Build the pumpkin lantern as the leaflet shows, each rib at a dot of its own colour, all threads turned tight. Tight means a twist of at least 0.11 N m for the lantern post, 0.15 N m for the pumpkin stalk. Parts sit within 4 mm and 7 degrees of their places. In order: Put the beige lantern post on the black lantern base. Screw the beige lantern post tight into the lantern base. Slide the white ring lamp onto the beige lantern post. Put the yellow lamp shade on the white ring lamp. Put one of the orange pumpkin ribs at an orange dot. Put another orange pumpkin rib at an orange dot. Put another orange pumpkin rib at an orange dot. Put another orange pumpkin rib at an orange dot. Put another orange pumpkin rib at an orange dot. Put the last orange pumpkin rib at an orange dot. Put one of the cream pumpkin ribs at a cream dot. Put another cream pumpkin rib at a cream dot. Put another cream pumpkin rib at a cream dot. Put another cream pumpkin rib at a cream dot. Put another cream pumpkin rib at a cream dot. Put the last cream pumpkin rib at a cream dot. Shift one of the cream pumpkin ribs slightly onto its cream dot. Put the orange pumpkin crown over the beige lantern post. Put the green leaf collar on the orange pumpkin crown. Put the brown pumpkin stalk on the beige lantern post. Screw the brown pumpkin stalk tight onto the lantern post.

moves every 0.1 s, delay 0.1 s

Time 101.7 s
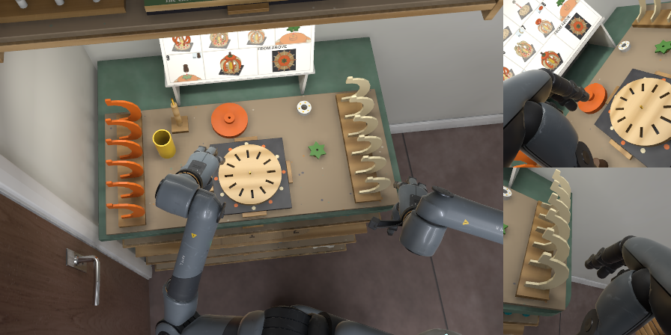C571 R591784320500600500531500595096t517487622i529606624m506607625r482607621e671739275 L479780336500600499469499405096t517513622i529394623m506393625r482393621e464793250

hold
R500498500 L500498500
R500492500e500492500 L500492500e500492500
R500485500e500484500 L500485500e500484499
R500479499e500479500 L500479499e500480500
R500475499e500478500 L500475499e499478503
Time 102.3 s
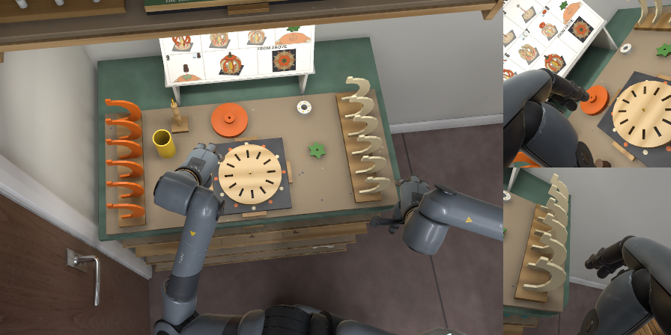C571 R591780320500600500531500595096t517487622i529606624m506607625r482607621e671735275 L479775336500600499469499405096t517513622i529394623m506393625r482393621e464789250

R500475500e500478500 L500475500e499478503
R501479500e500479500 L500478500e500479501
R501479500e500479500 L500479500e500479500
R500480500e500480500 L501480500e500479499
R500480500e500480500 L501480500e500479499
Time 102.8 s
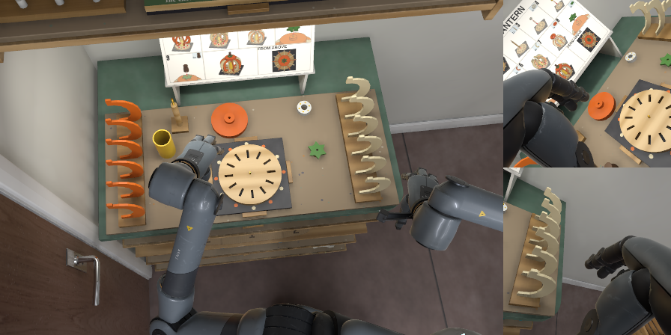C571 R592767320500600500531500595096t517487622i529606624m506607625r482607621e671723275 L479762336500600499469499405096t517513622i529394623m506393625r482393621e463777251

R500479500e500479500 L500479500e500479500
R500479500e500479500 L500479500e500480500
R500481500e500480500 L500481500e500481499
R500485500e500483500 L500485500e501483497
R500491500e500488500 L500491499e502488496
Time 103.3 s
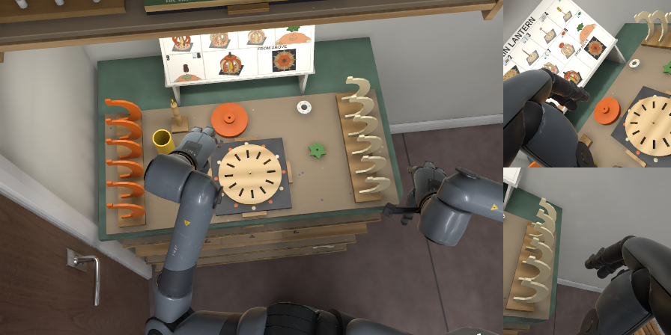C571 R591757320500600500531500595096t517487622i529606624m506607625r482607621e671712275 L479752336500600499469499405096t517513622i529394623m506393625r482393621e463766251

hold
R500500499 L500500500
hold
hold
hold
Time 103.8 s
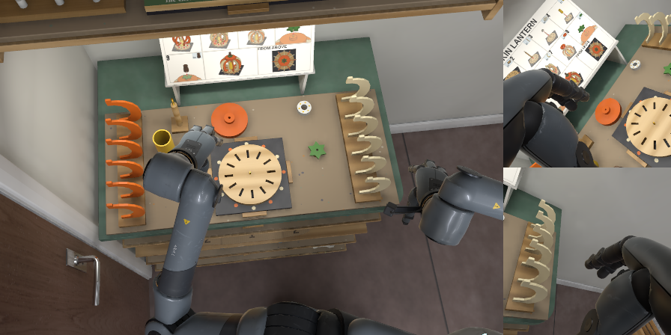C571 R591755320500600500531500595096t517487622i529606623m506607625r482607621e671709275 L479750336500600499469499405096t517513622i529394623m506393625r482393621e464763250

hold
R499500499499500502500
R496502497498501506500
R493505496497501509500
R490506494496502513500e507511496
R487505492495503517500e510511493
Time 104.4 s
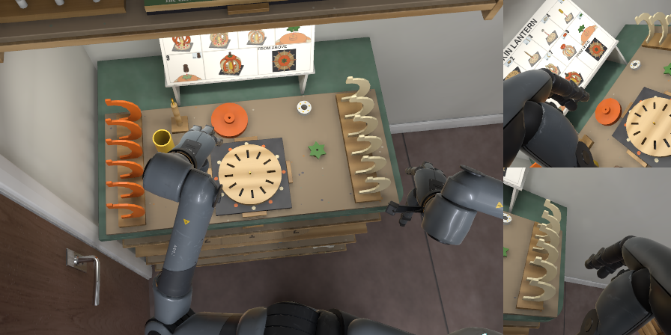C571 R589756319492600497532506595096t517487622i529606623m506607625r482607621e673711275 L479750336500600499469499405096t517513622i529394623m506393625r482393621e464763250

R484504489494504521500e511516490
R482502488492505525500e513519487
R480499488491507529500e515519484
R480495487489510532500e516523481
R481488488487512535500e515527478
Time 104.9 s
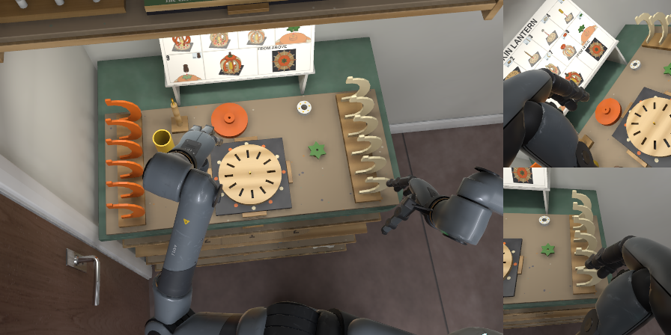C571 R580757314456589488532528590096t517487622i529606623m506607625r482607621e679720269 L479750336500600499469499405096t517513622i529394623m506393625r482393621e464763250

R483481491485514538500e515526475
R488475494483516541500e515525471
R495468498481519543500e515526467
R504463503479522545500e514525463
R514460509477523546500e513524460
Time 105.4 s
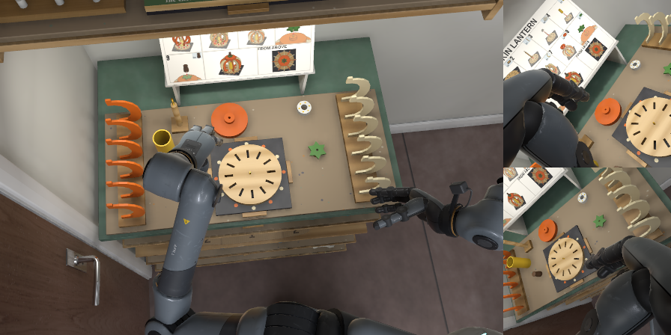C571 R569743309404526492515575565096t517487622i529606623m506607625r482607621e687733255 L479750336500600499469499405096t517513622i529394623m506393625r482393621e464763250

R527461516476525548500e511522457
R541464522475527549500e510519454
R555469525474528550500e508516452
R568477526473529550500
R580489525474531551500
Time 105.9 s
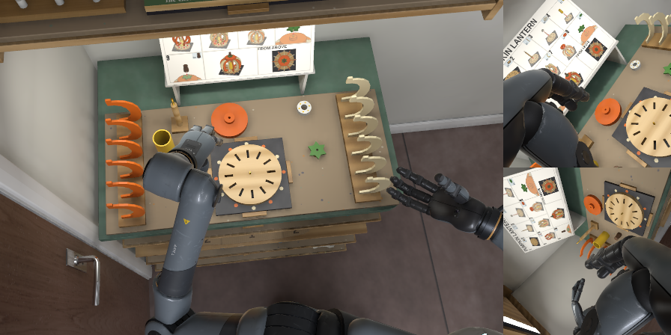C571 R588720321426450545460587529096t517487622i529606623m506607625r482607621e693743231 L479750336500600499468499405096t517513622i529394623m506393625r482393621e464763250

R589502520475533551500
R595516514477534550500
R598528504479535549500
R598539492480537547500e498489455
R594548480482539544500e499481460
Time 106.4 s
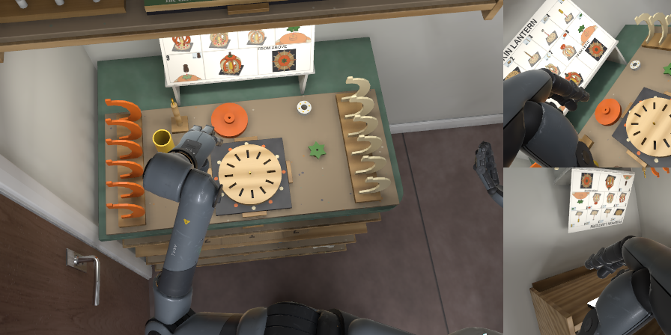C571 R640724331521457588416538539096t517487622i529606623m506607625r482607621e694744205 L479750336500600499468499405096t517513622i529394623m506393625r482393621e464763250

R588553468484541541500e497482465
R581556456486543538500e495484469
R572556447488544537500e494486474
R561552444490544535500e494492479
R545545449492540533500e492506485
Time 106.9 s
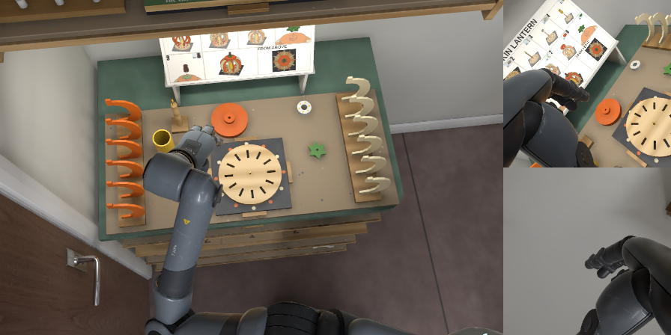C571 R685751314583518553446502584096t517487622i529606623m506607625r482607621e692734186 L479750336500600499469499405096t517513622i529394623m506393625r482393621e464763250

R529536461495532531500e490517490
R515529474497525530500e490523494
R505524484499518529500e488528499
R497519492500513528500e487531501
R492516498502509527500e486530504
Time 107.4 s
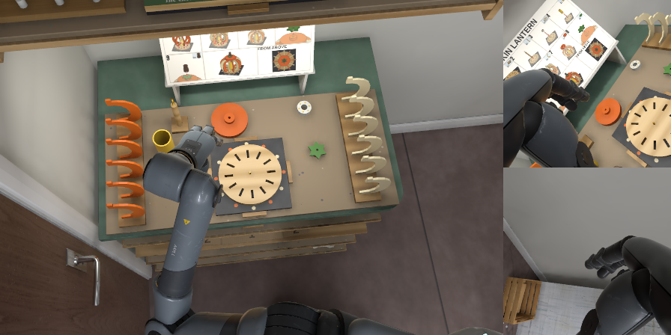C571 R703776290566575497507498600096t517487622i529606623m506607625r482607621e686743180 L479750336500600499469499405096t517513622i529394623m506393625r482393621e464763250

R488512502503506525500e486527505
R485510503503504522500e487525506
R484507505503503520500e488522506
R485505505503502518500e489519506
R486503505503501516500e490516505
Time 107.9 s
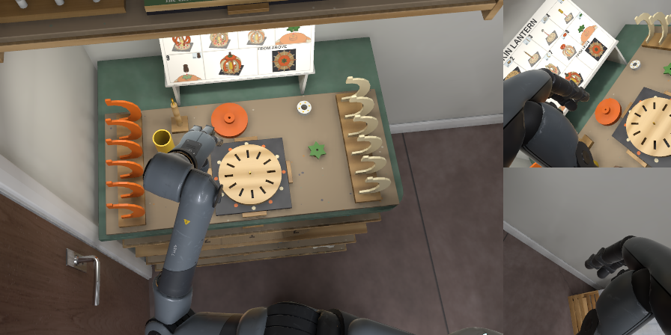C571 R694783291525597495518501598096t517487622i529606623m506607625r482607621e679758182 L479750336500600499469499405096t517513622i529394623m506393625r482393621e464763250

R488502504503500513500e491513504
R490501503502500510500e493510504
R493500502502500507500e494508503
R495499502501500505500
hold
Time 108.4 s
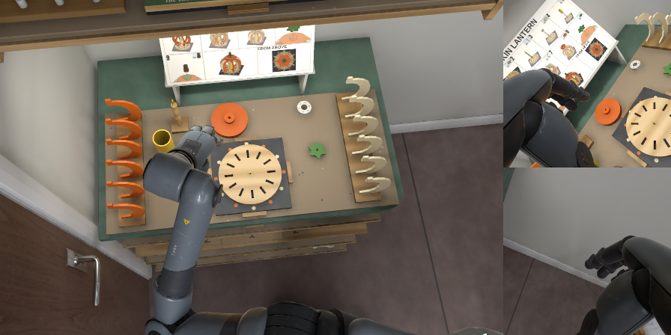C571 R687784293502600499519500598096t517487622i529606623m506607625r482607621e674764185 L479750336500600499469499405096t517513622i529394623m506393625r482393621e464763250

R500500500
hold
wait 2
L501501500
L503506501499500500500
L507514503498501500500e505506500
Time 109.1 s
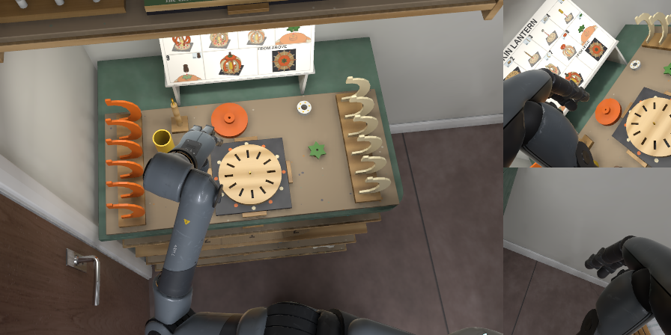C571 R687784293500600500519500598096t517487622i529606623m506607625r482607621e674765185 L479750336500600499469499405096t517513622i529394623m506393625r482393621e464763250

L512522504497502500500e510511501
L519530505496503500500e513514501
L527537505496505501500e515516500
L534542504496507501500e519519500
L542543502496508500500e523520500
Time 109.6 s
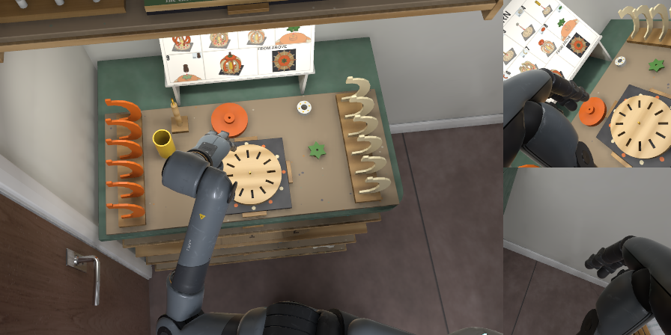C571 R687784293500600499519500598096t517487622i529606623m506607625r482607621e674765185 L488764338499600493464493407096t517513622i529394623m506393625r482393621e469769250

L551543500496509500500e526521499
L558541497498511501500e529521499
L564536494499512500500e531520499
L569529491500513499500e532518499
L571522488502514499500e532516498
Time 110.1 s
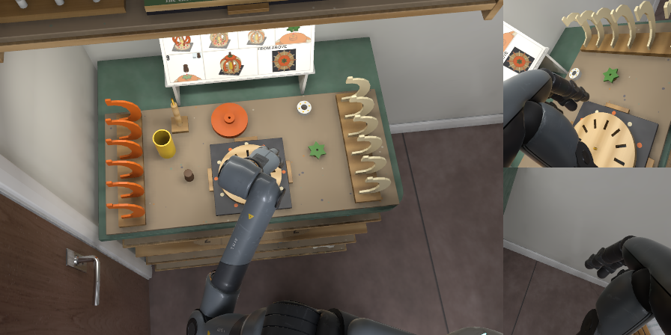C571 R687784293500600499519501598096t517487622i529606623m506607625r482607621e674765185 L516787337496599487447487416096t517513622i529394623m506393625r482393621e484780249

L570515485503514498500e532514497
L566507483503513498500e530511498
L560501483504512497500e528509498
L553497484505511497500e524507497
L544495485504509497500e520505497
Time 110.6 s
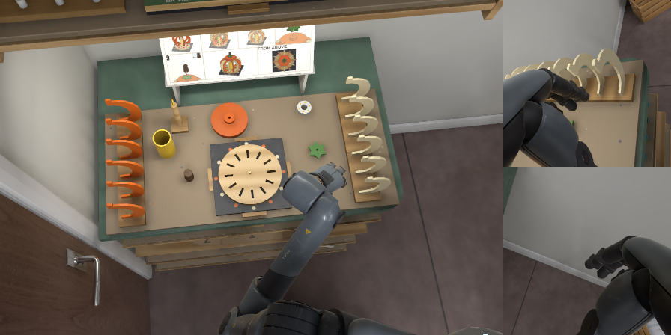C571 R687784293500600500519500598096t517487622i529606623m506607625r482607621e674765185 L553794329497600494427493431096t517513622i529394623m506393625r482393621e501787249

L533495487503507497500e516503497
L522496491503505498500e511502498
L511497496
L503499499
L500500500
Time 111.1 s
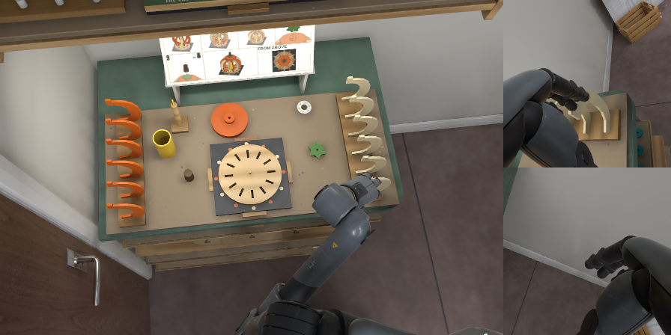C571 R687784293500600500519500598096t517487622i529606623m506607625r482607621e674765185 L570791324500600500420500440096t517513622i529394623m506393625r482393621e508789248

hold
hold
B500500501
B500500506
B500500514
B500500524
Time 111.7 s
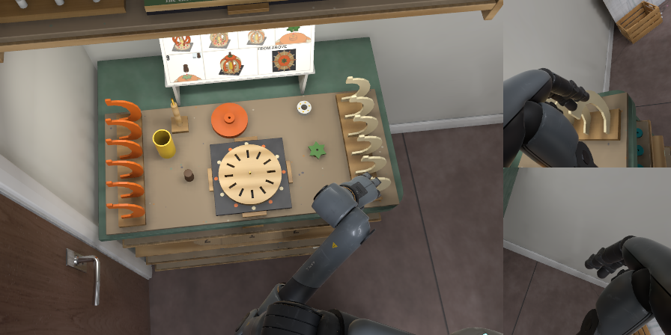C571 R686784294500600500518500598096t517487622i529606623m506607625r482607621e674765186 L569791324500600500421500439096t517513622i529394623m506393625r482393621e508789248

R499500501 B500500533
L498500500 B500500541
R499500501 B500500548
R499500500500499500500 L499500500 B500500554
R499499500 B500500560
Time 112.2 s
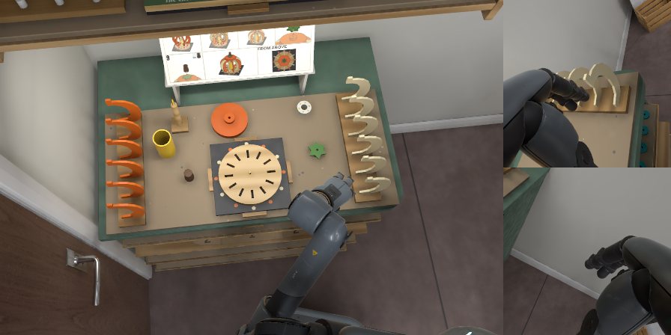C571 R675784309500600500505500600096t517487622i529606623m506607625r482607621e677765200 L555791323500600500429500430096t517513622i529394623m506393625r482393621e504789239

B500500566
B500500572
R499500500 L499500500 B500500576
B500500578
R499500500 B500500580
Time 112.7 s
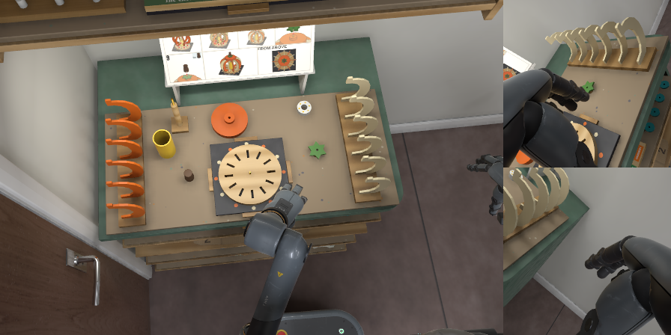C571 R647784333500600500479500598096t517487622i529606623m506607625r482607621e677765228 L527791316500600500449500414096t517513622i529394623m506393625r482393621e500789222

B500500581
B500500582
B500500581
B500500579
B500500576
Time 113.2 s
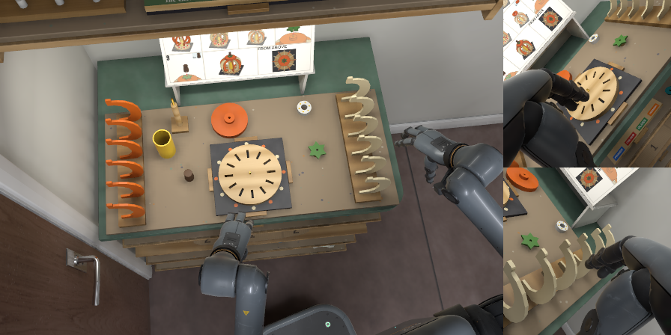C571 R607784351500600500450500587096t517487622i529606623m506607625r482607621e667765261 L498791299500600500478500403096t517513622i529394623m506393625r482393621e500789201

B500500572
B500500567
B500500562
R501500500 B500500555
B500500548
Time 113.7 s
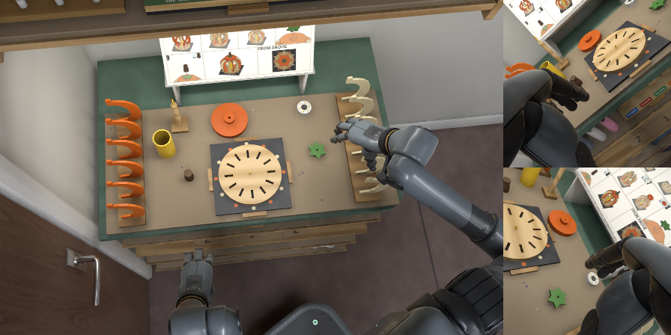C571 R566784356500600500427501569096t517487622i529606623m506607625r482607621e651765285 L477791275500600500507500400096t517513622i529394623m506393625r482393621e506789183

B500500540
R501500500 B500500533
L501500501 B500500525
B500500516
R502500500
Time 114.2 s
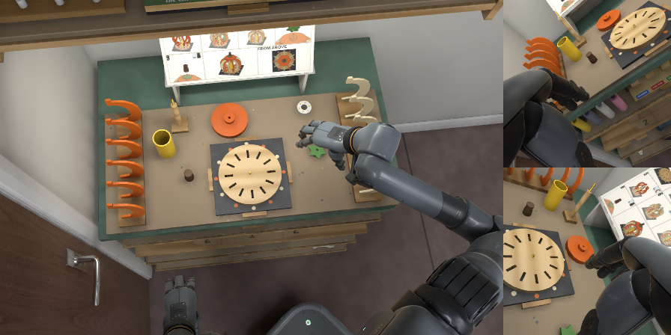C571 R547784355500600500419500559096t517487622i529606623m506607625r482607621e640765297 L469792263500600500520500402096t517513622i529394623m506393625r482393621e511789175

B506500501
B519500499
R498500502500501500500 B533500499
B545500499
B553500499
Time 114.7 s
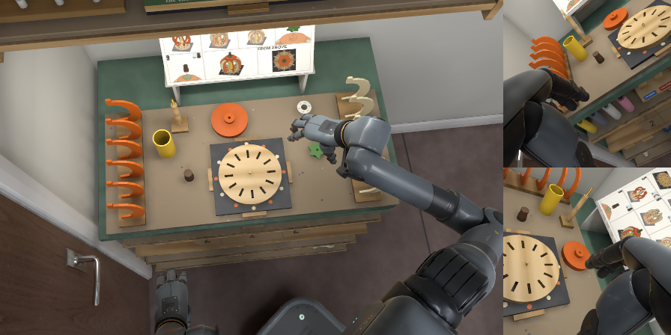C571 R541783361500600500419500559096t517487622i529606623m506607625r482607621e634765302 L463791268499600500520501402096t517513622i529394623m506393625r482393621e506789179

B558500499
B557500499
L502499499 B552500499
B543500499
R502499498 B531500499
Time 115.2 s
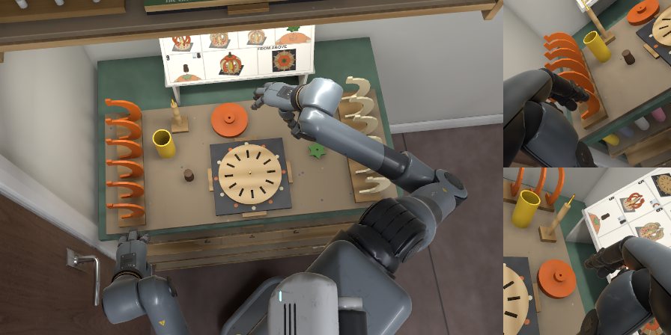C571 R518784383500600500419501559096t517487622i529606623m506607625r482607621e612765323 L440792291500600500520500402096t517513622i529394623m506393625r482393621e484789200

B516500500
B504500497
B499500487
B499500472
R502500500 L501499501 B500500458
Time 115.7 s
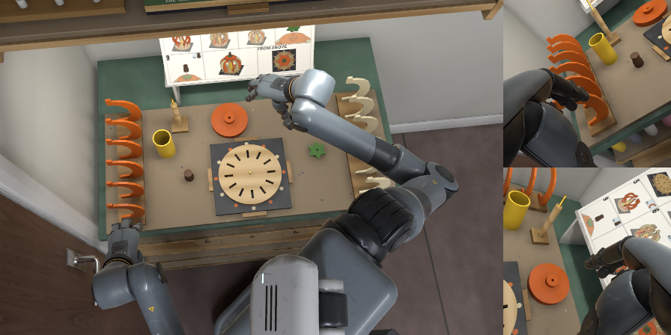C571 R515784387500600500420500560096t517487622i529606623m506607625r482607621e607765328 L437792296500600500518500402096t517513622i529394623m506393625r482393621e477789207

B500500448
B500500440
R501500500 L501500500 B500500433
B500500428
R502499498 B500500425
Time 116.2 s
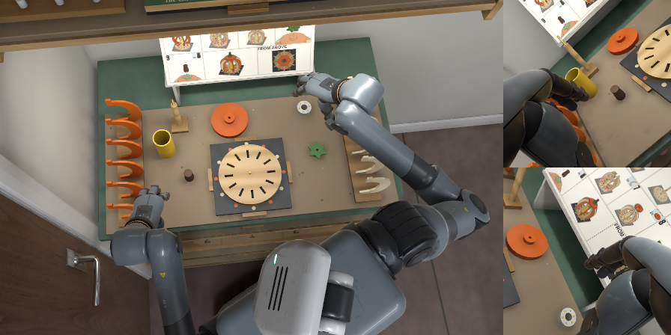C571 R549784388500600500436500577096t517487622i529606623m506607625r482607621e622765311 L451792317500600500495500400096t517513622i529394623m506393625r482393621e471789219

B500500426
B500500429
B500500435
L500500500 B500500442
B500500453
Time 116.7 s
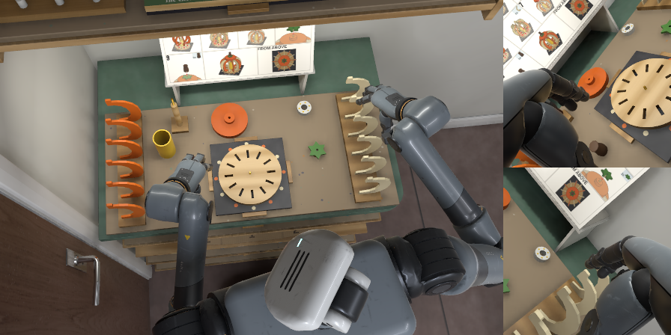C571 R586784379500600500459500591096t517487622i529606623m506607625r482607621e637765285 L473791337500600500469500405096t517513622i529394623m506393625r482393621e466789238

R499499500 B500500465
L498500500 B500500478
R498500501 B500500490
R498500501 L498500500
hold
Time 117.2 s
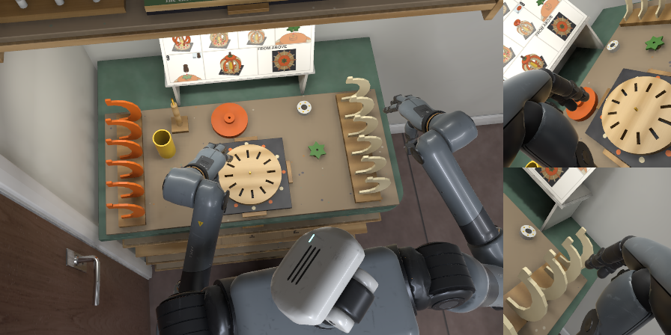C571 R599784373500600500468500595096t517487622i529606623m506607625r482607621e641765272 L482791342500600500460500408096t517513622i529394623m506393625r482393621e466789246

hold
hold
hold
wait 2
Lr500501500
Lr502518501
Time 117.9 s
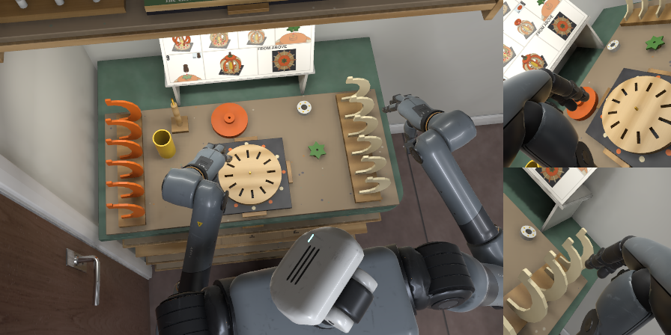C571 R599784373500600500468500595096t517487622i529606623m506607625r482607621e641765273 L482791342500600500460500408096t517513622i529394623m506393625r482393621e466789246

Lr504547491
Lr505563462
Lr503547446
hold
hold
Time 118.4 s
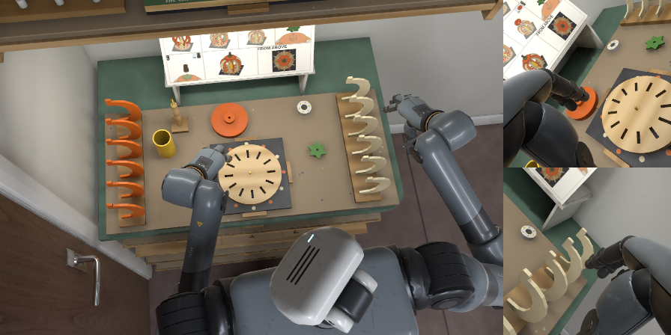C571 R599784373500600500468500595096t517487622i529606623m506607625r482607621e641765273 L482791342500600500460500408096t517513622i529394623m506393625r487458588e466789246

hold
L495497508500498500500t500498501i500502501m500502500r500500498e491499508
L488494517500495500500t500493502i499507501m500508500e486498517
L479498525500492500500t500489502i499511501m500512500e485498520
L472503531501488500500t500487501i499512500m500512500
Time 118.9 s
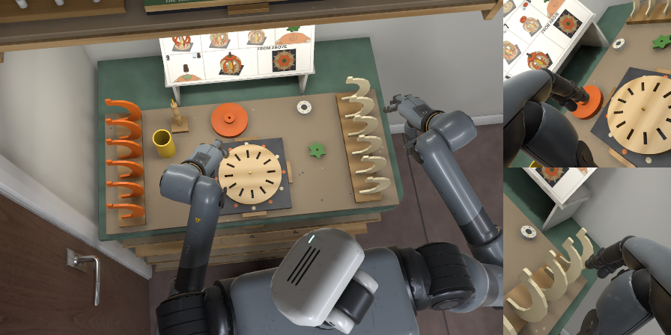C571 R599784373500600500468500595096t517487622i529606623m506607625r482607621e641765273 L480790345500600500463500407096t517511622i529397624m506396625r487460567e463788250

L465503534501485500500t500490500i499511500m500512500
L461501534501483500500i499512500m500512500
L459502533501482500500i499512500m500512500
L459504534501482500500t500498498i499512500m500512500
L459506535501483500500t500492499i499512500m500512500
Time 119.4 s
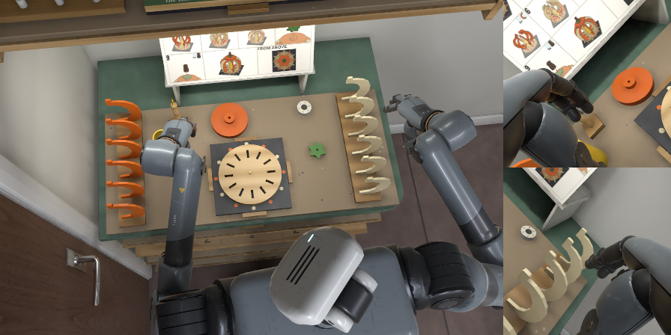C571 R599784373500600500468500595096t517487622i529606623m506607625r482607621e641765273 L463791362500600500488500401066t517496625i527414625m506413625r487460567e459787263

L460508536501483501500t500488500i499511500m500512500
L468512539501484501500t500488500i500505500m500505500
L478516541502487501500t500488500i500504500m500505500
L490519540501491501500t500489500
L501519536501493501500t500494499i500506499m500506499r500499499
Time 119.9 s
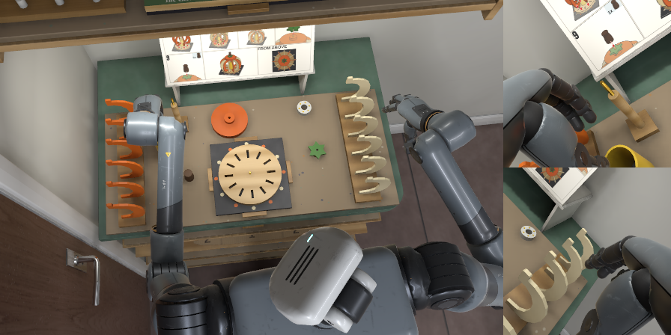C571 R598784373500600500468500595096t517487622i529606623m506607625r482607621e641765273 L442796382500600501519501402039t517485624i526429625m506429625r487460567e457782278

L508516526t499500500i500501500m500501500r500499500e501493515
L511512516501498501500t499500500e495495507
L507506507t501488498i500504499m500504498r500500499e495497502
Lt500499500i500499500m500499500r500501500
Lt500499500
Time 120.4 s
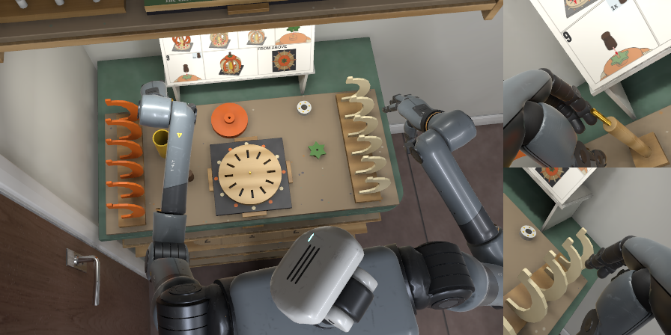C571 R599784373500600500468500595096t517487622i529606623m506607625r482607621e641765273 L444805397499600501528501404027t517476623i525433624m506432624r487459566e456778287

Lr500500501
hold
Rm500493500r500499500
Rm500467495r502480501
Ri500499500m500444474r504448488
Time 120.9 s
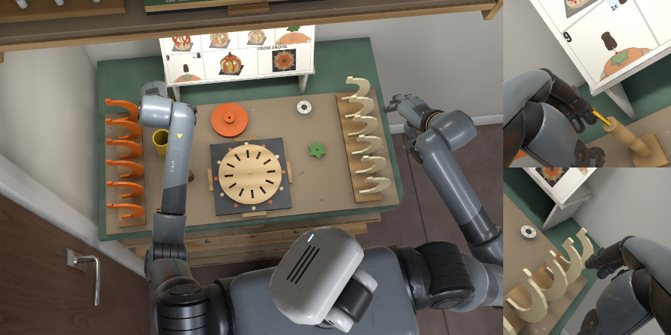C571 R599784373500600500468500595096t517487622i529606623m506603625r482606621e641765273 L444805397499600502528502404027t517475623i525431625m506431624r487460567e456778286

Rm500448458r505437459
Rm500470460r503456448
Rr501483459
Rm500497492r500498482
Rm500499494r500500494
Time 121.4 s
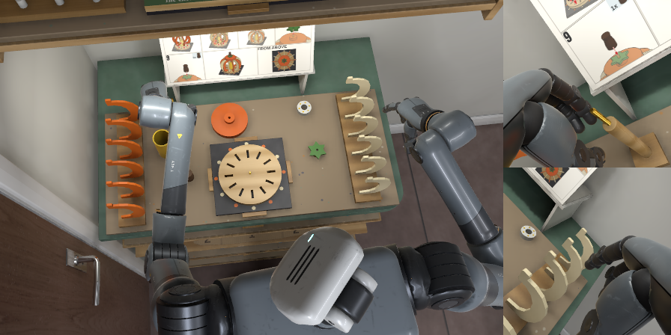C571 R599784373500600500468500595071t517487622i529605624m506544580r487540570e641765273 L444805397499600502528502404027t517475623i525431625m506431624r487460567e456778286

Rm500500496 L501501500
L507504502
L514508504
L516508504
L515507504e501500501
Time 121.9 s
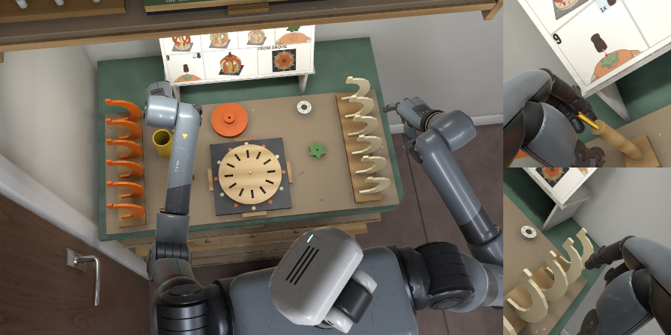C571 R598784373500600500468500595071t517487622i529605623m506544575r487540567e641765273 L447806398499600502528502404027t517475623i525431625m506431624r487460567e457779287

L509504502e497499500
hold
hold
hold
L500500501t500498500i500502500m500502500
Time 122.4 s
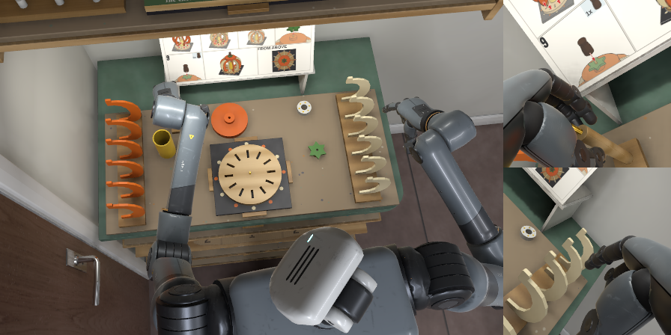C571 R598784373500600500468500595071t517487622i529605623m506544575r487540567e641765273 L451808399499600502528502404027t517475623i525431625m506431624r487460567e458778287

L499500501500501500500t500496500i500505500m500505500
hold
Lt500496500i500505500m500505500
Li500505500m500505500
Lt500497500i500505500m500505500
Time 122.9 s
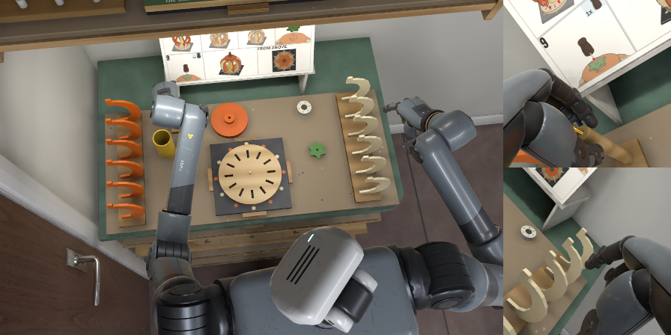C571 R598784373500600500468500595071t517487622i529605623m506544575r487540567e641765273 L451808399499600502527502404017t517471623i525437625m506437624r487460567e457778287

Lt500497500i500505500m500505500
Lt500497500i500505500m500505500
Lt500501500i500501500m500501500
L500500500t501495499i500502499m500502499r500500499
L500498500t501489497i500504498m500503498r500500497
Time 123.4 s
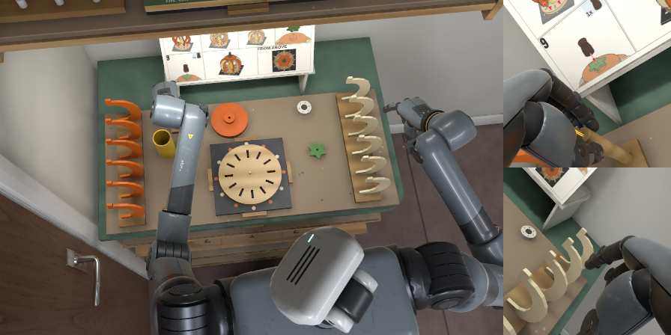C571 R599784373500600500468500595071t517487622i529605623m506544575r487540567e641765273 L451808399499600502527502404012t517471624i525441625m506442625r487460567e457778287

L500494500t501486496i500506498m500505497
L500488500r500500497
L501483499i499507498m500506498r500500497
L507480495500499500500m500506498r500500497
L514480489500498500500r500500497
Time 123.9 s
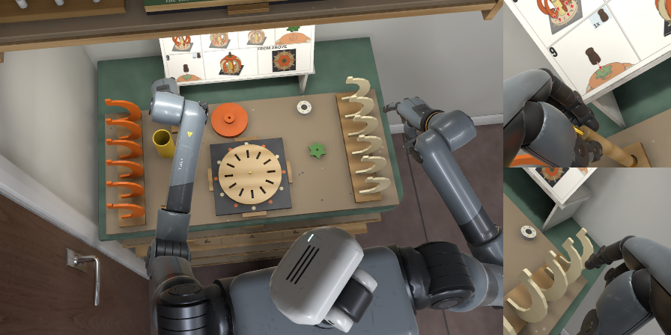C571 R598784373500600500468500595071t517487622i529605623m506544575r487540567e641765273 L451804399499600502527502404010t517468623i525441625m506442624r487460563e457778288

L526483480500497500500r500500497e502507489
L537487473500496500500e500509484
L543492466500496500500r500499497e507511481
L547495463499495500500e505509481
L550496463499495500500e505507483
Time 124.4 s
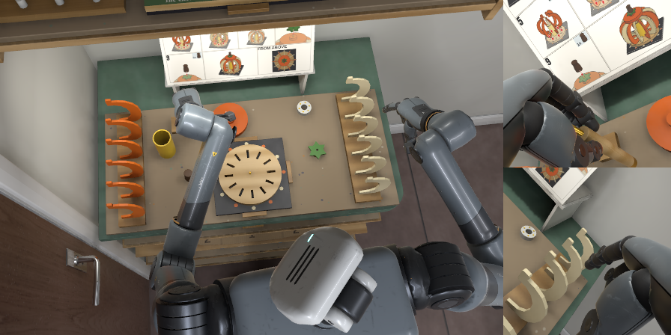C571 R598784373500600500468500595071t517487622i529605623m506544575r487540567e641765273 L469795385499600503533503406009t517468623i525442625m506442625r487459558e459782281

L549497463499495500500m500506497r500499499e504506486
L549499463499495499500e506505488
L547500464499495500500e505504492
L542501468499496500500e503502496
L534504473499497500500e505503496
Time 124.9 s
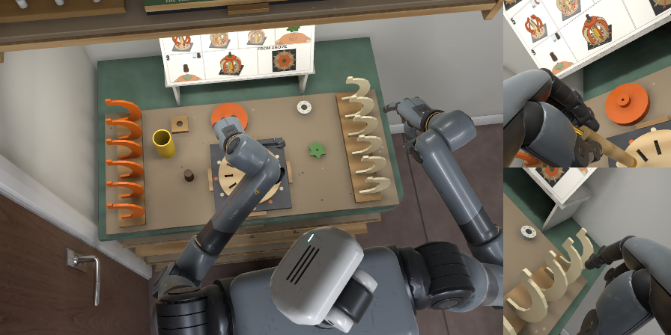C571 R599784373500600500468500595071t517487622i529605623m506544575r487540567e641765273 L495794365498600503542503409009t517468623i525442625m506442624r487458557e462785273

L523508481499498500500
L513510490
L506507496
L501503499500500499500
hold
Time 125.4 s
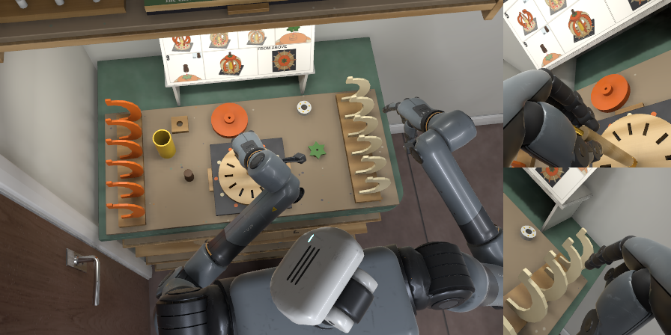C571 R599784373500600500468500595071t517487622i529605623m506544575r487540567e641765273 L504797358498600502545503411009t517468623i525442625m506442624r487458557e464786271

hold
hold
L499501501
L499503502
L499504501
L500504500
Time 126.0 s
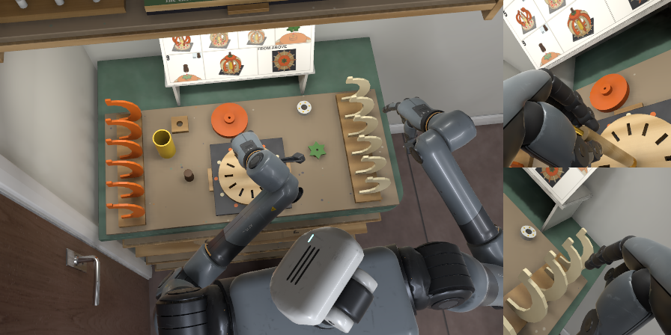C571 R599784373500600500468500595071t517487622i529605623m506544575r487540567e641765273 L504798359499600502545502411009t517468623i525442625m506442624r487458557e464786271

L500504500
L500504500
L500499500
L500499500
hold
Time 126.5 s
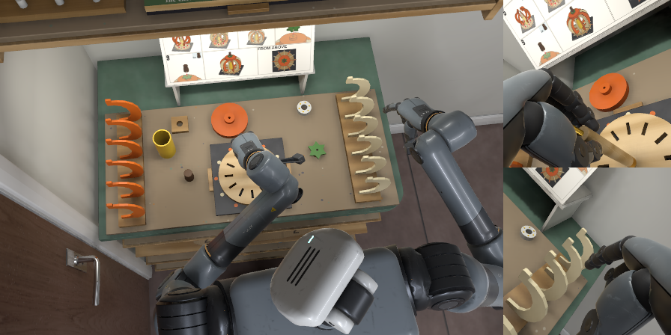C571 R599784373500600500468500595071t517487622i529605623m506544575r487540567e641765273 L504799358499600502545502411009t517468623i525442625m506442624r487458557e464786270

hold
hold
hold
L500498500
L500496500
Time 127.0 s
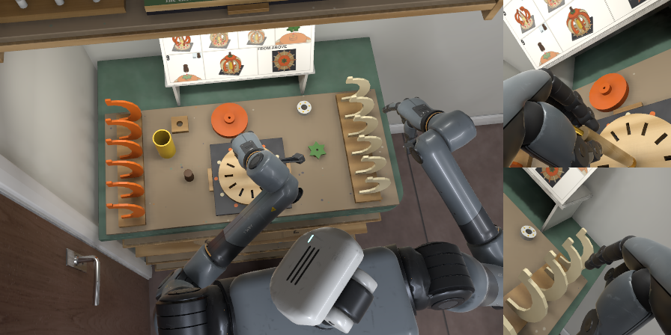C571 R599784373500600500468500595071t517487622i529605623m506544575r487540567e641765273 L504799359499600502545502411009t517468623i525442625m506442624r487458557e464786270

hold
hold
hold
L499500500501500500500
L500500500501500499500
hold
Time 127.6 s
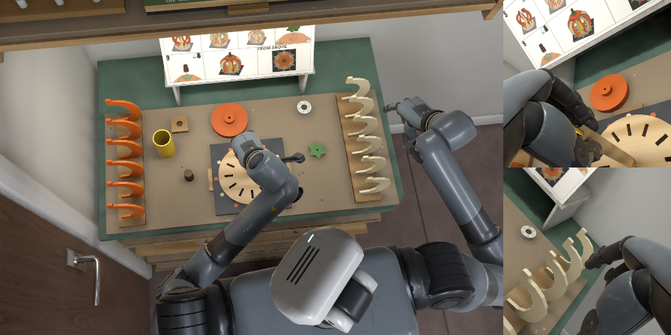C571 R599784373500600500468500595071t517487622i529605623m506544575r487540567e641765273 L504798359499600503545503411009t517468623i525442625m506442624r487458557e464786270

L500502500
L500504500
L500504500
L499504500
L499504500
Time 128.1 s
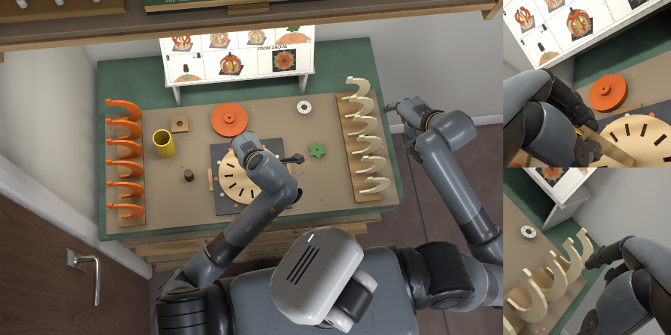C571 R599784373500600500468500595071t517487622i529605623m506544575r487540567e641765273 L504799359500600503545503411009t517468623i525442625m506442624r487458557e464787270

L500504499
L500504499
L500503500
L500500500
hold
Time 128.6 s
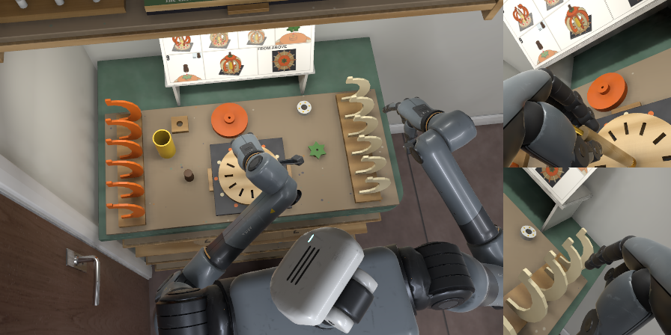C571 R599784373500600500468500595071t517487622i529605623m506544575r487540567e641765273 L504801359500600503545503411009t517468623i524442625m506442624r487458557e463787269

hold
hold
hold
hold
L500500500500511500500
L500500500500525500500
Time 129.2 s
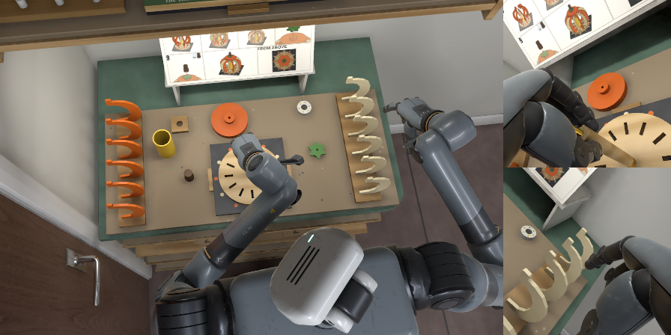C571 R599784373500600500468500595071t517487622i529605623m506544575r487540567e641765273 L504801359500600503543503410009t517468623i524442625m506442624r487458557e463787269

L499500499500538500500
L499500499500547500500e453485495
L500500499500551500500
L499500499500552499500
L499500499500553499500
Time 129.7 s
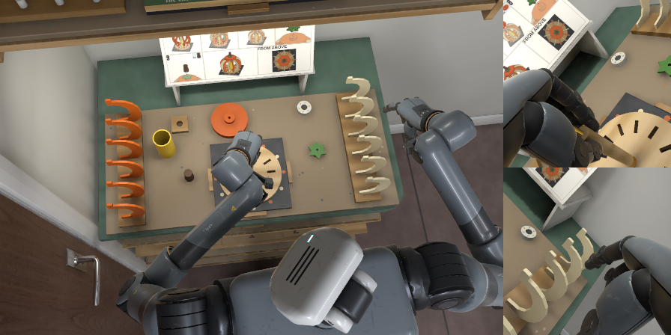C571 R598784373500600500468500595071t517487622i529605623m506544575r487540567e641765273 L504801358501600502464502407009t517468623i525442625m506442624r487458557e443780267

L499500499500553500500
L499500499499552500500e478468532
L499500500499552499500
L499500500499553499500
L499500499499553500500e513483543
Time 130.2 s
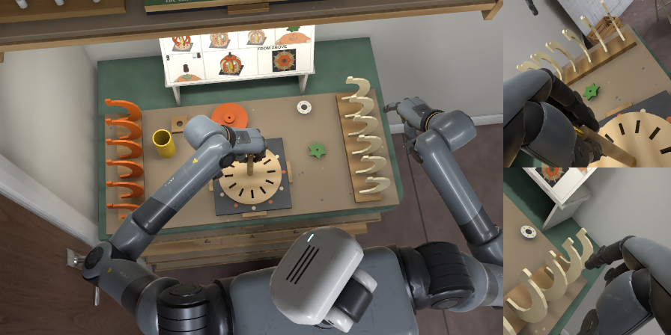C571 R598784373500600500468500595071t517487622i529605623m506544575r487540567e641765273 L504802358502600500404502471009t517468623i525442625m506442624r487458557e428764281

L499500499499553500500
L499500500499552500500
L499500500499552501500
L500500499500551501500e528478538
L500500499500543500500e520470533
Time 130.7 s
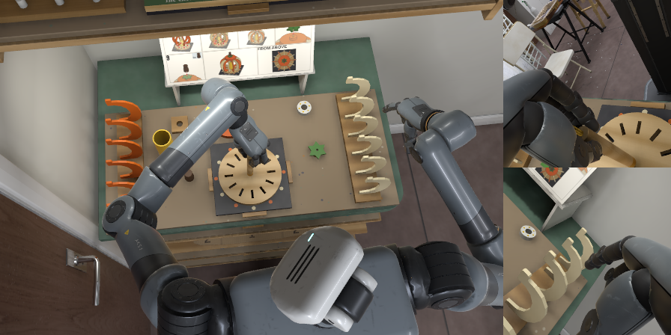C571 R599784373500600500468500595071t517487622i529605623m506544575r487540567e641765273 L503801358501600497430503572009t517468623i524442625m506442624r487458557e439754304

L499499500500532500500t502488497m500505499r500499500e513469526
L499499499500517501500
L499499499500505501500
hold
hold
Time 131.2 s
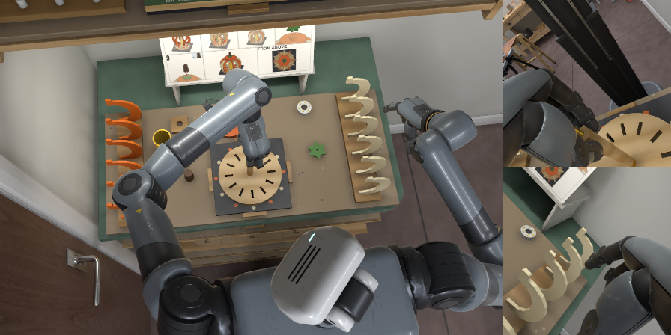C571 R599784373500600500468500595071t517487622i529605623m506544575r487540567e641765273 L503801358499600496464503593009t517468623i524442625m506443625r486457557e446744315

L499500499500498500500t500493499i500503499m500502499
L499500499501494500500t500501500i500501500m500501500
L499500499501483500500i500499500m500499500e486501492
L500501499502471501500t500502500i500498500m500498500
L500501499504460503500t500501500i500497500m500497500
L501501499506451505500t500502500i500497500m500497500
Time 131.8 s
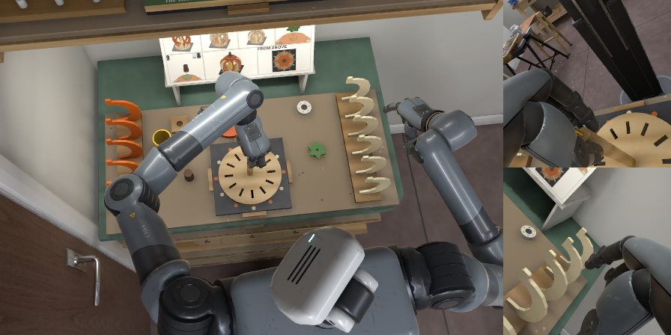C571 R599784373500600500468500595071t517487622i529605623m506544575r487540567e641765273 L503801358498600498443501582013t517471624i525441625m506441625r486457557e441744312

L502501499506447507500t500505500i501493500m500492500r500502504
L502500500505446508500t500503500m500492499r500502506
L503500501503446508500t500501500r500502507
L504501502501446508500t500499500m500499500r500501505
L503501503499447507500r500501504
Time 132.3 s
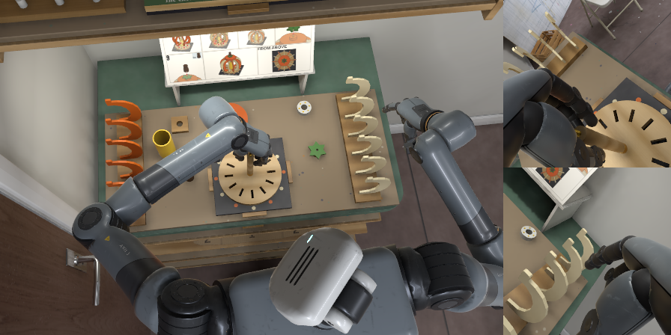C571 R598784373500600500468500595071t517487622i529605623m506544575r487540567e641765273 L503802357485599499402485509024t516474624i525434625m506432625r487459561e426747298

L502500503499447506500m500502500
L501500502499446503500r500500502
L500499502500446501500
L499499502501447500500
L499499502502447500500
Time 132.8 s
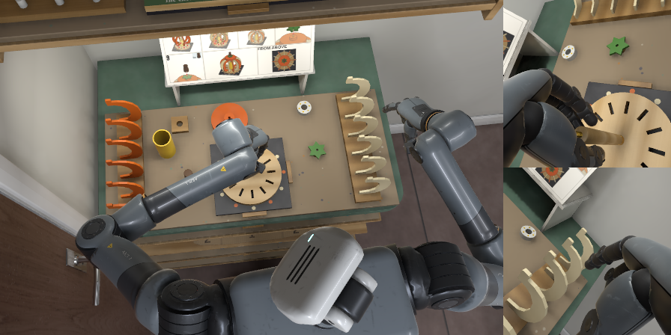C571 R599784373500600500468500595071t517487622i529605623m506544575r487540567e641765273 L504803358484596478442473423024t517474624i525433625m506433625r487460566e427754293

L498499502501446500500
L498500501501448500500
L498500501501456500500e521516502
L499499500501467500500
L499499500501482500500
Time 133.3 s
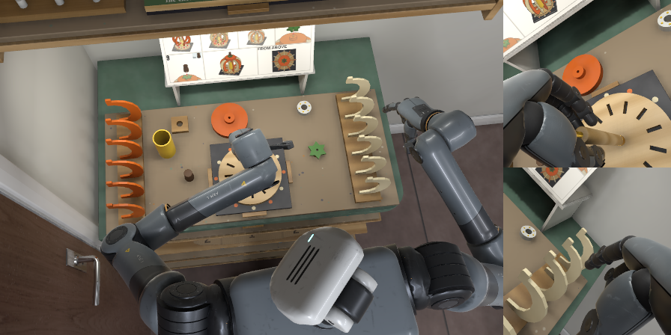C571 R599784373500600500468500595071t517487622i529605623m506544575r487540567e641765273 L503803359510597476537474411024t517474624i525433625m506433625r487460567e438765292

L500499500500494500500
hold
hold
Lt500497500i500504500m500503500
Lt500494500i499506500m500505500
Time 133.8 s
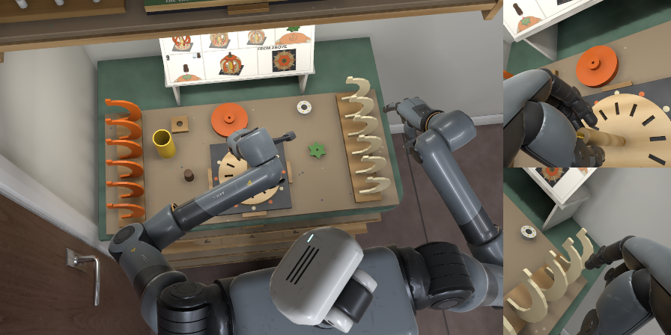C571 R598784373500600500468500595071t517487622i529605623m506544575r487540567e641765273 L503802359513597478551474418024t517473624i525433625m506433625r487460567e440767292

Lm500505500
Lt500495500i499506500m500505500
Lt500500499m500505500
Li500501500m500505500
Lm500503500
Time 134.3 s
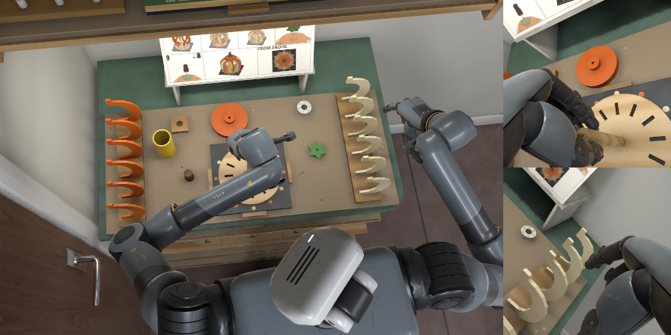C571 R599784373500600500468500595071t517487622i529605623m506544575r487540567e641765273 L504802359513597478551475418013t516470624i525439626m506440625r487460567e440767292

Lt501492499i500505499m500501499
Lt501488498i499507498m500502498r500500497
Lt501488498i499507498m500503498
L500500500500502500500r500500497
L500500500500511500500m500504498r500500497
L501500500500524500500r500500497
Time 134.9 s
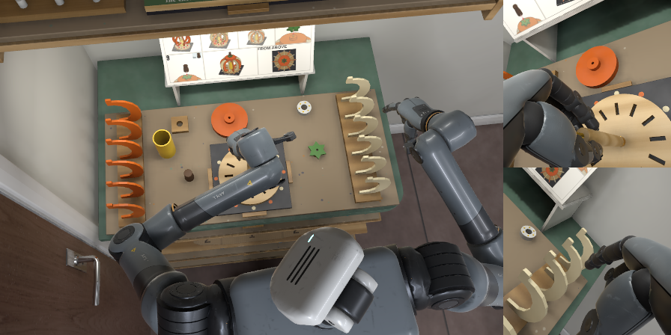C571 R599784373500600500468500595071t517487622i529605623m506544575r487540567e641765273 L504802359513597478550475417011t516468624i525440625m506441625r487460564e440767292

L502501500500538500500r500500497
L502501500500549500500t501489497i499508497m500505498r500500497e475478500
L502500499500553500500m500504498
L503500498500554500500t502488496m500505498r500499497
L502500498499554500500t502487496i499509497
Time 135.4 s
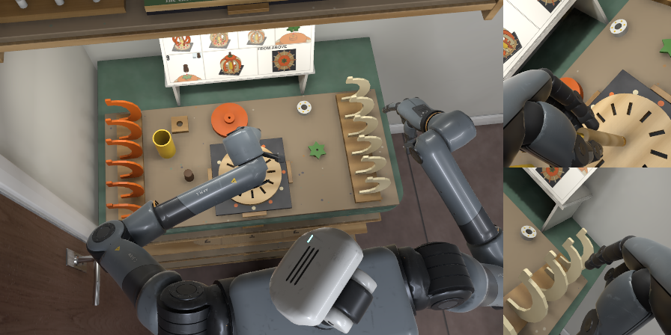C571 R598784373500600500468500595071t517487622i529605623m506544575r487540567e641765273 L504803359496597475491475404011t516468624i525440625m506441624r487460560e430758292

L502500497499554499500t502486496
L501500497500554499500r500499499
L501500496500554500500
L500500496499554500500m500506497r500499499
L500500496499554500500
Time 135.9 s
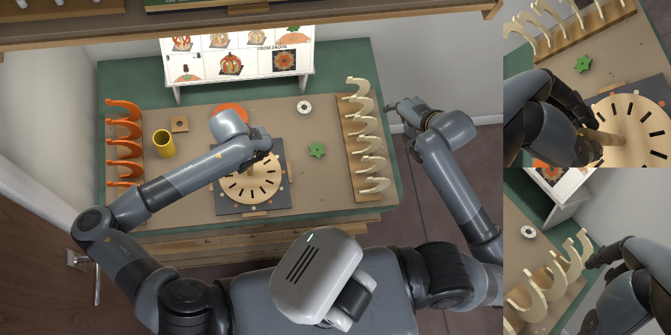C571 R598784373500600500468500595071t517487622i529605623m506544575r487540567e641765273 L504803358477597490413474459011t517468624i525440625m506441624r487458557e426747298

L499500496500554500500
L499500496500554500500
L498500496499554501500
L497500497500554501500
L497500498500554501500
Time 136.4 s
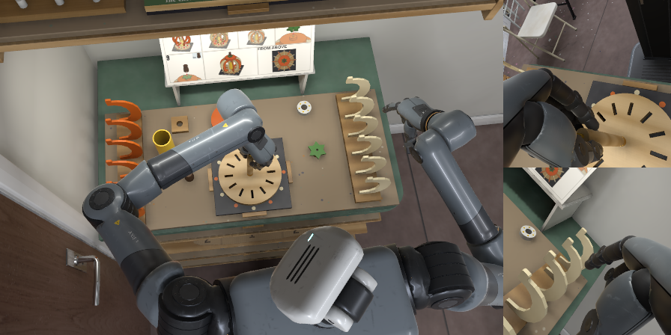C571 R599784373500600500468500595071t517487622i529605623m506544575r487540567e641765273 L504803358480597516426475562011t516468624i525441625m506441624r486458556e433741308

L497500498500554501500
L497500499500554501500
L497500500500554501500
L497500501500554501500e509487510
L497500501500552500500e505476511
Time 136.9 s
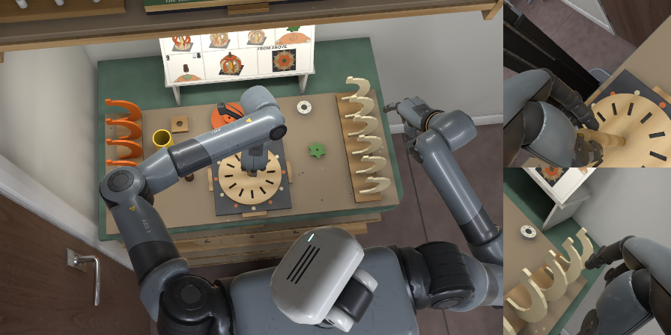C571 R599784373500600500468500595071t517487622i529605623m506544575r487540567e641765273 L503803358504597525516475596011t517469624i525441625m506441624r486458556e441737315

L498500501500543500500
L498500501500532500500e501488504
L498500500500517500500
L499500500501505500500
hold
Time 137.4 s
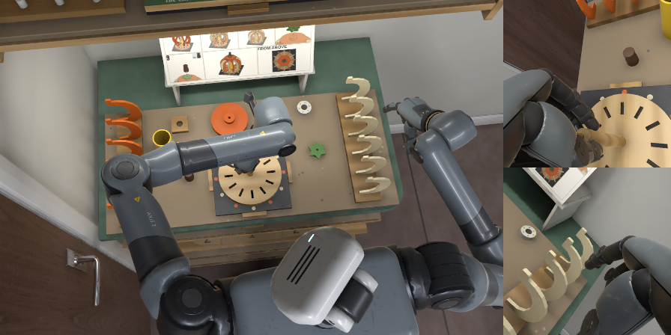C571 R599784373500600500468500595071t517487622i529605623m506544575r487540567e641765273 L503803358519597516573476563011t517469624i525441625m506442624r486458556e442729319

Lt501486496m500504499
Lt500491497i500505498m500503499
L499500500500498500500t500497499i500502499m500501499
L499500500500494500500t500501500i500499500m500499500
L500500499500484500500m500498500
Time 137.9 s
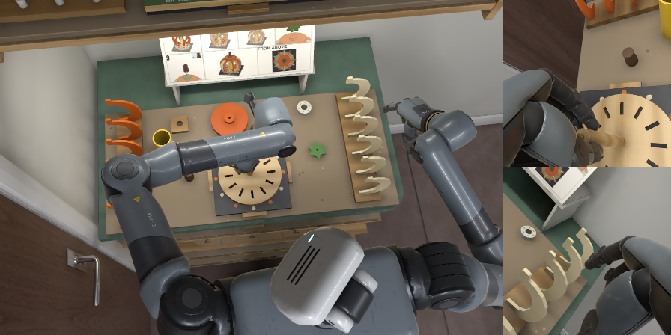C571 R599784373500600500468500595071t517487622i529605623m506544575r487540567e641765273 L503803358518597516573475564012t516469624i525441625m506442624r486458556e442729319

L501500499500472500500t501501500i500498500m500497500
L501500499500460500500t501502500i500497500m500497500
L502500498500451500500t501504500i501493500m500495500r500501502
L502500499501448499500t500503500m500495501r500501505e491506493
L502500499500447499500t500501500i500496500r500500506
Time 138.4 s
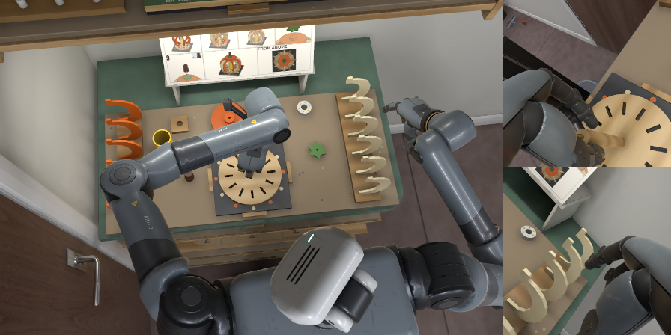C571 R599784373500600500468500595071t517487622i529605623m506544575r487540567e641765273 L503803358503597525514475596021t517473624i525435625m506437624r487458557e442733317

L502499500500447499500i500499500r500501505
L502500500500447500500r500501505
L502500500500447500500t500499500r500501504
L502500501500447499500i500501500e481503484
L502499502501448499500r500500502
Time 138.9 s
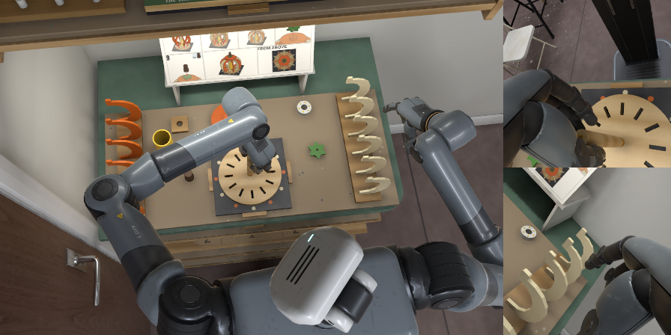C571 R598784373500600500468500595071t517487622i529605623m506544575r487540567e641765273 L503803357481597518433474570024t517474624i525433625m506434625r487459565e434737311

L501500502501448500500
L501500502500447500500
L501500502500447499500
L500500502501447499500
L499500502501447500500
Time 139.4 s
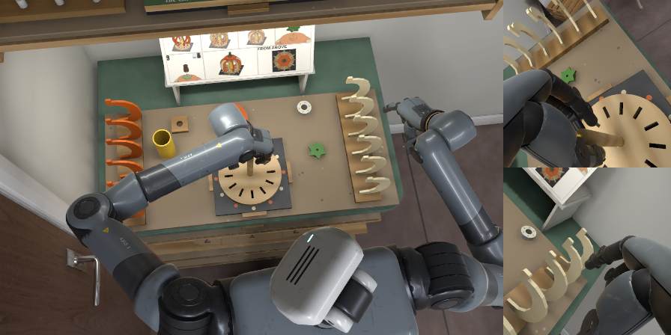C571 R599784373500600500468500595071t517487622i529605623m506544575r487540567e641765273 L504803358475596491408474471023t517473624i525434625m506434625r487459567e425740301

L499500502501447500500
L499500502501447500500
L499500502501447500500
L498500502501447501500
L498500501500447501500
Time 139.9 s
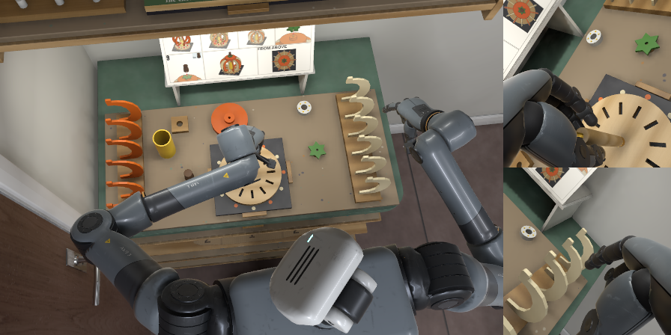C571 R598784373500600500468500595071t517487622i529605623m506544575r487540567e641765273 L504803358494597475477474406023t517473624i525434625m506434625r487459567e425749295

L498500500500449501500e520519504
L498500500500457501500
L499500500501468501500
L500500499500483501500
L500499499500495501500
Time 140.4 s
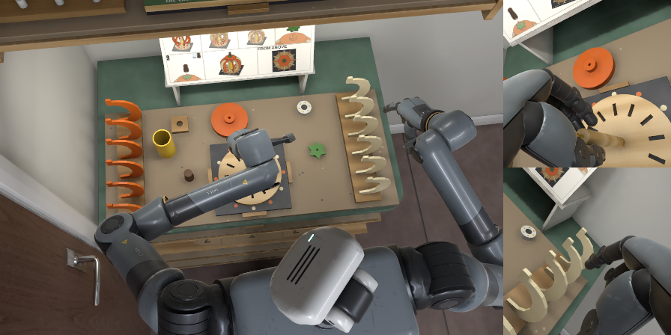C571 R599784373500600500468500595071t517487622i529605623m506544575r487540567e641765273 L504803359513597478550474417023t517473624i525434625m506434625r487459567e434759296

hold
hold
L500500500t500496500i500504500m500503500
Lt500494500i499506500m500505500
Lt500494500i499506500m500506500
Lt500494500i499506500m500506500
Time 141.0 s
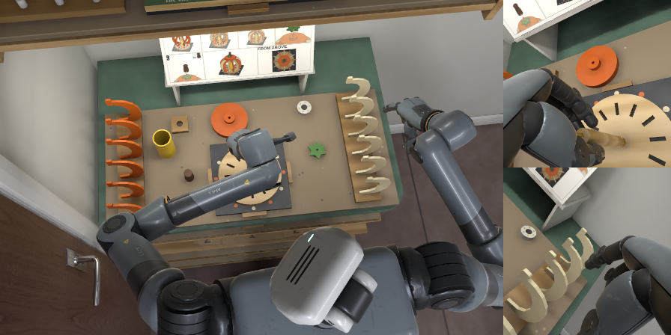C571 R599784373500600500468500595071t517487622i529605623m506544575r487540567e641765273 L503803359513597478551475418017t517470624i525437625m506436625r487459567e435759296

Lt500500499i500502500m500506500
Lt500497499i500503499m500501499
Lt500491497i500505498m500502498r500500499
Lt501486496i499506497m500504497r500500497
L500500500500502500500i500505498m500504498
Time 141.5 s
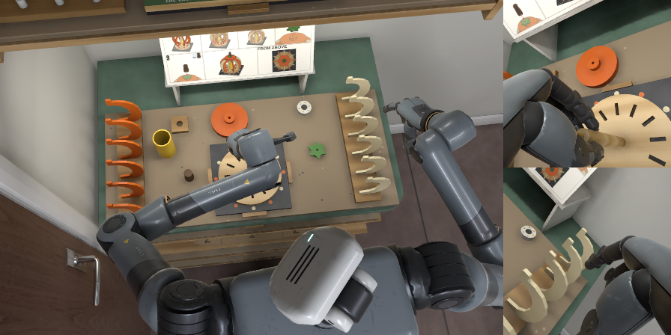C571 R598784373500600500468500595071t517487622i529605623m506544575r487540567e641765273 L503803359513597478551475418012t517469624i525440625m506440625r487459567e435759296

L500500500500511500500t501488497r500500497
L501500500500523500500r500500497
L501500500500538500500t501489497r500500497
L502500500499549500500e478477498
L502500499499553500500t501488496i499506498m500505498r500500497
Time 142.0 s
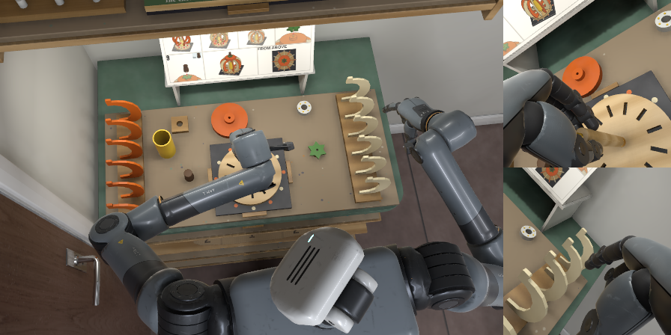C571 R599784373500600500468500595071t517487622i529605623m506544575r487540567e641765273 L504803358504597475520475405011t517468624i525440625m506440624r487459562e431756295

L502500499500554499500t501486496i499507498
L502500498500554499500t501485496m500506498r500499497
L502500497499554500500
L501500497499554500500i499508498r500499498
L501500497499554499500m500507497r500499499
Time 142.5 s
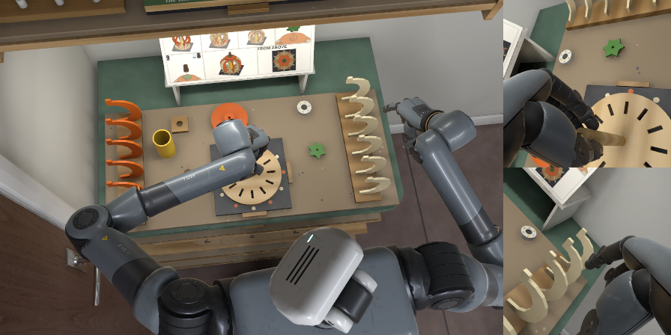C571 R598784373500600500468500595071t517487622i529605623m506544575r487540567e641765273 L504803358480596483430474434011t517467624i525440625m506440625r487459558e424743297

L500500497499554500500
L500500497500554500500
L499500497500554500500
L499500497499554501500
L498500497499555501500
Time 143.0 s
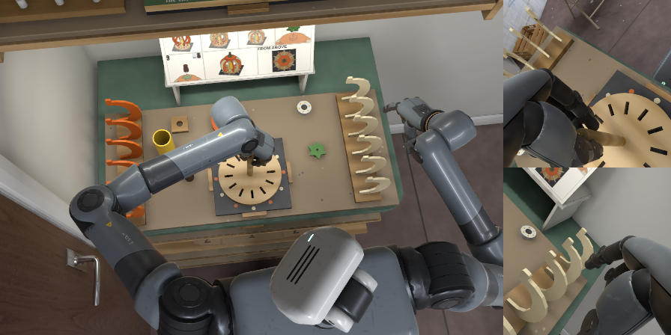C571 R599784373500600500468500595071t517487622i529605623m506544575r487540567e641765273 L504803358475597507407474526011t517468624i525440625m506440625r487458557e428737306

L498500497500555500500
L497500498500554500500
L497500499500554501500e518491516
L497500499500554501500
L497500500500554501500
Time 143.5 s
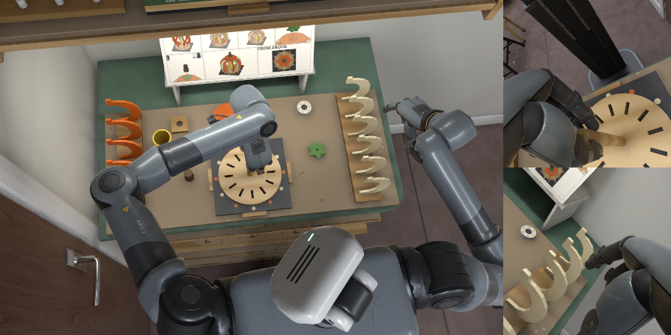C571 R599784373500600500468500595071t517487622i529605623m506544575r487540567e641765273 L503803358494597524476475594011t516468624i525441625m506440625r487458557e438734315

L497500500501553501500
L497500500501552501500
L498500501500544501500e504490505
L499500501500532500500
L499500500501517500500
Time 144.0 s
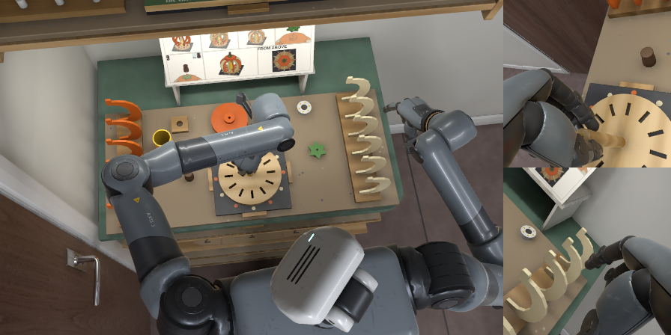C571 R599784373500600500468500595071t517487622i529605623m506544575r487540567e641765273 L503803358516597518563476574011t517468624i525441625m506441624r487458557e443730319

L499500499501506500500
hold
hold
L499500499500497500500t502488496i500505498m500504498
L500500499500493500500t501496499i500502499m500501499
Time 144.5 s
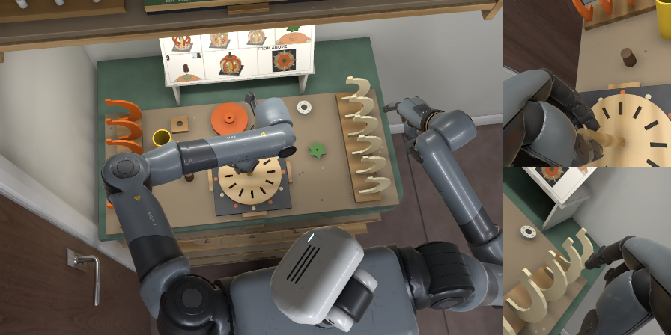C571 R599784373500600500468500595071t517487622i529605623m506544575r487540567e641765273 L503803358518597516574476562011t517468624i525441625m506441624r487458557e442728319

L500500499501483499500t500501500i500499500m500499500
L500500498501471499500t500501500i500499500m500498500
L501500498500459500500t500502500i500498500m500498500
L502500499500451500500t500501500i500497500m500497500e495507495
L502500499500448499500t501504499i501493500m500494500r500501501
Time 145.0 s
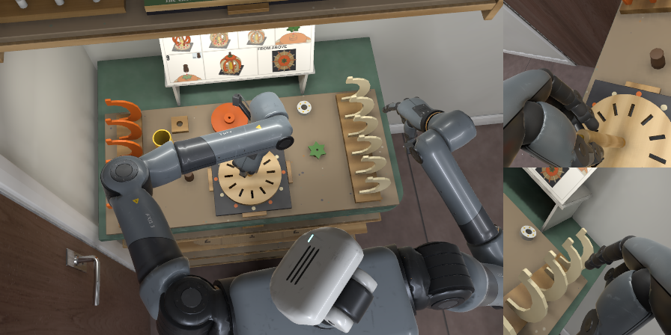C571 R598784373500600500468500595071t517487622i529605623m506544575r487540567e641765273 L503803358510597522542475587015t516471624i525440625m506439624r487458557e442731318

L502499499500447499500r500501505
L502500499500447500500t500502499i500496500r500501505
L502500500500447500500t500499500i500499500r500501506e485505488
L503500501500447499500r500501505
L502499502501447499500r500501504
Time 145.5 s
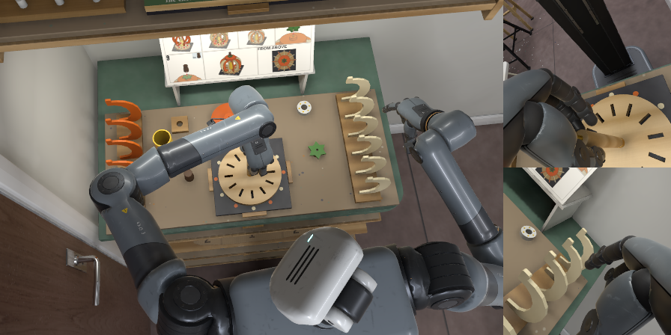C571 R598784373500600500468500595071t517487622i529605623m506544575r487540567e641765273 L503803357485597521449475582024t517474623i525433625m506433624r487459562e436735313

L501500502501447500500
L501500502500447500500
L501500502500447499500r500500501e484502483
L501500503501447499500
L500500502501448500500
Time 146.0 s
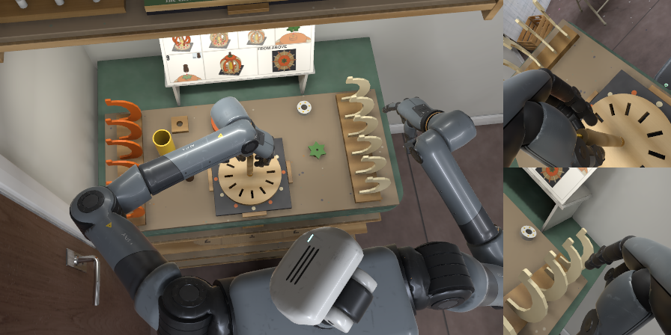C571 R598784373500600500468500595071t517487622i529605623m506544575r487540567e641765273 L504803357474596501404474509023t517473624i525433625m506433624r487460566e427738304

L500500502501448500500
L499500502501447500500
L498500502501447500500
L498500502501447500500
L498500501501447500500
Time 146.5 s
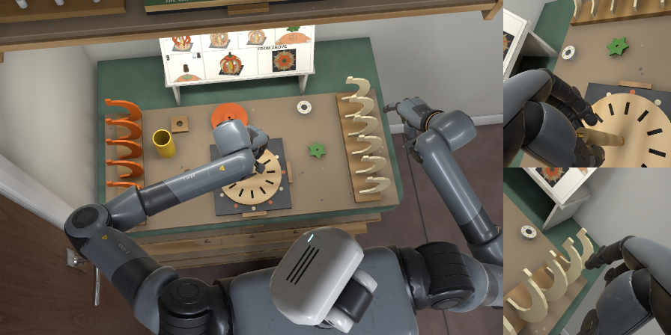C571 R598784373500600500468500595071t517487622i529605623m506544575r487540567e641765273 L504803358484596479442474423023t517473624i525433625m506433624r487460567e424745296

L498500501500447501500
L498500500500449501500
L499500500501457501500e518517505
L499500500501468501500
L499499500500482501500
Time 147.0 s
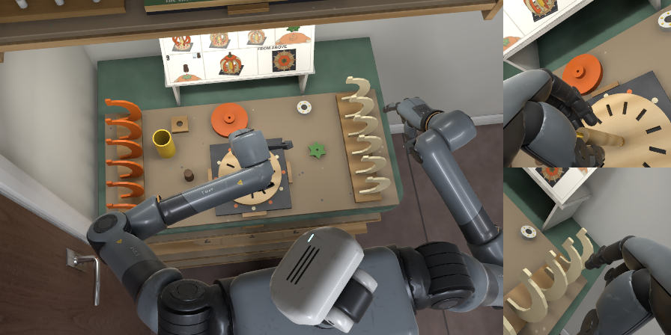C571 R599784373500600500468500595071t517487622i529605623m506544575r487540567e641765273 L503803358510597477538474411023t517473624i525433625m506433624r487460567e432756296

hold
hold
Lt500497500i500503500m500502500
Lt500495500i499506500m500504500
Lt500495500m500504500
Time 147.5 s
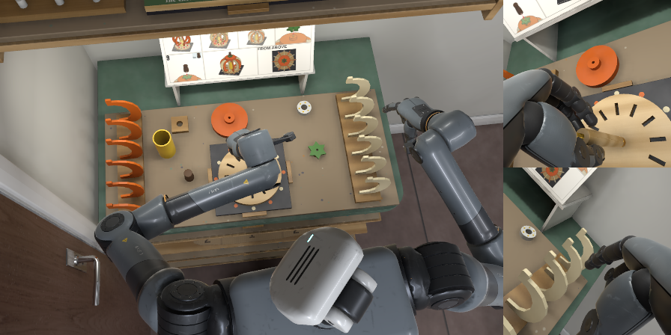C571 R598784373500600500468500595071t517487622i529605623m506544575r487540567e641765273 L503803359513597479552475418021t517472624i525434625m506434624r487460567e435758297

Lt500495500i499506500m500504500
Lt500501500i499506500m500504501
Li500501499m500504500
Lm500505500
Li500500499m500506499
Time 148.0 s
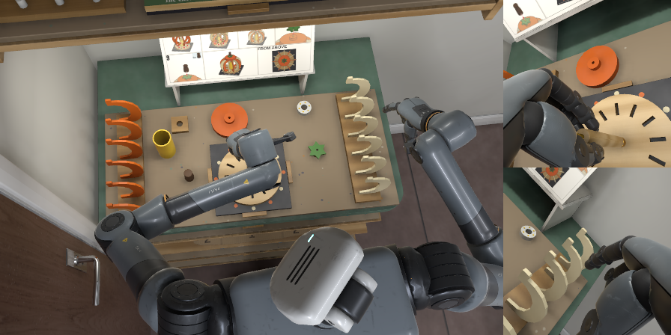C571 R599784373500600500468500595071t517487622i529605623m506544575r487540567e641765273 L503803359513597479551475418014t517471624i525440625m506440625r487460567e435758297

Lt500497500m500501500
Lt501492499i500503500m500501499r500500499
Lt501488497i500505499m500503498r500500497
hold
L500500500500502500500m500505497r500500497
L501500500500511500500t501491497r500500497
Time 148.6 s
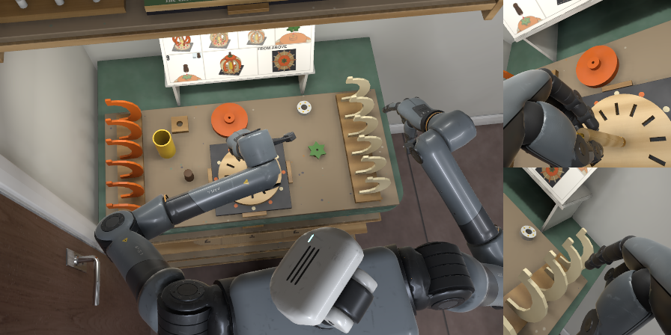C571 R599784373500600500468500595071t517487622i529605623m506544575r487540567e641765273 L503803359513597479551475418011t517469624i525440625m506441625r487460564e435758297

L501500500500524500500m500505498r500500497
L502500500500538500500r500500497
L503500500500549500500e480478498
L503500499499553500500t500490497i500505498r500500497
L503500498499554500500t500489497i500506498m500506498r500499497
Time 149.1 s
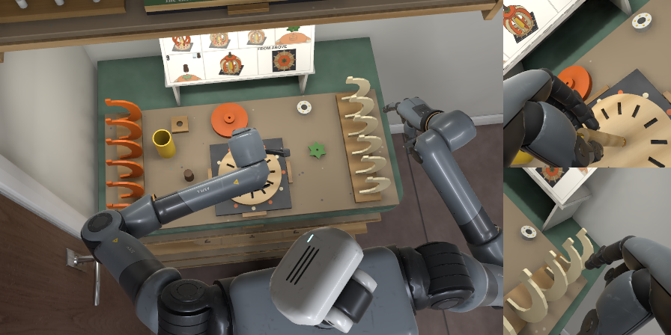C571 R598784373500600500468500595071t517487622i529605623m506544575r487540567e641765273 L504803359502597475511475404011t517469623i525440625m506441625r487460561e428752296

L502500498500554499500t500487497m500507497
L502500497500554499500
L501500496499554500500m500506497r500499499
L501500496499554500500
L500500497499554500500
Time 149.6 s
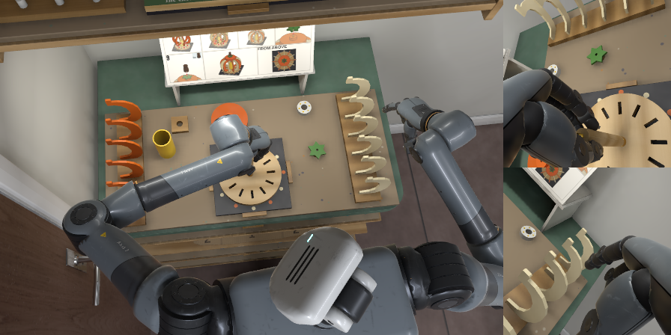C571 R598784373500600500468500595071t517487622i529605623m506544575r487540567e641765273 L504803358478597487417474450011t517468624i525440624m506441625r487459557e424740299

L500500496500554500500
L499500496500554500500
L498500497499554501500
L498500497499554501500
L498500497500554501500e518492517
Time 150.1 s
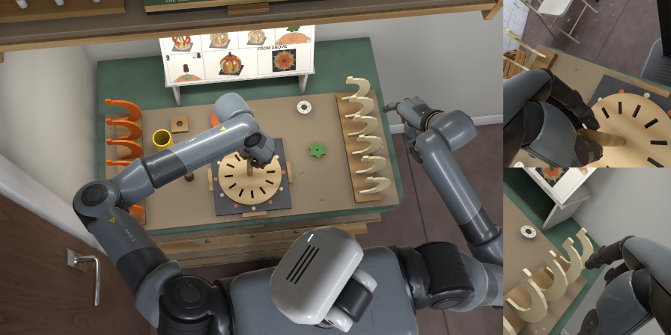C571 R599784373500600500468500595071t517487622i529605623m506544575r487540567e641765273 L504803358476597510410474536011t516468624i525441624m506441625r487458557e430736308

L497500498500554500500
L497500499500554500500
L497500499500554501500
L497500500500554501500
L497500501500554501500e511491509
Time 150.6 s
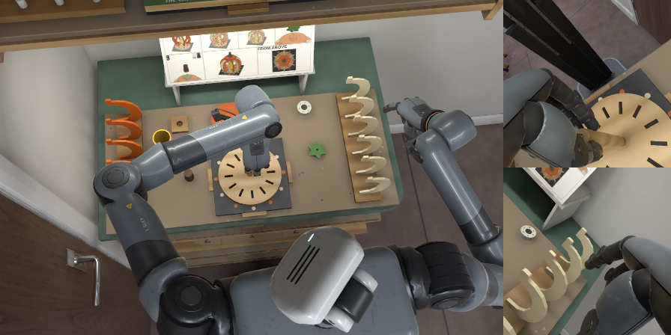C571 R599784373500600500468500595071t517487622i529605623m506544575r487540567e641765273 L503803357499597525495475597011t516469624i525441624m506441624r487458557e440733316

L497500501501552501500
L498500501501543500500
L498500501500532500500
L499500500500518500500
hold
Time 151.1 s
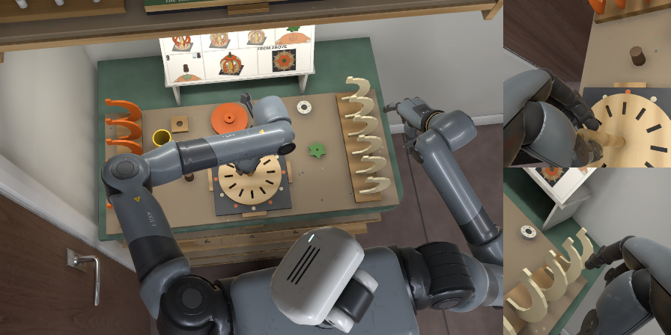C571 R599784373500600500468500595071t517487622i529605623m506544575r487540567e641765273 L503803358518597517571476566011t516469624i525441624m506441624r487458557e442729319

hold
L499500500501497500500t501490497i500504498m500505498r500499500
L500500499500494500500t500497499i500501499m500502499
L500500499500484500500t500501500i500499500m500499500r500501500
L500500499500472500500t500501500i500498500m500498500r500501500e498503498
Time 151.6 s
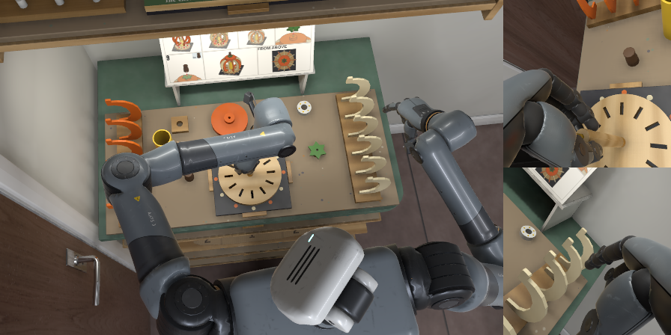C571 R599784373500600500468500595071t517487622i529605623m506544575r487540567e641765273 L503803358518597517571476566012t516469624i525441624m506441624r486458557e443729319

L501500498501460500500t500501500i500498500m500497500
L502500498501451500500t501502500i500497500m500497500
L502500499500447499500t501504500i500495501m500494500r500500502e491507493
L502499500500447499500r500501505
L503499500500447499500t500501499i500496500r500501505
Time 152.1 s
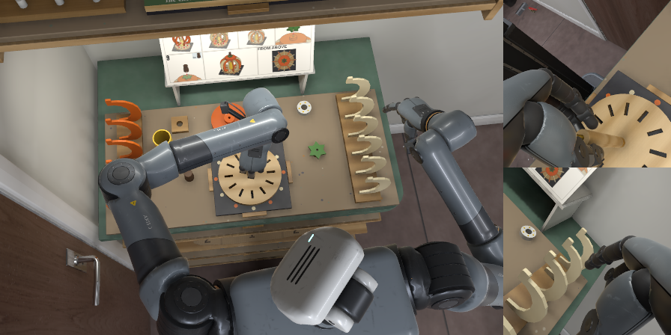C571 R599784373500600500468500595071t517487622i529605623m506544575r487540567e641765273 L503803357503597525515475596018t516472624i525438624m506438624r487458557e440732317

L502500500500447499500i500498500r500501506
L502500500500447499500t500499500r500500505e482504485
L502500501500447499500t500499500r500500504
L502499502500447500500
L501500502501448500500r500500501
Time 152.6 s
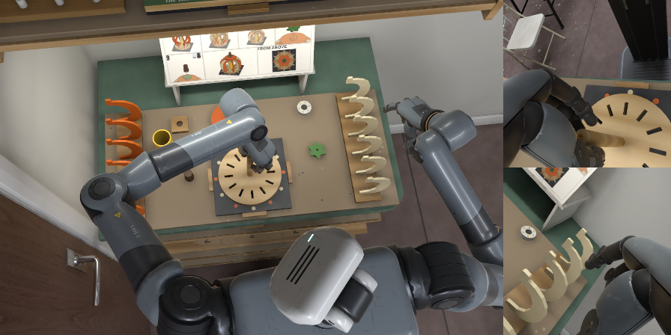C571 R598784373500600500468500595071t517487622i529605623m506544575r487540567e641765273 L503803357478597514420474555024t516474624i525433625m506434624r487460565e432735309

L501500503501448499500r500500501
L500500503501447499500
L500500502501447500500
L500500502501447500500
L499500502501447500500
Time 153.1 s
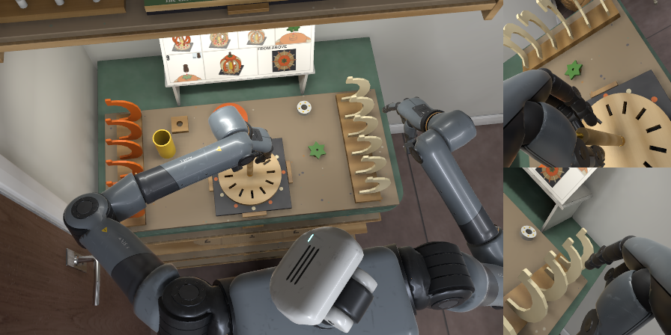C571 R598784373500600500468500595071t517487622i529605623m506544575r487540567e641765273 L504803358476596489412473461023t517473623i525433625m506434624r487460567e424739300

L499500502501447500500e501516492
L499499502501447500500
L498499501501447500500
L498500501501447500500
L498500500500449501500
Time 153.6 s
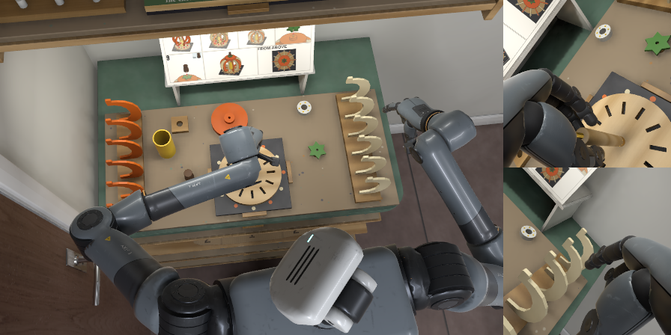C571 R598784373500600500468500595071t517487622i529605623m506544575r487540567e641765273 L504803358497597474487474404023t517473623i525433625m506434624r487460567e426749296

L498500500500457501500e519516505
L499500500500468501500
L499500500500483501500
L500500499500495501500
hold
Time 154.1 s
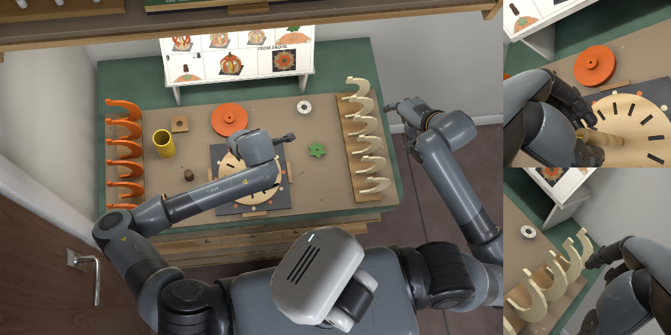C571 R599784373500600500468500595071t517487622i529605623m506544575r487540567e641765273 L503803359514597478551474418023t517473623i525433625m506434624r487460567e434757297

hold
Lt500497500i500503500m500502500
Lt500495500i500505500m500505500
Li500505500
Lt500496500i499505500m500505500
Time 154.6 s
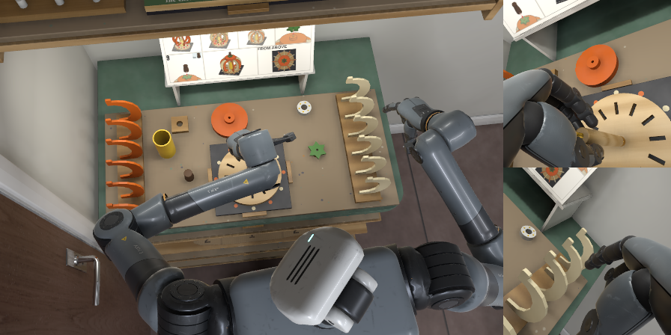C571 R599784373500600500468500595071t517487622i529605623m506544575r487540567e641765273 L503803358513597478551475418017t517470624i525437625m506437624r487460567e434757297

Lt500501500i499505500m500505500
Li500501500m500505500
Lt500498500i500502500m500500499
Lt501492498i500504499m500501499r500500499
Lt501488497i500505498m500502498r500500497
Li500505498m500503499
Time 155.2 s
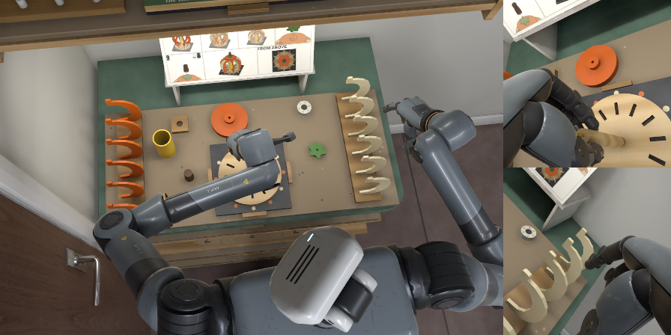C571 R598784373500600500468500595071t517487622i529605623m506544575r487540567e641765273 L503803359513597478551475418013t517470624i525440625m506440624r487460567e434757298

L500500500500502500500i500506498m500504499r500500497
L500500500500511500500r500500497
L501500500500523500500r500500497
L502500500500538500500r500500497
L503500500500549500500e480478498
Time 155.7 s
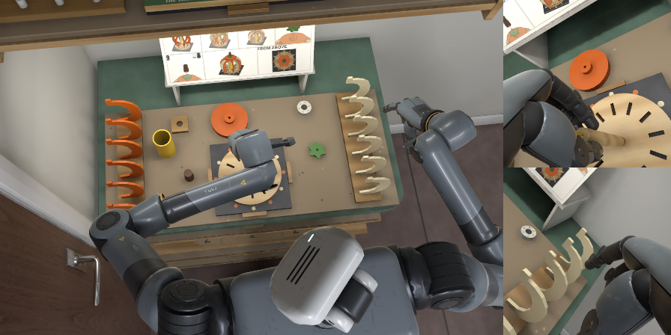C571 R599784373500600500468500595071t517487622i529605623m506544575r487540567e641765273 L503803358508597476536475410011t517468623i525440625m506441624r487460562e432755297

L503500499500553499500t501490497m500504498r500500497
L502500498499554499500t501488497i499507498
L502500498499554500500t501487497m500505498r500499498
L502500498500554500500t501487496i499508497
L501500497500554499500r500499499
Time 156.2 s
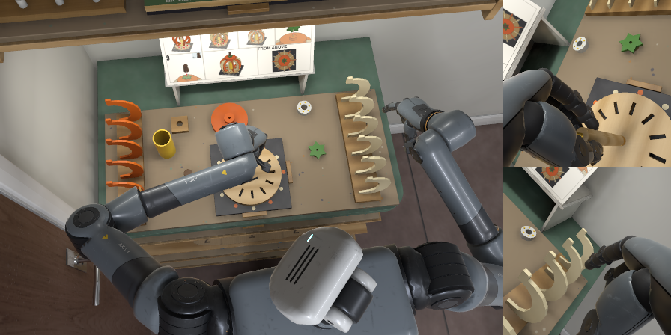C571 R598784373500600500468500595071t517487622i529605623m506544575r487540567e641765273 L504803358484596479445474421011t517468623i525440625m506440624r487459558e424743297

L501500497499554500500m500506498r500499499
L501500497499554500500r500499499
L500500496499554500500
L499500496500554500500
L499500496500554500500
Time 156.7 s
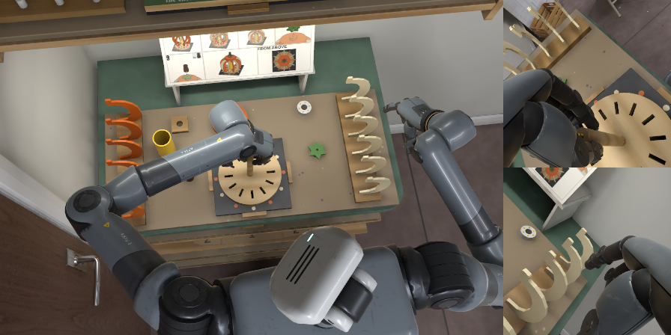C571 R599784373500600500468500595071t517487622i529605623m506544575r487540567e641765273 L504803358474597502404474507011t517468623i525440625m506441624r486458557e427735305

L498500497499554501500
L497500497499554501500
L497500498500554501500e518492516
L497500498500554501500
L496499499500554501500
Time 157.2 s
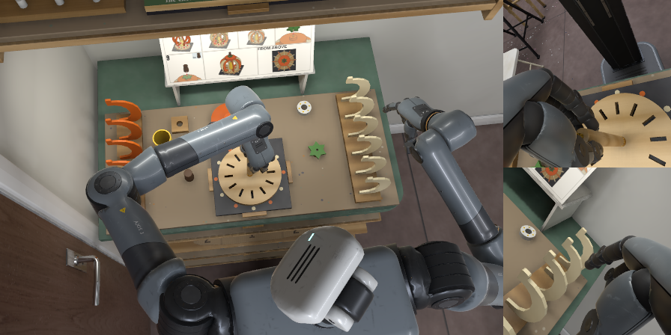C571 R599784373500600500468500595071t517487622i529605623m506544575r487540567e641765273 L503803357486597521448475582011t517469623i525441624m506441624r486458557e436733314

L496499500500554501500
L497500501501554501500e509489508
L497500501501552500500
L498500501500543501500
L498500501500532501500
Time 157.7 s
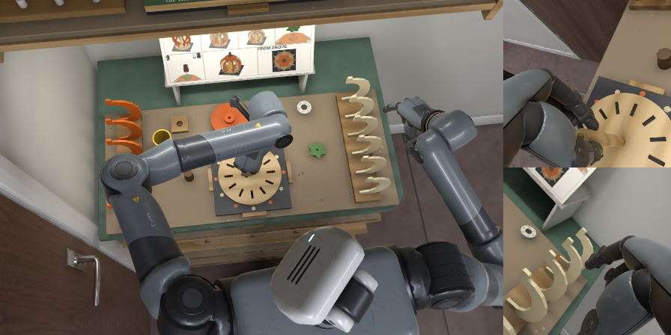C571 R599784373500600500468500595071t517487622i529605623m506544575r487540567e641765273 L503803358513597521551475582011t517469623i525441624m506441624r486458557e442729319

L499499501501518500500
hold
hold
Lt499490497i500504499m500503498
L499500500500500500500
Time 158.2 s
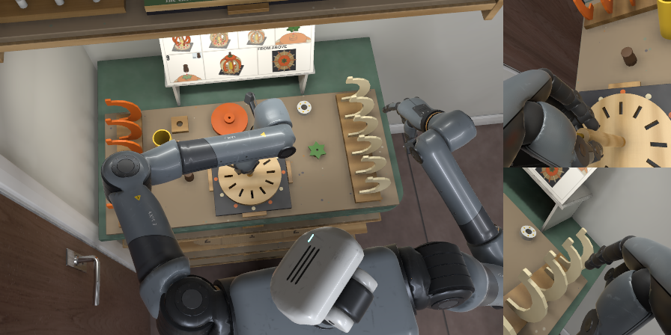C571 R599784373500600500468500595071t517487622i529605623m506544575r487540567e641765273 L503803358519597516574475563011t517469623i525441624m506441624r486458557e443727319

L499500500500499500500t500495499i500502500m500502499
L499499499500497500500t501500500i500501500m500501500
L500499499500489500500t501501500i500499500m500499500
L500500499500478500500t501501500i500498499m500498500
L501500498501466500500t501502500i500497500m500497500
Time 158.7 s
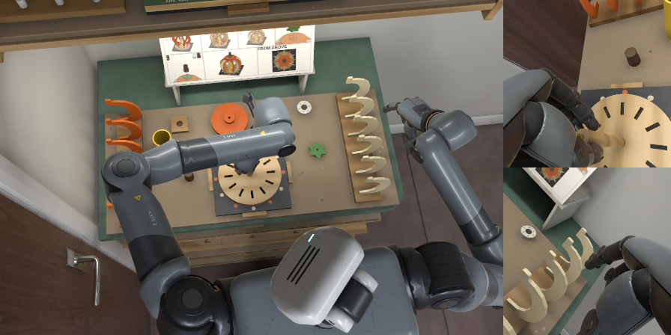C571 R599784373500600500468500595071t517487622i529605623m506544575r487540567e641765273 L502803358517597517569476568014t516471624i525440625m506441625r486458557e443728319

L502500498501455499500t500502500i500497500m500497500
L502500498500449499500t500504500i500496500m500496500e492506494
L502500499499447500500t500502500m500496500r500501502
L502500500500447500500t500500499i500497500r500501505
L502500500500447499500t500499500m500498500r500501505
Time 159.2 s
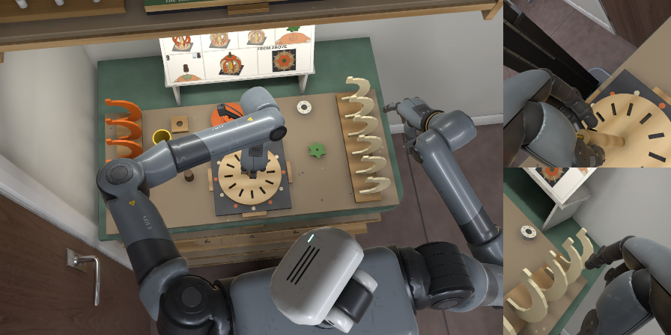C571 R599784373500600500468500595071t517487622i529605623m506544575r487540567e641765273 L503803357497597525495475597022t517474624i525435624m506436624r487458557e440732317

L502500500500447499500r500501506e482504486
L502500501500447499500r500501505
L502500502501447500500r500501504
L501500502501448500500
L501499502501448499500r500500501
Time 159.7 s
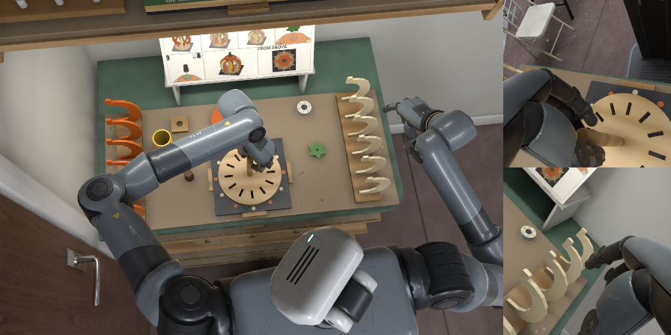C571 R598784373500600500468500595071t517487622i529605623m506544575r487540567e641765273 L503803357478597514420474555023t517473624i525434624m506434624r487460565e431735309

L501500502500447499500r500500501
L501500502500447499500
L500500502501447500500
L499500502501447500500
L499500501501447500500e499514490
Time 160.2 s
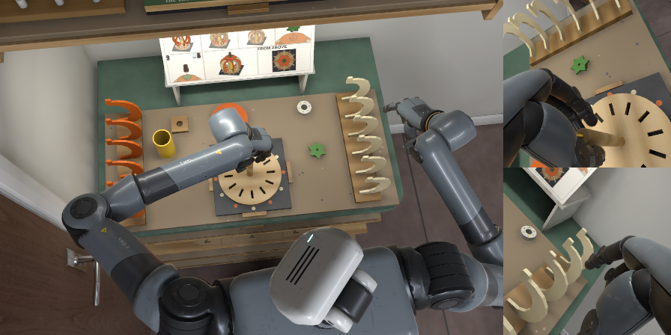C571 R598784373500600500468500595071t517487622i529605623m506544575r487540567e641765273 L504803358477596486416473452023t517473624i525434624m506434624r487460567e424738300

L499500501501447500500
L499500501501448500500
L498501501501448501500
L498500500500447501500
L498500500500452501500e518518506
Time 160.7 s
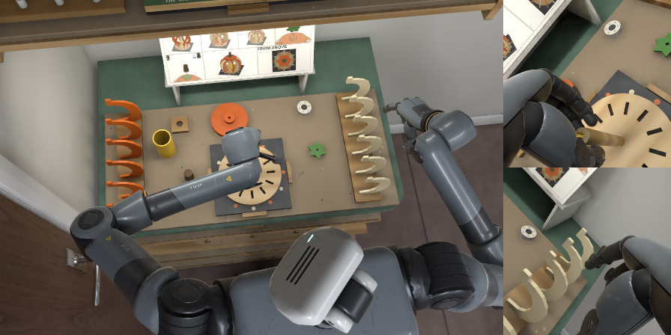C571 R598784373500600500468500595071t517487622i529605623m506544575r487540567e641765273 L503803358499597474496474404023t517473624i525434624m506434624r487460567e426749296

L499500500500462501500
L499500500501475501500
L500500499500489501500
L500499499500498501500
hold
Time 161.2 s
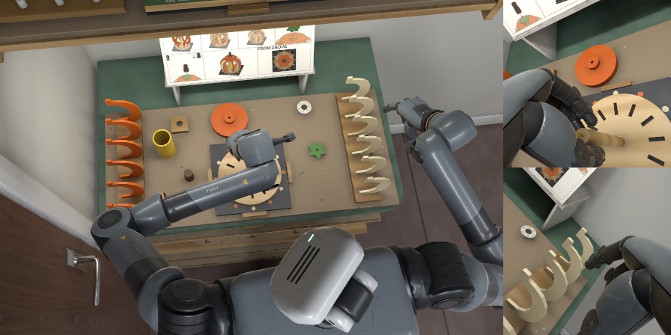C571 R599784373500600500468500595071t517487622i529605623m506544575r487540567e641765273 L503803359514597479551475418023t517473624i525434624m506434624r487460567e433756298

hold
Lt500494500i500504500m500505500
hold
Lt500494500i500505500m500505500
Lt500499500i500505500m500505500
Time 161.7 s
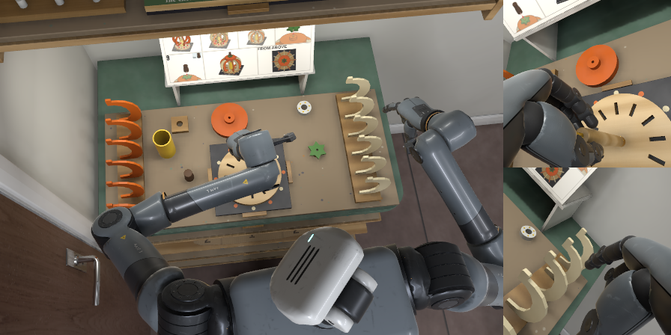C571 R599784373500600500468500595071t517487622i529605623m506544575r487540567e641765273 L503803358513597478552475418015t517469624i525437625m506438625r487460567e433756298

Li500505500m500505500
Lt500498499i500501500m500501500
Lt501485496i500505498m500504498r500500499
Lt503472490i499511496m500509495r500500497
Lt504465484i499516493m500514492
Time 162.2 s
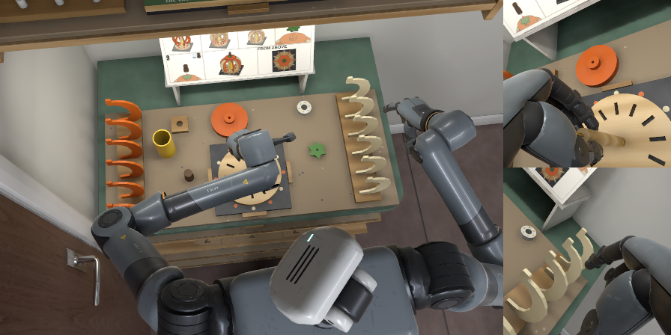C571 R598784373500600500468500595071t517487622i529605623m506544575r487540567e641765273 L503803358513597478551475418011t517468624i525440625m506440625r487460566e433756298

Lt504467485m500515492r500500497
L500500501500506500500t505467485i499516493m500517491r500500497
L500500501500517500500i499516494r500500497
L501500501499532500500r500500497
L502500501499547500500e481479497
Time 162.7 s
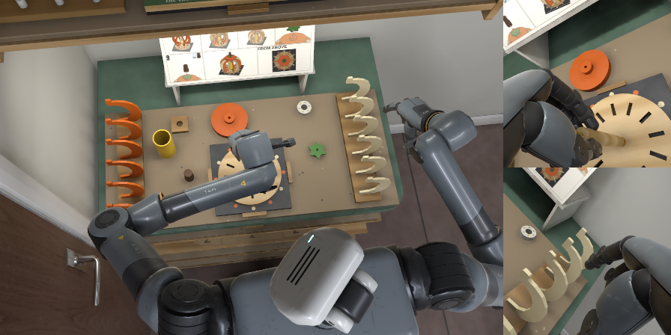C571 R599784373500600500468500595071t517487622i529605623m506544575r487540567e641765273 L504803358508597477536475410010t517466624i525440624m506440625r487460561e432754298

L502500500499555499500r500500497
L502500499499557499500
L502500498499558499500
L502500498499558500500r500499499
L502500498500558500500
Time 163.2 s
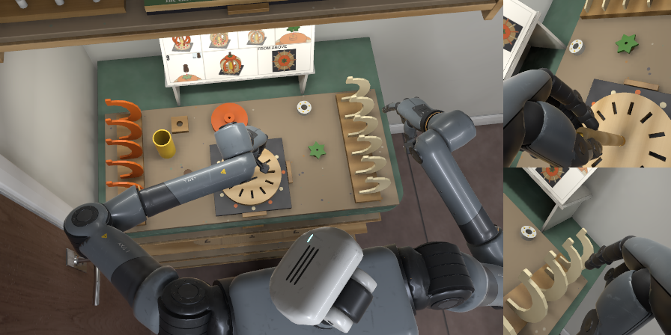C571 R598784373500600500468500595071t517487622i529605623m506544575r487540567e641765273 L504803358486597478449474418010t517466624i525440624m506440625r487460558e424743297

L501500497499558499500
L501500497499558500500r500499499
L500500497499558500500
L500500497499558500500
L499500497499557501500
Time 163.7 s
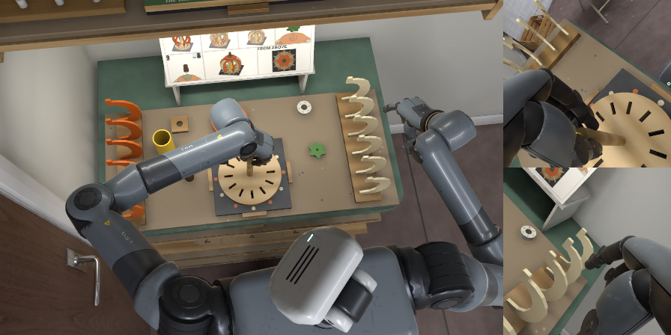C571 R598784373500600500468500595071t517487622i529605623m506544575r487540567e641765273 L503803358475597505405475519010t517466624i525441624m506440625r487458557e426734305

L499500497500551501500e518493518
L499500497500540501500
L499500498500529501500
L499500498500521501500
L500500498500516501500
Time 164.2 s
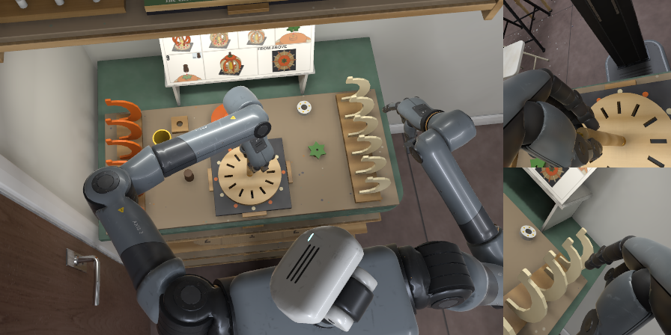C571 R599784373500600500468500595071t517487622i529605623m506544575r487540567e641765273 L503803358486597521445475580010t517467624i525441624m506440625r487458557e434732313

L500500498500514501500
L500500498500513501500
L500500498501512501500
L499500498501511501500
L499500498501510501500
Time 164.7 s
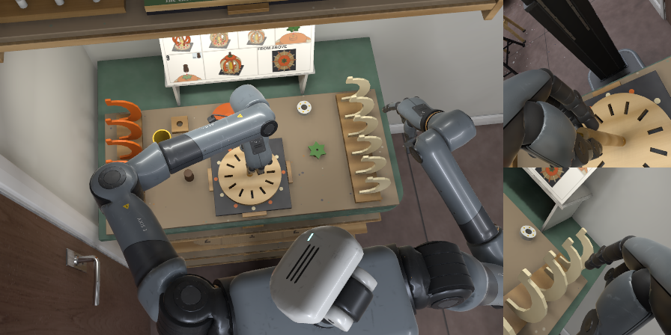C571 R599784373500600500468500595071t517487622i529605623m506544575r487540567e641765273 L503803358492597523468475591010t517467624i525441624m506440624r487458557e437732315

L499500499500509501500
L499500499500509501500
L499500498501508501500
L499500498501508500500
L499500498501508500500
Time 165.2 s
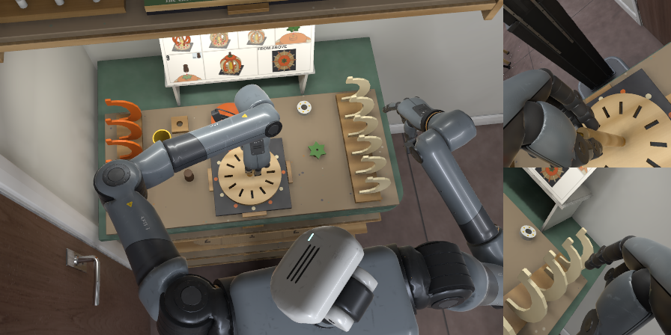C571 R599784373500600500468500595071t517487622i529605623m506544575r487540567e641765273 L503803358496597524484476596009t517467624i525441624m506440624r487458557e439732316

L499500498501508501500
L499500498501507501500
L499500499501504501500
L499500499501503501500
L499500499500503500500
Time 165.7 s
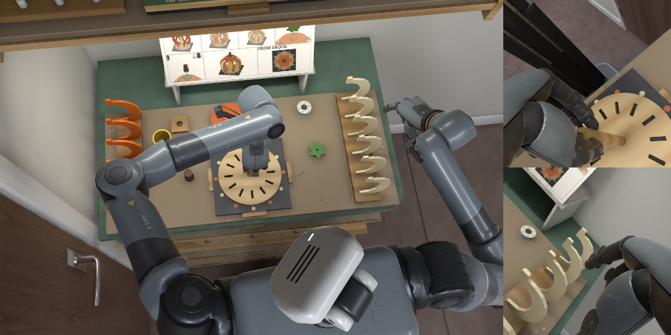C571 R599784373500600500468500595071t517487622i529605623m506544575r487540567e641765273 L503803358499597525496475597009t518467624i525441624m506441624r487458557e440731317

L499500498500503500500
L499500498501502501500
L499500499501504501500
L499500499501506501500
L498500498501506500500t502467485r500499500
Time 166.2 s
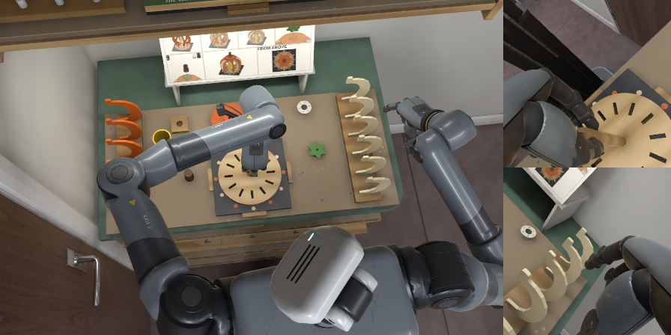C571 R599784373500600500468500595071t517487622i529605623m506544575r487540567e641765273 L503803358500597524503476597009t519467624i525440624m506441624r487458557e440731317

L498500499501505500500
L499500499501503501500
L499500499501502501500
L498500499501503501500
L498500499501503501500t500467485m500515492
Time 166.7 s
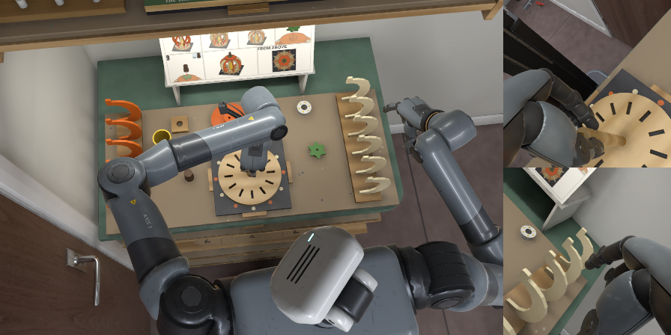C571 R599784373500600500468500595071t517487622i529605623m506544575r487540567e641765273 L503803358503597524510475596009t519467624i525440624m506441624r486457557e441731317

L499500499500503501500e500496501
L499500499501503500500
L498500499501502500500
L498500499501502501500
L499500499501503501500
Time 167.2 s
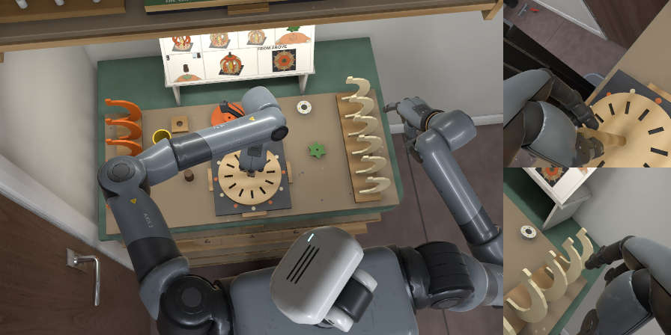C571 R599784373500600500468500595071t517487622i529605623m506544575r487540567e641765273 L503803358504597524515476596009t519467624i525440624m506441624r486457557e441730318

L499500499501503501500
L499500499500499500500
hold
hold
hold
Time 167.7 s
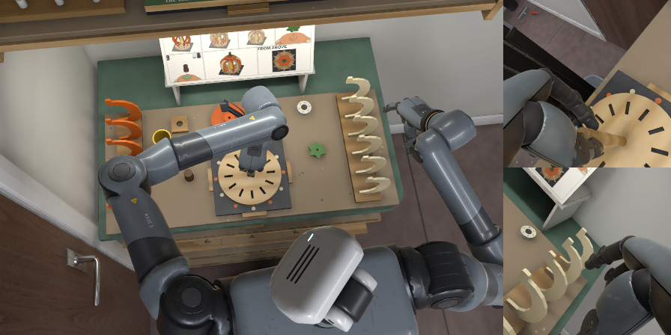C571 R599784373500600500468500595071t517487622i529605623m506544575r487540567e641765273 L503803358504597523516476596009t518467624i525440624m506441624r486457557e441730318

hold
L499500499501503501500
L499500499501505500500t499467485
L499500499501506500500
L499500499501506501500
hold
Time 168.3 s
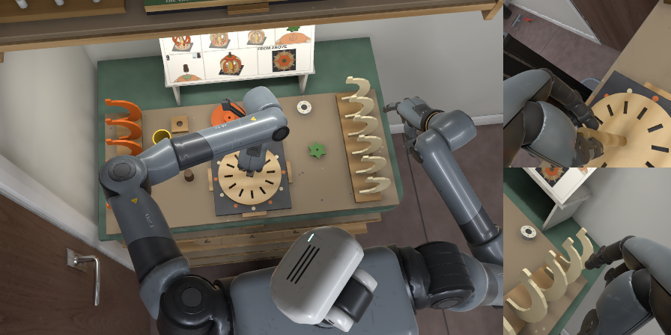C571 R599784373500600500468500595071t517487622i529605623m506544575r487540567e641765273 L503803358506597523523476594009t518467624i525440624m506441624r486457557e441730318

hold
R494498502500502501500t500503501i499492502 Lt499475490i499512496m500512494
R488498506499504502500t500508502i499487502 Lt499491497i500504498m500504498
R483500509499506502500t500512502i499484501 L500500499t500501500i500499500m500499500
R480503511499507503500t500510501i499488500 L501499499t500501500i500499500m500498500
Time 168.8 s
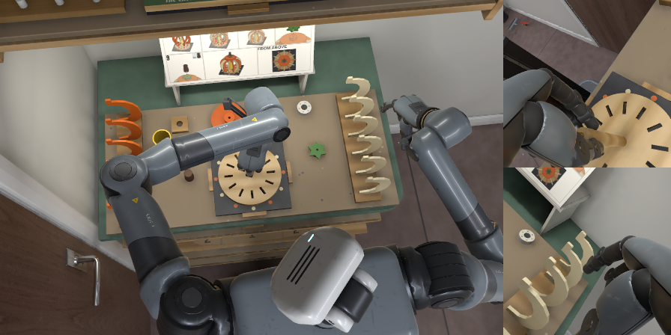C571 R595784375498600499472501596061t517492623i528595625m506544575r487540567e640766276 L503803358506597523524476594010t518468624i525440624m506441624r486457557e442730318

R477506512499508504500t500511500i499490500 L502498499t500501500i500498500m500497500
R475509513499509504500t500510500i500496500 L504497498t499501500i500498500m500497500
R472511515499510504500t500501500i500499500 L508493496t499504499i501494500m500494500r500501502
R470512516500511505500t500508500i499490499m500500498r500500498 L510488494t499507499i501491500m500492500r500501505
R469513516500511505500t500500499i500499500m500499500r500500499 L509481494499499500500t499506499i501494500r500501505
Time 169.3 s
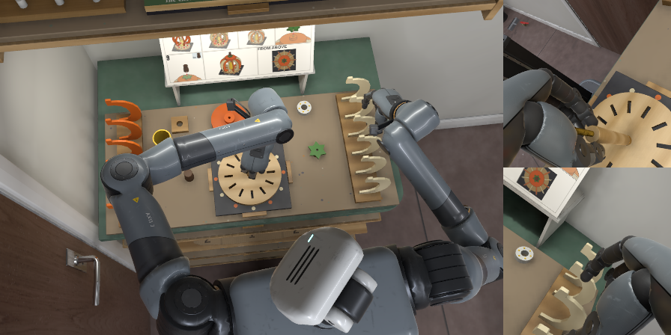C571 R583788382492600497486502599042t517505624i527584625m506544575r487540567e634771286 L505802357506597523525476594018t518471624i525436625m506437624r486457557e443729319

R468515515500511505500t500502500m500499500 L506475494498498500500t499503500i500498500r500501505
R469516515500511505500i500503500m500500501r500500501 L499471498497498501500r500501505
R470517514500511505500t500502500i500501500 L492469502497498501500t500499500r500501504
R471517514501511505500t500503500 L479473504497498501500t500499500r500501503e487484495
R471518514501511505500i500501500 L465480503496497501500e479477490
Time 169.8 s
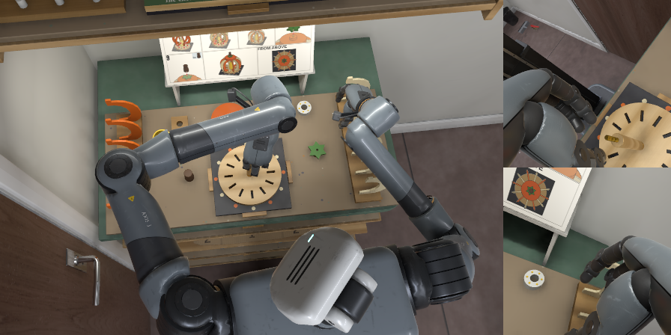C571 R563797391481598499510502599039t517508624i527582625m506544575r487540567e620778295 L505786355504598520522480595029t517476623i526431625m506431624r487460565e442724319

R472521513501511506500 L453488501496497501500r500500501e475476486
R475524512501512506500 L444494500496497501500e471484480
R478526511502512505500e486505502 L441497499496497501500e472492478
R482528511502512505500e478507499 L441498500496497501500e475494478
R488530513502512506500 L441499501496497501500e479494480
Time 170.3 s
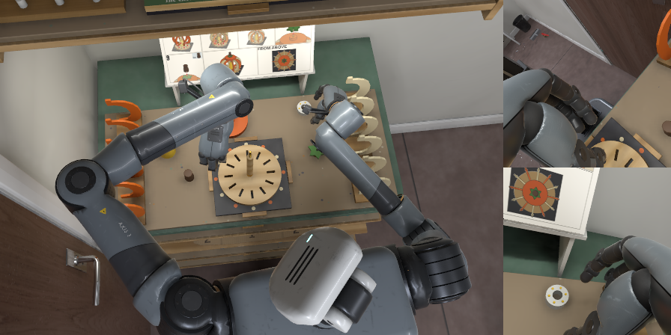C571 R549810399472596506531503595038t517509624i527583625m506544575r487540567e607782299 L476781355502599513516487598028t517476623i526431625m506431624r487460567e428715310

R493531513502512506500 L441499502496497501500e484488483
R499528515502511504500 L441499503495497501500e488486485
R505524516502509504500 L442499503495496502500e491492488
R507520515502507503500 L447500502496496502500
R507517513501506502500 L454500503496497501500
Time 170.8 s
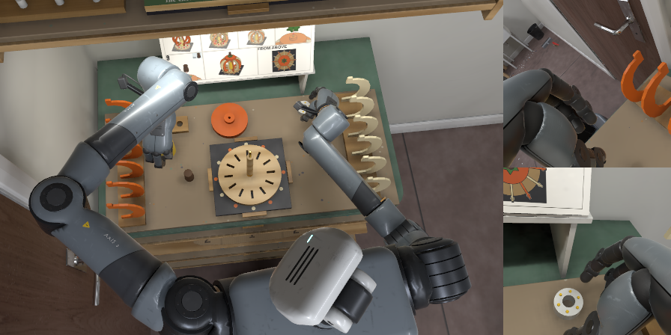C571 R547825407465593515549504587038t517509624i527583625m506544575r487540567e597785299 L444781356500600504510496599028t517476623i526431625m506431624r487460567e419710301

R505514510501504502500 L465505503497498501500
R504512508501503501500 L477509502498498501500
R503507504 L490506501
R501502501 L498502500
hold
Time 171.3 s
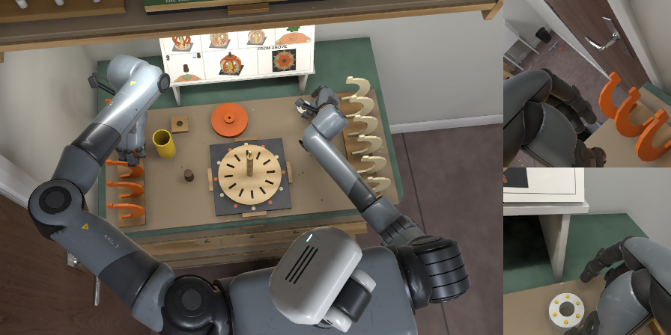C571 R549831411464592518554504584038t517509624i527583625m506544575r487540567e594785301 L430784357500600500506500600028t517476623i526431625m506431624r487460567e418712300

hold
hold
hold
Lt500501501i500498501m500501500
Lt500509502i501489502m500508496
Lt499522502i502477502m500519479
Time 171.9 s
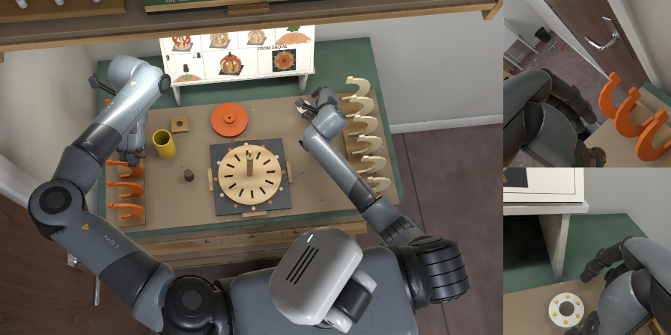C571 R549831411464592518554504584038t517509624i527583625m506544575r487540567e594785301 L430784357499600500507500600028t517476624i526431625m506431624r487460567e418712300

Lt500531499i503469499m500524461
Lt500529496i502475497m500516459
Lm500506472
Lm500502490
Lm500500496
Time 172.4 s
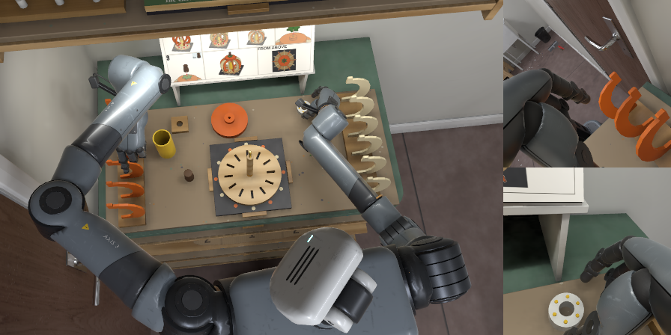C571 R549831411464592518554504584038t517509624i527583625m506544575r487540567e594785301 L430784357499600500507500600067t517510623i529396624m506456579r487460567e418712300

Lm500500498
Li500499500
hold
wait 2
R499502500
R498503500
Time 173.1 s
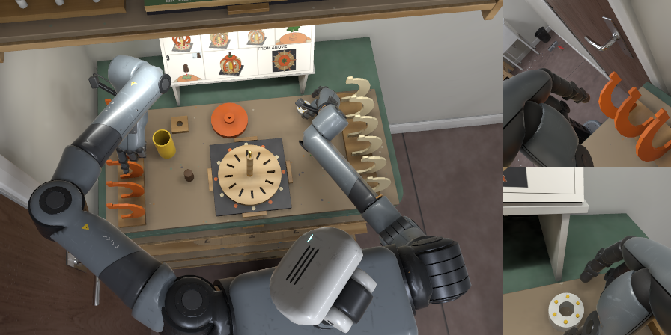C571 R549831411464592518554504584038t517509624i527583625m506544575r487540567e594785301 L430784357499600500507500600070t517513622i529396624m506456575r487460567e418712300

R497504501
R496504501
R496504501
R497504501
R498505500
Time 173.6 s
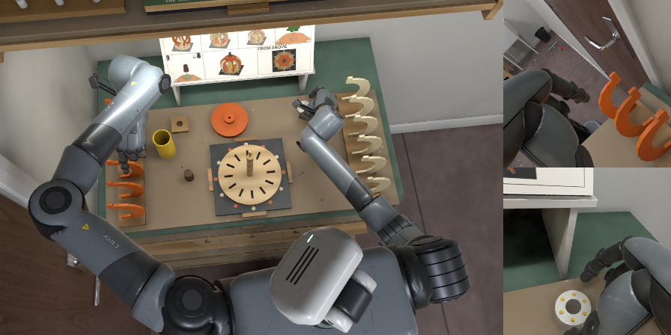C571 R547833412464592518554504584038t517509624i527583625m506544575r487540567e593785302 L430784357499600500507500600070t517513622i529396624m506456575r487460567e418712300

R498506500
R498505500
R498505501
R498505501
R498504500
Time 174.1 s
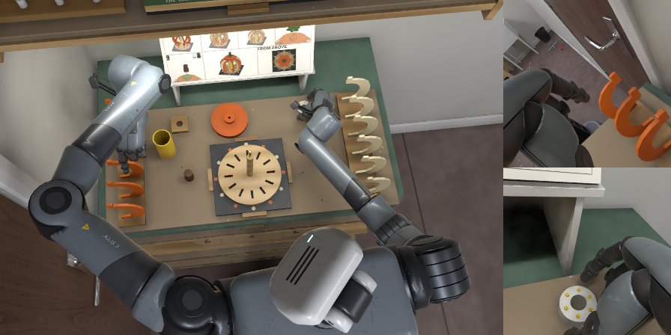C571 R546836412464592518554504584038t517509624i527583625m506544575r487540567e591785302 L430784357499600500507500600070t517513622i529396624m506456575r487460567e418712300

R499503500
R500501500
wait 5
Rt500498500
R500500500500500501500t500503500i500495500
hold
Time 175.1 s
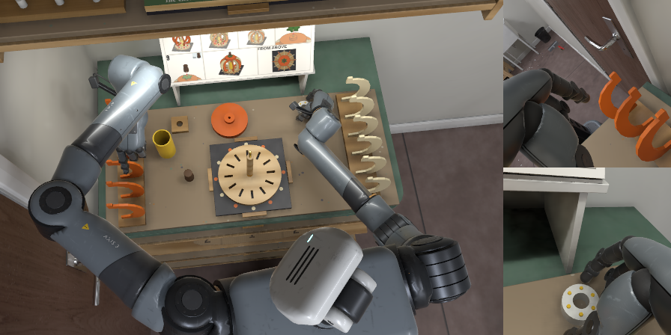C571 R546837412464592518554504584038t517509624i527583625m506544575r487540567e591785302 L430784357499600500507500600070t517513622i529396624m506456575r487460567e418712300

R501500500i500495500
Rt500503500i500495500
Rt500503500i500495500
Ri500495500
Rt500503500i500495500
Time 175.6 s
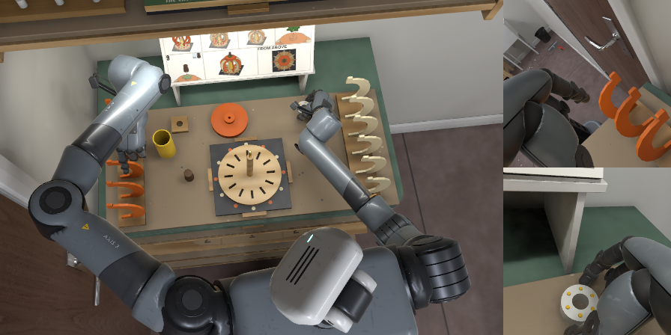C571 R546837412464591518554505584030t517513624i526576625m506544575r487540567e591785302 L430784357499600500507500600070t517513622i529396624m506456575r487460567e418712300

Rt500504500i500495500
Rt500504500i500495500
R500499500t500502500i500497500
R500497500t500507499i499493498m500500498r500500499
R499494499501499500500t501512498i499489497m500500497r500500497
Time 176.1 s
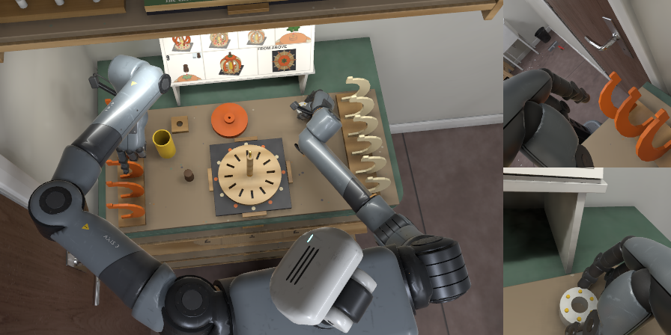C571 R546837412464591518554505584026t517515624i526571625m506544575r487540567e591785302 L430784357499600500507500600070t517513622i529396624m506456575r487460567e418712300

R497487495501498500500t501514498i499487497
R495479490500496500500t501515498i499486497m500500497r500500497
R490473482499492500500m500500497r500500497e513501491
R485470475500488500500t502514498m500500497r500500497e516501489
R481466471500485500500m500500497r500500497
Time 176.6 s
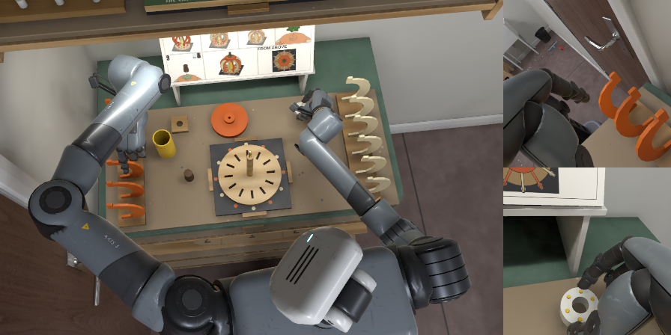C571 R543828408462591516548504588023t516517624i526570625m506544571r487540563e594785299 L430784357500600500507500600070t517513622i529396624m506456575r487460567e418712300

R478463469499483500500
R477463469499481500500m500500497r500500497
R477463470500481500500
R475463470500480500500t503515498m500500497r500501498
R475463470499480500500e510494509
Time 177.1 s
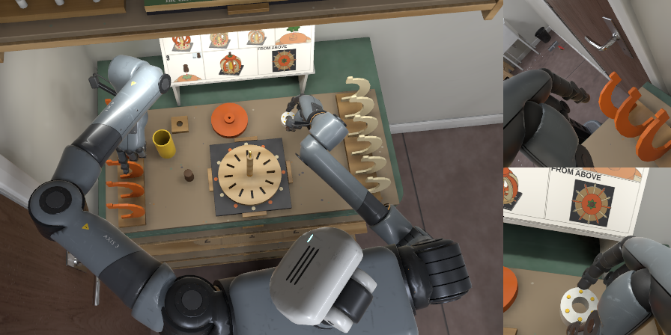C571 R530807389459591503515503599023t516517624i526570625m506544566r487540558e601785295 L430784357500600500507500600070t517513622i529396624m506456575r487460567e418712300

R475463470499480500500
R475463470499479500500m500501498r500501499
R474463470499479500500
R473466470500480500500
R473475469500481500500
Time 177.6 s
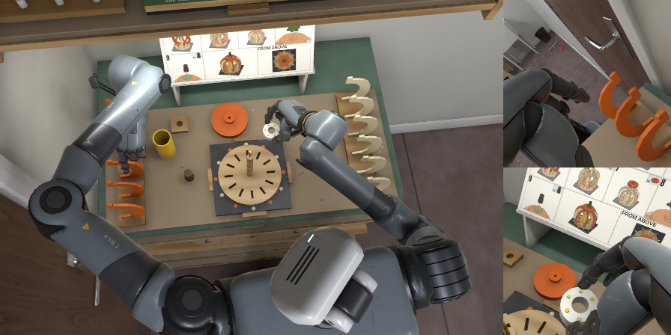C571 R517787372461591488477503597024t516517624i526570625m506545563r487542557e604782301 L430784357499600500507500600070t517513622i529396624m506456575r487460567e418712300

R474486470499483500500
R480500475499487500500
R487510483500492500500
R493515491500496500500
R498515498
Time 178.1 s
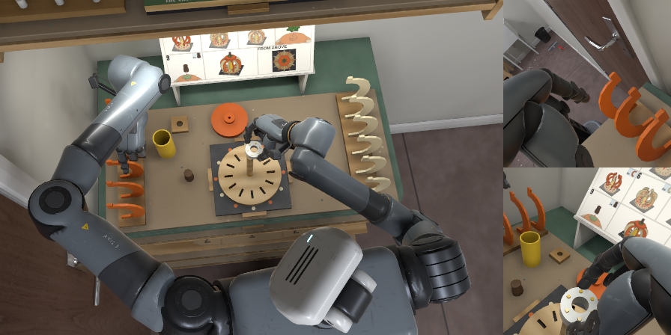C571 R506785359466592479454504589024t516517624i526570625m506545563r487542557e602782304 L430784357500600500507500600070t517513622i529396624m506456575r487460567e418712300

R501515500
R501516500
R501513500
R501510499
R501507499
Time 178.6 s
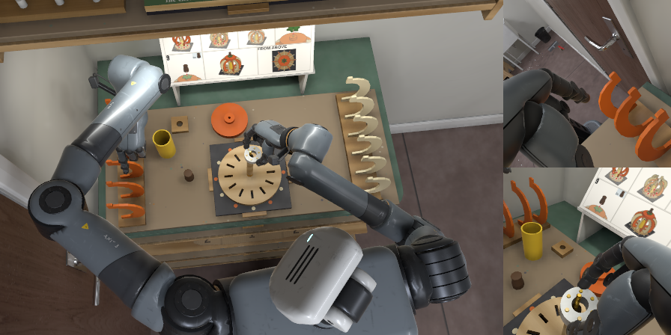C571 R506792359466591478454504589024t517517624i526570625m506545563r487542557e603783301 L430784357500600500507500600070t517513622i529396624m506456575r487460567e418712300

R500504500
R500502500
hold
hold
hold
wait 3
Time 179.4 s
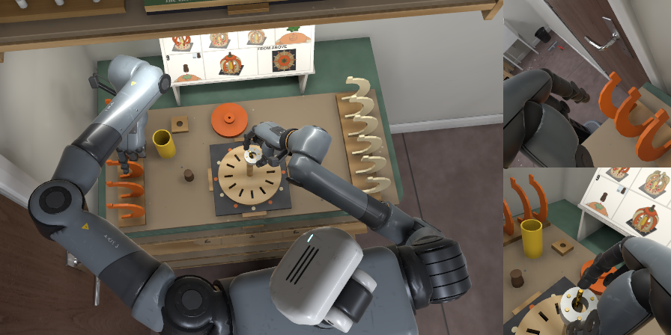C571 R506794359466591478454504589024t517517624i526570625m506545563r487542557e603783300 L430784357499600500507500600070t517513622i529396624m506456575r487460567e418712300

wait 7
Rt503514498r500501500
hold
hold
hold
hold
hold
hold
R499500501499500500500
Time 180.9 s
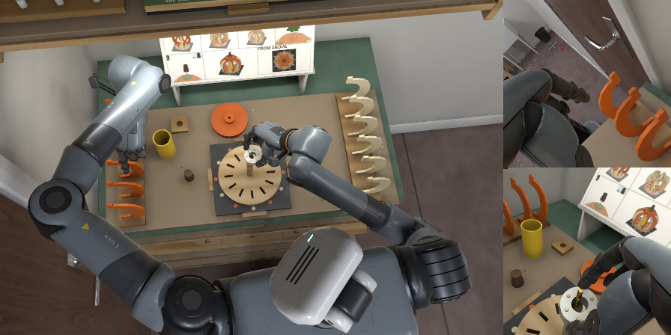C571 R506794359466591479454504589024t517517624i526570625m506545563r486543557e603783300 L430784357499600500507500600070t517513622i529396624m506456575r487460567e418712300

R497500501
R496500502499500500500
R496500502
R498501501
R500503500
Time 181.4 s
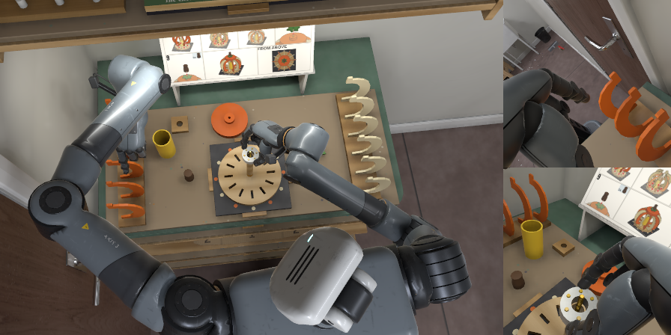C571 R504794360466591477454505589024t517517624i526570625m506545563r486543557e602783301 L430784357499600500507500600070t517513622i529396624m506456575r487460567e418712300

R500505499
R500505499
R500504500
R500504500
hold
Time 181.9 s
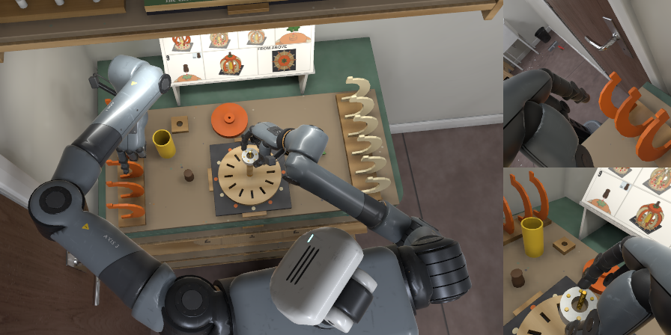C571 R504796360466591477454505589024t517517624i526570625m506545563r486543557e602783301 L430784357499600500507500600070t517513622i529396624m506456575r487460567e418712300

hold
hold
hold
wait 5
R500504500
R500510500
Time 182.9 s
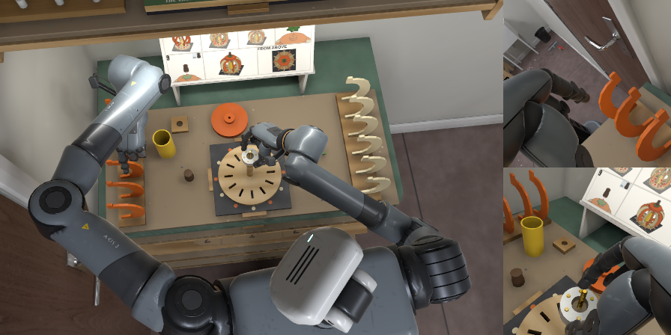C571 R504797360466591477454505589024t517517624i526570625m506545563r486543557e602783300 L430784357499600500507500600070t517513622i529396624m506456575r487460567e418712300

R501519500t501514498
R501526500
R500532499
R500536499
R500536500
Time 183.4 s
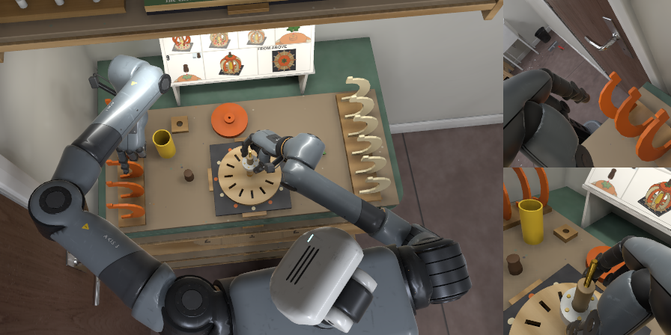C571 R504811359466591477454505589024t517517624i526570625m506545563r486543557e603784297 L430784357499600500507500600070t517513622i529396624m506456575r487460567e418712300

R500534499
R500529499
R501523500
R501518500
R501513500
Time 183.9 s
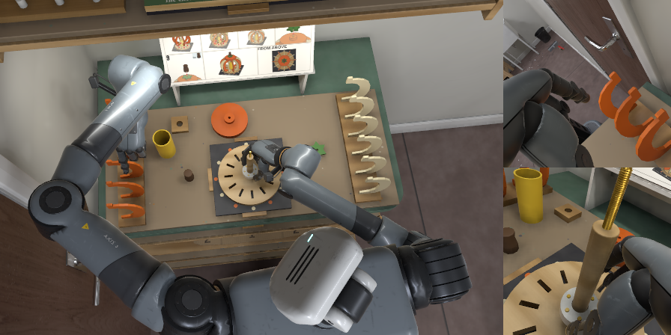C571 R504827359466591477454505589024t516517624i526570625m506545563r486543557e603786293 L430784357499600500507500600070t517513622i529396624m506456575r487460567e418712300

R500508500
R500506500
hold
R500502499
hold
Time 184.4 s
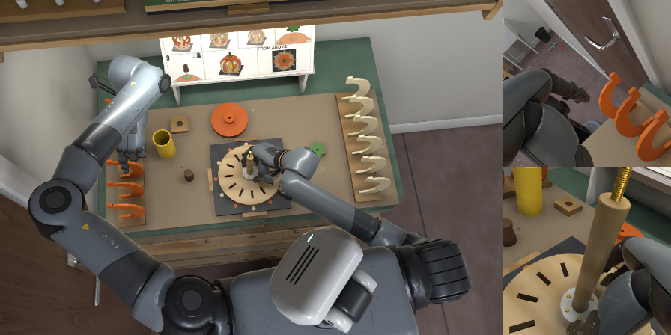C571 R504830359466591477454505589024t516517624i526570625m506545563r486543557e602786292 L430784357499600500507500600070t517513622i529396624m506456575r487460567e418712300

hold
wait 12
Rt503514498
hold
hold
hold
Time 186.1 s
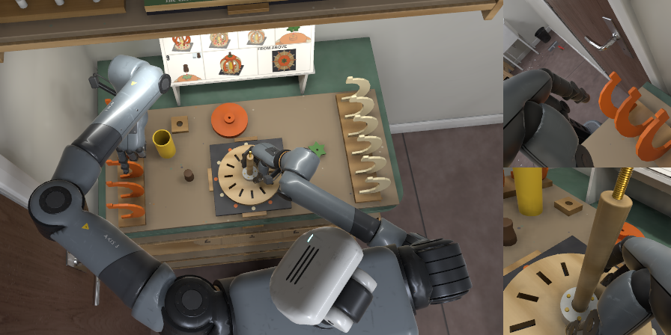C571 R504831359466591477454505589024t517517624i526570625m506545563r486543557e602786292 L430784357499600500507500600070t517513622i529396624m506456575r487460567e418712300

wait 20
Rt502513498 Lt500497501i500501500
Rt501506499i499493498 L502502502500500501500t500487502i499506501
R501499500t500499500i500501500 L504504504500500502500t500482502i499511501
L505504505500501503500t500484501i499509499
R501498500t500498500i500501500 L504504505501501503500t500495500
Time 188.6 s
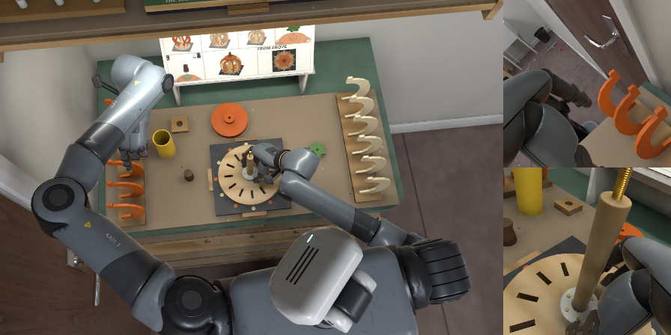C571 R504830359466591477454505589026t517516624i526572625m506545563r486543557e602786292 L431785358498600500507500600051t517499624i528406627m506456575r487460567e419712301

Rt500498500i500502500 L505507505501500503500t500497500i499506499
R501497500t500497500i500503500 L506510506501500503500t500491500i499505501m500500499r500500499
R505491502t500493500i501510500m500499505r500499504 L507511508501500504500t500498500i500503500m500500499r500500501
R512484505500500499500t500496500i501508500m500500506r500498506 L508513508501500505500t500495500i499505500r500500499
R524480508501500498500t500499500m500500506r500498507 L508514508501500506500t501490500i499512499m500500497r500500497
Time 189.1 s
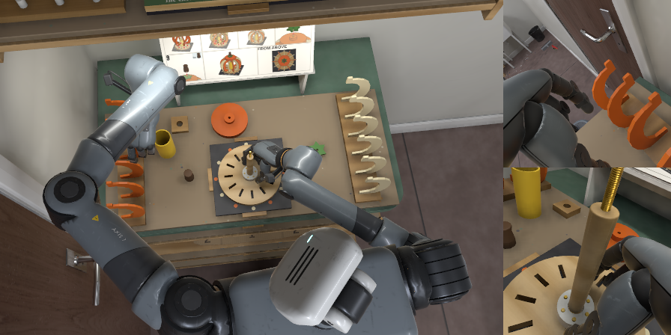C571 R506827360466591477454505589034t517511624i526578625m506544566r487542559e603786292 L434790362491600502507499600039t517491624i527414625m506456574r487460567e422715305

R535478510502501497500i500501500m500500506r500499505 L508513509501501506500t500501500i500501500m500500501r500500499
R544474511503501496500m500500505r500499504e531488502 L509513511501501506500t500505500i500496500r500500501
R549470512503501495500m500499504e535484503 L510513512501500507500m500500502
R552469510503501493500 L510514513502500508500
R554470508504502493500m500500501r500500501 L510513513502501508500
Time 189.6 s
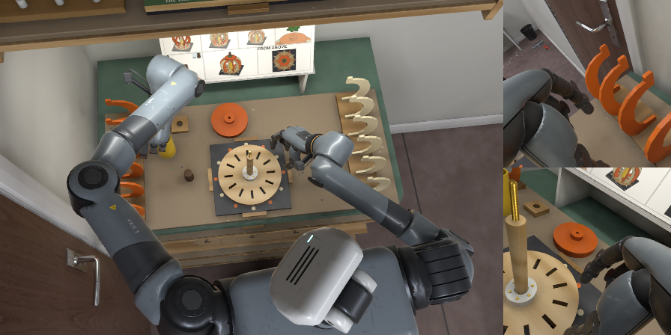C571 R528814366473595483456504590035t517511624i527581625m506544574r487540566e617780293 L438797368479598503508499600041t517493624i527415625m506456575r487460566e430720312

R555470507504502493500m500500501 L509512511502501507500
R555471507503501493500 L508511509502501506500e517504511
R554471508503501493500 L507511508501501506500e517505509
R554471508504502492500 L506510509501500506500
R555471508504502492500 L506510508501500505500
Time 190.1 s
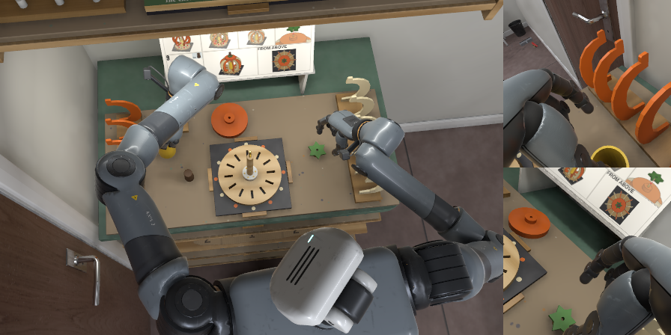C571 R559797371485598491460502591034t517511624i527581625m506544575r487540567e636768289 L442804374466594506510498599041t517493624i527414625m506456575r487460567e440724318

R554472508503502493500 L505509506502501504500
R550474507503501493500 L502509504501501503500
R545477506503501494500 L501508502501500502500
R536486504502501495500 L501507502501500502500
R526495503502501496500 L500507502
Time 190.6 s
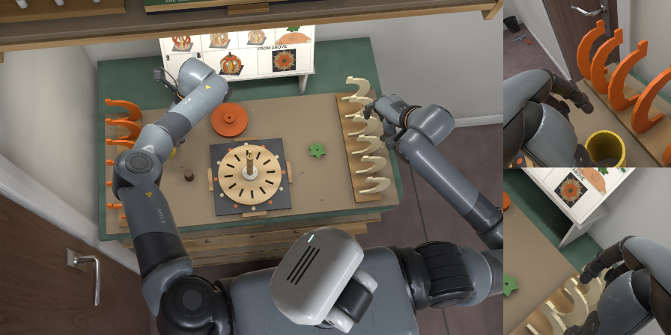C571 R587784375496600498462501593034t517511624i527581625m506544575r487540567e647755282 L444809376460592507510496599041t517493624i527414625m506456575r487460567e447729321

R514500502 L500505501500500501500
R504500501
hold
hold
hold
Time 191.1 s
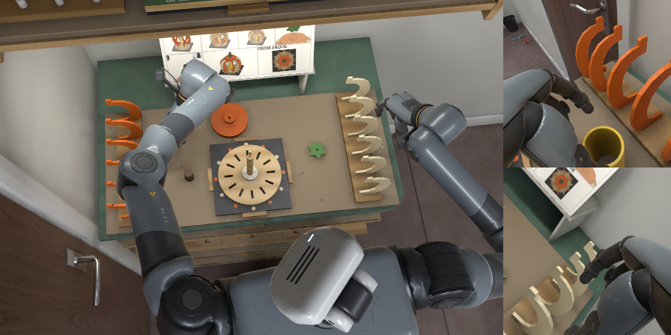C571 R592783376499600499463501593034t517512624i527581625m506544575r487540567e649754279 L444810377459591507510497599041t517493624i527414625m506456575r487460567e449730322

Rt500497500i500504500m500500504
Rt500490501i501512501m500505522
Rt500482500i502518500m500528543
Rt500480498i502517499m500552544
Rt500485497i501513497m500556527
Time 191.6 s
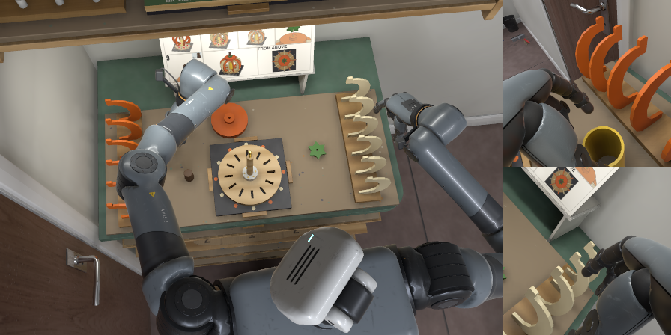C571 R592783376499600499463501593061t517498625i528597626m506556608r487540567e649754279 L444810377459591507510497599041t517493624i527414625m506456575r487460567e449730322

Rm500539508
R500500500m500519500
Rm500507499
hold
L499501500
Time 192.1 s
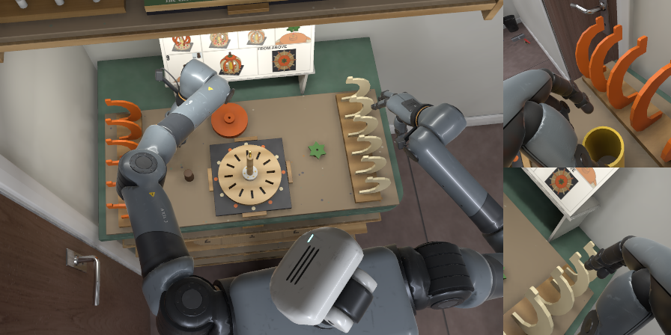C571 R592783376499600499463501593096t517487622i529604624m506607625r487540567e649754279 L444810377459591507510496599041t517493624i527414625m506456575r487460567e449730322

L499506501
L498512501499500499500
L498515501
L497514501
L497513501
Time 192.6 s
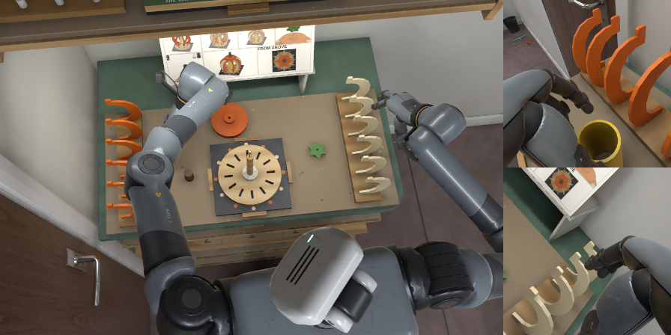C571 R592783376499600499463501593096t517487622i529604624m506607625r487540567e649754279 L443815377460591506510497599041t517493624i527414625m506456575r487460567e452734322

L498511500
L499506500
L499502500
hold
hold
L501500500t500498500i500502500
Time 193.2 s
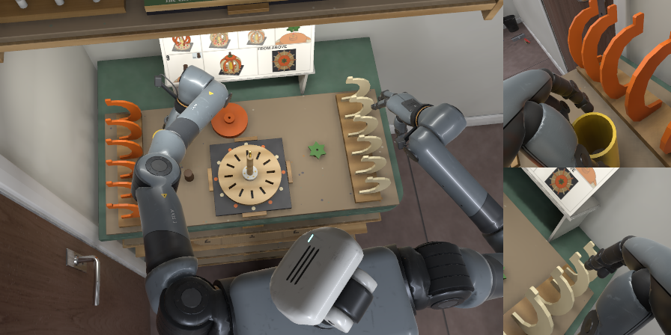C571 R592783376499600499463501593096t517487622i529604624m506607625r487540567e649754279 L442819377460591507510497599041t517493624i527414625m506456575r487460567e455737322

Lt500496500i500504500
hold
Li500504500
Lt500498500i500505500
Lt500498500i500505500
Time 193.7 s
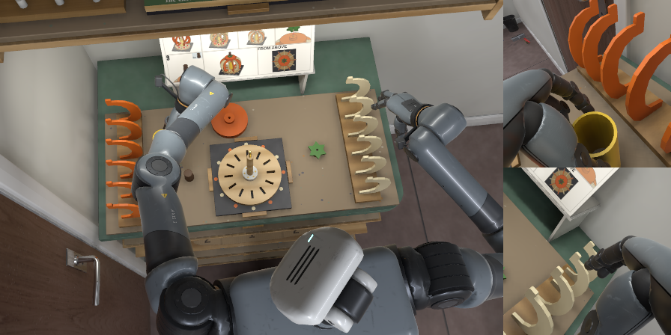C571 R592783376499600499463501593096t517487622i529604624m506607625r487540567e649754279 L443819378460591507510497599036t517490624i527418625m506456575r487460567e455737322

Lt500498500i500505500
L500499500t500497500i500505500
L500497500t500502500i500505500
L501494499t500498500
L505486496500499500500t500492499i499507498m500500497r500500498
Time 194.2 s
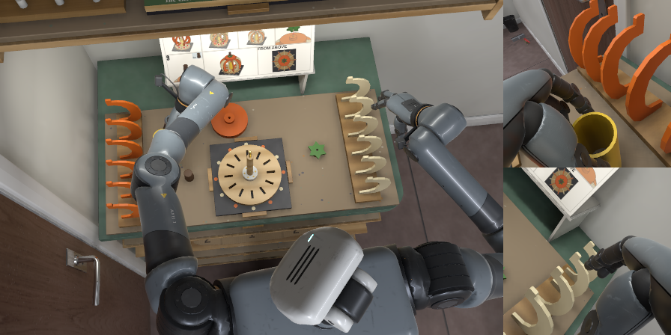C571 R592783376499600499463501593096t517487622i529604624m506607625r487540567e649754279 L443818378460591507510497599033t517490624i526425625m506456575r487460567e455737322

L511477493500497500500t501485499i499510498r500500497
L522470489500495500500i499511498m500500497e484477499
L532466485500493500500t502485498i499513497m500500497r500500497e489468502
L539461485499490500500i499514497m500500497r500500497e500461507
L542458486499488500500m500500497e507460508
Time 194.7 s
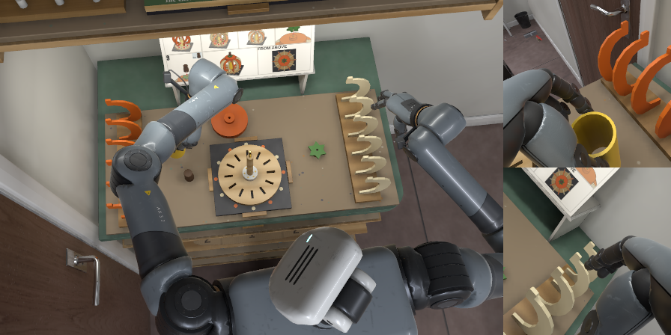C571 R592783376499600499463501593096t517487622i529604624m506607625r487540567e649753279 L454804372459591504502496600030t516487624i526425625m506456571r487460563e447726322

Re500499501 L543456488499488499500m500500497r500500497e509462506
L541456489499488499500e511464504
L540456488499488500500m500500497r500499497e510470502
L540455487499488500500e509474501
L540455486499488499500t503486499m500500497r500499498e507477500
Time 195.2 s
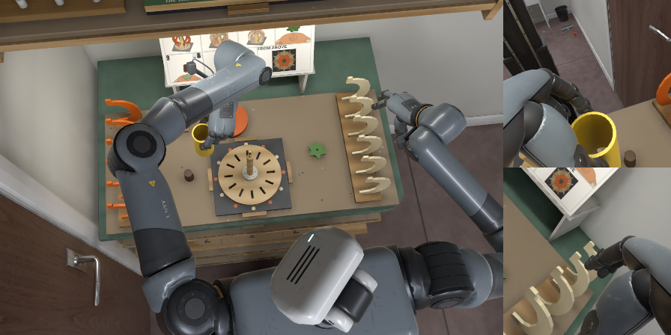C571 R592783376499600499463501593096t517487622i529604624m506607625r487540567e649753279 L477780365459591495480496598030t516487623i526426625m506456566r487459559e451706324

L541457487499488499500e508479499
L544466489499489500500e514485501
L545478491499491500500m500499499r500499499e519492504
L537494495499493500500e518501505
L526508498500495499500e514506505
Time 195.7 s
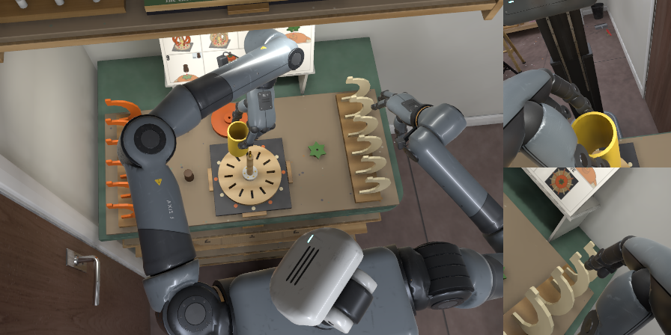C571 R592783376499600499463501593096t517487622i529604624m506607625r487540567e649753279 L500762359461591487462497593030t516487624i526426625m506456564r487458557e458696325

L513518499e508510504
L503523500e505510503
L499530499500500500500
L499536499
L500541500
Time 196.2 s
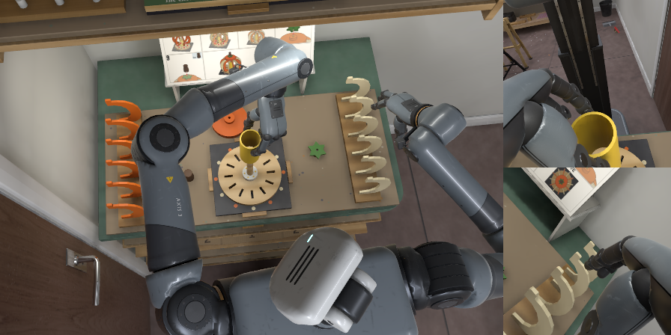C571 R592783376499600499463501593096t517487622i529604624m506607625r487540567e649753279 L504775358461591486459497591030t517487624i526426625m506455563r486458557e463702327

L501545500e508525504
L500545500e509523503
L500542499e509522501
L500535499
L500527499
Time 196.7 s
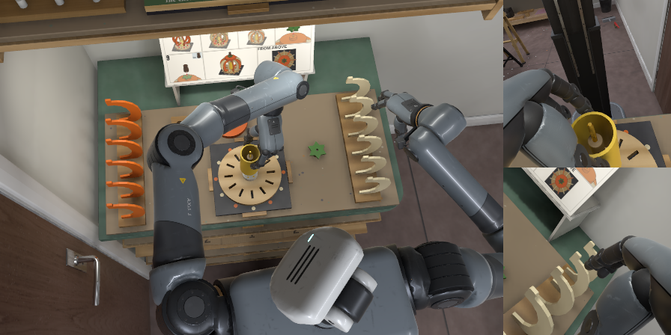C571 R592784376499600499463501593096t517487622i529604624m506607625r487540567e649753279 L505799358461591485459497591030t517487624i526426625m506455563r486458557e467715329

L499519500
L499513500
hold
L500501500
hold
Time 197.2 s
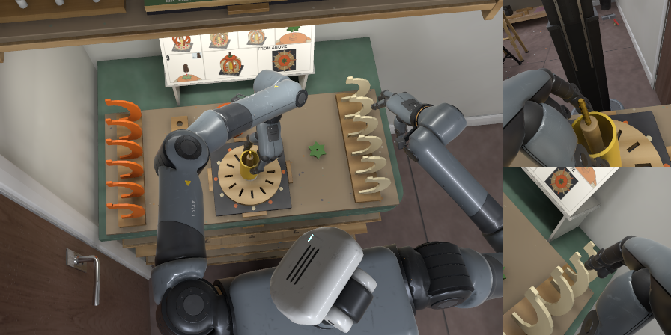C571 R592783376499600499463501593096t517487622i529604624m506607625r487540567e649753279 L504807358461591486459497591030t517487624i526426625m506455563r486458557e469722328

hold
L501500499501500500500
L502501497503500500500
L502502495505500501500
L502502494506500501500
L502503495505500501500
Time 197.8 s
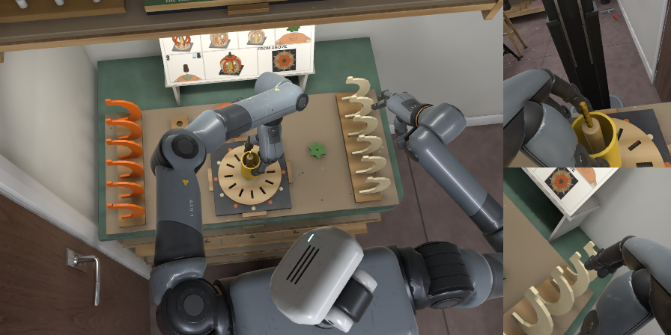C571 R592783376499600499463501593096t517487622i529604624m506607625r487540567e649753279 L505807357461591490459493591030t517487624i526426625m506455563r486458557e468720328

L501503496503500500500e499495501
L500503498
L499502502501500500500
L499501503500500500500
L499501503498500499500
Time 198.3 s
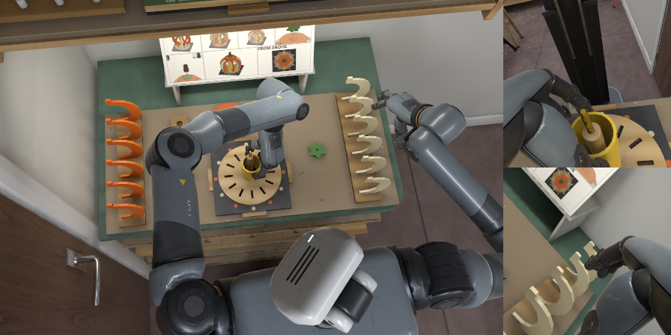C571 R592783376499600499463501593096t517487622i529604624m506607625r487540567e649753279 L505809356460592495460487591030t517487624i526426625m506455563r486458557e466718328

L499502502497500499500
L499502502497500499500
L499502502497500499500
L499503502498500499500
L499503501498500499500
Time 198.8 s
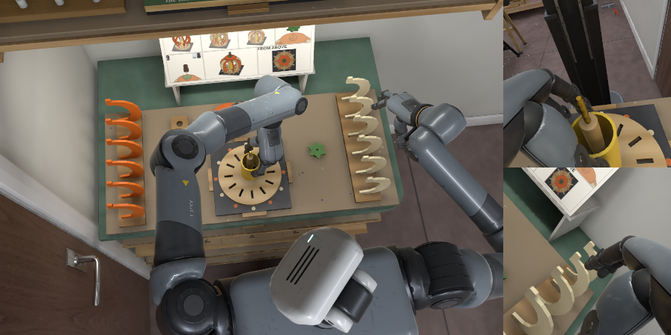C571 R592783376499600499463501593096t517487622i529604624m506607625r487540567e649753279 L505810358462592490459493591030t517487624i526426625m506455563r486458557e468721328

L499504501498500499500
L499505501
L500505500499500500500
L500504500
L500503500
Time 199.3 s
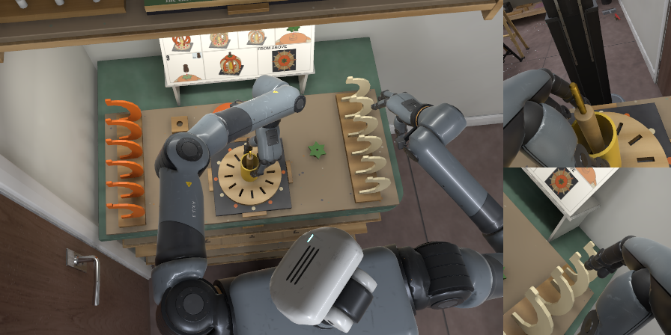C571 R592783376499600499463501593096t517487622i529604624m506607625r487540567e649753279 L505812358463592487459496591030t517487624i526426625m506455563r486458557e470725328

hold
hold
Rt500502501i500498501m500498500 Lt502488499i499511498
Rt500507502i499493501m500492500 Lt501496500i500504500
Rt500511502i499489501m500488500 L500499500t500501500i500499500
Rt500513501i499489500m500488500 Lt500501500i500499500
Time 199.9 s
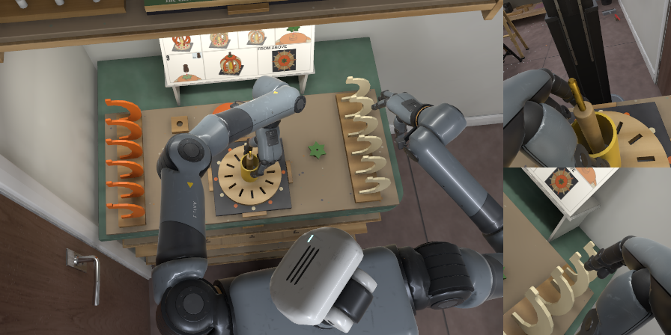C571 R592783376499600499463501593096t517489622i529602625m506605624r487540567e649753279 L505813358463592487459496591031t517488624i526425625m506455563r486458557e470725328

Rt500510500i499490499m500488500 L500498500t500502500i500498500
Ri499490499m500488500 L501496500t500502500i500498500
Ri499489500m500488500 L502489500t500505500i500494500m500500501r500500501
Rt500502498i499488500m500488500 L502481500500500499500i500493500m500501505r500501505
Rt500508499i499488500m500488500 L501472500t500502500m500500506r500502506e491480501
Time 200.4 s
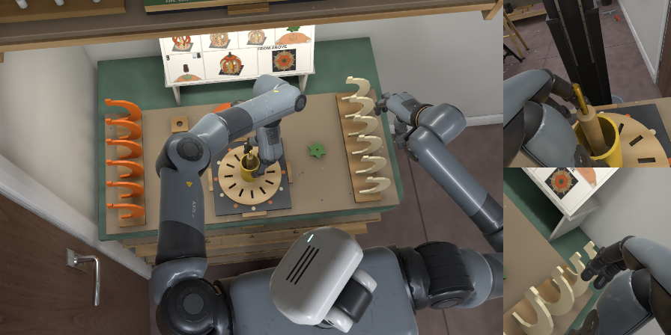C571 R592783376499600499463501593066t517504625i527586624m506587625r487540567e649753279 L505812358463592487459496591035t516490624i526423625m506455563r486458557e470724328

Rt500512500i499488500m500488500 L499468500501500499500t500499500m500500506r500502507e489477501
Rt500512500i499488500m500488500 L498478500m500500506r500501505e492483500
Rt500512500i500495500m500493500 L499493500500499499500m500501505r500500504
Rt500511500i500495500m500495500 L500500500
Rt500511500m500496500 L500501500499500500500m500500502
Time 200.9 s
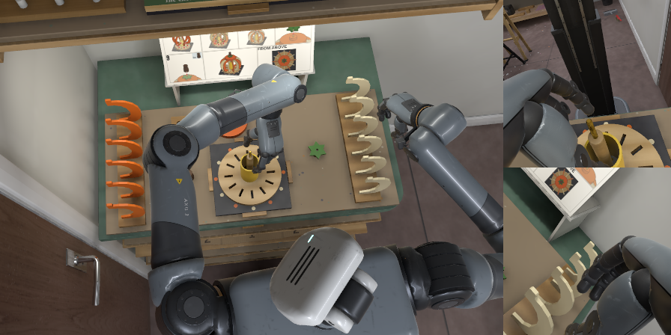C571 R592783376499600499463500593034t517517624i525566625m506568625r487540567e649753279 L505799358465593488459496591039t516492624i527416625m506456573r487460565e465715328

Rt500501500i500499500m500499500
Rt500503499i500496499m500496499r500500499
Rt500502500i500499500m500499500r500501500
Rt500505500r500501500 Lt500502500i500496500m500500504
Rr500500501 Lt500508501i501490501m500495522
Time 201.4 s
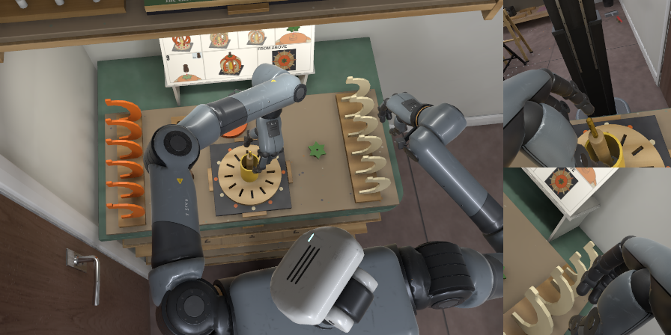C571 R592783376499600499463501593023t517524623i525563624m506564624r487540566e649753279 L505799358465593488459496591039t516492624i527416625m506456575r487459566e465716328

Ri500499500m500499500r500499500 Lt500516500i502482500m500472543
Rt500506499i500497499m500497499r500500498 Lt501518498i502483498m500448543
Rt501511497i500494498m500495498r500500497 Lm500447527
Rt501511497m500495498r500500497 Li501495498m500461508
Rr500500497 Lt500503499m500481500
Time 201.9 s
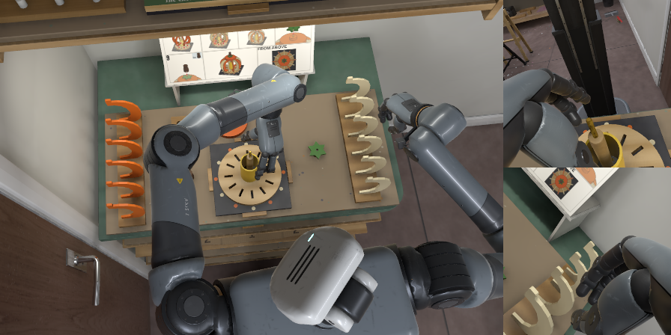C571 R592783376499600499463501593011t517533623i525561624m506561624r487540565e649753279 L505799358465593488459496591089t517510623i529396624m506412624r487459566e465716328

Rr500500497 Lm500492500
Rr500500497 Li500499500m500497500
Rt499490503i501506502m500506502r500500504
hold
Rr500500505
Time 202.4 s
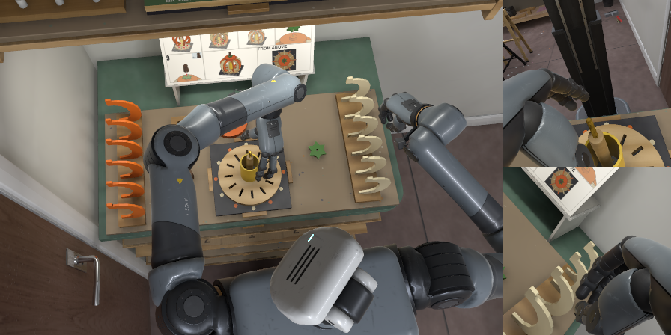C571 R592783376499600499463501593003t518539621i525559623m506559623r487540562e649753279 L505799358465593488459496591096t517513622i529394623m506393625r487459566e465716328

L500499500t500491502i499507502m500502500
L501494500t500486502i499513502m500508500
L501488501t500483501i499515501m500512500
L501484501499501500500t500487500i499511500m500512500
L501483500499502501500t500489500i499510500m500512500
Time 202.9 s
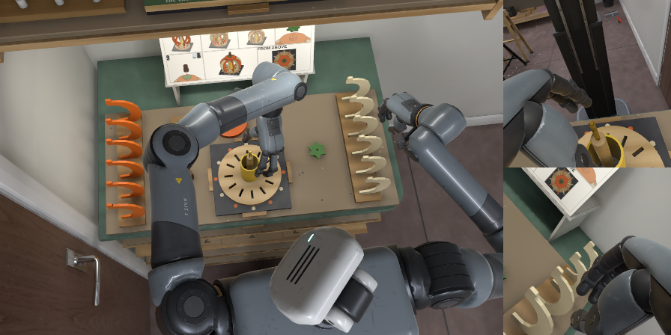C571 R592783376499600499463501593017t517530623i525564625m506564624r487540567e649753279 L505798358465593488459496591086t517503624i528403625m506398625r487459566e465714328

L500482500499503501500t500488500i499511500m500512500
L498480499499503501500t500485500i499511500m500512500
L493480497498503501500t500486500i499510500m500512500e495486498
L487481496498503501500t500490500i499512500m500512500
L478483495498503502500t500492500i499513500m500512500
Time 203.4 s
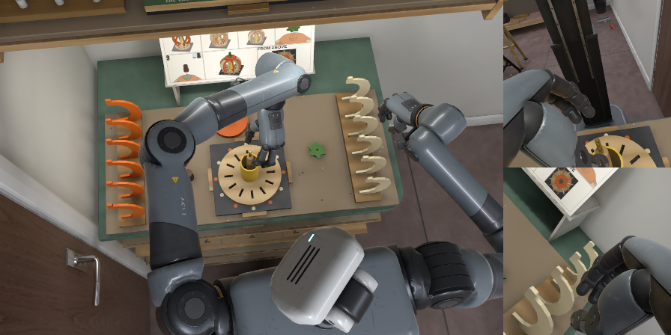C571 R592784376499600499463501593017t517530623i525564625m506564624r487540567e649753279 L504786358463592487464498593044t517481624i526422625m506419625r487459566e464709328

L469485492498503501500t500493500i499506500m500512500
L460491491498503501500t500498500i499506500m500505500e473487491
L454496491498503502500t500497500m500506500
L452500491498503502500t500499499i500504499m500501499
L451502491t500494499i500505499m500504499r500500498e470496486
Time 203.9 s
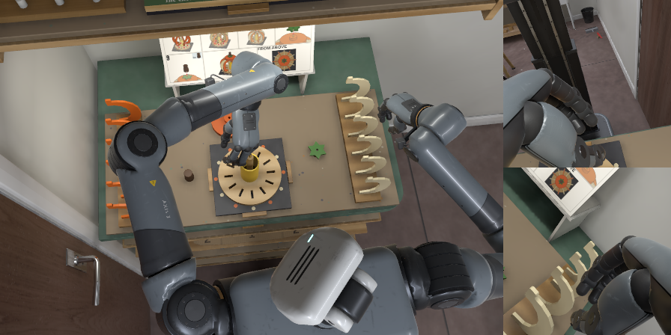C571 R592783376499600499463501593017t517530623i525564625m506564624r487540567e649753279 L486780354460591487469500595023t517473624i525434625m506432625r487459566e451702324

L451503491499502501500t499500500i500501500m500501500r500500501e472493484
L451504491499503501500t500496499i500502499m500503499r500500499e474496484
L452506491498503502500t500501500i500498500m500501500r500500501e478498485
L452507491498503502500e479501485
L453510491499503502500t500502501e480502485
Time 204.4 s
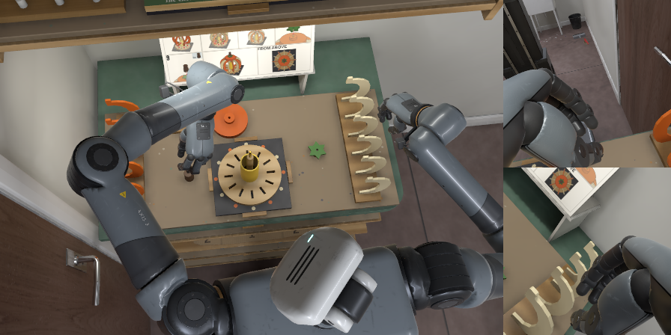C571 R592783376499600499463500593017t517530623i525564625m506564624r487540567e649753279 L459782349458590487474502596015t517469623i525438624m506436624r487459566e435700315

L455514491499503502500e483504487
L461523492499503502500e489510493
L469533492498504502500e494515497
L477536493498504502500e499518502
L483534495499504502500
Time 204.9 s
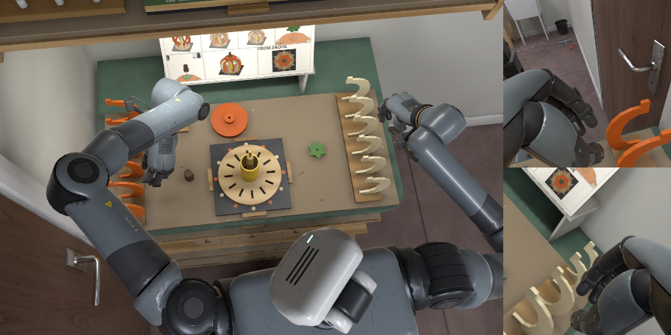C571 R592783376499600499463500593017t517530623i525564625m506564624r487540567e649753279 L438791344455588487479504598018t517471624i525436624m506436624r487459566e427704309

L486530497500503502500
L488526497499502501500
L490522497499502501500
L491518498
L492514499
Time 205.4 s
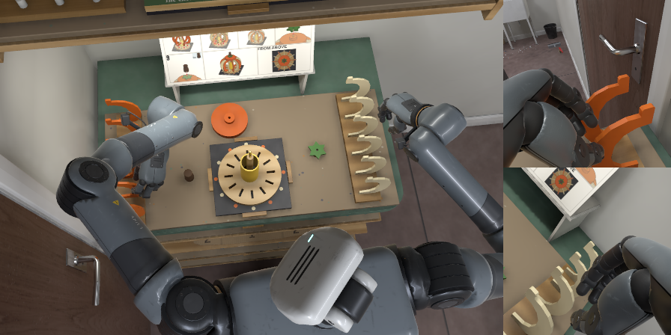C571 R592783376499600499463501593017t517530623i525564625m506564624r487540567e649753279 L428809342451586487485506599018t517471624i525436624m506436624r487459566e428714311

L494512500500501500500
L497508500
hold
hold
hold
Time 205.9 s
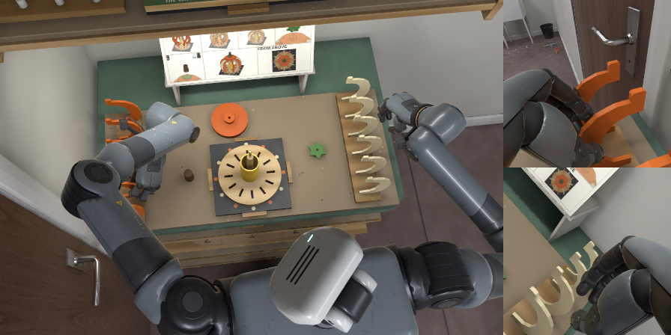C571 R592783376499600499463501593017t517530623i525564625m506564624r487540567e649753279 L425814342451586487486507599018t517471624i525436624m506436624r487459566e429718311

L499499499t500494500i500504500m500504500
hold
Lt500494500i500504500m500504500
Lt500495500i500505500m500504500
Lt500495500m500504500
Lt500495500i500505500m500504500
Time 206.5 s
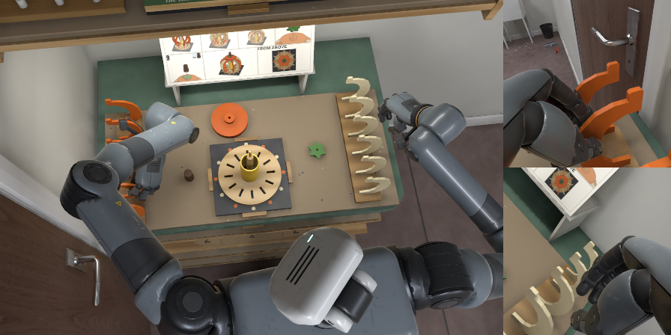C571 R592783376499600499463501593017t517530623i525564625m506564624r487540567e649753279 L425814341451586487486506599007t517464624i525441625m506441624r487459566e429717311

L500499500t500500499i500502500m500504500
L500497500t501493498i500503499m500502499
L500494500t502485494i499506497m500505497r500500497e500492500
L500491500t502478492i499509496m500507496
L500487500t502480492r500500497
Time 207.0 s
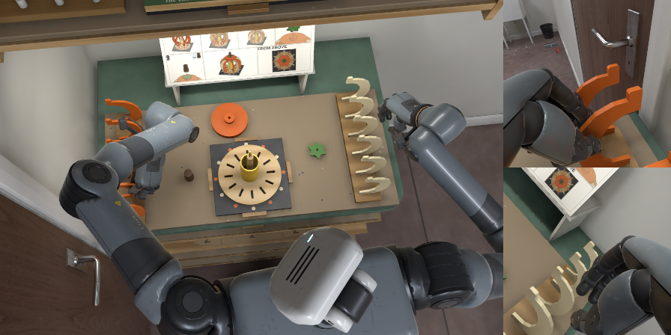C571 R592783376499600499463501593017t517530623i525564625m506564624r487540567e649753279 L425813341451586487486506599002t517462624i524443625m506444624r487459566e429716311

L501484500i499510496m500508496r500500497
L505482503501495500500r500500497
L511482508500489500500
L518484513499481500500r500500497
L525486518500474500500
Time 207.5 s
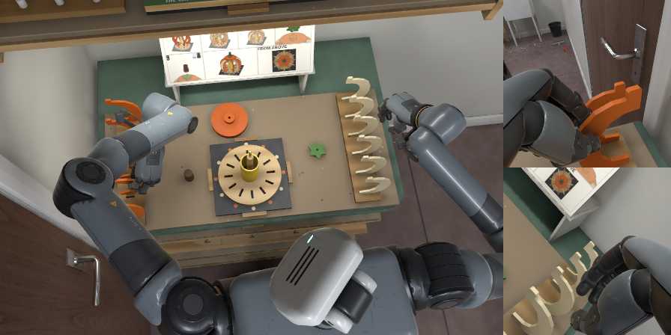C571 R592783376499600499463500593017t517530623i525564625m506564624r487540567e649753279 L427804343452586484478506597001t517461623i524443624m506444624r487459561e428712310

L530488521500469500500e518508514
L533490523500466500500r500499498e519510514
L535492523500465500500e517510511
L535494522500465500500e514511509
L535494523500465500500t503482493r500499499e510507505
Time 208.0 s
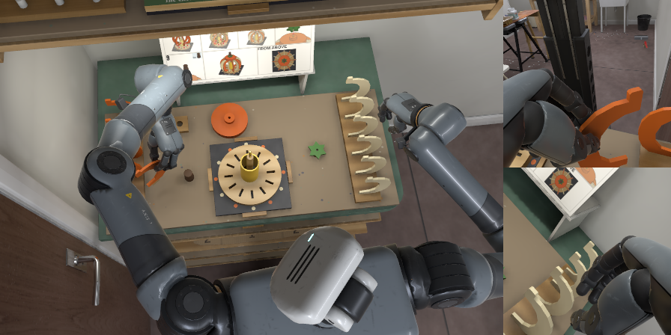C571 R592783376499600499463501593017t517530623i525564625m506564624r487540567e649753279 L445798354468586460428505569001t516460623i524443624m506444624r487459558e437716317

L535496523501466500500e506504504
L536498523501466500500e497506498
L536501523501465499500e489510493
L532504523501465499500e483513487
L530507523501464500500e480514485
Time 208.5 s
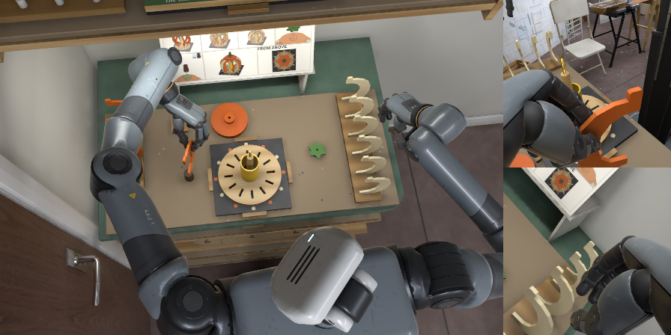C571 R592784376499600499463501593017t517530623i525564625m506564624r487540567e649753279 L466796366498586449401505511001t517461623i524443624m506444624r486458557e438720318

L530510521501464500500e479512484
L530512518501466499500
L529513511501472499500
L527513504501478500500
L519514500501485500500
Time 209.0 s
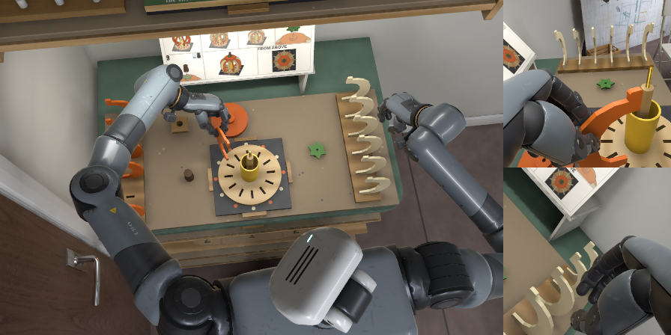C571 R592783376499600499463501593017t517530623i525564625m506564624r487540567e649753279 L483802377528586457413504451001t517461623i524443624m506444624r486458557e429725311

L511513498501492500500
L505509498
L501504499501499500500
hold
hold
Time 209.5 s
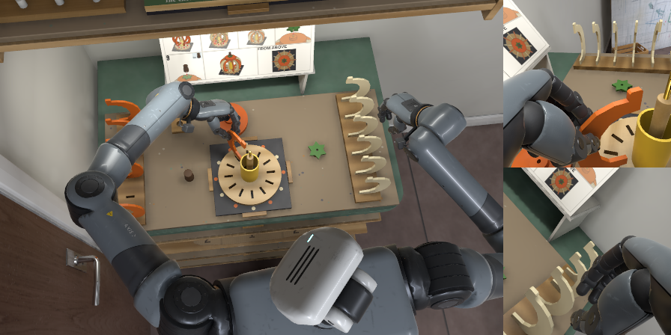C571 R592783376499600499463501593017t517530623i525564625m506564624r487540567e649753279 L490807377534586462421504439001t517461623i524443624m506444624r486458557e427726308

hold
L499501499500502498500
L497503499499503496500
L498505500
L500505500499500499500
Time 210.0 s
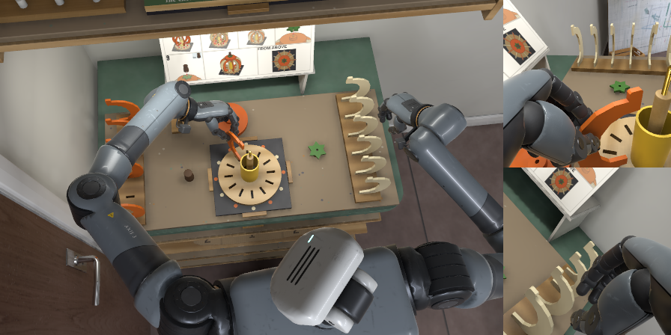C571 R592783376499600499463500593017t517530623i525564625m506564624r487540567e649753279 L489808377536585461420507441001t517461623i524443624m506444624r486458557e428728308

L500505499
L500504500
L500504500
L500505500
L500505500
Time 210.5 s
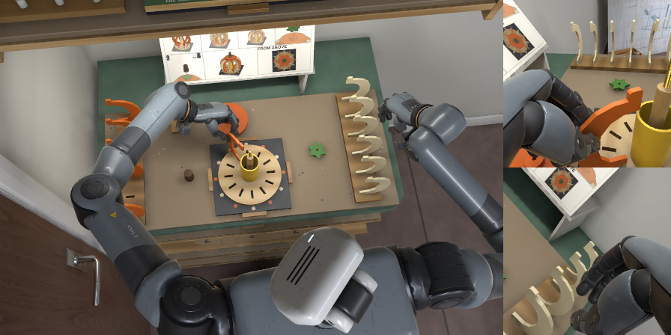C571 R592783376499600499463500593017t517530623i525564625m506564624r487540567e649753279 L489810376537584461420507440001t517461623i524443624m506444624r486458557e429731309

L500505500
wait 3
L500501499t502491497i500505498m500504498
Lt501500500i500501500m500501500
Lt500501500i500499500m500499500
L500500500t500501500i500498500m500498500
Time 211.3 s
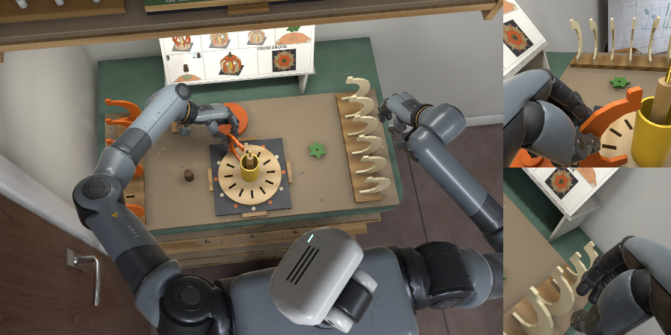C571 R592783376499600499463501593017t517530623i525564625m506564624r487540567e649753279 L489812376537584461420507440002t517461623i524443624m506443624r486458557e429732309

L500498500t500502500i500498500m500497500
L499496501t500502500i500497500m500497500e500495502
L497491504t500507500i501494500m500494500r500501504
L496486506500501500500i500496500m500496500r500501505
L495482508501503500500r500501505
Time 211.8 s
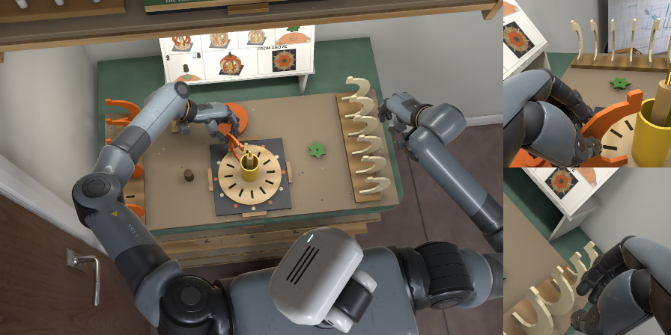C571 R592783376499600499463501593017t517530623i525564625m506564624r487540567e649753279 L488810377537584461420507440010t517465624i525439625m506439624r487458557e429730309

L493481509501505501500r500501505
L491476508502510501500t500501500r500501505
L489471504504516502500
L485468496506523503500e507483510
L481467489507530503500r500500501
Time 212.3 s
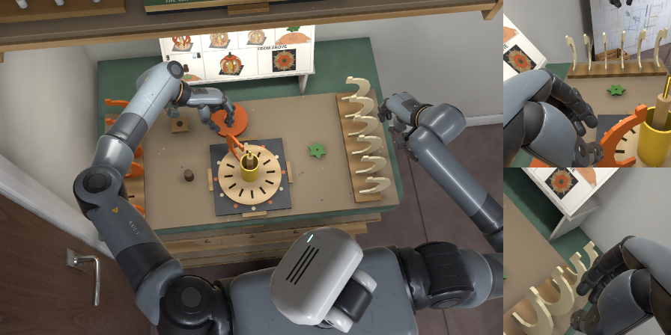C571 R592783376499600499463501593017t517530623i525564625m506564624r487540567e649753279 L484798381529587459412508454017t517470624i525436625m506436624r487460566e431726312

L474471483508533502500
L469477480509533502500
L462485479508532501500e494490496
L458492479507531499500e494493496
L456498479507530498500e491496493
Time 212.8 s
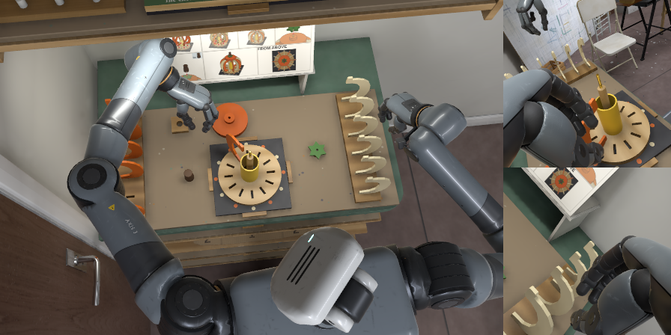C571 R592783376499600499463501593017t517530623i525564625m506564624r487540567e649753279 L470785374505593464400507506017t517470624i525436625m506436624r487460567e431718313

L455503479507529498500e489497491
L456507479507530497500e488499489
L459511479506531496500e489502489
L465518482506533495500e492505491
L472525485506535494500e495507494
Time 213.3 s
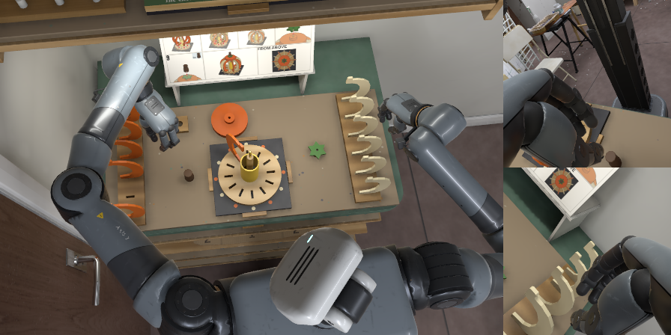C571 R592783376499600499463501593017t517530623i525564625m506564624r487540567e649754279 L444786362493598480424507564017t517470624i525436625m506436624r487460567e424717307

L478532489505535493500
L481535493504533493500
L480533495503526495500
L478529497502519496500
L480524498501512497500
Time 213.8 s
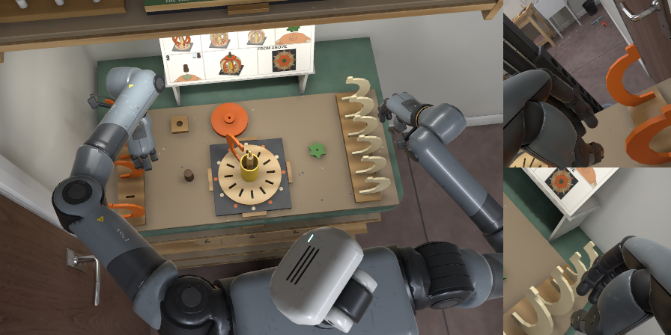C571 R592783376499600499463501593017t517530623i525564625m506564624r487540567e649753279 L431802357498600492475507596017t517470624i525436625m506436624r487460567e423724305

L483519498500507499500
L488516499500505500500
L493514499501503500500
L496508499501501500500
hold
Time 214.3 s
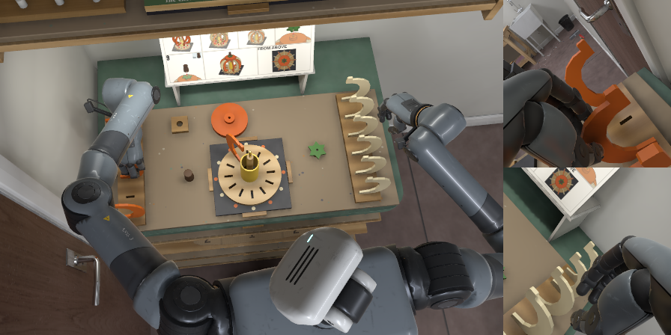C571 R592783376499600499463501593017t517530623i525564625m506564624r487540567e649753279 L423812356501600493489507599017t517470624i525436625m506436624r487460567e425729306

L500500500
hold
Lt500497500i500503500m500502500
L500500501t500495500i500505500m500504500
Lt500495500m500504500
L500500501t500495500i500505500m500504500
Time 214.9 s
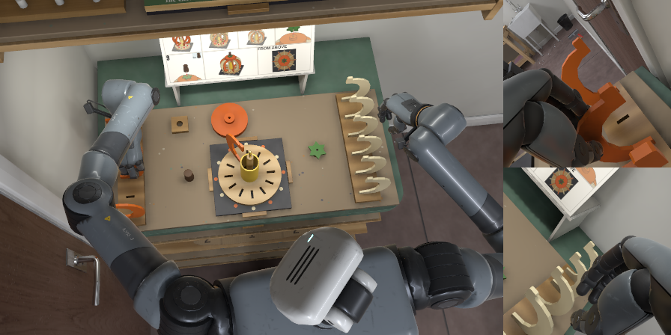C571 R592783376499600499463501593017t517530623i525564625m506564624r487540567e649753279 L422813356501600493489507599011t517467624i525440625m506439624r487460567e426730306

Lt500496500i500505500m500504500
Lt500496500i500505500m500504500
Lt500495500i499506500m500505500
L500499500t500500499i500500499m500502500
L500498500t501492497i500504498m500502498r500500499
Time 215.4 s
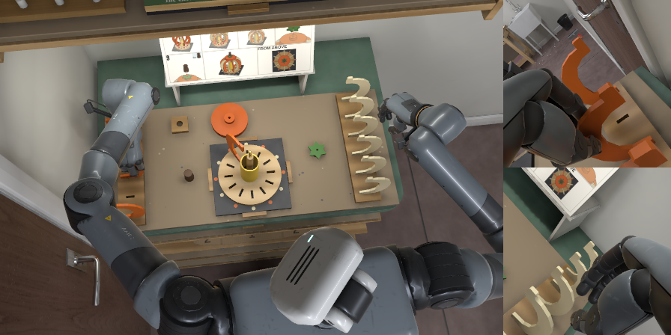C571 R592783376499600499463501593017t517530623i525564625m506564624r487540567e649753279 L422813357501600493489507599003t517464624i524445626m506444625r487460567e426730306

L500494500t502484494i499507497m500505497r500500497
L500490500t503479492i499511496m500508496e497492499
L500487500r500500497e497490500
L502484500m500508496r500500497
L508482501499497500500r500500497
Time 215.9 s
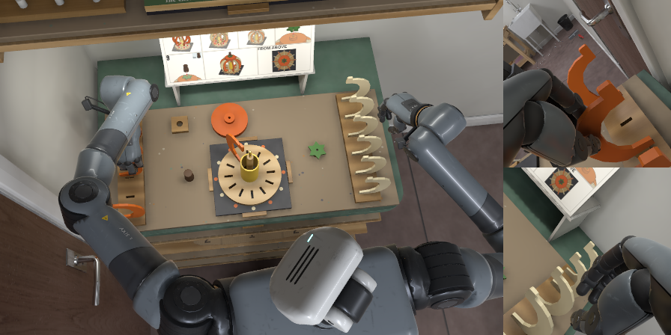C571 R592783376499600499463501593017t517530623i525564625m506564624r487540567e649753279 L422809357501600493489507599001t517462623i524445625m506444624r487460564e425727306

L516482504499493500500r500500497
L528483509500489500500
L538483514500486500500r500499497
L545482518500484500500e512496513
L548481521500484499500e516495517
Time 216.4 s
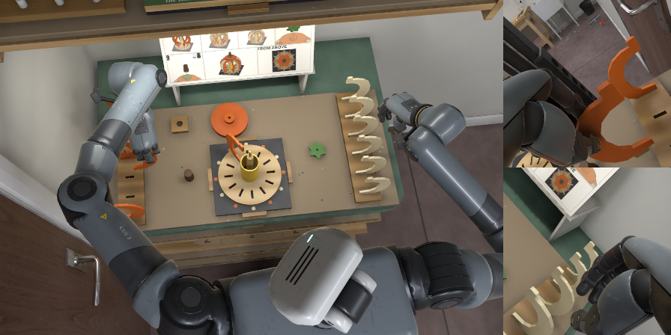C571 R592783376499600499463501593017t517530623i525564625m506564624r487540567e649753279 L437799361501600493471507595001t517462623i524445625m506445624r487459559e426724307

L547480524500484499500r500499498e519496518
L546480527500485500500e524496520
L545480528500486500500e527497520
L545479528500486499500e529495519
L545480528500486499500e532495518
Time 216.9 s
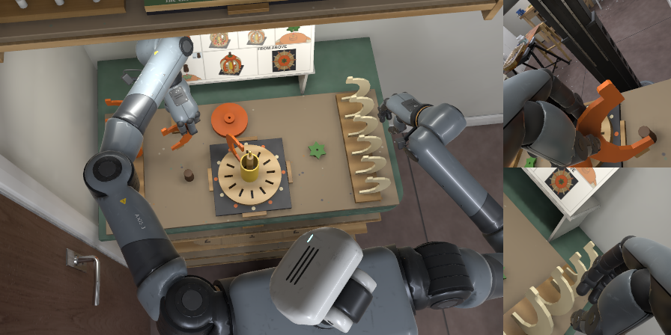C571 R592783376499600499463501593017t517530623i525564625m506564624r487540567e649754279 L462788376503600494445507583001t517462623i524445625m506445624r487458557e437721317

L546479528501486500500e534493518
L547480526501486500500e536493517
L548482525500487500500e541493513
L549491520500487500500e539498510
L548502515501486500500e528502507
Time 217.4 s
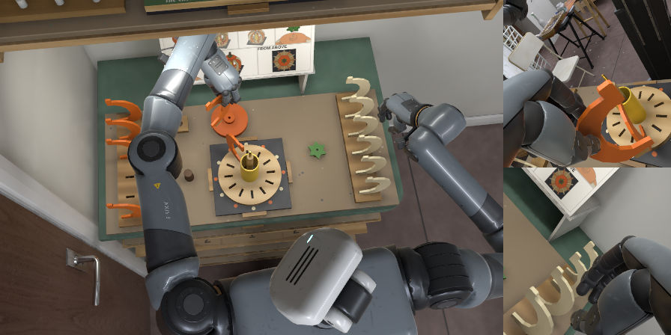C571 R592784376499600499463501593017t517530623i525564625m506564624r487540567e649754279 L488778391504600494425507566001t517462623i524445625m506445624r487458556e458717327

L542518505501487500500
L534533495501488500500
L525541484501489499500
L519543475501491499500
L512538471501493499500e467513488
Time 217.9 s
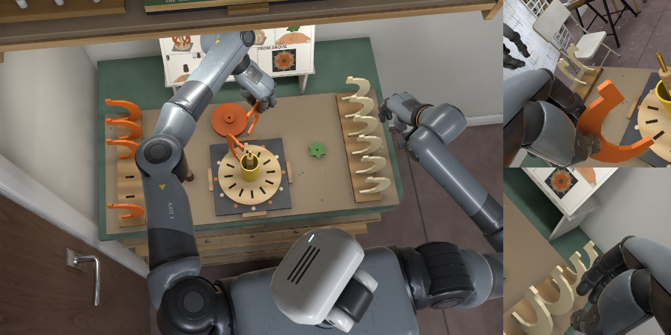C571 R592783376499600499463501593017t517530623i525564625m506564624r487540567e649754279 L509792389504600496412506547001t517462623i524445625m506445624r487458556e460723327

L508531473500495499500
L505524480500497500500
L502518488500498500500
L500509495
hold
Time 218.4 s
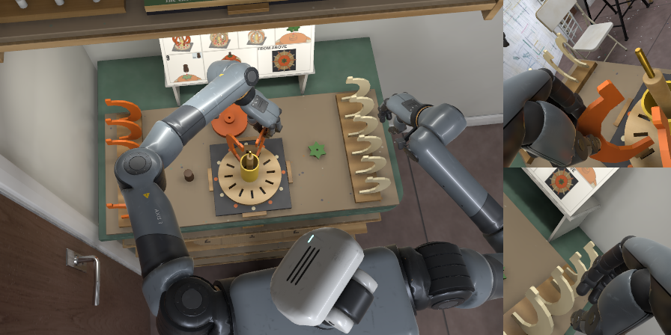C571 R592783376499600499463500593017t517530623i525564625m506564624r487540567e649753279 L512806378505600496409506540001t517462623i524445625m506445624r487458556e449729322

hold
hold
L500500499
L499502499499501499500
L499504500
L499505500
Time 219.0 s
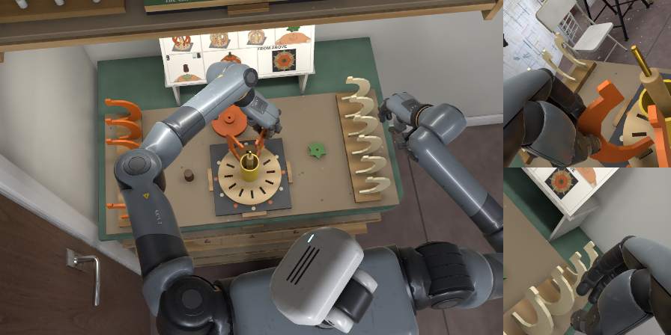C571 R592783376499600499463500593017t517530623i525564625m506564624r487540567e649753279 L512806378506600496409507541001t517462623i524445625m506445624r487458556e449730322

L499505500499500500500
L500505500
L501505500t502482493i499512495r500499500
L500505500
L499505500
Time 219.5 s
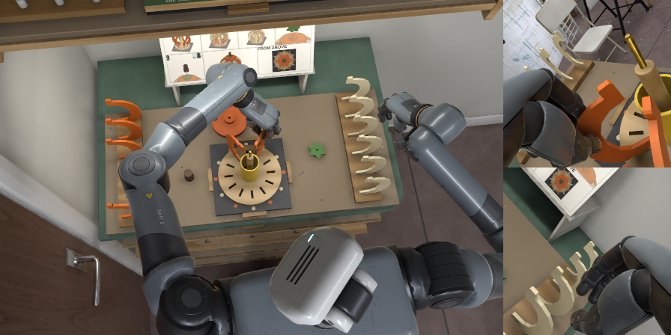C571 R592783376499600499463501593017t517530623i525564625m506564624r487540567e649753279 L512809378506600495409508541001t517462623i524445625m506445624r486458556e451732322

L500505500
L500504500
hold
hold
L500501499
Le498508497
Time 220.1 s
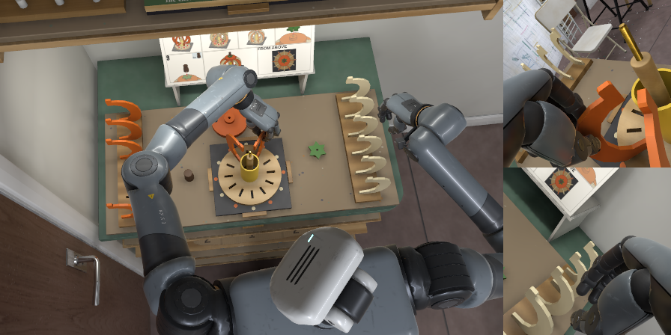C571 R592783376499600499463501593017t517530623i525564625m506564624r487540567e649753279 L512811378506600495409508541001t516462623i524445625m506445624r486457556e451733322

Le498517494
Le500523492
Le502524491
Le504524491
Le506524491
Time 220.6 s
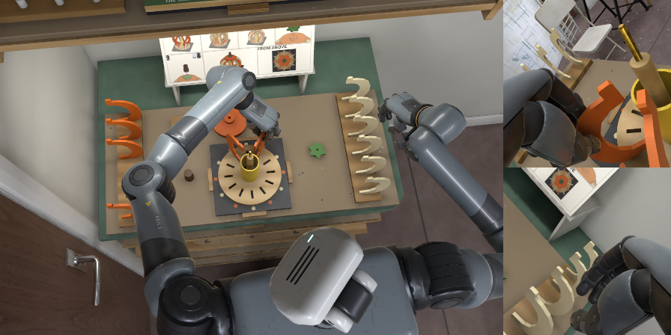C571 R592783376499600499463501593017t517530623i525564625m506564624r487540567e649753279 L512811378506600495409508541000t516462623i524445625m506445624r486457556e451742319

Le509523491
hold
L499501500e503507497
hold
hold
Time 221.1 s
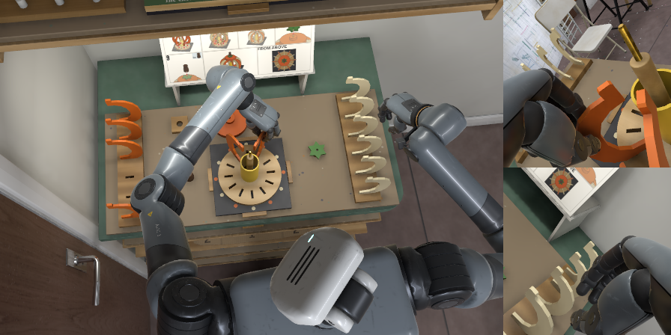C571 R592783376499600499463500593017t517530623i525564625m506564624r487540567e649753279 L512811378506600495409508541000t516462623i524445625m506445624r486457556e454751315

hold
Lt502485495i499509496m500506497
L500502500t501494498i500504499m500502499
Lt500501500i500499500m500499500
L500501500t500501500i500499500m500499500
L499499500t500502500i500498500m500498500
L500496501t500502500i500498500m500498500
L502490504500499500500t500505500i501494500m500495500r500500501
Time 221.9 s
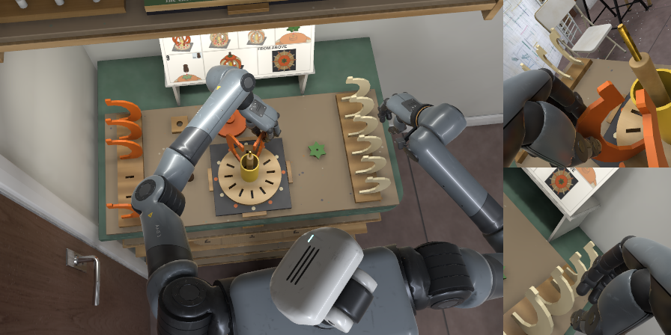C571 R592783376499600499463501593017t517530623i525564625m506564624r487540567e649753279 L512811378506600495409508541005t516464623i524443625m506443624r486457556e454751315

L505485507500497500500t500506500i501493500m500494500r500501505
L506483511501495500500r500503507
L505484515501492500500r500502507
L497482518501486499500t501501500r500501505
L487481519502480499500r500500503
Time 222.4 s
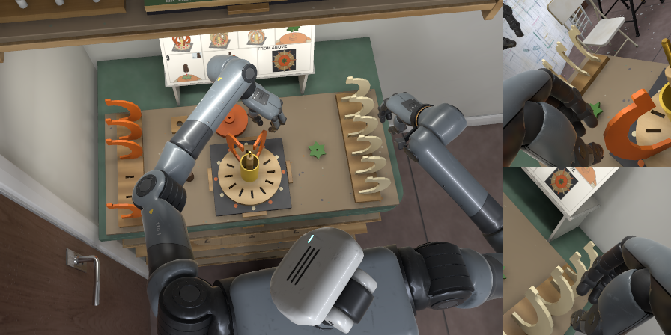C571 R592783376499600499463500593017t517530623i525564625m506564624r487540567e649753279 L514803384506600496405507531018t516470623i525436625m506436624r487460564e455748317

L472483516503474500500r500500502
L460487511503470500500
L453493507503469500500
L451499504503469500500e460505467
L451504502503470501500
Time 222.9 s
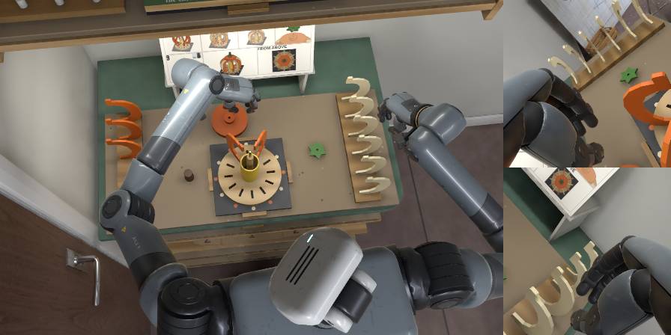C571 R592783376499600499463501593017t517530623i525564625m506564624r487540567e649753279 L498796391506600504401506485018t517470623i525435625m506436624r487459566e439750307

L451507502503470501500
L452507502503470501500
L451507502502470502500
L451507502502470503500
L451507502502470503500
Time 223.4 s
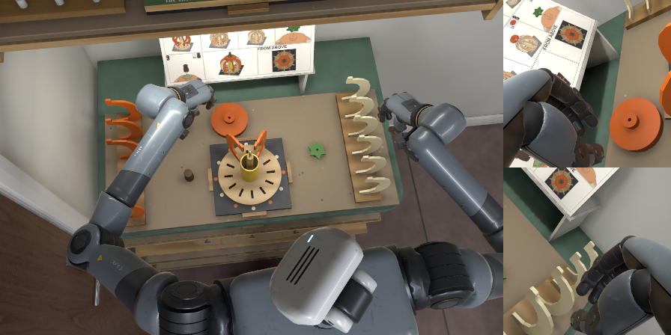C571 R592783376499600499463501593017t517530623i525564625m506564624r487540567e649753279 L468800393498599511429506429018t517470623i525435625m506436624r487459566e423753289

L451508500501470502500
L452511497501470503500
L452513493501471503500
L453514491501472503500
L457513491500476503500
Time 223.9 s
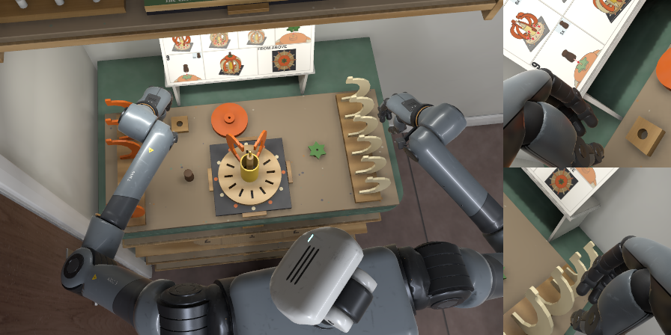C571 R592783376499600499463501593017t517530623i525564625m506564624r487540567e649753279 L440805391487599509478506403018t517470623i525435625m506436624r487459566e420757277

L463512491499480502500
L469510493500485502500
L476509495500490502500
L482509497500494501500
L488510498499497501500
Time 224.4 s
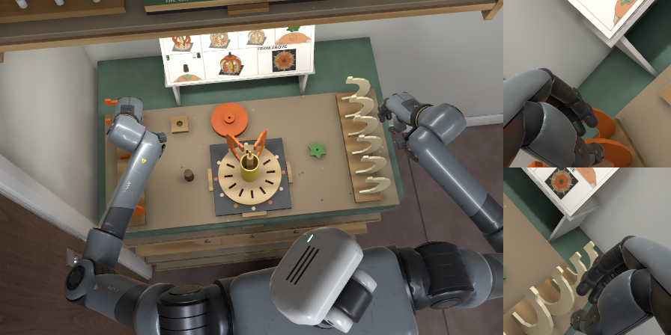C571 R592783376499600499463501593017t517530623i525564625m506564624r487540567e649753279 L423810387482598504507506400018t517470623i525435625m506436624r487459566e421761272

L494507499
hold
hold
L500500500
Lt500498500i500504499m500502500
L500500500501499500500t500496500i499506499m500504500
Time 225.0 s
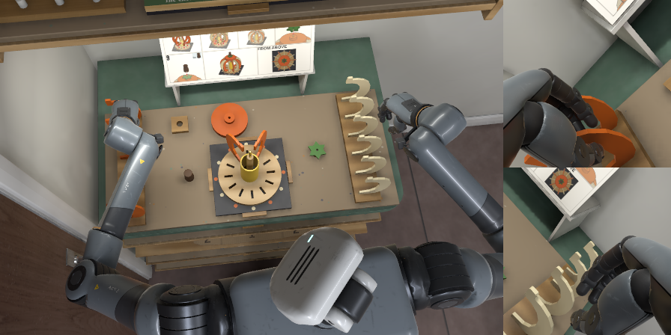C571 R592783376499600499463501593017t517530623i525564625m506564624r487540567e649753279 L420813387481598503509505401018t517470623i525435625m506436624r487459566e422761272

L500500500501499499500t500496500i499505500
Lt500496500i500504500m500504500
Lt500496500i500504500m500504500
Lt500496500i500505500m500504500
Lt500496500m500504500
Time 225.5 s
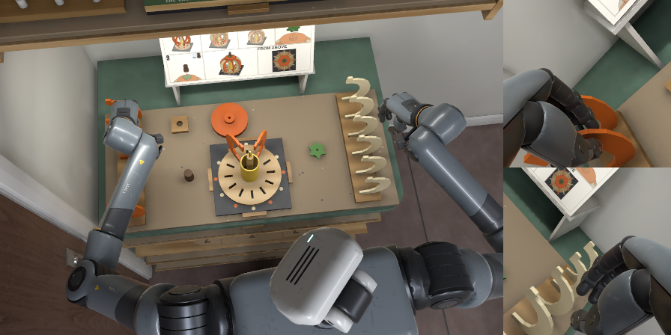C571 R592783376499600499463501593017t517530623i525564625m506564624r487540567e649753279 L420813387482598504510506401006t517465623i524443624m506442624r487459566e422762272

L500499500t499500500i500503500m500504500
L500497500t500499500i500501500m500499500
L500494500t501492497i500504498m500502498r500500499
L500491500t502483494i499507497m500505497r500500497
L500487500t502480492i499510496m500509496
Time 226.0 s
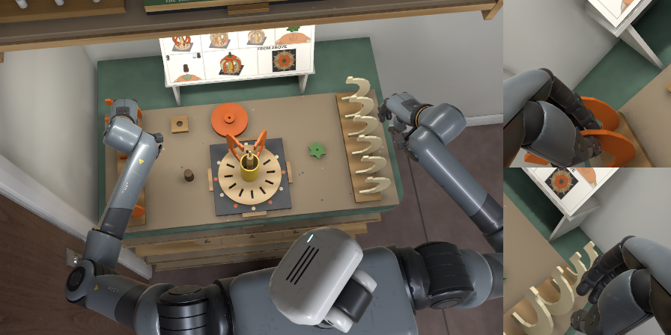C571 R592783376499600499463501593017t517530623i525564625m506564624r487540567e649753279 L420811387482598504510506401002t517463623i524445625m506444624r487459566e421761272

L501483500r500500497
L508481501r500500497
L518481503
L531480505r500500497
L542478505
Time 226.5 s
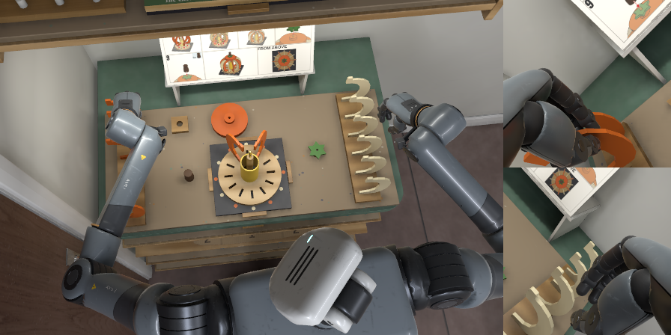C571 R592783376499600499463501593017t517530623i525564625m506564624r487540567e649753279 L426802388482598504510506401001t517462623i524445625m506445624r487459561e420759273

L550476504r500499497
L554476501
L554475498e512501520
L554474496r500499498
L554475495
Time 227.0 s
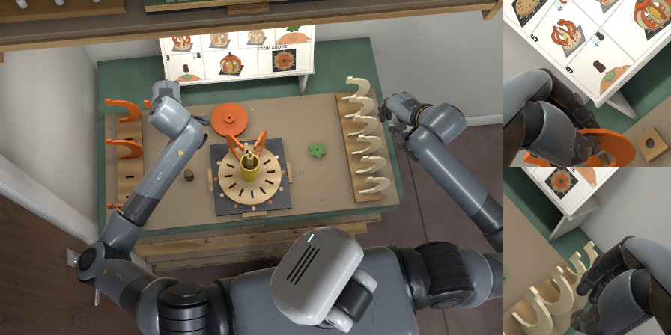C571 R592783376499600499463501593017t517530623i525564625m506564624r487540567e649753279 L454788389482598504510506401001t517462623i524445625m506445624r487458558e426761282

L555477495
L556479495
L557480495
L557481495
L557481495e529495529
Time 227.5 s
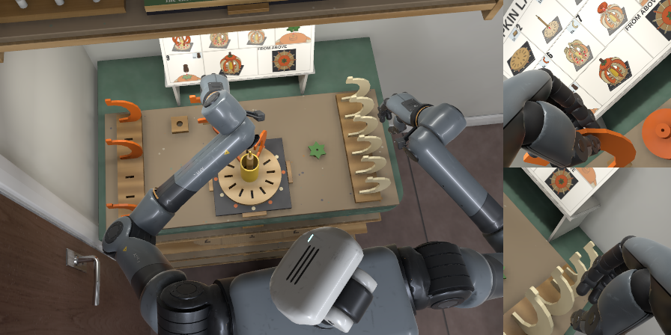C571 R592783376499600499463501593017t517530623i525564625m506564624r487540567e649753279 L485776386482598504510506401001t517462623i524445625m506445624r486458556e438763295

L557482494
L556485492
L557489489
L557495487
L551507484e530498510
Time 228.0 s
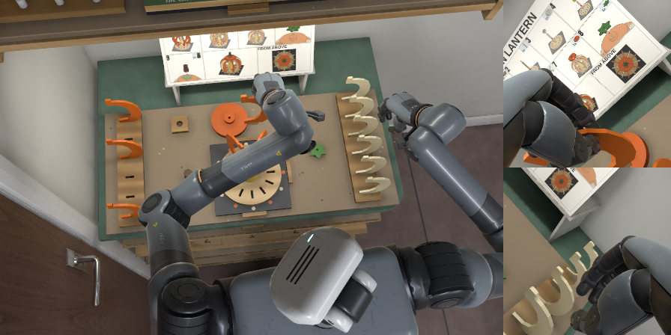C571 R592783376499600499463501593017t517530623i525564625m506564624r487540567e649753279 L516768382482598504510506401001t517462623i524445625m506445624r486458556e456760309

L543519482e516494508
L531533479e501494505
L518544477t503483494i499511496e495504496
L503549476e489515485
L492548476e483519479
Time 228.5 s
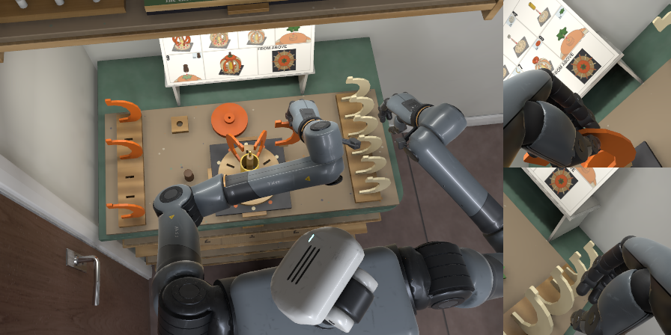C571 R592783376499600499463501593017t517530623i525564625m506564624r487540567e649753279 L534784371481598505510507401001t517462623i524445625m506445624r486458556e464759312

L485542479
L483534483e483517477
L486526489
L492518494
L496509498
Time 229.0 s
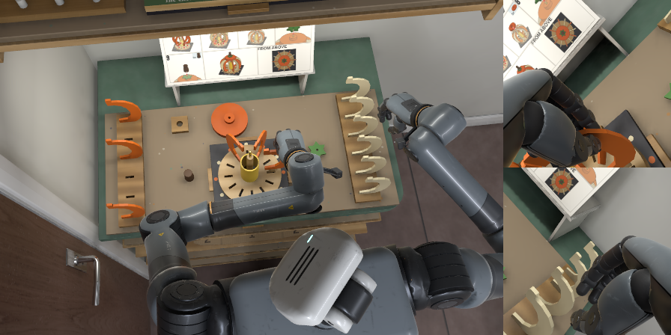C571 R592783376499600499463501593017t517530623i525564625m506564624r487540567e649753279 L527804361482598505510506401001t517462623i524445625m506445624r486458556e455768301

L499503500
hold
hold
hold
L500501499501501500500
L501502498502502500500
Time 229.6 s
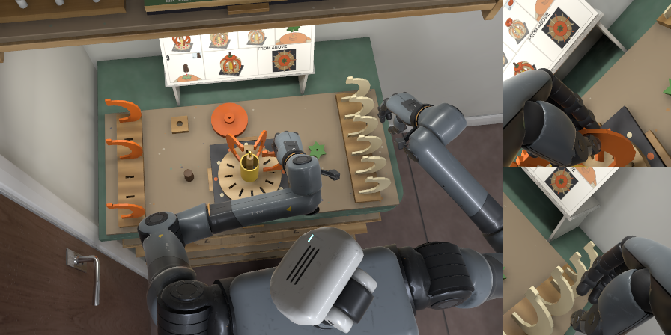C571 R592783376499600499463501593017t517530623i525564625m506564624r487540567e649753279 L527805361482598505510506401001t517462623i524445625m506445624r486458556e454769300

L500503498
L499504499
L499505500
L500505500
L500505500
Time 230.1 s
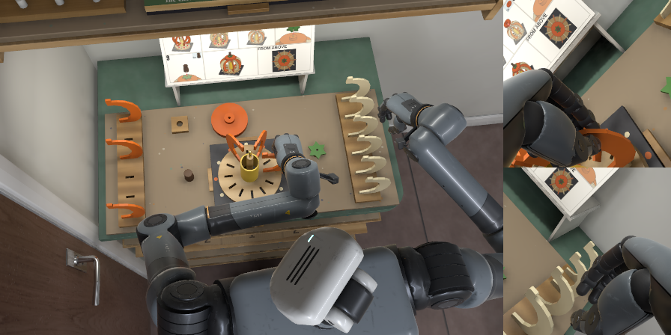C571 R592783376499600499463501593017t517530623i525564625m506564624r487540567e649753279 L527807361482598506508508401001t517462623i524445625m506445624r486458556e453769299

L500505500
L500505500
L500504500
L500503500
hold
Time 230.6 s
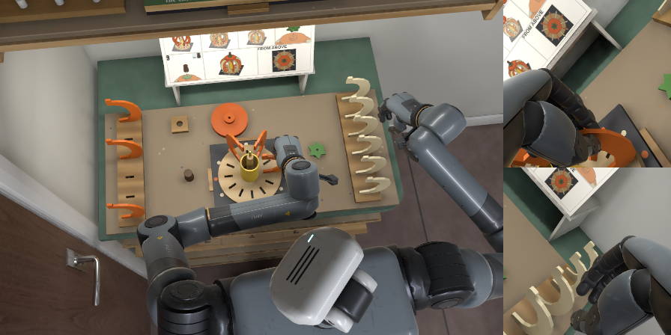C571 R592783376499600499463501593017t517530623i525564625m506564624r487540567e649753279 L527810361482598506508508401001t517462623i524445625m506445624r486458556e453770298

hold
Lt502487496i499508497m500505498
L500501500t501495499i500503499m500502499
Lt500501500i500499500m500499500
L499500500t500501500
L499499500t500502500i500498500m500498500
L500496500t500502500i500498500m500497500
L503488500500500501500t500505500i501493500m500494500r500501502
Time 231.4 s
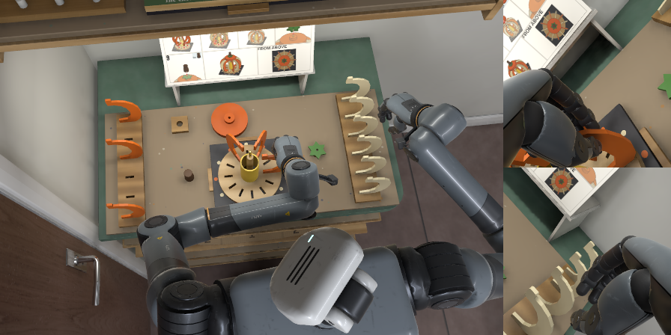C571 R592783376499600499463501593017t517530623i525564625m506564624r487540567e649753279 L527810361482598506508508401005t517465624i524444625m506443624r486458556e453770298

L504481500t500505500i501493500m500494500r500501505
L504476501500499502500r500501505
L503472503r500501506
L496465506499500503500r500501505e502488514
L486458508499500503500m500499501r500501504e495485514
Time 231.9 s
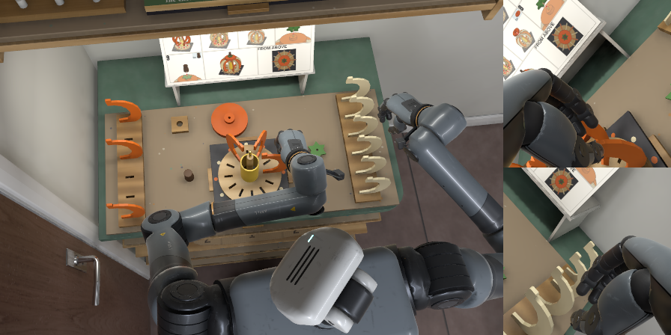C571 R592783376499600499463500593017t517530623i525564625m506564624r487540567e649753279 L528799361480598506509508401017t517470624i525436625m506437624r487459562e456768301

L474455509500500502500r500500503e487485509
L464455510500500502500
L457459509
L452463507
L448468504499500501500
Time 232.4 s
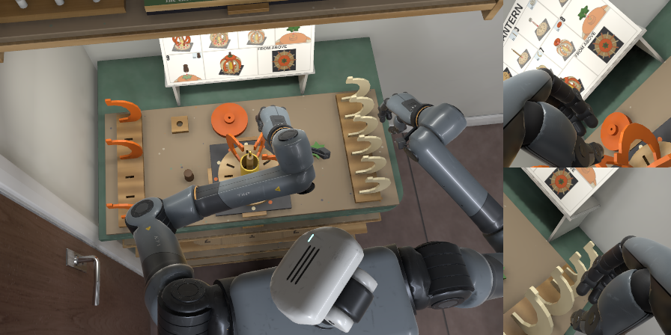C571 R592783376499600499463500593017t517530623i525564625m506564624r487540567e649753279 L513776366476597506508508401018t517470624i525436625m506436625r487460567e448761305

L446473500499500502500e465488484
L446477494500499503500e464488479
L447481486500499504500
L452493473499500506500
L459506464499500508500
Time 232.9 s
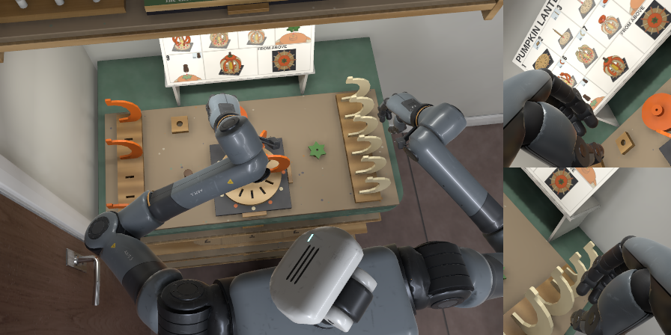C571 R592783376499600499463501593017t517530623i525564625m506564624r487540567e649753279 L486762366474596505508507401018t517470624i525436625m506436625r487460567e429755294

L467517465499499508500
L473525470498499506500e494520454
L474531474498499505500e519551442
L469537473499499506500e534555429
L465542472499499506500e526533423
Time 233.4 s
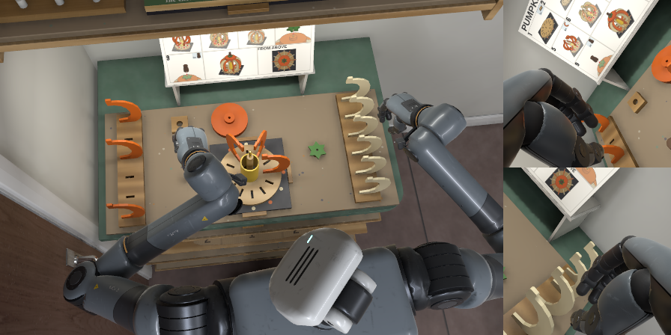C571 R592783376499600499463501593017t517530623i525564625m506564624r487540567e649753279 L465771347462593503507506400018t517470624i525436625m506436625r487460567e423765267

L464543472499499506500e508504428
L463543474499499506500
L462544477499500505500
L463542482500500504500
L466537486500499503500
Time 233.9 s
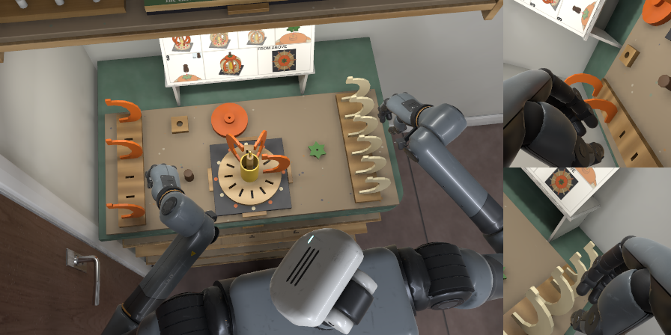C571 R592783376499600499463500593017t517530623i525564625m506564624r487540567e649753279 L447791334454589501508505400018t517470624i525436625m506436625r487460567e428767230

L471531489
L477525493500500502500
L483520496
L487516498
L492512499e498497499
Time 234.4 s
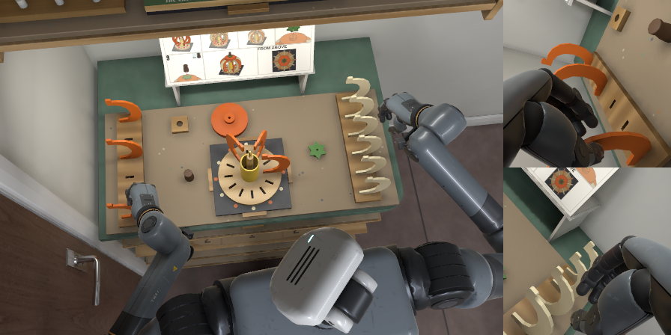C571 R592783376499600499463500593017t517530623i525564625m506564624r487540567e649753279 L430810327450586501508505400018t517470624i525436625m506436625r487460567e428761218

L497506500e498498501
hold
hold
L500500500t500497500i500503500m500503500
L499500501499500500500t500495500i499506500m500506500
Lt500495500
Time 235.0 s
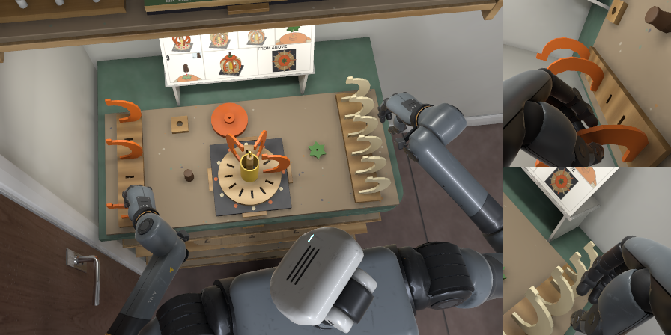C571 R592783376499600499463501593017t517530623i525564625m506564624r487540567e649753279 L428813327450586501508505400017t517470624i525436625m506436625r487460567e428760218

L500500501t500495500i499506500m500506500
Lt500495500i499506500m500506500
Lt500495500i499506500m500506500
L500499500t500499499i500502499m500502499
L500498500t501491497i500504498m500503497r500500499
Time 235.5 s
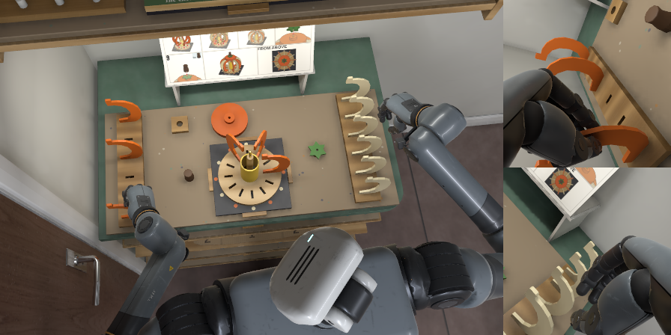C571 R592783376499600499463501593017t517530623i525564625m506564624r487540567e649753279 L428813327450586500508504400003t517464624i524445626m506445626r487460567e427760219

L500495500t502484493i499507496m500506495r500500497
L500491500t502480492i499510496m500509495
L500486500r500500497
L501483500r500500497
L507480500500498500500r500500497
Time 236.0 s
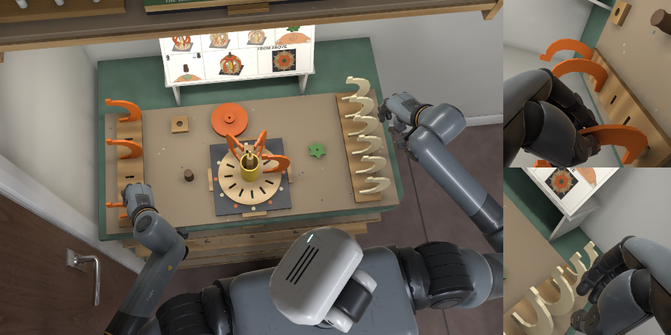C571 R592783376499600499463501593017t517530623i525564625m506564624r487540567e649753279 L428809328450586500508504400001t517462623i524445625m506445624r487459564e426759218

L514476501500496500500r500500497
L522467506
L524461512500501500500r500499497
L517463516500506500500
L507468518499510500500e510519518
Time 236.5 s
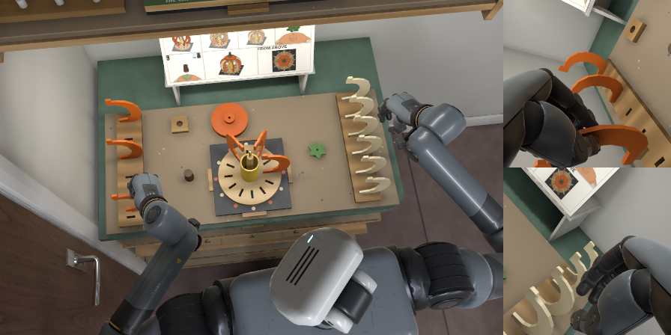C571 R592783376499600499463500593017t517530623i525564625m506564624r487540567e649753279 L436793330450587499510505401001t517462623i524445625m506445624r487459560e425762225

L501471518499512500500r500499498e543546515
L498469521500516500500e556552524
L495465527500523500500e528529534
L493465532500530501500e492502535
L490468533500534501500e474488532
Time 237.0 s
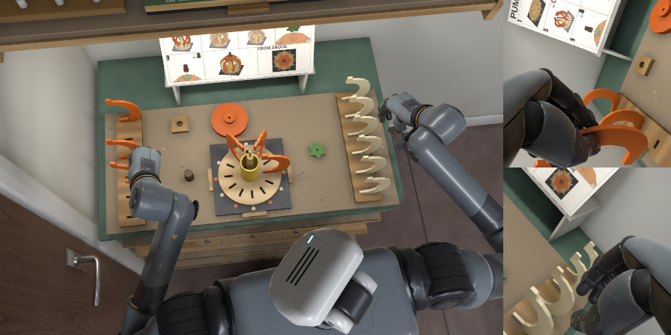C571 R592783376499600499463500593017t517530623i525564625m506564624r487540567e649753279 L437775342452587513481504402001t517462623i524445625m506445624r486458557e440779239

L491475530501537500500e474484526
L496485525501538499500e478484521
L503497518500539499500e484487516
L509508512500539500500e489490513
L511515507500539500500e491492512
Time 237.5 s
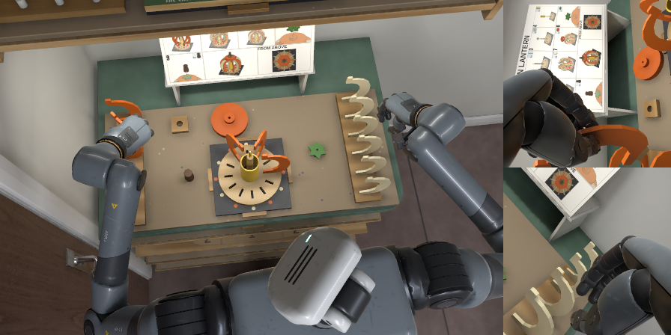C571 R591783376499600499463500593017t517530623i525564625m506564624r487540567e649753279 L435765358472587541422504437001t517462623i524445625m506445624r486458556e429772253

L510519502500539499500e492492514
L510519499500539499500e493492518
L510518497500539500500e494490522
L512517496499539500500
L516515496499539500500e487479525
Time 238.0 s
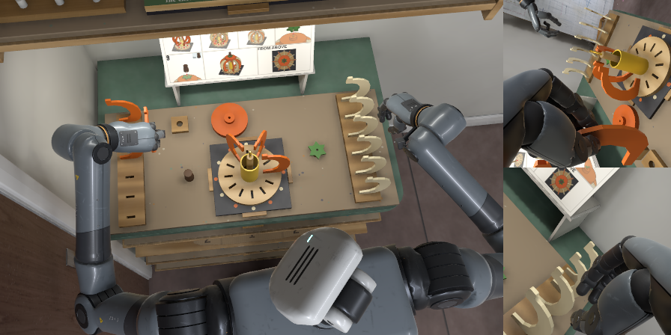C571 R592783376499600499463500593017t517530623i525564625m506564624r487540567e649753279 L443774360508587549400505507001t517462623i524445625m506445624r486458556e425767262

L522516497500539500500e480469524
L528518497500539500500e482465527
L533521497499537500500i499511496m500508497r500499500e491470533
L537524498500535500500e501478537
L539527499500534500500e509483538
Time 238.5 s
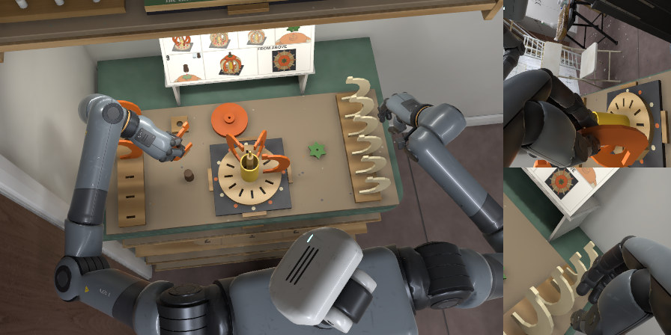C571 R592783376499600499463500593017t517530623i525564625m506564624r487540567e649753279 L457784357540587530432506573001t517462623i524445625m506445624r486458556e418753277

L539530499500533500500e515486540
L534531499500529501500e518489538
L527530498500523501500e518494530
L519525498500517500500e517501520
L511520499501511500500e514505512
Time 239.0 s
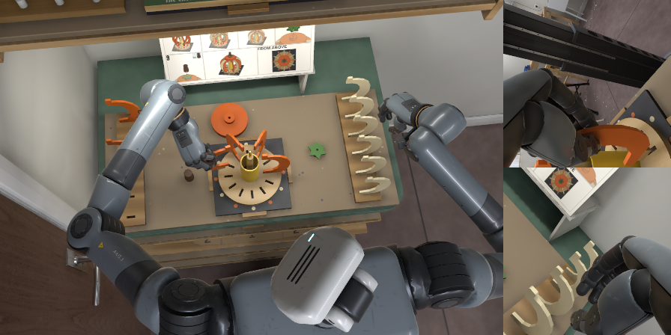C571 R592784376499600499463501593017t517530623i525564625m506564624r487540567e649753279 L477800356550587503482507598000t517462623i524445625m506445625r486457556e425746298

L505512499501505500500
L502505499
hold
hold
hold
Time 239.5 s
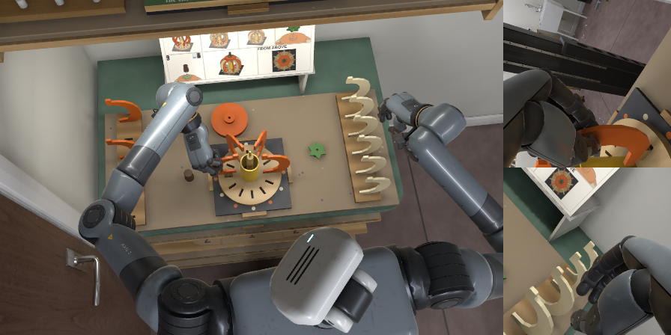C571 R592783376499600499463500593017t517530623i525564625m506564624r487540567e649753279 L480806355550586498493506600000t517462623i524445625m506445625r486457556e429748301

L500500500499502500500
L499501501497505500500e506495509
L499502501
L500504501499502500500e502495505
L500505500t503483494i499511495e501496503
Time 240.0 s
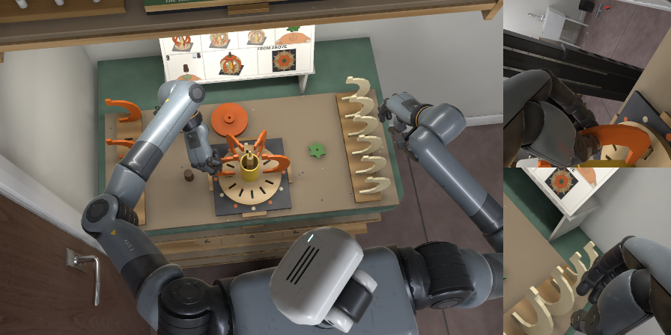C571 R592783376499600499463501593017t517530623i525564625m506564624r487540567e649753279 L480807356550586494497509600000t516462623i524445625m506445625r486457556e431747303

L500505500e501499501
L500505499
L500500500
hold
hold
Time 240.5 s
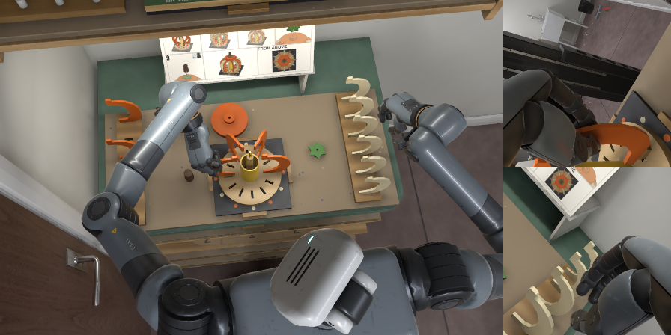C571 R592783376499600499463500593017t517530623i525564625m506564624r487540567e649753279 L480808355550586493498509600001t516462623i524445624m506445625r486457556e431746304

L500500500
hold
hold
hold
L500499500
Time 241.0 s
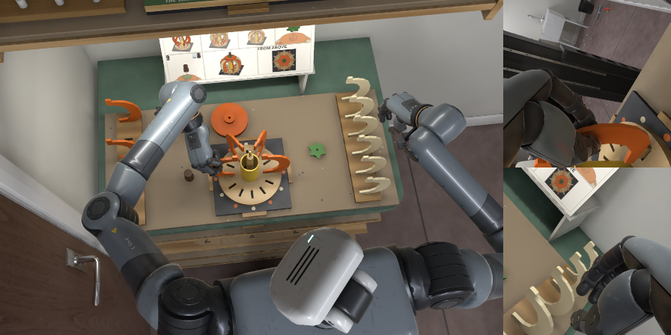C571 R592783376499600499463500593017t517530623i525564625m506564624r487540567e649753279 L480808355550586493498509600001t516462623i524445624m506445625r486457556e431746304

hold
L501499500501499499500
L502499499501497498500
L501501499
L500502499
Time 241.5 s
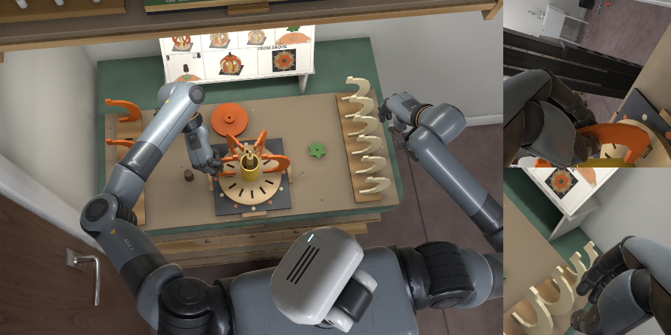C571 R592783376499600499463501593017t517530623i525564625m506564624r487540567e649753279 L480808356551586495496508600001t517462623i524445624m506445625r486457556e430746303

L500504500
L500505500
L500500500
hold
hold
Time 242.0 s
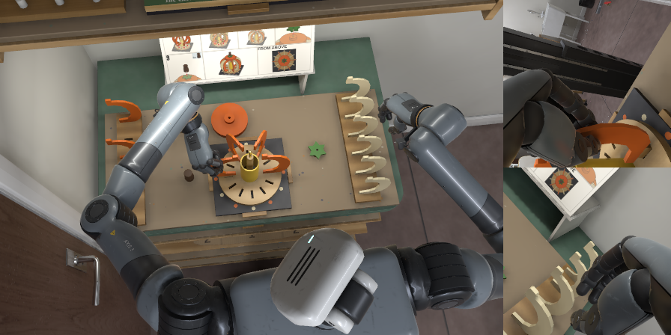C571 R592783376499600499463500593017t517530623i525564625m506564624r487540567e649753279 L480808355551586495495508600001t516462623i524445624m506445625r486457556e430746303

hold
Lt504482493m500508495
hold
hold
L501499500
hold
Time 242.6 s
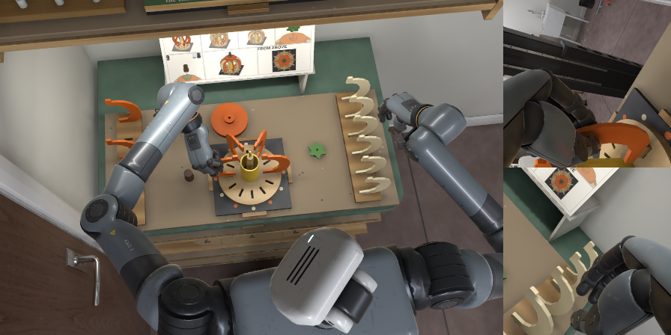C571 R592783376499600499463500593017t517530623i525564625m506564624r487540567e649753279 L480808355551586495495508600001t517462623i524445624m506445624r486457556e431746303

L500499500501500499500
L500499499
L500501499
L500502500
L500504500
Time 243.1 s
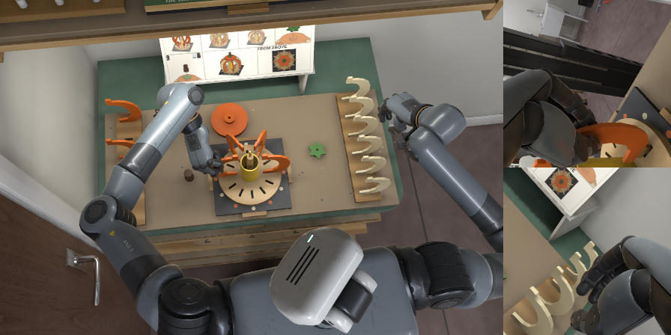C571 R592783376499600499463500593017t517530623i525564625m506564624r487540567e649753279 L481808355552585496495507600001t517462623i524445624m506445624r486457556e430746302

L500505500
L500505500
L501499499
hold
L501500501
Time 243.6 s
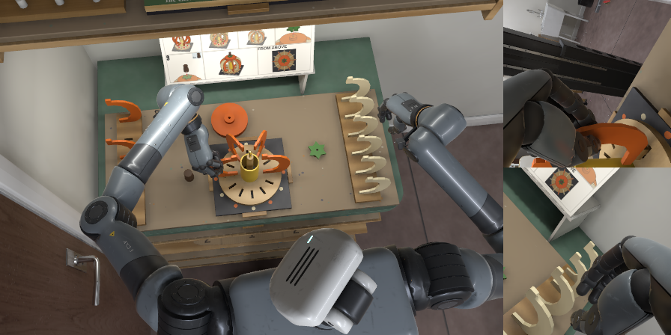C571 R592783376499600499463500593017t517530623i525564625m506564624r487540567e649753279 L480808355552585496495507600000t517462623i524445624m506445624r486457556e430747302

hold
hold
hold
hold
L500499500
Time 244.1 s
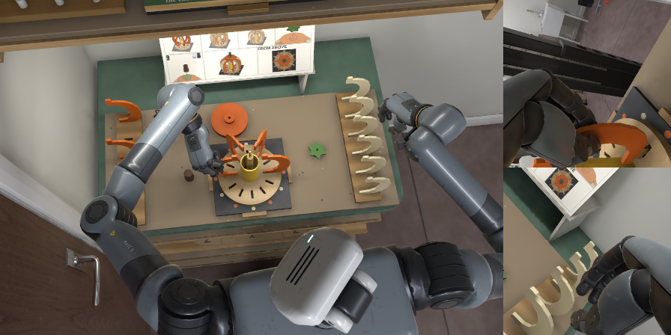C571 R592783376499600499463500593017t517530623i525564625m506564624r487540567e649753279 L480809355552585496495507600000t517462623i524445624m506445624r486457556e430747302

L501498500501500501500
L501498500501501504500
L501499500501502505500
L501500500
L500502499
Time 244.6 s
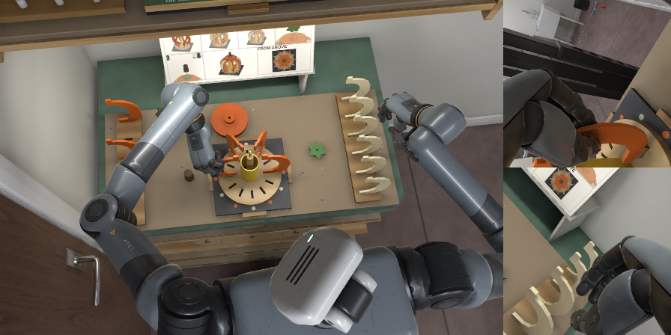C571 R592783376499600499463501593017t517530623i525564625m506564624r487540567e649753279 L481808355548588496497506600000t517462623i524445624m506445624r486457556e430746303

L500504500
L500505500
L500505500
L500505500
L500505500
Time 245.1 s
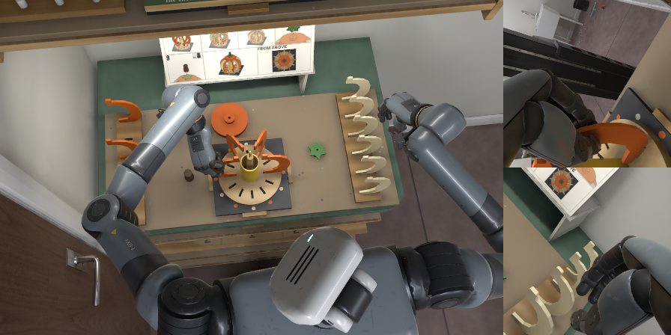C571 R592783376499600499463501593017t517530623i525564625m506564624r487540567e649753279 L481810355548588496497506600000t517462623i524445624m506445624r486457556e431747303

L500504500
hold
L500500500
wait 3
Lt503483494m500507497
hold
Lt502488496i499508497m500505498
L500501499t501496499i500502499m500502499
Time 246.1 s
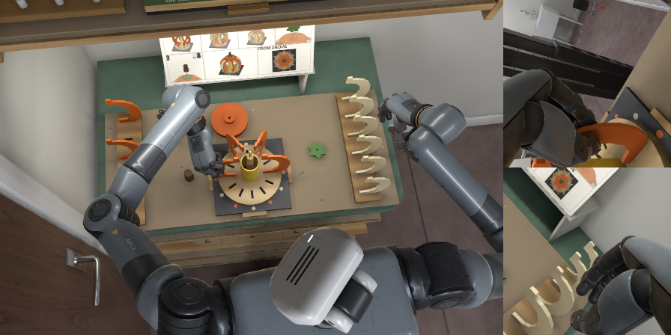C571 R592783376499600499463501593017t517530623i525564625m506564624r487540567e649753279 L481811355548588496497506600001t517462623i524445624m506445624r486457556e432747303

Lt500501500i500499500m500499500
Lt500501500i500499500m500499500
L500500500t500502500i500498500m500498500
L499498501t500502500i500498500m500497500
L498495500t500506500i501493500m500493500r500501502
L494489499500499500500r500502506
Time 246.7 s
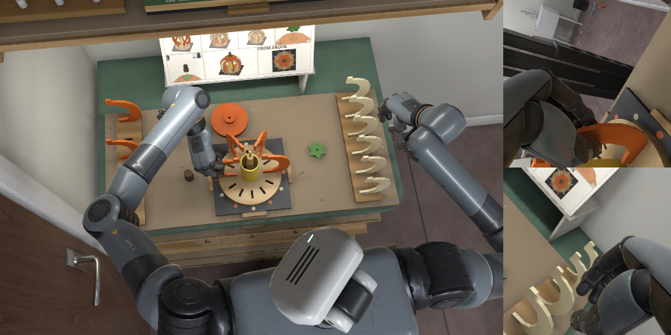C571 R592783376499600499463501593017t517530623i525564625m506564624r487540567e649753279 L481811355548588496497506600006t517465623i524442625m506443624r486457556e431747303

L490484498500497500500t500504500r500503506
L487481498500495500500m500498500r500502507
L486481500499491500500
L486479506499483501500r500500503
L488478513500476501500r500500502
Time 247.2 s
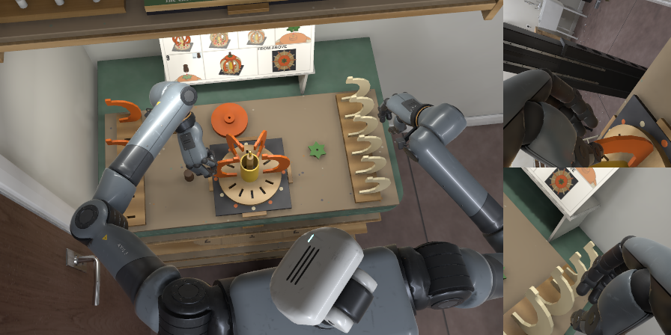C571 R592783376499600499463500593017t517530623i525564625m506564624r487540567e649753279 L475803355548588500488506599017t517470623i525436625m506436624r487460565e426744299

L493480521500469501500
L498483528499464501500e490492491
L500488534498462501500e493494494
L501494538499461501500e496499495
L500499540499461501500e497499496
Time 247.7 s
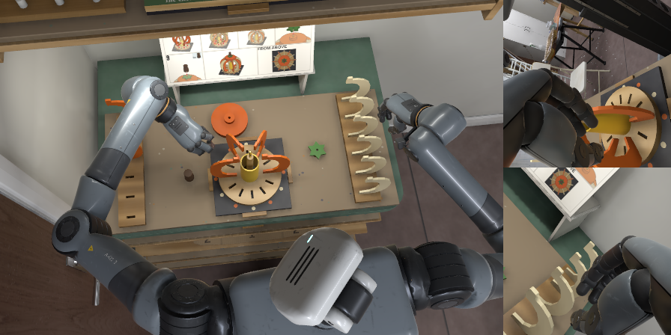C571 R592783376499600499463500593017t517530623i525564625m506564624r487540567e649753279 L472794367539589523440506580017t517470623i525436625m506436624r487460567e420740294

L497502542499461501500
L495505542499461501500
L493506541499461500500
L489506539500461500500
L485505535500461501500
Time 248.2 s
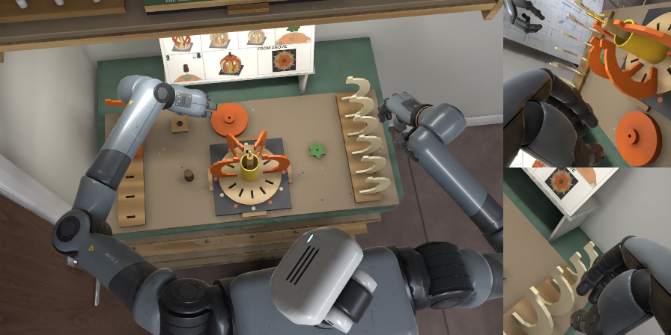C571 R592783376499600499463501593017t517530623i525564625m506564624r487540567e649753279 L469795392509592539401506510017t517470623i525436625m506436624r487460567e420740294

L480504529499461500500
L475502523500461500500
L469502516500461500500
L466502509500461500500
L463505504500461500500
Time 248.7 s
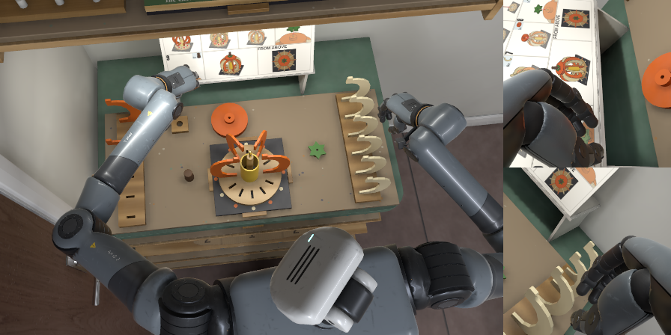C571 R592783376499600499463501593017t517530623i525564625m506564624r487540567e649753279 L455797406481593532420505440017t517470623i525436625m506436624r487460567e420741293

L461508499500461499500
L460514494500463499500
L461518492500466500500
L463520491500471500500
L468520492500477500500
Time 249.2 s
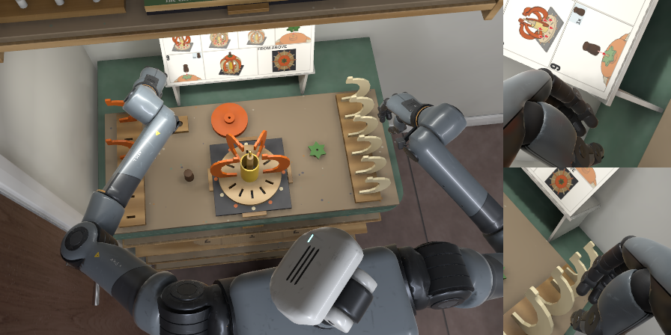C571 R592783376499600499463501593017t517530623i525564625m506564624r487540567e649753279 L434802405467594512478505403017t517470623i525436625m506436624r487460567e422750289

L474519494500484501500
L480517496500489501500
L485516498500493501500
L491514499500496500500
L496508499
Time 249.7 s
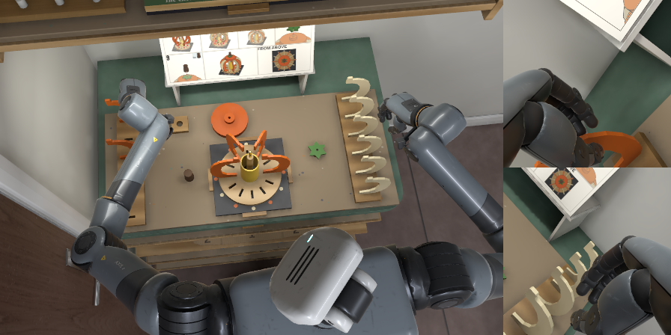C571 R592783376499600499463501593017t517530623i525564625m506564624r487540567e649753279 L420812402465594502507505400017t517470623i525436625m506436624r487460567e425755288

hold
hold
L500500500i500501500
L500499501500500501500t500496500i500505500m500505500
hold
L500499501t500496500i499506500m500505500
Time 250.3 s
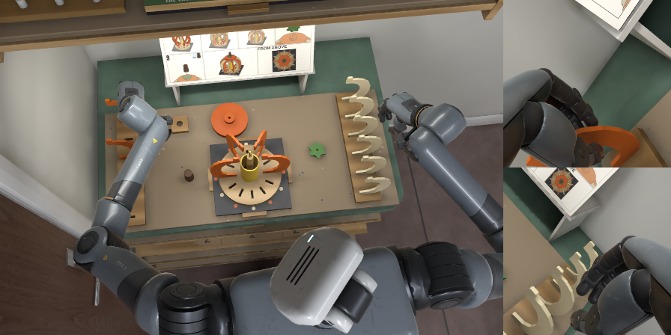C571 R592783376499600499463501593017t517530623i525564625m506564624r487540567e649753279 L419813401465594502509505400016t517470623i525437625m506437624r487460567e426756288

Lt500496500i499506500m500505500
Lt500496500i499506500m500505500
Lt500496500i499506500m500505500
L500499500t500501500i500502499m500505500
L500497500t501494498i500504498m500502498r500500499
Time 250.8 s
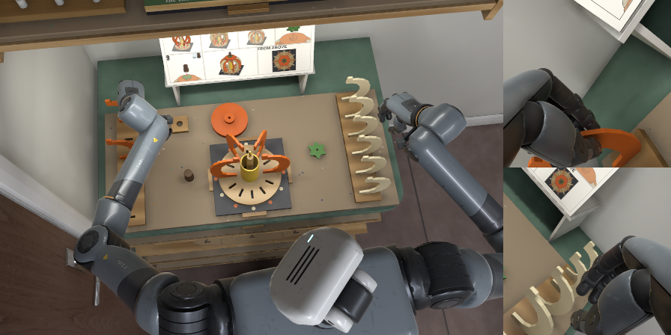C571 R592783376499600499463501593017t517530623i525564625m506564624r487540567e649753279 L419813402465594502509505400004t517465624i524445625m506444625r487460567e426756289

L500494500t502485495i499507497m500505497r500500497
L500491500t502478492i499509496m500506496
L500487500t502480493i499510496m500507496r500500497
L502483499i499511496m500508496r500500497e494492500
L509480497500501500500r500500497e493491499
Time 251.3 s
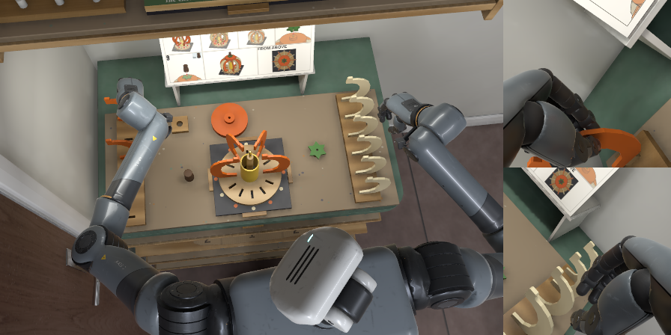C571 R592783376499600499463501593017t517530623i525564625m506564624r487540567e649753279 L419809402465594502508505400001t516463623i524446625m506446624r487460564e425755288

L519479495500503500500r500500497
L531477492499505500500
L542475489499506500500r500499497
L549473486500507500500
L553473484500508500500
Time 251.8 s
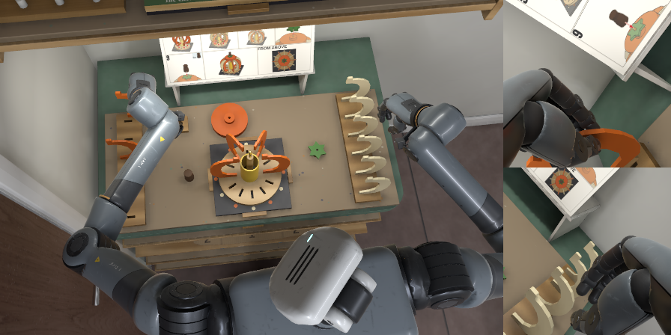C571 R592783376499600499463501593017t517530623i525564625m506564624r487540567e649753279 L432797398465594504502505400001t516463623i524446625m506446624r487460559e422752287

L554473483499508500500r500499498
L555474483499509500500e502497507
L555475482499509500500e503497510
L555475482499509500500
L556476481499509500500
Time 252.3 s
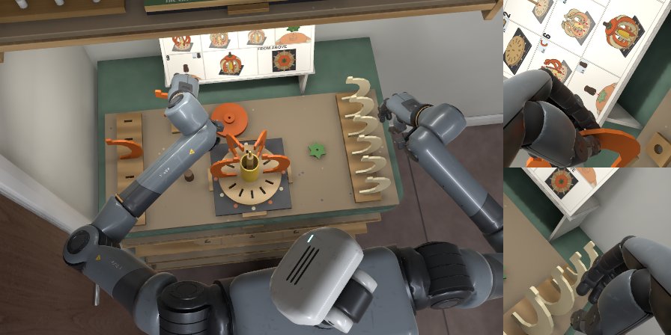C571 R592783376499600499463501593017t517530623i525564625m506564624r487540567e649753279 L462783389466593510486505401001t516463623i524446625m506446624r487458557e422751289

L556477481500510500500
L555479480500510499500
L555480478499510499500
L554481475499510500500
L552482472499510500500e519498519
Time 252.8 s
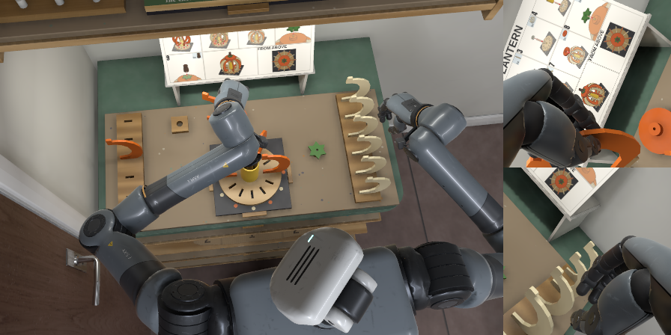C571 R592783376499600499463501593017t517530623i525564625m506564624r487540567e649753279 L493771379469594516468505406001t516463623i524446625m506446624r487458556e430753298

L550485468499509500500e519498518
L549488464500509500500
L546494460500510500500
L542503458499510500500
L534518458499510499500
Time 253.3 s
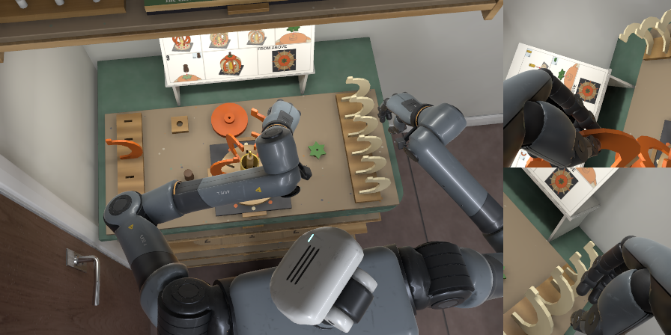C571 R592783376499600499463501593017t517530623i525564625m506564624r487540567e649753279 L520763360471594521451504413001t516463623i524446625m506446624r487458556e441753307

L524532460500509499500
L511543466500509500500
L499549473500511500500e477510474
L486552482499513500500e462502466
L476551489499515499500e456494461
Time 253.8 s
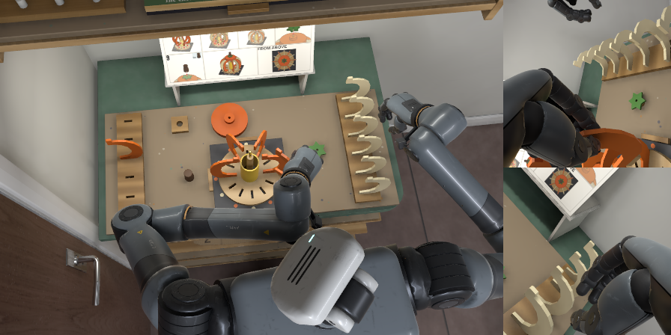C571 R592783376499600499463501593017t517530623i525564625m506564624r487540567e649753279 L532779342475594525437505422001t516463623i524446625m506446624r487458556e440760300

L472544496499514499500e459487464
L473536501500512500500
L480526503500509500500
L488519503500506500500
L494510502
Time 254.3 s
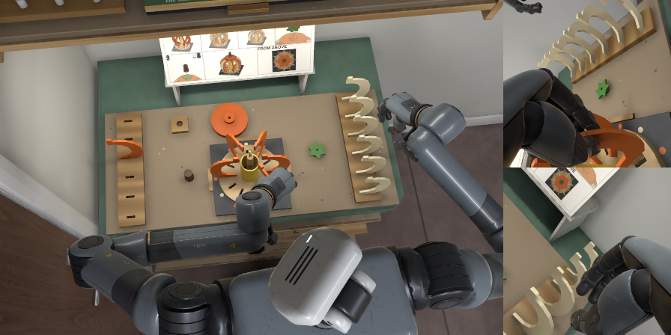C571 R592783376499600499463500593017t517530623i525564625m506564624r487540567e649753279 L519803338483594530419504441001t516463623i524446625m506446624r487458556e422755283

L498503500
L500500500
hold
Lt504481493r500499500
L501499501502500500500
L502499501504501500500
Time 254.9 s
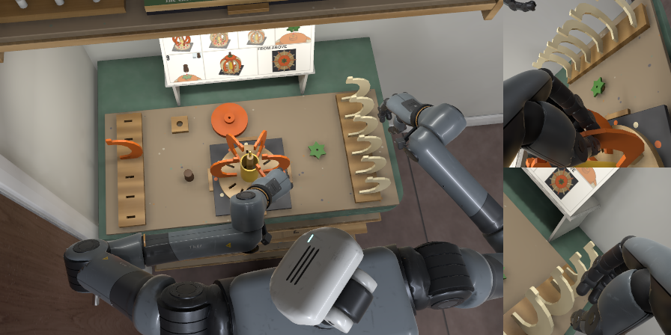C571 R592783376499600499463501593017t517530623i525564625m506564624r487540567e649753279 L517806339484594531418504443001t516463623i524446625m506446624r487458556e421754281

L501501500
L500504500
L500505500
L500505500
L500505500
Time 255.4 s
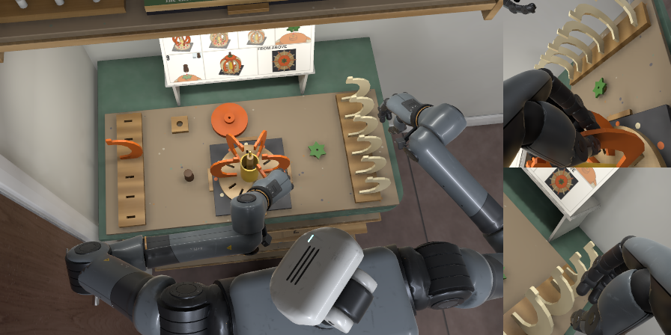C571 R592783376499600499463500593017t517530623i525564625m506564624r487540567e649753279 L518807339484593534418506444001t517463623i524446625m506446624r486457556e421756280

L500505500
L500505499
L500504499
L500502500
hold
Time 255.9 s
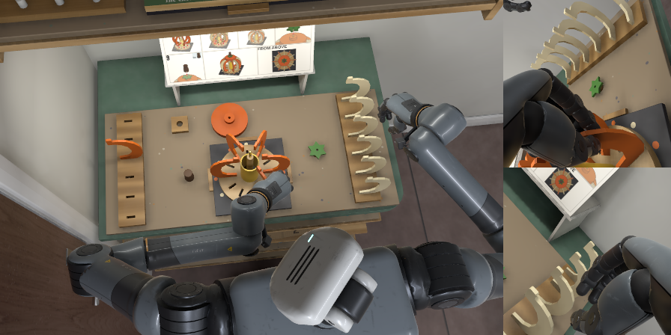C571 R592783376499600499463501593017t517530623i525564625m506564624r487540567e649753279 L518810339484593534418506444001t517463623i524446625m506446624r486457556e421757280

hold
L499501500t502491497i499506498m500504499
L499502500t499500500i500501500m500501500
L500501500t500501500i500499500m500499500
Lt500501500i500498500m500498500
L500499500t501501500i500498500m500497500
L500496499t500502500i500497500m500497500
L502490497500499500500t500507500i501491500m500493500r500501504
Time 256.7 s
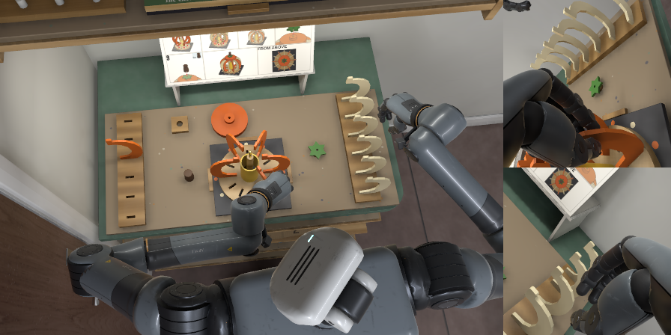C571 R592783376499600499463501593017t517530623i525564625m506564624r487540567e649753279 L518810339484593534418506444005t516465623i524444625m506444625r486457556e422757280

L505485494500498500500t500506500i501492499r500501505
L505479492500496500500t500503500m500495500r500501505
L502474492500494500500i500498500r500501505e502498507
L493467498500490500500r500501505
L484462506500486500500r500501504e503506496
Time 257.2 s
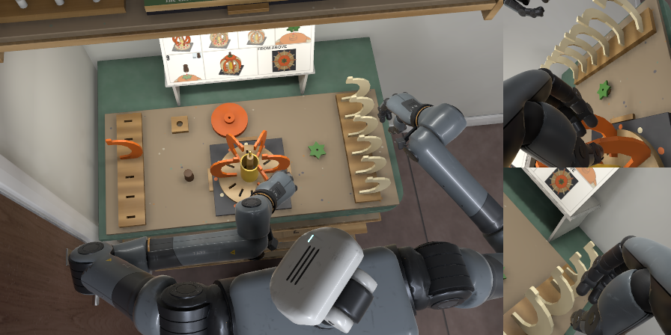C571 R592783376499600499463501593017t517530623i525564625m506564624r487540567e649753279 L519800336482593533421507439018t516471624i525435625m506436625r487459562e422757281

L479466512499486500500i500501500e516533475
L475474516499487501500e525543469
L472479518500486501500r500500501e522530480
L467484525500484501500e511512495
L461489534500481500500e503501505
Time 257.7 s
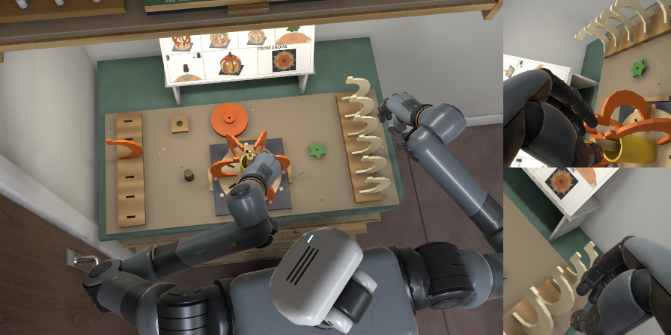C571 R592783376499600499463500593017t517530623i525564625m506564624r487540567e649753279 L508784342475593526439506421018t516470624i525436625m506436625r487460566e429769272

L457496539500481500500
L455502538500482500500
L452506533500482500500
L449509528500483500500
L445512521501486500500
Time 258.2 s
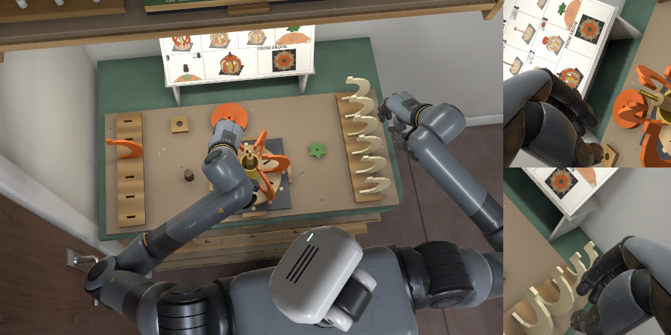C571 R592783376499600499463501593017t517530623i525564625m506564624r487540567e649753279 L484783361468594515470505405018t516470624i525436625m506436625r487460567e429768274

L442514515501488500500
L441518511500489500500
L442522509500490501500e489492482
L445528510500491501500e491494485
L449532511501491500500e496498489
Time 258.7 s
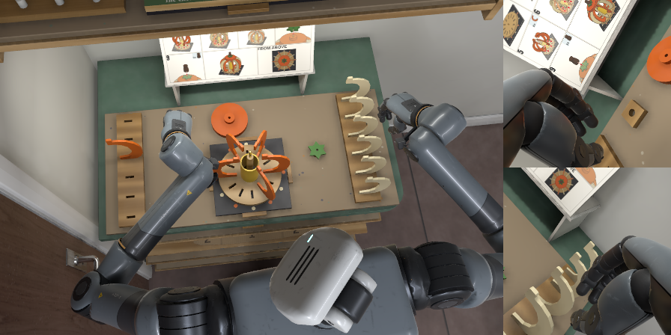C571 R592783376499600499463500593017t517530623i525564625m506564624r487540567e649753279 L452791369465594507492505400018t516470624i525436625m506436625r487460567e423765265

L454532509501492500500
L459529505500494500500
L467524501500495500500
L475518498501496500500
L483515497
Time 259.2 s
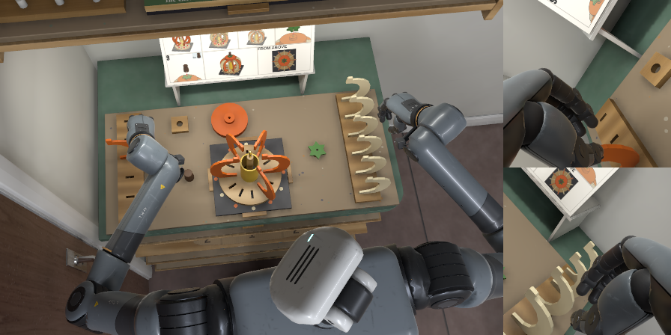C571 R592783376499600499463501593017t517530623i525564625m506564624r487540567e649753279 L428807373465594502506504400018t516470624i525436625m506436625r487460567e422765261

L488513497500499501500
L494508499
L499503500
hold
hold
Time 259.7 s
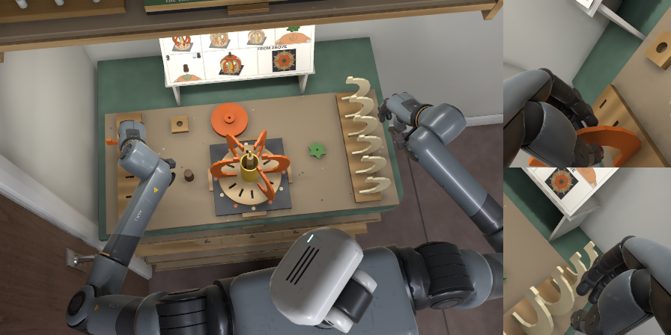C571 R592783376499600499463501593017t517530623i525564625m506564624r487540567e649753279 L422813372465594501509505400018t516470624i525436625m506436625r487460567e422765259

L501500500t500498500i500504500m500502500
L501500501501500499500t500495500i499506500m500505500
Li499507500
Lt500495500i499507499m500505500
Lt500495500i499507499m500505500
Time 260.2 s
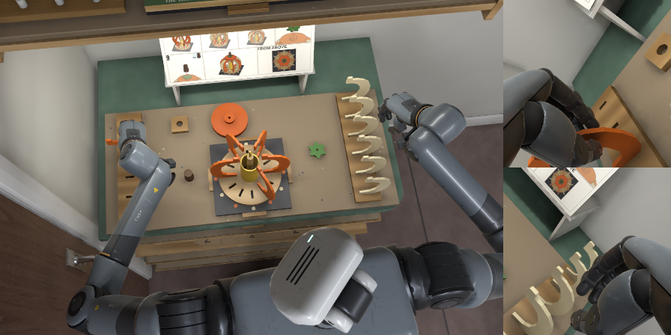C571 R592783376499600499463501593017t517530623i525564625m506564624r487540567e649753279 L423813372465594502509506401008t516466624i524442625m506441625r487460567e422765259

Li499506500m500505500
L500499500t501500500i500501500m500505500
L500498500t501497499i500502499m500501499
L500495500t501490497i500505497m500503498r500500499
L500491500t502482494i499509497m500505497r500500497
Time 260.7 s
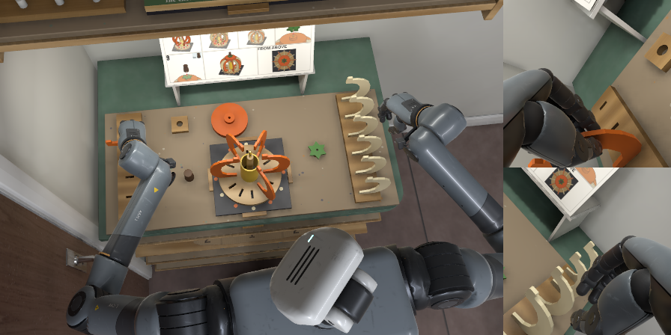C571 R592783376499600499463501593017t517530623i525564625m506564624r487540567e649753279 L423812372465594502509506401003t517465624i524446625m506445625r487460567e422765259

L500486500t502478492i499511496m500508496
L501483500t502480493r500500497
L508481501500498500500i499512495m500509496r500500497
L517479502500497500500r500500497
L528474503500496500500r500500497
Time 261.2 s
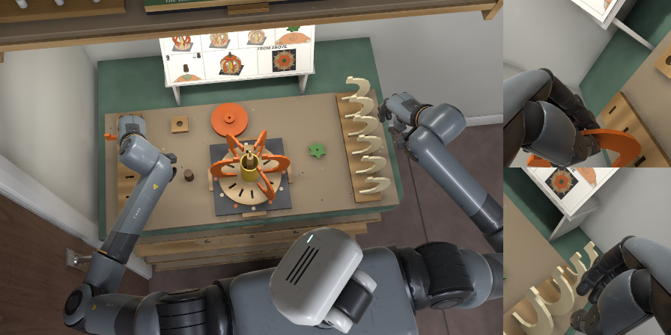C571 R592783376499600499463501593017t517530623i525564625m506564624r487540567e649753279 L425804372465594502510506401001t516463624i524446625m506445624r487460562e421764260

L537470503499496500500e506502520
L542465502499497500500t503480492r500500497e507501525
L544462500e508501526
L542458498500503500500
L539455496500508500500r500499498
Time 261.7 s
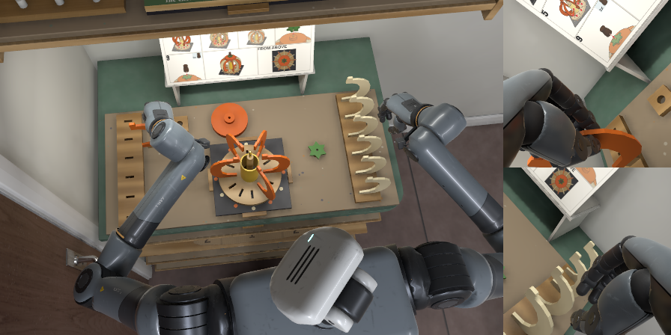C571 R592784376499600499463501593017t517530623i525564625m506564624r487540567e649753279 L446785373465594500514506401000t516463623i524446625m506445625r487460558e424765271

L534454493499513500500
L530453491499518500500
L526455489500524500500r500498499
L523458488500529500500
L521465488500534500500
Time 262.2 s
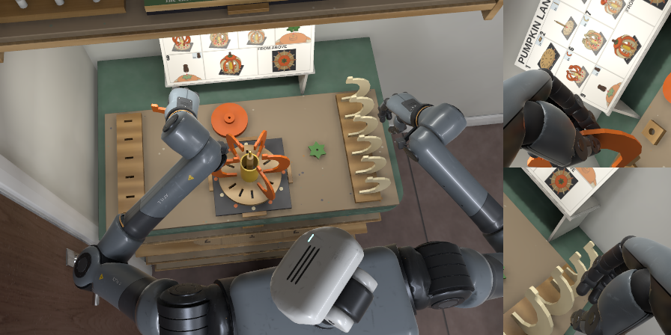C571 R592783376499600499463501593017t517530623i525564625m506564624r487540567e649753279 L462763370466594510486506401000t516463623i524446625m506445625r487458557e424761280

L518474488500537499500
L515483488500537499500
L513491487500537500500
L512499484500538500500
L511506481499538499500
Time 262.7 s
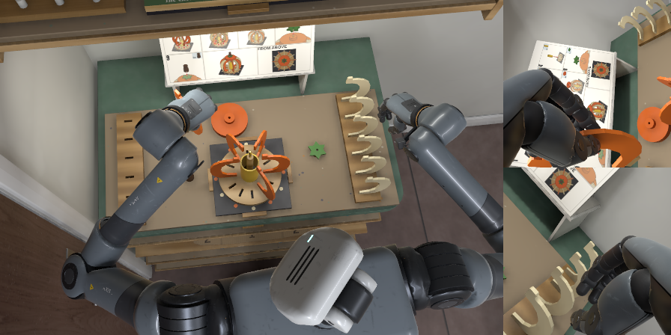C571 R592783376499600499463501593017t517530623i525564625m506564624r487540567e649753279 L473750362481594530423505437000t516463623i524446625m506445625r486457556e420757277

L510513477499537499500e501508487
L509520473500536499500e503511484
L507528469500534499500e503512479
L505533466500530499500e503512475
L504537465499526500500e503511472
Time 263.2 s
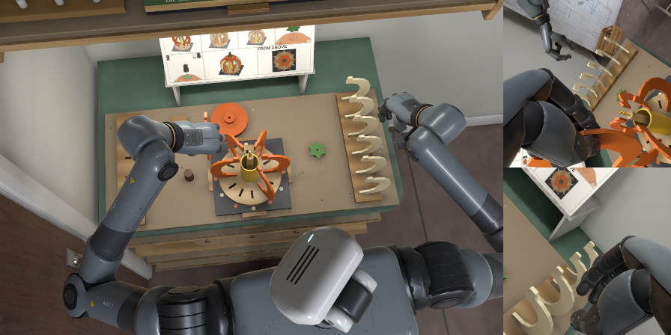C571 R592783376499600499463501593017t517530623i525564625m506564624r487540567e649753279 L479759350503594535400505494000t516463623i524446625m506445625r486457556e420761268

L504541466499522500500
L507544472499518500500
L511546480499514500500
L516549491499511500500
L521550501500509500500
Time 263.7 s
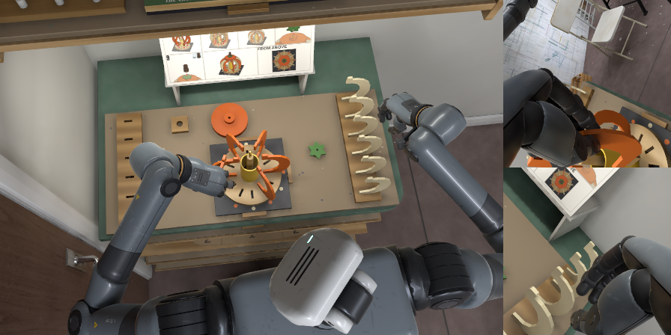C571 R592783376499600499463500593017t517530623i525564625m506564624r487540567e649753279 L484784333517594530406506534000t516463623i524446625m506445625r486457556e423766254

L521544507500506500500
L518535509500503500500
L513525507500502500500
L507517504
L503509502
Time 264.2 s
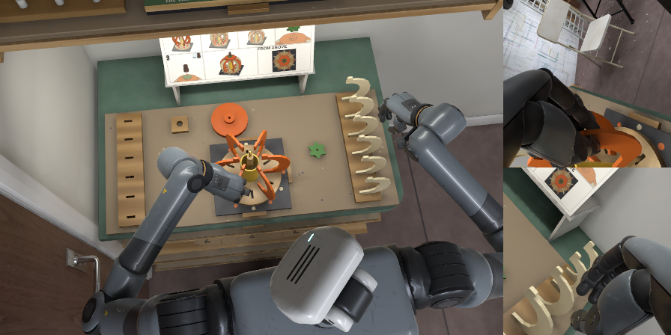C571 R592783376499600499463501593017t517530623i525564625m506564624r487540567e649753279 L494804336520594528410506543000t516463623i524446625m506445625r486457556e428771257

hold
hold
hold
L500501500500499500500
L500502499499498499500
L500503499499498498500
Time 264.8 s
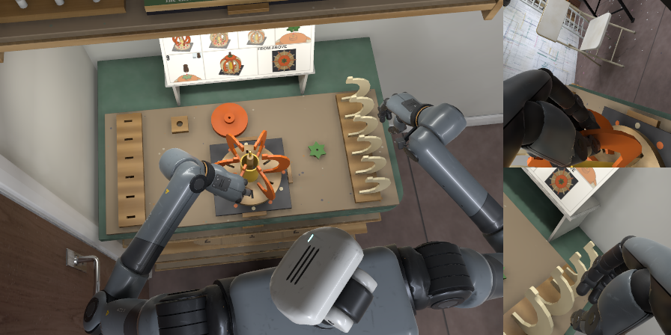C571 R592783376499600499463501593017t517530623i525564625m506564624r487540567e649753279 L494806336520594528409506542000t516463623i524446625m506445625r486457556e429772257

L500504499
L500504499
L500505500
L500505500e504503499
L500505500
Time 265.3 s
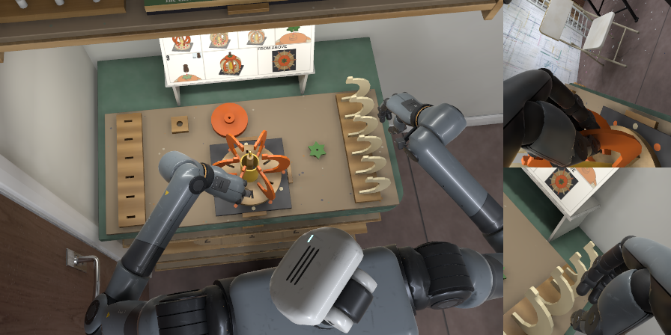C571 R592783376499600499463501593017t517530623i525564625m506564624r487540567e649753279 L494808336521594528409508540000t516463623i524446625m506445625r486457556e429772256

L500505500
L500505500
L500503500
hold
hold
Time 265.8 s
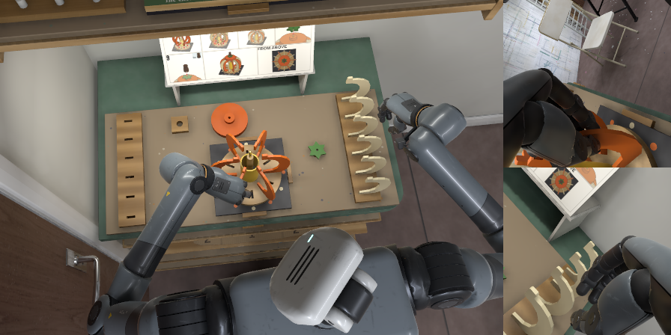C571 R592783376499600499463501593017t517530623i525564625m506564624r487540567e649753279 L494810336521594528409508540000t516463623i524446625m506445625r486457556e430773255

R500494501500501501500 L500501500t502490497i499506498m500504498
R501489503500502503500 Lt500499500i500501500m500501500
R501488504499503504500 Lt500501500i500499500m500499500
R501490505499504504500 L499500500t500501500i500498500m500498500
R502494510499506507500 L499499500t500502500i500498500m500498500
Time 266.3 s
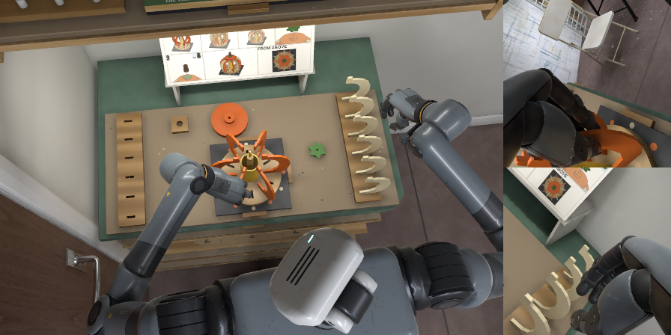C571 R592779377494600498466500594017t517530623i525564625m506564624r487540567e649753280 L494810336521594528409508540004t516465624i524445625m506444625r486457556e430773255

R502499515499508511500 L499496499t500502500i500497500m500497500
R503503516499509512500 L498490495t500507500i501491500m500493500r500502504
R505506515499509511500 L497484491t501505500r500503506
R505512515499508510500 L492481488499497500500i501494500r500502507
R505519514500507508500 L486480487499494501500r500501506
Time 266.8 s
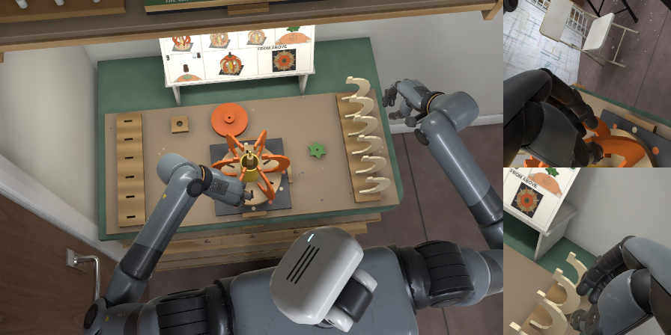C571 R593780385475597498482497598017t517530623i525564625m506564624r487540567e645758282 L493805333520594528409508540017t516470624i525436625m506437625r487459560e429772254

R505522512501506507500 L475480494498487502500r500500505
R505524510501504505500 L465481503496480502500
R504526507500503503500 L458483512495475501500
R502527504500502502500 L455486519495471502500e498497490
R501526502 L455488521494468502500
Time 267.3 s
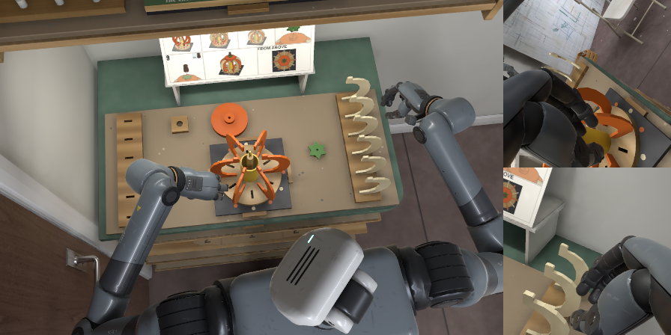C571 R595793390465594501490496599017t517530623i525564625m506564624r487540567e641764281 L475795334508596527400506505019t517471624i525435625m506436625r487460566e424767244

R500523501 L455488520494467501500
R498521500 L454488517494467500500
R496518499 L454488516494467499500
R495515498 L457489519494465498500
R495513499 L464488523494464497500
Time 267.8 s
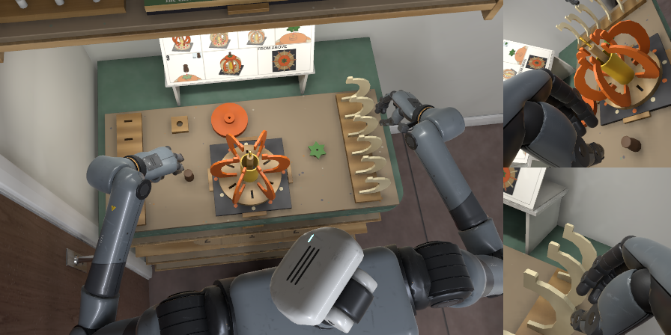C571 R594805391465594501491495599017t517530623i525564625m506564624r487540567e638768280 L449789344494599514417503445019t517471624i525435625m506436625r487460566e423766242

R495513500 L472488527494462496500e502505518
R496511500 L477488528495462496500e503506522
R496510500 L473489521496467496500e502503517
R497509499 L465492512497474497500
R497507499 L467498505499482498500
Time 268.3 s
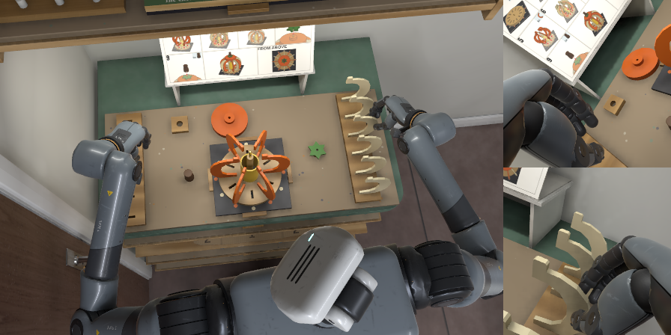C571 R592812391465594501491496599017t517530623i525564625m506564624r487540567e636770279 L433782356497600500470500405019t517471624i525435625m506436625r487460566e424767251

R497506498 L475504501500488499500
R498504499 L487504499
L496501500500499500500
hold
L501500500
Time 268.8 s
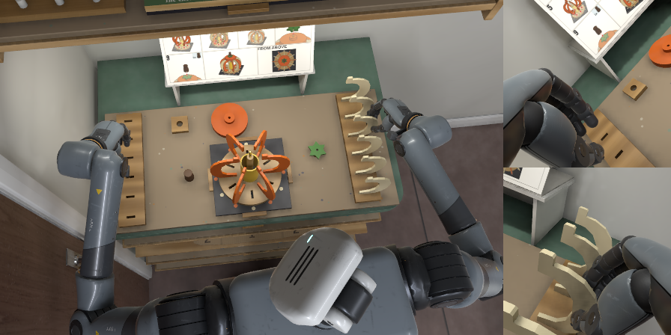C571 R591814390465594501491495599017t517530623i525564625m506564624r487540567e635771279 L423783357499600499484499401019t517471624i525435625m506436625r487460566e424767251

hold
Lt500504501i501495501m500503497
Lt500517502i502481502m500514486
Lt500531501i503468501m500518469
Lt500535498i503466498m500516459
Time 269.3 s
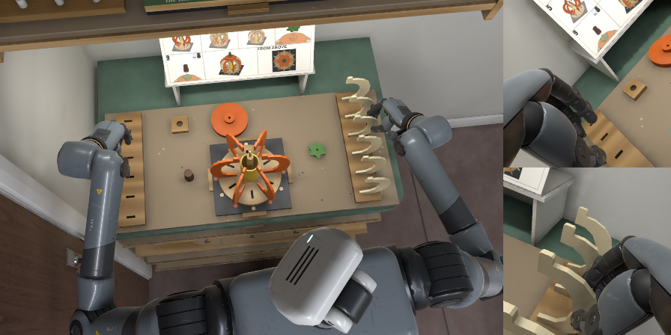C571 R591814390465594501491495599017t517530623i525564625m506564624r487540567e635771279 L424783357499600499484499401029t517480626i526424627m506445616r487460566e424767251

Lt500527496i502477496m500507468
Lm500502484
Lm500501494
Lm500500496
Rt500503500i500497500m500498500
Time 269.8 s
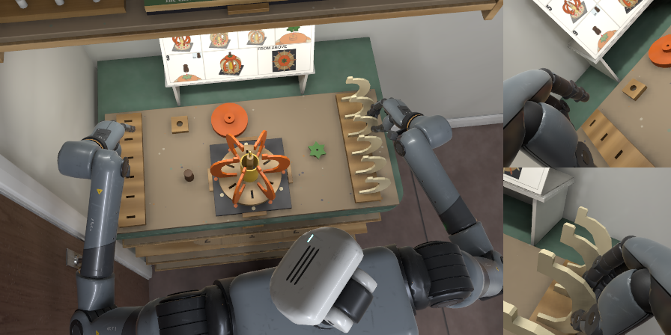C571 R591814390465594501491495599017t517530623i525564625m506564624r487540567e635771279 L424783357499600499484499401070t517512622i529394624m506457578r487460566e424767251

Rt500505500i499495500m500495500 Lm500499498
R500499500t500505500i499494500
Rt500504500i499494500m500495500
Rt500504500i499494500m500495500
Rt500504500i499494500m500495500
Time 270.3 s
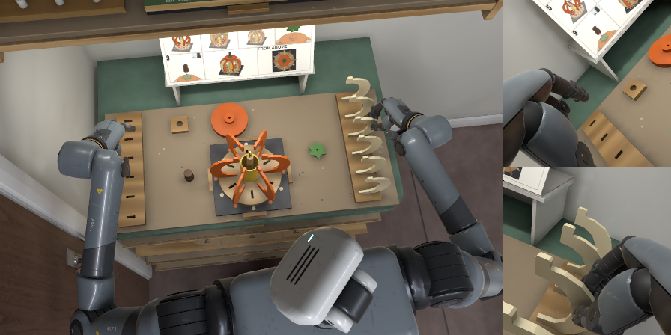C571 R591814390465594501491495599006t517535624i524557625m506558625r487540567e635771279 L424783357499600499484499401071t517513622i529394624m506456575r487460566e424767251

Rt500501500i500498499m500495500
R500499500t500503499i500496499m500499499
R500498500t501511496i499494497m500496497r500500498
R500494500t502519493i499490496m500494496r500500497
R500491500t503521492i499489496m500492496
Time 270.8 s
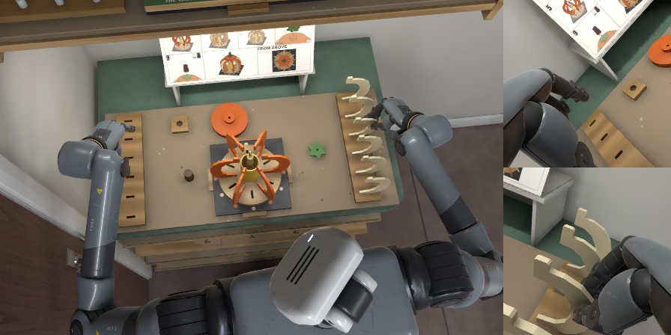C571 R591813390465594501491495599002t517536623i524554625m506555624r487540566e635771279 L424783357499600499484499401071t517513622i529394624m506456575r487460566e424767251

R500487499t503519493r500500497
R499484499r500500497
R493482499500499500500
R484482498500497501500r500500497
R471485496500494500500
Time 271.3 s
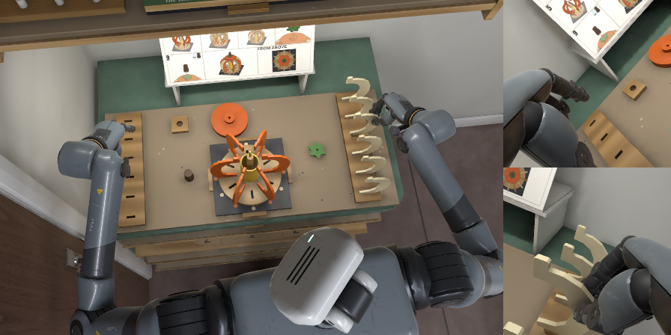C571 R588805390464593501490495599001t516537623i524554625m506555624r487540561e636769280 L424783357499600499484499401071t517513622i529394624m506456575r487460566e424767251

R460489495500492500500
R452492493500490500500r500501497
R447494491500489500500
R446496489500488501500
R446497487500488501500
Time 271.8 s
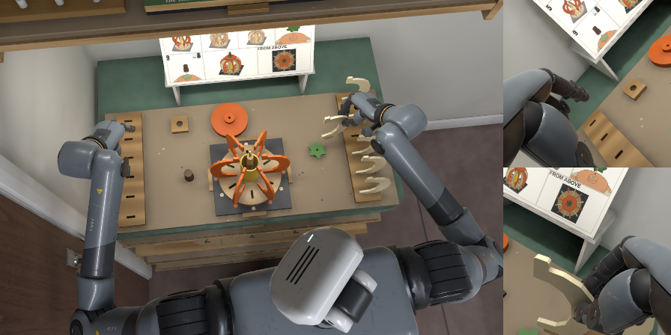C571 R564800386465594495472495596001t517537623i524554625m506555624r487541557e633771287 L424783357499600499484499401071t517513622i529394624m506456575r487460566e424767251

R447498486500487500500i499489495r500502499
R448499486500487500500
R449503485500487501500
R451506484500488501500
R459508485500491500500
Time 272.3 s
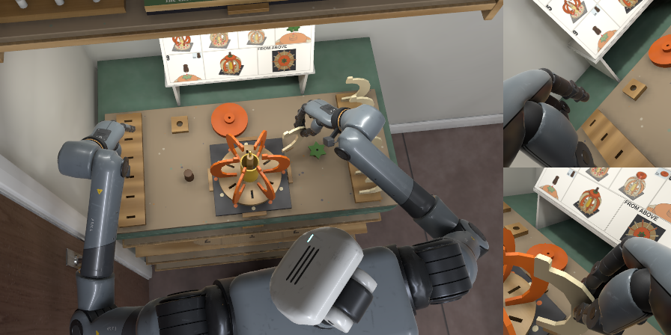C571 R535800377467593486450495586001t516537623i524554625m506555624r486543556e624775297 L424783357499600499484499401071t517513622i529394624m506456575r487460566e424767251

R468510486500493500500
R479512490500496501500
R489511494
R496507497500499500500
hold
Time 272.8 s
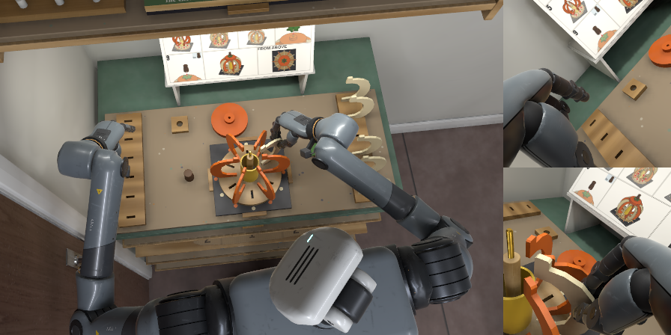C571 R522805372468593483442495582001t516537623i524554625m506555624r486543556e617778300 L424783357499600499484499401071t517513622i529394624m506456575r487460566e424767251

hold
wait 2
R500500500500501501500
R500502501499502501500
R499503502498503500500
R499504502499502500500
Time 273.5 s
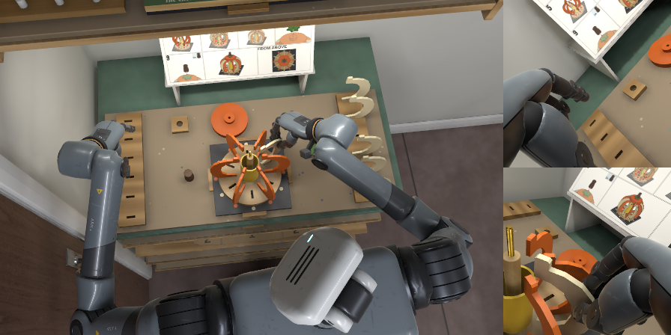C571 R522806372467593483443495582001t516537623i524554625m506555624r486543556e617778299 L424783357499600499484499401071t517513622i529394624m506456575r487460566e424767251

R499504501
R500505500
R500505499
R500505499
R500505500
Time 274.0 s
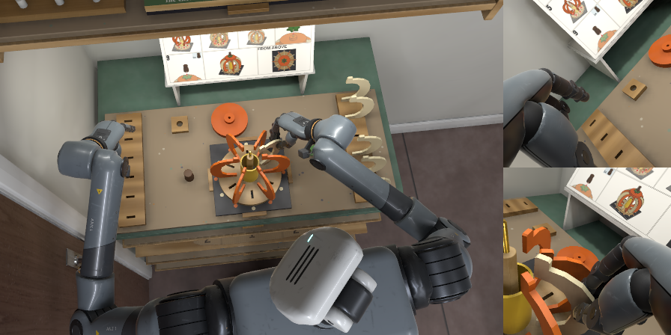C571 R521809372467593483444496583001t516537623i524554625m506555624r486543556e616779299 L424783357499600499484499401071t517513622i529394624m506456575r487460566e424767251

R500505500
R500504500
R500503500
hold
hold
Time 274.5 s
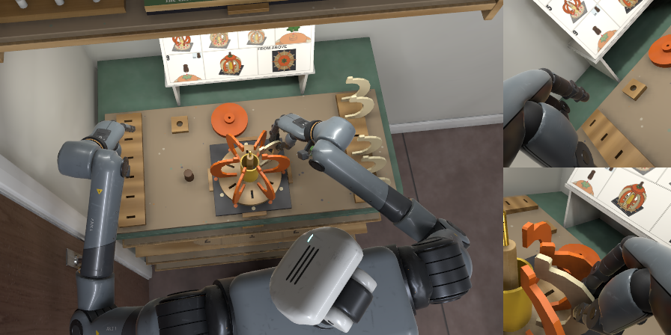C571 R521811372467593483444496583001t516537623i524554625m506555624r486543556e615779298 L424783357499600499484499401071t517513622i529394624m506456575r487460566e424767251

Rt502510497i500495498m500496498 Lt500495502i499505502
Rt500499500i500499500m500499500 Lt500489502i499511502
Ri500501500m500501500 Li499511501
Rt500498500i500501500m500502500 Lt500489500i499511500
R501499500t500499500i500502500m500503500 Lt500490499i499509499
R501496501t500498500i500503500m500503500 Lt500490500i499511500
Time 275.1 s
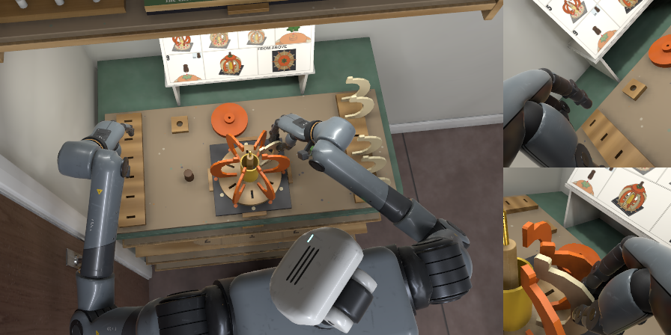C571 R521811372467593483444496583004t516535624i524555625m506556624r486543556e615779298 L424783357499600499484499401053t517501624i528407625m506456575r487460566e424767251

R504490503500499500500t500494500i501509500m500506500r500498504 Lt500488500i499511500
R507484505500498500500t500495500i501508500m500506500r500497506 Lt500498500i500503500
R511481508501496499500r500498507 Lt500494500i500504500m500500499r500500499
R514480510501493499500i500502500r500499506 Lt500501500m500500499r500500501
R518474508502485498500r500500504 Lt500497500i499505500m500501500
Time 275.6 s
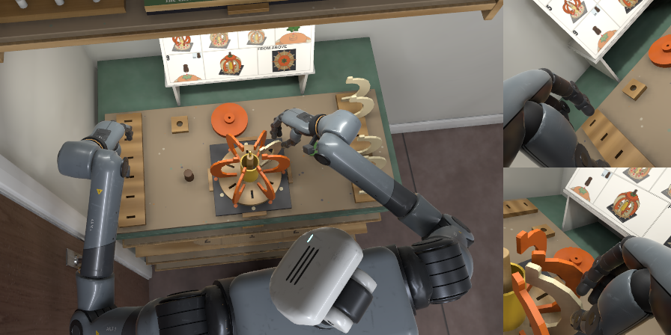C571 R525805374469593482442496581018t516530624i525564625m506563624r487540562e618777301 L424783357499600499484499401036t517490624i527418625m506456575r487460566e424767251

R520469504503477497500r500500503 Lt500498500i500505500m500500501r500500501
R520468497505470496500 Lt500497500
R520470489506465496500e514475519 Lt500496500
R523474483506462497500e512479513 Lt500499500i500502500
R527479480507461498500 Lt500492499i499509498m500500498r500500498
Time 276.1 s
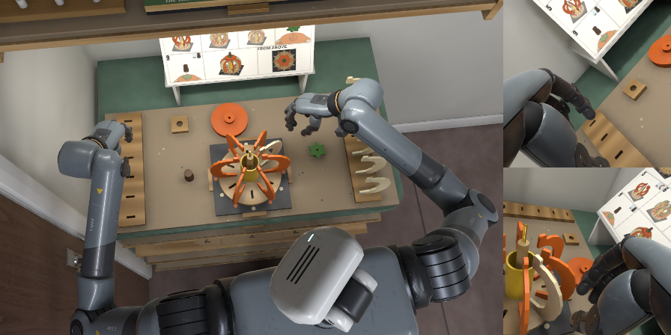C571 R535791375481596479415495552018t516529624i525564625m506564624r487540566e627764312 L424783357499600499484499401029t517486624i526424625m506456575r487460567e424767251

R534485479507462499500 Lt500499500i500499500m500500499r500500499
R540490479506464500500 Lt500499500i500498500
R544495479506465501500 Lm500500501r500500501
R546498479506466502500
R546501479505467502500 Li500499500
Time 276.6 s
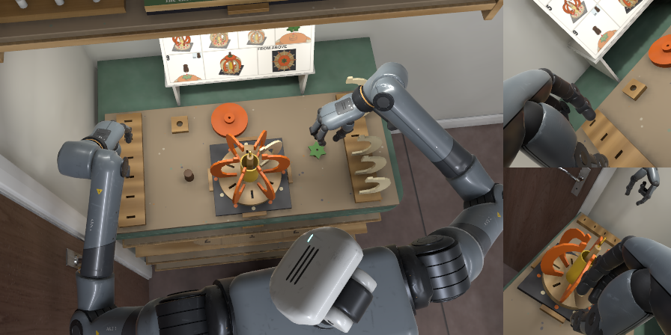C571 R556782363496599487403494478018t516529624i525564625m506564624r487540566e636755312 L424783357499600499484499401025t517483624i526425625m506456574r487460566e424767251

R546504480505466502500
R546507481504466503500e519478489
R545510481504466504500e523464491
R544514483504465505500e521460493
R542518485503464506500e516461495
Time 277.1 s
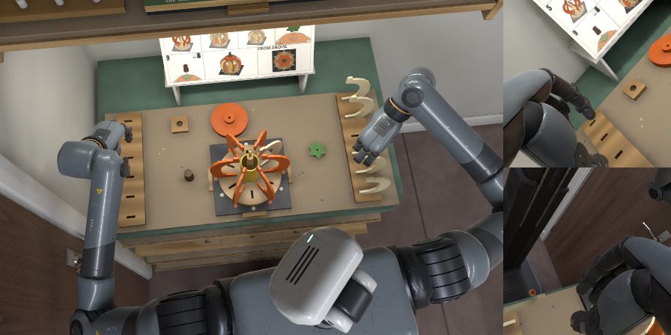C571 R580785353495600496436494424018t516529624i525564625m506564624r487540566e646744305 L424783357499600499484499401026t517483624i526424625m506456575r487460567e424767251

R539524487502464506500e509467500
R534529490501465506500e504477503
R521532493500470505500e499498504
R508533496500476504500e494511508
R497530498500485502500e493511510
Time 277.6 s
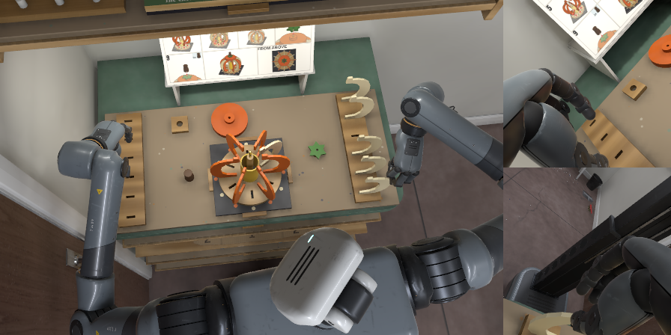C571 R599798347485599494495493400018t516529624i525564625m506564624r487540566e650730305 L424783357499600499484499401026t517483624i526424625m506456575r487460567e424767251

R492524499501492501500e493512508
R492520500501496501500e494513505
R494516500
R496509500
hold
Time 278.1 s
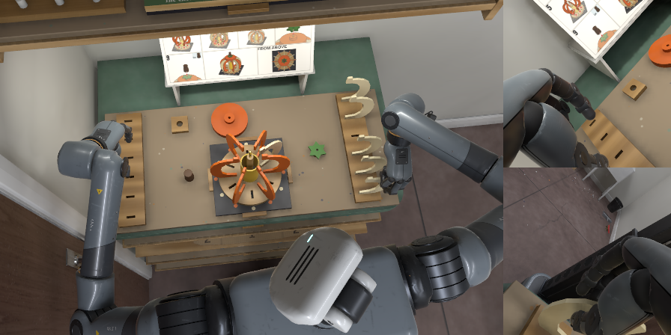C571 R596811346483598491512493401018t516529624i525564625m506564624r487540566e647737309 L424783357499600499484499401026t517483624i526424625m506456575r487460567e424767251

hold
hold
Rt500505500i499494500m500496500
hold
Rt500505500i499494499m500496500
Rt500505500i499493499m500495500
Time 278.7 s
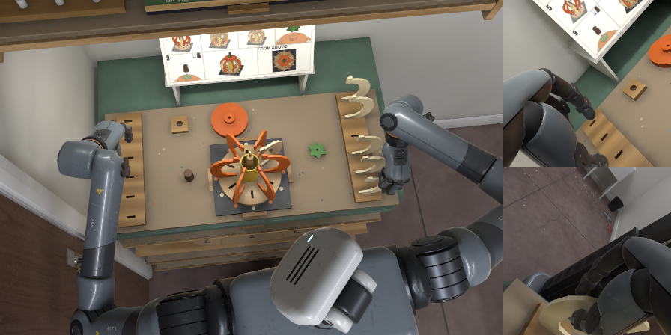C571 R595812346483598492512494401012t516532624i525560625m506561624r487540566e647738309 L424783357499600499484499401026t517483624i526424625m506456575r487460567e424767251

Rt500504500
Rt500504500m500495500
R500499500t501500500i500501500m500495500
R500498500i500501500m500495500
R500494500t501509498i500496499m500498499
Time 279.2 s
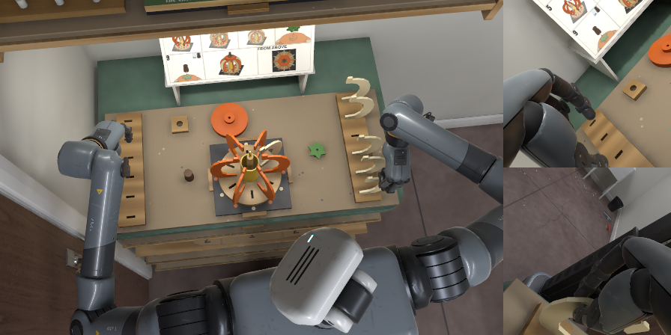C571 R595812346483598492512494401004t516535624i524556625m506556625r487540566e647738309 L424783357499600499484499401026t517483624i526424625m506456575r487460567e424767251

R500490500t501517494i499492497m500496496r500500497
R500487500t502523491i499489496m500493495
R499484500t502520492r500500497
R493480499500502500500m500491496r500500497
R484477498500506500500i499489496r500500497
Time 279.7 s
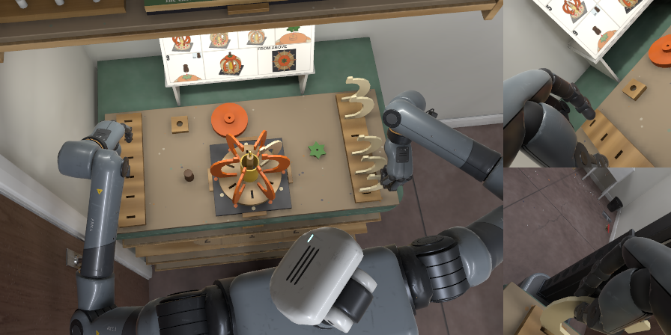C571 R595806346483598492512494401001t516538623i524555625m506556624r487540564e648735308 L424783357499600499484499401026t517483624i526424625m506456575r487460567e424767251

R473474497500511500500
R462472496499515500500r500500497
R454470495499518500500
R451470494500519500500
R449470493500519500500r500501498
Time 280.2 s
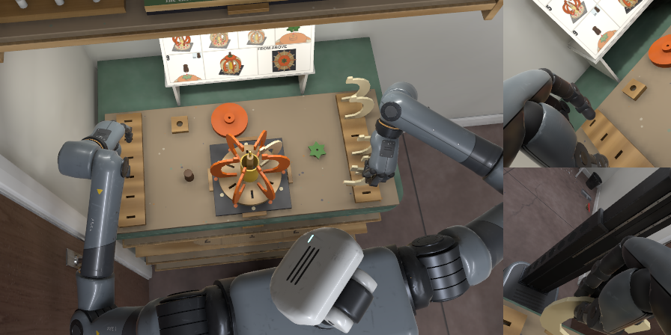C571 R579792345482598495489494401001t516538623i524555625m506555624r487541559e647733311 L424783357499600499484499401026t517483624i526424625m506456575r487460567e424767251

R448471492500518501500e491502513
R447473491499518501500e490502515
R446474491499518501500r500501499
R444476489500517501500
R444478488500516501500
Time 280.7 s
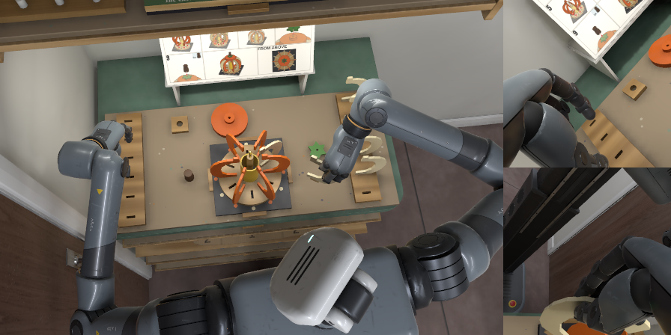C571 R550776340483599501456493410001t516538623i524555625m506555624r487542557e641734319 L424783357499600499484499401026t517483624i526424625m506456575r487460567e424767251

R444483486500515501500
R445489484500515501500
R450502484501517501500
R458518484501519501500
R470534487501521502500
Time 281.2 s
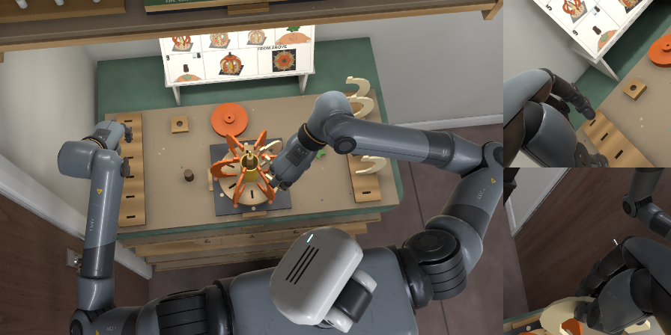C571 R521770333485599506432494427001t516538623i524555625m506555624r486542557e627740331 L424783357499600499484499401026t517483624i526424625m506456575r487460567e424767251

R482545492501523502500
R489549499500524501500
R490548504500525501500
R489542509501524501500
R489534512502521500500
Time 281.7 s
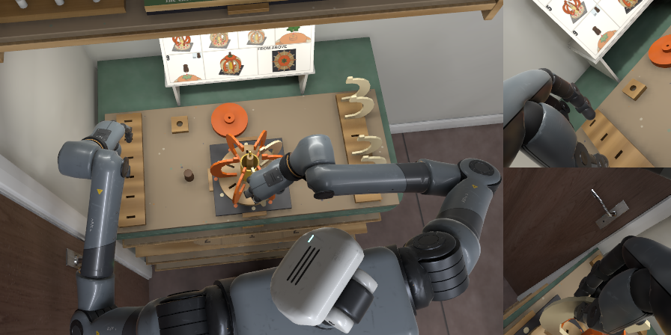C571 R510792330489599511407494463001t516538623i524555625m506555624r486542557e625754324 L424783357499600499484499401026t517483624i526424625m506456575r487460567e424767251

R491526511501515500500
R495519507501509500500
R498511503501505500500
hold
hold
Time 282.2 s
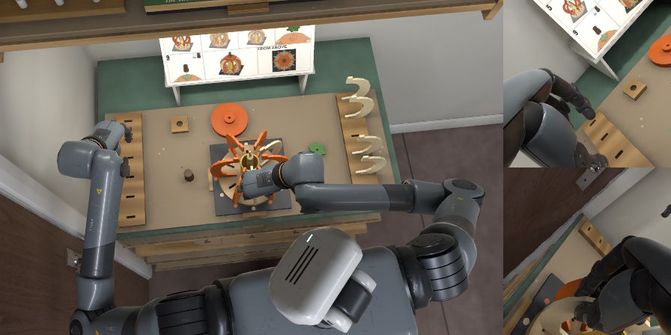C571 R506804335493599515401494487001t516538623i524555625m506555624r486542557e621764318 L424783357499600499484499401026t517483624i526424625m506456575r487460567e424767251

hold
hold
R499502501499500501500
R499503502498499502500
R499504501499499502500
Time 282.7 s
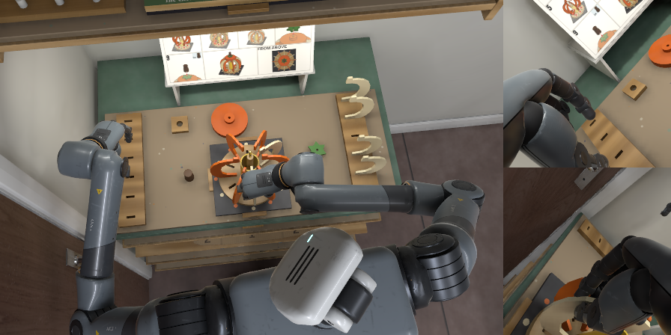C571 R506805335491599514401493487001t516538623i524555625m506555624r486542557e621764318 L424783357499600499484499401026t517483624i526424625m506456575r487460567e424767251

R500504500
R500505500
R500505500
R500505500
R500505500
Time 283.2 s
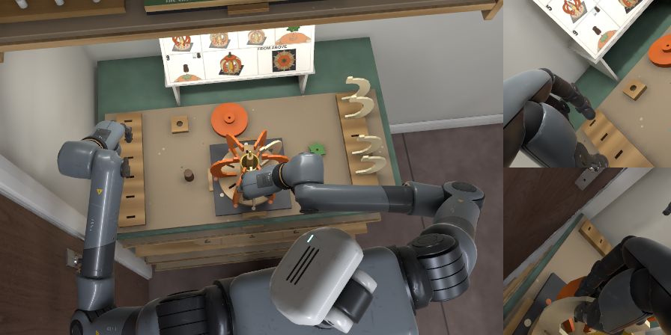C571 R506808335490599513401492487001t516538623i524555625m506555624r486542557e621764317 L424783357499600499484499401026t517483624i526424625m506456575r487460567e424767251

R500505500
R500504500
hold
R500500500t503518493i499488495m500491495r500501500
hold
hold
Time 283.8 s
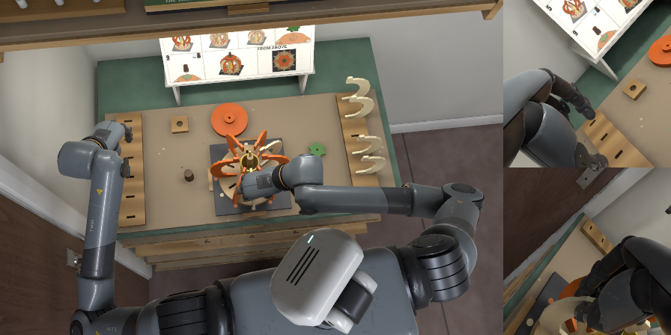C571 R505809335490599513401492487000t516538623i524555625m506555624r486542557e621765316 L424783357499600499484499401026t517483624i526424625m506456575r487460567e424767251

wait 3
Rt502514495i499491497m500493497
R500501501t501505499i500497499m500498499
Rt500499500i500501500m500501500
R501500500t500499500i500501500m500501500
R501498500t500498500i500502500m500502500
R500496500t500498500i500502500m500502500
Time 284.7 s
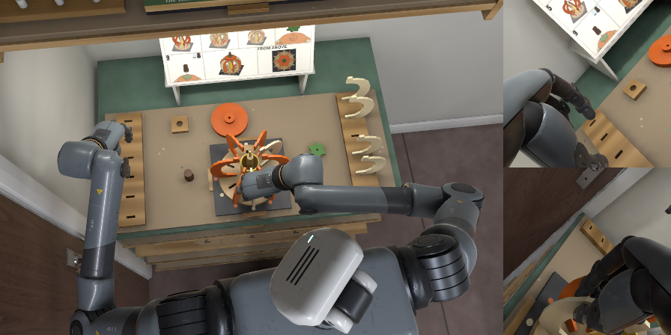C571 R506809335490599513401492487004t516536624i524556625m506556624r486543557e621765317 L424783357499600499484499401026t517483624i526424625m506456575r487460567e424767251

R500490497500499500500t500495500i501507500m500506500r500499501
R501483493500497500500t500495500i501507500m500506500r500499505
R503479491500492500500m500505500
R507478491500488500500r500499505
R517476500500482499500t501499500r500499505
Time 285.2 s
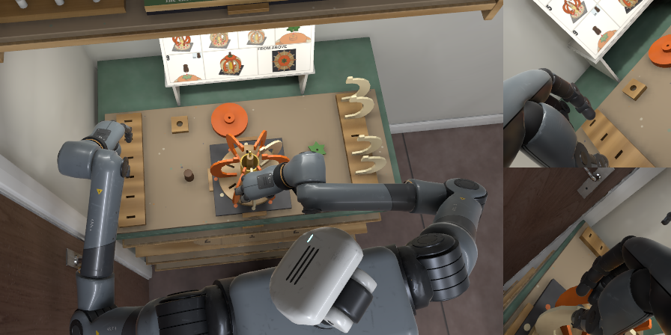C571 R506804333489599513402492483015t516531624i525563625m506562624r487542559e623762319 L424783357499600499484499401026t517483624i526424625m506456575r487460567e424767251

R527475509500477499500
R538478516500475500500r500499503
R547483520500476500500r500499502
R553488521499478500500
R555492520499480500500
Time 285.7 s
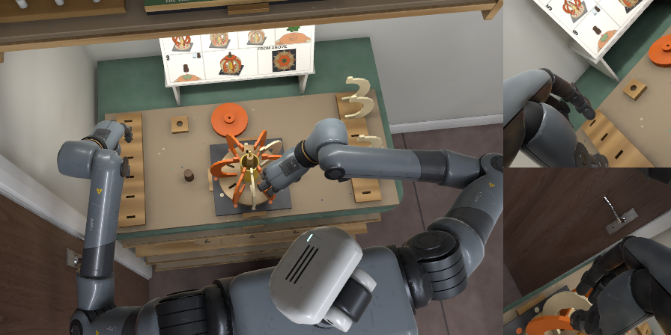C571 R523791338485598509418493444018t517530624i525564625m506564624r487540566e634741325 L424783357499600499484499401026t517483624i526424625m506456575r487460567e424767251

R556495518500482500500
R557496518500483499500
R558497518499483499500
R557496517499483499500
R557497516500483499500
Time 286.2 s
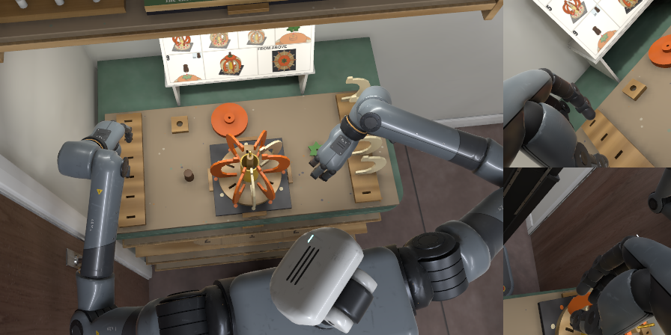C571 R553788348482598504442492419018t517530624i525564625m506564624r487540567e644729317 L424783357499600499484499401026t517483624i526424625m506456575r487460567e424767251

R558499516500482499500
R557504516500480499500
R555509516500479499500
R551518515500477499500
R544527514500475499500
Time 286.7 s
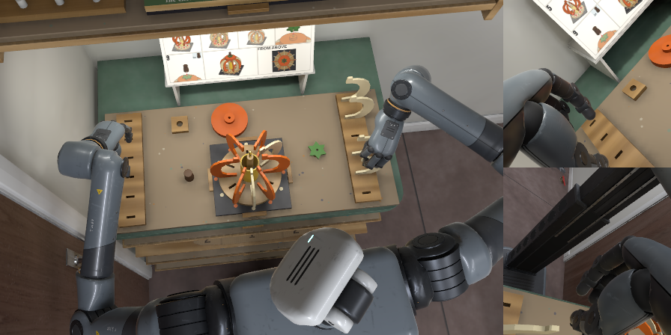C571 R581788355481598499470493405018t517530624i525564625m506564624r487540567e647725314 L424783357499600499484499401026t517483624i526424625m506456575r487460567e424767251

R529533512500478499500
R513536509501482499500e488518512
R501533505501488499500
R494526502501493499500
R492521500
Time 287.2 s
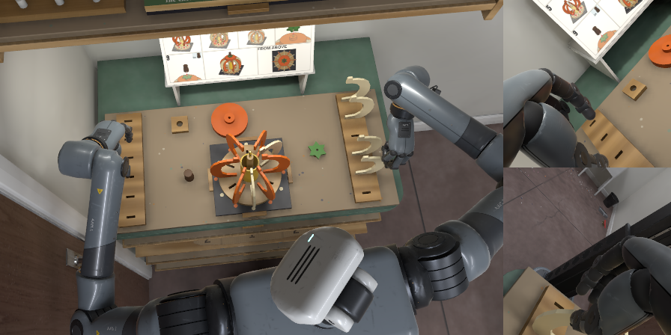C571 R596805361482598492510493401018t517530624i525564625m506564624r487540567e642734318 L424783357499600499484499401026t517483624i526424625m506456575r487460567e424767251

R494517500501499499500
R497510499
hold
R500500500
hold
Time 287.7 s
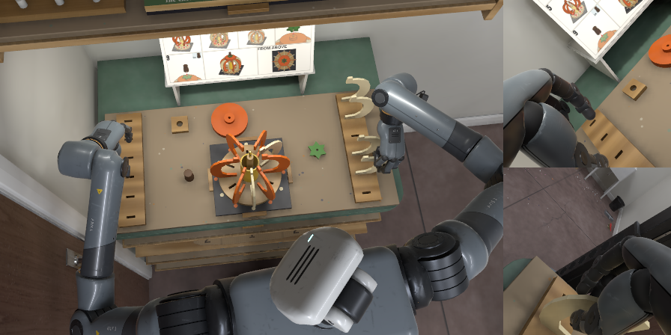C571 R594812361484598492513494401018t517530624i525564625m506564624r487540567e639738320 L424783357499600499484499401026t517483624i526424625m506456575r487460567e424767251

Rt500503500i500496500m500498500
Rt500506500i499494500m500495500
hold
Rt500505500i499494500m500495500
Rt500505500i499494500m500495500
Rt500505500i499494500m500495500
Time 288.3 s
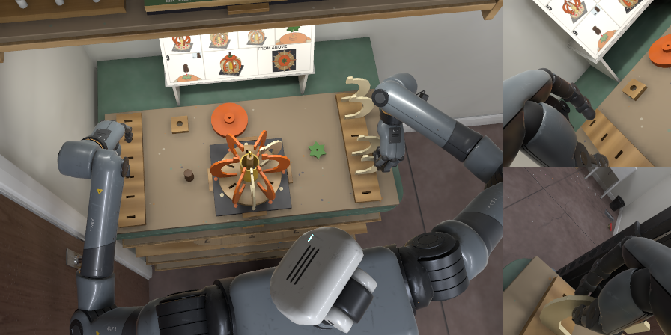C571 R594812361484598492513494401005t517536624i524557625m506558625r487540567e639738320 L424783357499600499484499401026t517483624i526424625m506456575r487460567e424767251

Rt500500499i500498499m500495500
R500499500t500506498i500496498m500498499
R500498500t501514495i499493497m500496497r500500498
R500495500t502521492i499490496m500494496r500500497
R500491500t503521492i499489496m500492496
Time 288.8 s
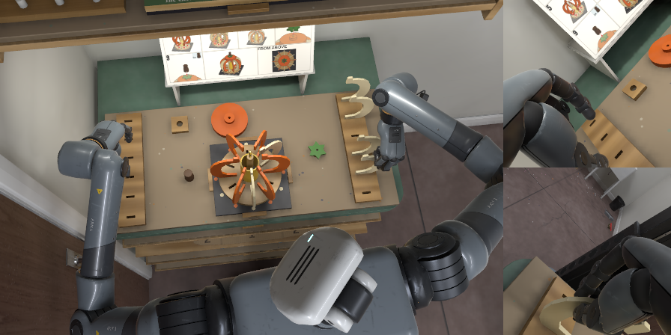C571 R594812361484598492513494401002t517537624i524555625m506556624r487540566e639738320 L424783357499600499484499401026t517483624i526424625m506456575r487460567e424767251

R500487499m500492496r500500497
R499484499r500500497
R493481498499504500500
R484479497499508501500r500500497
R474477495500512500500
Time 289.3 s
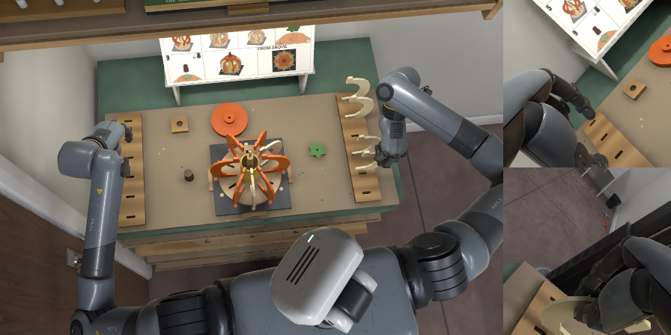C571 R592804361483598492510494401001t516538623i524555625m506555624r487540562e641735319 L424783357499600499484499401026t517483624i526424625m506456575r487460567e424767251

R465474493500517500500
R458472491500520500500r500501498
R455472491499522501500e501491502
R453471491499522501500e500492503
R453470491500522501500r500501498
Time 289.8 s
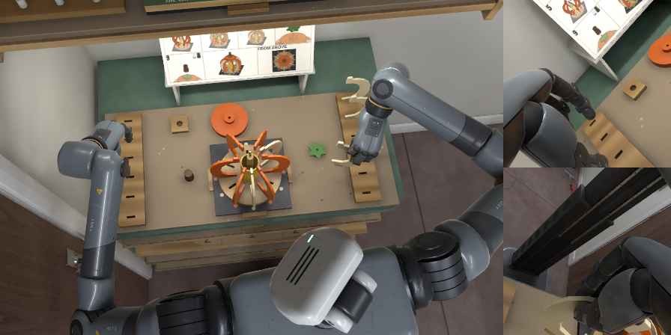C571 R570788357482598499474494404001t516538623i524555625m506555624r487541558e642731320 L424783357499600499484499401026t517483624i526424625m506456575r487460567e424767251

R453470491500522501500
R453470491500522501500
R453470490500522501500
R453469490500522501500
R452469490500521501500e490495513
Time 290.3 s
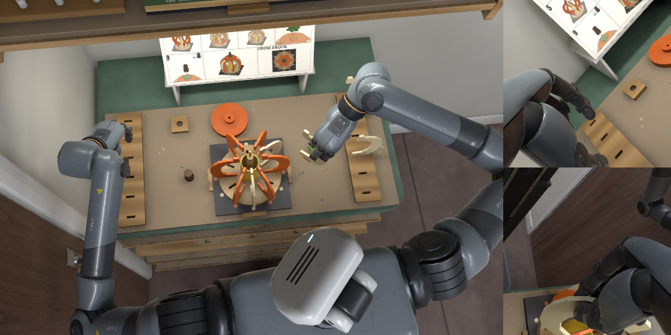C571 R547773352483598505440494420001t516538623i524555625m506555624r487542556e640729323 L424783357499600499484499401026t517483624i526424625m506456575r487460567e424767251

R451470490500521501500e488492516
R451473490500521501500
R450476489500522501500
R448482489500524501500
R448488488500526501500
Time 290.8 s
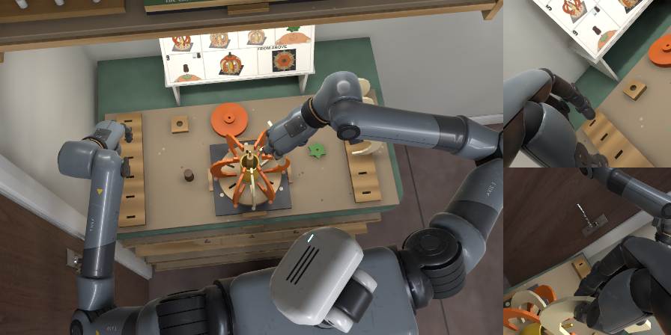C571 R518757346488599512411495454001t516538623i524555625m506555624r487542556e631726333 L424783357499600499484499401026t517483624i526424625m506456575r487460567e424767251

R448497487501527501500
R449507487501528502500
R453517486501529502500
R458526485501529501500
R464534486501529501500
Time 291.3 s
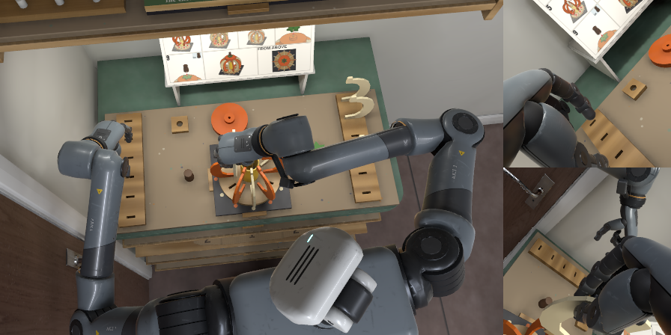C571 R492761339496599516400495505001t516538623i524555625m506555624r487542556e609730345 L424783357499600499484499401026t517483624i526424625m506456575r487460567e424767251

R470540488501530501500
R478546493501530501500
R487550500501529500500
R497550508501527500500
R505547515501524500500
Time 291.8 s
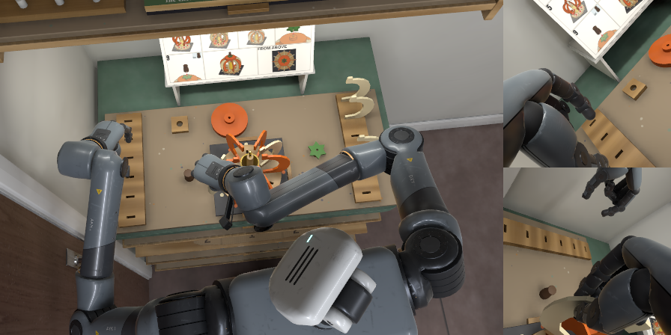C571 R480782336504599516415495553001t516538623i524555625m506555624r487542556e586747343 L423783357499600499484499401026t517483624i526424625m506456575r487460567e424767251

R510541517501520500500e498518489
R510534516501516500500e501512492
R508526512501510500500
R505519507500505500500t504519493r500501500
R503510503500503499500
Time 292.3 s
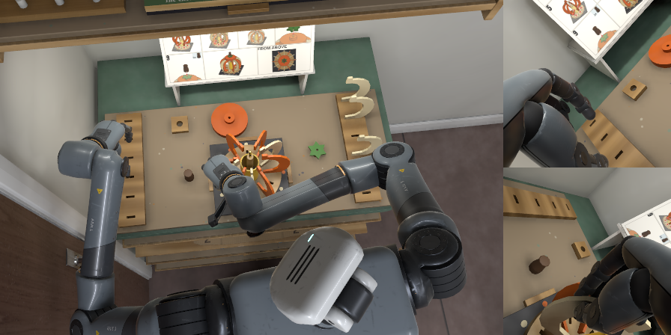C571 R484803344509599514438495579001t517538623i524555625m506555624r487542556e584757337 L424783357499600499484499401026t517483624i526424625m506456575r487460567e424767251

hold
hold
R500500500
R500501500501499501500
R500503500501498502500
R501505500500499502500
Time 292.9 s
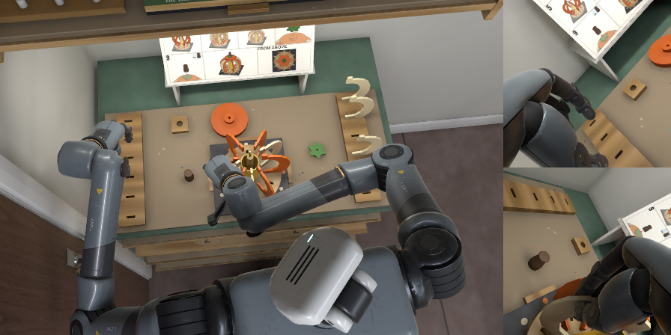C571 R484805344510598514440495579001t517538623i524555625m506555624r486543556e585758336 L424783357499600499484499401026t517483624i526424625m506456575r487460567e424767251

R501505499
R500505500
R499505500
R500505500
R500505500
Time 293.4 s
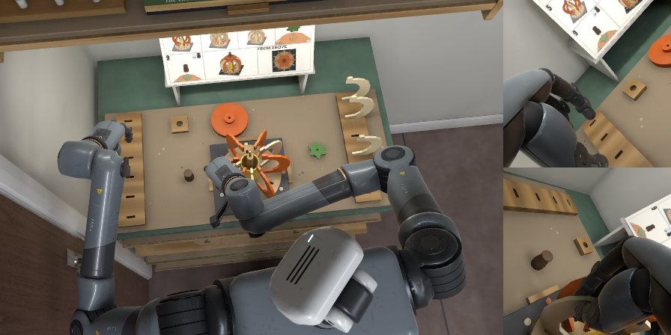C571 R484808344508599514439494579001t517538623i524555625m506555624r486543556e585759336 L424783357499600499484499401026t517483624i526424625m506456575r487460567e424767251

R501505500
R501504500
R500502500
hold
hold
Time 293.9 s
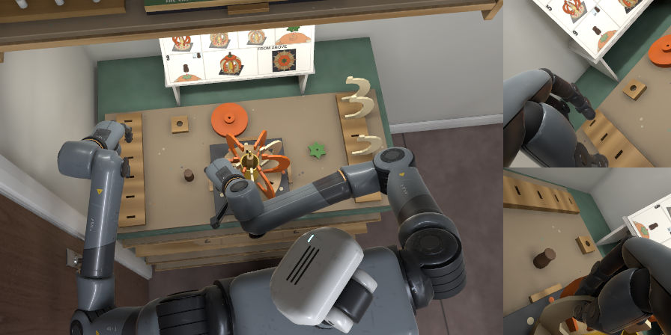C571 R484810344508599514439493579001t517538623i524555625m506555624r486543556e586759335 L424783357499600499484499401026t517483624i526424625m506456575r487460567e424767251

hold
R501501500t502510497i499494498m500496498
R501502500t500499500i500499500m500499500
Ri500501500m500501500
R500501500t500499500i500502500m500502500
R500498500t500499500i500502500m500503500
R499495500t500498500i500503500m500503500
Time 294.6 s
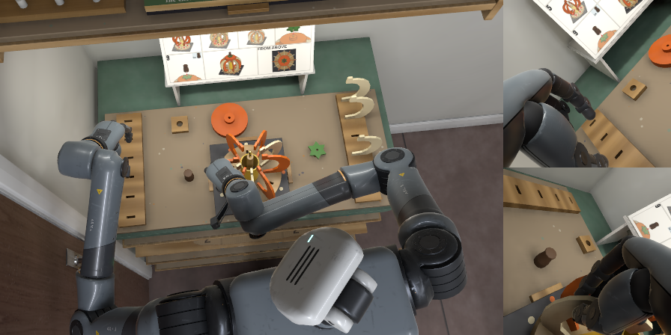C571 R484810344508599514439494579005t517536624i524557625m506557624r486543556e586760335 L424783357499600499484499401026t517483624i526424625m506456575r487460567e424767251

R498488499t500493500i501508500m500507500r500499504
R497481498500501500500t500494500i501507499m500505500r500499505e496494505
R497476498499502501500t500496500m500504500r500499505e495493506
R498472500499503502500i500501500r500499505
R504466505498505502500r500499505
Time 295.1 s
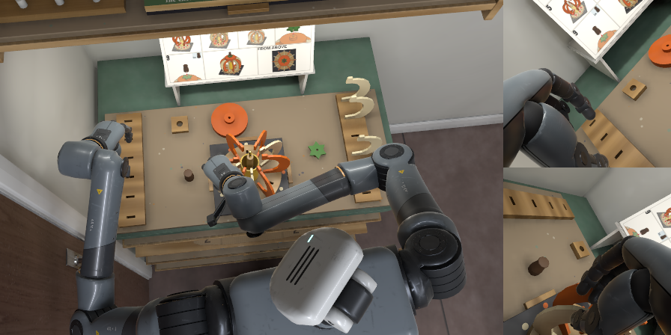C571 R483801344507599513441493580018t517530624i525564624m506564624r487542562e584758337 L424783357499600499484499401026t517483624i526424625m506456575r487460567e424767251

R513461510498506503500r500499504
R527462517498507503500
R539467523498507503500e536489503
R546475527498506503500r500500501e546488499
R550484528498506503500e551489493
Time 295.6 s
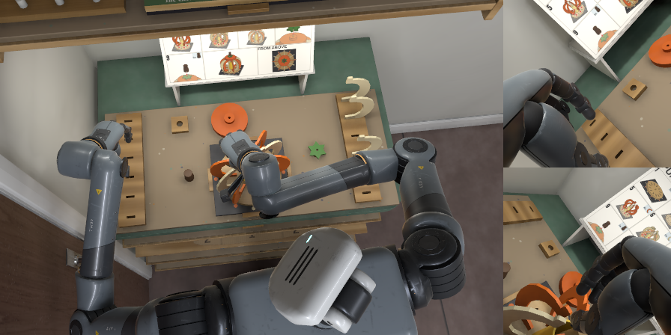C571 R496782352502600509451493587018t517530624i525564625m506564624r487540566e594754339 L423783357499600499484499401026t517483624i526424625m506456575r487460567e424767251

R551490529498505503500
R552494529499505502500
R552497529499505502500
R552499530499504502500e547481477
R552500530499504502500e543477476
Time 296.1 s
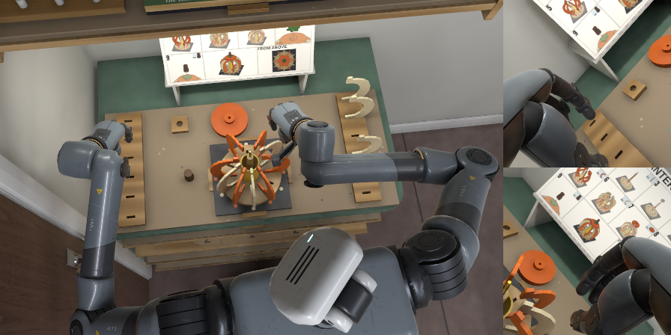C571 R524778369498600506460494591018t517530624i525564625m506564624r487540567e622747331 L424783357499600499484499401026t517483624i526424625m506456575r487460567e424767251

R552501530499504502500e538477474
R552502530499504502500e533475474
R552503530499504502500
R552505530499504502500
R552507530499504502500
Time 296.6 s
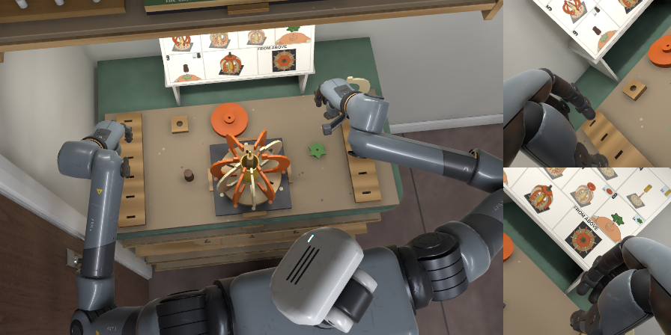C571 R553779385494600504467495594018t517530624i525564625m506564624r487540567e643734317 L424783357499600499484499401026t517483624i526424625m506456575r487460567e424767251

R552510530500505502500
R551513528500506503500
R550519526499506503500
R548525524499506503500
R541533519499507504500
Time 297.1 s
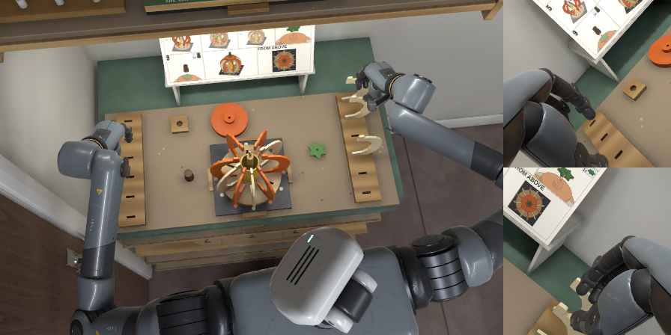C571 R581787401489599503477495597018t517530624i525564625m506564624r487540567e650726308 L424783357499600499484499401026t517483624i526424625m506456575r487460567e424767251

R532539514499507504500
R517539508500506503500e496520500
R503535503500505503500
R495528500500503502500
R492523498500502501500
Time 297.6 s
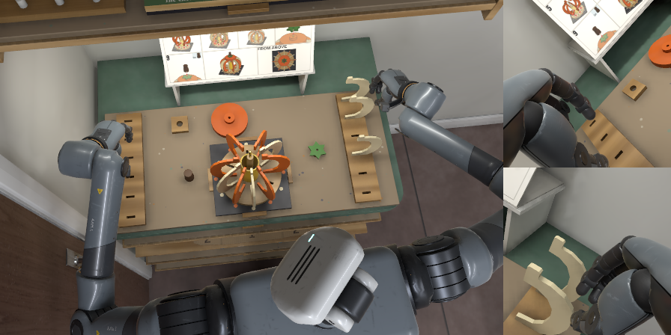C571 R592807406482598502488496599018t517530624i525564625m506564624r487540567e649734306 L424783357499600499484499401026t517483624i526424625m506456575r487460567e424767251

R493519498
R494515499501501500500
R497509500
hold
hold
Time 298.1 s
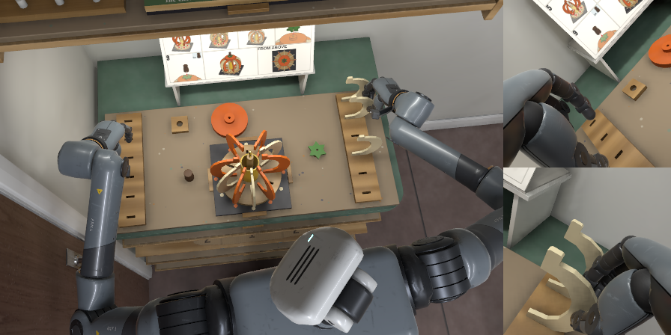C571 R589814406482598503489495599018t517530624i525564625m506564624r487540567e646743306 L424783357499600499484499401026t517483624i526424625m506456575r487460567e424767251

hold
R500499499t500506500i499493500m500495501
R500498498499500501500m500495501
Rt500506500i499493499m500495500
Rt500505500i499492499m500493499
Rt500505500
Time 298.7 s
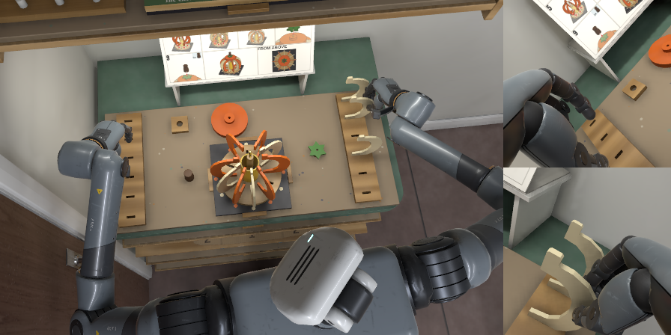C571 R589814405481598503490495599006t517535624i524557625m506559625r487540567e646742306 L424783357499600499484499401026t517483624i526424625m506456575r487460567e424767251

Rt500501500i500499500m500494500
R500499500t501505498i500497499m500499499
R500498500t502513495i500494497m500496497r500500498
R500495500t502520492i499490496m500494495r500500497
R500491500t502521492i499489496m500492496
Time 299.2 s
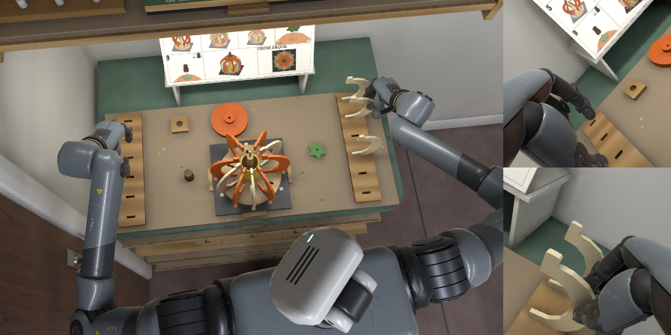C571 R589814405481598502489495599002t517536624i524555625m506555625r487540567e646742306 L424783357499600499484499401026t517483624i526424625m506456575r487460567e424767251

R500486500i499489496r500500497
R499483500500501500500r500500497
R492481497500502500500t503519493
R482481492500503500500r500500497
R470480487500505499500
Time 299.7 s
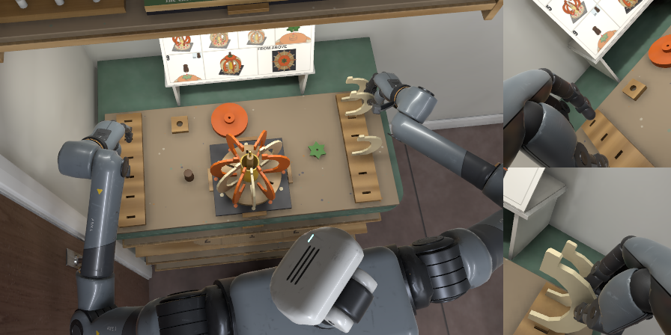C571 R586805405481598503492495600001t516538623i524555625m506555624r487541562e648738306 L424783357499600499484499401026t517483624i526424625m506456575r487460567e424767251

R460478482500507500500
R453476479500508500500r500501497e490512510
R450475478500508500500e486513515
R449473476499507500500
R450472475499506500500
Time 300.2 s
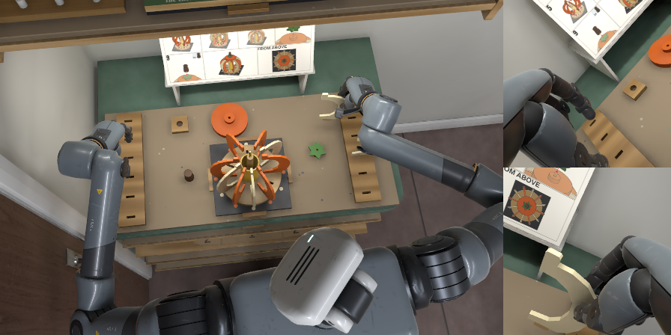C571 R563792394482598506506495600001t516538623i524555625m506555624r487541558e644743309 L424783357499600499484499401026t517483624i526424625m506456575r487460567e424767251

R452471474500506500500r500501499
R454468473500505500500
R457465473499503499500e468507530
R462464471499502499500e469502529
R475472461499500500500
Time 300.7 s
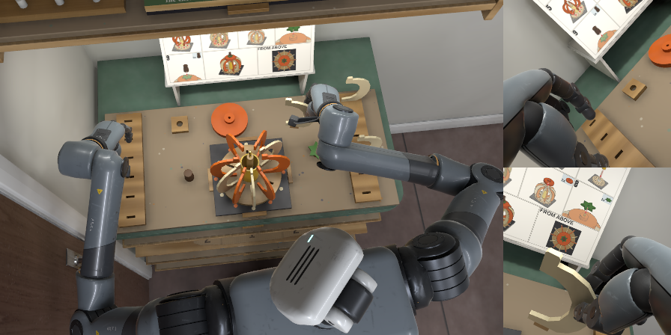C571 R540776381482598507514495599001t516538623i524555625m506555624r486542556e629751323 L424783357499600499484499401026t517483624i526424625m506456575r487460567e424767251

R490483451
R501498455500499500500e492527484
R506509464e474565456
R507515470e457581431
R504526473499504499500e464559430
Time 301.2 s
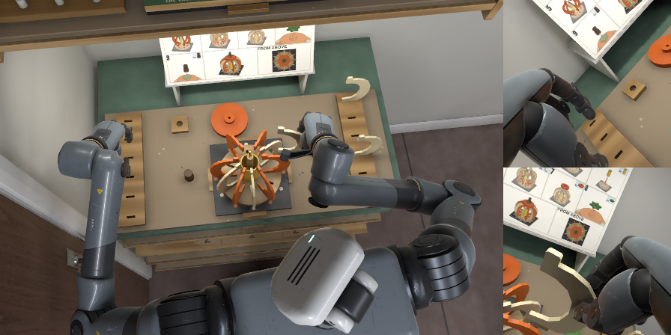C571 R535770357481598507514495599001t516538623i524555625m506555624r486542556e619766318 L424783357499600499484499401026t517483624i526424625m506456575r487460567e424767251

R497540475499508498500e479534438
R489549482500510499500e482522449
R482551491500512499500e482515467
R480547498500512499500e483508485
R481541503500510500500e485505494
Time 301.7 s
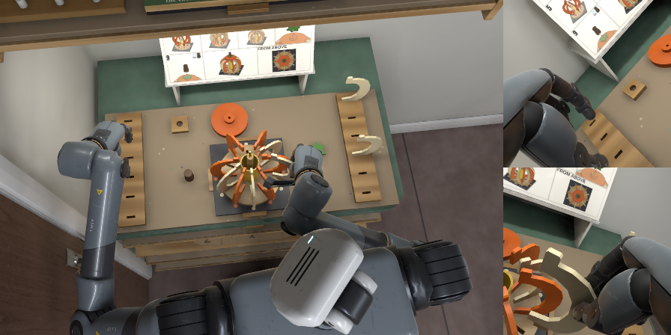C571 R530792348484598510531496595001t516538623i524555625m506555624r486542556e605786288 L424783357499600499484499401026t517483624i526424625m506456575r487460567e424767251

R485533503500507500500e489504496
R490523502500504500500e493502497
R496513501500502500500e497501498
Re500500499
hold
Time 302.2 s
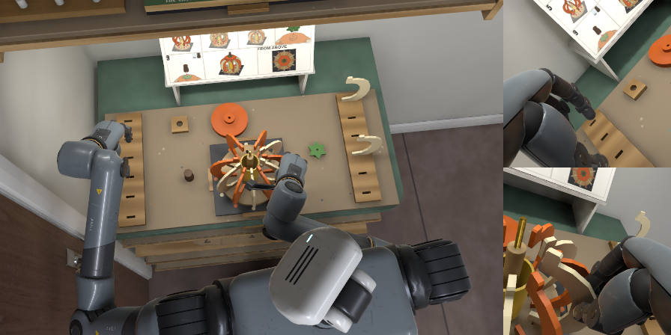C571 R524806349486598511541495591001t516538623i524555625m506555624r486542556e599788286 L424783357499600499484499401026t517483624i526424625m506456575r487460567e424767251

R500500500i499488495
hold
R500501500501501501500
R501503500503502503500
R501505500
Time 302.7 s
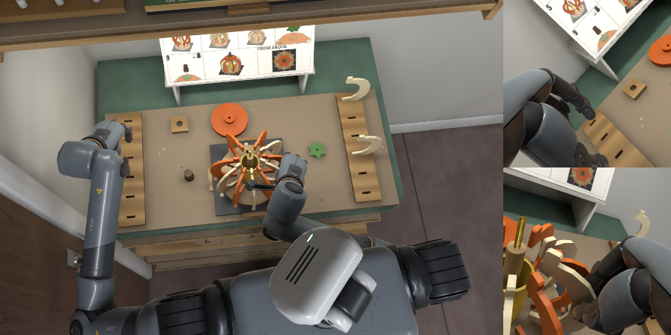C571 R524806349485598512541495591001t516538623i524554625m506555624r486542556e599788285 L424783357499600499484499401026t517483624i526424625m506456575r487460567e424767251

R501505500
R500505500
R500505500
R500505500
R500505500
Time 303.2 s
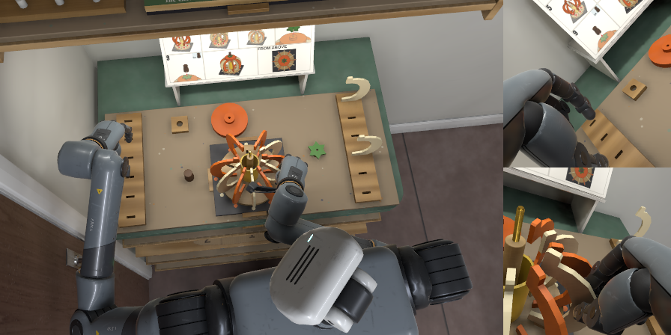C571 R524809349484598514542494590001t516538623i524554625m506555624r486542556e601788284 L424783357499600499484499401026t517483624i526424625m506456575r487460567e424767251

R500505500
R501504500
R501503500
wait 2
R500500500
hold
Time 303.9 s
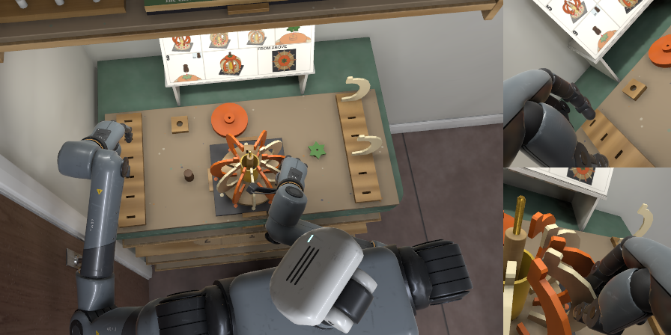C571 R524811349483598514542494590001t516538623i524554625m506555624r486542556e601788283 L424783357499600499484499401026t517483624i526424625m506456575r487460567e424767251

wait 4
Rt502510497i499493498m500495498
R500501500t500501500i500499500m500499500
Rt500499500i500501500m500501500
R500500500t500499500i500502500m500502500
R500499500t500499500i500502500m500503500
R500496500t500498500i500503500m500503500
R502489499500499501500t500493500i501508500m500507500r500499503
R505482499500498501500t500494500r500499505
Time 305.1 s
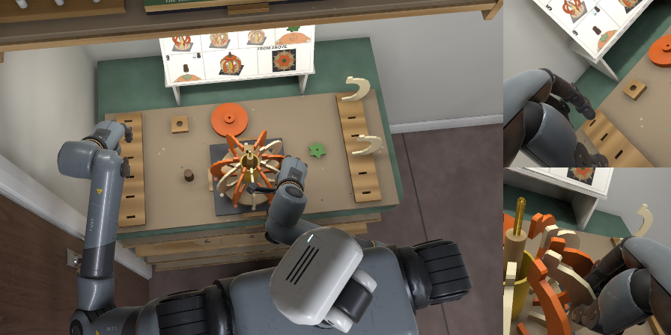C571 R524810349483598514542494591006t516535624i524557625m506558625r486542556e601788283 L424783357499600499484499401026t517483624i526424625m506456575r487460567e424767251

R507480500501497501500m500504500r500499505
R507479501501495501500r500499506
R508475506501493501500t501500500i500500499r500499505
R512471514501492502500r500499504e512495511
R521476527500492502500e519492513
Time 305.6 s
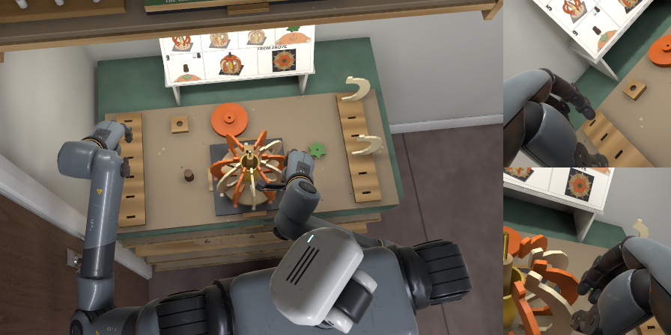C571 R527801349481597514536494593018t516529624i525565625m506564625r487541563e605787284 L424783357499600499484499401026t517483624i526424625m506456575r487460567e424767251

R530483539500492502500r500500501e524489511
R536490544501493502500r500500501e527488508
R540495545501494502500e526487505
R542498545500495502500e524487505
R542500545501496501500e521486506
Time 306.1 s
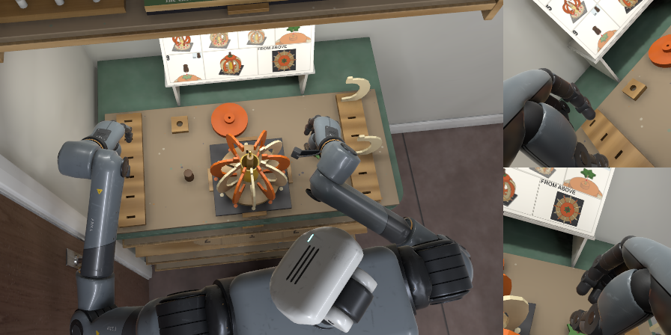C571 R544791370475596511521495598018t517529624i525564624m506564625r487540567e617781290 L424783357499600499484499401026t517483624i526424625m506456575r487460567e424767251

R542501545501496501500e519486508
R542501545501496501500e516486511
R542502546501497501500e514486513
R542503546500497501500
R542505545500496502500
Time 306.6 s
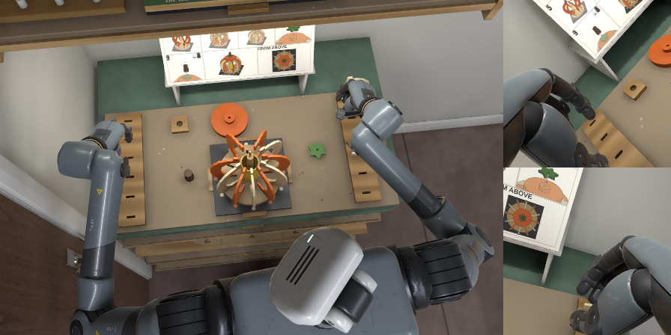C571 R566791395472596509513495599018t517529624i525564624m506564625r487540567e627773295 L424783357499600499484499401026t517483624i526424625m506456575r487460567e424767251

R542508544501495502500
R541515541501494502500
R537523536500493502500
R524530524500493502500
R511534512500493502500
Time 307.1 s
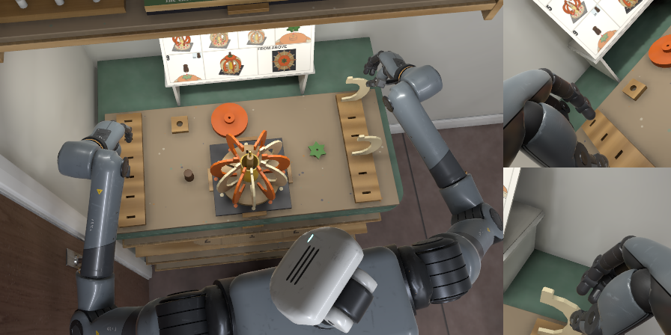C571 R587797418467594505502495600018t517529624i525564624m506564625r487540567e630765306 L424783357499600499484499401026t517483624i526424625m506456575r487460567e424767251

R499531503500494501500
R493525499501495501500
R492520499501497501500
R494516499500499500500
R497509499
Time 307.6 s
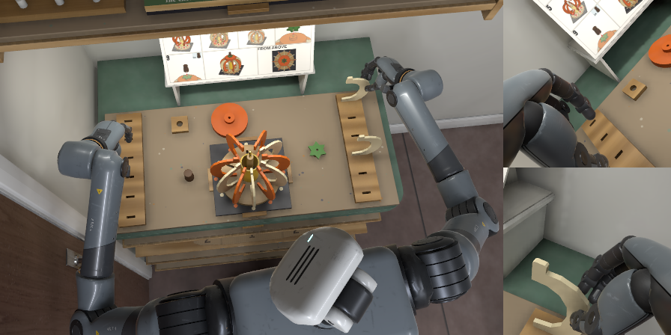C571 R587812421464593502491495599018t517529624i525564624m506564625r487540567e627766308 L424783357499600499484499401026t517483624i526424625m506456575r487460567e424767251

hold
hold
hold
R500500500500499500500t500506500i500496500m500495500
R501500500
Rt500506500m500495500
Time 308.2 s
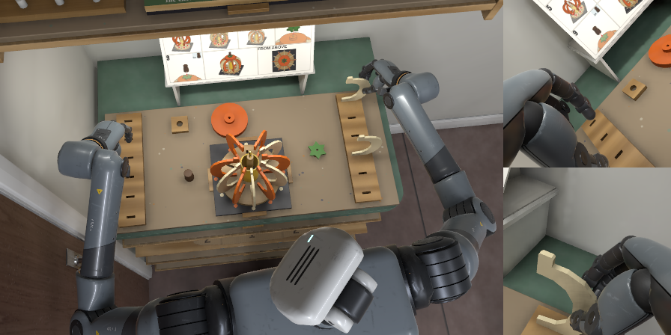C571 R587814421465593501490495599017t517530624i525564624m506563625r487540567e627767308 L424783357499600499484499401026t517483624i526424625m506456575r487460567e424767251

Rt500506500i500496500m500495500
Rt500505500i500496500m500495500
Rt500505500i500496500m500495500
R500499499t500500499i500496500m500500499
R500498500t500506498i500499499m500497498
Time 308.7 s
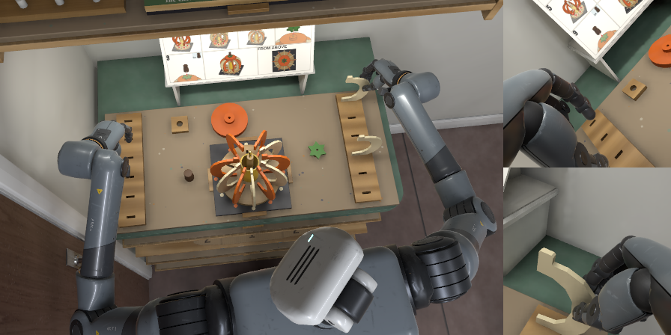C571 R587814421464593501490495599003t517537624i524558625m506556625r487540567e627767308 L424783357499600499484499401026t517483624i526424625m506456575r487460567e424767251

R500494500t501513495i500496498m500494497r500500498
R500490500t502521493i499493497m500491496r500500497
R500487500t503521492i499491497m500490496
R499484500m500490495r500500497
R493482499500497500500r500500497
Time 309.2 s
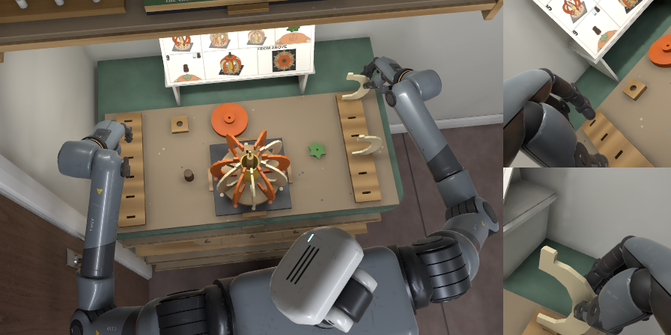C571 R587810421464593501490495599001t517540623i524558624m506556625r487540564e628766308 L424783357499600499484499401026t517483624i526424625m506456575r487460567e424767251

R484483498499492500500
R472485496500487500500i499490496r500500497
R462488495500483500500
R454490494500480500500
R450492493500478501500r500501497
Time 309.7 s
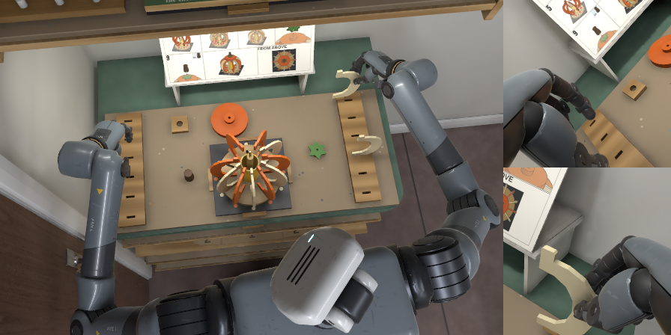C571 R575802419465594495472495596000t517540624i524557624m506556625r487540560e627763313 L424783357499600499484499401026t517483624i526424625m506456575r487460567e424767251

R447494491500478501500
R447495491500478500500
R448495491500478500500
R448495491500478500500r500502499
R448496490500478500500
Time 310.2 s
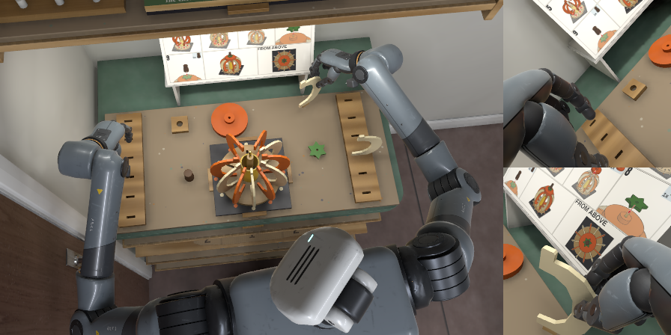C571 R547799414470593481435495576000t517539624i524557624m506556624r487541557e616761325 L424783357499600499484499401026t517483624i526424625m506456575r487460567e424767251

R447496489500479500500
R448497487500479501500
R449499485500478501500
R452502480500477500500
R457504473500476500500
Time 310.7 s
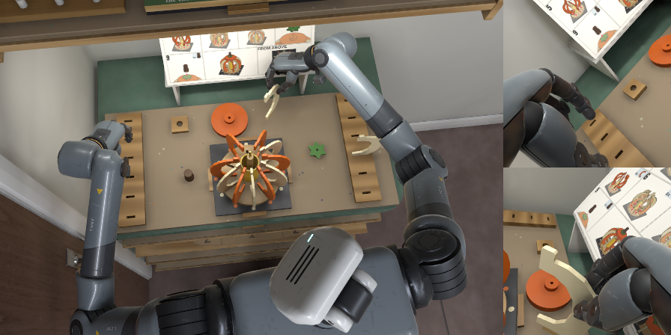C571 R521797407479593471412494547000t517539624i524557624m506556624r486543556e597756336 L424783357499600499484499401026t517483624i526424625m506456575r487460567e424767251

R466507466500476500500
R474509462500477500500
R484511463500480500500
R491512468500485500500
R496512478500490500500
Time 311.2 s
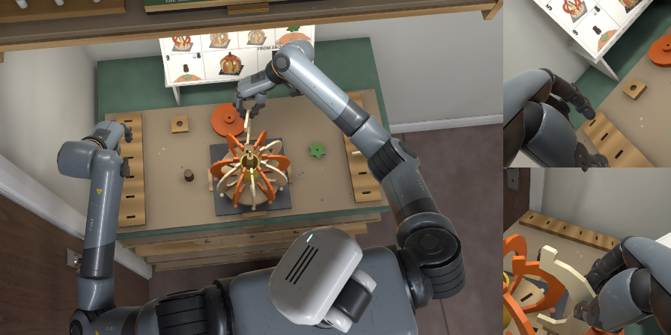C571 R502801390493593465400494503000t517540624i524557624m506556624r486543556e583755338 L423783357499600499484499401026t517483624i526424625m506456575r487460567e424767251

R498511487500494500500
R500507494
hold
R500500500
hold
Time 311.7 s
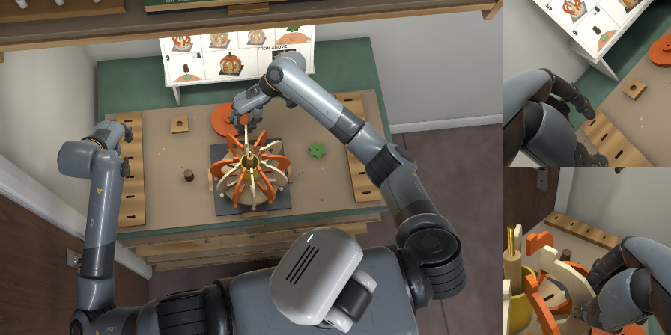C571 R501806381498594465401494490000t517539624i524557624m506556624r486543556e583758336 L424783357499600499484499401026t517483624i526424625m506456575r487460567e424767251

hold
R500501501499498501500
R501502501499496503500
R501503501499495503500
R500503501499496503500
R500503500500497501500
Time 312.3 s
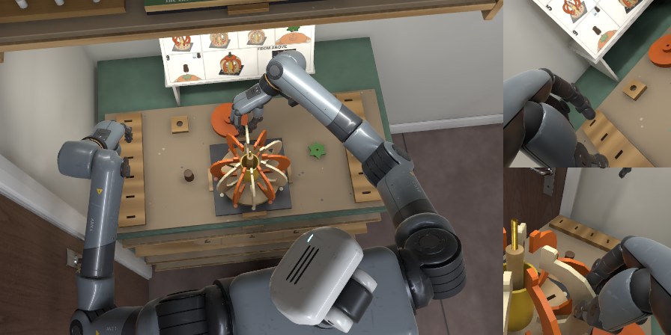C571 R501807381497593463402490484000t517539624i524557624m506556624r486543556e581757337 L424783357499600499484499401026t517483624i526424625m506456575r487460567e424767251

R501504500500499500500
R500505500
R500505499
R500505499
R500505500
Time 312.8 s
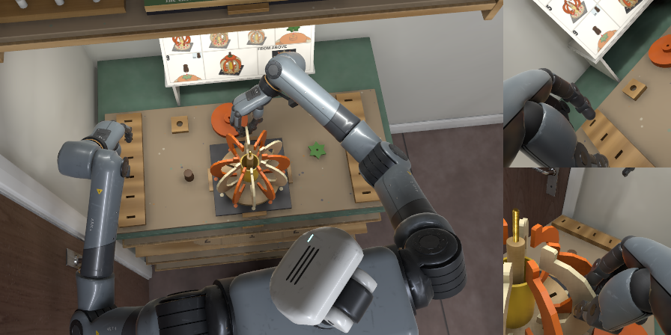C571 R501810381497593463402490483000t517539624i524557624m506556624r486543556e579756337 L424783357499600499484499401026t517483624i526424625m506456575r487460567e424767251

R500505500
R501504500
R501503500
R500501500
R500500500
hold
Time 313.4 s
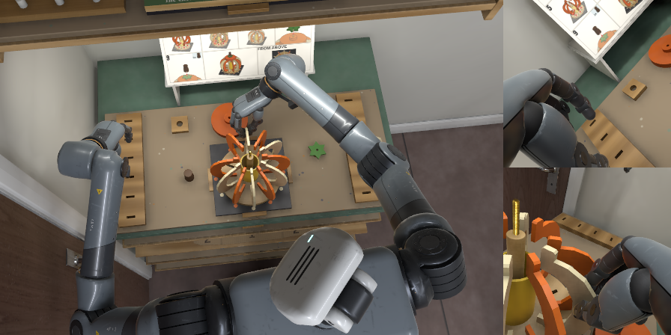C571 R501812381497593463402490483000t517540624i524557624m506556624r486543556e578757337 L424783357499600499484499401026t517483624i526424625m506456575r487460567e424767251

hold
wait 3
Rt502515495i499492497m500493497 L504494507
R500501500t501506498i500497499m500497499 L507489516
Rt500499500i500501500m500501500 L498490527
R501500500t500499500i500501500m500501500 L489493535
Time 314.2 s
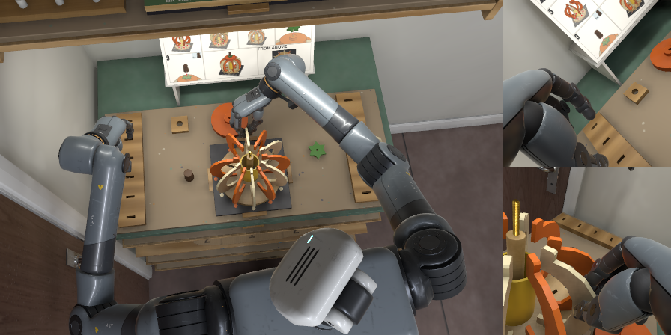C571 R501812381497593463402490483001t517539624i524557624m506556625r486543556e578757337 L425781360499600499484499401026t517483624i526424625m506456575r487460567e423766255

R500499501t500499500i500502500m500502500 L492495539
R499496502t500498500i500502500m500502500 L497497536
R499490504t500494500i501505500m500505500r500500501 L494502524
R499484507500499500500t500492500i501506500m500506500r500499505 L489506511
R498481509501498500500t500494500i500504500r500497506 L492505503
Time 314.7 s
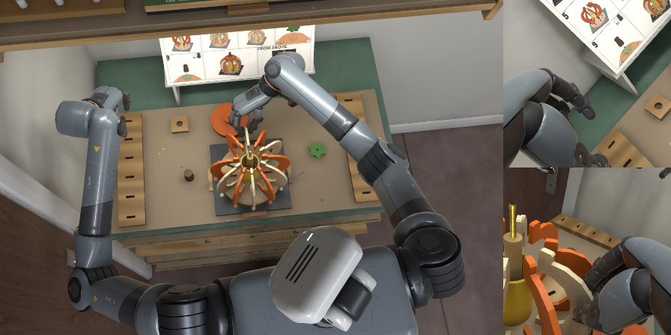C571 R501810382497593463402490483008t517535624i525561624m506559625r486543556e578756337 L421779378499600499484499401026t517483624i526424625m506456575r487460567e422762272

R498480511501497500500i500501500r500498507 L497502500
R503475511502493501500r500499505
R510469509505488501500r500500504
R522467500507482502500
R534468491507477503500
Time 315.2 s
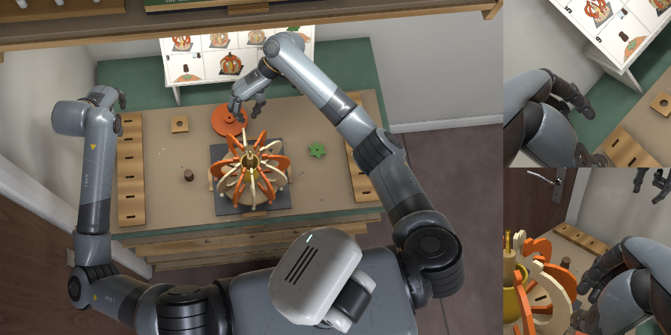C571 R502797388500594467405490471018t517530624i525564624m506564625r487541565e574747342 L418781379499600499484499401026t517483624i526424625m506456575r487460567e422762272

R543475486507476503500
R549481486507477503500r500500501e539501499
R553488488506479504500e545494500 L500500500
R555493490505481504500e550485499
R557497491504482504500e549480497
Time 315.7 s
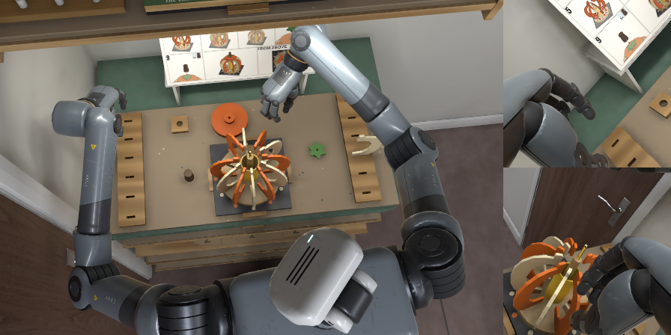C571 R526784383504598482426491434018t517530624i525564624m506564625r487541567e594747342 L419781379499600499484499401026t517483624i526424625m506456575r487460567e422762272

R558500491503483504500e546478494
R558502490502484504500e543476492
R558504490502484504500e540480487
R557507490502484504500e536483484
R557510491502484504500e532484483
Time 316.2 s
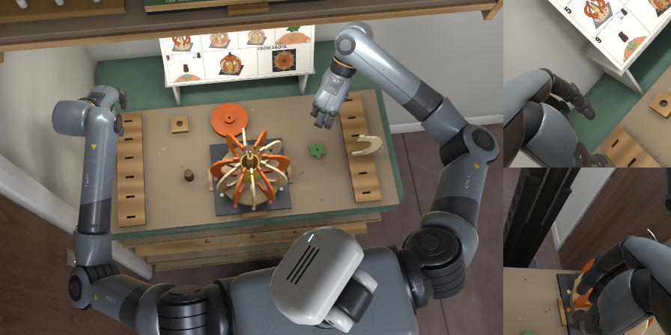C571 R557784379500600491451492413018t517530624i525564624m506564625r487541567e619735338 L419781379499600499484499401026t517483624i526424625m506456575r487460567e422762272

R556514493502483505500e527485484
R554518495502481506500e521487486
R550523497502480506500e515495488
R543527500501480506500e508497493
R529529501501481506500e500502500
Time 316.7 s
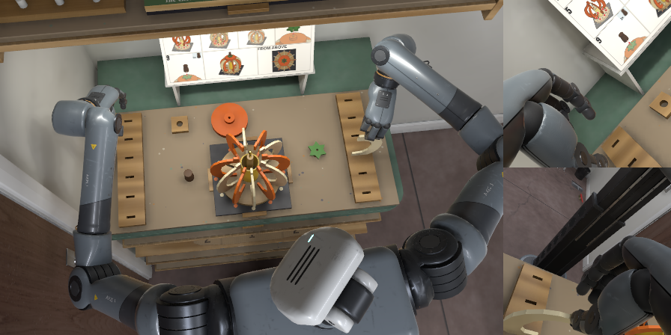C571 R586793376491599494484493401018t517530624i525564624m506564625r487541567e633729330 L419781379499600499484499401026t517483624i526424625m506456575r487460567e422762272

R516530503501484505500e495506503
R503528502501489504500
R495523501501493502500
R493520500500496501500
R494516499500498500500
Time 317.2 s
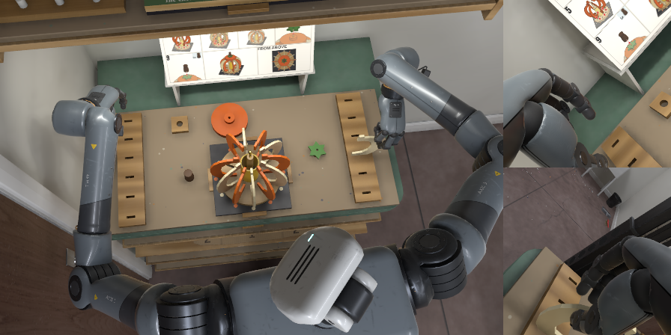C571 R594807377484598492510494401018t517530624i525564624m506564625r487541567e631732331 L419781379499600499484499401026t517483624i526424625m506456575r487460567e422762272

R497509499
R499503500
hold
hold
R500498500t500504500i500498500m500497500
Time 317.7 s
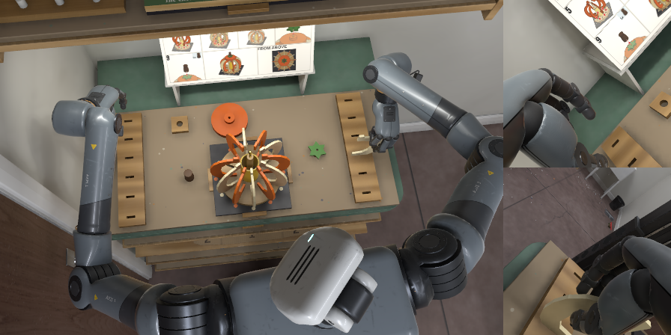C571 R592813376484598492513494401018t517530624i525564624m506564625r487541567e629735332 L419781379499600499484499401026t517483624i526424625m506456575r487460567e422762272

Rt500506500i500496500m500494500
Ri500496500
Rt500506499i500496500m500494499
Rt500505500i500496500m500494500
Rt500505500i500496500m500495500
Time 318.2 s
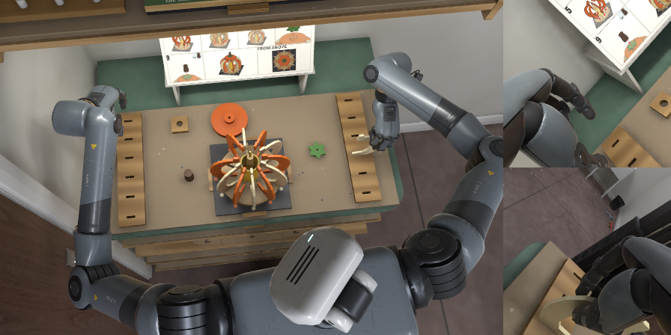C571 R592812376484598492513494401006t517536624i525560625m506557625r487541567e629735331 L419781379499600499484499401026t517483624i526424625m506456575r487460567e422762272

R500499499t500499500i500495500m500500499
R500497499i500495500m500501499
R500494500t500506498i500499499m500496498
R500491500t501516495i500497498m500492497r500500498
R500487500t502522492i500494497m500489496r500500497
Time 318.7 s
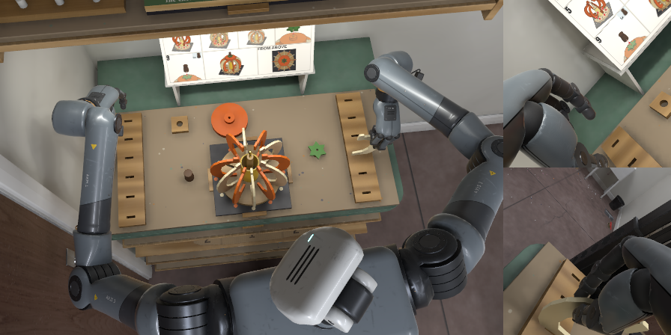C571 R592810376484598492512494401003t517536624i524556625m506556624r487541567e630734331 L419781379499600499484499401026t517483624i526424625m506456575r487460567e422762272

R499484500500501500500t503522492i499491497
R493482501500505501500i499490496m500489495r500500497
R485481502500511501500r500500497
R475479503500519500500
R467478504500525500500r500500497
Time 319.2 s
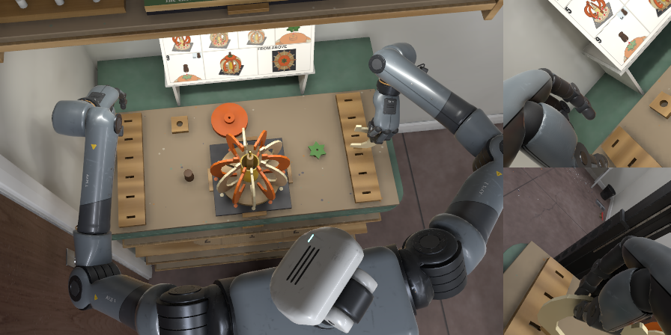C571 R587801377483598494500494400000t517539624i524557624m506555625r487541562e631731331 L419781379499600499484499401026t517483624i526424625m506456575r487460567e422762272

R462477504500529500500e502492501
R458476504500531501500e504491499
R456476504500532501500r500501497e505492497
R455477503500533501500e506493496
R455478502500533501500e506493496
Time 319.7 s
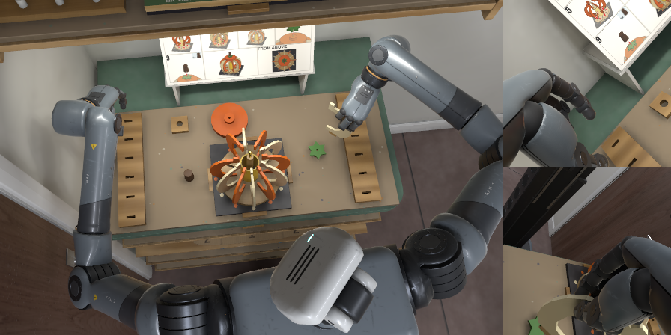C571 R565788380483598504446494416000t517539624i524557624m506555625r487541559e633727330 L419781379499600499484499401026t517483624i526424625m506456575r487460567e422762272

R454478502500532501500e505491497
R453479501500532501500t502520492r500501499
R453480500501532501500
R452481499501532501500
R452481498501531501500
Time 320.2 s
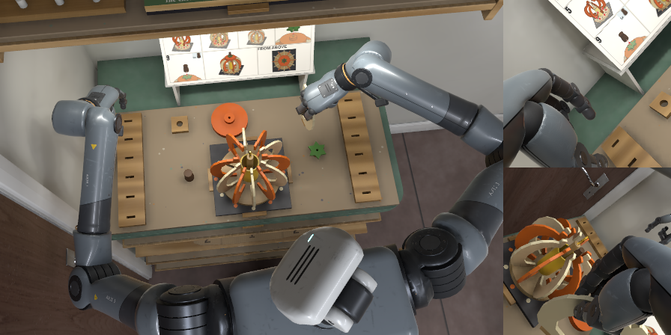C571 R540777381489599513408495462000t517539624i524557624m506555625r486543557e634722330 L419781379499600499484499401026t517483624i526424625m506456575r487460567e422762272

R451482497501531501500
R450484495501531502500
R450485492501531502500
R449486489501531501500
R449487487501531501500
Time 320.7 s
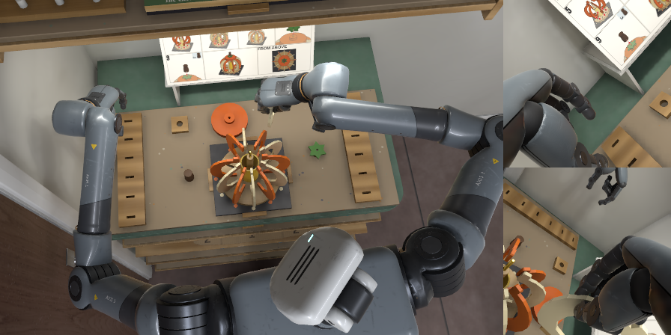C571 R513768378498599517402495520000t517539624i524557624m506555625r486543557e626721337 L419781379499600499484499401026t517483624i526424625m506456575r487460567e422762272

R449489487501532501500
R450494486501532500500
R450498486501533500500
R452505487501534500500e426507509
R455512488501534500500e425505501
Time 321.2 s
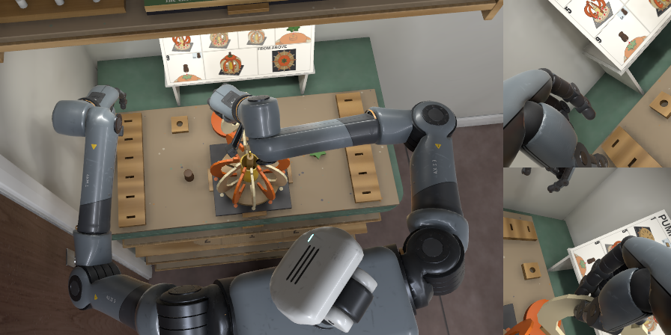C571 R487765370508599514431495573000t517539624i524557624m506555625r486543557e595729348 L419781379499600499484499401026t517483624i526424625m506456575r487460567e422762272

R462521490501535500500e430508493
R471530492501536499500t502519493m500488494e437511486
R485538495501535499500e450506485
R498542498501533500500e464496489
R510543501501531500500e477495492
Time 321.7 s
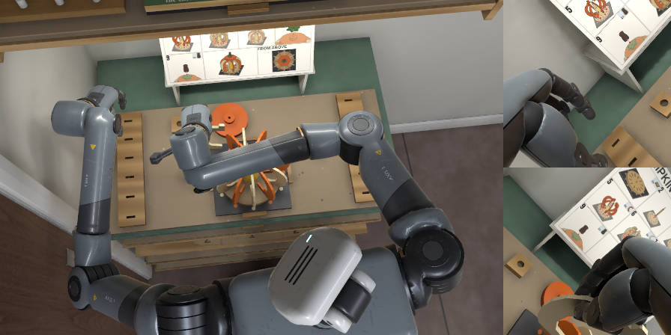C571 R472780366516598506491496599000t517539624i524556624m506554625r486543557e560733344 L418781379499600499484499401026t517483624i526424625m506456575r487460567e422762272

R517541503501528500500e486507492
R519538503500523500500e494517492
R518534502500518500500e499518493
R513525502500512500500
R508518501500506500500
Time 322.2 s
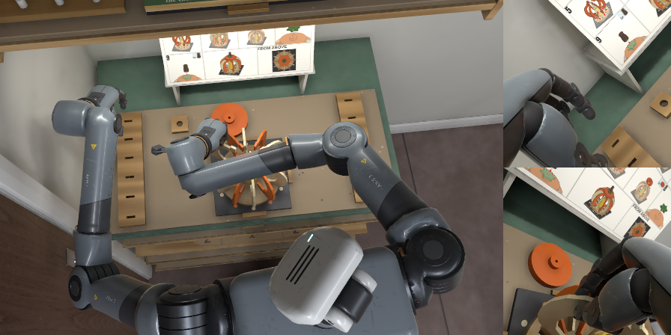C571 R480801367517598499535495594000t517538624i524556624m506554625r486543557e553737340 L419781379499600499484499401026t517483624i526424625m506456575r487460567e422762272

R504509500500503500500
hold
hold
R500500499500499500500
R500501500499496499500
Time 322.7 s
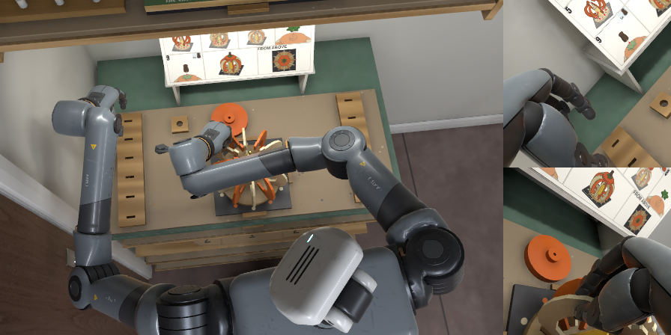C571 R482804367517598498539495592000t517538624i524556624m506554625r486543557e553740339 L419781379499600499484499401026t517483624i526424625m506456575r487460567e422762272

R500502500499493498500
R500502500498493497500
R500502500498493497500
R500503500
R500504500
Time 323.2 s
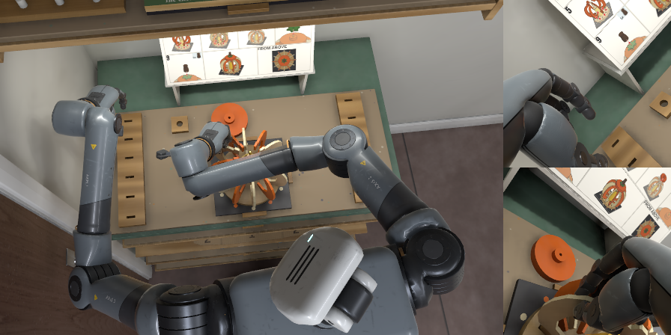C571 R482806367522598498528496596000t517538624i524556624m506554625r486543557e554739339 L419781379499600499484499401026t517483624i526424625m506456575r487460567e422762272

R500505500
R500505500
R500505500
R500505499
R500505499
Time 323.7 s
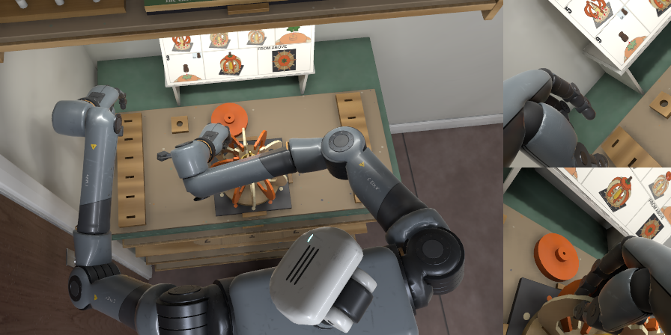C571 R482808367522598498528496596000t517538624i524556624m506554625r486543557e554740339 L419781379499600499484499401026t517483624i526424625m506456575r487460567e422762272

R500504500
hold
R501501500
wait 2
R501502500t502515495i499493498m500491495
Rt501505498i500498499m500497498
Rt500499500i500501500m500501500
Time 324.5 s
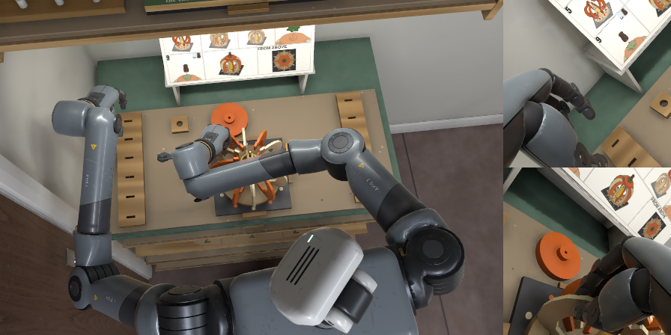C571 R482810367522598498528496596001t517538624i524557625m506554625r486543557e553741338 L419781379499600499484499401026t517483624i526424625m506456575r487460567e422762272

R500501500t500499500i500501500m500501500
R500500500t500498500i500502500m500502500
R499496500500499500500t500498500i500502500m500502500
R497489501500498501500t500494500i501506500m500507500r500499502
R495483503500496501500t500493500i501507500m500508500r500499505
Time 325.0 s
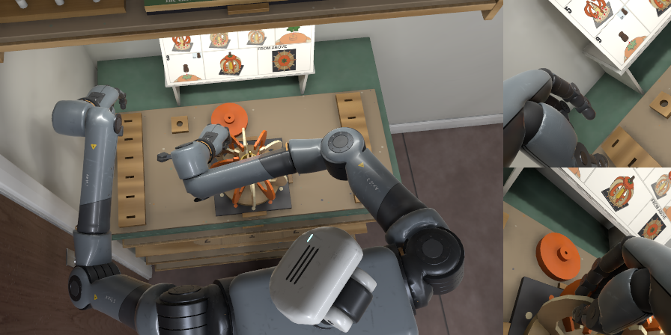C571 R481809367522598498527496596007t517535624i525559624m506557625r486543557e554741338 L419781379499600499484499401026t517483624i526424625m506456575r487460567e422762272

R493480505500492502500t500495500i500504500m500506500r500499505
R492479508501487504500r500499505e511485511
R494478513501480506500r500499505e522483515
R497477517500474508500r500499505e534483517
R503481520498469509500e546484517
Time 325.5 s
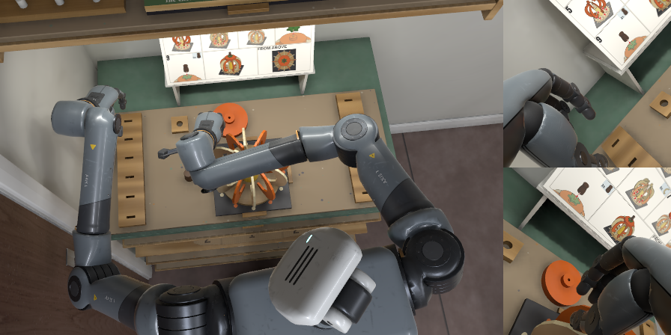C571 R477797372514599503501497600018t517529624i525564624m506564625r487540564e559734343 L418781379499600499484499401026t517483624i526424625m506456575r487460567e422762272

R509488522497466510500e554487514
R513494522495464510500e557492508
R517499521494464510500e554493503
R520501519493464509500e544488501
R522501517492465508500
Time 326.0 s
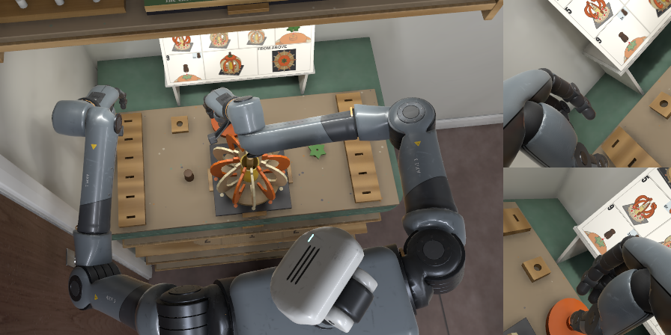C571 R483793383496600498440499580018t517529624i525564624m506564625r487540567e586728350 L419781379499600499484499401026t517483624i526424625m506456575r487460567e422762272

R521501515492469506500
R519503512493474505500
R516505510493476504500
R514511508493475502500e493522498
R512518505492473502500e483537496
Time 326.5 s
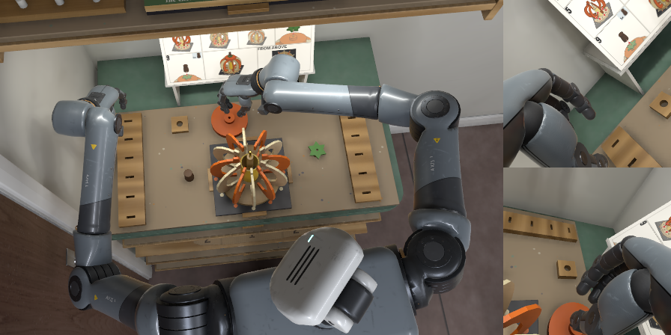C571 R493795390493598481407500538018t517529624i525564624m506564625r487540567e595720350 L419781379499600499484499401026t517483624i526424625m506456575r487460567e422762272

R511524500491473501500e473531495
R508526493492476501500
R506523487494481500500
R504518484497487499500
R503514485499492499500
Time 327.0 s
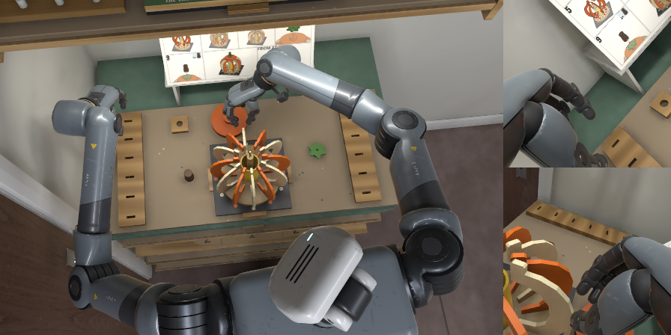C571 R498807386502594466400501496018t517529624i525564624m506564625r487540567e582736348 L418781379499600499484499401026t517483624i526424625m506456575r487460567e422762272

R503513488499496500500
R502510493
R501506497
hold
hold
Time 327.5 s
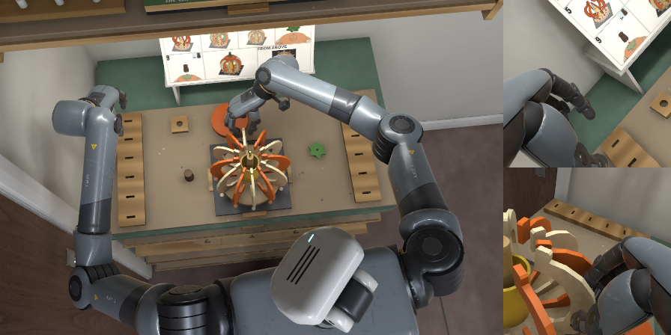C571 R499812382504594465400501490018t517529624i525564624m506564625r487540567e581739346 L419781379499600499484499401026t517483624i526424625m506456575r487460567e422762272

hold
Lt500501500i500499500
Lt500507501i501492501m500499511
Lt500516501i502480501m500488532
Lt500525499i502477500m500458546
Li502479497m500445538
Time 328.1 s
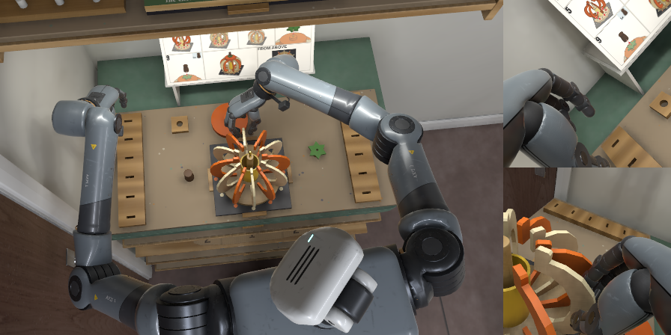C571 R499812382504594465400501490018t517529624i525564624m506564625r487540567e582739346 L419781379499600499484499401037t517489624i527416626m506455588r487460567e422762272

Lt500515497m500454517
Lt500508498i501493498m500475502
R500499500500499500500 Lm500487499
Li500499500m500492500
hold
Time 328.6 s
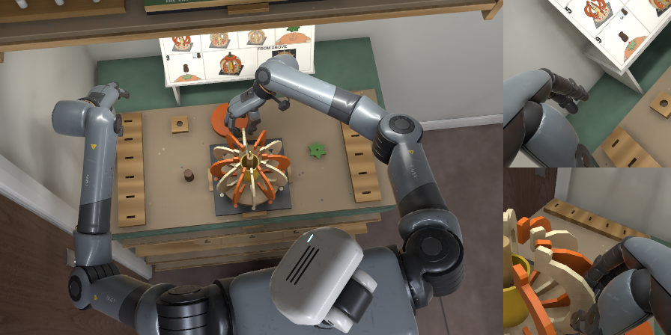C571 R499812382504594465401501490018t517529624i525564624m506564625r487540567e581739346 L419781379499600499484499401096t517513622i529393623m506398624r487460567e422762272

Rt500506500i500496500m500495500
hold
Rt500506500i500495500m500495500
Rt500506500i500495500m500494500
Rt500506500i500495500m500495500
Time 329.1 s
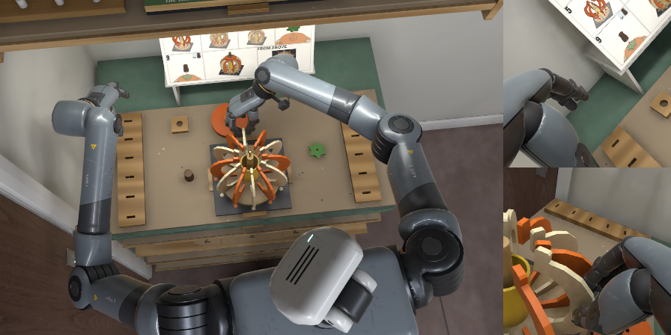C571 R499812382504594465401501490009t517535624i525560625m506559625r487540567e581739346 L419781379499600499484499401096t517513622i529394623m506393625r487460567e422762272

Rt500506500i500495500m500494500
Rt500501499i499495500m500499499
Rt501507498i500498499m500497498
Rt501512496i500496498m500495497r500500497
Rt502517494i500495497m500493497
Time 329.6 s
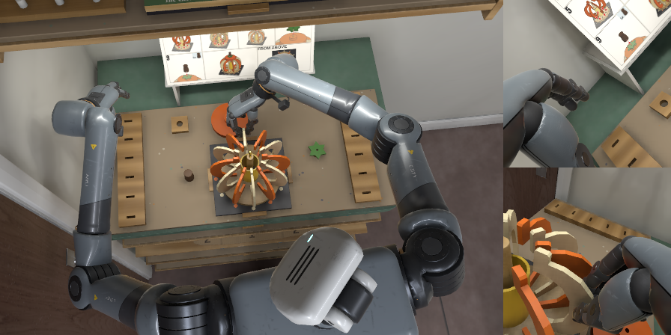C571 R499812382504594465401501490003t516536624i524556625m506556625r487540567e581739346 L419781379499600499484499401096t517513622i529394623m506393625r487460567e422762272

Rr500500497
Ri499493498m500492497r500500497
Rt502514495r500500497
Rr500500497
hold
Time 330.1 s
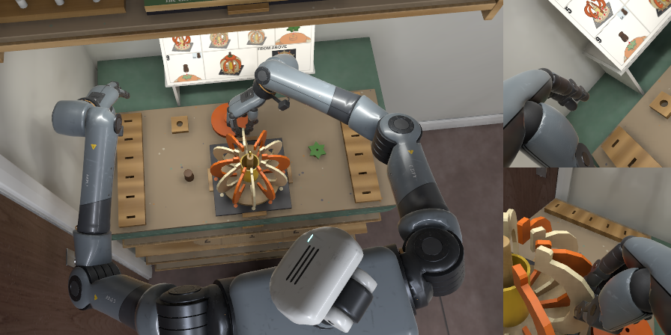C571 R499812382504594465401501490001t517539624i524556625m506556625r487540562e581739346 L419781379499600499484499401096t517513622i529394623m506393625r487460567e422762272

Rr500500497
hold
hold
Rr500501498
hold
hold
Rr500502499
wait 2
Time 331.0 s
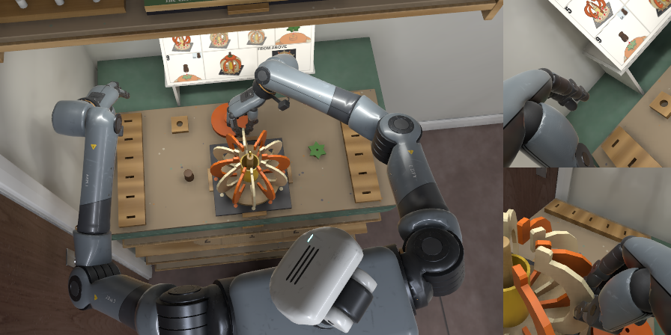C571 R499812382504594465401501490001t516538624i524556625m506556625r486543556e581739346 L419781379499600499484499401096t517513622i529394623m506393625r487460567e422762272

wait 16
R502500500500500501500
R503501500500500502500
R504501500500500503500
R504501500500500503500
R504501500500501503500
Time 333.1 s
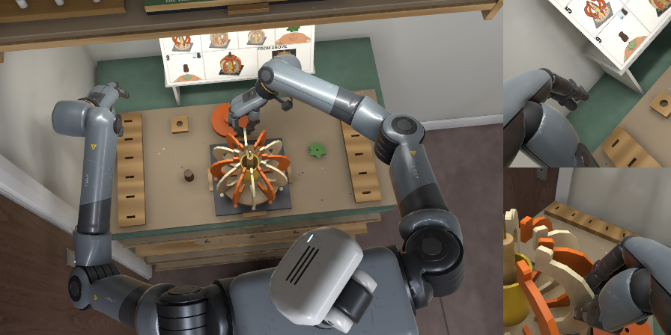C571 R500812382501594465401497489001t517538624i524556625m506556625r486543556e583740346 L419781379499600499484499401096t517513622i529394623m506393625r487460567e422762272

R504501500499501503500
R502501499499500502500
hold
hold
hold
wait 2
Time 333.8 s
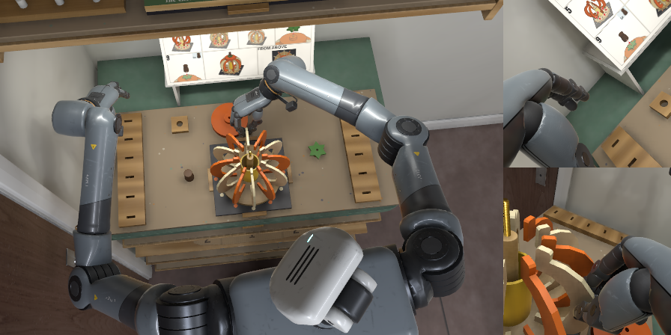C571 R501812382498593464401494490001t517538624i524556625m506556625r486543556e585741346 L419781379499600499484499401096t517513622i529394623m506393625r487460567e422762272

hold
hold
hold
hold
hold
hold
hold
hold
hold
hold
hold
hold
Ri499492497
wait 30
Rt503514496
hold
hold
hold
hold
hold
hold
hold
hold
hold
hold
hold
hold
hold
hold
hold
hold
hold
hold
hold
hold
hold
hold
hold
hold
hold
hold
hold
Rt501514495m500494497
hold
hold
Lm500502500
Lm500519499
Li500501500m500544486
Lm500556464
Lm500543457
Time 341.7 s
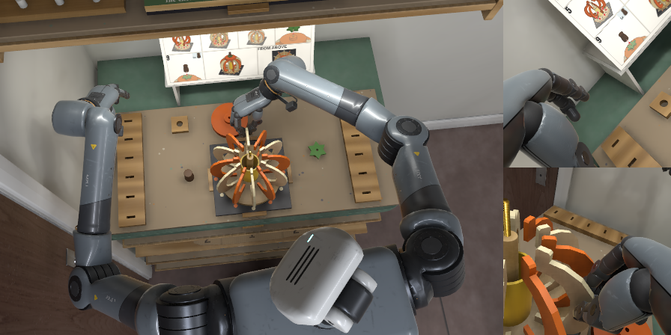C571 R501812382498593464401494490001t516538624i524556625m506555625r486543556e585741346 L419781379499600499484499401087t517513622i529395623m506425618r487460567e422762272

Lm500520468
hold
Lm500502493
Rt502513496 Lt500499500i500502501m500500495
Rt501506498i500496499m500497499 Lt500494502i499512502
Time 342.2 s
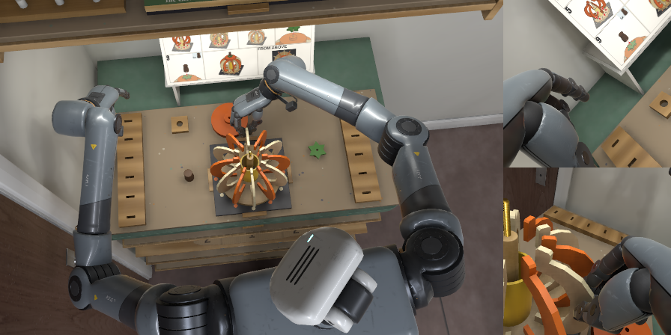C571 R501812382498593464401494490001t516538624i524556625m506555625r486543556e585741346 L419781379499600499484499401071t517513622i529395623m506457577r487460567e422762272

Rt500499500i500501500m500501500 Lt500488502i498517502
L502500501t500485502
Rt500499500i500502500m500502500 L505500501500501500500t500489500i499510500
R500499500t500498500i500502500m500502500 L510501502500502500500t500491499i499510499
R500497501t500497500i500504500m500504500 L514501504500503500500t500491500i499510500
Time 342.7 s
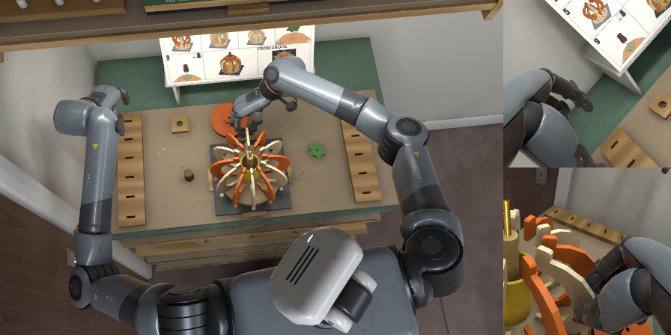C571 R501812382498593464401494490004t516536624i524557625m506557625r486543556e585741346 L420781379499600499483499401048t517498624i527412625m506456575r487460567e422762273

R500492504t500492500i501507500m500507500r500498504 L519505505500504500500t500488500i499509500
R499487508501501500500t500494500i501505500r500499505 L524511506500505500500t500489500
R500483512501503500500r500500506 L526516507501506500500t500499500
R502483514501505500500r500499506 L528518508501507500500t500494499i499510498m500500498r500500498
R511483513502507500500e518486503 L530520508500508500500t500499500i500501500m500501500r500501500
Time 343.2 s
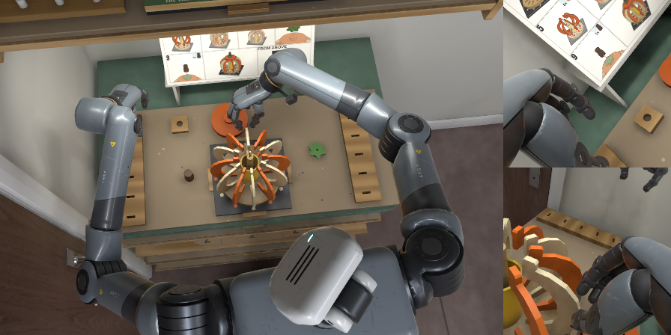C571 R501806386497594465400494493018t516529624i525564625m506564625r487542562e585739347 L432787383499600500474500403029t517486624i526424625m506456575r487460567e425764275

R523481510503511500500r500498504 L531521509500509500500t500497500
R537481504504514499500 L532521509501509500500m500500501r500500501
R548484495504516499500 L533521508501508500500i500498500
R554486490504518499500t501501499 L533521507500508500500
R554487488504519498500e563472473 L533521507500508499500
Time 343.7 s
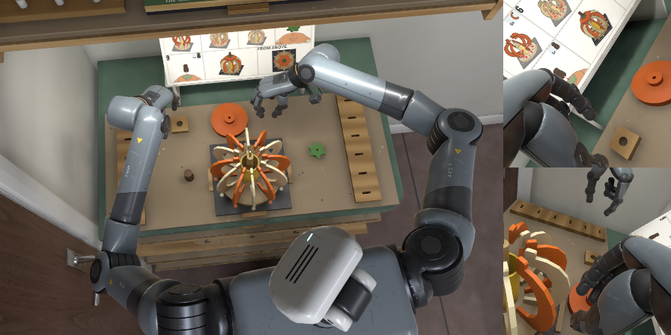C571 R518797389491596474402495518019t516529624i525564625m506565625r487540566e608730345 L449799388499600500459500409026t517483624i526425625m506456575r487460567e431767279

R553488488504519498500e555469469 L532521508501508499500
R552488489504519497500e547468466 L530522509501508500500
R553489489504519496500 L530522508500508500500
R553489490503520496500 L532522508501508500500
R553490490503520496500 L532521508501508500500
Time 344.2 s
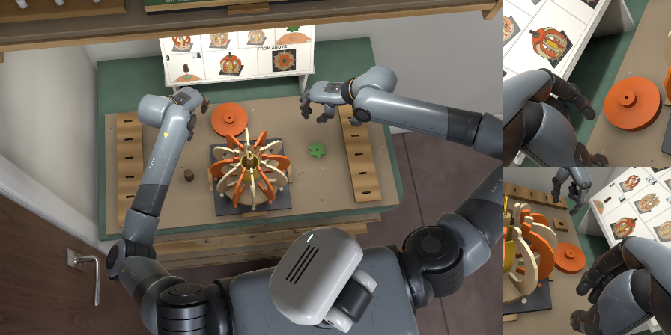C571 R548791383489598487415497552018t517530623i525564625m506565625r487540567e638714327 L467811392500600500445500417026t517483624i526425625m506456575r487460567e438770285

R553490491503520496500 L531521507500507500500
R552490492503521496500 L528519509501506499500
R551490492502521495500 L524517512501506499500
R548491492502521494500 L520514513500505500500
R543492493502520495500 L516512512500504500500
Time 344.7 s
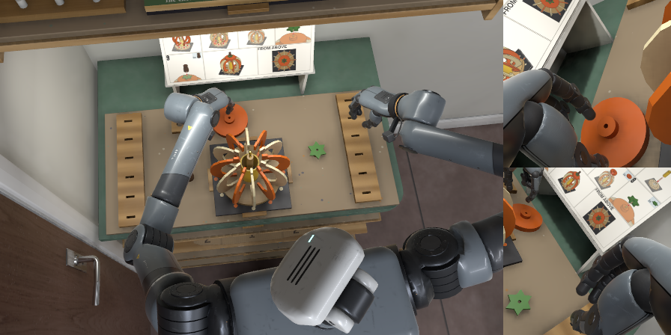C571 R575785380492600496439499579018t517530623i525564625m506565625r487540567e651701304 L481820397501600501435501424026t517483624i526425625m506456575r487460567e447770293

R535497493501516496500 L512511510501503500500
R525503494500512497500 L508510509501502500500
R515504497500508498500 L504507507
L502504503
hold
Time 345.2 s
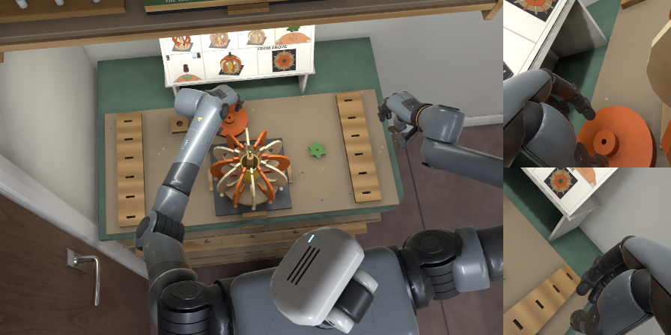C571 R592784377499600499463500593018t517530623i525564625m506565625r487540567e652693292 L487826403500600501431501427026t517483624i526425625m506456575r487460567e453768300

hold
R500500499
hold
Rt500499500i500501500
Rt500494502i501507502m500496497
Rt499481503i502521503m500484484
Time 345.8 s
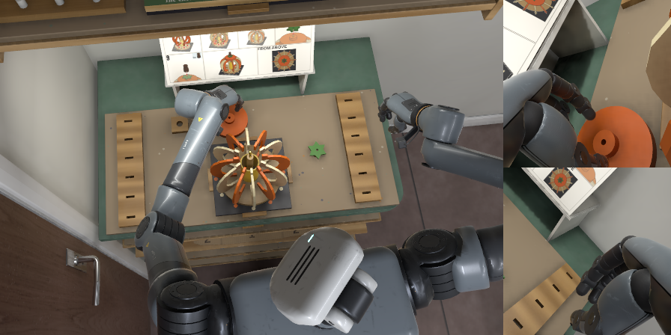C571 R592784376499600499463501593018t517530623i525564625m506565625r487540567e652693292 L487826403500600501431501427026t517483624i526425625m506456575r487460567e453768300

Rt500468501i503533501m500480467
Rt500465497i503533497m500487460
Rt500474496m500497469
Rm500500483
Rm500499492
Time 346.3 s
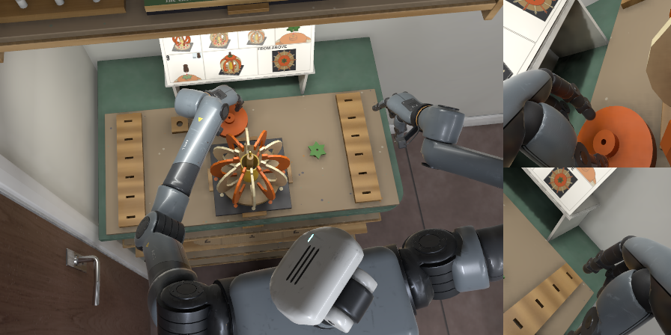C571 R592785376499600499463501593064t517493624i529602625m506545583r487540567e652693292 L487827403500600501431501427026t517483624i526425625m506456575r487460567e453768300

hold
L500501500
Ri500501500 L500508502
L500515503500501499500
L500516502
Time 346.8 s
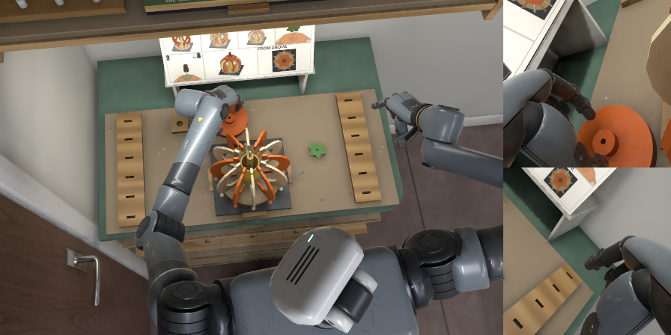C571 R592784376499600499463501593070t516487622i529605624m506544575r487540567e652693292 L487828403500600501431501427026t517483624i526425625m506456575r487460567e454768300

L500514501
L500508500
hold
hold
hold
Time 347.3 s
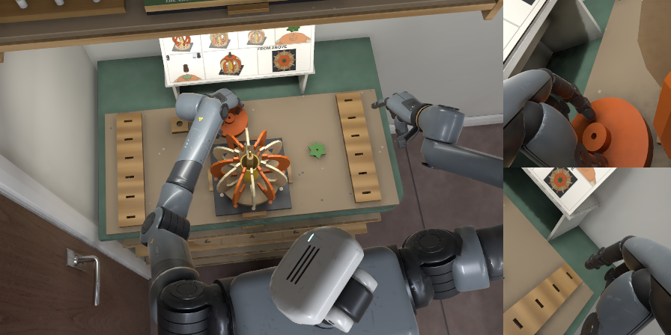C571 R592785377499600499463501593071t516487622i529605624m506544575r487540567e652693292 L487834404501600501431502428026t517483624i526425625m506456575r487460567e456768302

hold
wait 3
L500501500500499500500t500497500i500503500
Lt500495500i500505500
hold
Lt500495500i499505500
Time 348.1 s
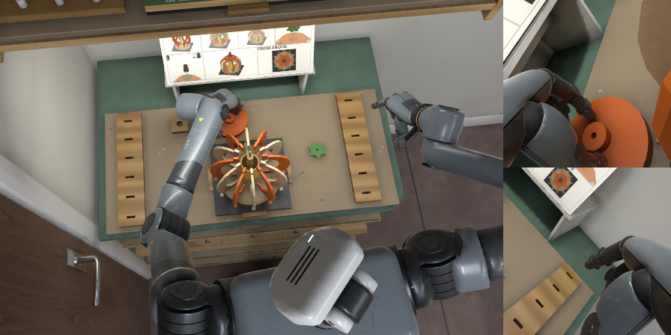C571 R592784376499600499463501593071t516487622i529605624m506544575r487540567e652693292 L487834404501600501432502427022t517481624i526428625m506456575r487460567e456768302

Lt500495500i499505500
Lt500495500i499505500
Lt500495500i499505500
L500500500t500494500i500501500
L500498500t500494500
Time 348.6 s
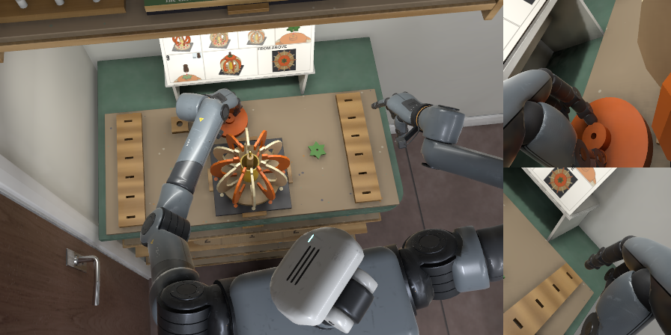C571 R592785376499600499463501593071t516487622i529605624m506544575r487540567e652693292 L487834404501600501431502427015t516477624i525433625m506456575r487460567e456768302

L500495500t501494498i500507498r500500499
L500487499t502490497i499515496m500500497r500500497
L500479497t502486496i498520494
L499471495t502484496i499517494m500500497r500500497
L498464495t502483496i499516495m500500497r500500497
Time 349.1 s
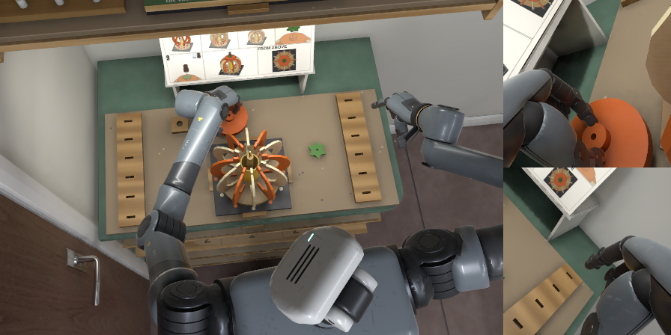C571 R592785377499600499463501593071t516487622i529605624m506544575r487540567e652693292 L487827403501600501432502427013t516476624i525436625m506456572r487460564e454768300

L498458497t503483496m500500497r500500497
L499454499m500500497r500500497
L500451496
L502449491t504483496m500500497r500500497
L506450480
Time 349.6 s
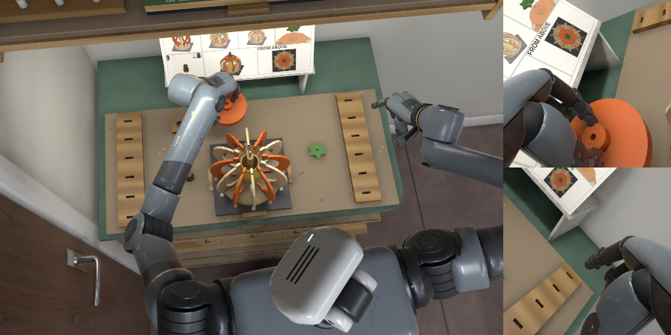C571 R592785377499600499463501593071t516487622i529605624m506544575r487540567e652693292 L487802401501600502432502427013t515475623i525436625m506456568r487460560e447766299

L510452468
L515456460m500500497r500499498
L519461455
L521472450
L522483449m500499499r500498499
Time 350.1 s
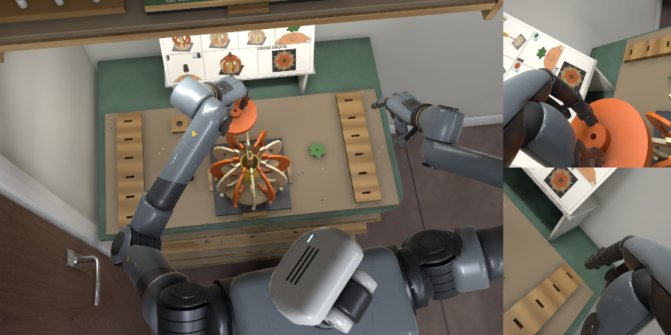C571 R592784376499600499463501593071t516487622i529605624m506544575r487540567e652693292 L494778381501600503432502427013t515475624i525436625m506456564r487459557e441767292

L521496453
L516506460
L510513473e502512479
L505515486
L503510494
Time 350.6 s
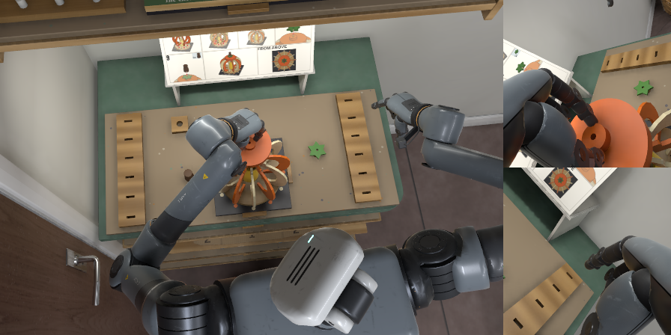C571 R592784376499600499463501593071t516487622i529605624m506544575r487540567e652693292 L503778361501600502432502427013t515475624i525436625m506455563r486457556e440774280

hold
hold
hold
hold
hold
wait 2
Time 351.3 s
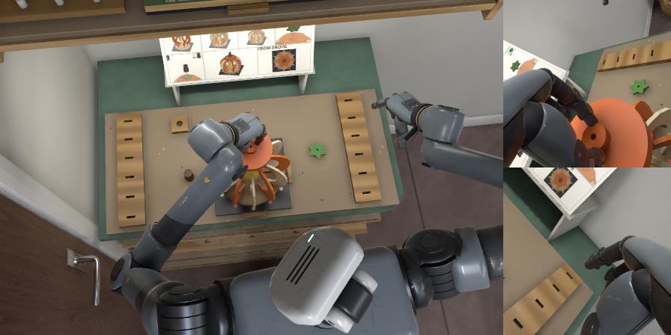C571 R592785376499600499463501593071t516487622i529605624m506544575r487540567e652693292 L503781359501600501432502427013t515475624i525436625m506455563r486457556e440775278

hold
Lt505483496
hold
hold
hold
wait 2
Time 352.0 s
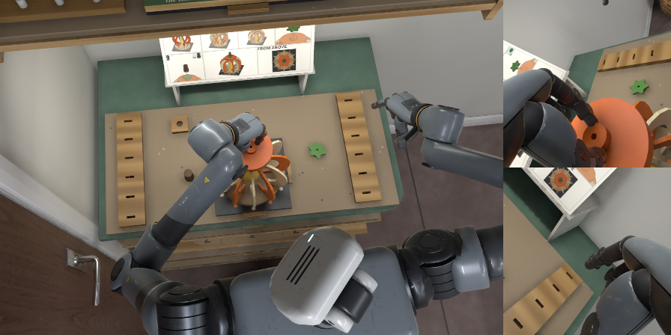C571 R592785377499600499463501593071t516487622i529605624m506544575r487540567e652693292 L503781359501600501432502427013t517475624i525436625m506455563r486457556e440775278

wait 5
L500501500499500499500
L499502500499500498500
L499503499499500498500
L500504499
L500505500
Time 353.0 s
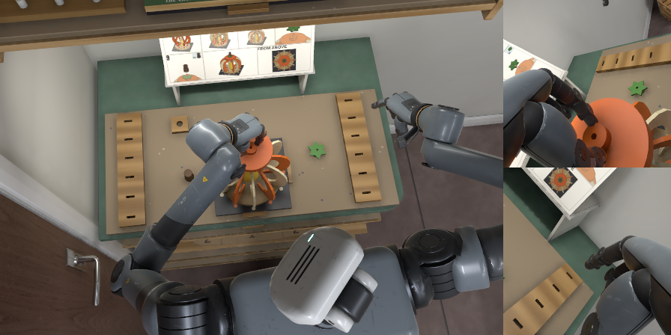C571 R592785377499600499463501593071t516487622i529605624m506544575r487540567e652693292 L503782359504600500432502427013t517475624i525436625m506455563r486457556e440775277

L500505500
L500505500t502483496
L500505500
L500505500
L500505500
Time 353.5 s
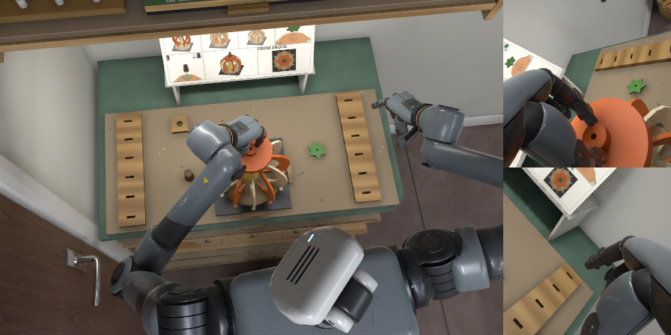C571 R592785377499600499463501593071t516487622i529605624m506544575r487540567e652693292 L503785359503600500432502427013t516475624i525436625m506455563r486457556e440776276

L500505499
L500505499
L500505500
L500505500
L500505500
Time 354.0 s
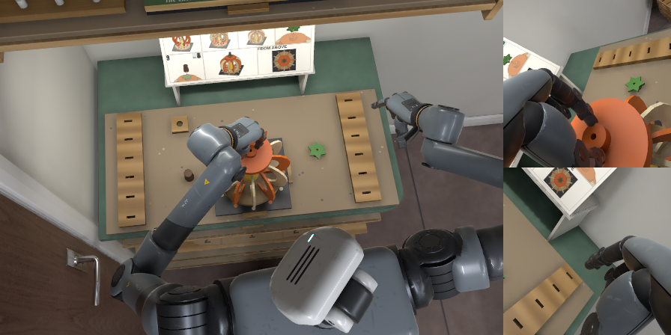C571 R592785377499600499463501593071t516487622i529605624m506544575r487540567e652693292 L503788359504600500432502427013t516475624i525436625m506455563r486457556e440776274

L499505500
L499504500
L500504500
L500505500
L500505499
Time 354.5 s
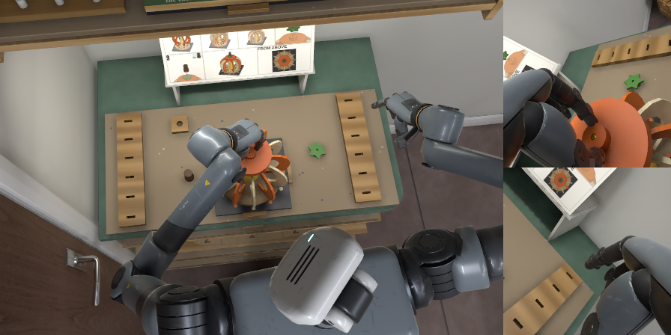C571 R592785377499600499463501593071t516487622i529605624m506544575r487540567e652693292 L503791359503600500432502427013t516475624i525436625m506455563r486457556e440777273

L500505499
L500505500
L500505500
L500505500
L500503500
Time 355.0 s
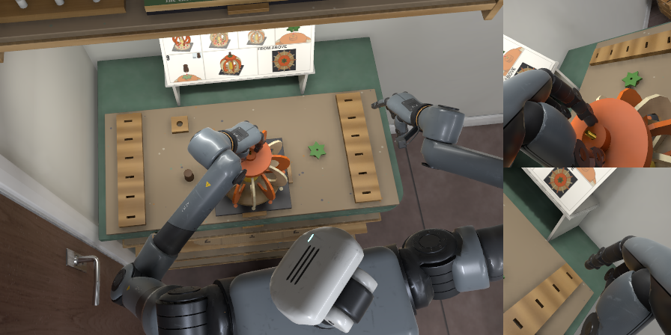C571 R592785377499600499463501593071t516487622i529605624m506544575r487540567e652693292 L503793359504600500432502427013t516475624i525436625m506455563r486457556e440777272

L500500500
L500500500
hold
hold
hold
hold
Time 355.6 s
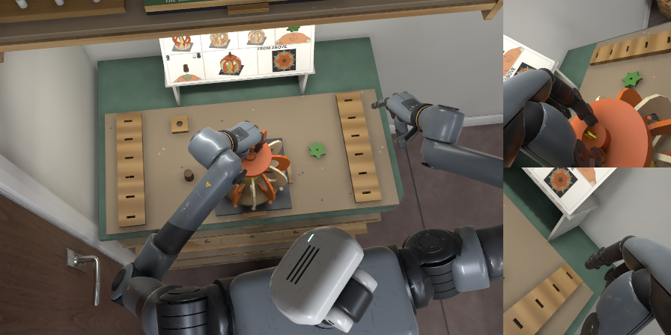C571 R592785377499600499463501593071t516487622i529605624m506544575r487540567e652693292 L503793359504600500432502427013t516475624i525435625m506455563r486457556e440777272

hold
hold
hold
hold
Lt505483496
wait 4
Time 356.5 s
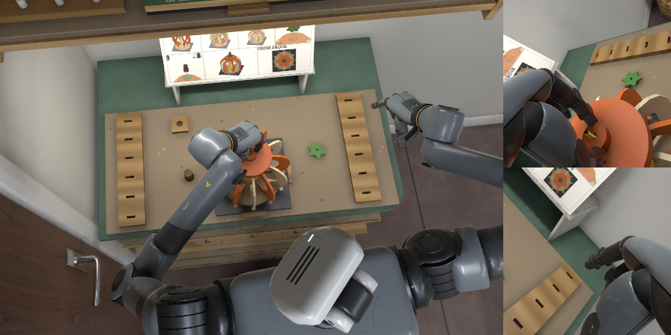C571 R592785377499600499463501593071t516487622i529605624m506544575r487540567e652693292 L503793359503600500432502427013t517475624i525435625m506455563r486457556e440777272

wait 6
Lt502483496
hold
hold
hold
hold
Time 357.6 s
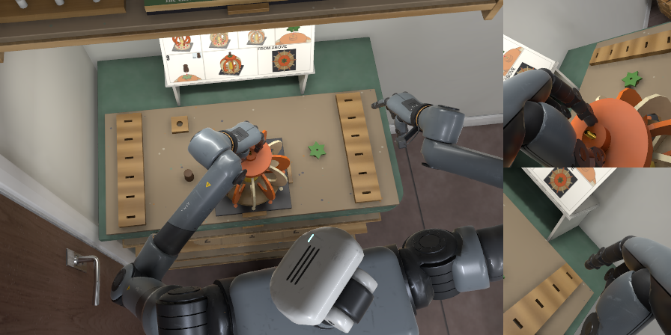C571 R592785376499600499463501593071t516487622i529605624m506544575r487540567e652693292 L503793359503600500432502427013t516475624i525435625m506455563r486457556e440777272

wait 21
R496503502t500510502i499493501 Lt503488497i499512496
R492506503500499500500t501515502i499487501 L500499500t501497499i500503499
R489508504t500517502i498485501 Lt500501500i500499500
R488510504500499500500t500513500i499488500 L500498500t500501500i500499500
R486515503501498500500t500501500i500498500 L500498500t500502500i500498500
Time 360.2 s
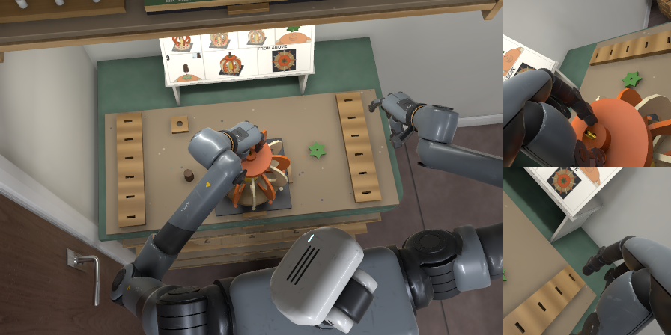C571 R589787378499600499462501593051t517501624i528593625m506544575r487540567e652696296 L503793359503600500432502427015t516476624i525434625m506455563r486457556e440777272

R483520501t500507500i499492500m500500499r500501499 L499496500t500502500i500498500
R481523501500499500500t500503500i500496500m500499500r500501500 L494489503500498500500t500506500i500493500m500501502r500501502
R480524501500498501500t500507500 L487483506500497500500t501506500i501491500m500500506r500502506
R479524502501498501500t500499500m500500501r500500501 L474483508500494501500t501504500i501493500m500500506r500503507
R478525501501498500500t500501500i500497500m500501500 L461486508500491501500m500500506r500502507
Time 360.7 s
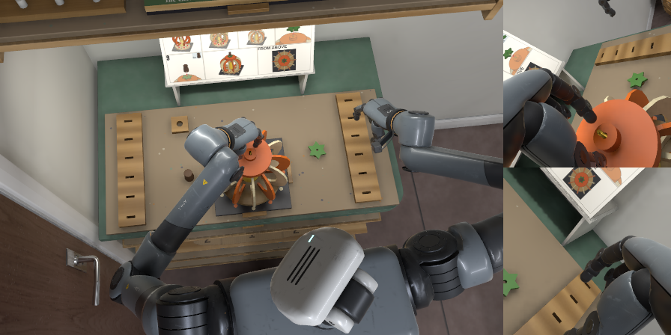C571 R580798379499600499459500591038t517509624i527584625m506544575r487541566e651707305 L500789360503600500433502425023t516482624i526427625m506456566r487458558e439776273

R478526500501498500500t500499500i500501500 L450490504500488501500m500500505r500501505
R478526500i500501500 L443493500500486501500m500501505
R478525500500498500500 L441495497499486501500
R478525500m500499500 L441496497499486501500r500500501
R480524500501498500500 L442497498500485501500e492497481
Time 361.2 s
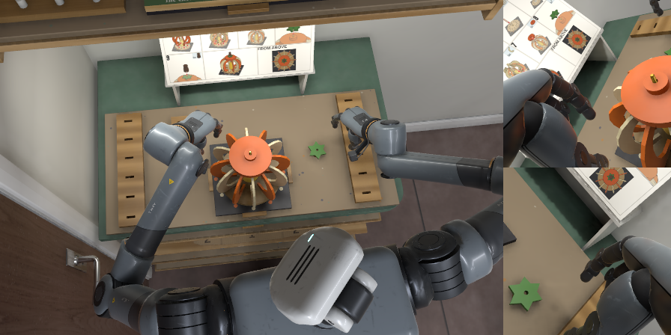C571 R568812379498600500456499590039t517509624i527584625m506544575r487541567e647723313 L473783362502600500452501412026t517483624i526424625m506456574r487460566e431773266

R482523500e489522510 L443497499500484501500e494498484
R483521500501499501500 L443496498499484502500e493496486
R484519500 L443496496499485502500
R488517500500499500500 L446498492500490501500
R492514500 L452499490500495501500
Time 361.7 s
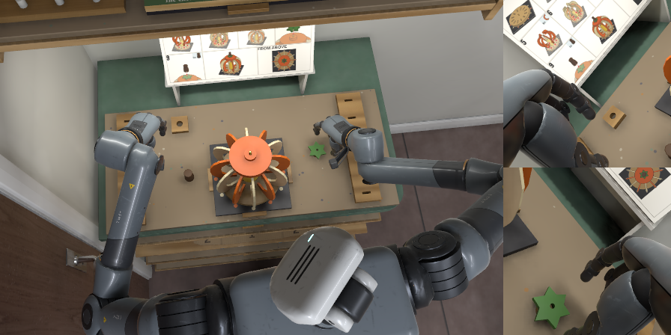C571 R557824379498600501454498589038t517509624i527584625m506543575r487541567e641735319 L441781361500600500479500402026t517483624i526424625m506456575r487460566e427770257

R494512500 L463503491500497501500
R495511500 L476507493
R497507500500499500500 L488506496
hold
hold
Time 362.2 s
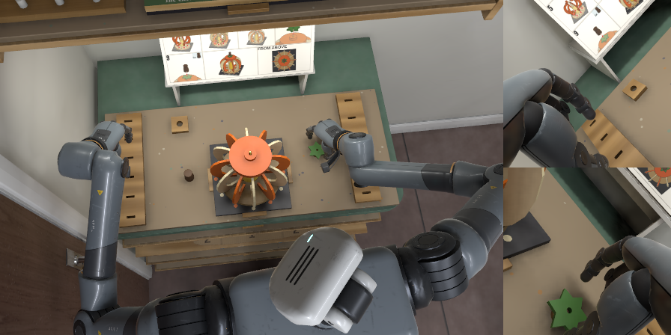C571 R554831379498600501453499588038t517509624i527584625m506543575r487541567e638741320 L424783357500600500485500401026t517483624i526424625m506456575r487460566e425768251

hold
hold
Lt500503501i500496501m500500505
Lt500512501i501486501m500495522
Lt500522500i502476499m500473542
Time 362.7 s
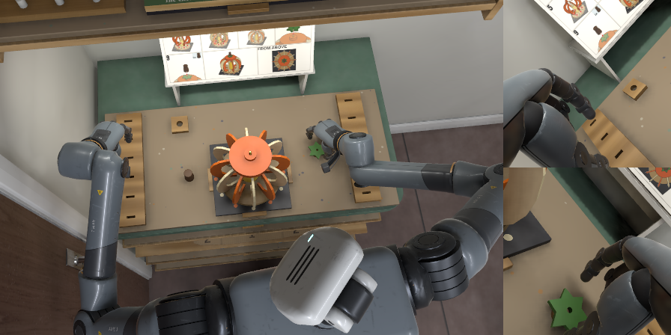C571 R554831379498600501452499588038t517509624i527584625m506543575r487541567e638741320 L424783357499600500485500401029t517485624i526422626m506457578r487460566e425768251

Lt500525498i502476498m500448544
Lt500519497i501485498m500447527
Li501492498m500461508
Lm500481500
hold
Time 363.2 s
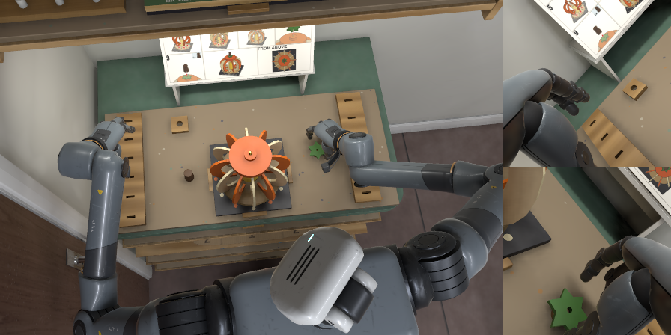C571 R554831379498600501452499588038t517509624i527584625m506543575r487541567e638741320 L424783357499600500485500401096t517512622i529395624m506399625r487460566e425768251

R500501500
R501507500
R502514500500501500500
R502516500
R501513500
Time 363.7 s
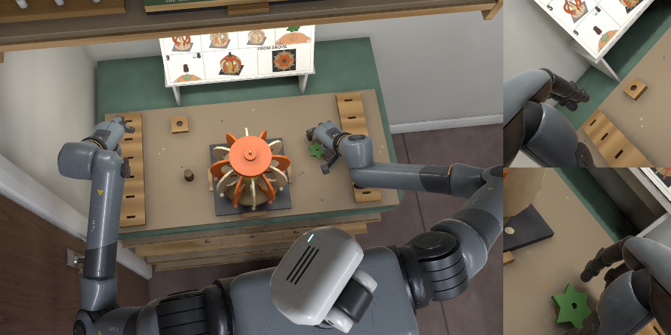C571 R555835379498600500453499588038t517509624i527584625m506543575r487541567e637743319 L424783357499600500485500401096t517513622i529395624m506394625r487460566e425768251

R500508499
hold
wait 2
R499499500t500501500i500497500
R499499501t500503500i499495500
hold
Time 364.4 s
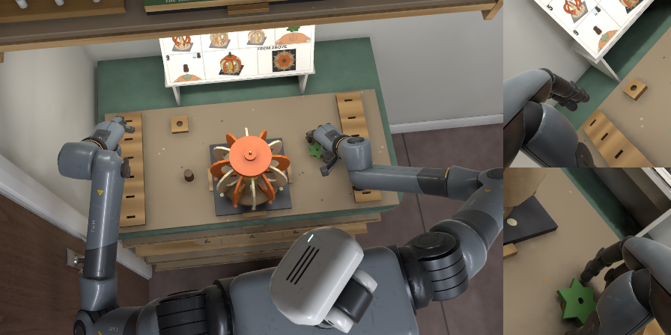C571 R555838379498600501453499588038t517509624i527584625m506543575r487541567e636746319 L424783357499600500485500401096t517513622i529395624m506394625r487460566e425768251

Rt500503500i500495500
Rt500502500i500495500
Rt500502500i500495500
Rt500503500i500495500
Rt500501500i500498500
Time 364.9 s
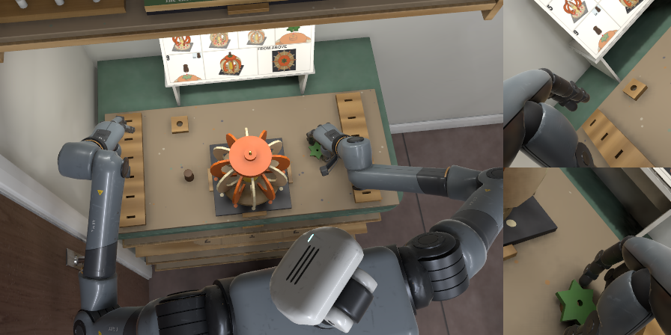C571 R554838379498600501453499588031t517512624i526576625m506543575r487541567e636746319 L424783357499600500485500401096t517513622i529395624m506394625r487460566e425768251

Rt500506499i499493499m500500498r500500498
R500499500t501512499i499489498m500500497r500500497
R500497500t501513498i499488497
R499494499t502515498i499486497m500500497r500500497
R497485498m500500497r500500497
R493475498m500500497
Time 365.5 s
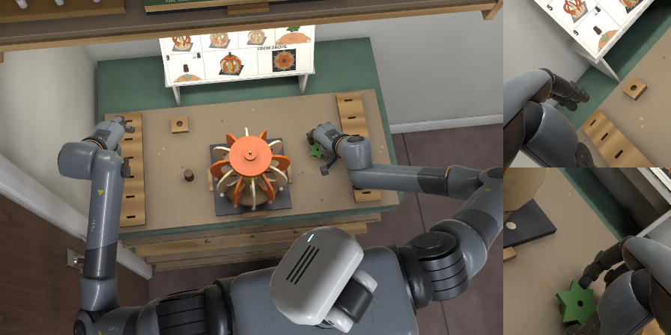C571 R554836379498600501453499588029t516514623i526574625m506544572r487541564e636745319 L424783357499600500485500401096t517513622i529395624m506394625r487460566e425768251

R486464495m500500497r500500497e502480509
R480456493500499499500
R476450491m500500497r500500497
R473447490500499500500
R471447489500498500500m500500497r500501498
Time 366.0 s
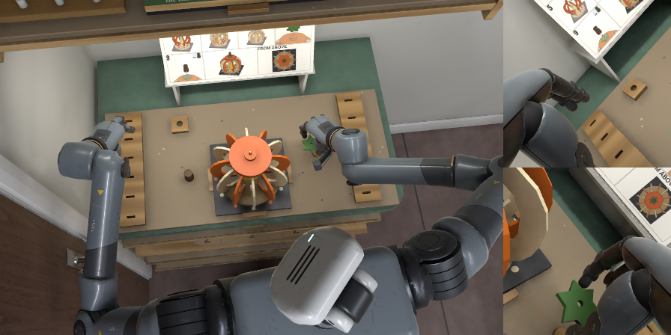C571 R546815376499600501453498588028t516514623i526574625m506544567r487541559e637735323 L424783357499600500485500401096t517513622i529395624m506394625r487460566e425768251

R468449489e490483517
R463454487499498500500e481487522
R458460486499497500500m500501499r500501499
R453468484
R450476482
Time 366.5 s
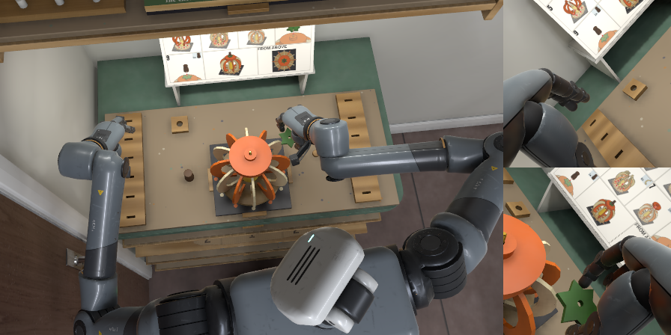C571 R527789369498600501449499586029t516514623i526574625m506544564r487542557e630728333 L424783357499600500485500401096t517513622i529395624m506394625r487460566e425768251

R455489481e459508523
R463500482
R476508487501499500500
R488512492
R496509497
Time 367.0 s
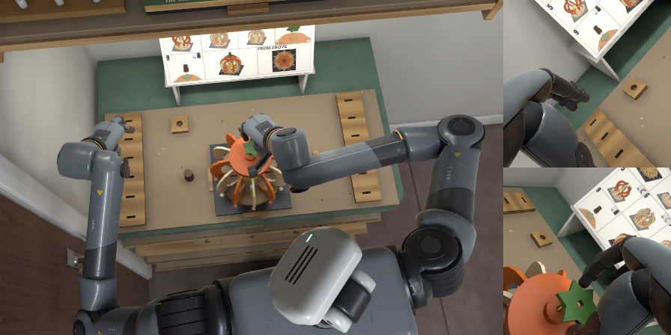C571 R505785360499600501448499586029t516514623i526574625m506545564r486542557e611733343 L423783357499600500485500401096t517513622i529395624m506394625r487460566e425768251

hold
hold
hold
R500500499
R500502500499502500500
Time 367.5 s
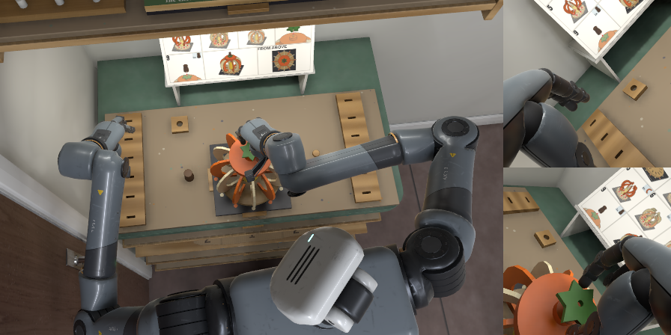C571 R504787359499600501448498585029t516514623i526574625m506545564r486542557e610735343 L424783357499600500485500401096t517513622i529395624m506394625r487460566e425768251

R499504501499503500500
R499504500
R500504500
R500505500t504514499
R500505500
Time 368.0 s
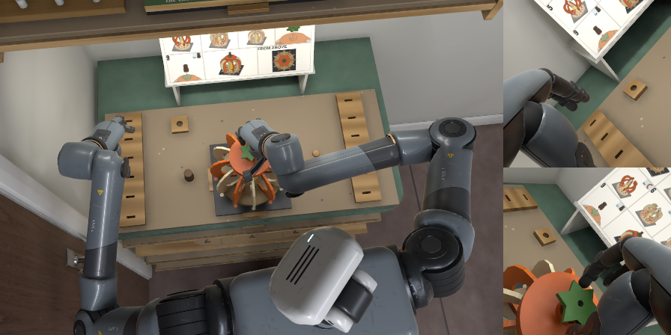C571 R504789359499600500450499587029t516514623i526574625m506545564r486542557e609736343 L424783357499600500485500401096t517513622i529395624m506394625r487460566e425768251

R500504500
R500504500
R500505499
R500505499
R500505500
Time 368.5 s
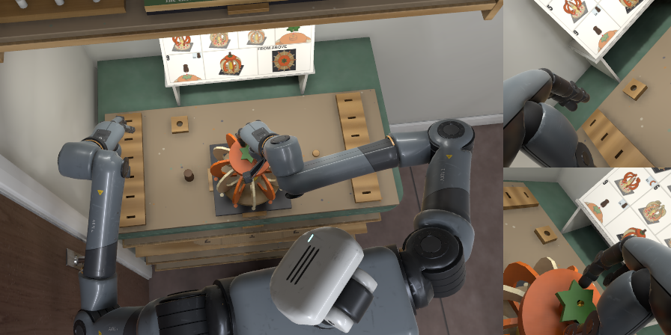C571 R504791359499600500450499587029t517514624i526574625m506545564r486542557e609738342 L424783357499600500485500401096t517513622i529395624m506394625r487460566e425768251

R500504500
R500500500
hold
Rt501514498
hold
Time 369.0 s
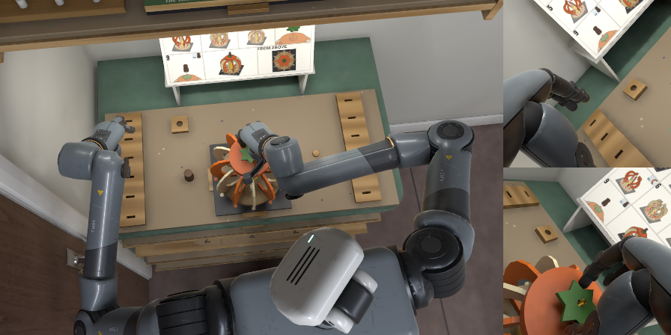C571 R504792359499600500450499587029t517514624i526574625m506545564r486542557e609738342 L424783357499600500485500401096t517513622i529395624m506394625r487460566e425768251

hold
hold
R500500500t502513499i499488498 L505501501t500499500i500501500
R500499500t501506499i499494499 L509502502t500494502i499506501m500506500
Rt500499500i500501500 L511502502500499500500t500489502i499511501m500511500
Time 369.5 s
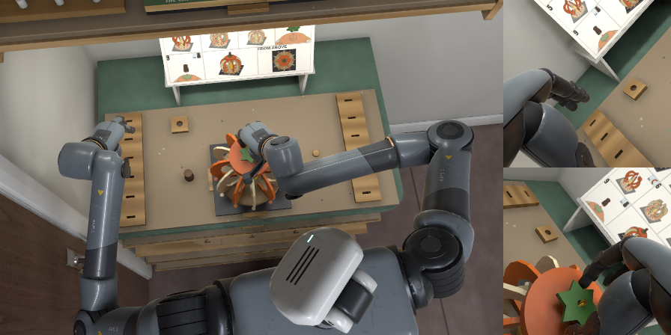C571 R504792359499600500450499587029t516514624i526574625m506545564r486542557e608738342 L424783357499600500485500401096t517512622i529396624m506394625r487460566e425769251

R500498500 L512502502t500485501i499509499m500511499
Rt500498500i500502500 L514509501501499500500t500487500m500511499
R501497500t500498500i500502500 L515515500t500491500i500505499m500512500
R503491501t500496500i500504500 L516518500500499500500t500490500i499510500m500513501
R507485503499501500500i500504500m500500501 L516518500t500487500i499512500m500512500
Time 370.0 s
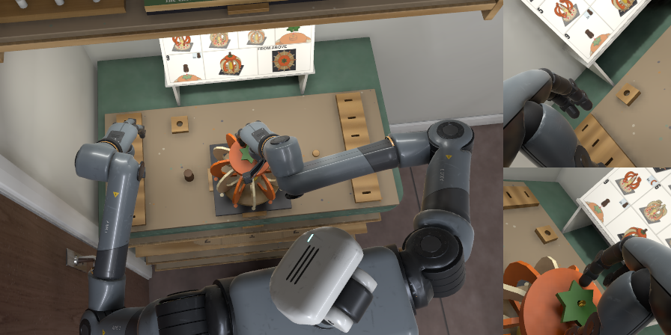C571 R504791359499600500450499587033t516511623i526577625m506545564r486542557e609738342 L431788357499600500486500401069t517495624i528410625m506409624r487460566e428771250

R518484507t501499500i501504500m500499505r500499505 L517521499500499500500i499511500m500512500
R529485512500501500500t501501500m500499507r500498506 L519522499t500490500i499510500m500505500
R542489517500502500500m500499507r500498507e538481485 L520522499501499500500t500498500i500505500m500505500
R551493521500503500500m500500506r500499505e543477479 L519523499501498500500t500498500i500504500m500504500
R555497522499503500500t500501500r500500504 L519523499t500501500m500501500
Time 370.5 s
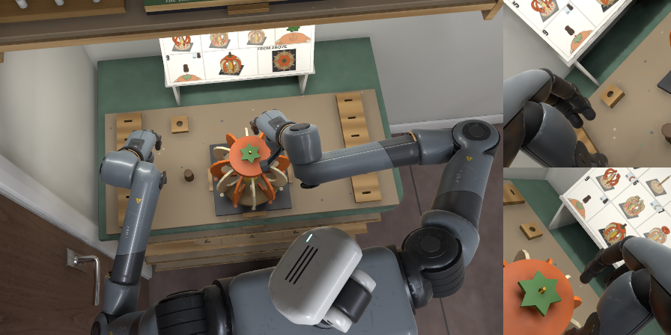C571 R516784365499600500452500588036t517509623i527582625m506543570r487540563e621731338 L441799357499600501488501401040t517481624i526426625m506424625r487460566e433775248

R557501521499504499500m500501503 L518523499500499500500t500494499i500504499m500503499r500499499
R558503520500504499500 L517523499501498500500t500499500i500501500m500501500r500499500
R558504517499504500500m500500501 L517523499t500494499i500503499m500504499r500500499
R559502514499504500500e527471464 L516520499500499500500t500501500i500499500m500500501r500500501
R560501512500504499500e522466465 L515518499500499500500i500499500
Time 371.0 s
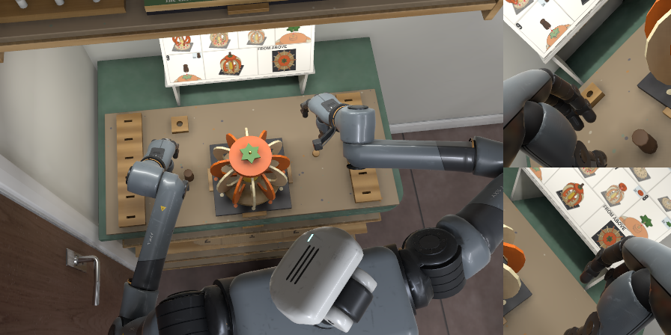C571 R548784376499600499459501591036t517510623i527582625m506544575r487540566e642718321 L451812357500600502491502400034t517479623i526429624m506428624r487459566e440780245

R561500508500503499500 L514517499
R560499503 L512516499501499500500
R555496497500501500500 L508514499
R548495492 L506512499
R536499490 L504511499
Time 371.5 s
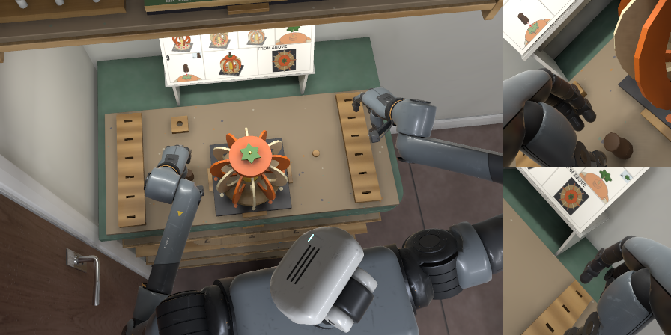C571 R580784379499600499463501593036t517510623i527582625m506544575r487540566e652700300 L458821357499600502493502400035t517479623i526428624m506428625r487459567e445782244

R524504492499501500500 L503510500
R512504496
R504502500 L500502501
hold
hold
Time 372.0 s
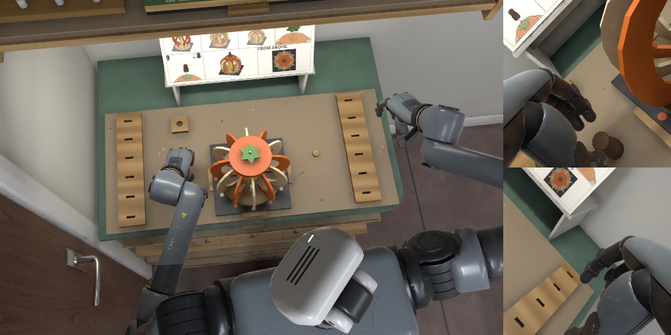C571 R592784376499600498464501593036t517510623i527582625m506544575r487540566e652693292 L459825357499600502493502400035t517479623i526428624m506428625r487459567e447783243

L500506500
L501512500500499499500
L501514501
R500500500 L501514501
L500513501
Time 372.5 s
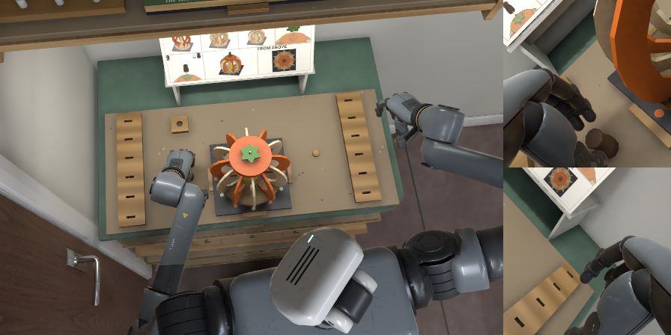C571 R592784376499600498464502593036t517510623i527582625m506544575r487540566e652693292 L460829357500600502494502400035t517479623i526428624m506428625r487459567e448784243

L500511500
L500506499
hold
hold
hold
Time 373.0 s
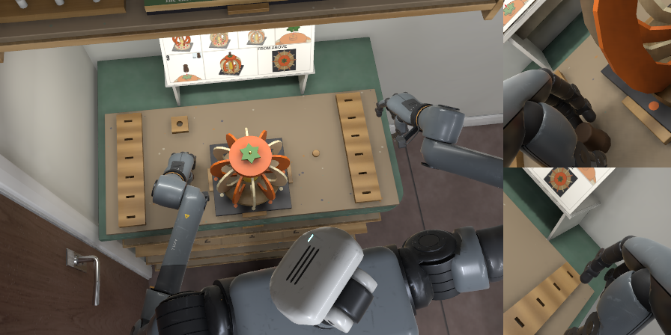C571 R592784376499600498464502593036t517510623i527582625m506544575r487540566e652693292 L460834357500600502494502400035t517479623i526428624m506428625r487459567e449784243

L500500501499500500500t500495500i500504500m500506499
L500499502499501500500
Li500504500
L500500500t500496500i500504500m500505500
Lt500497500i500504500
Lt500497500i500504500m500504500
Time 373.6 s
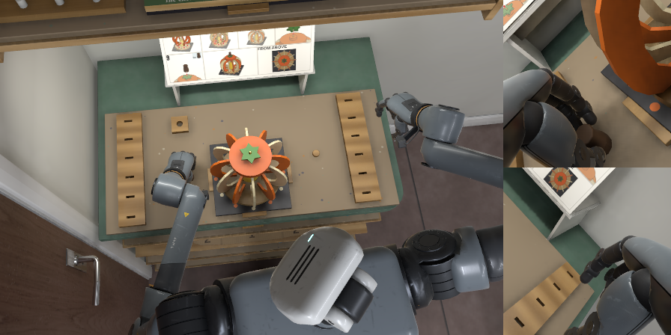C571 R592784376499600498464502593036t517510623i527582625m506544575r487540566e652693292 L460834357500600501493501400025t517475623i525432624m506433624r487459567e448784244

Lt500496500i500504500m500505500
Li500504500
Lt500501500i500504500m500499500
Lt500498499i500501499m500501499
L500498500t501492498i500502499m500504498r500500498
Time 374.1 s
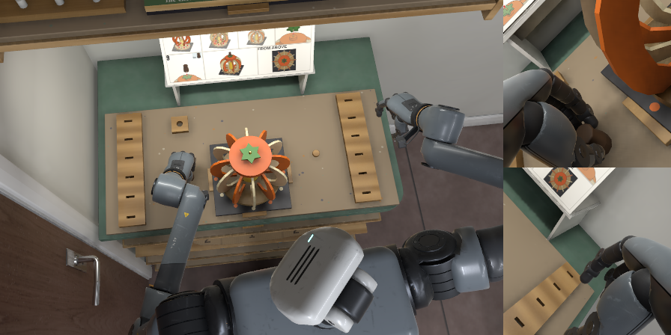C571 R592784376499600498464502593036t517510623i527582625m506544575r487540566e652693292 L460833357500600502493502400018t517472624i525437625m506438625r487459567e448784244

L500494500t501489497i500503499m500505498r500500497
L501484500500499500500t501490498
L503474500500498500500r500500497
L507463500500497500500r500500497
L511455501500496501500
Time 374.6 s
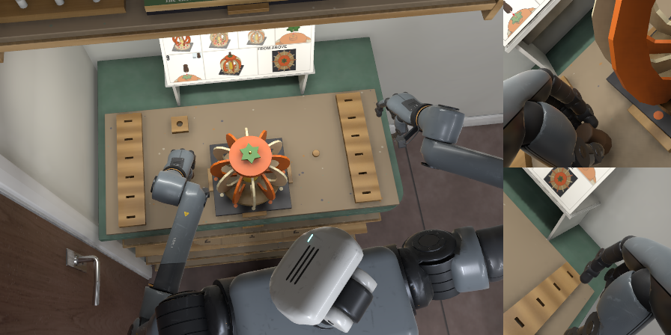C571 R592784376499600498464502593036t517510623i527582625m506544575r487540566e652693292 L460827357500600502494502400016t517470623i525437625m506438624r487459564e448784244

L515449501500495501500i500504499r500500497
L519446501500495500500t501490497i500505498m500506498
L524447501499494499500t501489497i500506498r500500497
L529450501499493500500t501488497r500499497
L536454500500493500500
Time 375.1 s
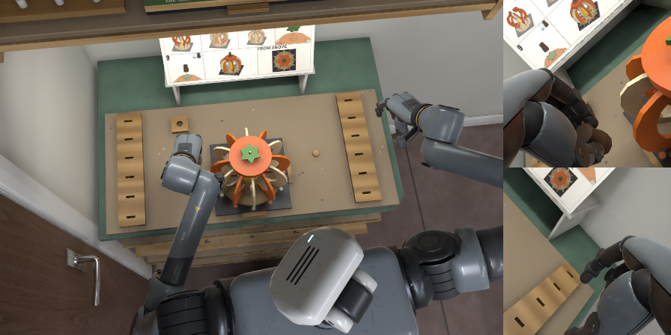C571 R592784376499600498464502593036t517510623i527582625m506544575r487540566e652693292 L468802358500600502503502400015t517470623i525437624m506438624r487459560e450785252

L541459500500492500500
L546465501499491500500r500499499
L549473501499491500500e520496541
L545485501500492500500e511493534
L538497502500493500500e505492526
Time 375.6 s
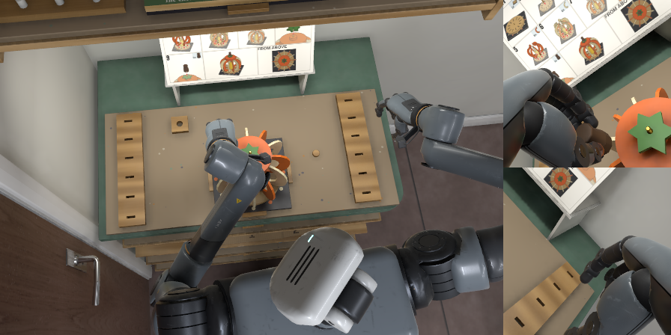C571 R592784376499600498464502593036t517510623i527582625m506544575r487540566e652693292 L492779358499600502520502402015t517470623i525438624m506438625r487458557e461785272

L525506502500496500500e498494515
L512511501500498500500e496497504
L504508500
Lt500493498i500504499m500505498r500499500
hold
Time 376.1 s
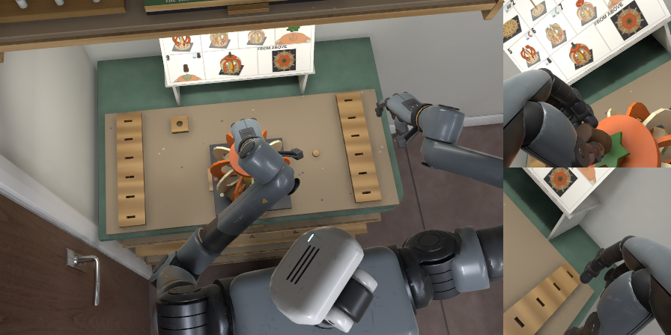C571 R592784376499600498464502593036t517510623i527582625m506544575r487540566e652693292 L504781359498600502528502404015t517470623i525438624m506438625r486458557e461783279

hold
L500501499
L500503498500500501500
L499504498
L499504498
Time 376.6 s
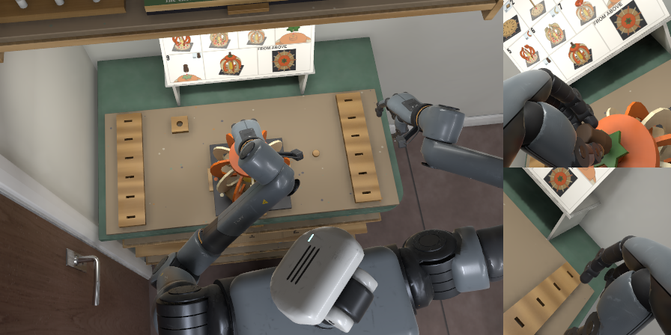C571 R592784376499600498464502593036t517510623i527582625m506544575r487540566e652693292 L504781358498600502527502404016t517470623i525438624m506438624r486457557e461783279

L500504499
L500504500
L500504500
L500504500
hold
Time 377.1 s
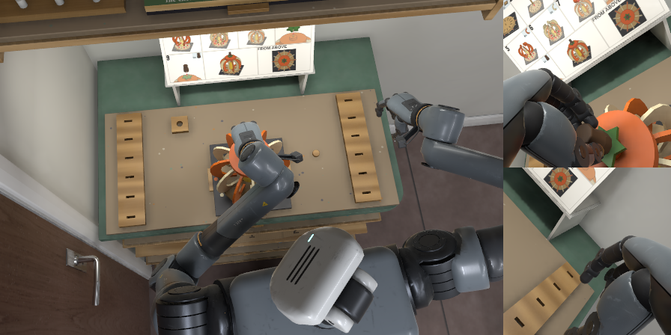C571 R592784376499600498464502593036t517510623i527582625m506544575r487540566e652693292 L504784358498600502527502404016t517470623i525438624m506438624r486457557e460783277

L500500499t501490498m500506498
Li500504499
L500500500i500505499
Lt501490497
hold
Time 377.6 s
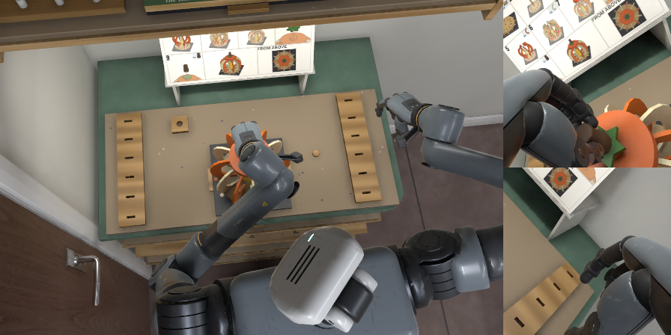C571 R592784376499600498464502593036t517510623i527582625m506544575r487540566e652693292 L504784358498600502527502404015t517470623i525438625m506438625r486457557e460783277

hold
L500498500t501493498i500503499m500505498
L500496500
hold
Lt501491498i500504499m500506498
Lt501490497i500505498m500506497
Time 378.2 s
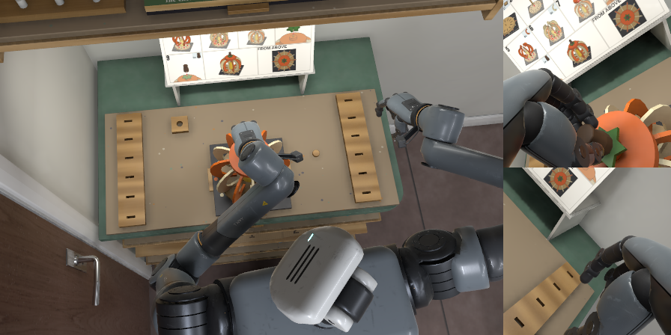C571 R592784376499600498464502593036t517510623i527582625m506544575r487540566e652693292 L504783358498600502527502404015t517470623i525438624m506439625r486457557e460783278

Lt501489497
Lt501491498i500504499
Lt500493498i500503499m500505498
hold
L498501501
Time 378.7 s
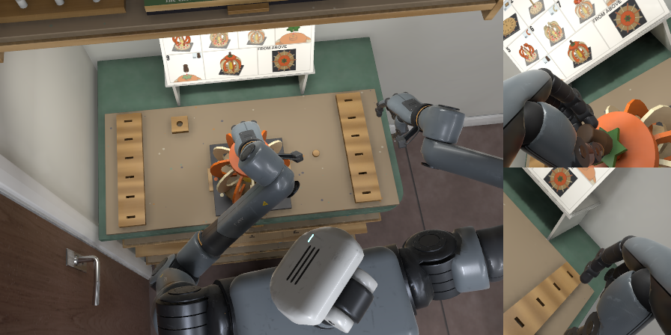C571 R592784376499600498464502593036t517510623i527582625m506544575r487540566e652693292 L504783358498600502527502404015t517470623i525438624m506439624r486457557e460783278

L497501502499500499500
L496501503
L497501503
L500500500
L499500501t501489497
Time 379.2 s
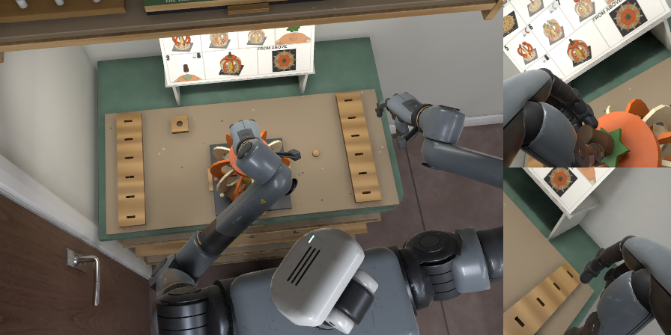C571 R592784376499600498464501593036t517510623i527582625m506544575r487540566e652693292 L503783359499600501527501404015t516471623i525439624m506440624r486457557e460783278

hold
hold
hold
hold
hold
L498498501t501488497i500504499m500505497
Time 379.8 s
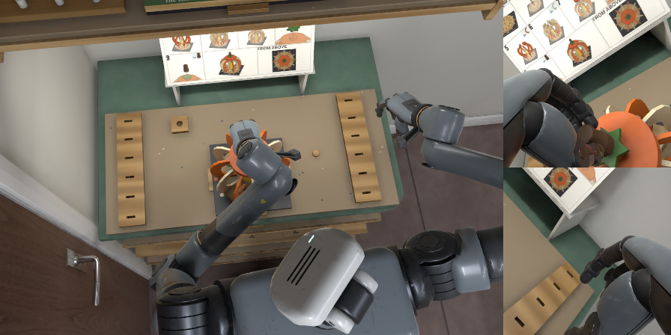C571 R592784376499600498464502593036t517510623i527582625m506544575r487540566e652693292 L503783359499600501527501404015t517470623i525438624m506440624r486457557e460783278

L498497501
L499497502
L499498501
hold
hold
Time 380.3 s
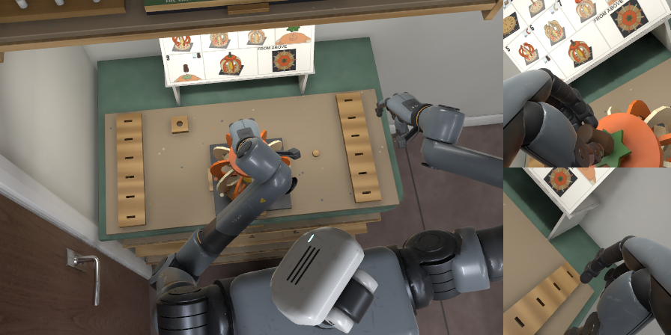C571 R592784376499600498464502593036t517510623i527582625m506544575r487540566e652693292 L503782359499600501527501404014t517470623i525438624m506439624r486457557e460783278

Lt501493499i500503500m500504499
L500502500502500502500
L499503500503500504500i500503499
L500500500500500500500t501492498i500504499m500505498
Lt501491498
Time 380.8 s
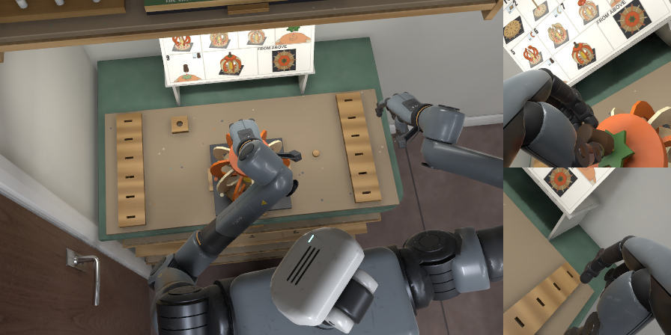C571 R592784376499600498464501593036t517510623i527582625m506544575r487540566e652693292 L502782359496600503527504404015t517470623i525438624m506439624r486457557e459783278

Li500504499
hold
hold
hold
L500498500t500493498i500503499m500504498
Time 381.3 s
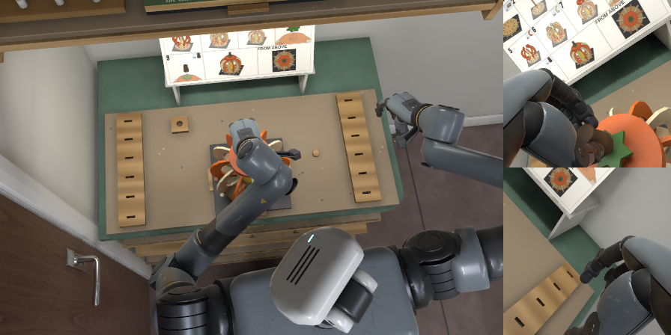C571 R592784376499600498464502593036t517510623i527582625m506544575r487540566e652693292 L503782359498600502527503404015t517470623i525438625m506439624r486457557e460783278

L500497500
L500497500
hold
hold
hold
L499501500
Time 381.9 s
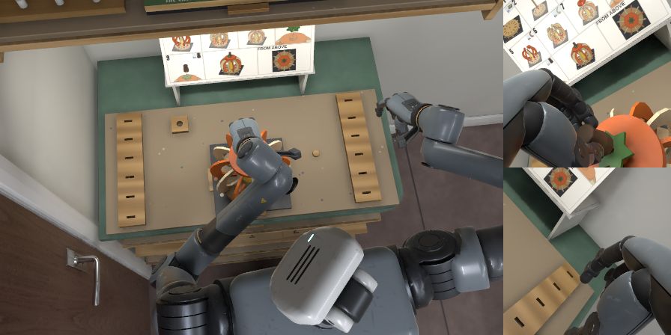C571 R592784376499600498464502593036t517510623i527582625m506544575r487540566e652693292 L503781359498600502527503404015t517470623i525438624m506439624r486457557e460783279

L499503500502500502500
L499505500503500504500
L499506500503500504500
L500500500500500500500t501492498i500504499
L500499500t501491498m500505498
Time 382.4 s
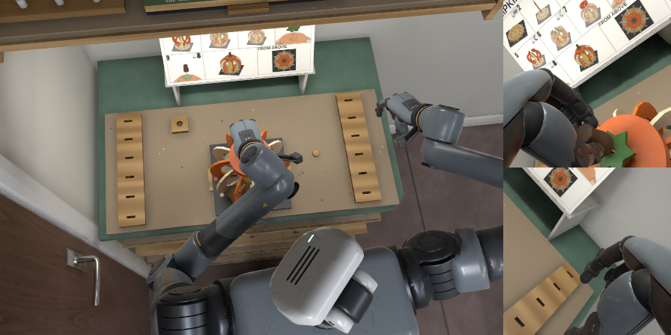C571 R592784376499600498464501593036t517510623i527582625m506544575r487540566e652693292 L502782359493600506527508404015t516470623i525438624m506439624r486457557e459783278

hold
hold
hold
hold
Lt501492498m500504499
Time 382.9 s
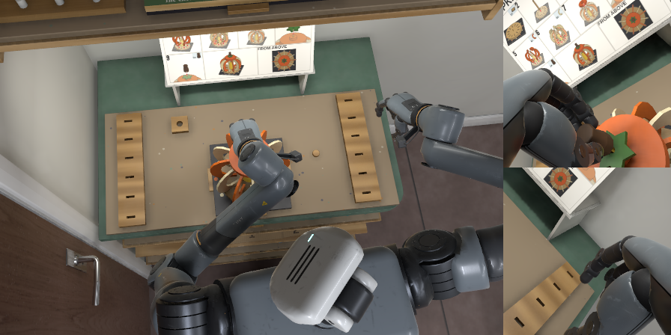C571 R592784376499600498464502593036t517510623i527582625m506544575r487540566e652693292 L502782359495600505527506404015t517470623i525438624m506439624r486457557e459783278

Lt501493498i500503499
L500501500
L500502500
hold
Lt501492498i500504499
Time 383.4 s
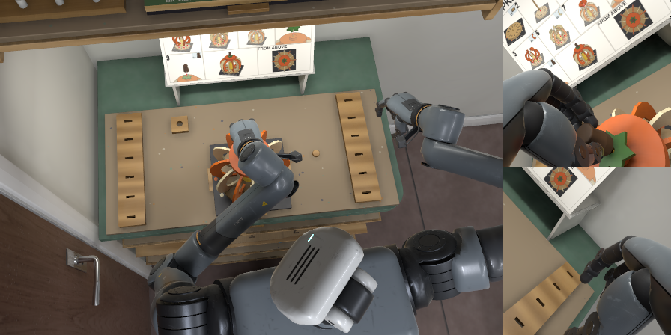C571 R592784376499600498464502593036t517510623i527582625m506544575r487540566e652693292 L502782359495600505527506404015t517470623i525438624m506439624r486457557e459783278

Lt501490498i500505499m500505498
L500501500t501489497m500506497
L500500501i500506498
hold
L501499499t501492498i500504499m500505498
L500498498t501493498i500503499m500504498
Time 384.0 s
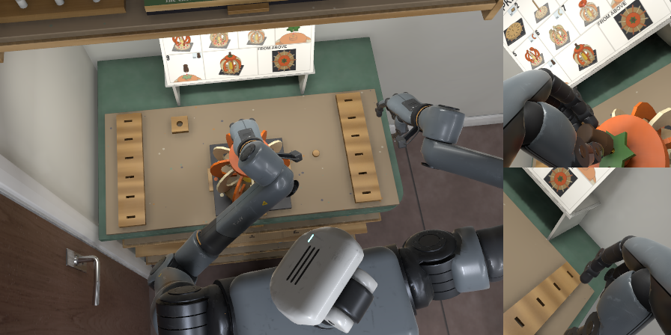C571 R592784376499600498464502593036t517510623i527582625m506544575r487540566e652693292 L502782360495600505527506404014t517470623i525438624m506439624r486457557e459783278

L500500499
Lm500504499
L500501500
L499501500
L500502500
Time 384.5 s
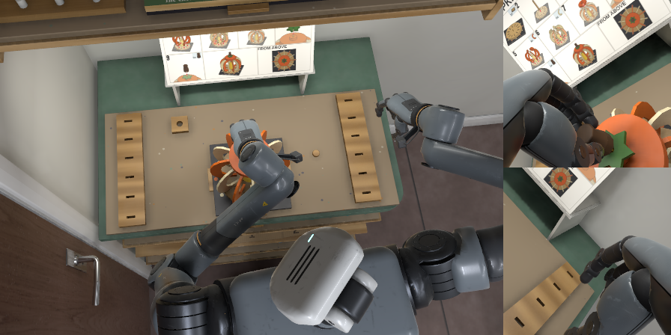C571 R592784376499600498464502593036t517510623i527582625m506544575r487540566e652693292 L503782359495600505527506404015t517470623i525438624m506439624r486457557e459783278

L500502500
Lt501492498i500504499m500504498
L499500500t501490498i500505499m500505498
L498500500t501489497
hold
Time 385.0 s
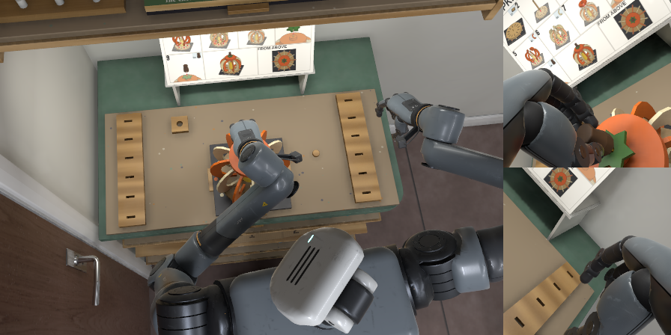C571 R592784376499600498464502593036t517510623i527582625m506544575r487540566e652693292 L502782359495600505527506404015t517470623i525438624m506439624r486457557e459783278

L499499502t501493498i500503499m500504498
hold
Li500504499
hold
L501501499
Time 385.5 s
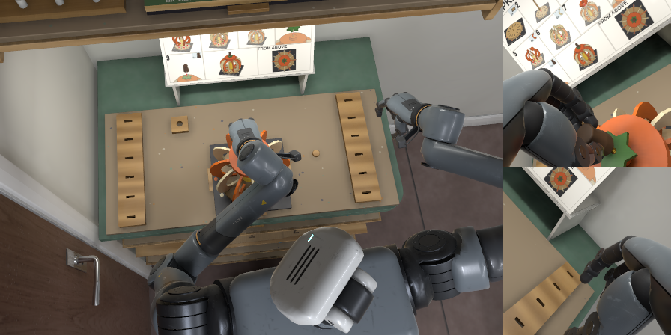C571 R592784376499600498464502593036t517510623i527582625m506544575r487540566e652693292 L502782360495600505527506404015t517470623i525438624m506439624r486457557e459783278

hold
L500502500
hold
L500501499
Lt500491498
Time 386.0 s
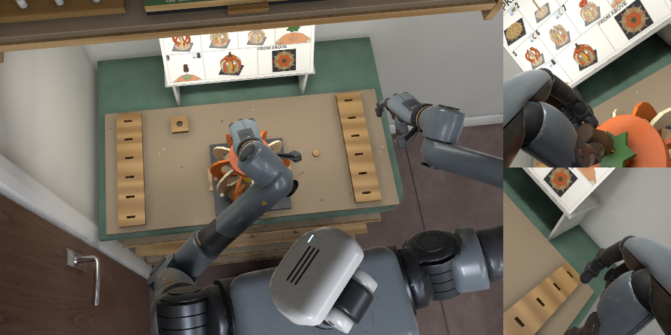C571 R592784376499600498464502593036t517510623i527582625m506544575r487540566e652693292 L502782360495600505527506404015t517470623i525438624m506439624r486457557e459783278

L500500501t500490497i500505498m500505498
L501499501t500489497
Lt501492498m500504498
L502498500t501493499i500503499m500504499
hold
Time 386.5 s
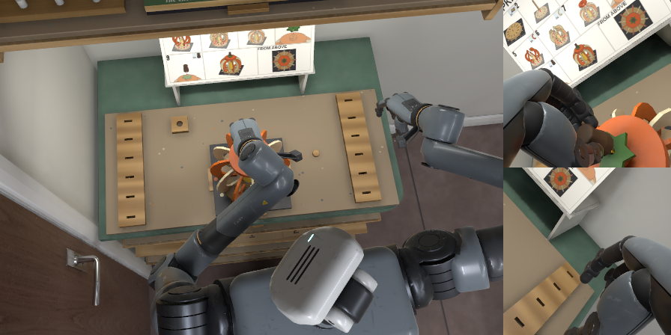C571 R592784376499600498464502593036t517510623i527582625m506544575r487540566e652693292 L502782360494600505527506404015t517470623i525438624m506439624r486457557e460783278

L501500500
L500501500
L500501500
L500501500
L500502499
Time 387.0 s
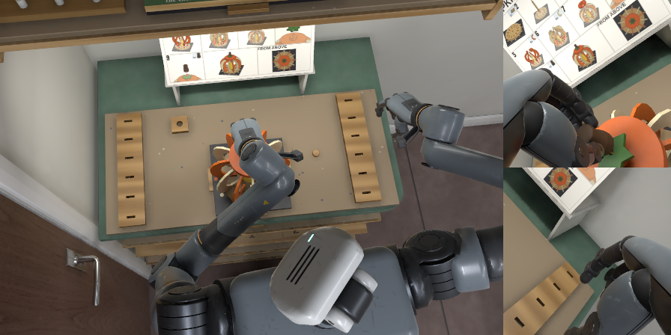C571 R592784376499600498464502593036t517510623i527582625m506544575r487540566e652693292 L503782360495600505527506404015t517470624i525438624m506439624r486457557e460783278

hold
L499502500t500492498i500504499m500504498
L499501500t501490497i500505499m500505498
L499500498t501489497
Lm500506498
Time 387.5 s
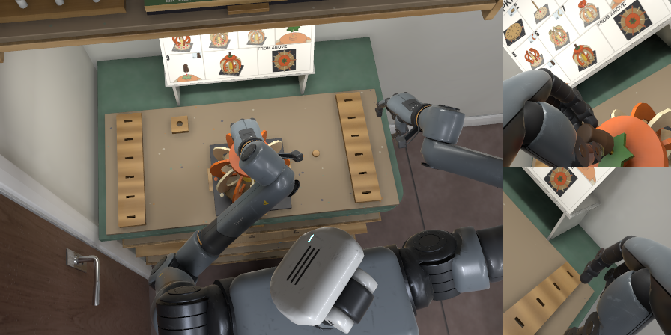C571 R592784376499600498464502593036t517510623i527582625m506544575r487540566e652693292 L503782360495600505527506404014t517470623i525438624m506439624r486457557e460783278

L500499498t500492498i500504499m500505498
L500498498t500494498m500504498
L499499499
hold
L500501500t501492498i500503499
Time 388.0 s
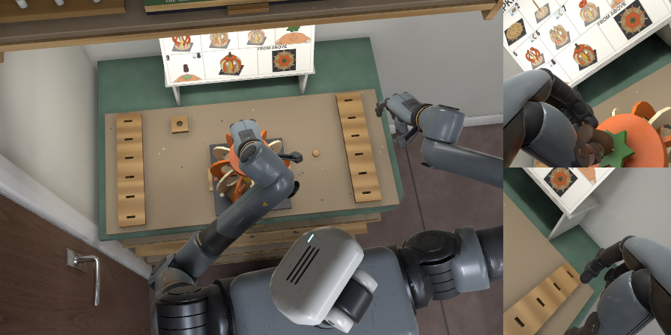C571 R592784376499600498464502593036t517510623i527582625m506544575r487540566e652693292 L502782359494600505527506404015t517470623i525438624m506439624r486457557e460783278

L500502500
hold
L500501500
L500502500
L500501500
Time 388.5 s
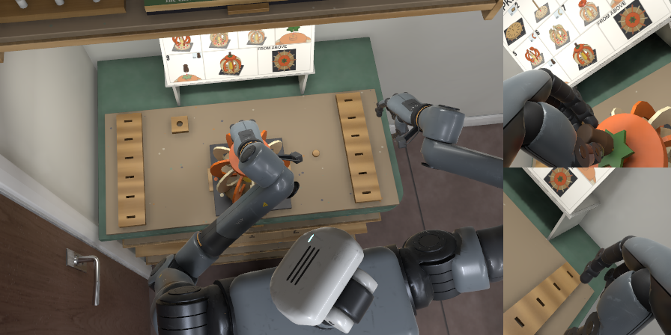C571 R592784376499600498464502593036t517510623i527582625m506544575r487540566e652693292 L503782359495600505527506404015t517470623i525438624m506439624r486457557e460783278

L499500500t501491498i500504499
Lt501490497i500505498m500505498
L500500500t501492498i500504499m500504498
L500501500t500493498i500503499
Lm500504499
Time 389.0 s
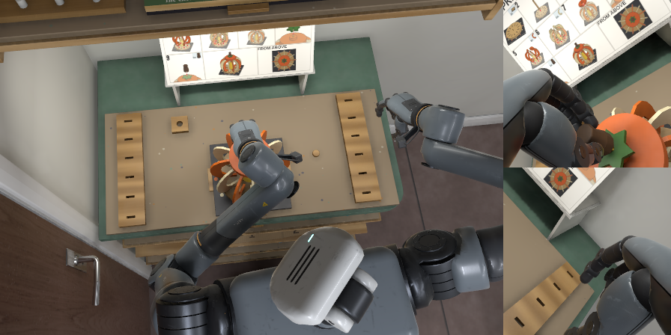C571 R592784376499600498464502593036t517510623i527582625m506544575r487540566e652693292 L502782359495600505527506404015t517470623i525438624m506439624r486457557e460783278

L500502500
Lt501491498i500504499
L498501500t501490498i500505499m500505498
L499500500t501489497m500506497
hold
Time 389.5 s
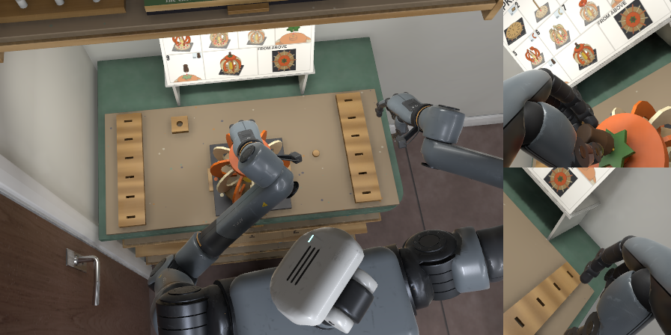C571 R592784376499600498464502593036t517510623i527582625m506544575r487540566e652693292 L502782359495600505527506404014t516470623i525438624m506439624r486457557e459783277

Lt501490498
L500501501t501494499i500504499m500504499
hold
L499502500t501492498m500504498
L498501501t501490498i500504499m500505498
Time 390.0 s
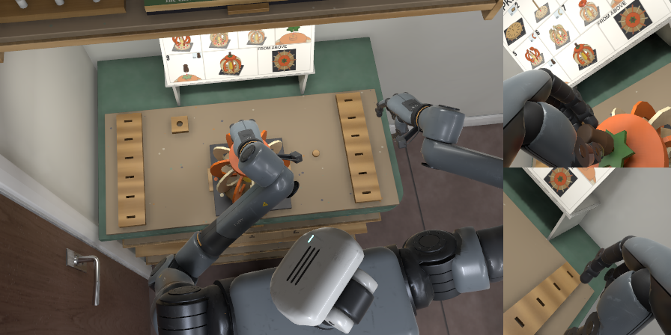C571 R592784376499600498464502593036t517510623i527582625m506544575r487540566e652693292 L502782359495600505527506404015t517470623i525438624m506439624r486457557e460783278

L497500502t501489497i500505499
Lm500506498
L500499502t501492498i500504499m500505498
Lt501494498m500504498
L500498500
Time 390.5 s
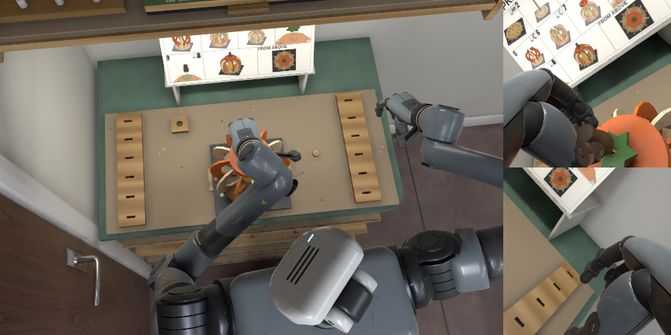C571 R592784376499600498464502593036t517510623i527582625m506544575r487540566e652693292 L502782360495600505527506404014t517470623i525438625m506439624r486457557e459783278

L501498500t501493498
Li500503499
L501500500
L500501500
L500501500
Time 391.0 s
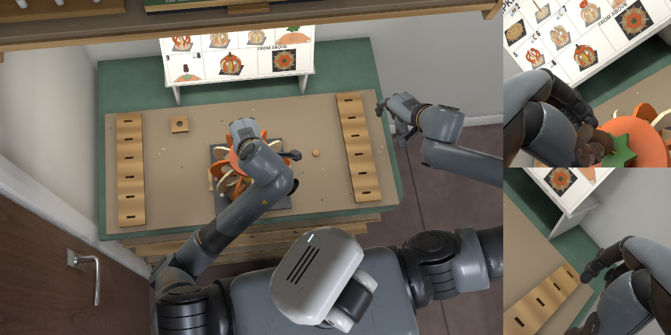C571 R592784376499600498464502593036t517510623i527582625m506544575r487540566e652693292 L502781360495600505527506404015t517470623i525438624m506439624r486457557e460783278

L500501500
L500502500
hold
L500501499
L500502499
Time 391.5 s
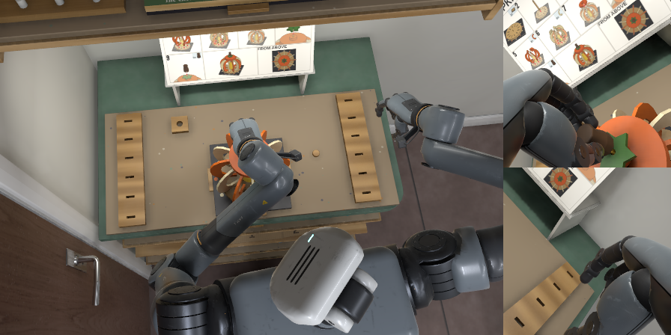C571 R592784376499600498464502593036t517510623i527582625m506544575r487540566e652693292 L502782360495600505527506404015t517470623i525438624m506439624r486457557e460783278

L499502500
L499501500t500491498i500505498
L501500499t500490497m500505498
L502499500t501489497i500506498
Lt501492498i500504499m500504498
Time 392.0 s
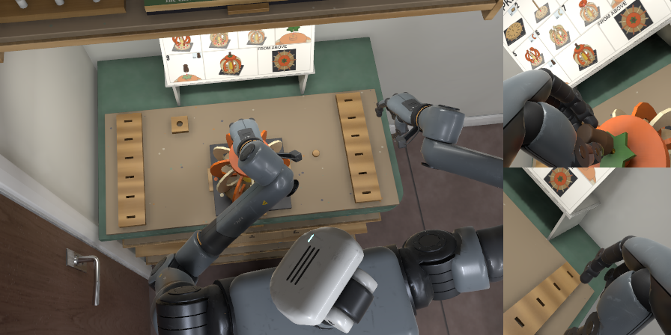C571 R592784376499600498464502593036t517510623i527582625m506544575r487540566e652693292 L502782360495600505527506404014t516470623i525438624m506439624r486457557e460783278

L501498499t501493499m500504499
hold
hold
L500501500
L500502500
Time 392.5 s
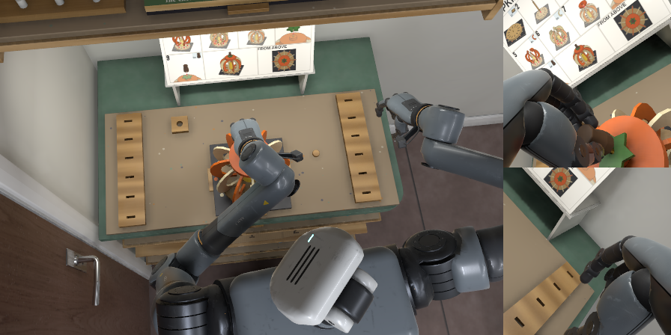C571 R592784376499600498464502593036t517510623i527582625m506544575r487540566e652693292 L503781360495600505527506404015t517470624i525438624m506439624r486457557e460783278

L500502500
hold
L500502500
L499501500t501491497m500505498
L500500499t501490497i500505499
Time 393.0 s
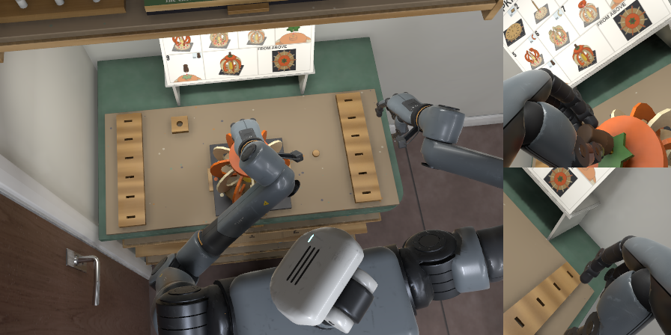C571 R592784376499600498464502593036t517510623i527582625m506544575r487540566e652693292 L503782360495600505527506404015t517470624i525438624m506439624r486457557e460783278

L500500499
L499499499t500493498i500504499m500504498
L499498498
hold
L500500499i500503499
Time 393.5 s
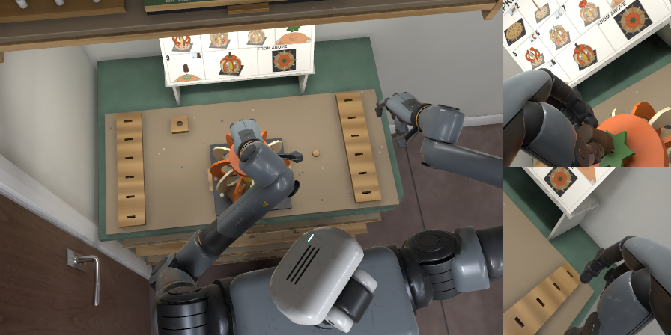C571 R592784376499600498464502593036t517510623i527582625m506544575r487540566e652693292 L503781359495600505527506404015t517470623i525438624m506439624r486457557e460783278

L500501500
L500501500
L500501500
L500501500
L500502500
hold
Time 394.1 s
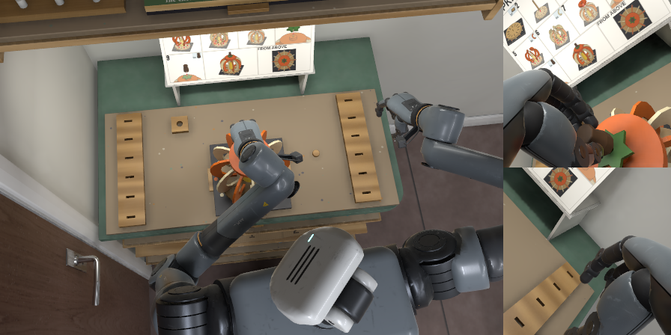C571 R592784376499600498464502593036t517510623i527582625m506544575r487540566e652693292 L503782359495600505527506404015t516470623i525438624m506439624r486457557e460783277

Lt501492498i500504499
L499501500t501491498i500505499m500505498
L498499501t502489498m500506498
Lt502489497
L499499500t501492498i500504499m500505498
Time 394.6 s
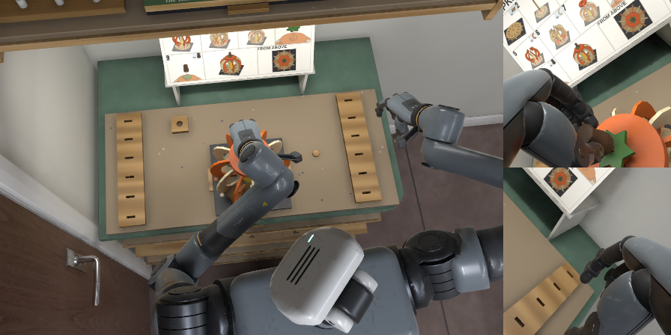C571 R592784376499600498464502593036t517510623i527582625m506544575r487540566e652693292 L502782359495600505527506404014t517470623i525438624m506439624r486457557e460783278

L499499500t500494498m500504498
hold
L500500500
L500501500i500503499
hold
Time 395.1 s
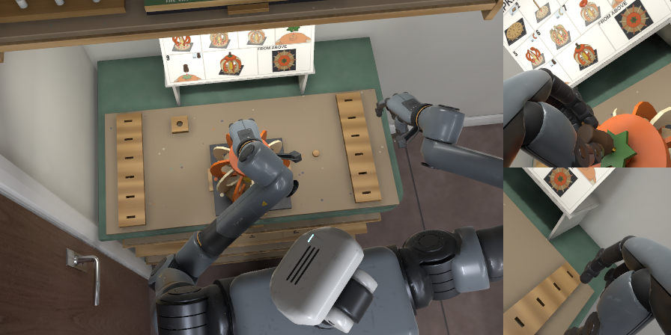C571 R592784376499600498464502593036t517510623i527582625m506544575r487540566e652693292 L502782359495600505527506404015t517470623i525438624m506440624r486457557e460783278

L500501500
L500502500
hold
Lt501492498i500504499
L501501500t501490498m500505498
L501500501t501489497i500505498
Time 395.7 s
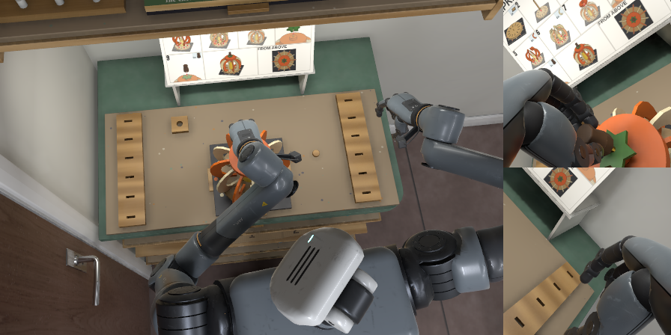C571 R592784376499600498464502593036t517510623i527582625m506544575r487540566e652693292 L502782359495600505527506404015t517470623i525438624m506439624r486457557e460783277

hold
L500499500m500506498
L501498500t501492498i500504499m500504498
L501499500t501493498i500503499
L500501499
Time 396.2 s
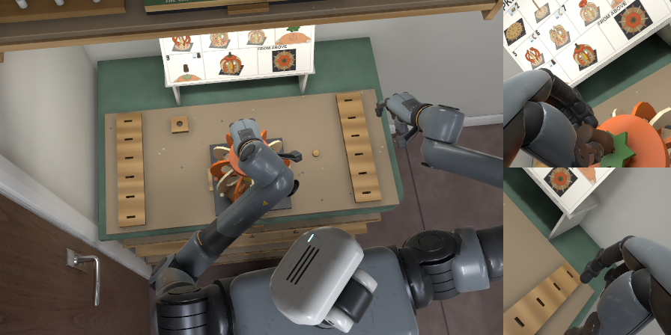C571 R592784376499600498464502593036t517510623i527582625m506544575r487540566e652693292 L502782360495600505527506404014t517470623i525438624m506439624r486457557e460783278

hold
L499501500t501493499m500504499
L500502500
L500502500
Lt501492498i500504499
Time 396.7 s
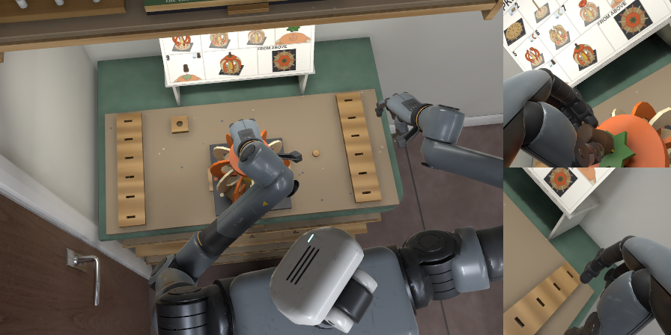C571 R592784376499600498464502593036t517510623i527582625m506544575r487540566e652693292 L502782359495600505527506404015t517470623i525438624m506439624r486457557e460783278

Lt501491498i500505499m500505498
L499500501t501489497i500506499m500506498
Lm500506497
L500500500t501490497
L501499499t501493498i500503499m500504498
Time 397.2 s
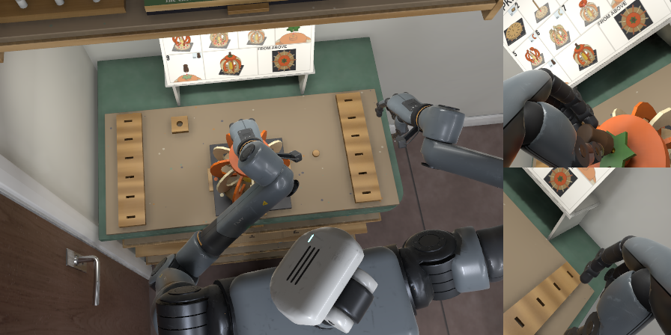C571 R592784376499600498464502593036t517510623i527582625m506544575r487540566e652693292 L502782360495600505527506404014t517470623i525438624m506439624r486457557e460783278

hold
L500498500
hold
hold
hold
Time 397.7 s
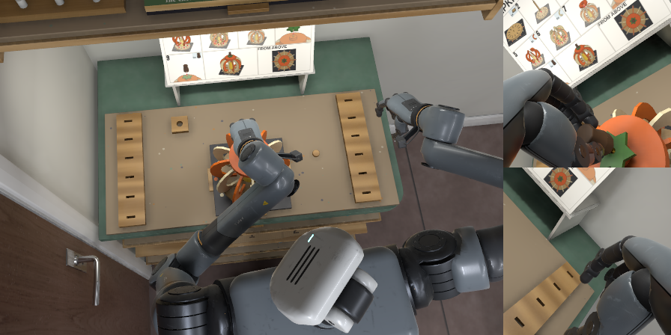C571 R592784376499600498464502593036t517510623i527582625m506544575r487540566e652693292 L502781359495600505527506404015t517470623i525438624m506439624r486457557e460783278

L499501500
hold
L500502500
hold
L500501500
L500502499
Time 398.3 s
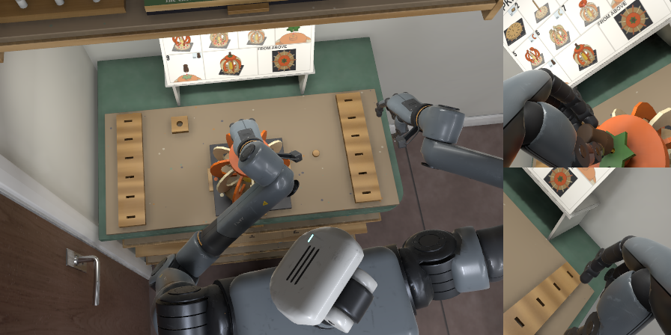C571 R592784376499600498464502593036t517510623i527582625m506544575r487540566e652693292 L502782360495600505527506404015t517470623i525438624m506439624r486457557e460783278

hold
L500501500i500505498
L500500500t500491498m500505498
L500499499t500490497i500506498m500506497
Lt500492498i500504499m500505498
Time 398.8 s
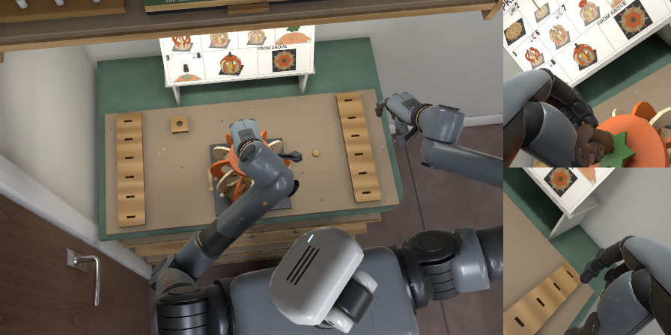C571 R592784376499600498464502593036t517510623i527582625m506544575r487540566e652693292 L502782359495600505527506404015t517470623i525438624m506439624r486457557e460783278

L500499500t501493499m500504499
L500498500
hold
L500500500i500503499
L500501500
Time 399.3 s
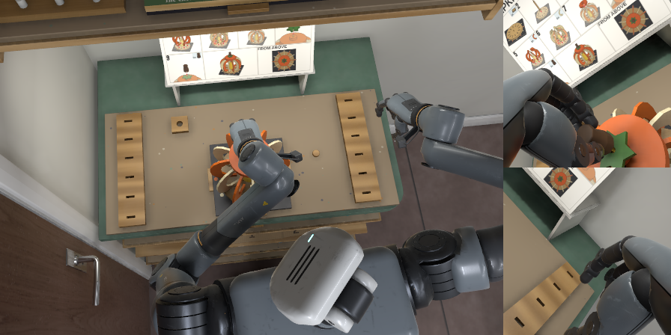C571 R592784376499600498464502593036t517510623i527582625m506544575r487540566e652693292 L502781359495600505527506404015t517470624i525438624m506439624r486457557e460783278

L500502500
L500502500
hold
Lt500492497i500504499
Lt500491497i500505499m500505498
Lt500490497
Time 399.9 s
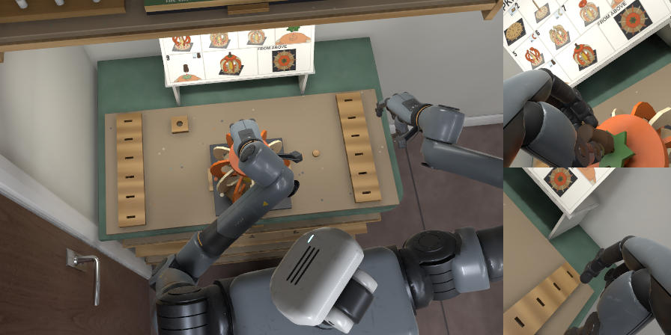C571 R592784376499600498464502593036t517510623i527582625m506544575r487540566e652693292 L502782359495600505527506404015t517470623i525438624m506439624r486457557e460783278

Lm500506497
L500499500
L500497500t501490497
hold
hold
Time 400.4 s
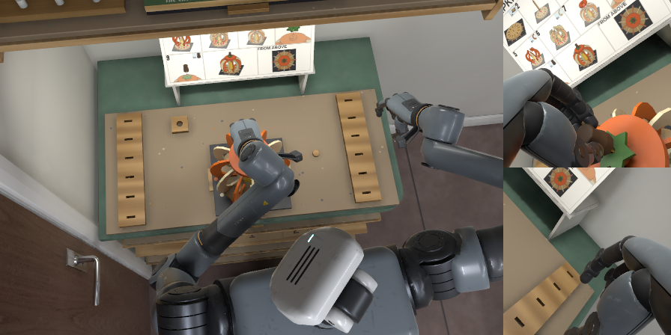C571 R592784376499600498464502593036t517510623i527582625m506544575r487540566e652693292 L502781359495600505527506404014t516470623i525438624m506439624r486457557e460783278

hold
L500501500500500501500
L499503500500500503500
L499504500500500504500
L499504500500500504500
L500500500500500500500
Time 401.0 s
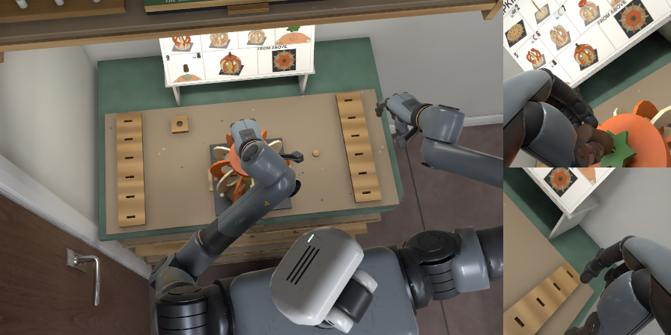C571 R592784376499600498464502593036t517510623i527582625m506544575r487540566e652693292 L502782359491599505527507404014t516469623i525438624m506439624r486457557e460783279

L500499500500500499500
hold
hold
hold
hold
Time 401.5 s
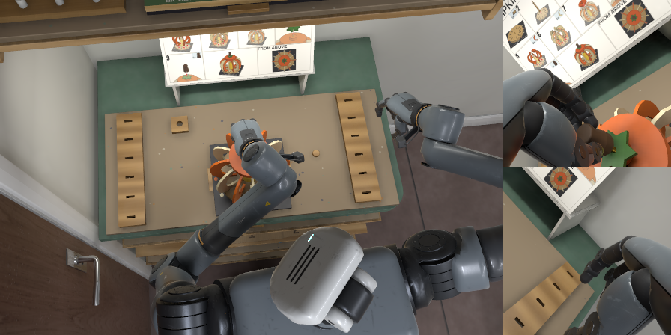C571 R592784376499600498464502593036t517510623i527582625m506544575r487540566e652693292 L502782360490599505527507404014t517469623i525438624m506439624r486457557e460783279

L500500500500500501500t501494499i500503499m500504498
L500501500499500502500
hold
L500502500500500500500
Lt501491498i500504499
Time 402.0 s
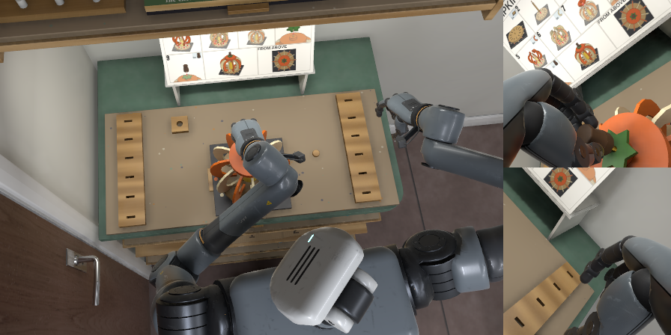C571 R592784376499600498464502593036t517510623i527582625m506544575r487540566e652693292 L502782359489599504527507404015t517470623i525438624m506439624r486457557e460783279

L499501500t501490498i500505499m500505498
L500499500t501489497m500506498
hold
Lt501492498m500505498
L500499500t501494498i500504498m500504498
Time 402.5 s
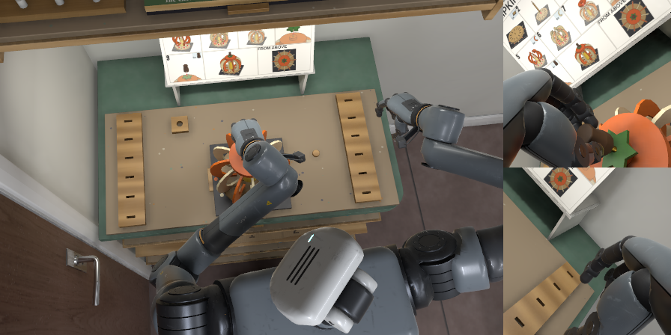C571 R592784376499600498464502593036t517510623i527582625m506544575r487540566e652693292 L502782359489599504527507404014t517469623i525438624m506439624r486457557e460783279

Li500504499
hold
L500501499
hold
L500501500
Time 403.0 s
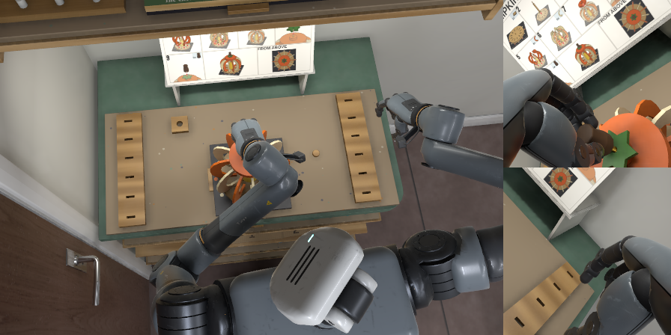C571 R592784376499600498464502593036t517510623i527582625m506544575r487540566e652693292 L502782359489599504527507404015t517470623i525438624m506439624r486457557e460783279

L500501500
L500502500
hold
L499501499
L498499499t500491498m500505498
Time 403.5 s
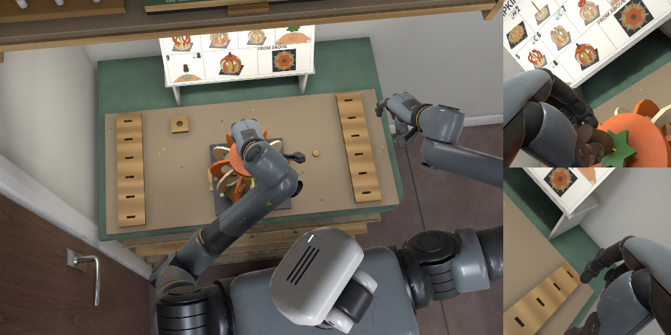C571 R592784376499600498464502593036t517510623i527582625m506544575r487540566e652693292 L502782359489599505527507404015t517470623i525438624m506439624r486457557e460783279

Lt500490498i500505498
L499499502t500493499i500503499m500504499
L500498502
hold
L500500501
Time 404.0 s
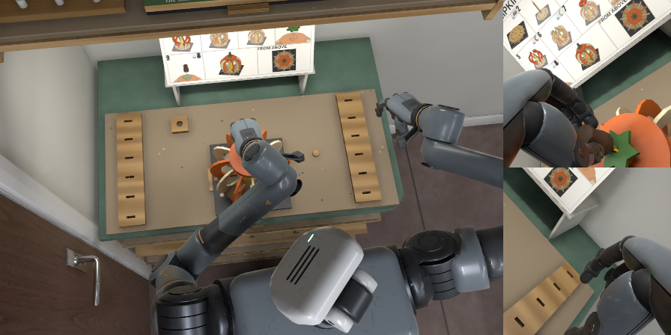C571 R592784376499600498464502593036t517510623i527582625m506544575r487540566e652693292 L502781360489599504527507404015t516470623i525438624m506439624r486457557e460783279

L500501501
L500502500
hold
L500502499
Lt501492498i500504499m500505498
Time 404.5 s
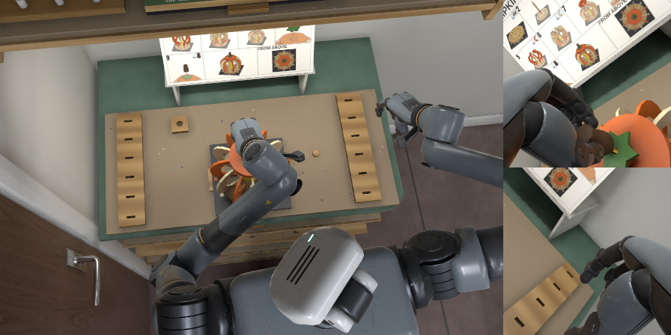C571 R592784376499600498464502593036t517510623i527582625m506544575r487540566e652693292 L502782360489599504527507404015t516470623i525438624m506439624r486457557e460783279

L500501499t501491498
L501499500t501490497i500505498m500506497
L501500500t501489497
L501499500
L502498499i500505499
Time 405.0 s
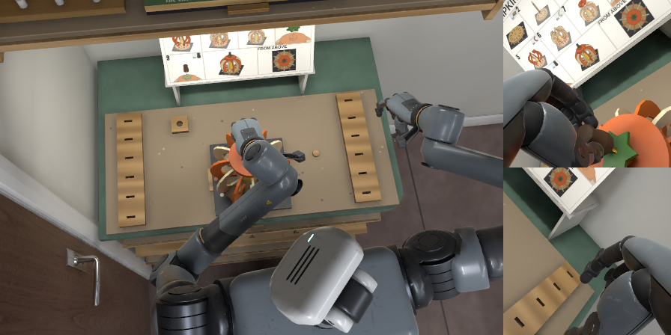C571 R592784376499600498464502593036t517510623i527582625m506544575r487540566e652693292 L502782360489599504527507404014t517470623i525438624m506439624r486457557e460783279

Lt501491498i500504499m500505498
L500500500t501493498i500503499m500504498
L500501500
L500502500
L500502500
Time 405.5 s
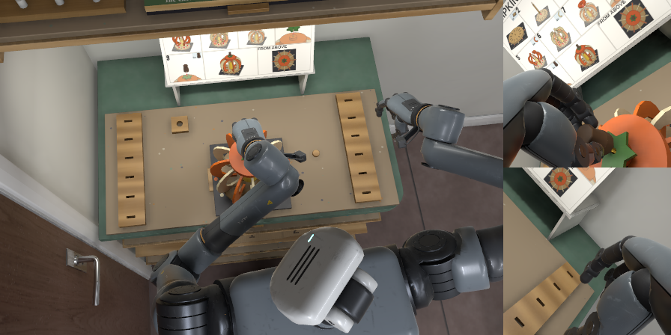C571 R592784376499600498464502593036t517510623i527582625m506544575r487540566e652693292 L503781360489599504527507404015t517470623i525438624m506439624r486457557e461783280

hold
L500502500
L499502500
L498501499
L499500500t501492498i500505499m500505498
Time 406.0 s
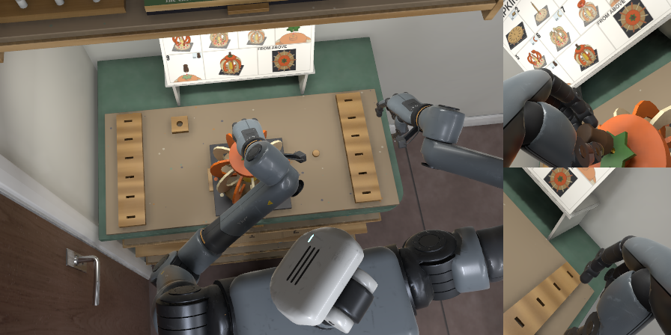C571 R592784376499600498464502593036t517510623i527582625m506544575r487540566e652693292 L503782360489599505527507404015t517470623i525438624m506439624r486457557e461783279

L500499499t501490498m500506498
Lt501492498m500505498
L500499499t500494498i500503499m500504498
L500498498
Lt500493498
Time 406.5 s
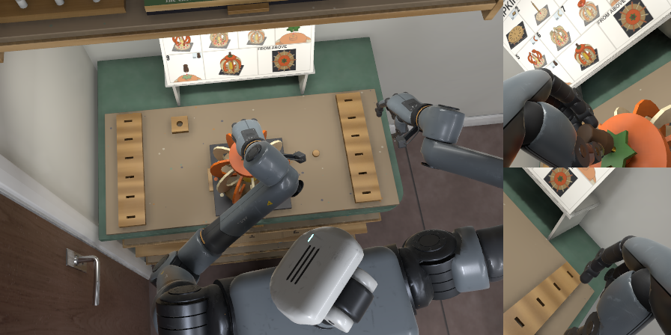C571 R592784376499600498464502593036t517510623i527582625m506544575r487540566e652693292 L503782359489599504527507404015t517470623i525438624m506439624r486457557e461783279

L500500499m500504499
L500501500
L499502500
L499502500
L500501500
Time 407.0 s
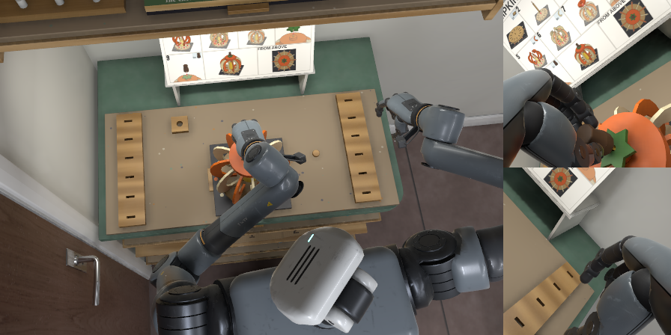C571 R592784376499600498464502593036t517510623i527582625m506544575r487540566e652693292 L502782359489599504527507404015t517470623i525438624m506439624r486457557e461783279

L500501500
L500502501
L500501501t501492498i500504499m500505498
L499499500t501490498
Lt502489497i500505499m500506497
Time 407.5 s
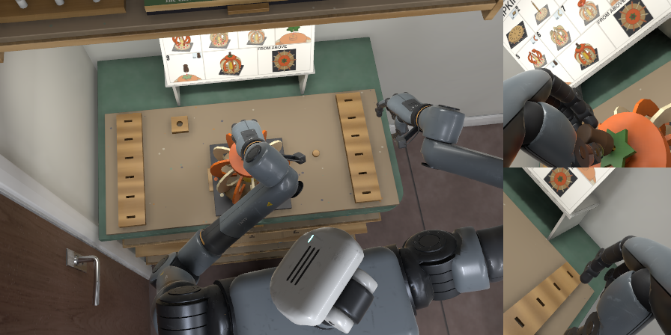C571 R592784376499600498464502593036t517510623i527582625m506544575r487540566e652693292 L502782359489599504527507404015t516470623i525438624m506439624r486457557e461783279

L499501500
hold
L500502499t501492498i500504499m500505498
Lt501490498i500505499m500506498
L499501500t500492498m500505498
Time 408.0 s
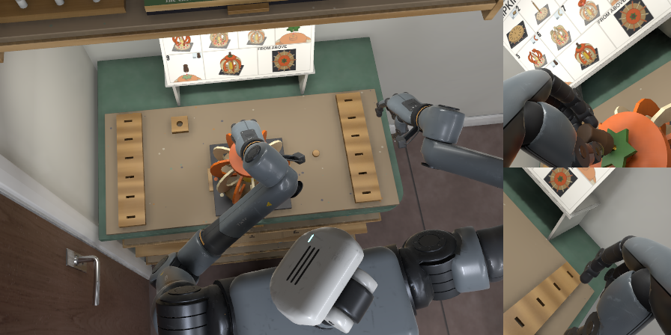C571 R592784376499600498464502593036t517510623i527582625m506544575r487540566e652693292 L502782359489599505527507404014t517469623i525438624m506439624r486457557e460783279

L498500501t501490498m500506498
Lm500506497
L499499500t501492498i500504499
L499499501t500493498m500505498
Li500503499m500504498
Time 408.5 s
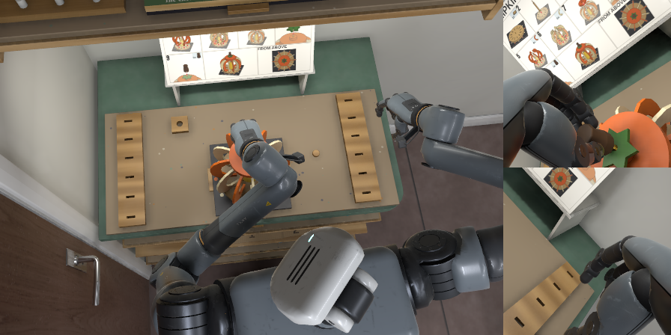C571 R592784376499600498464502593036t517510623i527582625m506544575r487540566e652693292 L502782359489599504527507404014t517470623i525438624m506439624r486457557e460783279

L499498502
L500498502
hold
L500501500
hold
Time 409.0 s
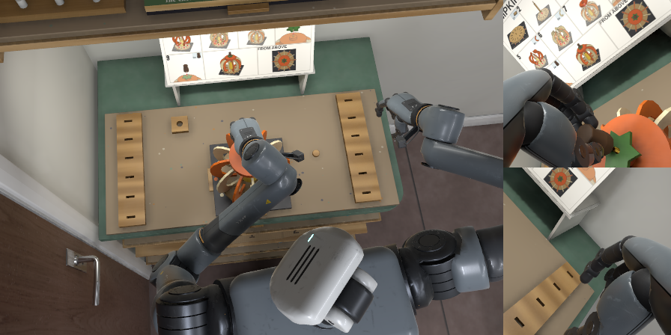C571 R592784376499600498464502593036t517510623i527582625m506544575r487540566e652693292 L502781360489599504527507404015t517470623i525438624m506439624r486457557e460783279

L500501500
L500501500
L500502500
hold
L500502499
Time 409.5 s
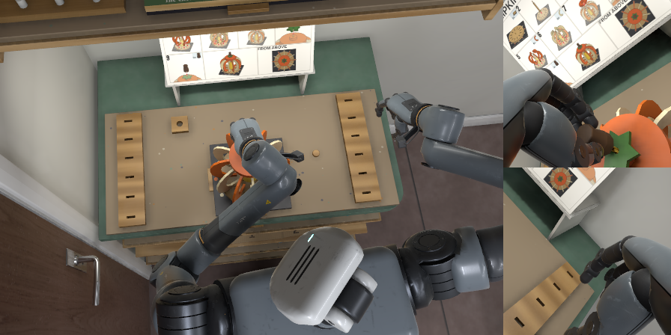C571 R592784376499600498464502593036t517510623i527582625m506544575r487540566e652693292 L502782360489599504527507404015t516470623i525438624m506439624r486457557e460783279

Lt501492498i500504499m500505498
L501500499t501491498i500505499m500506498
L502499500t501490497m500507497
hold
L501499501t501494499i500503499m500504498
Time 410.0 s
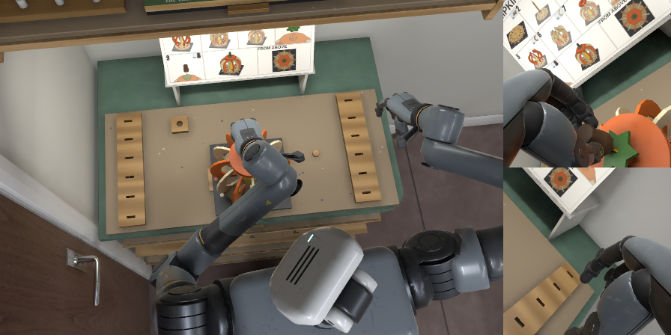C571 R592784376499600498464502593036t517510623i527582625m506544575r487540566e652693292 L502782360489599504527507404014t517470623i525438624m506439624r486457557e461783279

L501499500
hold
Lt501493498
L500501500
L500502500
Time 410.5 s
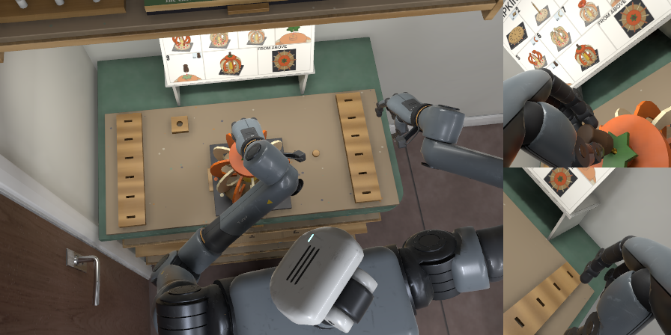C571 R592784376499600498464502593036t517510623i527582625m506544575r487540566e652693292 L502781360489599504527507404015t517470624i525438624m506439624r486457557e461783280

L500502500
hold
Lt501492498i500504499m500505498
L500501499t501491498i500505499
L500500499t501489497m500506497
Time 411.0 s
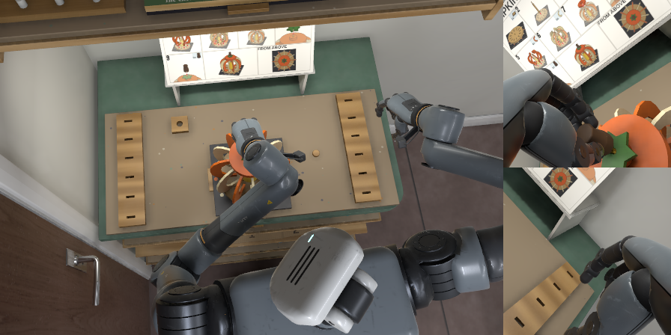C571 R592784376499600498464502593036t517510623i527582625m506544575r487540566e652693292 L502782360489599505527507404015t517470623i525438624m506439624r486457557e461783279

L501500499i500505498
L501499498
L500498498t500494499i500503499m500504499
hold
L500498499
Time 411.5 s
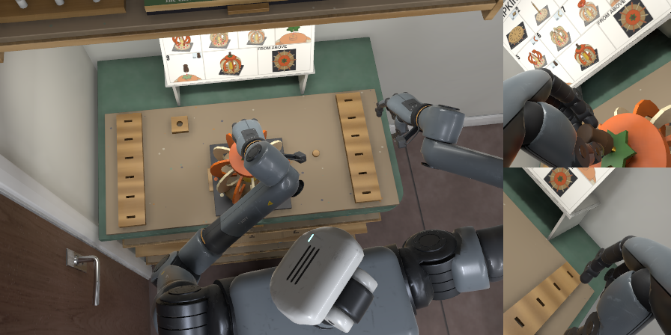C571 R592784376499600498464502593036t517510623i527582625m506544575r487540566e652693292 L503781359489599504527507404014t517470623i525438624m506439624r486457557e461783279

Lm500504498
hold
L500501500
hold
L499502500
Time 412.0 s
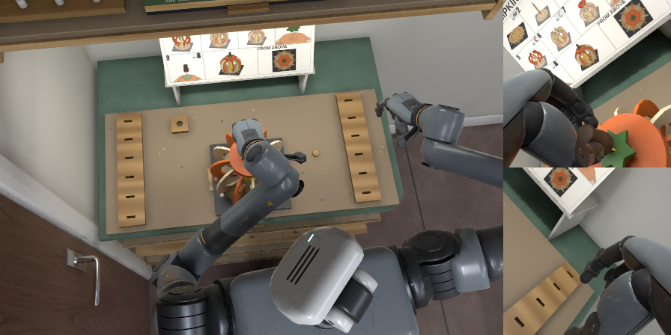C571 R592784376499600498464502593036t517510623i527582625m506544575r487540566e652693292 L503781359489599504527507404015t517470623i525438624m506439624r486457557e461783279

hold
L500501500
L500501499
L500502499
L500502500
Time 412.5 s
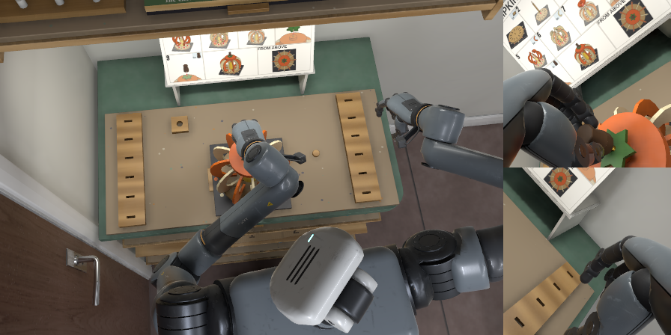C571 R592784376499600498464502593036t517510623i527582625m506544575r487540566e652693292 L503782359489599505527507404015t517470623i525438624m506439624r486457557e461783279

L500501501t501492498i500504499m500505498
L498500500t501490497
L498499499t501489497i500505499m500506498
L499499500t501491498i500504499m500505498
L498498501t500494498m500504498
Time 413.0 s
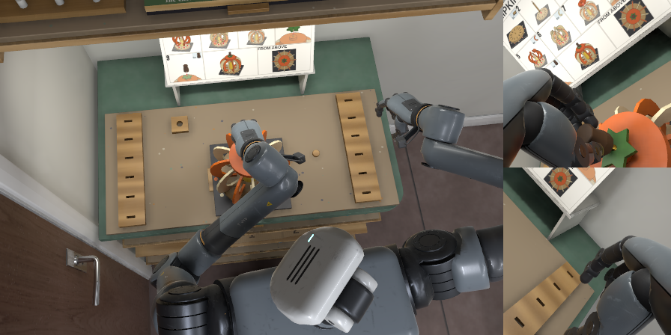C571 R592784376499600498464502593036t517510623i527582625m506544575r487540566e652693292 L502782359489599504527507404014t517469623i525438624m506439624r486457557e461783279

hold
L499500501
L500501501i500503499
L500501500
L500501500
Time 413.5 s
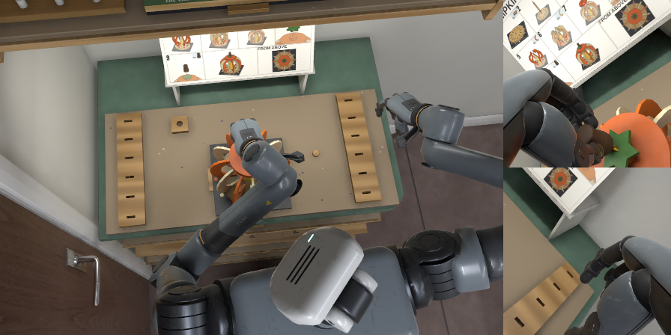C571 R592784376499600498464502593036t517510623i527582625m506544575r487540566e652693292 L502782360489599504527507404015t516470623i525438624m506439624r486457557e461783279

L500501500
L500501500
L500502499
hold
L501502500t501492499
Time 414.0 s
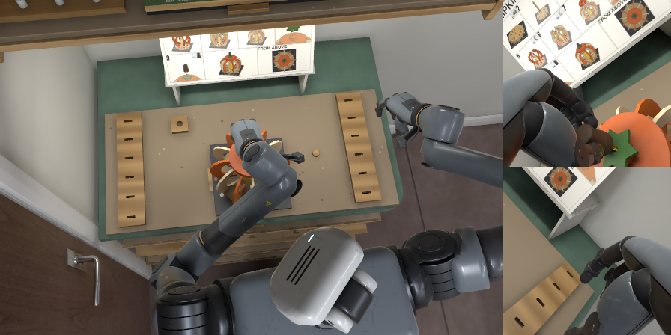C571 R592784376499600498464502593036t517510623i527582625m506544575r487540566e652693292 L502782359489599505527507404015t516470623i525438624m506439624r486457557e461783279

Lt502491498i500504499m500505498
L500501500t502490498i500505499m500506498
hold
hold
Li500506498
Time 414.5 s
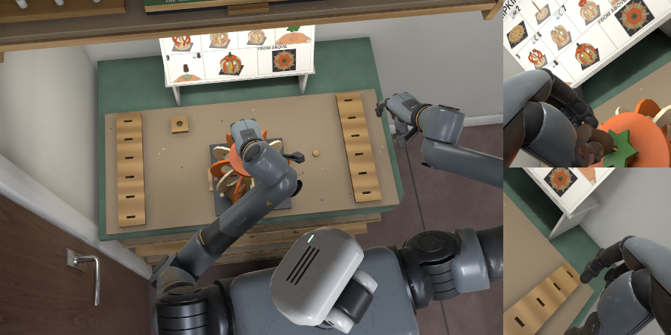C571 R592784376499600498464502593036t517510623i527582625m506544575r487540566e652693292 L502782359489599505527507404014t517469623i525438624m506439624r486457557e461783279

L501500501
L501499501
L501499500
L500498499t501493498i500503499m500504498
hold
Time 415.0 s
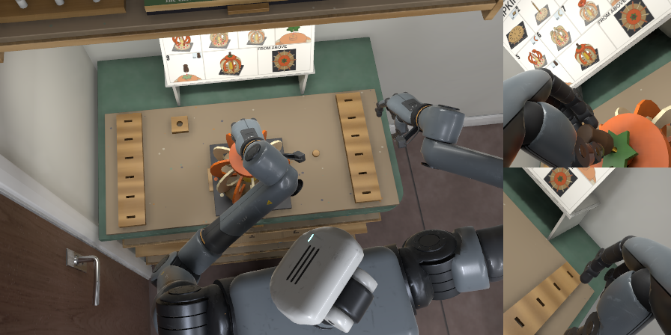C571 R592784376499600498464502593036t517510623i527582625m506544575r487540566e652693292 L502782360489599504527507404014t517470623i525438624m506439624r486457557e461783279

L500500499i500503499
L500501500i500503499
L500501500
L500501500
L500502500
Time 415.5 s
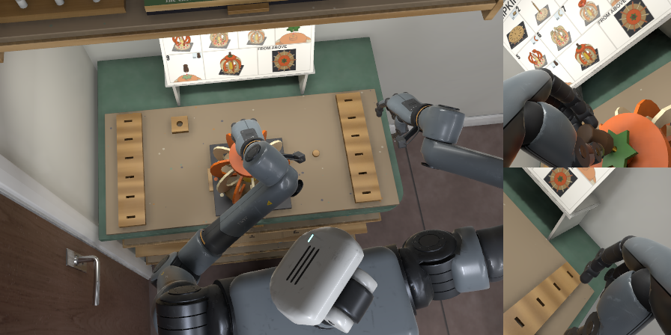C571 R592784376499600498464502593036t517510623i527582625m506544575r487540566e652693292 L502782359489599504527507404015t517470623i525438624m506439624r486457557e461783279

hold
L500502500
L499502500t500492498i500504499
L499500500t500491498i500505499m500505498
L501499500t501489498m500506498
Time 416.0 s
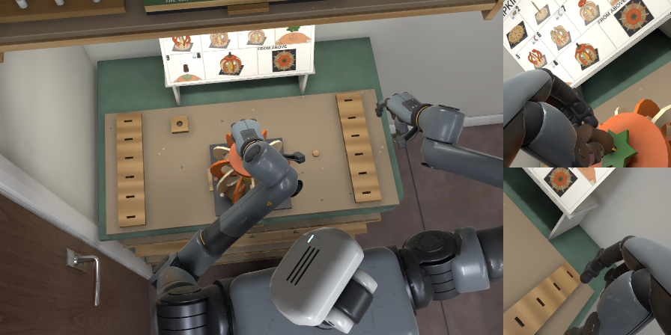C571 R592784376499600498464502593036t517510623i527582625m506544575r487540566e652693292 L502782359489599505527507404015t517470623i525438624m506439624r486457557e461783279

L501500500t501491498m500505498
L500501500t501493498i500503499m500504498
L500502500
Lt501492498i500504499m500505498
L500502500t501491498i500505499
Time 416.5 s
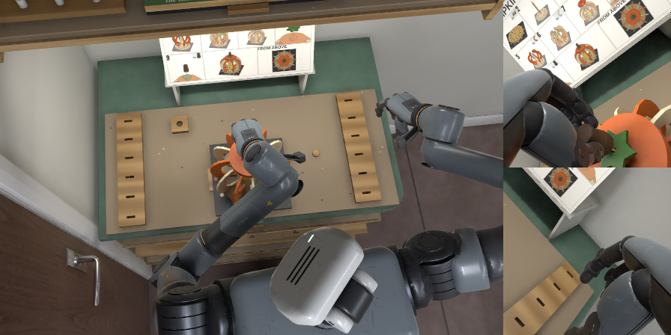C571 R592784376499600498464502593036t517510623i527582625m506544575r487540566e652693292 L502782359489599505527507404015t517470623i525438624m506439624r486457557e461783279

L499501500t501490497i500506498m500506498
L499500500
hold
L500498500t501491498i500504499m500505498
L500499500t501493499i500503500m500504499
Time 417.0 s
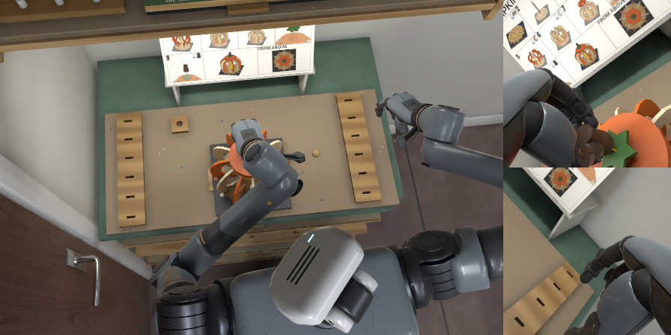C571 R592784376499600498464502593036t517510623i527582625m506544575r487540566e652693292 L502782359489599504527507404014t517470623i525438624m506439624r486457557e461783279

L500499500
L500498499i500503499
Lt500493498m500504498
L500500500
L500501500
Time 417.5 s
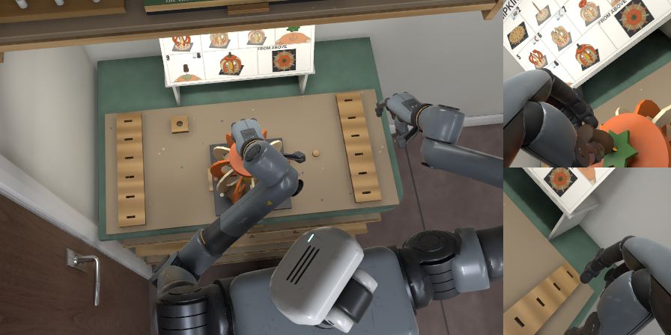C571 R592784376499600498464502593036t517510623i527582625m506544575r487540566e652693292 L502781359489599504527507404015t517470623i525438624m506439624r486457557e461783279

L500502500
hold
L499501500
L499502500
hold
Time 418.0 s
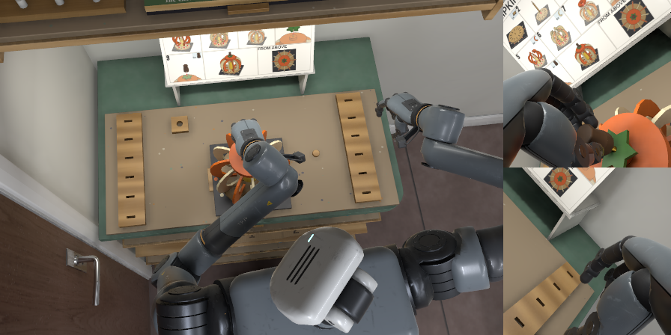C571 R592784376499600498464502593036t517510623i527582625m506544575r487540566e652693292 L502782359489599504527507404015t517470623i525438624m506439624r486457557e461783279

hold
L500500500t501491498i500505499m500505498
L500498500t501489497m500506497
L500498500
Lt501493498i500503499m500504498
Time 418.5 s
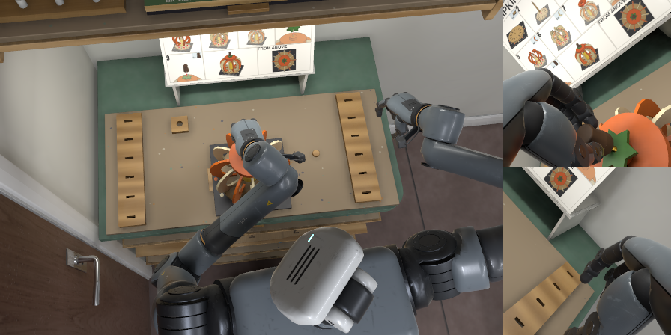C571 R592784376499600498464502593036t517510623i527582625m506544575r487540566e652693292 L502781359489599504527507404014t517470623i525438624m506439624r486457557e461783279

Li500503499
hold
hold
L500502500501500501500
L499504500
L499505500502500501500
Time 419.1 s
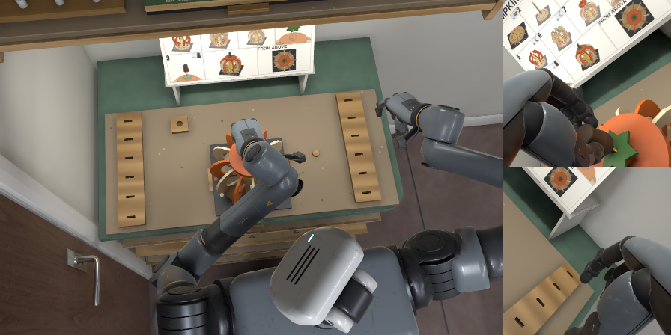C571 R592784376499600498464502593036t517510623i527582625m506544575r487540566e652693292 L502782359488599505527508404015t517470623i525438624m506439624r486457557e461783279

L500500500500500500500i500504499
L500499500500500500500t500492498m500505498
hold
hold
hold
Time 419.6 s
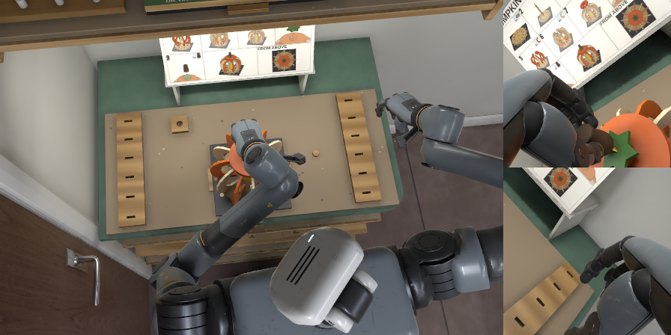C571 R592784376499600498464502593036t517510623i527582625m506544575r487540566e652693292 L502782360488599506527510404015t517470623i525438624m506439624r486457557e461783278

hold
Lt501493499i500504499
Lt501494499m500504499
L499501500501500500500
hold
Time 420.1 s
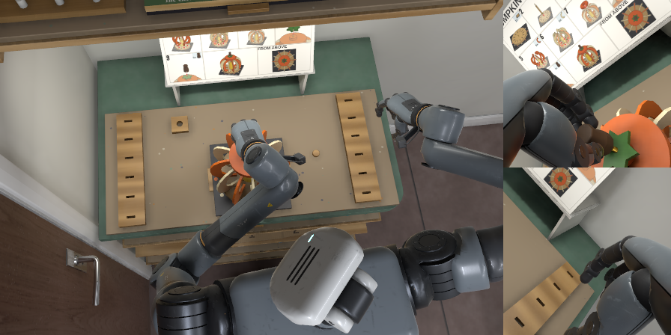C571 R592784376499600498464502593036t517510623i527582625m506544575r487540566e652693292 L502782360488599507527510404015t517470623i525438624m506439624r486457557e461783278

L500501500
Lt501491498m500505498
Lt501490497i500505498
L499500501t501489497m500506497
hold
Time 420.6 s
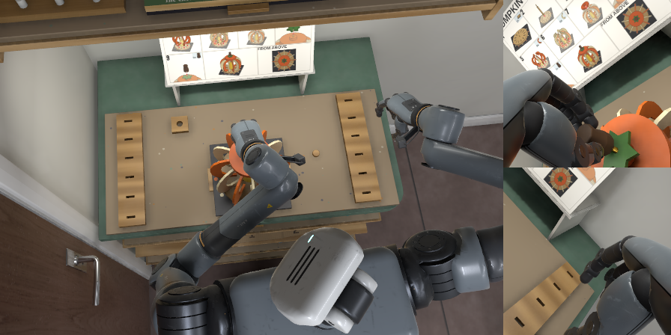C571 R592784376499600498464502593036t517510623i527582625m506544575r487540566e652693292 L502782360488599507527511404015t517470623i525438624m506439624r486457557e460783278

L500498500t501492498i500504499m500505498
L501498500t501494498i500503499m500504498
L502499500
L501501500
hold
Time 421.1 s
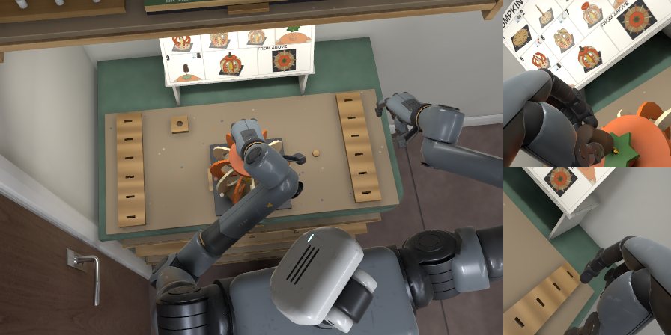C571 R592784376499600498464502593036t517510623i527582625m506544575r487540566e652693292 L502781360488599507527510404015t517470623i525438624m506439624r486457557e461783278

L499502500
hold
L500502499
L500502500
Lt500492499
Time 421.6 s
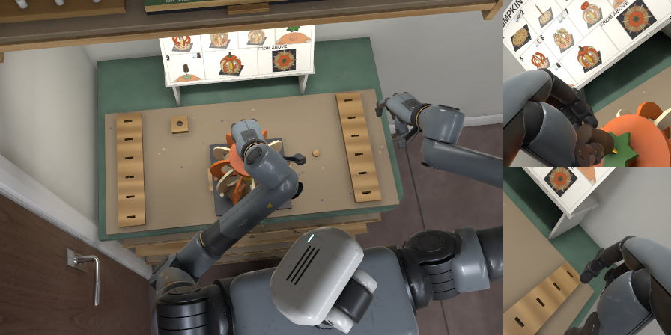C571 R592784376499600498464502593036t517510623i527582625m506544575r487540566e652693292 L502782360488599508527511404015t517470623i525438624m506439624r486457557e460783278

Lt500491498i500505499m500505498
Lt501490498m500506498
hold
hold
hold
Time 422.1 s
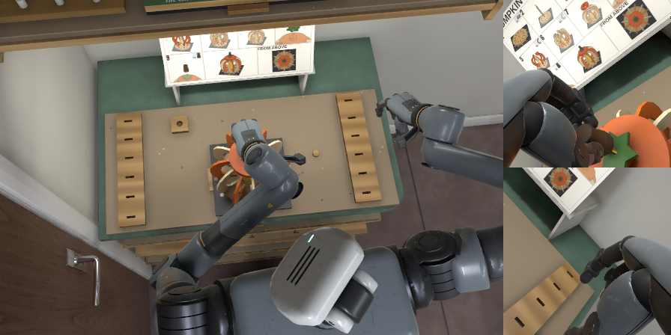C571 R592784376499600498464502593036t517510623i527582625m506544575r487540566e652693292 L502782360488599508527511404014t517469623i525438624m506439624r486457557e460783278

hold
L499501500
hold
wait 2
L500501499
L500500498
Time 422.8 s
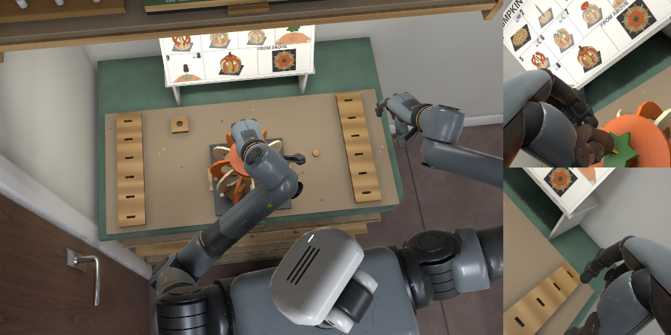C571 R592784376499600498464502593036t517510623i527582625m506544575r487540566e652693292 L502782360488599507527511404014t517470623i525438624m506439624r486457557e460783278

L499500498
L499499499t500491498
L498498499t500494499i500504499m500504498
L499499500
Li500503499
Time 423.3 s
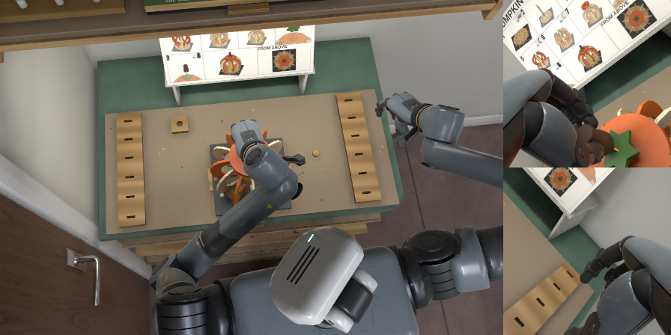C571 R592784376499600498464502593036t517510623i527582625m506544575r487540566e652693292 L502782359488599507527510404014t517470623i525438624m506439624r486457557e460783278

L500501500
L500502500
hold
L500502500
Lt501491497m500505498
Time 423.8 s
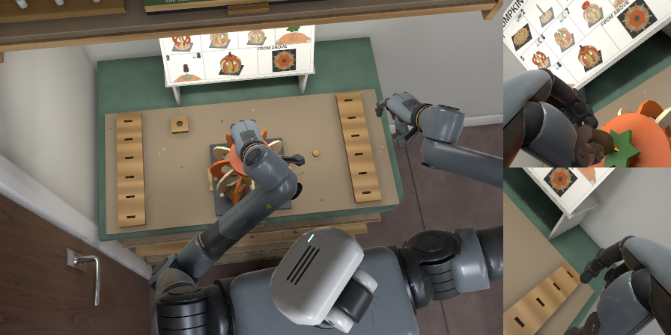C571 R592784376499600498464502593036t517510623i527582625m506544575r487540566e652693292 L501782359488599508527511404015t517470624i525438624m506439624r486457557e460783277

L500500501t501489497i500504499
Li500505499m500506498
L499499501i500505499
L500498502
Lt501492498i500503499m500505498
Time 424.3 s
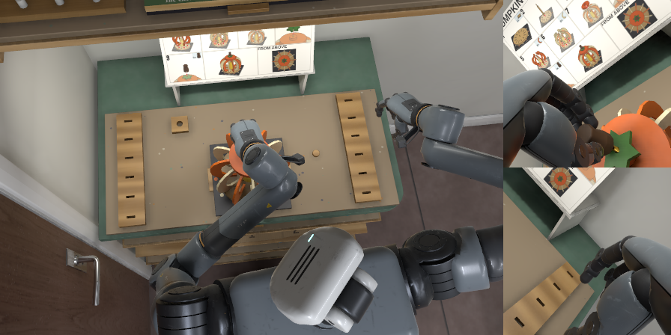C571 R592784376499600498464502593036t517510623i527582625m506544575r487540566e652693292 L501782360488599507527510404014t517470623i525438624m506439624r486457557e460783278

L500500500t501493498i500503499m500504498
L500501500i500503499
L500501500i500503499
L500502500i500503499
hold
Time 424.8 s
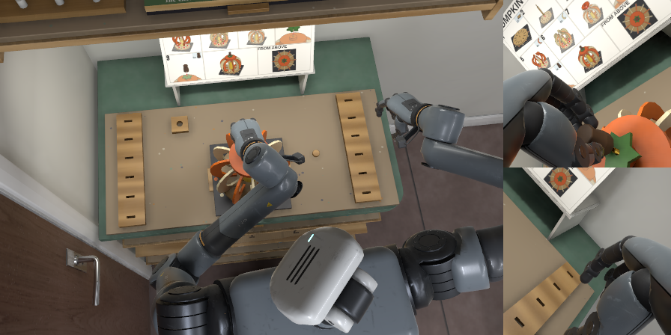C571 R592784376499600498464502593036t517510623i527582625m506544575r487540566e652693292 L502782360488599507527511404015t517470623i525438624m506439624r486457557e460783278

L500502499
Lt500492498i500504499m500505498
L500500500t501490498i500505499m500506498
L501499500
L501500500m500506497
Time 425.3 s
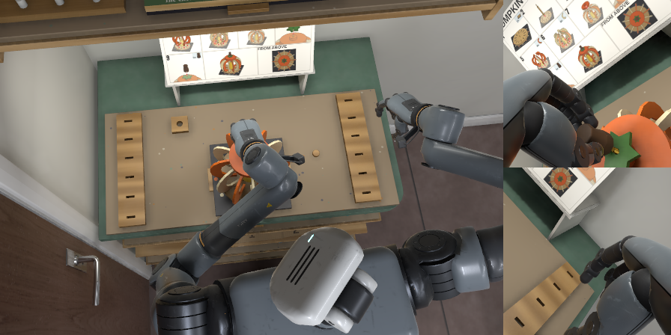C571 R592784376499600498464502593036t517510623i527582625m506544575r487540566e652693292 L502782360488599508527511404015t517470623i525438624m506439624r486457557e460783278

L500501500t501490497
L500502499
hold
L500502500
L501501500
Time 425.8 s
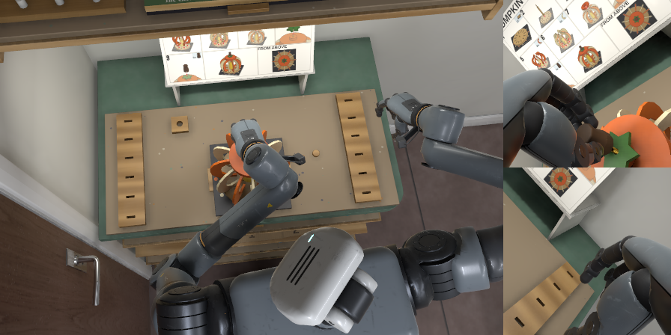C571 R592784376499600498464502593036t517510623i527582625m506544575r487540566e652693292 L502782360488599508527511404014t517469623i525438624m506439624r486457557e461783278

L502500500499500500500
L501500499
L501499499t501491498m500506498
L500499498t500494499i500503499m500505499
L500499499
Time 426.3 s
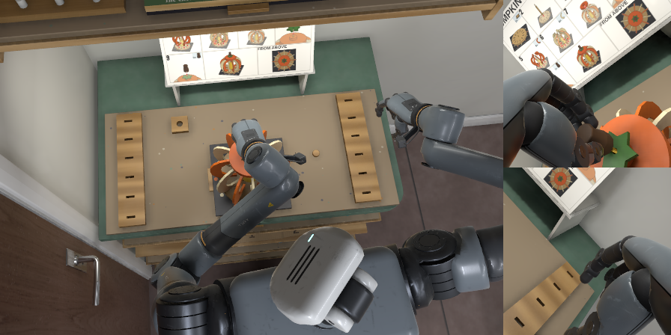C571 R592784376499600498464502593036t517510623i527582625m506544575r487540566e652693292 L502782360488599507527510404014t517469623i525438624m506439624r486457557e461783278

L499498499m500504498
Lt501493498i500503499
hold
L500501500
hold
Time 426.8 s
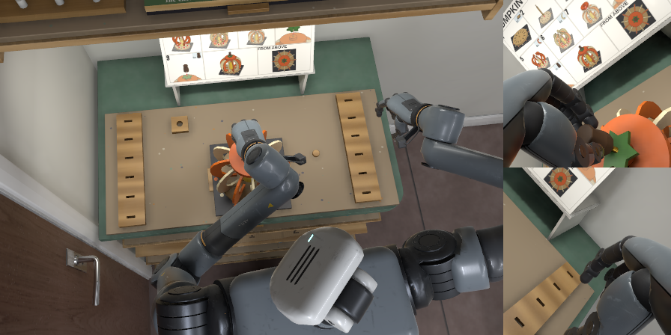C571 R592784376499600498464502593036t517510623i527582625m506544575r487540566e652693292 L502781359488599507527510404015t517470623i525438624m506439624r486457557e461783278

L499502499
hold
L500501500
hold
L500502500
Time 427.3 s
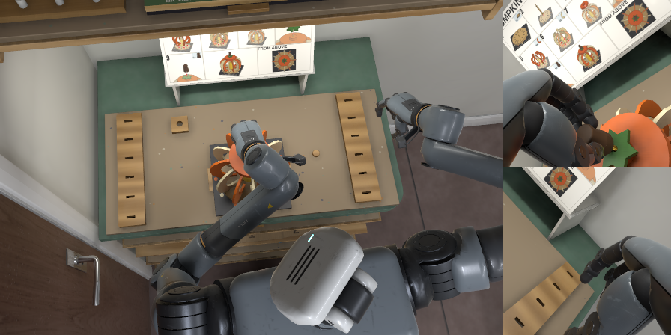C571 R592784376499600498464502593036t517510623i527582625m506544575r487540566e652693292 L502782359488599507527510404015t517470623i525438624m506439624r486457557e461783278

L500502501
L500500500t500492498
L499499499t501491498i500504499m500505498
L499500499
L499501500t500493498i500503499m500504498
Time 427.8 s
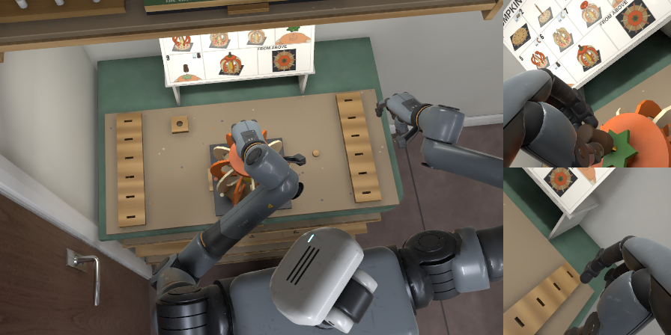C571 R592784376499600498464502593036t517510623i527582625m506544575r487540566e652693292 L502782359488599507527510404015t517470623i525438624m506439624r486457557e461783278

hold
L500502500
hold
L499500500i500504499m500505498
Lt501491498i500505499m500506498
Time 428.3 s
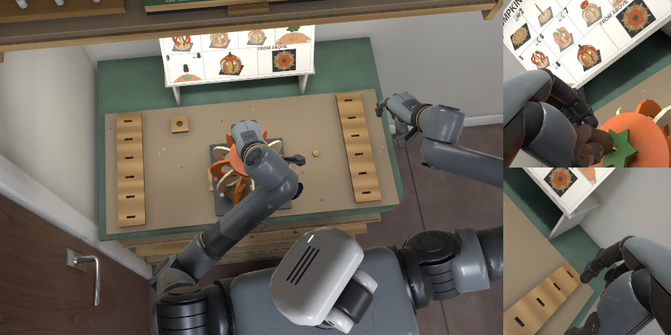C571 R592784376499600498464502593036t517510623i527582625m506544575r487540566e652693292 L502782359488599507527510404015t516470623i525438624m506439624r486457557e461783277

hold
Lt501494499i500503499m500504499
L500501500i500503499
L500502500i500503499
Lt501493498
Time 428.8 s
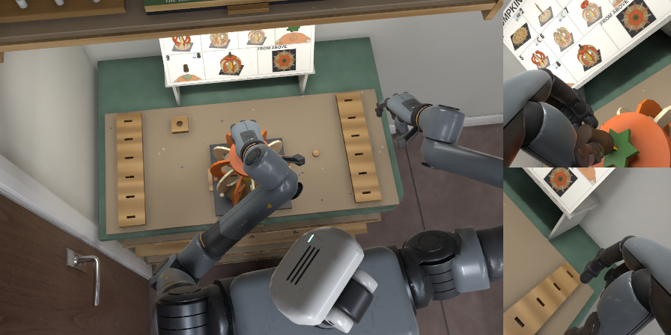C571 R592784376499600498464502593036t517510623i527582625m506544575r487540566e652693292 L502782359488599507527510404015t517470623i525438624m506439624r486457557e461783277

L498500501t501491498i500504499m500505498
L500500501t501490498i500505499m500506498
Li500505499
L500501500t501493498i500504499m500504498
L500502500t501492498i500504499m500505498
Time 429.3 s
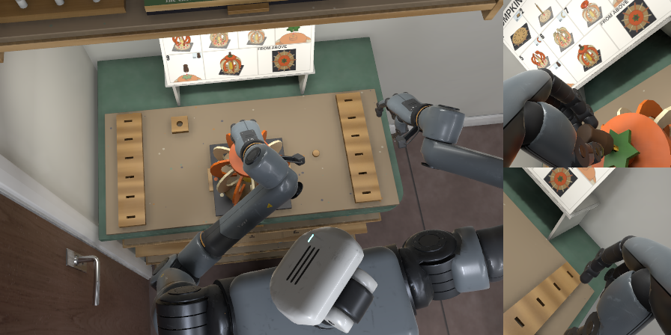C571 R592784376499600498464502593036t517510623i527582625m506544575r487540566e652693292 L502782359488599507527510404014t517470623i525438624m506439624r486457557e461783278

Lt501490497m500506497
L499501500i500505498
L499499502
hold
L499499502t501492498i500503499m500505498
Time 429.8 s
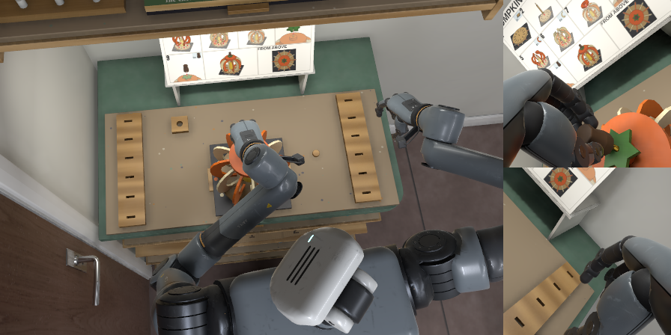C571 R592784376499600498464502593036t517510623i527582625m506544575r487540566e652693292 L501782360488599507527510404014t517470623i525438624m506439624r486457557e461783278

L500498502t501494499m500504499
L501499501
Lm500504498
L500501500t501493498
L500501500
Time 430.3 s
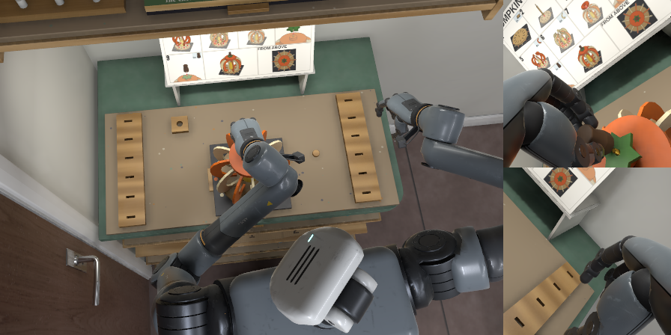C571 R592784376499600498464502593036t517510623i527582625m506544575r487540566e652693292 L502781360488599507527510404015t517470624i525438624m506440624r486457557e461783278

L500502499
hold
L500502500
L500502499t500492498i500504499m500505498
L500500498t500490498i500505499m500506498
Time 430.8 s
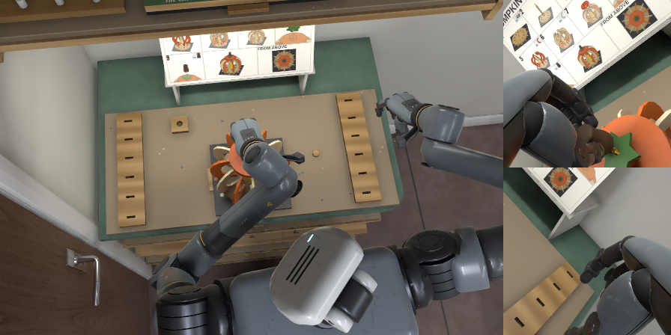C571 R592784376499600498464502593036t517510623i527582625m506544575r487540566e652693292 L502782360488599507527510404015t517470623i525438624m506439624r486457557e461783278

L501499500
L502500501
L501501500
L500502500t501490497
hold
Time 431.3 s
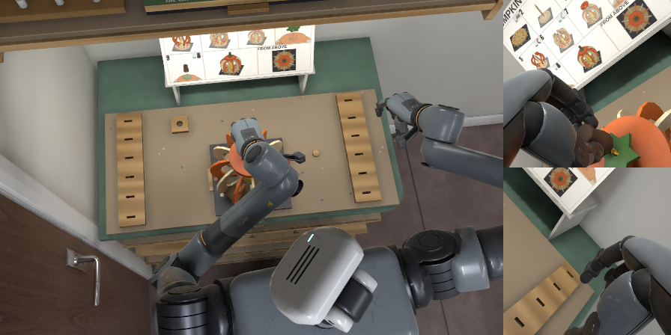C571 R592784376499600498464502593036t517510623i527582625m506544575r487540566e652693292 L502782360488599507527510404014t516469623i525438624m506439624r486457557e461783278

hold
L501501498
L501500499
hold
L500501500
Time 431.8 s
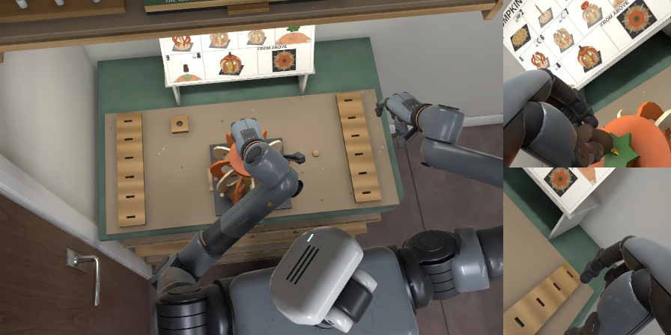C571 R592784376499600498464502593036t517510623i527582625m506544575r487540566e652693292 L502782360488599507527510404014t517469623i525438624m506439624r486457557e461783278

hold
L500502500
L501501499
L501500498
hold
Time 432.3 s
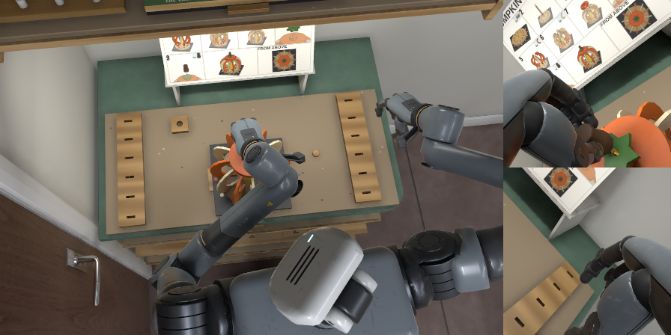C571 R592784376499600498464502593036t517510623i527582625m506544575r487540566e652693292 L502782360488599507527510404014t516469623i525438624m506439624r486457557e461783278

L500500499
L500501500
hold
L500501499
L500500498
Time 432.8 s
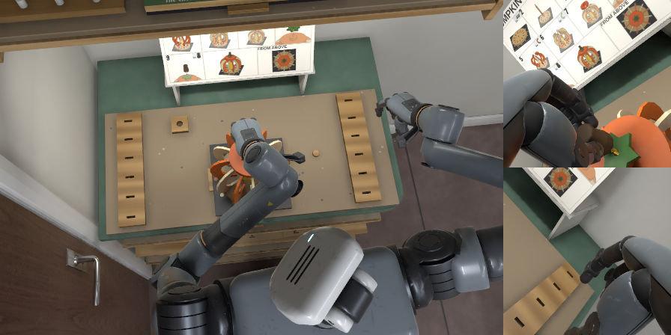C571 R592784376499600498464502593036t517510623i527582625m506544575r487540566e652693292 L502782360488599507527510404014t517469623i525438624m506439624r486457557e461783278

L500499498
L500500499
L500501500
hold
L500501500
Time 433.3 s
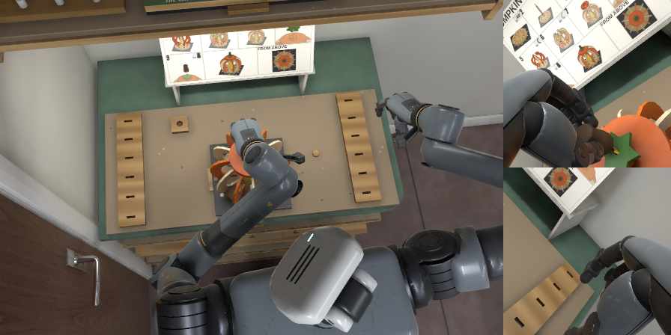C571 R592784376499600498464502593036t517510623i527582625m506544575r487540566e652693292 L502782360488599507527510404014t517469623i525438624m506439624r486457557e461783278

hold
L500500499
hold
hold
hold
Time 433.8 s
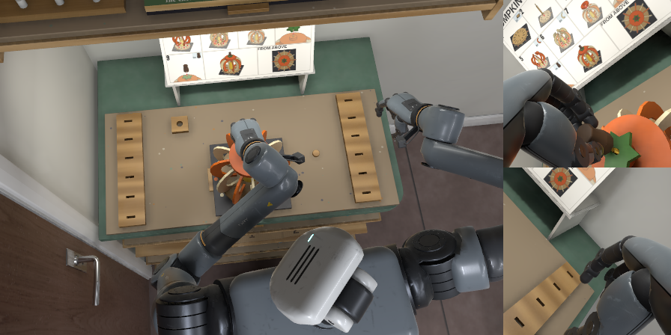C571 R592784376499600498464502593036t517510623i527582625m506544575r487540566e652693292 L502782360488599507527510404014t517469623i525438624m506439624r486457557e461783278

L500501500m500507497
L500502500
hold
L500500498
L500500499
hold
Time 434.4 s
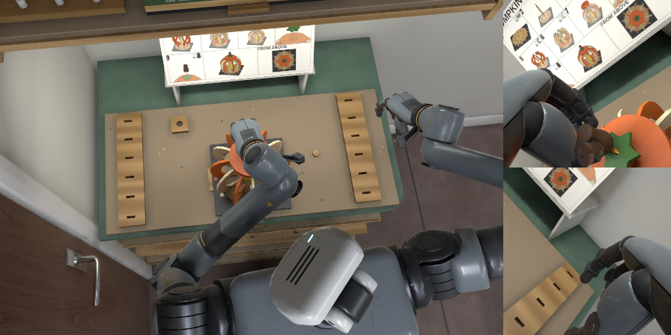C571 R592784376499600498464502593036t517510623i527582625m506544575r487540566e652693292 L502782360488599507527510404014t517469623i525438624m506439624r486457557e461783278

hold
L500501500
L500502500
L500501499
L500500498
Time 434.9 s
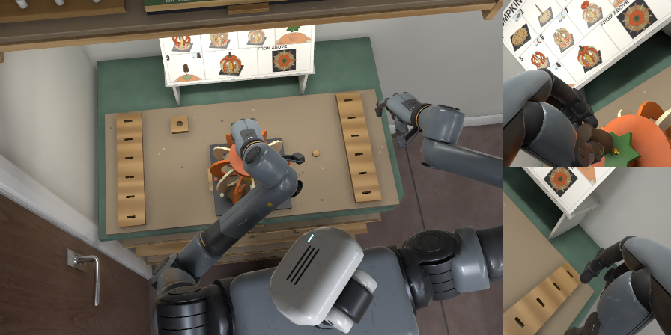C571 R592784376499600498464502593036t517510623i527582625m506544575r487540566e652693292 L502782360488599507527510404014t517469623i525438624m506439624r486457557e461783278

L500500499
hold
L500501500
hold
hold
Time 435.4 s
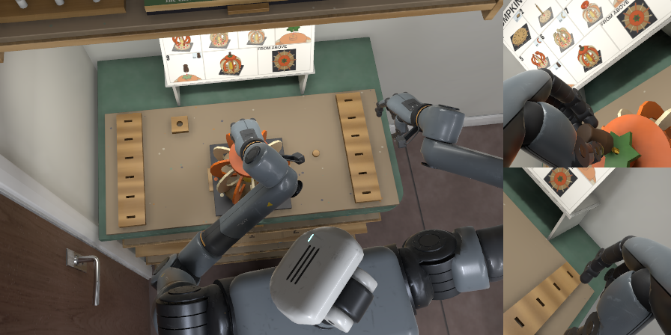C571 R592784376499600498464502593036t517510623i527582625m506544575r487540566e652693292 L501782360488599507527510404014t517469623i525438624m506439624r486457557e461783278

L501501499
L500500499
hold
hold
L500501500
hold
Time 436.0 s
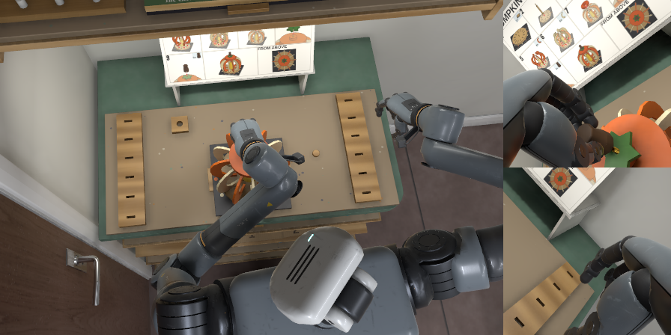C571 R592784376499600498464502593036t517510623i527582625m506544575r487540566e652693292 L501782360488599507527510404014t517469623i525438624m506439624r486457557e461783278

hold
L501500498
L500499500
L500500501
Lt501492498
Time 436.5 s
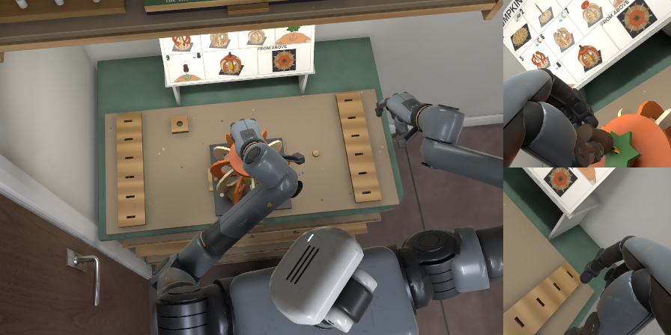C571 R592784376499600498464502593036t517510623i527582625m506544575r487540566e652693292 L501782360488599507527510404014t517469623i525438624m506439624r486457557e461783278

Lt501495499i500503499m500505498
hold
hold
L500498500
L500497500
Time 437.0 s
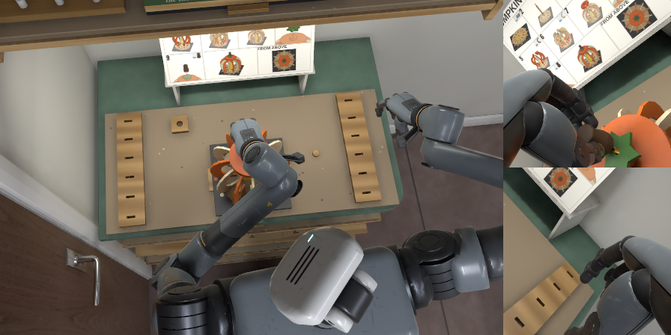C571 R592784376499600498464502593036t517510623i527582625m506544575r487540566e652693292 L501782360488599507527510404015t517470623i525438624m506439624r486457557e461783278

L500497499
hold
hold
hold
Lt500493498
L502500499498500498500
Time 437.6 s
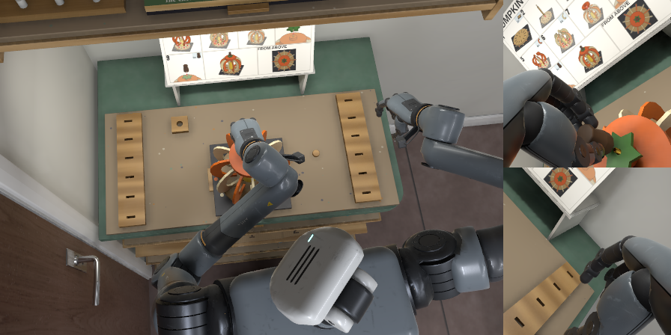C571 R592784376499600498464502593036t517510623i527582625m506544575r487540566e652693292 L501781360488599507527510404015t517470624i525438624m506439624r486457557e461783278

L503501498496500497500
L503501498496500497500
L503500498497500497500
L503500498497500497500e499498504
L502501498497500498500
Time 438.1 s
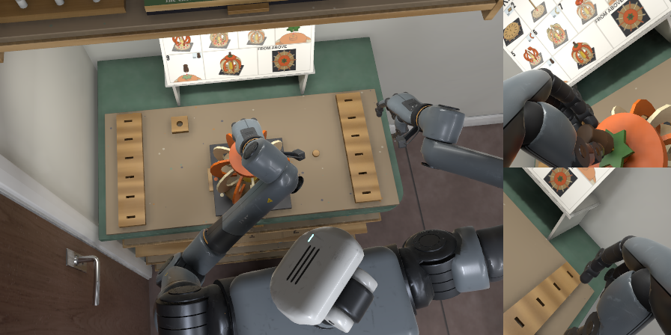C571 R592784376499600498464502593036t517510623i527582625m506544575r487540566e652693292 L503781359493600501527503404015t517470623i525438624m506439624r486457557e464784279

L500503499
L499504500
L500504500
L500504500
L499504500
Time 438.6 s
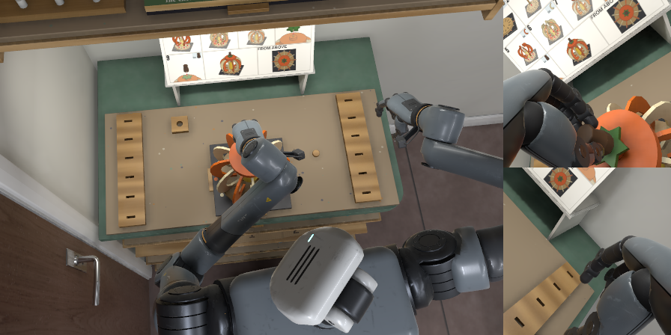C571 R592784376499600498464502593036t517510623i527582625m506544575r487540566e652693292 L504783358494600499527500404015t517471623i525438624m506440624r486457557e463783279

L499504500
L500500500t500490497i500503499m500505498
hold
L499500501
hold
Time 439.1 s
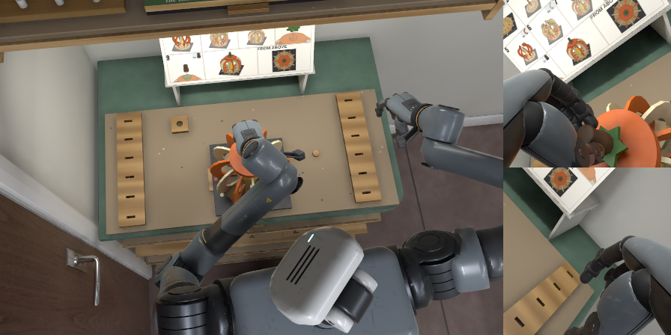C571 R592784376499600498464502593036t517510623i527582625m506544575r487540566e652693292 L504783358494600499527501404015t517471623i525438624m506440624r486457557e463784279

hold
hold
L499500500500512499500
L499500500500525499500t500489498
L499500500500539500500t500488497i500504499
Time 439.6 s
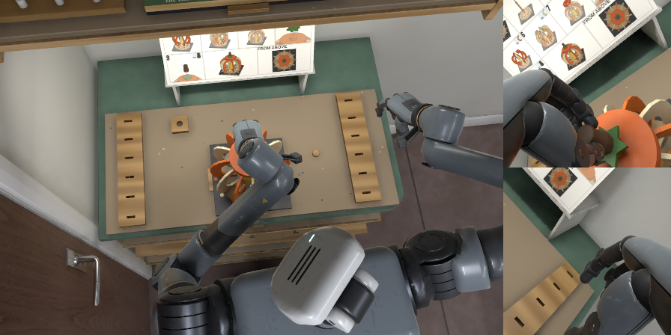C571 R592784376499600498464502593036t517510623i527582625m506544575r487540566e652693292 L504783358494600500515500401015t517471623i525438624m506440624r486457557e461783278

L499500500500550500500
L499501500500554500500
L499501500500555499500
L499501500500556499500
L499501500500556499500e481480521
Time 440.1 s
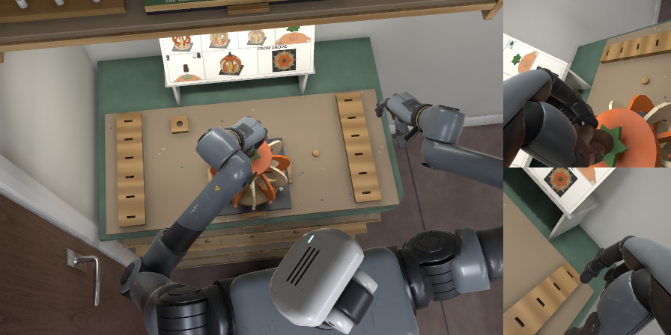C571 R592784376499600498464501593036t517510623i527582625m506544575r487540566e652693292 L504783358496600504428500431015t517470623i525438624m506440624r486457557e445778276

L499501500499556499500
L499500501499556499500
L499500501500555500500e504478539
L500500501500555500500e503470542
L500500500499556500500e495452546
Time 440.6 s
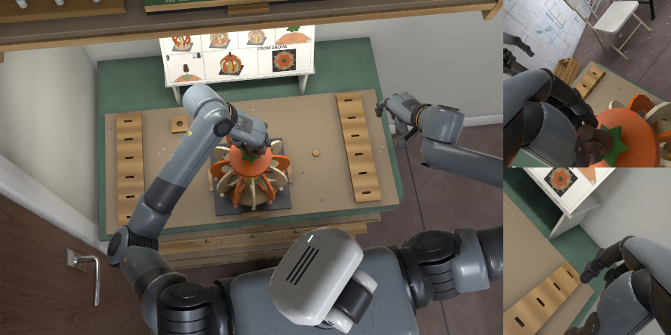C571 R592784376499600498464502593036t517510623i527582625m506544575r487540566e652693292 L504783358502600506404500528014t517470623i525438624m506439624r486457557e439766292

L500500501499555500500e494440546
L499500501499545500500e500446537
L499500501499532500500e504459525
L500500500500518500500t499490497m500506497
hold
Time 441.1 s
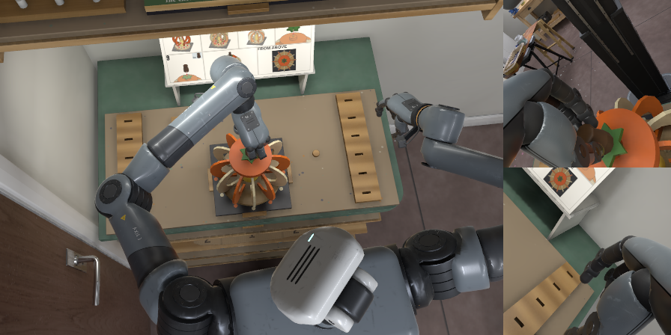C571 R592784376499600498464502593036t517510623i527582625m506544575r487540566e652693292 L503783358505600501454501589014t517470623i525438624m506439624r486457557e439741312

hold
L500500500500498500500t499492498i500503499m500505498e497495500
L500500500500494500500t500497500i500501500m500502500e493491499
L500500500500484501500t501501500i500499500m500499500e486491494
L501501500501472502500t501501500i500498500
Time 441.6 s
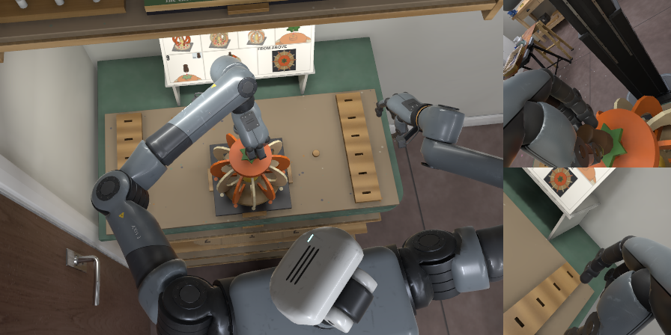C571 R592784376499600498464502593036t517510623i527582625m506544575r487540566e652693292 L503783358505600502450501586016t516470624i525438624m506439624r486457557e438737313

L501502499503459504500t501502500i500498500m500498500
L500502499503450507500t500502500i500498500m500497500e472506472
L501501499502446508500t500505500i500495500m500493500r500501501
L502501500501446508500t500504500i501494500m500493500r500501505
L502502501499446508500
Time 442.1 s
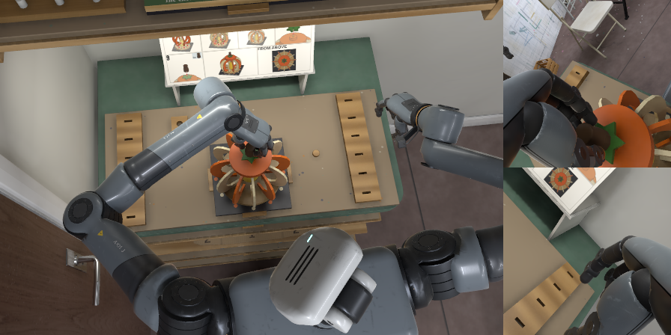C571 R592784376499600498464502593036t517510623i527582625m506544575r487540566e652693292 L503784358489599503402488518025t517475624i525433624m506433624r486457557e425738302

L503503502497446508500i500498500r500501505
L502502502496446507500r500501505
L501502502496445505500i500501500
L499501502497445503500r500501504
L498500502499446501500
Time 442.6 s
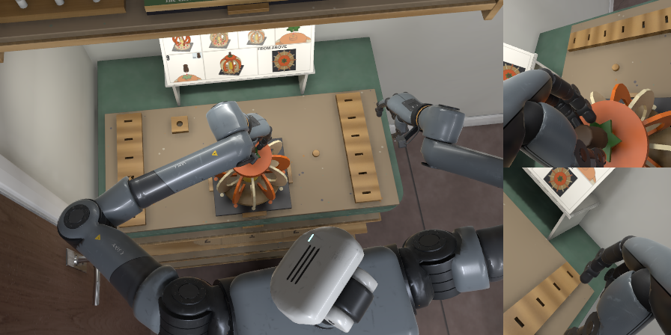C571 R592784376499600498464502593036t517510623i527582625m506544575r487540566e652693292 L504785358484597480436474428030t517476624i526430624m506430624r487459565e422739298

L498500501500446501500
L498500501500445501500e513512508
L498500501500445501500
L498500501500448501500
L498500500500456501500e517505513
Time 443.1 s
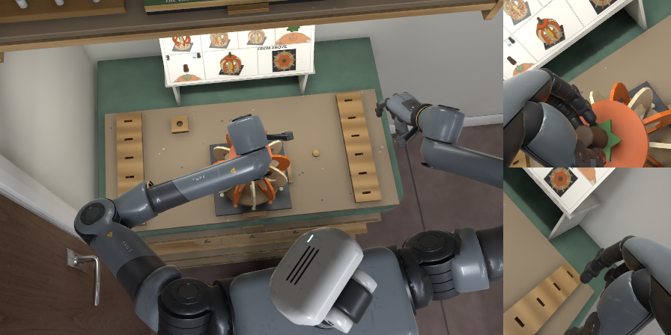C571 R592784376499600498464502593036t517510623i527582625m506544575r487540566e652693292 L503785359509596475529473408030t517476624i526430624m506430624r487460567e428746300

L499500500500467501500e509489515
L499499499500482501500
hold
hold
hold
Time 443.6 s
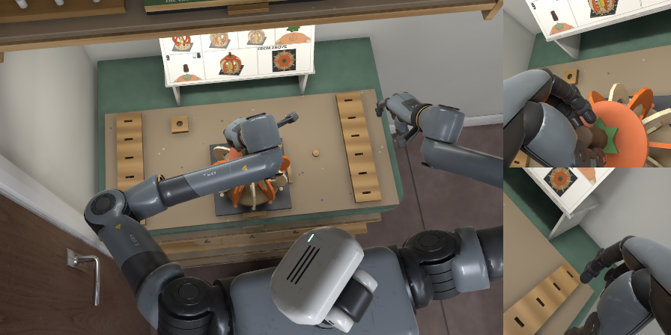C571 R592784376499600498464502593036t517510623i527582625m506544575r487540566e652693292 L503785359517597480564474427030t517476624i526430624m506430624r487460567e432745305

Lt500495500i500504500m500505500
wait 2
Lt500496500i500504500m500505500
Lt500501500m500505500
Li500504500m500499500
Lt500495499i500500499m500501499
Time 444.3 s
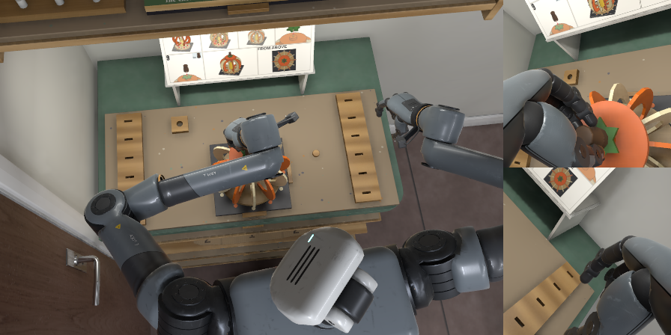C571 R592784376499600498464502593036t517510623i527582625m506544575r487540566e652693292 L503785359517597480563474427021t517473624i525435625m506436625r487460567e432745305

Lt501489497i500501499m500503498r500500498
Lt501486497i500503499m500506498r500500497
L500500500t501490498i500503500m500504499
L500500501500506500500r500500497
L500501501500517500500m500505498r500500497
L501501501500531500500e486487494
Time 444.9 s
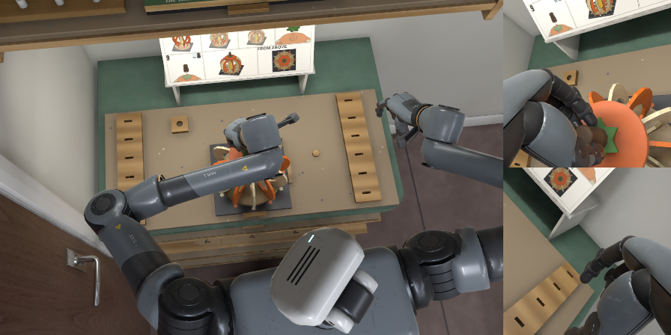C571 R592784376499600498464502593036t517510623i527582625m506544575r487540566e652693292 L503785359516597480561474425019t517471624i525435624m506435625r487460564e432745305

L502501500500543500500t501489497i500504499m500505498r500500497
L502501500500551500500t501488497m500506498
L502501500500553499500t501487497i500505499r500500497
L502501499500553499500r500499497
L501501498500553499500e491484496
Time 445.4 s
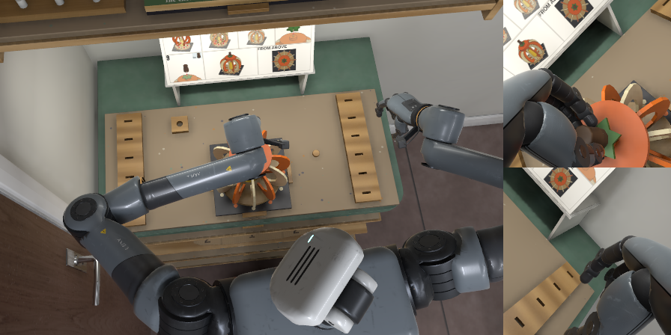C571 R592784376499600498464502593036t517510623i527582625m506544575r487540566e652693292 L504785359496597474488474404019t517471624i525436624m506436624r487459559e424738300

L501501498500553499500
L501501498500553500500i500505498r500499499
L500501498499554500500
L500501498499554500500
L500501498499553500500
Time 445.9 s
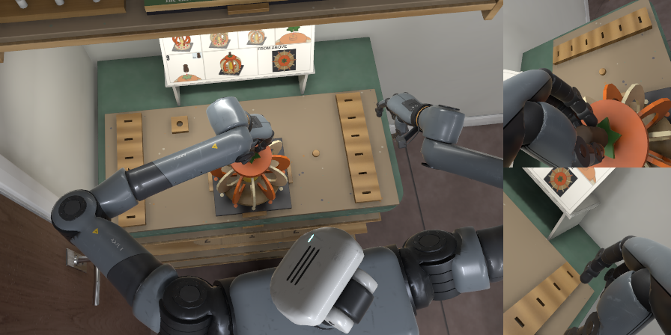C571 R592784376499600498464502593036t517510623i527582625m506544575r487540566e652693292 L504785358476597489412474460019t517471624i525435624m506435625r487458557e422731301

L499501498499553500500
L498501498499553500500
L498501498500553500500
L498501498500554500500t499489497r500499500
L498501499499554500500
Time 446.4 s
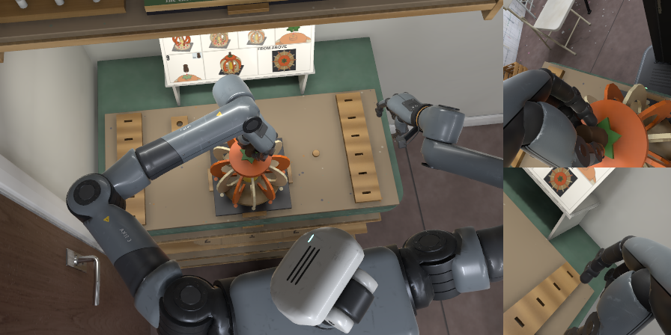C571 R592784376499600498464502593036t517510623i527582625m506544575r487540566e652693292 L503785358479597514419475553019t517470624i525435624m506435625r486458557e429729309

L497501499499553501500e518495515
L497501500500553501500
L497501500500553501500e515492512
L498501501500553501500e511479511
L498501501501553501500e510469511
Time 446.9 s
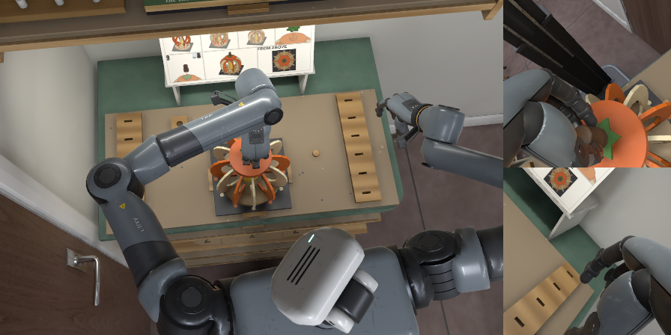C571 R592784376499600498464502593036t517510623i527582625m506544575r487540566e652693292 L503785358501597525502475597019t516470624i525435624m506435625r486457557e438727317

L497501502501553500500e505475506
L498501502500547500500
L499500502500538501500e502484502
L499501501500525500500e502482502
L499501500500511500500t501488496i500504499
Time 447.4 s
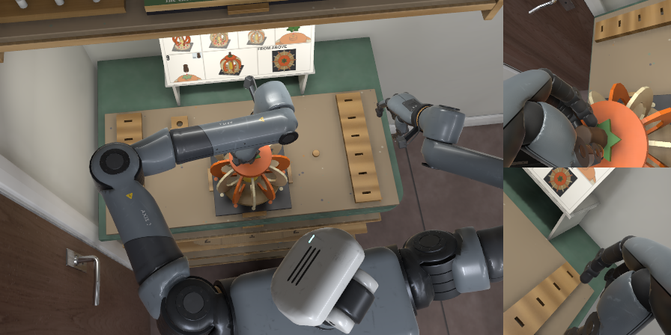C571 R592784376499600498464501593036t517510623i527582625m506544575r487540566e652693292 L502785358519597515574476563019t516471624i525436624m506435624r486457557e441715320

hold
hold
L500500500
L500500500501499499500t501494499i500502500m500503499
L500500500501497499500t500500501i500501500m500501500
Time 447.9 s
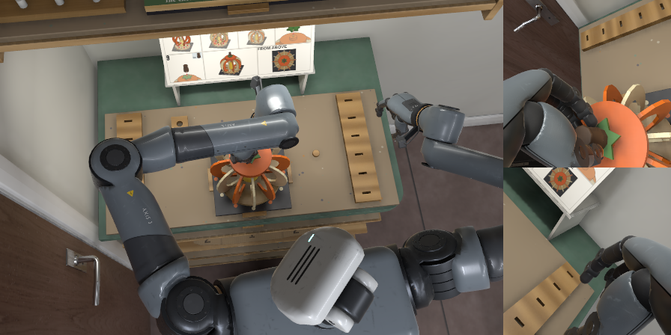C571 R592784376499600498464502593036t517510623i527582625m506544575r487540566e652693292 L502785358521597512583476550019t516471623i525436624m506435624r486457557e441712320

L500500500500489500500t500501500i500499500m500499500
L500501499500478500500t500501500i500498500m500498500
L501501499500466500500t500501499i500497500m500497500
L501500499500455500500t500502500i500497500m500497500
L502500498500450500500t500502500e495504497
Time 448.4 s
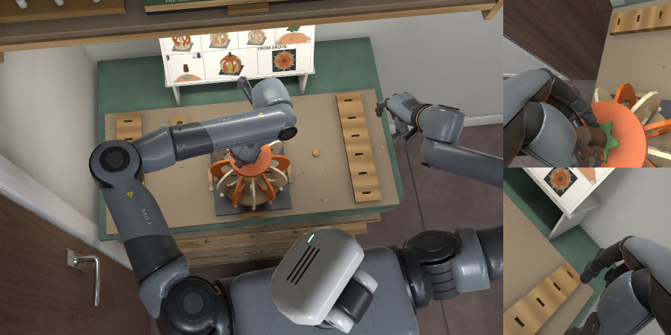C571 R592784376499600498464502593036t517510623i527582625m506544575r487540566e652693292 L502785358514597520555476580024t516473623i525434624m506433625r486457557e441714320

L502500498500449500500i500499500
L502500499500448500500t501502500m500499500r500502504e490501494
L502499500500448499500i500499500m500499500r500503506
L502499500500448499500i500498501r500502507
L501500500500448500500r500501506e483497488
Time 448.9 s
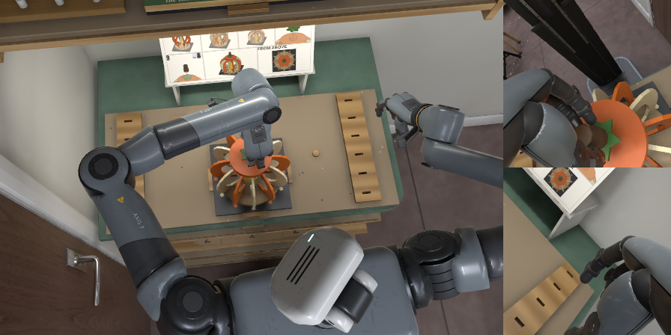C571 R592784376499600498464502593036t517510623i527582625m506544575r487540566e652693292 L503785358490597523464475590028t516476624i525432624m506430625r487459561e436716317

L501500501500448500500r500500504
L501499502500448499500
L501500501500449499500r500500501
L501500501500449500500r500500501e484492485
L500500502500448500500
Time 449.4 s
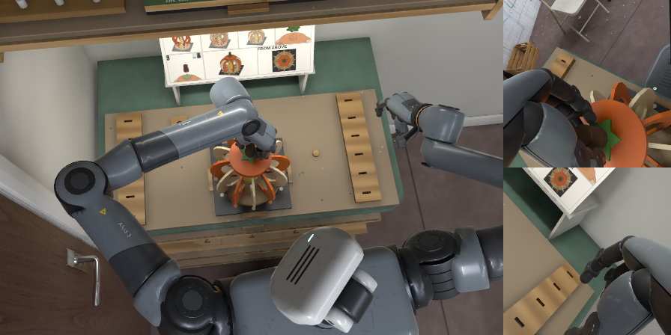C571 R592784376499600498464502593036t517510623i527582625m506544575r487540566e652693292 L503786358475597506408475528029t517476623i526430625m506430625r487460566e427715310

L500500502501448500500
L500500502501448500500
L500500502501449500500
L499500501501449500500
L498500501500448500500e500504499
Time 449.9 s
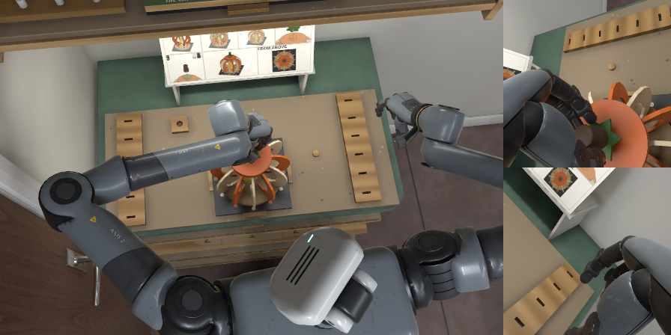C571 R592784376499600498464502593036t517510623i527582625m506544575r487540566e652693292 L503786358482596481433473431029t517476623i526430625m506430625r487460567e421713304

L498500501500448500500
L499500501501448500500
L498501501501448500500
L498500500500448501500e514510514
L498500500499453501500
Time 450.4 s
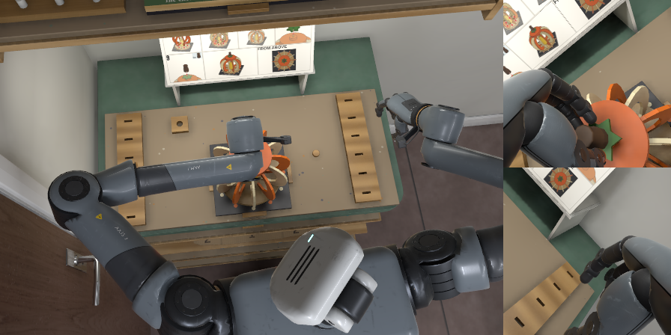C571 R592784376499600498464502593036t517510623i527582625m506544575r487540566e652693292 L503786359506597475521474406029t517476623i526430625m506430625r487460567e423717306

L499500500500462501500
L499500499500475501500e509503508
L500499499500489501500
hold
hold
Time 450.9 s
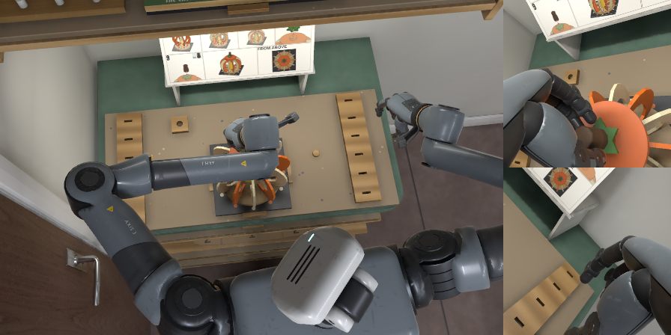C571 R592784376499600498464502593036t517510623i527582625m506544575r487540566e652693292 L503785359516597481564475427029t517476623i526430625m506430625r487460567e429720311

hold
Lt500495500i499506500m500505500
hold
L500500500i499507500m500505500
Lt500501500m500505500
Li500501499m500505500
Lt501496499i500504499m500501499
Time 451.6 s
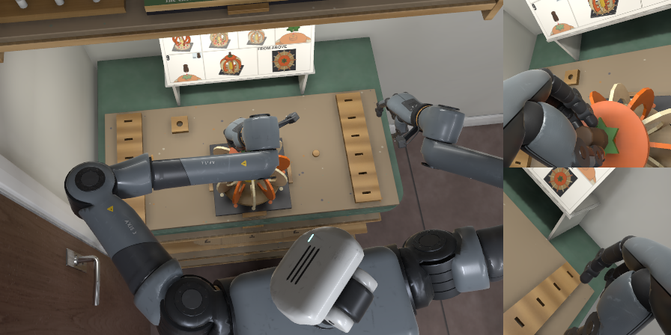C571 R592784376499600498464502593036t517510623i527582625m506544575r487540566e652693292 L503785359516597481564475427022t516474624i525436626m506436625r487460567e429720311

Lt501489498i500506498m500502498r500500498
Lt501488497m500502498r500500497
L501500500500506500500t501490498m500503499
L501500500500518499500i499506499r500500497
L501500500500531499500t501491498i499507498m500504499r500500497
L502501500500543500500e487492488
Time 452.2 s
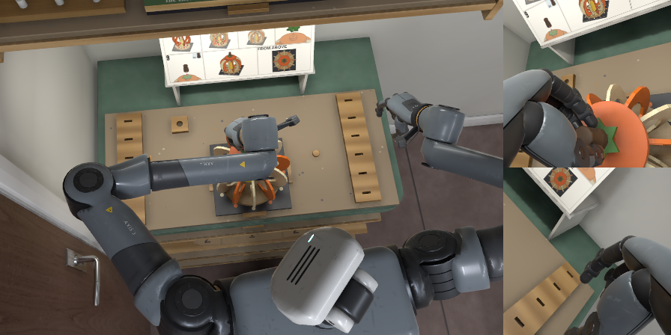C571 R592784376499600498464502593036t517510623i527582625m506544575r487540566e652693292 L503785359514597479554475420019t517472623i525436625m506436624r487460564e428720310

L502501499500550500500t501489497r500500497
L502500499500553500500t501488497m500505498
L502500498499553499500t501487497i499508498r500500497e490488490
L501501498499553499500r500499497
L501501498500553499500
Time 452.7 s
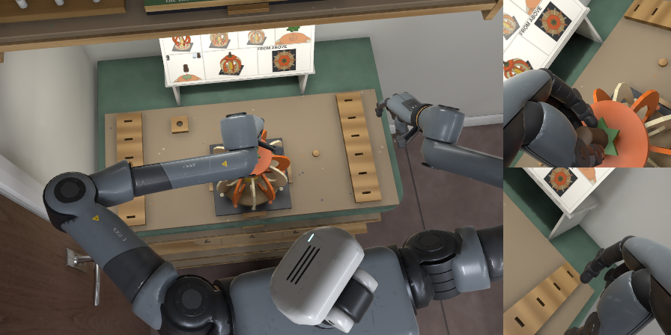C571 R592784376499600498464502593036t517510623i527582625m506544575r487540566e652693292 L504786359491596475469474409019t517472623i525437625m506436624r487459559e422715304

L500500497500552500500
L500500497499552500500r500499499
L499501498499553500500
L499501498499553500500
L498500498499553500500
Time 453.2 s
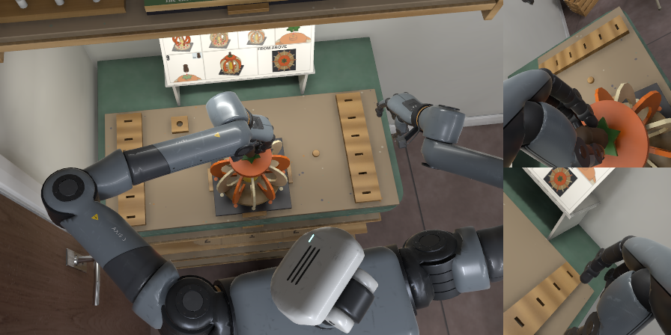C571 R592784376499600498464502593036t517510623i527582625m506544575r487540566e652693292 L504786358475597494406474478019t517472623i525436625m506436624r487458557e423712306

L498501498499553500500e516504516
L497501498500553500500
L497500499500553501500
L497501499500553501500e519503515
L497501500500553501500
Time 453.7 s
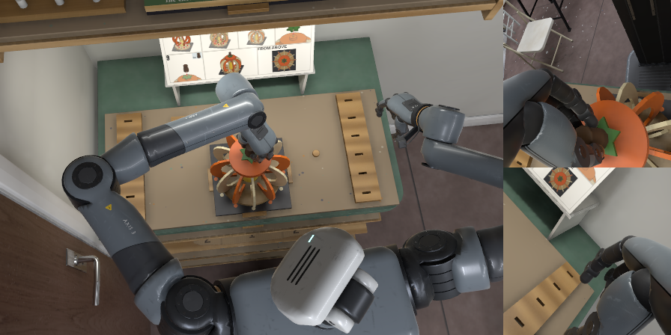C571 R592784376499600498464502593036t517510623i527582625m506544575r487540566e652693292 L503785358483597518431475568019t517471623i525436625m506436624r486458556e431715313

L497501500500553502500
L497501501500553502500e517499511
L497501502500553501500
L497500502500553501500e510495506
L497501502501553501500t500488497r500499500
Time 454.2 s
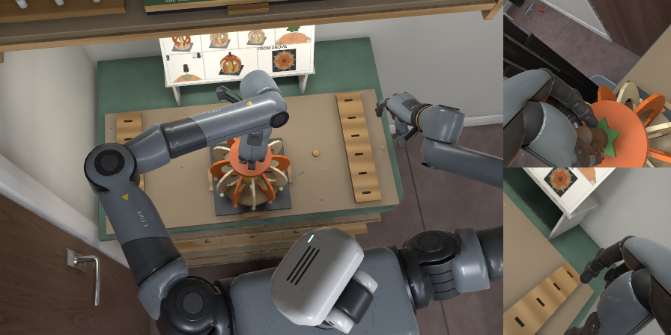C571 R592784376499600498464502593036t517510623i527582625m506544575r487540566e652693292 L503785358506597524521475595019t517471623i525436625m506436624r486458556e440715319

L498501503501548501500
L499500502501538501500
L500500501501525500500e500494500
L500501501500511500500
hold
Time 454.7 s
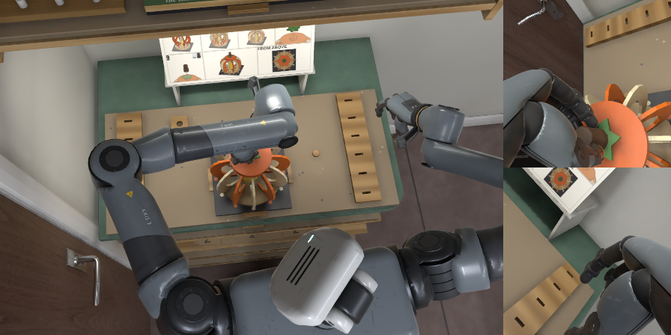C571 R592784376499600498464502593036t517510623i527582625m506544575r487540566e652693292 L502785358521597513582475552019t516472624i525437625m506436624r486457556e441712320

hold
L500500500501498500500t500491498i500506499m500504499
L500500500500494500500t500497499i500502499m500501499
L500501500500483500500t500501500i500499500m500499500
L501501499500472500500t501501500
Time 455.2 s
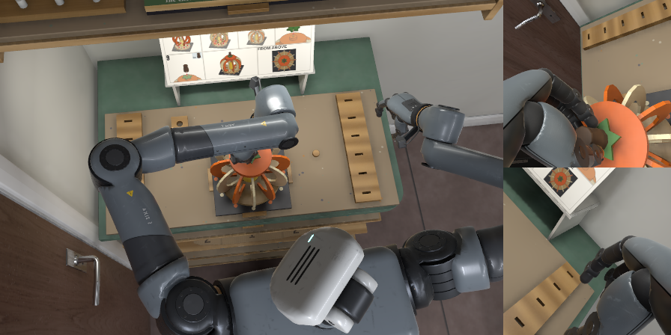C571 R592784376499600498464502593036t517510623i527582625m506544575r487540566e652693292 L502785358520597513581476554019t515472624i525437625m506436624r486457556e441712320

L502500498500460499500t501502500i500498500m500498500
L502500498500452499500t501502500i500497500m500497500e496503498
L502500499500449500500t500504500i501494500m500495500r500501502
L502500500500448500500t500502500i501494499r500501505
L501500499500448500500m500498500r500501505
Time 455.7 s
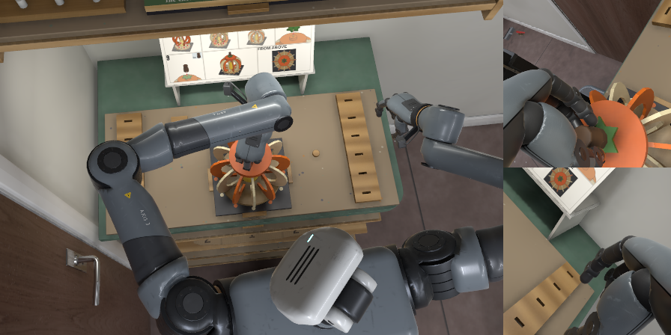C571 R592784376499600498464502593036t517510623i527582625m506544575r487540566e652693292 L503786358505597524521475595026t516475624i525432625m506432624r486457557e440715319

L501500499500448500500t501500500i500499500r500501505e485499490
L501499500499449500500i500501500r500501505
L502500500499449499500r500501504
L502501501500448499500i500501500r500501503e480495485
L501500502501448500500
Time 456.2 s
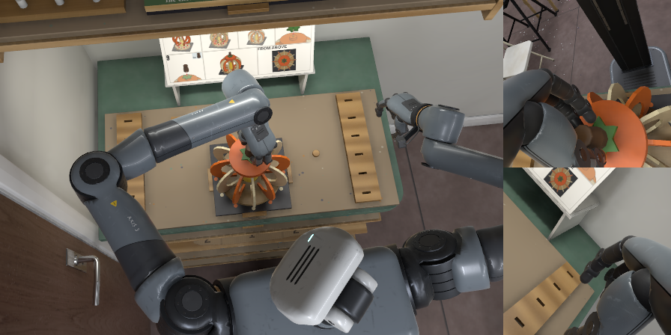C571 R592784376499600498464502593036t517510623i527582625m506544575r487540566e652693292 L503786358482597517432475569030t517477624i526429624m506430624r487459565e432715314

L501500501500448500500
L501500501500448500500r500500501
L500500502500449500500
L499500502501449500500
L499501501501448500500e491496490
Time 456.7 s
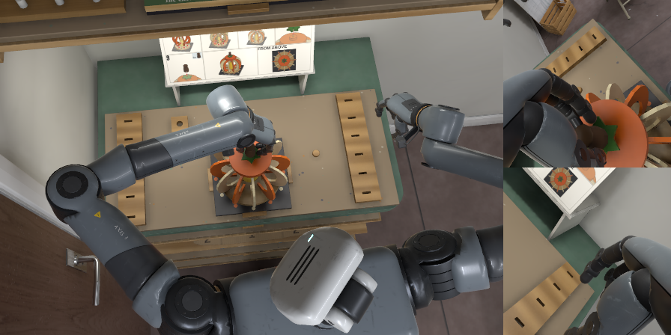C571 R592784376499600498464502593036t517510623i527582625m506544575r487540566e652693292 L503786358475597493405474481030t517477624i526430625m506430624r487460567e424712306

L499500501500448500500
L499499502500448500500
L499500501501448500500
L499501501501448500500
L498500501500448500500e510508511
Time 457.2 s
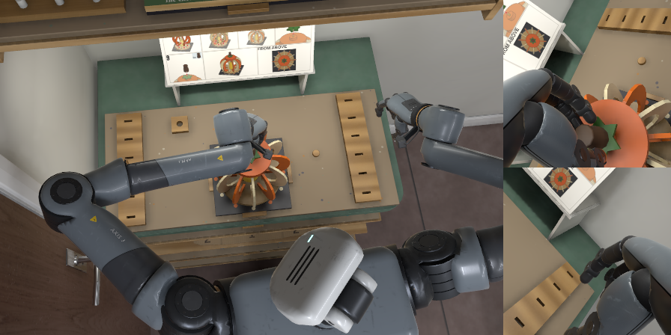C571 R592784376499600498464502593036t517510623i527582625m506544575r487540566e652693292 L503786358491596475465474410030t517477624i526430625m506430624r487460567e421714304

L498500501500448501500
L498500500500450501500
L498501499500458501500
L498500499500468501500e513505511
L499500499500482501500
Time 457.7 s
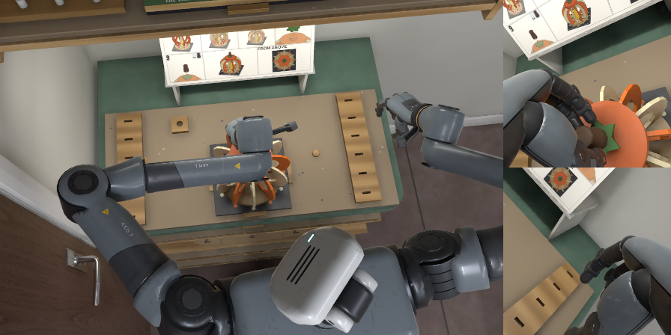C571 R592784376499600498464502593036t517510623i527582625m506544575r487540566e652693292 L503786359514597478551474418030t517477624i526430625m506430624r487460567e427719309

hold
hold
hold
Lt500497500i500503500m500502500
Lt500495500i500505500m500504500
Lm500504500
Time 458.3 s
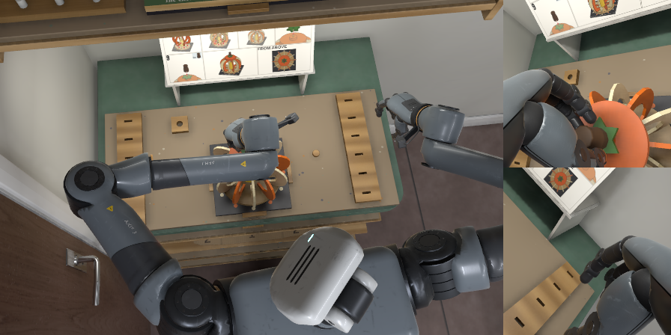C571 R592784376499600498464502593036t517510623i527582625m506544575r487540566e652693292 L503786359516597481564475427029t517476624i526430625m506430624r487460567e429719311

Lt500496500i500505500m500504500
Lt500501500i500505500m500504500
Li500501500m500504500
Lt500498500i500501500m500499500
Lt500492498i500503499m500501499r500500499
Lt501487497i500506498m500503498r500500497
Lt501489498
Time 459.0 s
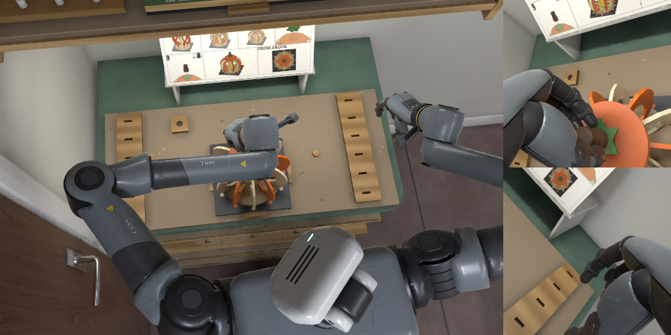C571 R592784376499600498464502593036t517510623i527582625m506544575r487540566e652693292 L503786359516597481564475427021t517473624i525435625m506435624r487460567e429719311

L500500500500502500500t501490498r500500497
L500500500499512500500m500504499r500500497
L501500500499524500500r500500497
L502500500500537499500r500500497
L502500500500547499500t501488497i499506499m500505499r500500497e485491486
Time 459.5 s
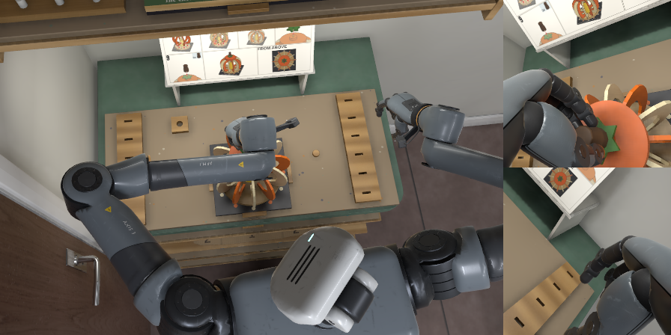C571 R592784376499600498464502593036t517510623i527582625m506544575r487540566e652693292 L503786359513597478554474420019t517472624i525436625m506435624r487460562e428718310

L502500499500552499500t501487496i499507498m500506498
L502500499500553499500r500499497
Re500500499 L502500498500553499500e493488492
L501500498500553500500
L501500498500553500500r500499499
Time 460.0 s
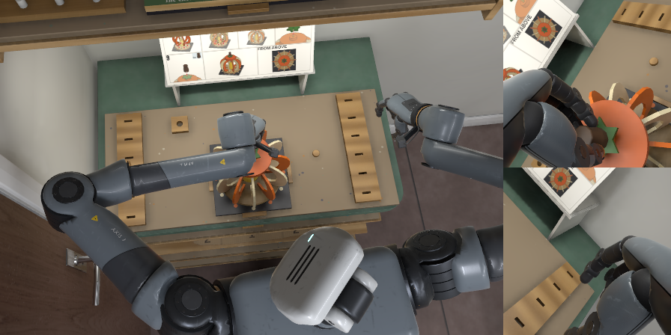C571 R592784376499600498464502593036t517510623i527582625m506544575r487540566e652693292 L504786358489597476459474412019t517471623i525436625m506435624r487459558e421713304

L500500498499552499500
L500500498499552500500
L499500498500553500500
L499500498499553500500
L499500498499553500500e516506516
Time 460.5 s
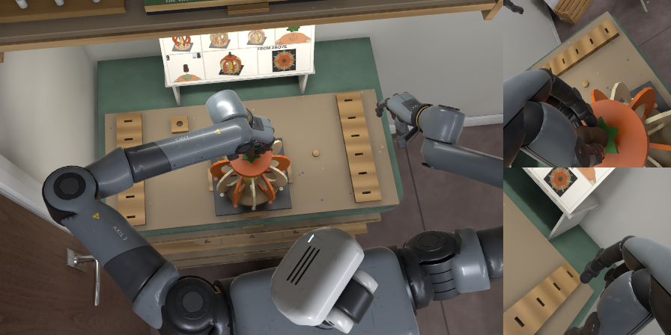C571 R592784376499600498464502593036t517510623i527582625m506544575r487540566e652693292 L504786358475597497404475487019t517471623i525436625m506435624r487458557e424711306

L498500498499553501500
L498500498500553501500
L497500499500553501500e520502516
L497500499499553501500
L497500500500553501500
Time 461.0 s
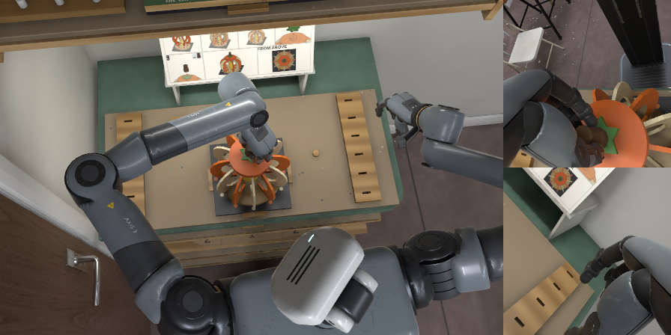C571 R592784376499600498464502593036t517510623i527582625m506544575r487540566e652693292 L503786358485597520438475575019t517471623i525436625m506435624r487458557e432714314

L497500501500553501500e516498511
L497500501500553501500
L497500501501553501500
L498500502501553501500e508496505
L498500502501551501500
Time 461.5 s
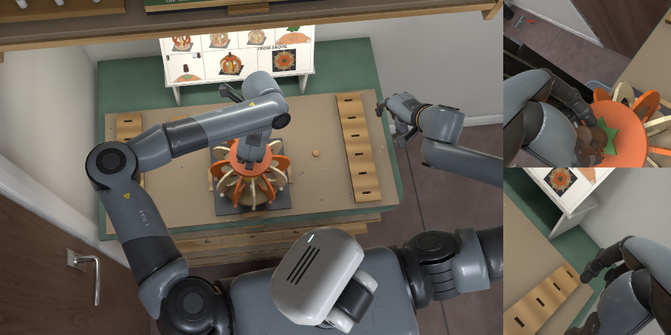C571 R592784376499600498464502593036t517510623i527582625m506544575r487540566e652693292 L502786358509597523530475592019t517471623i525436625m506435624r487458557e440714319

L499500502501543501500
L499500502500532500500
L499500501500518500500
hold
L500500500
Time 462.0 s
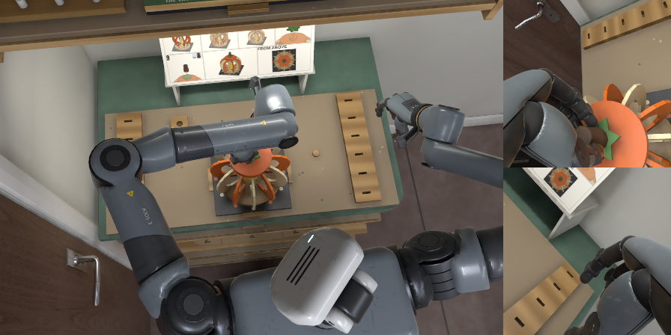C571 R592784376499600498464502593036t517510623i527582625m506544575r487540566e652693292 L502786358521597512583476551019t517471623i525436625m506435624r487458557e441713320

hold
Lt500491498i500505499m500505498
L500500500500498499500t500497499i500502499m500502499
L500500500500494499500t500501500i500499500m500499500
L500500499501484500500t500501500m500498500e501499501
L501500499501472500500t501501500i500498500m500497500
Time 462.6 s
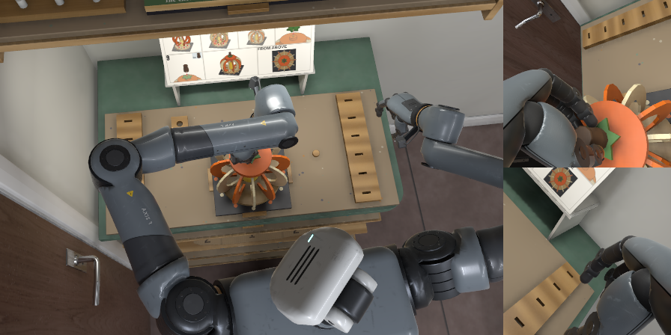C571 R592784376499600498464502593036t517510623i527582625m506544575r487540566e652693292 L502786358521597513581476554021t516473623i525436624m506435624r487458557e441713320

L501500498500460500500t501502500i500497500m500497500
L502500498499452500500t500503500i500496500m500497500e496505498
L502500499499449500500i500496500
L501500499500448500500r500501505e490502494
L501500499500448500500t500501500i500499500r500502506
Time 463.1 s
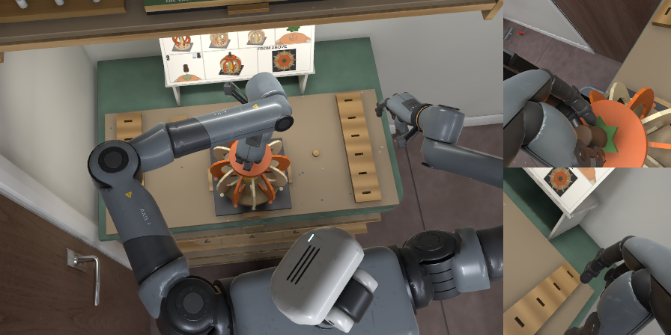C571 R592784376499600498464502593036t517510623i527582625m506544575r487540566e652693292 L503786358505597524521476595028t517475623i526431625m506431624r487458557e440715319

L502500499500448499500r500502508e486500491
L502500500500448499500
L502499501500449500500r500500504
L501499501500449500500e482495486
L501500501500448499500
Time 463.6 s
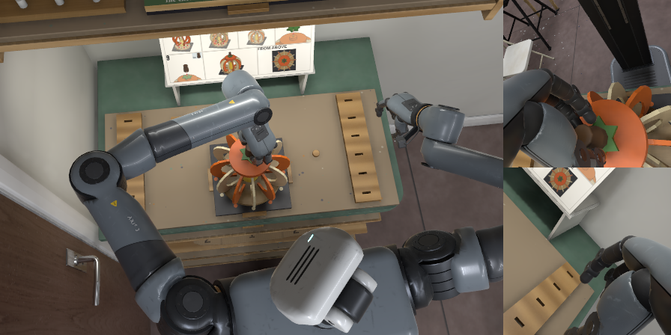C571 R592784376499600498464502593036t517510623i527582625m506544575r487540566e652693292 L503786358483597519439475575029t517476623i526430625m506430624r487460565e432715314

L501500501500448499500
L500501501500448500500e485492486
L500500502500449500500
L500500502501449500500
L500501501501448500500
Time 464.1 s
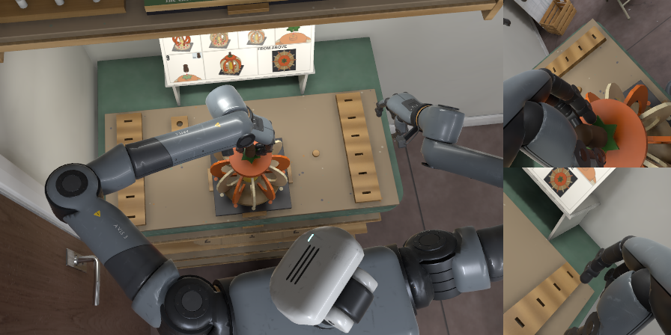C571 R592784376499600498464502593036t517510623i527582625m506544575r487540566e652692293 L503786358475597493405474481029t517476623i526430625m506430624r487460567e424711306

L500500502501448500500e495502494
L498500501500448500500
L498499501500448500500
L498500501501448500500e504506506
L499501501500448501500
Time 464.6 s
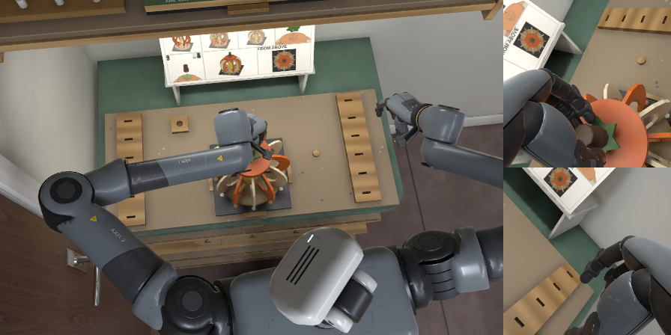C571 R592784376499600498464502593036t517510623i527582625m506544575r487540566e652693292 L503786358491596475465473410029t517476623i526430625m506430624r487460567e421713304

L499500501500448501500
L498500500500450501500
L498500499500458501500
L499500499500468501500e511505510
L499500499500482501500
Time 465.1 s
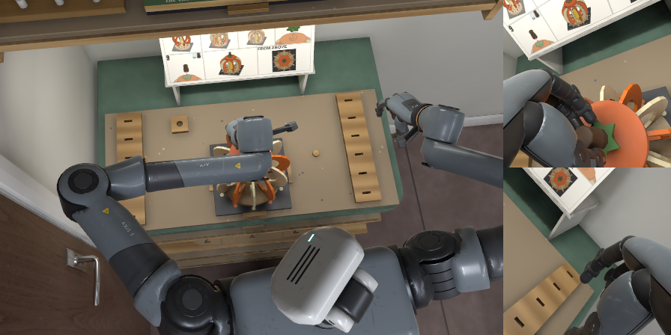C571 R592784376499600498464502593036t517510623i527582625m506544575r487540566e652693292 L503786359514597478551474418029t517476623i526430625m506430624r487460567e427718310

hold
L500500500
hold
Lt500498500i500502500m500502500
Lt500495500i500504500m500504500
Li500504500m500504500
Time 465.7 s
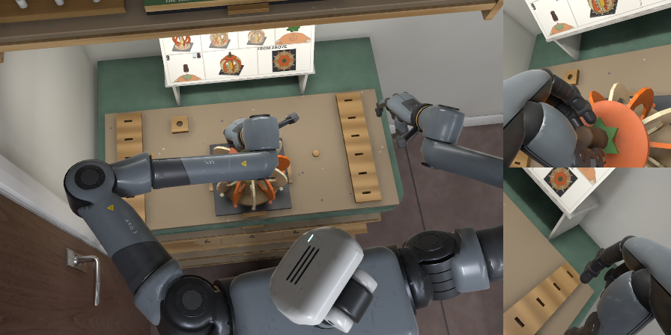C571 R592784376499600498464502593036t517510623i527582625m506544575r487540566e652693292 L503786359516597480564475427028t517475623i526431625m506431624r487460567e429718311

Lt500496500i500504500m500505500
Lt500501500i500505500m500505500
Lm500502500
Lt500497499i500501499
Lt501490498i500501499m500502499r500500498
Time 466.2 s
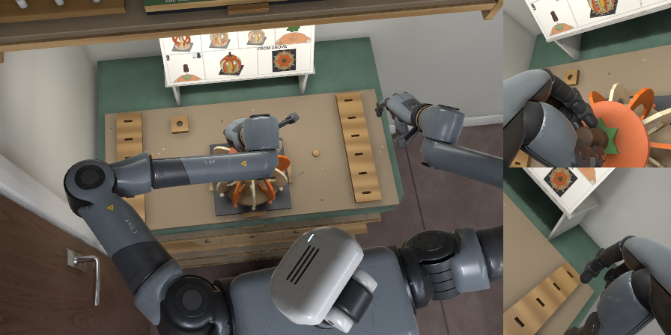C571 R592784376499600498464502593036t517510623i527582625m506544575r487540566e652693292 L503786359516597480564475427022t517474624i525436625m506436625r487460567e429718311

Lt501485497i500503499m500504498r500500497
Lt501486497i500505499m500505498
L500500500500502499500i500506499m500507498r500500497
L500500501500511499500m500508497r500500497
L501500501500523500500
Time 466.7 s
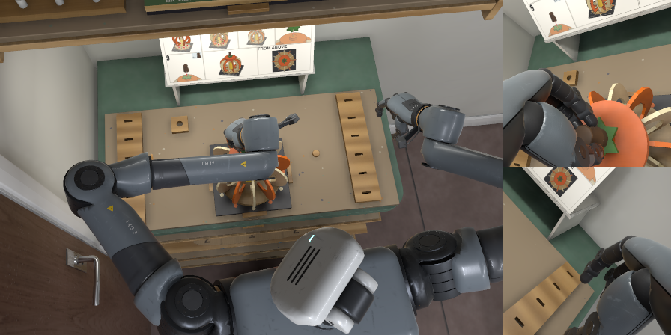C571 R592784376499600498464502593036t517510623i527582625m506544575r487540566e652693292 L503786359516597480561475425019t517471623i525436625m506435625r487460563e429718311

L502501500500537500500m500507497r500500497e490491491
L502501500500548500500
L502500499500552499500
L502500499499553499500r500499497
L502501499500553499500
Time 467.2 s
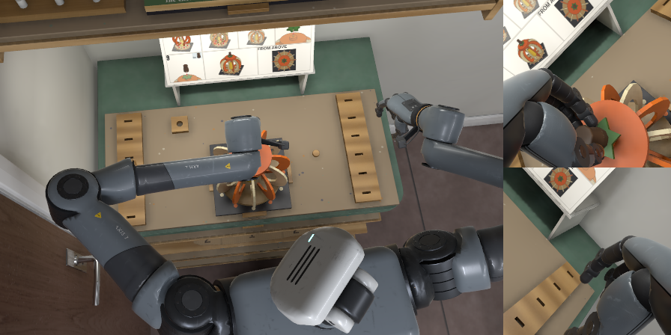C571 R592784376499600498464502593036t517510623i527582625m506544575r487540566e652693293 L503786358496597474488474404019t517471623i525436625m506435625r487460559e423714306

Re500500499 L501501498500553499500e497488496
L501500497500553500500
L501500498500553500500r500498499
L500501498499553500500
L499501497499553500500
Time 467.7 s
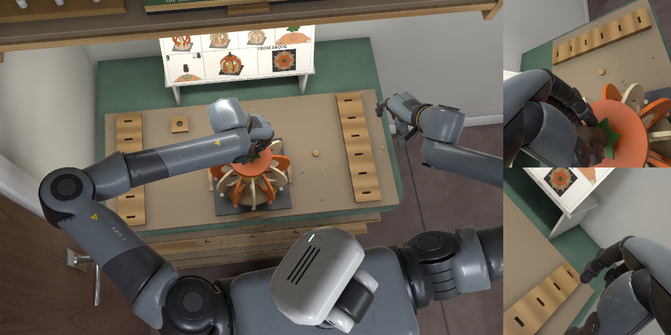C571 R592784376499600498464502593036t517510623i527582625m506544575r487540566e652693292 L504786358476597489412474460019t517471623i525436625m506435625r486458556e422709305

L499500497499553500500
L498501498499553500500
L498501498499553500500
L498500498500553501500e518504517
L497501499500553501500
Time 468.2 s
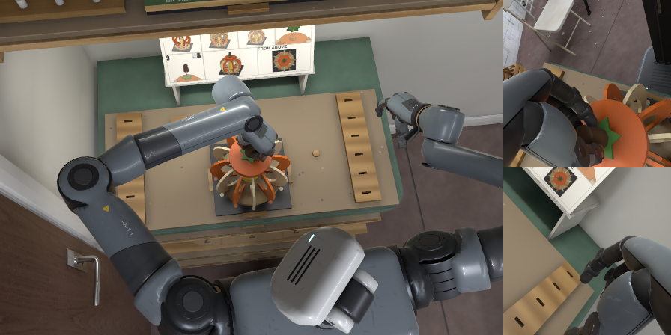C571 R592784376499600498464502593036t517510623i527582625m506544575r487540566e652693292 L503786358479597514419475553019t517471623i525436625m506435625r486457556e429713311

L497501499500553501500
L497500500500553501500e518500513
L497500500500553501500
L497501501500553501500
L497501501500553501500e511497507
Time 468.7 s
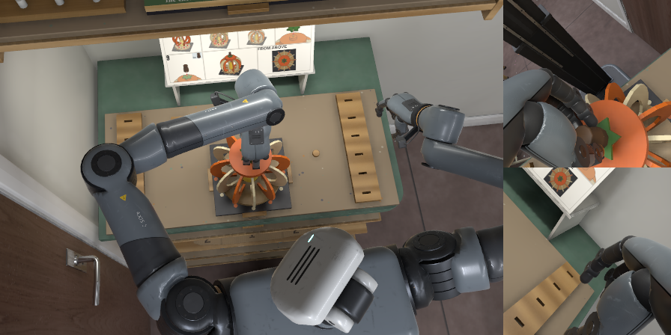C571 R592784376499600498464502593036t517510623i527582625m506544575r487540566e652693292 L503786358499597525492475597019t517471623i525436625m506435625r486457556e438714318

L497501502501552501500
L498500502501551501500
L498500502501543501500e502494501
L499501502501532500500
L499500501500517500500
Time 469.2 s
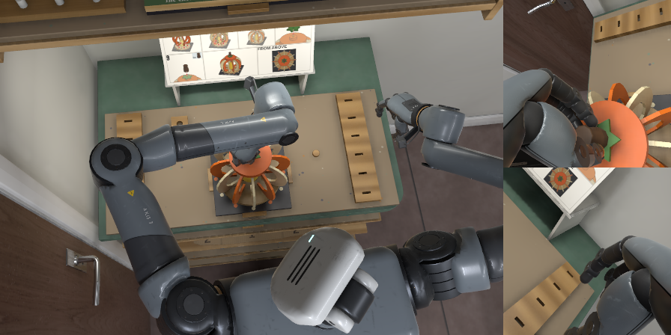C571 R592784376499600498464502593036t517510623i527582625m506544575r487540566e652693292 L502786358520597514577476558019t517471623i525436625m506435624r486457556e441712320

L499500500500505500500
L500501501
hold
Lt500491498i500504499m500505498
L500501500500498500500t500497499i500501499m500502499
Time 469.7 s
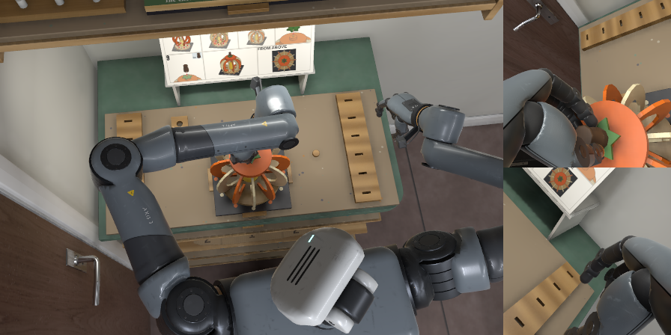C571 R592784376499600498464501593036t517510623i527582625m506544575r487540566e652693292 L502786358521597512583476551019t517471623i525436625m506435624r486457556e441711320

L500500500500494500500t500501500i500499500m500499500
L500500500501484499500t500501500m500498500
L500500499501472499500t501502500i500498500m500498500
L501500498500461500500t501502500i500497500m500497500e499504500
L502500498499453500500t500504500i500496500m500496500
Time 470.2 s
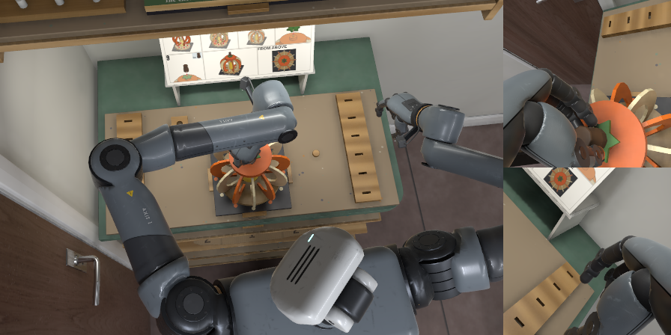C571 R592784376499600498464502593036t517510623i527582625m506544575r487540566e652693292 L502786358516597519562475574023t517473624i525434625m506433624r486457556e441713320

L502500499499449500500t500503500i500496500m500497500r500501502e494502497
L502500499500448500500m500499500r500502505
L502500499500448500500i500499500r500503506
L501500499500448499500r500502507e484499490
L501500500500448500500r500501505
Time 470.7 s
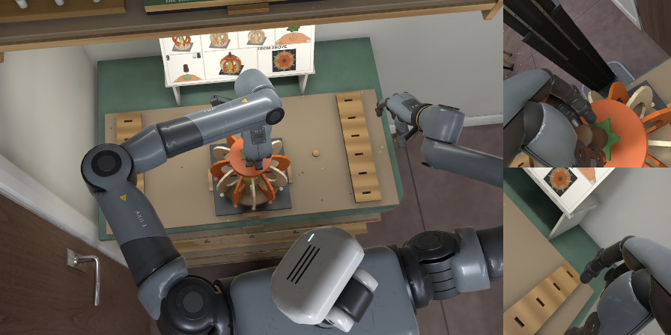C571 R592784376499600498464502593036t517510623i527582625m506544575r487540566e652693292 L503786358492597524473475593030t517477624i526430625m506430624r487459561e438714318

L502499501500448500500r500500504
L502500501500448499500e481496486
L501500501500448499500
L500500502500449500500
L500500502500449500500e485492486
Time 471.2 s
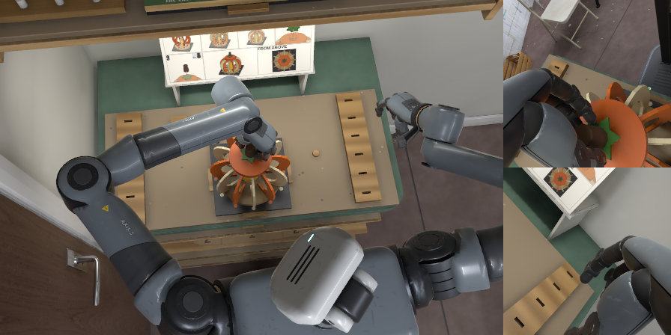C571 R592784376499600498464502593036t517510623i527582625m506544575r487540566e652693292 L503786358476597509411475537030t517477624i526430625m506430624r487460566e428712311

L500500501501448500500
L500500501501448500500
L500500501500449499500
L500500502500448500500e496501495
L499500502501448500500
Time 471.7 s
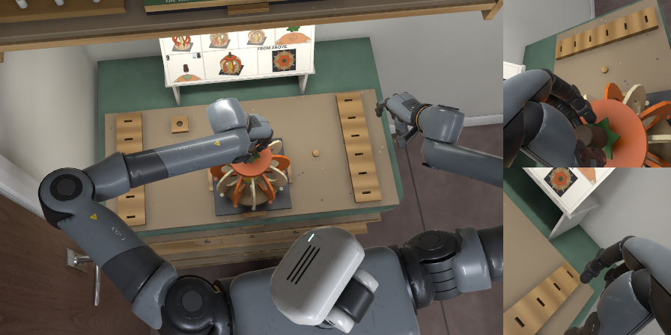C571 R592784376499600498464502593036t517510623i527582625m506544575r487540566e652692293 L503786358479596484420474446030t517477624i526430625m506430624r487460566e422710304

L499500501501448500500
L498500501500448500500
L498500501500448500500e509507509
L498500501500448501500
L499500500500450501500
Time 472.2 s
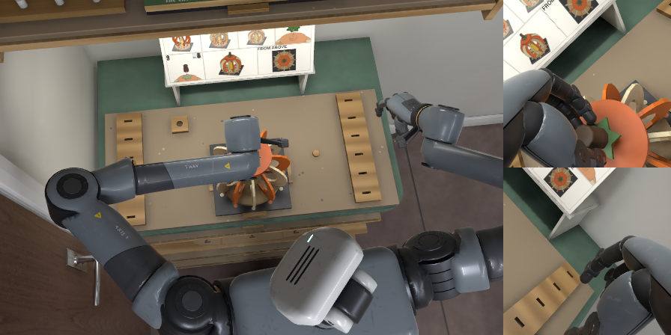C571 R592784376499600498464502593036t517510623i527582625m506544575r487540566e652693292 L503786359504596474512474404030t517477624i526430625m506430624r487460566e423714306

L499500499500457501500
L498500499500468501500e511504510
L499500499500482501500
hold
L500500500
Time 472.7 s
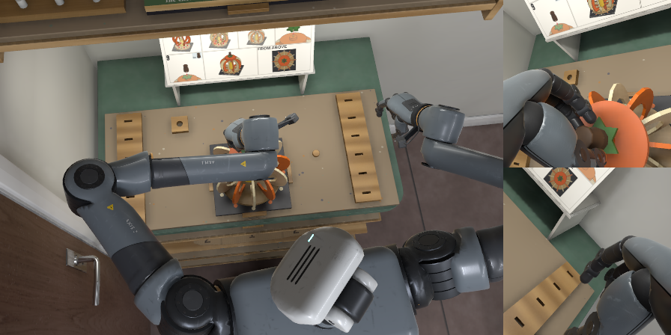C571 R592784376499600498464502593036t517510623i527582625m506544575r487540566e652693292 L503786359516597481564475427030t517477624i526430625m506430624r487460566e429717311

hold
Lt500497500i500503500m500503500
Lt500495500i500505500m500505500
Lt500495500
Lt500496500i500505500m500505500
Lt500501500i500505500m500505500
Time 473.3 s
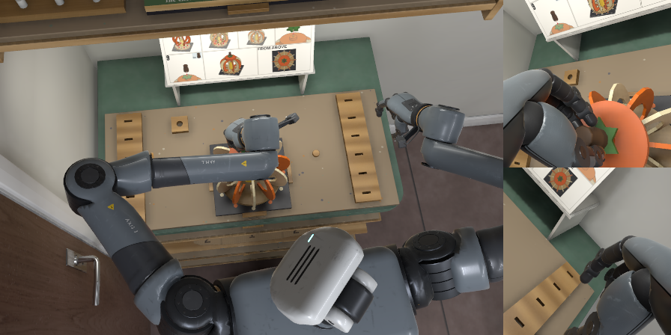C571 R592784376499600498464502593036t517510623i527582625m506544575r487540566e652693292 L503786359516597481564475427022t517473624i525434625m506434625r487460566e429717312

Li500503500m500500499
Lt501487497i500505499m500505498r500500499
Lt503473491i499510496m500510495r500500497
L500500499500502499500t503469489i499512495m500512495
L501500500500512499500t502476492i499510496m500510496r500500497
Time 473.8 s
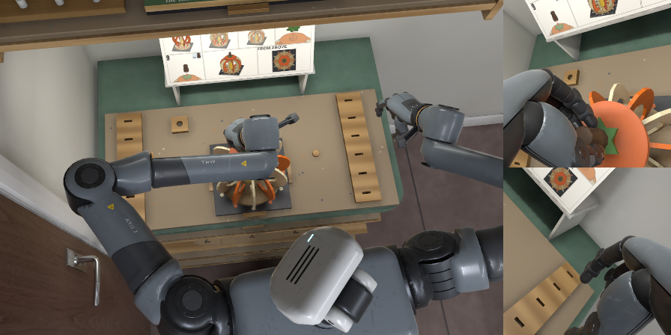C571 R592784376499600498464502593036t517510623i527582625m506544575r487540566e652693292 L503786359516597481564475427018t517471623i525437625m506436624r487460564e429717312

L501500500499524500500t502475491i499511496m500512495r500500497
L501500500499537500500t503473490i499512496m500513495e489492490
L502500500500548499500t503472490r500500497
L502500499500552499500t503469488i499514496m500515494r500500497
L502500498500553499500t504467486i499515495m500516493e489489488
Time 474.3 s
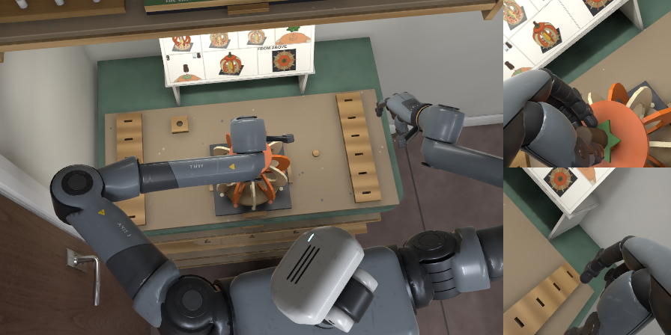C571 R592784376499600498464502593036t517510623i527582625m506544575r487540566e652693292 L503786359501597474507474404018t517471623i525437624m506436624r487460560e425714307

L502501498499553499500r500499498
L501501498499553500500
L500501498499553500500
L500501498499553500500r500499499
L499501498499553500500
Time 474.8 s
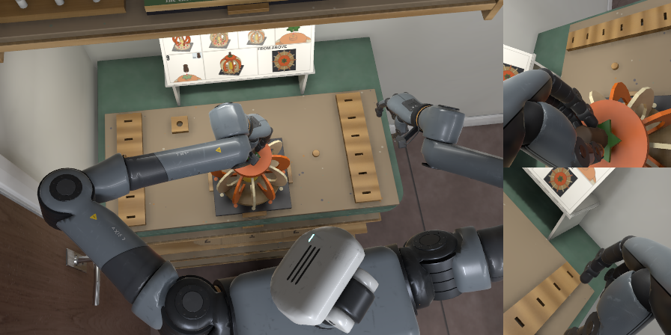C571 R592784376499600498464502593036t517510623i527582625m506544575r487540566e652693293 L504786358479597485422474443017t517470623i525437624m506436625r487459558e422709304

L499501498499554500500
L499501498499554501500
L498501498499552501500
L498501499499543501500
L499501499499534501500e514503512
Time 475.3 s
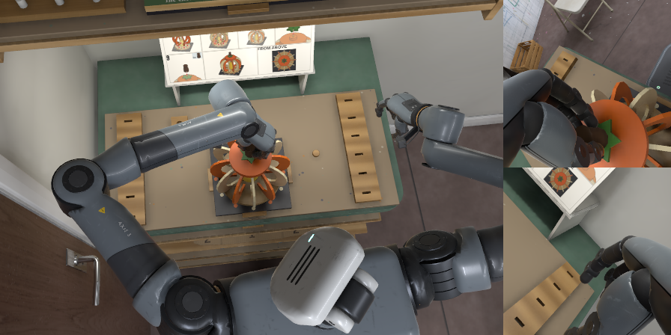C571 R592784376499600498464502593036t517510623i527582625m506544575r487540566e652693293 L503786358477597509409475534017t517470623i525437624m506436625r487458557e427711309

L499500499499528501500
L498500500499524501500
L499501500500522502500
L499501499501521502500t503469487i499516494m500517492r500499499
L499501499500519501500
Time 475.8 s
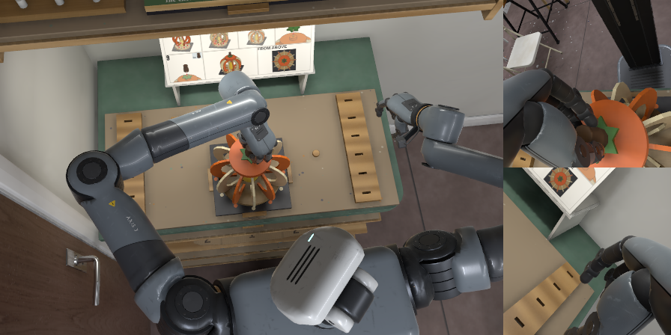C571 R592784376499600498464502593036t517510623i527582625m506544575r487540566e652693293 L503786358484597518436476573017t518470623i525437625m506436625r487458557e432713314

L499501500500518501500e507498507
L498500500500517501500
L498500500501516501500
L499501500501514501500
L499501500501513501500
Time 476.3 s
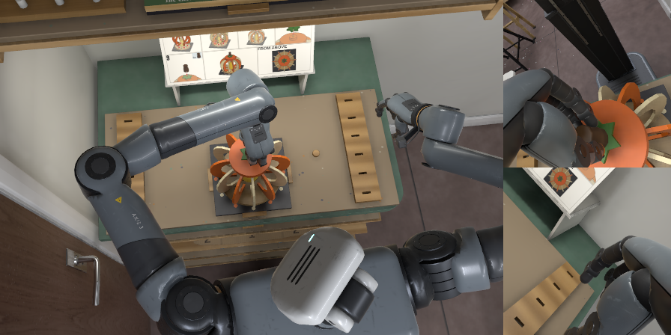C571 R592784376499600498464502593036t517510623i527582625m506544575r487540566e652693292 L503786358491597522463476590017t518470623i525437624m506436625r486457556e435713316

L499500500501513501500
L499501500500512501500
L499501500500509501500t501469487
L499500500501506501500
L499500500501505501500
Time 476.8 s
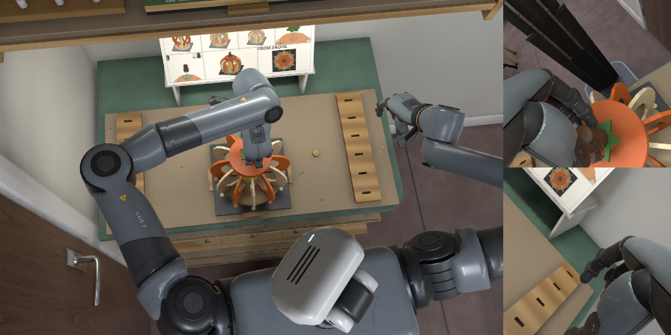C571 R592784376499600498464502593036t517510623i527582625m506544575r487540566e652693292 L503786358495597523481476595017t518470623i525437624m506436625r486457556e438714318

L499501500501505501500
L499501500501504500500
L499500500501504500500
L499501501501504501500
L499501501501505501500
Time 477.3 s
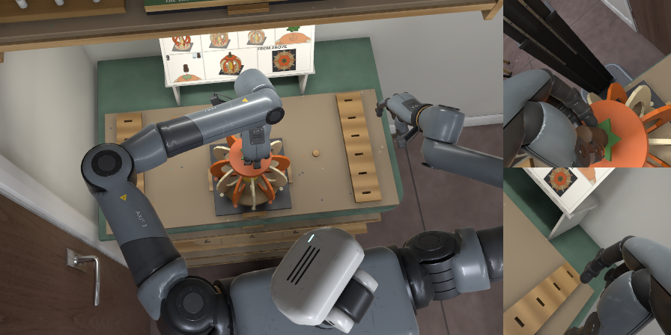C571 R592784376499600498464502593036t517510623i527582625m506544575r487540566e652693292 L503786358497597524489476596017t518470623i525437624m506436625r486457556e438714318

L499501500501505500500
L499501500501505500500
L499501501501505501500
L499501501501504501500e502495502
L499501500501504501500
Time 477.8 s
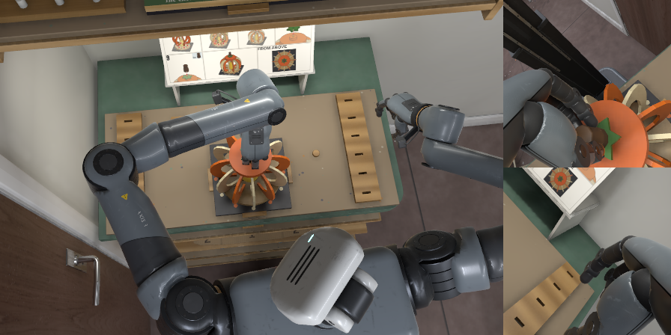C571 R592784376499600498464502593036t517510623i527582625m506544575r487540566e652693292 L503786358499597524497476597017t518470623i525437624m506436624r486457556e439714319

L499500500501505501500
L499501501501505500500
L499501501501505500500
L499500500501505500500t500469487
L499500500501505501500
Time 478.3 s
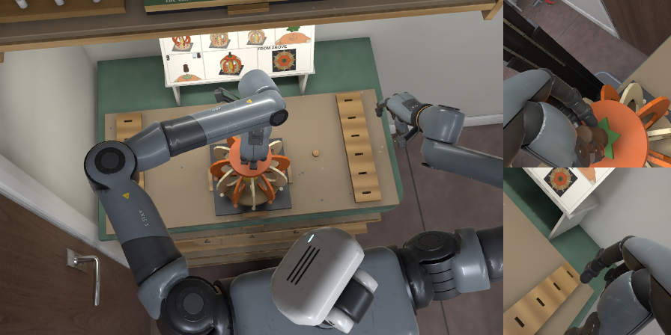C571 R592784376499600498464502593036t517510623i527582625m506544575r487540566e652693292 L503786358502597524505476597017t518470623i525437624m506436625r486457556e439713319

L499501501501508501500
L499501501501511500500
L499501500501509500500
L499501500501506501500
L499501501501505501500
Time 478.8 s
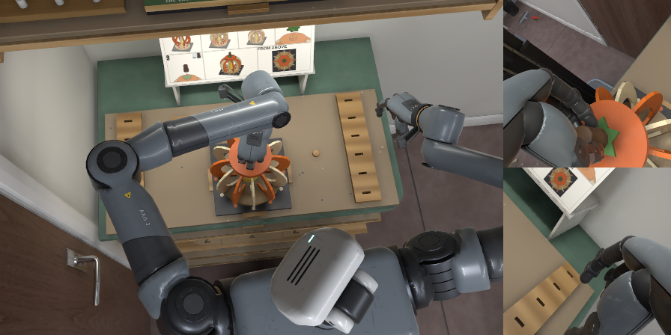C571 R592784376499600498464502593036t517510623i527582625m506544575r487540566e652693292 L503786358505597523518476595017t517470623i525437624m506436624r486457556e440713319

L499501501501505500500
L499501500501505500500
L499501500501505500500
L499501501501508500500
L499501501501512501500
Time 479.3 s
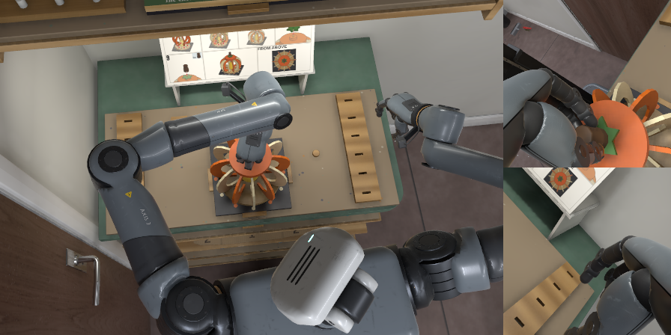C571 R592784376499600498464502593036t517510623i527582625m506544575r487540566e652693292 L503786358507597522527477593017t517470623i525437624m506436625r486457556e441713320

L499501501502513501500
L499501501502513500500
L499501501501513500500
L499501501501513500500
L499501501501514500500e501495500
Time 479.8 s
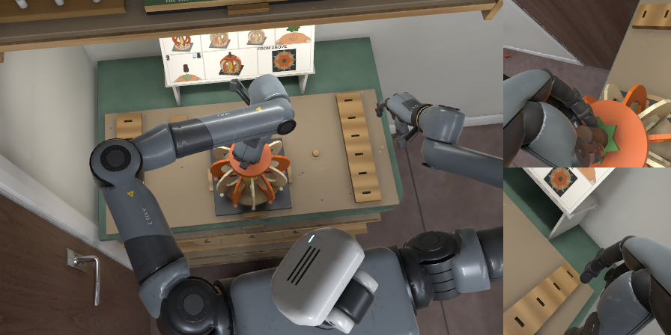C571 R592784376499600498464502593036t517510623i527582625m506544575r487540566e652693292 L503786358512597520548476585017t517470623i525437624m506436624r486457556e441713320

L499501501501513500500
L500500500500499500500
hold
hold
hold
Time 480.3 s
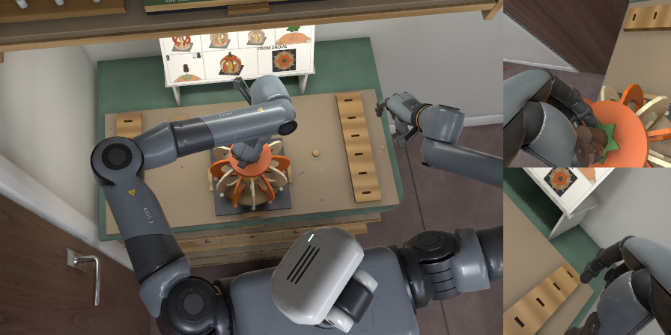C571 R592784376499600498464502593036t517510623i527582625m506544575r487540566e652693292 L502786358514597518553477582017t517470623i525437624m506436625r486457556e442712321

hold
L500500500501505500500
L500500500501508500500
L499500500501509500500
L499500500501509500500
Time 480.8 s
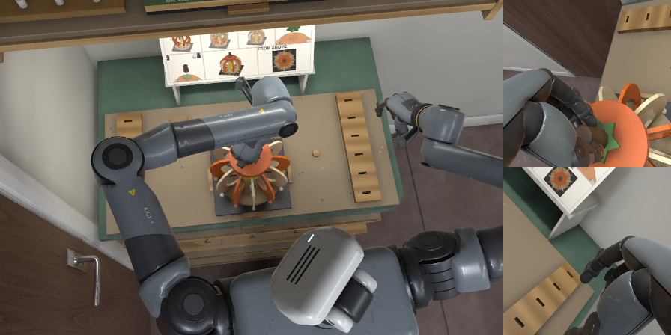C571 R592784376499600498464502593036t517510623i527582625m506544575r487540566e652693292 L503786358514597518558477578017t517470623i525437624m506436625r486457556e442712321

L499500500501506500500
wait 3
Lt499476491i499512496m500513494
Lt499492498i500504499m500505498
Lt500501500i500499500m500499500
Lt500501500i500499500
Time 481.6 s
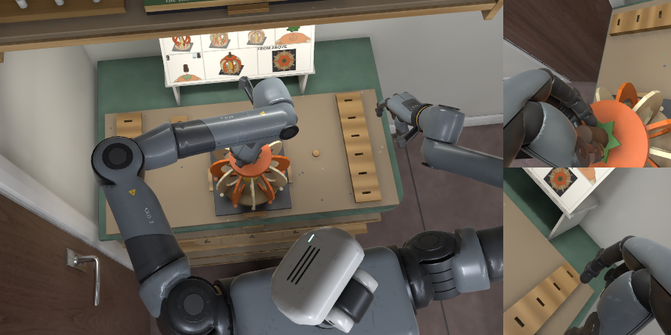C571 R592784376499600498464502593036t517510623i527582625m506544575r487540566e652693292 L503786358516597517564477574018t517470623i525436624m506436625r486457556e442712321

Lt500501500i500498500m500497500
Lt500501500i500498500m500497500
Lt500505500i501494500m500494500r500501502
Lt500508499i501493500m500493500r500501505
Lt500506500i500495500m500495500r500501505
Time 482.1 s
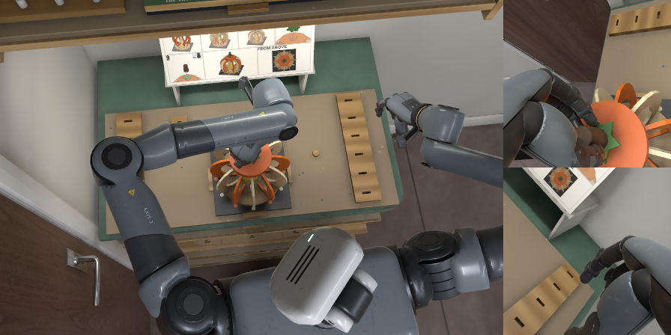C571 R592784376499600498464502593036t517510623i527582625m506544575r487540566e652693292 L502786358516597517564477573025t517474624i525432625m506432625r486457556e442712321

Lt500503500r500501505
Lr500501505
Lt500499500r500501505
L500499500
L500497500
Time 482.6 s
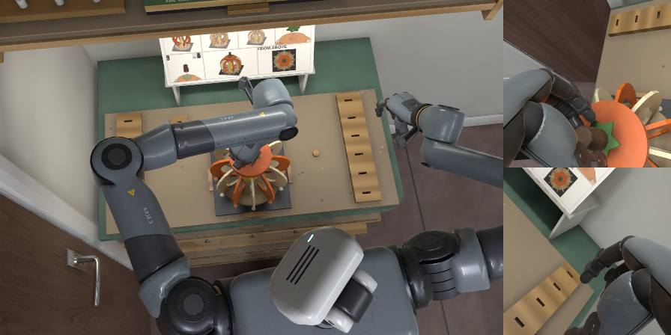C571 R592784376499600498464502593036t517510623i527582625m506544575r487540566e652693292 L502786358516597517564477573036t517480624i526428625m506427625r487459565e442712321

L500494500
L498489499
L495484498500499500500
L488481499499497501500
L478482499498495501500
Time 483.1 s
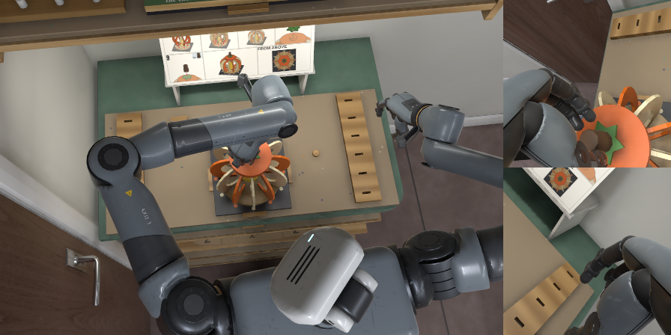C571 R592784376499600498464502593036t517510623i527582625m506544575r487540566e652693292 L502782358516597517564477573035t517479623i526428625m506427625r487459566e441710320

L465486500498492502500
L454492501497489502500e477492483
L446499502496486503500e477493481
L442505502495485503500
L441507501494484503500
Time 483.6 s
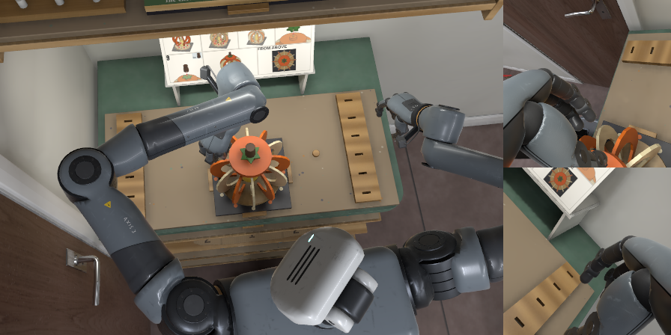C571 R592784376499600498464502593036t517510623i527582625m506544575r487540566e652693292 L484775358511598515553481583035t517479623i526428625m506427625r487459566e430705312

L441507500494484503500
L441508500495484503500e486502486
L442508500495485503500e489501488
L445507500495486502500e492502491
L451507500495487501500
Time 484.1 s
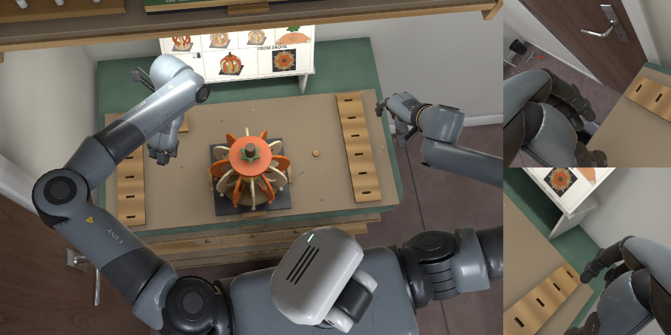C571 R592784376499600498464502593036t517510623i527582625m506544575r487540566e652693292 L448779358502600506523494597035t517479623i526428625m506427625r487459566e421707302

L463509500496490501500
L477512500498494501500
L489508499499497501500
hold
hold
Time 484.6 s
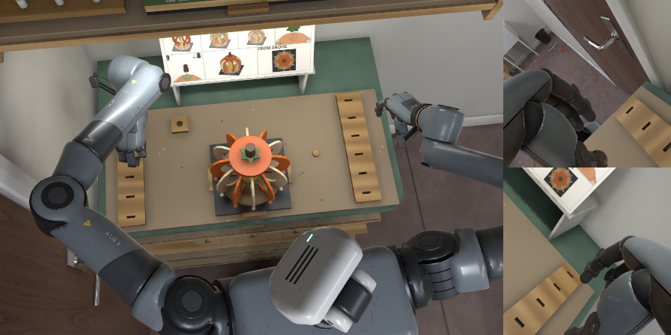C571 R592784376499600498464502593036t517510623i527582625m506544575r487540566e652693292 L430784357500600500507500600035t517479623i526428625m506427625r487459566e419710301

L501500500
hold
hold
hold
hold
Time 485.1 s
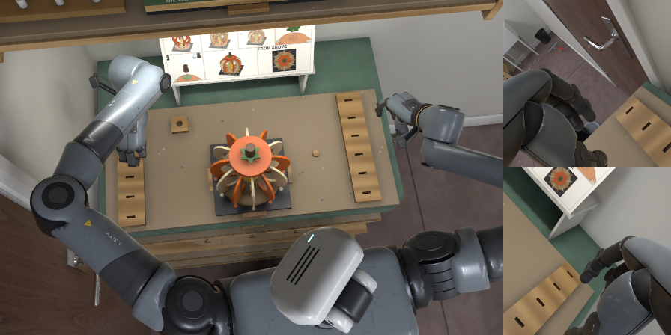C571 R592784376499600498464502593036t517510623i527582625m506544575r487540566e652693292 L430784357500600500507500600035t517479623i526428625m506427625r487459566e419710301

hold
hold
hold
hold
hold
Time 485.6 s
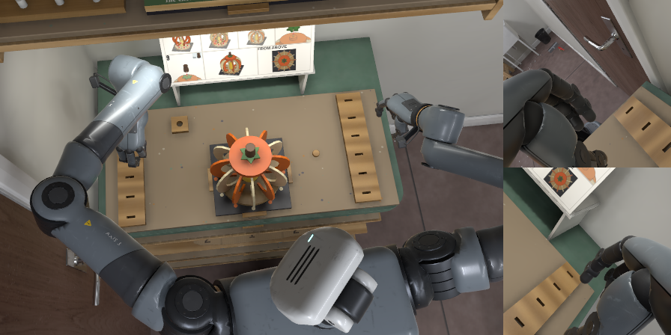C571 R592784376499600498464502593036t517510623i527582625m506544575r487540566e652693292 L430784357500600500507500600035t517479623i526428625m506427625r487459566e419710301

done
